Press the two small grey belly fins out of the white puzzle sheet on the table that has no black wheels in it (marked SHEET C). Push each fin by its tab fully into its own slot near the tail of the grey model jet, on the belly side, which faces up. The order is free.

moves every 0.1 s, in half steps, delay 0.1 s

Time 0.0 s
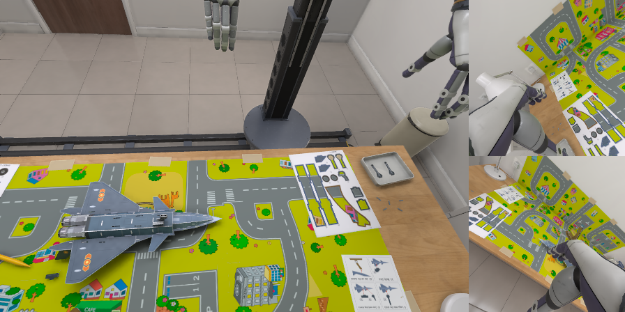C558 R502577391500600500509500400096t515488623i521606624m504606625r487607622l472604602e480476474 L601570338500600500491500600096t515512623i521394624m504394625r487393622l472396602e672540399

hold
B500498501
B500492502
B500484504
B500475506
B500467508
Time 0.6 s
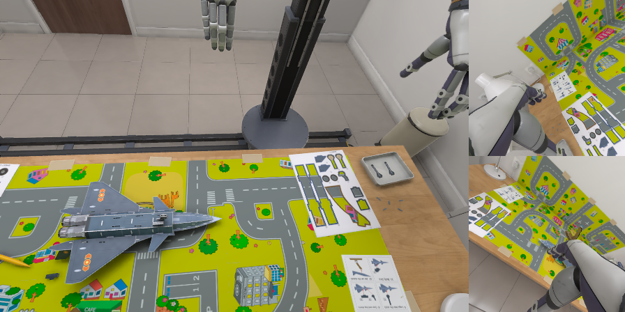C558 R500577390500600500510500401096t515488623i521606624m504606625r487607622l472604602e477476473 L599570337500600500490500599096t515512623i521394624m504394625r487393622l472396602e670540399

B499460510
B499453512
B499447513
B498442514
B497438515
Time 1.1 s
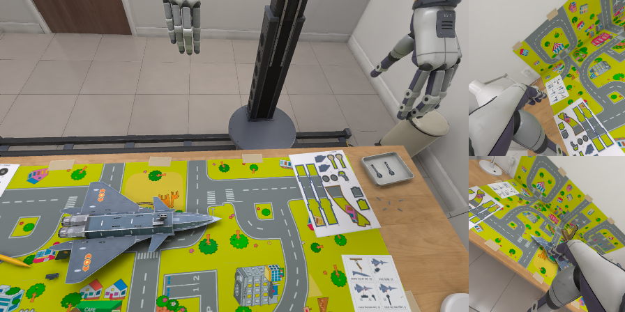C558 R479577383500600500514500401096t515488623i521606624m504606625r487607622l472604602e455476467 L581570336500600500486500599096t515512623i521394624m504394625r487393622l472396602e651540400

B496434517
B496431518
B495428518
B493429518
B492429518
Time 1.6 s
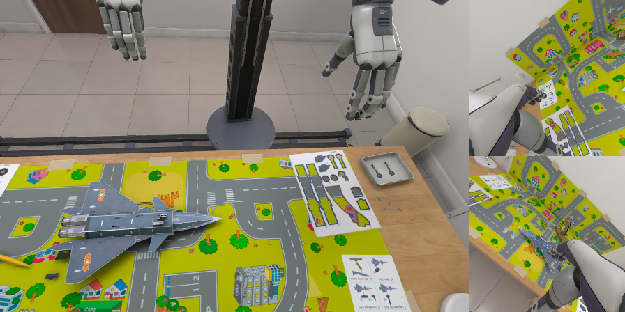C558 R450577374500600500521500402096t515488623i521606624m504606625r487607622l472604602e421476456 L554570333500600500479500598096t515512623i521394624m504394625r487393622l472396602e621540402

B491430518
B491432517
B491436516
B490439516
B490444515
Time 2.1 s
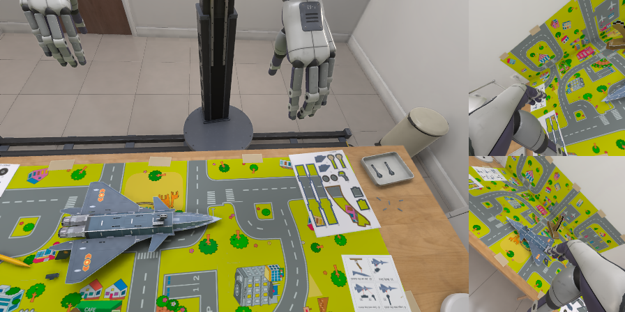C558 R420577366500600500527500404096t515488623i521606624m504606625r487607622l472604602e387476445 L527570331500600500473500596096t515512623i521394624m504394625r487393622l472396602e589540404

B490449513
B491456511
B493462510
B494470508
B494477506
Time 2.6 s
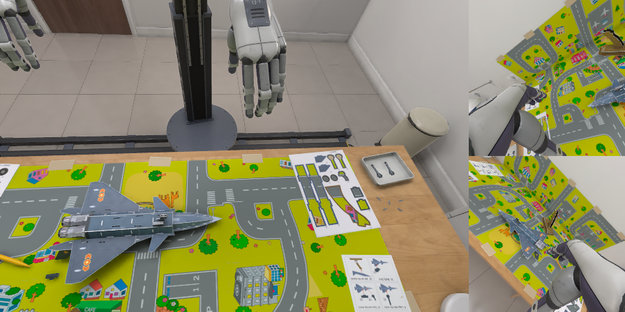C558 R401577361500600500531500405096t515488623i521606624m504606625r487607622l472604602e362476438 L509570331500600500469500595096t515512623i521394624m504394625r487393622l472396602e567540406

B496485504
B499493502
hold
hold
hold
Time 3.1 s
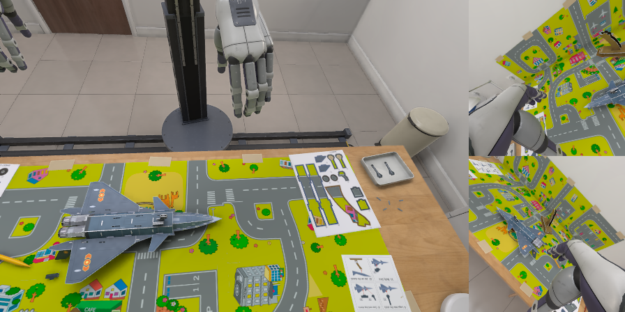C558 R397577359500600500532500405096t515488623i521606624m504606625r487607622l472604602e356476436 L505570331500600500468500595096t515512623i521394624m504394625r487393622l472396602e560540406

hold
hold
hold
hold
hold
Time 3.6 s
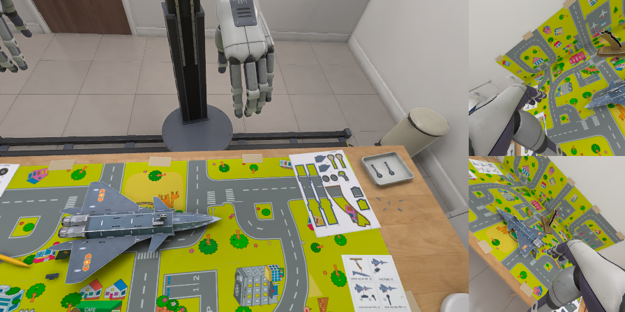C558 R397577360500600500532500405096t515488623i521606624m504606625r487607622l472604602e356476436 L505570331500600500468500595096t515512623i521394624m504394625r487393622l472396602e560540406

hold
hold
hold
R500506500e500506500 L500506500e500506500
R500516500e500516500 L500516500e500516500
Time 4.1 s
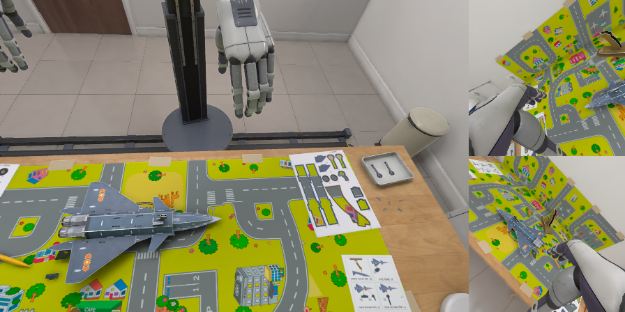C558 R397577359500600500532500405096t515488623i521606624m504606625r487607622l472604602e356476436 L505570331500600500468500595096t515512623i521394624m504394625r487393622l472396602e560540406

R500526500e500526500 L500528500e500526500
R500534500e500534500 L500534500e500534500
R500544500e494546498 L500542500e500542500
R500552500e486558498 L500550500e500546500
R500550500e488556498 L500550500e500546500
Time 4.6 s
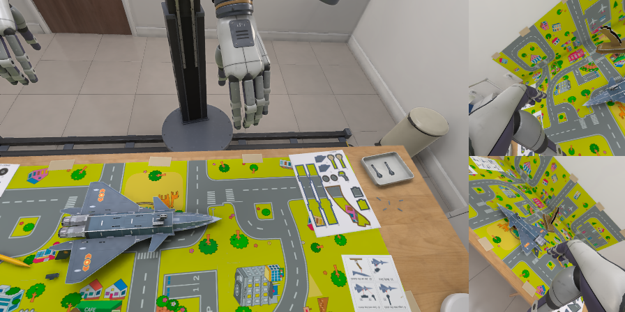C558 R397586360500600500532500405096t515488623i521606624m504606625r487607622l472604602e355483436 L505579331500600500468500595096t515512623i521394624m504394625r487393622l472396602e560548407

R500542500e498544499 L500544500e500542500
R500540500e502540501 L500540500e500540500
R502540501e502542501 L500540500e500542500
R500544500e500544500 L500542500e500544500
R500544500e498544499 L500544500e500544500
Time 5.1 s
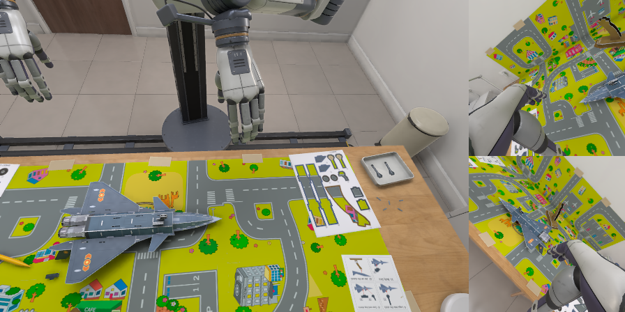C558 R397598360500600500532500405096t515488623i521606624m504606625r487607622l472604602e353496435 L505591331500600500468500595096t515512623i521394624m504394625r487393622l472396602e560559407

R500542500e500542500 L500542500e500542500
R500542500e500544500 L500544500e500542500
R500540500e502540501 L500542500e500542500
R500538500e502538501 L500538500e500540500
R500542500e498542499 L500540500e500540500
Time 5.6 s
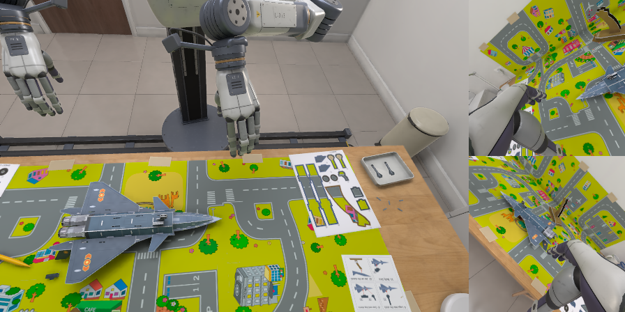C558 R397609360500600500532500405096t515488623i521606624m504606625r487607622l472604602e353508435 L505602331500600500468500595096t515512623i521394624m504394625r487393622l472396602e560571407

R500542500e500542500 L500542500e500540500
R500542500e500542500 L500542500e500542500
R500540500e504538501 L500540500e500542500
R500542500e500544500 L500542500e500544500
R500542500e500542500 L500542500e500542500
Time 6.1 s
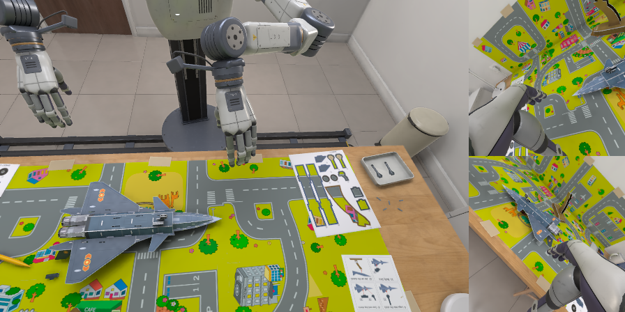C558 R397619360500600500532500405096t515488623i521606624m504606625r487607622l472604602e353518435 L505612331500600500468500595096t515512623i521394624m504394625r487393622l472396602e560582407

R500542500e502540501 L500542500e500542500
R500542500e500542500 L500542500e500542500
R500542500e500542500 L500542500e500542500
R500542500e500542500 L500542500e500542500
R500540500e502540501 L500540500e500542500
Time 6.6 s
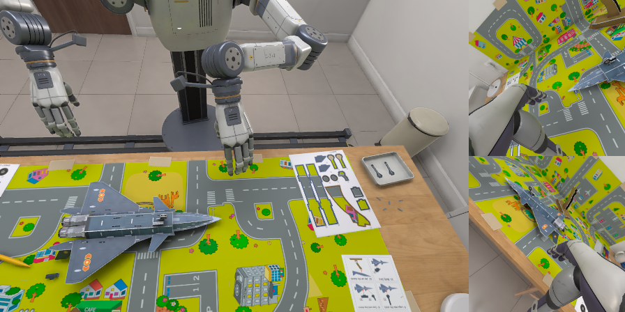C558 R397631360500600500532500405096t515488623i521606624m504606625r487607622l472604602e353530435 L505624331500600500468500595096t515512623i521394624m504394625r487393622l472396602e560593407

R500536500e508534500 L500536500e500538500
R500528500e518520501 L500528500e498532499
R500516500e515510500 L500516500e498520499
Re506506500 L500506500
R500502500
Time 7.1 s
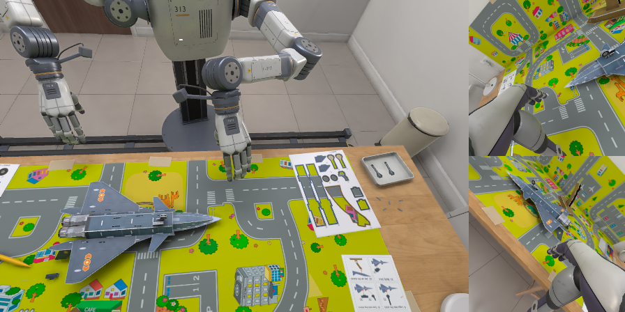C558 R397638359500600500532500405096t515488623i521606624m504606625r487607622l472604602e356537436 L505631331500600500468500595096t515512623i521394624m504394625r487393622l472396602e560602406

L500502500
hold
hold
hold
Li499500500m500507500r500502500
Li497500500m500533494r500520501l501508504
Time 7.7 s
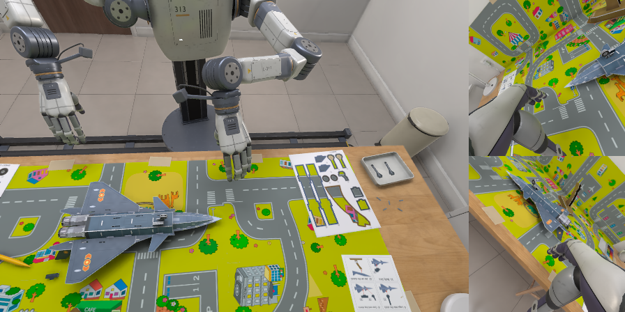C558 R397638359500600500532500405096t515488623i521606624m504606625r487607622l472604602e355537436 L505631331500600500468500595096t515512623i521394624m504394625r487393622l472396602e560602406

Li495500500m501556473r501552487l503537506
Li495500500m502551457r502563458l507561486
Lm502529460r502543447l506554461
Lr502515460l505528455
Lm501503491r501501486l501505473
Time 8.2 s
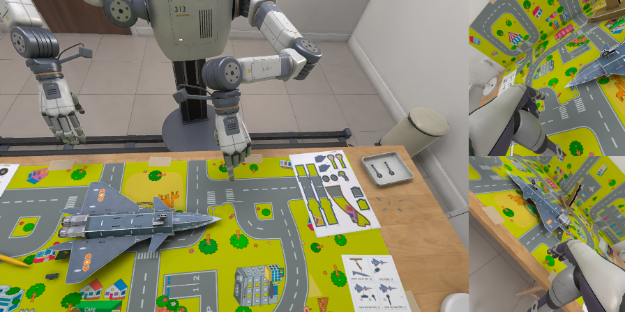C558 R397638359500600500532500405096t515488623i521606624m504606625r487607622l472604602e355537436 L505631331500600500468500595072t515512623i515395624m506456582r489460576l479460580e560602406

Lm500500494r500500498l500500491
Lr500500498
Lr500500498l500500498
Lr500500498
Lr500500498l501500498
Ll501500498
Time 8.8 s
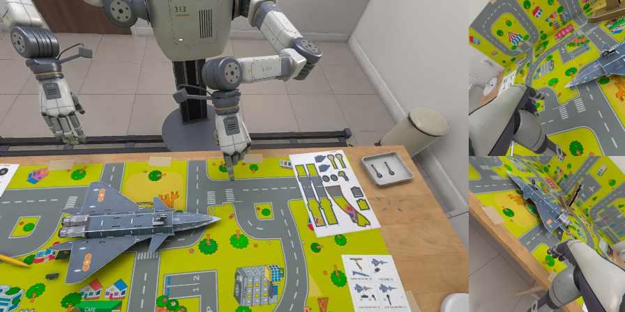C558 R397638359500600500532500405096t515488623i521606624m504606625r487607622l472604602e355537436 L505631331500600500468500595072t515512623i515395624m506456574r490460567l479462562e560602406

Rt501500500i500501500
Rt520512503i501507497m500504500r500501500 Ll500500499
Rt550542495i502517492m500514497r499509497l499502499
Rt559572477i504532479m500534488r498516493l495508495 Ll500499499
Rt535589458i505530478m500534485r496530483l491514489
Rt495579455m501529482l490515486
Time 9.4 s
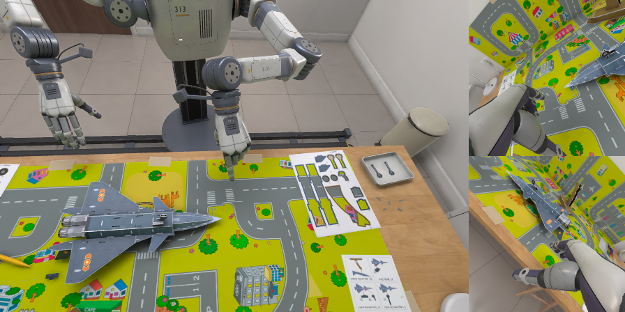C558 R397638359500600500532500405075t574539612i524627613m504631619r486619617l469609600e355537436 L505631331500600500468500595072t515512623i515395624m506456574r490460566l479461560e560602406

Rt478549471i502509491r497520484l493510490
Rt482520489i500504496m500508493l496506493
Rt494501502i496490509m499493506r499502497l499502497
Rt496486510i491459524m499454522r501472517l501490508
Rt488471513i491428525m500408505r504421514l507453518
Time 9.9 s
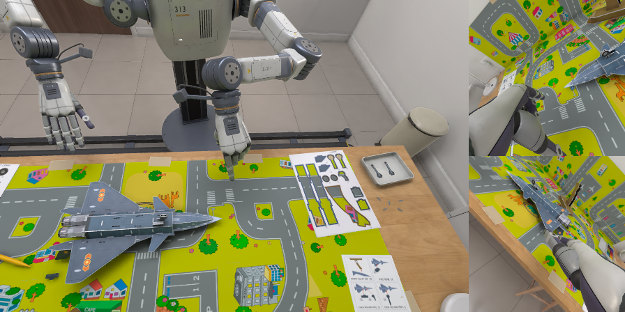C558 R397638359500600500532500405025t559600578i524634607m504647609r483642601l461621588e355537436 L505631331500600500468500595072t515512623i515395624m506456574r490460566l479461560e560602406

Rt476460507i495427513m502406466r507403476l514424495
Rt468458495i499448500m503440449r506429450l514432467
Rt477471493i501475496m502481463r504473457l518466459
Rt487484495
Ri501494498r500500494l500500491
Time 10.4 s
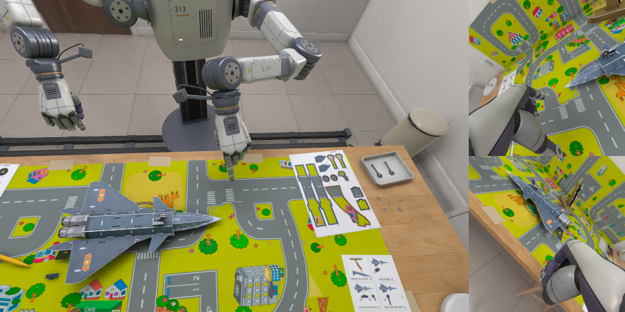C558 R397638359500600500532500405000t526549582i516553626m506544576r490540571l478539567e355537436 L505631331500600500468500595072t515512623i515395624m506456574r490460566l479461560e560602406

Rt498498499i500497499m500500499r500500496l500500495
Rt498498499i500498499
Ri500501500
Rt498498499i500499500
Ri500498499
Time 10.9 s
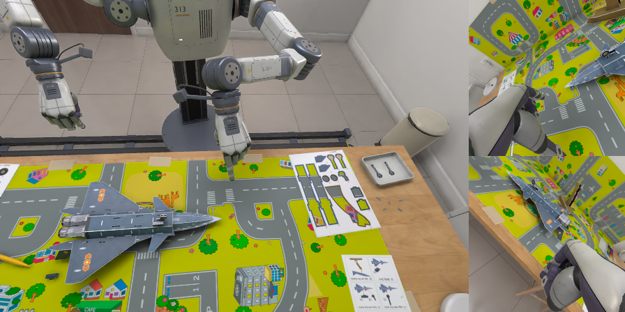C558 R397638359500600500532500405000t522545581i517549624m506543575r490540567l478538560e355537436 L505631331500600500468500595072t515512623i515395624m506456574r490460566l479461560e560602406

Ri500498499
Ri500499500
Ri500501501
hold
hold
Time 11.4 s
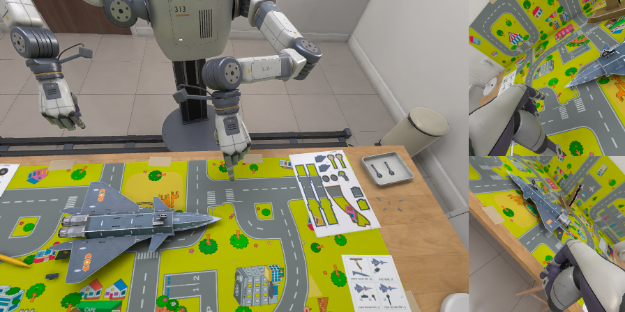C558 R397638359500600500532500405000t521544580i517548625m506543575r490540567l478538560e355537436 L505631331500600500468500595072t515512623i515395624m506456574r490460566l479461560e560602406

hold
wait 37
R500470500e523474515
R498442499e517478541
R500446500
R501476502
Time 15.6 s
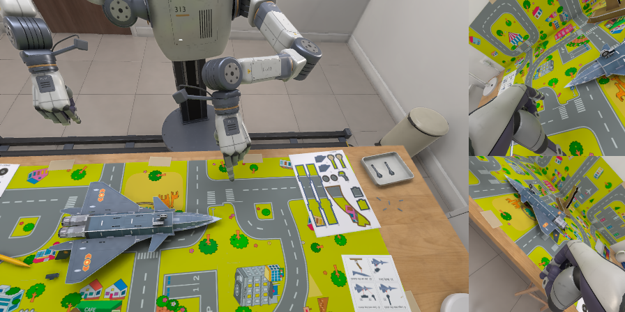C558 R397631359500600500532500405000t521544580i517547624m506543575r490540567l478538560e358534440 L505632331500600500468500595072t515512623i515395624m506456574r490460566l479461560e560602406

hold
R501502498
hold
hold
hold
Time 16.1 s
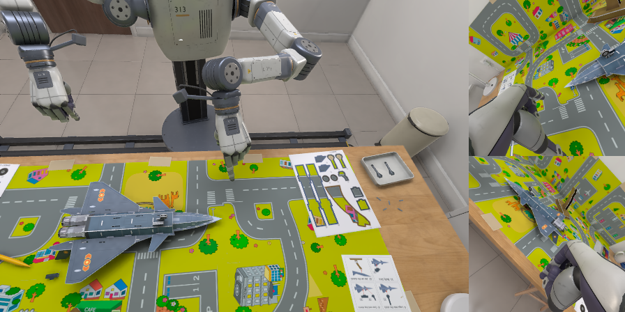C558 R397629359500600500532500405000t521544580i517547624m506543575r490540567l478538560e357535442 L505631331500600500468500595072t515512623i515395624m506456574r490460566l479461560e560602406

hold
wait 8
R501500498
R502500492497498497500
R505500485494496494500e480522498
R505500476490494491500e470534497
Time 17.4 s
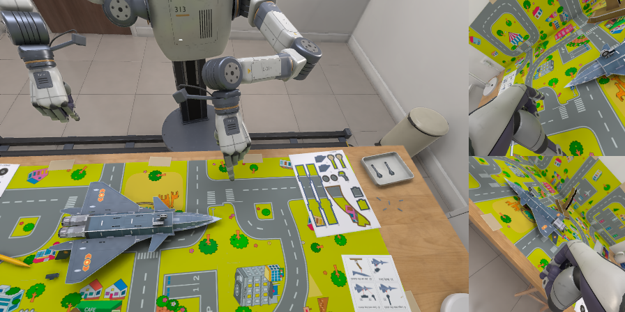C558 R397629359501600499533499405000t521544580i517547624m506543575r490540567l478538560e356535442 L505631331500600500468500595072t515512623i515395624m506456574r490460566l479461560e560602406

R507502469487494488500e462544493
R514502462483492487500e458554487
R519502458480490483500e455564484
R525502451478488483500e452576479
R531502447477486480500e454588471
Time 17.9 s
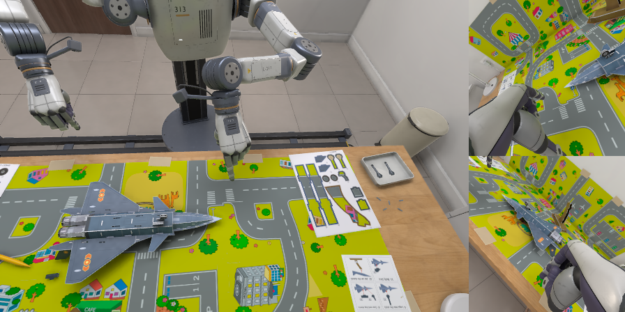C558 R401630350513598487538483409000t521544580i517547624m506543575r490540567l478538560e346548439 L505631331500600500468500595072t515512623i515395624m506456574r490460566l479461560e560602406

R540502445475484480500e458596466
R548502446473482477500e466600460
R559500445472480477500e472606454
R568498448471480479500e486608443
R578496451471480479500
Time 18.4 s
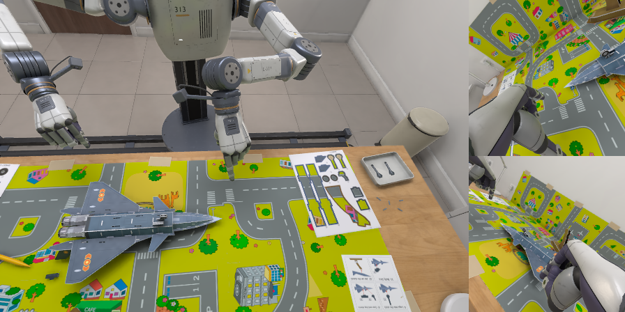C558 R413630335534589469545456422000t521544580i517547624m506543575r490540567l478538560e337573429 L505631331500600500468500595072t515512623i515395624m506456574r490460566l479461560e560602406

R586494457471480479500
R591490463472478481500
R595486468474478484500
R595484477476480484500
R593482482477480487500
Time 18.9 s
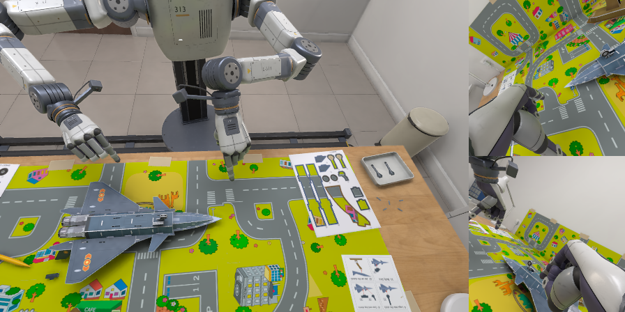C558 R438627325556571458548431446000t521544580i517547624m506543575r490540567l478538560e339599412 L505631331500600500468500595072t515512623i515395624m506456574r490460566l479461560e560602406

R587482489479480487500e540554443
R581482495480482490500e540548450
R569486500483486493500
R556484500487488494500
R541490502491490495500
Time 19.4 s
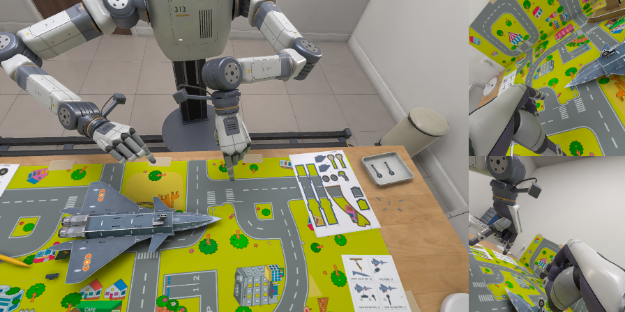C558 R461622322570557457547418468000t521544580i517547624m506543575r490540567l478538560e349613398 L505631331500600500468500595072t515512623i515395624m506456574r490460566l479461560e560602406

R525494501493494496500
R512498502
hold
hold
hold
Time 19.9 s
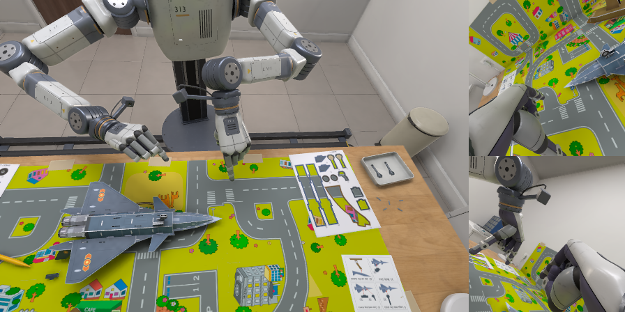C558 R467620323574553458546415474000t521544580i517547624m506543575r490540567l478538560e353616395 L505631331500600500468500595072t515512623i515395624m506456574r490460566l479461560e560602406

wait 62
R527508506503500505500 L544506513500502500500t500495502i500510502
R555514511505500510500 L586514526500504500500t500488501i500517498
R573516514507498512500 L611518534500504500500t500489501i500516497
R573518514505498512500 L611518534500506500500t500489499i500513489e589512565
R567518514505498510500 L605516534500506500500t500490494i501512485
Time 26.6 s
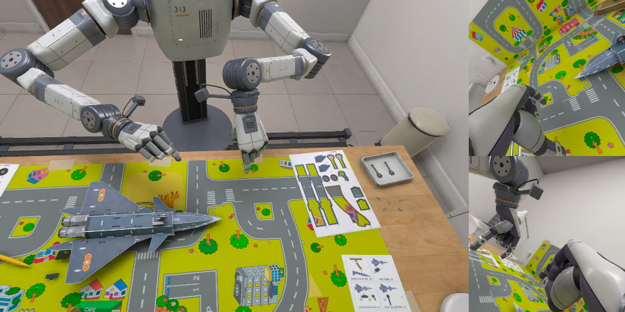C558 R476623325571558460551419472000t521544580i517547624m506543575r490540567l478538560e358619390 L520634335500600500470500595053t515502625i515411623m506456574r490460566l479461560e572605414

R567518514507500511500 L603516533502506501500t500488487i501511487
R569518513507500511500 L605516532t500488484i501510493
R569518513505498510500 L607516533500504500500t501490487i501508498
R569518513505498512500 L607516535500506500500t501488494e558502578
R569516513505498512500e558508467 L605516534500506500500t501493499i500501500e553498579
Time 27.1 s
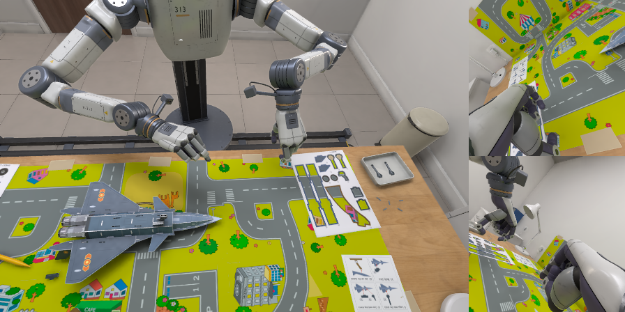C558 R494628329565567464559426468000t521544580i517547624m506543575r490540567l478538560e372626382 L547638344500600500474500597027t516484609i517428608m506456574r490460566l479461560e591608433

R569518513507498511500e559508470 L605516532500504500500t500495499i501507498m500500499r500500499l500500499
R567518512507500511500e565510472 L607516533500504500500t500501499i500501500m500500501r500499500l500501500
R567518512505500510500e564510476 L605516532500504500500t500499499m500500501
R569518515505498510500 L605516532500506500500t500499499i500501500
R569518513507498511500 L607516533500506500500t501491498i502508497m500500497r500500498l500499498
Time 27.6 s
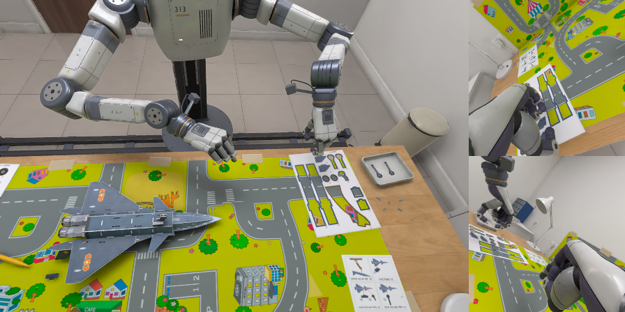C558 R512633332559575469566434465000t521544580i517547624m506543575r490540567l478538560e388629374 L575642353500600500479500598018t517478606i517432607m506456574r490459566l479461560e602608453

R569518513507500512500 L603518533500504500500t500498500i500502500m500500499r500501500l500499500
R569518513505500512500 L587526529500504500500i499497501
R569518515505498510500 L569534521m500500502r500500501
R567518512505498510500 L540548512
R564516511505498510500 L517558505
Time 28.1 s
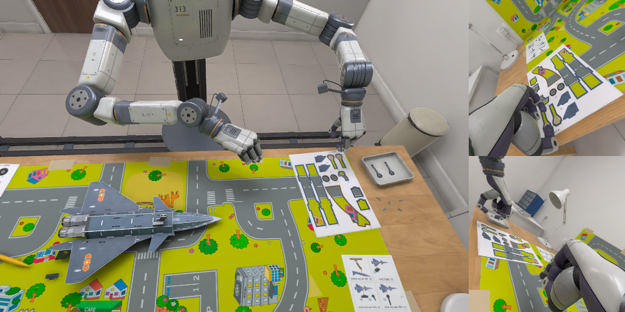C558 R530638336551582474573443463000t521544580i517547624m506543575r490540567l478538560e407629370 L599648361500600500483500599015t517474606i517433607m506456574r490460566l478460559e606608467

R541510508 L504542501
L500514500
hold
R498500499
L500504500t500502500i500498500
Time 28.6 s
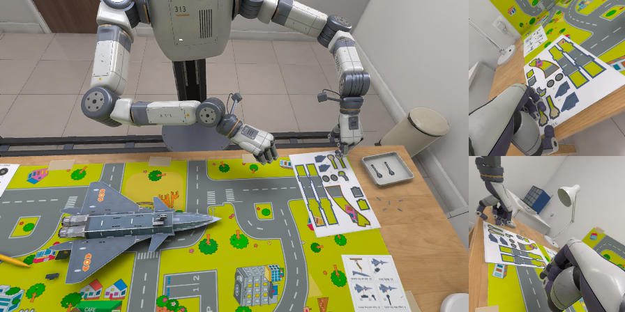C558 R538641338547585476576447462000t521544580i517547624m506543575r490540567l478538560e416628369 L601656362500600500483500599016t517475606i517432608m506456574r490460566l478460560e606610468

L499518498
L497530497
L496532499
L498530499
L498524499
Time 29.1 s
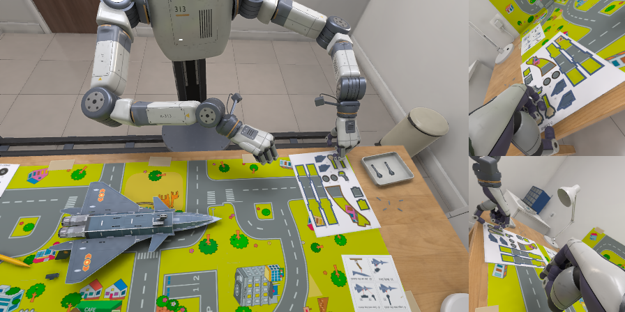C558 R539641338547585476576447462000t521544580i517547624m506543575r490540567l478538560e416628369 L601661362500600500483500599018t517476606i517430608m506456575r490460566l478460560e606612468

L498518499e500498500
L498510499
hold
hold
hold
Lt501495500i500504501
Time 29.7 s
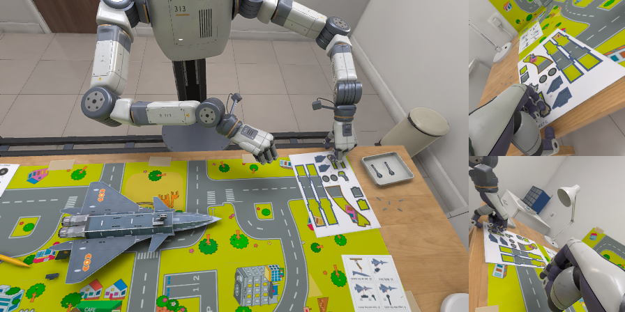C558 R539641338547585476576447462000t521544580i517547624m506543575r490540567l478538560e416628369 L601664361500600500483500599018t517476606i517430607m506456575r490460566l478460560e605612468

hold
R500500500 Li500504501
Lt500498500i500505500
hold
Lt500498500i501505500
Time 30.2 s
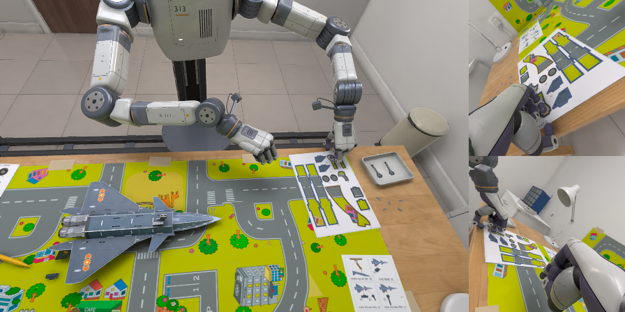C558 R538641338547585476576447462000t521544580i517547624m506543575r490540567l478538560e416628369 L601664361500600500483500599010t517471606i518436607m506456574r490460566l478460560e605612468

Lt500497500i500504501
Li500504501
Lt500497500i500504501
Lt500501500i500501500
Lt500498498i500502498m500500498r500500499l500500499
Lt501497498i501503498m500500497r500500497l501500497
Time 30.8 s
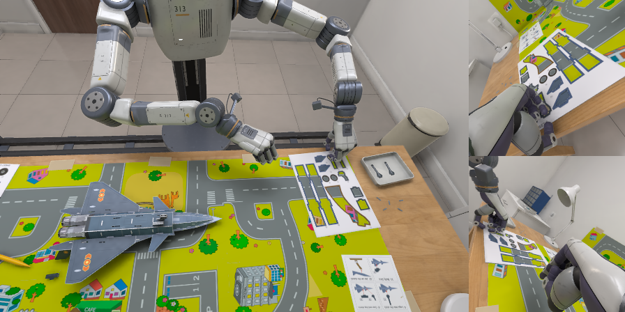C558 R538641338547585476576447462000t521544580i517547624m506543575r490540567l478538560e416628369 L601664361500600500483500599006t517469607i518440608m506456574r490460566l478460560e605612468

Li501504499m500500497
Lt500497499m500500497r500500497
Lm500500497r500500497l500500498
Lm500500497l500500498
Lm500500497r500500497l500500498
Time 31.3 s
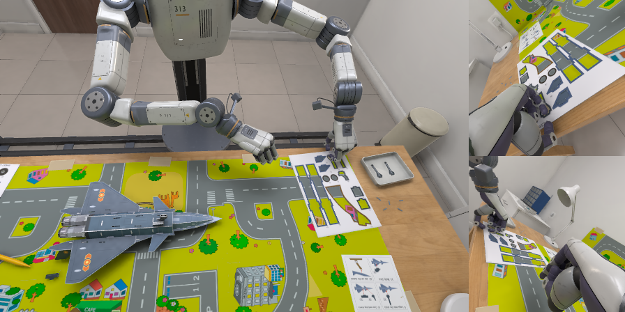C558 R538641338547585476576447462000t521544580i517547624m506543575r490540567l478538560e416628369 L601664361500600500483500599006t518468607i518439608m506456570r490460562l479460556e606612468

L500502500502502501500m500500497r500500497l500499498
R503506505 L500498500504502501500
R505510510 L500490500506500502500m500500497r500499498l500499498
R509512513 L500484500506500500500
R509512513 L499482498506500500500
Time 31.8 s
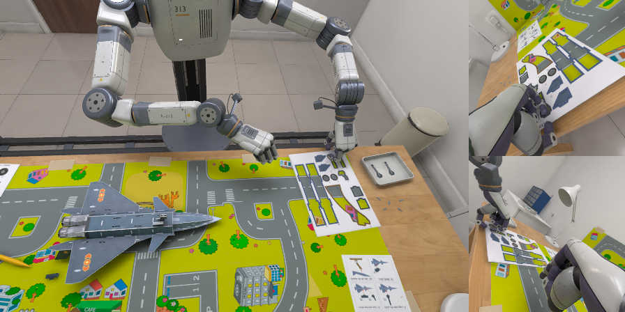C558 R539642339547585476576447462000t521544580i517547624m506543575r490540567l478538560e417629369 L601663362499600503483497599006t518469607i519440608m506456565r490459558l478459553e605612467

R508514515 L485486495t500497498i500504498m500499500r499498499
R506512514 L469490491502500501500
R506512514 L455496489
R507512512 L447498488
R507512512 L441500486
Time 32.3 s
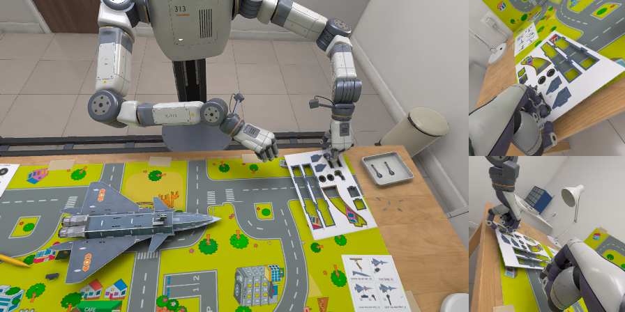C558 R541645343547585476576447462000t521544580i517547624m506543575r490540567l478538560e418633371 L594661360499600505484495598006t518469607i518440608m506455565r490458557l478459552e605612463

R507512512 L441502486
L442500484
L443500487
L441500486
L443500487e488502469
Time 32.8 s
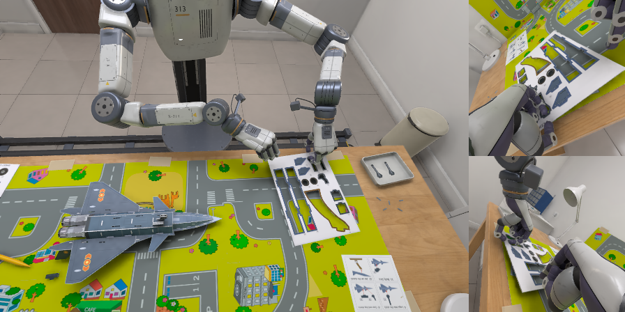C558 R542647345547585476576447462000t521544580i517547624m506543575r490540567l478538560e419635372 L579661356499600505484495598006t518469607i518440608m506455565r490458557l478459552e602614457

Re499494496 L442500484e487500467
L444500485
R500500500 L441500486
L447500488
L465500491
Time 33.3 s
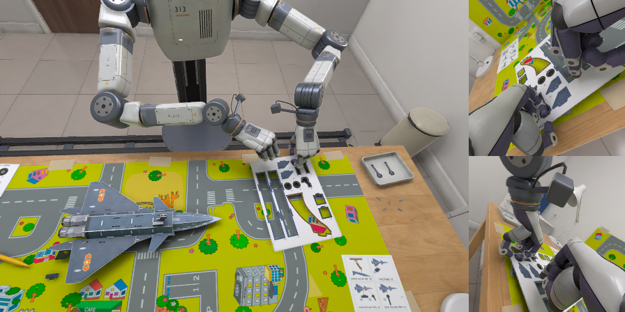C558 R542647345547585476576447462000t521544580i517547624m506543575r490540567l478538560e419634371 L563661352499600505484495599006t518469607i518440608m506455565r490458557l478459552e599615449

hold
hold
hold
hold
R513516498502498501500 Lt499496497i501505497
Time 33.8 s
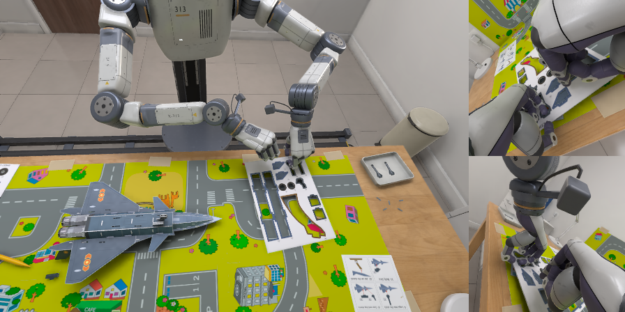C558 R542647345547585476576447462000t521544580i517547624m506543575r490540567l478538560e419634371 L561661351499600505484495599006t518469607i518440608m506455565r490458557l478459552e597616446

R525532493502494501500 Lt499493496i501508496m500500499
R530538492500492500500 Lr500500499l500499499
R525534493498494499500 Lt500492496i502509496
R515528498 Lm500500499r500499499
R504520499
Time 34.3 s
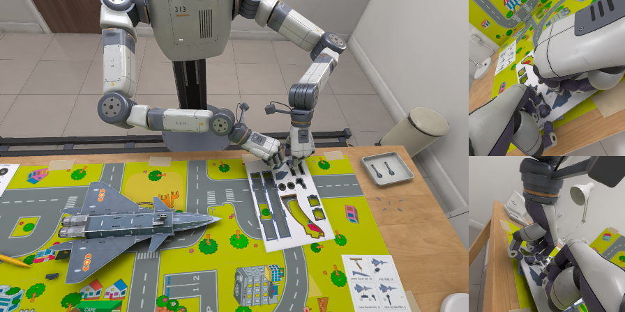C558 R548655344548585479578447466000t521544580i517547624m506543575r490540567l478538560e423635372 L561661351499600505484495598006t518468607i518440608m506455564r490458556l478458551e597616446

R500516500
R499514502
hold
R500502500
hold
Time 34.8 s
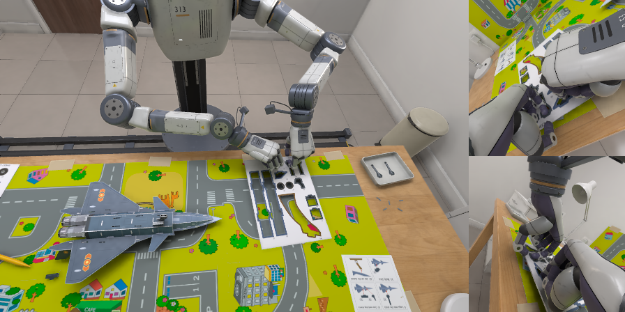C558 R548658344548585479578447466000t521544580i517547624m506543575r490540567l478538560e424637373 L561661351499600505484495598006t518468607i519440608m506455563r490457556l478458551e597616446

hold
R500490500
R501480496
R502478486
R504488474
R508498461
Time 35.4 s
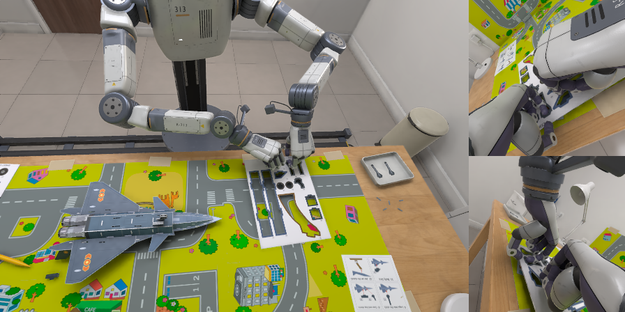C558 R548655342548585479578447466000t521544580i517547624m506543575r490540567l478538560e424635372 L561661351499600505484495599006t518468607i519440608m506455563r490457556l478458551e597616446

R510504453
R508510467
R502514486
R499518498
R499518502
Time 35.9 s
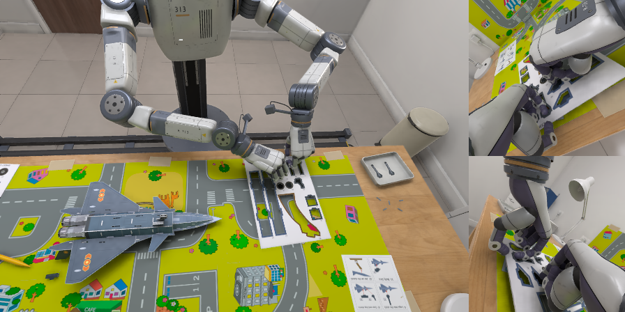C558 R550657335548585479578447466000t521544580i517547624m506543575r490540567l478538560e427631371 L561661351499600505484495599006t518468607i519440608m506455563r490457556l478458551e597616446

hold
hold
Lt500496499i500503499
Lt499501503i499500503m500501511r500503510l501503508
Li499501503
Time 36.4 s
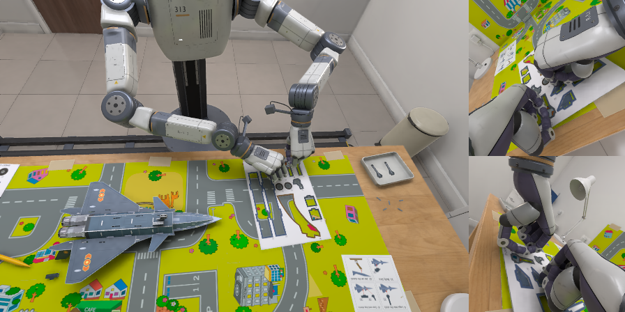C558 R550659335548585479578447466000t521544580i517547624m506543575r490540567l478538560e427633371 L561661351499600505484495599000t518460603i520448605m506455563r490457556l478458552e597616446

Lt500499502
R501490498 Lt500496501
R501488498 Li500501500
R500492500 Lt500499499i500502499
Lt501498498i501504498m500500498r500500498l500500498
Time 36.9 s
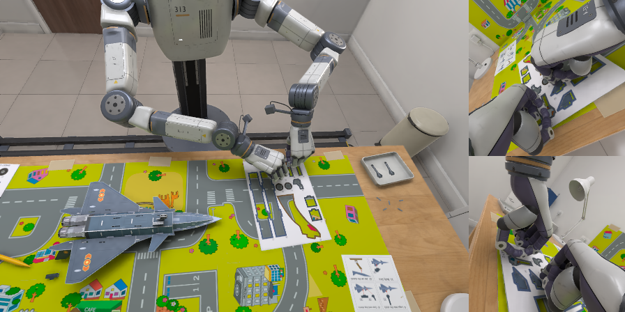C558 R550657335548585478578447466000t521544580i517547624m506543575r490540567l478538560e427632371 L561661351499600505484495599000t517460607i519448608m506456574r490460566l479461559e597616446

Lm500500497r500500497
R500498500 Lr500500498l501500498
R500490500 L500498500t500502500i499497500m500500499
R500482500 L500496500t499510501i498488500m500500502r500500501l500500501
R500478500 L500494500t499515500i497482500r500500502l500500502
R500478500 Lt500514501i498485500
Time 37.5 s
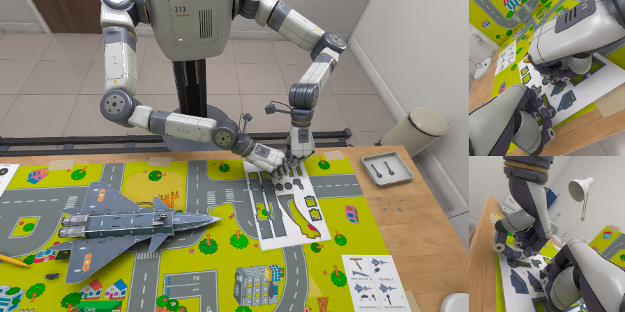C558 R550655335548585479578447466000t521544580i517547624m506543575r490540567l478538560e427631371 L561660351499600505484495599000t517463606i519445608m507456572r490460564l479461557e597616446

R500476500 L500496500m500500502
R500476500 L500494500t500503500r500500501
R500476500 L500494500i500499500
R500480500 L502496501
R500488500 L502496501
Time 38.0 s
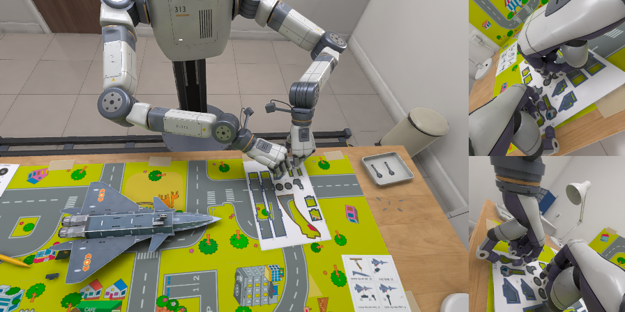C558 R550649335548585479578447466000t521544580i517547624m506543575r490540567l478538560e427628369 L561659351499600505484495598018t517476607i517430608m507456575r490460566l479461559e597615446

L500494500
hold
hold
hold
L498512501494500498500
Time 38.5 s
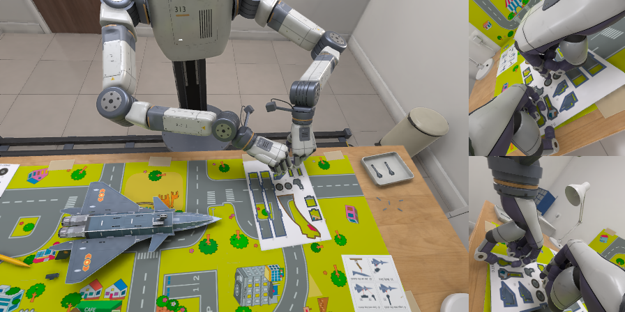C558 R550648335548585479578447466000t521544580i517547624m506543575r490540567l478538560e427627369 L561658351499600505484495598018t517476607i517430608m507456575r490460566l479461559e598615446

L494524505490500499500
R500500500 L496526505492500500500
L499520502
L499518502
L499516502
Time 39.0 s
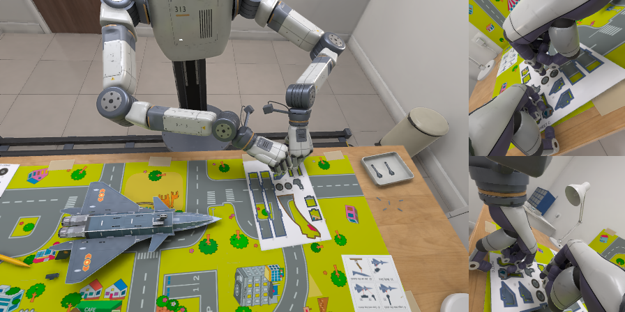C558 R550648335548585479578447466000t521544580i517547624m506543575r490540567l478538560e427627369 L560663352500600500484500599018t517476607i517430608m507456575r490460566l479461559e598618448

L500508500
L500506500
hold
hold
Lt500495500i500504501
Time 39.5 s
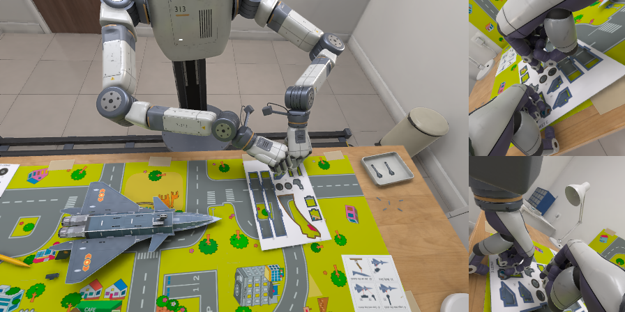C558 R550648335548585478578447466000t521544580i517547624m506543575r490540567l478538560e427627369 L560664352500600499484501599018t517476607i517431607m507456575r490460566l479461559e598618449

hold
hold
Lt501498500i501504501
Li501505501
Lt500498500
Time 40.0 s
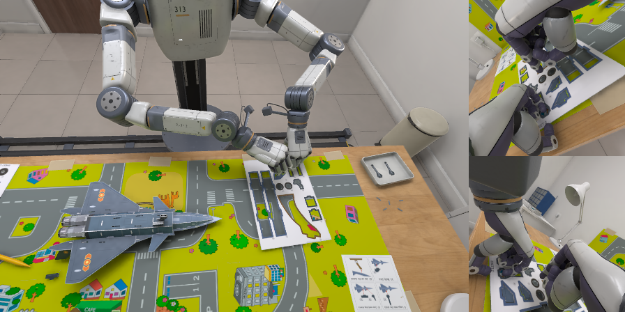C558 R550648335548585479578447466000t521544580i517547624m506543575r490540567l478538560e427627369 L560664352500600500484500599011t517471607i518435607m507456575r490460566l479461559e598619449

Lt500497500i500505500
Lt500497500i500505500
Lt500499500i500505500
Lt500500499i500501499m500500499
Lt501497498i501503498m500500497r500500497l500500498
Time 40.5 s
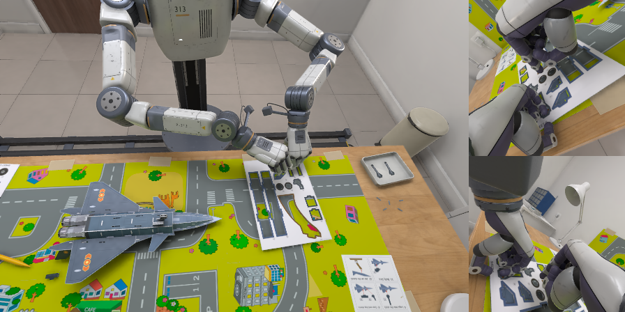C558 R550648335548585478578447466000t521544580i517547624m506543575r490540567l478538560e427627369 L560664352500600500484500599006t517469607i518440608m507456575r490460566l479461559e598619449

Ll501500497
Lt500496498i501504498m500500497r500500497
Lm500500497r500500497l501499497
Lm500500497r500500497
Lm500500497l500500498
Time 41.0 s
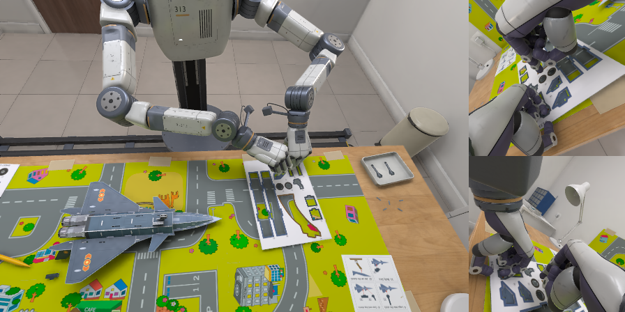C558 R550648335548585478578447466000t521544580i517547624m506543575r490540567l478538560e427627369 L560664352500600500484500599005t518468606i518440608m507456571r490460563l479461556e598619449

Lm500500497r500500497l500500498
Li501505498m500500497r500499498l500499498
L500498500502500501500m500500499l500499499
L500492500504500499500r500499501l500500501
L501488498504500499500m500500502
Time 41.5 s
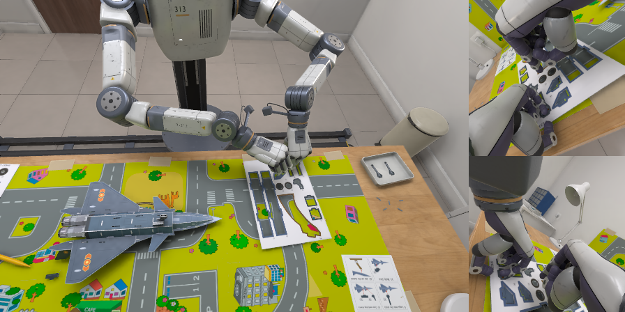C558 R550648335548585478578447466000t521544580i517547624m506543575r490540567l478538560e427627369 L560664352500600500484500599005t518468606i519440608m507456566r490459559l479460553e598618449

L499486498504500501500l500500502
L501486498506500502500r500500501
L500488500
L500492500
L500496500502500501500
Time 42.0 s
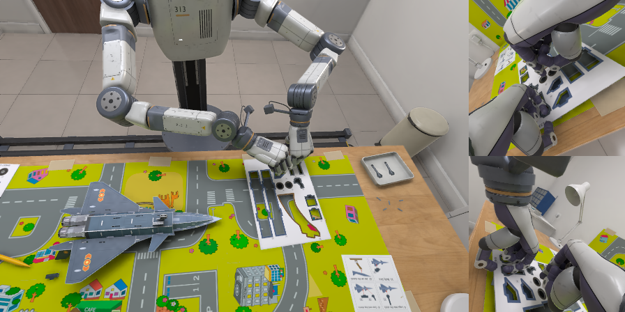C558 R550648335548585479578447466000t521544580i517547624m506543575r490540567l478538560e427627369 L560661352499600504484496599005t518468607i519440608m507456568r490459561l478460555e597617447

hold
hold
R474478496504504499500 L525502506
R449460495508512500500 L549500511
R443462495515520500500 L562500515
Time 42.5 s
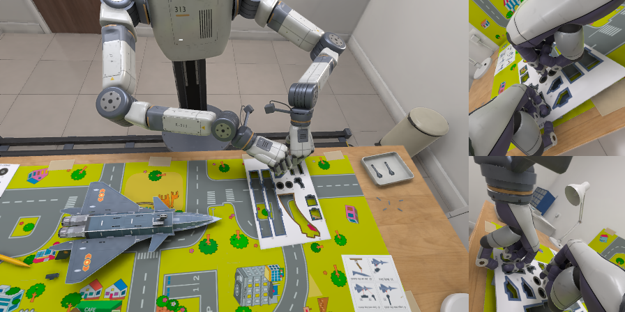C558 R548646335548585479577447464000t521544580i517547624m506543575r490540567l478538560e425627369 L562661352499600505484495599005t518468607i519440608m507456568r490459561l478460555e598616447

R453480496521526500500 L560500514
R458490494525530499500 L562502515e517484532
R457492495525530499500e483504501 L561502512
R456490495525530499500 L562500515
R456488495525530499500 L560500514
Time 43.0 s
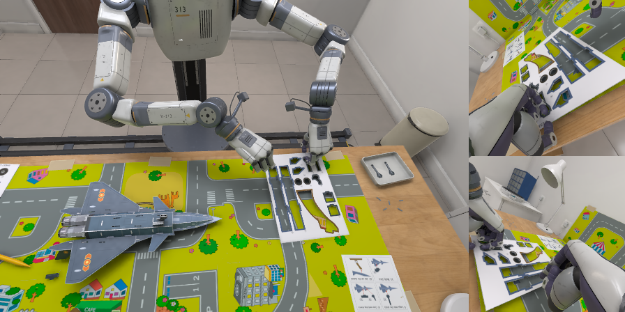C558 R535641333544588484566456439000t521544580i517547624m506543575r490540567l478538560e418629369 L578661356499600505484495599005t518468607i519439608m507456568r490459561l478460555e602613456

R457490495525530501500 L560500514
R458492494525530501500 L563500513
R458490494525530501500 L563500513
R457490495525530499500 L557502513498500499500
R456490495525530499500 L545506511496500499500
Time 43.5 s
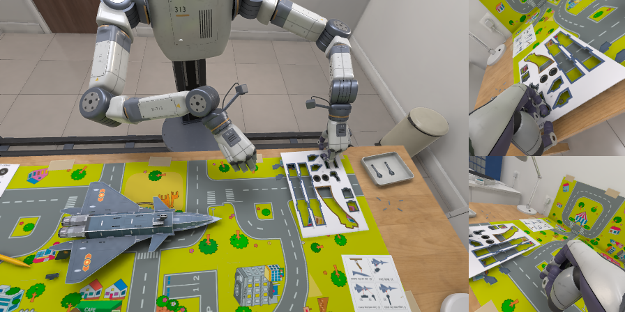C558 R524638332541591493545473415000t521544580i517547624m506543575r490540567l478538560e414629369 L594661360499600505484495599005t518468607i519439608m507456568r490459561l478460555e605612463

R456492495525530501500 L527510508496500499500
R456490495525530501500 L513516504494500498500
R457490495523530501500 L504518501492500498500
R457490495525530501500 L499514502
R458490494525530499500e493486496 L500504500
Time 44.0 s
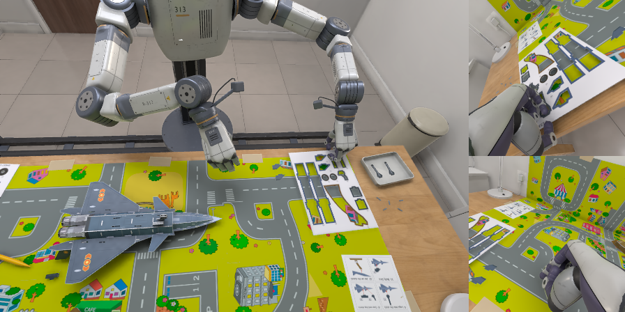C558 R512635331541591502520494402000t521544580i517547624m506543575r490540567l478538560e412628369 L601664362500600501484499599005t518468607i519439608m507456568r490459561l478460555e605613468

R456490493525530499500
R456492493525530501500
R456492495525530501500
R456490495525530501500
R456490495525530499500
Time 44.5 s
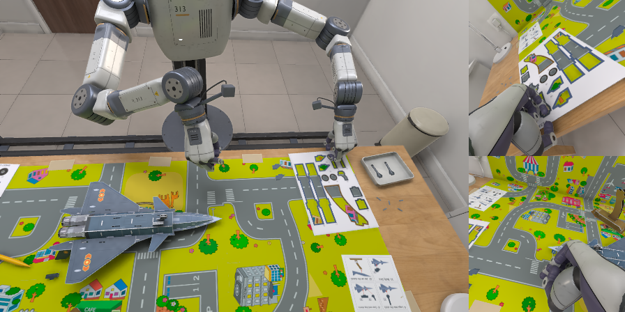C558 R501633330543590511492516402000t521544580i517547624m506543575r490540567l478538560e411626368 L601664362501600500484500599005t518468607i519439608m507456568r490459561l478460555e605613468

R456492495525530499500
R456492495525530501500e491486495
R457490495523530501500e478468491
R456490495523530499500e467456490
R454490494525530499500e463450491
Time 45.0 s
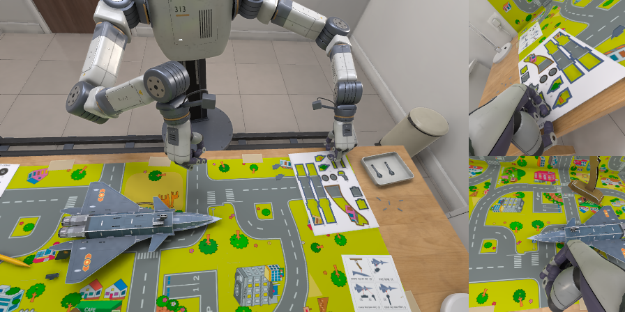C558 R489630329547586519466537413000t521544580i517547624m506543575r490540567l478538560e408622367 L601664362501600500484500599005t518468607i519440608m507456568r490459561l478460555e605613468

R454492494525530499500e464452493 Lt500498499i500506497
R458492494523528501500e468458496
R474494496515518500500e482476499
Re494488498
R500502500502500501500
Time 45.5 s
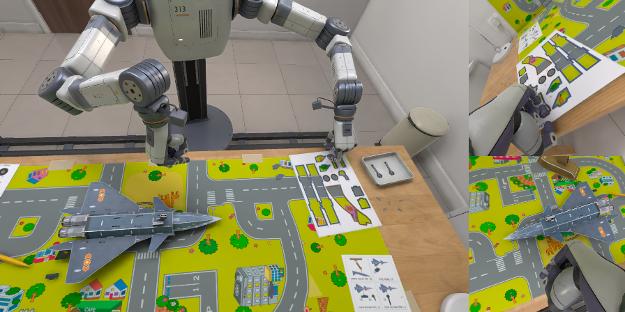C558 R479628327553582523447552433000t521544580i517547624m506543575r490540567l478538560e399612365 L601664361501600500484500599005t518468607i518440608m507456568r490459561l478460555e605613468

R502500501
Lt500498499i501504498
Lt500499500i500502500
R500500500 Lt500501500i500499500
Lt500504500i500497500
Lt500505500i500494500
Li499495500
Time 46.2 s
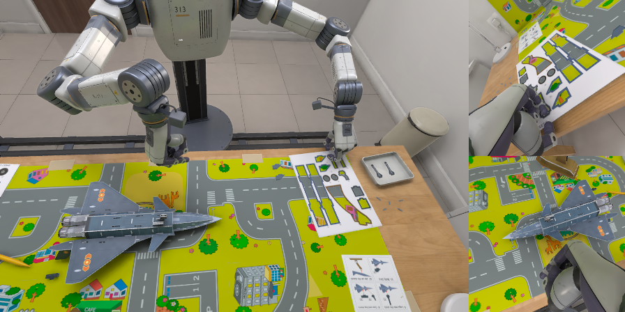C558 R479628328553582523447553434000t521544580i517547624m506543575r490540567l478538560e399611365 L601664362501600500484500599007t518470607i518439608m507456568r490459561l478460555e605613468

Li499496500
hold
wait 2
Rt500500502i499503501
Rt499498518i498518504 Li500499501
Rt497481539i497538504
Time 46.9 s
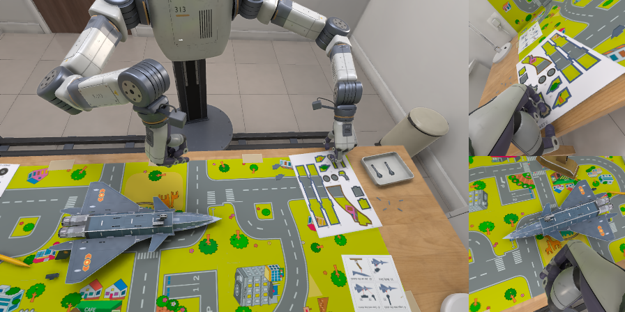C558 R479628328553582523447553433000t521544580i517548625m506543575r490540567l478538560e399611365 L601664362501600500484500599013t518474607i517434607m507456568r490459561l478460555e605613468

Rt495458541i498549499
Rt496448525i500541496l501501500
Rt498462507
Rt499481498 Li499499501
Rt499493498
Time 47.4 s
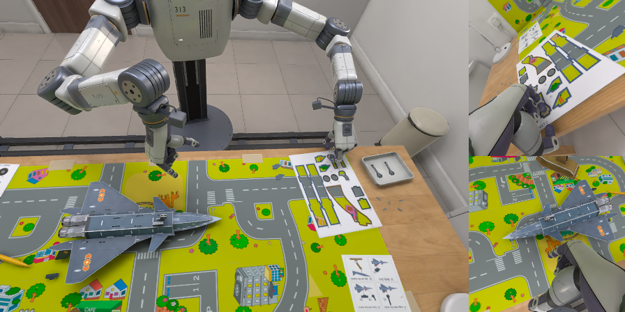C558 R479628328553582523447553433063t516495625i515602625m506543575r490540567l479539560e399611365 L601664362501600500484500599014t518474607i518434608m507456568r490459561l478460555e605613468

hold
hold
L500502500
hold
hold
Li499500500
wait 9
Rt500510501i500490502 L500482500
Rt500516502i500482502 L496464499
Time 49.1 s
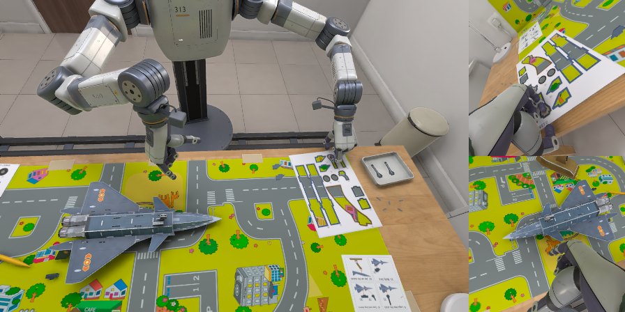C558 R479628328553582523447553433071t515488623i515605624m506543575r490540567l479539560e399611365 L601664362501600500484500599013t518474607i517434608m507456568r490459561l478460555e605613468

Rt500515501 L480458492498494499500i500499500m500500502r500500502l500500501
Rt500512500i500488500 L458470487500488500500t499501500i500498500m500500504l500500502
Rt500510500i500489500 L426484475500480500500m500500505e491500462
Rt500513500i500489500 L403494468500474500500r500500502l500500502
Rt500512500i500489500 L392498465500470500500r500500502
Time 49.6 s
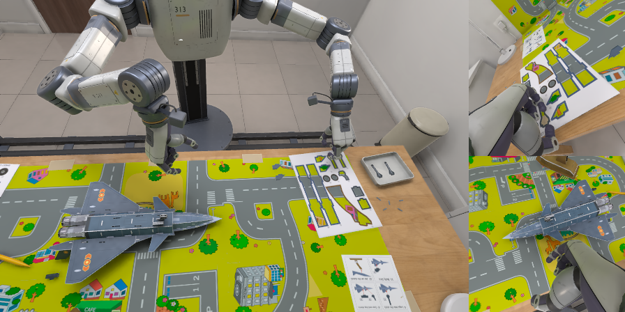C558 R479628328553582523447553433041t515508625i515584626m506543575r490540567l479539560e399611365 L592657359500600500476500597015t517474607i517432608m507456572r490459563l478460557e605612464

Rt500510500i500488500 L392500465500470500500t500500499
Rt500509500i500488500 L392500465500470500500m500500501r500500502l500500501
Rt500509500i500488500 L392500465500470500500e450512410
Rt500511500i500494500 L390498464500468500500r500501501l501501502
Rt500502499i500497499 L397498467500470500500l501501501
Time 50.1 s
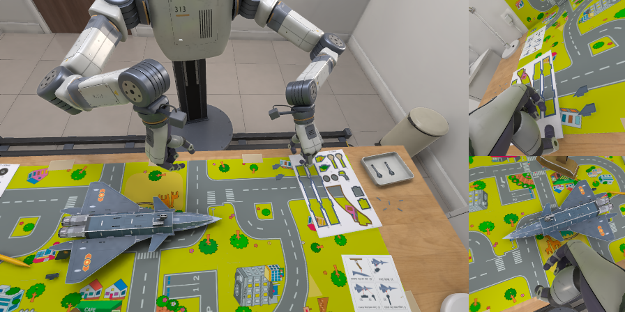C558 R479628328552582523447553433016t515524625i515566626m506543575r490540567l479539560e399611365 L564657349500600500451501587015t517474606i517432608m507456574r490459565l478460558e595616443

Rt501505498i501492498m500500499r500501498l500500499 L437500481500482500500
Rt500504500i500498500m500500499r500500499l500500499 L477500493
Rt500504499i500497499r500500499
Rt501508498i501494498m500500497r500500498l500500498
Rt500499500i500501500m500500501r500500501l500500501 L500504500
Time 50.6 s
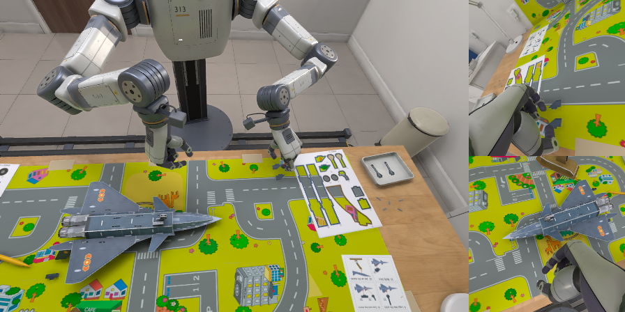C558 R479628328552582523447553433005t515532624i516559625m506543574r490540566l479539559e399611365 L550656345501600499439501579015t517474606i517432608m507456574r490460566l479461559e586618430

Rt500502500i500498500m500500501r499500500l501500500 L499518502502508501500
Rt500506499i500495499m500500498r500501498l501500498 L501532504502514501500
Rt501511497i502489497r500500497 L501534504500514500500
Rt499497501i499506501m500500501r500500501l500500501 L499526502
Rm500500502r500500502l500500502 L500520500499504502500
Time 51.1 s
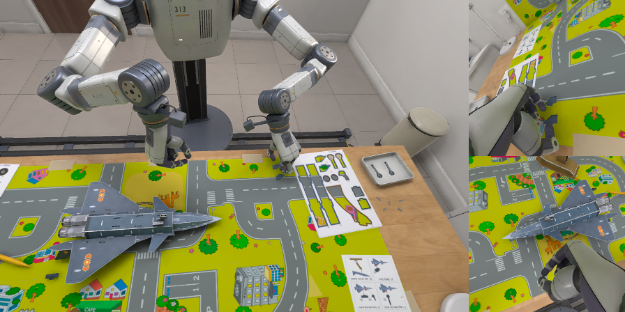C558 R479628328553582523447553433000t516537623i517554623m506543572r490540564l479539558e399611365 L550661345500600500444500583015t517474606i517432608m507456574r490460566l479461559e587620432

Rr500500502 L500516500
Rt500497501i499503501m500500501r500500501l500500501 L500510500
hold
hold
hold
Lt500495500i500505500
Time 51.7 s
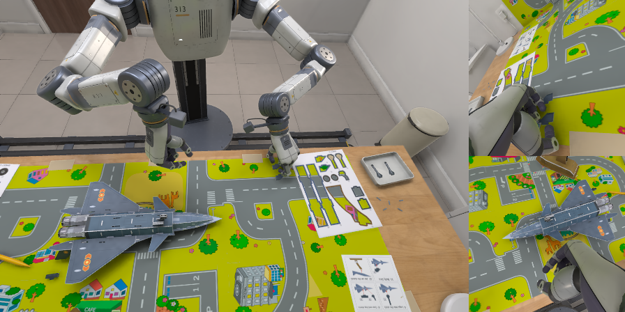C558 R479628328553582523447553433005t515532624i515561625m506543574r490540566l479539559e399611365 L550664345500600500446500584015t517474606i517432608m507456574r490460566l479461559e587622433

hold
hold
Li500504500
Li500504501
Lt500498501i500504501
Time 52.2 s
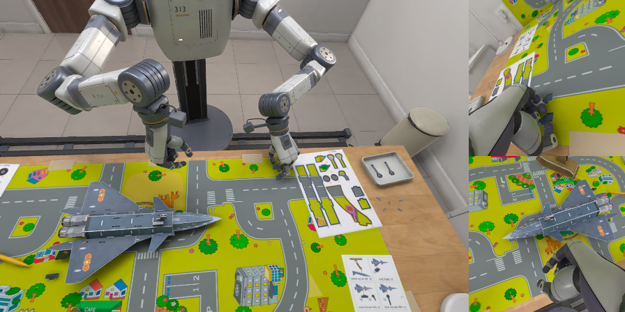C558 R479628328553582523447553433005t515532624i515561625m506543574r490540566l479539559e399611365 L550664345500600500446500584007t517469606i518438607m507456574r490460566l479461559e587622433

Lt500497500i500504500
Lt500496500i500505500
Lt500500499i500501499
Lt501499499i501502499m500500498r500499498l500500498
Lm500500497r500500497
Lt500497499i500503499m500500497l500500497
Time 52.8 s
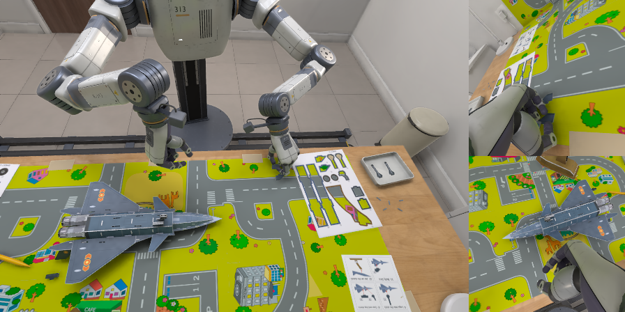C558 R479628328553582523447553433005t515532624i515561625m506543574r490540566l479539559e399611365 L550664345500600500446500584005t517468606i518440607m507456573r490460565l479461558e587622433

Lt500498499m500500497r500500497
hold
Lm500500498l500499498
L500502500
L500494500
L500482500
L500474500
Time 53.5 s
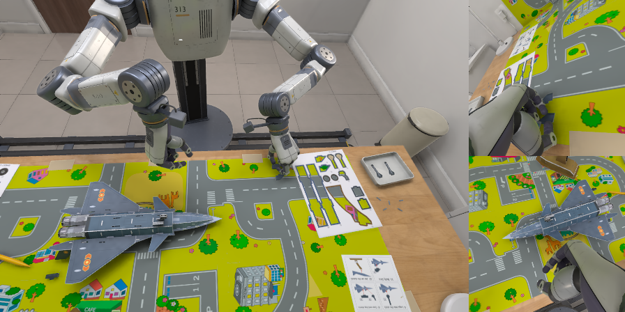C558 R479628328553582523447553434005t515532624i515561625m506543574r490540566l479539559e399611365 L550664345500600500446500584005t517468607i518440608m507456569r490460561l478460555e587622433

L500474500
L500484500
hold
L500500500
hold
L498494499e502490499
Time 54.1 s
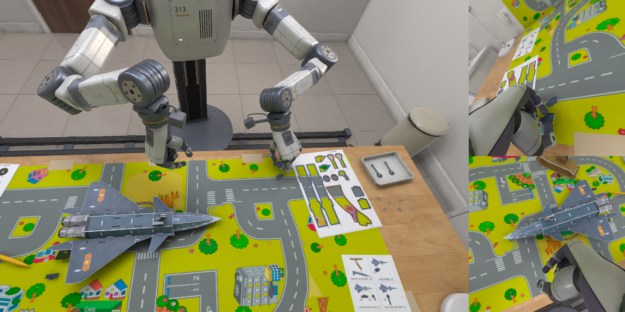C558 R479628328553582523447553434005t515532624i515561625m506543574r490540566l479539559e399611365 L550659345500600500446500584005t517468607i518440608m507456569r490460561l478460555e588620433

L490468497494502498500
L480444496490506499500
L461448492479512500500
L443470489472518502500
L435484487468520503500
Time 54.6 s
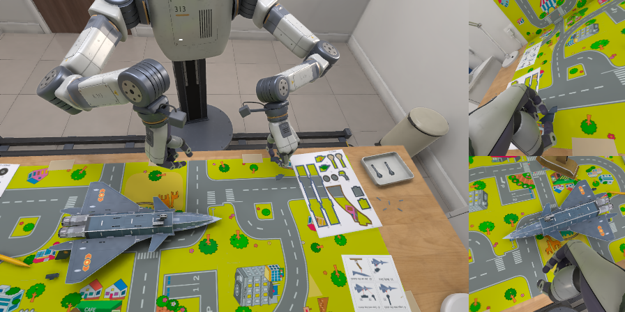C558 R479628328553582523447553433005t515532624i515561625m506543574r490540566l479539559e399611365 L546651344500600492450507586005t517468607i518440608m507456569r490460561l478460555e588617432

L436486485466520500500e494516500
L436488485466518500500e492516498
L433488486468520503500
L433488486468520503500
L436486485466520502500
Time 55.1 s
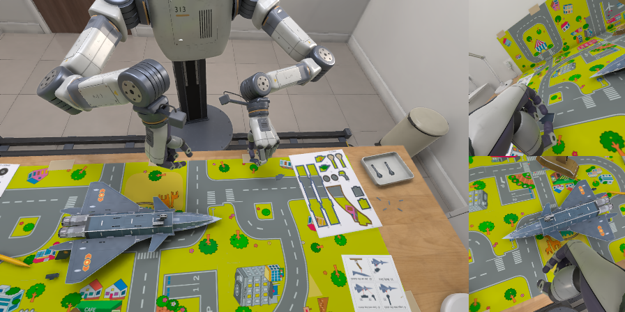C558 R479628328553582523447553434005t515532624i515561625m506543574r490540566l479539559e399611365 L527646338494592461467535588005t517468607i518440608m507456569r490460561l478460555e586622432

L436488485466520502500
L436488485466520500500e482526497
L438488483466518500500e479526494
L436488483466518502500e476530495
L436488485466520502500
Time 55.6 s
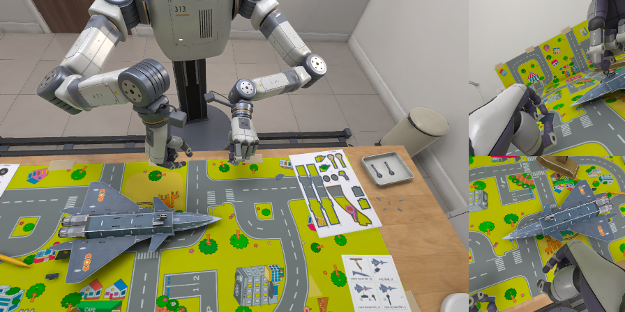C558 R479628328553582523447553433005t515532624i515561625m506543574r490540566l479539559e399611365 L510642333486576437482560578005t517468607i518440608m507456569r490460561l478460555e581629430

L438488485468520503500
L438488483468520503500
L443488483468518501500
L464494489479512500500e478522496
hold
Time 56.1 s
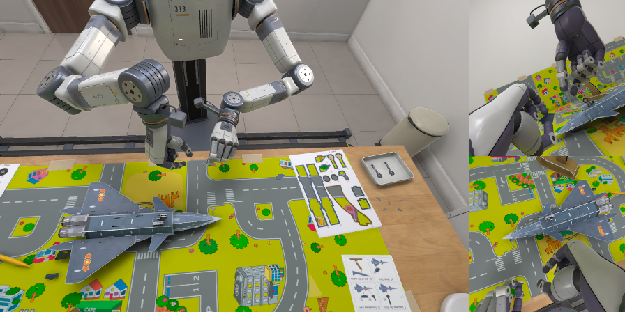C558 R479628328553582523447553434005t515532624i515561625m506543574r490540566l479539559e399611365 L493638328473556422493580560005t517468607i518440608m507456569r490460561l478460555e573639429

L500498500
hold
R502502501t500501500 L500500500
R513514504e502496499
R527528506502498499500e505492497
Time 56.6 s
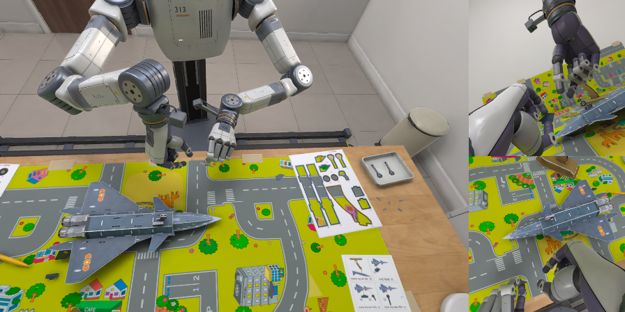C558 R479628328553582523447553434004t515533624i515561625m506543574r490540566l479539559e399611365 L492638328472555421494581559005t517468607i518440608m507456569r490460561l478460555e572639429

R533532508e511498497
R532528505501498498500
R526520504500498500500
R521510500
R513504498
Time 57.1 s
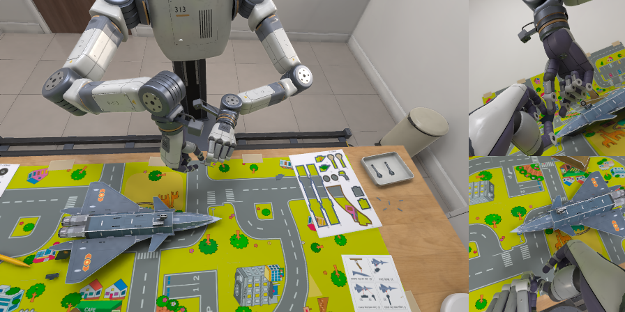C558 R487635329553581525449554433004t515533624i515561625m506543574r490540566l479539559e402612365 L493638328472555421493581559005t517468607i518440608m507456569r490460561l478460555e572639429

R509500497
hold
hold
hold
Rt500505500i501495500
hold
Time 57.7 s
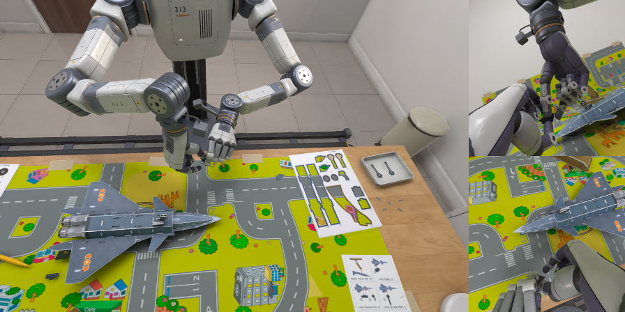C558 R488635329553581525449554433004t515533624i515561625m506543574r490540566l479539559e404612364 L492638328472555421493581559005t517468607i518440608m507456569r490460561l478460555e572639429

Rt500505500i501495500
Rt500505500i500495500
Rt500504500i500495500
Rt500505500i500495500
Rt501510496i502489495m500500499r500500499l500500499
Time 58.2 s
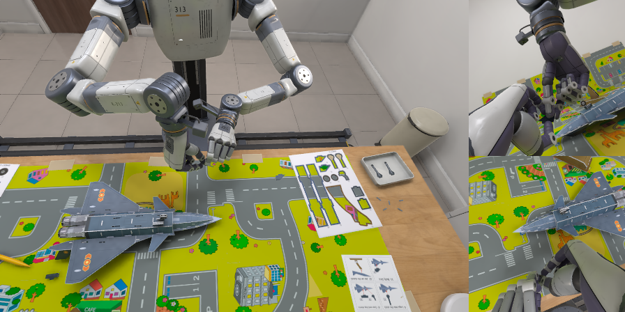C558 R488635329553581525449554433000t515539625i516554626m506543574r490540566l479539559e404612364 L493638328472555421493581559005t517468607i518440608m507456569r490460561l478460555e572639429

Rt503521490i504479489m500500497r500500497l500500497
Rt504530484i506472483l501500497
Rt504529485m500500497r500500497
Rm500500497r500500497l501501498
Rm500500497l501501498 Lt500499499i501502499
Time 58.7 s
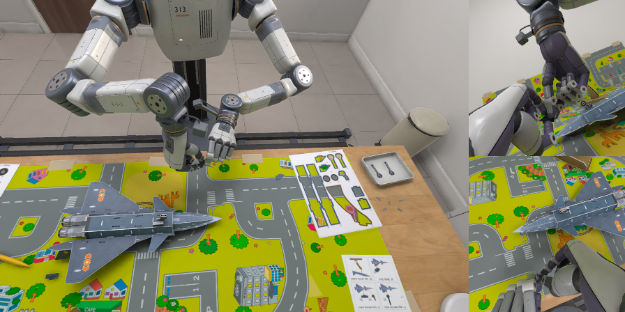C558 R488635329553581525449554433000t514542623i517552625m506543571r490540562l479539556e404612364 L492638328472555421493581559005t518468607i518440608m507456569r490460561l478460555e572639429

Rm500500497r500500497l500500498 Lt500499500i500501500
Ri505473485m500500497r500500497l500500498 Lt500502500i500498500
Lt500505500i499495500
Rt505527486m500500497r500501498l500501498 Lt500507500i499492500m500500501r500500501l500500501
Lm500500503r500500502l500501502
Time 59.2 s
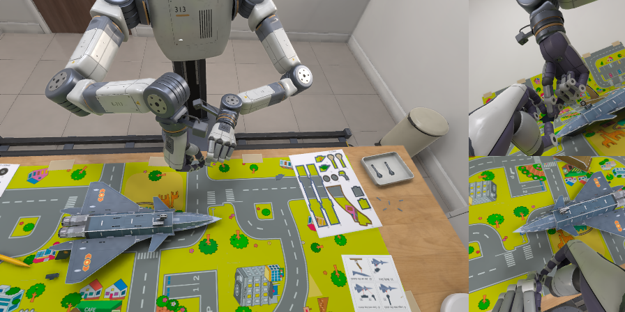C558 R488635329553581525449554433000t514542623i517552625m506544566r490540559l479540553e404612364 L492638328472555421493581559009t518471606i518437608m507456569r490460561l478460555e572639429

Lm500500504r500500503l501502503
Ri505472485m500501498r499501499l500501499 Ll501501503
Lt499500500m499500502r500500502l500500502
Lr500500502
Rt505527486r500501499 Lm500500501l500500501
Lm500500501
hold
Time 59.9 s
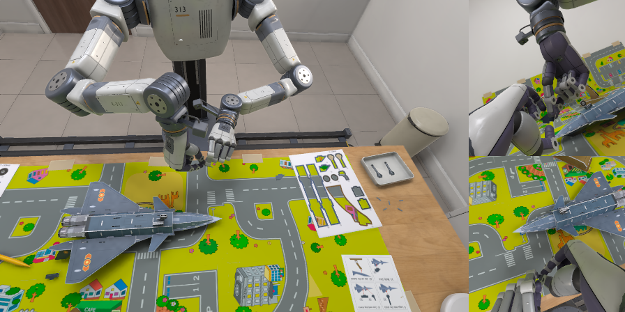C558 R488635329553581525449554433000t515542623i517552625m506545563r490542557l478542551e404612364 L493638328472555421493581559016t517475607i517432608m506457574r490460566l479461559e572639429

R487502496
R464504489
R460504488
R477502493
hold
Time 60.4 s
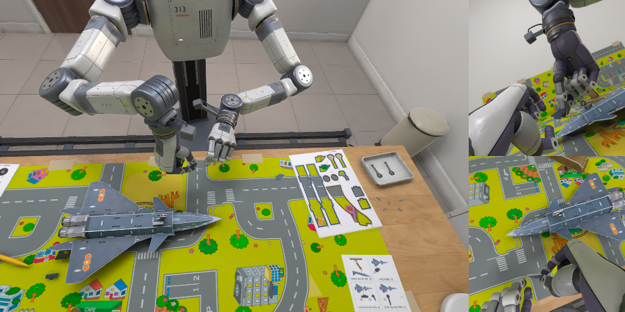C558 R482636327553581525449554433000t515542623i517552625m506545563r490542556l478542551e400612365 L492638328472555421494581559016t517475607i517432608m506457574r490460566l479461559e572639429

hold
hold
R468496488488494505500 L524506503513492500500
R437492479475488507500t506527486r500501499 L549512504525484499500
R424490475468486509500 L561516506529480501500
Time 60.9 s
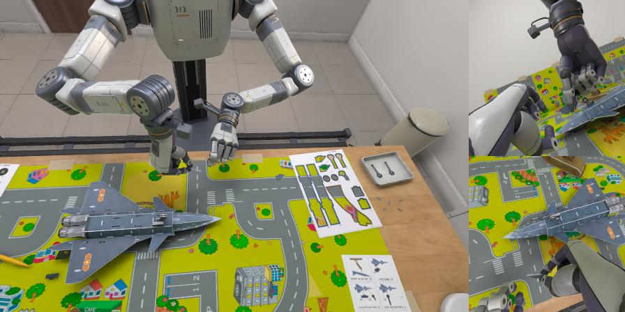C558 R478635325550584522450549429000t515542623i517552625m506545563r490542556l478542551e398612366 L496639328475559424491577563016t517475607i517432608m506457574r490460566l479461559e573639429

R426492475468486509500 L559516505531480501500e527468502
R427492473467486511500 L561516504532480499500e523464499
R425492473469486512500 L561516504532480499500e521466498
R426492475469486512500 L561518506532480499500e517472499
R424494475467486511500 L563516505532478499500e515472498
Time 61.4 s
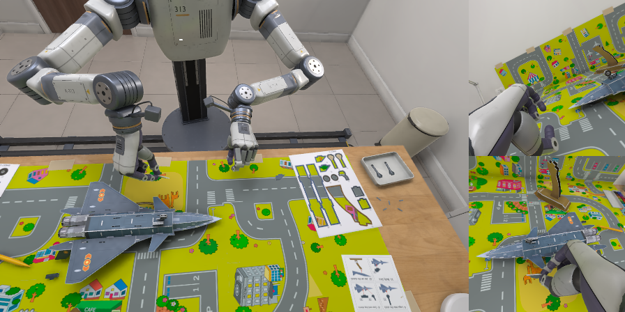C558 R458633317541591502457522412000t515542623i517552625m506545563r490543556l478542551e379610372 L512644331486578439478557579016t517475607i517432608m506457574r490460566l479461559e579631430

R424494475467486511500 L561516504532478499500e513474498
R424494475468486509500 L560516504532480499500e510474495
R425494473468486509500 L561516504532480499500e509476497
R427494473470486510500 L562516502530480499500e507478496
R424494475469486512500 L562518502532480499500e507478496
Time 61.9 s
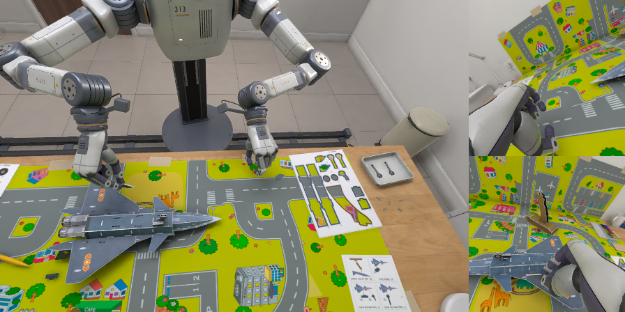C558 R440632310534592482467494406000t515542623i517552625m506545563r490543556l478542551e361608384 L527649333495591460464536586016t517475607i517432608m506457574r490460566l479461559e583624429

R426494475468486509500 L561518504531480501500
R428498476468486509500 L562516502531480501500
R436504478472488508500 L562518502530480499500
R451518483479490506500 L562520502532480499500
R466532490486494504500 L558518503529482501500
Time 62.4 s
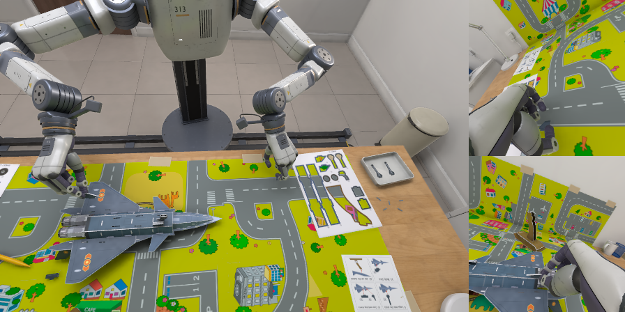C558 R420631302529587460482464409000t515542623i517552625m506545563r490543556l478542551e348605398 L545654335500599489446509584016t517475607i517432608m506457574r490460566l479461559e583620428

R481544494 L537510501519488500500
R490548497 L515504500
R498532499
Rt507527486
R500500500
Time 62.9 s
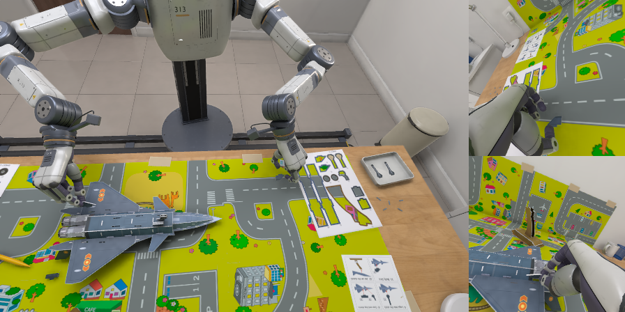C558 R416641301529585457484460410000t515542623i517552625m506545563r490543556l478542551e346606402 L552656336500600500441500580016t517475607i517432608m506457574r490460566l479461559e582618426

hold
R500502500
R498510499499496502500
R499518498499492502500
R495522494499494502500
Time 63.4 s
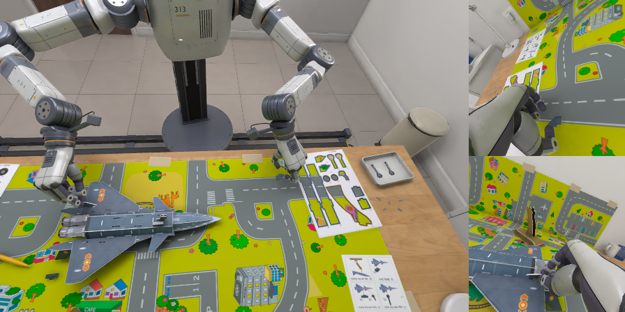C558 R416642301529585457486460410000t515542623i517552625m506545563r490543556l478542551e346606402 L552656336500600500441500581016t517475607i517432608m506457574r490460566l479461559e582618426

R498518493
R501510496
hold
R500500500
hold
hold
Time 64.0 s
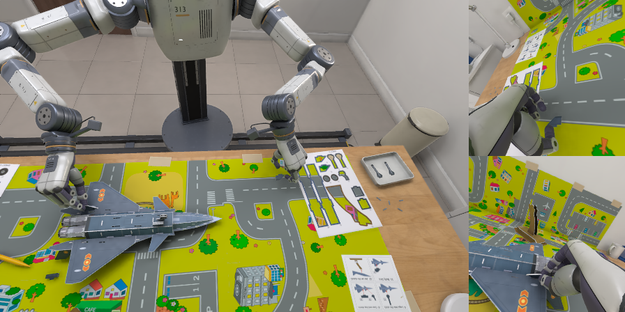C558 R416645300530586458488459409000t515542623i517552625m506545563r490543556l478542551e346607402 L552656336500600500441500581016t517475607i517432608m506457574r490460566l479461559e582618426

R499504498
R499506496499500502500
R499506496
R501504498
R500502500506500500500
R500502500512500502500
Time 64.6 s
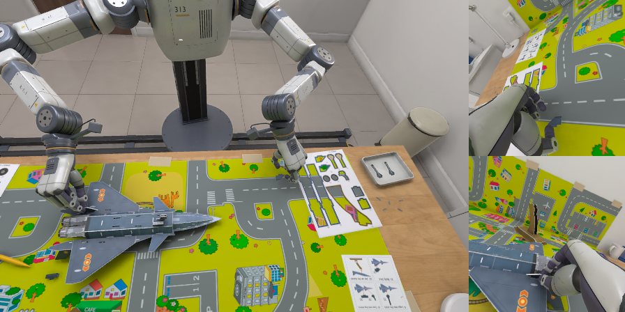C558 R416646299529586458488459409000t515542623i517552625m506545563r490543556l478542551e346607401 L552656336500600500441500581016t517475607i517432608m506457574r490460566l479461559e582618426

R499500496522502503500e510488482
R500498492530504503500
R501498490532504505500
R500498492525502508500
R499498496515502513500
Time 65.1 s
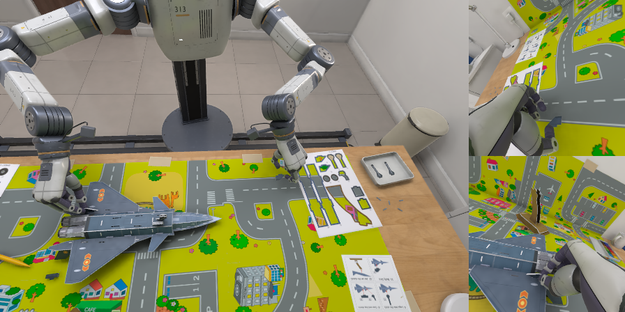C558 R415646298525594477487480403000t516542623i517552625m506545563r490543556l478542551e349606396 L552656336500600500441500581016t517475607i517432608m506457574r490460566l479461559e582618426

R501498498507502517500
R504498499504502522500
R506498500500502527500
R508500500498502529500
R508500500499502525500
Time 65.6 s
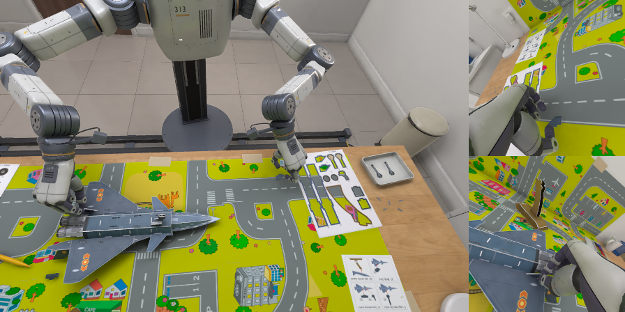C558 R415645298507598481489482402000t516542623i517552625m506545563r490543556l478542551e354607391 L552656336500600500441500581016t517475607i517432608m506457574r490460566l479461559e582618426

R504502499500502515500
L500500500
hold
R502504499
hold
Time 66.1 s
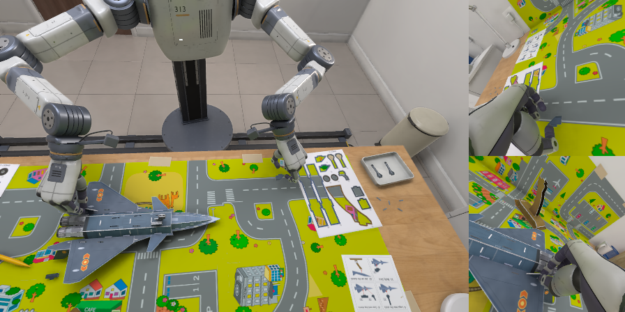C558 R416645298498598481489480402000t516542623i517552625m506545563r490543556l478542551e357607388 L552656336500600500441500581016t517475607i517432608m506457574r490460566l479461559e582618426

hold
hold
R498500501499500498500
R498496501496500493500
R495496503490498484500
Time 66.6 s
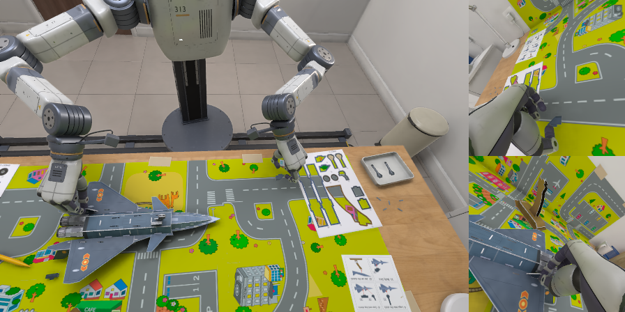C558 R416645298499598480489480403000t516542623i517552625m506545563r490543556l478542551e357607388 L552656336500600500441500581016t517475607i517432608m506457574r490460566l479461559e582618426

R492500506484498478500
R489502507480498475500
R491502508479498473500
R492502506479496473500
R491502508480496475500
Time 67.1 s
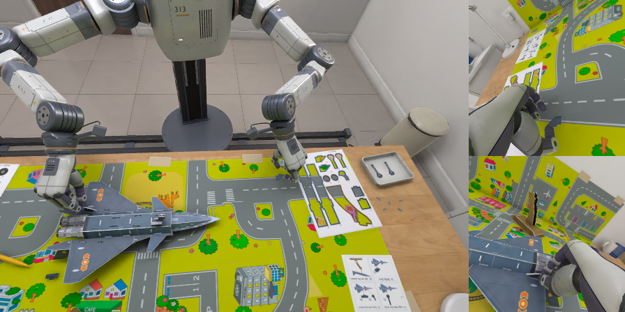C558 R415645299519592466486468406000t516542623i517552625m506545563r490543556l478542551e350607396 L552656336500600500441500581016t517475607i517432608m506457574r490460566l479461559e582618426

R494502505488498484500
hold
hold
hold
R500504500495490503500
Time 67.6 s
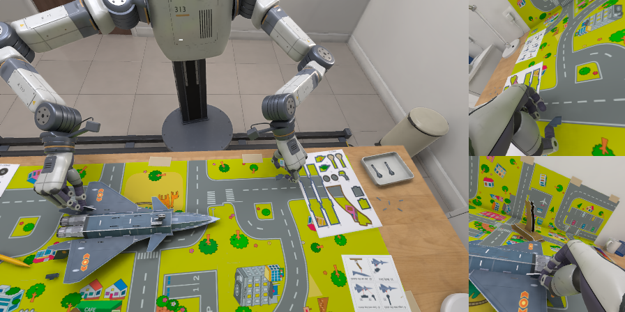C558 R415645300529587460484463409000t516542623i517552625m506545563r490543556l478542551e346606401 L552656336500600500441500581016t517475607i517432608m506457574r490460566l479461559e582618426

R500508500490482505500
R498508501492486506500
hold
R500502500504500499500
R499502498513502500500
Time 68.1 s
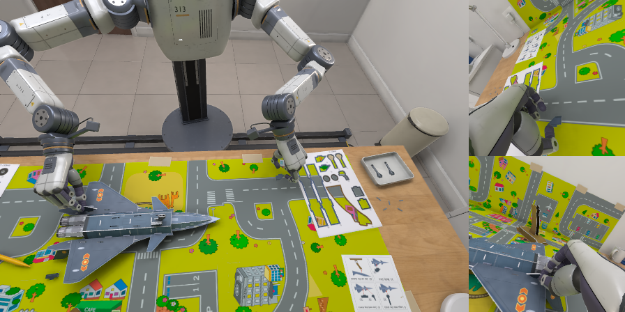C558 R415646300529586458493458409000t516542623i517552625m506545563r490543556l478542551e345606403 L552656336500600500441500581016t517475607i517432608m506457574r490460566l479461559e582618426

R500500494524504503500
R500500492530504505500
R502500492530502505500
R500500494525502508500
R500500494517502512500
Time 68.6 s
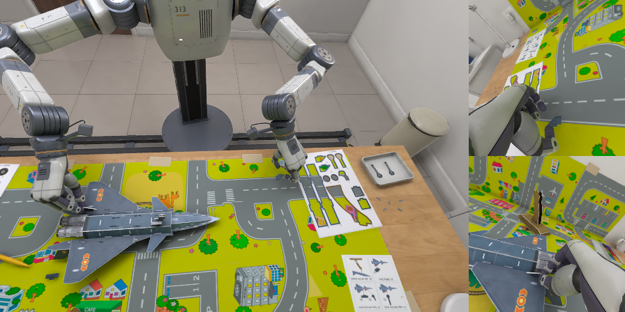C558 R414646299526594477491479403000t516542623i517552625m506545563r490543556l478542551e348605398 L552656336500600500441500581016t517475607i517432608m506457574r490460566l479461559e582618426

R501500496507502517500
R504500499501502523500
R508500500500504527500
R507502498500504527500e520500477
R507502498499502525500
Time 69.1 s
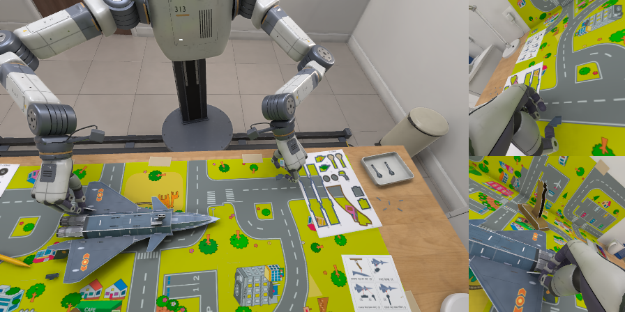C558 R415645299508598482492482402000t516542623i517553625m506545563r490543556l478542551e353606392 L552656336500600500441500581016t517475607i517432608m506457574r490460566l479461559e582618426

R502504501499502516500
hold
Rt505526487i506471484
R501504498
hold
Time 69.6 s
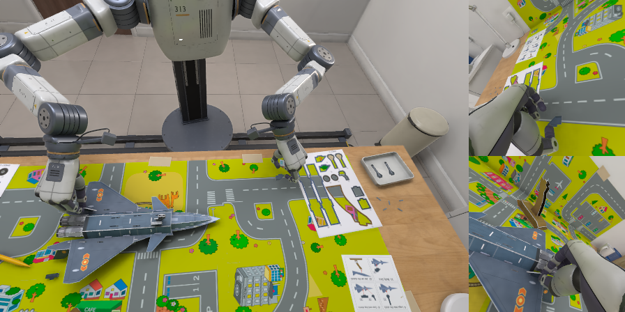C558 R415645299499598481493481402000t516542623i517553625m506545563r490543556l478542551e356606389 L552656336500600500441500581016t517475607i517432608m506457574r490460566l479461559e582618426

hold
hold
R500502500
R500498500497498497500
R498498501490494491500
R493502502481490486500
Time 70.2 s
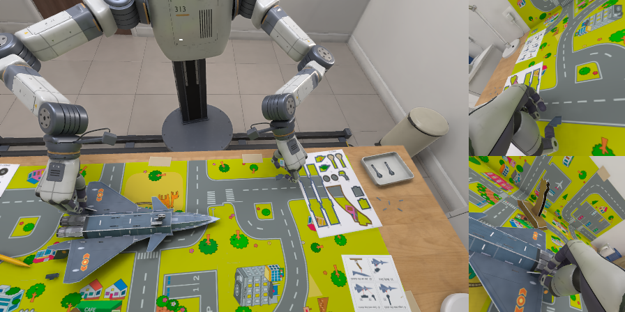C558 R416645299499598481493481402000t516542623i517552625m506545563r490543556l478542551e356606389 L552656336500600500441500581016t517475607i517432608m506457574r490460566l479461559e582618426

R493502504478488483500
R494502505480488483500
R497502503487492488500
hold
hold
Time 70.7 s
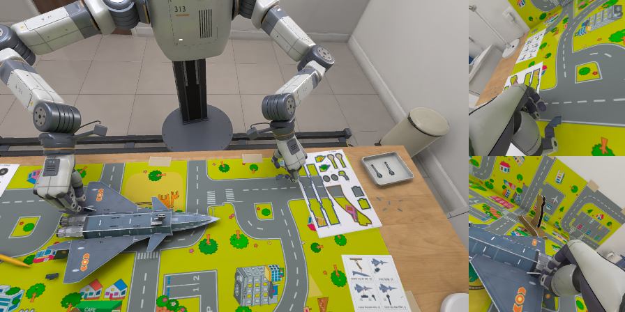C558 R415645299513594467498467406000t516542623i517552625m506545563r490543556l478542551e349605397 L552656336500600500441500581016t517475607i517432608m506457574r490460566l479461559e582618426

hold
R500500500501504498500
R500502500500506494500
hold
R500502500
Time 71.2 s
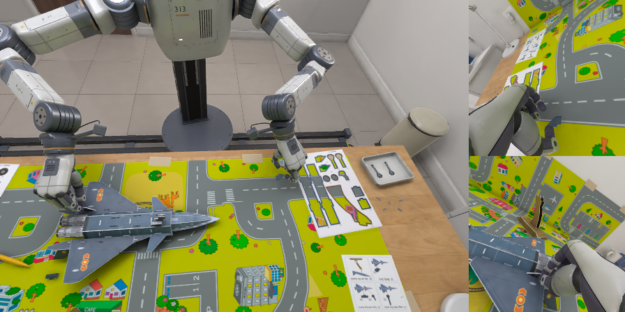C558 R415645299516593466496466406000t516542623i517552625m506545563r490543556l478542551e349606397 L552656336500600500441500581016t517475607i517432608m506457574r490460566l479461559e582618426

R500502500502500501500
R500502500504500501500
R499502498508502500500
R499502498512502502500
R501502498
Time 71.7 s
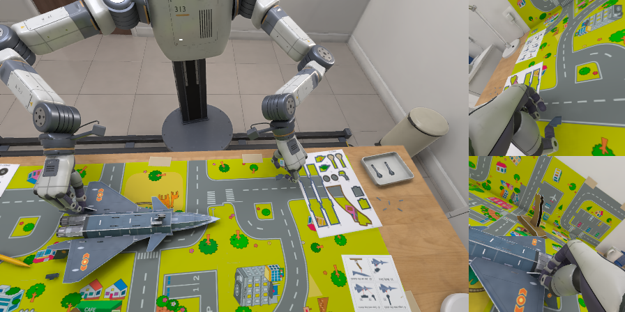C558 R415646299516594468495469405000t516542623i517552625m506545563r490543556l478542551e349606397 L552656336500600500441500581016t517475607i517432608m506457574r490460566l479461559e582618426

hold
hold
R501502498510500501500
R500500494518500503500
R500500492518502503500
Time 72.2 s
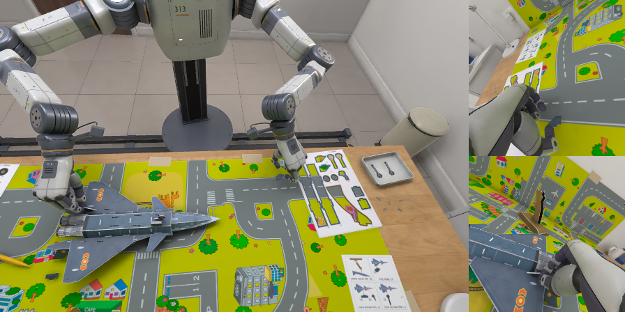C558 R415646299515595474495475403000t516542623i517552625m506545563r490543556l478542551e350606395 L552656336500600500441500581016t517475607i517432608m506457574r490460566l479461559e582618426

R500500494516502503500
R499500498510500503500
R498500499503500505500
hold
hold
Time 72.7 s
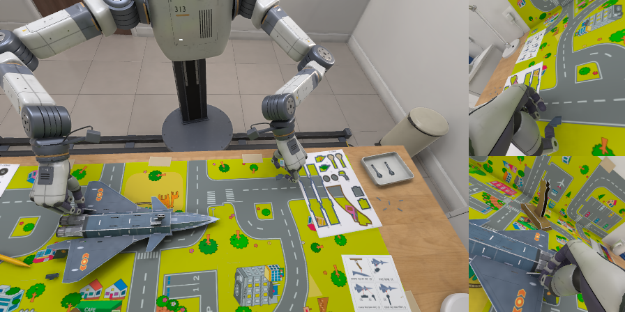C558 R414646298512598485495485401000t516542623i517552625m506545563r490543556l478542551e353606392 L552656336500600500441500581016t517475607i517432608m506457574r490460566l479461559e582618426

R500500500
hold
hold
R500500500501502502500
R500500500500502506500
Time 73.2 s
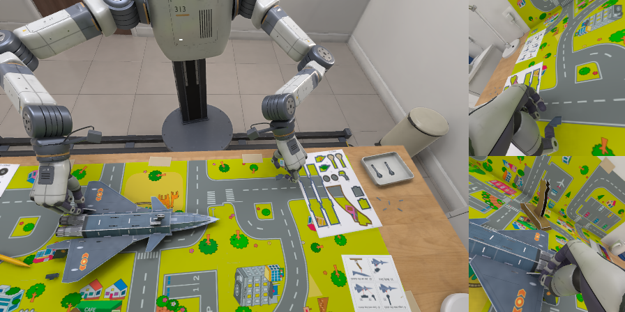C558 R414646298511598484495485401000t516542623i517552625m506545563r490543556l478542551e353606391 L552656336500600500441500581016t517475607i517432608m506457574r490460566l479461559e582618426

R502500499501502511500
R502500501499502516500
R504500501499500516500
R504500499498500514500t504526487i506471483
R502500499
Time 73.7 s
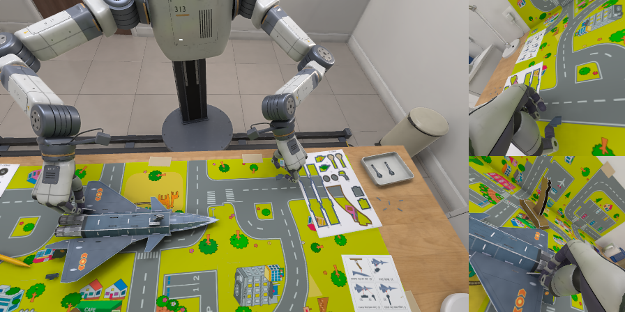C558 R415645298501599484495484401000t516542623i517552625m506545563r490543556l478542551e356606389 L552656336500600500441500581016t517475607i517432608m506457574r490460566l479461559e582618426

R500500500499502504500
hold
hold
Rt503520491i504477488
R502500501t501507498i501492497
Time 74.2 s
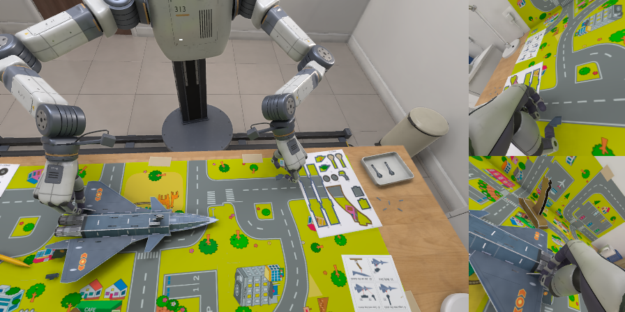C558 R415645298497599483495483402000t515542623i517552625m506545563r490543556l478542551e356606388 L552656336500600500441500581016t517475607i517432608m506457574r490460566l479461559e582618426

Rt500499500i500501500
Rt500497500i499503500
Rt500496500i499505500
Ri500504500
hold
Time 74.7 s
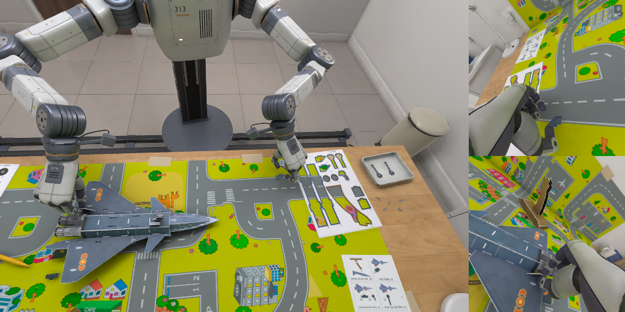C558 R415645298497599483495483402000t515538624i516556625m506545563r490543556l478542551e357606388 L552656336500600500441500581016t517475607i517432608m506457574r490460566l479461559e582618426

Ri500502500
hold
R500498500
R500496500
hold
Rt500499500m500500502r500499502l500499501
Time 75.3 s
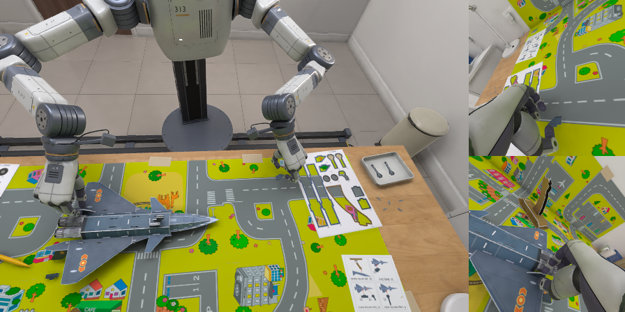C558 R415645298497599483495483402000t515537624i516559625m506545563r490543556l478542551e357606388 L552656336500600500441500581016t517475607i517432608m506457574r490460566l479461559e582618426

Rt500498500m500497504r500497503l500498504
Rt500497500i499501500m500499507r500498506l500499503
Rm500500504r500499504l501499505
Rt500496500i499503500m500500503l501499504 L500502500
R501496498m500500502r500501504l501499504e501488496 L500516500
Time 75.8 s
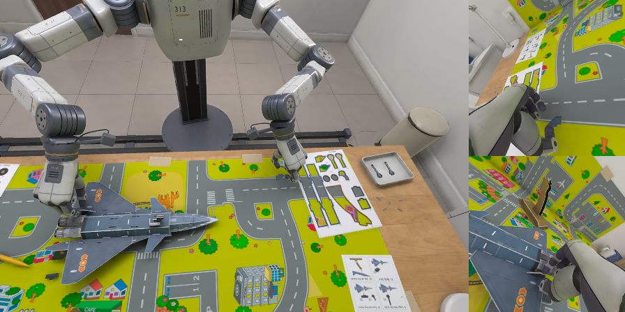C558 R415645298497599483495483402002t515534624i516560625m507543569r490540561l478540556e357606388 L552656336500600500441500581016t517475607i517432608m506457574r490460566l479461559e582618426

R501490496i500503500l500500502e501488496 L498532499
R502482494m500500502r500500502l500500502e504492495 L498534499
R501482496m500500502r500500502e503498497 L500526500
R501486498m500500502r500499501 L500520500
Rm500500502r500499501 L500518500
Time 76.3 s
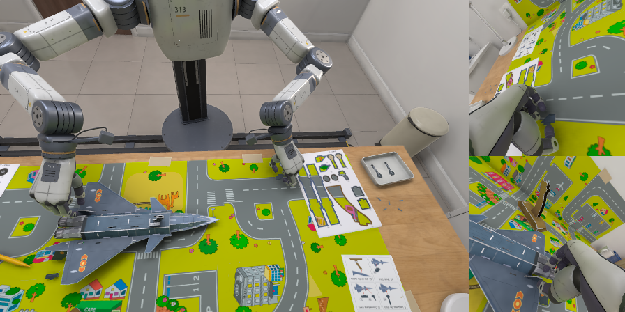C558 R415642298497599483495483402006t515531624i516563625m507543572r490541565l479539560e357604387 L552663336500600500441500581016t517475607i517432608m506457574r490460566l479461559e582621426

hold
Rm500501501 L500504500
hold
hold
Lt501495500i501505500
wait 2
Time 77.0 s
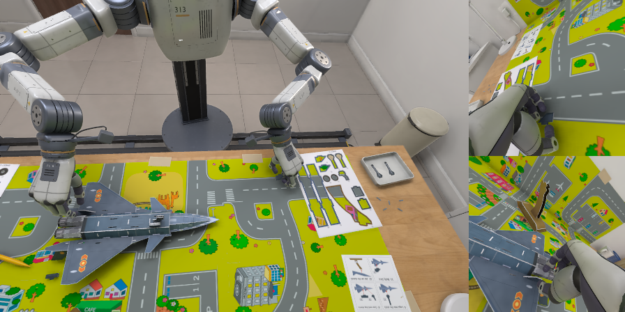C558 R415641298497599483495483402007t515531624i516563625m507544574r490540566l479539560e357604387 L552664336500600500441500580012t517473607i518434607m506457574r490460566l479461559e582622427

Li500505500
hold
Lt500503500i500504500
Li501504501
Li501504501
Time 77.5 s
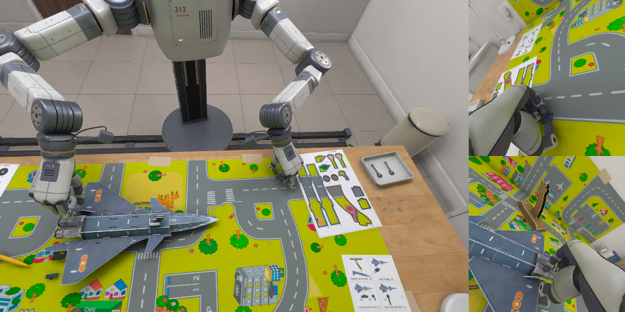C558 R415641298497599483495483402007t515531624i516563625m507544574r490540566l479539560e357604387 L552664336500600500441500581008t518471606i518440607m506457574r490460566l479461559e582622427

Li500504500
Li500505500
Li500505500
hold
Lt500497499i500501499
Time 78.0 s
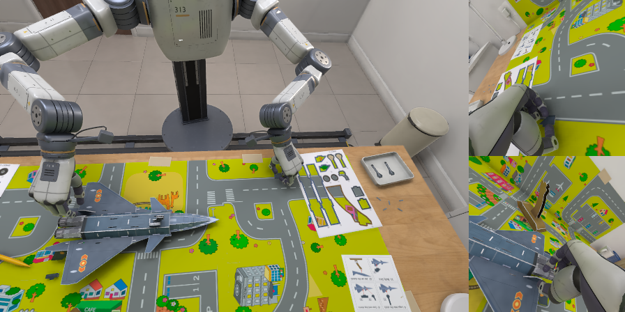C558 R415641298497599483495483402007t515531624i516563625m507544574r490540566l479539560e357604387 L552664335500600500441500580008t518473607i519445608m506457574r490460566l479461559e582622427

Lm500500497r500500498l500499498
Lr500500497
Lm500500497l500500497
Lm500500497r500500497l500500498
hold
hold
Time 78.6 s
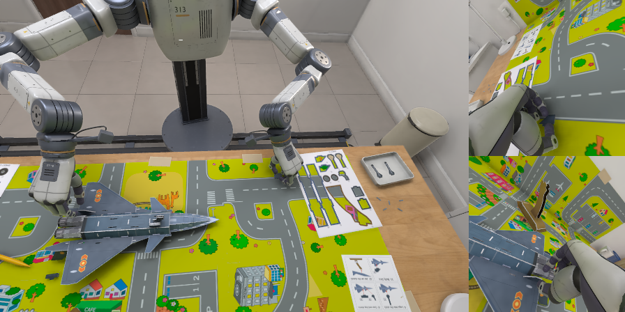C558 R415641298497599483495483402007t515531624i516563625m507544574r490540566l479539560e357604387 L552664336500600500441500581007t518472607i519444608m506456570r491460562l478460556e582622427

L501492498m500500499r499499499l501500499
L501482498e503484497
L500474500
L499474502
L500482500
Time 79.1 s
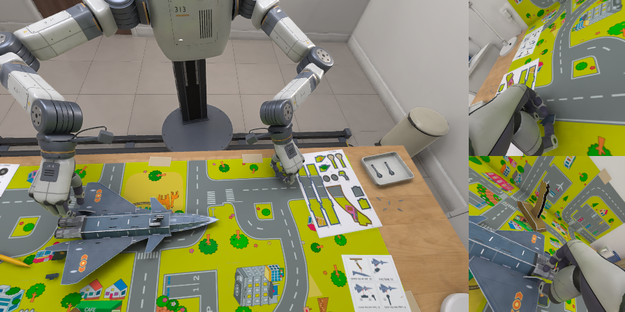C558 R415641298497599483495483402007t515531624i516563625m507544574r490540566l479539560e357604387 L552661336500600500441500581007t518471606i518443608m506456569r490459561l479460555e582619426

hold
hold
hold
R510466503502500499500 L492468498496504499500
R525438508506504495500t500499500 L484442497488506498500
R556444515513510491500t501506499i501494499l500500499 L470446495478510497500
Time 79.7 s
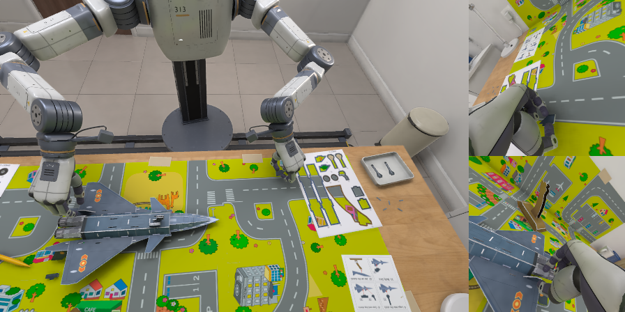C558 R416639298497599484495484401007t515531624i516563625m507544574r490540566l479539560e357604387 L551657335500600499442501581007t518471606i518443608m506456569r490459561l479460555e582618426

R583474523519516485500t500501500i500498500l501500500 L456470495472514496500
R599492524524518482500t501508498i501492498m500500499r500500499l500500499 L449484491468516495500
R601494525525518480500t500498501i499502501m499500500r500500501l501500500 L447486490466518496500e503512509
R601492526522518482500t501506498i501494498m500500499r500501499l500500499 L448486493466518496500
R598492528522518482500t499496501i499504501m500500501r500500501l500500501 L450486493466516496500
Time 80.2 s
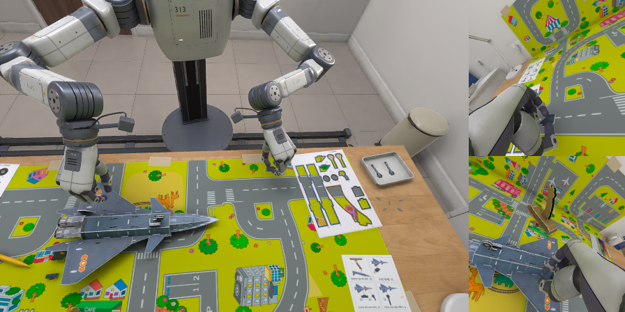C558 R437631304509600501481502402000t516536623i516557624m506544573r490540565l479539559e371603376 L540648332503597474453524585007t518471606i518443608m506456569r490459561l479460555e583619427

R598496528524518482500e570494463 L449486491466516496500
R599496526524518482500 L449488491466518496500
R601494526522518482500t500498501 L449486491466518496500
R600494528522518482500 L450486491466516496500i501503498e493522504
R598496528522518482500 L449488491466516496500e487522500
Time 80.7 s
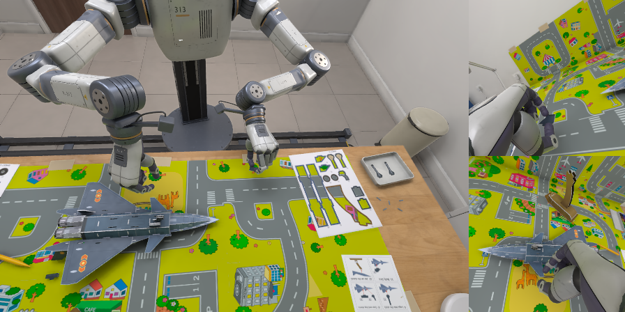C558 R464629312527595518467526409005t515533624i516561625m507544574r490540566l479539560e390603367 L527644329501584446467552579006t518471606i518443608m506456569r490459561l479460555e582625429

R598496528523518480500 L449488491466516494500e484526499
R598496528525518480500 L449488491466518494500i501504498e483530501
R592498526522516482500 L451488489466518496500e483530501
R560498516514510490500 L451488489466518496500e479530500
R521500506 L453490490468516496500e477528499
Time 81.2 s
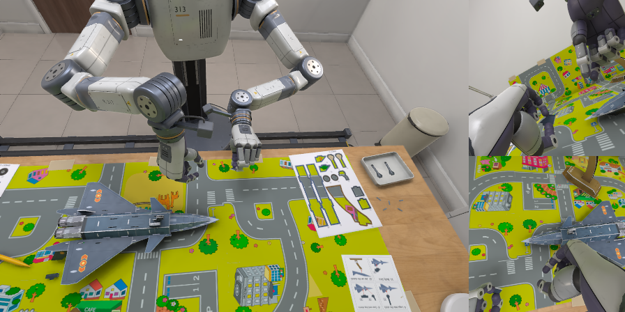C558 R490628320546583531460551423005t515532624i516561625m507544574r490540566l479539560e409604363 L513639325494564423481575563006t518471606i519444608m506456569r490459561l479460555e578631429

L470494495478510497500
L488498498
L500498500
hold
R502502501500502500500t500501500
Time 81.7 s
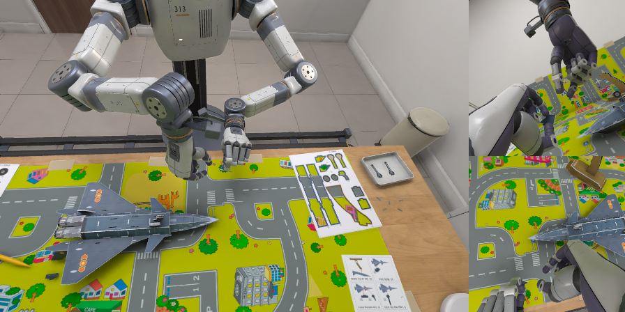C558 R493628321547582532460553425005t515532624i516561625m507544574r490540566l479539560e411604363 L506637324489551415487585552006t518471606i519444608m506456569r490459561l479460555e575635428

R510514507501504496500
R523528515502508492500
R528534519502510492500
R526530516502508492500
R524520509
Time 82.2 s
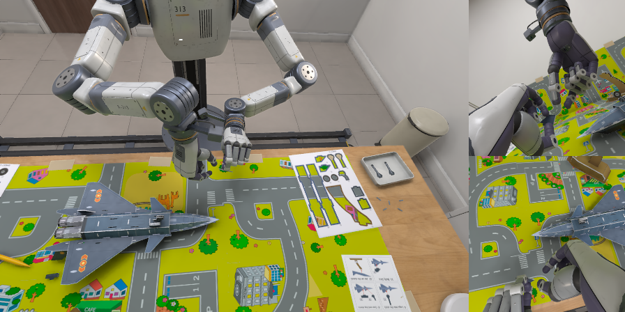C558 R496632324552580531458555428004t515533624i516561625m507544574r490540566l479539560e412608363 L506637324489551415487585552006t518471606i519444608m506456569r490459561l479460555e575635428

R520510502501502498500
R515502498
R509500499
hold
hold
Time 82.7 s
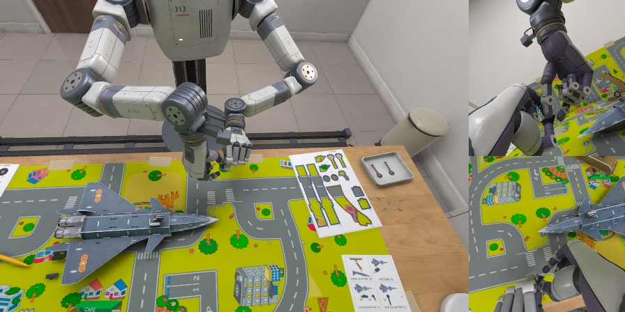C558 R501635325554578530458557429004t515533624i516561625m507544574r490540566l479539560e415610363 L506637324489551415487585552006t518471606i519444608m506456569r490459561l479460555e575635428

hold
Rt500505500i500496500
hold
Rt500505500
Rt500505500i501496500
Rt500505500i501496500
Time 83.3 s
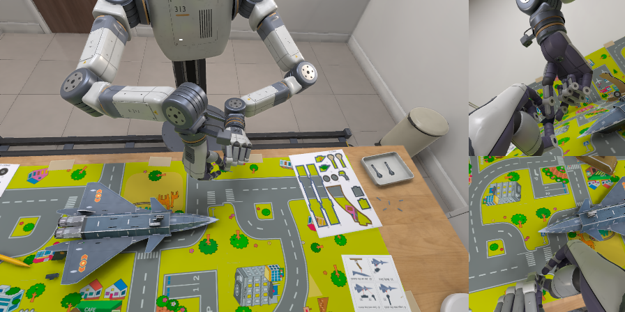C558 R501635325554578530458557429000t515538625i516557625m507544574r490540566l479539560e415610363 L506637324489551415487585552006t518471606i519444608m506456569r490459561l479460555e575635428

Rt500502500i501496500
Rt500499499i500496500
Rt501508497i501494498r500500499l500500499
Rt502521492i503484492m500500497r500500497l500500497
Rt504531486i505475486l501500497
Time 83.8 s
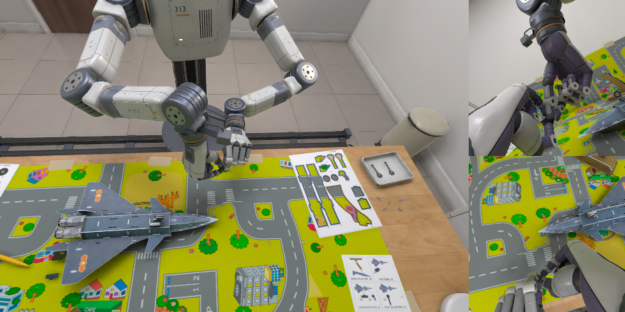C558 R501635325554578530458557429000t515540624i517553625m507544574r490540566l479539560e415610363 L506637324489551415487585552006t518471606i519444608m506456569r490459561l479460555e575635428

Rt504532485i505473485m500500497r500500497
Rt504530485i504473485m500500497r500500497l501501497 Lt500499500i500502499
Rm500500497r500500497 Lt499500500i500499500
Rm500500497r500500497 Lt500502500i500498500
Rt506529486m500500497r500500497l500500498 Lt499505500i500495500
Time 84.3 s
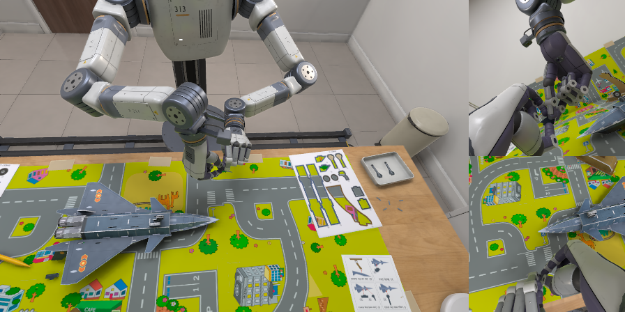C558 R501635325554578530458557429000t514543624i517553625m507544569r490540561l479540555e415610363 L506637324489551415487585552007t518472607i519444608m506456569r490459561l479460555e575635428

Lt499508500i499489500m500500501r500500501l500500501
Rm500500497r500501497l500500498 Lt499505500i498490500m500500503r500500502l500500502
Lt500499500m500500504l500500503
Rm500500497l500501498 Lt500496500m500500504r500500502l500500502
Lr500500502l500500502
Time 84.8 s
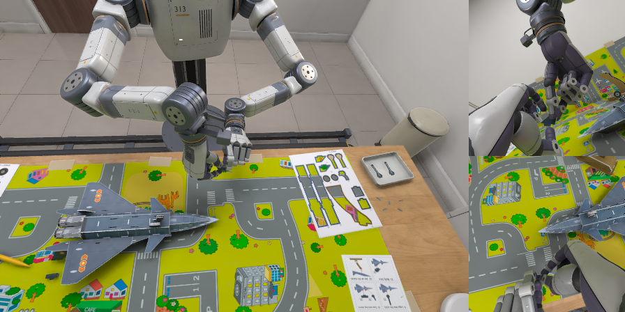C558 R501635325554578530458557429000t514543624i516553625m507544565r491541557l479540552e415610363 L506637324489551415487585552018t517477607i517432608m506457572r490459563l478460557e575635428

Rm500501498r499501499 Lm500500502r500500502
Lr500500502
hold
Rr500502499l500501500 Ll501501501
R489502495
R467506486
R461506484
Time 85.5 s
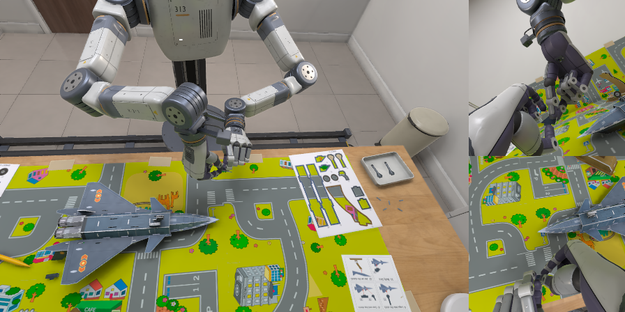C558 R501635324554578530458557429000t514543624i516553625m507545563r490543556l478542551e414610363 L506637324489551415487585552015t517474607i517432608m506457574r490459566l479461560e575635428

R476502491
R494500498
hold
hold
R459490490494494505500
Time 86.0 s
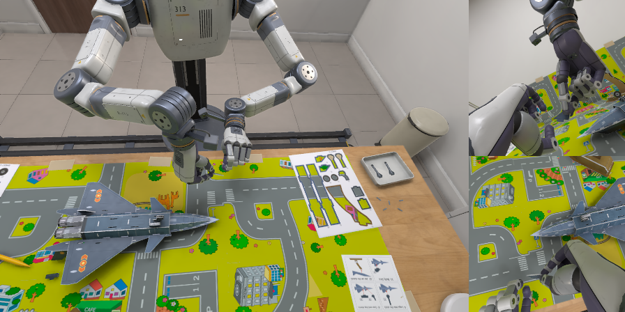C558 R495636322554578530458557429000t514543624i516553625m507545563r490543556l478542551e410611364 L506637324489551415487585552015t517474607i517432608m506457574r490459566l479461560e575635428

R417482479488490511500
R395476474484488512500e422478510
R397478475484486512500
R399478475484486512500t507528486
R399480475483486514500
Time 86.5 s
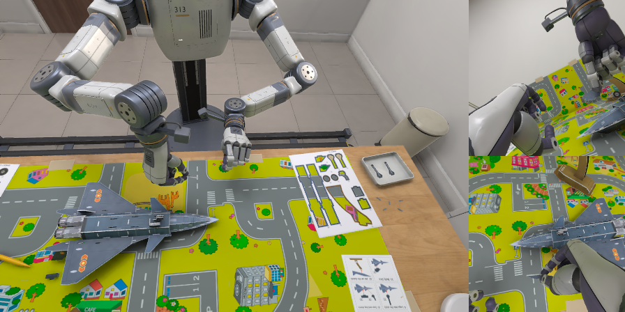C558 R476632317546585526460546421000t514543624i516553625m507545563r490543556l478542551e396607365 L506637324489551415488585552015t517474607i517432608m506457574r490459566l479461560e575636428

R397480473483486514500
R401482470484486512500
R407484461484486512500
R410490454484486512500e454484521
R416494445483486514500
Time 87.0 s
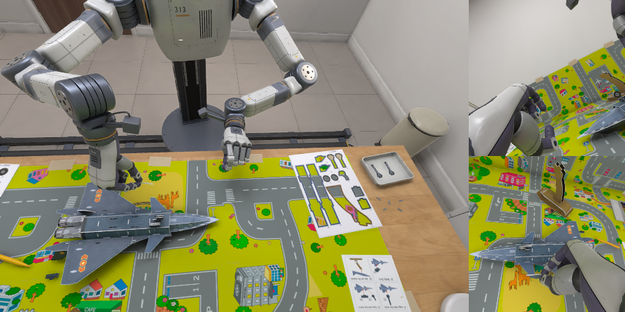C558 R450628309533593518467529410000t514543624i516553625m507545563r490543556l478542551e380604371 L506637324489551415487585552015t517474607i517432608m506457574r490459566l479461560e575636428

R422498439484488512500
R425502429484488512500
R429506424486488512500
R434510421486488512500
R441514428484488510500
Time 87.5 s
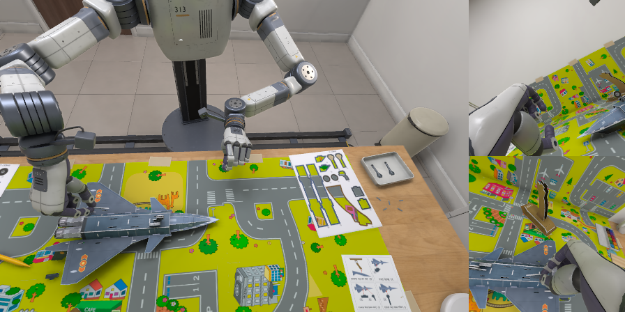C558 R429627291521597508476513404000t514543624i516553625m507545563r490543556l478542551e374602374 L506637324489551415487585552015t517474607i517432608m506457574r490459566l479461560e575636428

R454524444487492509500
R467536463492496506500
R485550481495498503500e494512506
R492554493
R498534499
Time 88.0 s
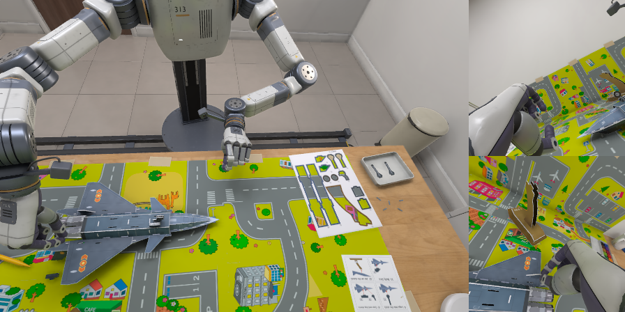C558 R418635278514599500482503402000t514543624i516553625m507545563r490543556l478542551e375604373 L506637324489551415487585552015t517474607i517432608m506457574r490459566l479461560e575636428

R499512502500500500500
R500500500
hold
R500502500
R500510500500496500500
R498518499501494498500t508528486
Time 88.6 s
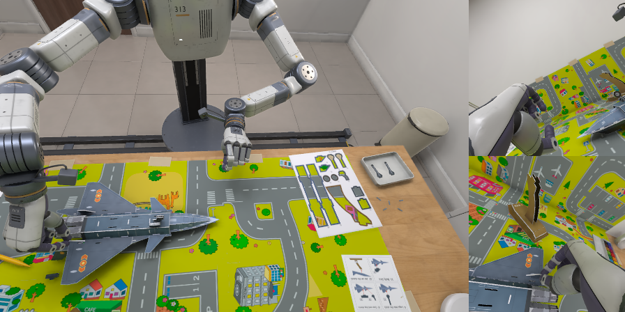C558 R417640278514599500482503402000t514543624i516553625m507545563r490543556l478542551e375606374 L506637324489551415487585552015t517474607i517432608m506457574r490459566l479461560e575636428

R496520501
R498518501500498500500
hold
hold
hold
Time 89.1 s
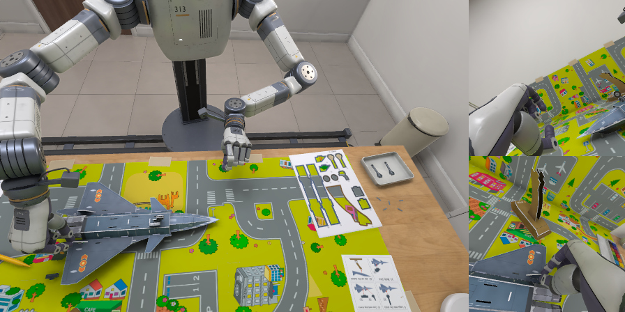C558 R417644278515599501485503401000t515543624i517553625m507545563r490543556l478542551e374607375 L506637324489551415487585552015t517474607i517432608m506457574r490459566l479461560e575636428

R498504499501500496500
R496506499500498492500
R496508501
hold
R500502500
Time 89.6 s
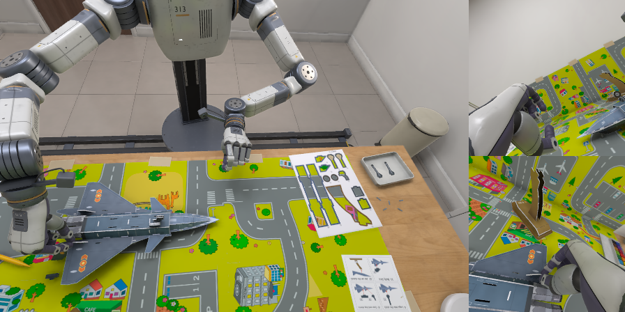C558 R416645278518598501486504401000t515543624i517553625m507545563r490543556l478542551e373608375 L506637324489551415487585552015t517474607i517432608m506457574r490459566l479461560e575636428

R501502498498500499500
R501502498496500499500
R500500500494500500500
R500498500492500500500
R499500502494500500500
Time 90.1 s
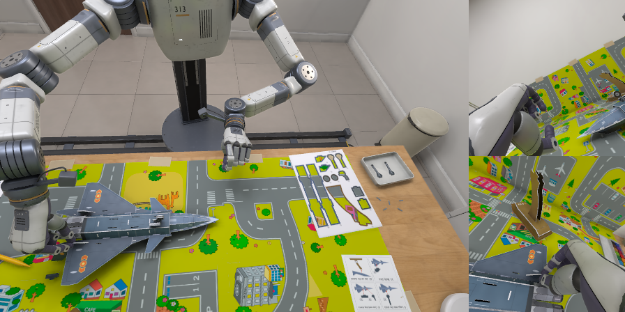C558 R417645278519598498486500401000t515543624i517553625m507545563r490543556l478542551e372609376 L506637324489551415487585552015t517474607i517432608m506457574r490459566l479461560e575636428

R499502502496500499500
R500502500
hold
hold
R500500500499498502500
R498500499499498504500
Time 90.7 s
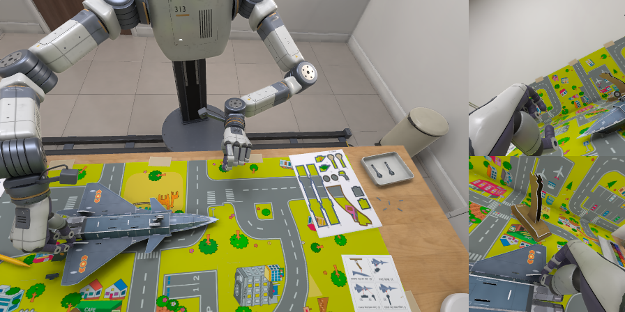C558 R416645278519598495486498401000t515543624i517553625m507545563r490543556l478542551e371609377 L506637324489551415487585552015t517474607i517432608m506457574r490459566l479461560e575636428

R498500501496498505500
R499498502496500505500
R502500501498500508500
R502498499499500510500
hold
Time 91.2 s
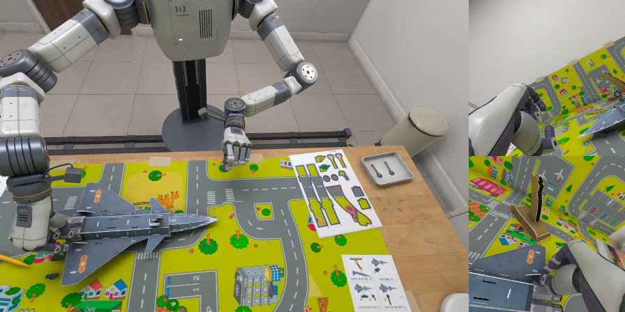C558 R416645278515599493488495401000t515543624i517553625m507545563r490543556l478542551e370609377 L506637324489551415487585552015t517474607i517432608m506457574r490459566l479461560e575636428

R500500500
hold
hold
R500500500501496498500
R498500499501494498500
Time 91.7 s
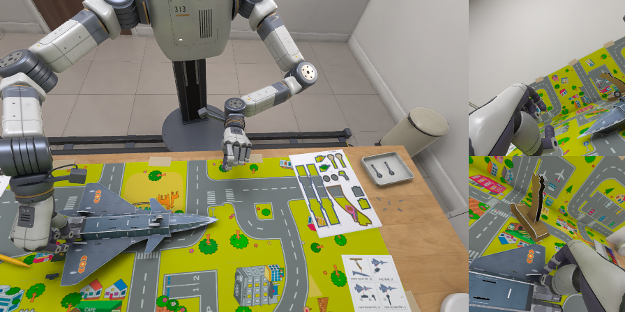C558 R416645278512599493488494401000t515543624i517553625m507545563r490543556l478542551e371609377 L506637324489551415487585552015t517474607i517432608m506457574r490459566l479461560e575636428

R496500499499502498500
R498500501498510499500
R501502502
R502502501499498502500
hold
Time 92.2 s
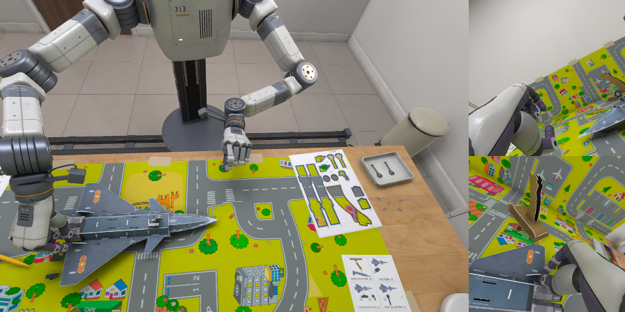C558 R416645278513599492485494401000t515543624i517553625m507545563r490543556l478542551e371609377 L506637324489551415487585552015t517474607i517432608m506457574r490459566l479461560e575635428

hold
hold
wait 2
R500502500501500498500
hold
hold
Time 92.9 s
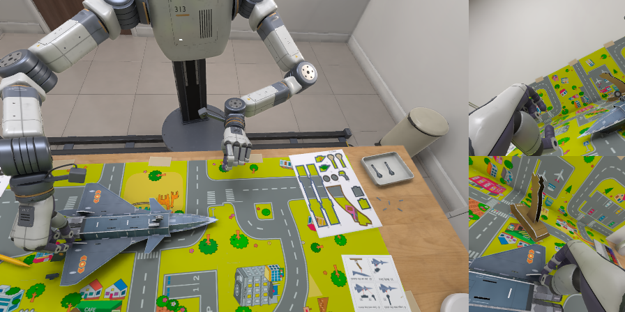C558 R416645278513599492487494401000t515543624i517553625m507545563r490543556l478542551e370609377 L506637324489551415487585552015t517474607i517432608m506457574r490459566l479461560e575636428

hold
R500500500t504515494i503485493
Rt501500500i500499500
Rt500498500i499502500
Rt500496500i499504500
Rt500492500i499506500m500500502r500499502l500499501
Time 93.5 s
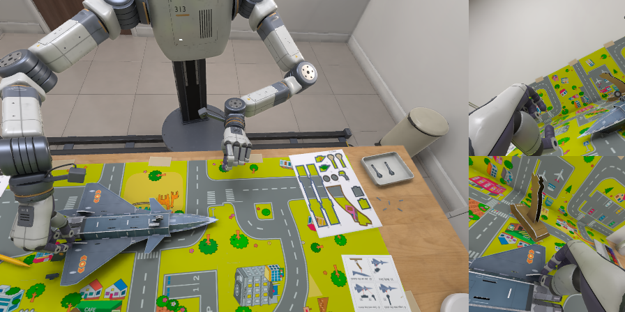C558 R416645278513599492487494401000t514541624i516555625m507545563r490543556l478542551e370609377 L506637324489551415487585552015t517474607i517432608m506457574r490459566l479461560e575636428

R500500500t500491500i499507500m500501504r500497503l500500503
Rt500491500i499503500m500499505r500498506l500499504
Rt501493500m500498508r500499504l501497504
Rt501495501m500497505l501498505
R501498498m499499505r500500502
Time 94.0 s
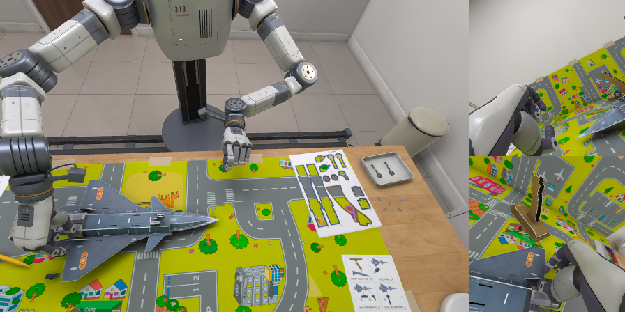C558 R416645278513599492487494401005t515532624i515561625m507544570r490541561l478539556e370609377 L506637324489551415487585552015t517474607i517432608m506457574r490459566l479461560e575636428

Rr500500502
Rr500500502l500500502
Rt500501500m500501501r500500502
Rr500500502
Rt500502500r500500502
R501496502t501499500i500502500
R501492504
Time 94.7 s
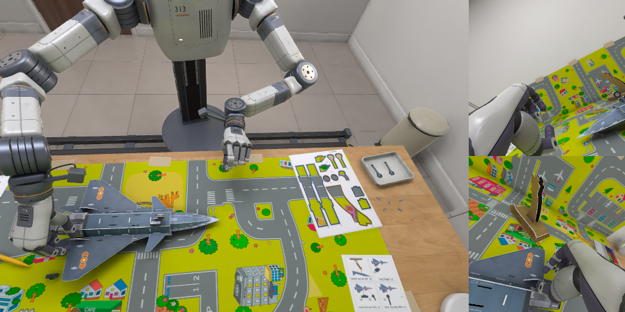C558 R416645278513599492488494401006t515531624i516560625m506544574r490541565l478539560e371609377 L506637324489551415487585552015t517474607i517432608m506457574r490459566l479461560e575636428

R501486504
R501482504t500501500
R501482502t499501500
hold
hold
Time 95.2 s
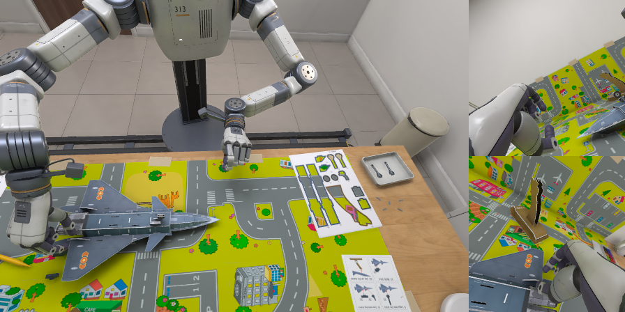C558 R416641279513599492487494401008t516530624i516562625m506544574r490541566l478539560e370608377 L506637324489551415487585552015t517474607i517432608m506457574r490459566l479461560e575635428

hold
R500486500499496502500
R500476500501492502500
R498480501501482504500
R497494503502472507500
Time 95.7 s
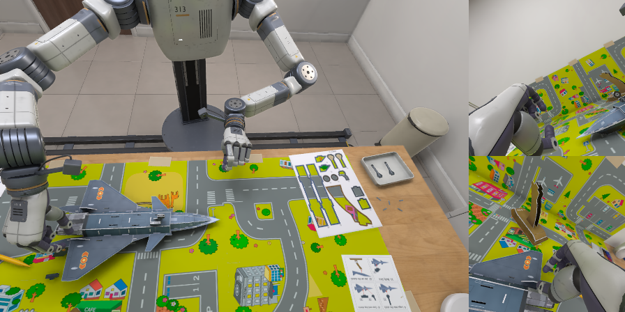C558 R416638279512599493490494401008t515530625i516562625m506544574r490541566l478539560e370607377 L506637324489551415487585552015t517474607i517432608m506457574r490459566l479461560e575635428

R497502503502466507500
R497504503502466507500
R497504503502466507500
R497504503500464506500e498492499
R499504504500464506500
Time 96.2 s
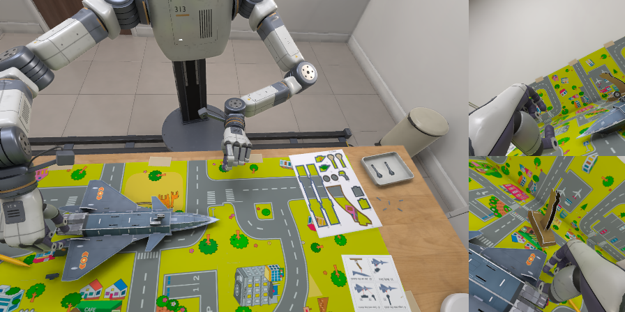C558 R415638280507600497519496402008t515530625i516562625m506544574r490541566l478539560e370606377 L506637324489551415487585552015t517474607i517432608m506457574r490459566l479461560e575636428

R496502505501466509500
R498504506501464509500
R499504504502464507500
R499504504502466507500
R499504504501464509500
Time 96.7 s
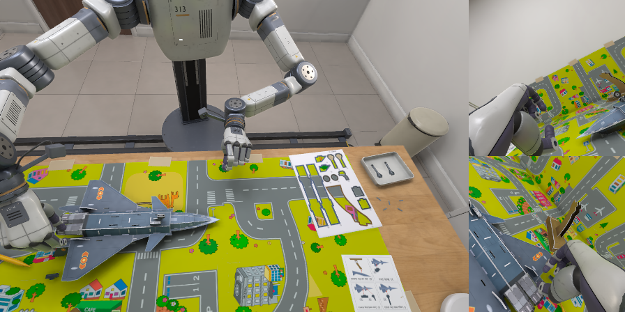C558 R414639281501600500549499413008t515530625i516562625m506544574r490541566l478539560e371606376 L506637324489551415487585552015t517474607i517432608m506457574r490459566l479461560e575635428

R497504503501464509500
R499504504502466507500
R498504506502466507500
R498502506502468507500
R499500502501478504500
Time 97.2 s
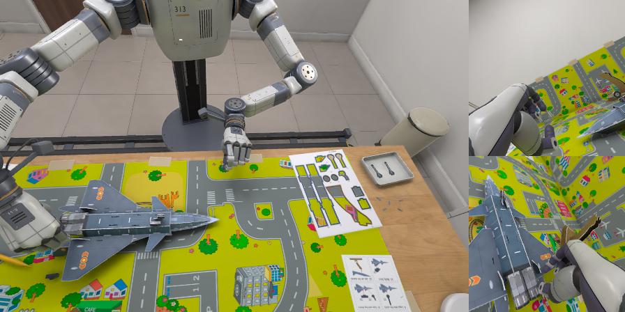C558 R414640282494600500574505433008t515530625i516562625m506544574r490541566l478539560e376605373 L506637324489551415487585552015t517474607i517432608m506457574r490459566l479461560e575635428

R500500500
hold
hold
R501500498501516498500
R501496496499532496500
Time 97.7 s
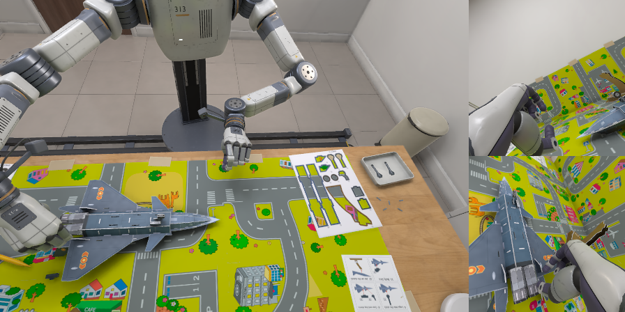C558 R413640282492600500580506440008t515530625i516562625m506544574r490541566l478539560e378605372 L506637324489551415487585552015t517474607i517432608m506457574r490459566l479461560e575635428

R501494496497540495500
R501494496497540495500
R503494497498540493500
R503494497498540493500e483494507
R503496497500540494500
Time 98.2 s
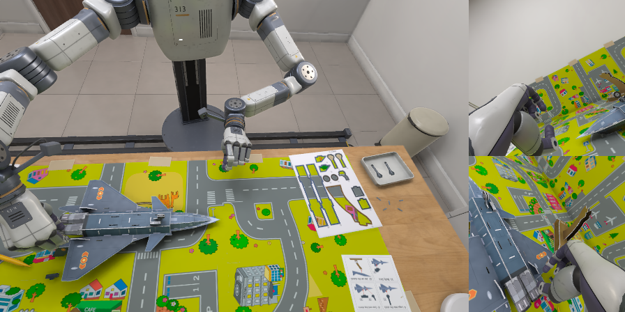C558 R414639281497600501556502417008t515530625i516562625m506544574r490541566l478539560e373606375 L506637324489551415487585552015t517474607i517432608m506457574r490459566l479461560e575635428

R503494497500540494500
R503494497498540493500
R503494497498538493500
R503494497498538493500
R503494497499540496500
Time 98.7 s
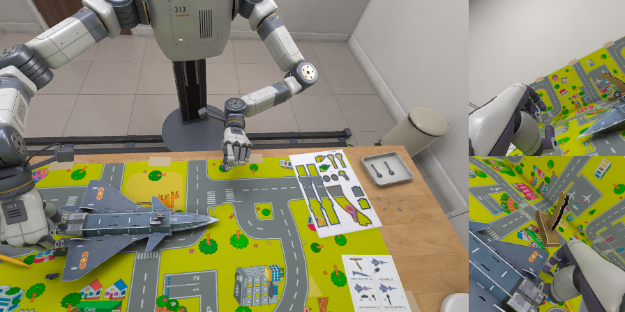C558 R415638280503600500524499403008t515530625i516562625m506544574r490541566l478539560e370605376 L506637324489551415487585552015t517474607i517432608m506457574r490459566l479461560e575636428

R503496497499540496500
R503496497498538493500t500506500i500496500
R502502499499530496500
R502510499499522498500t500503500i500498500
R502518499501512498500t501507498i501493498m500500499r500500499l501500499
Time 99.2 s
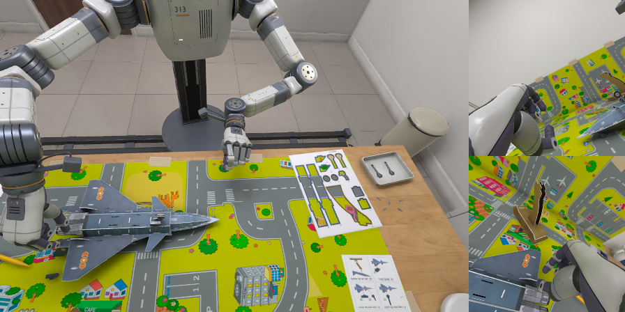C558 R416637280507600497490497401002t515534625i516559625m506544574r490541566l478539560e372605376 L506637324489551415487585552015t517474607i517432608m506457574r490459566l479461560e575636428

R500522500t500501500i500499500m500499500r500500501l501500500
R498516499t501507498i501494498m500500499r500500499l500500499
Rt501511496i502491496m500500497r500500497l500500497
Rt500498501i500502501m500500501r500500501l500500501
Rr500500502l500500501
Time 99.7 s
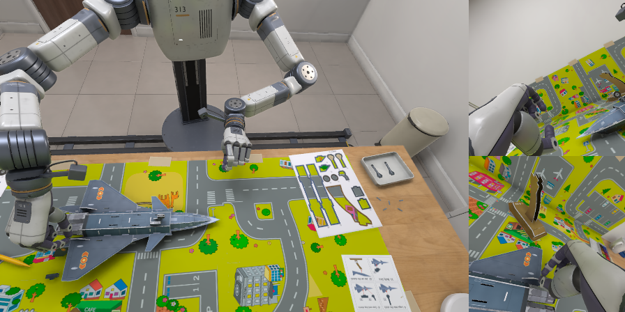C558 R416641279508600496485498401000t516541623i517553623m506544573r490541565l479539559e372606376 L506637324489551415487585552015t517474607i517432608m506457574r490459566l479461560e575636428

Rt499493502i498506502m500500502r500500502
R500504500
R501506498t500498500
R501508498i500501500
R501508498
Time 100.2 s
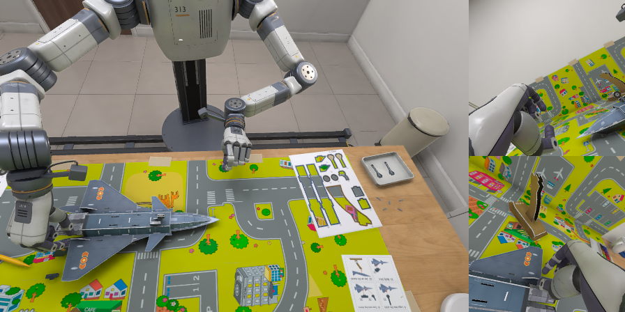C558 R416641279508600497485498401002t515535625i516559626m506544574r490540566l479539560e372607376 L506637324489551415487585552015t517474607i517432608m506457574r490459566l479461560e575636428

hold
R500502500
hold
hold
R500506500
R498510499
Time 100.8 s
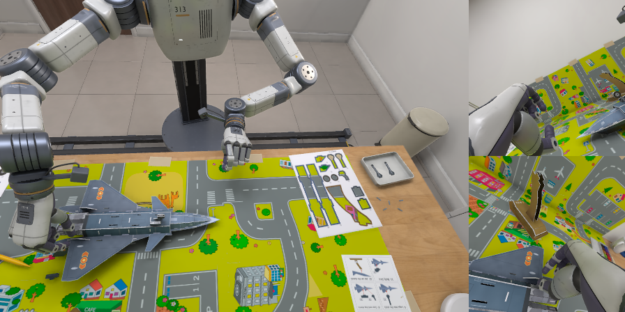C558 R416642279508600496485498401001t515535625i516559625m506544574r490540566l479539560e372607375 L506637324489551415487585552015t517474607i517432608m506457574r490459566l479461560e575636428

R498514499
R498514499
Re498496501
hold
R500502500
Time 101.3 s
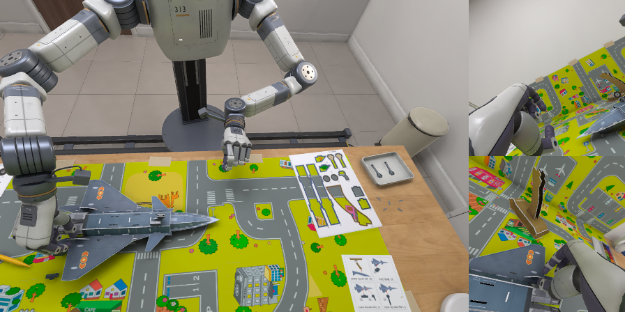C558 R416645279508600496485498401001t515536624i516559625m506544574r490540566l479539560e372608376 L506637324489551415487585552015t517474607i517432608m506457574r490459566l479461560e575636428

Rt499498500
Rt499499500i500495500
hold
R499502502t500499500i501495500
Ri501495500
R499502504t500506498i501493497m500500499r500500499l500500499
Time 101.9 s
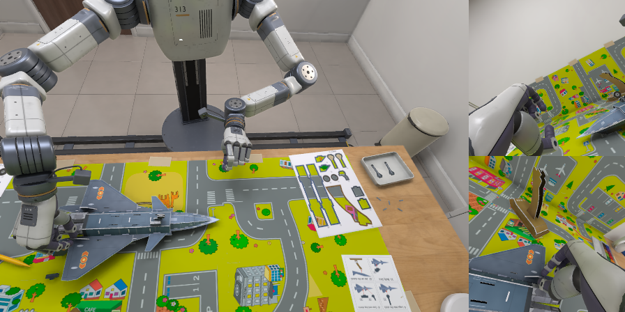C558 R416645279508600496485498401000t515536624i516554626m506544574r490540566l479539560e372607376 L506637324489551415487585552015t517474607i517432608m506457574r490459566l479461560e575636428

Rt501515495i503485493m500500497r500500497l501500497
Rt502524490i504478487
Rt503521491i504480490m500500497r500500497
Rt501512496i501488495m500500497r500500497l501500497
Rt502508498i501492497m500500497
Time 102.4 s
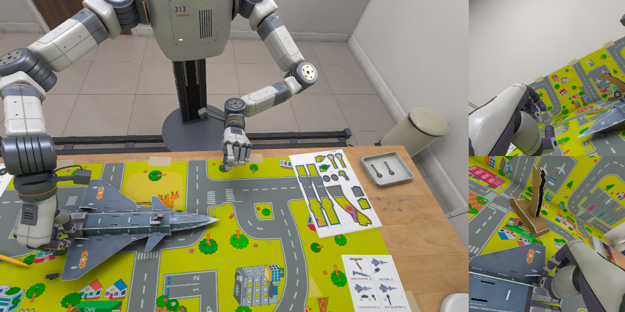C558 R416645280508600497485498401000t515540623i517551624m506544571r490540563l479539557e372607376 L506637324489551415487585552015t517474607i517432608m506457574r490459566l479461560e575636428

Rm500500497r500500497
Rt502508497i501491496m500500497r500500497l500500498
Rt502510497i501489496m500500497l500500498
R502498501
Rm500500497r499501498l500501499
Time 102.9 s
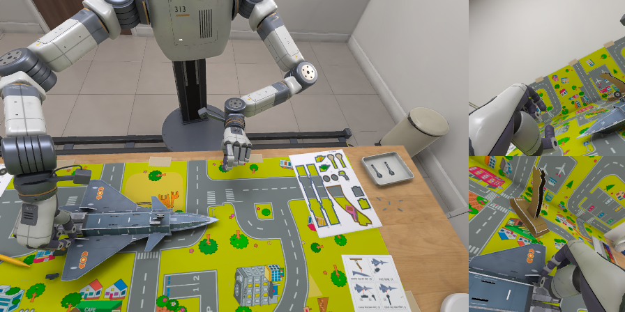C558 R416645280508600497485498401000t515539623i517551625m506544566r491540559l479539553e372607376 L506637324489551415487585552015t517474607i517432608m506457574r490459566l479461560e575636428

R500498500
hold
Rt502511496i502490496m500501499r500501499l500501499
hold
hold
R500498500r500502499l500501499
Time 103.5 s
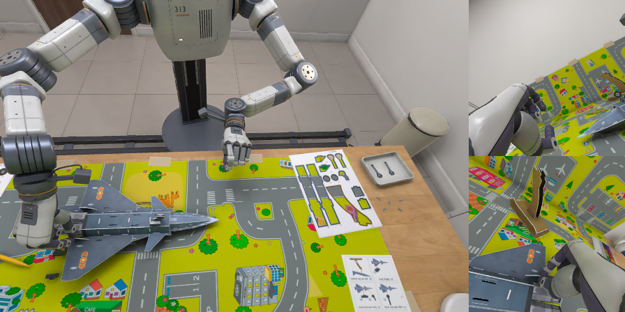C558 R416645280508600497485498401000t515539624i517551625m506545563r490541557l478541551e372607376 L506637324489551415487585552015t517474607i517432608m506457574r490459566l479461560e575636428

hold
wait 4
R500502500
hold
hold
hold
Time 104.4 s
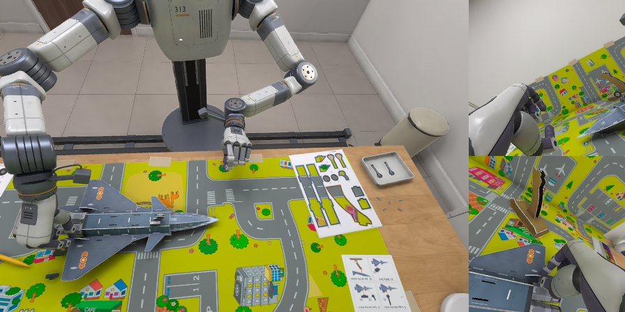C558 R416645280508600496485498401000t515539624i517551625m506545563r490543556l478542551e372607376 L506637324489551415487585552015t517474607i517432608m506457574r490459566l479461560e575636428

hold
R500502500t503511496
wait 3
Rt502505498i501495498
Rt499500500i500499500
Rt500498500i500502500
Rt500496500i499504500
Rt500494500i499508499m500499503r500499502l500499501
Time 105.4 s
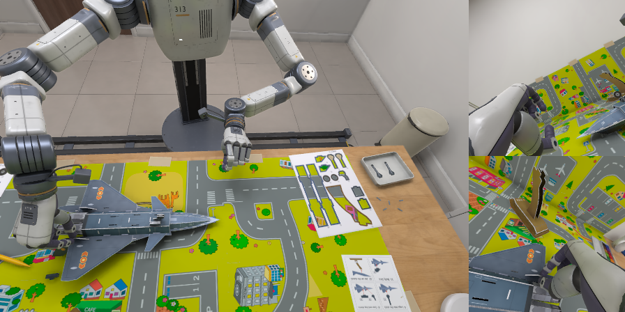C558 R416645280508600496485498401000t515538624i517553626m506545563r490543556l478542551e372607376 L506637324489551415487585552015t517474607i517432608m506457574r490459566l479461560e575636428

Rt500492501i498508500m500497504r500497503l501498505
Rt500492501i499505500m500499507r500499505l500499504
Rt500493501m500500504r500499503l501498504
Rt501494501m500500503r500501505l500499504
R501502498m500500502r500499505l501499504
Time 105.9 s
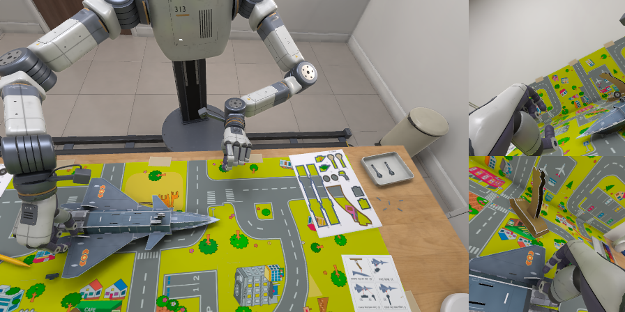C558 R416645280508600496485498401005t515532624i516561625m506543569r490541560l478540555e372607376 L506637324489551415487585552015t517474607i517432608m506457574r490459566l479461560e575636428

Rm500500502r500499505
R501500496m500500502
Rm500500502l500500501
Rm500500502
Rt501499501
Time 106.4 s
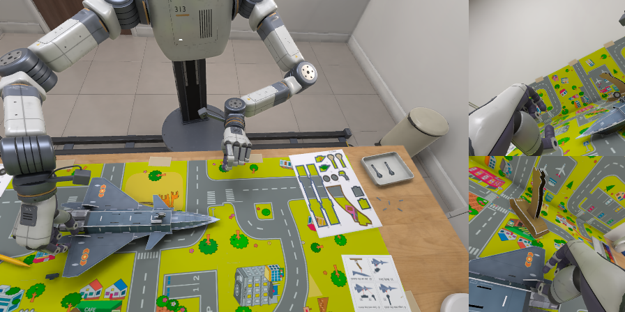C558 R416645279508600497485498401008t515529624i516561625m506543572r490540566l479539559e372607376 L506637324489551415487585552015t517474607i517432608m506457574r490459566l479461560e575636428

Rm500501502
Rt500500501
R500498500
R501492502t500501500
R501482502
R501472502t500502499
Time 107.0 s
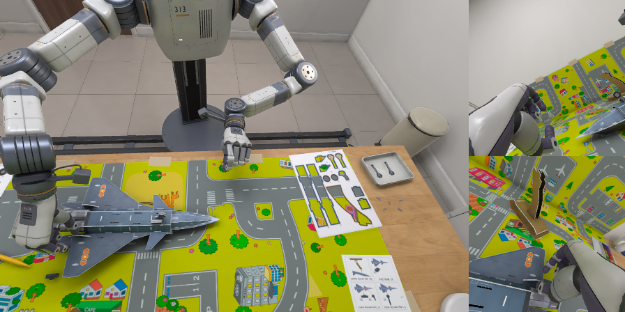C558 R416644279508600497485498401008t515529625i516561625m506544574r490540566l479539559e372607376 L506637324489551415487585552015t517474607i517432608m506457574r490459566l479461560e575636428

R502470501500498500500t500503499
R502472501499492502500
R501482502501482504500t500502500
R498492506501470504500
R496500505503462505500
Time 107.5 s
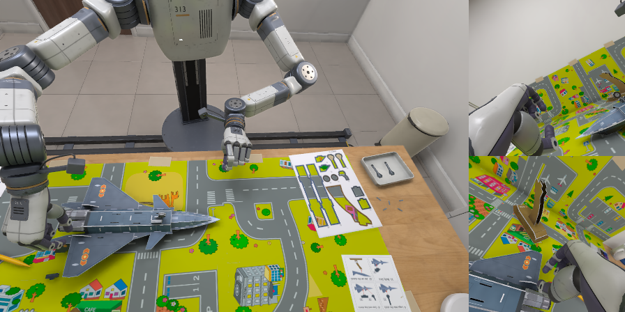C558 R417637280506600497494498400005t515532624i516561625m506544574r490540566l479539559e372605376 L506637324489551415487585552015t517474607i517432608m506457574r490459566l479461560e575636428

R496504505502460507500
R496506505500462506500
R496506505501462504500
R496504507503462505500
R498504506502460507500
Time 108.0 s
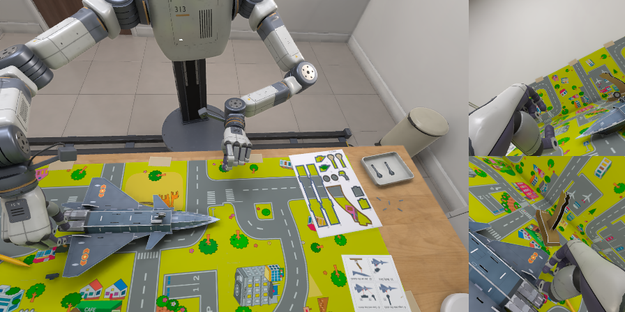C558 R415638282502600500529500404004t515533624i516561625m506544574r490540566l479539559e370605377 L506637324489551415487585552015t517474607i517432608m506457574r490459566l479461560e575636428

R498506506502460507500
R496506505502460507500
R496504507500460506500
R498504508501460504500e508496494
R498506508503462505500e511490491
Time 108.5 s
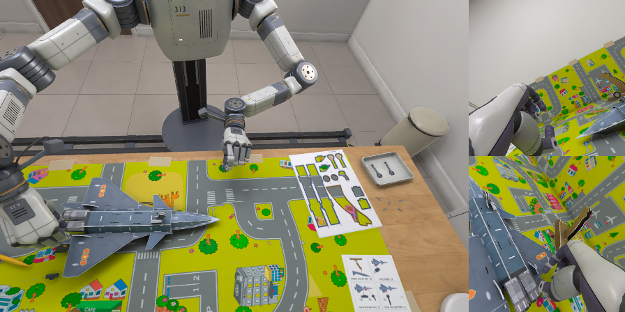C558 R414639283495600500561503421004t515533624i516561625m506544574r490540566l479539559e372606376 L506637324489551415487585552015t517474607i517432608m506457574r490459566l479461560e575636428

R496504505502462507500e516492490
R497502503501470504500
R499502502501484502500
hold
hold
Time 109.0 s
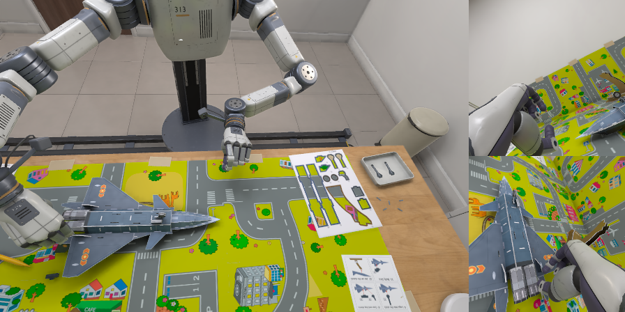C558 R414640284491600500579507438004t515533624i516561625m506544574r490540566l479539559e375604374 L506637324489551415487585552015t517474607i517432608m506457574r490459566l479461560e575636428

hold
Rt504502500i499504501m500500501
Rt527513496i499524502m499502517r500499505l500500501
Rt545531484i501554493m497527544r498509535l500500514
Rt545546469i505567479m495579544r494552554l493522540
Rt521553458i507553475m496605509r492596531l483565537
Rt498544463i509528482m501582484r494595497l481577514
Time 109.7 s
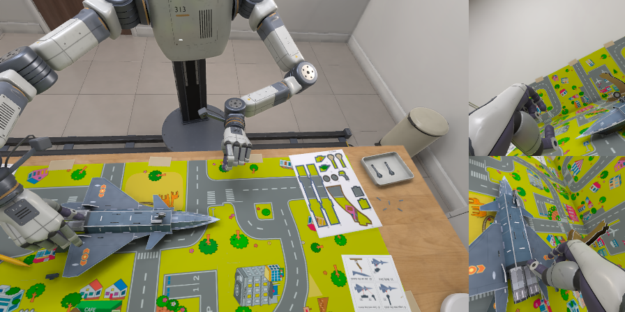C558 R414640284491600501578507438016t560559611i516610621m503570620r488549602l479539577e375604374 L506637324489551415487585552015t517474607i517432608m506457574r490459566l479461560e575636428

Rt490526477i507510492r498557477l484559490
Rt496509492i504500500m503508493l495520489
Rt499501499i501483509m501491506r500501499l498505495
Rt503497503i498461510m500466515r502480512l501493504
Rt503496504i498451502m500445510r503455514l506476508
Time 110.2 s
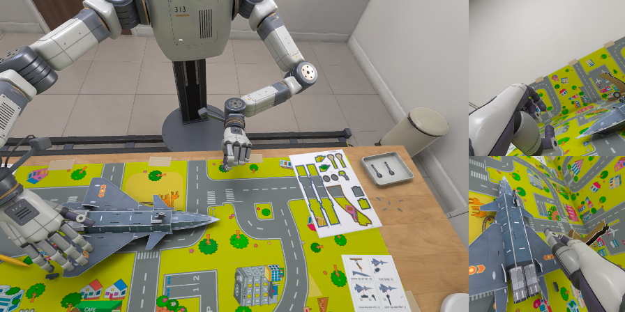C558 R414640284491600501578507438025t561601575i526633606m504649606r483643600l458615592e375604374 L506637324489551415487585552015t517474607i517432608m506457574r490459566l479461560e575636428

Rt503496503i498462494m500450500r504444504l509462503
Ri499482494m500469494r502457493l508463495
Rt502498501i500494496r501479492l504477492
Rt501498501i500498498m500494497
hold
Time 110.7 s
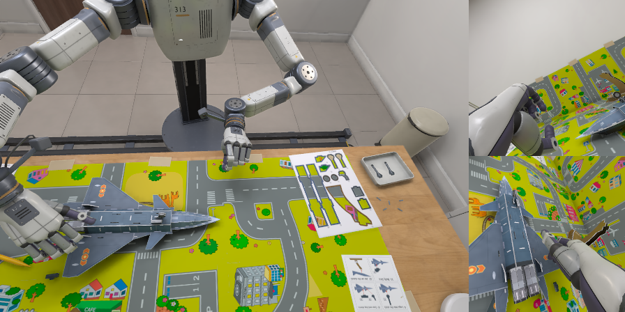C558 R414640284491600501578507438000t564597578i523582606m504588613r487580606l467572592e375604374 L506637324489551415487585552015t517474607i517432608m506457574r490459566l479461560e575636428

R500504500i500493495m500492493r500494495l501495495
R498514499t499500500m500492494r500493495l501495495
R498522501t497501500i500494496m500493496r500494496l501495496
R498524501t495502500i500495497m500494497r501495497l500497498
R498522499t501500501i500498500m500497501r501497501l500498501
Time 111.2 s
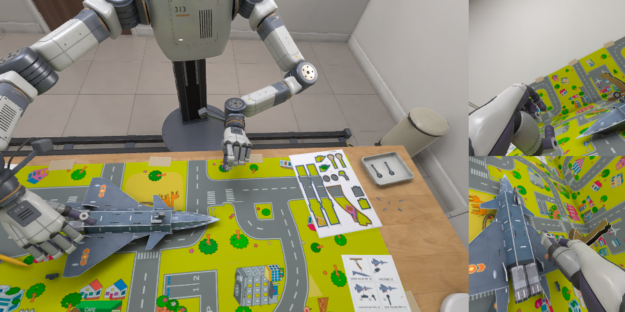C558 R413643284491600501578507438000t563596579i523574601m504578606r487572601l469564587e375605374 L506637324489551415487585552015t517474607i517432608m506457574r490459566l479461560e575636428

R498522499
R498522499l500499501
R498520499
R500516500
R499516502
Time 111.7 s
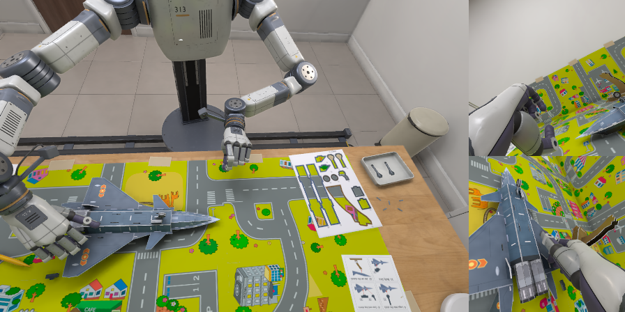C558 R413648284491600501578507438000t564596580i523572600m504575607r488570602l469562587e375608374 L506637324489551415487585552015t517474607i517432608m506457574r490459566l479461560e575636428

R498518501
R496524501i499500502
R496532501
R494538500501500502500
R491540501i500501504
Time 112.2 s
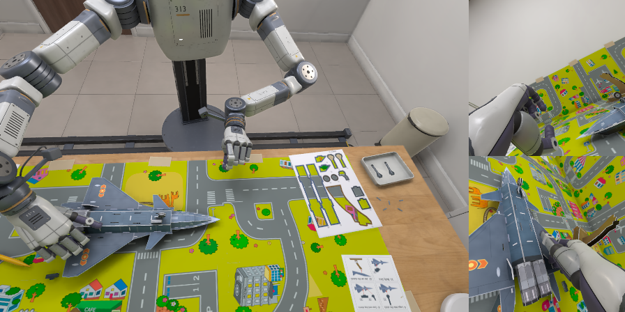C558 R414650284493600499579505438000t564596580i522571597m504575607r488569602l469562587e374609375 L507637324489551414487585552015t517474607i517432608m506457574r490459566l479461560e575636428

hold
hold
Ri500502507
Ri501503508
R487538502i501503509
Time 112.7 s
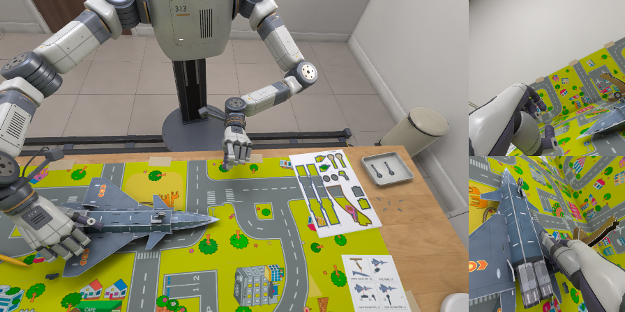C558 R414651284494600498579503438000t564596580i522570596m504575607r488569602l469562587e374610375 L507637324489551414487585552015t517474607i517432608m506457574r490459566l479461560e575636428

R487544502
R487550502i500504510
R487556502
R484558504
R484558504
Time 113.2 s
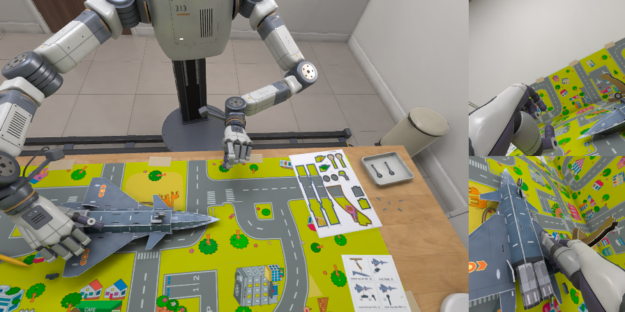C558 R414651284495600497579502438000t564596580i523570596m504575607r488569602l469562587e374610375 L507637325489550414487585551015t517474607i517432608m506457574r490459566l479461560e575636428

Ri500505511
hold
hold
R485540502
R487522502i501505511
R489510501
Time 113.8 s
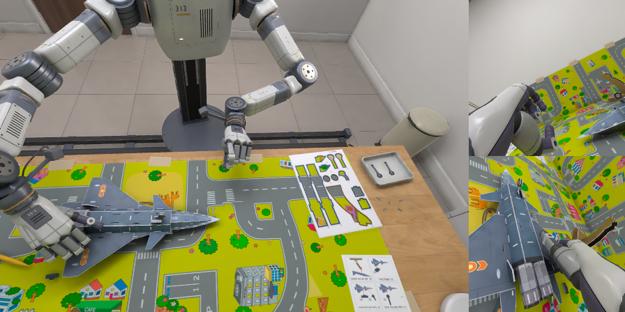C558 R414651284495600497579502438000t564596580i523571598m504575607r488569602l469562587e374610375 L507637324489551414487585552015t517474607i517432608m506457574r490459566l479461560e575636428

R492500500i501506509
R496488501i500505507
R498476499
R502462499
R504452499i499498496
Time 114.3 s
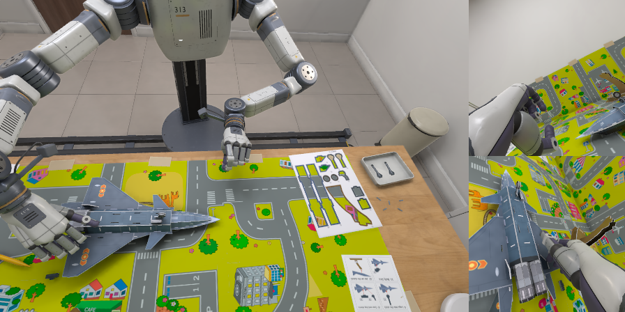C558 R413646284492600500578506438000t564596580i523576608m504575607r488569602l469562587e374608375 L506637323489551415487584552015t517474607i517432608m506457574r490459566l479461560e575636428

R504468501i499496494
R500490500i500496494
hold
hold
R504500516500514500500e474496515
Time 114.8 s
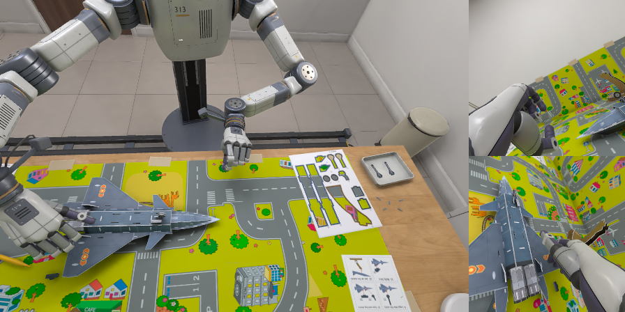C558 R413640284491600500578507438000t564596580i523572601m504575607r488569602l469562587e375605374 L506637324489551415487585552015t517474607i517432608m506457574r490459566l479461560e575636428

R509502532498528501500
R509504540496536501500
R511504541496536499500
R511504539498534499500
R511504539498534499500
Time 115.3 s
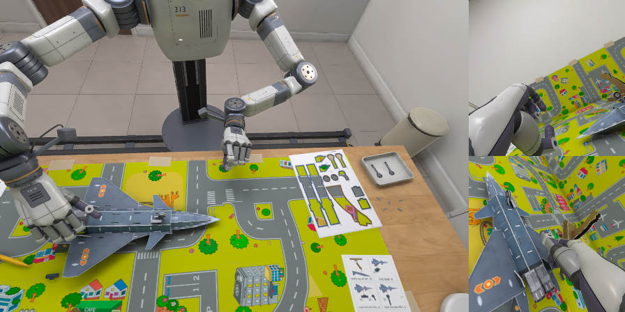C558 R415641292491600500562505422000t564596580i523572601m504575607r488569602l469562587e365605380 L506637324489551415487585552015t517474607i517432608m506457574r490459566l479461560e575636428

R509504540496534499500
R509504540496536499500
R509504538498536499500
R509504538498534499500
R509504538498534499500
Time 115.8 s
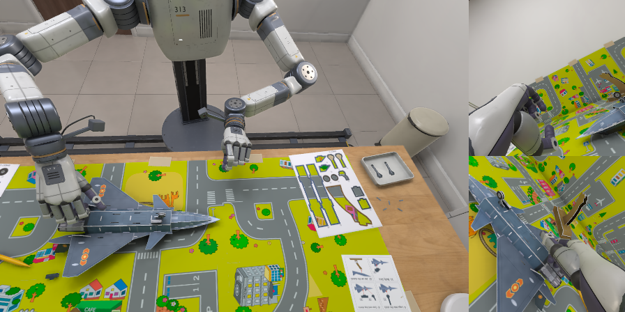C558 R418642303492600500532502405000t564596580i523572601m504575607r488569602l469562587e358605386 L506637324489551415487585552015t517474607i517432608m506457574r490459566l479461560e575636428

R509504538498534499500
R507510531498528499500
R506514523500522500500
R503512511
hold
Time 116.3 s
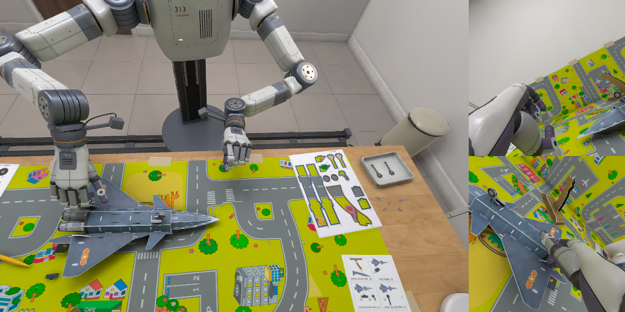C558 R420644311492600500507500400000t564596580i523572601m504575607r488569602l469562587e357606388 L506637324489551415487585552015t517474607i517432608m506457574r490459566l479461560e575636428

R500502500499500502500
hold
R500500500500500500500
hold
R499508502
R499518502
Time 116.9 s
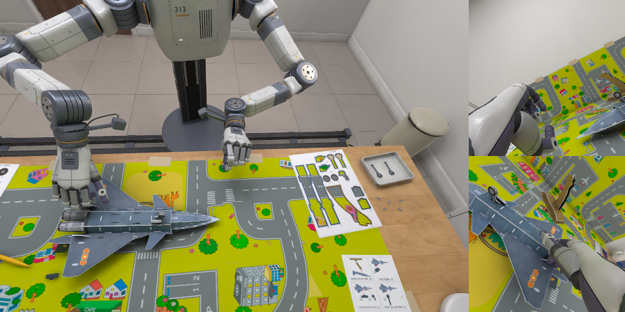C558 R420644311491600500507501400000t564596580i523572601m504575607r488569602l469562587e357606388 L506637324489551415487585552015t517474607i517432608m506457574r490459566l479461560e575636428

R498520501
R498518501
R499516502
R500516500
R500520500e500498500
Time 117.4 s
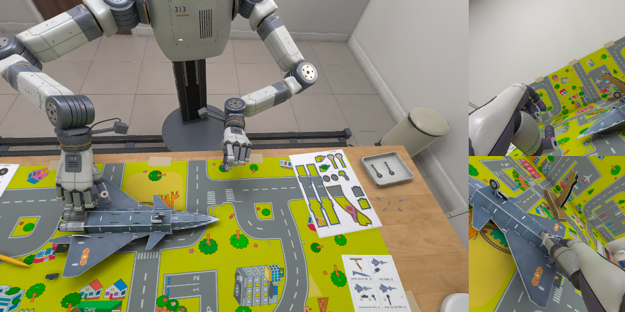C558 R419648312491600499507500400000t564596580i523572601m504575607r488569602l469562587e356607389 L506637324489551415487585552015t517474607i517432608m506457574r490459566l479461560e575636428

R498528501m501501500
R498532501
R497538503m501501502
Rm501500503
hold
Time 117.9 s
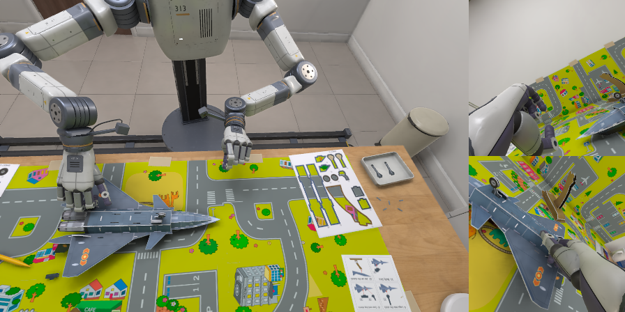C558 R419650312492600496507496400000t564596580i523572601m505575604r488569602l469562587e356607389 L506637324489551414487585552015t517474607i517432608m506457574r490459566l479461560e575635428

R499534502m501499504
Rm501499505
R499532502
R499522502m501499505
R499512502m501499505
R500504500
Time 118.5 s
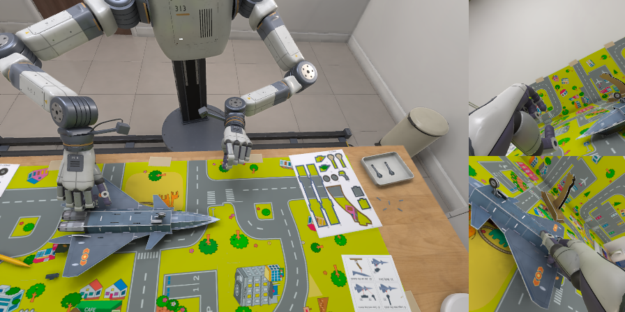C558 R419650312491600495507496400000t564596580i523572601m505575606r488569602l469562587e355607389 L506637324489551414487585552015t517474607i517432608m506457574r490459566l479461560e575636428

R502496501
R504482501
R504470501
R502472499m499500498
Rm499501497
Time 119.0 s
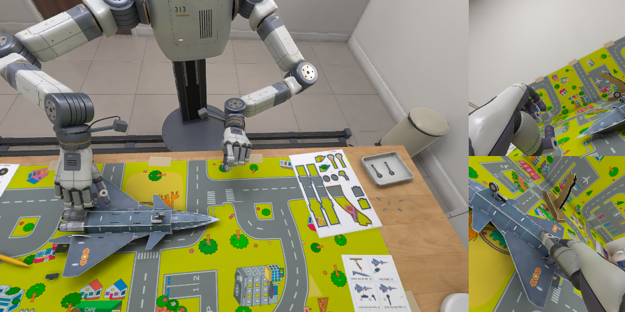C558 R420646312491600499507500400000t564596580i523572601m506574610r488569602l469562587e356606388 L506637324489551415487585552015t517474607i517432608m506457574r490459566l479461560e575636428

hold
hold
hold
R499478496500502500500
R498458487499504498500
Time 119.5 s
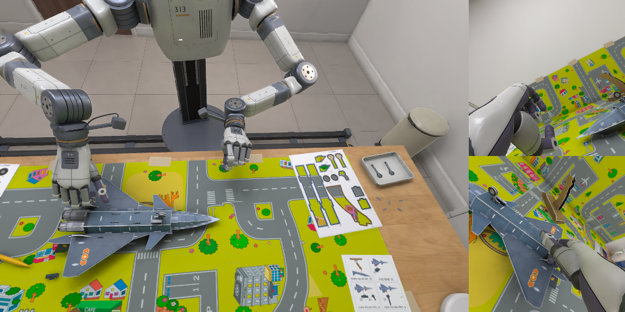C558 R420644312491600500507501400000t564596580i523572601m505575607r488569602l469562587e357606388 L506637324489551415487585552015t517474607i517432608m506457574r490459566l479461560e575635428

R496458459498510493500
R492474429497516489500
R490484409494520486500e538500465
R489488405494520486500e540498466
R487486404494522486500e547496462
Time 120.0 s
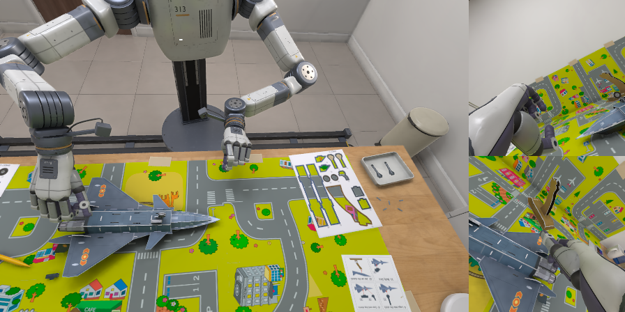C558 R419636299499600498497498400000t564596580i523572601m505575607r488569602l469562587e363605382 L506637324489551415487585552015t517474607i517432608m506457574r490459566l479461560e575635428

R490486409494520486500
R493492441495514490500
R496498478
R499500498
hold
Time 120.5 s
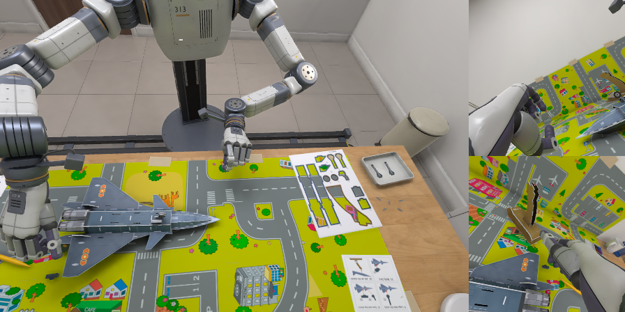C558 R417633281508600495483496402000t564596580i523572601m505575607r488569602l469562587e372604376 L506637323489551415487584552015t517474607i517432608m506457574r490459566l479461560e575635428

hold
Rt507491505i499503507m500497498r500500499
Rt512463523i497513519m500487492r500493496l501497499
Rt496432539i495526522m500476482r501479484l503488494
Rt459412538i494527514m501474473r502475476l506481484
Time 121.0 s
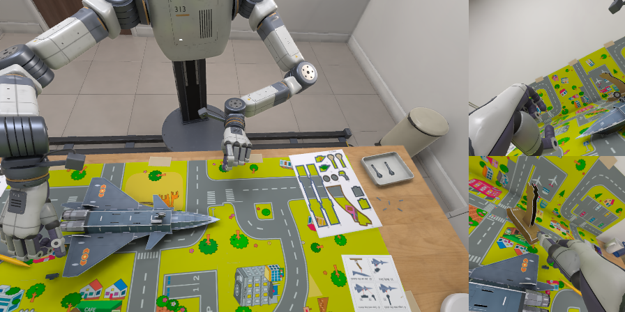C558 R417633281508600494483496402000t571586587i522577610m505571605r488568601l469561587e372604376 L506637324489551415487585552015t517474607i517432608m506457574r490459566l479461560e575635428

Rt443425522i495516504m501482477r502480471l507482478
Rt457457506i498505500m501493488r502491482l507489480
Rt476480497i499503499m501498494l505496490
Rm500499497r500498495l502499495
Rl501500497
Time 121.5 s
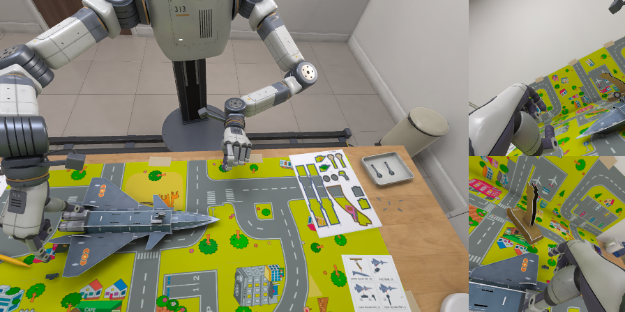C558 R417633281508600494483496402067t520492625i516603624m506545577r490541570l478539562e372604376 L506637324489551415487585552015t517474607i517432608m506457574r490459566l479461560e575635428

Rt498498499m500499499
Rt499499500
hold
hold
Rt500516502i500482502
Ri499481502
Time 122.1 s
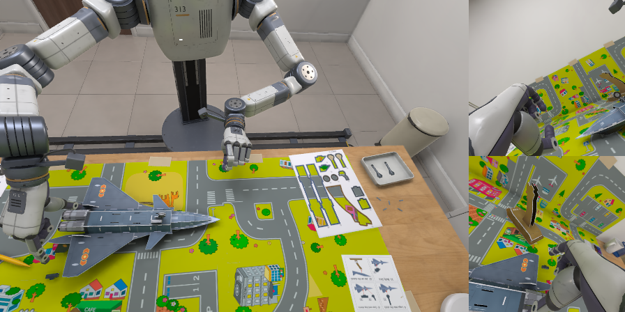C558 R417633281508600494483496402072t515488623i516605623m506544574r490540566l478539560e372604376 L506637324489551415487585552015t517474607i517432608m506457574r490459566l479461560e575635428

Rt500514500i500483501
Rt500509499i500488500
Rt500511500i500495500
Rt500506500i500495500
Rt500505500i500496500
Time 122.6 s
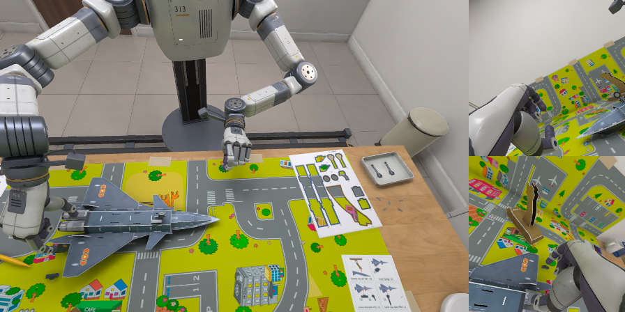C558 R417633281508600494483496402040t515508624i515581625m506544574r490540566l478539560e372604376 L506637324489551415487585552015t517474607i517432608m506457574r490459566l479461560e575635428

Rt500503500
Rt500503500
Rt500501500i500498500
Rt500508499i500491499m500500498r500501499l501500499
Rt500502500i500497500m500500499r500501500l501500500
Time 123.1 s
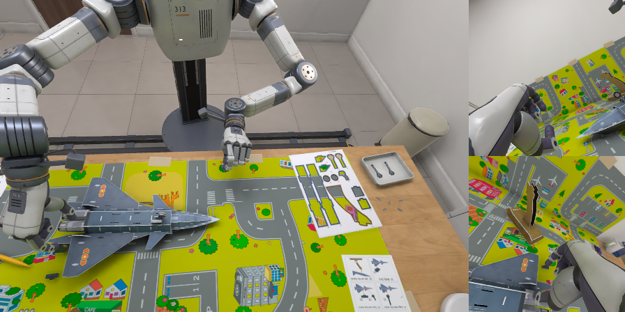C558 R417633281508600494483496402031t515514624i515577625m506544574r490540566l478539560e372604376 L506637324489551415487585552015t517474607i517432608m506457574r490459566l479461560e575635428

Ri500502500m500500501r500500501
Rm500500501r500500501
hold
hold
R500504500t500505500i500496500
R500510500t500513500i500489500
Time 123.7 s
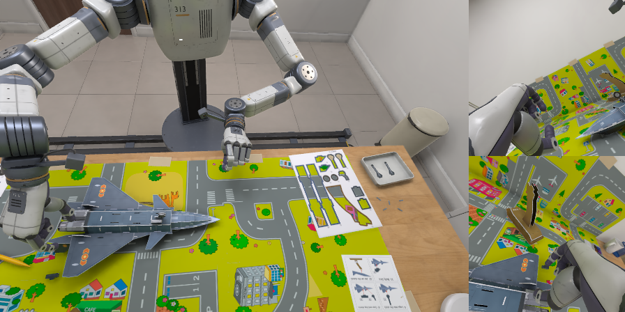C558 R417634281508600494483496402029t515516624i515577625m506544574r490540566l479539560e372604376 L506637324489551415487585552015t517474607i517432608m506457574r490459566l479461560e575635428

R498512499i500489500
R498512499t500511500i500488500
R498510499t500501500i500497500
R499512502t501510497i501489497m500500498r500500498l500500499
R499512502t500503500i500495500m500500501r501500500l500499500
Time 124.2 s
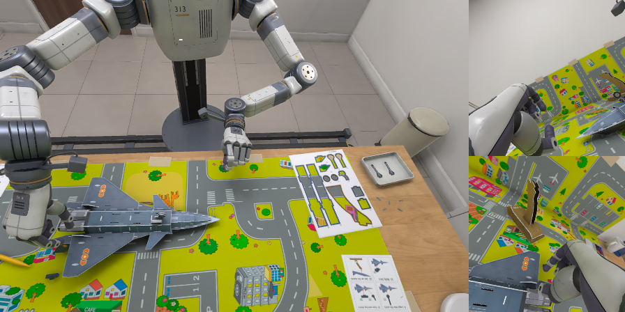C558 R417636281508600494483496402009t515530625i515564625m506544574r490540566l479539560e371605376 L506637324489551415487585552015t517474607i517432608m506457574r490459566l479461560e575635428

R500512500i500497500m500500501r500500501
R498512499t500500501m500500501r500500501l500500501
R500512500t500505499i501495499l500501500
R500510500t501515495i502485495m500500497r500500497l501501498
R500510500t500504499i500497499m500500499r500500499l500500499
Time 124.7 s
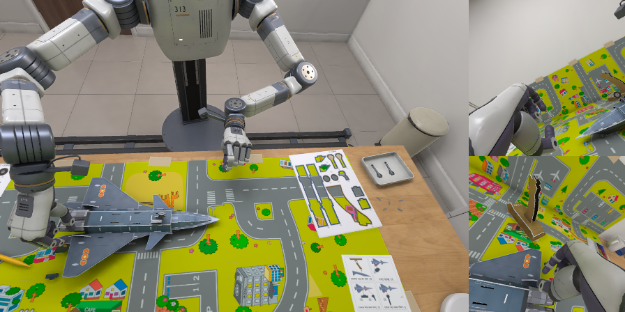C558 R417639281508600494483496402002t515534624i516558625m506544574r490540566l478539560e371607376 L506637324489551415487585552015t517474607i517432608m506457574r490459566l479461560e575635428

R498512501t501508498i501494498m500500498r500500498l500500498
R498512501t499494502i499507502m500500502r500500502l500500501
Ri499506502
R500502500
hold
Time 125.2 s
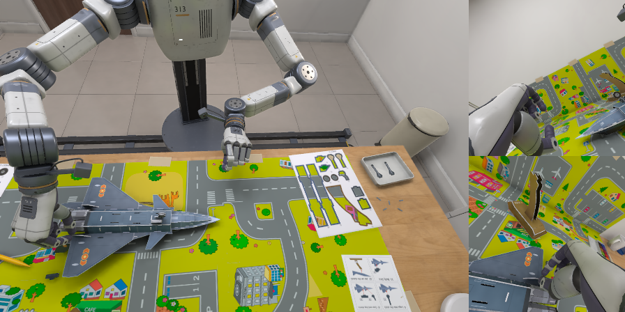C558 R416642281508600494483496402000t515537624i516556625m506544574r490540566l479539559e371608377 L506637324489551415487585552015t517474607i517432608m506457574r490459566l479461560e575635428

hold
R500506500
R498512499
R498516499
R498514499
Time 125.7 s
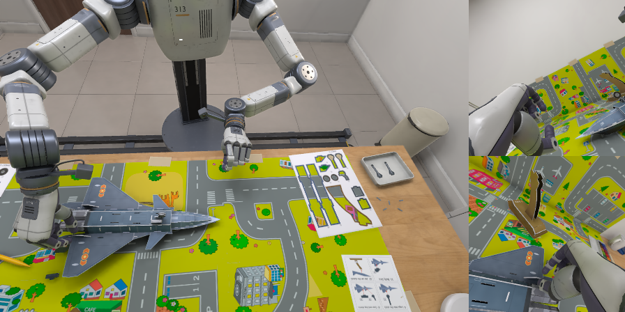C558 R416644281508600494483496402002t515535624i516558625m506544575r490540566l479539559e370608377 L506637324489551415487585552015t517474607i517432608m506457574r490459566l479461560e575635428

hold
hold
R500502500
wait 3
Ri500496500
R499502502
Ri500496500
R499502502i500495500
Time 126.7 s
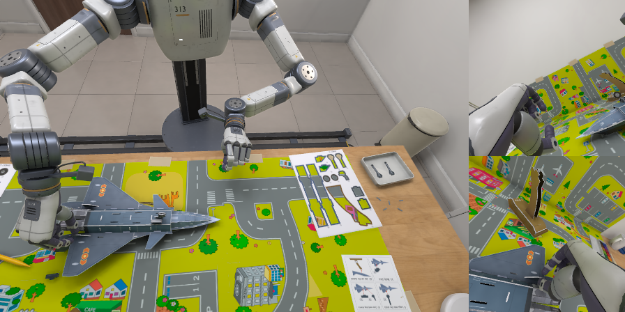C558 R416645281508600494483496402000t515535624i516556625m506544575r490540566l479539559e370609377 L506637324489551415487585552015t517474607i517432608m506457574r490459566l479461560e575635428

Ri501496500
Rt500506498i501493497m500500499r500500499
Rt502517494i503484492m500500497r500500497l500500498
Rt503528487i505475485
Rt503522491i504481490m500500497r500500497l501500497
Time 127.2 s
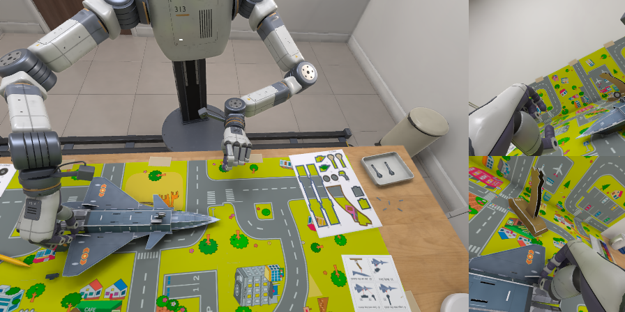C558 R416645282508600495483496402000t515538623i517550624m506544573r490540565l479539559e370609377 L506637324489551415487585552015t517474607i517432608m506457574r490459566l479461560e575635428

Rt502513496i502489495m500500497r500500497
Rt502510497i502491496m500500497r500500497l501501498
R500500500t502511496m500500497r500500497l501501498
Rm500500497r500500497l500500498
Rt502512496i501488495m500500497l500500498
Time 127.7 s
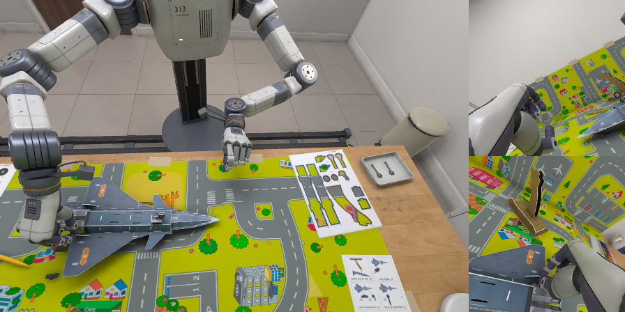C558 R416645282508600494483496402000t515539623i518550624m506544569r490540561l479540555e370609377 L506637324489551415487585552015t517474607i517432608m506457574r490459566l479461560e575635428

R500498500m500500497r500501497l500500498
hold
R500498500m500500497l500501498
hold
Rm500501498r499501499
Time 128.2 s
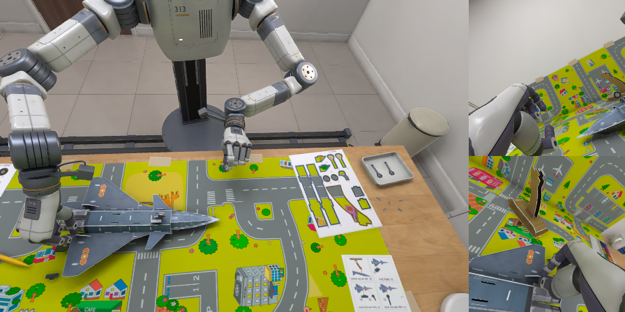C558 R416645282508600494483496402000t515539623i517550624m506544565r490541557l479540552e370609377 L506637324489551415487585552015t517474607i517432608m506457574r490459566l479461560e575635428

hold
hold
Rr500502499l500501499
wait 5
R500502500
hold
R500502500
hold
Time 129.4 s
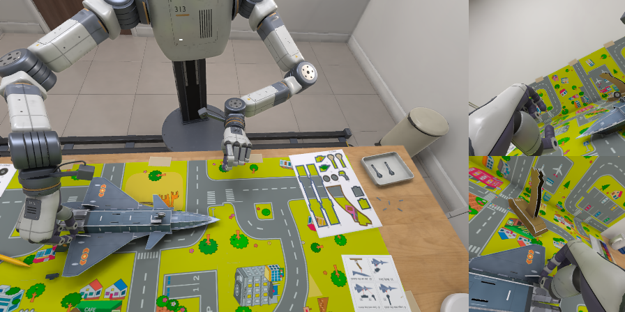C558 R416645282508600494483496402000t515539623i517550624m506545563r490543556l478542550e370609377 L506637324489551415487585552015t517474607i517432608m506457574r490459566l479461560e575635428

R500502500
Rt503513495
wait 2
R500500500502500499500
R501498498
R501496498505500497500
R501496498505500497500
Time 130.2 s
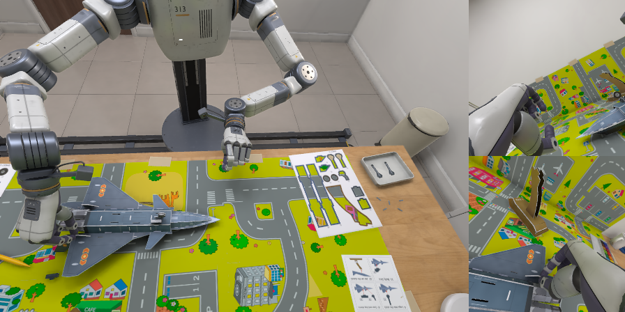C558 R416645282509600495483497402000t515539623i517551625m506545563r490543556l478542550e370609377 L506637324489551415487585552015t517474607i517432608m506457574r490459566l479461560e575635428

R500498500504500499500
hold
hold
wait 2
R500502500
hold
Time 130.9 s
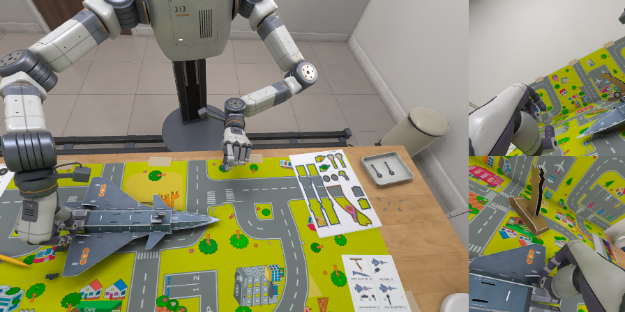C558 R416645282509600498483500402000t515539623i517551625m506545563r490543556l478542550e371608376 L506637324489551415487585552015t517474607i517432608m506457574r490459566l479461560e575635428

R500502500
R500502500
hold
hold
Rt501506498i501494498
R500500500t500499500i500499500
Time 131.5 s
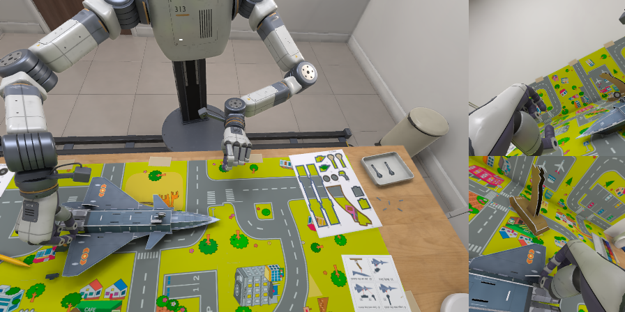C558 R416645282509600498483500402000t515539623i517551625m506545563r490543556l478542550e371608376 L506637324489551415487585552015t517474607i517432608m506457574r490459566l479461560e575635428

Rt500498500i500502500
Rt500496500i499504500
hold
Ri500502500
Ri499503500m500500502r500499501l500499501
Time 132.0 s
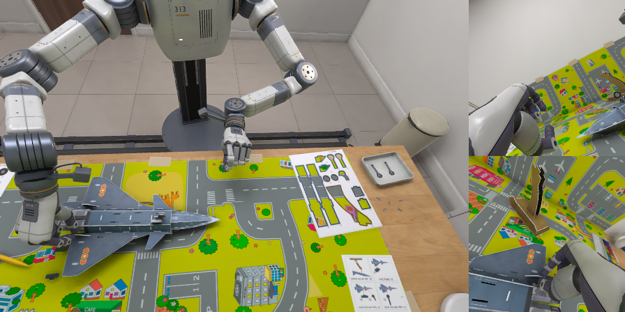C558 R416645282509600498483500402000t514536623i516554625m506545563r490543556l478542550e371608376 L506637324489551415487585552015t517474607i517432608m506457574r490459566l479461560e575635428

Ri500503500
hold
R501498498i500501500r500500501
R501496498
Ri499501500m500499503r500500502l501500501
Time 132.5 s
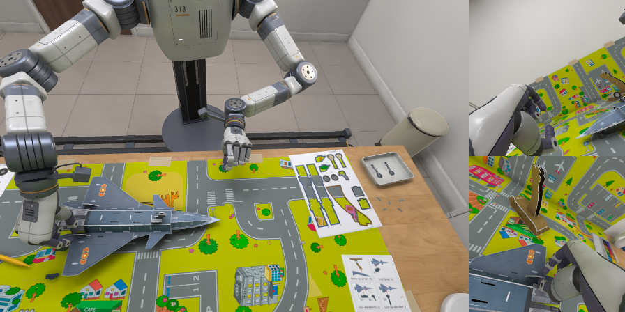C558 R416645281509600498483500402001t515535623i516557625m506545565r490542557l478541551e371608376 L506637324489551415487585552015t517474607i517432608m506457574r490459566l479461560e575635428

Rt500500501i499502501m500498504r500499504l501499503
Rt500499501m500500503
Rm500498504l500498505
R499496502i500501500m500499504r500500502l500499504
R501490502m500499504r500500502l500499504
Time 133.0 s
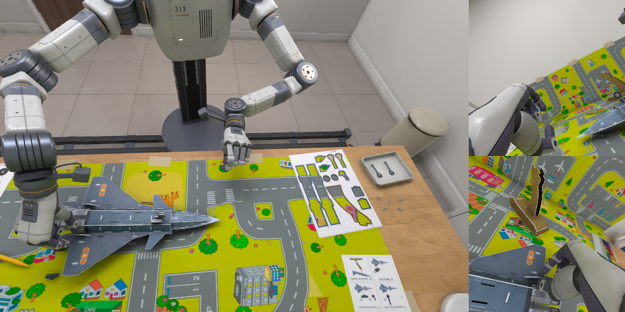C558 R416644281509600498483500402002t514534624i516559626m507544569r490541561l478540555e372608376 L506637324489551415487585552015t517474607i517432608m506457574r490459566l479461560e575635428

R501480502r500500502
R504472501m500501502r500500502l501500502
R503470503500496500500r500500502
R501476502501486502500
R499486502501476502500m500500501r500499501
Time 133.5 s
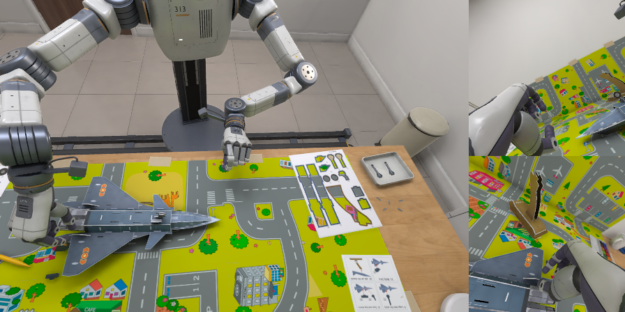C558 R417639282509600498484500401003t514534624i516560626m507543573r490541564l479539559e372607376 L506637324489551415487585552015t517474607i517432608m506457574r490459566l479461560e575635428

R498496501501468504500r500499501
R495504503500464506500
R495506503500462506500
R497504503500460506500e493492504
R497504503500462506500
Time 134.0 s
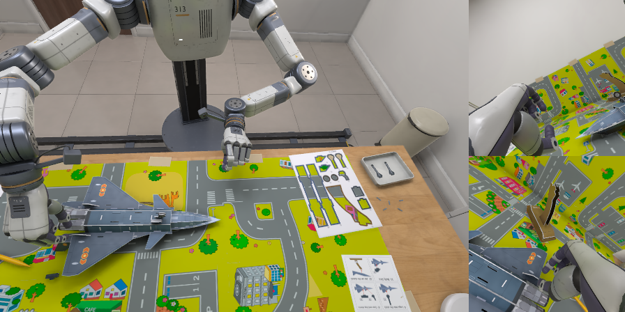C558 R416638283505600501512501401003t514534624i516560626m507543574r490540566l479539560e370606377 L506637324489551415487585552015t517474607i517432608m506457574r490459566l479461560e575635428

R497502503500462506500
R497504503501460504500
R497506503501460504500
R494506505500462506500
R496504505500462506500
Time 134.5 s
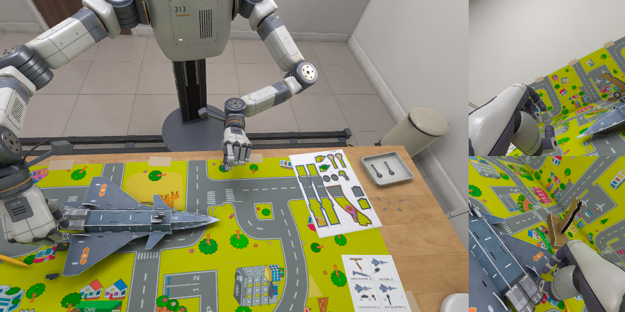C558 R415639284499600502546502411003t514534624i516560626m507543574r490540566l479539560e370605377 L506637324489551415487585552015t517474607i517432608m506457574r490459566l479461560e575636428

R497504503500460506500
R497506503500460506500
R497506503500462506500
R497502503501470504500
R499500502501484502500
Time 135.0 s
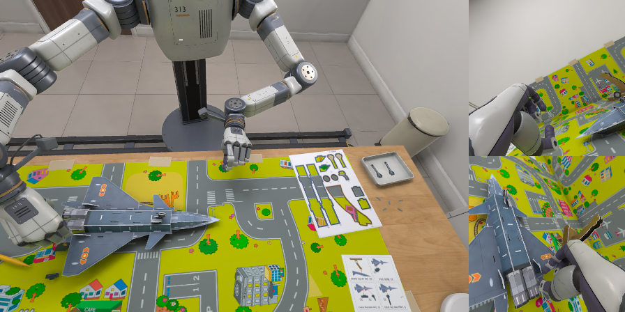C558 R414640284492600500573506432003t514534624i516560626m507543574r490540566l479539560e373606375 L506637324489551415487585552015t517474607i517432608m506457574r490459566l479461560e575636428

hold
hold
hold
Rt505501500i500503500m499500501
Rt528513497i499525501m499501514r500499507l500500501
Rt545530484i503556492m497530546r498507532l500500514
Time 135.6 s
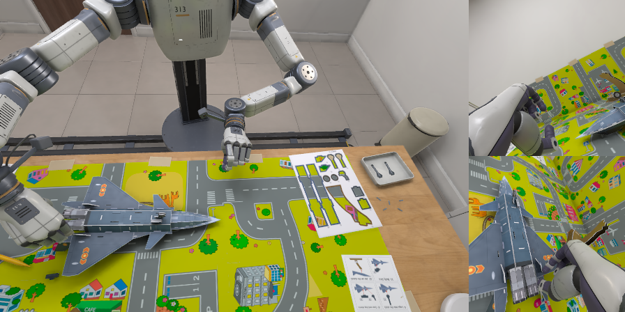C558 R414640285491600500578507438003t517534624i516562626m506543575r490540566l479539560e375605374 L506637324489551415487585552015t517474607i517432608m506457574r490459566l479461560e575636428

Rt545546468i507570478m497582544r494547553l492521540
Rt521553458i508552476m497601515r491592534l483564537
Rt498543464i508527482m501578486r493593502l479578513
Rt492524479i505510492r499557482l487558491
Ri503501499m502508493l497519491
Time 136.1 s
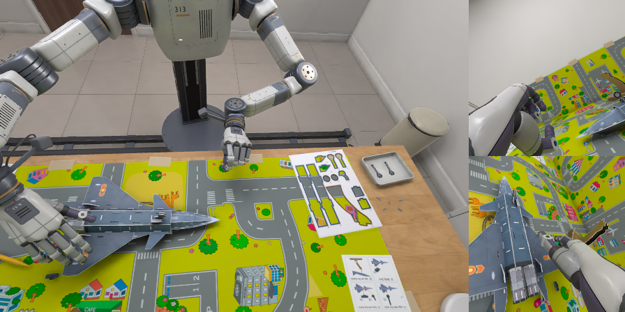C558 R414640285491600500578507438029t564597579i524637603m503645610r481631610l460605599e375605374 L506637324489551415487585552015t517474607i517432608m506457574r490459566l479461560e575636428

Rt500501499i500484509m500492505r501500500l500505496
Rt502497502i498460511m500468513r502480510l501493504
Rt504495504i498451503m500449508r503457510l505476507
Rt501497503i498461494m501450497r504449500l508460502
Rt502497502i499481493m500470493r503461492l507465496
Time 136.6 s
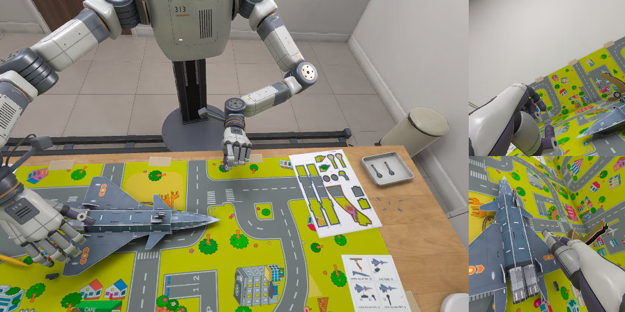C558 R414640285491600500578507438000t563598578i524593611m504606619r485607615l463599599e375605374 L506637324489551415487585552015t517474607i517432608m506457574r490459566l479461560e575636428

Ri500493496l504478491
Rt501498501i500497498m500495498
hold
R500506500i500494495m500492494r500494495l501495496
R498516501t499500500i500493495m500492494r500493495l500495496
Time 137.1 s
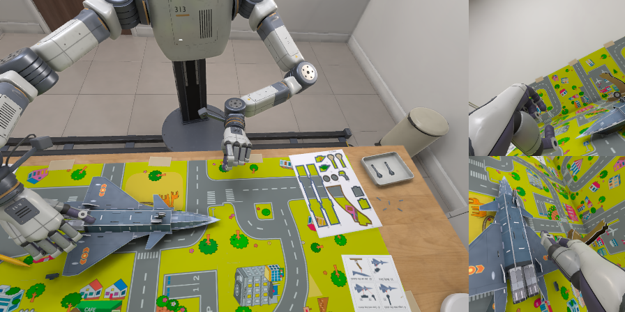C558 R414640285491600500578507438000t564596580i523580605m505584611r487578606l469569591e375605374 L506637324489551415487585552015t517474607i517432608m506457574r490459566l479461560e575636428

R498524501t498502500m500493495r500494496l500495497
R498526499t496502499i500495497m500494497r500495497l500497498
R498524499t501500500i500498501m500498501r500498501l500498500
R498522499
R498518501
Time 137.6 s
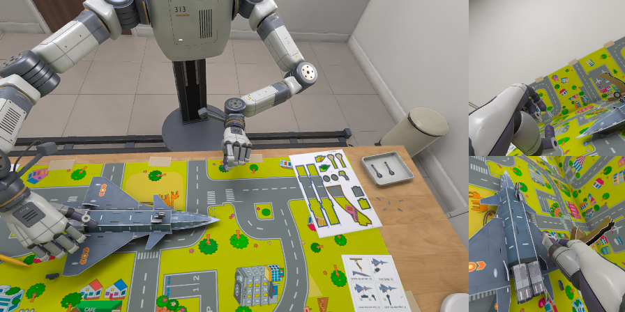C558 R413646285491600500578507438000t562597579i523572600m505575606r487570601l469562587e374608375 L506637324489551415487585552015t517474607i517432608m506457574r490459566l479461560e575636428

R500516500
R500514500
R500514500
R498512499
hold
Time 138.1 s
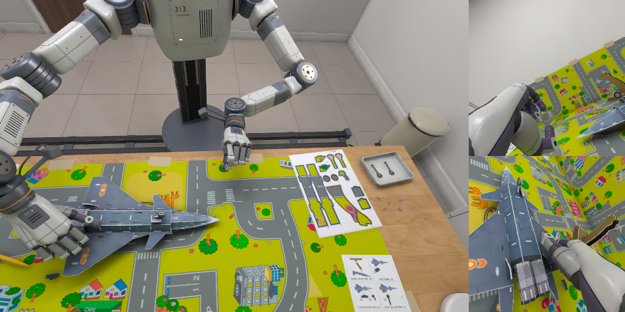C558 R413649285492600500578506438000t564596580i523571600m505575607r487570602l469562587e374609375 L506637324489551415487585552015t517474607i517432608m506457574r490459566l479461560e575636428

Ri499501501
Ri499501502
hold
R496510501i500502502
R496516499i500502502
R496520499i500502503
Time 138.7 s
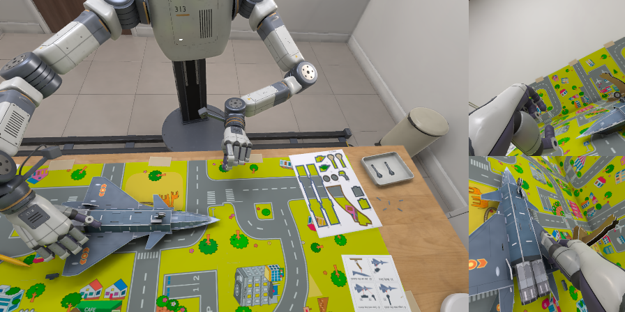C558 R413650285492600500578506438000t564596580i522571600m505575607r487570602l469562587e374610375 L506637324489551415487585552015t517474607i517432608m506457574r490459566l479461560e575636428

R494522498
R494524498
Ri500503504
Ri500503505
Ri501504506
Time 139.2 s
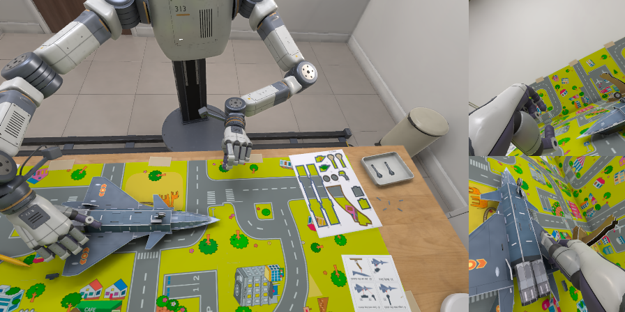C558 R413650285493600499578505438000t564596580i522571599m505575607r487570602l469562587e374610375 L507637324489551414487585552015t517474607i517432608m506457574r490459566l479461560e575636428

hold
R494526500
R492532500i500505506
R492538500
R491542501i500505507
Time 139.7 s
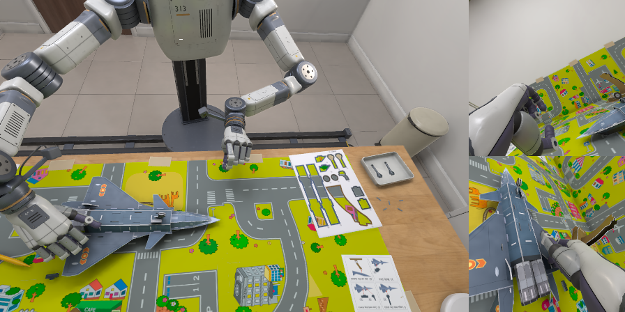C558 R413650284494600498578504438000t564596580i523571599m505575607r487570602l469562587e374610375 L507637324489551414487585552015t517474607i517432608m506457574r490459566l479461560e575636428

R489544501i500506507
R489544501i500506508
Ri500506508
Ri500506509
Ri500507509
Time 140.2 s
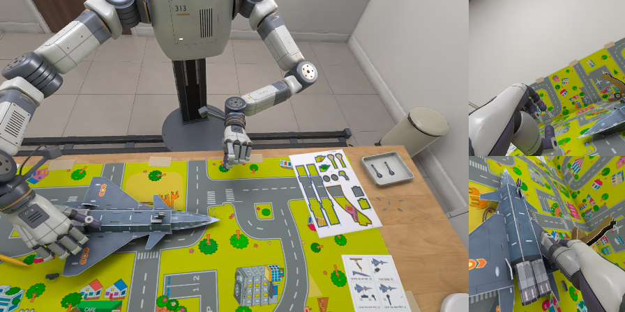C558 R413650285495600497578502438000t564596580i523571599m505575607r487570602l469562587e374611376 L507637324489550414487585552015t517474607i517432608m506457574r490459566l479461560e575636428

R490546499
R490550499
R489554501
R489558501
R487560500
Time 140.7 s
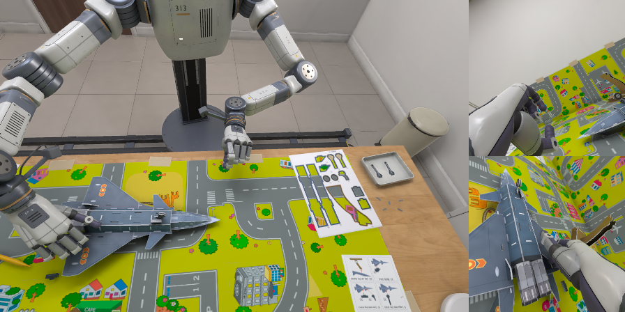C558 R413650285495600497578502438000t564596580i523572599m505575607r487570602l469562587e374611376 L507636325489550414487585551015t517474607i517432608m506457574r490459566l479461560e575636428

hold
hold
R491542501i501507510
R494526500e503490497
R496514501
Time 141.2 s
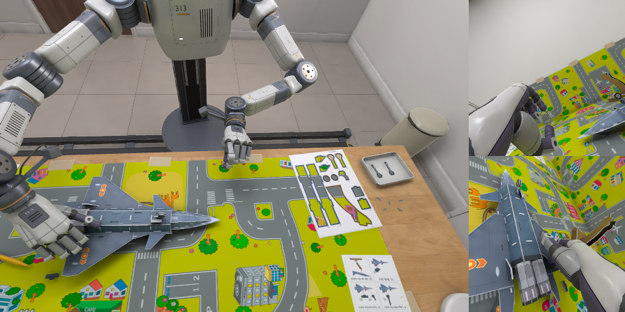C558 R413650285495600497578502438000t564596580i523572600m505575607r487570602l469562587e373611376 L507637324489550414487585552015t517474607i517432608m506457574r490459566l479461560e575636428

R498504501
R502494501
R504482499i500505504
R502466499501504502500i500502501
R502454499500508500500i499497496
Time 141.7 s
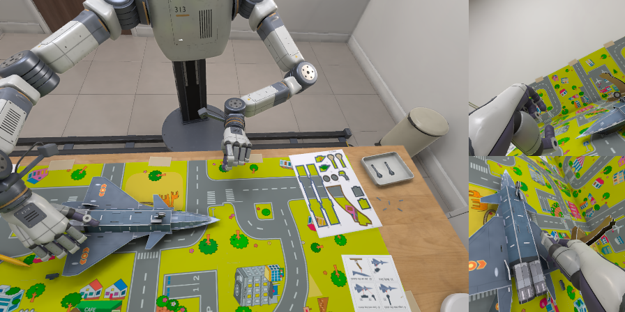C558 R413646285492600500578506438000t564596580i523578608m505575607r487570602l469562587e374608375 L506637323489551415487584552015t517474607i517432608m506457574r490459566l479461560e575636428

R502462499499518498500i499495494
R505480497499528496500
R504494495499536496500i500498497
R504494495497536495500
R503492497498536493500
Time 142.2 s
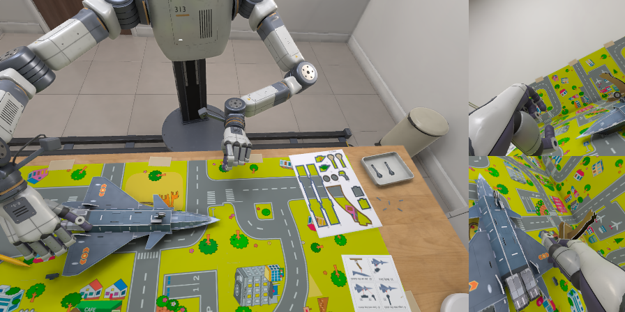C558 R414639284495600501562504422000t564596580i522573601m505575607r487570602l469562587e372606376 L506637324489551415487585552015t517474607i517432608m506457574r490459566l479461560e575635428

R505492497498536493500
R504494495497536495500
R504494495497536495500
R505492497498536493500
R505492497498536493500
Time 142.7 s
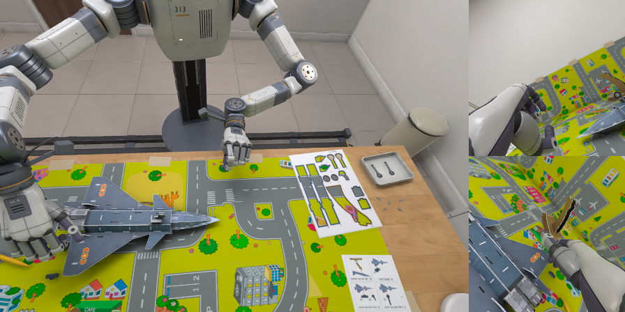C558 R415637283501600499533499406000t564596580i523573601m505575607r487570602l469562587e369606377 L506637324489551415487585552015t517474607i517432608m506457574r490459566l479461560e575635428

R506492495498536493500e501490496
R506494495500536494500
R505492497497536495500
R505494497497536495500
R506492495497536495500
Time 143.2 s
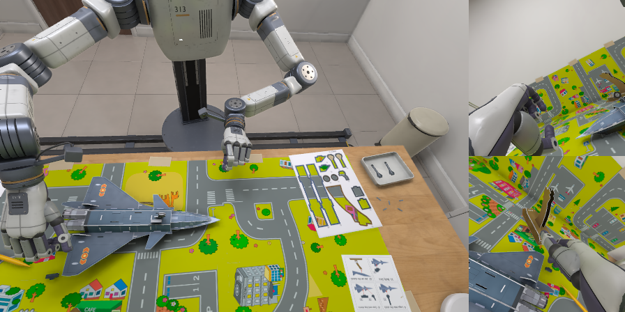C558 R417635282505600497505497400000t564596580i523573601m505575607r487570602l469562587e369605377 L506637324489551415487585552015t517474607i517432608m506457574r490459566l479461560e575636428

R506492495500534494500
R502496499499520496500
hold
hold
hold
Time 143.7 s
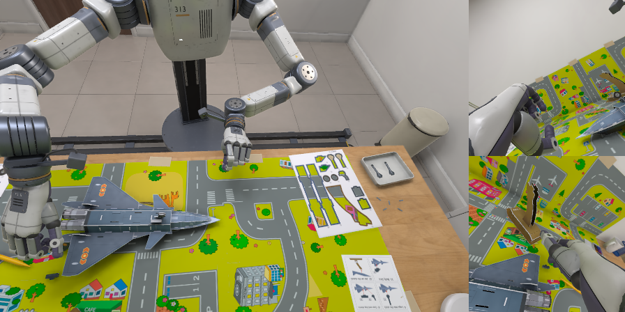C558 R418634281508599494482495402000t564596580i523573601m505575607r487570602l469562587e371605376 L506637324489551415487585552015t517474607i517432608m506457574r490459566l479461560e575636428

hold
Rt507491506i499502508m500497499r500499499
Rt511463524i497512519m500487493r500491495l501497499
Rt495431540i494525522m500476483r501479486l503488493
Rt458411538i494527514m501474473r502474472l506481484
Rt444427522i496516504m501482476r502478473l507482479
Rt458456505i498506500m500492486r502490480l507489482
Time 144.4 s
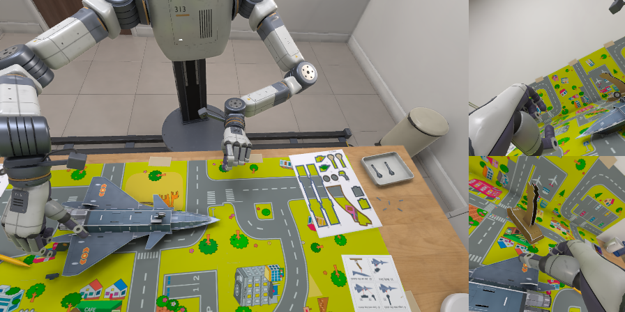C558 R418634281508599494482496402026t563534619i517598625m505552590r488550587l471550580e371605376 L506637324489551415487585552015t517474607i517432608m506457574r490459566l479461560e575636428

Rt482479497i499502499m501497493l505496488
Rt491492497r501500495l502499494
Ri500503499r500500498
Rl501500499
hold
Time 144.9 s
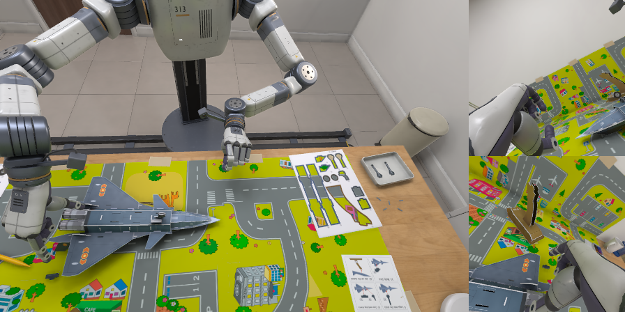C558 R418634281508599494482496402071t517488623i515605624m506544574r490540566l478540560e371605376 L506637324489551415487585552015t517474607i517432608m506457574r490459566l479461560e575636428

Rt499500500
hold
Rt499516502i499491502
Rt500518502i500488502
Rt500516501i500488501
Rt500512500i500489500
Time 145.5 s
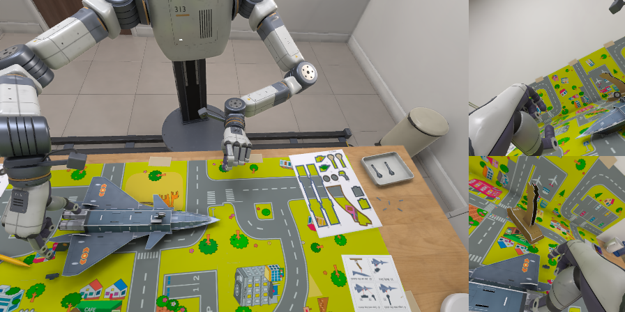C558 R418634281508599494482496402056t515499624i515598626m506544574r490540566l479539560e371605376 L506637324489551415487585552015t517474607i517432608m506457574r490459566l479461560e575636428

Rt500512500i500489500
Rt500508500i500489500
Rt500501500i500495500
Rt500507499i500495500r500500499l500500499
Rt500499500i500498500r500501500
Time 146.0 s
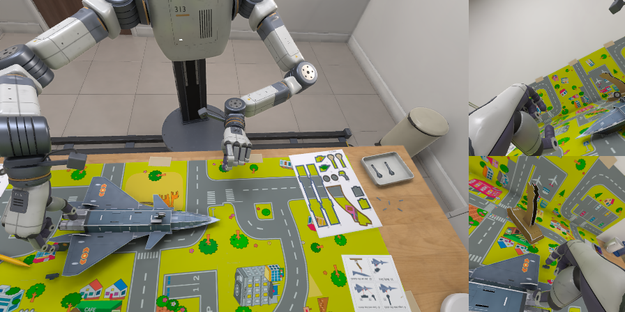C558 R418634281508599494482496402034t515514624i515582626m506544574r490540566l479539560e371605376 L506637324489551415487585552015t517474607i517432608m506457574r490459566l479461560e575636428

Rt500507499i500491499r500500499
Rt500499501i500498500r500500501
Rt501509499i501491499m500500499r500500499
Rt500498500i500502500m500500501r500500501
Rm500500501
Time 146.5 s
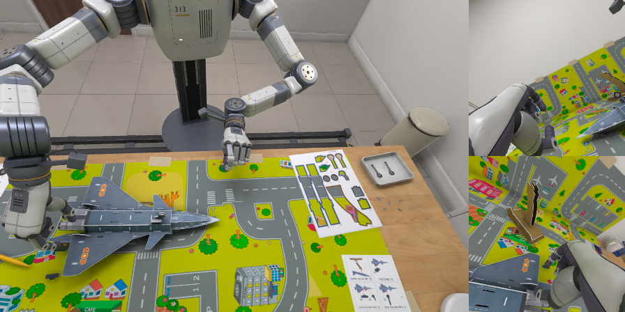C558 R418634281508599494482496402023t515520624i516573625m506544574r490540566l479539559e371605376 L506637324489551415487585552015t517474607i517432608m506457574r490459566l479461560e575636428

Rm500500501
hold
hold
R500504500t500510500i500491500
R500508500t500512500i500489500
R498512499t500512500i500489500
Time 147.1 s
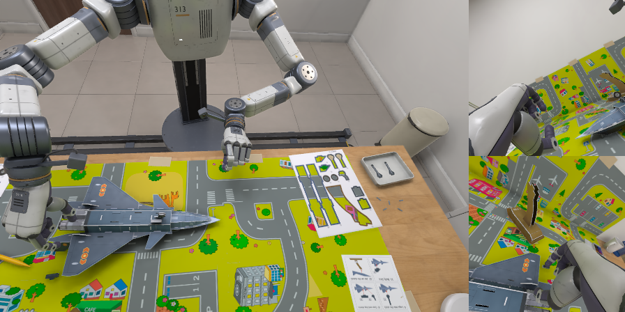C558 R418635281508599494482496402023t515521624i515573625m506543575r490540566l479539559e371605376 L506637324489551415487585552015t517474607i517432608m506457574r490459566l479461560e575636428

R498512499t500510500i500489500
R498512499t500501500i500497500r500500499
R500510500t501511497i502487496m500500498r500500498l500500499
R500510500t500503500i500497500m500500499r500500499l500500501
R499512502t500502501i500498501r500500501
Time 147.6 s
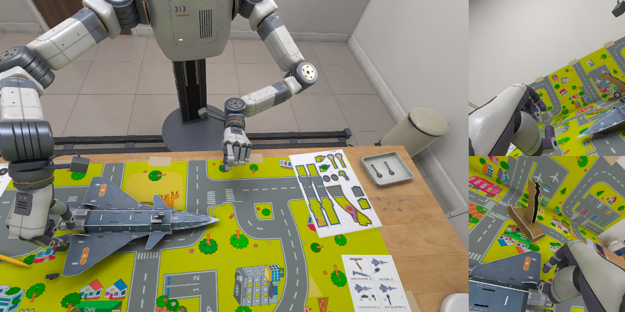C558 R417637281508599494482496402001t516534623i516558624m506544574r490540565l478539559e371606376 L506637324489551415487585552015t517474607i517432608m506457574r490459566l479461560e575636428

R498512501t499499502m500500501r500500501
R498510499t500509497i501491497m500500499r500500499l501500499
R500510500t500501500i499500500m500500501r499500500l501500500
R500510500i500502500r500500501
R500510500i499505502r500500501
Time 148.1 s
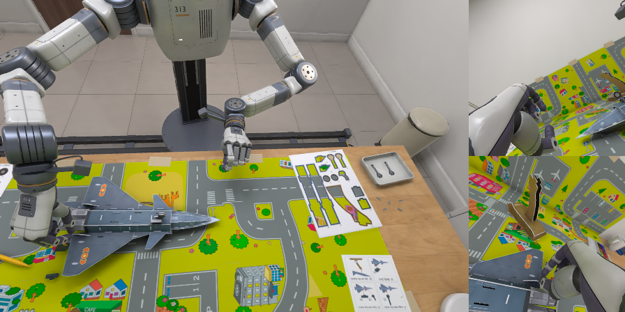C558 R417640281508599494482496402000t515538623i516555624m506543574r490540566l479539559e371607377 L506637324489551415487585552015t517474607i517432608m506457574r490459566l479461560e575636428

R498510499
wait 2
R500500500
hold
R500502500
R502506501
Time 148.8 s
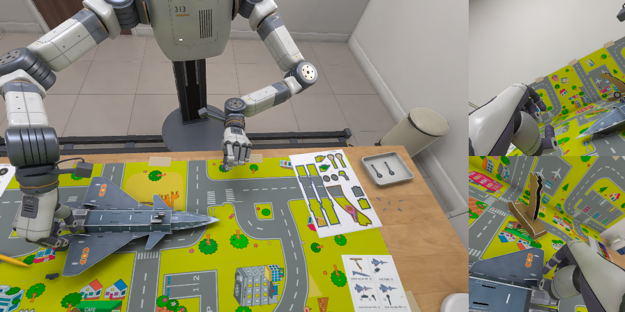C558 R417642281508599494482496402001t515535624i516559626m506543575r490540566l479539560e370608377 L506637324489551415487585552015t517474607i517432608m506457574r490459566l479461560e575636428

R502512501
R502514501
R500514500
R500510500
hold
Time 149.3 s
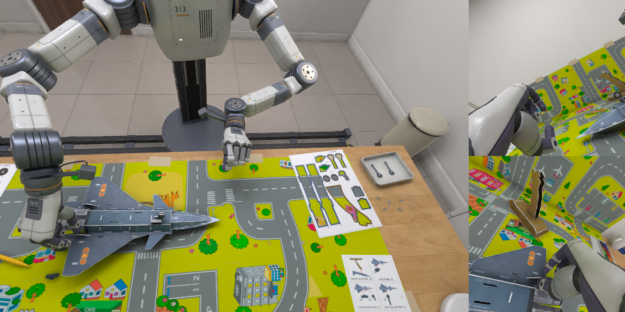C558 R417645281508599494482496402001t515535624i516559626m506543575r490540566l479539560e370609377 L506637324489551415487585552015t517474607i517432608m506457574r490459566l479461560e575636428

Rt500499500
hold
Rt499500500i501494500
R499502502t500499500
Ri501493499
R499502502t500503499i501495498m500500499l500500499
Rt501515495i503485493m500500497r500500497l500500498
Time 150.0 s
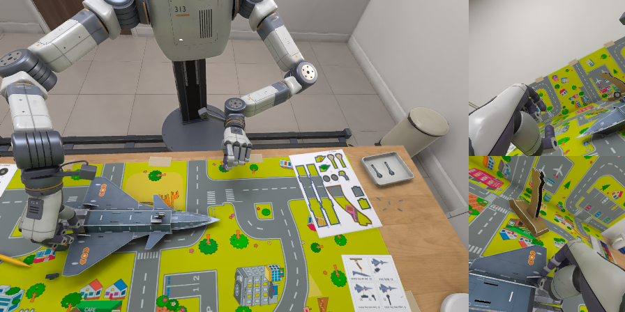C558 R417645282508599494482496402000t515536624i517553626m506543575r490540566l479539560e370609377 L506637324489551415487585552015t517474607i517432608m506457574r490459566l479461560e575636428

R499500502t503527488i505474485l500500497
Rt505534482i507468479m500500497r500500497
Rt503527487i504474485m500500497r500500497l501500497
Rt503519492i503482491m500500497r500500497
Rt503513495i502488494m500500497r500500497l501501498
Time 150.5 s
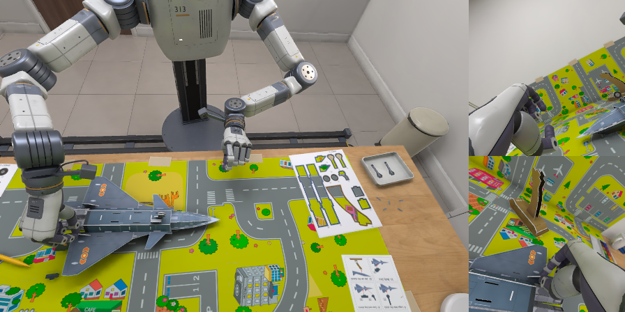C558 R417645282508599494482496402000t515540623i517549624m506544571r490540563l479539557e370609377 L506637324489551415487585552015t517474607i517432608m506457574r490459566l479461560e575636428

Rt504510497i501492497m500500497r500500497l500500498
Rt505511496i502490496m500500497l500500498
Rt505511496i502490496m500500497r500501498l500501498
Rt505507498i501494498m500501499l500501499
R500502500t504503500i499498499m500500502r500502501l500500501
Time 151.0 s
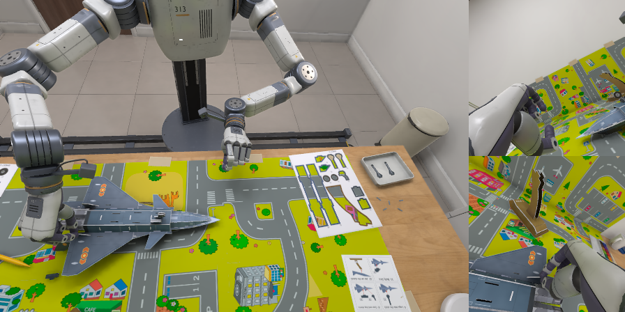C558 R417644282508599494482495402000t512541623i519548624m506544566r490540559l479540553e370609377 L506637324489551415487585552015t517474607i517432608m506457574r490459566l479461560e575636428

R501498498m500500504r500501503l500499503
Ri500497499
R500498500t504505499m500500503r500499502
R500498500r500499502
Rt503505499l501500501
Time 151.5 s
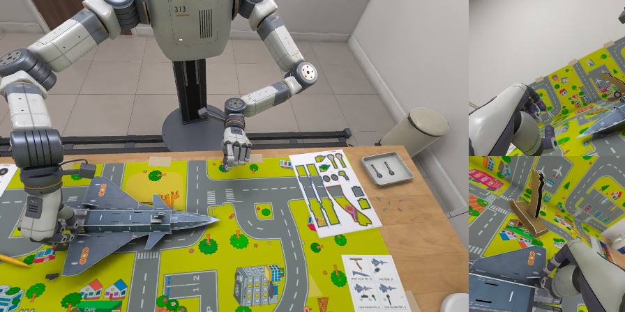C558 R417644282508599494482496402000t513540624i517548624m506544569r490541561l478540556e370609377 L506637324489551415487585552015t517474607i517432608m506457574r490459566l479461560e575636428

Rt503507498i501495498
Rt502505498r499500500
Rm500500499
R500502500r500501499l500500499
Rt502507498i500494498m500500498r500501498
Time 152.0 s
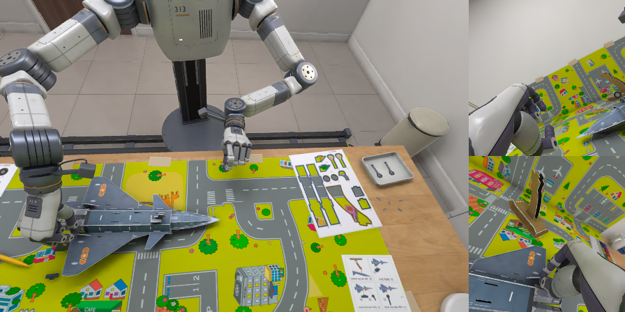C558 R417644282508599494482496402000t513539624i517549625m506544570r490540563l479540557e370609377 L506637324489551415487585552015t517474607i517432608m506457574r490459566l479461560e575636428

Rt503509497i501493497
R500502500t502505499i501496499
hold
hold
Rm500500501
Rt502506499i500495498
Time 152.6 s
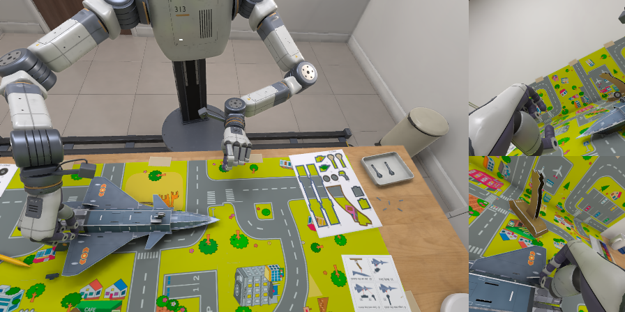C558 R417644282508599494482496402000t514540624i518548625m506544569r490541561l479540556e370609377 L506637324489551415487585552015t517474607i517432608m506457574r490459566l479461560e575636428

Ri500494498r500500501
Rt502506498
R498500499t502506498i501495498l500500501
R498496499t502501499i500502500m500500502r500500502l500500502
R498494499t502496500i499509501m500500504r500499503
R498494499t502496500i498514502m500500505r500499503l500500502
R496496499i498513502r500500502l500500502
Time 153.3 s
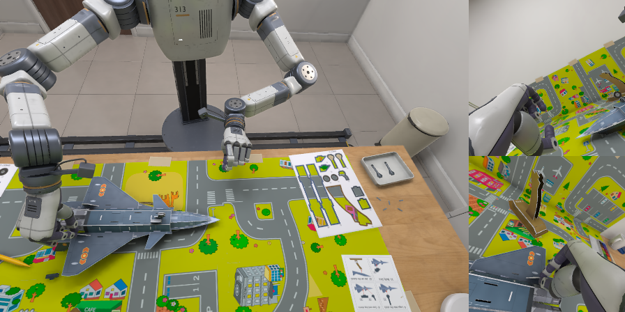C558 R417643282508599494482496402000t514538624i517549625m506544571r490541563l478540557e370608377 L506637324489551415487585552015t517474607i517432608m506457574r490459566l479461560e575636428

R494496498i499508500r500500502
hold
Ri500501498
hold
hold
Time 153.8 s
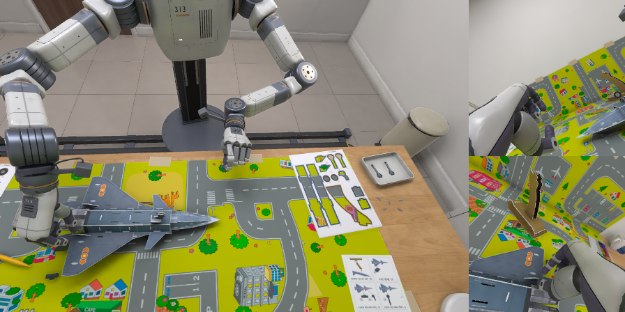C558 R416643282508599494482496402001t515535624i516559626m506544575r490540566l478540559e370608377 L506637324489551415487585552015t517474607i517432608m506457574r490459566l479461560e575636428

hold
R498504499
R496510499
R496512499
R498512499
hold
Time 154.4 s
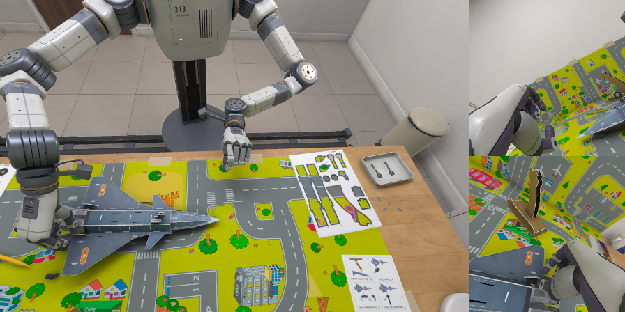C558 R416644282508599494482496402001t515535624i516559625m506544575r490540566l478540559e370609378 L506637324489551415487585552015t517474607i517432608m506457574r490459566l479461560e575636428

hold
hold
R499502502t499498500i500496500
hold
R499502502
R499502502i501496500
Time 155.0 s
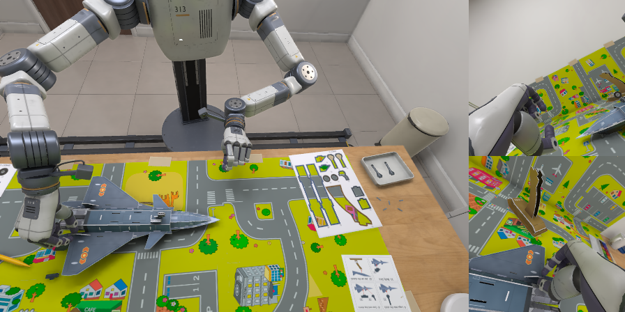C558 R416645282508599494482496402000t515535624i516556625m506544575r490540566l478540559e369609378 L506637324489551415487585552015t517474607i517432608m506457574r490459566l479461560e575636428

Ri501496500
Rt500498501
Rt501506498i501494497m500500499r500500499
Rt502517494i503484492m500500497r500500497l501500498
Rt503528488i505475485
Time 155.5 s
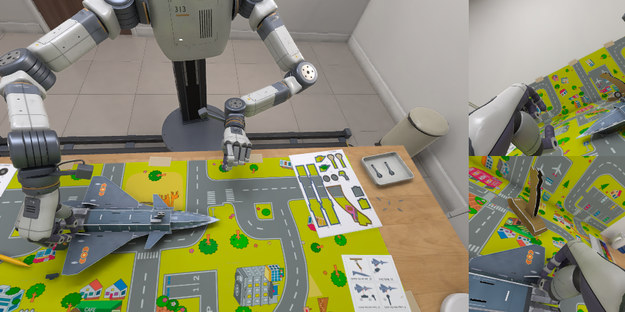C558 R415645282508599494482496402000t516537623i517550624m506544574r490540566l478540559e369609378 L506637324489551415487585552015t517474607i517432608m506457574r490459566l479461560e575636428

Rt502521491i504481490m500500497r500500497l501501497
Rt501512496i502489495m500500497r500500497
R500500500t502509497i502491496m500500497r500500497l500500498
Rm500500497r500500497l500500498
R500498500m500500497r500500497l500500498
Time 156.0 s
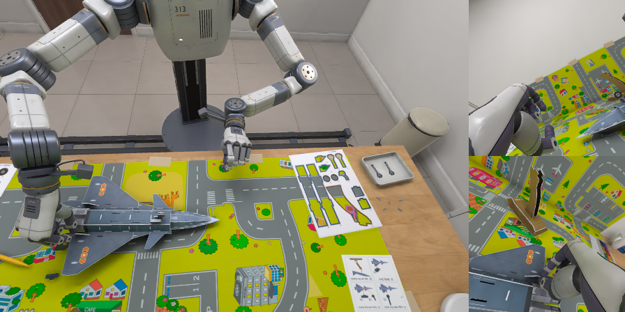C558 R415645282508599494482496402000t515539623i517550624m507544569r490540561l479540555e369609378 L506637324489551415487585552015t517474607i517432608m506457574r490459566l479461560e575636428

Rt501512496i501488495m500500497l500501498
R500496500m500500497r500501497l500501498
hold
Rt502512496m500500497l500501498
hold
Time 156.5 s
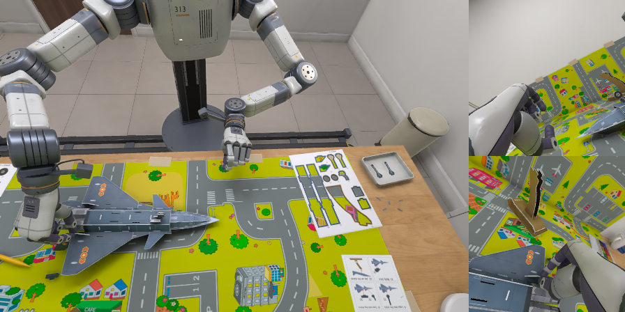C558 R415644282508599494482496402000t515539623i517550624m507544565r490541557l478541552e369609378 L506637324489551415487585552015t517474607i517432608m506457574r490459566l479461560e575636428

Rm500501498r499501499
hold
hold
Rr500502499
R500502500
hold
R500504500
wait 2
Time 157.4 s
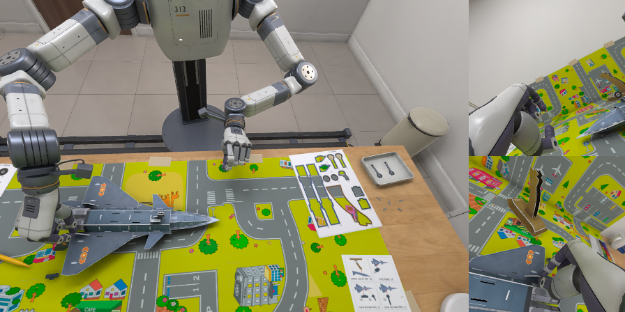C558 R415645282508599494482496402000t515539623i517550624m507545563r490543556l478542551e369609378 L506637324489551415487585552015t517474607i517432608m506457574r490459566l479461560e575636428

hold
R500500500502502501500
R501498498502502499500
R501498498503500497500
R500496500
hold
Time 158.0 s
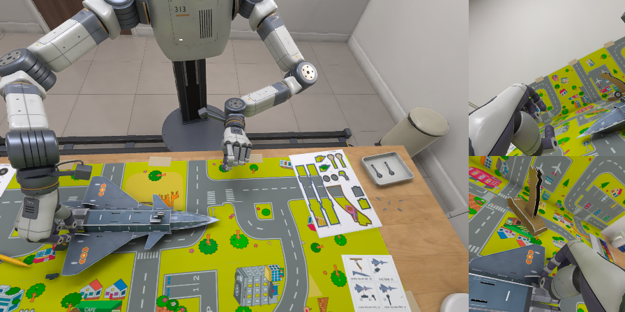C558 R415645282509599496482497402000t515539623i517550624m507545563r490543556l478542551e370609378 L506637324489551415487585552015t517474607i517432608m506457574r490459566l479461560e575636428

hold
hold
R500502500499500502500
R500504500497500503500
R502506501
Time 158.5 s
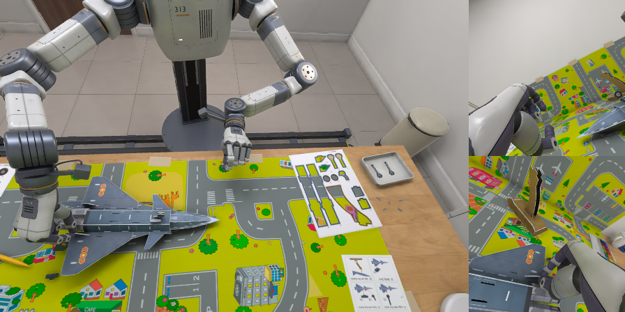C558 R415644282509600495482497402000t515539623i517550624m507545563r490543556l478542551e370609378 L506637324489551415487585552015t517474607i517432608m506457574r490459566l479461560e575636428

R500504500
R500506500
R500508500
R500508500t503514495i503487495
Rt503518493i503484493
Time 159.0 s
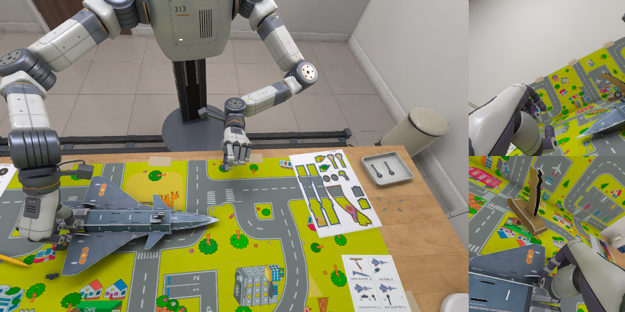C558 R415645282508599494482496402000t515539623i517550624m507545563r490543556l478542551e369609378 L506637324489551415487585552015t517474607i517432608m506457574r490459566l479461560e575636428

Rt503521491i503480490
R500506500t503523489i501478487
Rt505527486i504473484
R498510499t506529485e498496501
R498512499t506526487i505476486
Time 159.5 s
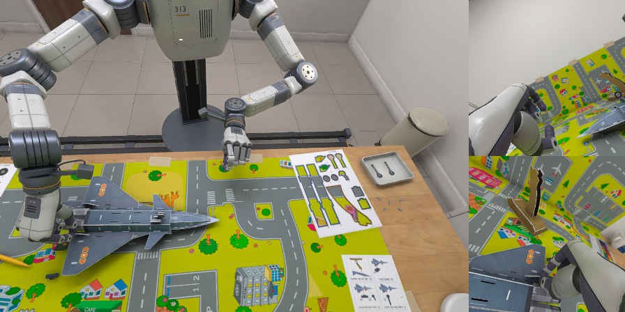C558 R416645282508599494482496402000t514540623i517549624m507545563r490543556l478542551e369609378 L506637324489551415487585552015t517474607i517432608m506457574r490459566l479461560e575636428

R498516501t505521491i504480490m500500501r500500501
R498518501t505515494i503485493r500499501l501499501
R498520501t504510497i502490496m500499502r500499502l501499502
R496522499t504509497i502490496m500499503r500499503
hold
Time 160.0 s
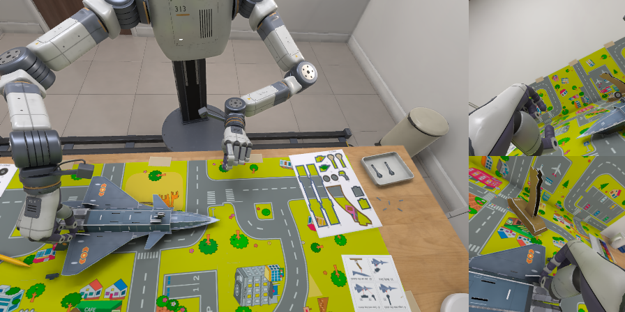C558 R416645282509599493482495402000t514540623i517550625m507544564r490542557l479541552e369609378 L506637324489551414487585552015t517474607i517432608m506457574r490459566l479461560e575636428

Rt504512496i502487495m500500502l500499501
R498520499t504513495i502486494
Rt504514495i502485493
Rt503515494i499483491
R501512498i501482491
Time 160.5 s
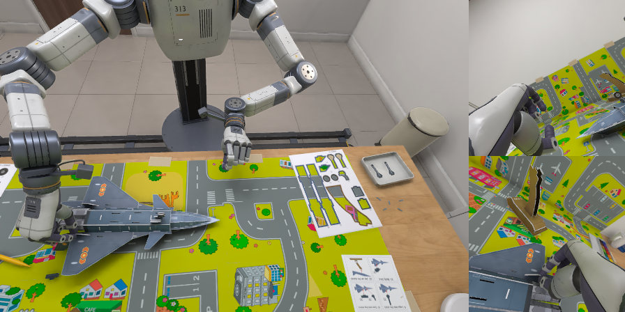C558 R415646282509599493482495402000t515540623i517551625m507544567r490542559l478540554e369609378 L506637324489551414487585552015t517474607i517432608m506457574r490459566l479461560e575636428

R498506499t506516493
R498502499t506517493i504481491m500500499r500500499l500501500
R500498500t506519492i504480490
R500496500i505479489l500501499
R501496498t506520491i505478488m500500499
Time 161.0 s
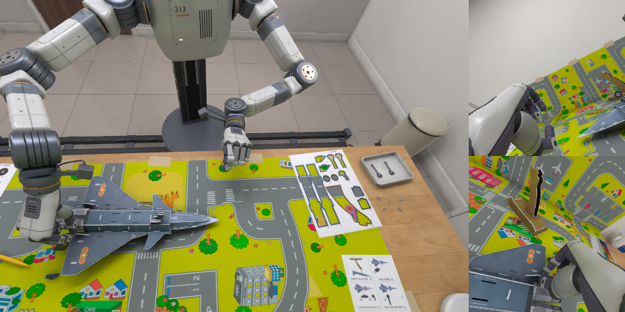C558 R416645282508599494482496402000t514540623i517551625m507544566r490542559l478541553e369609378 L506637324489551415487585552015t517474607i517432608m506457574r490459566l479461560e575636428

R501496498t506519492i504479490m500500498r500501499
R500496500t505512496i502487494m500501498r500501498l500501498
R500496500t505511497i502488495m500501498
hold
Rr500500499
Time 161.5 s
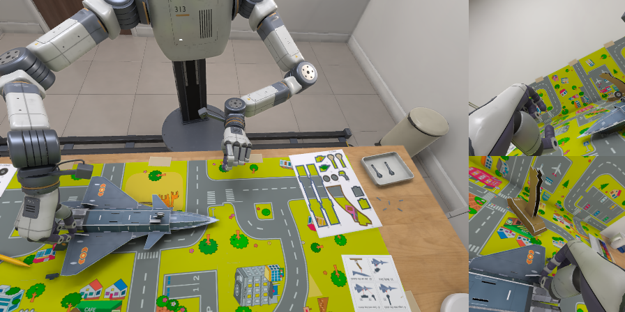C558 R415644282508600494482496402000t515540623i517551625m507545564r490543557l478542551e369608378 L506637324489551415487585552015t517474607i517432608m506457574r490459566l479461560e575635428

hold
R500498500
R499490502
R501482504
R500478506
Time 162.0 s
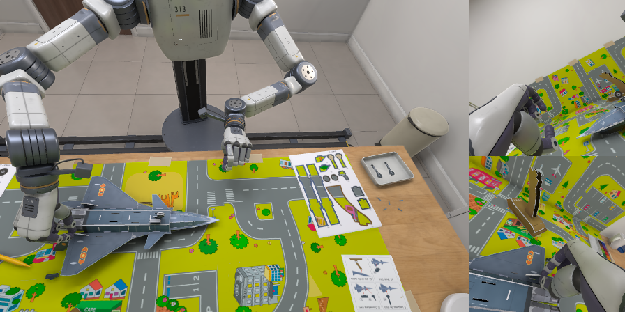C558 R415644282508600494482496402000t515540623i517551625m507545563r490543556l478542551e369608378 L506637324489551415487585552015t517474607i517432608m506457574r490459566l479461560e575635428

R500478508
R500486506
hold
hold
hold
R480496492
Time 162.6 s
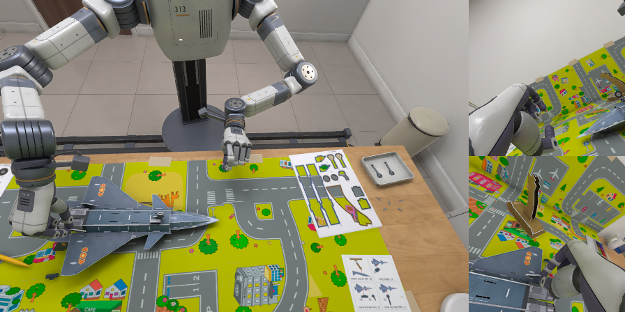C558 R416639284508600494482496402000t515540623i517551625m507545563r490543556l478542551e368607378 L506637324489551415487585552015t517474607i517432608m506457574r490459566l479461560e575636428

R460492486
R450490480
R453492482
R470494489
R489498497
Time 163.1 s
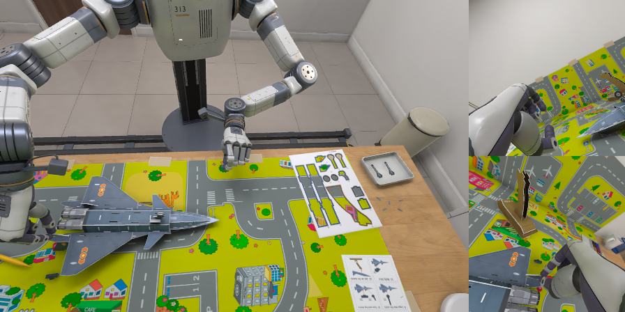C558 R407638280508600495482496402000t515540623i517551625m507545563r490543556l478542551e367606379 L506637324489551415487585552015t517474607i517432608m506457574r490459566l479461560e575636428

hold
hold
R522504504506500502500
R542510506514502502500
R552512507518502503500e540494472
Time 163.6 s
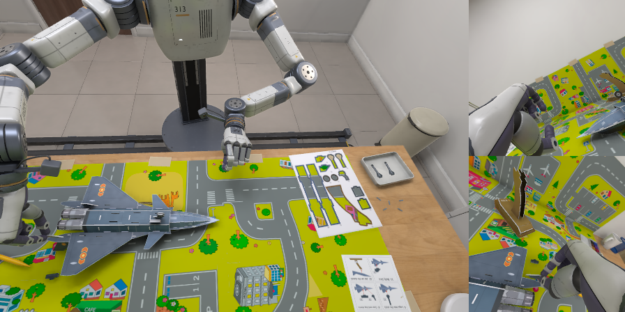C558 R406638280508600496482497402000t515540623i517551625m507545563r490543556l478542551e368606378 L506637324489551415487585552015t517474607i517432608m506457574r490459566l479461560e575636428

R546512508516502503500e537494474
R528514504510500501500e524496484
R510516501506500500500
R502518501t506511496
R501518502500500500500
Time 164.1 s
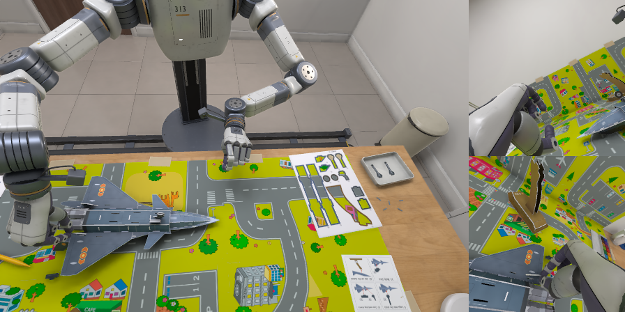C558 R415641282506600507481508402000t515540623i517551625m507545563r490543556l478542551e375605374 L506637324489551415487585552015t517474607i517432608m506457574r490459566l479461560e575635428

R500512500
hold
hold
hold
R500500500502496501500t505509496i502488495
R500500500506492500500t505508497i502489496
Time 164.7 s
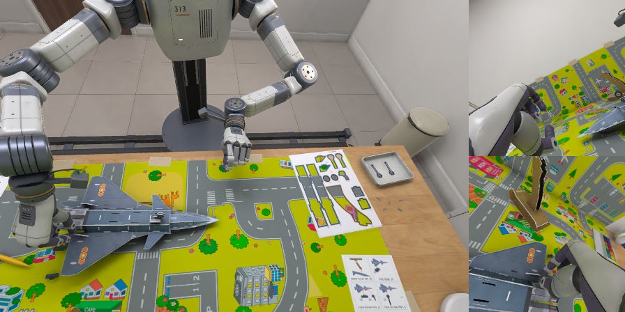C558 R416644282506600507481508402000t515540623i517551625m507545563r490543556l478542551e375606374 L506637324489551415487585552015t517474607i517432608m506457574r490459566l479461560e575635428

R500500500506492500500t505507497i502490496
R501502498504496501500t504507498i501491497
R501502498502498501500
Ri501492497
Rt503507498
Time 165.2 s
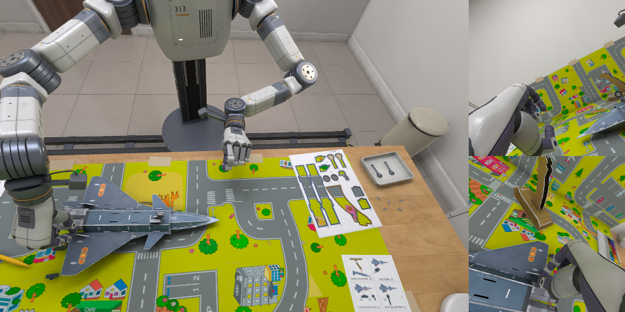C558 R416644282505599511485512402000t516539623i517551625m507545563r490543556l478542551e377606373 L506637324489551415487585552015t517474607i517432608m506457574r490459566l479461560e575635428

hold
R500500500500498500500
R498500499501492498500i501493497
R499500498503486497500
R497500497503482497500
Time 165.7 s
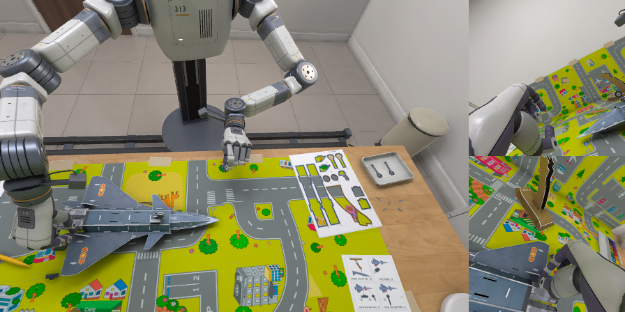C558 R416644282506599512488512401000t516538624i517551625m507545563r490543556l478542551e376606373 L506637324489551415487585552015t517474607i517432608m506457574r490459566l479461560e575635428

R499500498501482496500t502507498
hold
hold
hold
R500502500501498496500
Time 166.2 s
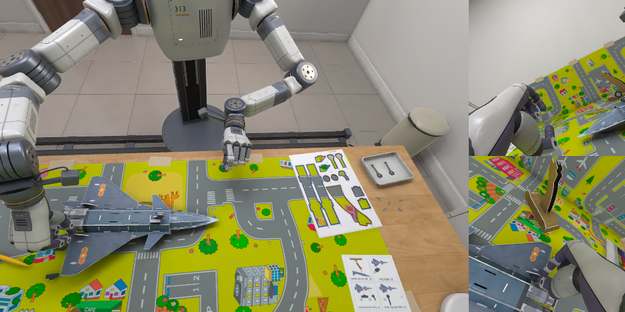C558 R415644282507599514499514401000t516539624i517551625m507545563r490543556l478542551e376606373 L506637324489551415487585552015t517474607i517432608m506457574r490459566l479461560e575635428

R498502499502498492500
R498502501
R500502500
hold
R501502498
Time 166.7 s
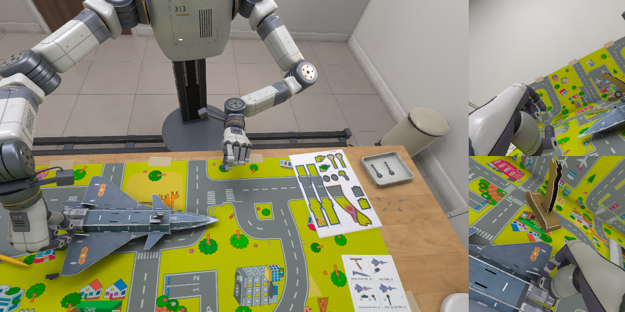C558 R415645282510598515501515401000t516539624i517551625m507545563r490543556l478542551e376606373 L506637324489551415487585552015t517474607i517432608m506457574r490459566l479461560e575635428

hold
hold
R500502500498500501500
R500500500496500501500
Rt501507498
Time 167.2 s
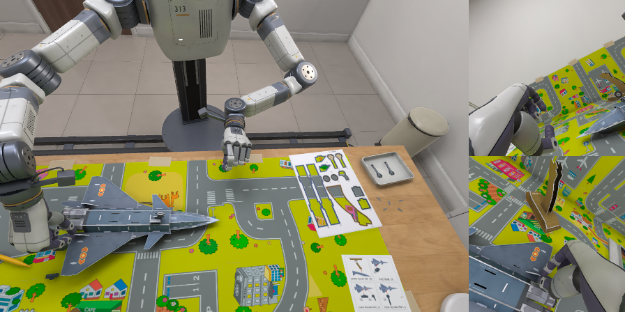C558 R415645281509599514500514401000t516539624i517551625m507545563r490543556l478542551e376607373 L506637324489551415487585552015t517474607i517432608m506457574r490459566l479461560e575635428

R500500500
hold
hold
R499500502
R498500501498500499500
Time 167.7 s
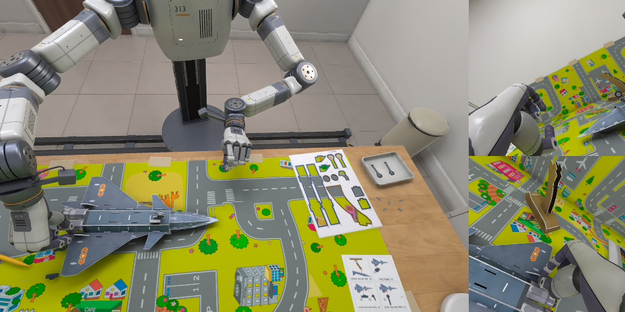C558 R415645281509599513501513401000t516539624i517551625m507545563r490543556l478542551e375607374 L506637324489551415487585552015t517474607i517432608m506457574r490459566l479461560e575635428

R498500501498502501500
hold
R500500500499500504500
R500500500498498506500
hold
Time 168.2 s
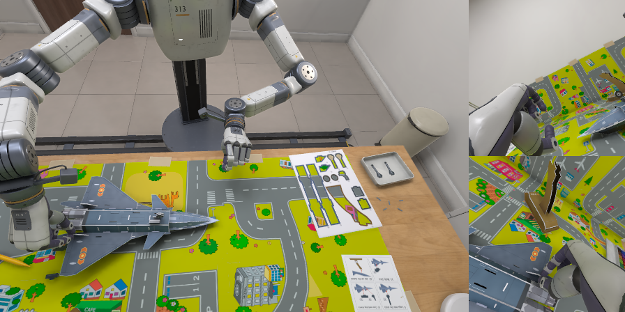C558 R415645282508599511500511401000t516539624i517551625m507545563r490543556l478542551e375607374 L506637324489551415487585552015t517474607i517432608m506457574r490459566l479461560e575635428

R500500500499500502500
R500500500
hold
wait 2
R500502500
hold
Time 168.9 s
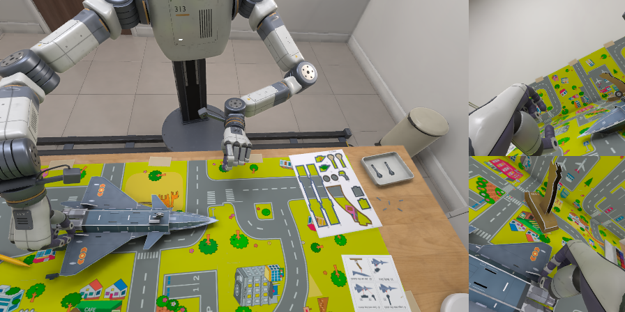C558 R415645282506599511500511401000t516539624i517551625m507545563r490543556l478542551e375607374 L506637324489551415487585552015t517474607i517432608m506457574r490459566l479461560e575635428

R500504500
Rt500507498
hold
Rt501509497i502490496
Rt501511496i502488495
Rt502514494i503485493
Rt502516493i503483492
R500504500t502517492i503481491
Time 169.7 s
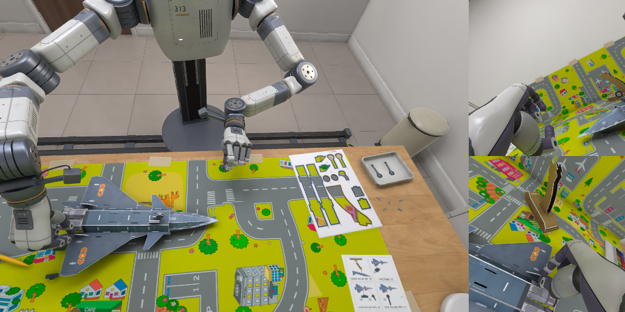C558 R415645282506599511500511401000t515539623i517551625m507545563r490543556l478542551e375607374 L506637324489551415487585552015t517474607i517432608m506457574r490459566l479461560e575635428

R500506500t501511496i502488495m500500499
R500506500t502513496i502486494
Rt502515494i502484492
Rt502518493i501482491
hold
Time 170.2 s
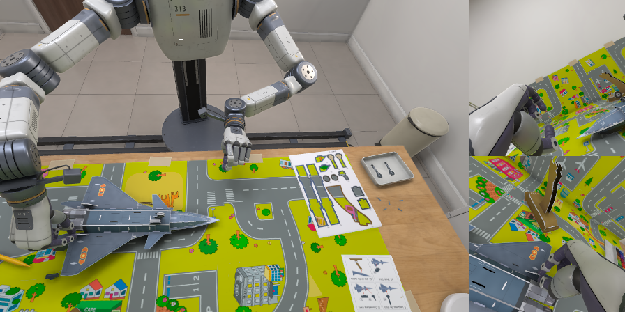C558 R415645282506599511500511401000t517539623i523550625m507545562r490543556l478542551e375607374 L506637324489551415487585552015t517474607i517432608m506457574r490459566l479461560e575635428

hold
R500502500
R501500498t503514495i502487494
R501500498t501505498i501495498
R501500498t500499500i499501500
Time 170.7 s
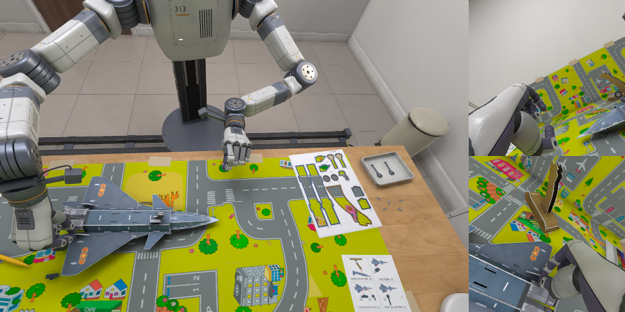C558 R415645282506599511500511401000t515539623i518550625m507545562r490543556l478542551e375607374 L506637324489551415487585552015t517474607i517432608m506457574r490459566l479461560e575635428

Rt499497500i499503500
Rt500497500i499503500
Rt500498500
hold
hold
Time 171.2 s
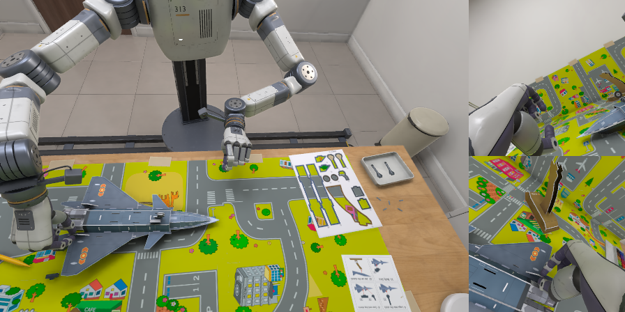C558 R415645281506599511500511401000t515536623i517554625m507545562r490543556l478542551e375607374 L506637324489551415487585552015t517474607i517432608m506457574r490459566l479461560e575635428

hold
Rt500498500
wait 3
R500498500
R500494500
R499488502
R501484502t500501501i499503500m500499503r500499502l501499502
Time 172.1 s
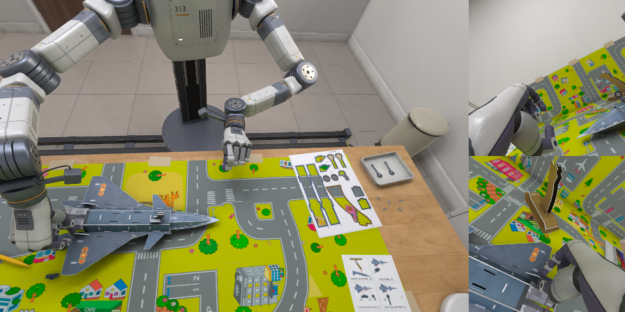C558 R415645281506599511500511401000t515534623i517554625m507545562r490543556l478542551e375607374 L506637324489551415487585552015t517474607i517432608m506457574r490459566l479461560e575635428

R501476502i499504500m500499504r500497504l500499503
R504468501500496500500t500500501i499504501m500499508r500498506l501498506
R501474502498488501500m500500505r500499504l500499503
R501486502497478503500i499502500m500500503r500500502l501498504
R499498504497470503500m500500502r500500502l501499503
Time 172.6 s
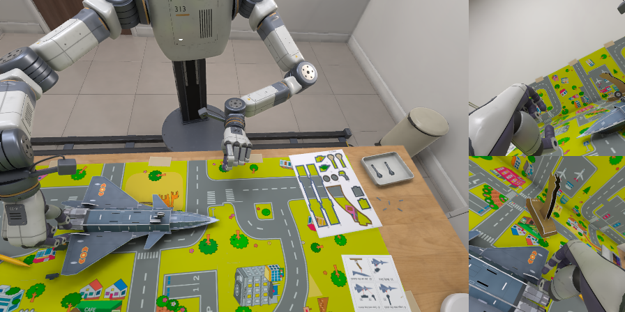C558 R416638282505599510506510401002t515534624i516559626m507544570r490540562l478540556e375605374 L506637324489551415487585552015t517474607i517432608m506457574r490459566l479461560e575635428

R496502505497466503500
R496504505497464503500m500500502r500500502l500500502
R496502505497464503500m499500502r500500502
R496504505497464503500m499500502r500500502
R496504505497464503500m500500502e496496501
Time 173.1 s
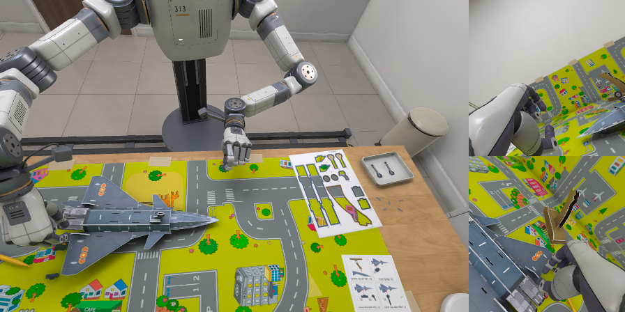C558 R415639283499600508536508407002t515534624i516559625m506544572r490540565l479539559e373605375 L506637324489551415487585552015t517474607i517432608m506457574r490459566l479461560e575635428

R496504505497464503500
R496502505497464503500
R496504507497466503500
R498504508497464503500
R496504505497464503500
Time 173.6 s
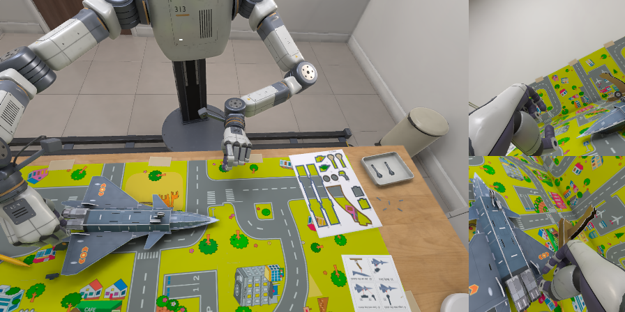C558 R414640285494600503563507423002t515534624i516559625m507544574r490540566l479539560e373606375 L506637324489551415487585552015t517474607i517432608m506457574r490459566l479461560e575635428

R496502505497468503500
R499502504499480502500
R501500502500492500500
R500500500500498500500
hold
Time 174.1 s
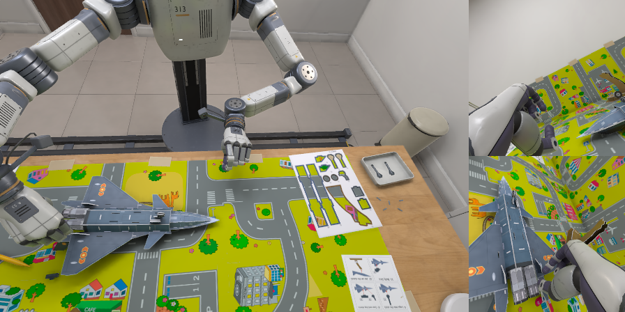C558 R413640285492600501577507436002t515534624i516559625m507544574r490540566l479539560e374606375 L506637324489551415487585552015t517474607i517432608m506457574r490459566l479461560e575635428

hold
Ri500501500
Rt514506499i499512502m499499504r500500502
Rt538521491i499539499m498509530r499500519l500499506
Rt548538476i506567485m496551551r496523546l496508530
Rt536550462i508565475m497596532r493573548l487543544
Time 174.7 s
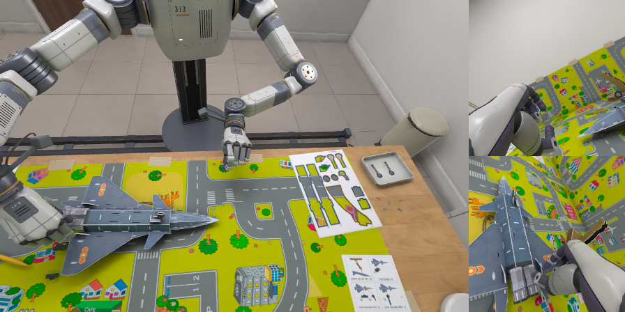C558 R413640285492600500577507436005t541545621i515584627m505545593r490539577l479538563e374606375 L506637324489551415487585552015t517474607i517432608m506457574r490459566l479461560e575635428

Rt505553456i510542477m500596500r493601514l480575524
Rt495534470i507517486m502559480r496581486l484574496
Rt493514488i504507493r500530486l494539487
Rt498502498i501495503r500505496l499514490
Rt501498502i499473512m500484509r501489507l500501499
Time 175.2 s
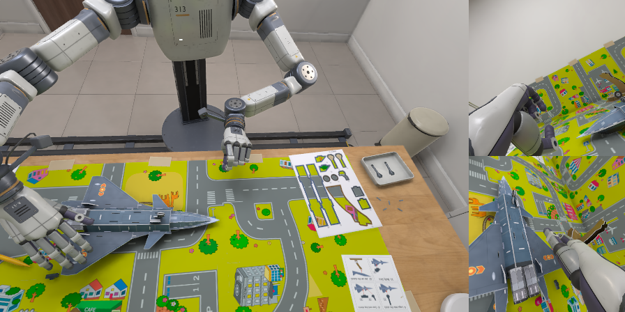C558 R413640285492600500577507436028t562601575i526640601m504648607r483638604l459617591e374606375 L506637324489551415487585552015t517474607i517432608m506457574r490459566l479461560e575635428

Rt501497503i497452509m500457513r502469510l504486507
Rt502496504i498454500m500445504r503451505l507464509
Rt503496504i499468492m500455495r503454495l507458500
Rr502473493l505470495
Rt501498501m500491496l502486495
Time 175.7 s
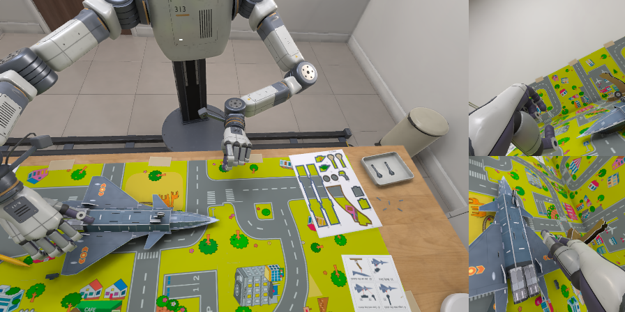C558 R413640285492600500577507436000t564597579i523583606m504589613r487585609l467579596e374606375 L506637324489551415487585552015t517474607i517432608m506457574r490459566l479461560e575635428

Rr500496498l501494497
R500502500i499494496m500493495r500492493l501493494
R500510500m500493495r500492494l501493494
R500518500t498501500i500494496m500493496r500494496
R498522499500498500500t496502500i500495498m500495497r500495498l500497498
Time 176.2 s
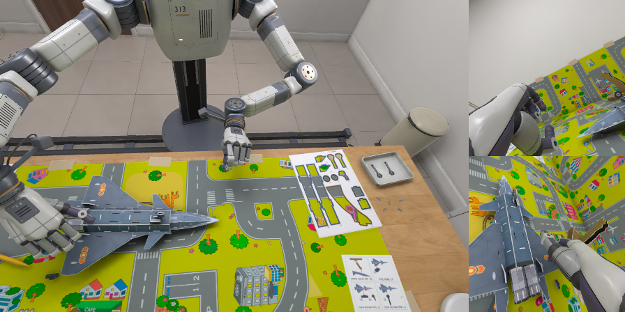C558 R413642285491600501577507436000t564596580i523575601m504579607r487573602l469565587e374606375 L506637324489551415487585552015t517474607i517432608m506457574r490459566l479461560e575635428

R498522499t501500500i500498500m500497500r500498500l500497500
R498524499t502499500i500499501l500498501
R498524499
R498520499
R500518500
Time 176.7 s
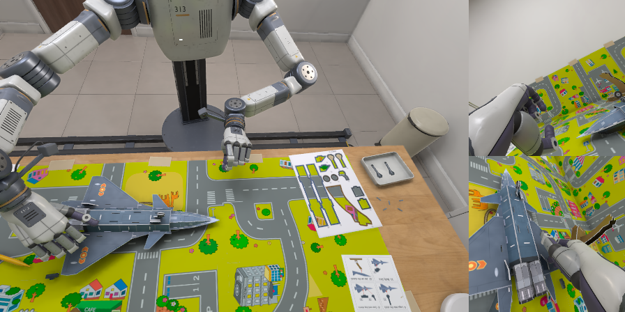C558 R412648285491600500577507437000t564596580i523572601m504575606r487570601l469562587e374609375 L506637324489551415487585552015t517474607i517432608m506457574r490459566l479461560e575635428

R500516500
R500516500
R498522501
R498528501
R496534501
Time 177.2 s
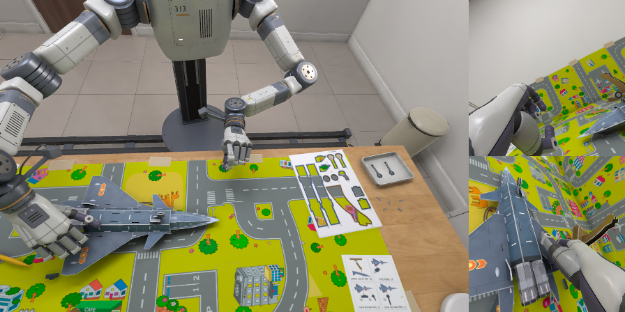C558 R413650285493600499577505437000t565595580i523571598m504575606r487570601l469562588e373610375 L507637324489551414487585552015t517474607i517432608m506457574r490459566l479461560e575635428

R493538502
R493538502i500503506
Ri500504508
R493534502505498506500
Ri500505509
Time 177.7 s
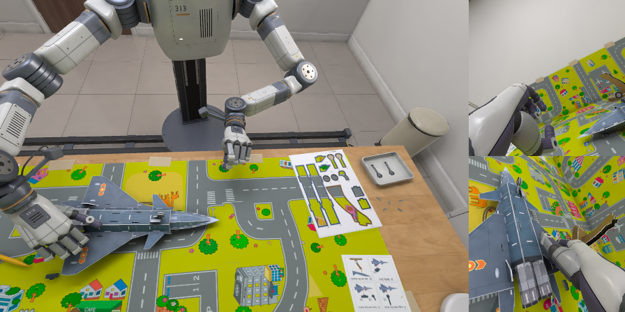C558 R413651285494600498577503437000t565595580i523570596m504575606r487570601l469562588e373611376 L507637324489551414487585552015t517474607i517432608m506457574r490459566l479461560e575635428

Ri500505510
R491536503i500506510
R492540500i500506511
R492544498i501507510
R491548495
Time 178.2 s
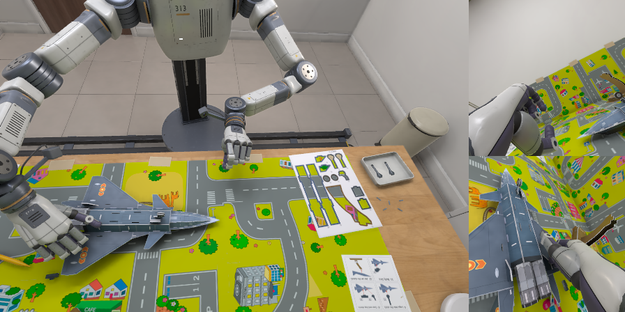C558 R413650285495600497578503437000t565595580i522570597m504575606r487570601l469562588e373611376 L507637324489551414487585552015t517474607i517432608m506457574r490459566l479461560e575636428

R490550493
hold
Ri500509510
R490550499i500510510
hold
Ri500511510
R485550500
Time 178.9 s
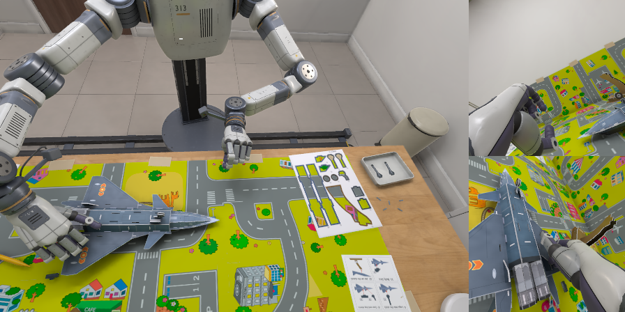C558 R413651284495600497578502438000t565595580i523569597m504575606r487570601l469562588e375612375 L507637325489550414487585551015t517474607i517432608m506457574r490459566l479461560e575636428

R483550501i500512510
R481550500
R479550500
hold
hold
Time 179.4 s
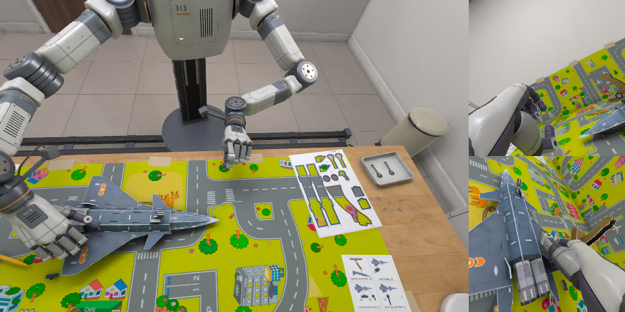C558 R412650284495600497578502438000t565595580i523573598m504575606r487570601l469562588e374612376 L507636325489550414487585551015t517474607i517432608m506457574r490459566l479461560e575636428

hold
R490552499i499507510
R494552498i499506510
R498552499
R501552498i500506510
R502552499e507502496
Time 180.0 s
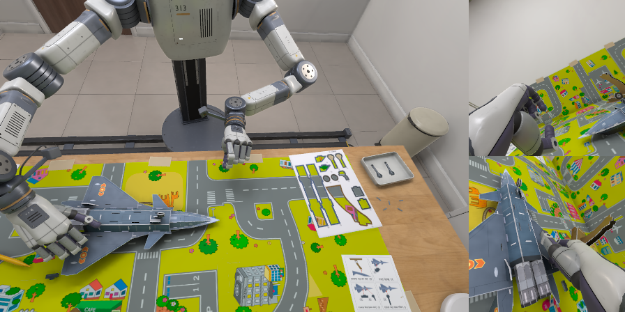C558 R413651284495600497578501438000t565595580i522571598m504575606r487570601l469562588e374612376 L507636325489550414487585551015t517474607i517432608m506457574r490459566l479461560e575635428

R504552501
R501552502i501510510
Ri501509510
Ri501504503m501501503
hold
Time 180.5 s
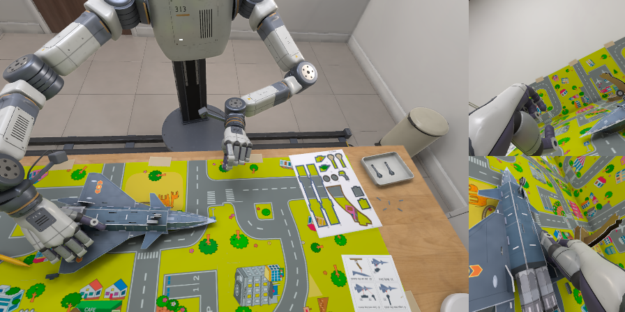C558 R415653284494600498578503437000t565595580i523574603m505574604r487570601l469562588e374612375 L507637324489551414487585552015t517474607i517432608m506457574r490459566l479461560e575636428

Ri500503502m500501504
hold
R498522501i500502501m500502505
R499512502
R500502500i500501500m500501505
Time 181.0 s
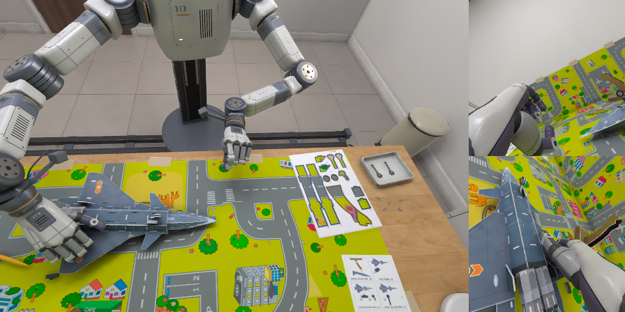C558 R414653284493600498578504437000t565595580i523575604m505575606r487570601l469562588e374611375 L506637324489551414487585552015t517474607i517432608m506457574r490459566l479461560e575636428

R502492501
R502482501i500497498m501501503
R502472501i500497497
R499466502m500500498
R497464503m500499497
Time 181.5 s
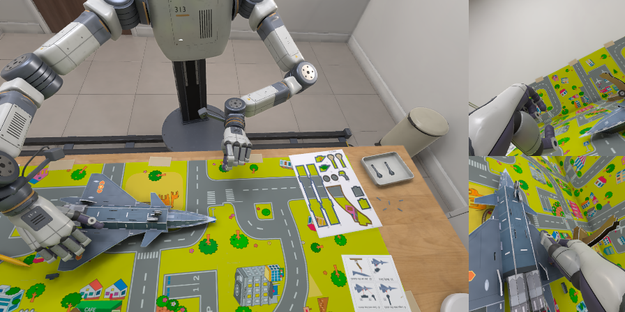C558 R415649284492600500578507438000t565595580i523573602m505576610r487570601l469562588e375609374 L506637324489551415487585552015t517474607i517432608m506457574r490459566l479461560e575636428

R493460504
R490462505
R493474504
hold
hold
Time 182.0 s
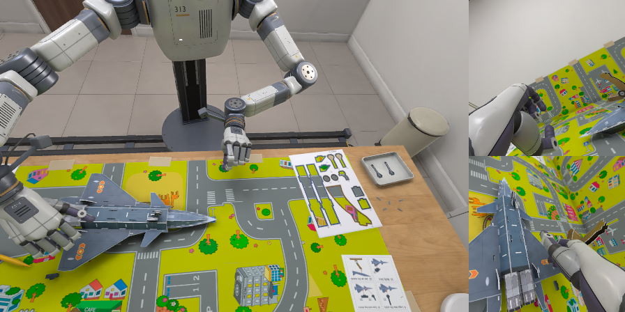C558 R413640285491600500578507438000t565595580i523573601m505575607r487570601l469562588e374606374 L506637324489551415487585552015t517474607i517432608m506457574r490459566l479461560e575635428

hold
hold
R503502505500516500500
R507504511498532499500
R508506515496538501500
R508504515496536501500
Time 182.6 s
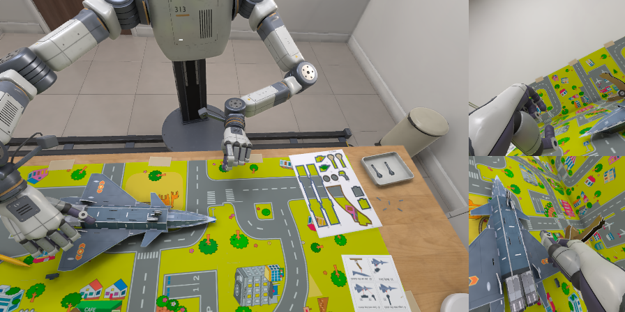C558 R414641286492600501570506429000t565595580i523573601m505575607r487570601l469562588e372606376 L506637324489551415487585552015t517474607i517432608m506457574r490459566l479461560e575636428

R509506513496536499500
R509504513496538499500e481498513
R509504513498538501500e486494510
R509504513498538501500
R509504513496538499500
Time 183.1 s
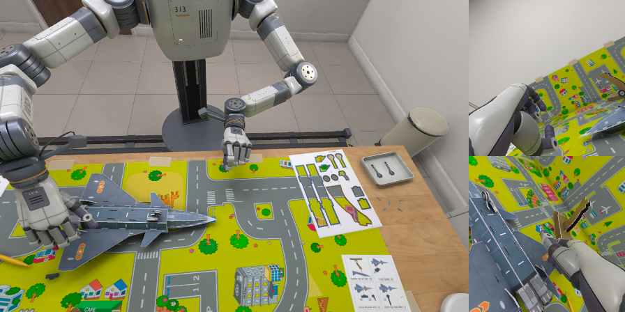C558 R416642290491600500543504410000t565595580i523573601m505575607r487570601l469562588e366607380 L506637324489551415487585552015t517474607i517432608m506457574r490459566l479461560e575635428

R509504513496538499500
R509504513498538499500
R509506513498536501500
R505512510498526501500
R504516507500516500500
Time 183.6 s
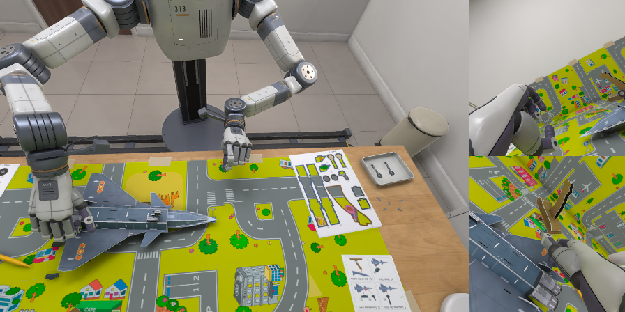C558 R418643293491600500510501401000t565595580i523573601m505575607r487570601l469562588e366607380 L506637324489551415487585552015t517474607i517432608m506457574r490459566l479461560e575635428

R501512502
hold
hold
R500500500
R500502500
R499510502
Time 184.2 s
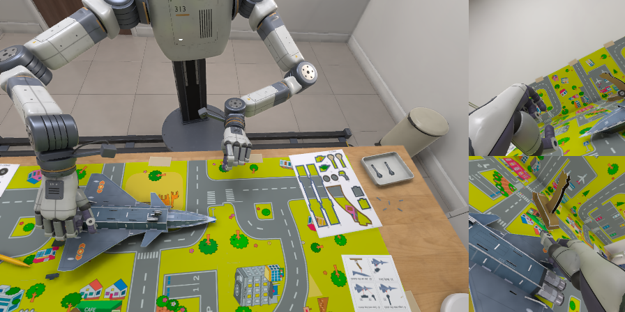C558 R418645294492600500503501400000t565595580i523573601m505575607r487570601l469562588e366608380 L506637324489551415487585552015t517474607i517432608m506457574r490459566l479461560e575635428

R499516504
R498518501
R498516499
R500516500
R499514502
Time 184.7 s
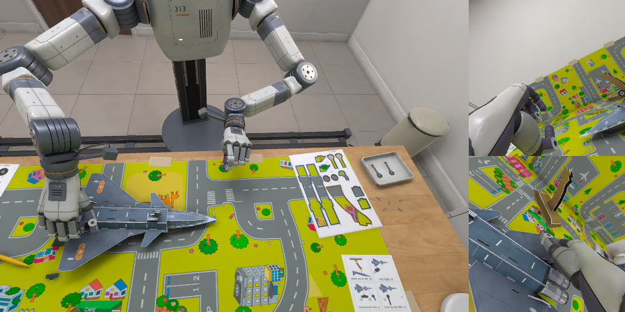C558 R418648294491600500503501400000t565595580i523573601m505575607r487570601l469562588e366609381 L506637324489551415487585552015t517474607i517432608m506457574r490459566l479461560e575635428

R499520502
R498526501
R498532501m499500502
R498536501
R497536503
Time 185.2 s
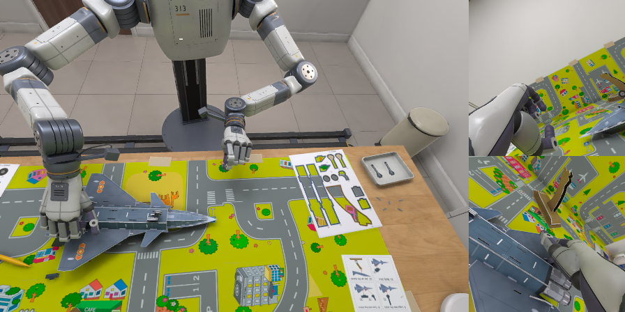C558 R418649294492600498503498400000t565595580i523573601m505574604r487570601l469562588e365610381 L507637324489551414487585552015t517474607i517432608m506457574r490459566l479461560e575635428

hold
Rm501501505
hold
R495534503m501500506
R496538501
R494544498m501500507
R494548498m500501508
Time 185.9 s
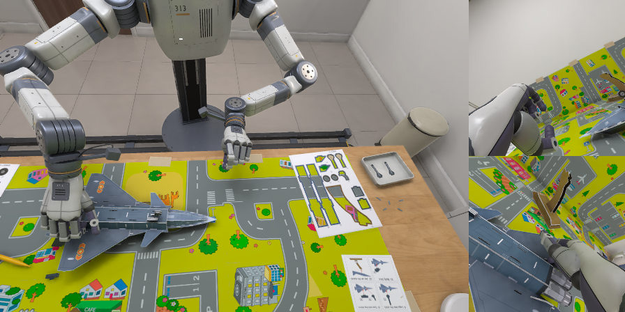C558 R418650294492600496503496400000t565595580i523573601m505574603r487570601l469562588e365611381 L507637324489551414487585552015t517474607i517432608m506457574r490459566l479461560e575635428

R494552498
Rm500503509
Rm500505509
Rm501506510
hold
Rm501507511
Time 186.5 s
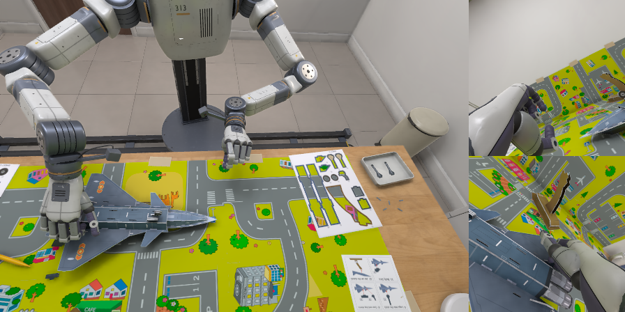C558 R418650293492599494503494400000t565595580i523573601m505571603r487570601l469562588e365611381 L507637325489550414487585551015t517474607i517432608m506457574r490459566l479461560e575635428

R495540503m500508511
R497528503e504494495
R497518503m500508509
R497510503
R498502501
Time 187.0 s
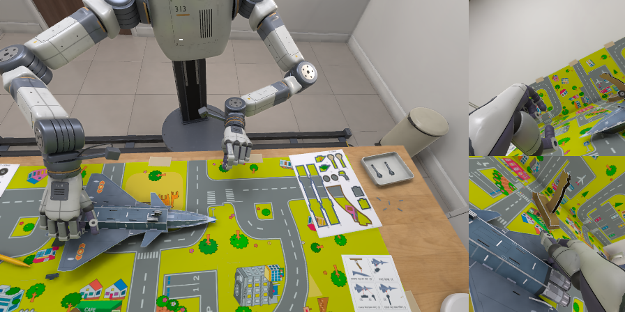C558 R418648294491600496503497400000t565595580i523573601m505575610r487570601l469562588e365609381 L506637324489551414487585552015t517474607i517432608m506457574r490459566l479461560e575636428

R498496499m501506504
R494494498m500506503
R490494497m500504501
R489500497m500502500
R490504497m500499498
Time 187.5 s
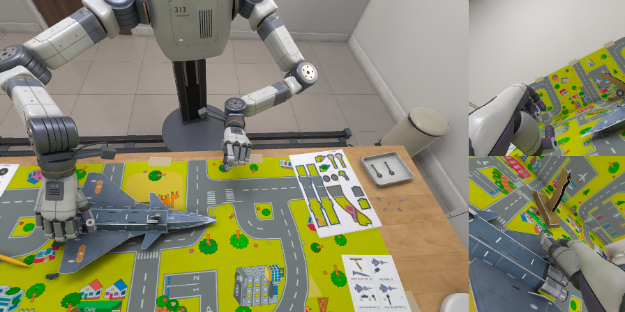C558 R417647294491600500503500400000t565595580i523573601m505581614r487570601l469562588e365608381 L506637324489551415487585552015t517474607i517432608m506457574r490459566l479461560e575636428

R494512500m500498498
R496516501m500498497
Rm499498498
Rm499498497
Rm500498497
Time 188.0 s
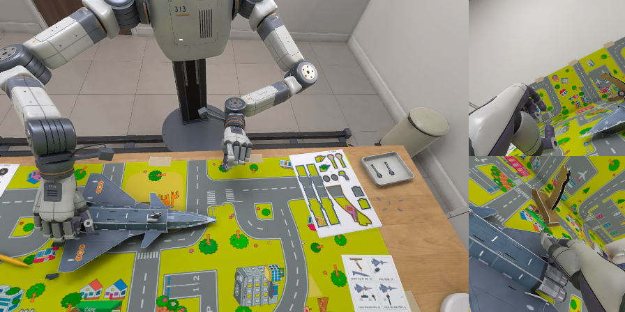C558 R416648294492600500503500400000t565595580i523573601m505577609r487570601l469562588e365609381 L506637324489551415487585552015t517474607i517432608m506457574r490459566l479461560e575636428

hold
Rm500499499
R500504500
hold
hold
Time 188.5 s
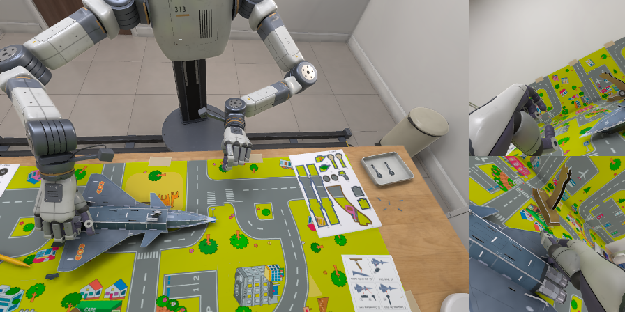C558 R416649294491600500503500400000t565595580i523573601m505575606r487570601l469562588e365609381 L506637324489551415487585552015t517474607i517432608m506457574r490459566l479461560e575636428

R499510498
R499516498m500500501
R499522498
R496526499
R496532499m500502504
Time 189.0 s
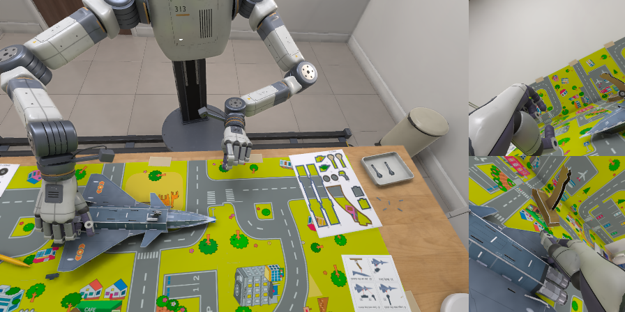C558 R416649293492600499503499400000t565595580i523573601m505574604r487570601l469562588e365609381 L506637324489551414487585552015t517474607i517432608m506457574r490459566l479461560e575636428

R496536499
R496536499m500503506
R496536501m501504507
hold
Rm501505508
R496536501m500505509
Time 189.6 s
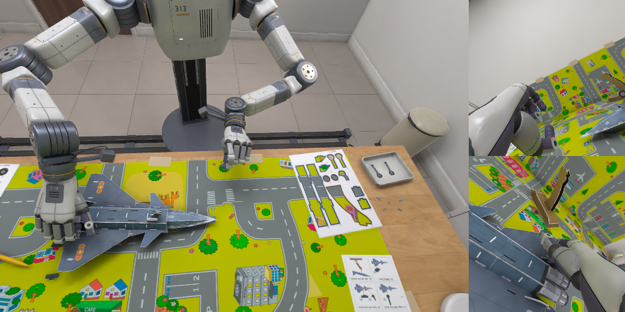C558 R416650293492600496503496400000t565595580i523573601m505573603r487570601l469562588e365610382 L507637324489551414487585552015t517474607i517432608m506457574r490459566l479461560e575636428

R496540499m500506509
R494546498
R494550498m500507509
R494554500m500508510
hold
Rm500509511
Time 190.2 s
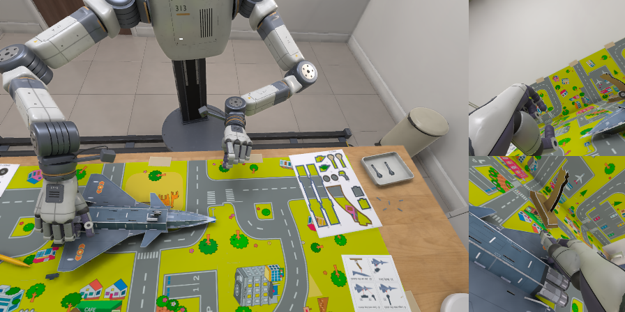C558 R416650292492599494503495400000t565595580i523573601m505572603r487570601l469562588e364610382 L507636325489550414487585551015t517474607i517432608m506457574r490459566l479461560e575636428

hold
Rm501510511
R494552500
R496540501
R497526503m500511511
R499514504
R499502504m500510508
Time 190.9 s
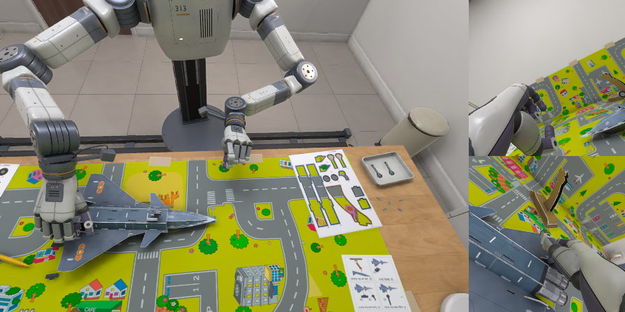C558 R416649293491600495503495400000t565595580i523573601m505573607r487570601l469562588e364610382 L507637324489551414487585552015t517474607i517432608m506457574r490459566l479461560e575636428

R500496500
R502492499m500505503
R508486500m500502501
R513484504m500500499
R511488503m500496496
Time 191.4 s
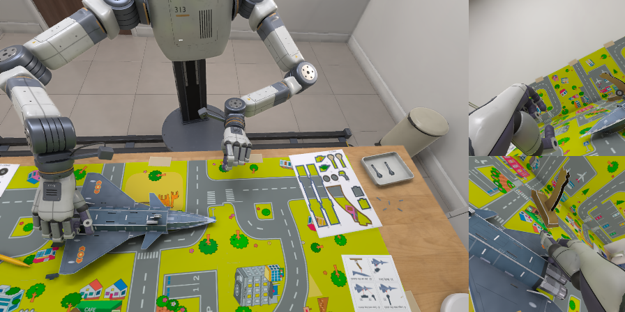C558 R416646294491600500503500400000t565595580i523573601m505582614r487570601l469562588e365609381 L506637324489551415487585552015t517474607i517432608m506457574r490459566l479461560e575636428

Rm500494494
hold
Rm500497497
R501496498500502500500
R498480493499504498500
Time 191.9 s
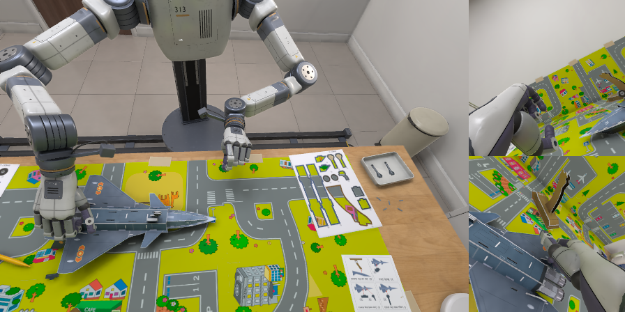C558 R418645294492600500503501400000t565595580i523573601m505576607r487570601l469562588e366608380 L506637324489551415487585552015t517474607i517432608m506457574r490459566l479461560e575636428

R494466486498508493500
R487464473495516488500e504484495
R482468463493524483500
R480470456491528481500
R481476459493526481500
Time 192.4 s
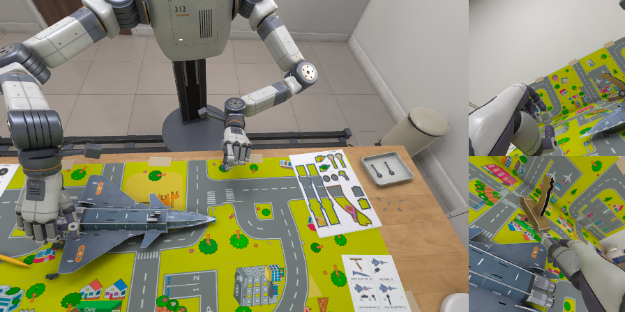C558 R416637289499600498492498400000t565595580i523573601m505575607r487570601l469562588e367606379 L506637324489551415487585552015t517474607i517432608m506457574r490459566l479461560e575635428

R487484475495516488500
hold
hold
hold
hold
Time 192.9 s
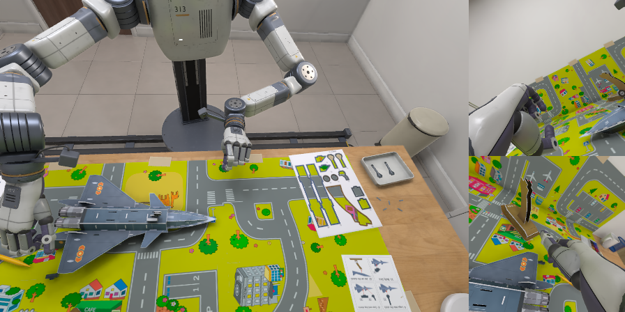C558 R413634283508599494479496402000t565595580i523573601m505575607r487570601l469562588e369605378 L506637324489551415487585552015t517474607i517432608m506457574r490459566l479461560e575635428

Rt507491506i499502508m500497499r500499500
Rt511463525i497512520m500487493r501491496l501497499
Rt495432540i495525522m500476483r501479487l503488494
R501500498t457411539i494527514m501473472r502473476l506481484
Rt446427522i495516504m501482476r501479471l508481476
Rt456460506i497507499r501489480l508488482
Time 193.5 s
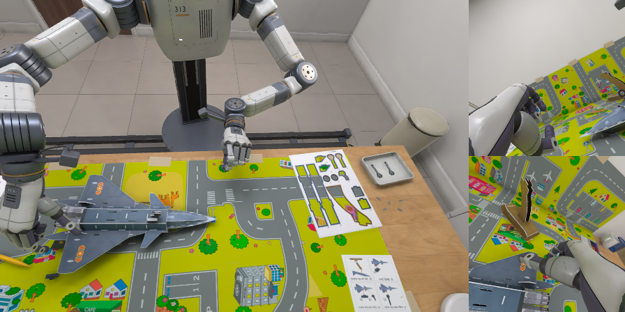C558 R413634283508600494479496402026t563534619i518598625m505552590r488550589l471550581e369606378 L506637324489551415487585552015t517474607i517432608m506457574r490459566l479461560e575635428

Rt481480497i499502499m500498494r501498489l505496488
Rt490491497m500499498r501500495l502500495
Rt494495498r501500498l501500498
Rr501500499l501500499
Rl500500499
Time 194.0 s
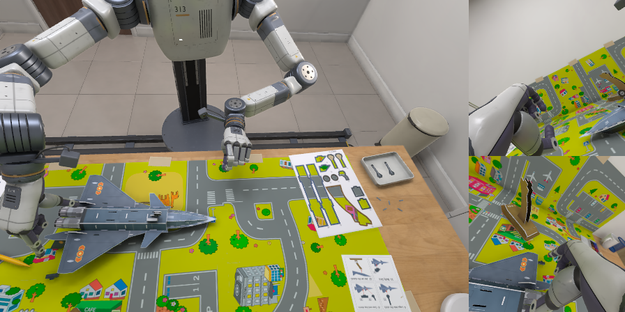C558 R413634283508600494479496402069t517488623i515602625m506544575r490540567l479539561e369605378 L506637324489551415487585552015t517474607i517432608m506457574r490459566l479461560e575635428

hold
Ri500504499
Rt500517501i500488500
Ri500488501
Rt500515501i500487501
Rt500513500i500489500
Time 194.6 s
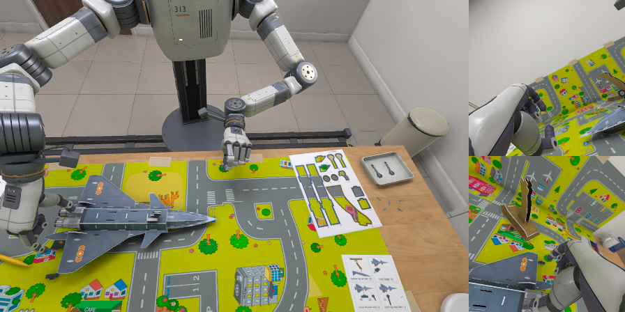C558 R413634283508599494479496402050t515503624i515592626m506544575r491540566l479539560e369605378 L506637324489551415487585552015t517474607i517432608m506457574r490459566l479461560e575635428

Rt500507500i500489500
Rt500506500i500490500
Rt500504500i500496500
Ri500497500
Rt500503500
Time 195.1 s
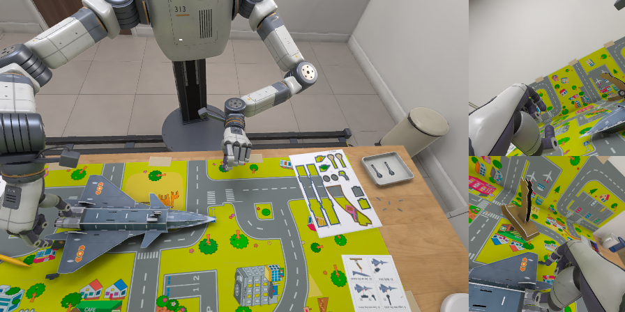C558 R413634283508600494479496402033t515513624i515579626m506544575r491540566l479539560e369605378 L506637324489551415487585552015t517474607i517432608m506457574r490459566l479461560e575635428

Rt500503500i500494499m500500499r500500499
Rt500501500i500500499
Ri500501500
hold
hold
R500504500t500506500i500494500
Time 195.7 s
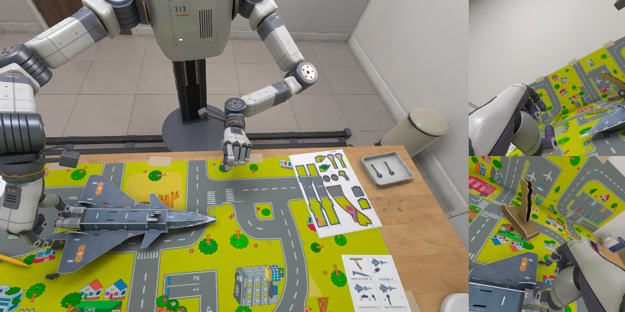C558 R413634283508600494479496402030t515516624i515578625m506544574r491540566l479539560e369605378 L506637324489551415487585552015t517474607i517432608m506457574r490459566l479461560e575635428

R500508500500498500500t500512500i500488500
R500512500500496500500t500512500i500488500r500500501
R500512500500496500500t500511500i500487500m500500501
R500512500500496500500t500509500i500494500
R500510500500496500500t500503500i500494500
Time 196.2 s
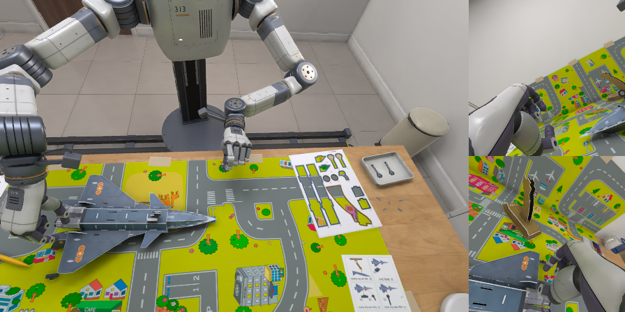C558 R413636283508600494481496402012t515528624i515565626m506544574r491540566l479539560e368606378 L506637324489551415487585552015t517474607i517432608m506457574r490459566l479461560e575635428

R500510500500496500500t500503500
R500510500500496500500t500503499i501494499m500500499r499500499
R500512500502496501500t501510497i502489496m500500497r499500497l500500498
R500512500502496501500t500502500i500501500m500499500r499500500l501500500
R500510500500496500500i499504501m500500501r500500501
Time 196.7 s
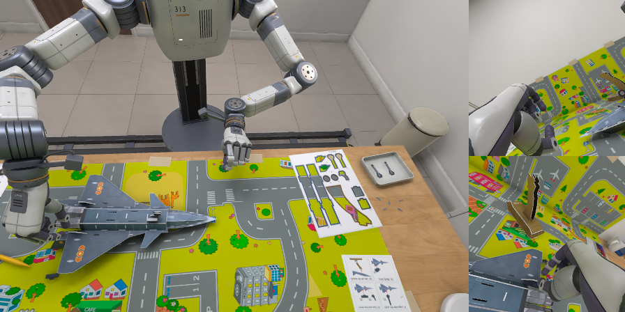C558 R414639283508600495485496401000t516538623i517553624m506544573r490540565l478539559e368607378 L506637324489551415487585552015t517474607i517432608m506457574r490459566l479461560e575635428

R500510500500496500500l500500501
R500510500500496500500
R500512500500496500500
hold
hold
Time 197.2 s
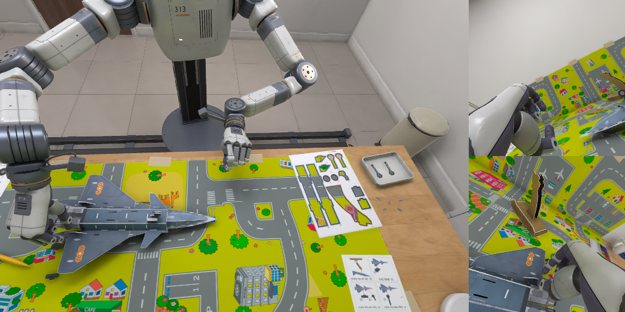C558 R414642283508600495489496401001t515535624i516559625m506544575r490540566l478539560e368608379 L506637324489551415487585552015t517474607i517432608m506457574r490459566l479461560e575635428

hold
R500506500
R498512499
R498516499
R498514499
R498510499
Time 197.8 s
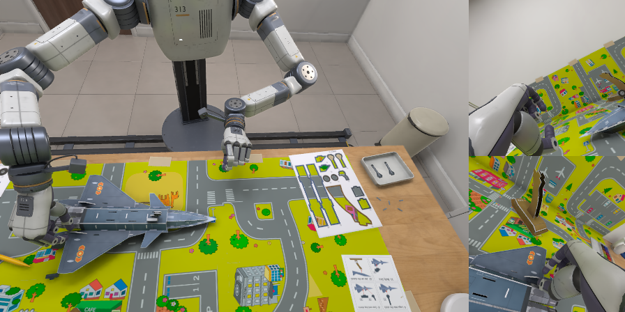C558 R413644283508600495489496401001t515535624i516559625m506544575r490540566l478539560e367609379 L506637324489551415487585552015t517474607i517432608m506457574r490459566l479461560e575636428

hold
R500502500
Rt499499500
Ri500495500
Rt499500500i501495500
Rt500499500i501494500
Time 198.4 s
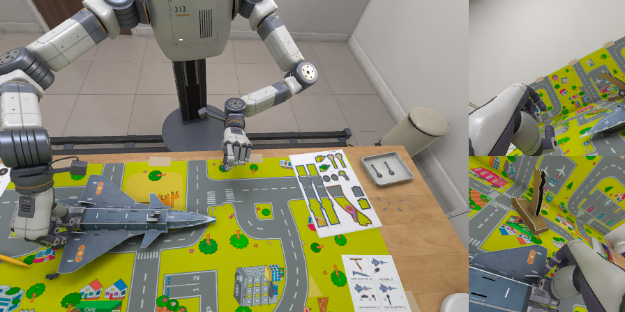C558 R413645283508600495489496401000t515536624i516557626m506544575r490540566l478539560e367609379 L506637324489551415487585552015t517474607i517432608m506457574r490459566l479461560e575636428

R499502502i501496500
Rt501505499i501495498m500500499r500500499l501500499
Rt501511497i502489495m500500497r500500497l501500497
Rt502517494i503484492
Rt501514495i502487494m500500497r500500497
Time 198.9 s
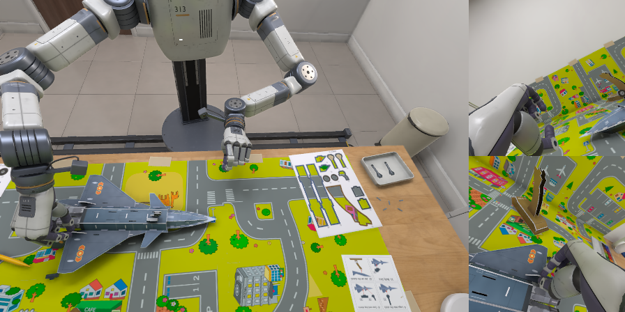C558 R413645283508600495489496401000t516539624i517551625m506544573r490540564l479539558e367610379 L506637324489551415487585552015t517474607i517432608m506457574r490459566l479461560e575636428

R500498500t500508497i501492497m500500497r500500497l501500498
Rt500506498i501494498m500500497l501501498
R499498502m500500497r500500497l501501498
Rm500500497r500500497l500500498
Rt501506498m500500497l500500498
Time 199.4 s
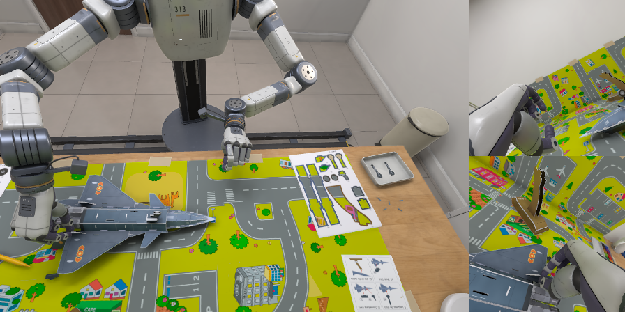C558 R413645283508600495489496401000t515539623i517552625m506544568r490540560l479540555e367609380 L506637324489551415487585552015t517474607i517432608m506457574r490459566l479461560e575635428

Rm500500497r500501497l500500498
hold
Rm500500497l500501498
hold
Rm500501498r500501499
hold
R502498501
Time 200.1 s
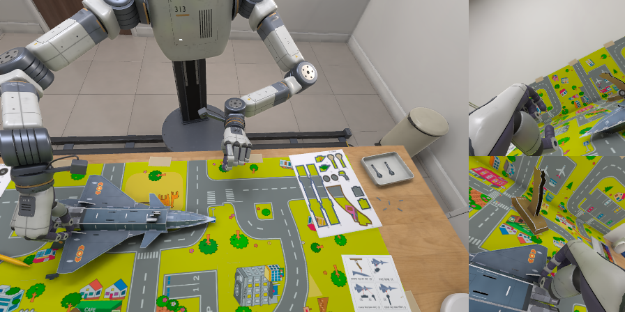C558 R413645283508600495489496401000t515539623i517551625m506544563r490541557l478541551e367609380 L506637324489551415487585552015t517474607i517432608m506457574r490459566l479461560e575635428

Rr499502499l500501500
hold
hold
R498500499
R498502499
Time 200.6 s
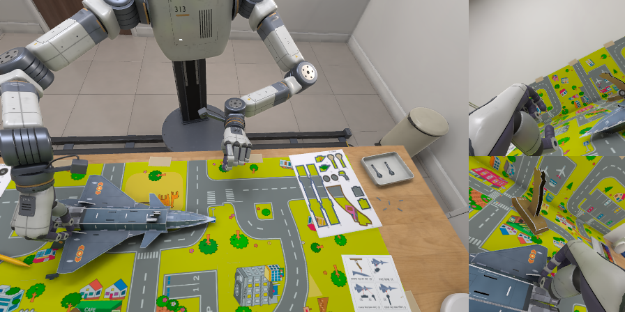C558 R413645283508600495489496401000t515539623i517552625m506545563r490543556l478542551e367609380 L506637324489551415487585552015t517474607i517432608m506457574r490459566l479461560e575636428

hold
R500502500
hold
hold
hold
hold
R498500499
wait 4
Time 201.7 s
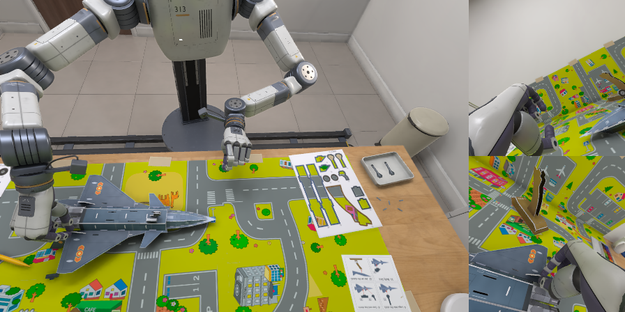C558 R413645283508600495489496401000t515539623i517551625m506545563r490543556l478542551e367609380 L506637324489551415487585552015t517474607i517432608m506457574r490459566l479461560e575636428

R500502500
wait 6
R501502498t501503499i501497499
Rt500499500i500499500
Rt500498500i500502500
R500500500t500497500i499503500
hold
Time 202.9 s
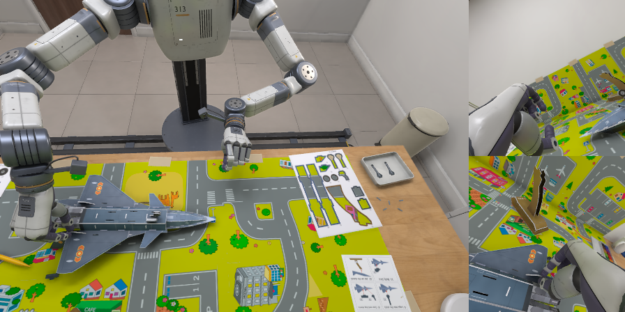C558 R413645283508600495489496401000t515538623i517552625m506545563r490543556l478542551e367610380 L506637324489551415487585552015t517474607i517432608m506457574r490459566l479461560e575636428

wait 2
Rt500498500i500501500
hold
R501500498
Rt500498501
hold
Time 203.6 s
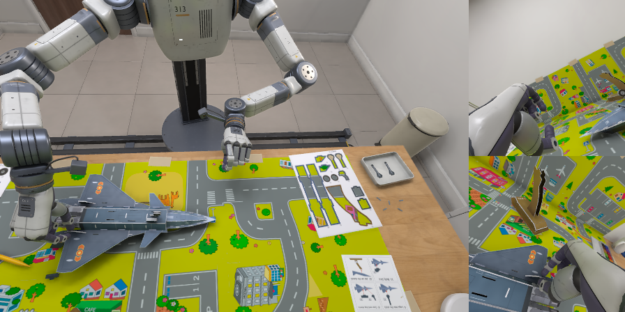C558 R413645283508600495489496401000t515535623i516555625m506545563r490543556l478542551e367610380 L506637324489551415487585552015t517474607i517432608m506457574r490459566l479461560e575636428

hold
R500498500
R499494502t501499500
R499490502
R501484502t500501500i499503500m500500501r500499501l500500501
R501478502500498500500m500498504r500498504l501498503
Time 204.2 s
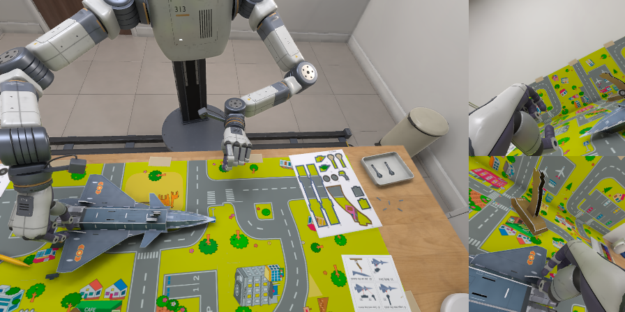C558 R413643283508600495489496401001t516534624i516555625m506545563r490543556l478542551e367609379 L506637324489551415487585552015t517474607i517432608m506457574r490459566l479461560e575636428

R502474501500494500500i499504500m500497505r500499503l501497504
R499480502501482502500m500500505r500499506l500499504
R499492502503472505500t500500501m500500504l500499502
R497500503502466507500l500500502
R497502503502462507500t500499500m500500502r500500502
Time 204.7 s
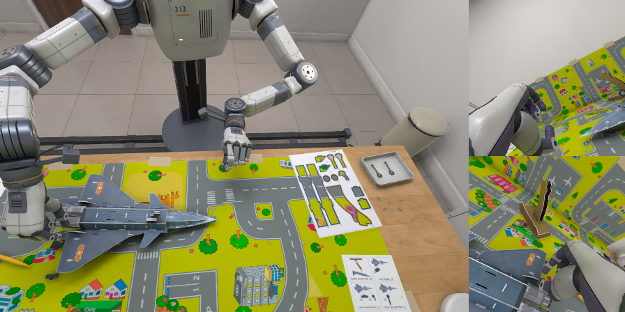C558 R413639284506600497504497400002t515535624i516559625m506543569r490541563l478540556e367608379 L506637324489551415487585552015t517474607i517432608m506457574r490459566l479461560e575636428

R496502505502462507500m500500502r500500502l501500502
R496502505503462505500m500500502r500500502
R496502505503462505500m500500502r500500502l501500502e498490499
R497502503502462507500m500500502
R497500503500462506500m500500502r500499501
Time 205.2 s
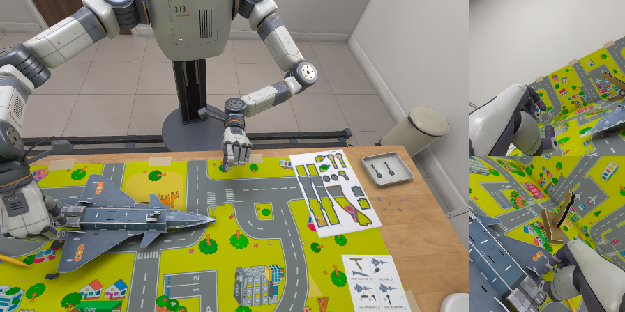C558 R412640285501600501538500407002t515534624i516559625m506543572r490541565l479539558e366607380 L506637324489551415487585552015t517474607i517432608m506457574r490459566l479461560e575636428

R498502506500460506500l500500501
R496504505502462507500
R496502505502462507500
R497500503502462507500
R497502503502464507500
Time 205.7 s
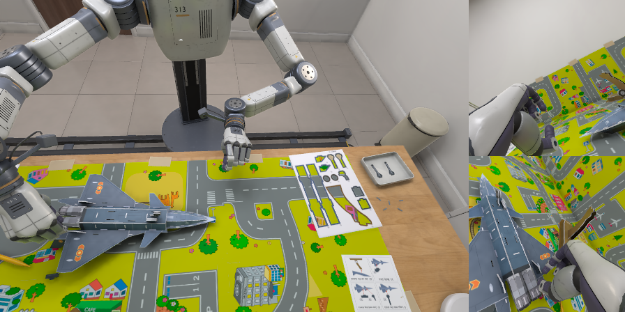C558 R411640286494600501567504426002t515534624i516559625m506543574r490540566l478539560e369606378 L506637324489551415487585552015t517474607i517432608m506457574r490459566l479461560e575636428

R499502504501478504500
R498500501
R500500500500498500500
R500500500
hold
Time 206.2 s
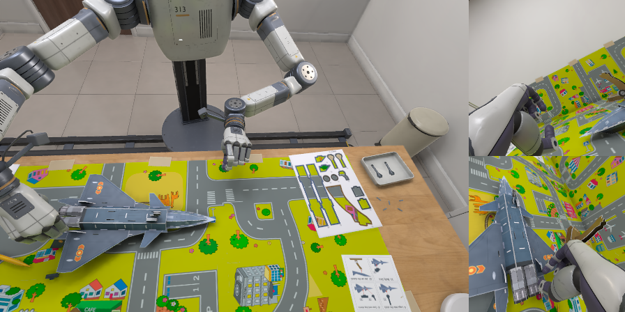C558 R410640287492600500577507436002t515534624i516559625m506543574r490540566l478539560e371606376 L506637324489551415487585552015t517474607i517432608m506457574r490459566l479461560e575636428

Ri500501500
Rt514504500i499511502m500500506r500500501
Rt537521492i499542499m498510531r500498514l500499506
Rt548538477i506568485m496553551r497524546l496507530
Rt536551462i509566474m495597530r493575548l488541544
Rt506553456m500594501r493605514l479577523
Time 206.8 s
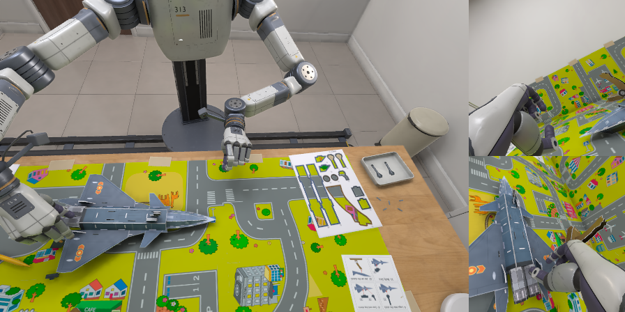C558 R410640287492600500576507436010t550551618i515599625m504554607r490539585l480539569e371606376 L506637324489551415487585552015t517474607i517432608m506457574r490459566l479461560e575636428

Rt493535470i507517486m502557480l484575496
Rt494515486i504507493r500529486l494536489
Rt498502498i502495503m501505495r500503497l499510492
Rt502498501i499472512m501484509r501488507l501498501
Rt502496503i497451510m501457512r502469510l504486506
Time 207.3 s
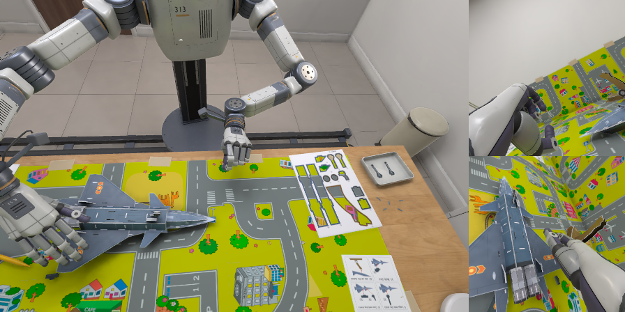C558 R410640287492600500576507436028t561601575i526640601m504648607r483638605l459615593e371606376 L506637324489551415487585552015t517474607i517432608m506457574r490459566l479461560e575636428

Rt503495504i498454500m500445504r503451505l507466506
Ri499468492m500456495r503454496l507462500
Rr501473493l505471494
Rm500491496l502486495
Rr500496498l501494497
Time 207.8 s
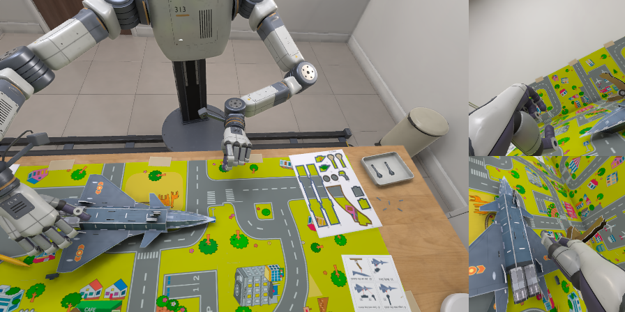C558 R410640287492600500576507436000t564596579i523582605m505587613r487582608l467576595e371606376 L506637324489551415487585552015t517474607i517432608m506457574r490459566l479461560e575636428

Ri499494496m500493494r501492494l501493494
R498508499m500493495r501492494l501493494
R498518499t499501500i500495496m500494496r500494495
R498524499t497502500i500496498m500495498r500496498l500497498
R499522498500498500500t501500500i500497500m500497501r500497500l500498500
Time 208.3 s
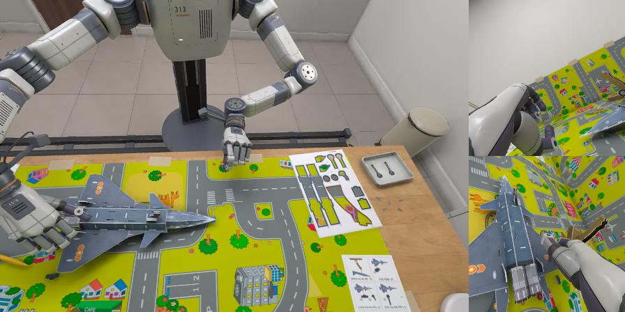C558 R410642287491600500576507436000t564596579i523575601m505578606r487572601l469564587e371607376 L506637324489551415487585552015t517474607i517432608m506457574r490459566l479461560e575636428

R498522499t501499500i500498501m500498501
R498520499
R498512499
hold
hold
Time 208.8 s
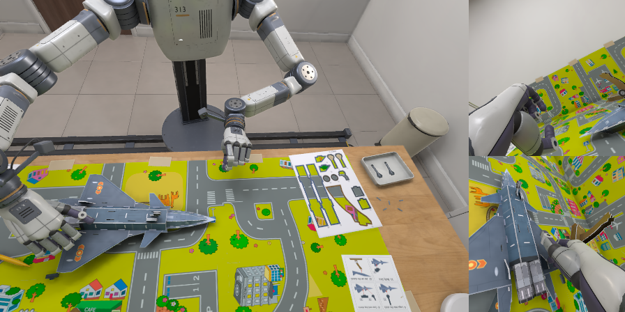C558 R410647287491600500577507437000t564596579i523572601m505575607r487569601l469562587e371609377 L506637324489551415487585552015t517474607i517432608m506457574r490459566l479461560e575636428

R500506500
R500512500
R500516500
R500514500
R499518502
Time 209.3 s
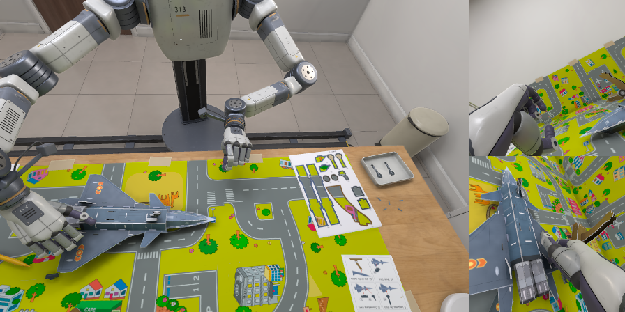C558 R410649286492600500577506437000t564595579i523572600m505575607r487569601l469562587e371609377 L506637324489551415487585552015t517474607i517432608m506457574r490459566l479461560e575636428

R498526501
R498532501i500501502
R495538503
R493546502i500502504
R491550503
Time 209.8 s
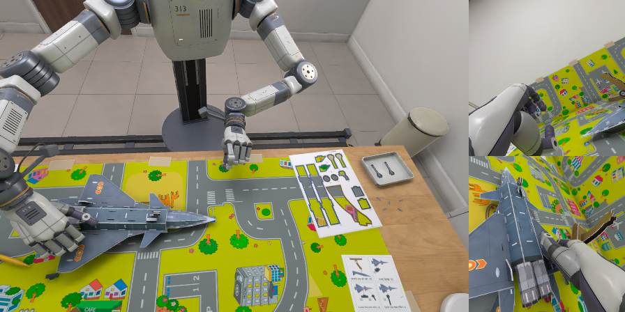C558 R410651286494600498577504436000t564595579i523570595m505575607r487569601l469562587e371611377 L507637324489551414487585552015t517474607i517432608m506457574r490459566l479461560e575636428

R491550503i500503507
Ri500504509
Ri500505511
hold
R491544503i500506512
R491530503i500506513
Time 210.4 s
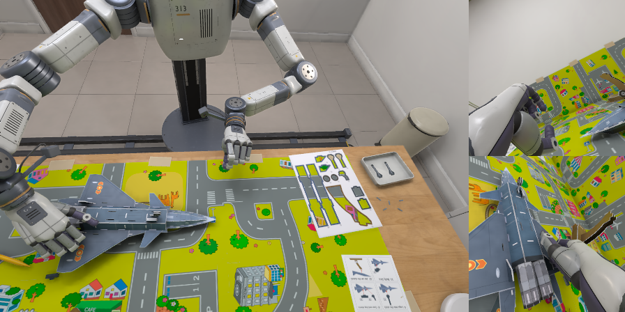C558 R411651286495600497577502436000t564595579i523569593m505575607r487569601l469562587e371612378 L507637324489551414487585552015t517474607i517432608m506457574r490459566l479461560e575636428

R493516502
R493508502i501506510
R496500501i501507509
R498490499
R502478499
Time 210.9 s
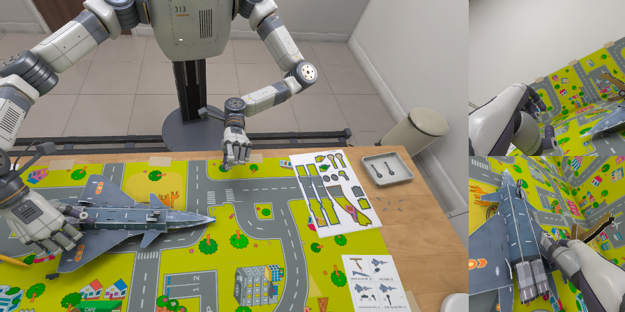C558 R410648287493600499577505436000t564595579i523573604m505575607r487569601l469562587e370610377 L506637324489551415487585552015t517474607i517432608m506457574r490459566l479461560e575636428

R504462499e504478495
R504452499i500497497e502472494
R501466502i499495494
R499488502
Ri500498497
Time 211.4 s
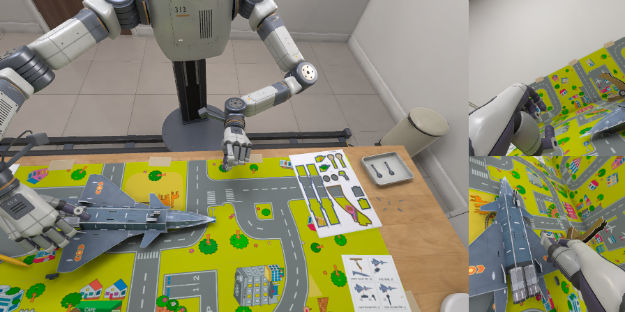C558 R410640287492600500577507437000t564595579i523573603m505575607r487569601l469562587e371606376 L506637324489551415487585552015t517474607i517432608m506457574r490459566l479461560e575636428

hold
R500502500
R500516500
R498530499
R496538499
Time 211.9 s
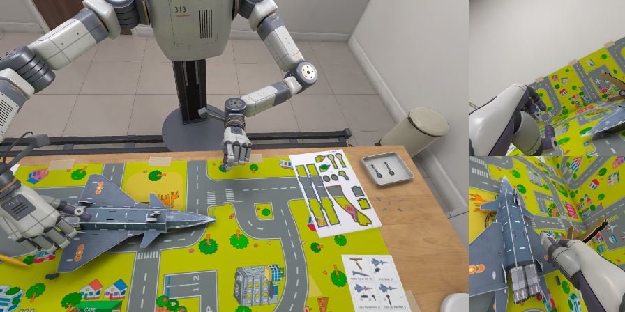C558 R410642287491600500577507437000t564595579i523572602m505575607r487569601l469562587e371606376 L506637324489551415487585552015t517474607i517432608m506457574r490459566l479461560e575636428

R496534499
R498528501
R498520499
R498520499
R498522499
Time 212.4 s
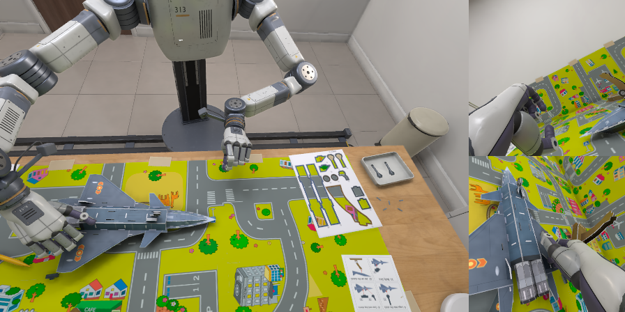C558 R410649286492600500577506437000t564595579i523572601m505575607r487569601l469562587e371609377 L506637324489551415487585552015t517474607i517432608m506457574r490459566l479461560e575636428

R496528499
R496534499
R494542498
R492548500i499502503
R489554501i499503505
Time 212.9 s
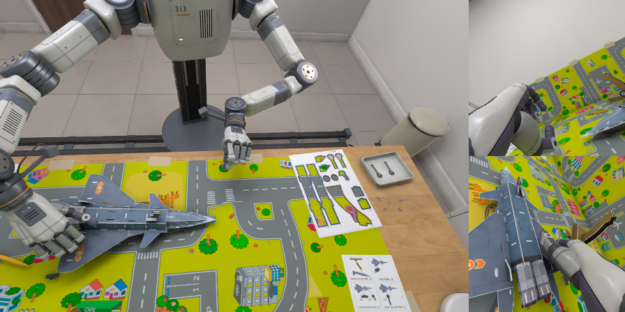C558 R410651286494600498577504437000t564595579i523569595m505575607r487569601l469562587e371611377 L507637324489551414487585552015t517474607i517432608m506457574r490459566l479461560e575636428

R487558500i500504508
R487556500
Ri500505512
Ri500506514
Ri500507515
Ri500508515
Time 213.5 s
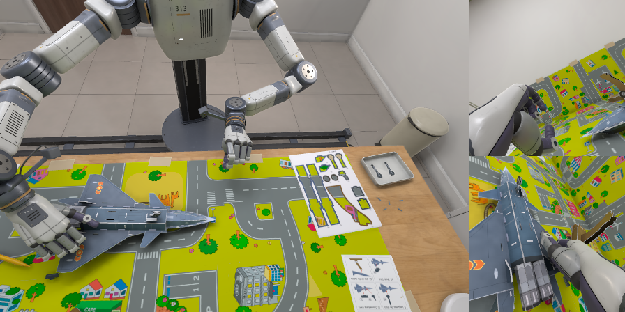C558 R411652286495600497577502436000t564595579i523568591m505575607r487569601l469562587e371612377 L507637325489550414487585551015t517474607i517432608m506457574r490459566l479461560e575636428

hold
R483556501
hold
Ri500509513
hold
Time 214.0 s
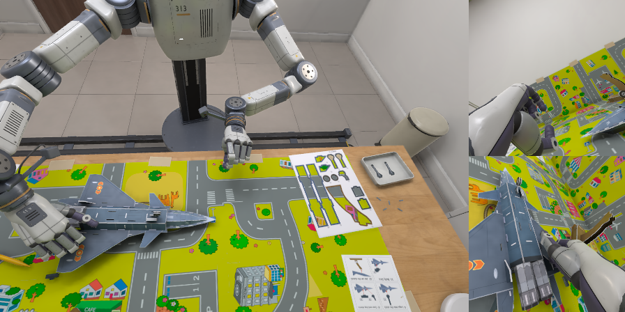C558 R411652285496600497577501436000t564595579i523569593m505575607r487569601l469562587e371612377 L507637325489550414487585551015t517474607i517432608m506457574r490459566l479461560e575636428

R484558504
Ri501508513
hold
R485554502
R489540503
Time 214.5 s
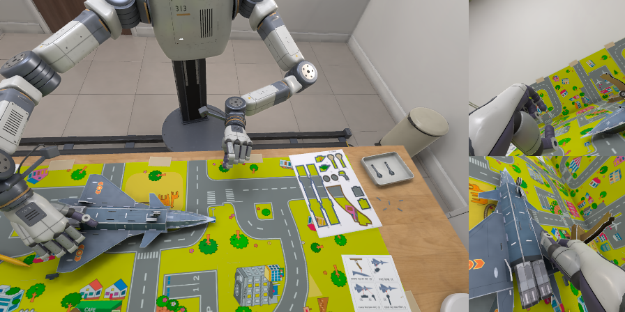C558 R410652286496600496577501436000t564595579i523570594m505575607r487569601l469562587e371612377 L507637325489550414487585551015t517474607i517432608m506457574r490459566l479461560e575636428

R491524503i500507512
R494512505i500506511
R497500503i500506509
R499490502i500506508
R502478501
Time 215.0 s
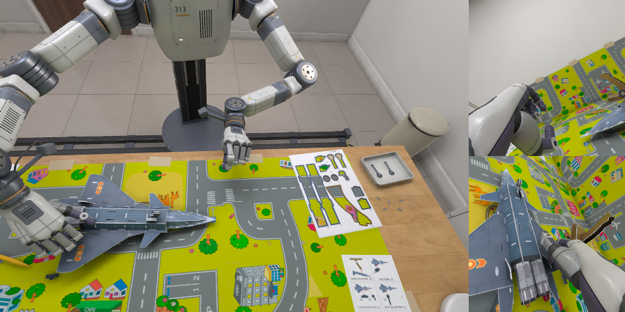C558 R410649287493600499577504436000t564595579i523573602m505575607r487569601l469562587e370610377 L506637324489551414487585552015t517474607i517432608m506457574r490459566l479461560e575636428

R504462499i500505504
R504450499i500499499
R502464501i500496496
Ri500495495
Ri500497496
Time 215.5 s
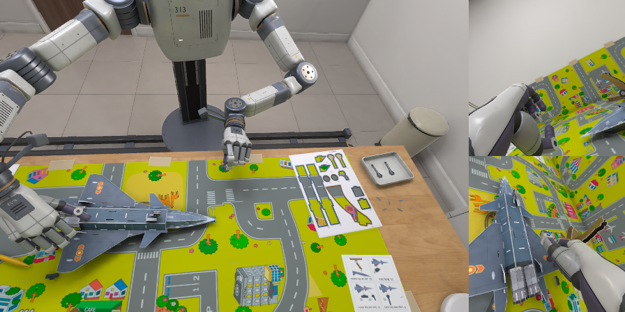C558 R410640287492600500577506437000t564595579i523576606m505575607r487569601l469562587e372607376 L506637324489551415487585552015t517474607i517432608m506457574r490459566l479461560e575636428

R500502500i500498497
hold
Re505510497
Re511524497
R501502498e518532495
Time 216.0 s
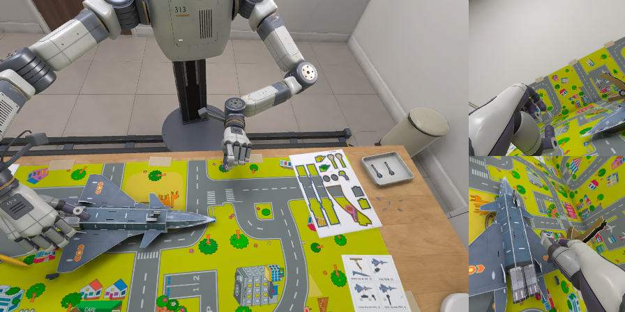C558 R410640287491600500577507437000t564595579i523572601m505575607r487569601l469562587e372607376 L506637324489551415487585552015t517474607i517432608m506457574r490459566l479461560e575636428

Re523534494
Re525534493
Re527534494
Re531536493
Re533534493
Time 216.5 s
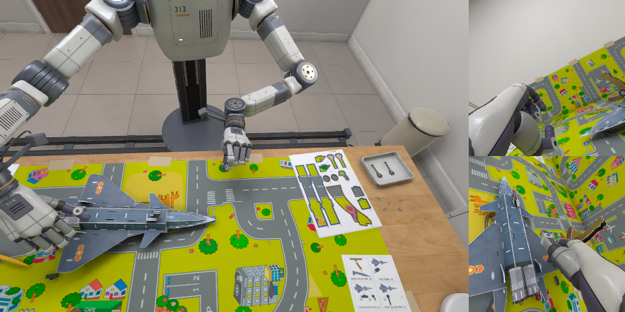C558 R410640286492600500577506437000t564595579i523572601m505575607r487569601l469562587e378616374 L506637324489551415487585552015t517474607i517432608m506457574r490459566l479461560e575636428

Re536530492
Re540528491
Re542526492
Re545522491
Re547518491
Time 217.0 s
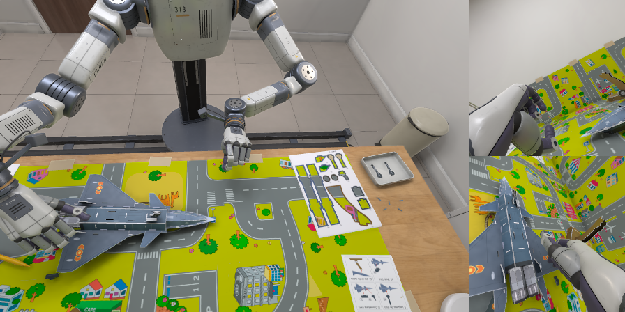C558 R410640286492600500577506437000t564595579i523572601m505575607r487569601l469562587e387624373 L506637324489551415487585552015t517474607i517432608m506457574r490459566l479461560e575636428

Re547516491
hold
hold
hold
hold
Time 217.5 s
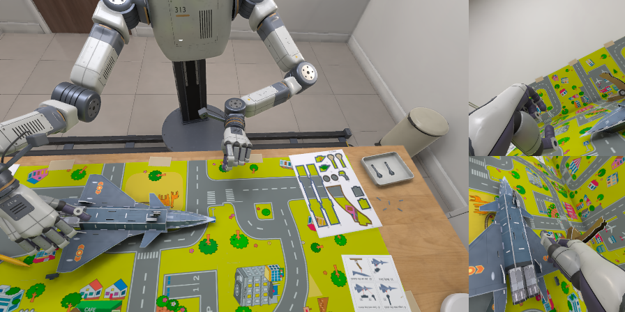C558 R410640286492600500577507437000t564595579i523572601m505575607r487569601l469562587e396627371 L506637324489551415487585552015t517474607i517432608m506457574r490459566l479461560e575636428

hold
hold
R498498499e509500499
R495490494496502501500e512498495
R493478488492502500500e516496495
R487468481487504500500e521492492
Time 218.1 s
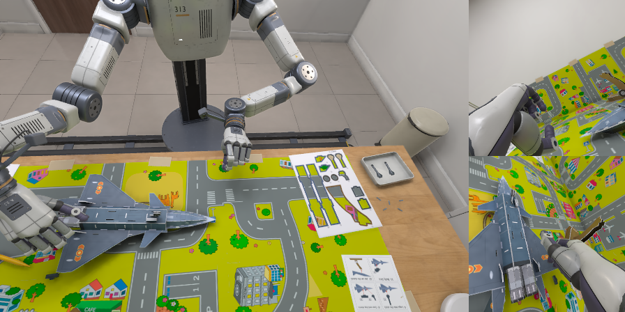C558 R410639286491600498576506436000t564595579i523572601m505575607r487569601l469562587e397627371 L506637324489551415487585552015t517474607i517432608m506457574r490459566l479461560e575635428

R481462480485506500500e529488488
R475456478485508502500e533484487
R471458479485508502500e540480485
R468462480485510502500e547478483
R469470484489510501500e549472484
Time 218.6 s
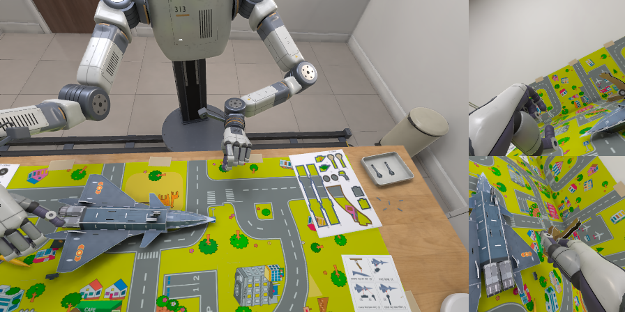C558 R403629280491599486572497431000t564595579i523572601m505575607r487569601l469562587e404623368 L506637324489551415487585552015t517474607i517432608m506457574r490459566l479461560e575636428

R472482489494508500500e552470487
R478494496498508501500e556468488
R487508502502506501500e561468491
R498520508506502502500e559468493
R509530513510498501500e556468496
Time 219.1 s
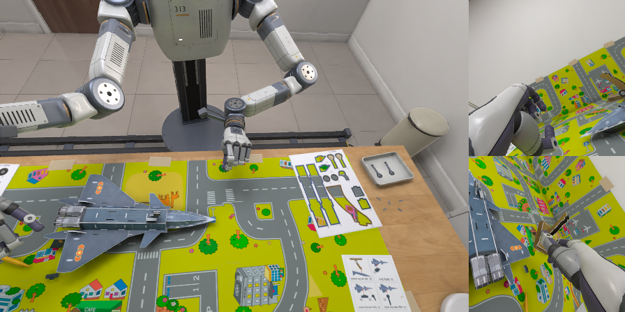C558 R398627278491598484567494426000t564595579i523572601m505575607r487569601l469562587e418615364 L506637324489551415487585552015t517474607i517432608m506457574r490459566l479461560e575635428

R518538516513494500500e552468499
R528540519515492500500e548470500
R536538519515490500500e544470501
R538534520515488500500e537470501
R536530519512488502500e531478501
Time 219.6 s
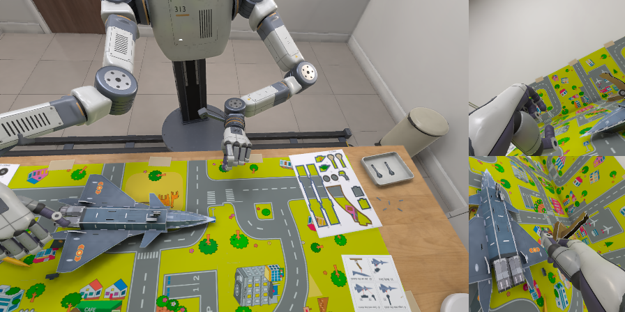C558 R404637283492600494572502431000t564595579i523572601m505575607r487569601l469562587e432607364 L506637324489551415487585552015t517474607i517432608m506457574r490459566l479461560e575635428

R529524515510490501500e524482503
R522516511506494500500e520488504
R513508506504496499500e510492503
R505504504502498501500
hold
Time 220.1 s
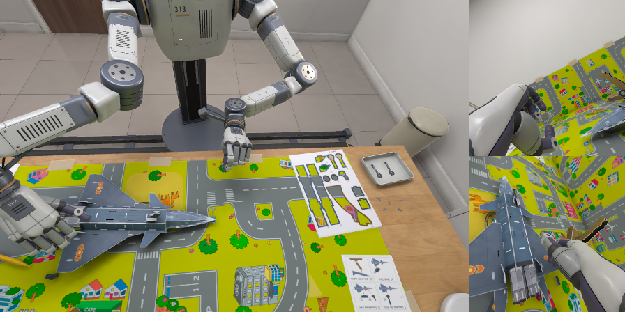C558 R410641286492600501577507437000t564595579i523572601m505575607r487569601l469562587e438603365 L506637324489551415487585552015t517474607i517432608m506457574r490459566l479461560e575636428

hold
R500502500
R498512499
R496524499
R496530499
R496530501
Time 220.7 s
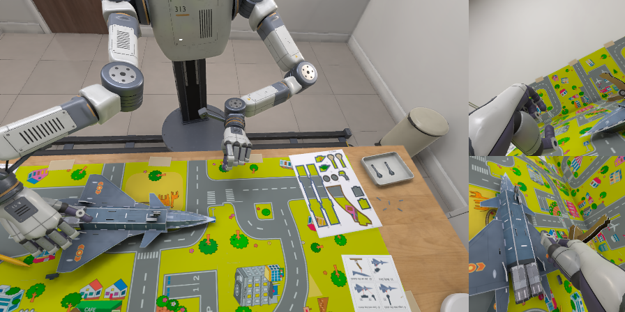C558 R410644287491600500577507437000t564595579i523572601m505575607r487569601l469562587e437605365 L506637324489551415487585552015t517474607i517432608m506457574r490459566l479461560e575635428

R498524501
R498518499
R501516498
R500516500
R498522499
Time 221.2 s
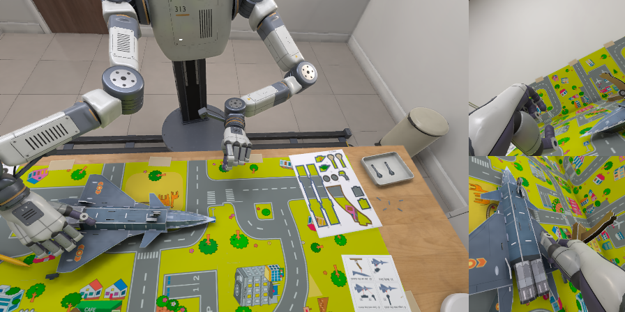C558 R409649286492600500577507436000t564595579i523572600m505575607r487569601l469562587e437608365 L506637324489551415487585552015t517474607i517432608m506457574r490459566l479461560e575635428

R498528499
R496532499
R496536499i500502505
R496536499
R494534500i499504508
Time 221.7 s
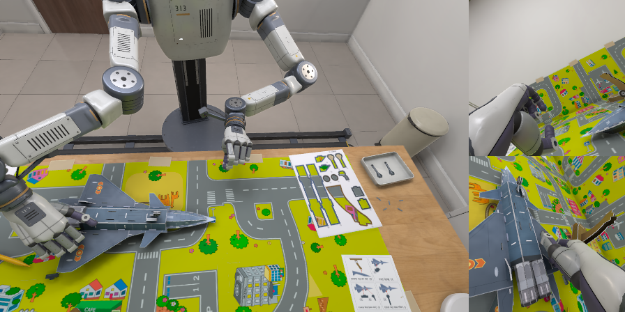C558 R410651286493600499577505436000t564595579i523570595m505575607r487569601l469562587e436609365 L507637324489551414487585552015t517474607i517432608m506457574r490459566l479461560e575635429

hold
Ri500505509
R494534500i500506510
R494540500i500506511
R494544500
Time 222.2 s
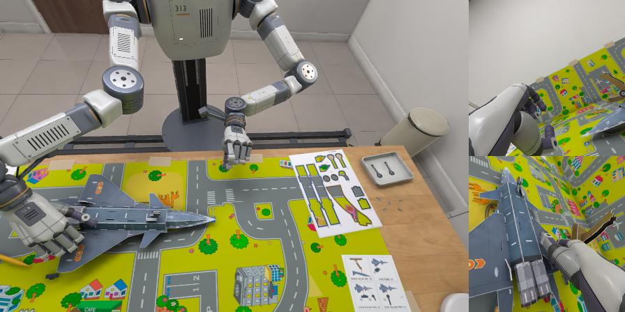C558 R410651286493600498577504436000t564595579i523570596m505575607r487569601l469562587e436609365 L507637324489551414487585552015t517474607i517432608m506457574r490459566l479461560e575636428

R492550500i500507511
R492556500i500508512
R492560500
R490564499i501509512
R490566499
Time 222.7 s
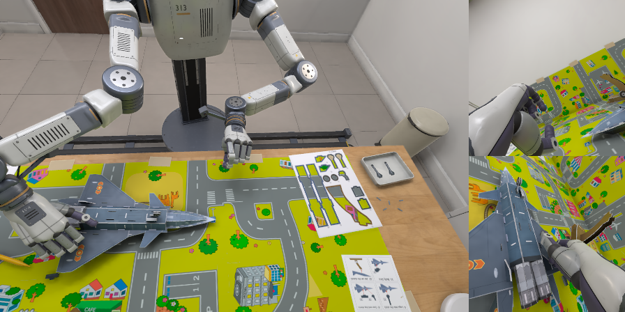C558 R410651286494600497577502436000t564595579i522569596m505575607r487569601l469562587e436609365 L507636325489550414487585551015t517474607i517432608m506457574r490459566l479461560e575635428

hold
hold
hold
R491546503
R493530504i501510513
R494516505
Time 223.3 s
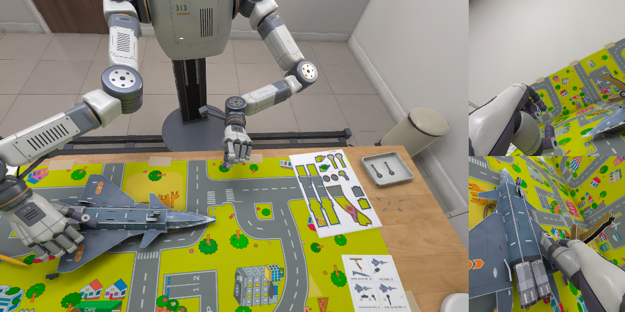C558 R410651286495600497577502436000t564595579i523570596m505575607r487569601l469562587e435609365 L507637325489550414487585551015t517474607i517432608m506457574r490459566l479461560e575636429

R497504503e510492501
R499492502
R502480501i500506505
R502466501503502503500
R502454499500508500500i499497497
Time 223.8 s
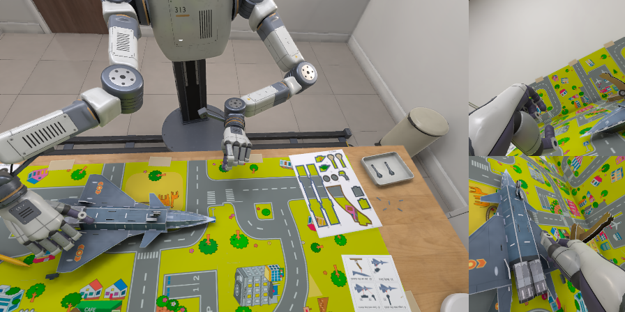C558 R409647287492600500577506437000t564595579i524578607m505575607r487569601l469562587e437606365 L506637324489551415487585552015t517474607i517432608m506457574r490459566l479461560e575636428

R502462499499520498500i499494495
R505480497499530496500i500494494
R504490495500536494500
R504492493498538493500e524516509
R504492495498538493500e520530510
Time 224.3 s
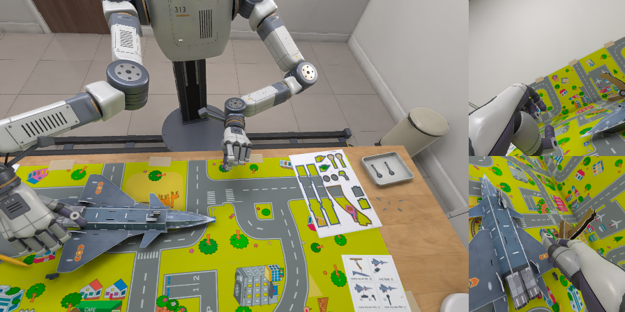C558 R410639286495600501563504423000t564595579i523573601m505575607r487569601l469562587e441603366 L506637324489551415487585552015t517474607i517432608m506457574r490459566l479461560e575636428

R506494495500538494500e517542513
R506492495500538494500e511544512
R506492495497538495500e511542512
R506492495497536495500e509540513
R506492495498538493500e505538512
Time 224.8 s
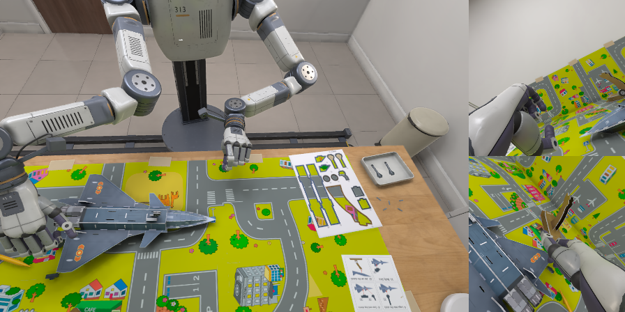C558 R412637285501600500533500406000t564595579i523572601m505575607r487569601l469562587e445613369 L506637324489551415487585552015t517474607i517432608m506457574r490459566l479461560e575636428

R504492495498538493500e499538510
R503494497498538493500e497540511
R503494497498538493500e493538510
R503492497498536493500e491530508
R503494497499522496500e494518505
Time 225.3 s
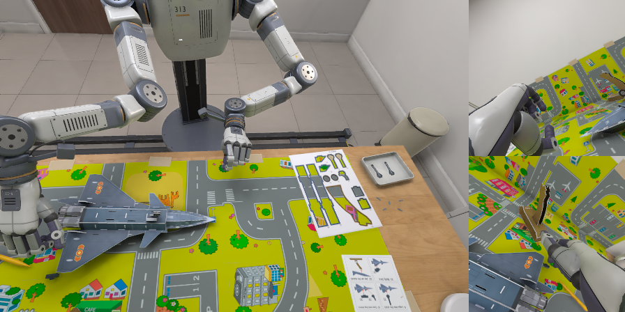C558 R413635283507600497499497400000t564595579i523572601m505575607r487569601l469562587e445623372 L506637324489551415487585552015t517474607i517432608m506457574r490459566l479461560e575635428

hold
hold
R500502500500500500500
hold
Rt508491506i499502508m500497499
R500500500t512464524i497512520m500487493r500493496l501497499
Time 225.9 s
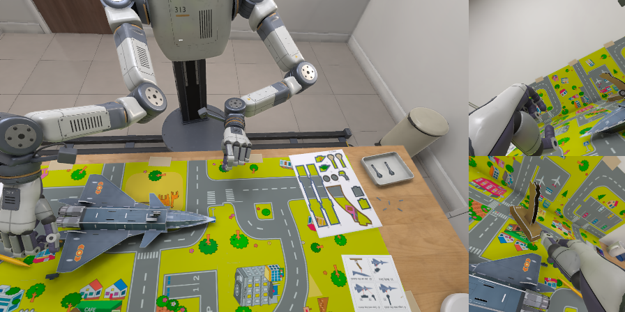C558 R414634283508600495489496401000t564595580i523572601m505575607r487569601l469562587e444625372 L506637324489551415487585552015t517474607i517432608m506457574r490459566l479461560e575636428

Rt496433540i495525523m500477483r501480486l503490494
Rt458412539i494528514m501474473r502473476l507480486
Rt447429523i495516503m501482476r502479471l507481479
Rt458456506i498505500m501490488r501490479l507488481
Rt476480497i498503499m501497493r501497489l505497489
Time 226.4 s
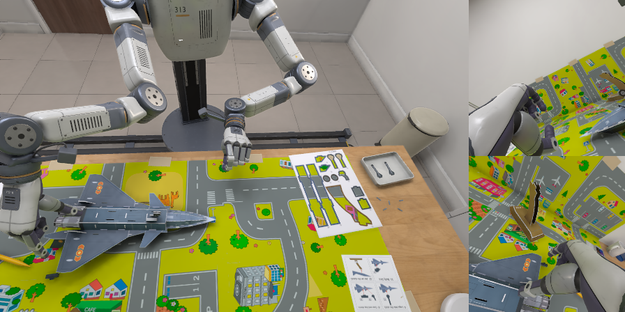C558 R414634283508600495489496401057t532502626i516602624m506545578r489542573l476541570e444625372 L506637324489551415487585552015t517474607i517432608m506457574r490459566l479461560e575636428

Rt489490497i499503499r501499496l502500494
Rt493495498l501499496
Rl501499497
hold
hold
Rt500508502i500492502
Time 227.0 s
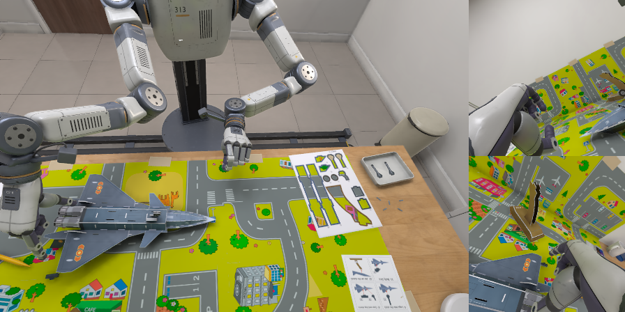C558 R414634283508600495489496401072t515488623i515605624m506543574r490540566l479539560e444625372 L506637324489551415487585552015t517474607i517432608m506457574r490459566l479461560e575636428

Rt500518502i500482502
hold
Rt500512500i500488500
Rt500510500i500490500
Rt500502500i500499500
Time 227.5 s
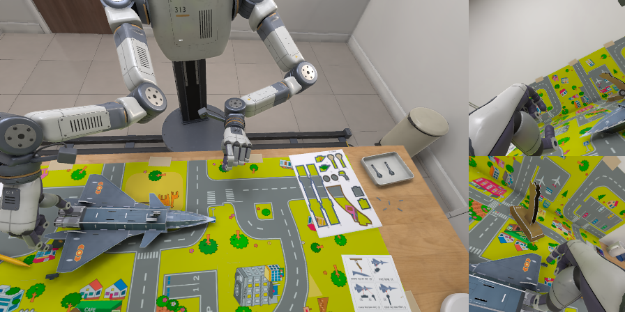C558 R414634283508600495489496401044t515506625i515586626m506543574r490540566l479539559e444625372 L506637324489551415487585552015t517474607i517432608m506457574r490459566l479461560e575636428

Rt500510500i501491500m500500499r500500499l500500499
Rt500502500i500497500m500500501r500501500l500500501
Ri500496500m500500501l500500501
Rt499502500i499499500m500500501
hold
Rl500500499
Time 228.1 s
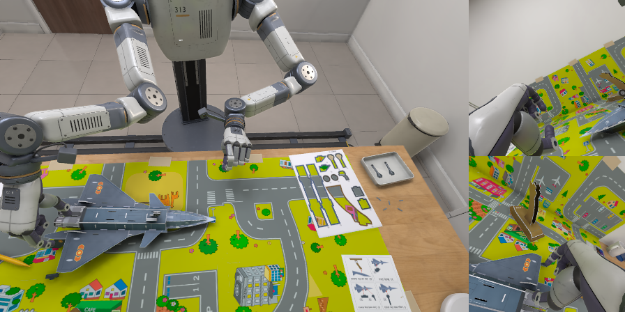C558 R414634283508600495489496401034t515513625i515579626m506543575r490541566l479539560e444625372 L506637324489551415487585552015t517474607i517432608m506457574r490459566l479461560e575636428

Rt501512498i501486498m500500498r500500499l500500498
Rt500501500i500499500m500500499r500499500l500500499
Rt500499500i500502500
Rm500500501
hold
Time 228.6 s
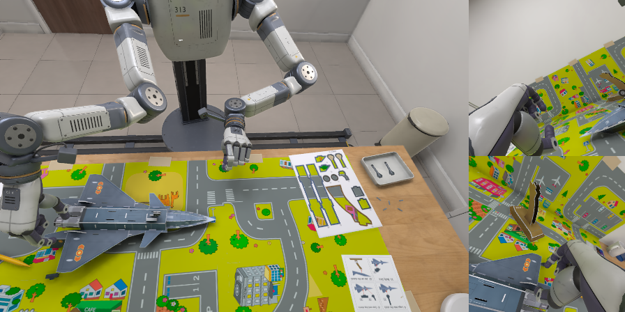C558 R414634283508600495489496401026t515518624i515575625m506543573r490540566l478539559e444625372 L506637324489551415487585552015t517474607i517432608m506457574r490459566l479461560e575636428

Rt500505500i500494500
R500504500t500514500i500488500
R500508500i500487500e491514503
R498512499t501512500i501487500e484518504
R498512501t501504499i501494499e484518504
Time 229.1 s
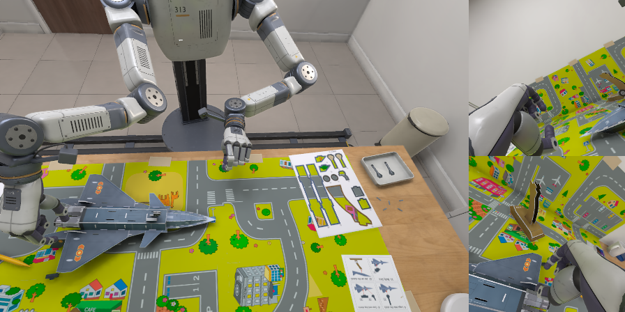C558 R414635283508600495489496401014t515527625i515567626m506543574r490540566l478539559e444626372 L506637324489551415487585552015t517474607i517432608m506457574r490459566l479461560e575636428

R498510501t502516495i503483495m500500498r500501498l501500499e489516503
R499510502t500503499i500495499m500501500r500501500l501500500e489516503
R500510500t501514495i502486495m500500498r500500498l500500499e487516502
R498512499t499495502i499506502m500500501r500500501l500500501e486516504
R498512499t500502500i500498500m500499500r499500500e486514504
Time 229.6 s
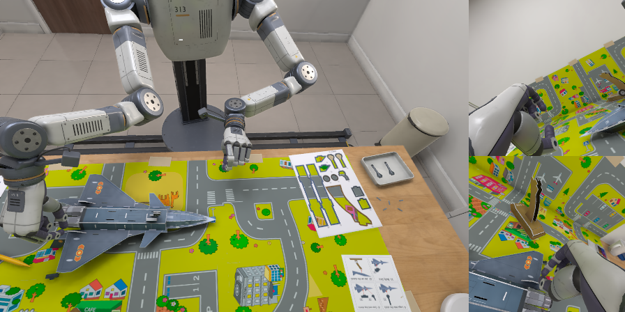C558 R413638283508600495489496401000t516539622i517553623m506544573r490541565l479539559e440631373 L506637324489551415487585552015t517474607i517432608m506457574r490459566l479461560e575636428

R498510499t499495503i499507503m500500501r500500501e486514504
R499512502t500503499i500497499e486516504
R499512502t499496501i499505501m500500501e486516504
R498510499e486514504
R498510499e486512504
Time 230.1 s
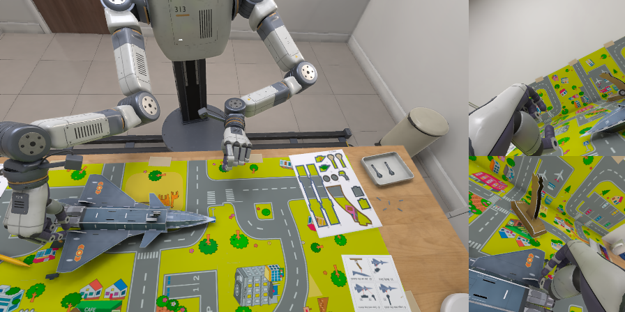C558 R413641283508600496489496401000t515538623i516554624m506544574r490540566l479539559e437635374 L506637324489551415487585552015t517474607i517432608m506457574r490459566l479461560e575636428

Re491508501
hold
hold
R500500500
hold
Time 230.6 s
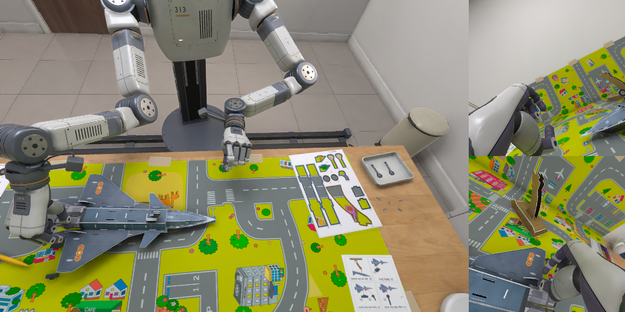C558 R413642283508600495489496401001t515535624i516558625m506543574r490540566l479539559e435636375 L506637324489551415487585552015t517474607i517432608m506457574r490459566l479461560e575636428

R500506500
R500512500e488512505
R500516500e481516507
R498514501e482514505
R498508499
hold
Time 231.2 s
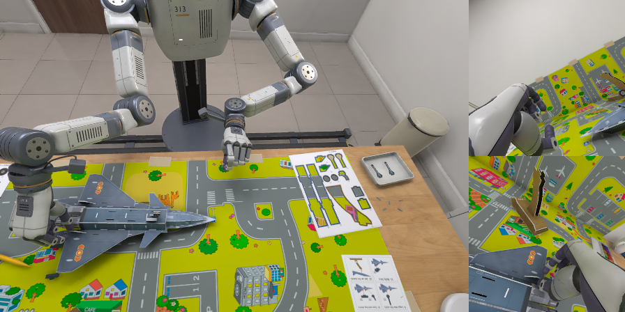C558 R413645283508600496489496401001t515535624i516558625m506543574r490540566l479539559e432639376 L506637324489551415487585552015t517474607i517432608m506457574r490459566l479461560e575635428

hold
Ri500497500
Ri500496500
Re489506501
Ri500496500
Ri500496500
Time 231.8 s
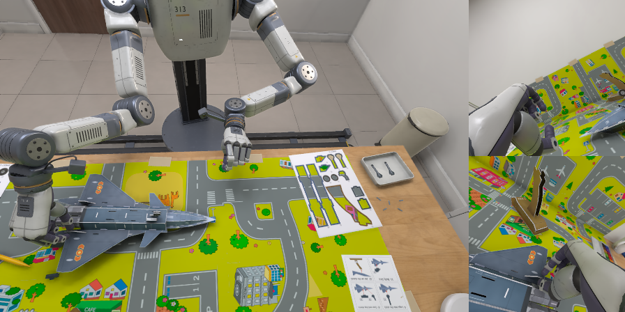C558 R413645283509600495489496401000t515535624i516555625m506543574r490540566l479539559e431640376 L506637324489551415487585552015t517474607i517432608m506457574r490459566l479461560e575636428

Ri500497500
Rt501506498i501495497m500500499r500500499l500500499
Rt502515495i503487493m500500497r500500497l500500498
Rt503524490i504479488l501500497
R502500501t503524489i504478488m500500497r500500497e493504502
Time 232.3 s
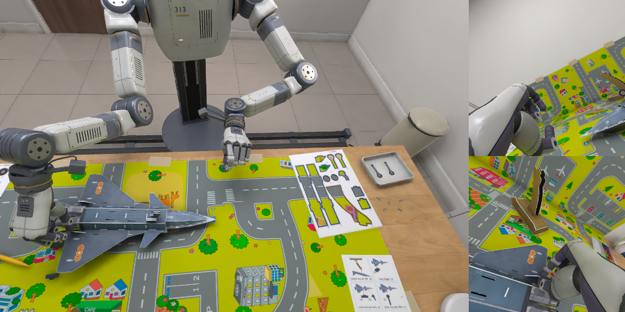C558 R413645283508600496489496401000t515537623i517550624m506543573r490540565l479539559e430640376 L506637324489551415487585552015t517474607i517432608m506457574r490459566l479461560e575636428

R501500502t502523490m500500497r500500497l501501497e487506502
Rm500500497e484508504
Rt504519492i503484491m500500497r500500497l500500498
Rt505520491i503483490m500500497r499500497l500500498e484508504
Rt503500502i498509503m500500506r499500506l500499505
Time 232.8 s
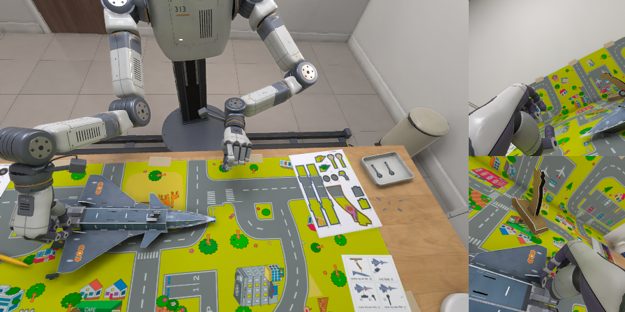C558 R413645283508600495489496401000t512541622i518547623m506543569r491540561l479540555e428641376 L506637324489551415487585552015t517474607i517432608m506457574r490459566l479461560e575636428

Rt504500501i499503501r500500506
Rt505503500i499500500m500500504r500501504l500500504
Rt502503499i500496499m500500499r500501499l500501499
hold
Ri500498499e491504501
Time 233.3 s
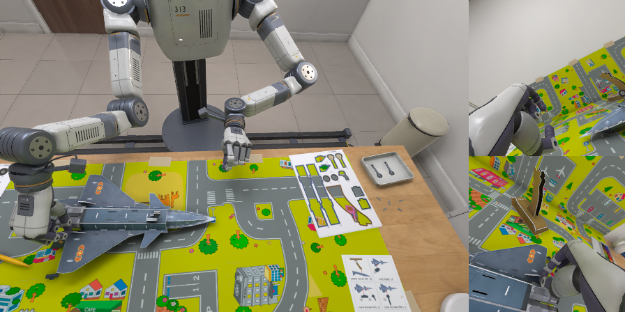C558 R413645284508600495489496401000t514541623i517550624m506543573r490541564l479539558e426642376 L506637324489551415487585552015t517474607i517432608m506457574r490459566l479461560e575636428

Rt500501500i500499500r500500501l500500501
R500502500t500499500i500501500m500500501e485504502
R501502498t500498500i499503500e483502501
R501504496i500503500e483502501
Re485504502
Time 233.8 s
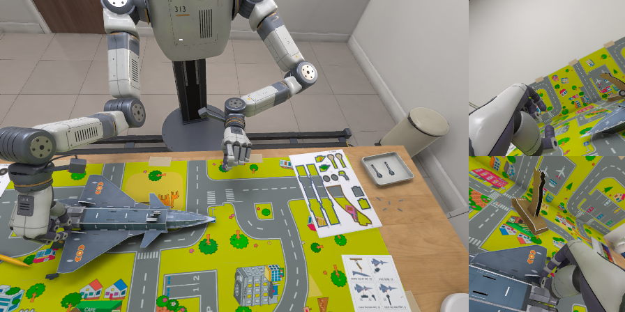C558 R413644283508600495489496401000t513540623i517550624m506543572r490541564l478539558e423642377 L506637324489551415487585552015t517474607i517432608m506457574r490459566l479461560e575635428

R501504498t501499500i500501500
R500504500e485506502
R500504500e480506502
Re487502502
hold
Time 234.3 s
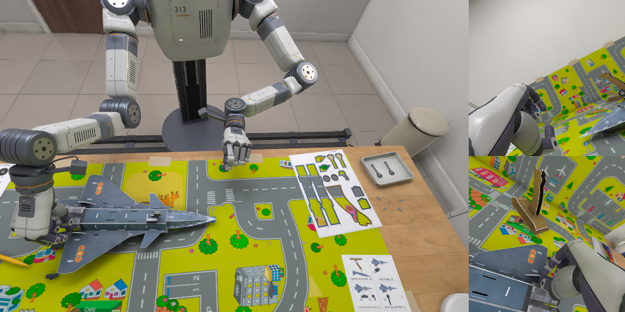C558 R413645283508600495489496401000t514538623i517553624m506543573r490541565l478539558e419643377 L506637324489551415487585552015t517474607i517432608m506457574r490459566l479461560e575636428

hold
hold
Rt502498501i499504501m500500502r500500501l501500501
R500504500t502504499i500498499m500501500l501500500
Rt502510497i501492497m500500497r500500497l500500498
R502502501t502514495i502487495r500500497l500500497
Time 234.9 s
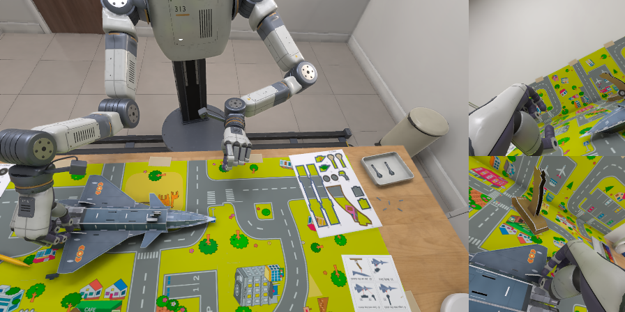C558 R413645283508600495489496401000t515538623i516554624m507543574r490541565l479539559e419643377 L506637324489551415487585552015t517474607i517432608m506457574r490459566l479461560e575635428

R502502501m500500497r500500497
Rm500500497r500500497l501501498
Rm500500497l501501498
Rm500500497r500500497l501501498
Rm500500497r500501497l500500498
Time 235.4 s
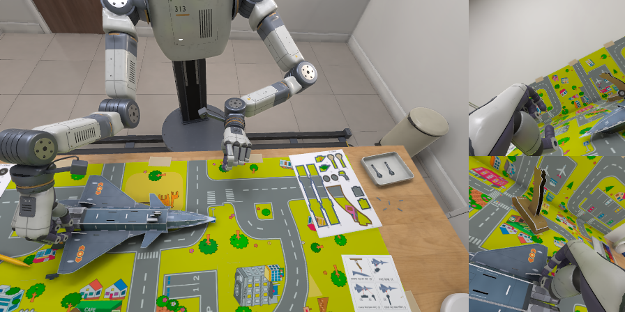C558 R413645283508600495489496401000t515541623i517552624m507544568r490541561l479540555e419644377 L506637324489551415487585552015t517474607i517432608m506457574r490459566l479461560e575635428

hold
Rm500500497r500501497l500500498
R500500500
hold
R501498498i502488495m500501498r499501499l500501499
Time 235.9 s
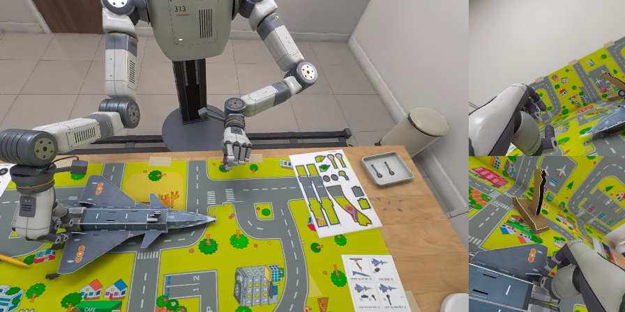C558 R413645283508600495489496401000t515541623i517552624m507544564r490542557l479541552e419643377 L506637324489551415487585552015t517474607i517432608m506457574r490459566l479461560e575635428

hold
hold
hold
hold
R498498501
hold
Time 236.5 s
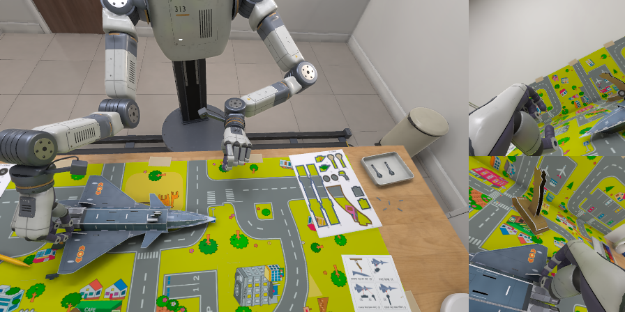C558 R413645283508600495489496401000t515540623i517552624m507545563r490542556l478542551e419643377 L506637324489551415487585552015t517474607i517432608m506457574r490459566l479461560e575635428

hold
hold
R500504500
R502508501
R502508501
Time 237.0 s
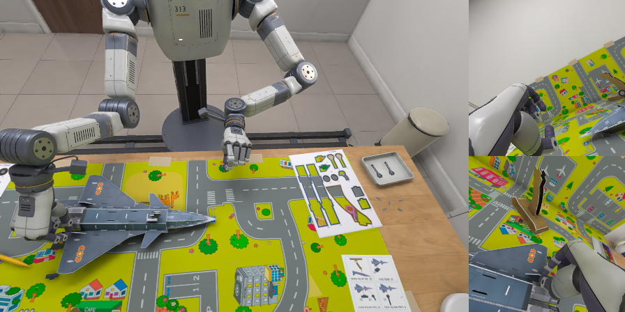C558 R413645283508600495489496401000t515540623i517552624m507545563r490542556l478542551e419643377 L506637324489551415487585552015t517474607i517432608m506457574r490459566l479461560e575635428

hold
hold
R501506498505500504500t503518493i503483492r500501500
R501508496510500509500t504520492i504481491
R504506495510500514500
R504506495508500515500t503520491i503481490
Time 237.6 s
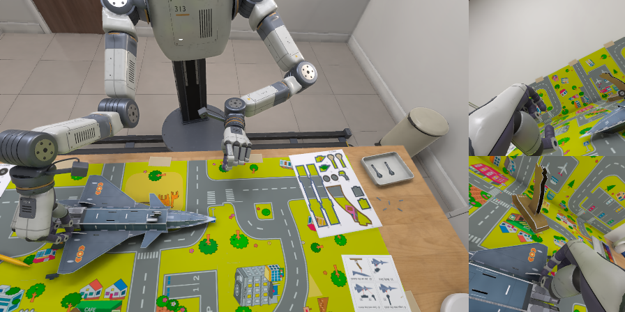C558 R413646283506600498489499401000t515541623i518552624m507545563r490543556l478542551e419642376 L506637324489551415487585552015t517474607i517432608m506457574r490459566l479461560e575635428

R501506496505500512500
R501508498502500507500
hold
R502508501501500502500
hold
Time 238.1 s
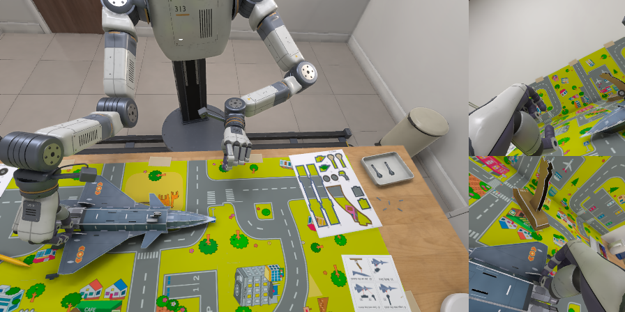C558 R413646283498600501489501401000t514541623i517551624m507545562r490543556l478542551e419641375 L506637324489551415487585552015t517474607i517432608m506457574r490459566l479461560e575635428

R502508499
hold
hold
R500506500498500493500t504519492i503482492
R498502499493500488500t504518492i503484492
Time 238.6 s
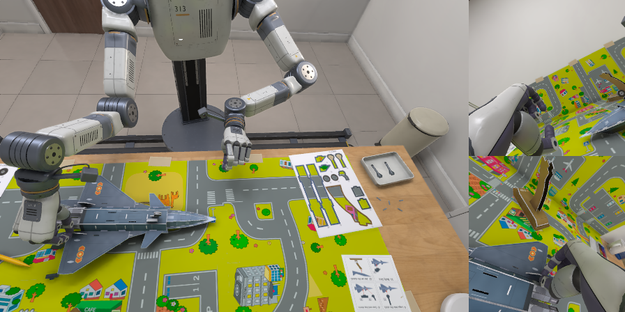C558 R413646283497600501489501401000t514541623i517551624m507545562r490543556l478542551e419641375 L506637324489551415487585552015t517474607i517432608m506457574r490459566l479461560e575635428

R496500501492500485500t504517493i503485493
R498498501492500485500t503516494
R498498499495500490500t503515494i502486493
Ri503486494
hold
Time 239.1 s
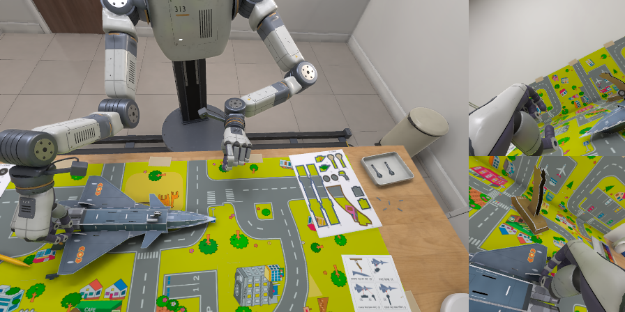C558 R413645283508600496488497401000t515541623i517552624m507545562r490543556l478542551e419643377 L506637324489551415487585552015t517474607i517432608m506457574r490459566l479461560e575635428

hold
R500498500504500499500
R499498498510500501500
R499498496512500502500i499485493
R499500496510500501500
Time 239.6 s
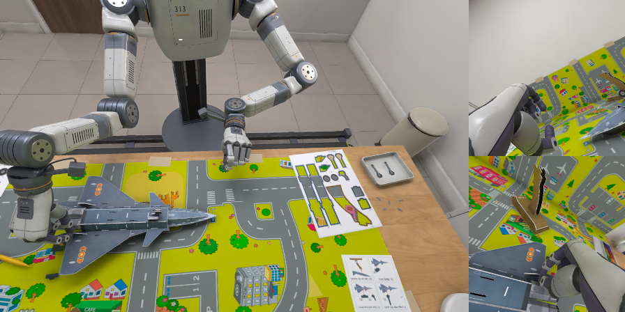C558 R413645283508600499488500401000t517541623i521552624m507545562r490543556l478542551e419641376 L506637324489551415487585552015t517474607i517432608m506457574r490459566l479461560e575635428

R501500498506500500500
Rt502515494
hold
hold
R498506499
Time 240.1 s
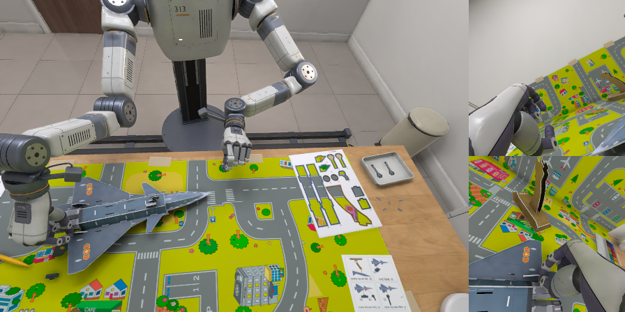C558 R413645282508600504488505401000t517541623i522551624m507545562r490543556l478542551e418638374 L506637324489551415487585552015t517474607i517432608m506457574r490459566l479461560e575635428

R498512499
R498512499t503515494
hold
hold
R500504500500500500500
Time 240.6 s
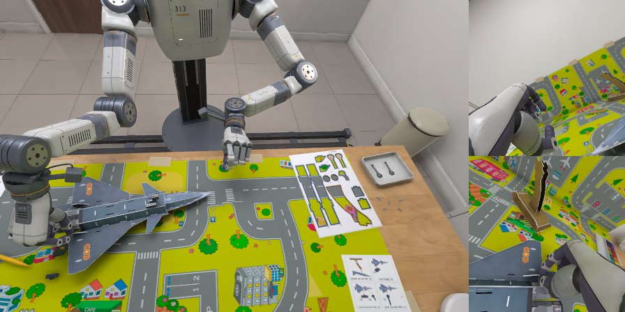C558 R413646282508600503488504401000t517541623i522551624m507545562r490543556l478542551e418639374 L506637324489551415487585552015t517474607i517432608m506457574r490459566l479461560e575635428

R500502500496500499500t504515494i497485492
R503502497496504499500
R506502494496508499500
R509502490496510499500
R509502490498512499500
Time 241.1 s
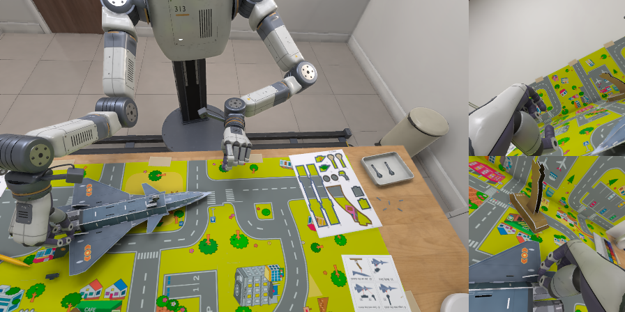C558 R413646281509600500485502401000t518541623i524550624m507545562r490543556l478542551e419639375 L506637324489551415487585552015t517474607i517432608m506457574r490459566l479461560e575635428

R510502488498514499500
R512502489498514499500t505516494i496485493
R509502490498512499500
R507502492500510500500e499498498
Rt510516493i502488495e492498498
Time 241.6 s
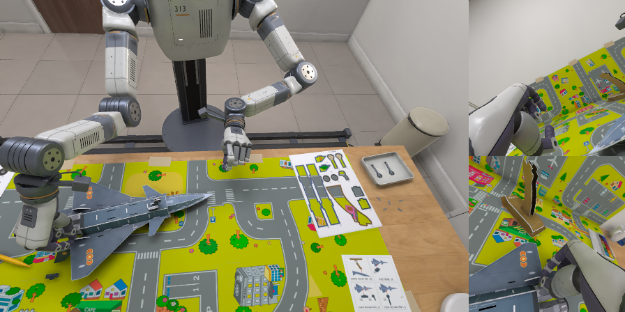C558 R416645279510600497474500404000t514540623i517551624m507545562r490543556l478542551e422639374 L506637324489551415487585552015t517474607i517432608m506457574r490459566l479461560e575635428

hold
R500504500500502500500
hold
hold
R500502500498494501500
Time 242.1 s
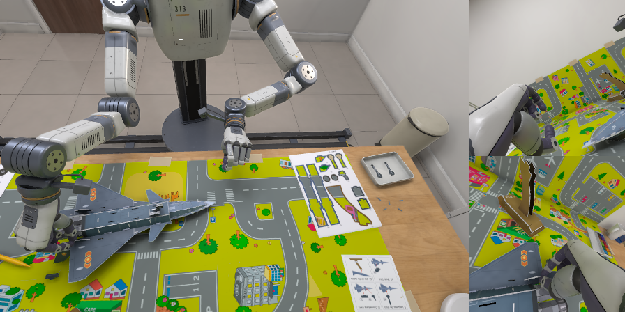C558 R416645278509600497471500404000t515540623i517551624m507545562r490543556l478542551e421639374 L506637324489551415487585552015t517474607i517432608m506457574r490459566l479461560e575635428

R500502500493488502500
R500502500493486502500
R500500500495488503500
R500498500498492501500
hold
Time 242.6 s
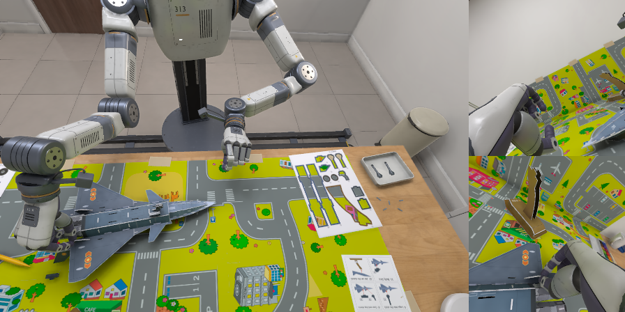C558 R416645278508599494480496402000t515540623i517552624m507545562r490543556l478542551e420641375 L506637324489551415487585552015t517474607i517432608m506457574r490459566l479461560e575635428

R500498500
hold
hold
hold
hold
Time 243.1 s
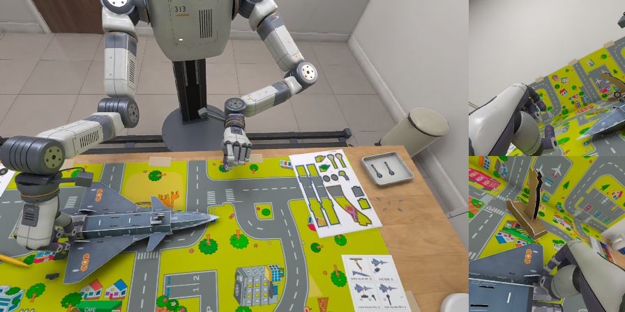C558 R416645278508599494481495402000t516540623i517552624m507545562r490543556l478542551e420641375 L506637324489551415487585552015t517474607i517432608m506457574r490459566l479461560e575635428

hold
hold
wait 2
R498502499
hold
R498504499t506516494i502487494
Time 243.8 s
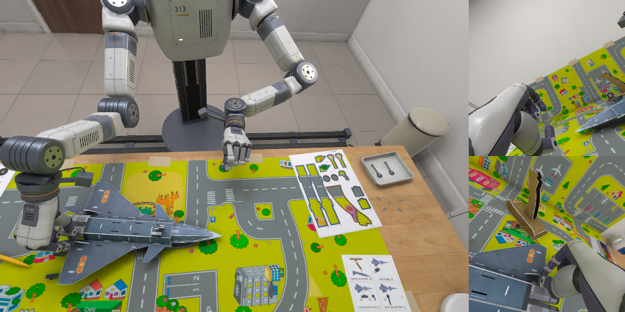C558 R416645278508599494481495402000t517540623i517552624m507545562r490543556l478542551e420641375 L506637324489551415487585552015t517474607i517432608m506457574r490459566l479461560e575635428

hold
hold
hold
hold
R500500500501500504500
R500500500501500509500
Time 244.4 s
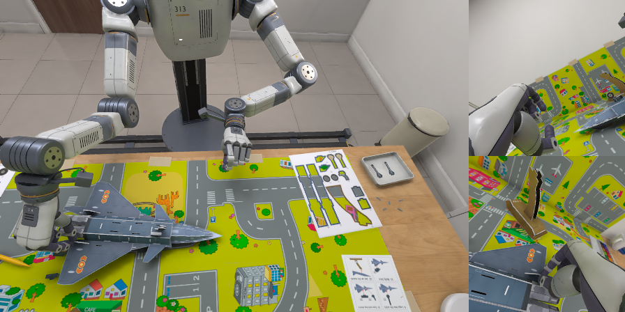C558 R416645278508599494481495402000t516540623i517552624m507545562r490543556l478542551e420641375 L506637324489551415487585552015t517474607i517432608m506457574r490459566l479461560e575635428

R501500498502500513500
R502500499503500511500
R501500498502502507500
hold
R500502500
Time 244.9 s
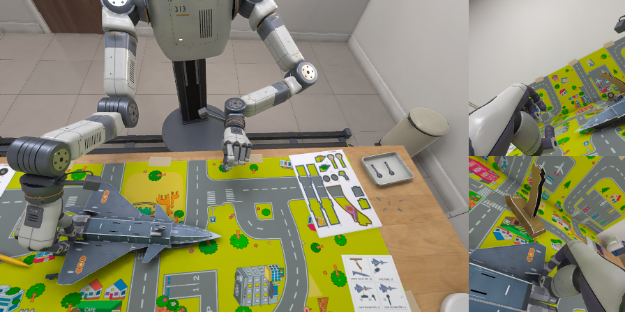C558 R416645278500600495481495402000t516540623i517552624m507545562r490543556l478542551e420640375 L506637324489551415487585552015t517474607i517432608m506457574r490459566l479461560e575635428

hold
hold
R500502500500496500500
R500502500502492501500
R501502498502490501500t505515494
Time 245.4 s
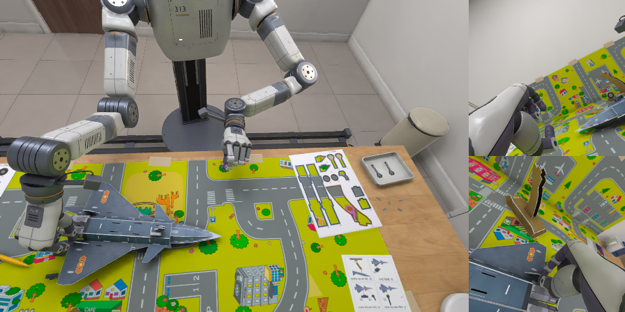C558 R416645278500600495483495402000t516540623i517552624m507545562r490543556l478542551e420640375 L506637324489551415487585552015t517474607i517432608m506457574r490459566l479461560e575635428

R501502498500490500500
R500502500500494500500
hold
hold
R499500498501502498500
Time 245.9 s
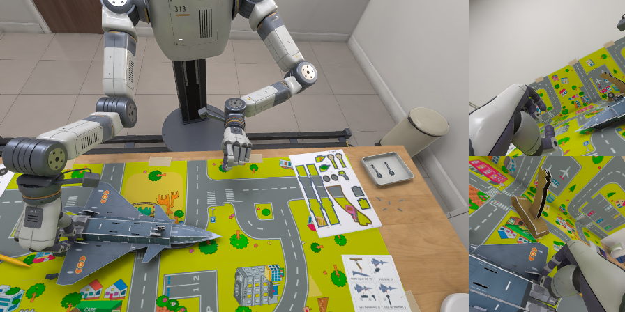C558 R416645278500600496488496401000t516540623i517552624m507545562r490543556l478542551e419640375 L506637324489551415487585552015t517474607i517432608m506457574r490459566l479461560e575635428

R499500498499504498500
R498498499499506498500
R499498502499504498500
R500498500501502498500
hold
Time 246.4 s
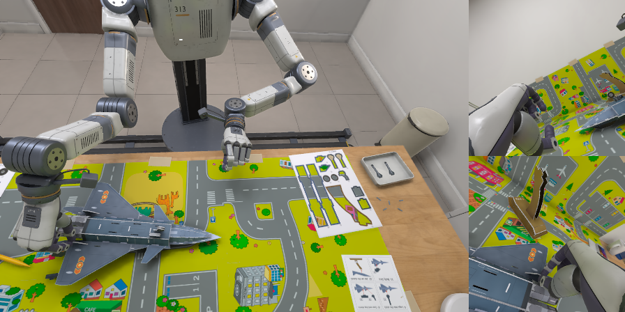C558 R416645278502600495485496401000t516540623i517552624m507545562r490543556l478542551e419640375 L506637324489551415487585552015t517474607i517432608m506457574r490459566l479461560e575636428

hold
hold
R498498501500500494500t504515494i503486493
R496498501499500491500
R496498501498502493500
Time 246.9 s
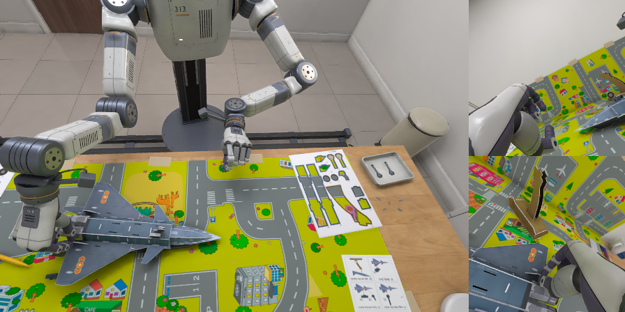C558 R416645278505600496485497401000t517540623i518552624m507545562r490543556l478542551e419639375 L506637324489551415487585552015t517474607i517432608m506457574r490459566l479461560e575635428

R500500500
hold
Ri500485493
hold
R500500500502508499500
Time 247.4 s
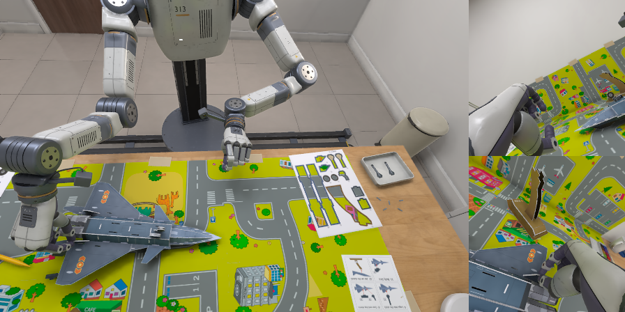C558 R416645278507600495484496401000t518542623i524550624m507545562r490543556l478542551e419640375 L506637324489551415487585552015t517474607i517432608m506457574r490459566l479461560e575635428

R499502502503516497500t500512495i495492496
R499502502504518495500
R498502501501514496500t500498502i493504502m499499512r500497510l501498508
R498500501501508498500i496502502
Rt504499502i498500501
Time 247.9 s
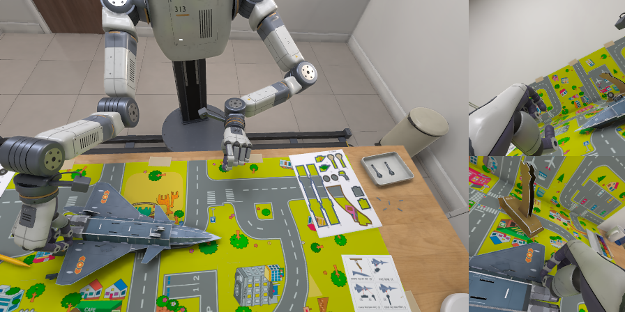C558 R415645278509600496473499404000t512543623i518552625m506543568r490541561l479540555e420639374 L506637324489551415487585552015t517474607i517432608m506457574r490459566l479461560e575635428

Rt504504499i500496498m500500502r500500502
Ri501495498m500500498r500501498l500500499
Rt502505499m501500497r500500497l500500497
Rm500500497r500500497
Rm500500497r500500497l500500498
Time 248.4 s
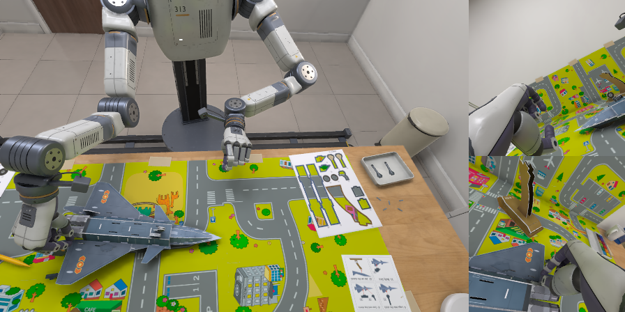C558 R415645278509600496472499404000t513542624i517552625m506544572r490540563l479540557e421639374 L506637324489551415487585552015t517474607i517432608m506457574r490459566l479461560e575635428

R500490500m500500497r500501498
R500474500t502503499l500501499
R500460500t502498500i500501500
R502450501t501477503i498522503m500500502r500500502l501500501
R511456503508496502500t501454501i498546501m500500505r500499503l500500502
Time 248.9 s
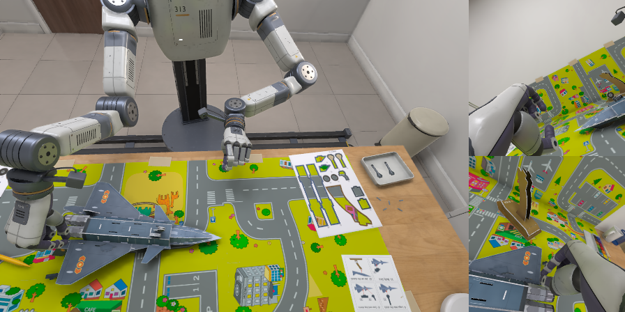C558 R415639278509600496472499404000t513541624i517553626m506544568r490541561l478540555e421637373 L506637324489551415487585552015t517474607i517432608m506457574r490459566l479461560e575635428

R526472510518490503500t501450498i499549497m500500506r500498503
R539488516525486506500i500533495m500500503r500499503l500500502
R547496518529484507500m500500501r500500502
R550500520533484508500i500503499
R552500520534484506500l500499501
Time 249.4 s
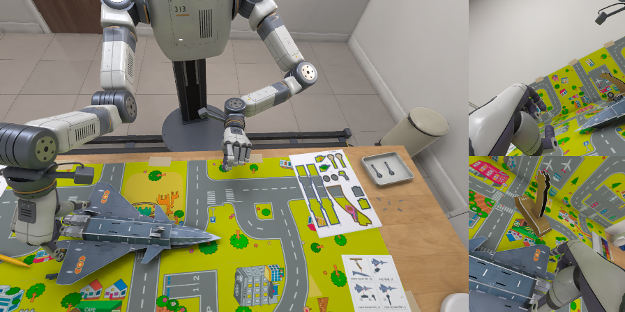C558 R424634283504599516482516403072t515488623i515606624m506543574r490540565l478540558e423627368 L506637324489551415487585552015t517474607i517432608m506457574r490459566l479461560e575636428

R550500520534482506500
R550502520533482508500
R539500516525486506500l501500501
R520500508514494502500
hold
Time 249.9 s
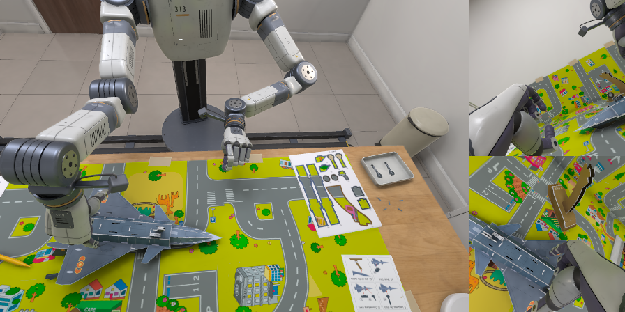C558 R435634289494591541493541409072t515487623i515605624m506543574r490540566l479539559e429613365 L506637324489551415487585552015t517474607i517432608m506457574r490459566l479461560e575636428

hold
hold
hold
hold
R500500500
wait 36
R502512501
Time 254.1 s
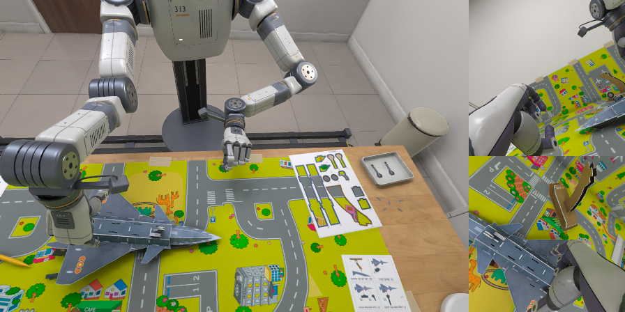C558 R435634289494591542493542409072t515487623i515605624m506543574r490540566l479539560e429612365 L506637324489551415487585552015t517474607i517432608m506457574r490459566l479461560e575635428

R502526501
R502534499
R502532499
R504526501
R502522501
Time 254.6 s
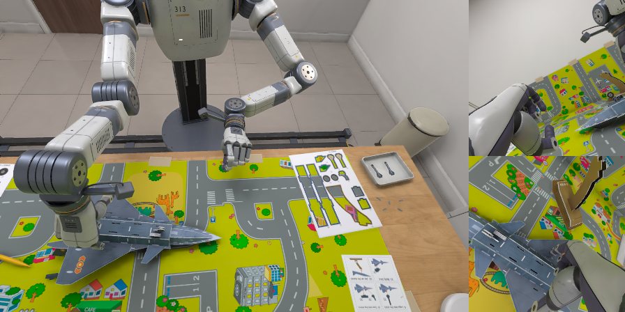C558 R436640289494591542493542409072t515487623i515605624m506543574r490540566l479539560e429616365 L506637324489551415487585552015t517474607i517432608m506457574r490459566l479461560e575635428

R500516500
R500512500
hold
hold
hold
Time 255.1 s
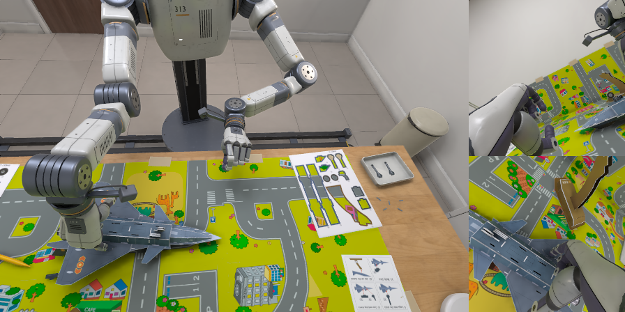C558 R436643289494591542493541409072t515487623i515606624m506543574r490540566l479539560e429618366 L506637324489551415487585552015t517474607i517432608m506457574r490459566l479461560e575635428

hold
hold
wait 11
Ri500499500
Ri500498500
Ri501497500
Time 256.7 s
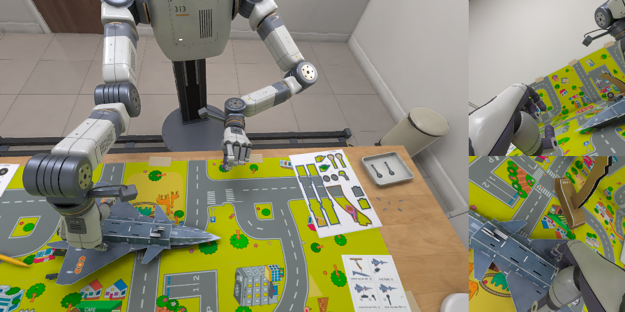C558 R436643289494591542493541409072t515487623i515605624m506543574r490540566l479539560e430618366 L506637324489551415487585552015t517474607i517432608m506457574r490459566l479461560e575635428

Ri501496501
Ri501496501
Ri500495502
Ri500494502
Ri500493502
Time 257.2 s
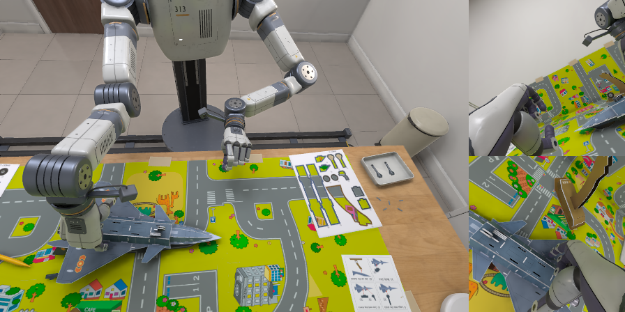C558 R436643289494591542493541409070t515487623i515601624m506543574r490540566l479539560e430618366 L506637324489551415487585552015t517474607i517432608m506457574r490459566l479461560e575635428

hold
Ri501495501
hold
hold
R495500496
R490500491
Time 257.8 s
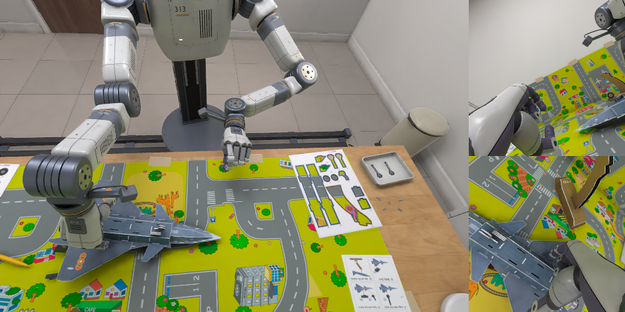C558 R436643289494591542493541409066t515487623i516594626m506543574r490540566l479539560e430618366 L506637324489551415487585552015t517474607i517432608m506457574r490459566l479461560e575635428

R486500485i499502500
R486498485i499507499
R484498485i499508498
R482500484
R480498483i500505498
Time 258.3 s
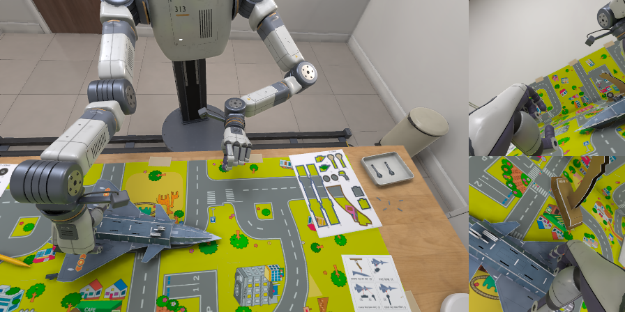C558 R433643286494591542493542409069t515487623i515599626m506543574r490540566l479539560e428613365 L506637324489551415487585552015t517474607i517432608m506457574r490459566l479461560e575635428

R480498483i500505499
R482496484
R486496485i500502500
R490490491
R495480496
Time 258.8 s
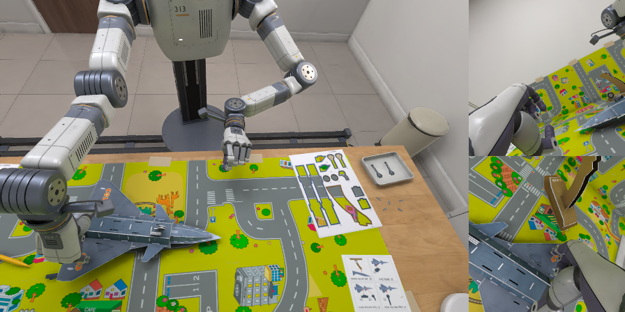C558 R428643282494590542493542409072t515487623i515606624m506543574r490540566l479539560e425605363 L506637324489551415487585552015t517474607i517432608m506457574r490459566l479461560e575635428

R501480498
hold
R500498500
hold
R500500500
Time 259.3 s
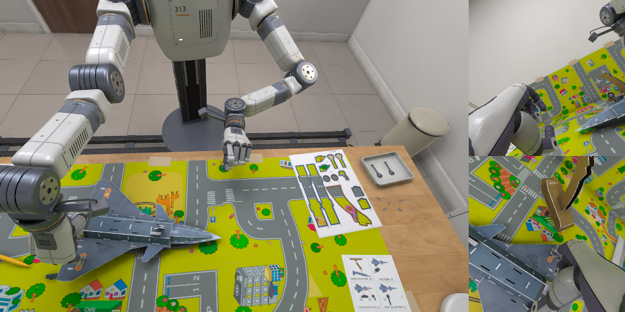C558 R428639281494591542493542409072t515487623i515605624m506543574r490540566l479539560e424601362 L506637324489551415487585552015t517474607i517432608m506457574r490459566l479461560e575635428

R510502509
R522504523
R533508535
R537506536
R527508529
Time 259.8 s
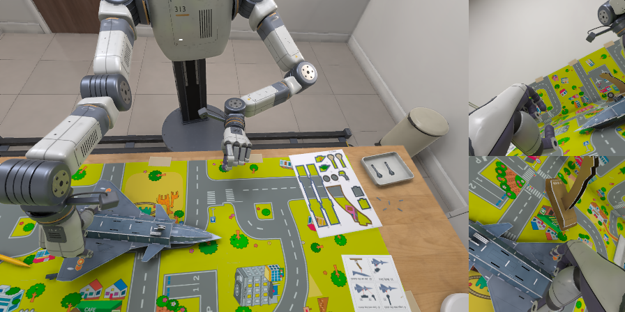C558 R432640285494591542493541409072t515487623i515605624m506543574r490540566l479539560e427611364 L506637324489551415487585552015t517474607i517432608m506457574r490459566l479461560e575635428

R514510517
R503514505
R500514500500500500500
R500512500
hold
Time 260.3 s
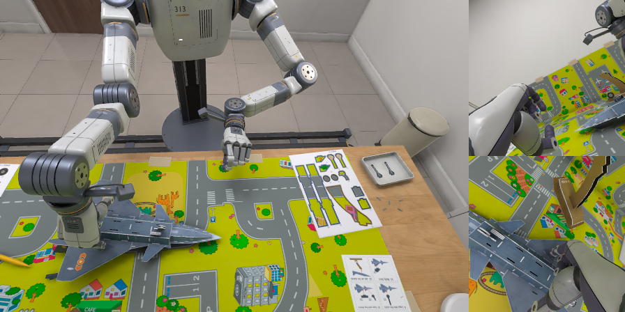C558 R435643289494591542493541409072t515487623i515605624m506543574r490540566l479539560e429619366 L506637324489551415487585552015t517474607i517432608m506457574r490459566l479461560e575635428

hold
hold
R495502496
R490502491i500502499
R485500487
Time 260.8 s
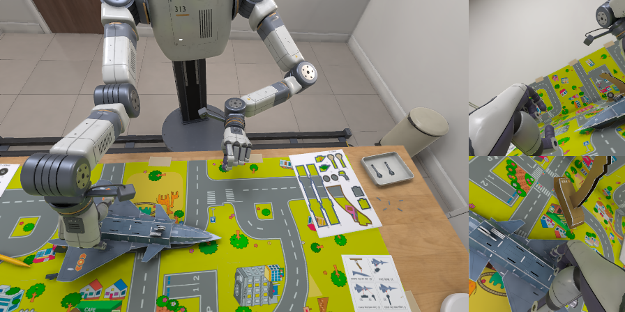C558 R435643289494591541493541409072t515487623i515605624m506543574r490540566l479539560e429619366 L506637324489551415487585552015t517474607i517432608m506457574r490459566l479461560e575635428

R485500487
R483500487
R483500488i500505498
R483498487
R483498487i500506498
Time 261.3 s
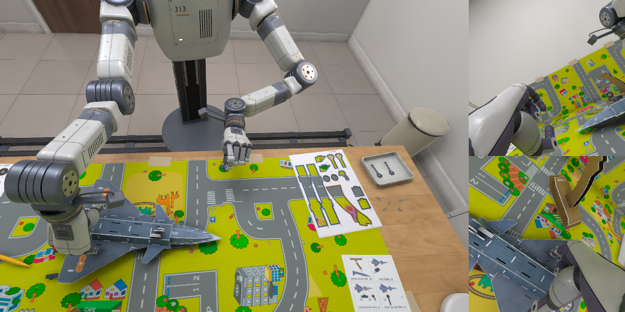C558 R431643285494591542493541409071t515487623i515603625m506543574r490540566l479539560e426614365 L506637324489551415487585552015t517474607i517432608m506457574r490459566l479461560e575636428

R483498487
R483500488i500503499
R490500493
R497500497i500499500
Ri500498500
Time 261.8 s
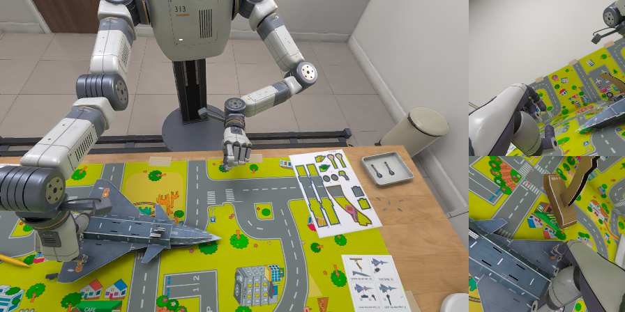C558 R427643282494591542493541409073t515487623i515608623m506543574r490540566l479539560e424609363 L506637324489551415487585552015t517474607i517432608m506457574r490459566l479461560e575635428

Ri500498501
hold
hold
hold
hold
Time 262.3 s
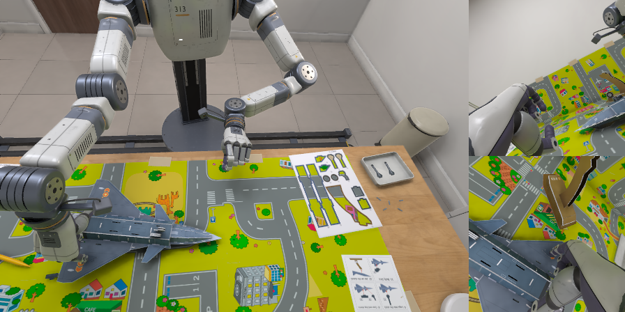C558 R427643282494591542493541409072t515487623i515606624m506543574r490540566l479539560e424608363 L506637324489551415487585552015t517474607i517432608m506457574r490459566l479461560e575635428

R500492500
R501484498
R502480499
R502482501
R502488501
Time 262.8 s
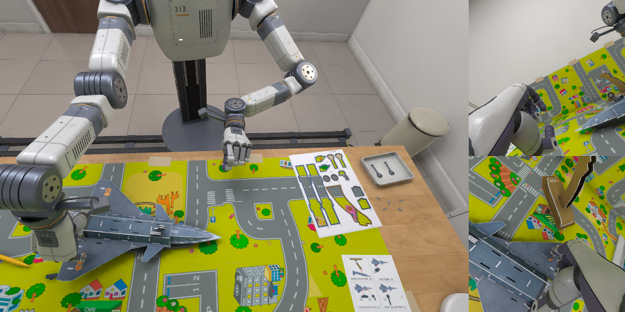C558 R427640282494591542493541409072t515487623i515605624m506543574r490540566l479539560e424606363 L506637324489551415487585552015t517474607i517432608m506457574r490459566l479461560e575635428

hold
R500500500
hold
R500500500t500506502i500495502
R500490500t500512502i500489502
R501480498i500489501
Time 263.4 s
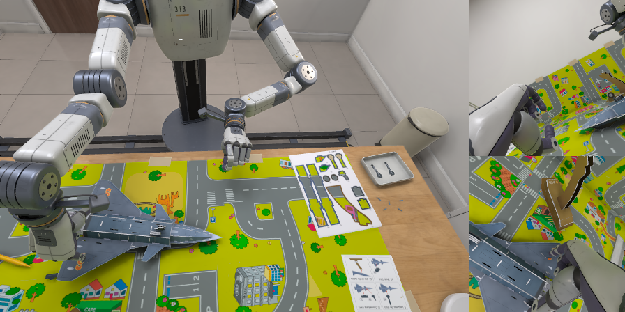C558 R427639282494591542493541409068t515490624i515603625m506543574r490540566l479539560e424605363 L506637324489551415487585552015t517474607i517432608m506457574r490459566l479461560e575635428

R501482496496498501500t500511500i500488497
R500490492492496500500t500509495i500490491
R499500489487496500500t500509491i501486482
R498504487485496500500t501511483i501489485
R498508487485494500500t501509486i501490491
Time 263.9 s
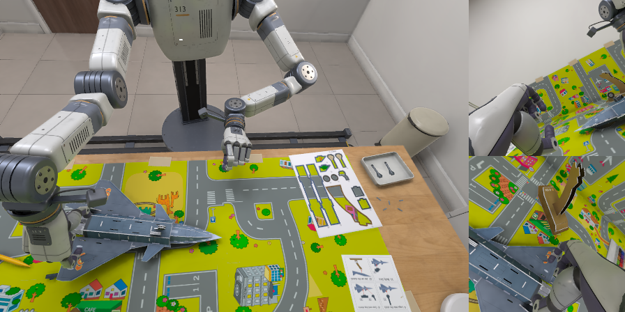C558 R427636280493593535495535406038t515508619i516580612m506543574r490540566l479539560e424606363 L506637324489551415487585552015t517474607i517432608m506457574r490459566l479461560e575635428

R498506485485494500500t501512490i501490498
R498506485485496500500t500511496i500495500
R498506487485496500500t501509499i501495500
R498506487485494500500t500503499i501495498m500500499r500500499l500500499
R498506487484494499500t500498500i500498500m500500501r500500501l500500499
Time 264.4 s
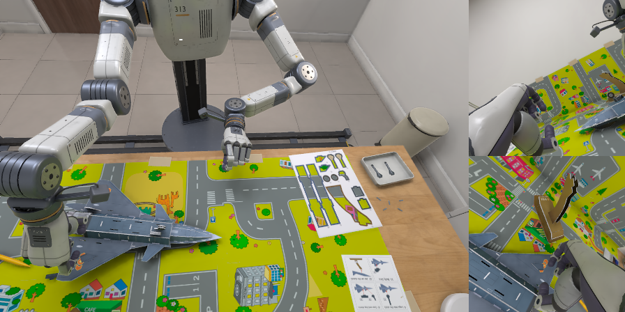C558 R427638276492597522500522403017t517524607i517569608m506543574r490540566l479539560e424614364 L506637324489551415487585552015t517474607i517432608m506457574r490459566l479461560e575635428

R498506487484494499500t500499500m500500501l500499500
R498508487485496500500t500503499i500497499m500500501r500501500l500499500
R498508485485496500500t501511497i502489496m500500497r500500497l500500498
R498506485485494500500t500502499i500498499m500500499r500500499l500501500
R497508489487494500500t500499501i499504502m500500501r500500501
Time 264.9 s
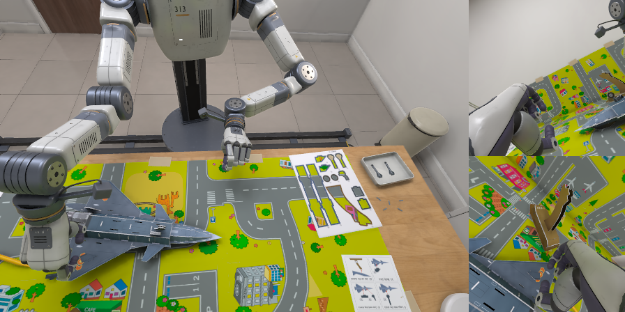C558 R426639272492599508504508400008t517529605i518561605m506543573r490540565l479539558e423621366 L506637324489551415487585552015t517474607i517432608m506457574r490459566l479461560e575635428

R497508491489496501500m500500502
R497510495l500500501
R499512498496500499500
R498514499i500501500
R500514500500500500500
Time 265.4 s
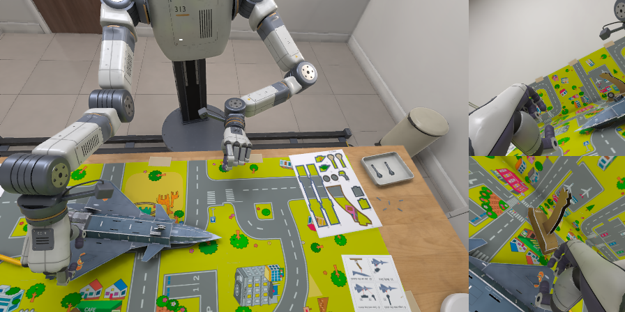C558 R426642270492600501507502400014t517526606i517567608m506543574r490540566l478539560e422625368 L506637324489551415487585552015t517474607i517432608m506457574r490459566l479461560e575635428

R500510500
R499512502
R498512499
R498512499
R498512499
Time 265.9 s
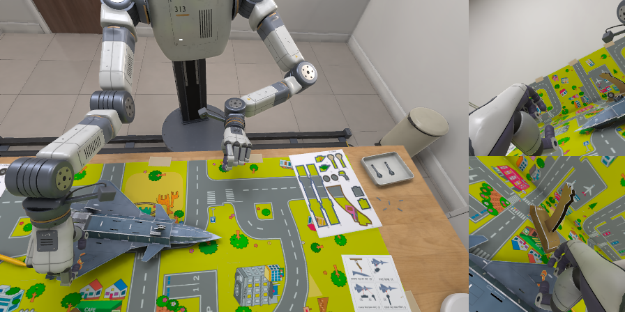C558 R426645270492600501507502400015t517526606i517568608m506543574r490540566l478539560e422627368 L506637324489551415487585552015t517474607i517432608m506457574r490459566l479461560e575635428

R499512502
R499508502
R500504500
hold
hold
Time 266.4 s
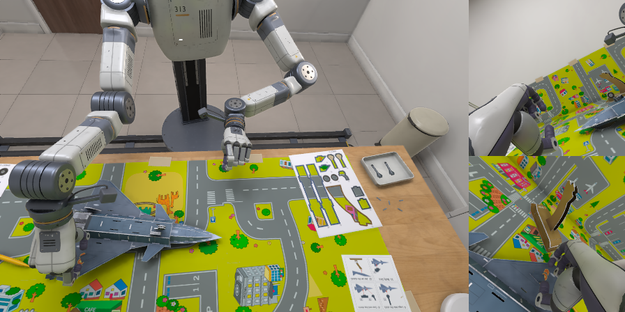C558 R425647270492600501507502400015t517526606i517568608m506543574r490540566l478539560e422629369 L506637324489551415487585552015t517474607i517432608m506457574r490459566l479461560e575635428

R498512499502502501500
R498524501504502501500
R498524501
R498518499502500499500
R498512499
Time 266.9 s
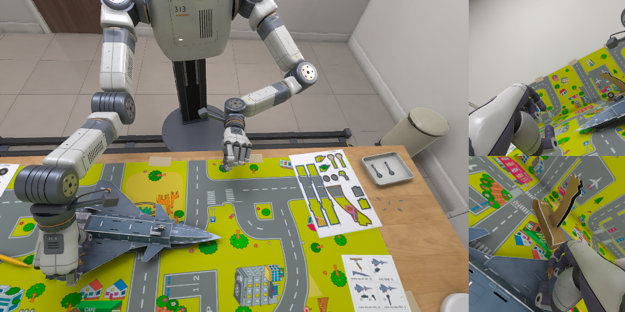C558 R425651270491600503506504400015t517526606i517568608m506543574r490540566l478539560e422629369 L506637324489551415487585552015t517474607i517432608m506457574r490459566l479461560e575635428

R498510499
hold
hold
hold
Rt500505500i500495500
hold
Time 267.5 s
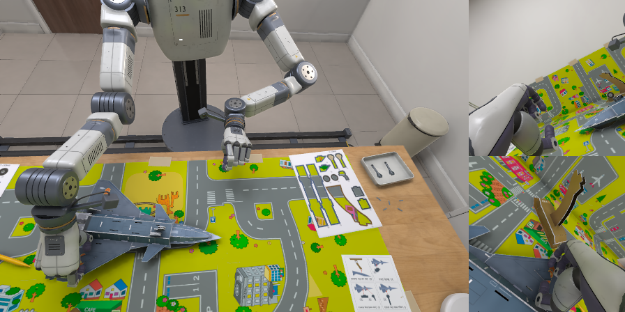C558 R425653270492600504506504400015t517526606i517568608m506543574r490540566l478539560e422629369 L506637324489551415487585552015t517474607i517432608m506457574r490459566l479461560e575635428

Ri501495500
Ri501495500
Ri500495500
Rt500497500i500495500
Rt500496500i500495500
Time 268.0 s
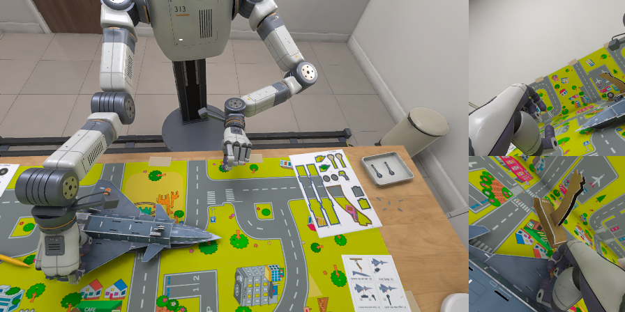C558 R425653270492600504506504400006t517531606i518560608m506543574r490540566l478539560e422629369 L506637324489551415487585552015t517474607i517432608m506457574r490459566l479461560e575635428

Rt500502499i500498499m500500499r500500499l501500499
Rm500500497r500500497l501500497
Ri500499499
Rm500500497r500500497
Rm500500497r500500497l500500498
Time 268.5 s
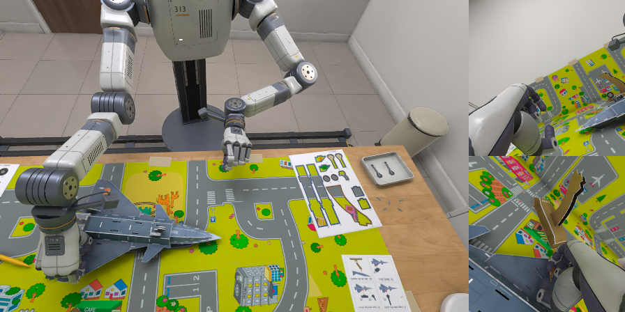C558 R425653270492600504506504400005t517531606i518560608m506543572r490540564l479539557e422629369 L506637324489551415487585552015t517474607i517432608m506457574r490459566l479461560e575635428

hold
R500496500m500500498r500501498l500501498
R502490501
R502484501
R502484501
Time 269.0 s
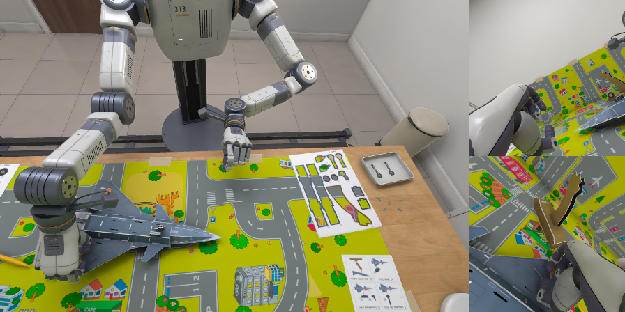C558 R425652270492600504506504400005t517531606i518560608m507543569r490541561l479540555e422629369 L506637324489551415487585552015t517474607i517432608m506457574r490459566l479461560e575635428

R500482500
R501482498
R501486498
hold
hold
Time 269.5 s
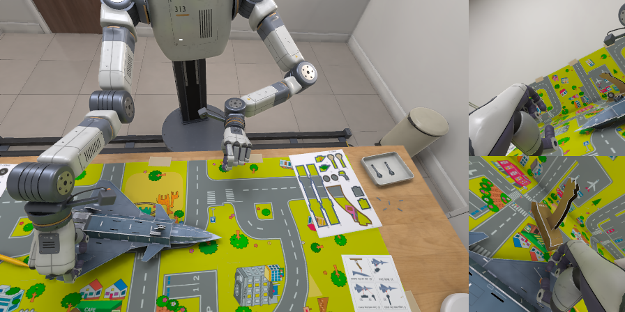C558 R425648270492600504506504400005t517531606i518560608m507543568r490541561l479540555e422627368 L506637324489551415487585552015t517474607i517432608m506457574r490459566l479461560e575635428

hold
R500472500 L504498501513500498500
R503444503 L509498505528502496500
R512438516 L511496505535502494500
R524458532500498500500 L510498507535502494500
R539476550499498498500e507538517 L511498505535502494500e517438480
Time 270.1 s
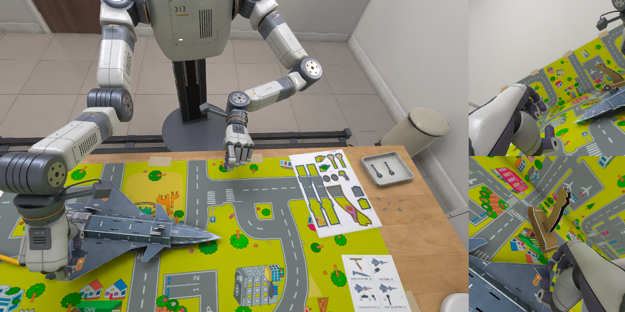C558 R426639271492600504506504400005t517531606i518560608m507543568r490541561l479540555e423624367 L508638325490564424490576565015t517474607i517432608m506457574r490459566l479461560e577629427

R552490564499496498500e495554524 L511498505535502494500
R558498572501494496500e492556527 L509498505535502494500
R557498574501494496500e491548524 L509498505535502494500
R559498574499494496500e494546525 L510498503537502495500
R559498574499496496500e501540525 L510500503537502495500
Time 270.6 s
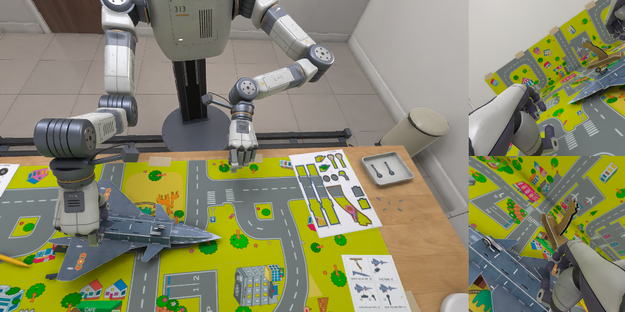C558 R439636287494600502510503401005t517531606i518560608m507543568r490541561l479540555e422636373 L511638327493585448494552585015t517474607i517432608m506457574r490459566l479461560e580614423

R559498574501496496500e496532522 L509500505535502494500
R558498572501494496500e495526517 L509500505535502494500
R557498574501494496500e489524515 L510500503535502494500
R558500572501496496500e495522515 L510500503535502494500
R556500569499496496500e494516513 L510502503535502494500
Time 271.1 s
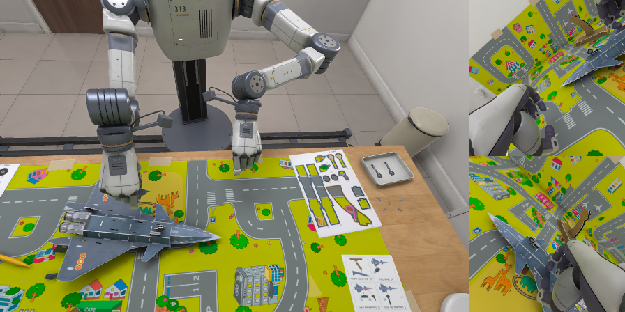C558 R454635307497600501514501401005t517531606i518560608m507543568r490541561l479540555e421645379 L513639329497597477498522597015t517474607i517432608m506457574r490459566l479461560e578603418

R553506566499496496500e498518514 L509502505533502495500
R543520557501496496500e502524520 L505500504522500496500
R536534547 L502500501509500499500
R526548533501498498500e493532529
R518562524e471530527
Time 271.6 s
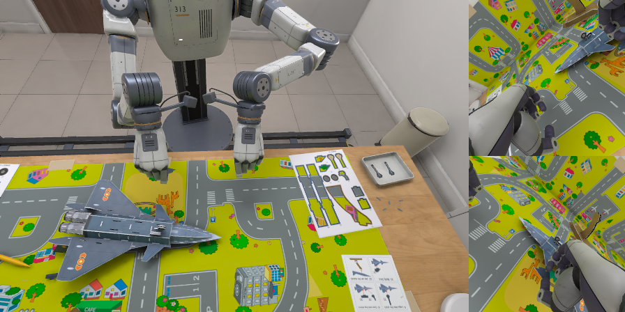C558 R466638323500600500517500401005t517531606i518560608m507543568r490541561l479540555e421651384 L515639331500600500499500600015t517474607i517432608m506457574r490459566l479461560e574598414

R511570518e466530529 L500500500
R508570515
R510568514
R509564513
R506546508
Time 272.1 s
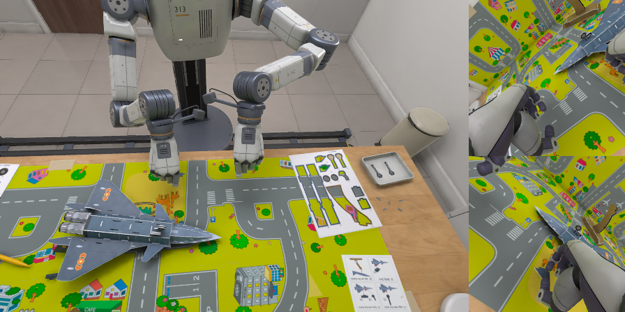C558 R470656328500600500518500402005t517531606i518560608m507543568r490541561l479540555e415660392 L515639331500600500499500600015t517474607i517432608m506457574r490459566l479461560e574598414

R501528502 L500500500
R500518500
R500514500
R500508500
hold
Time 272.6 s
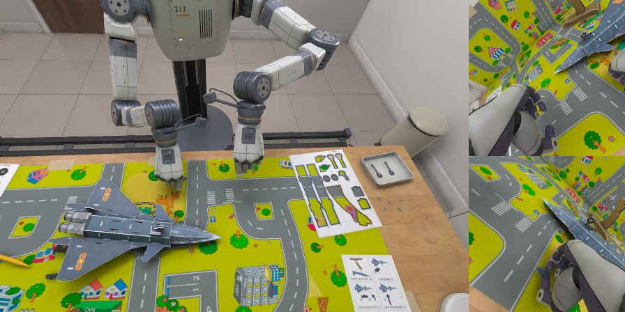C558 R470664329500600500518500402005t517531606i518560608m507543568r490541561l479540555e413663396 L515639331500600500499500600015t517474607i517432608m506457574r490459566l479461560e574598414

hold
Rt500501500i501498499
Rt500499500i500499500
Rt500498500i500502500
Rt500495500i499505500
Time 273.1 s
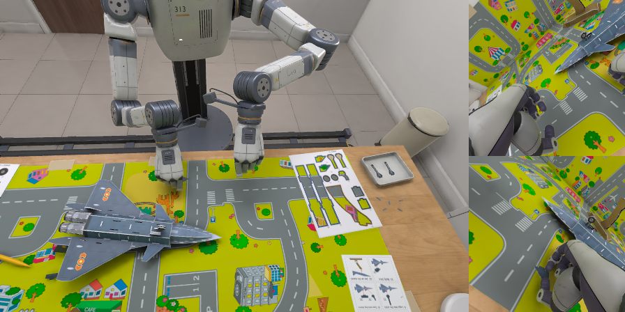C558 R470664329500600500518500402005t517531606i518559608m507543568r490541561l479540555e413663396 L515639331500600500499500600015t517474607i517432608m506457574r490459566l479461560e574598414

Rt500494501i499510500m500500502r500500501l500500501
Rt500497500i499510500m500500504r500500502l500499502
Ri499508500m500500504r500499504l500498503
Ri499505500m500500503
Rm500500502l500500502
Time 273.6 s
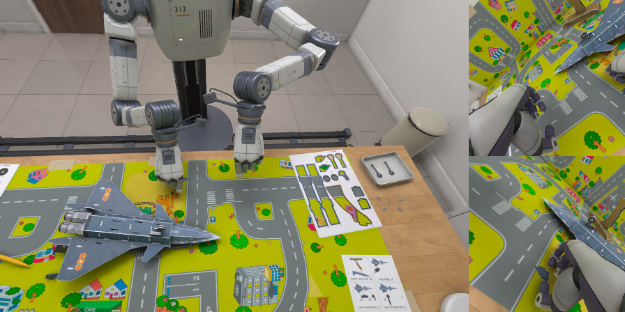C558 R470664329500600500518500402016t517526607i517570607m507543572r491540564l479539557e413663396 L515639331500600500499500600015t517474607i517432608m506457574r490459566l479461560e574598414

Rr500500502
Ri499500500l500500501
Ri500499500l501500501
hold
R500492500i500498501
R500476500i500498501
R496456501i500498500
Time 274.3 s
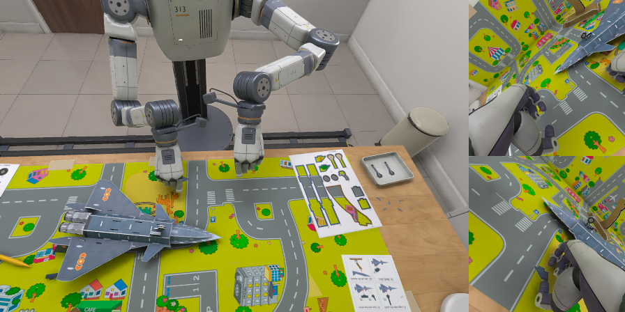C558 R470663329500600500518500402016t517526607i517570608m507543574r491540566l479539559e413663396 L515639331500600500499500600015t517474607i517432608m506457574r490459566l479461560e574598414

R489440501
R480424504
R473408506i500499500
R462404507500498500500
R451412504500494500500e462446453
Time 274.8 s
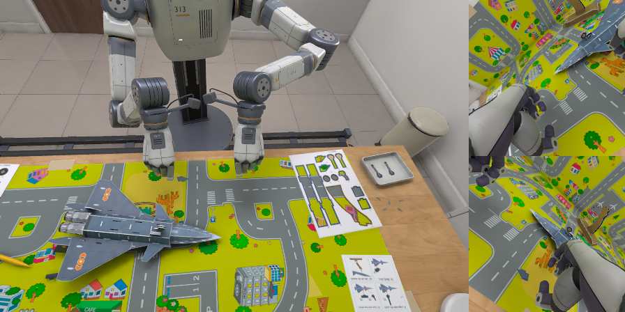C558 R466644330501600500518500402015t517526607i517568608m507543574r491540566l479539559e415657389 L515639331500600500499500600015t517474607i517432608m506457574r490459566l479461560e574598414

R435428501502490501500e407434455 L481508500
R416444500502484501500e375432470 L448520499
R404456500502482501500e364436492 L423530498500498500500
R398460498500480500500e360436512 L417534498
R398462498500478500500e362432527 L419534498
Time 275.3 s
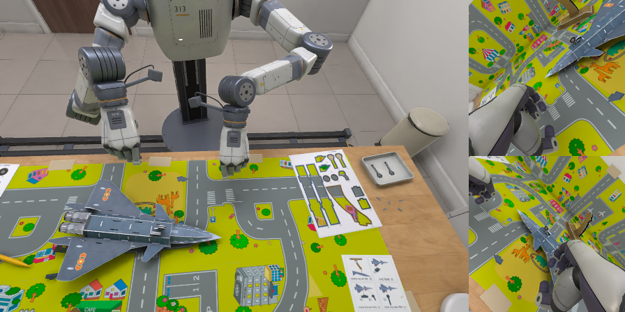C558 R446628330500600500530500405014t517526607i517568608m507543574r491540566l479539559e392641380 L504643330500600500499500600015t517474607i517432608m506457574r490459566l479461560e569599411

R398462498501478498500e364424540 L418534500500498500500
R421470499501482498500e398438540 L416532500
R460484500e451468523 L417532498
L419534498
L421534499500498500500
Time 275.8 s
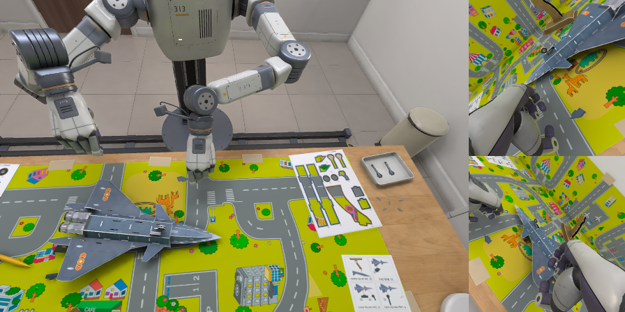C558 R427621330500600500543500410014t517526607i517568608m507543574r491540566l479539559e365626387 L482652330500600500498500600015t517474607i517432608m506457574r490459566l479461560e552604403

L437526500
L468512501
R500500500 L494502500
hold
hold
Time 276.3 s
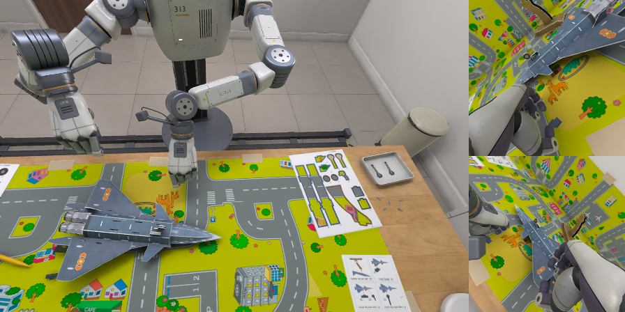C558 R427621330500600500543500410014t517526607i517568608m507543574r491540566l479539559e365626388 L472656330500600500497500600015t517474607i517432608m506457574r490459566l479461560e541607401

hold
hold
Rt500497504i499504506
Rt501488514i498515515
Rt500474517i498529516
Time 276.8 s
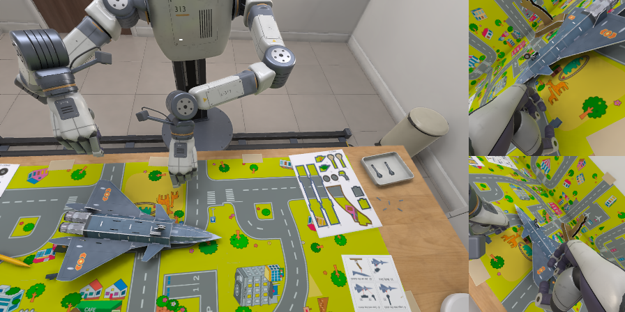C558 R427621330500600500543500410017t517525609i516570612m507543574r491540566l479539559e365626388 L472656329500600500497500600015t517474607i517432608m506457574r490459566l479461560e542607401

Rt498467512i499531509
Rt499475504
Rt498487499i501509498
Rt499495498
Rt499498499
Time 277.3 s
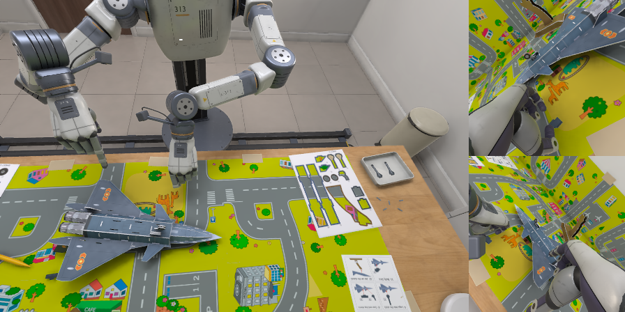C558 R427621330500600500543500410068t516490624i515603625m507543574r491540566l479539559e365626388 L472656329500600500497500600015t517474607i517432608m506457574r490459566l479461560e542607401

Ri500503499
hold
hold
hold
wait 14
Rt500513502i500493501 L500514500500516500500
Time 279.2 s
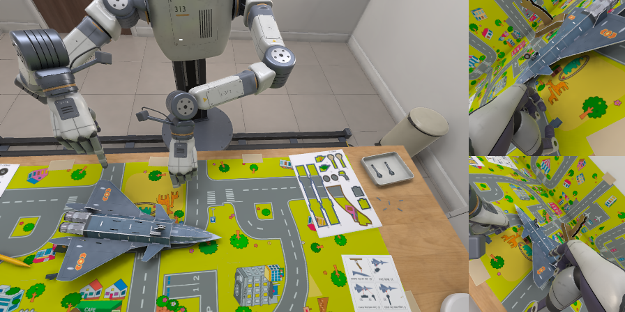C558 R427621330500600500543500410070t515488623i515604624m507543574r491540566l479539559e365626388 L472656329500600500497500600015t517474607i517432608m506457574r490459566l479461560e542607401

Rt500518502i500488501 L502528501500530500500
Ri500488500 L504534501500532500500
Rt500511500 L502528501500524500500
Rt500511499i500492499 L500524500500514500500
Rt500512500i500488500 L500520500
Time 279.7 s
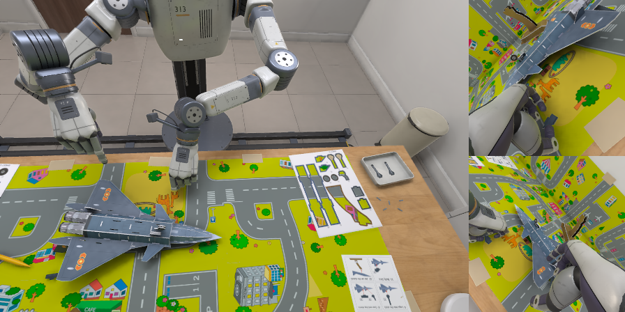C558 R427621330500600500543500410046t515506625i515590625m507543574r491540566l479539559e365626388 L473662330500600500517500599015t517474607i517432608m506457574r490459566l479461560e545610402

Rt500512500i500487500 L500512500
Rt500510500i500488500
Rt500508500i500488500
Rt500508500i500488500
Rt500509500i500489500
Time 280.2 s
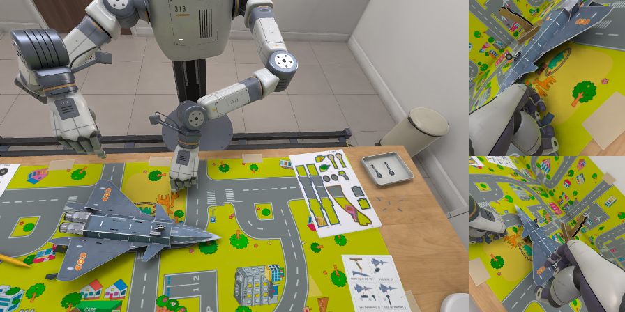C558 R427621330500600500543500410021t515522624i515573625m507543574r491540566l479539559e365626388 L472664330500600500519500598015t517474607i517432607m506457574r490459566l479461560e545612402

Rt500501500i500498500 Lt500500499
Rt500504499i500496499m500500498r499500498l500500499
Rt500500499i500499500m500500501r499500500l500500501
Rt500504499i500495499m500500499r500500499l500500499 Lt500499501i499500501
Rm500500498r500501498l500501498 Lt500496501i500504501
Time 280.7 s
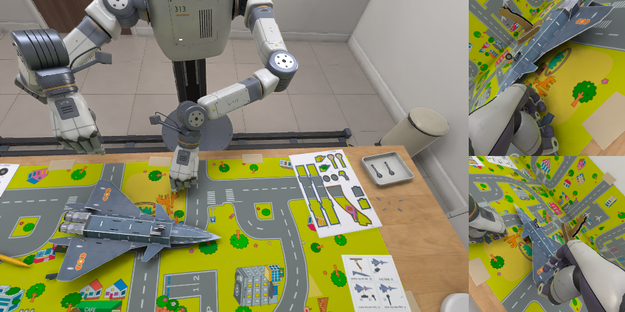C558 R427621330500600500543500410009t515529624i516563625m507543573r490540565l479539559e365626388 L472664330500600500519500598015t517474606i517432607m506457574r490459566l479461560e545612402

Rt500503501i500499501m500500501r500500501l500500501
Rt500498501i500502501r500500501l500500501 Lt501496500i501505500
Rt500502500i500498500m499500500r500499500l500499500 Li501505500
Rt500501500i500500499m499501501r500500501l500500501 Li500505500
Ri499500500 Lt500503500i500505501
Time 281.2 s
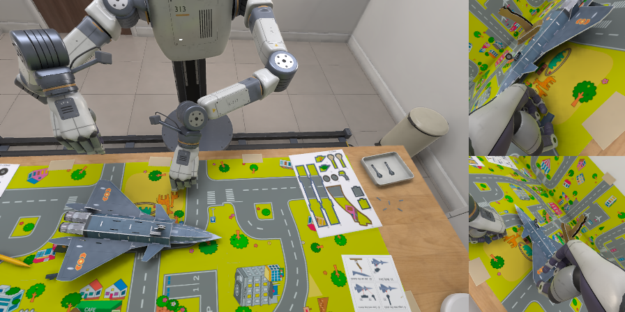C558 R427621330500600500543500410005t515531624i516560625m506543573r490540565l478539559e365626388 L473664330500600500519500598008t518470607i518438607m506457574r490459566l479461560e545612402

Ri500501500m500500501r500500501l500500501 Li500504501
Li501505500
Li501505500
Li501505500
Lt500499500i499500500
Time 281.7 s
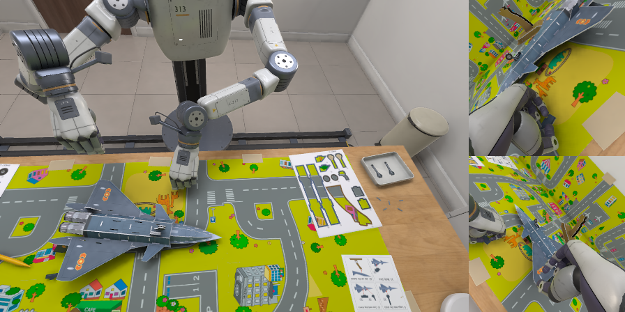C558 R427621330500600500543500410005t515532624i516560625m506544574r490540566l478539560e365626388 L473664329500600500519500598008t517473607i519444608m506457574r490459566l479461560e545612402

Lt500497499i500501499m500500498r500500499l500499498
Lm500500497r500500497l500500498
Lt500497499i500502499m500500497l500500497
Lm500500497r500500497l500500497
Lm500500497
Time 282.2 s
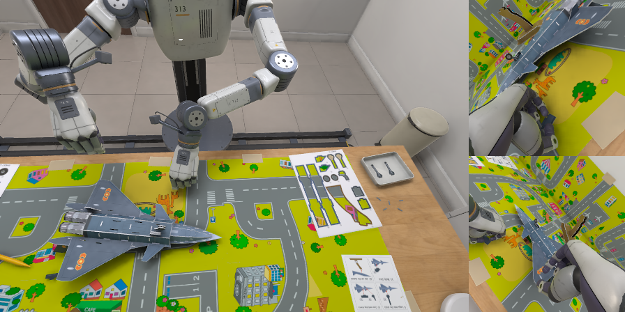C558 R427621330500600500543500410005t515532624i516560625m506544574r490540566l478539560e365626388 L472664330500600500519500598007t517472607i518443608m506456571r490459563l479461557e545612402

Lr500499498l500499498
L501498498
L501486498e502486499
L500476500e503480497
L499472502
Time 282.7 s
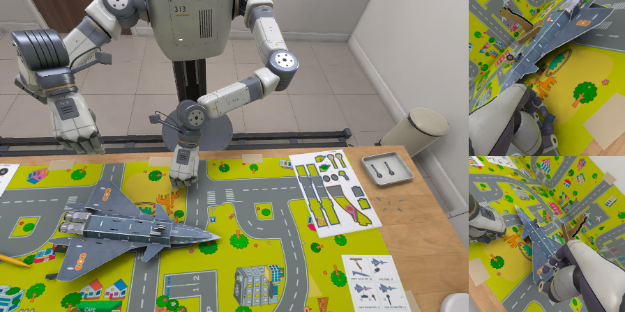C558 R427621330500600500543500410005t515532624i516560625m506544574r490540566l478539560e365626388 L473663330500600500519500598006t517471607i518443608m506456569r490459561l478460555e545611402

L499480502
hold
hold
R502500499501498498500 L500496500
R516496495497490491500 L501468498503496503500
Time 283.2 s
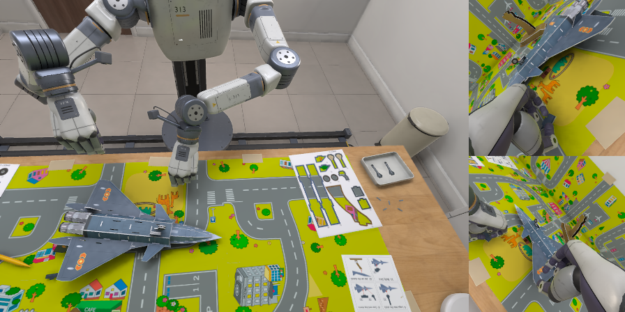C558 R427621330500600500543500410005t515532624i516560625m506544574r490540566l478539560e365626387 L473659330500600500519500598006t517471607i518443608m506456569r490459561l478460555e546608402

R533492489493480481500 L501440498506492508500
R544490486491476474500 L499444496512484514500
R544492486491474474500 L502464494518478518500
R543492484491474474500 L502476492521476521500
R543492484489476474500 L502476492522474523500
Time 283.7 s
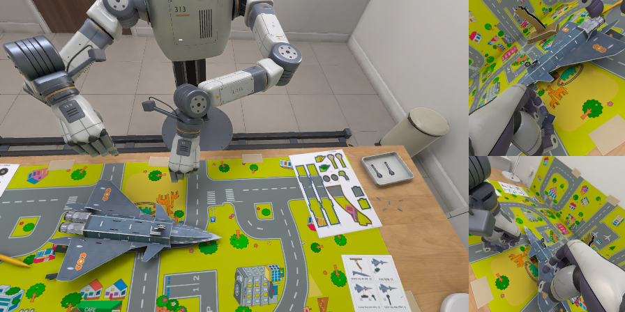C558 R437619327519598496558485420005t515532624i516560625m506544574r490540566l478539560e368630387 L472648329488599509506491599006t517471607i518443608m506456569r490459561l478460555e545604401

R545492484489476474500 L502476494522474523500
R545490484491474474500 L502478494521476521500e494490498
R545492484491474474500 L502478492521476521500e497476497
R545492484492474472500 L502476492521474521500e497478497
R545494484492474472500 L502476494520474523500e501482498
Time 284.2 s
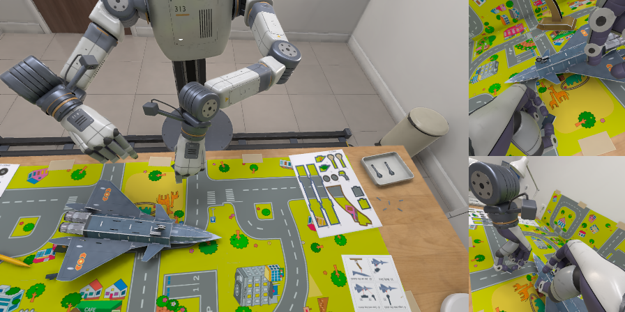C558 R450616323542590495569464437005t515532624i516560625m506543574r490540566l478539560e375637386 L472642328465591522488472595006t517471607i518443608m506456569r490459561l478460555e544602401

R543492484491476474500 L501478496520476523500e502480499
R543492484489476474500 L504478495521476521500e502484501
R542492486491476476500 L504478495523474522500e498494499
R528496490494486486500 L501478496522474523500
L501478496520474523500
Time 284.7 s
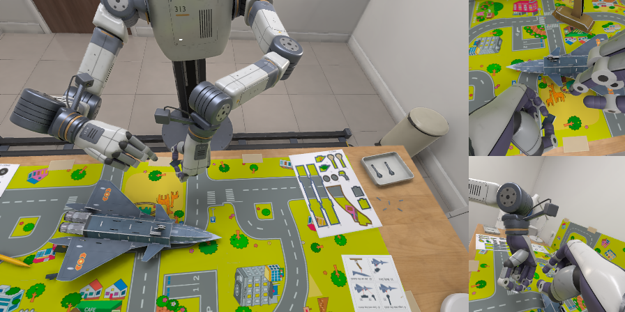C558 R462614319562578500570444456005t515532624i516560625m506544574r490540566l478539560e387643384 L471635327442576528474450583006t517471607i518443608m506456569r490459561l478460555e544598400

L501480496521476521500
R498500501500500500500 L501478496521476521500
L501478496520476523500
R500500500 L503482497521476521500
L502488499513484512500
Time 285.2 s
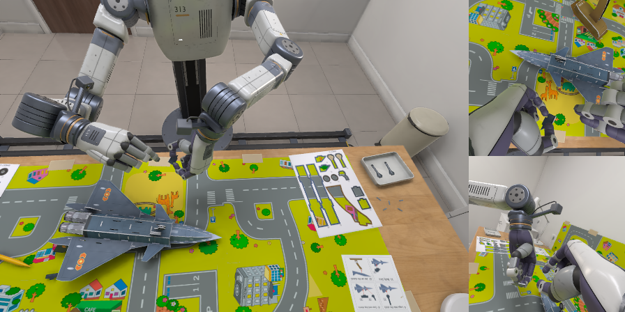C558 R462614319563578500570443457005t515532624i516560625m506543574r490540566l478539560e388643383 L471629326422557524470431566006t518471607i518443608m506456569r490459561l478460555e544600401

hold
hold
hold
R511518503502500501500t500501500i500501500
R523534507t500505499i500497499m500500498r500500498l501500499
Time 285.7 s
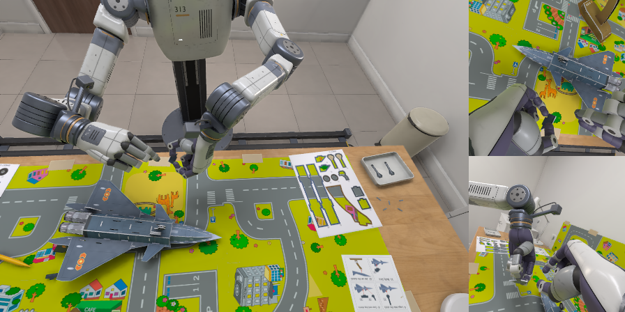C558 R462614319563578500570443456005t515532624i516560625m506543574r490540566l478539560e388643383 L471627326419554523469427561006t517471607i518443608m506456569r490459561l478460555e545600401

R528542511501498502500t499500500i500501500m501500500r500501500l501500500
R526536510501498502500t500503499i500498499m500500499r500500499l501500499
R519524512502500501500t500502499m500500498r500501498l500501498
R512516514i500498500m500500497r500500497l500500497
R507508512m500500497r500500497
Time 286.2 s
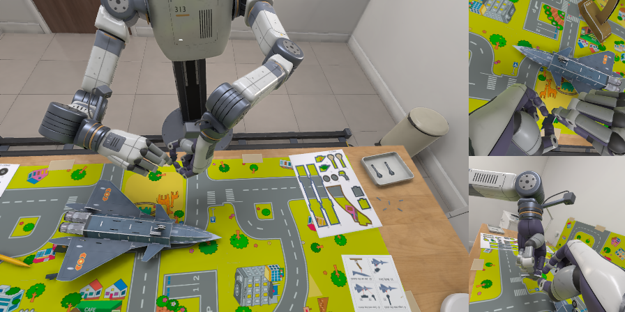C558 R468622321562578502571445456001t515535624i516559624m506544573r490540565l479539559e390648386 L471628326419554523469427562006t517471607i518443608m506456569r490459561l478460555e545600401

R504504507m500500497r500500497l500500498
Rr500501498
R502500501t499496501i499503501m500500502r500501503l500500503
Rm500500502l500500503
Rt500497501m500500502
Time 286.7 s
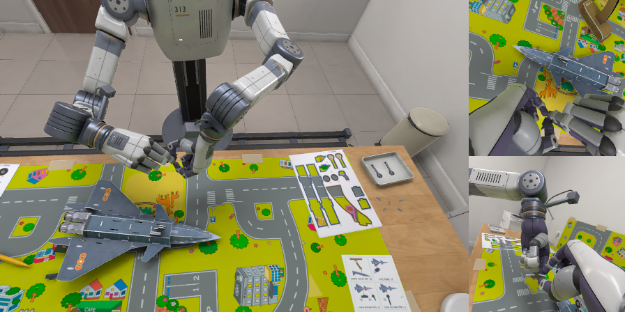C558 R469623323562578502571445456001t515535623i516559625m507544571r490541563l479539557e390649387 L471628326419554523469427562006t517471607i518443608m506456569r490459561l478460555e545600401

Rt500503501i500496501m500500503r500499502l500500501
hold
Rt500505500i501493500
Rt500505500i501493499
Rt500505500
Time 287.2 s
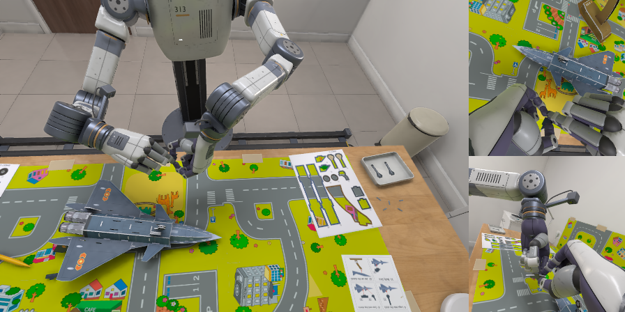C558 R469623323562578502571445456000t515537624i516555626m507544574r490540566l478539559e390649387 L471627326419554523469427562006t517471607i518443608m506456569r490459561l478460555e545600401

Rt500503500
Rt501511496i502487495m500500499r500500499
Rt503522490i505476489m500500497r500500497l501500497
Rt504530485i506469483
Rt504529485m500500497r500500497 Lt499499499
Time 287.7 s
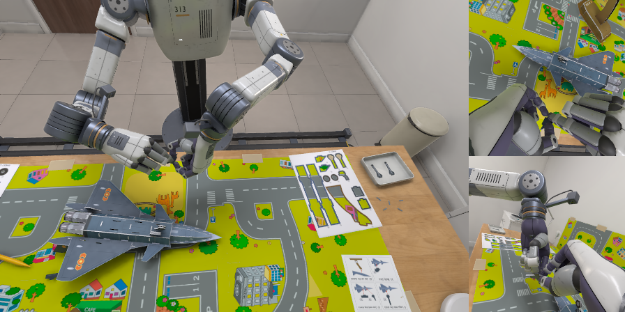C558 R469623323562578502571445456000t515540624i517551625m507544572r490540564l479539558e390649387 L471627326419554523469427562006t518471607i518443608m506456569r490459561l478460555e545600401

Rt504529485i506470483m500500497r500500497l501501498 Li500501500
Rm500500497r500500497l501501498 Lt500501500i500499500
Rm500500497r500500497l500500498 Lt500503500i500497500
Rm500500497r500500497l500500498 Lt500506502i499494500
Lt500505500i499490500m500500502r500500502l500500502
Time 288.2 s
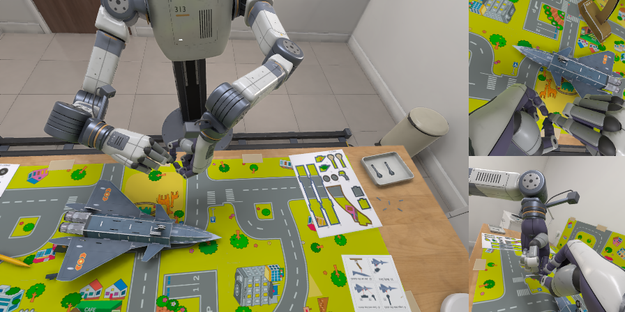C558 R469623323562578502571445456000t514541624i517551625m507544568r491540560l479540554e390649387 L471627326419554523469427562008t517472607i518442608m506456569r490459561l478460555e545600401

Rt505529486m500500497r500501497l500501498 Lt500500499m500500504l501501503
Lm500500504l501501504
Lm500500503r500500502
Rm500501498r499501499l500501499 Lm500500502r500500502
Li500500499l500500501
Lr500501501
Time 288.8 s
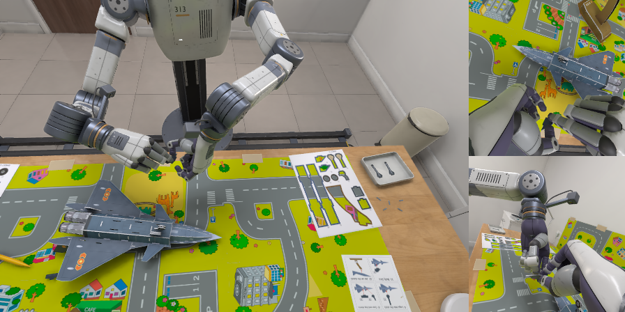C558 R469623323562578502571445456000t514541624i517551625m507545563r490541557l478541551e390649387 L471628326419554523469427562015t517474606i517432608m506457574r490459564l479461559e545600401

Rt506529485r500502499 Lr500501501
R496500499
R478496489 Lr500500501
R463494478 Lr500500501
R468494482
hold
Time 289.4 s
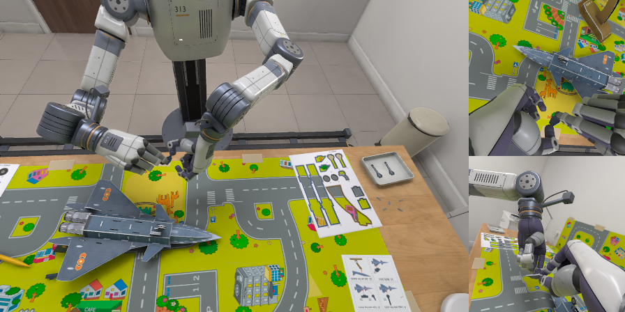C558 R465622321562578502571445456000t515541624i517551625m507545563r490543556l478542551e389648387 L471627326419554523469427562015t517474606i517432607m506457574r490460566l479461559e545600401

hold
hold
hold
R482502490505514506500
R465504483510528509500
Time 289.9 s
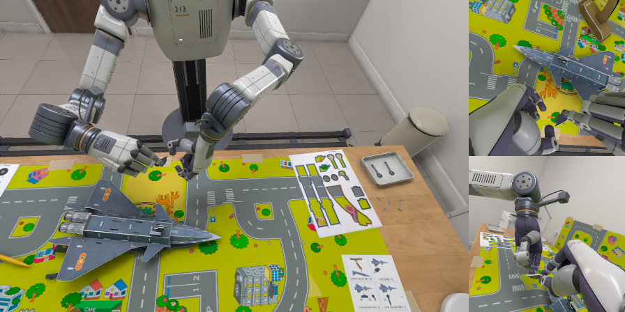C558 R464622320562578502571445456000t515541624i517551625m507545563r490543556l478542551e388647386 L471628326419554523469427562015t517474606i517432607m506457574r490460566l479461559e545600401

R456504480514534510500
R456506480514534510500
R456506478514534510500
R459504477514532510500
R456504478515532513500
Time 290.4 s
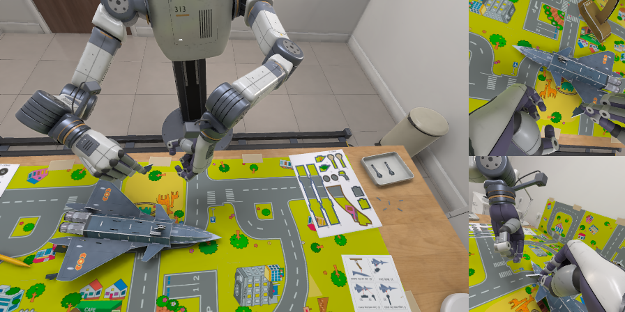C558 R453623315554584494560457432000t515541624i517551625m507545563r490543556l478542551e380645389 L471627326419554523469427562015t517474606i517432607m506457574r490460566l479461559e545600401

R456504478513534512500
R458504479513534512500
R459504477513534512500
R459504475514532510500
R461504471514534510500
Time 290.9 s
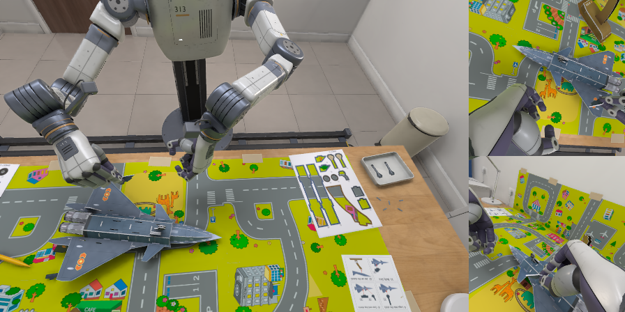C558 R441625308542590491540472412000t515541624i517551625m507545563r490543556l478542551e375640388 L471627326419554523469427562015t517474606i517432607m506457574r490460566l479461559e545600401

R461506469513534512500
R464506466513532512500
R465506462513532512500
R469506459513532512500
R470506455513534512500
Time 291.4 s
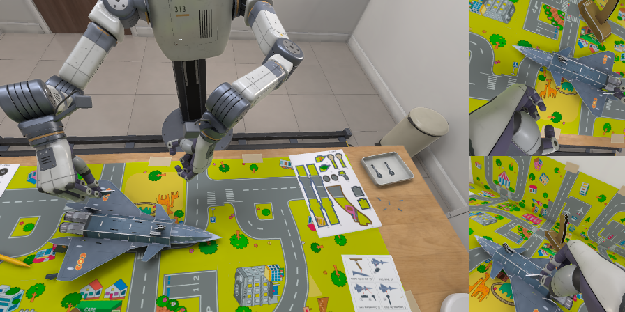C558 R431626300530595491514486402000t515541624i517551625m507545563r490543556l478542551e376634383 L471627326419554523469427562015t517474606i517432607m506457574r490460566l479461559e545600401

R470506453514534510500
R471504451514534510500t507529486i506470484
R471506450513532512500
R471508450513532512500
R474514454511530512500
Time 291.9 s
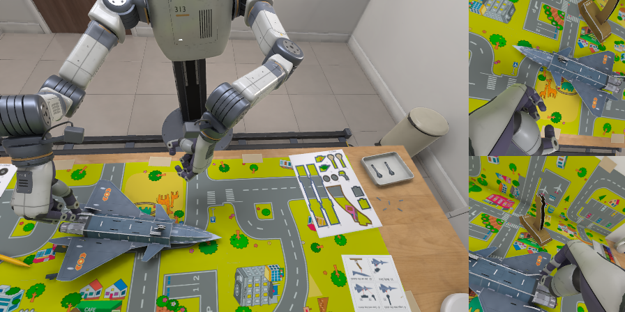C558 R423628287518598496484499401000t515541624i517551625m507545563r490543556l478542551e384626375 L471627326419554523469428562015t517474606i517432607m506457574r490460566l479461559e545600401

R481524467508522509500
R486534477505514506500
R491546489503508503500
R492550498
R496534501
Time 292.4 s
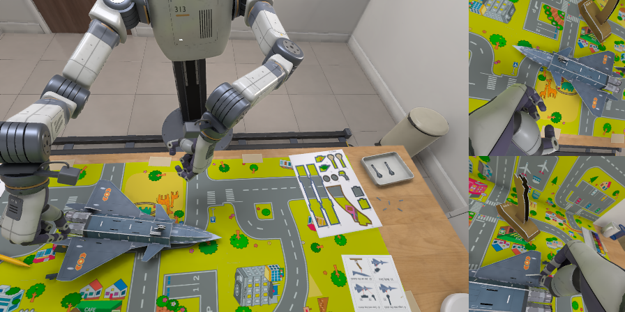C558 R418634280512599500467504406000t515540624i517551625m507545563r490543556l478542551e390623371 L471627326419554523469427562015t517474606i517432607m506457574r490460566l479461559e545600401

hold
R500500500
R502500501
hold
hold
R498512499499498498500
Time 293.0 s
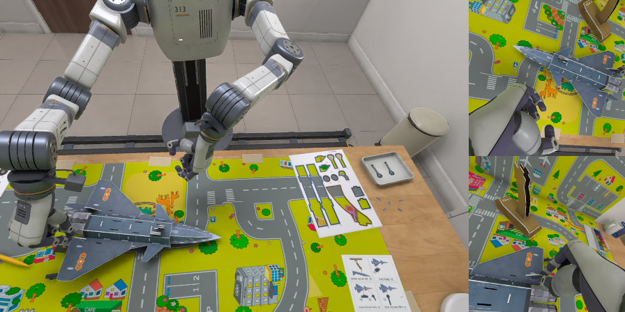C558 R417640280511599500466504406000t515540624i517551625m507545563r490543556l478542551e390625372 L471628326419554523469427562015t517474606i517432607m506457574r490460566l479461559e545600401

R496524499499498496500
R496526501
R498518501
R500510500
hold
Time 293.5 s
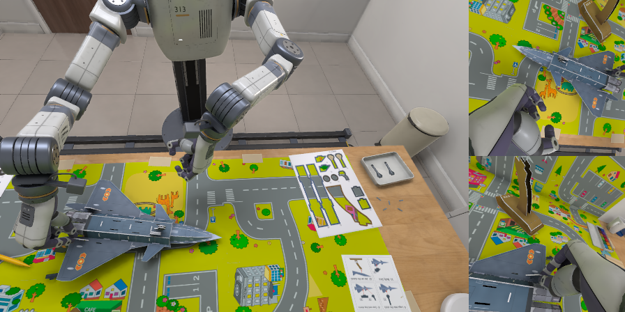C558 R417644280513599500467505406000t515540624i517551625m507545563r490543556l478542551e389628374 L471628326419554523469427562015t517474606i517432607m506457574r490460566l479461559e545600401

hold
R500500500
hold
R498502501501500498500
R498504501503500497500
R498504501
R500504500
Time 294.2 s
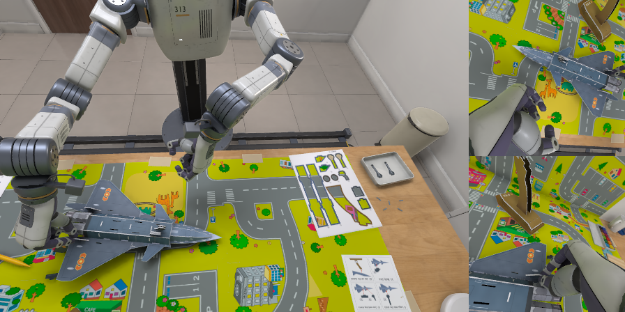C558 R416645280515599501467506406000t515540624i517551625m507545563r490543556l478542551e388628374 L471627326419554523469427562015t517474606i517432607m506457574r490460566l479461559e545600401

hold
R498502499498500499500
R498500499496500501500
R500500500494500500500
hold
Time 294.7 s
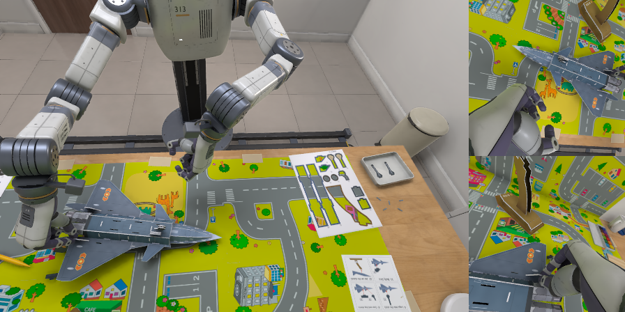C558 R416645280515599500467504406000t515540624i517551625m507545563r490543556l478542551e388629374 L471627326419554523469427562015t517474606i517432607m506457574r490460566l479461559e545600401

hold
hold
R500502500502500501500t507530484i506471484
R500502500502498501500
R500502500502498501500
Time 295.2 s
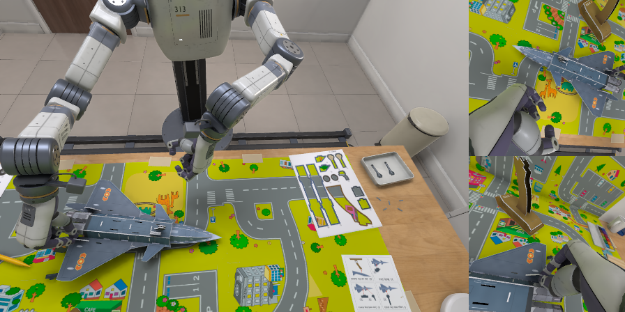C558 R416646280515599499468504405000t515541624i517551625m507545563r490543556l478542551e388629375 L471627326419554523469427562015t517474606i517432607m506457574r490460566l479461559e545600401

hold
R500502500500500500500
R500502500498500499500
hold
hold
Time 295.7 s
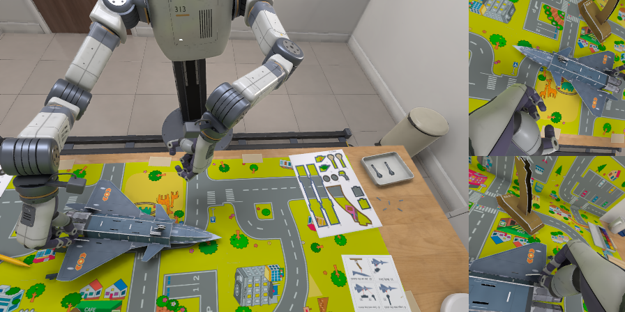C558 R416646280515599499468504405000t515541624i517551625m507545563r490543556l478542551e388629375 L471627326419554523469427562015t517474606i517432607m506457574r490460566l479461559e545600401

hold
R500500500502500501500
R500500500504498499500
R500500500506498500500
R500500500506500500500
hold
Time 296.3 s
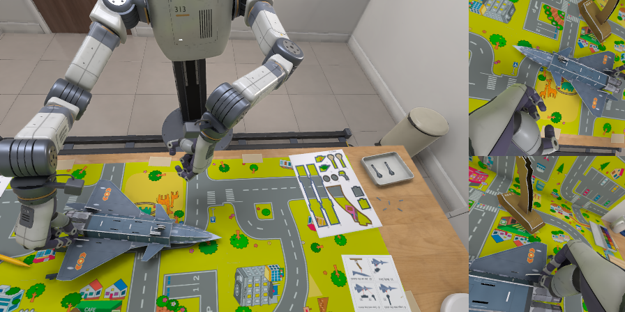C558 R416646280515599502469507405000t515541624i517551625m507545563r490543556l478542551e388628374 L471628326419554523469427562015t517474606i517432607m506457574r490460566l479461559e545600401

hold
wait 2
R498502499500502500500
R498502499498504499500
hold
R498500499498500501500
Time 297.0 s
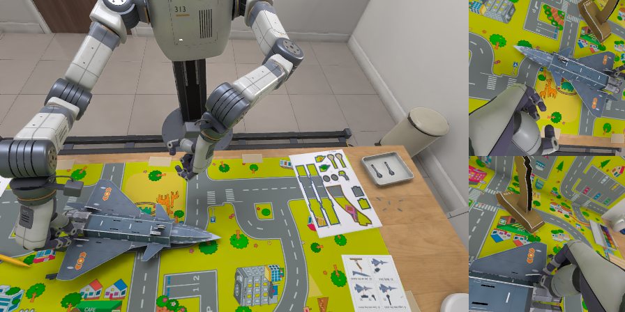C558 R416646280515599502467507406000t515541624i517551625m507545563r490543556l478542551e389628374 L471627326419554523469427562015t517474606i517432607m506457574r490460566l479461559e545600401

hold
hold
hold
R502500501
hold
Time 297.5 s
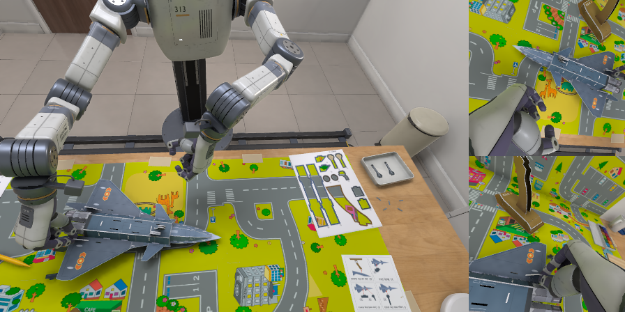C558 R416646280515599501467506406000t515541624i517551625m507545563r490543556l478542551e388628374 L471627326419554523469427562015t517474606i517432607m506457574r490460566l479461559e545600401

R501500502
hold
hold
hold
hold
R500498500
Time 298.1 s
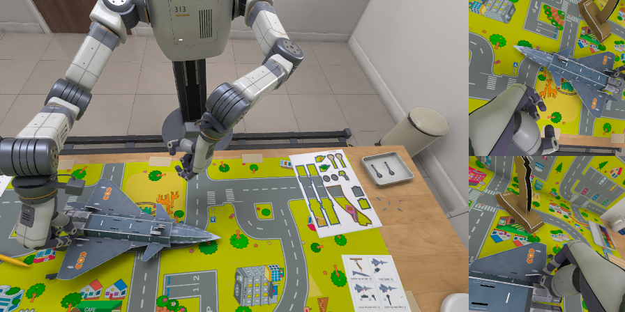C558 R416646280515599501467506406000t515541624i517551625m507545563r490543556l478542551e388628374 L471627326419554523469427562015t517474606i517432607m506457574r490460566l479461559e545600401

hold
hold
R501498502
hold
hold
hold
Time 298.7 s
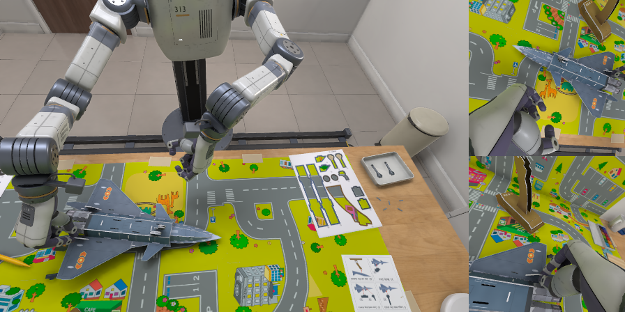C558 R416645280515599501467506406000t515541624i517551625m507545563r490543556l478542551e388628374 L471627326419554523469427562015t517474606i517432607m506457574r490460566l479461559e545600401

R500502500
hold
R500502500
R500502500
hold
R500502500
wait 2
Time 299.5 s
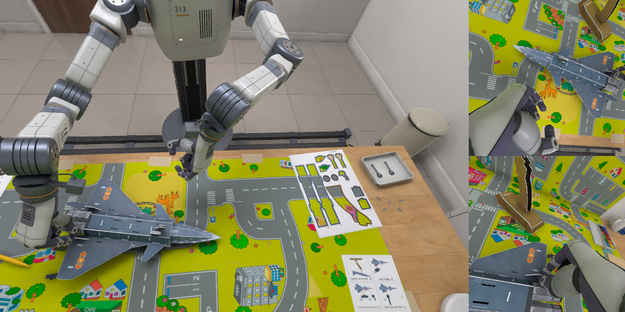C558 R416646280515599501467506406000t515541624i517551625m507545563r490543556l478542551e388629374 L471627326419554523469427562015t517474606i517432607m506457574r490460566l479461559e545600401

hold
hold
hold
R500502500498500499500
hold
hold
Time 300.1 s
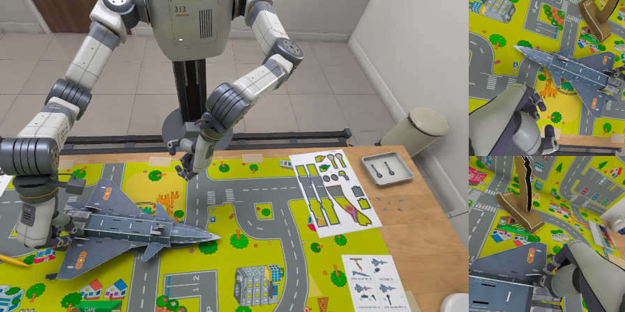C558 R416646280515599501467505406000t515541624i517551625m507545563r490543556l478542551e388629375 L471627326419554523469427562015t517474606i517432607m506457574r490460566l479461559e545600401

hold
hold
R499502498
R499502498500498500500
R499502498498496499500
hold
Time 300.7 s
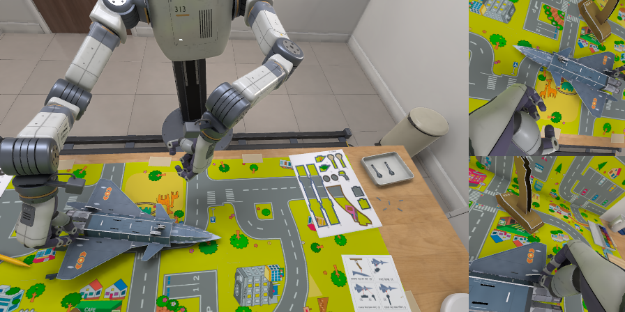C558 R416646280515599500468505405000t515541624i517551625m507545563r490543556l478542551e388629375 L471627326419554523469427562015t517474606i517432607m506457574r490460566l479461559e545600401

R498502499498498501500
hold
hold
R501502498502500501500
R501500498504500499500
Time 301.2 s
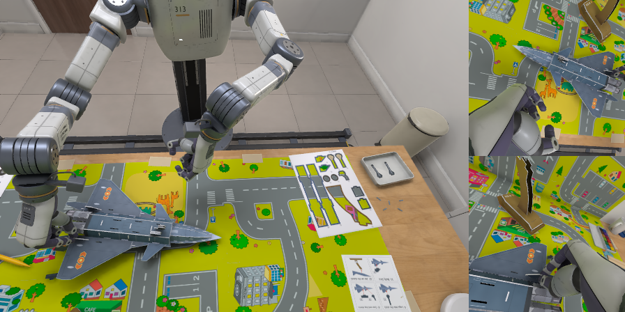C558 R416646280514599499470504405000t516541624i517551625m507545563r490543556l478542551e387629375 L471627326419554523469427562015t517474606i517432607m506457574r490460566l479461559e545600401

R501500496504500499500
R499500496504500499500
hold
hold
hold
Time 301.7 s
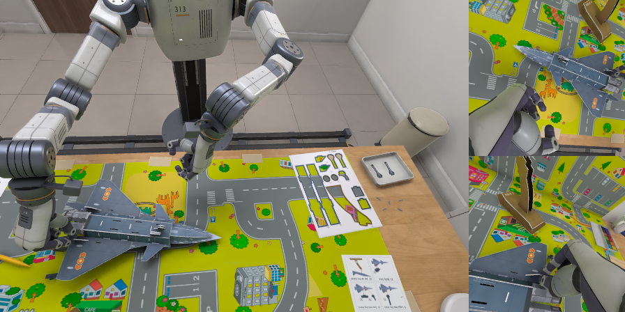C558 R416646280515599502470507405000t515541624i517551625m507545563r490543556l478542551e388628374 L471627326419554523469427562015t517474606i517432607m506457574r490460566l479461559e545600401

hold
R500502500500498500500
hold
R498500499501498502500
R500500500500498506500
R502500501500498508500
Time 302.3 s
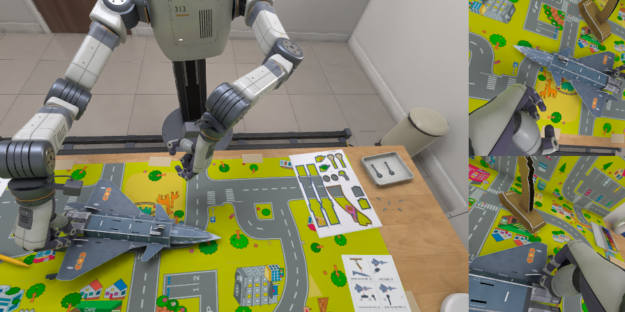C558 R415646280514599503471507405000t516541624i517551625m507545563r490543556l478542551e388628374 L471627326419554523469427562015t517474606i517432607m506457574r490460566l479461559e545600401

R502500501500498508500
R502500499502500507500
R502500499501500504500
Rt507529485
hold
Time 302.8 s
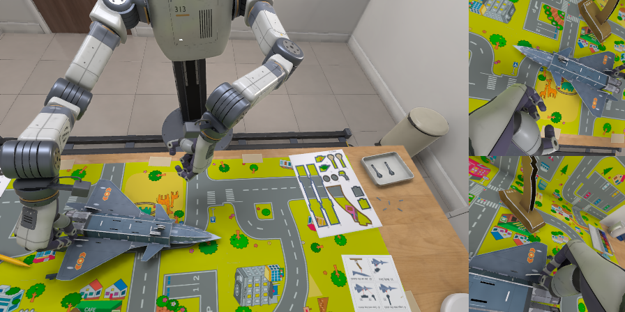C558 R416646280508600503471505404000t515541624i517551625m507545563r490543556l478542551e389627373 L471627326419554523469427562015t517474606i517432607m506457574r490460566l479461559e545600401

hold
R498502499500498500500
R498502499502496501500
R498502499502496501500
R500500500500496500500
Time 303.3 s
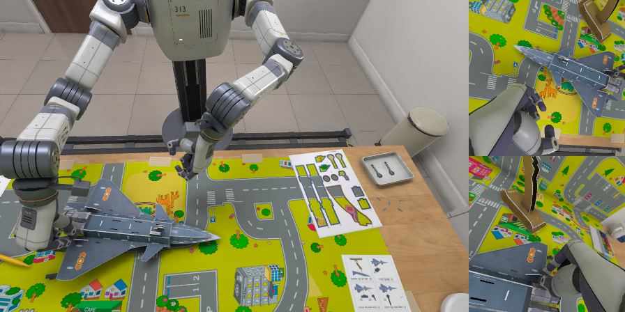C558 R416646280508600504473506404000t516540624i517551625m507545563r490543556l478542551e389627373 L471627326419554523469427562015t517474606i517432607m506457574r490460566l479461559e545600401

hold
R500502500500498500500
R500502500
hold
hold
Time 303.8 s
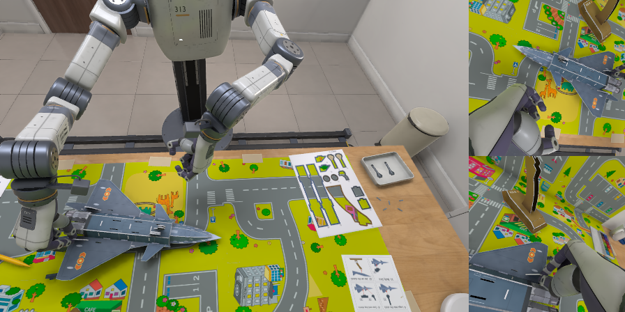C558 R416646280508600504475505403000t516541624i517551625m507545563r490543556l478542551e389627373 L471627326419554523469427562015t517474606i517432607m506457574r490460566l479461559e545600401

R499502502498500499500
R499502502496500501500
R499502502494502500500
R499502502494502500500
R499502502495500503500
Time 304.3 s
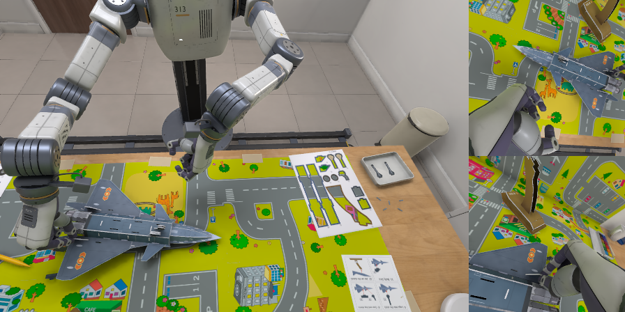C558 R416646280508600500474502403000t516541624i517551625m507545563r490543556l478542551e388628374 L471627326419554523469427562015t517474606i517432607m506457574r490460566l479461559e545600401

R500502500495500503500
hold
R500502500
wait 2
R500500500499502502500
hold
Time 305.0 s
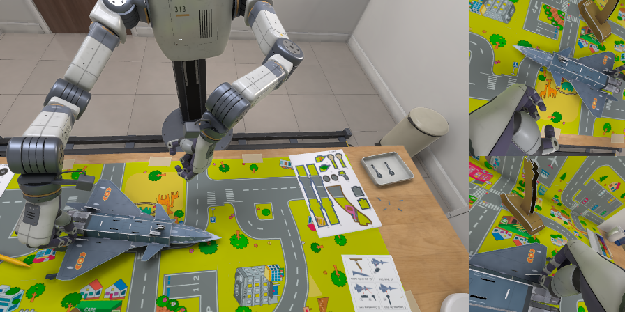C558 R416646280507600497474499403000t516541624i517551625m507545563r490543556l478542551e387629375 L471627326419554523469427562015t517474606i517432607m506457574r490460566l479461559e545600401

R502500501499502504500
R502500501501502504500
R502500501501502504500
R500500500499502502500
hold
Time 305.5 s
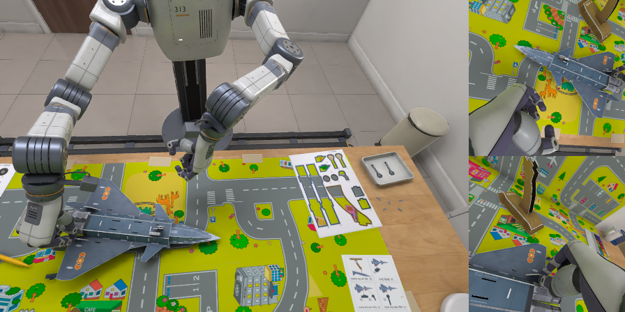C558 R416646280504600497472498404000t516540624i517551625m507545563r490543556l478542551e387629375 L471627326419554523469427562015t517474606i517432607m506457574r490460566l479461559e545600401

R500500500
hold
hold
hold
R500502500
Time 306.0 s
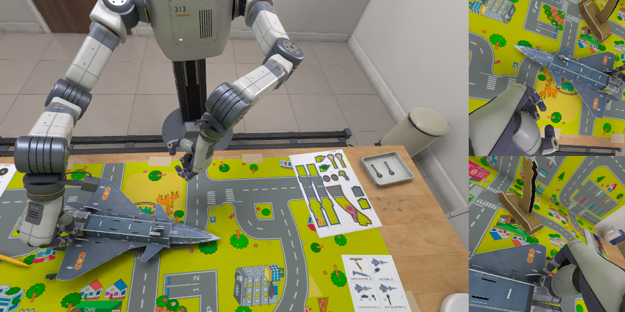C558 R416646280503600497472498404000t516540624i517551625m507545563r490543556l478542551e387629375 L471627326419554523469427562015t517474606i517432607m506457574r490460566l479461559e545600401

R500502500498500501500
hold
R500504500
hold
hold
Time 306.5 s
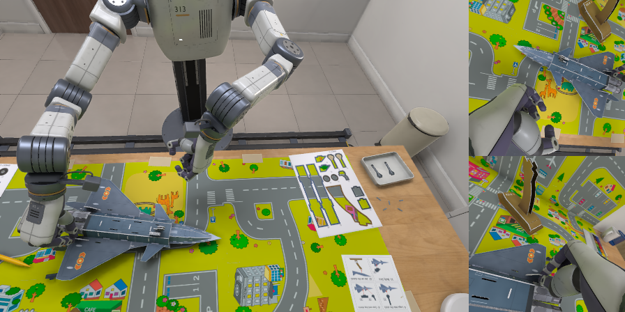C558 R416646280503600496472497404000t516541624i517551625m507545563r490543556l478542551e387630375 L471627326419554523469427562015t517474606i517432607m506457574r490460566l479461559e545600401

hold
R500504500499500498500
R498506499
R498506499501500498500
R498506499501502496500
hold
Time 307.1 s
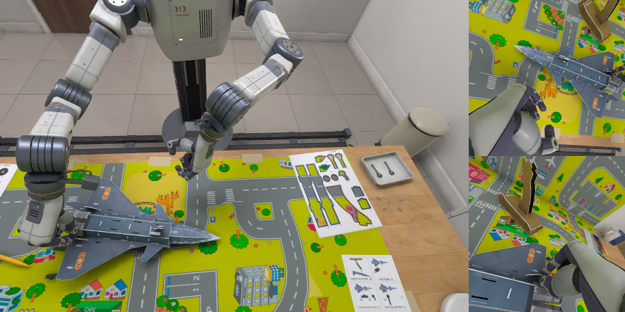C558 R416646280504600495472496404000t516540624i517550625m507545563r490543556l478542551e387630376 L471627326419554523469428562015t517474606i517432607m506457574r490460566l479461559e545600401

hold
R500508500
R500510500
hold
R499512498
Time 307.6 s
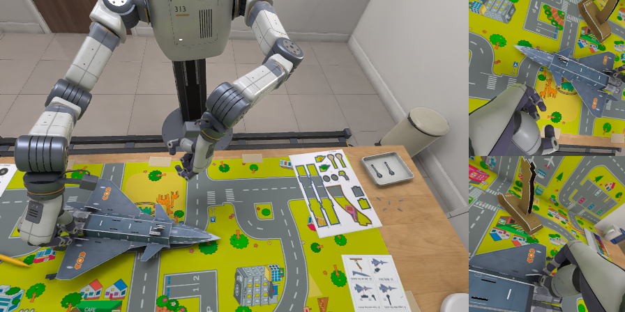C558 R416646280506600495471497404000t516540624i517550625m507545563r490543556l478542551e386630376 L471627326419554523469428562015t517474606i517432607m506457574r490460566l479461559e545600401

hold
hold
R500512500 L499502498
R500514500
R500516500501500502500
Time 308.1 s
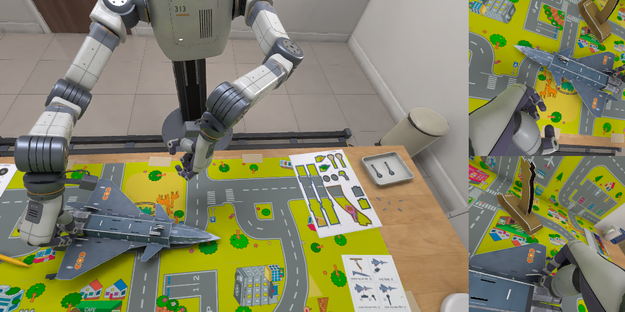C558 R416646280506600495471496404000t516540624i517550625m507545563r490543556l478542551e386630376 L471627326419554523469428562015t517474606i517432607m506457574r490460566l479461559e545600401

R501518498
hold
hold
R501514498
R501510498503500503500
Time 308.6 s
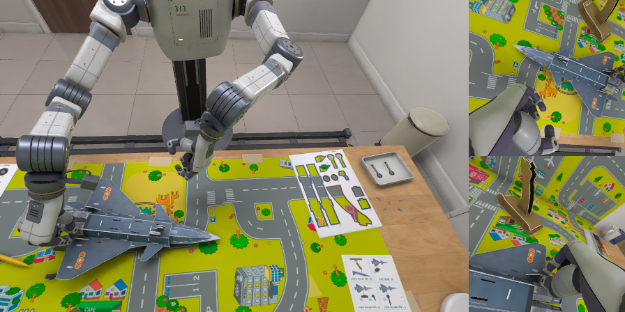C558 R416646280505600494471496404000t516540624i517550625m507545563r490543556l478542551e386631376 L471627326419554523469428562015t517474606i517432607m506457574r490460566l479461559e545600401

R502508499503500505500
R502504499
R502504499501500502500
hold
hold
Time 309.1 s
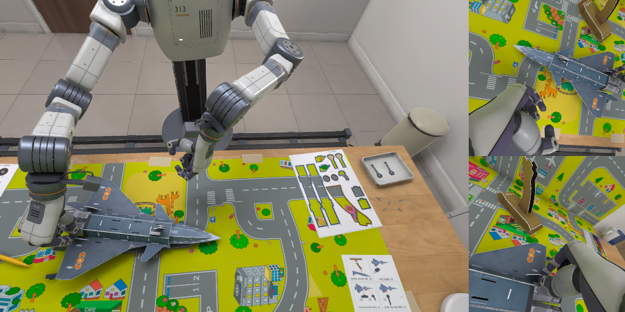C558 R416646280503600495472496404000t515540624i517550625m507545563r490543556l478542551e387630375 L471627326419554523469428562015t517474606i517432607m506457574r490460566l479461559e545600401

R500504500498500499500
R500502500497500497500
R499500502497500497500
R499500502497500497500
hold
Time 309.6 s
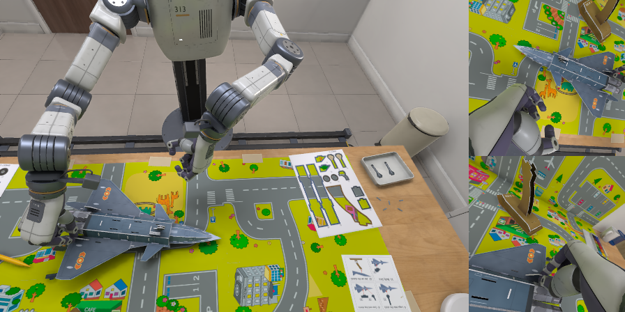C558 R416646280504600493472495404000t515540624i517550625m507545563r490543556l478542551e386631376 L471627326419554523469427562015t517474606i517432607m506457574r490460566l479461559e545600401

R500498500499500498500
hold
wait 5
R500498500
hold
hold
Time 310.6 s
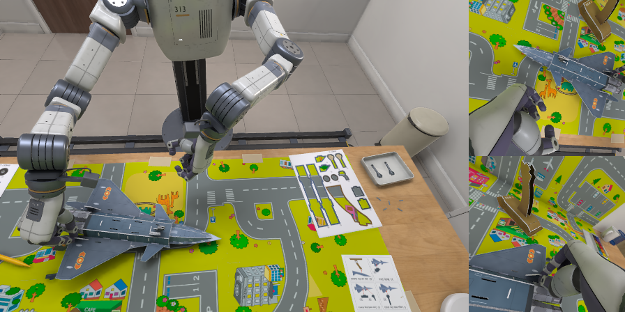C558 R416646280506600492472494404000t516540624i517550625m507545563r490543556l478542551e386631377 L471628326419554523469427562015t517474606i517432607m506457574r490460566l479461559e545600401

hold
R500500500498500499500
R500500500496500499500
R499500502496500499500
R499500502496500501500
R499502502
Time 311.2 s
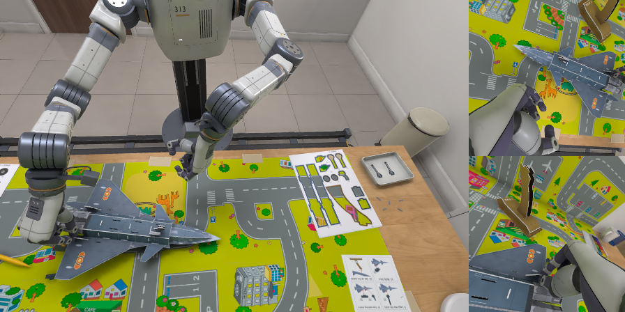C558 R416645280506599490472492404000t516540624i517550625m507545563r490543556l478542551e385632377 L471628326419554523469427562015t517474606i517432607m506457574r490460566l479461559e545600401

R499502502498500501500
R500500500498500499500
hold
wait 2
R500500500502500501500
hold
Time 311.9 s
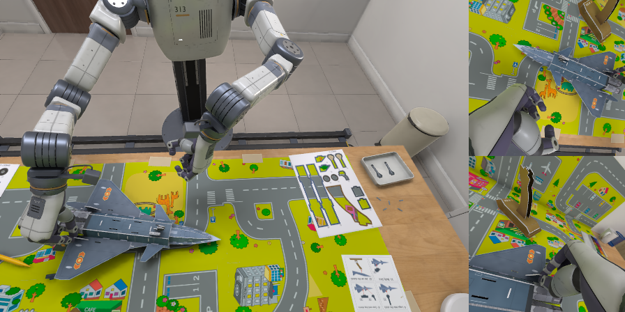C558 R416646281506599488472490405000t516540624i517550625m507545563r490543556l478542551e384632378 L471628326419554523469427562015t517474606i517432607m506457574r490460566l479461559e545600401

R501502498502500499500
R501502498504500499500
hold
R500502500
hold
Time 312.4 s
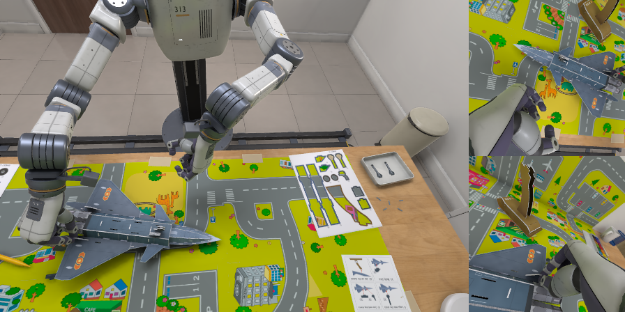C558 R416646280506599491472493404000t516540624i517550625m507545563r490543556l478542551e385632377 L471628326419554523469427562015t517474606i517432607m506457574r490460566l479461559e545600401

hold
Rt506523490i504478489
Rt502508497i501492497
R500500500t500499500i500501500
Rt500497500i500503500
Rt500496500i500503500
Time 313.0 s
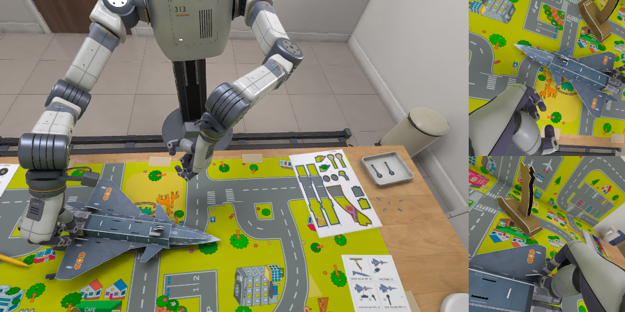C558 R416646280506599491472493404000t515539624i517552626m507545563r490543556l478542551e385632377 L471628326419554523469427562015t517474606i517432607m506457574r490460566l479461559e545600401

hold
Rt500496500
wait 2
Rt501498501
Rt501498501
hold
Rt501498501
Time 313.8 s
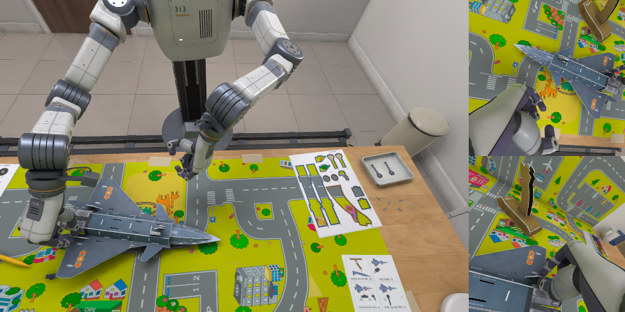C558 R416646280506599491472493404000t515536624i517555626m507545563r490543556l478542551e385632377 L471627326419554523469427562015t517474606i517432607m506457574r490460566l479461559e545600401

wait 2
R500500500
hold
R500498500t501498500
R500496500
hold
Rt500499500
hold
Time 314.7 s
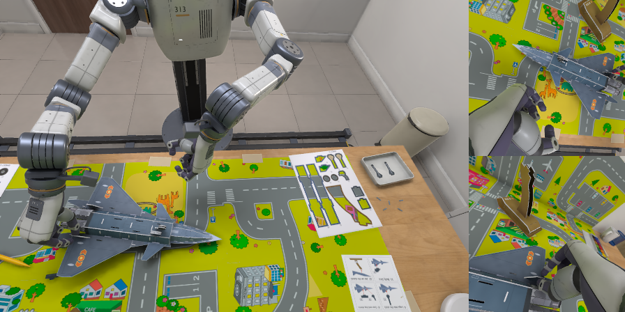C558 R416645280506599491472493404001t516534624i517555626m507545563r490543556l478542551e385631377 L471628326419554523469427562015t517474606i517432607m506457574r490460566l479461559e545600401

hold
R499498502500506500500
R499498502500512500500t500501500
R500498500498514499500
R500500500498514499500t500502500e503496497
R499500502500514500500
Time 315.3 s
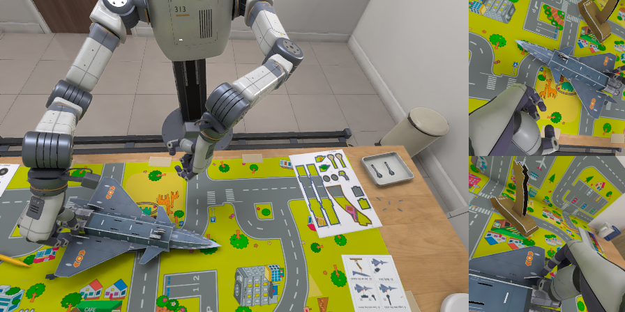C558 R416645280505599490465492407000t516535624i517555626m507545563r490543556l478542551e386632377 L471628326419554523469427562015t517474606i517432607m506457574r490460566l479461559e545600401

R498498501499514502500t500502499
R499500502499510502500t500502499
R500500500500504500500
hold
hold
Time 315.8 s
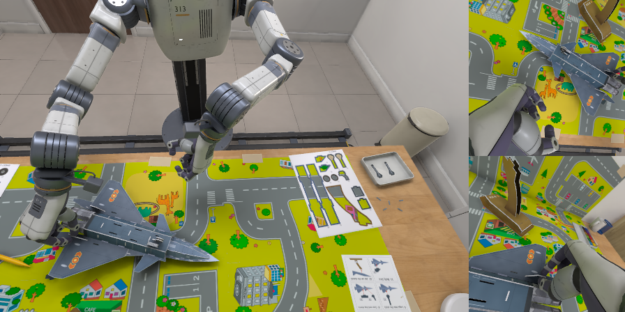C558 R415645281504599489457492410000t516537623i517555626m507545563r490543556l478542551e387631376 L471628326419554523469427562015t517474606i517432607m506457574r490460566l479461559e545600401

hold
R500500500500492500500
R501500498500484500500
R501500498502482499500
R502502499502480499500
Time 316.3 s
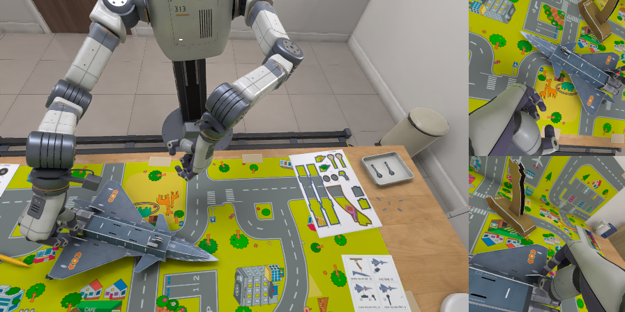C558 R415645281505599489464492407000t516537623i517555626m507545563r490543556l478542551e386631377 L471628326419554523469427562015t517474606i517432607m506457574r490460566l479461559e545600401

R502502499502480501500
R502502501500482500500
R500502500501484498500t500499500
R500502500502486499500
R501502498502490501500
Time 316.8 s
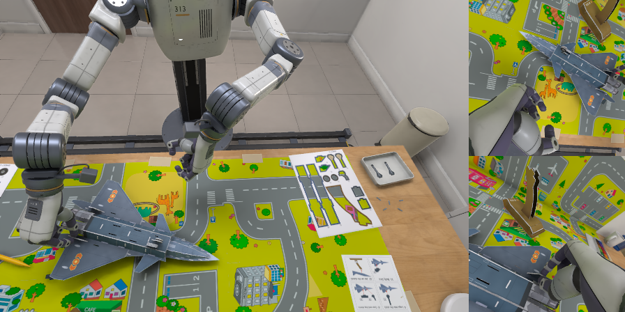C558 R416645280507599492478493403000t516538623i517555626m507545563r490543556l478542551e384631377 L471627326419554523469427562015t517474606i517432607m506457574r490460566l479461559e545600401

R501502498500496500500t500498501
R500502500
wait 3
R500500500t500498501
R500498500
hold
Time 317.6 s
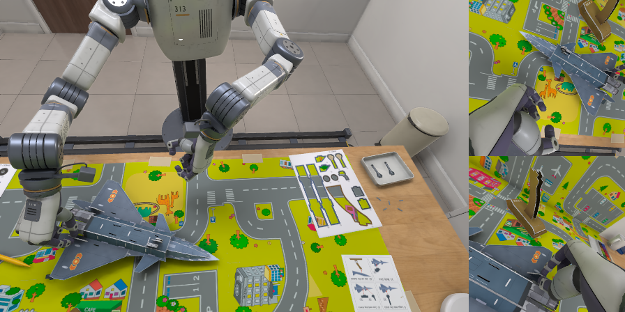C558 R416645280507599493482494402000t516537623i517555626m507545563r490543556l478542551e383630377 L471628326419554523469427562015t517474606i517432607m506457574r490460566l479461559e545600401

R502496501
R501496502t500498500
R502496501
R500498500t500499500
Rt500501500i500502500m500500502r500499501l500499501
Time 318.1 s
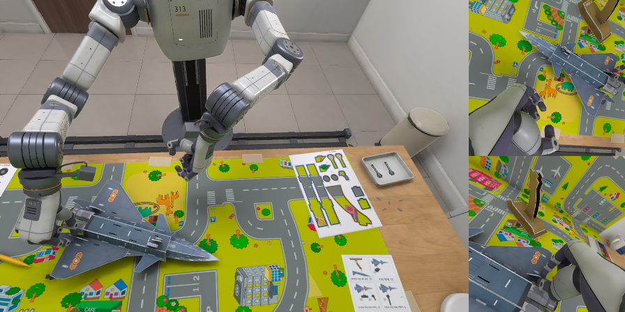C558 R416644281507599492482494402000t516535624i517555626m507545563r490543556l478542551e383630377 L471628326419554523469427562015t517474606i517432607m506457574r490460566l479461559e545600401

Ri499503500r500499502l500499504
Rt499501501m500499507r500498506l500499503
R500492500m500499504r500499504l501498505
R502484501m500499507r500497504l500500503
R502470501m500500505r500498503l500500503
R504466501500496500500m500500505r500499503l500500502
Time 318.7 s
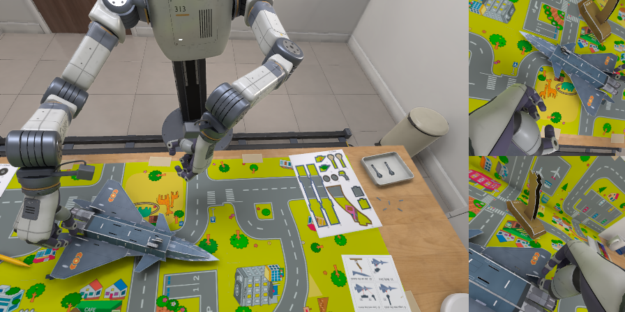C558 R416643281507599492482494402000t515536625i516557626m507544569r490541561l478539556e384630377 L471628326419554523469427562015t517474606i517432607m506457574r490460566l479461559e545600401

R501474502501488502500r500500502
R499486504503478505500r500500502l501500501
R497498503504468507500r500501502l501500501
R496504505506464508500
R496506505506462508500
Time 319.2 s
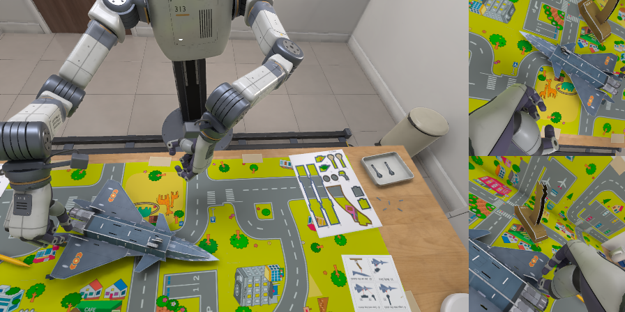C558 R416637281505600495497495400000t515536625i516558626m507544574r490539565l479540559e383626376 L471628326419554523469427562015t517474606i517432607m506457574r490460566l479461559e545600401

R496504505505462506500
R496506507505464506500
R496506507504464507500
R496506507506462508500
R496506505506462508500
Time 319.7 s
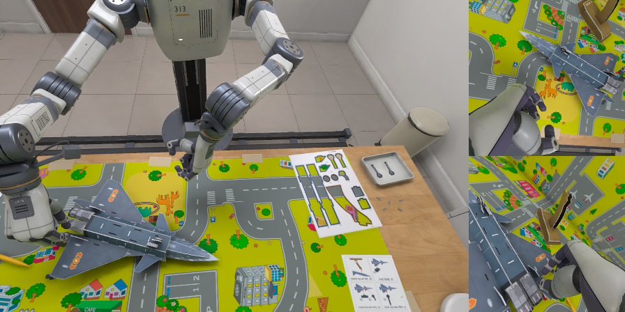C558 R415639283499600500530501405000t515536625i516558626m507544574r490540566l479540559e381624376 L471628326419554523469427562015t517474606i517432607m506457574r490460566l479461559e545600401

R496506505504462507500
R498506506505466506500
R498504506503478503500
R499500502
hold
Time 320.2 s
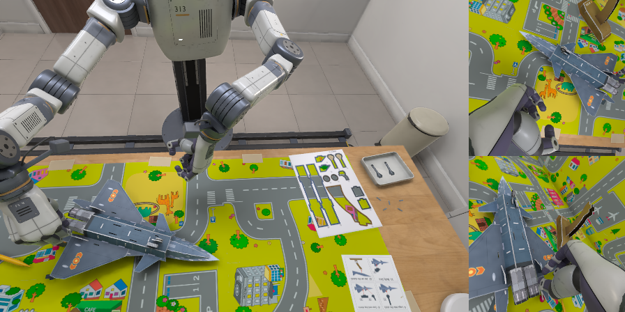C558 R414640285492600503557507418000t515536625i516558626m507544574r490540566l479540559e382621374 L471628326419554523469427562015t517474606i517432607m506457574r490460566l479461559e545600401

hold
Ri500501500
Rt514506499i499514502m499499504r500500501
Rt537520491i499542499m498509530r499500517l500499506
Rt548537476i506568485m496551551r496527548l496506529
Rt535549462i509566473m497596532r491578546l488539544
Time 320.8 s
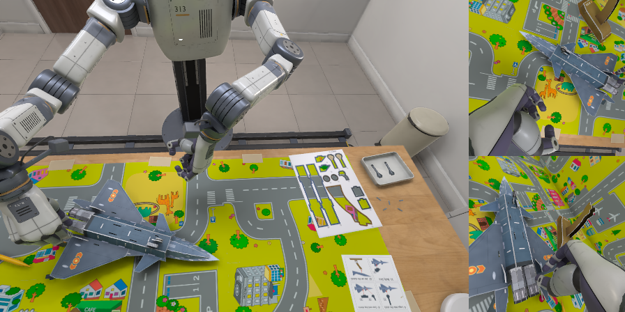C558 R414640285492600503557507418001t530542624i515573628m506543583r490539570l479539560e382621374 L471628326419554523469427562015t517474606i517432607m506457574r490460566l479461559e545600401

Rt506551457i509545473m498596500r493598517l479576524
Rt492534470i507520483m502559480r496575488l483575498
Rt492514487i504504496r500535480l493539489
Rt496503498i501491507m501505495r500512490l498511492
Rt502498501i498470515m500484509r501495503l500498501
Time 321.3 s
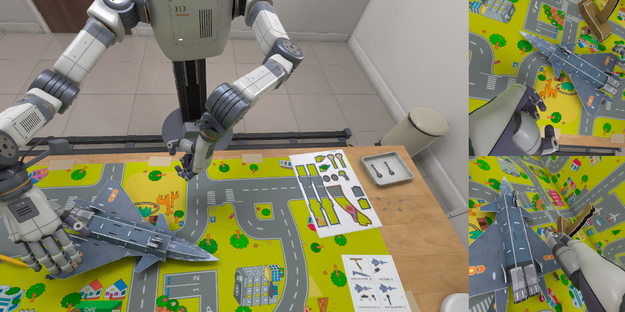C558 R414640285492600503557507418027t559602575i526641599m504648608r482639603l459616592e382621374 L471628326419554523469427562015t517474606i517432607m506457574r490460566l479461559e545600401

Rt504496503i497452509m500457513r503468514l504486507
Rt504494504i498454499m501445505r504446510l508466507
Rt504495504i499469491m501455495r503449498l509459498
Rr501470493l506471494
Rm500491496
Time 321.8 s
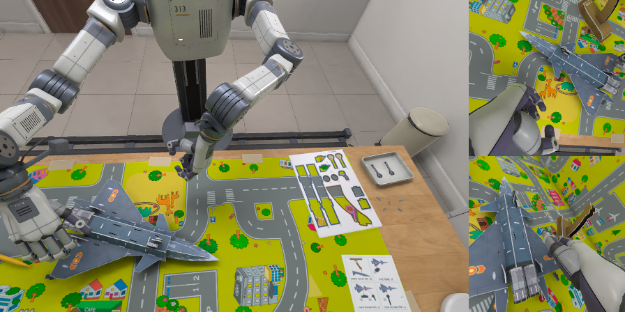C558 R414640285492600503557507418000t563597579i523585608m505593615r486591612l466583599e382621374 L471628326419554523469427562015t517474606i517432607m506457574r490460566l479461559e545600401

Rr500496498l500495497
R500502500i500494496m500493494r501492494l501493494
R500510500m500493495l501493494
R500518500t498501500i500494496m500493496r500494496
R498524499t496502499i500495498m500495497r500495498l500497498
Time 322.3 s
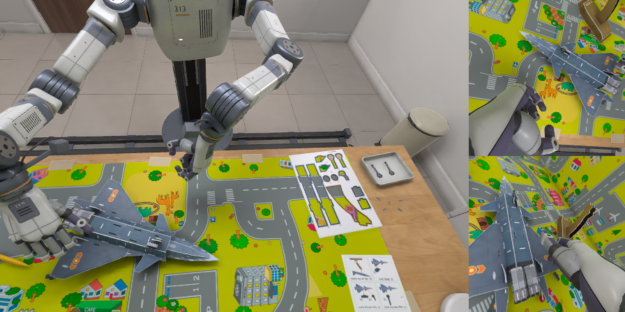C558 R414641285492600503557507418000t564596580i523576602m505580607r487574602l469565588e382622374 L471628326419554523469427562015t517474606i517432607m506457574r490460566l479461559e545600401

R498524499t500500499i500498500m500497500r500497500l500498500
R498526501500498500500t502499500
R498522499m500500502
R498514499
hold
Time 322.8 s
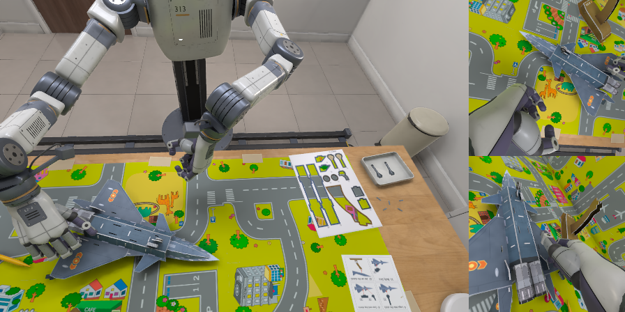C558 R413647285492600503558507419000t564596580i523572601m505575606r487570601l469562587e381624376 L471628326419554523469427562015t517474606i517432607m506457574r490460566l479461559e545600401

hold
hold
R500502500
R500506500
R500508500
R500506500
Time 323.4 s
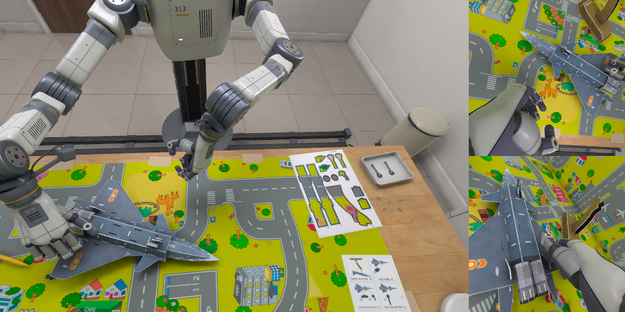C558 R413649285492600503558507419000t565595580i523572601m505575607r487570601l469562587e381625376 L471628326419554523469427562015t517474606i517432607m506457574r490460566l479461559e545600401

R500504500
hold
hold
R500502500i499500501
hold
R500504500
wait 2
R498506499
R498508499
Ri501500501
hold
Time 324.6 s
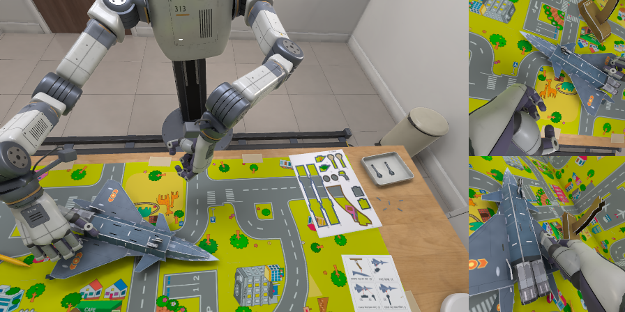C558 R414649285493600502558506419000t565595580i522572600m505575607r487570601l469562587e381626376 L471627326419554523469428562015t517474606i517432607m506457574r490460566l479461559e545600401

hold
R499508502i500501502
R499510502
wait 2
R498514499
Ri500502502
R498516501
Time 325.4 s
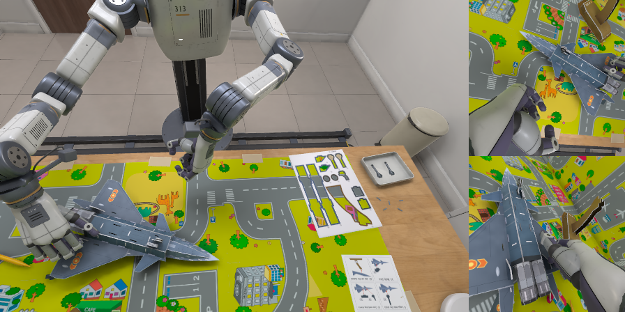C558 R413649285493600502558505419000t565595580i523571600m505575607r487570601l469562587e381626376 L471627326419554523469428562015t517474606i517432607m506457574r490460566l479461559e545600401

Ri500502503
Ri500502503
hold
Ri500502504
R498516501
R498518501i500503504
R498520501
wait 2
R498522499
R498524501i500503504
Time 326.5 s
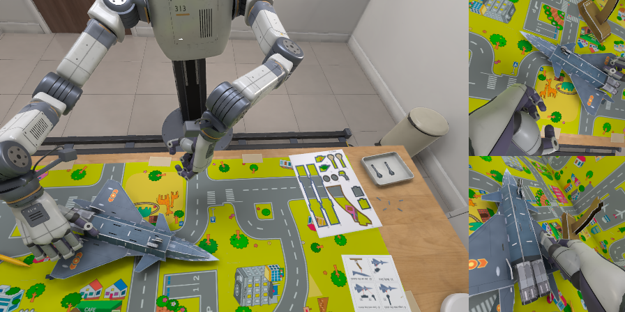C558 R413650285494600501558504419000t565595580i523572600m505575607r487570601l469562587e381626377 L471627326419554523469428562015t517474606i517432607m506457574r490460566l479461559e545600401

R498524501
hold
Ri501503505
hold
Ri501504505
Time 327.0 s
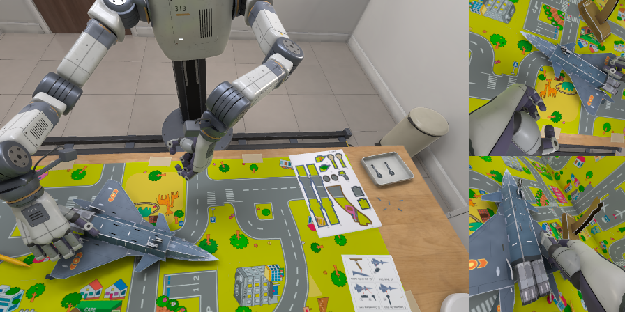C558 R414650285494600501558504419000t565595580i523572600m505575607r487570601l469562587e381626377 L471627326419554523469428562015t517474606i517432607m506457574r490460566l479461559e545600401

R496526501
R498528501
hold
Ri500504506
hold
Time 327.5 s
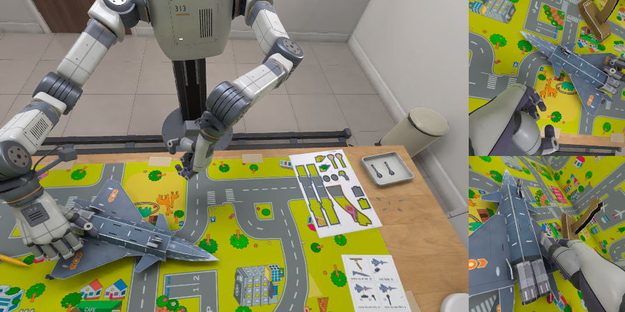C558 R413650285494600500558504418000t565595580i523572600m505575607r487570601l469562587e381626377 L471627326419554523469428562015t517474606i517432607m506457574r490460566l479461559e545600401

hold
R496532501
R496534499i500505506
hold
L499504496502500501500
R496534501
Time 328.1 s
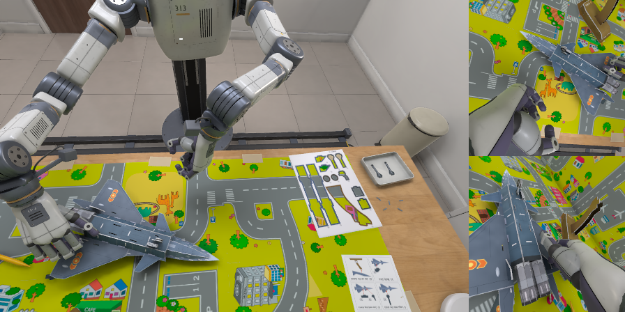C558 R414650285494600500558503419000t565595580i523572600m505575607r487570601l469562587e381627377 L471627326419554523469428562015t517474606i517432607m506457574r490460566l479461559e545600401

Ri500506506
R496536501
R496538501
R496540501
Ri501506507
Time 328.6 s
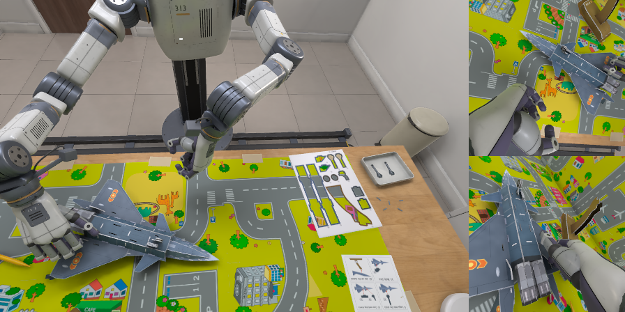C558 R414650285495600499558503419000t565595580i522572600m505575607r487570601l469562587e381627377 L471627326419553523470427561015t517474606i517432607m506457574r490460566l479461559e545600401

hold
Ri501507508
hold
R496540501
R494542500
R494544500
Ri500508508
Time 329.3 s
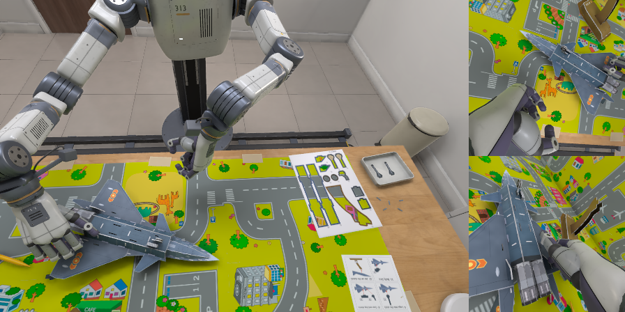C558 R414650284495600499558502419000t565595580i523572600m505575607r487570601l469562587e380627377 L471627327419553523470427562015t517474606i517432607m506457574r490460566l479461559e545600401

R496546501
hold
hold
R494548500
R494550500
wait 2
R493554502
R493556502
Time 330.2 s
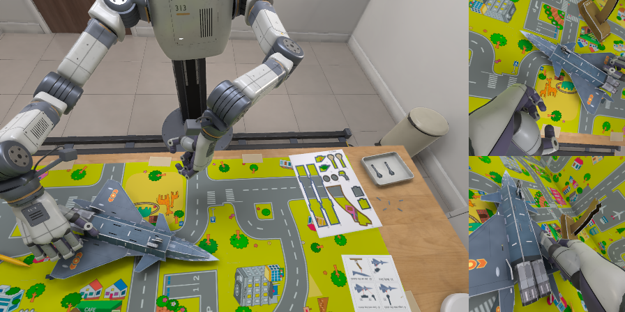C558 R414650284495600498558501419000t565595580i523572600m505575607r487570601l469562587e380627377 L471627327419553523470427562015t517474606i517432607m506457574r490460566l479461559e545600401

hold
Ri501507509
hold
hold
R496546501
R496538501
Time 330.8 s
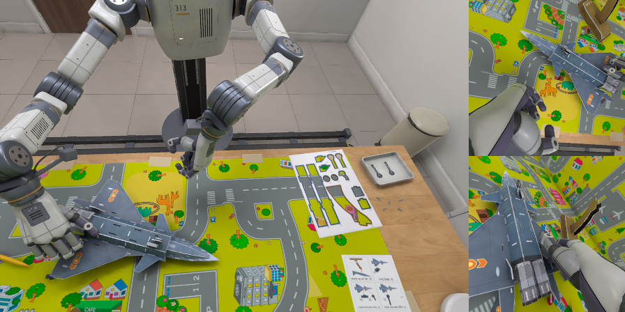C558 R414650285496600498558501419000t565595580i523572599m505575607r487570601l469562587e380627378 L471627327419553523470427562015t517474606i517432607m506457574r490460566l479461559e545600401

R496536501i501506509
hold
hold
Ri500507508
R496538501
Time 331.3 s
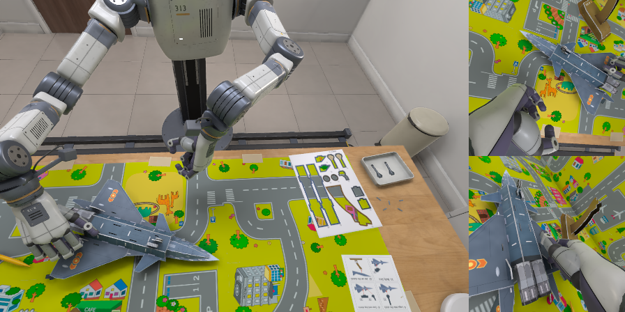C558 R414650285495600499558502419000t565595580i523572601m505575607r487570601l469562587e380627377 L471627326419553523470427562015t517474606i517432607m506457574r490460566l479461559e545600401

R498530501
R498522501
R498516499
R498512499i500506505
hold
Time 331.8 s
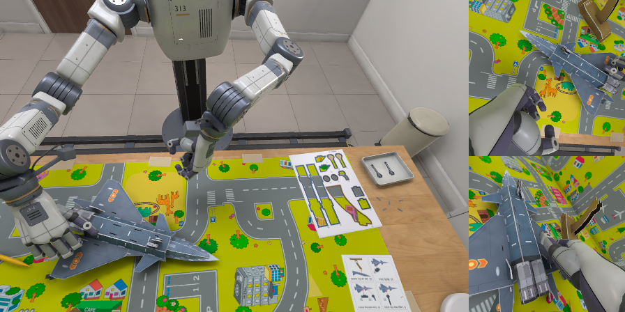C558 R413649285494600501558504419000t565595580i523573604m505575607r487570601l469562587e381626377 L471627326419553523470427561015t517474606i517432607m506457574r490460566l479461559e545600401

hold
R499516498i500505502
R499516496
Ri500504501
hold
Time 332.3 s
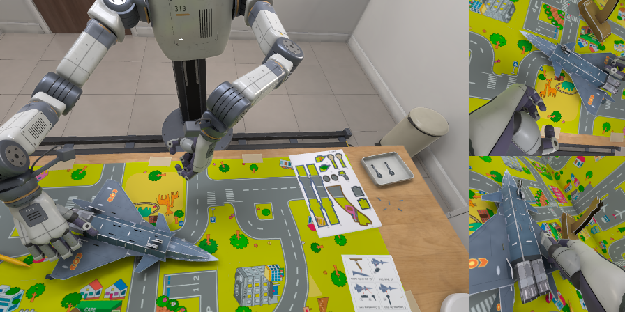C558 R413649285493600501558505419000t565595580i523574603m505575607r487570601l469562587e381626376 L471627326419553523469427561015t517474606i517432607m506457574r490460566l479461559e545600401

Ri501503501
hold
Ri500502501
R499512498
R499512496i500502502
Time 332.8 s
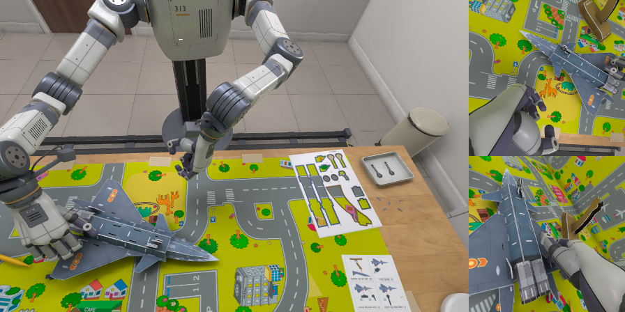C558 R413649284493600502558505419000t565595580i523573601m505575607r487570601l469562587e381626376 L471627326419553523469427561015t517474606i517432607m506457574r490460566l479461559e545600401

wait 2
Ri500502502
hold
Ri500501502
R499510502 L499502498
hold
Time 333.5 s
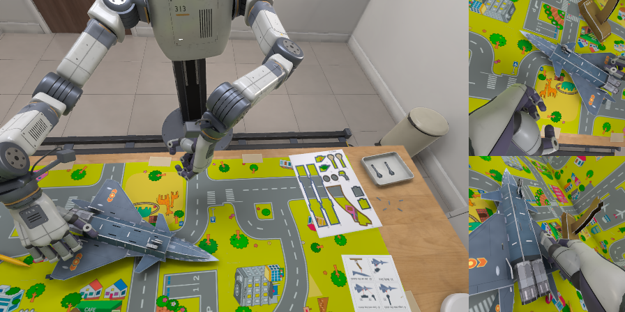C558 R413649284493600502558505419000t565595580i523572601m505575607r487570601l469562587e382625376 L471627326419553523469427561015t517474606i517432607m506457574r490460566l479461559e545600401

R499506504
R499504502
R499500502
R500496500i499502501
R501490498
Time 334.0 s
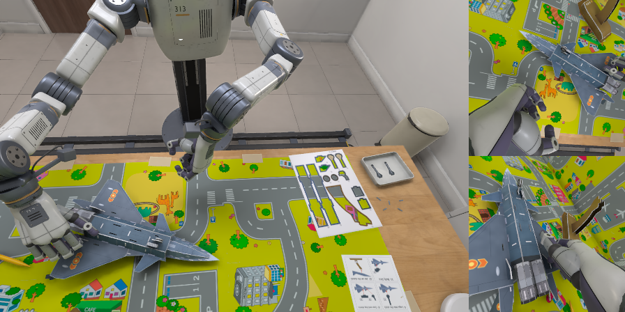C558 R413649285493600502558506419000t565595580i523573602m505575607r487570601l469562587e381625376 L471627326419553523469427561015t517474606i517432607m506457574r490460566l479461559e545600401

R502484499i500500499
R502476499i500498499
R502474501i500498499
R502482501i500499499
hold
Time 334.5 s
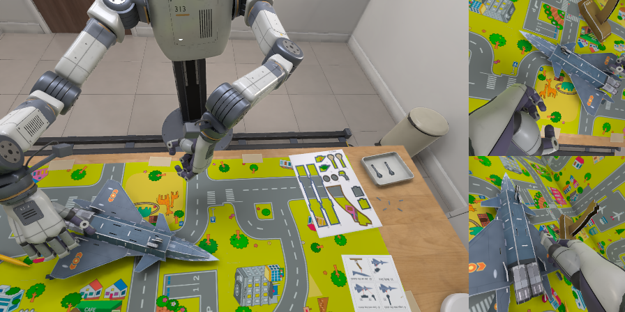C558 R414644285492600502558507419000t565595580i522572602m505575607r487570601l469562587e382623375 L471627326419553523469427561015t517474606i517432607m506457574r490460566l479461559e545600401

hold
hold
R499482498500510500500
R499466498501520502500
R499468496501530502500
R499482496501536502500e499488496
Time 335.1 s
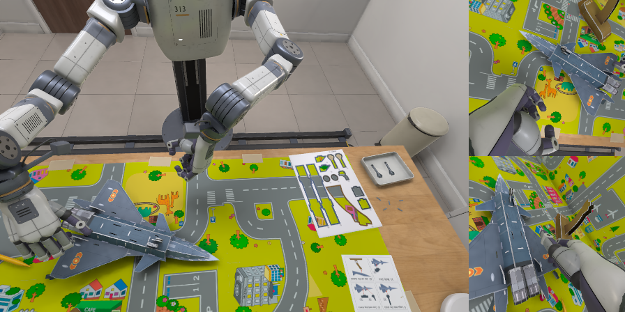C558 R414640284492600504552507415000t565595580i522572601m505575607r487570601l469562587e382621374 L471627326419553523469427561015t517474606i517432607m506457574r490460566l479461559e545600401

R499492496501538502500
R497494495501538502500
R499494496501538502500
R499494496501538502500
R499494496501538502500
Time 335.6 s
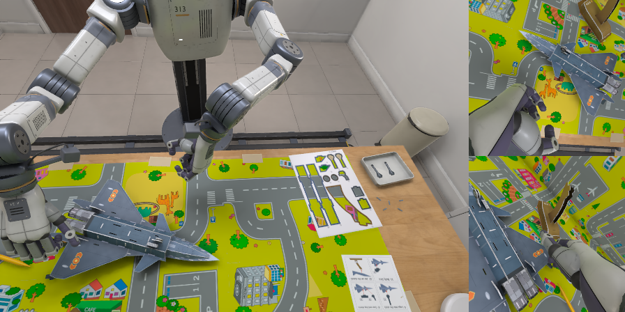C558 R413637283492599508521509403000t565595580i522572601m505575607r487570601l469562587e384620373 L471627326419553523469427561015t517474606i517432607m506457574r490460566l479461559e545600401

R497494495501538502500
R497492495501538502500
R497494495501538502500
R499494496501538502500
R499494496501536502500
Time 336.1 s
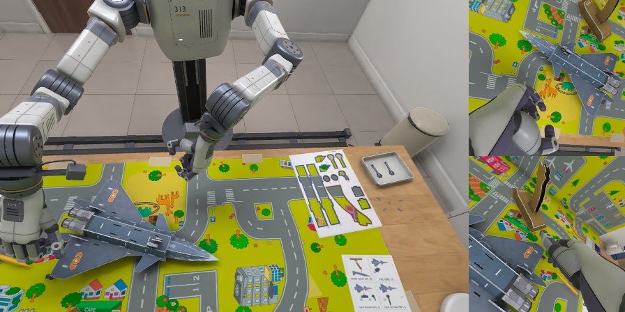C558 R413635282494599511486510402000t565595580i522572601m505575607r487570601l469562587e388618370 L471627326419553523469427561015t517474606i517432607m506457574r490460566l479461559e545600401

R499496498501522502500
R500498500499508502500
hold
hold
hold
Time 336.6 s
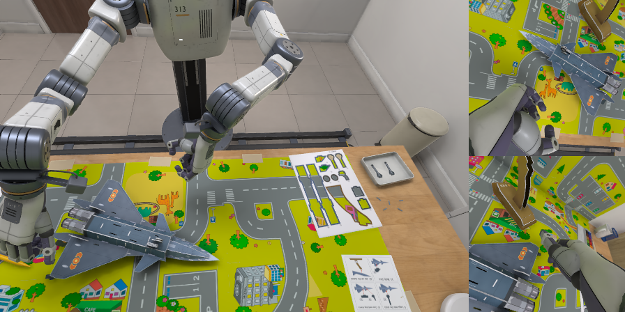C558 R413634282494599513469510406000t565595580i522572601m505575607r487570601l469562587e392617369 L471627326419553523469427561015t517474606i517432607m506457574r490460566l479461559e545600401

Rt499501499i500508507m500503503r500500501
Rt496504497i501530513m500521512r500510508l500502503
Ri503551508m500545514r498533515l498517511
Rt493506496i504558490m499560501r496561504l494541510
Rt495504498i503540484m499550488r496560489l492552498
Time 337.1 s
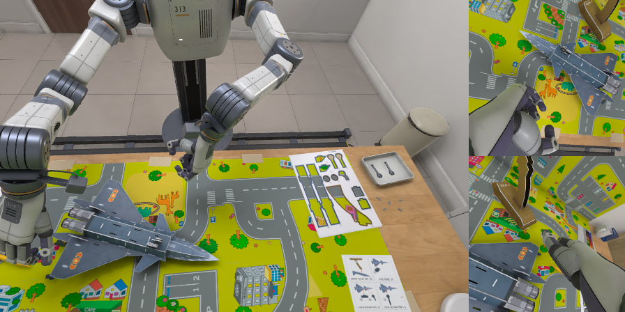C558 R413634282494599513469510405000t562599577i524613614m505608622r486591615l468572596e392617369 L471627326419553523469427561015t517474606i517432607m506457574r490460566l479461559e545600401

Rt496503499m499530484r497539482l493541488
Rt498502500i500504497m500511492r499510492l497519489
Rt500497502i496489510m500497503r500501500l499507494
Rt499486509i491461526m499460519r501480513l500494505
Rt491472512i491431527m500414504r504430513l505462517
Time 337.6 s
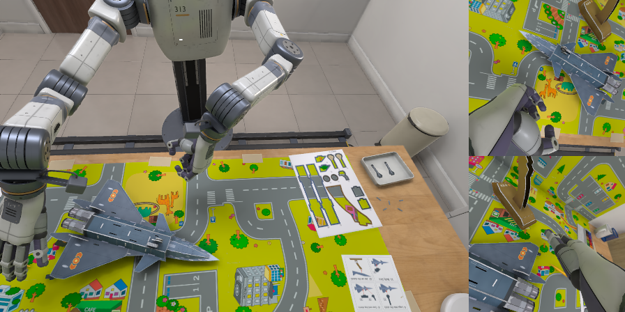C558 R413634282494599513469510405024t559600577i524635606m504644611r483639603l460621587e392617369 L471627326419553523469427561015t517474606i517432607m506457574r490460566l479461559e545600401

Rt476461508i495422514m502408468r507405479l514426500
Rt464457495m503439449r506425454l516429471
Rt468458493i501475497r504468453l505457457
Rt471458491i500490498r501495477
Rt474459490i499493499m500499496r500500492l504499492
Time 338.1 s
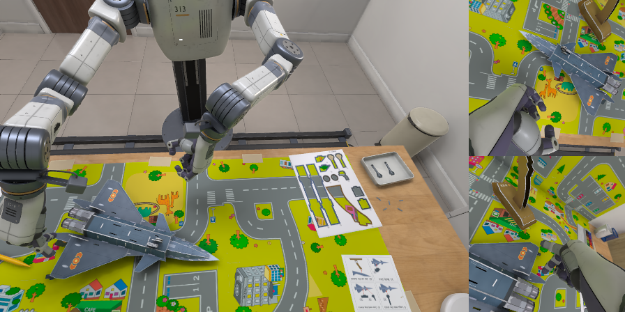C558 R413634282494599513469510405000t551587591i515560627m506544576r490540571l476539566e392617369 L471627326419553523469427561015t517474606i517432607m506457574r490460566l479461559e545600401

R500502500t475459490i499493498l502500496
R503514505t474458490i499493498l501500498
R505528510t485457485i498496499
R507536512t490466495i498497499
R505534512i497501500
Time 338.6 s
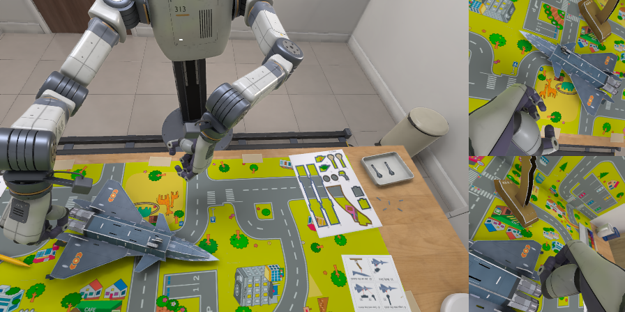C558 R413638283494599513469510405000t531554582i517549625m506544574r490540566l478539560e391619370 L471627326419553523469427561015t517474606i517432607m506457574r490460566l479461559e545600401

R503520509t496493499
Rt499497499i498498499
Rt499497498
Rt499498499
Rt499499500i498501500
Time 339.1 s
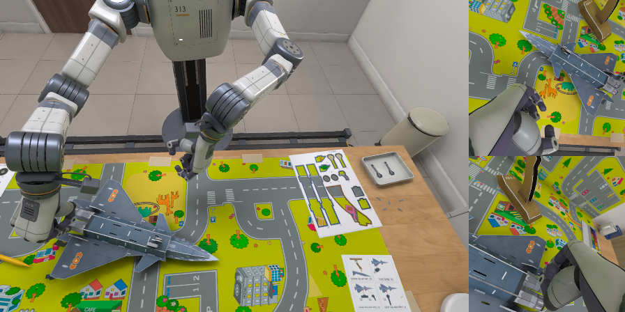C558 R414641285494599513469510405000t526544581i517548625m506544574r490540566l478539560e390622371 L471627326419553523469427561015t517474606i517432607m506457574r490460566l479461559e545600401

Rt498500500
Rt497501500i499501500
Rt499501500
R501500498
Rt499501500
Ri499502501
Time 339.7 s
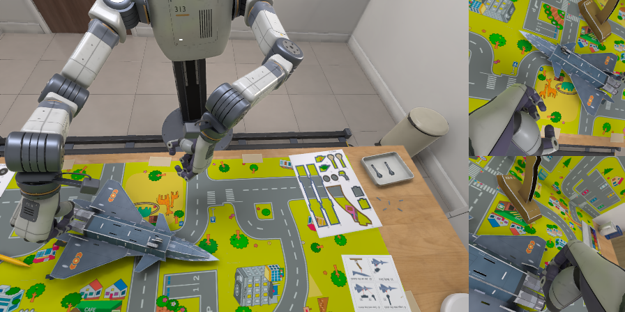C558 R414641285494599513469510405000t524543580i518546624m506544574r490540566l478539560e390622371 L471627326419553523469427561015t517474606i517432607m506457574r490460566l479461559e545600401

hold
R497500497
R493502489t499500500
R491506487
R493510488t499500500
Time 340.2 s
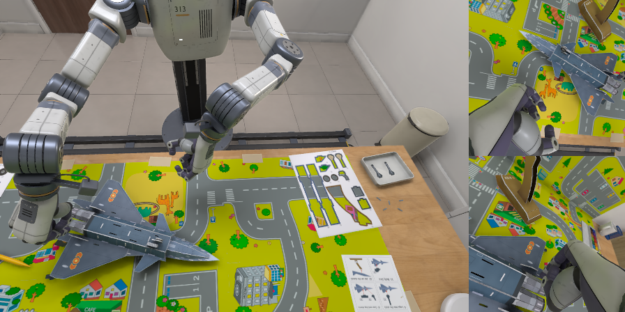C558 R413642284494599513469510405000t522544580i517548624m506544574r490540566l478539560e390621371 L471627326419553523469427561015t517474606i517432607m506457574r490460566l479461559e545600401

R495510490
R497512495
R498516499
R499518502
R500512500
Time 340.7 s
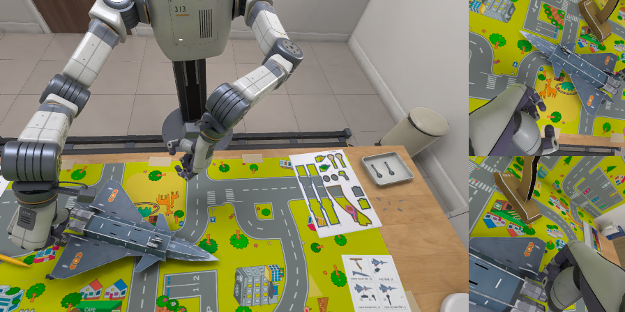C558 R412645282494599513469510405000t521544580i517548624m506544574r490540566l478539560e391622371 L471627326419553523469427561015t517474606i517432607m506457574r490460566l479461559e545600401

R500506500
hold
hold
hold
R503498503
R505498504
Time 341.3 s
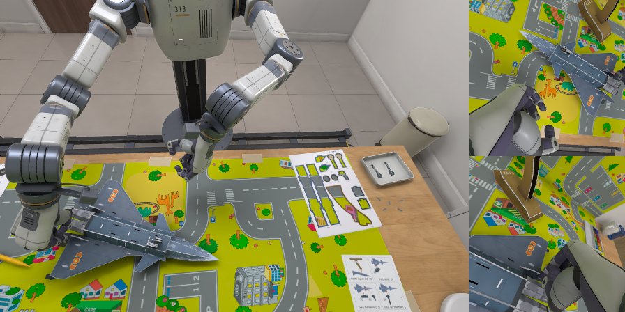C558 R412646282494599513469510405000t521544580i517548624m506544574r490540566l478539560e391623371 L471627326419553523469427561015t517474606i517432607m506457574r490460566l479461559e545600401

R506498502
hold
R504498499
hold
R502498501
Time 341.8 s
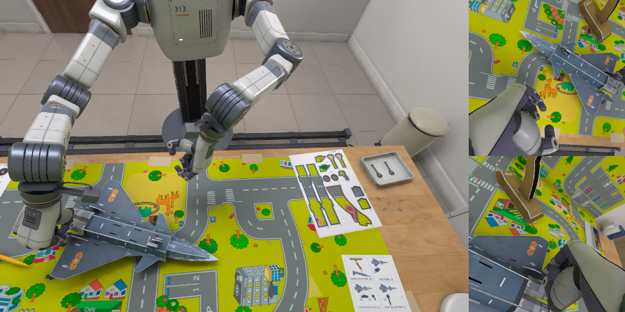C558 R413646282494599513469510405000t521544580i517548624m506544574r490540566l478539560e391623371 L471627326419553523469427561015t517474606i517432607m506457574r490460566l479461559e545600401

R502498501
hold
hold
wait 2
R501498498
hold
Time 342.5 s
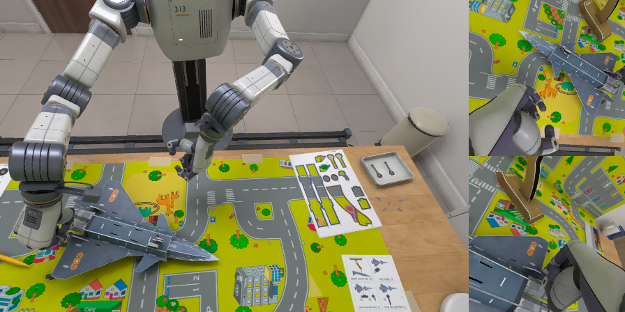C558 R414645282494599513469510405000t521544580i517548625m506544574r490540566l478539560e391622371 L471627326419553523469427561015t517474606i517432607m506457574r490460566l479461559e545600401

R502498501
R502500501
hold
hold
hold
R498500501
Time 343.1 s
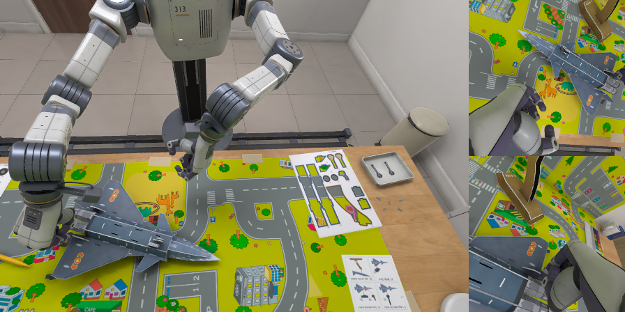C558 R414645282494599513469510405000t521544580i517548625m506544574r490540566l478539560e392622371 L471627326419553523469427561015t517474606i517432607m506457574r490460566l479461559e545600401

R496502501
R491504501
R489502501
hold
R498500499
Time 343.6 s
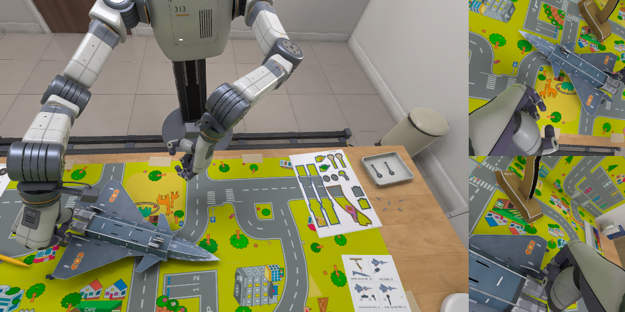C558 R412646282494599513469510405000t521544580i517548625m506544574r490540566l478539560e390623371 L471627326419553523469427561015t517474606i517432607m506457574r490460566l479461559e545600401

hold
hold
R498484499
R501464498
R512438495
R523428492
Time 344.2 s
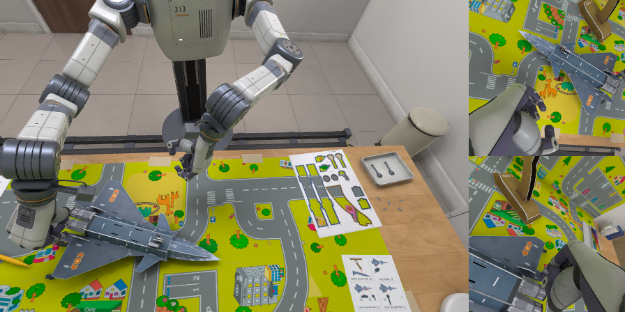C558 R412642282494599513469510405000t521544580i517548625m506544574r490540566l478539560e391621370 L471628326419553523469427561015t517474606i517432607m506457574r490460566l479461559e545600401

R519448493
hold
R500500500
hold
hold
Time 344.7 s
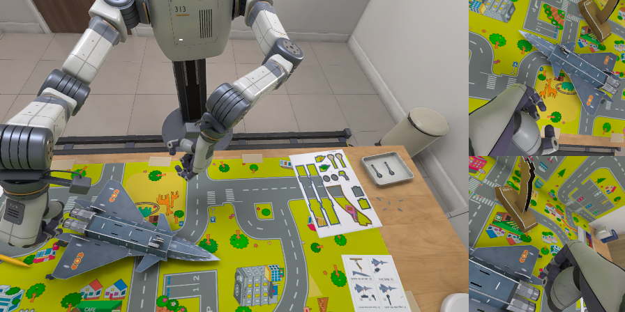C558 R415632281494599513469510405000t521544580i517548625m506544574r490540566l478539560e395615367 L471628326419553523469427561015t517474606i517432607m506457574r490460566l479461559e545600401

Rt500500508i499509503
Rt498491529i498527504
Rt496467543i498546502
Rt494449534i499547497l501500500
Rt496454515i500533495
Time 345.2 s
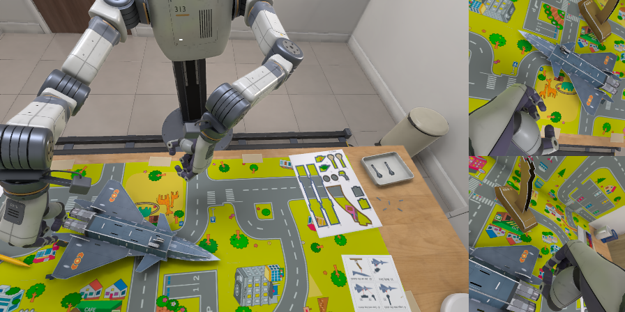C558 R415632281494599513469510405007t519536609i515573629m506544574r490540566l478539560e395615367 L471627326419553523469427561015t517474606i517432607m506457574r490460566l479461559e545600401

Rt498472500
Rt499488497
Rt500495499i500501500
Li500499501
Lt513494503i499491505m500500506r500500501
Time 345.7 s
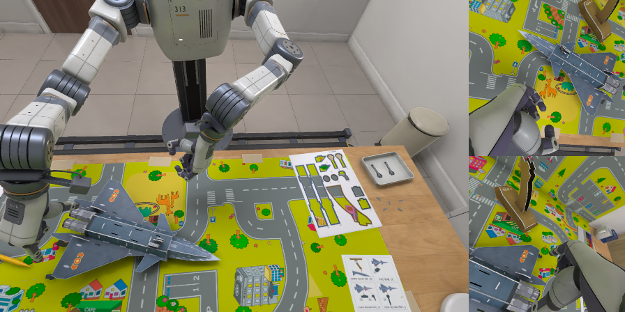C558 R415632281494599513469510405071t515488623i515606624m506544574r490540566l478539560e395615367 L471627326419553523469427561015t517474606i517432607m506457574r490460566l479461559e545600401

Lt536476500i500469510m498490531r499500517l501502505
Lt547458489i503445502m497447551r496474548l497493528
Lt536444475i508439486m498403530r492422546l488458544
Lt508444467i508457480m500402496r493402516l477425525
Lt490459474i507480486m501439476r496424488l483428501
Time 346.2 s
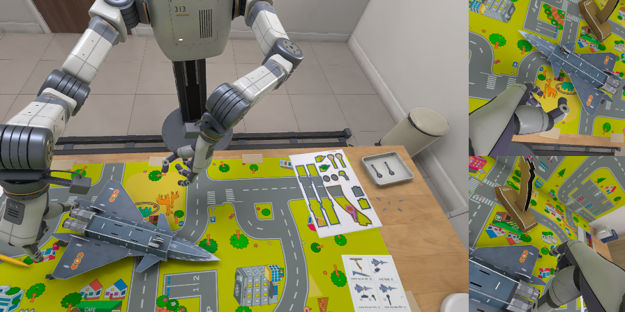C558 R415632281494599513469510405072t515488623i515606624m506544574r490540566l478539560e395615367 L471627326419553523469427561028t566436599i520378613m503409627r487435614l476454589e545600401

Lt488479484i503496497m501488492r500467482l493463490
Lt494496498i499508508m500507505r500490491l499488492
Lt497515510i492537525m499547520r501519511l500505503
Lt490530515i491568528m500587499r504571514l507536511
Lt478542510i494580516m502589467r507597481l516570493
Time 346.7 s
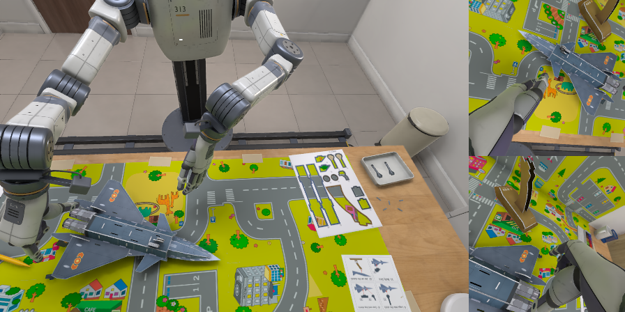C558 R415632281494599513469510405072t515488623i515606624m506544574r490540566l478539560e395615367 L471627326419553523469427561017t557400577i523370610m504366617r483363604l458386593e545600401

Lt469544497i499557503m503557453r506575454l517566468
Lt476531495i501526497r504532452l506539458
Lt485516496i500504499l504510474
Lt493506498i500502499m500501494r500500492l504501492
Lt497503498i500505498l502499496
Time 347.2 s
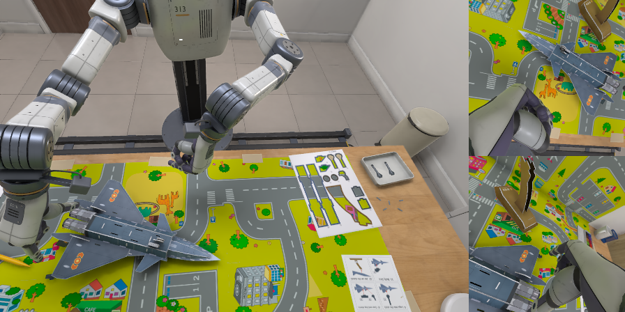C558 R415632281494599513469510405072t515488623i515606624m506544574r490540566l478539560e395615367 L471627326419553523469427561000t524453583i517447626m506456579r490460569l476462564e545600401

hold
Li500504499
Li501503499m500500499l500500499
hold
R502500499 L502500501i500500501
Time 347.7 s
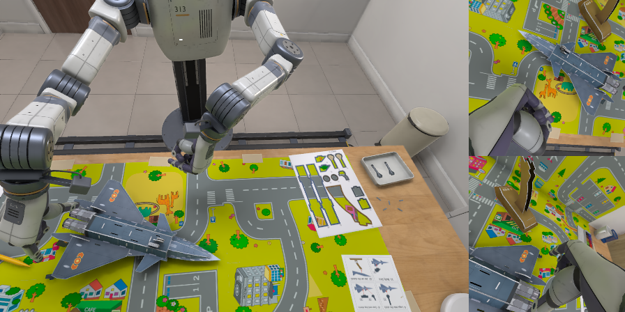C558 R415632281494599513469510405072t515488623i515606624m506544574r490540566l478539560e395615367 L471627326419553523469427561000t521456581i517453624m506457575r490460566l478461560e545600401

R509500499 L508500500 B499498499
R517500499500498500500 L516500501 B499496497
R523500499 L522500503500498500500 B499494496
R530502497500498500500 L527502502 B498492494
R540500498500498500500 L535502502500496500500 B498490493
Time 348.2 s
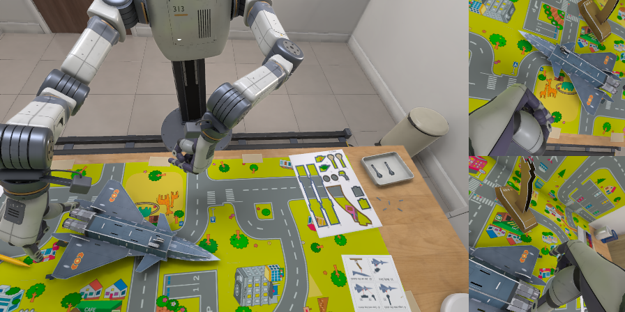C558 R416632281494599513469510405072t515488623i515606624m506544574r490540566l478539560e394615367 L471627326419553523470427561000t521456581i517453624m506457574r490460566l478461560e545601401

R545498497500496500500 L541498504e534498510 B498489492
R551500497 L545498503500496500500e540498514 B497488492
R556500496500496500500 L549500504500496500500e540500514 B497487491
R559500497500496500500 L553500506500496500500 B497485490
R562500496500496500500 L555500504500496500500 B497485489
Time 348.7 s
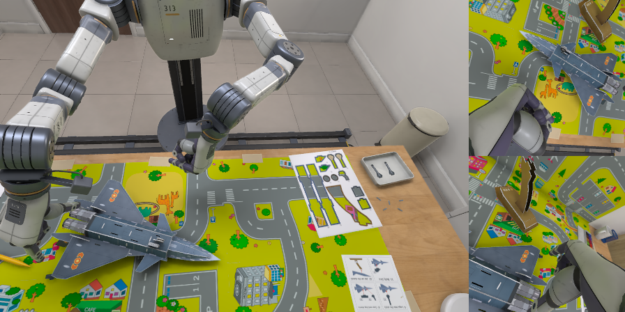C558 R416632281494599513469510405072t515488623i515606624m506544574r490540566l478539560e392614367 L471628326419553523469427561000t521456581i518453624m506457574r490460566l478461560e545601400

R561502498500496500500 L556500507500496500500 B497484489
R563500498500494500500 L556500507500496500500 B497484489
R566498497e538486493 L556500507500496500500 B497484490
R563500498500496500500 L555500506500496500500 B497485490
R561500498500496500500 L556500507500496500500 B498485490
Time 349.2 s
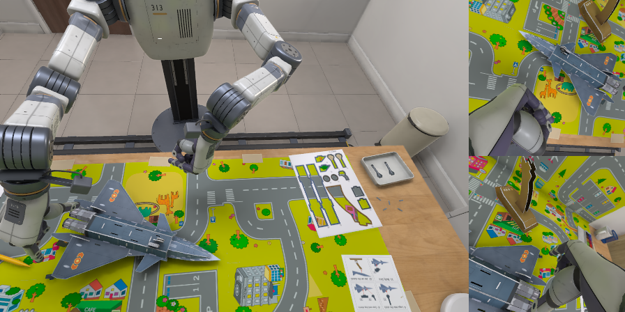C558 R416632281494599513469510405072t515488623i515606624m506544574r490540566l478539560e390612366 L471628326419553523469427561000t521456581i518453624m506457574r490460566l478461560e544603401

R559500499500496500500 L554500508500496500500 B498485490
R553500497501496498500 L546502506500496500500 B498486490
R548500500500496500500 L542500506 B498488491
R542498498500496500500 L538498505500498500500 B499489493
R540500500 L536500507 B499491494
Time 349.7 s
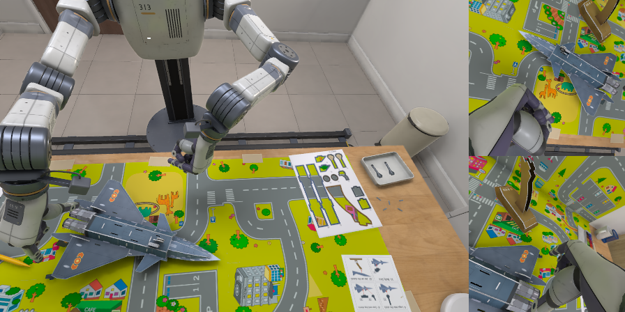C558 R416632281494599513469511405072t515488623i515606624m506544574r490540566l478539560e388609367 L471628326419553522469427562000t521456581i518453624m506457574r490460566l478461560e543604401

R530502499500498500500 L527502502502498501500e519492512 B499493495
R521500500 L520500504500498500500e516492509 B499495496
R515498500 L512498502e509496505 B500496497
R508500500 L506500502e503506503
R502502499 Le500502500
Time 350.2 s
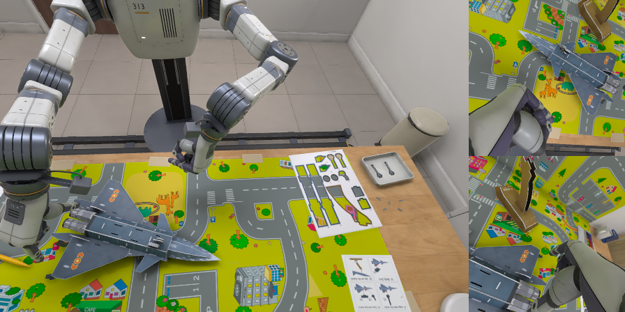C558 R416632281494599513469511405072t515488623i515606624m506544574r490540566l478539560e387608367 L471627326419553523470427562000t521456581i518453624m506457574r490460566l478461560e542604402

hold
hold
hold
hold
hold
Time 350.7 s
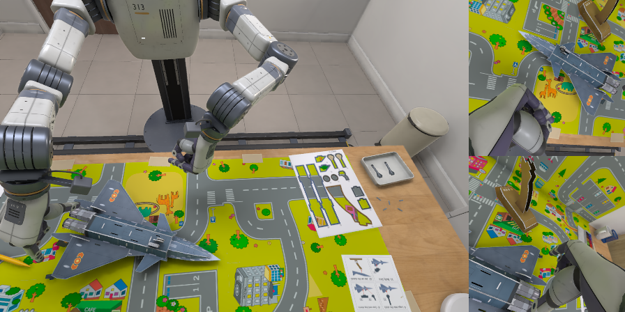C558 R416632281494599513469511406072t515488623i515606624m506544574r490540566l478539560e388608367 L471627326419553523470427562000t521456581i518453624m506457574r490460566l478461560e542604402

hold
hold
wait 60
R504508501487498496500t500506502i500492502 L494498492488508492500
R508518502474494490500t500513502i500483502 L488498484475516486500
R507526504468492488500t500513501i500484501 L483496480470520482500
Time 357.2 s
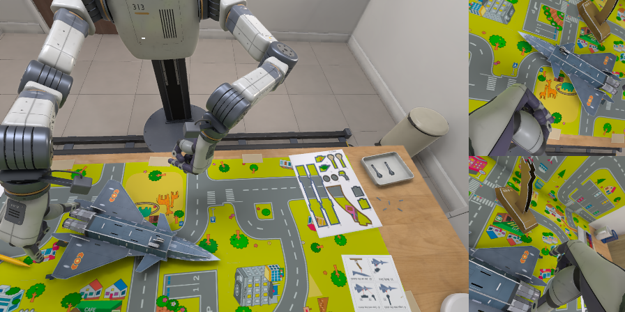C558 R416632281494599512469510405072t515488623i515606624m506544574r490540566l478539560e386610367 L471628325419554523470428562000t521456581i518453624m506457574r490460566l478461560e542603401

R508522502470494489500t500510500i500489500 L483496480472520483500
R508514502481496492500t500508499i500490500 L485496481470520482500
R504504501t500510500i500488500 L487498481470520482500
R502500501498500499500t500511500i500489500 L487498481470518482500
Rt500511500i500488500 L485496481470518482500
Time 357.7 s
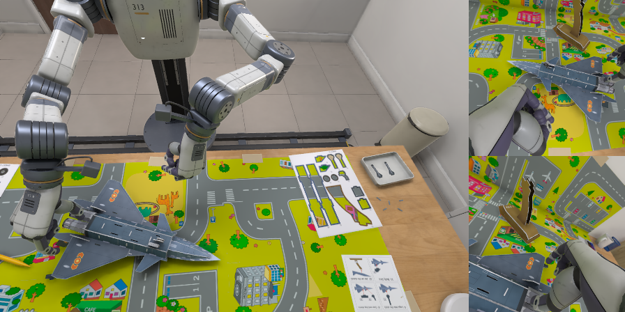C558 R418637281503599490474491404041t515507625i515581626m506544574r490540566l478539560e377623371 L468627320435573519474455585000t521456581i518453624m506457574r490460566l478461560e538601399

Rt500510500i500488500 L484496483470520482500
Rt500509500i500487500 L484498483470520482500
Rt500509500i501487500 L484500483471520485500
Rt500511500i500494500 L485498481469520484500e497492497
Rt500511500i501495500 L485498481470518482500
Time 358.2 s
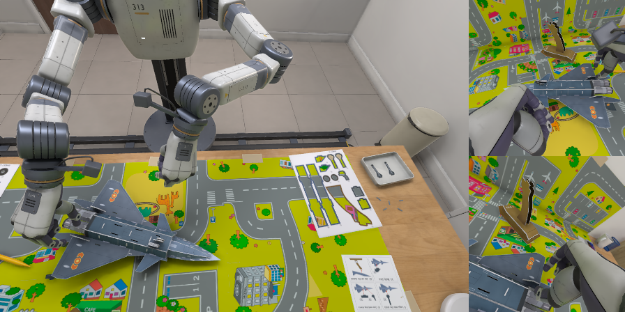C558 R418637281503599489474490404017t515522625i515563626m506543574r490540566l478539560e377624371 L464627314450586508486483598000t521456581i518453624m506457574r490460566l478461560e537601398

Rt500507500 L486498483470518482500
Rt501509497i502488496m500500499r500500498l501501499 L486500485470520482500
Rt500505500i500499500m500500501r500500499 L486500483470520482500
Rt500508497i501493497m500500499r500500499 L484500483470520482500
Rt501514495i502488495m500500497r500500497l500500498 L484500483472520483500
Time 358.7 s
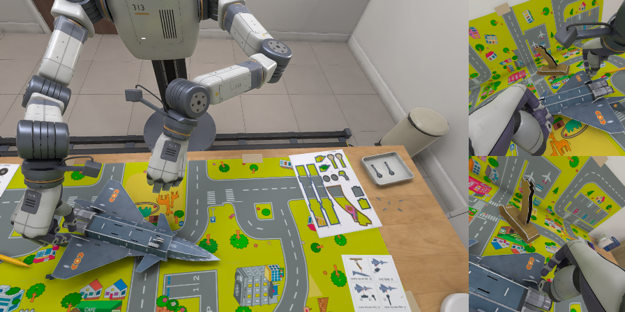C558 R418637281503599489474490404000t516534624i517553624m506543574r490540566l479539559e377624371 L462627310463593493501508600000t521456581i518453624m506457574r490460566l478461560e536600398

Rt499499501i499504501m500501500r500500501l500500501 L486500483470520482500
Rm500500501 L486500483469520484500
L486500483469520484500
L485502481472518483500
L483508472475516486500e487500494
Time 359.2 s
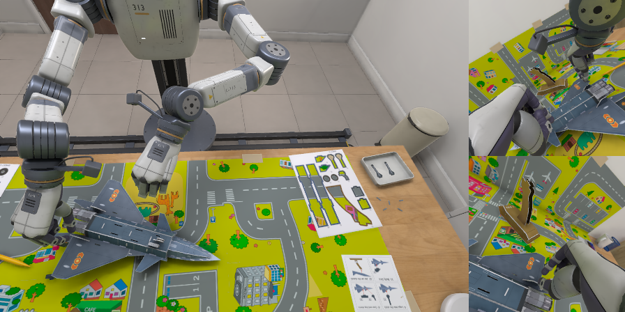C558 R418637281503599489474490404000t515536625i516557625m506544574r490540566l479539560e377624371 L458627304476593471524535591000t521456581i518453624m506457574r490460566l478461560e535602397

L481516461478514489500
L477524439486508492500
L471536424493504496500
L473542431
L480544454
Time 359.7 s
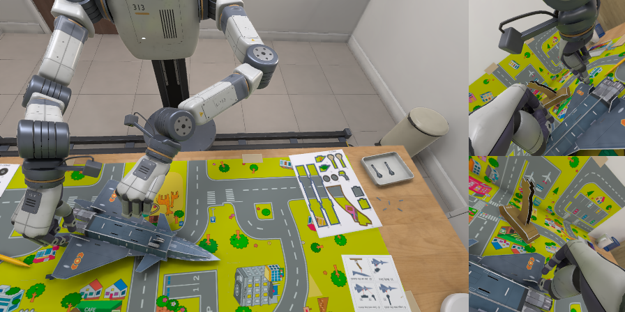C558 R418637281503599489474490404000t515535625i516558626m506544574r490540566l479539560e377624371 L453632290481589459537545581000t521456581i518453624m506457574r490460566l478461560e524603393

L490542478
L496538493
L500524500
L500510500
hold
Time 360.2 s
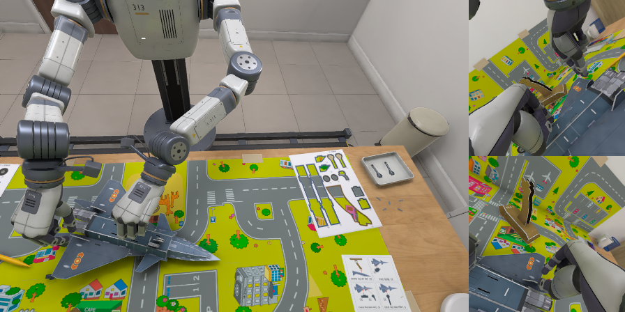C558 R418637281503599489474490404000t515535625i516558626m506544574r490540566l479539560e377624371 L450642284481589459537545581000t521456581i518453624m506457574r490460566l478461560e516608391

hold
R498508499 L498506501
R498518501 L498514501
R498524501 L498516499
R499522502 L500510500
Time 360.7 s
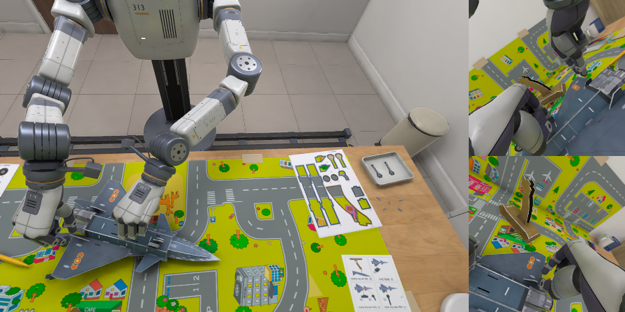C558 R418639281503599489474490404000t515535625i516558626m506544574r490540566l479539560e376625371 L449643284481589459537545581000t521456581i518453624m506457574r490460566l478461560e516609391

R499512502 L500508500
R499504502 L500506500
L500504500
hold
Li500499500
hold
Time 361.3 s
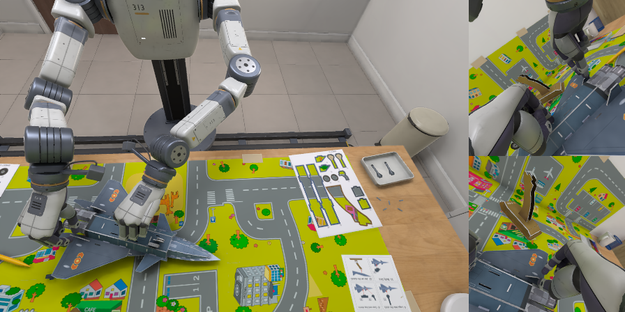C558 R418642281503599489474490404000t515535625i516558626m506544574r490540566l479539560e376626372 L449645284481589459537546581000t521456581i518454624m506457574r490460566l478461560e515610391

L500502500i499498501
R501506498
R501510496 L500504500i499497501
R501512496 L500506500
R501508498
R499508498
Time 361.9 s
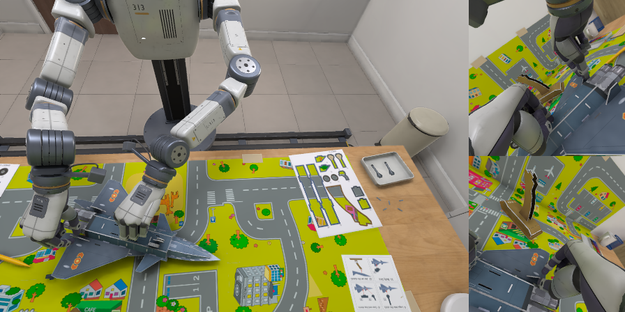C558 R418643281503599489474490404000t515535625i516558626m506544574r490540566l479539560e376627372 L449645284481589459537546581000t521456581i517451625m506457574r490460566l478461560e515610391

R499508498
Li500501500
hold
hold
hold
R499502498 Li500501500
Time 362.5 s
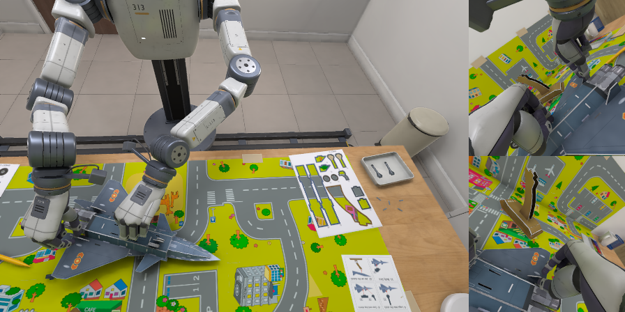C558 R418644280503599489474490404000t515536625i516558626m506544574r490540566l479539560e376627373 L449645284481589459537546581000t521456581i517451625m506457574r490460566l478461560e515610391

R499504498
hold
Rt501499499
hold
hold
hold
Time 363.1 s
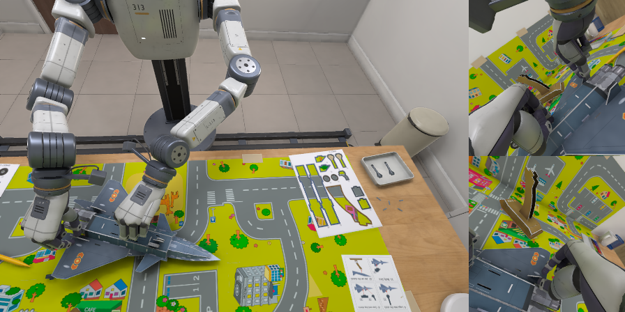C558 R418645280503599489474490404000t515536624i516558626m506544574r490540566l479539560e376627373 L449645284481589458537546581000t521456581i517452624m506457574r490460566l478461560e515610391

R502502501t500502501i501495500
hold
R501502502t500503501i501494500
Rt500501500i500498499
Rt500504498i500495497m500500498r500500498l500500498
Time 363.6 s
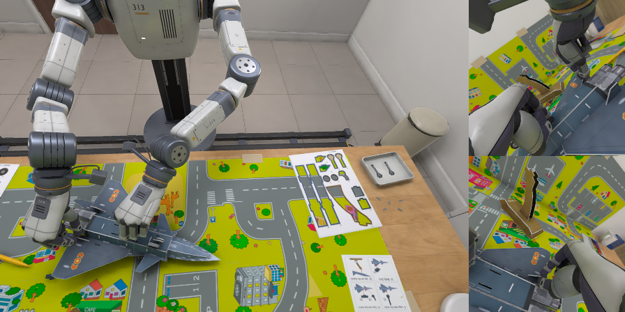C558 R418645281503599489474490404000t515538624i517553626m506544574r490540566l479539560e376628373 L449645284481589458537546581000t521456581i517452624m506457574r490460566l478461560e515610391

R500502500t500507497i501491496m500500497r500500497
Rt501508497m500500497l501500497
Rt501510497i502491497m500500497r500500497
Rm500500497r500500497l501501497
Rt501509498m500500497
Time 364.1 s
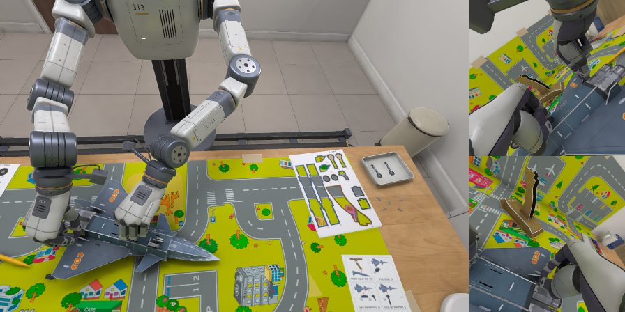C558 R418645281503599489474490404000t515539624i517552625m506544571r490540563l479539557e376628373 L449645284481589459537546581000t521456581i517452624m506457574r490460566l478461560e515610391

R500498500m500500497r500500497l500500498
Rm500500497l500500498
Ri501490496m500500497r500501497l500500498
hold
R501500498m500501497r500501498l500501498
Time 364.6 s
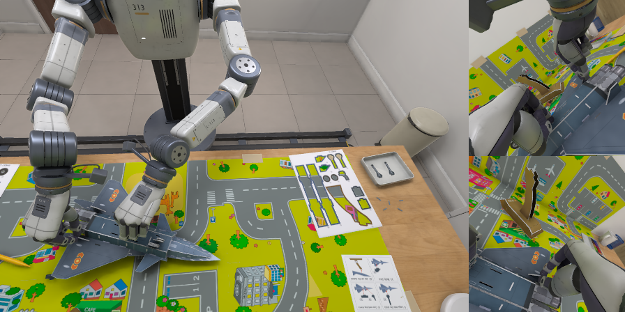C558 R418645281503599489474490404000t515540624i517552625m506544566r490540559l479540554e376628373 L449645284481589459537546581000t521456581i517452624m506457574r490460566l478461560e515610391

hold
hold
Rr500501499l500501499
R498498499
hold
Rt501509497i501491497r499501499
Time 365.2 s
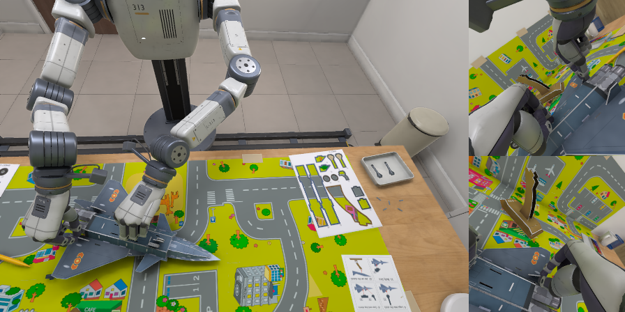C558 R418644281503599489474490404000t515540624i517551625m506545563r490542557l478542551e376628373 L449645284481589459537546581000t521456581i517452624m506457574r490460566l478461560e515610391

hold
Li500499500
hold
hold
R502502499 Li499498501
hold
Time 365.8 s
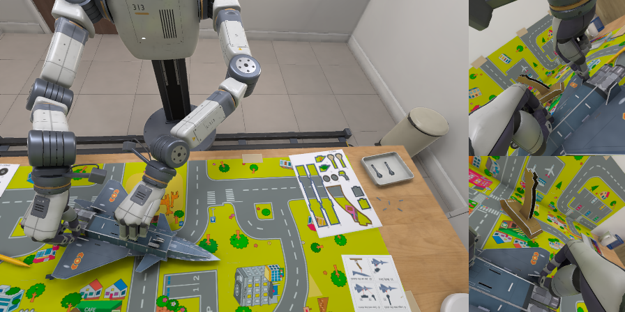C558 R418644281503599489474490404000t515540624i517551625m506545563r490543556l478542551e376628373 L449645284481589458537546581000t521456581i517453624m506457574r490460566l478461560e515610391

Li499497501
Li500499500
hold
hold
Li500502499
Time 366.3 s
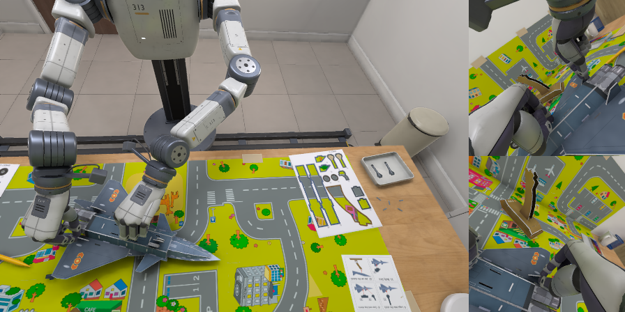C558 R418644281503599489474490404000t515540624i517551625m506545563r490543556l478542551e376628373 L449645284481589459537546581000t521456581i517451625m506457574r490460566l478461560e515610391

Li500501499
hold
hold
Li500502500
hold
hold
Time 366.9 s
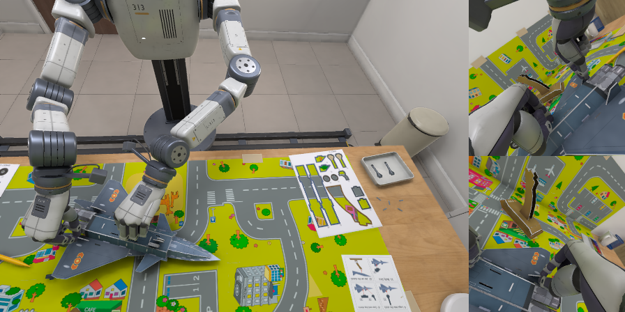C558 R418644281503599489474490404000t515540624i517551625m506545563r490543556l478542551e376628373 L449645284481589458537546581000t521456581i517451625m506457574r490460566l478461560e515610391

R502502499 Li501504499
Li500503499
hold
Li500501500
hold
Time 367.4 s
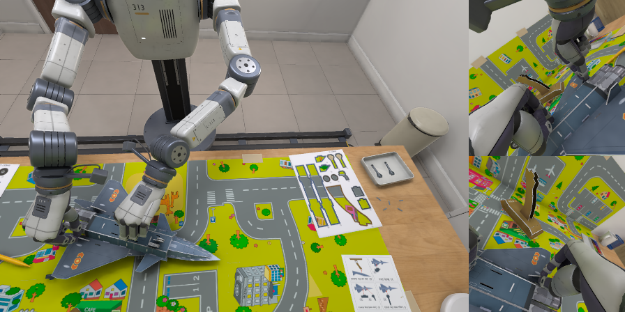C558 R418644281503599489474490404000t515540624i517551625m506545563r490543556l478542551e376628373 L449645284481589458537546581000t521456581i517453624m506457574r490460566l478461560e515610391

Rt502510497i502490497
hold
Rt501509497i501491497
Rt500505498i500495498
Rt500501500i500501500m500500501r500500501
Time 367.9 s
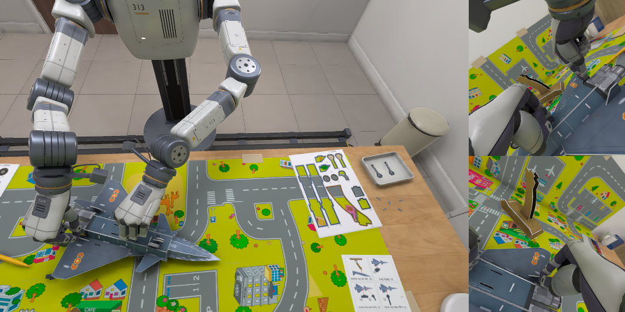C558 R418644281503599489474490404000t515541624i517549625m506545563r490543556l478542551e376628373 L449645284481589458537546581000t521456581i517452625m506457574r490460566l478461560e515610391

Rt500494500i499510501m500499505r500498503l500500503
Rt500496500i498511502m500500506r500498506l501498505
R500502500i498510501m500500506r500500504l500499503
Ri499505500m500500505r500500504l501497503
Ri500503499l501499503
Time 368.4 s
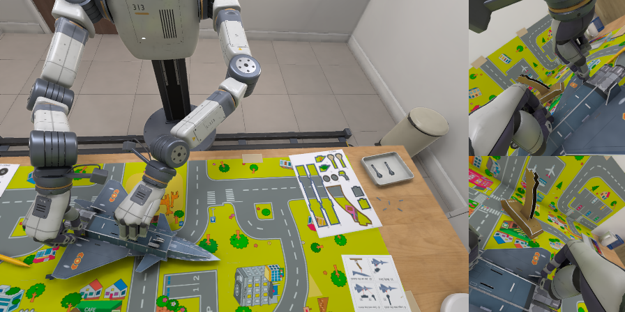C558 R418644281503599489474490404000t515537624i516555626m506544569r490541561l478541555e376628373 L449645284481589458537546581000t521456581i517452625m506457574r490460566l478461560e515610391

Rm500499502r500499503
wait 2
Rt501499501
Li500502499
hold
R501500498
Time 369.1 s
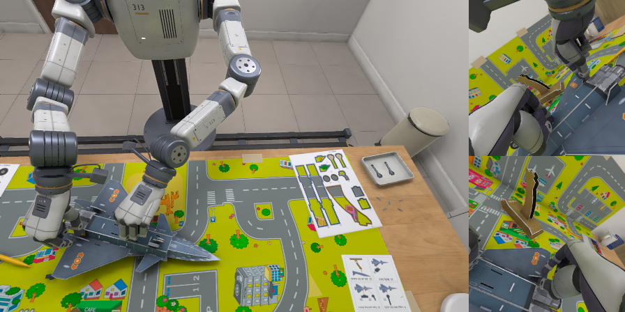C558 R418644281503599489474490404000t515537624i516557625m506543572r490540564l479539558e376628373 L449645284481589458537546581000t521456581i517452625m506457574r490460566l478461560e515610391

R501498498 Li500503499
R501494498t500499500 Li500502499
R501492498m500500501r500500501
R501490498l500500501 Li500503499
R501488498m500500501r500500501
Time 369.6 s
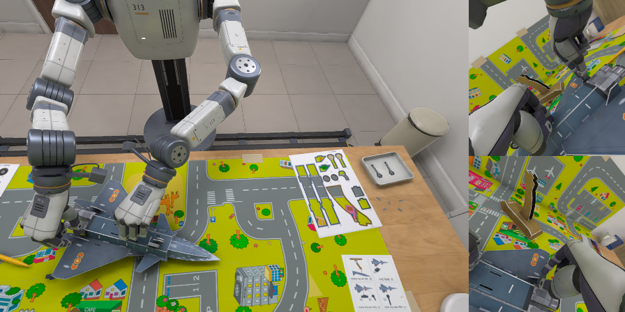C558 R418643281503599489474490404000t516536625i516557625m506543573r490540565l479539558e377627372 L449645284481589458537546581000t521456581i517452624m506457574r490460566l478461560e515610391

Rm500500501r500500501
Rl500500501
hold
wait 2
R500488500502496501500
R499480502501490502500 Li501503498
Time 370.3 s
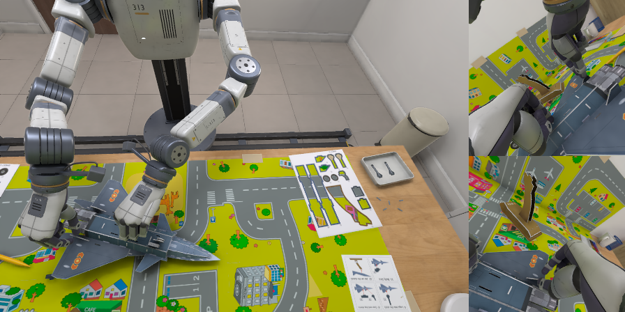C558 R418641281503599489474491404000t516536625i516557625m506543574r490540566l478539560e377626372 L449645284481589458537546581000t521456581i517452624m506457574r490460566l478461560e515610391

R497482503503480503500
R495494503505468504500
R494498505506462506500 Li500505498
R494500505506462506500 Li499500500
R494500505506462506500e479488500 L500506500i501507498
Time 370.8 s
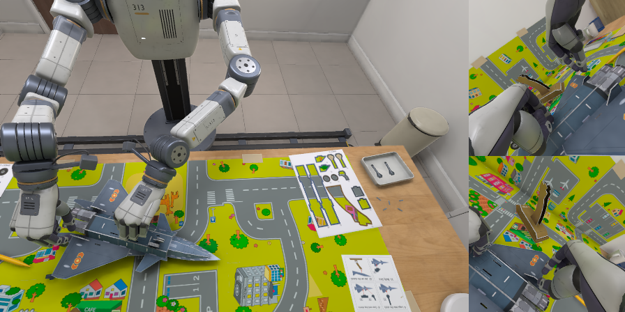C558 R418638282501600494498494400000t516536625i516557625m506543574r490540566l478539560e374624372 L449645284481589458537546581000t521456581i517452624m506457574r490460566l478461560e515610391

R494500505506462506500 Li500504499
R496500507507462504500 Li502509496
R494502506507462504500 Li502509496
R494500505506462506500
R496500505506460506500
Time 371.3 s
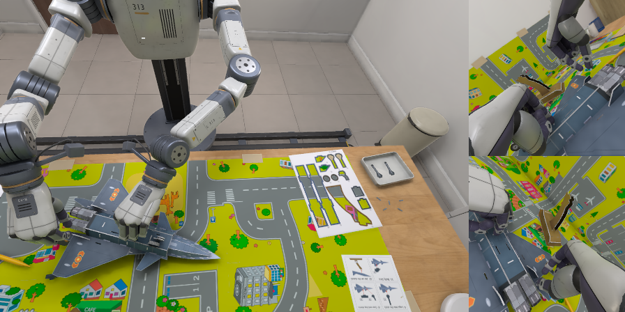C558 R416638284497600499533501405000t516536625i516557625m506543574r490540566l478539560e370622372 L449645284481589458537546581000t521456581i519455623m506457574r490460566l478461560e515610391

R496500505509462505500 Li501507497
R494502505507464504500 Li501508496
R497500503503476503500
Li500509496
Li498504498
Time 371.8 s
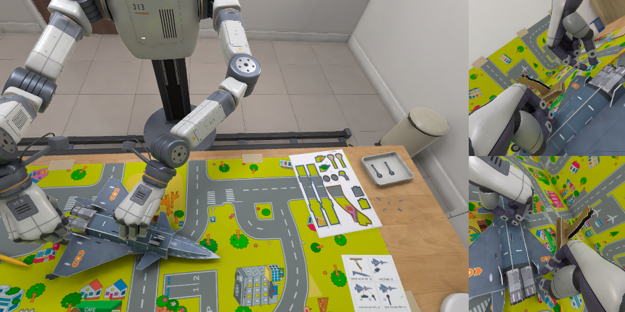C558 R415638285492600502558507419000t516536625i516557625m506543574r490540566l478539560e370618370 L449645284481589458537546581000t521456581i522461621m506457574r490460566l478461560e515610391

R501502498 Li499504498
Ri500501500
Rt514506499i499511502m500500505r500500502 Li501505497
Rt537521491i499541499m498511532r500500517l501499506 Li501504498
Rt547537476i503567486m496554551r497527548l497508530 Li500503498
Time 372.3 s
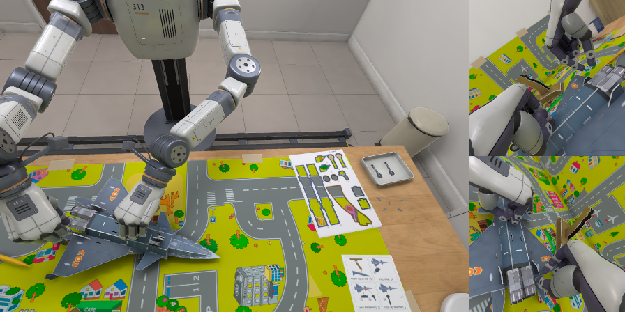C558 R415638285492600502557507418000t523538625i516564627m506543577r490540567l478539560e370618370 L449645285481589459537546581000t521458581i519460622m506457574r490460566l478461560e515610391

Rt535549462i506568474m496597530r493578546l487541544 Li499502498
Rt506551457i510546473m500598496r493598516l478575524
Rt493534469i509521483m502560476r496574489l483573497 Li499501500
Rt491515488i505504496m502516488r499534481l493539487 Li499501500
Ri501491507m501499500r500511491l499514490
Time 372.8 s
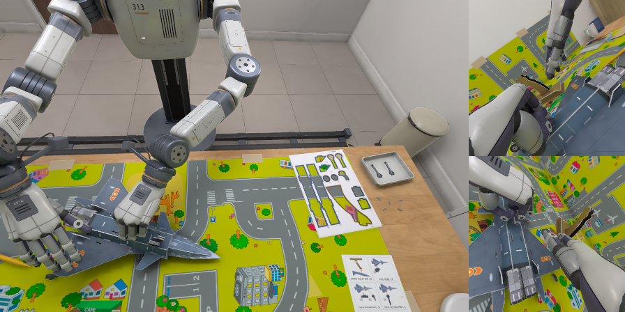C558 R415638285492600502557507418030t561601575i525641599m504650606r483636606l459613594e370618370 L449645284481589458537546581000t521456581i518459622m506457574r490460566l478461560e515610391

Rt501499501i498470514m501478511r501495503l500501499 Li498499500
Rt500498503i498452508m501457509r502469513l504486507 Li497498500
Rt505494504i498454499m500445500r503449509l508464508 Li497497500
Rt504496503i499470492m500459491r503451498l508456500 Li497497500
Rt504497501r502470494l505470495 Li496496500
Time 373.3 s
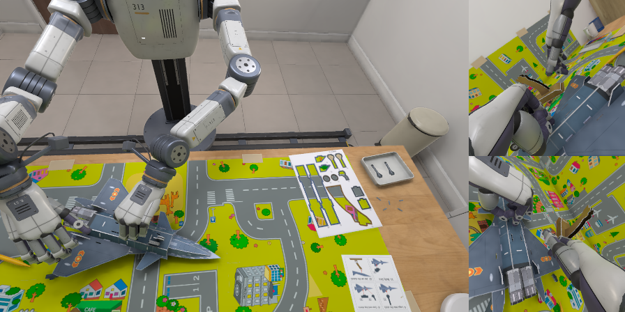C558 R415638285492600502557507418000t562598578i523588609m505596617r485600614l465592599e370618370 L449645285481589459537546581000t521457581i518457623m506457574r490460566l478461560e515610391

Rt502498501r501488496l502487495 Li496496501
Rm500498499r500495498l501495497 Li496495501
R500504500i500494495m500493495r500492493l501493494
R499512502i500493495m500493495r500492494 Li497498500
R498522501t498501500i500494496m500493496r501493495l500495496
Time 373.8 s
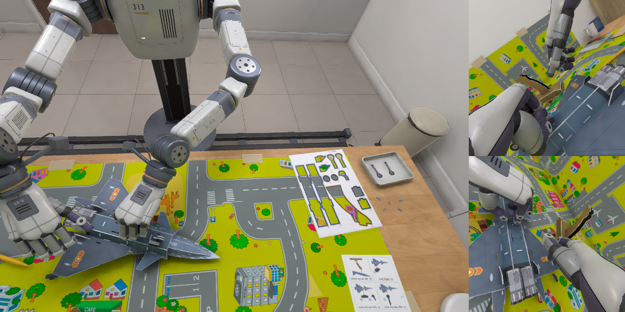C558 R415638285492600502557507418000t565596580i523578603m505581608r487576603l469567589e370618370 L449645284481589459537546581000t521457581i518455624m506457574r490460566l478461560e515610391

R498528501t497502499i500495498m500495497r501495498l500497498 Li496497500
R498530501t499500500i500498501m500497501r500497500l500497500
R499528504t501499500m500499501
R498524501r500500501
R498520501 Li496496501
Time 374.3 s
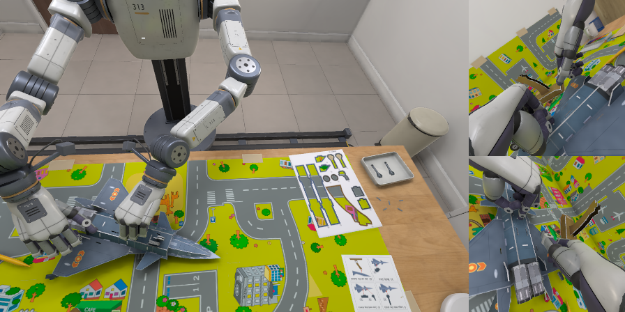C558 R414645286492600502557507418000t564596580i523573601m505575607r487570601l469562587e368622372 L449645284481589459537546581000t521457581i518455623m506457574r490460566l478461560e515610391

R498516499
Li496496501
Li495496501
hold
Li496497500
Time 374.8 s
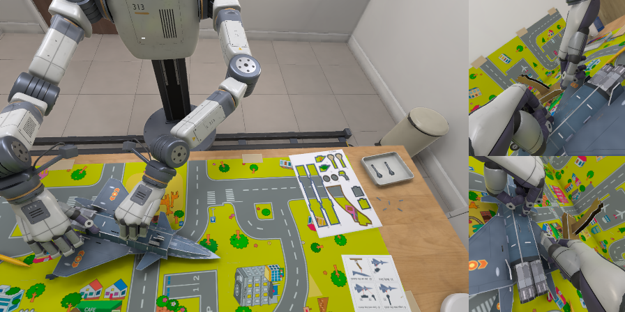C558 R414648286492600502557507418000t564595580i523573601m505575607r487570601l469562587e368624373 L449645284481589459537546581000t521456581i517451625m506457574r490460566l478461560e515610391

R500502500
R500504500
R498508499 Li496500500
hold
R498506499
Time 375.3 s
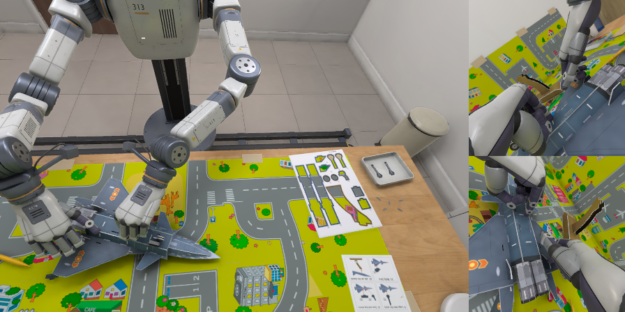C558 R414648286492600502557507418000t564595580i523573601m505575607r487570601l469562587e368624373 L449646284481589459537546581000t521456581i516448626m506457574r490460566l478461560e515610391

R500504500
Li497502499
Li498503498
hold
Li499506498
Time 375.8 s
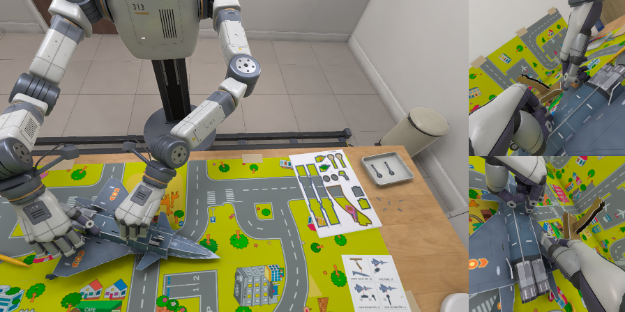C558 R414649286492600502557507418000t564595580i523573601m505575607r487570601l469562587e368624373 L449646284481589459537546581000t521456581i516448626m506457574r490460566l478461560e515610391

R501502498 Li498505498
R501504498 Li499506498
R501506498
R498506499 Li499506497
Li499507497
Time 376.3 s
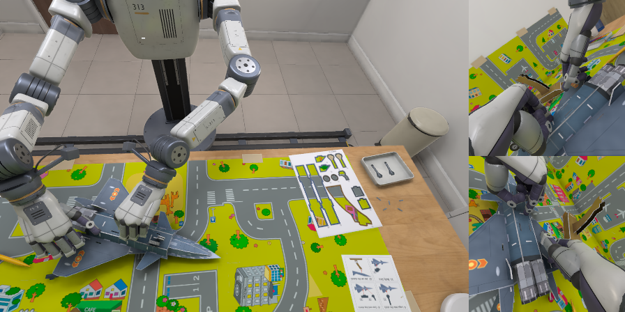C558 R414649286492600502557506418000t564595580i523572601m505575607r487570601l469562587e368624373 L449646284481589458537546581000t521456581i517450625m506457574r490460566l478461560e515610391

Ri499500500 Li500507497
R500506500 Li500508497
Li498503498
Li501509496
Li499505498
Ri501501501 Li502511496
Ri501501502 Li500507497
Li501510496
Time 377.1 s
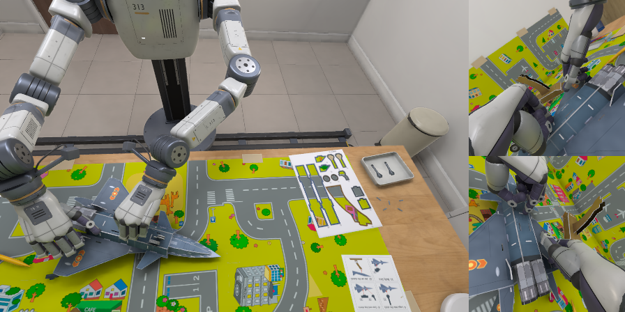C558 R414649286492600502557506418000t564595580i523572600m505575607r487570601l469562587e368625373 L449645284481589458537546581000t521456581i518454624m506457574r490460566l478461560e515610391

Li502510495
hold
Li502509496
hold
hold
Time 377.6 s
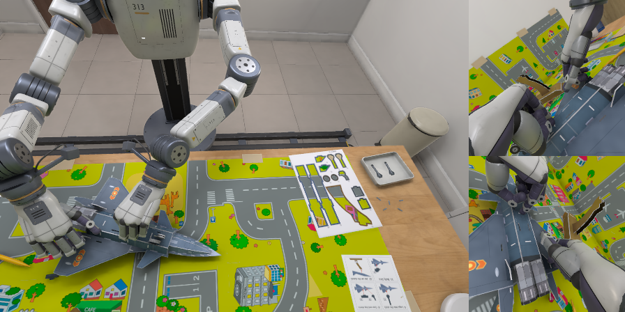C558 R414649286492600502557506418000t564595580i523572601m505575607r487570601l469562587e368625373 L449645284481589458537546581000t521456581i518459622m506457574r490460566l478461560e515610391

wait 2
Ri499501502 Li501506497
Li501505497
hold
Ri500501501 Li500506497
Li499504498
hold
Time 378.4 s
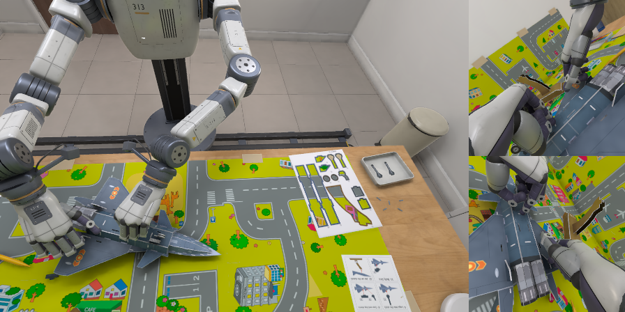C558 R414649286492600502558506418000t564595580i522572601m505575607r487570601l469562587e368625373 L450645284481589458537546581000t521456581i520459622m506457574r490460566l478461560e515610391

R498508499
R498510499 Li500503498
R498512499
Li500503499
hold
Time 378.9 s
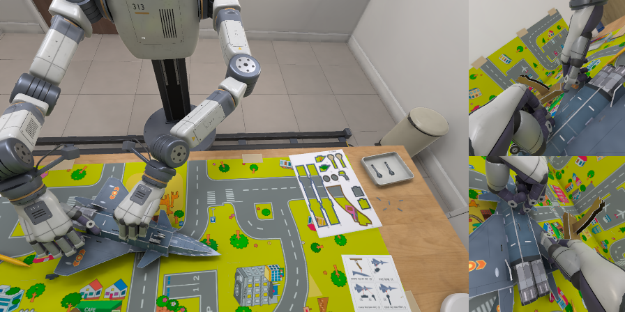C558 R414649286493600502558506418000t564595580i522572601m505575607r487570601l469562587e368625373 L449645284481589458537546581000t521456581i518459622m506457574r490460566l478461560e515610391

Ri501501502
Li500504498
Li499501499
R498512499 Lt500499500
R498514499
R498516499i500502502 Li498500499
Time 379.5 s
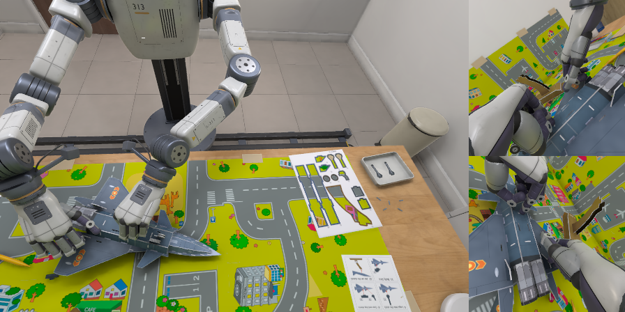C558 R414649286493600502557505418000t564595580i523572601m505575607r487570601l469562587e368625373 L449645284481589458537546581000t521456581i518458622m506457574r490460566l478461560e515610391

R498518499
hold
Li498500500
Ri500502503
Ri500502504 Li498501500
Li499503499
R498514499 Li500504498
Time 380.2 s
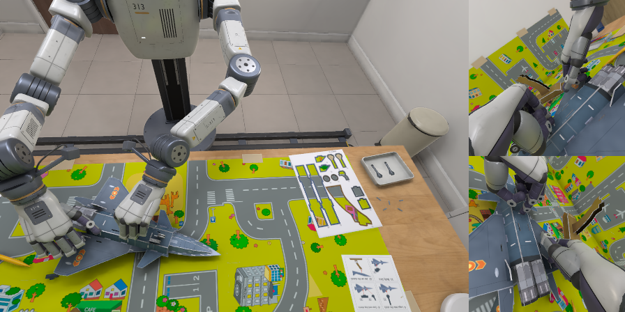C558 R414650286493600501557505418000t564595580i523572600m505575607r487570601l469562587e368625373 L449645285481589458537546581000t521456580i518457622m506457574r490460566l478461560e515610391

R498508499 Li500504498
R498504499i499503504 Li500504498
R498500499 Li500504498
R501500498 Li500504498
R501502498i500501501 Li500504498
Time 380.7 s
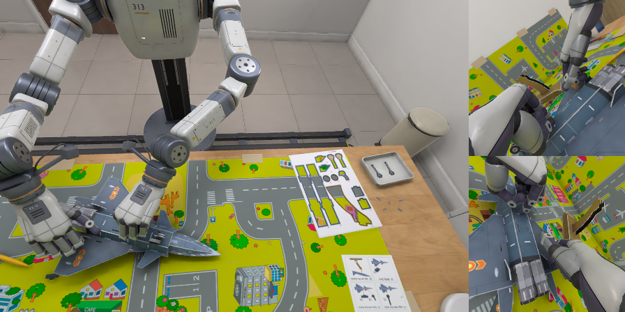C558 R414649286493600502557506418000t564595580i522574603m505575607r487570601l469562587e368625373 L449645284481589458537546581000t521456580i518458622m506457574r490460566l478461560e515610391

Li500504498
Ri501500500 Li501505498
Ri501500499
R500502500i501499499
R501500502502496501500i500499499
R501500502i500499499 Li500504498
R500502500500498500500i500499499 Li500503498
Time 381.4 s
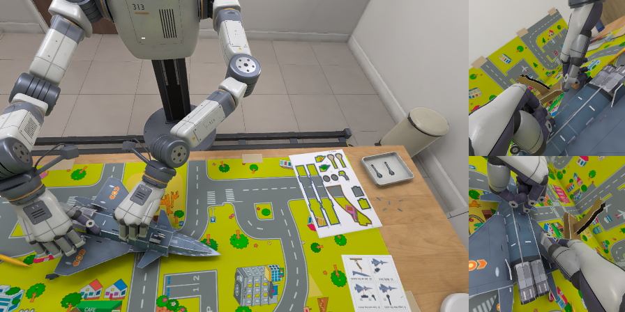C558 R414649286492600503559507419000t564595580i523573602m505575607r487570601l469562587e368624373 L449645284481589458537546581000t521456580i519459622m506457574r490460566l478461560e515610391

hold
hold
Li500503499
hold
hold
R500506500
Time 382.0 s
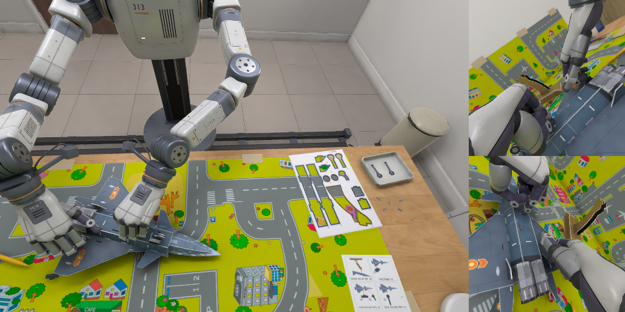C558 R414649287492600503559507419000t564595580i523572601m505575607r487570601l469562587e368624373 L449645284481589458537546581000t521456580i518459622m506457574r490460566l478461560e515610391

R500508500
R501510498 Li500502498
R499514498 Li499502499
R498516499 Li499501499
R498518501i499501501
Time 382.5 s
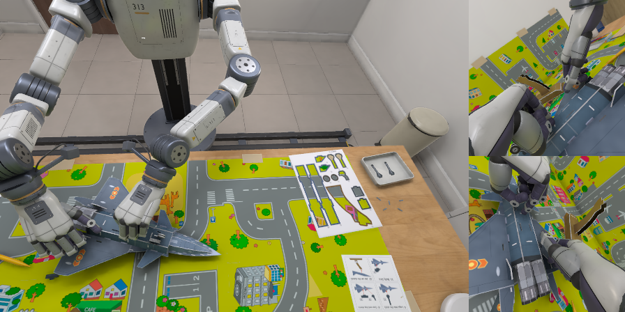C558 R414649286492600502559506419000t564595580i523571600m505575607r487570601l469562587e368625373 L449645284481589458537546581000t521456580i518458622m506457574r490460566l478461560e515610391

Ri499501502 Li499501499
hold
Ri500501504
Ri500502504 Li499502499
Li500503499
R496518499i500502504
R496520499i501502504
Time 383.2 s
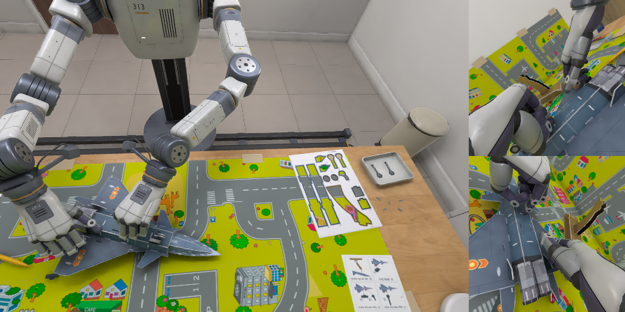C558 R414650287493600501559505419000t564595580i522572599m505575607r487570601l469562587e368625373 L449645285481589458537546581000t521456580i518458622m506457574r490460566l478461560e515610391

R496522499i501502505 Li500503498
R496524501i501503505
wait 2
R498526501i500504505 Li500504498
R498528501i500504506
R496530501 Li501505498
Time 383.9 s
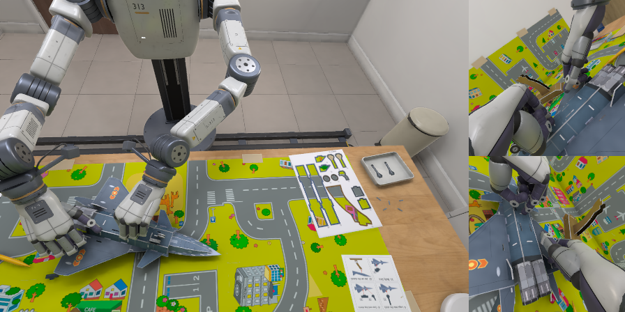C558 R414650287494600500559504419000t564595580i523571600m505575607r487570601l469562587e367626374 L449645285481589458537546581000t521456580i518458622m506457574r490460566l478461560e515610391

R496532501i500504506
Li501506497
Ri500505507 Li501506497
hold
Li501507497
hold
R496536501i500506507
Li500509495
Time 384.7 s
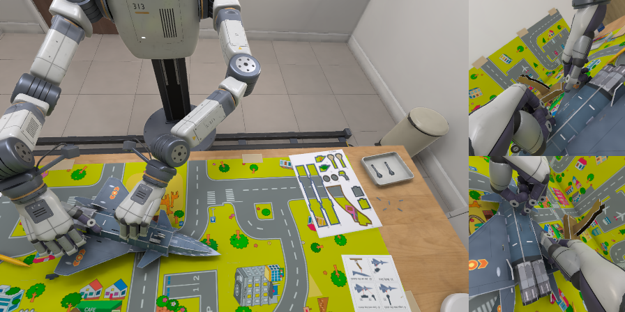C558 R415650287494600500559503419000t564595580i523571600m505575607r487570601l469562587e367626374 L450645285481589458537546581000t521456580i521458622m506457574r490460566l478461560e515610391

R496538501 Li499506497
R496540501 Li501507497
Ri500506507 Li501503498
Li500501499
Ri501507507 Li500502498
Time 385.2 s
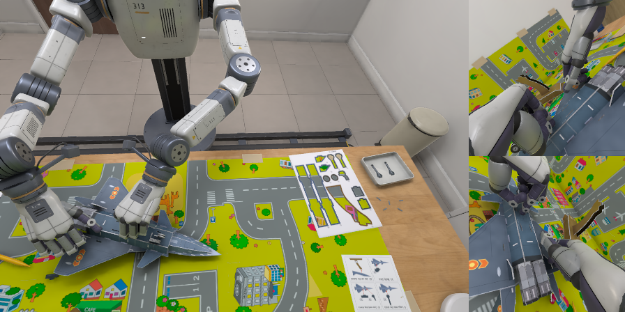C558 R415650287494600499559503419000t564595580i522572600m505575607r487570601l469562587e367626374 L449645285481589458537546581000t521457581i519460622m506457574r490460566l478461560e515610391

Li499501499
R496542499i501507508 Li500502499
hold
R496544501
R496546501
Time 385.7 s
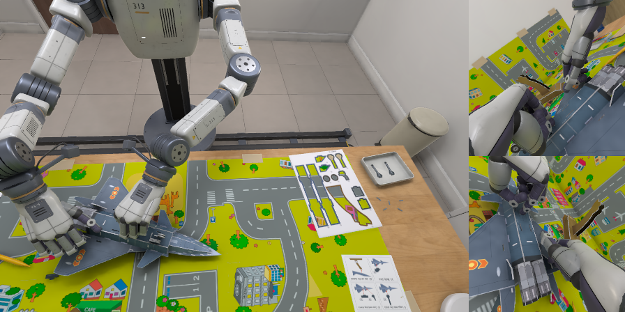C558 R415650287495600499559503419000t564595580i523572600m505575607r487570601l469562587e367626374 L449645285481589458537546581000t521456580i519460621m506457574r490460566l478461560e515610391

R496548501 Li499501499
hold
Ri501508508 Li499501500
Li499501500
hold
Li499501499
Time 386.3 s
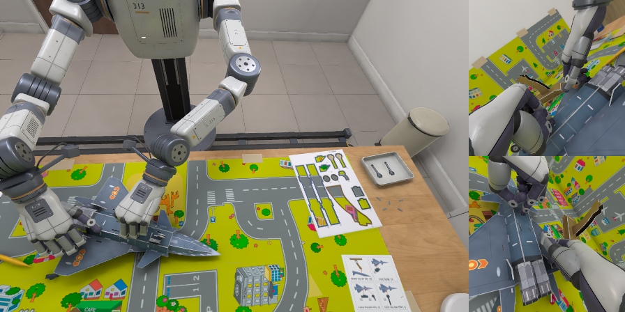C558 R415650286495600499559502419000t564595580i523572600m505575607r487570601l469562587e367627374 L449645285481589458537546581000t521456580i518458622m506457574r490460566l478461560e515610391

R496550501 Li498499500
R496552501 Li497498500
R496554501 Li497497500
Ri500509508
R495554503 Li496497500
Li496497500
Li496496500
Li496496500
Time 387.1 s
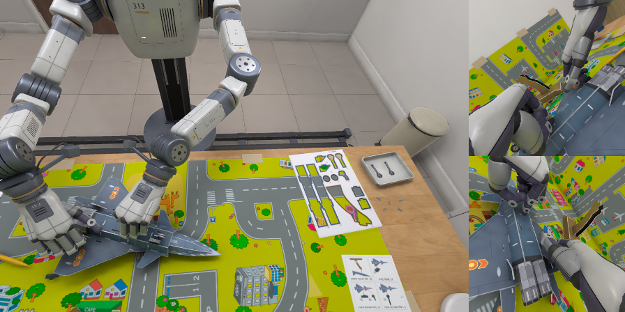C558 R415650287495600498559501419000t564595580i522572600m505575607r487570601l469562587e367627374 L449645285481589458537546581000t521457580i518455623m506457574r490460566l478461560e515610391

R494552500 Li497498500
R496540501i501508508 Li496498500
R496526499
R499514498i501508508 Li496497500
R501504498
R501498498
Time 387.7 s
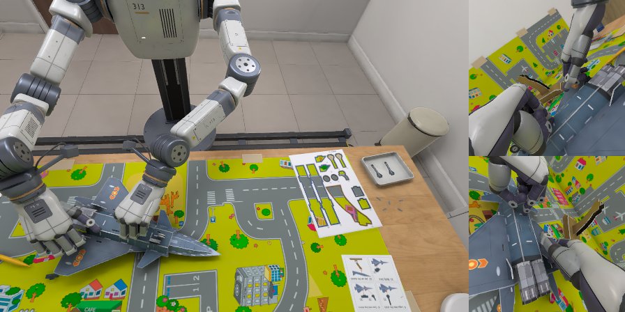C558 R414649287494600500559504419000t564595580i523573602m505575607r487570601l469562587e367626374 L449645285481589458537546581000t521456580i518455624m506457574r490460566l478461560e515610391

R501494498i500504504 Li496496501
R501492498i500500501
R502486499i500497498
Ri500495496 Li496497500
Ri499495495
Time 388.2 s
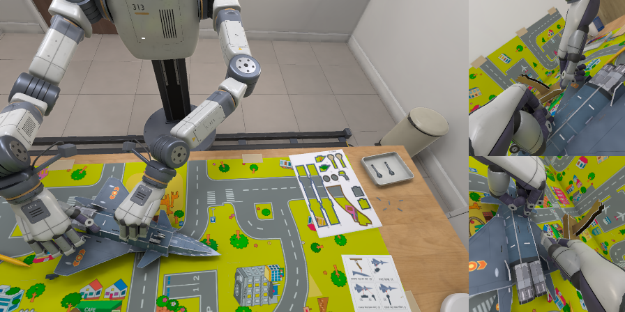C558 R414647286492600503559507419000t564595580i523578607m505575607r487570601l469562587e368623372 L449646284481589459537546581000t521456580i517452625m506457574r490460566l478461560e515610391

Ri499496496
Li495497500
R500498500i500499499
R501484498 Li495496501
R502468499
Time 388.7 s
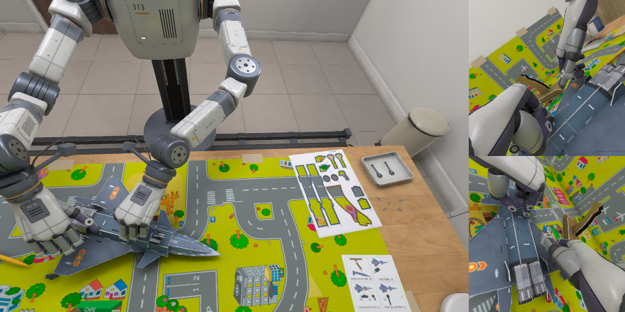C558 R415646287492600503559507419000t564595580i522573601m505575607r487570601l469562587e368623372 L449646284481589459537546581000t521456580i517452624m506457574r490460566l478461560e515610391

R504458499
R504462499 Li496499500
R502474499 Li497501499
hold
hold
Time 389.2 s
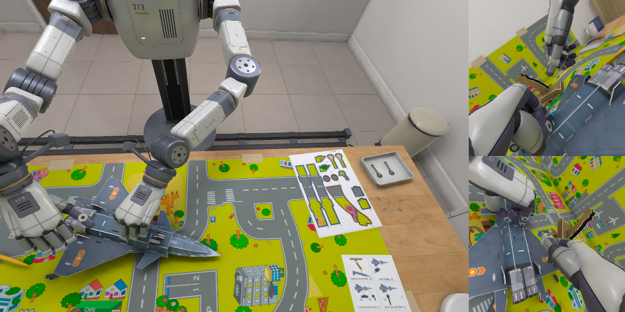C558 R415637286492600503559507419000t564595580i522572601m505575607r487570601l469562587e370619371 L449646284481589459537546581000t521456580i517449626m506457574r490460566l478461560e515610391

Li498506498
Li497503499
Li498503499
hold
R501504498 Li498503499
hold
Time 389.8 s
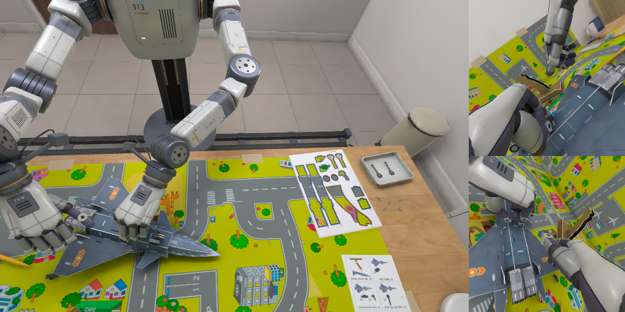C558 R415637286492600503559507419000t564595580i522572601m505575607r487570601l469562587e370618371 L449646284481589459537546581000t521456580i517450625m506457574r490460566l478461560e515610391

Li498504498
R500500500
hold
Rt502498502i500501503m500499500 Li497502499
Rt511480513i498506513m500492497r500496499 Li497501499
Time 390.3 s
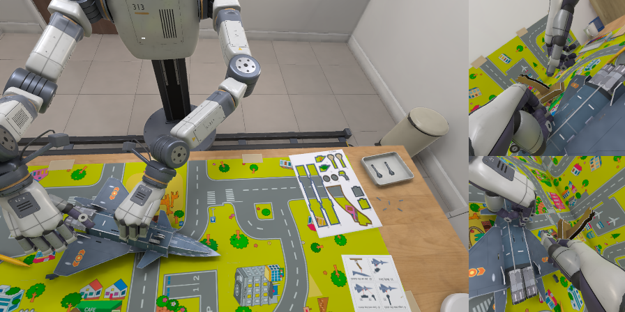C558 R415637286492600503559507419000t564595580i522572601m505575607r487570601l469562587e370619371 L449646284481589458537546581000t521456580i517450625m506457574r490460566l478461560e515610391

Rt507449532i496519522m500480487r500485491l502493497
Rt481421541i494528518m501474476r501475478l505484491 Li498502499
Rt444414531i495525508m501479475r503476471l508479481 Li499507498
Rt445440514r502484478l510484478
Rt466467500r501495488l507493484 Li500507497
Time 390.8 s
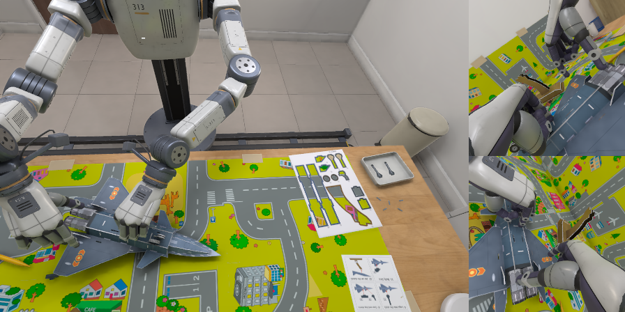C558 R415637286492600503559507419052t540509626i516604624m506547581r489543576l475543574e370619371 L449646284481589459537546581000t521456580i517450625m506457574r490460566l478461560e515610391

Rt490487497m501497495r500499494l502499492
Rt495495498r500500495l501500496
Rt496498499 Li500506498
Rm500500499l500500498 Li500506498
Li500507497
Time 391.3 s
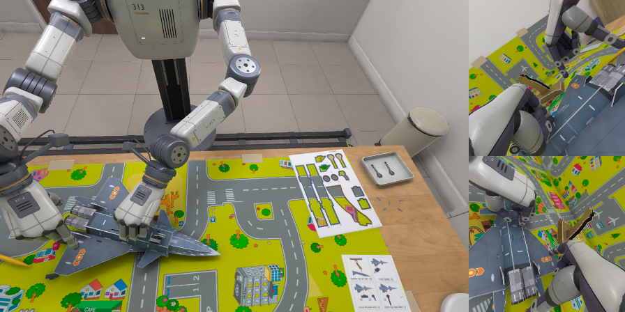C558 R415637286492600503559507419072t516488623i516606624m507543575r490540566l479539560e370619371 L449645284481589458537546581000t521456580i517453624m506457574r490460566l478461560e515610391

Li500506497
R501500498500504500500t499511502i499486502
R503500497497516497500t499515502i499482502
R504498495495530496500t500514501e493508504
R504498493494536494500i500489500
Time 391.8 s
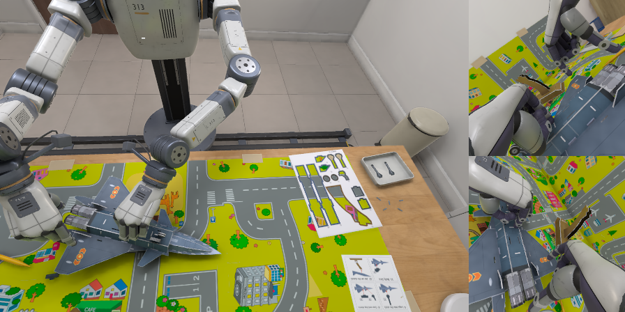C558 R416637286493600502553505415054t514498624i515591626m506544574r490540566l478539560e370619371 L449645284481589458537546581000t521456580i518454623m506457574r490460566l478461560e515610391

R504498493494536494500i500490500
R506500494494536494500i500490500 Li500506497
R506500494495538496500t500501498i500489500
R506498494495538496500t500509500i500488500 Li501507497
R506498494494536494500t500511500i500487500
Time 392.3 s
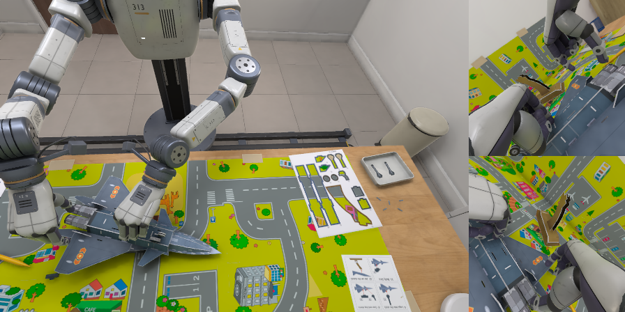C558 R417637284498600498525499403041t515504625i515577626m506544574r490540566l478539560e370622372 L449645284481589458537546581000t521456580i518455623m506457574r490460566l478461560e515610391

R506500494494536494500t500511500i501486500 Li501507497
R504500493495536496500t500510500 Li502508496
R506500494495536496500t500510500i501493500 Li502509496
R506500494495534496500t500511500i500496500
R504502495495528496500t500512500 Li500508496
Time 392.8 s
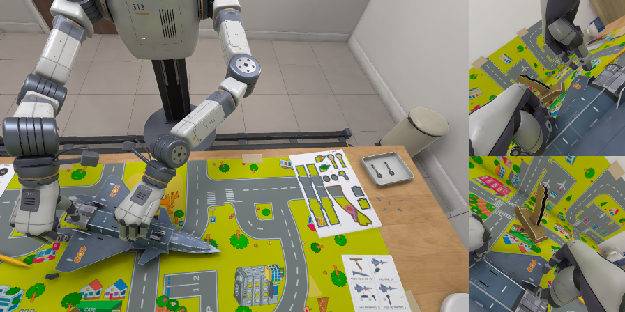C558 R419636282502600492489493401015t515521625i516559626m506544574r490540566l478539560e374623371 L449645284481589458537546581000t521456580i519460621m506457574r490460566l478461560e515610391

R503500497497522497500t500513500 Li501505498
R503502497499514498500t500506498i501493497m500500499 Li501504498
R503504497499508498500t500500499i500500499m499500500
R501506498t500503500i500501500m499500500 Li501504498
Rm500500501 Li500503498
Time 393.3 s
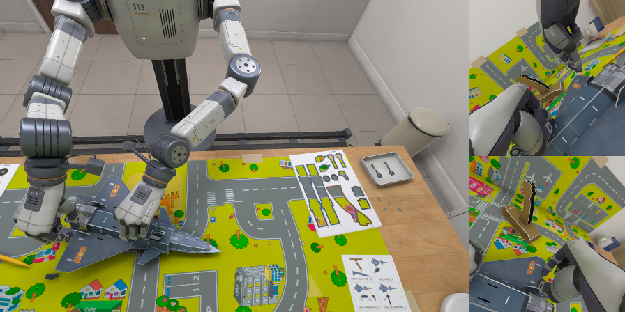C558 R420636282503599489474491404002t515532624i516555624m506544574r490540566l478539560e377624371 L449645284481589459537546581000t521458581i518459622m506457574r490460566l478461560e515610391

R498504499 Li500502498
Li500504498
R500506500 Li500503499
hold
R501506498
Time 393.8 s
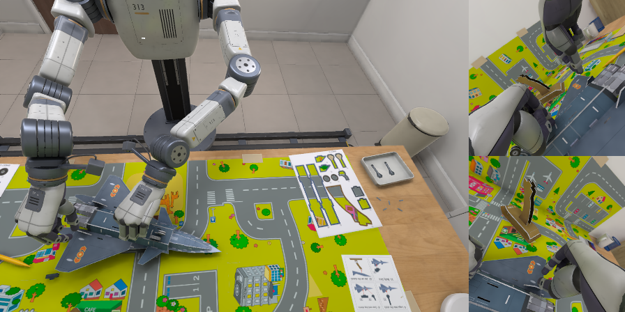C558 R420637282503599489474491404000t516536625i516557625m506544575r490540566l478539560e377624371 L449645284481589458537546581000t521456580i518459622m506457574r490460566l478461560e515610391

R499504498 Li500503498
Li500502498
R500504500 Li500502499
R500506500 Li499502499
hold
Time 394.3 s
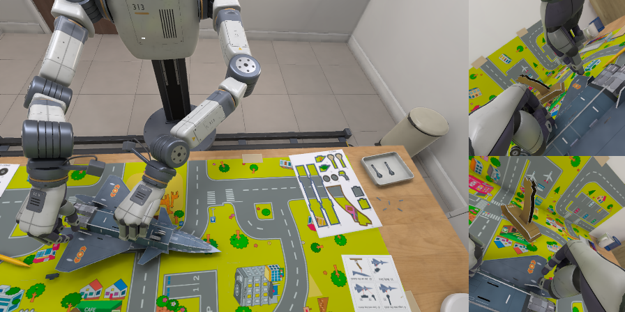C558 R419638282503599489474491404000t516536625i516557625m506544575r490540566l478539560e377625371 L449645284481589458537546581000t521456580i518459622m506457574r490460566l478461560e515610391

R499504498
R501504498
R501506498
Li499501499
R500504500
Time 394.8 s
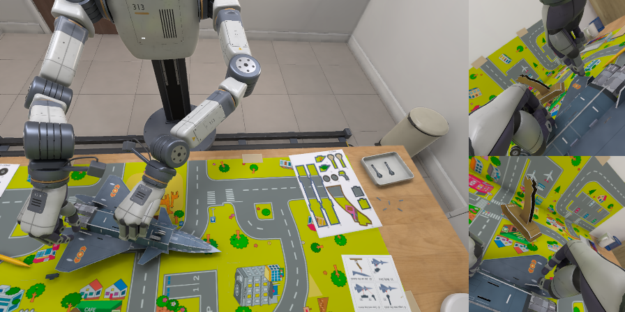C558 R419639282503599489474491404000t516536625i516557625m506544575r490540566l478539560e377625372 L449645284481589458537546581000t521456580i518459622m506457574r490460566l478461560e515610391

hold
hold
R499504498 Li500502499
R499506498 Li500503499
R498508499
R500510500 Li500504499
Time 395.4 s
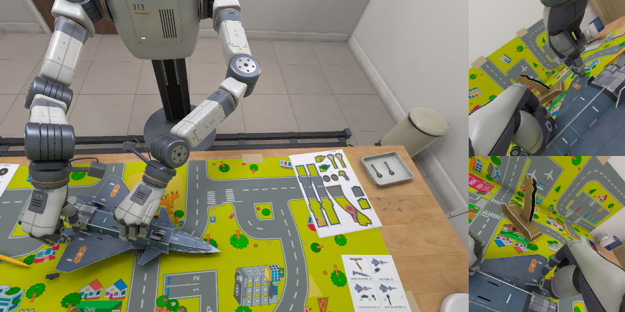C558 R419640282503599489474491404000t516536625i516557625m506544575r490540566l478539560e377626372 L449645284481589458537546581000t521456580i518458622m506457574r490460566l478461560e515610391

R500510500
R500508500
Li500503498
Li500502498
R499502498 Li499501499
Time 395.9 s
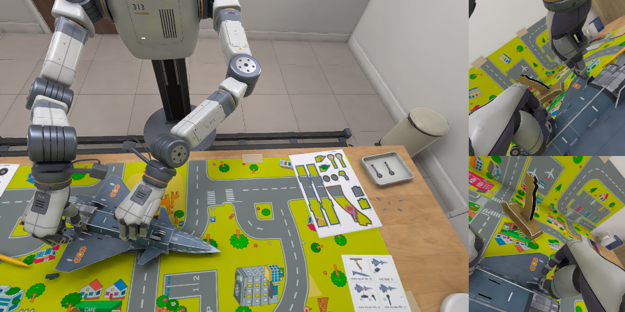C558 R419641282503599489474491404000t516536625i516557625m506544575r490540566l478539560e377627372 L449645284481589458537546581000t521457580i518459622m506457574r490460566l478461560e515610391

Li498498500
L500506500
L500498500i499499500
L502492501i498499500
L501492509i499501500
L503494518i499497502e523498507
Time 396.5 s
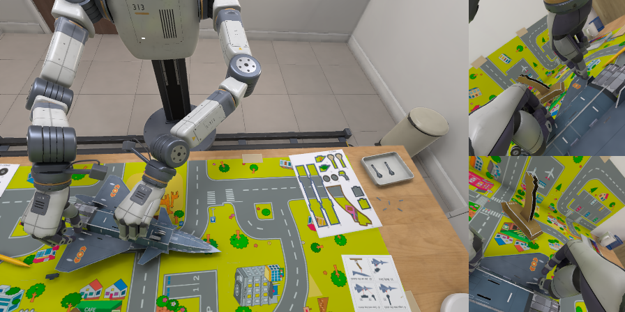C558 R419642282503599490474491404000t516536625i516557625m506544575r490540566l478539560e377627372 L450645284481589459537545581000t521456580i518457622m506457574r490460566l478461560e516610391

L504502516i499496502e518496503
L502508507e508500502
L498510501
L498506499i500500501
L500504500
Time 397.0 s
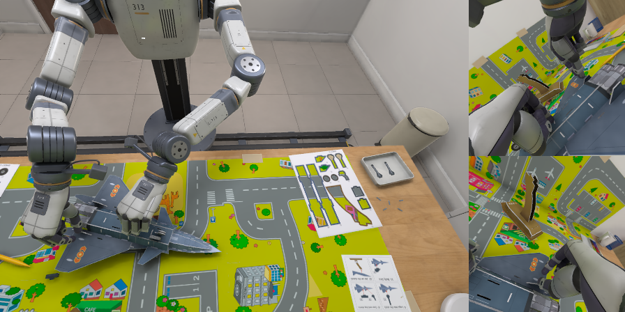C558 R419642282503599489474491404000t516536625i516557625m506544575r490540566l478539560e377626372 L450645287481589459537545581000t521456580i517453624m506457574r490460566l478461560e519610392

Li500501500
Li500499500
hold
hold
R502502507500502500500 Li499497501
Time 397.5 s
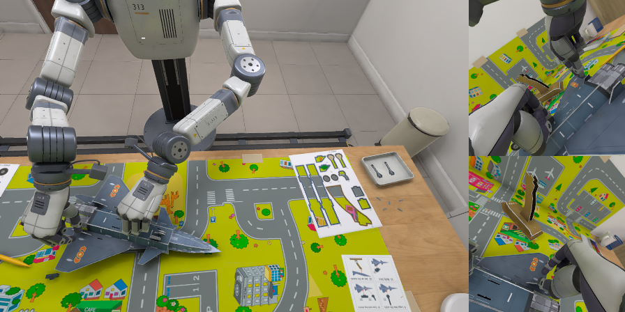C558 R419642282503599489474491404000t516536625i516557625m506544575r490540566l478539560e376627372 L450645287481589459537546581000t521456580i518454624m506457574r490460566l478461560e519610392

R502504513500504500500
R501508511e491504501
R499510504
R498508499
hold
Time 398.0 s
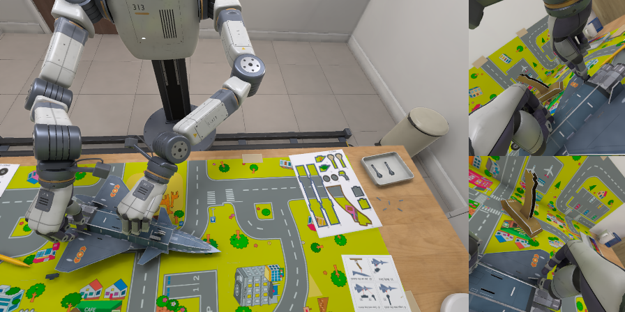C558 R419643284503599489472490404000t516536625i516557625m506544575r490540566l478539560e375628373 L450645287481589459537546581000t521456580i517452625m506457574r490460566l478461560e519610392

hold
R498504499
R496508499
R497508497
R499506498
hold
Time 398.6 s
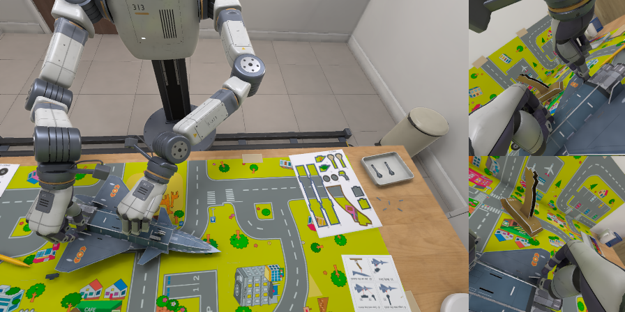C558 R419644283503599489472491404000t516536625i516557625m506544575r490540566l478539560e375628373 L450645287481589459537546581000t521456580i517452625m506457574r490460566l478461560e519610392

Rt499500500 Li500499500
hold
hold
Li499497501
R500502500t500506500i500495500
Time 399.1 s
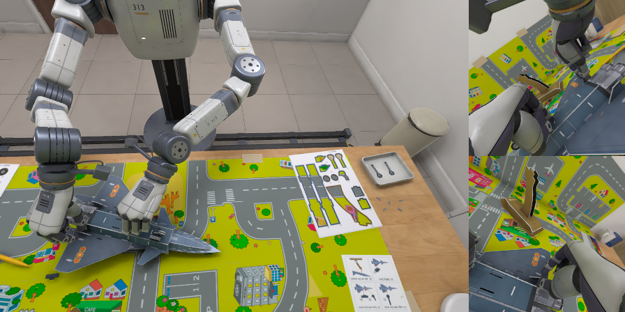C558 R419645283503599489472491404000t515536625i516557625m506544575r490540566l478539560e375628373 L450646287481589459537546581000t521456580i517453624m506457574r490460566l478461560e519610392

hold
Rt500501500i501495500
Rt500503499i500497499m500500499
R500502500t501508497i501493497m500500497r500500498l501500498 Li500501500
Rt501512496i501491496r500500497
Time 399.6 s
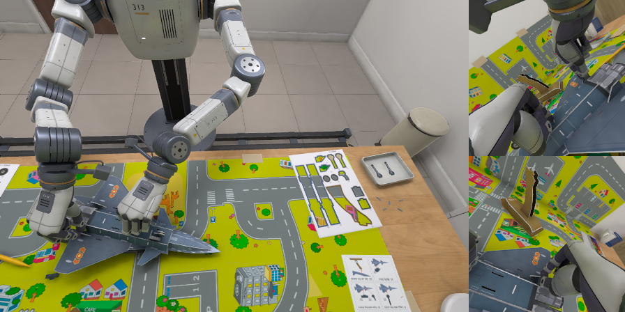C558 R419645284503599489472491404000t515539625i516553626m506544574r490540566l478539560e375628373 L450646287481589459537545581000t521456580i517450625m506457574r490460566l478461560e519610392

R499502502t501511496m500500497l501500497
Ri502491497m500500497r500500497
Rm500500497r500500497l501500497 Li500501500
R500502500m500500497
Rm500500497r500500497l500500498
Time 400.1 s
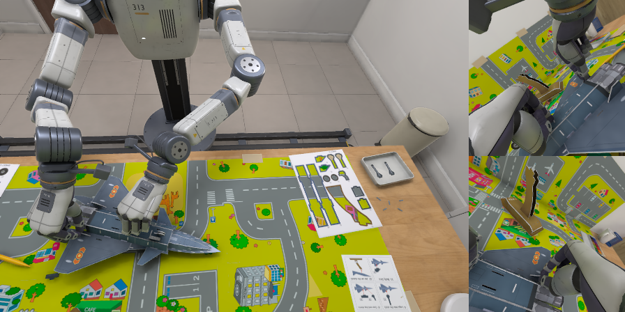C558 R419645284503599489472491404000t515542624i517553626m506544569r490540561l479539555e375629373 L450646287481589459537546581000t521456580i517451625m506457574r490460566l478461560e519610392

Rt500506498i500493497m500500497l500500498 Li500501500
hold
Rt501506498r500502499l500501499
R500500500
L498504499
Li500502499
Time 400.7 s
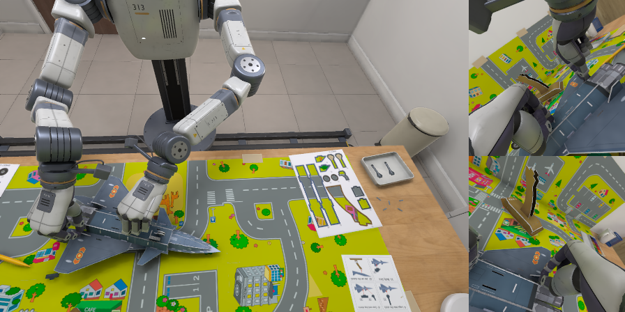C558 R419645284503599489472491404000t515542624i516553625m506544566r490541558l478540553e375629373 L450646287481589459537546581000t521456580i517451625m506457574r490460566l478461560e519610392

R501500498
Li500503499
R500500500 L500504500i500502499
Rr500500501 Li501503499
hold
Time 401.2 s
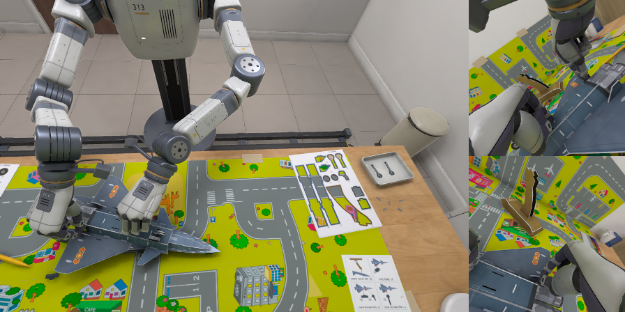C558 R419644284503599489472490404000t515542624i517551625m506544566r490541558l478540553e375628373 L450646287481589459537546581000t521456580i517452625m506457574r490460566l478461560e519610392

Rt501505499i501496499m500500501l500500501
R497500497t500500499i500501500m500500502r500500502l500500502 Li500503499
R495500496t500496500i499504500m500500504l501499505
R495502496t500494501i499506501m500500506r500499506 Li500504499
R497502497t500494501i499506501m500500506l500499504
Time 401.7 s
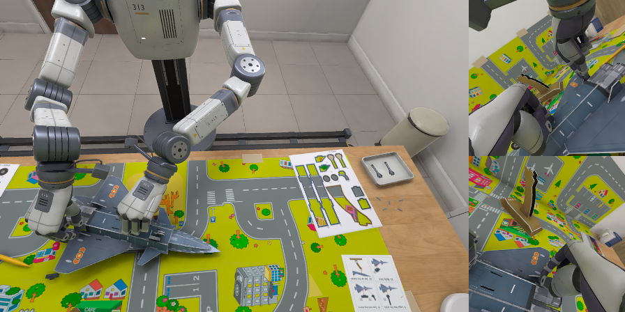C558 R418644284503599489472491404000t515541623i517553625m506544569r490541561l479540556e374628373 L450646287481589459537546581000t521456580i517452625m506457574r490460566l478461560e519610392

R499504496m500499503r500499503l500500502 Li500502499
Ri500501500m500500502r500500502
R501502498
hold
Li500501500
hold
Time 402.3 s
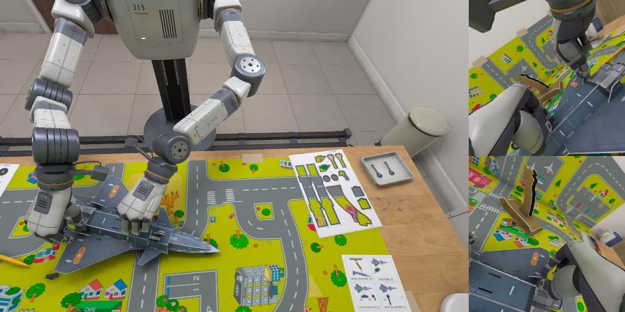C558 R418645283503599489472491404000t515536624i516557625m506544574r490540566l479539559e374628373 L450646287481589459537546581000t521456580i517454624m506457574r490460566l478461560e519610392

Li500499500
hold
R500502500t500505500i501495500
Li499498501
R499504502t500503500i501495500 Li499497501
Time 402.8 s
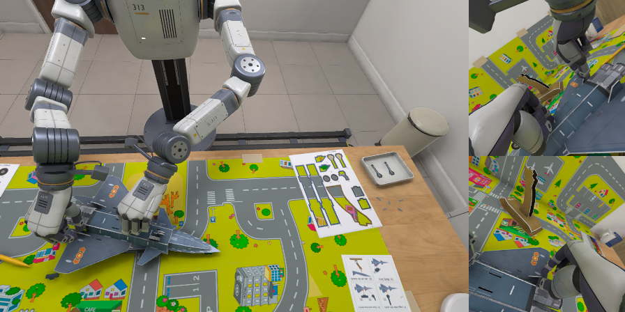C558 R418645283503599489472491404000t515538624i516556626m506544574r490540566l479539559e374628373 L450645287481589459537546581000t521456580i517452624m506457574r490460566l478461560e519610392

Rt500502499i500498499 Li500499501
Rt501505498i501494497m500500498r500500498l500500499 Li500503499
Rt501509497i501491496m500500497r500500497l500500497
R500502500t501508497m500500497l501500497
Rm500500497r500500497 Li500503499
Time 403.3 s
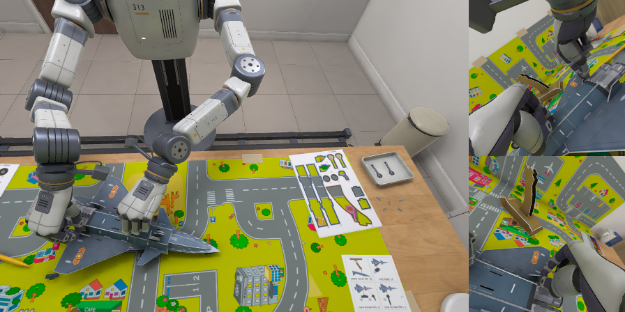C558 R418645284503599489472491404000t515540624i517553625m506544572r490540564l478539557e374629373 L450646287481589459537546581000t521456580i517451625m506457574r490460566l478461560e519610392

Rm500500497r500500497l501501498
Rm500500497l500500498
Rm500500497r500500497l500500498 Li500503499
Rm500500497r500500497l500500498
R500500500
R500498500m500500497r500501497l500501498
hold
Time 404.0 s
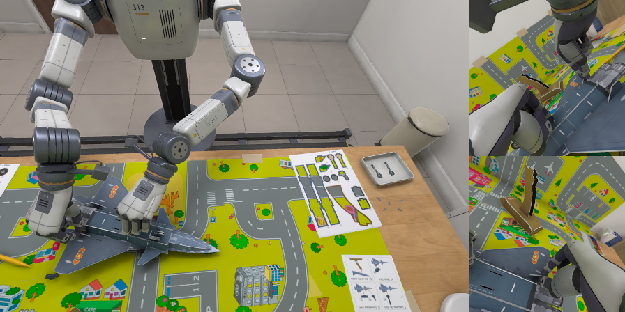C558 R418645284503599489472491404000t515540624i517553625m506544566r491540559l479540553e374629373 L450646287481589459537546581000t521456580i517452625m506457574r490460566l478461560e519610392

R501498498
Rm500501498r499501499l500501499
hold
hold
R500504500t500508498r500502499
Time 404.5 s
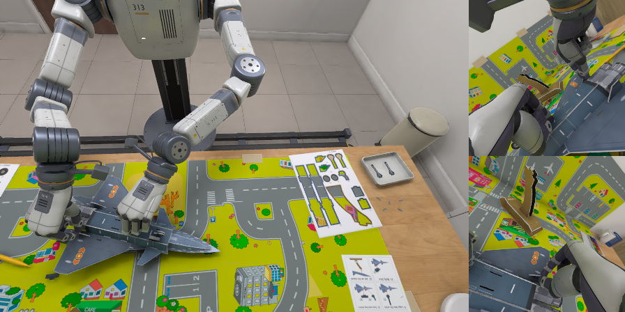C558 R418645284503599489472491404000t515540624i517552625m506545563r490542556l478542551e374629373 L450646287481589459537546581000t521456580i517452625m506457574r490460566l478461560e519610392

R500508500
R498508499
R498508499
hold
hold
R498510499t501513495i502486494
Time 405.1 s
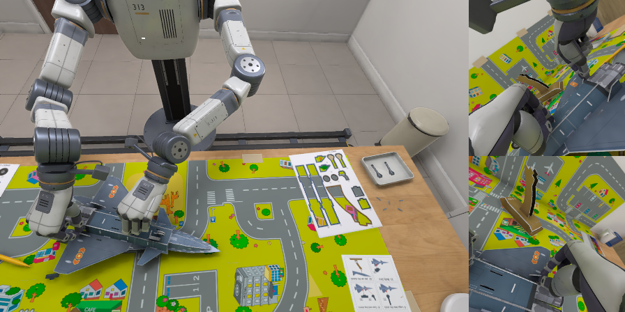C558 R418645284503599489472490404000t515541624i517553625m506545563r490543556l478542551e374629374 L450646287481589459537546581000t521456580i517452625m506457574r490460566l478461560e519610392

R498512499t502517493i503483492
Ri503482492
R498514499t502517493
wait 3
R503512497
hold
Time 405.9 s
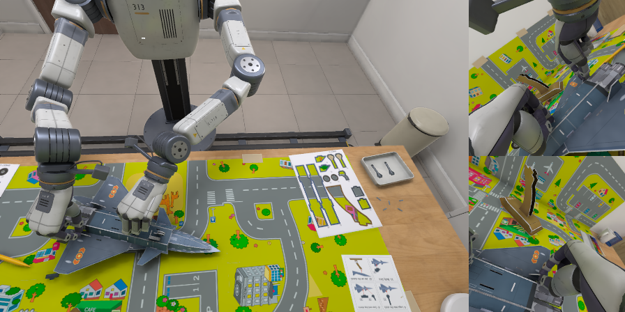C558 R418646284503599489472490405000t516542623i520552625m506545563r490543556l478542551e374629374 L450646287481589459537546581000t521456580i517452625m506457574r490460566l478461560e519610392

hold
R503512497
hold
hold
R501512498t502516493i500481491
R496512499
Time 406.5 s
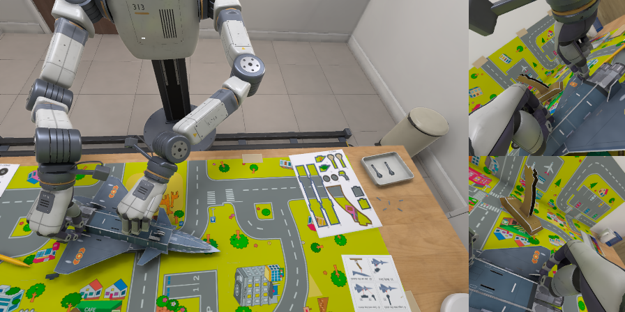C558 R418646284503599489472490405000t516542623i520552625m506545563r490543556l478542551e374629374 L450646287481589458537546581000t521456580i517452625m506457574r490460566l478461560e519610392

R494512500
R492512500
R492512500
hold
hold
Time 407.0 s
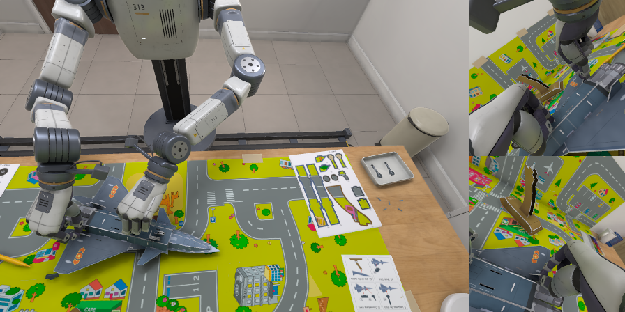C558 R418646284503599489472490404000t516542623i518552625m506545563r490543556l478542551e374630374 L450646287481589459537546581000t521456580i517452625m506457574r490460566l478461560e519610392

R498510499t503514495i502484493
R501508498t502512496i501486494
R501504498t503511496i501487494
R501502498t502510496i500487495
Ri502488496
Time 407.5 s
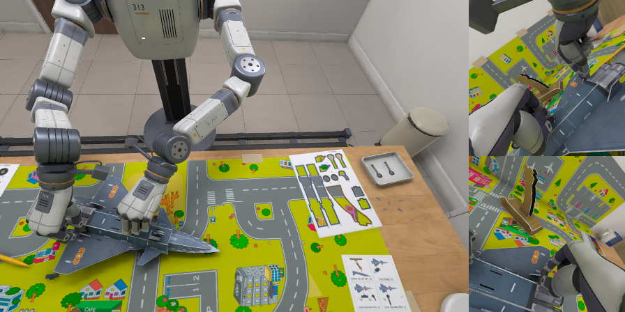C558 R418645284503599489472490404000t515541624i517552625m506545563r490543556l478542551e374629374 L450646287481589459537546581000t521456580i517453624m506457574r490460566l478461560e519610392

Rt503510497i502489496
Ri502489496
Rt503510497
Rt502507498i501492497
R501502498t501502499i501497499 Li500501500
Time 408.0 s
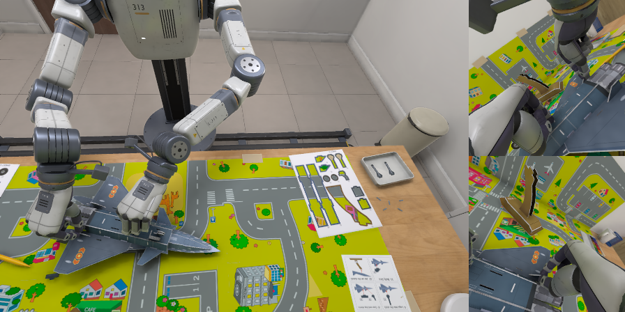C558 R418645284503599489472490404000t516541624i517552625m506545563r490543556l478542551e374629374 L450646287481589459537546581000t521456580i517453624m506457574r490460566l478461560e519610392

R501500498t500499500i500501500
R501500498t500498500i500502500
R499498498
hold
Rt500499500
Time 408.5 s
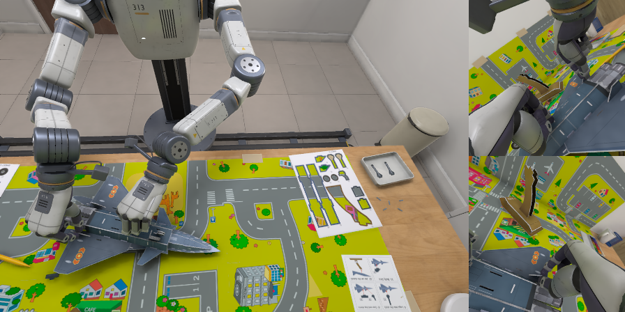C558 R418645283503599489472491404000t515539624i517554626m506545563r490543556l478542551e374629373 L450646287481589459537546581000t521456580i517453624m506457574r490460566l478461560e519610392

R501500498
Li500499500
hold
hold
R500504500t500504500i499496500m500499511r500497510l501497509
Li500499500
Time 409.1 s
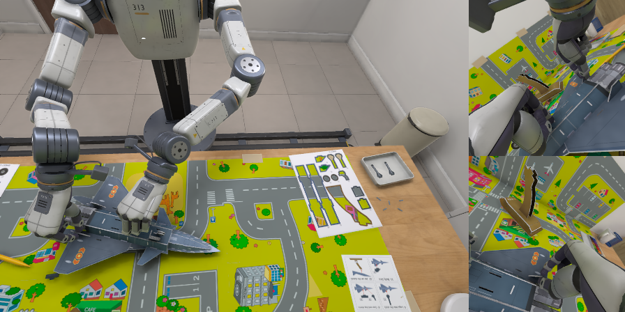C558 R418645283503599489472491404000t515537624i518555626m506545563r490543556l478542551e375629373 L450646287481589459537546581000t521456580i517453624m506457574r490460566l478461560e519610392

R499504502t499500500i499497500
R499504502t500503499i500496498m500500502r500500502l500500501
Rt501508497i502492496m500500497r500500497l500500498
Rt501509497i502491496l501500497
Ri501493496m500500497r500500497
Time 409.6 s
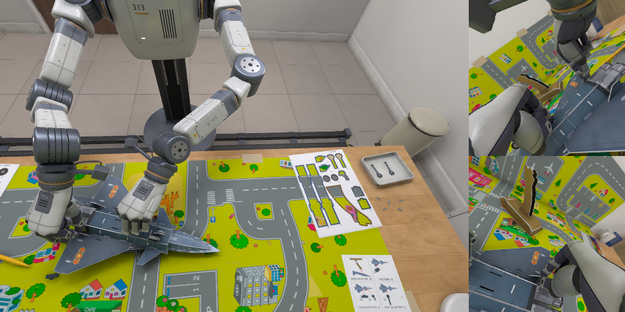C558 R418645283503599489472490404000t515539624i517551625m506544573r490540565l479539559e374629373 L450646287481589459537546581000t521456580i518454624m506457574r490460566l478461560e519610392

Rm500500497r500500497l501501497 Li499498500
Rm500500497
hold
Ri502491497m500500497r500501497l500500498 Li499498500
Li499497500
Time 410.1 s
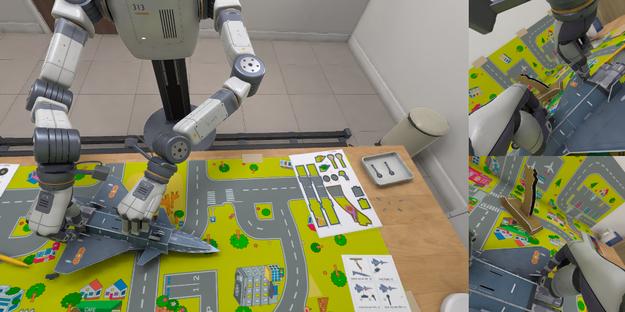C558 R418645284503599489472491404000t515540624i517553625m506544568r490540560l479540555e374629374 L450646287481589459537546581000t521456580i517454624m506457574r490460566l478461560e519610392

R501500498
R501498498m500500497r499501498l500501498 Li499496501
Li499496501
R500498500 Li499495501
Rm500501499r500501499l500501499 Li499495501
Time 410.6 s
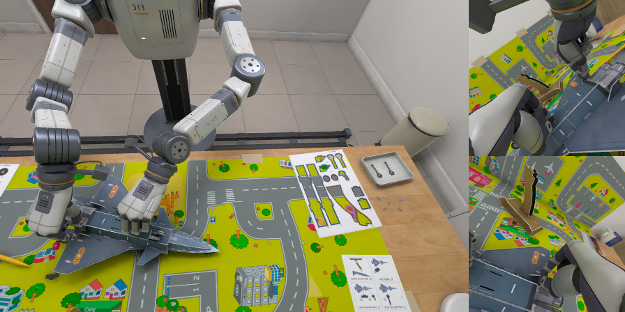C558 R418645284503599489472491404000t515540624i517553625m507544563r490542557l479540552e374629373 L450646287481589459537546581000t521456580i517453624m506457574r490460566l478461560e519610392

Li499494501
Li499494501
Li499493501
hold
R501498498 Li499493501
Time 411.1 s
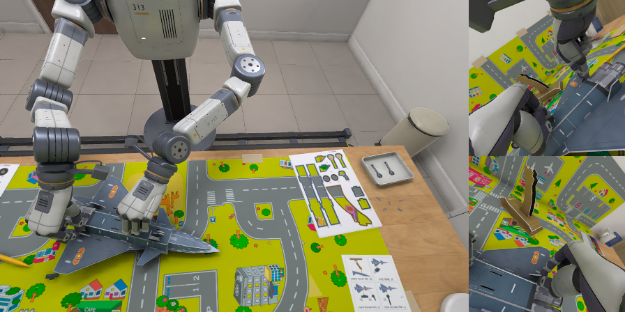C558 R418645284503599489472491404000t515540624i517553625m507545563r490542556l478541551e374629373 L450646287481589459537545581000t521456580i517452625m506457574r490460566l478461560e519610392

R501494498 Li498492502
R502488499
R502486501
R500486500 Li499496500
R500492500
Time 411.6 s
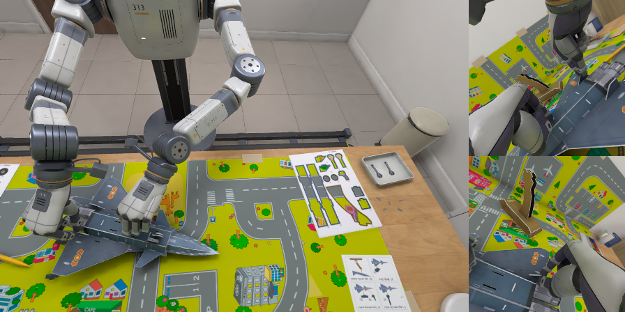C558 R418642284503599489472491404000t515540624i517553625m507545563r490542556l478541551e375628373 L450646287481589459537545581000t521456580i516446626m506457574r490460566l478461560e519610392

hold
Li500498500
R501500498 Li500499500
hold
Li500500499
hold
L500504500
L500506500i500499500
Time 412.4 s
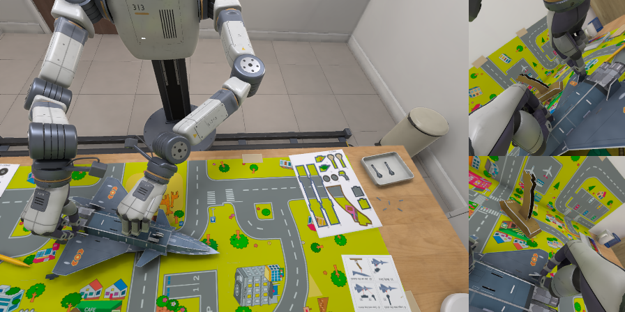C558 R418642283503599489472491404000t515540624i517553625m507545563r490542556l478541551e375627373 L450646287481589459537546581000t521456580i517450625m506457574r490460566l478461560e519610392

hold
L500506500
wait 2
R496506499500504500500 Li499498500
R495510496500508500500
R497512497
R499512498
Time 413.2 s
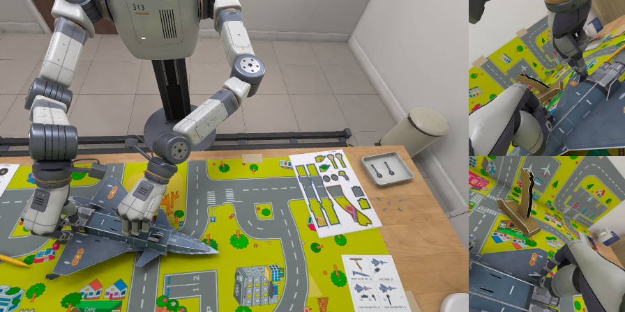C558 R418642283503599489469491405000t515540624i517553625m507545563r490542556l478541551e375628373 L450646287481589458537546581000t521456580i517450625m506457574r490460566l478461560e519610392

R498510499
R498508499
R500504500t502508497
hold
Li499497500
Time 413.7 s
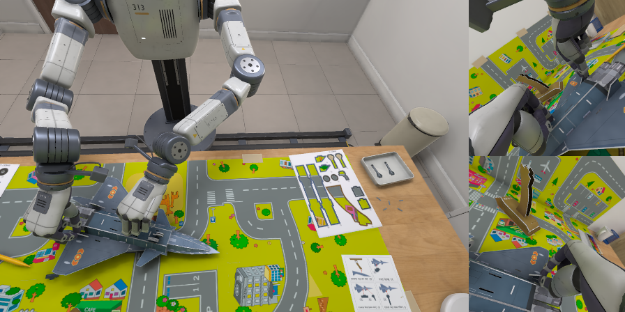C558 R417644283503599489469491405000t515541624i517553625m507545563r490542556l478541551e375628373 L450646287481589458537546581000t521456580i517450625m506457574r490460566l478461560e519610392

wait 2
R500502500
R500504500 L500506500
R499506498
hold
R500504500
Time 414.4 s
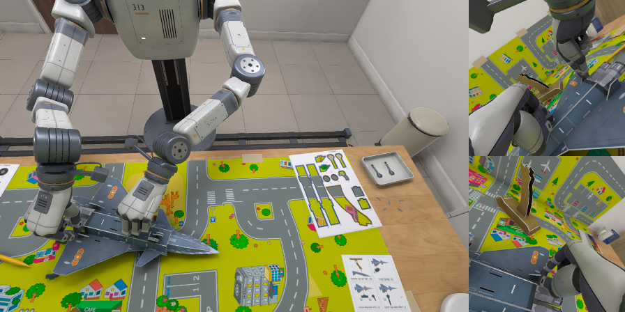C558 R417645283503599489469491405000t516541623i517553625m507545563r490542556l478541551e375629373 L450646287481589458537546581000t521456580i517450625m506457574r490460566l478461560e519610392

hold
hold
hold
hold
R501502498
hold
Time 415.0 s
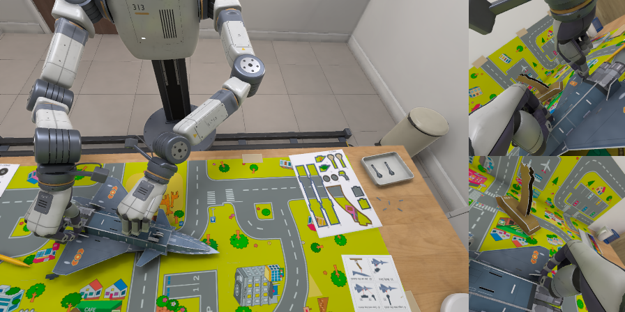C558 R417645283503599489469490405000t516541623i517553625m507545563r490542556l478541551e375629373 L450646287481589458537546581000t521456580i517450625m506457574r490460566l478461560e519610392

hold
Rt501505498i500493497
Rt500502499i500498499
Rt500499500i500501500
Rt500499500i500502500
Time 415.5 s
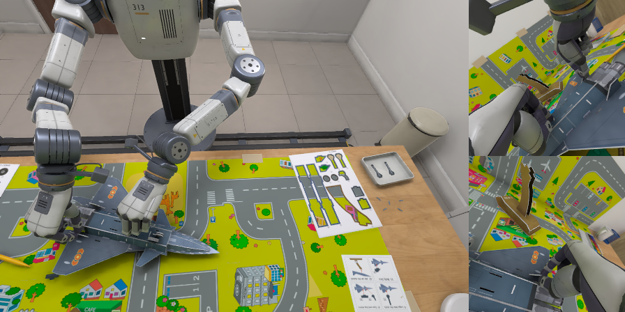C558 R417645283503599489469490405000t515540623i517553625m507545563r490542556l478541551e375629373 L450646287481589458537546581000t521456580i517450625m506457574r490460566l478461560e519610392

Ri500501500
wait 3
R501498498t501498500
R501496498
R501494498
R500492500t500500501i500501500m500500501r500500501l500500501
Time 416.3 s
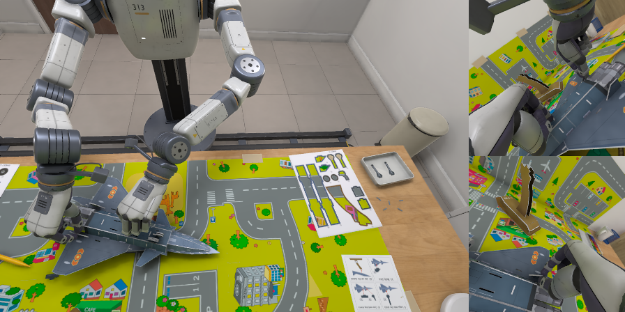C558 R417645283503599489469491405000t516538623i517555625m507545563r490542556l478541551e375629373 L450646287481589458537546581000t521456580i517450625m506457574r490460566l478461560e519610392

R500488500t499500501m500499505r500500503
R501486498i499502500m500499504r500499503l501498505
R501490498t499499500m500499507r500498507l500499503
Rm500500504l500499502
Rt500499500m500501504r500500504l501499503
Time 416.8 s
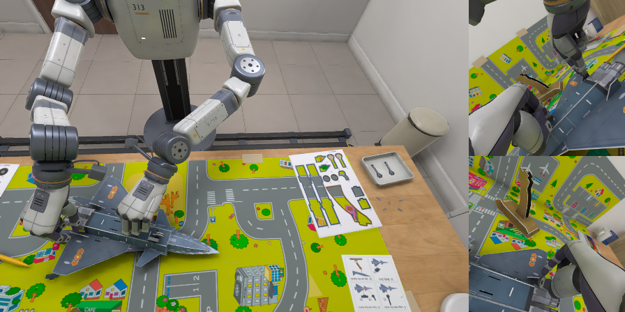C558 R418642283503599489469491405000t515538624i516557625m507544568r490541560l478540555e376627373 L450646287481589458537546581000t521456580i517450625m506457574r490460566l478461560e519610392

Rm500500502r500500502
R500500500m500500502r500500502l501499503 Li500498500
R500490500499496502500m500500502
R498480499501492502500l500500502
R498482501503482503500m500500502
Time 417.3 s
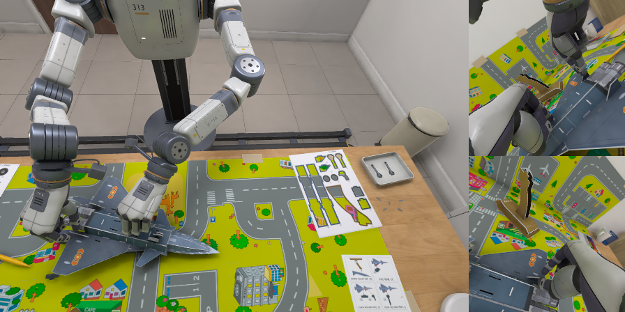C558 R418641283502599489470490405000t515537624i516557625m507544572r490540566l479539558e376627372 L450646287481589458537546581000t521456580i517450625m506457574r490460566l478461560e519610392

R497494503505472504500
R495500503505464504500
R495500503507464504500e474490503
R495500503507464504500 Li499498500
R497500503505464506500
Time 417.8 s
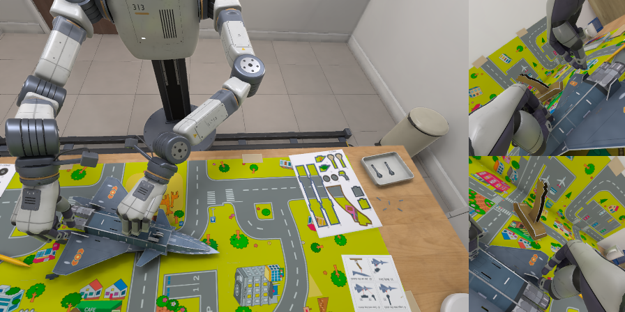C558 R417639284501600494494494400000t515537624i516557625m507544574r490540566l479539560e371625372 L450646287481589458537546581000t521456580i517450625m506457574r490460566l478461560e519610392

R495500503505464506500
R495498503507464504500
R494498505507464504500
R496498505507464504500
R495500503507464504500
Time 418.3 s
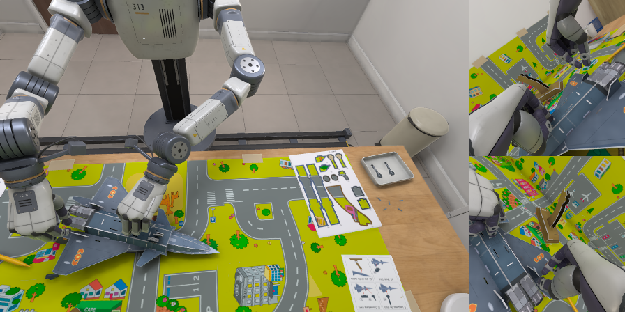C558 R415638285497600499527500404000t515537624i516557625m507544574r490540566l479539560e368622372 L450646287481589458537546581000t521456580i517450625m506457574r490460566l478461560e519610392

R497500503505464504500
R497500503505464506500
R497500503505466506500
R498500501503478503500
R498502499502492501500
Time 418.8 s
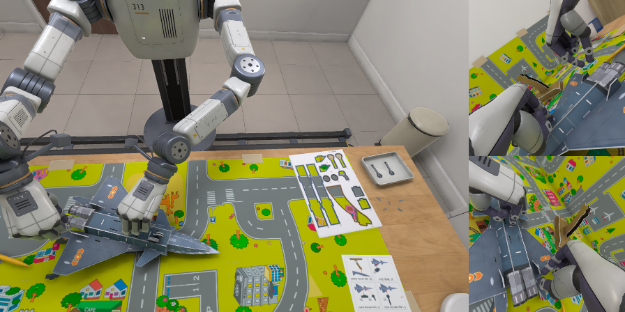C558 R414638287492600502556506418000t515537624i516557625m507544574r490540566l479539560e368619371 L450646287481589458537546581000t521456580i517450625m506457574r490460566l478461560e519610392

R500500500
hold
Ri500501500 Li499497500
Rt514505500i499514502m499500505r500500501
Rt537520491i500544499m498510532r500498515l500499504
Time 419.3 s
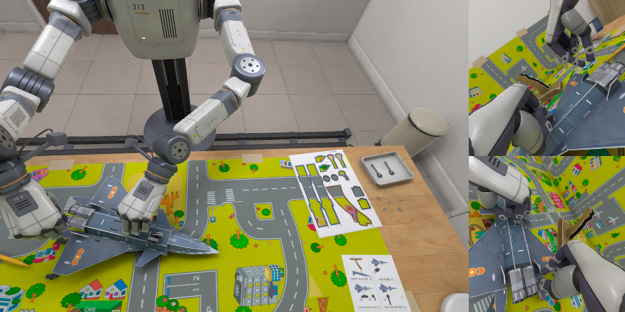C558 R414638287492600502559507420000t515537624i516557625m507544574r490540566l479539560e368618371 L450646287481589458537546581000t521456580i517450625m506457574r490460566l478461560e519610392

Rt547537476i504568486m496554551r496523547l497508529
Rt535549462i507567473m497597529r491574548l487542544
Rt506550457i509542476m500598495r492604514l478576525
Rt492533471i508518485r496582486l481571501
Rt492514487i505507493m502516488r501532484l492537489
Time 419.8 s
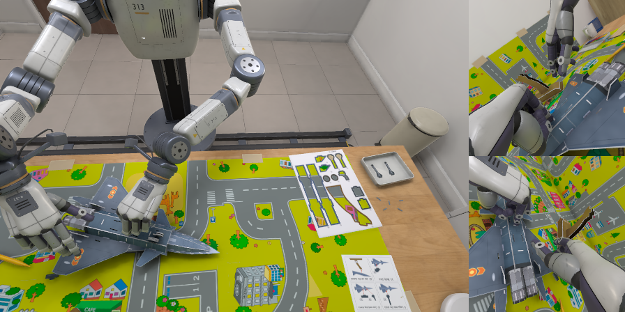C558 R414638287492600502559507420032t568587589i522635605m503632619r482606620l465576605e368618371 L450646287481589458537546581000t521456580i517450625m506457574r490460566l478461560e519610392

Rt497503498i502495503m501497502r501504496l498511492
Rt502498501i499472512m500478513r501490507l500501499
Rt504496503i497450510m500455512r502468512l504487505
Rt504495503i497453500m500446502r503451506l508467506
Rt504496503i498468492m500457493r503453496l509460499
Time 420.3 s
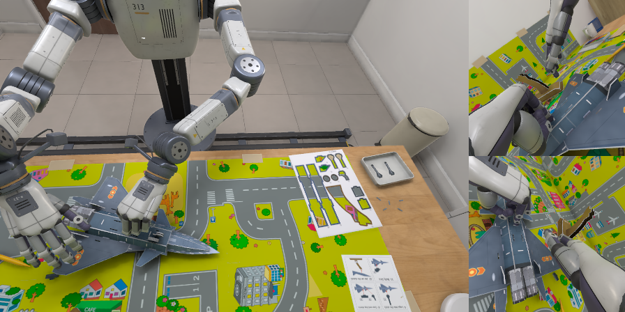C558 R414638287492600502559507420004t560600577i525612613m505627618r484628610l459612594e368618371 L450646287481589458537546581000t521456580i517449625m506457574r490460566l478461560e519610392

Rt503498501m500479492r502472493l506471495
Rt502499501
Rr500496498l501495497
R501504498i500494496m500493495r500492493l501493493
R498512499r500492494l501493494
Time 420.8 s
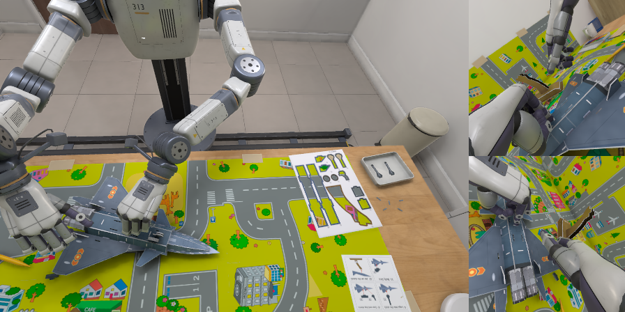C558 R414638287492600502559507420000t565596580i523580605m505584611r487580607l468571593e368618371 L450646287481589458537546581000t521456580i517449625m506457574r490460566l478461560e519610392

R498524499t499500500i500494496m500493496
R496528499i500495498m500495497r501495498l500497498
R498528499i500498500m500497500r501497500l500498500
R498528499i500499501m500499501
R498526499r500500501
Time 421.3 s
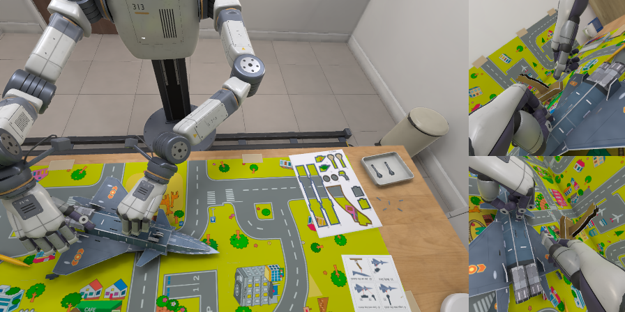C558 R414643287492600502559507420000t564596580i523572600m505575605r487570601l469563586e367621372 L450646287481589458537546581000t521456580i517449625m506457574r490460566l478461560e519610392

R498522499
R498514499 Li500498500
hold
R501502498
hold
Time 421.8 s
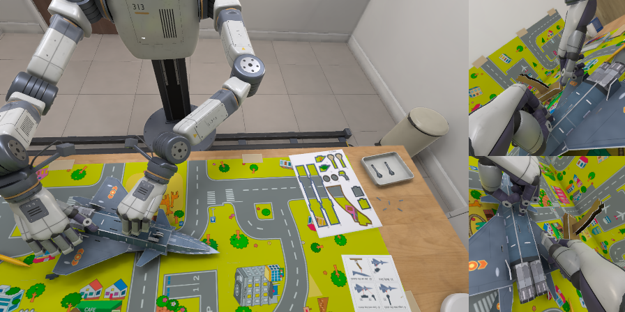C558 R413647287492600502559507420000t564596580i523572601m505575607r488570602l469562587e367624373 L450646287481589458537546581000t521456580i517450625m506457574r490460566l478461560e519610392

hold
R501506498500498500500
R501512498
R500516500 Li499498500
R498516499
R498516499
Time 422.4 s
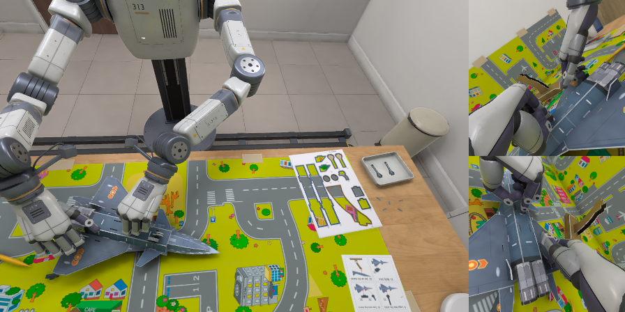C558 R413649287492600502560506420000t564596580i523572601m505575607r488570602l469562587e367624373 L450646287481589458537546581000t521456580i517450625m506457574r490460566l478461560e519610392

R498518499
hold
Ri500501502
Ri500501503
Ri500502503
R496514501i500502504
R496518501
R496524501
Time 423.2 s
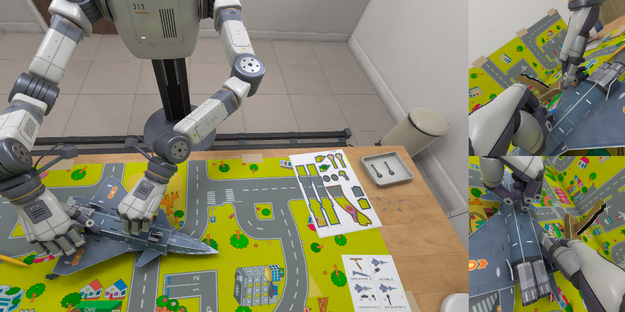C558 R414650287493600501560505420000t564596580i523572600m505575607r488570602l469562587e366625374 L450646287481589458537546581000t521456580i517449625m506457574r490460566l478461560e519610392

R496528501i500502504
R494530500
R494530500i500503505
Ri500503506
Ri500504506
Ri500504507
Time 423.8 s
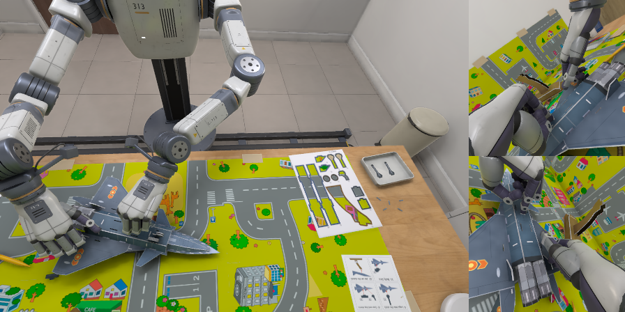C558 R414650287494600500560504420000t564596580i523571599m505575607r488570602l469562587e366626374 L450646288481589458537546581000t521456580i517449625m506457574r490460566l478461560e519610392

hold
R493534502i500505507
R493538502i500505507
R493540502
R492544500i501505508
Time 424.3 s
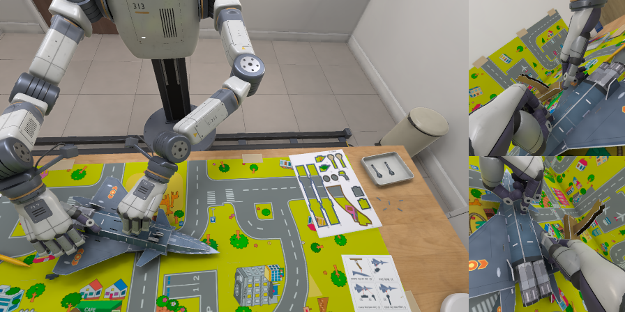C558 R414650287494600499560503420000t564596580i522571599m505575607r488570602l469562587e366626374 L450646288481589458537546581000t521456580i517449625m506457574r490460566l478461560e519610392

Ri501506508
hold
hold
R493546502i501507509
R493550502
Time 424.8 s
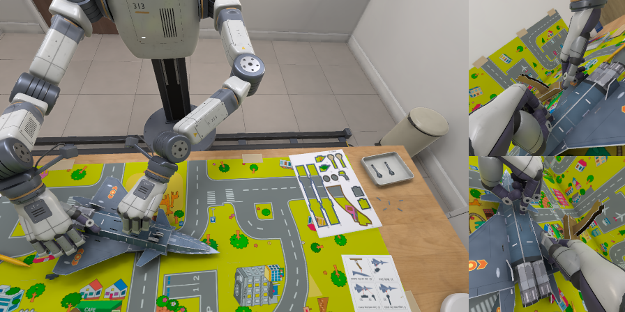C558 R414650286494600499560502420000t564596580i523571599m505575607r488570602l469562587e366626374 L450646288481589458537546581000t521456580i517450625m506457574r490460566l478461560e519610392

R491552503
R491554503i500508509
hold
hold
R491554501
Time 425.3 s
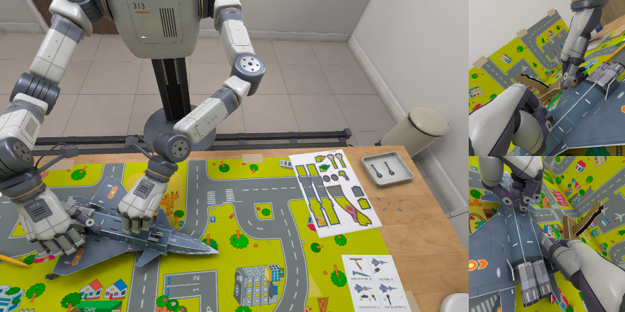C558 R414650287495600498560501420000t564596580i523571599m505575607r488570602l469562587e366627374 L450646288481589458537546581000t521456580i517450625m506457574r490460566l478461560e519610392

R491546501
R494534500
R496520499
R496510499i501507508
R498502499
R499496498 Li499496501
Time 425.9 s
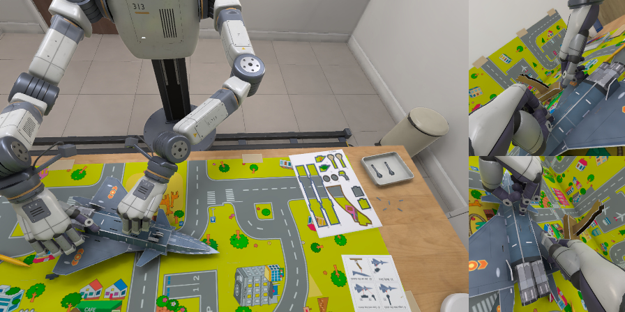C558 R413649287493600500560504420000t564596580i523574604m505575607r488570602l469562587e366625374 L450646288481589458537546581000t521456580i517451625m506457574r490460566l478461560e519610392

R501484498 Li499495501
R503472497i500504502 Li499493501
R503460497i500497497
R503454497i499495495
R502464499 Li499493501
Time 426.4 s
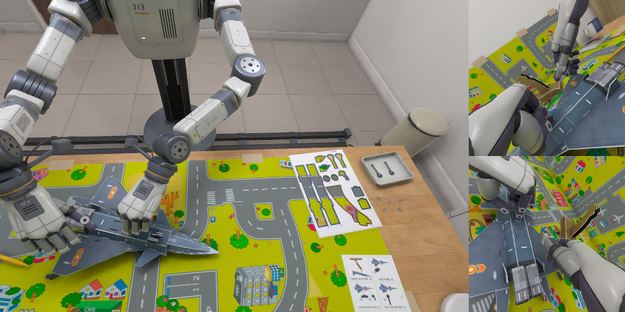C558 R414642286492600502560506420000t564596580i523577606m505575607r488570602l469562587e368621372 L450646287481589459537546581000t521456580i517451625m506457574r490460566l478461560e519610392

R502482499i500496496
hold
hold
R499510518502494501500
R500520535502488501500e468522515
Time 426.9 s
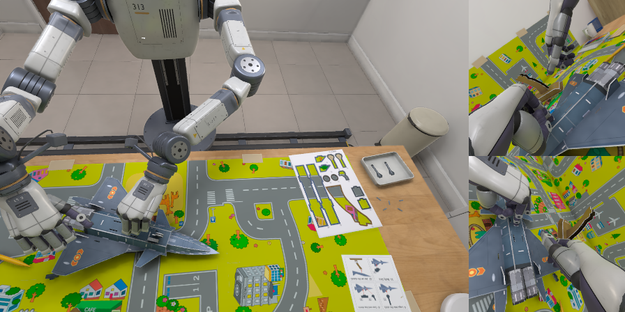C558 R414638287492600502560507420000t564596580i523572601m505575607r488570602l469562587e369619371 L450646287481589459537546581000t521456580i517450625m506457574r490460566l478461560e519610392

R499526544502486499500
R501524544501486498500
R502524540501488498500
R501522532502490501500
R499522516502494501500 Li499493501
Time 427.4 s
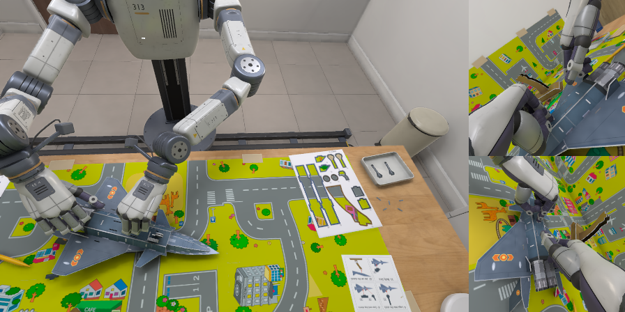C558 R414644298492600502569507428000t564596580i523572601m505575607r488570602l469562587e361626375 L450646287481589459537546581000t521456580i517450625m506457574r490460566l478461560e519610392

R498520506
R498520499
R498518499 Li499494501
hold
hold
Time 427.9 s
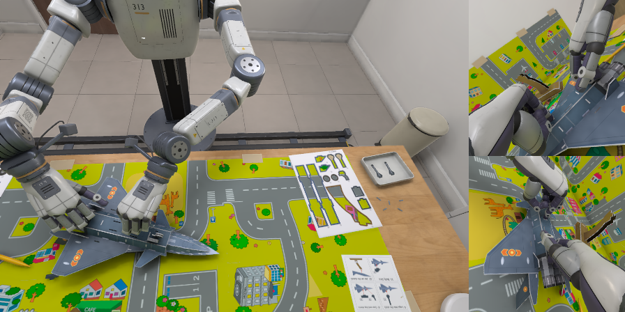C558 R414647299492600501570506429000t564596580i523572601m505575606r488570602l469562587e359628377 L450646288481589458537546581000t521456580i517449625m506457574r490460566l478461560e519610392

R501512498
Li499495501
hold
R499508498504498501500 L499506498500498500500
R497508495504494501500m501501502 L500506500500496500500
R496508493504492501500 L499506504502492501500
R496508493503488503500 L498506508502488499500i499496501
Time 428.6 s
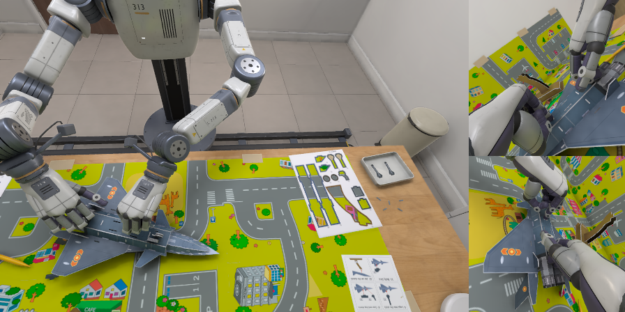C558 R414647299493600501572506431000t564596580i523572601m505574606r488570602l469562587e359628377 L450646288482589458536546581000t521456580i517449626m506457574r490460566l478461560e519611392

R495508490501484502500 L497506510501484498500
R493508488502482501500m500502502 L497506510500482500500
R493508488502482501500m499503502 L497506511500482500500i500499500
R496508486504482501500 L497504511502482501500
R496508486503482503500m499504501 L497504511502482501500i500501499
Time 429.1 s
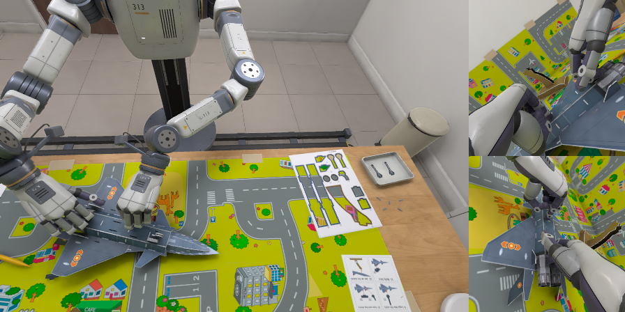C558 R412647297493600500581506442000t564596580i523572601m505573607r488570602l469562587e360626376 L450646291489589456524546586000t521456580i516444627m506457574r490460566l478461560e519615393

R496508486501484502500 L497504510500482500500i500502499
R497508489501486502500m500504501 L498506508500484500500i500502499
R499508489502488501500 L498506508500488500500i500503499
R500508492502492501500m500504502 L499506504502492501500
hold
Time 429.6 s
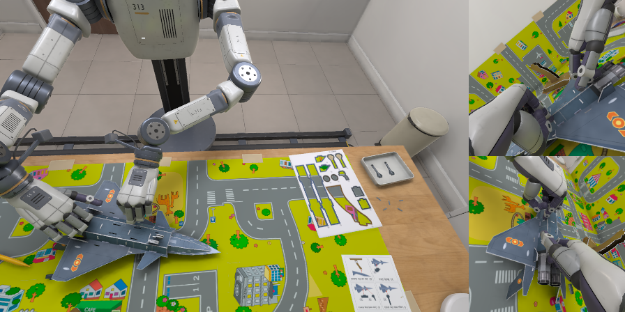C558 R412647294493600499588506453000t564596580i523572601m505575607r488570602l469562587e363623374 L449647293494589455512546588000t521456580i517452625m506457574r490460566l478461560e517618393

Li500499500
hold
L501500498
Li500498501
Rm501503502 Li500498501
L501502496
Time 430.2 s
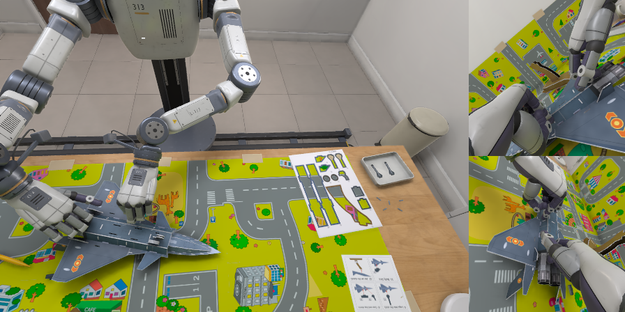C558 R412647294493600499588506454000t564596580i523572601m505575607r488570602l469562587e363623374 L449646293494589455511545588000t521456580i518453624m506457574r490460566l478461560e516618393

Rm501502502
hold
Rm500502502
hold
L501492498
L499476496498502499500
L500472481498510501500
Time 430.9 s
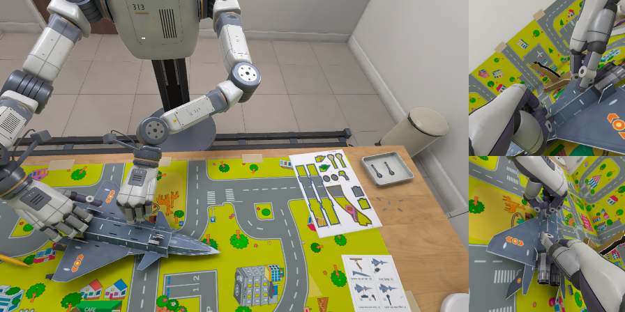C558 R412647294493600499588506454000t564596580i523572601m505575607r488570602l469562587e363623374 L449645293494589455511545588000t521456580i518452625m506457574r490460566l478461560e516617393

L497484461496524501500
L496498444495532503500e486474492
Rm500502502 L496504438495536503500
L496504444495532503500
L498502458493524502500e461488490
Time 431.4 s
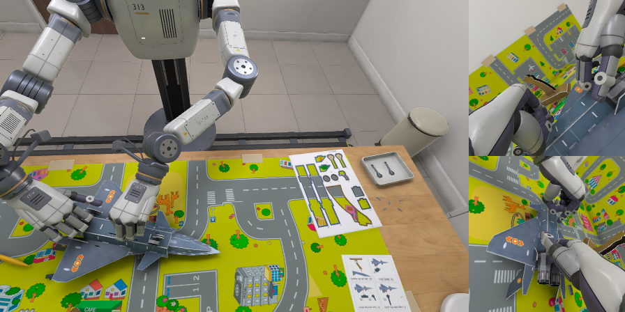C558 R412647294493600499588506454000t564596580i523572601m505575607r488570602l469562587e363623374 L448642281482587455531549582000t521456580i518452625m506457574r490460566l478461560e513611391

L500500466495518503500
L501502471498514501500
L498504472496514501500
L496518480496510501500e446508498
L497530489498506501500e458508502
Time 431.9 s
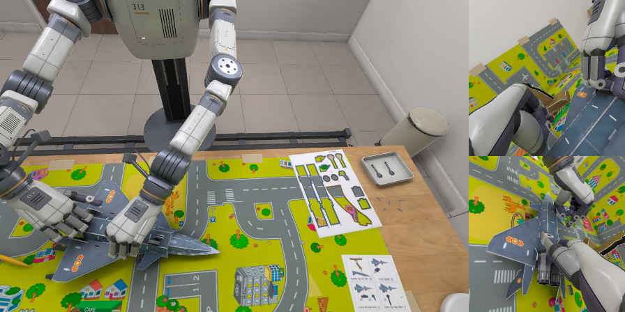C558 R412647294493600499588506454000t564596580i523572601m505575607r488570602l469562587e363623374 L448642274475586455541552575000t521456580i518452625m506457574r490460566l478461560e501610389

L497532495498504499500
L498534501
L502520507
L506508514
Rm500502501 L507504519
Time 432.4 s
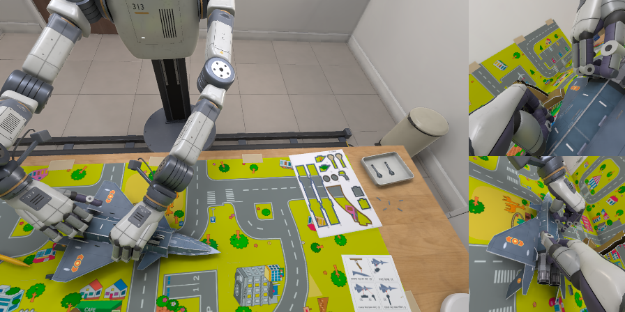C558 R412647294493600499588506454000t564596580i523572601m505575607r488570602l469562587e363623374 L447649274473585454544553573000t521455580i518452625m506457574r490460566l478461560e496613389

L506504523
L506504523
L506504523
L506504523t500501501
L504504522i500503499
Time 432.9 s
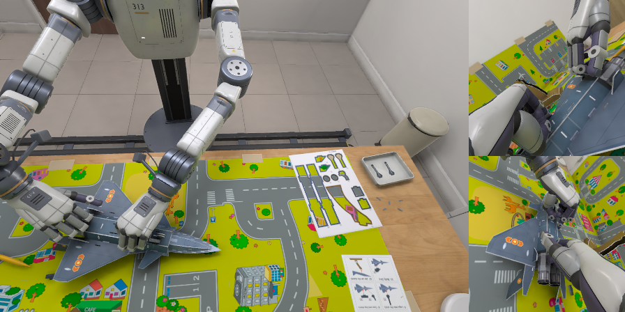C558 R412647294493600499588506454000t564596580i523572601m505575607r488570602l469562587e363623374 L449649280473585454543553573000t521455580i517449626m506457574r490460566l478461560e510612390

Rm499502502 L502506513t500502501i500505498
hold
Li501505499
L500506500i501509497
L499506502i501509497
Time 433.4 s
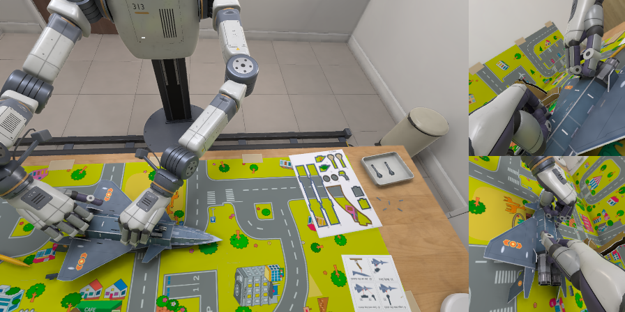C558 R412647294493600499589506454000t564596580i523572601m505575607r488570602l469562587e363623374 L449649282473585454543553573000t521455580i516448626m506457574r490460566l478461560e514610391

L500506508i501507498
L500506515i501505498
L502508520i501505498
Rm499504502 L502506520t499501500i501506498
hold
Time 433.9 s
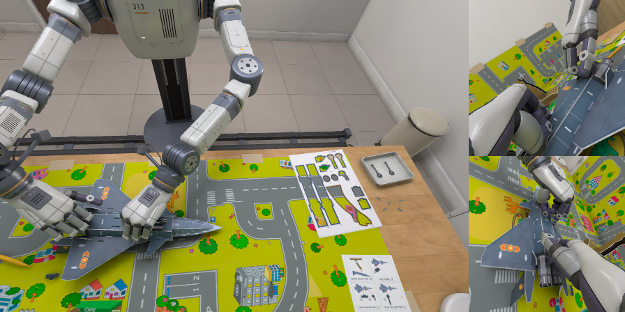C558 R412647294493600499589506454000t564596580i523572601m505574607r488570602l469562587e363623374 L450649285473585454543553573000t521456580i517450625m506457574r490460566l478461560e518611392

hold
L498506499i501509497
hold
Rm499505502 Lt500500501
R499504496 L501506490t500499500i501509497e490486493
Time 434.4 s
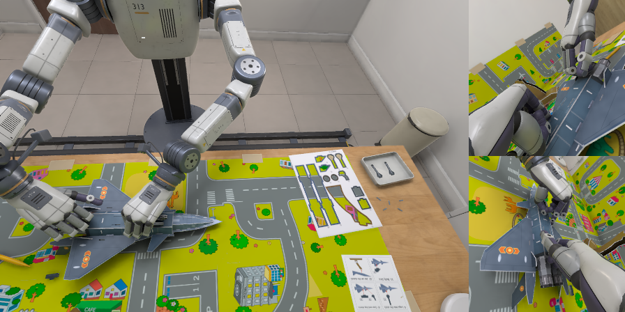C558 R412647294493600499589506454000t564596580i523572601m505574607r488570602l469562587e363623374 L450649286473585454543553573000t520457581i517451625m506457574r490460566l478461560e520612393

R499498496i500508504m499514505r499509504l499506504 L504498480e484476491
R499484496m500516505 L505476483i501508497e494468494
R501470498501500502500m500516505 L505450491
R500456500m501507502r500502501 L506434500i500501500
R498450499m501497499 L506432508i500498501
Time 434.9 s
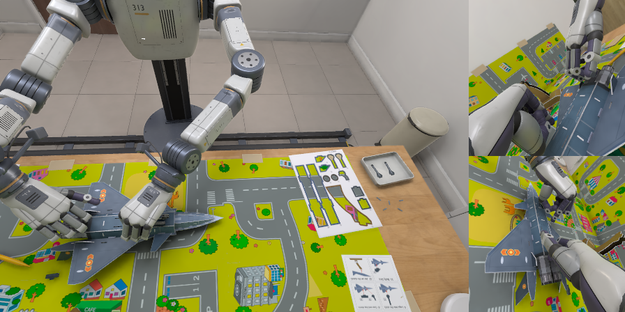C558 R412643294492600499588507454000t564596580i523580605m504591613r487578605l468568591e363621373 L451642283473585455544553573000t520456580i518457623m506457574r490460566l478461560e519606391

R492450493m501493498 L503440524
R485456487m500494499 L499450544i500498501
R477460485 L498456562i499498501
R474462484 L496458576i499498501
R472464481m500499500 L496462582
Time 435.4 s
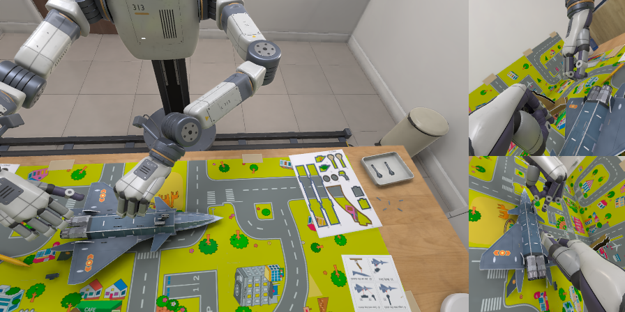C558 R408631291491600500588507454000t564596580i523580605m505585611r487578606l468568591e365613370 L451628294473585454543553573000t520456581i518454624m506457574r490460566l478461560e528599394

R472468481 L496466576
R483480488 L498480548
R493494496 Li500499500
L498502501
hold
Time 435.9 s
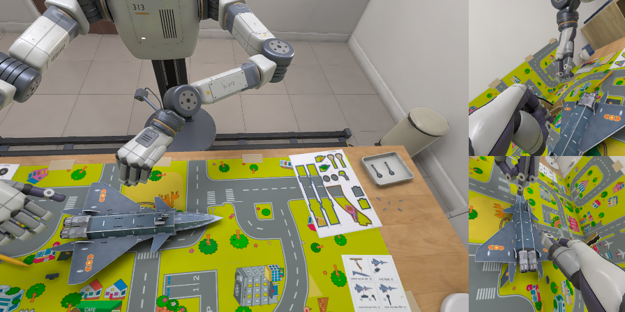C558 R403625288491600500588507454000t564596580i523580605m505584611r487578606l468568591e366606369 L451622307473585454543553573000t521456581i517453624m506457574r490460566l478461560e538600399

hold
hold
L499500502
R500498500
R500498500
L500500500
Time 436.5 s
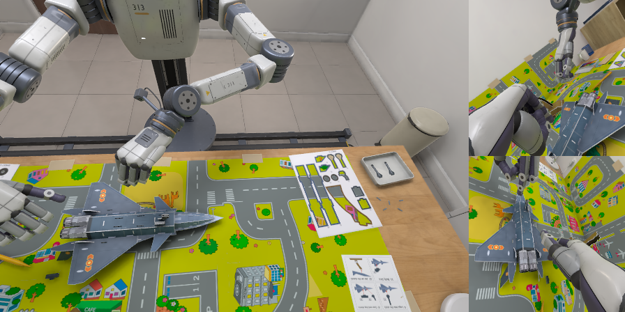C558 R403625288491600500588508454000t564596580i523580605m505584611r487578606l468568591e366606369 L450622307473585454544553573000t521456581i517452624m506457574r490460566l478461560e538600399

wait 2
Lt500500502i500497501m500500501
Lt500502517i499483504m500499511r500501505l500501501
Lt497519538i500463504m499488532r499499524l501503514
Lt496542541i502453501m498459547r498473550l499490539
Lt495552525i504460496m498446539r498445550l495457547
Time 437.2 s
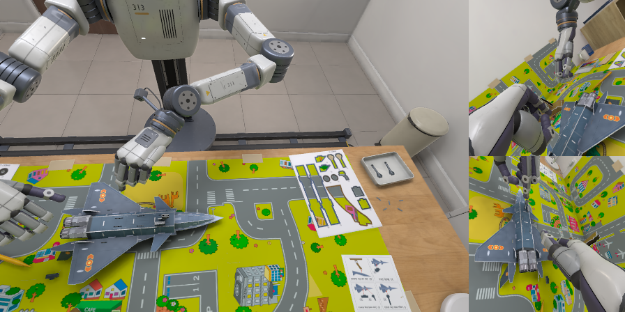C558 R403625288491600500588508454000t564596580i523580605m505584611r487578606l468568591e366606369 L450622307473585454544553573009t519464608i517427629m505452597r489462582l479464568e538600399

Lt497538507i504476495m499455518r498436529l493434528
Lt499519498m500475502r500463507l496449506
Lt500507498m500487499r500482498l499475495
Lm500492500r500493498l500492496
Ll500494497
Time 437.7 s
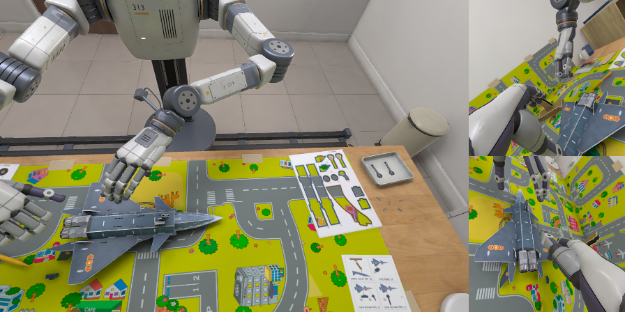C558 R403625288491600500588508454000t564596580i523580605m505584611r487578606l468568591e366606369 L450622307473585454544553573096t515511623i521394624m504396625r488398623l472400605e538600399

Lt500501500
Lr500499500
hold
hold
hold
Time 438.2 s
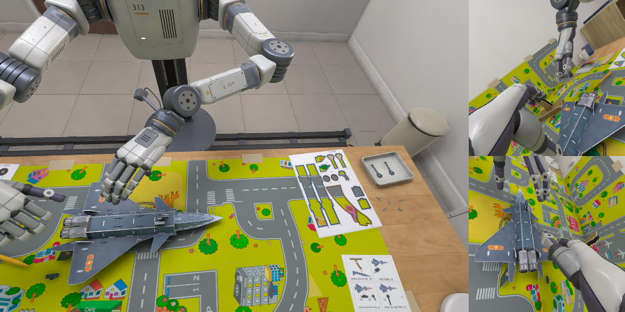C558 R403625288491600500588508454000t564596580i523580605m505584611r487578606l468568591e366606369 L450622307473585454544553573096t515512623i521394624m504394626r488393622l472396602e538600399

hold
hold
hold
hold
hold
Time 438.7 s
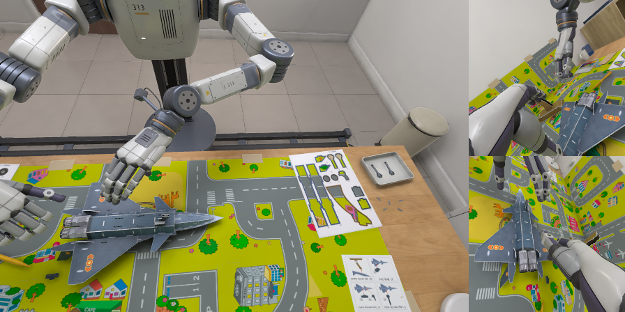C558 R403625288491600500588508454000t564596580i523580605m505584611r487578606l468568591e366606369 L450622307473585454544553573096t515512623i521394624m504394626r488393622l472396602e538600399

done
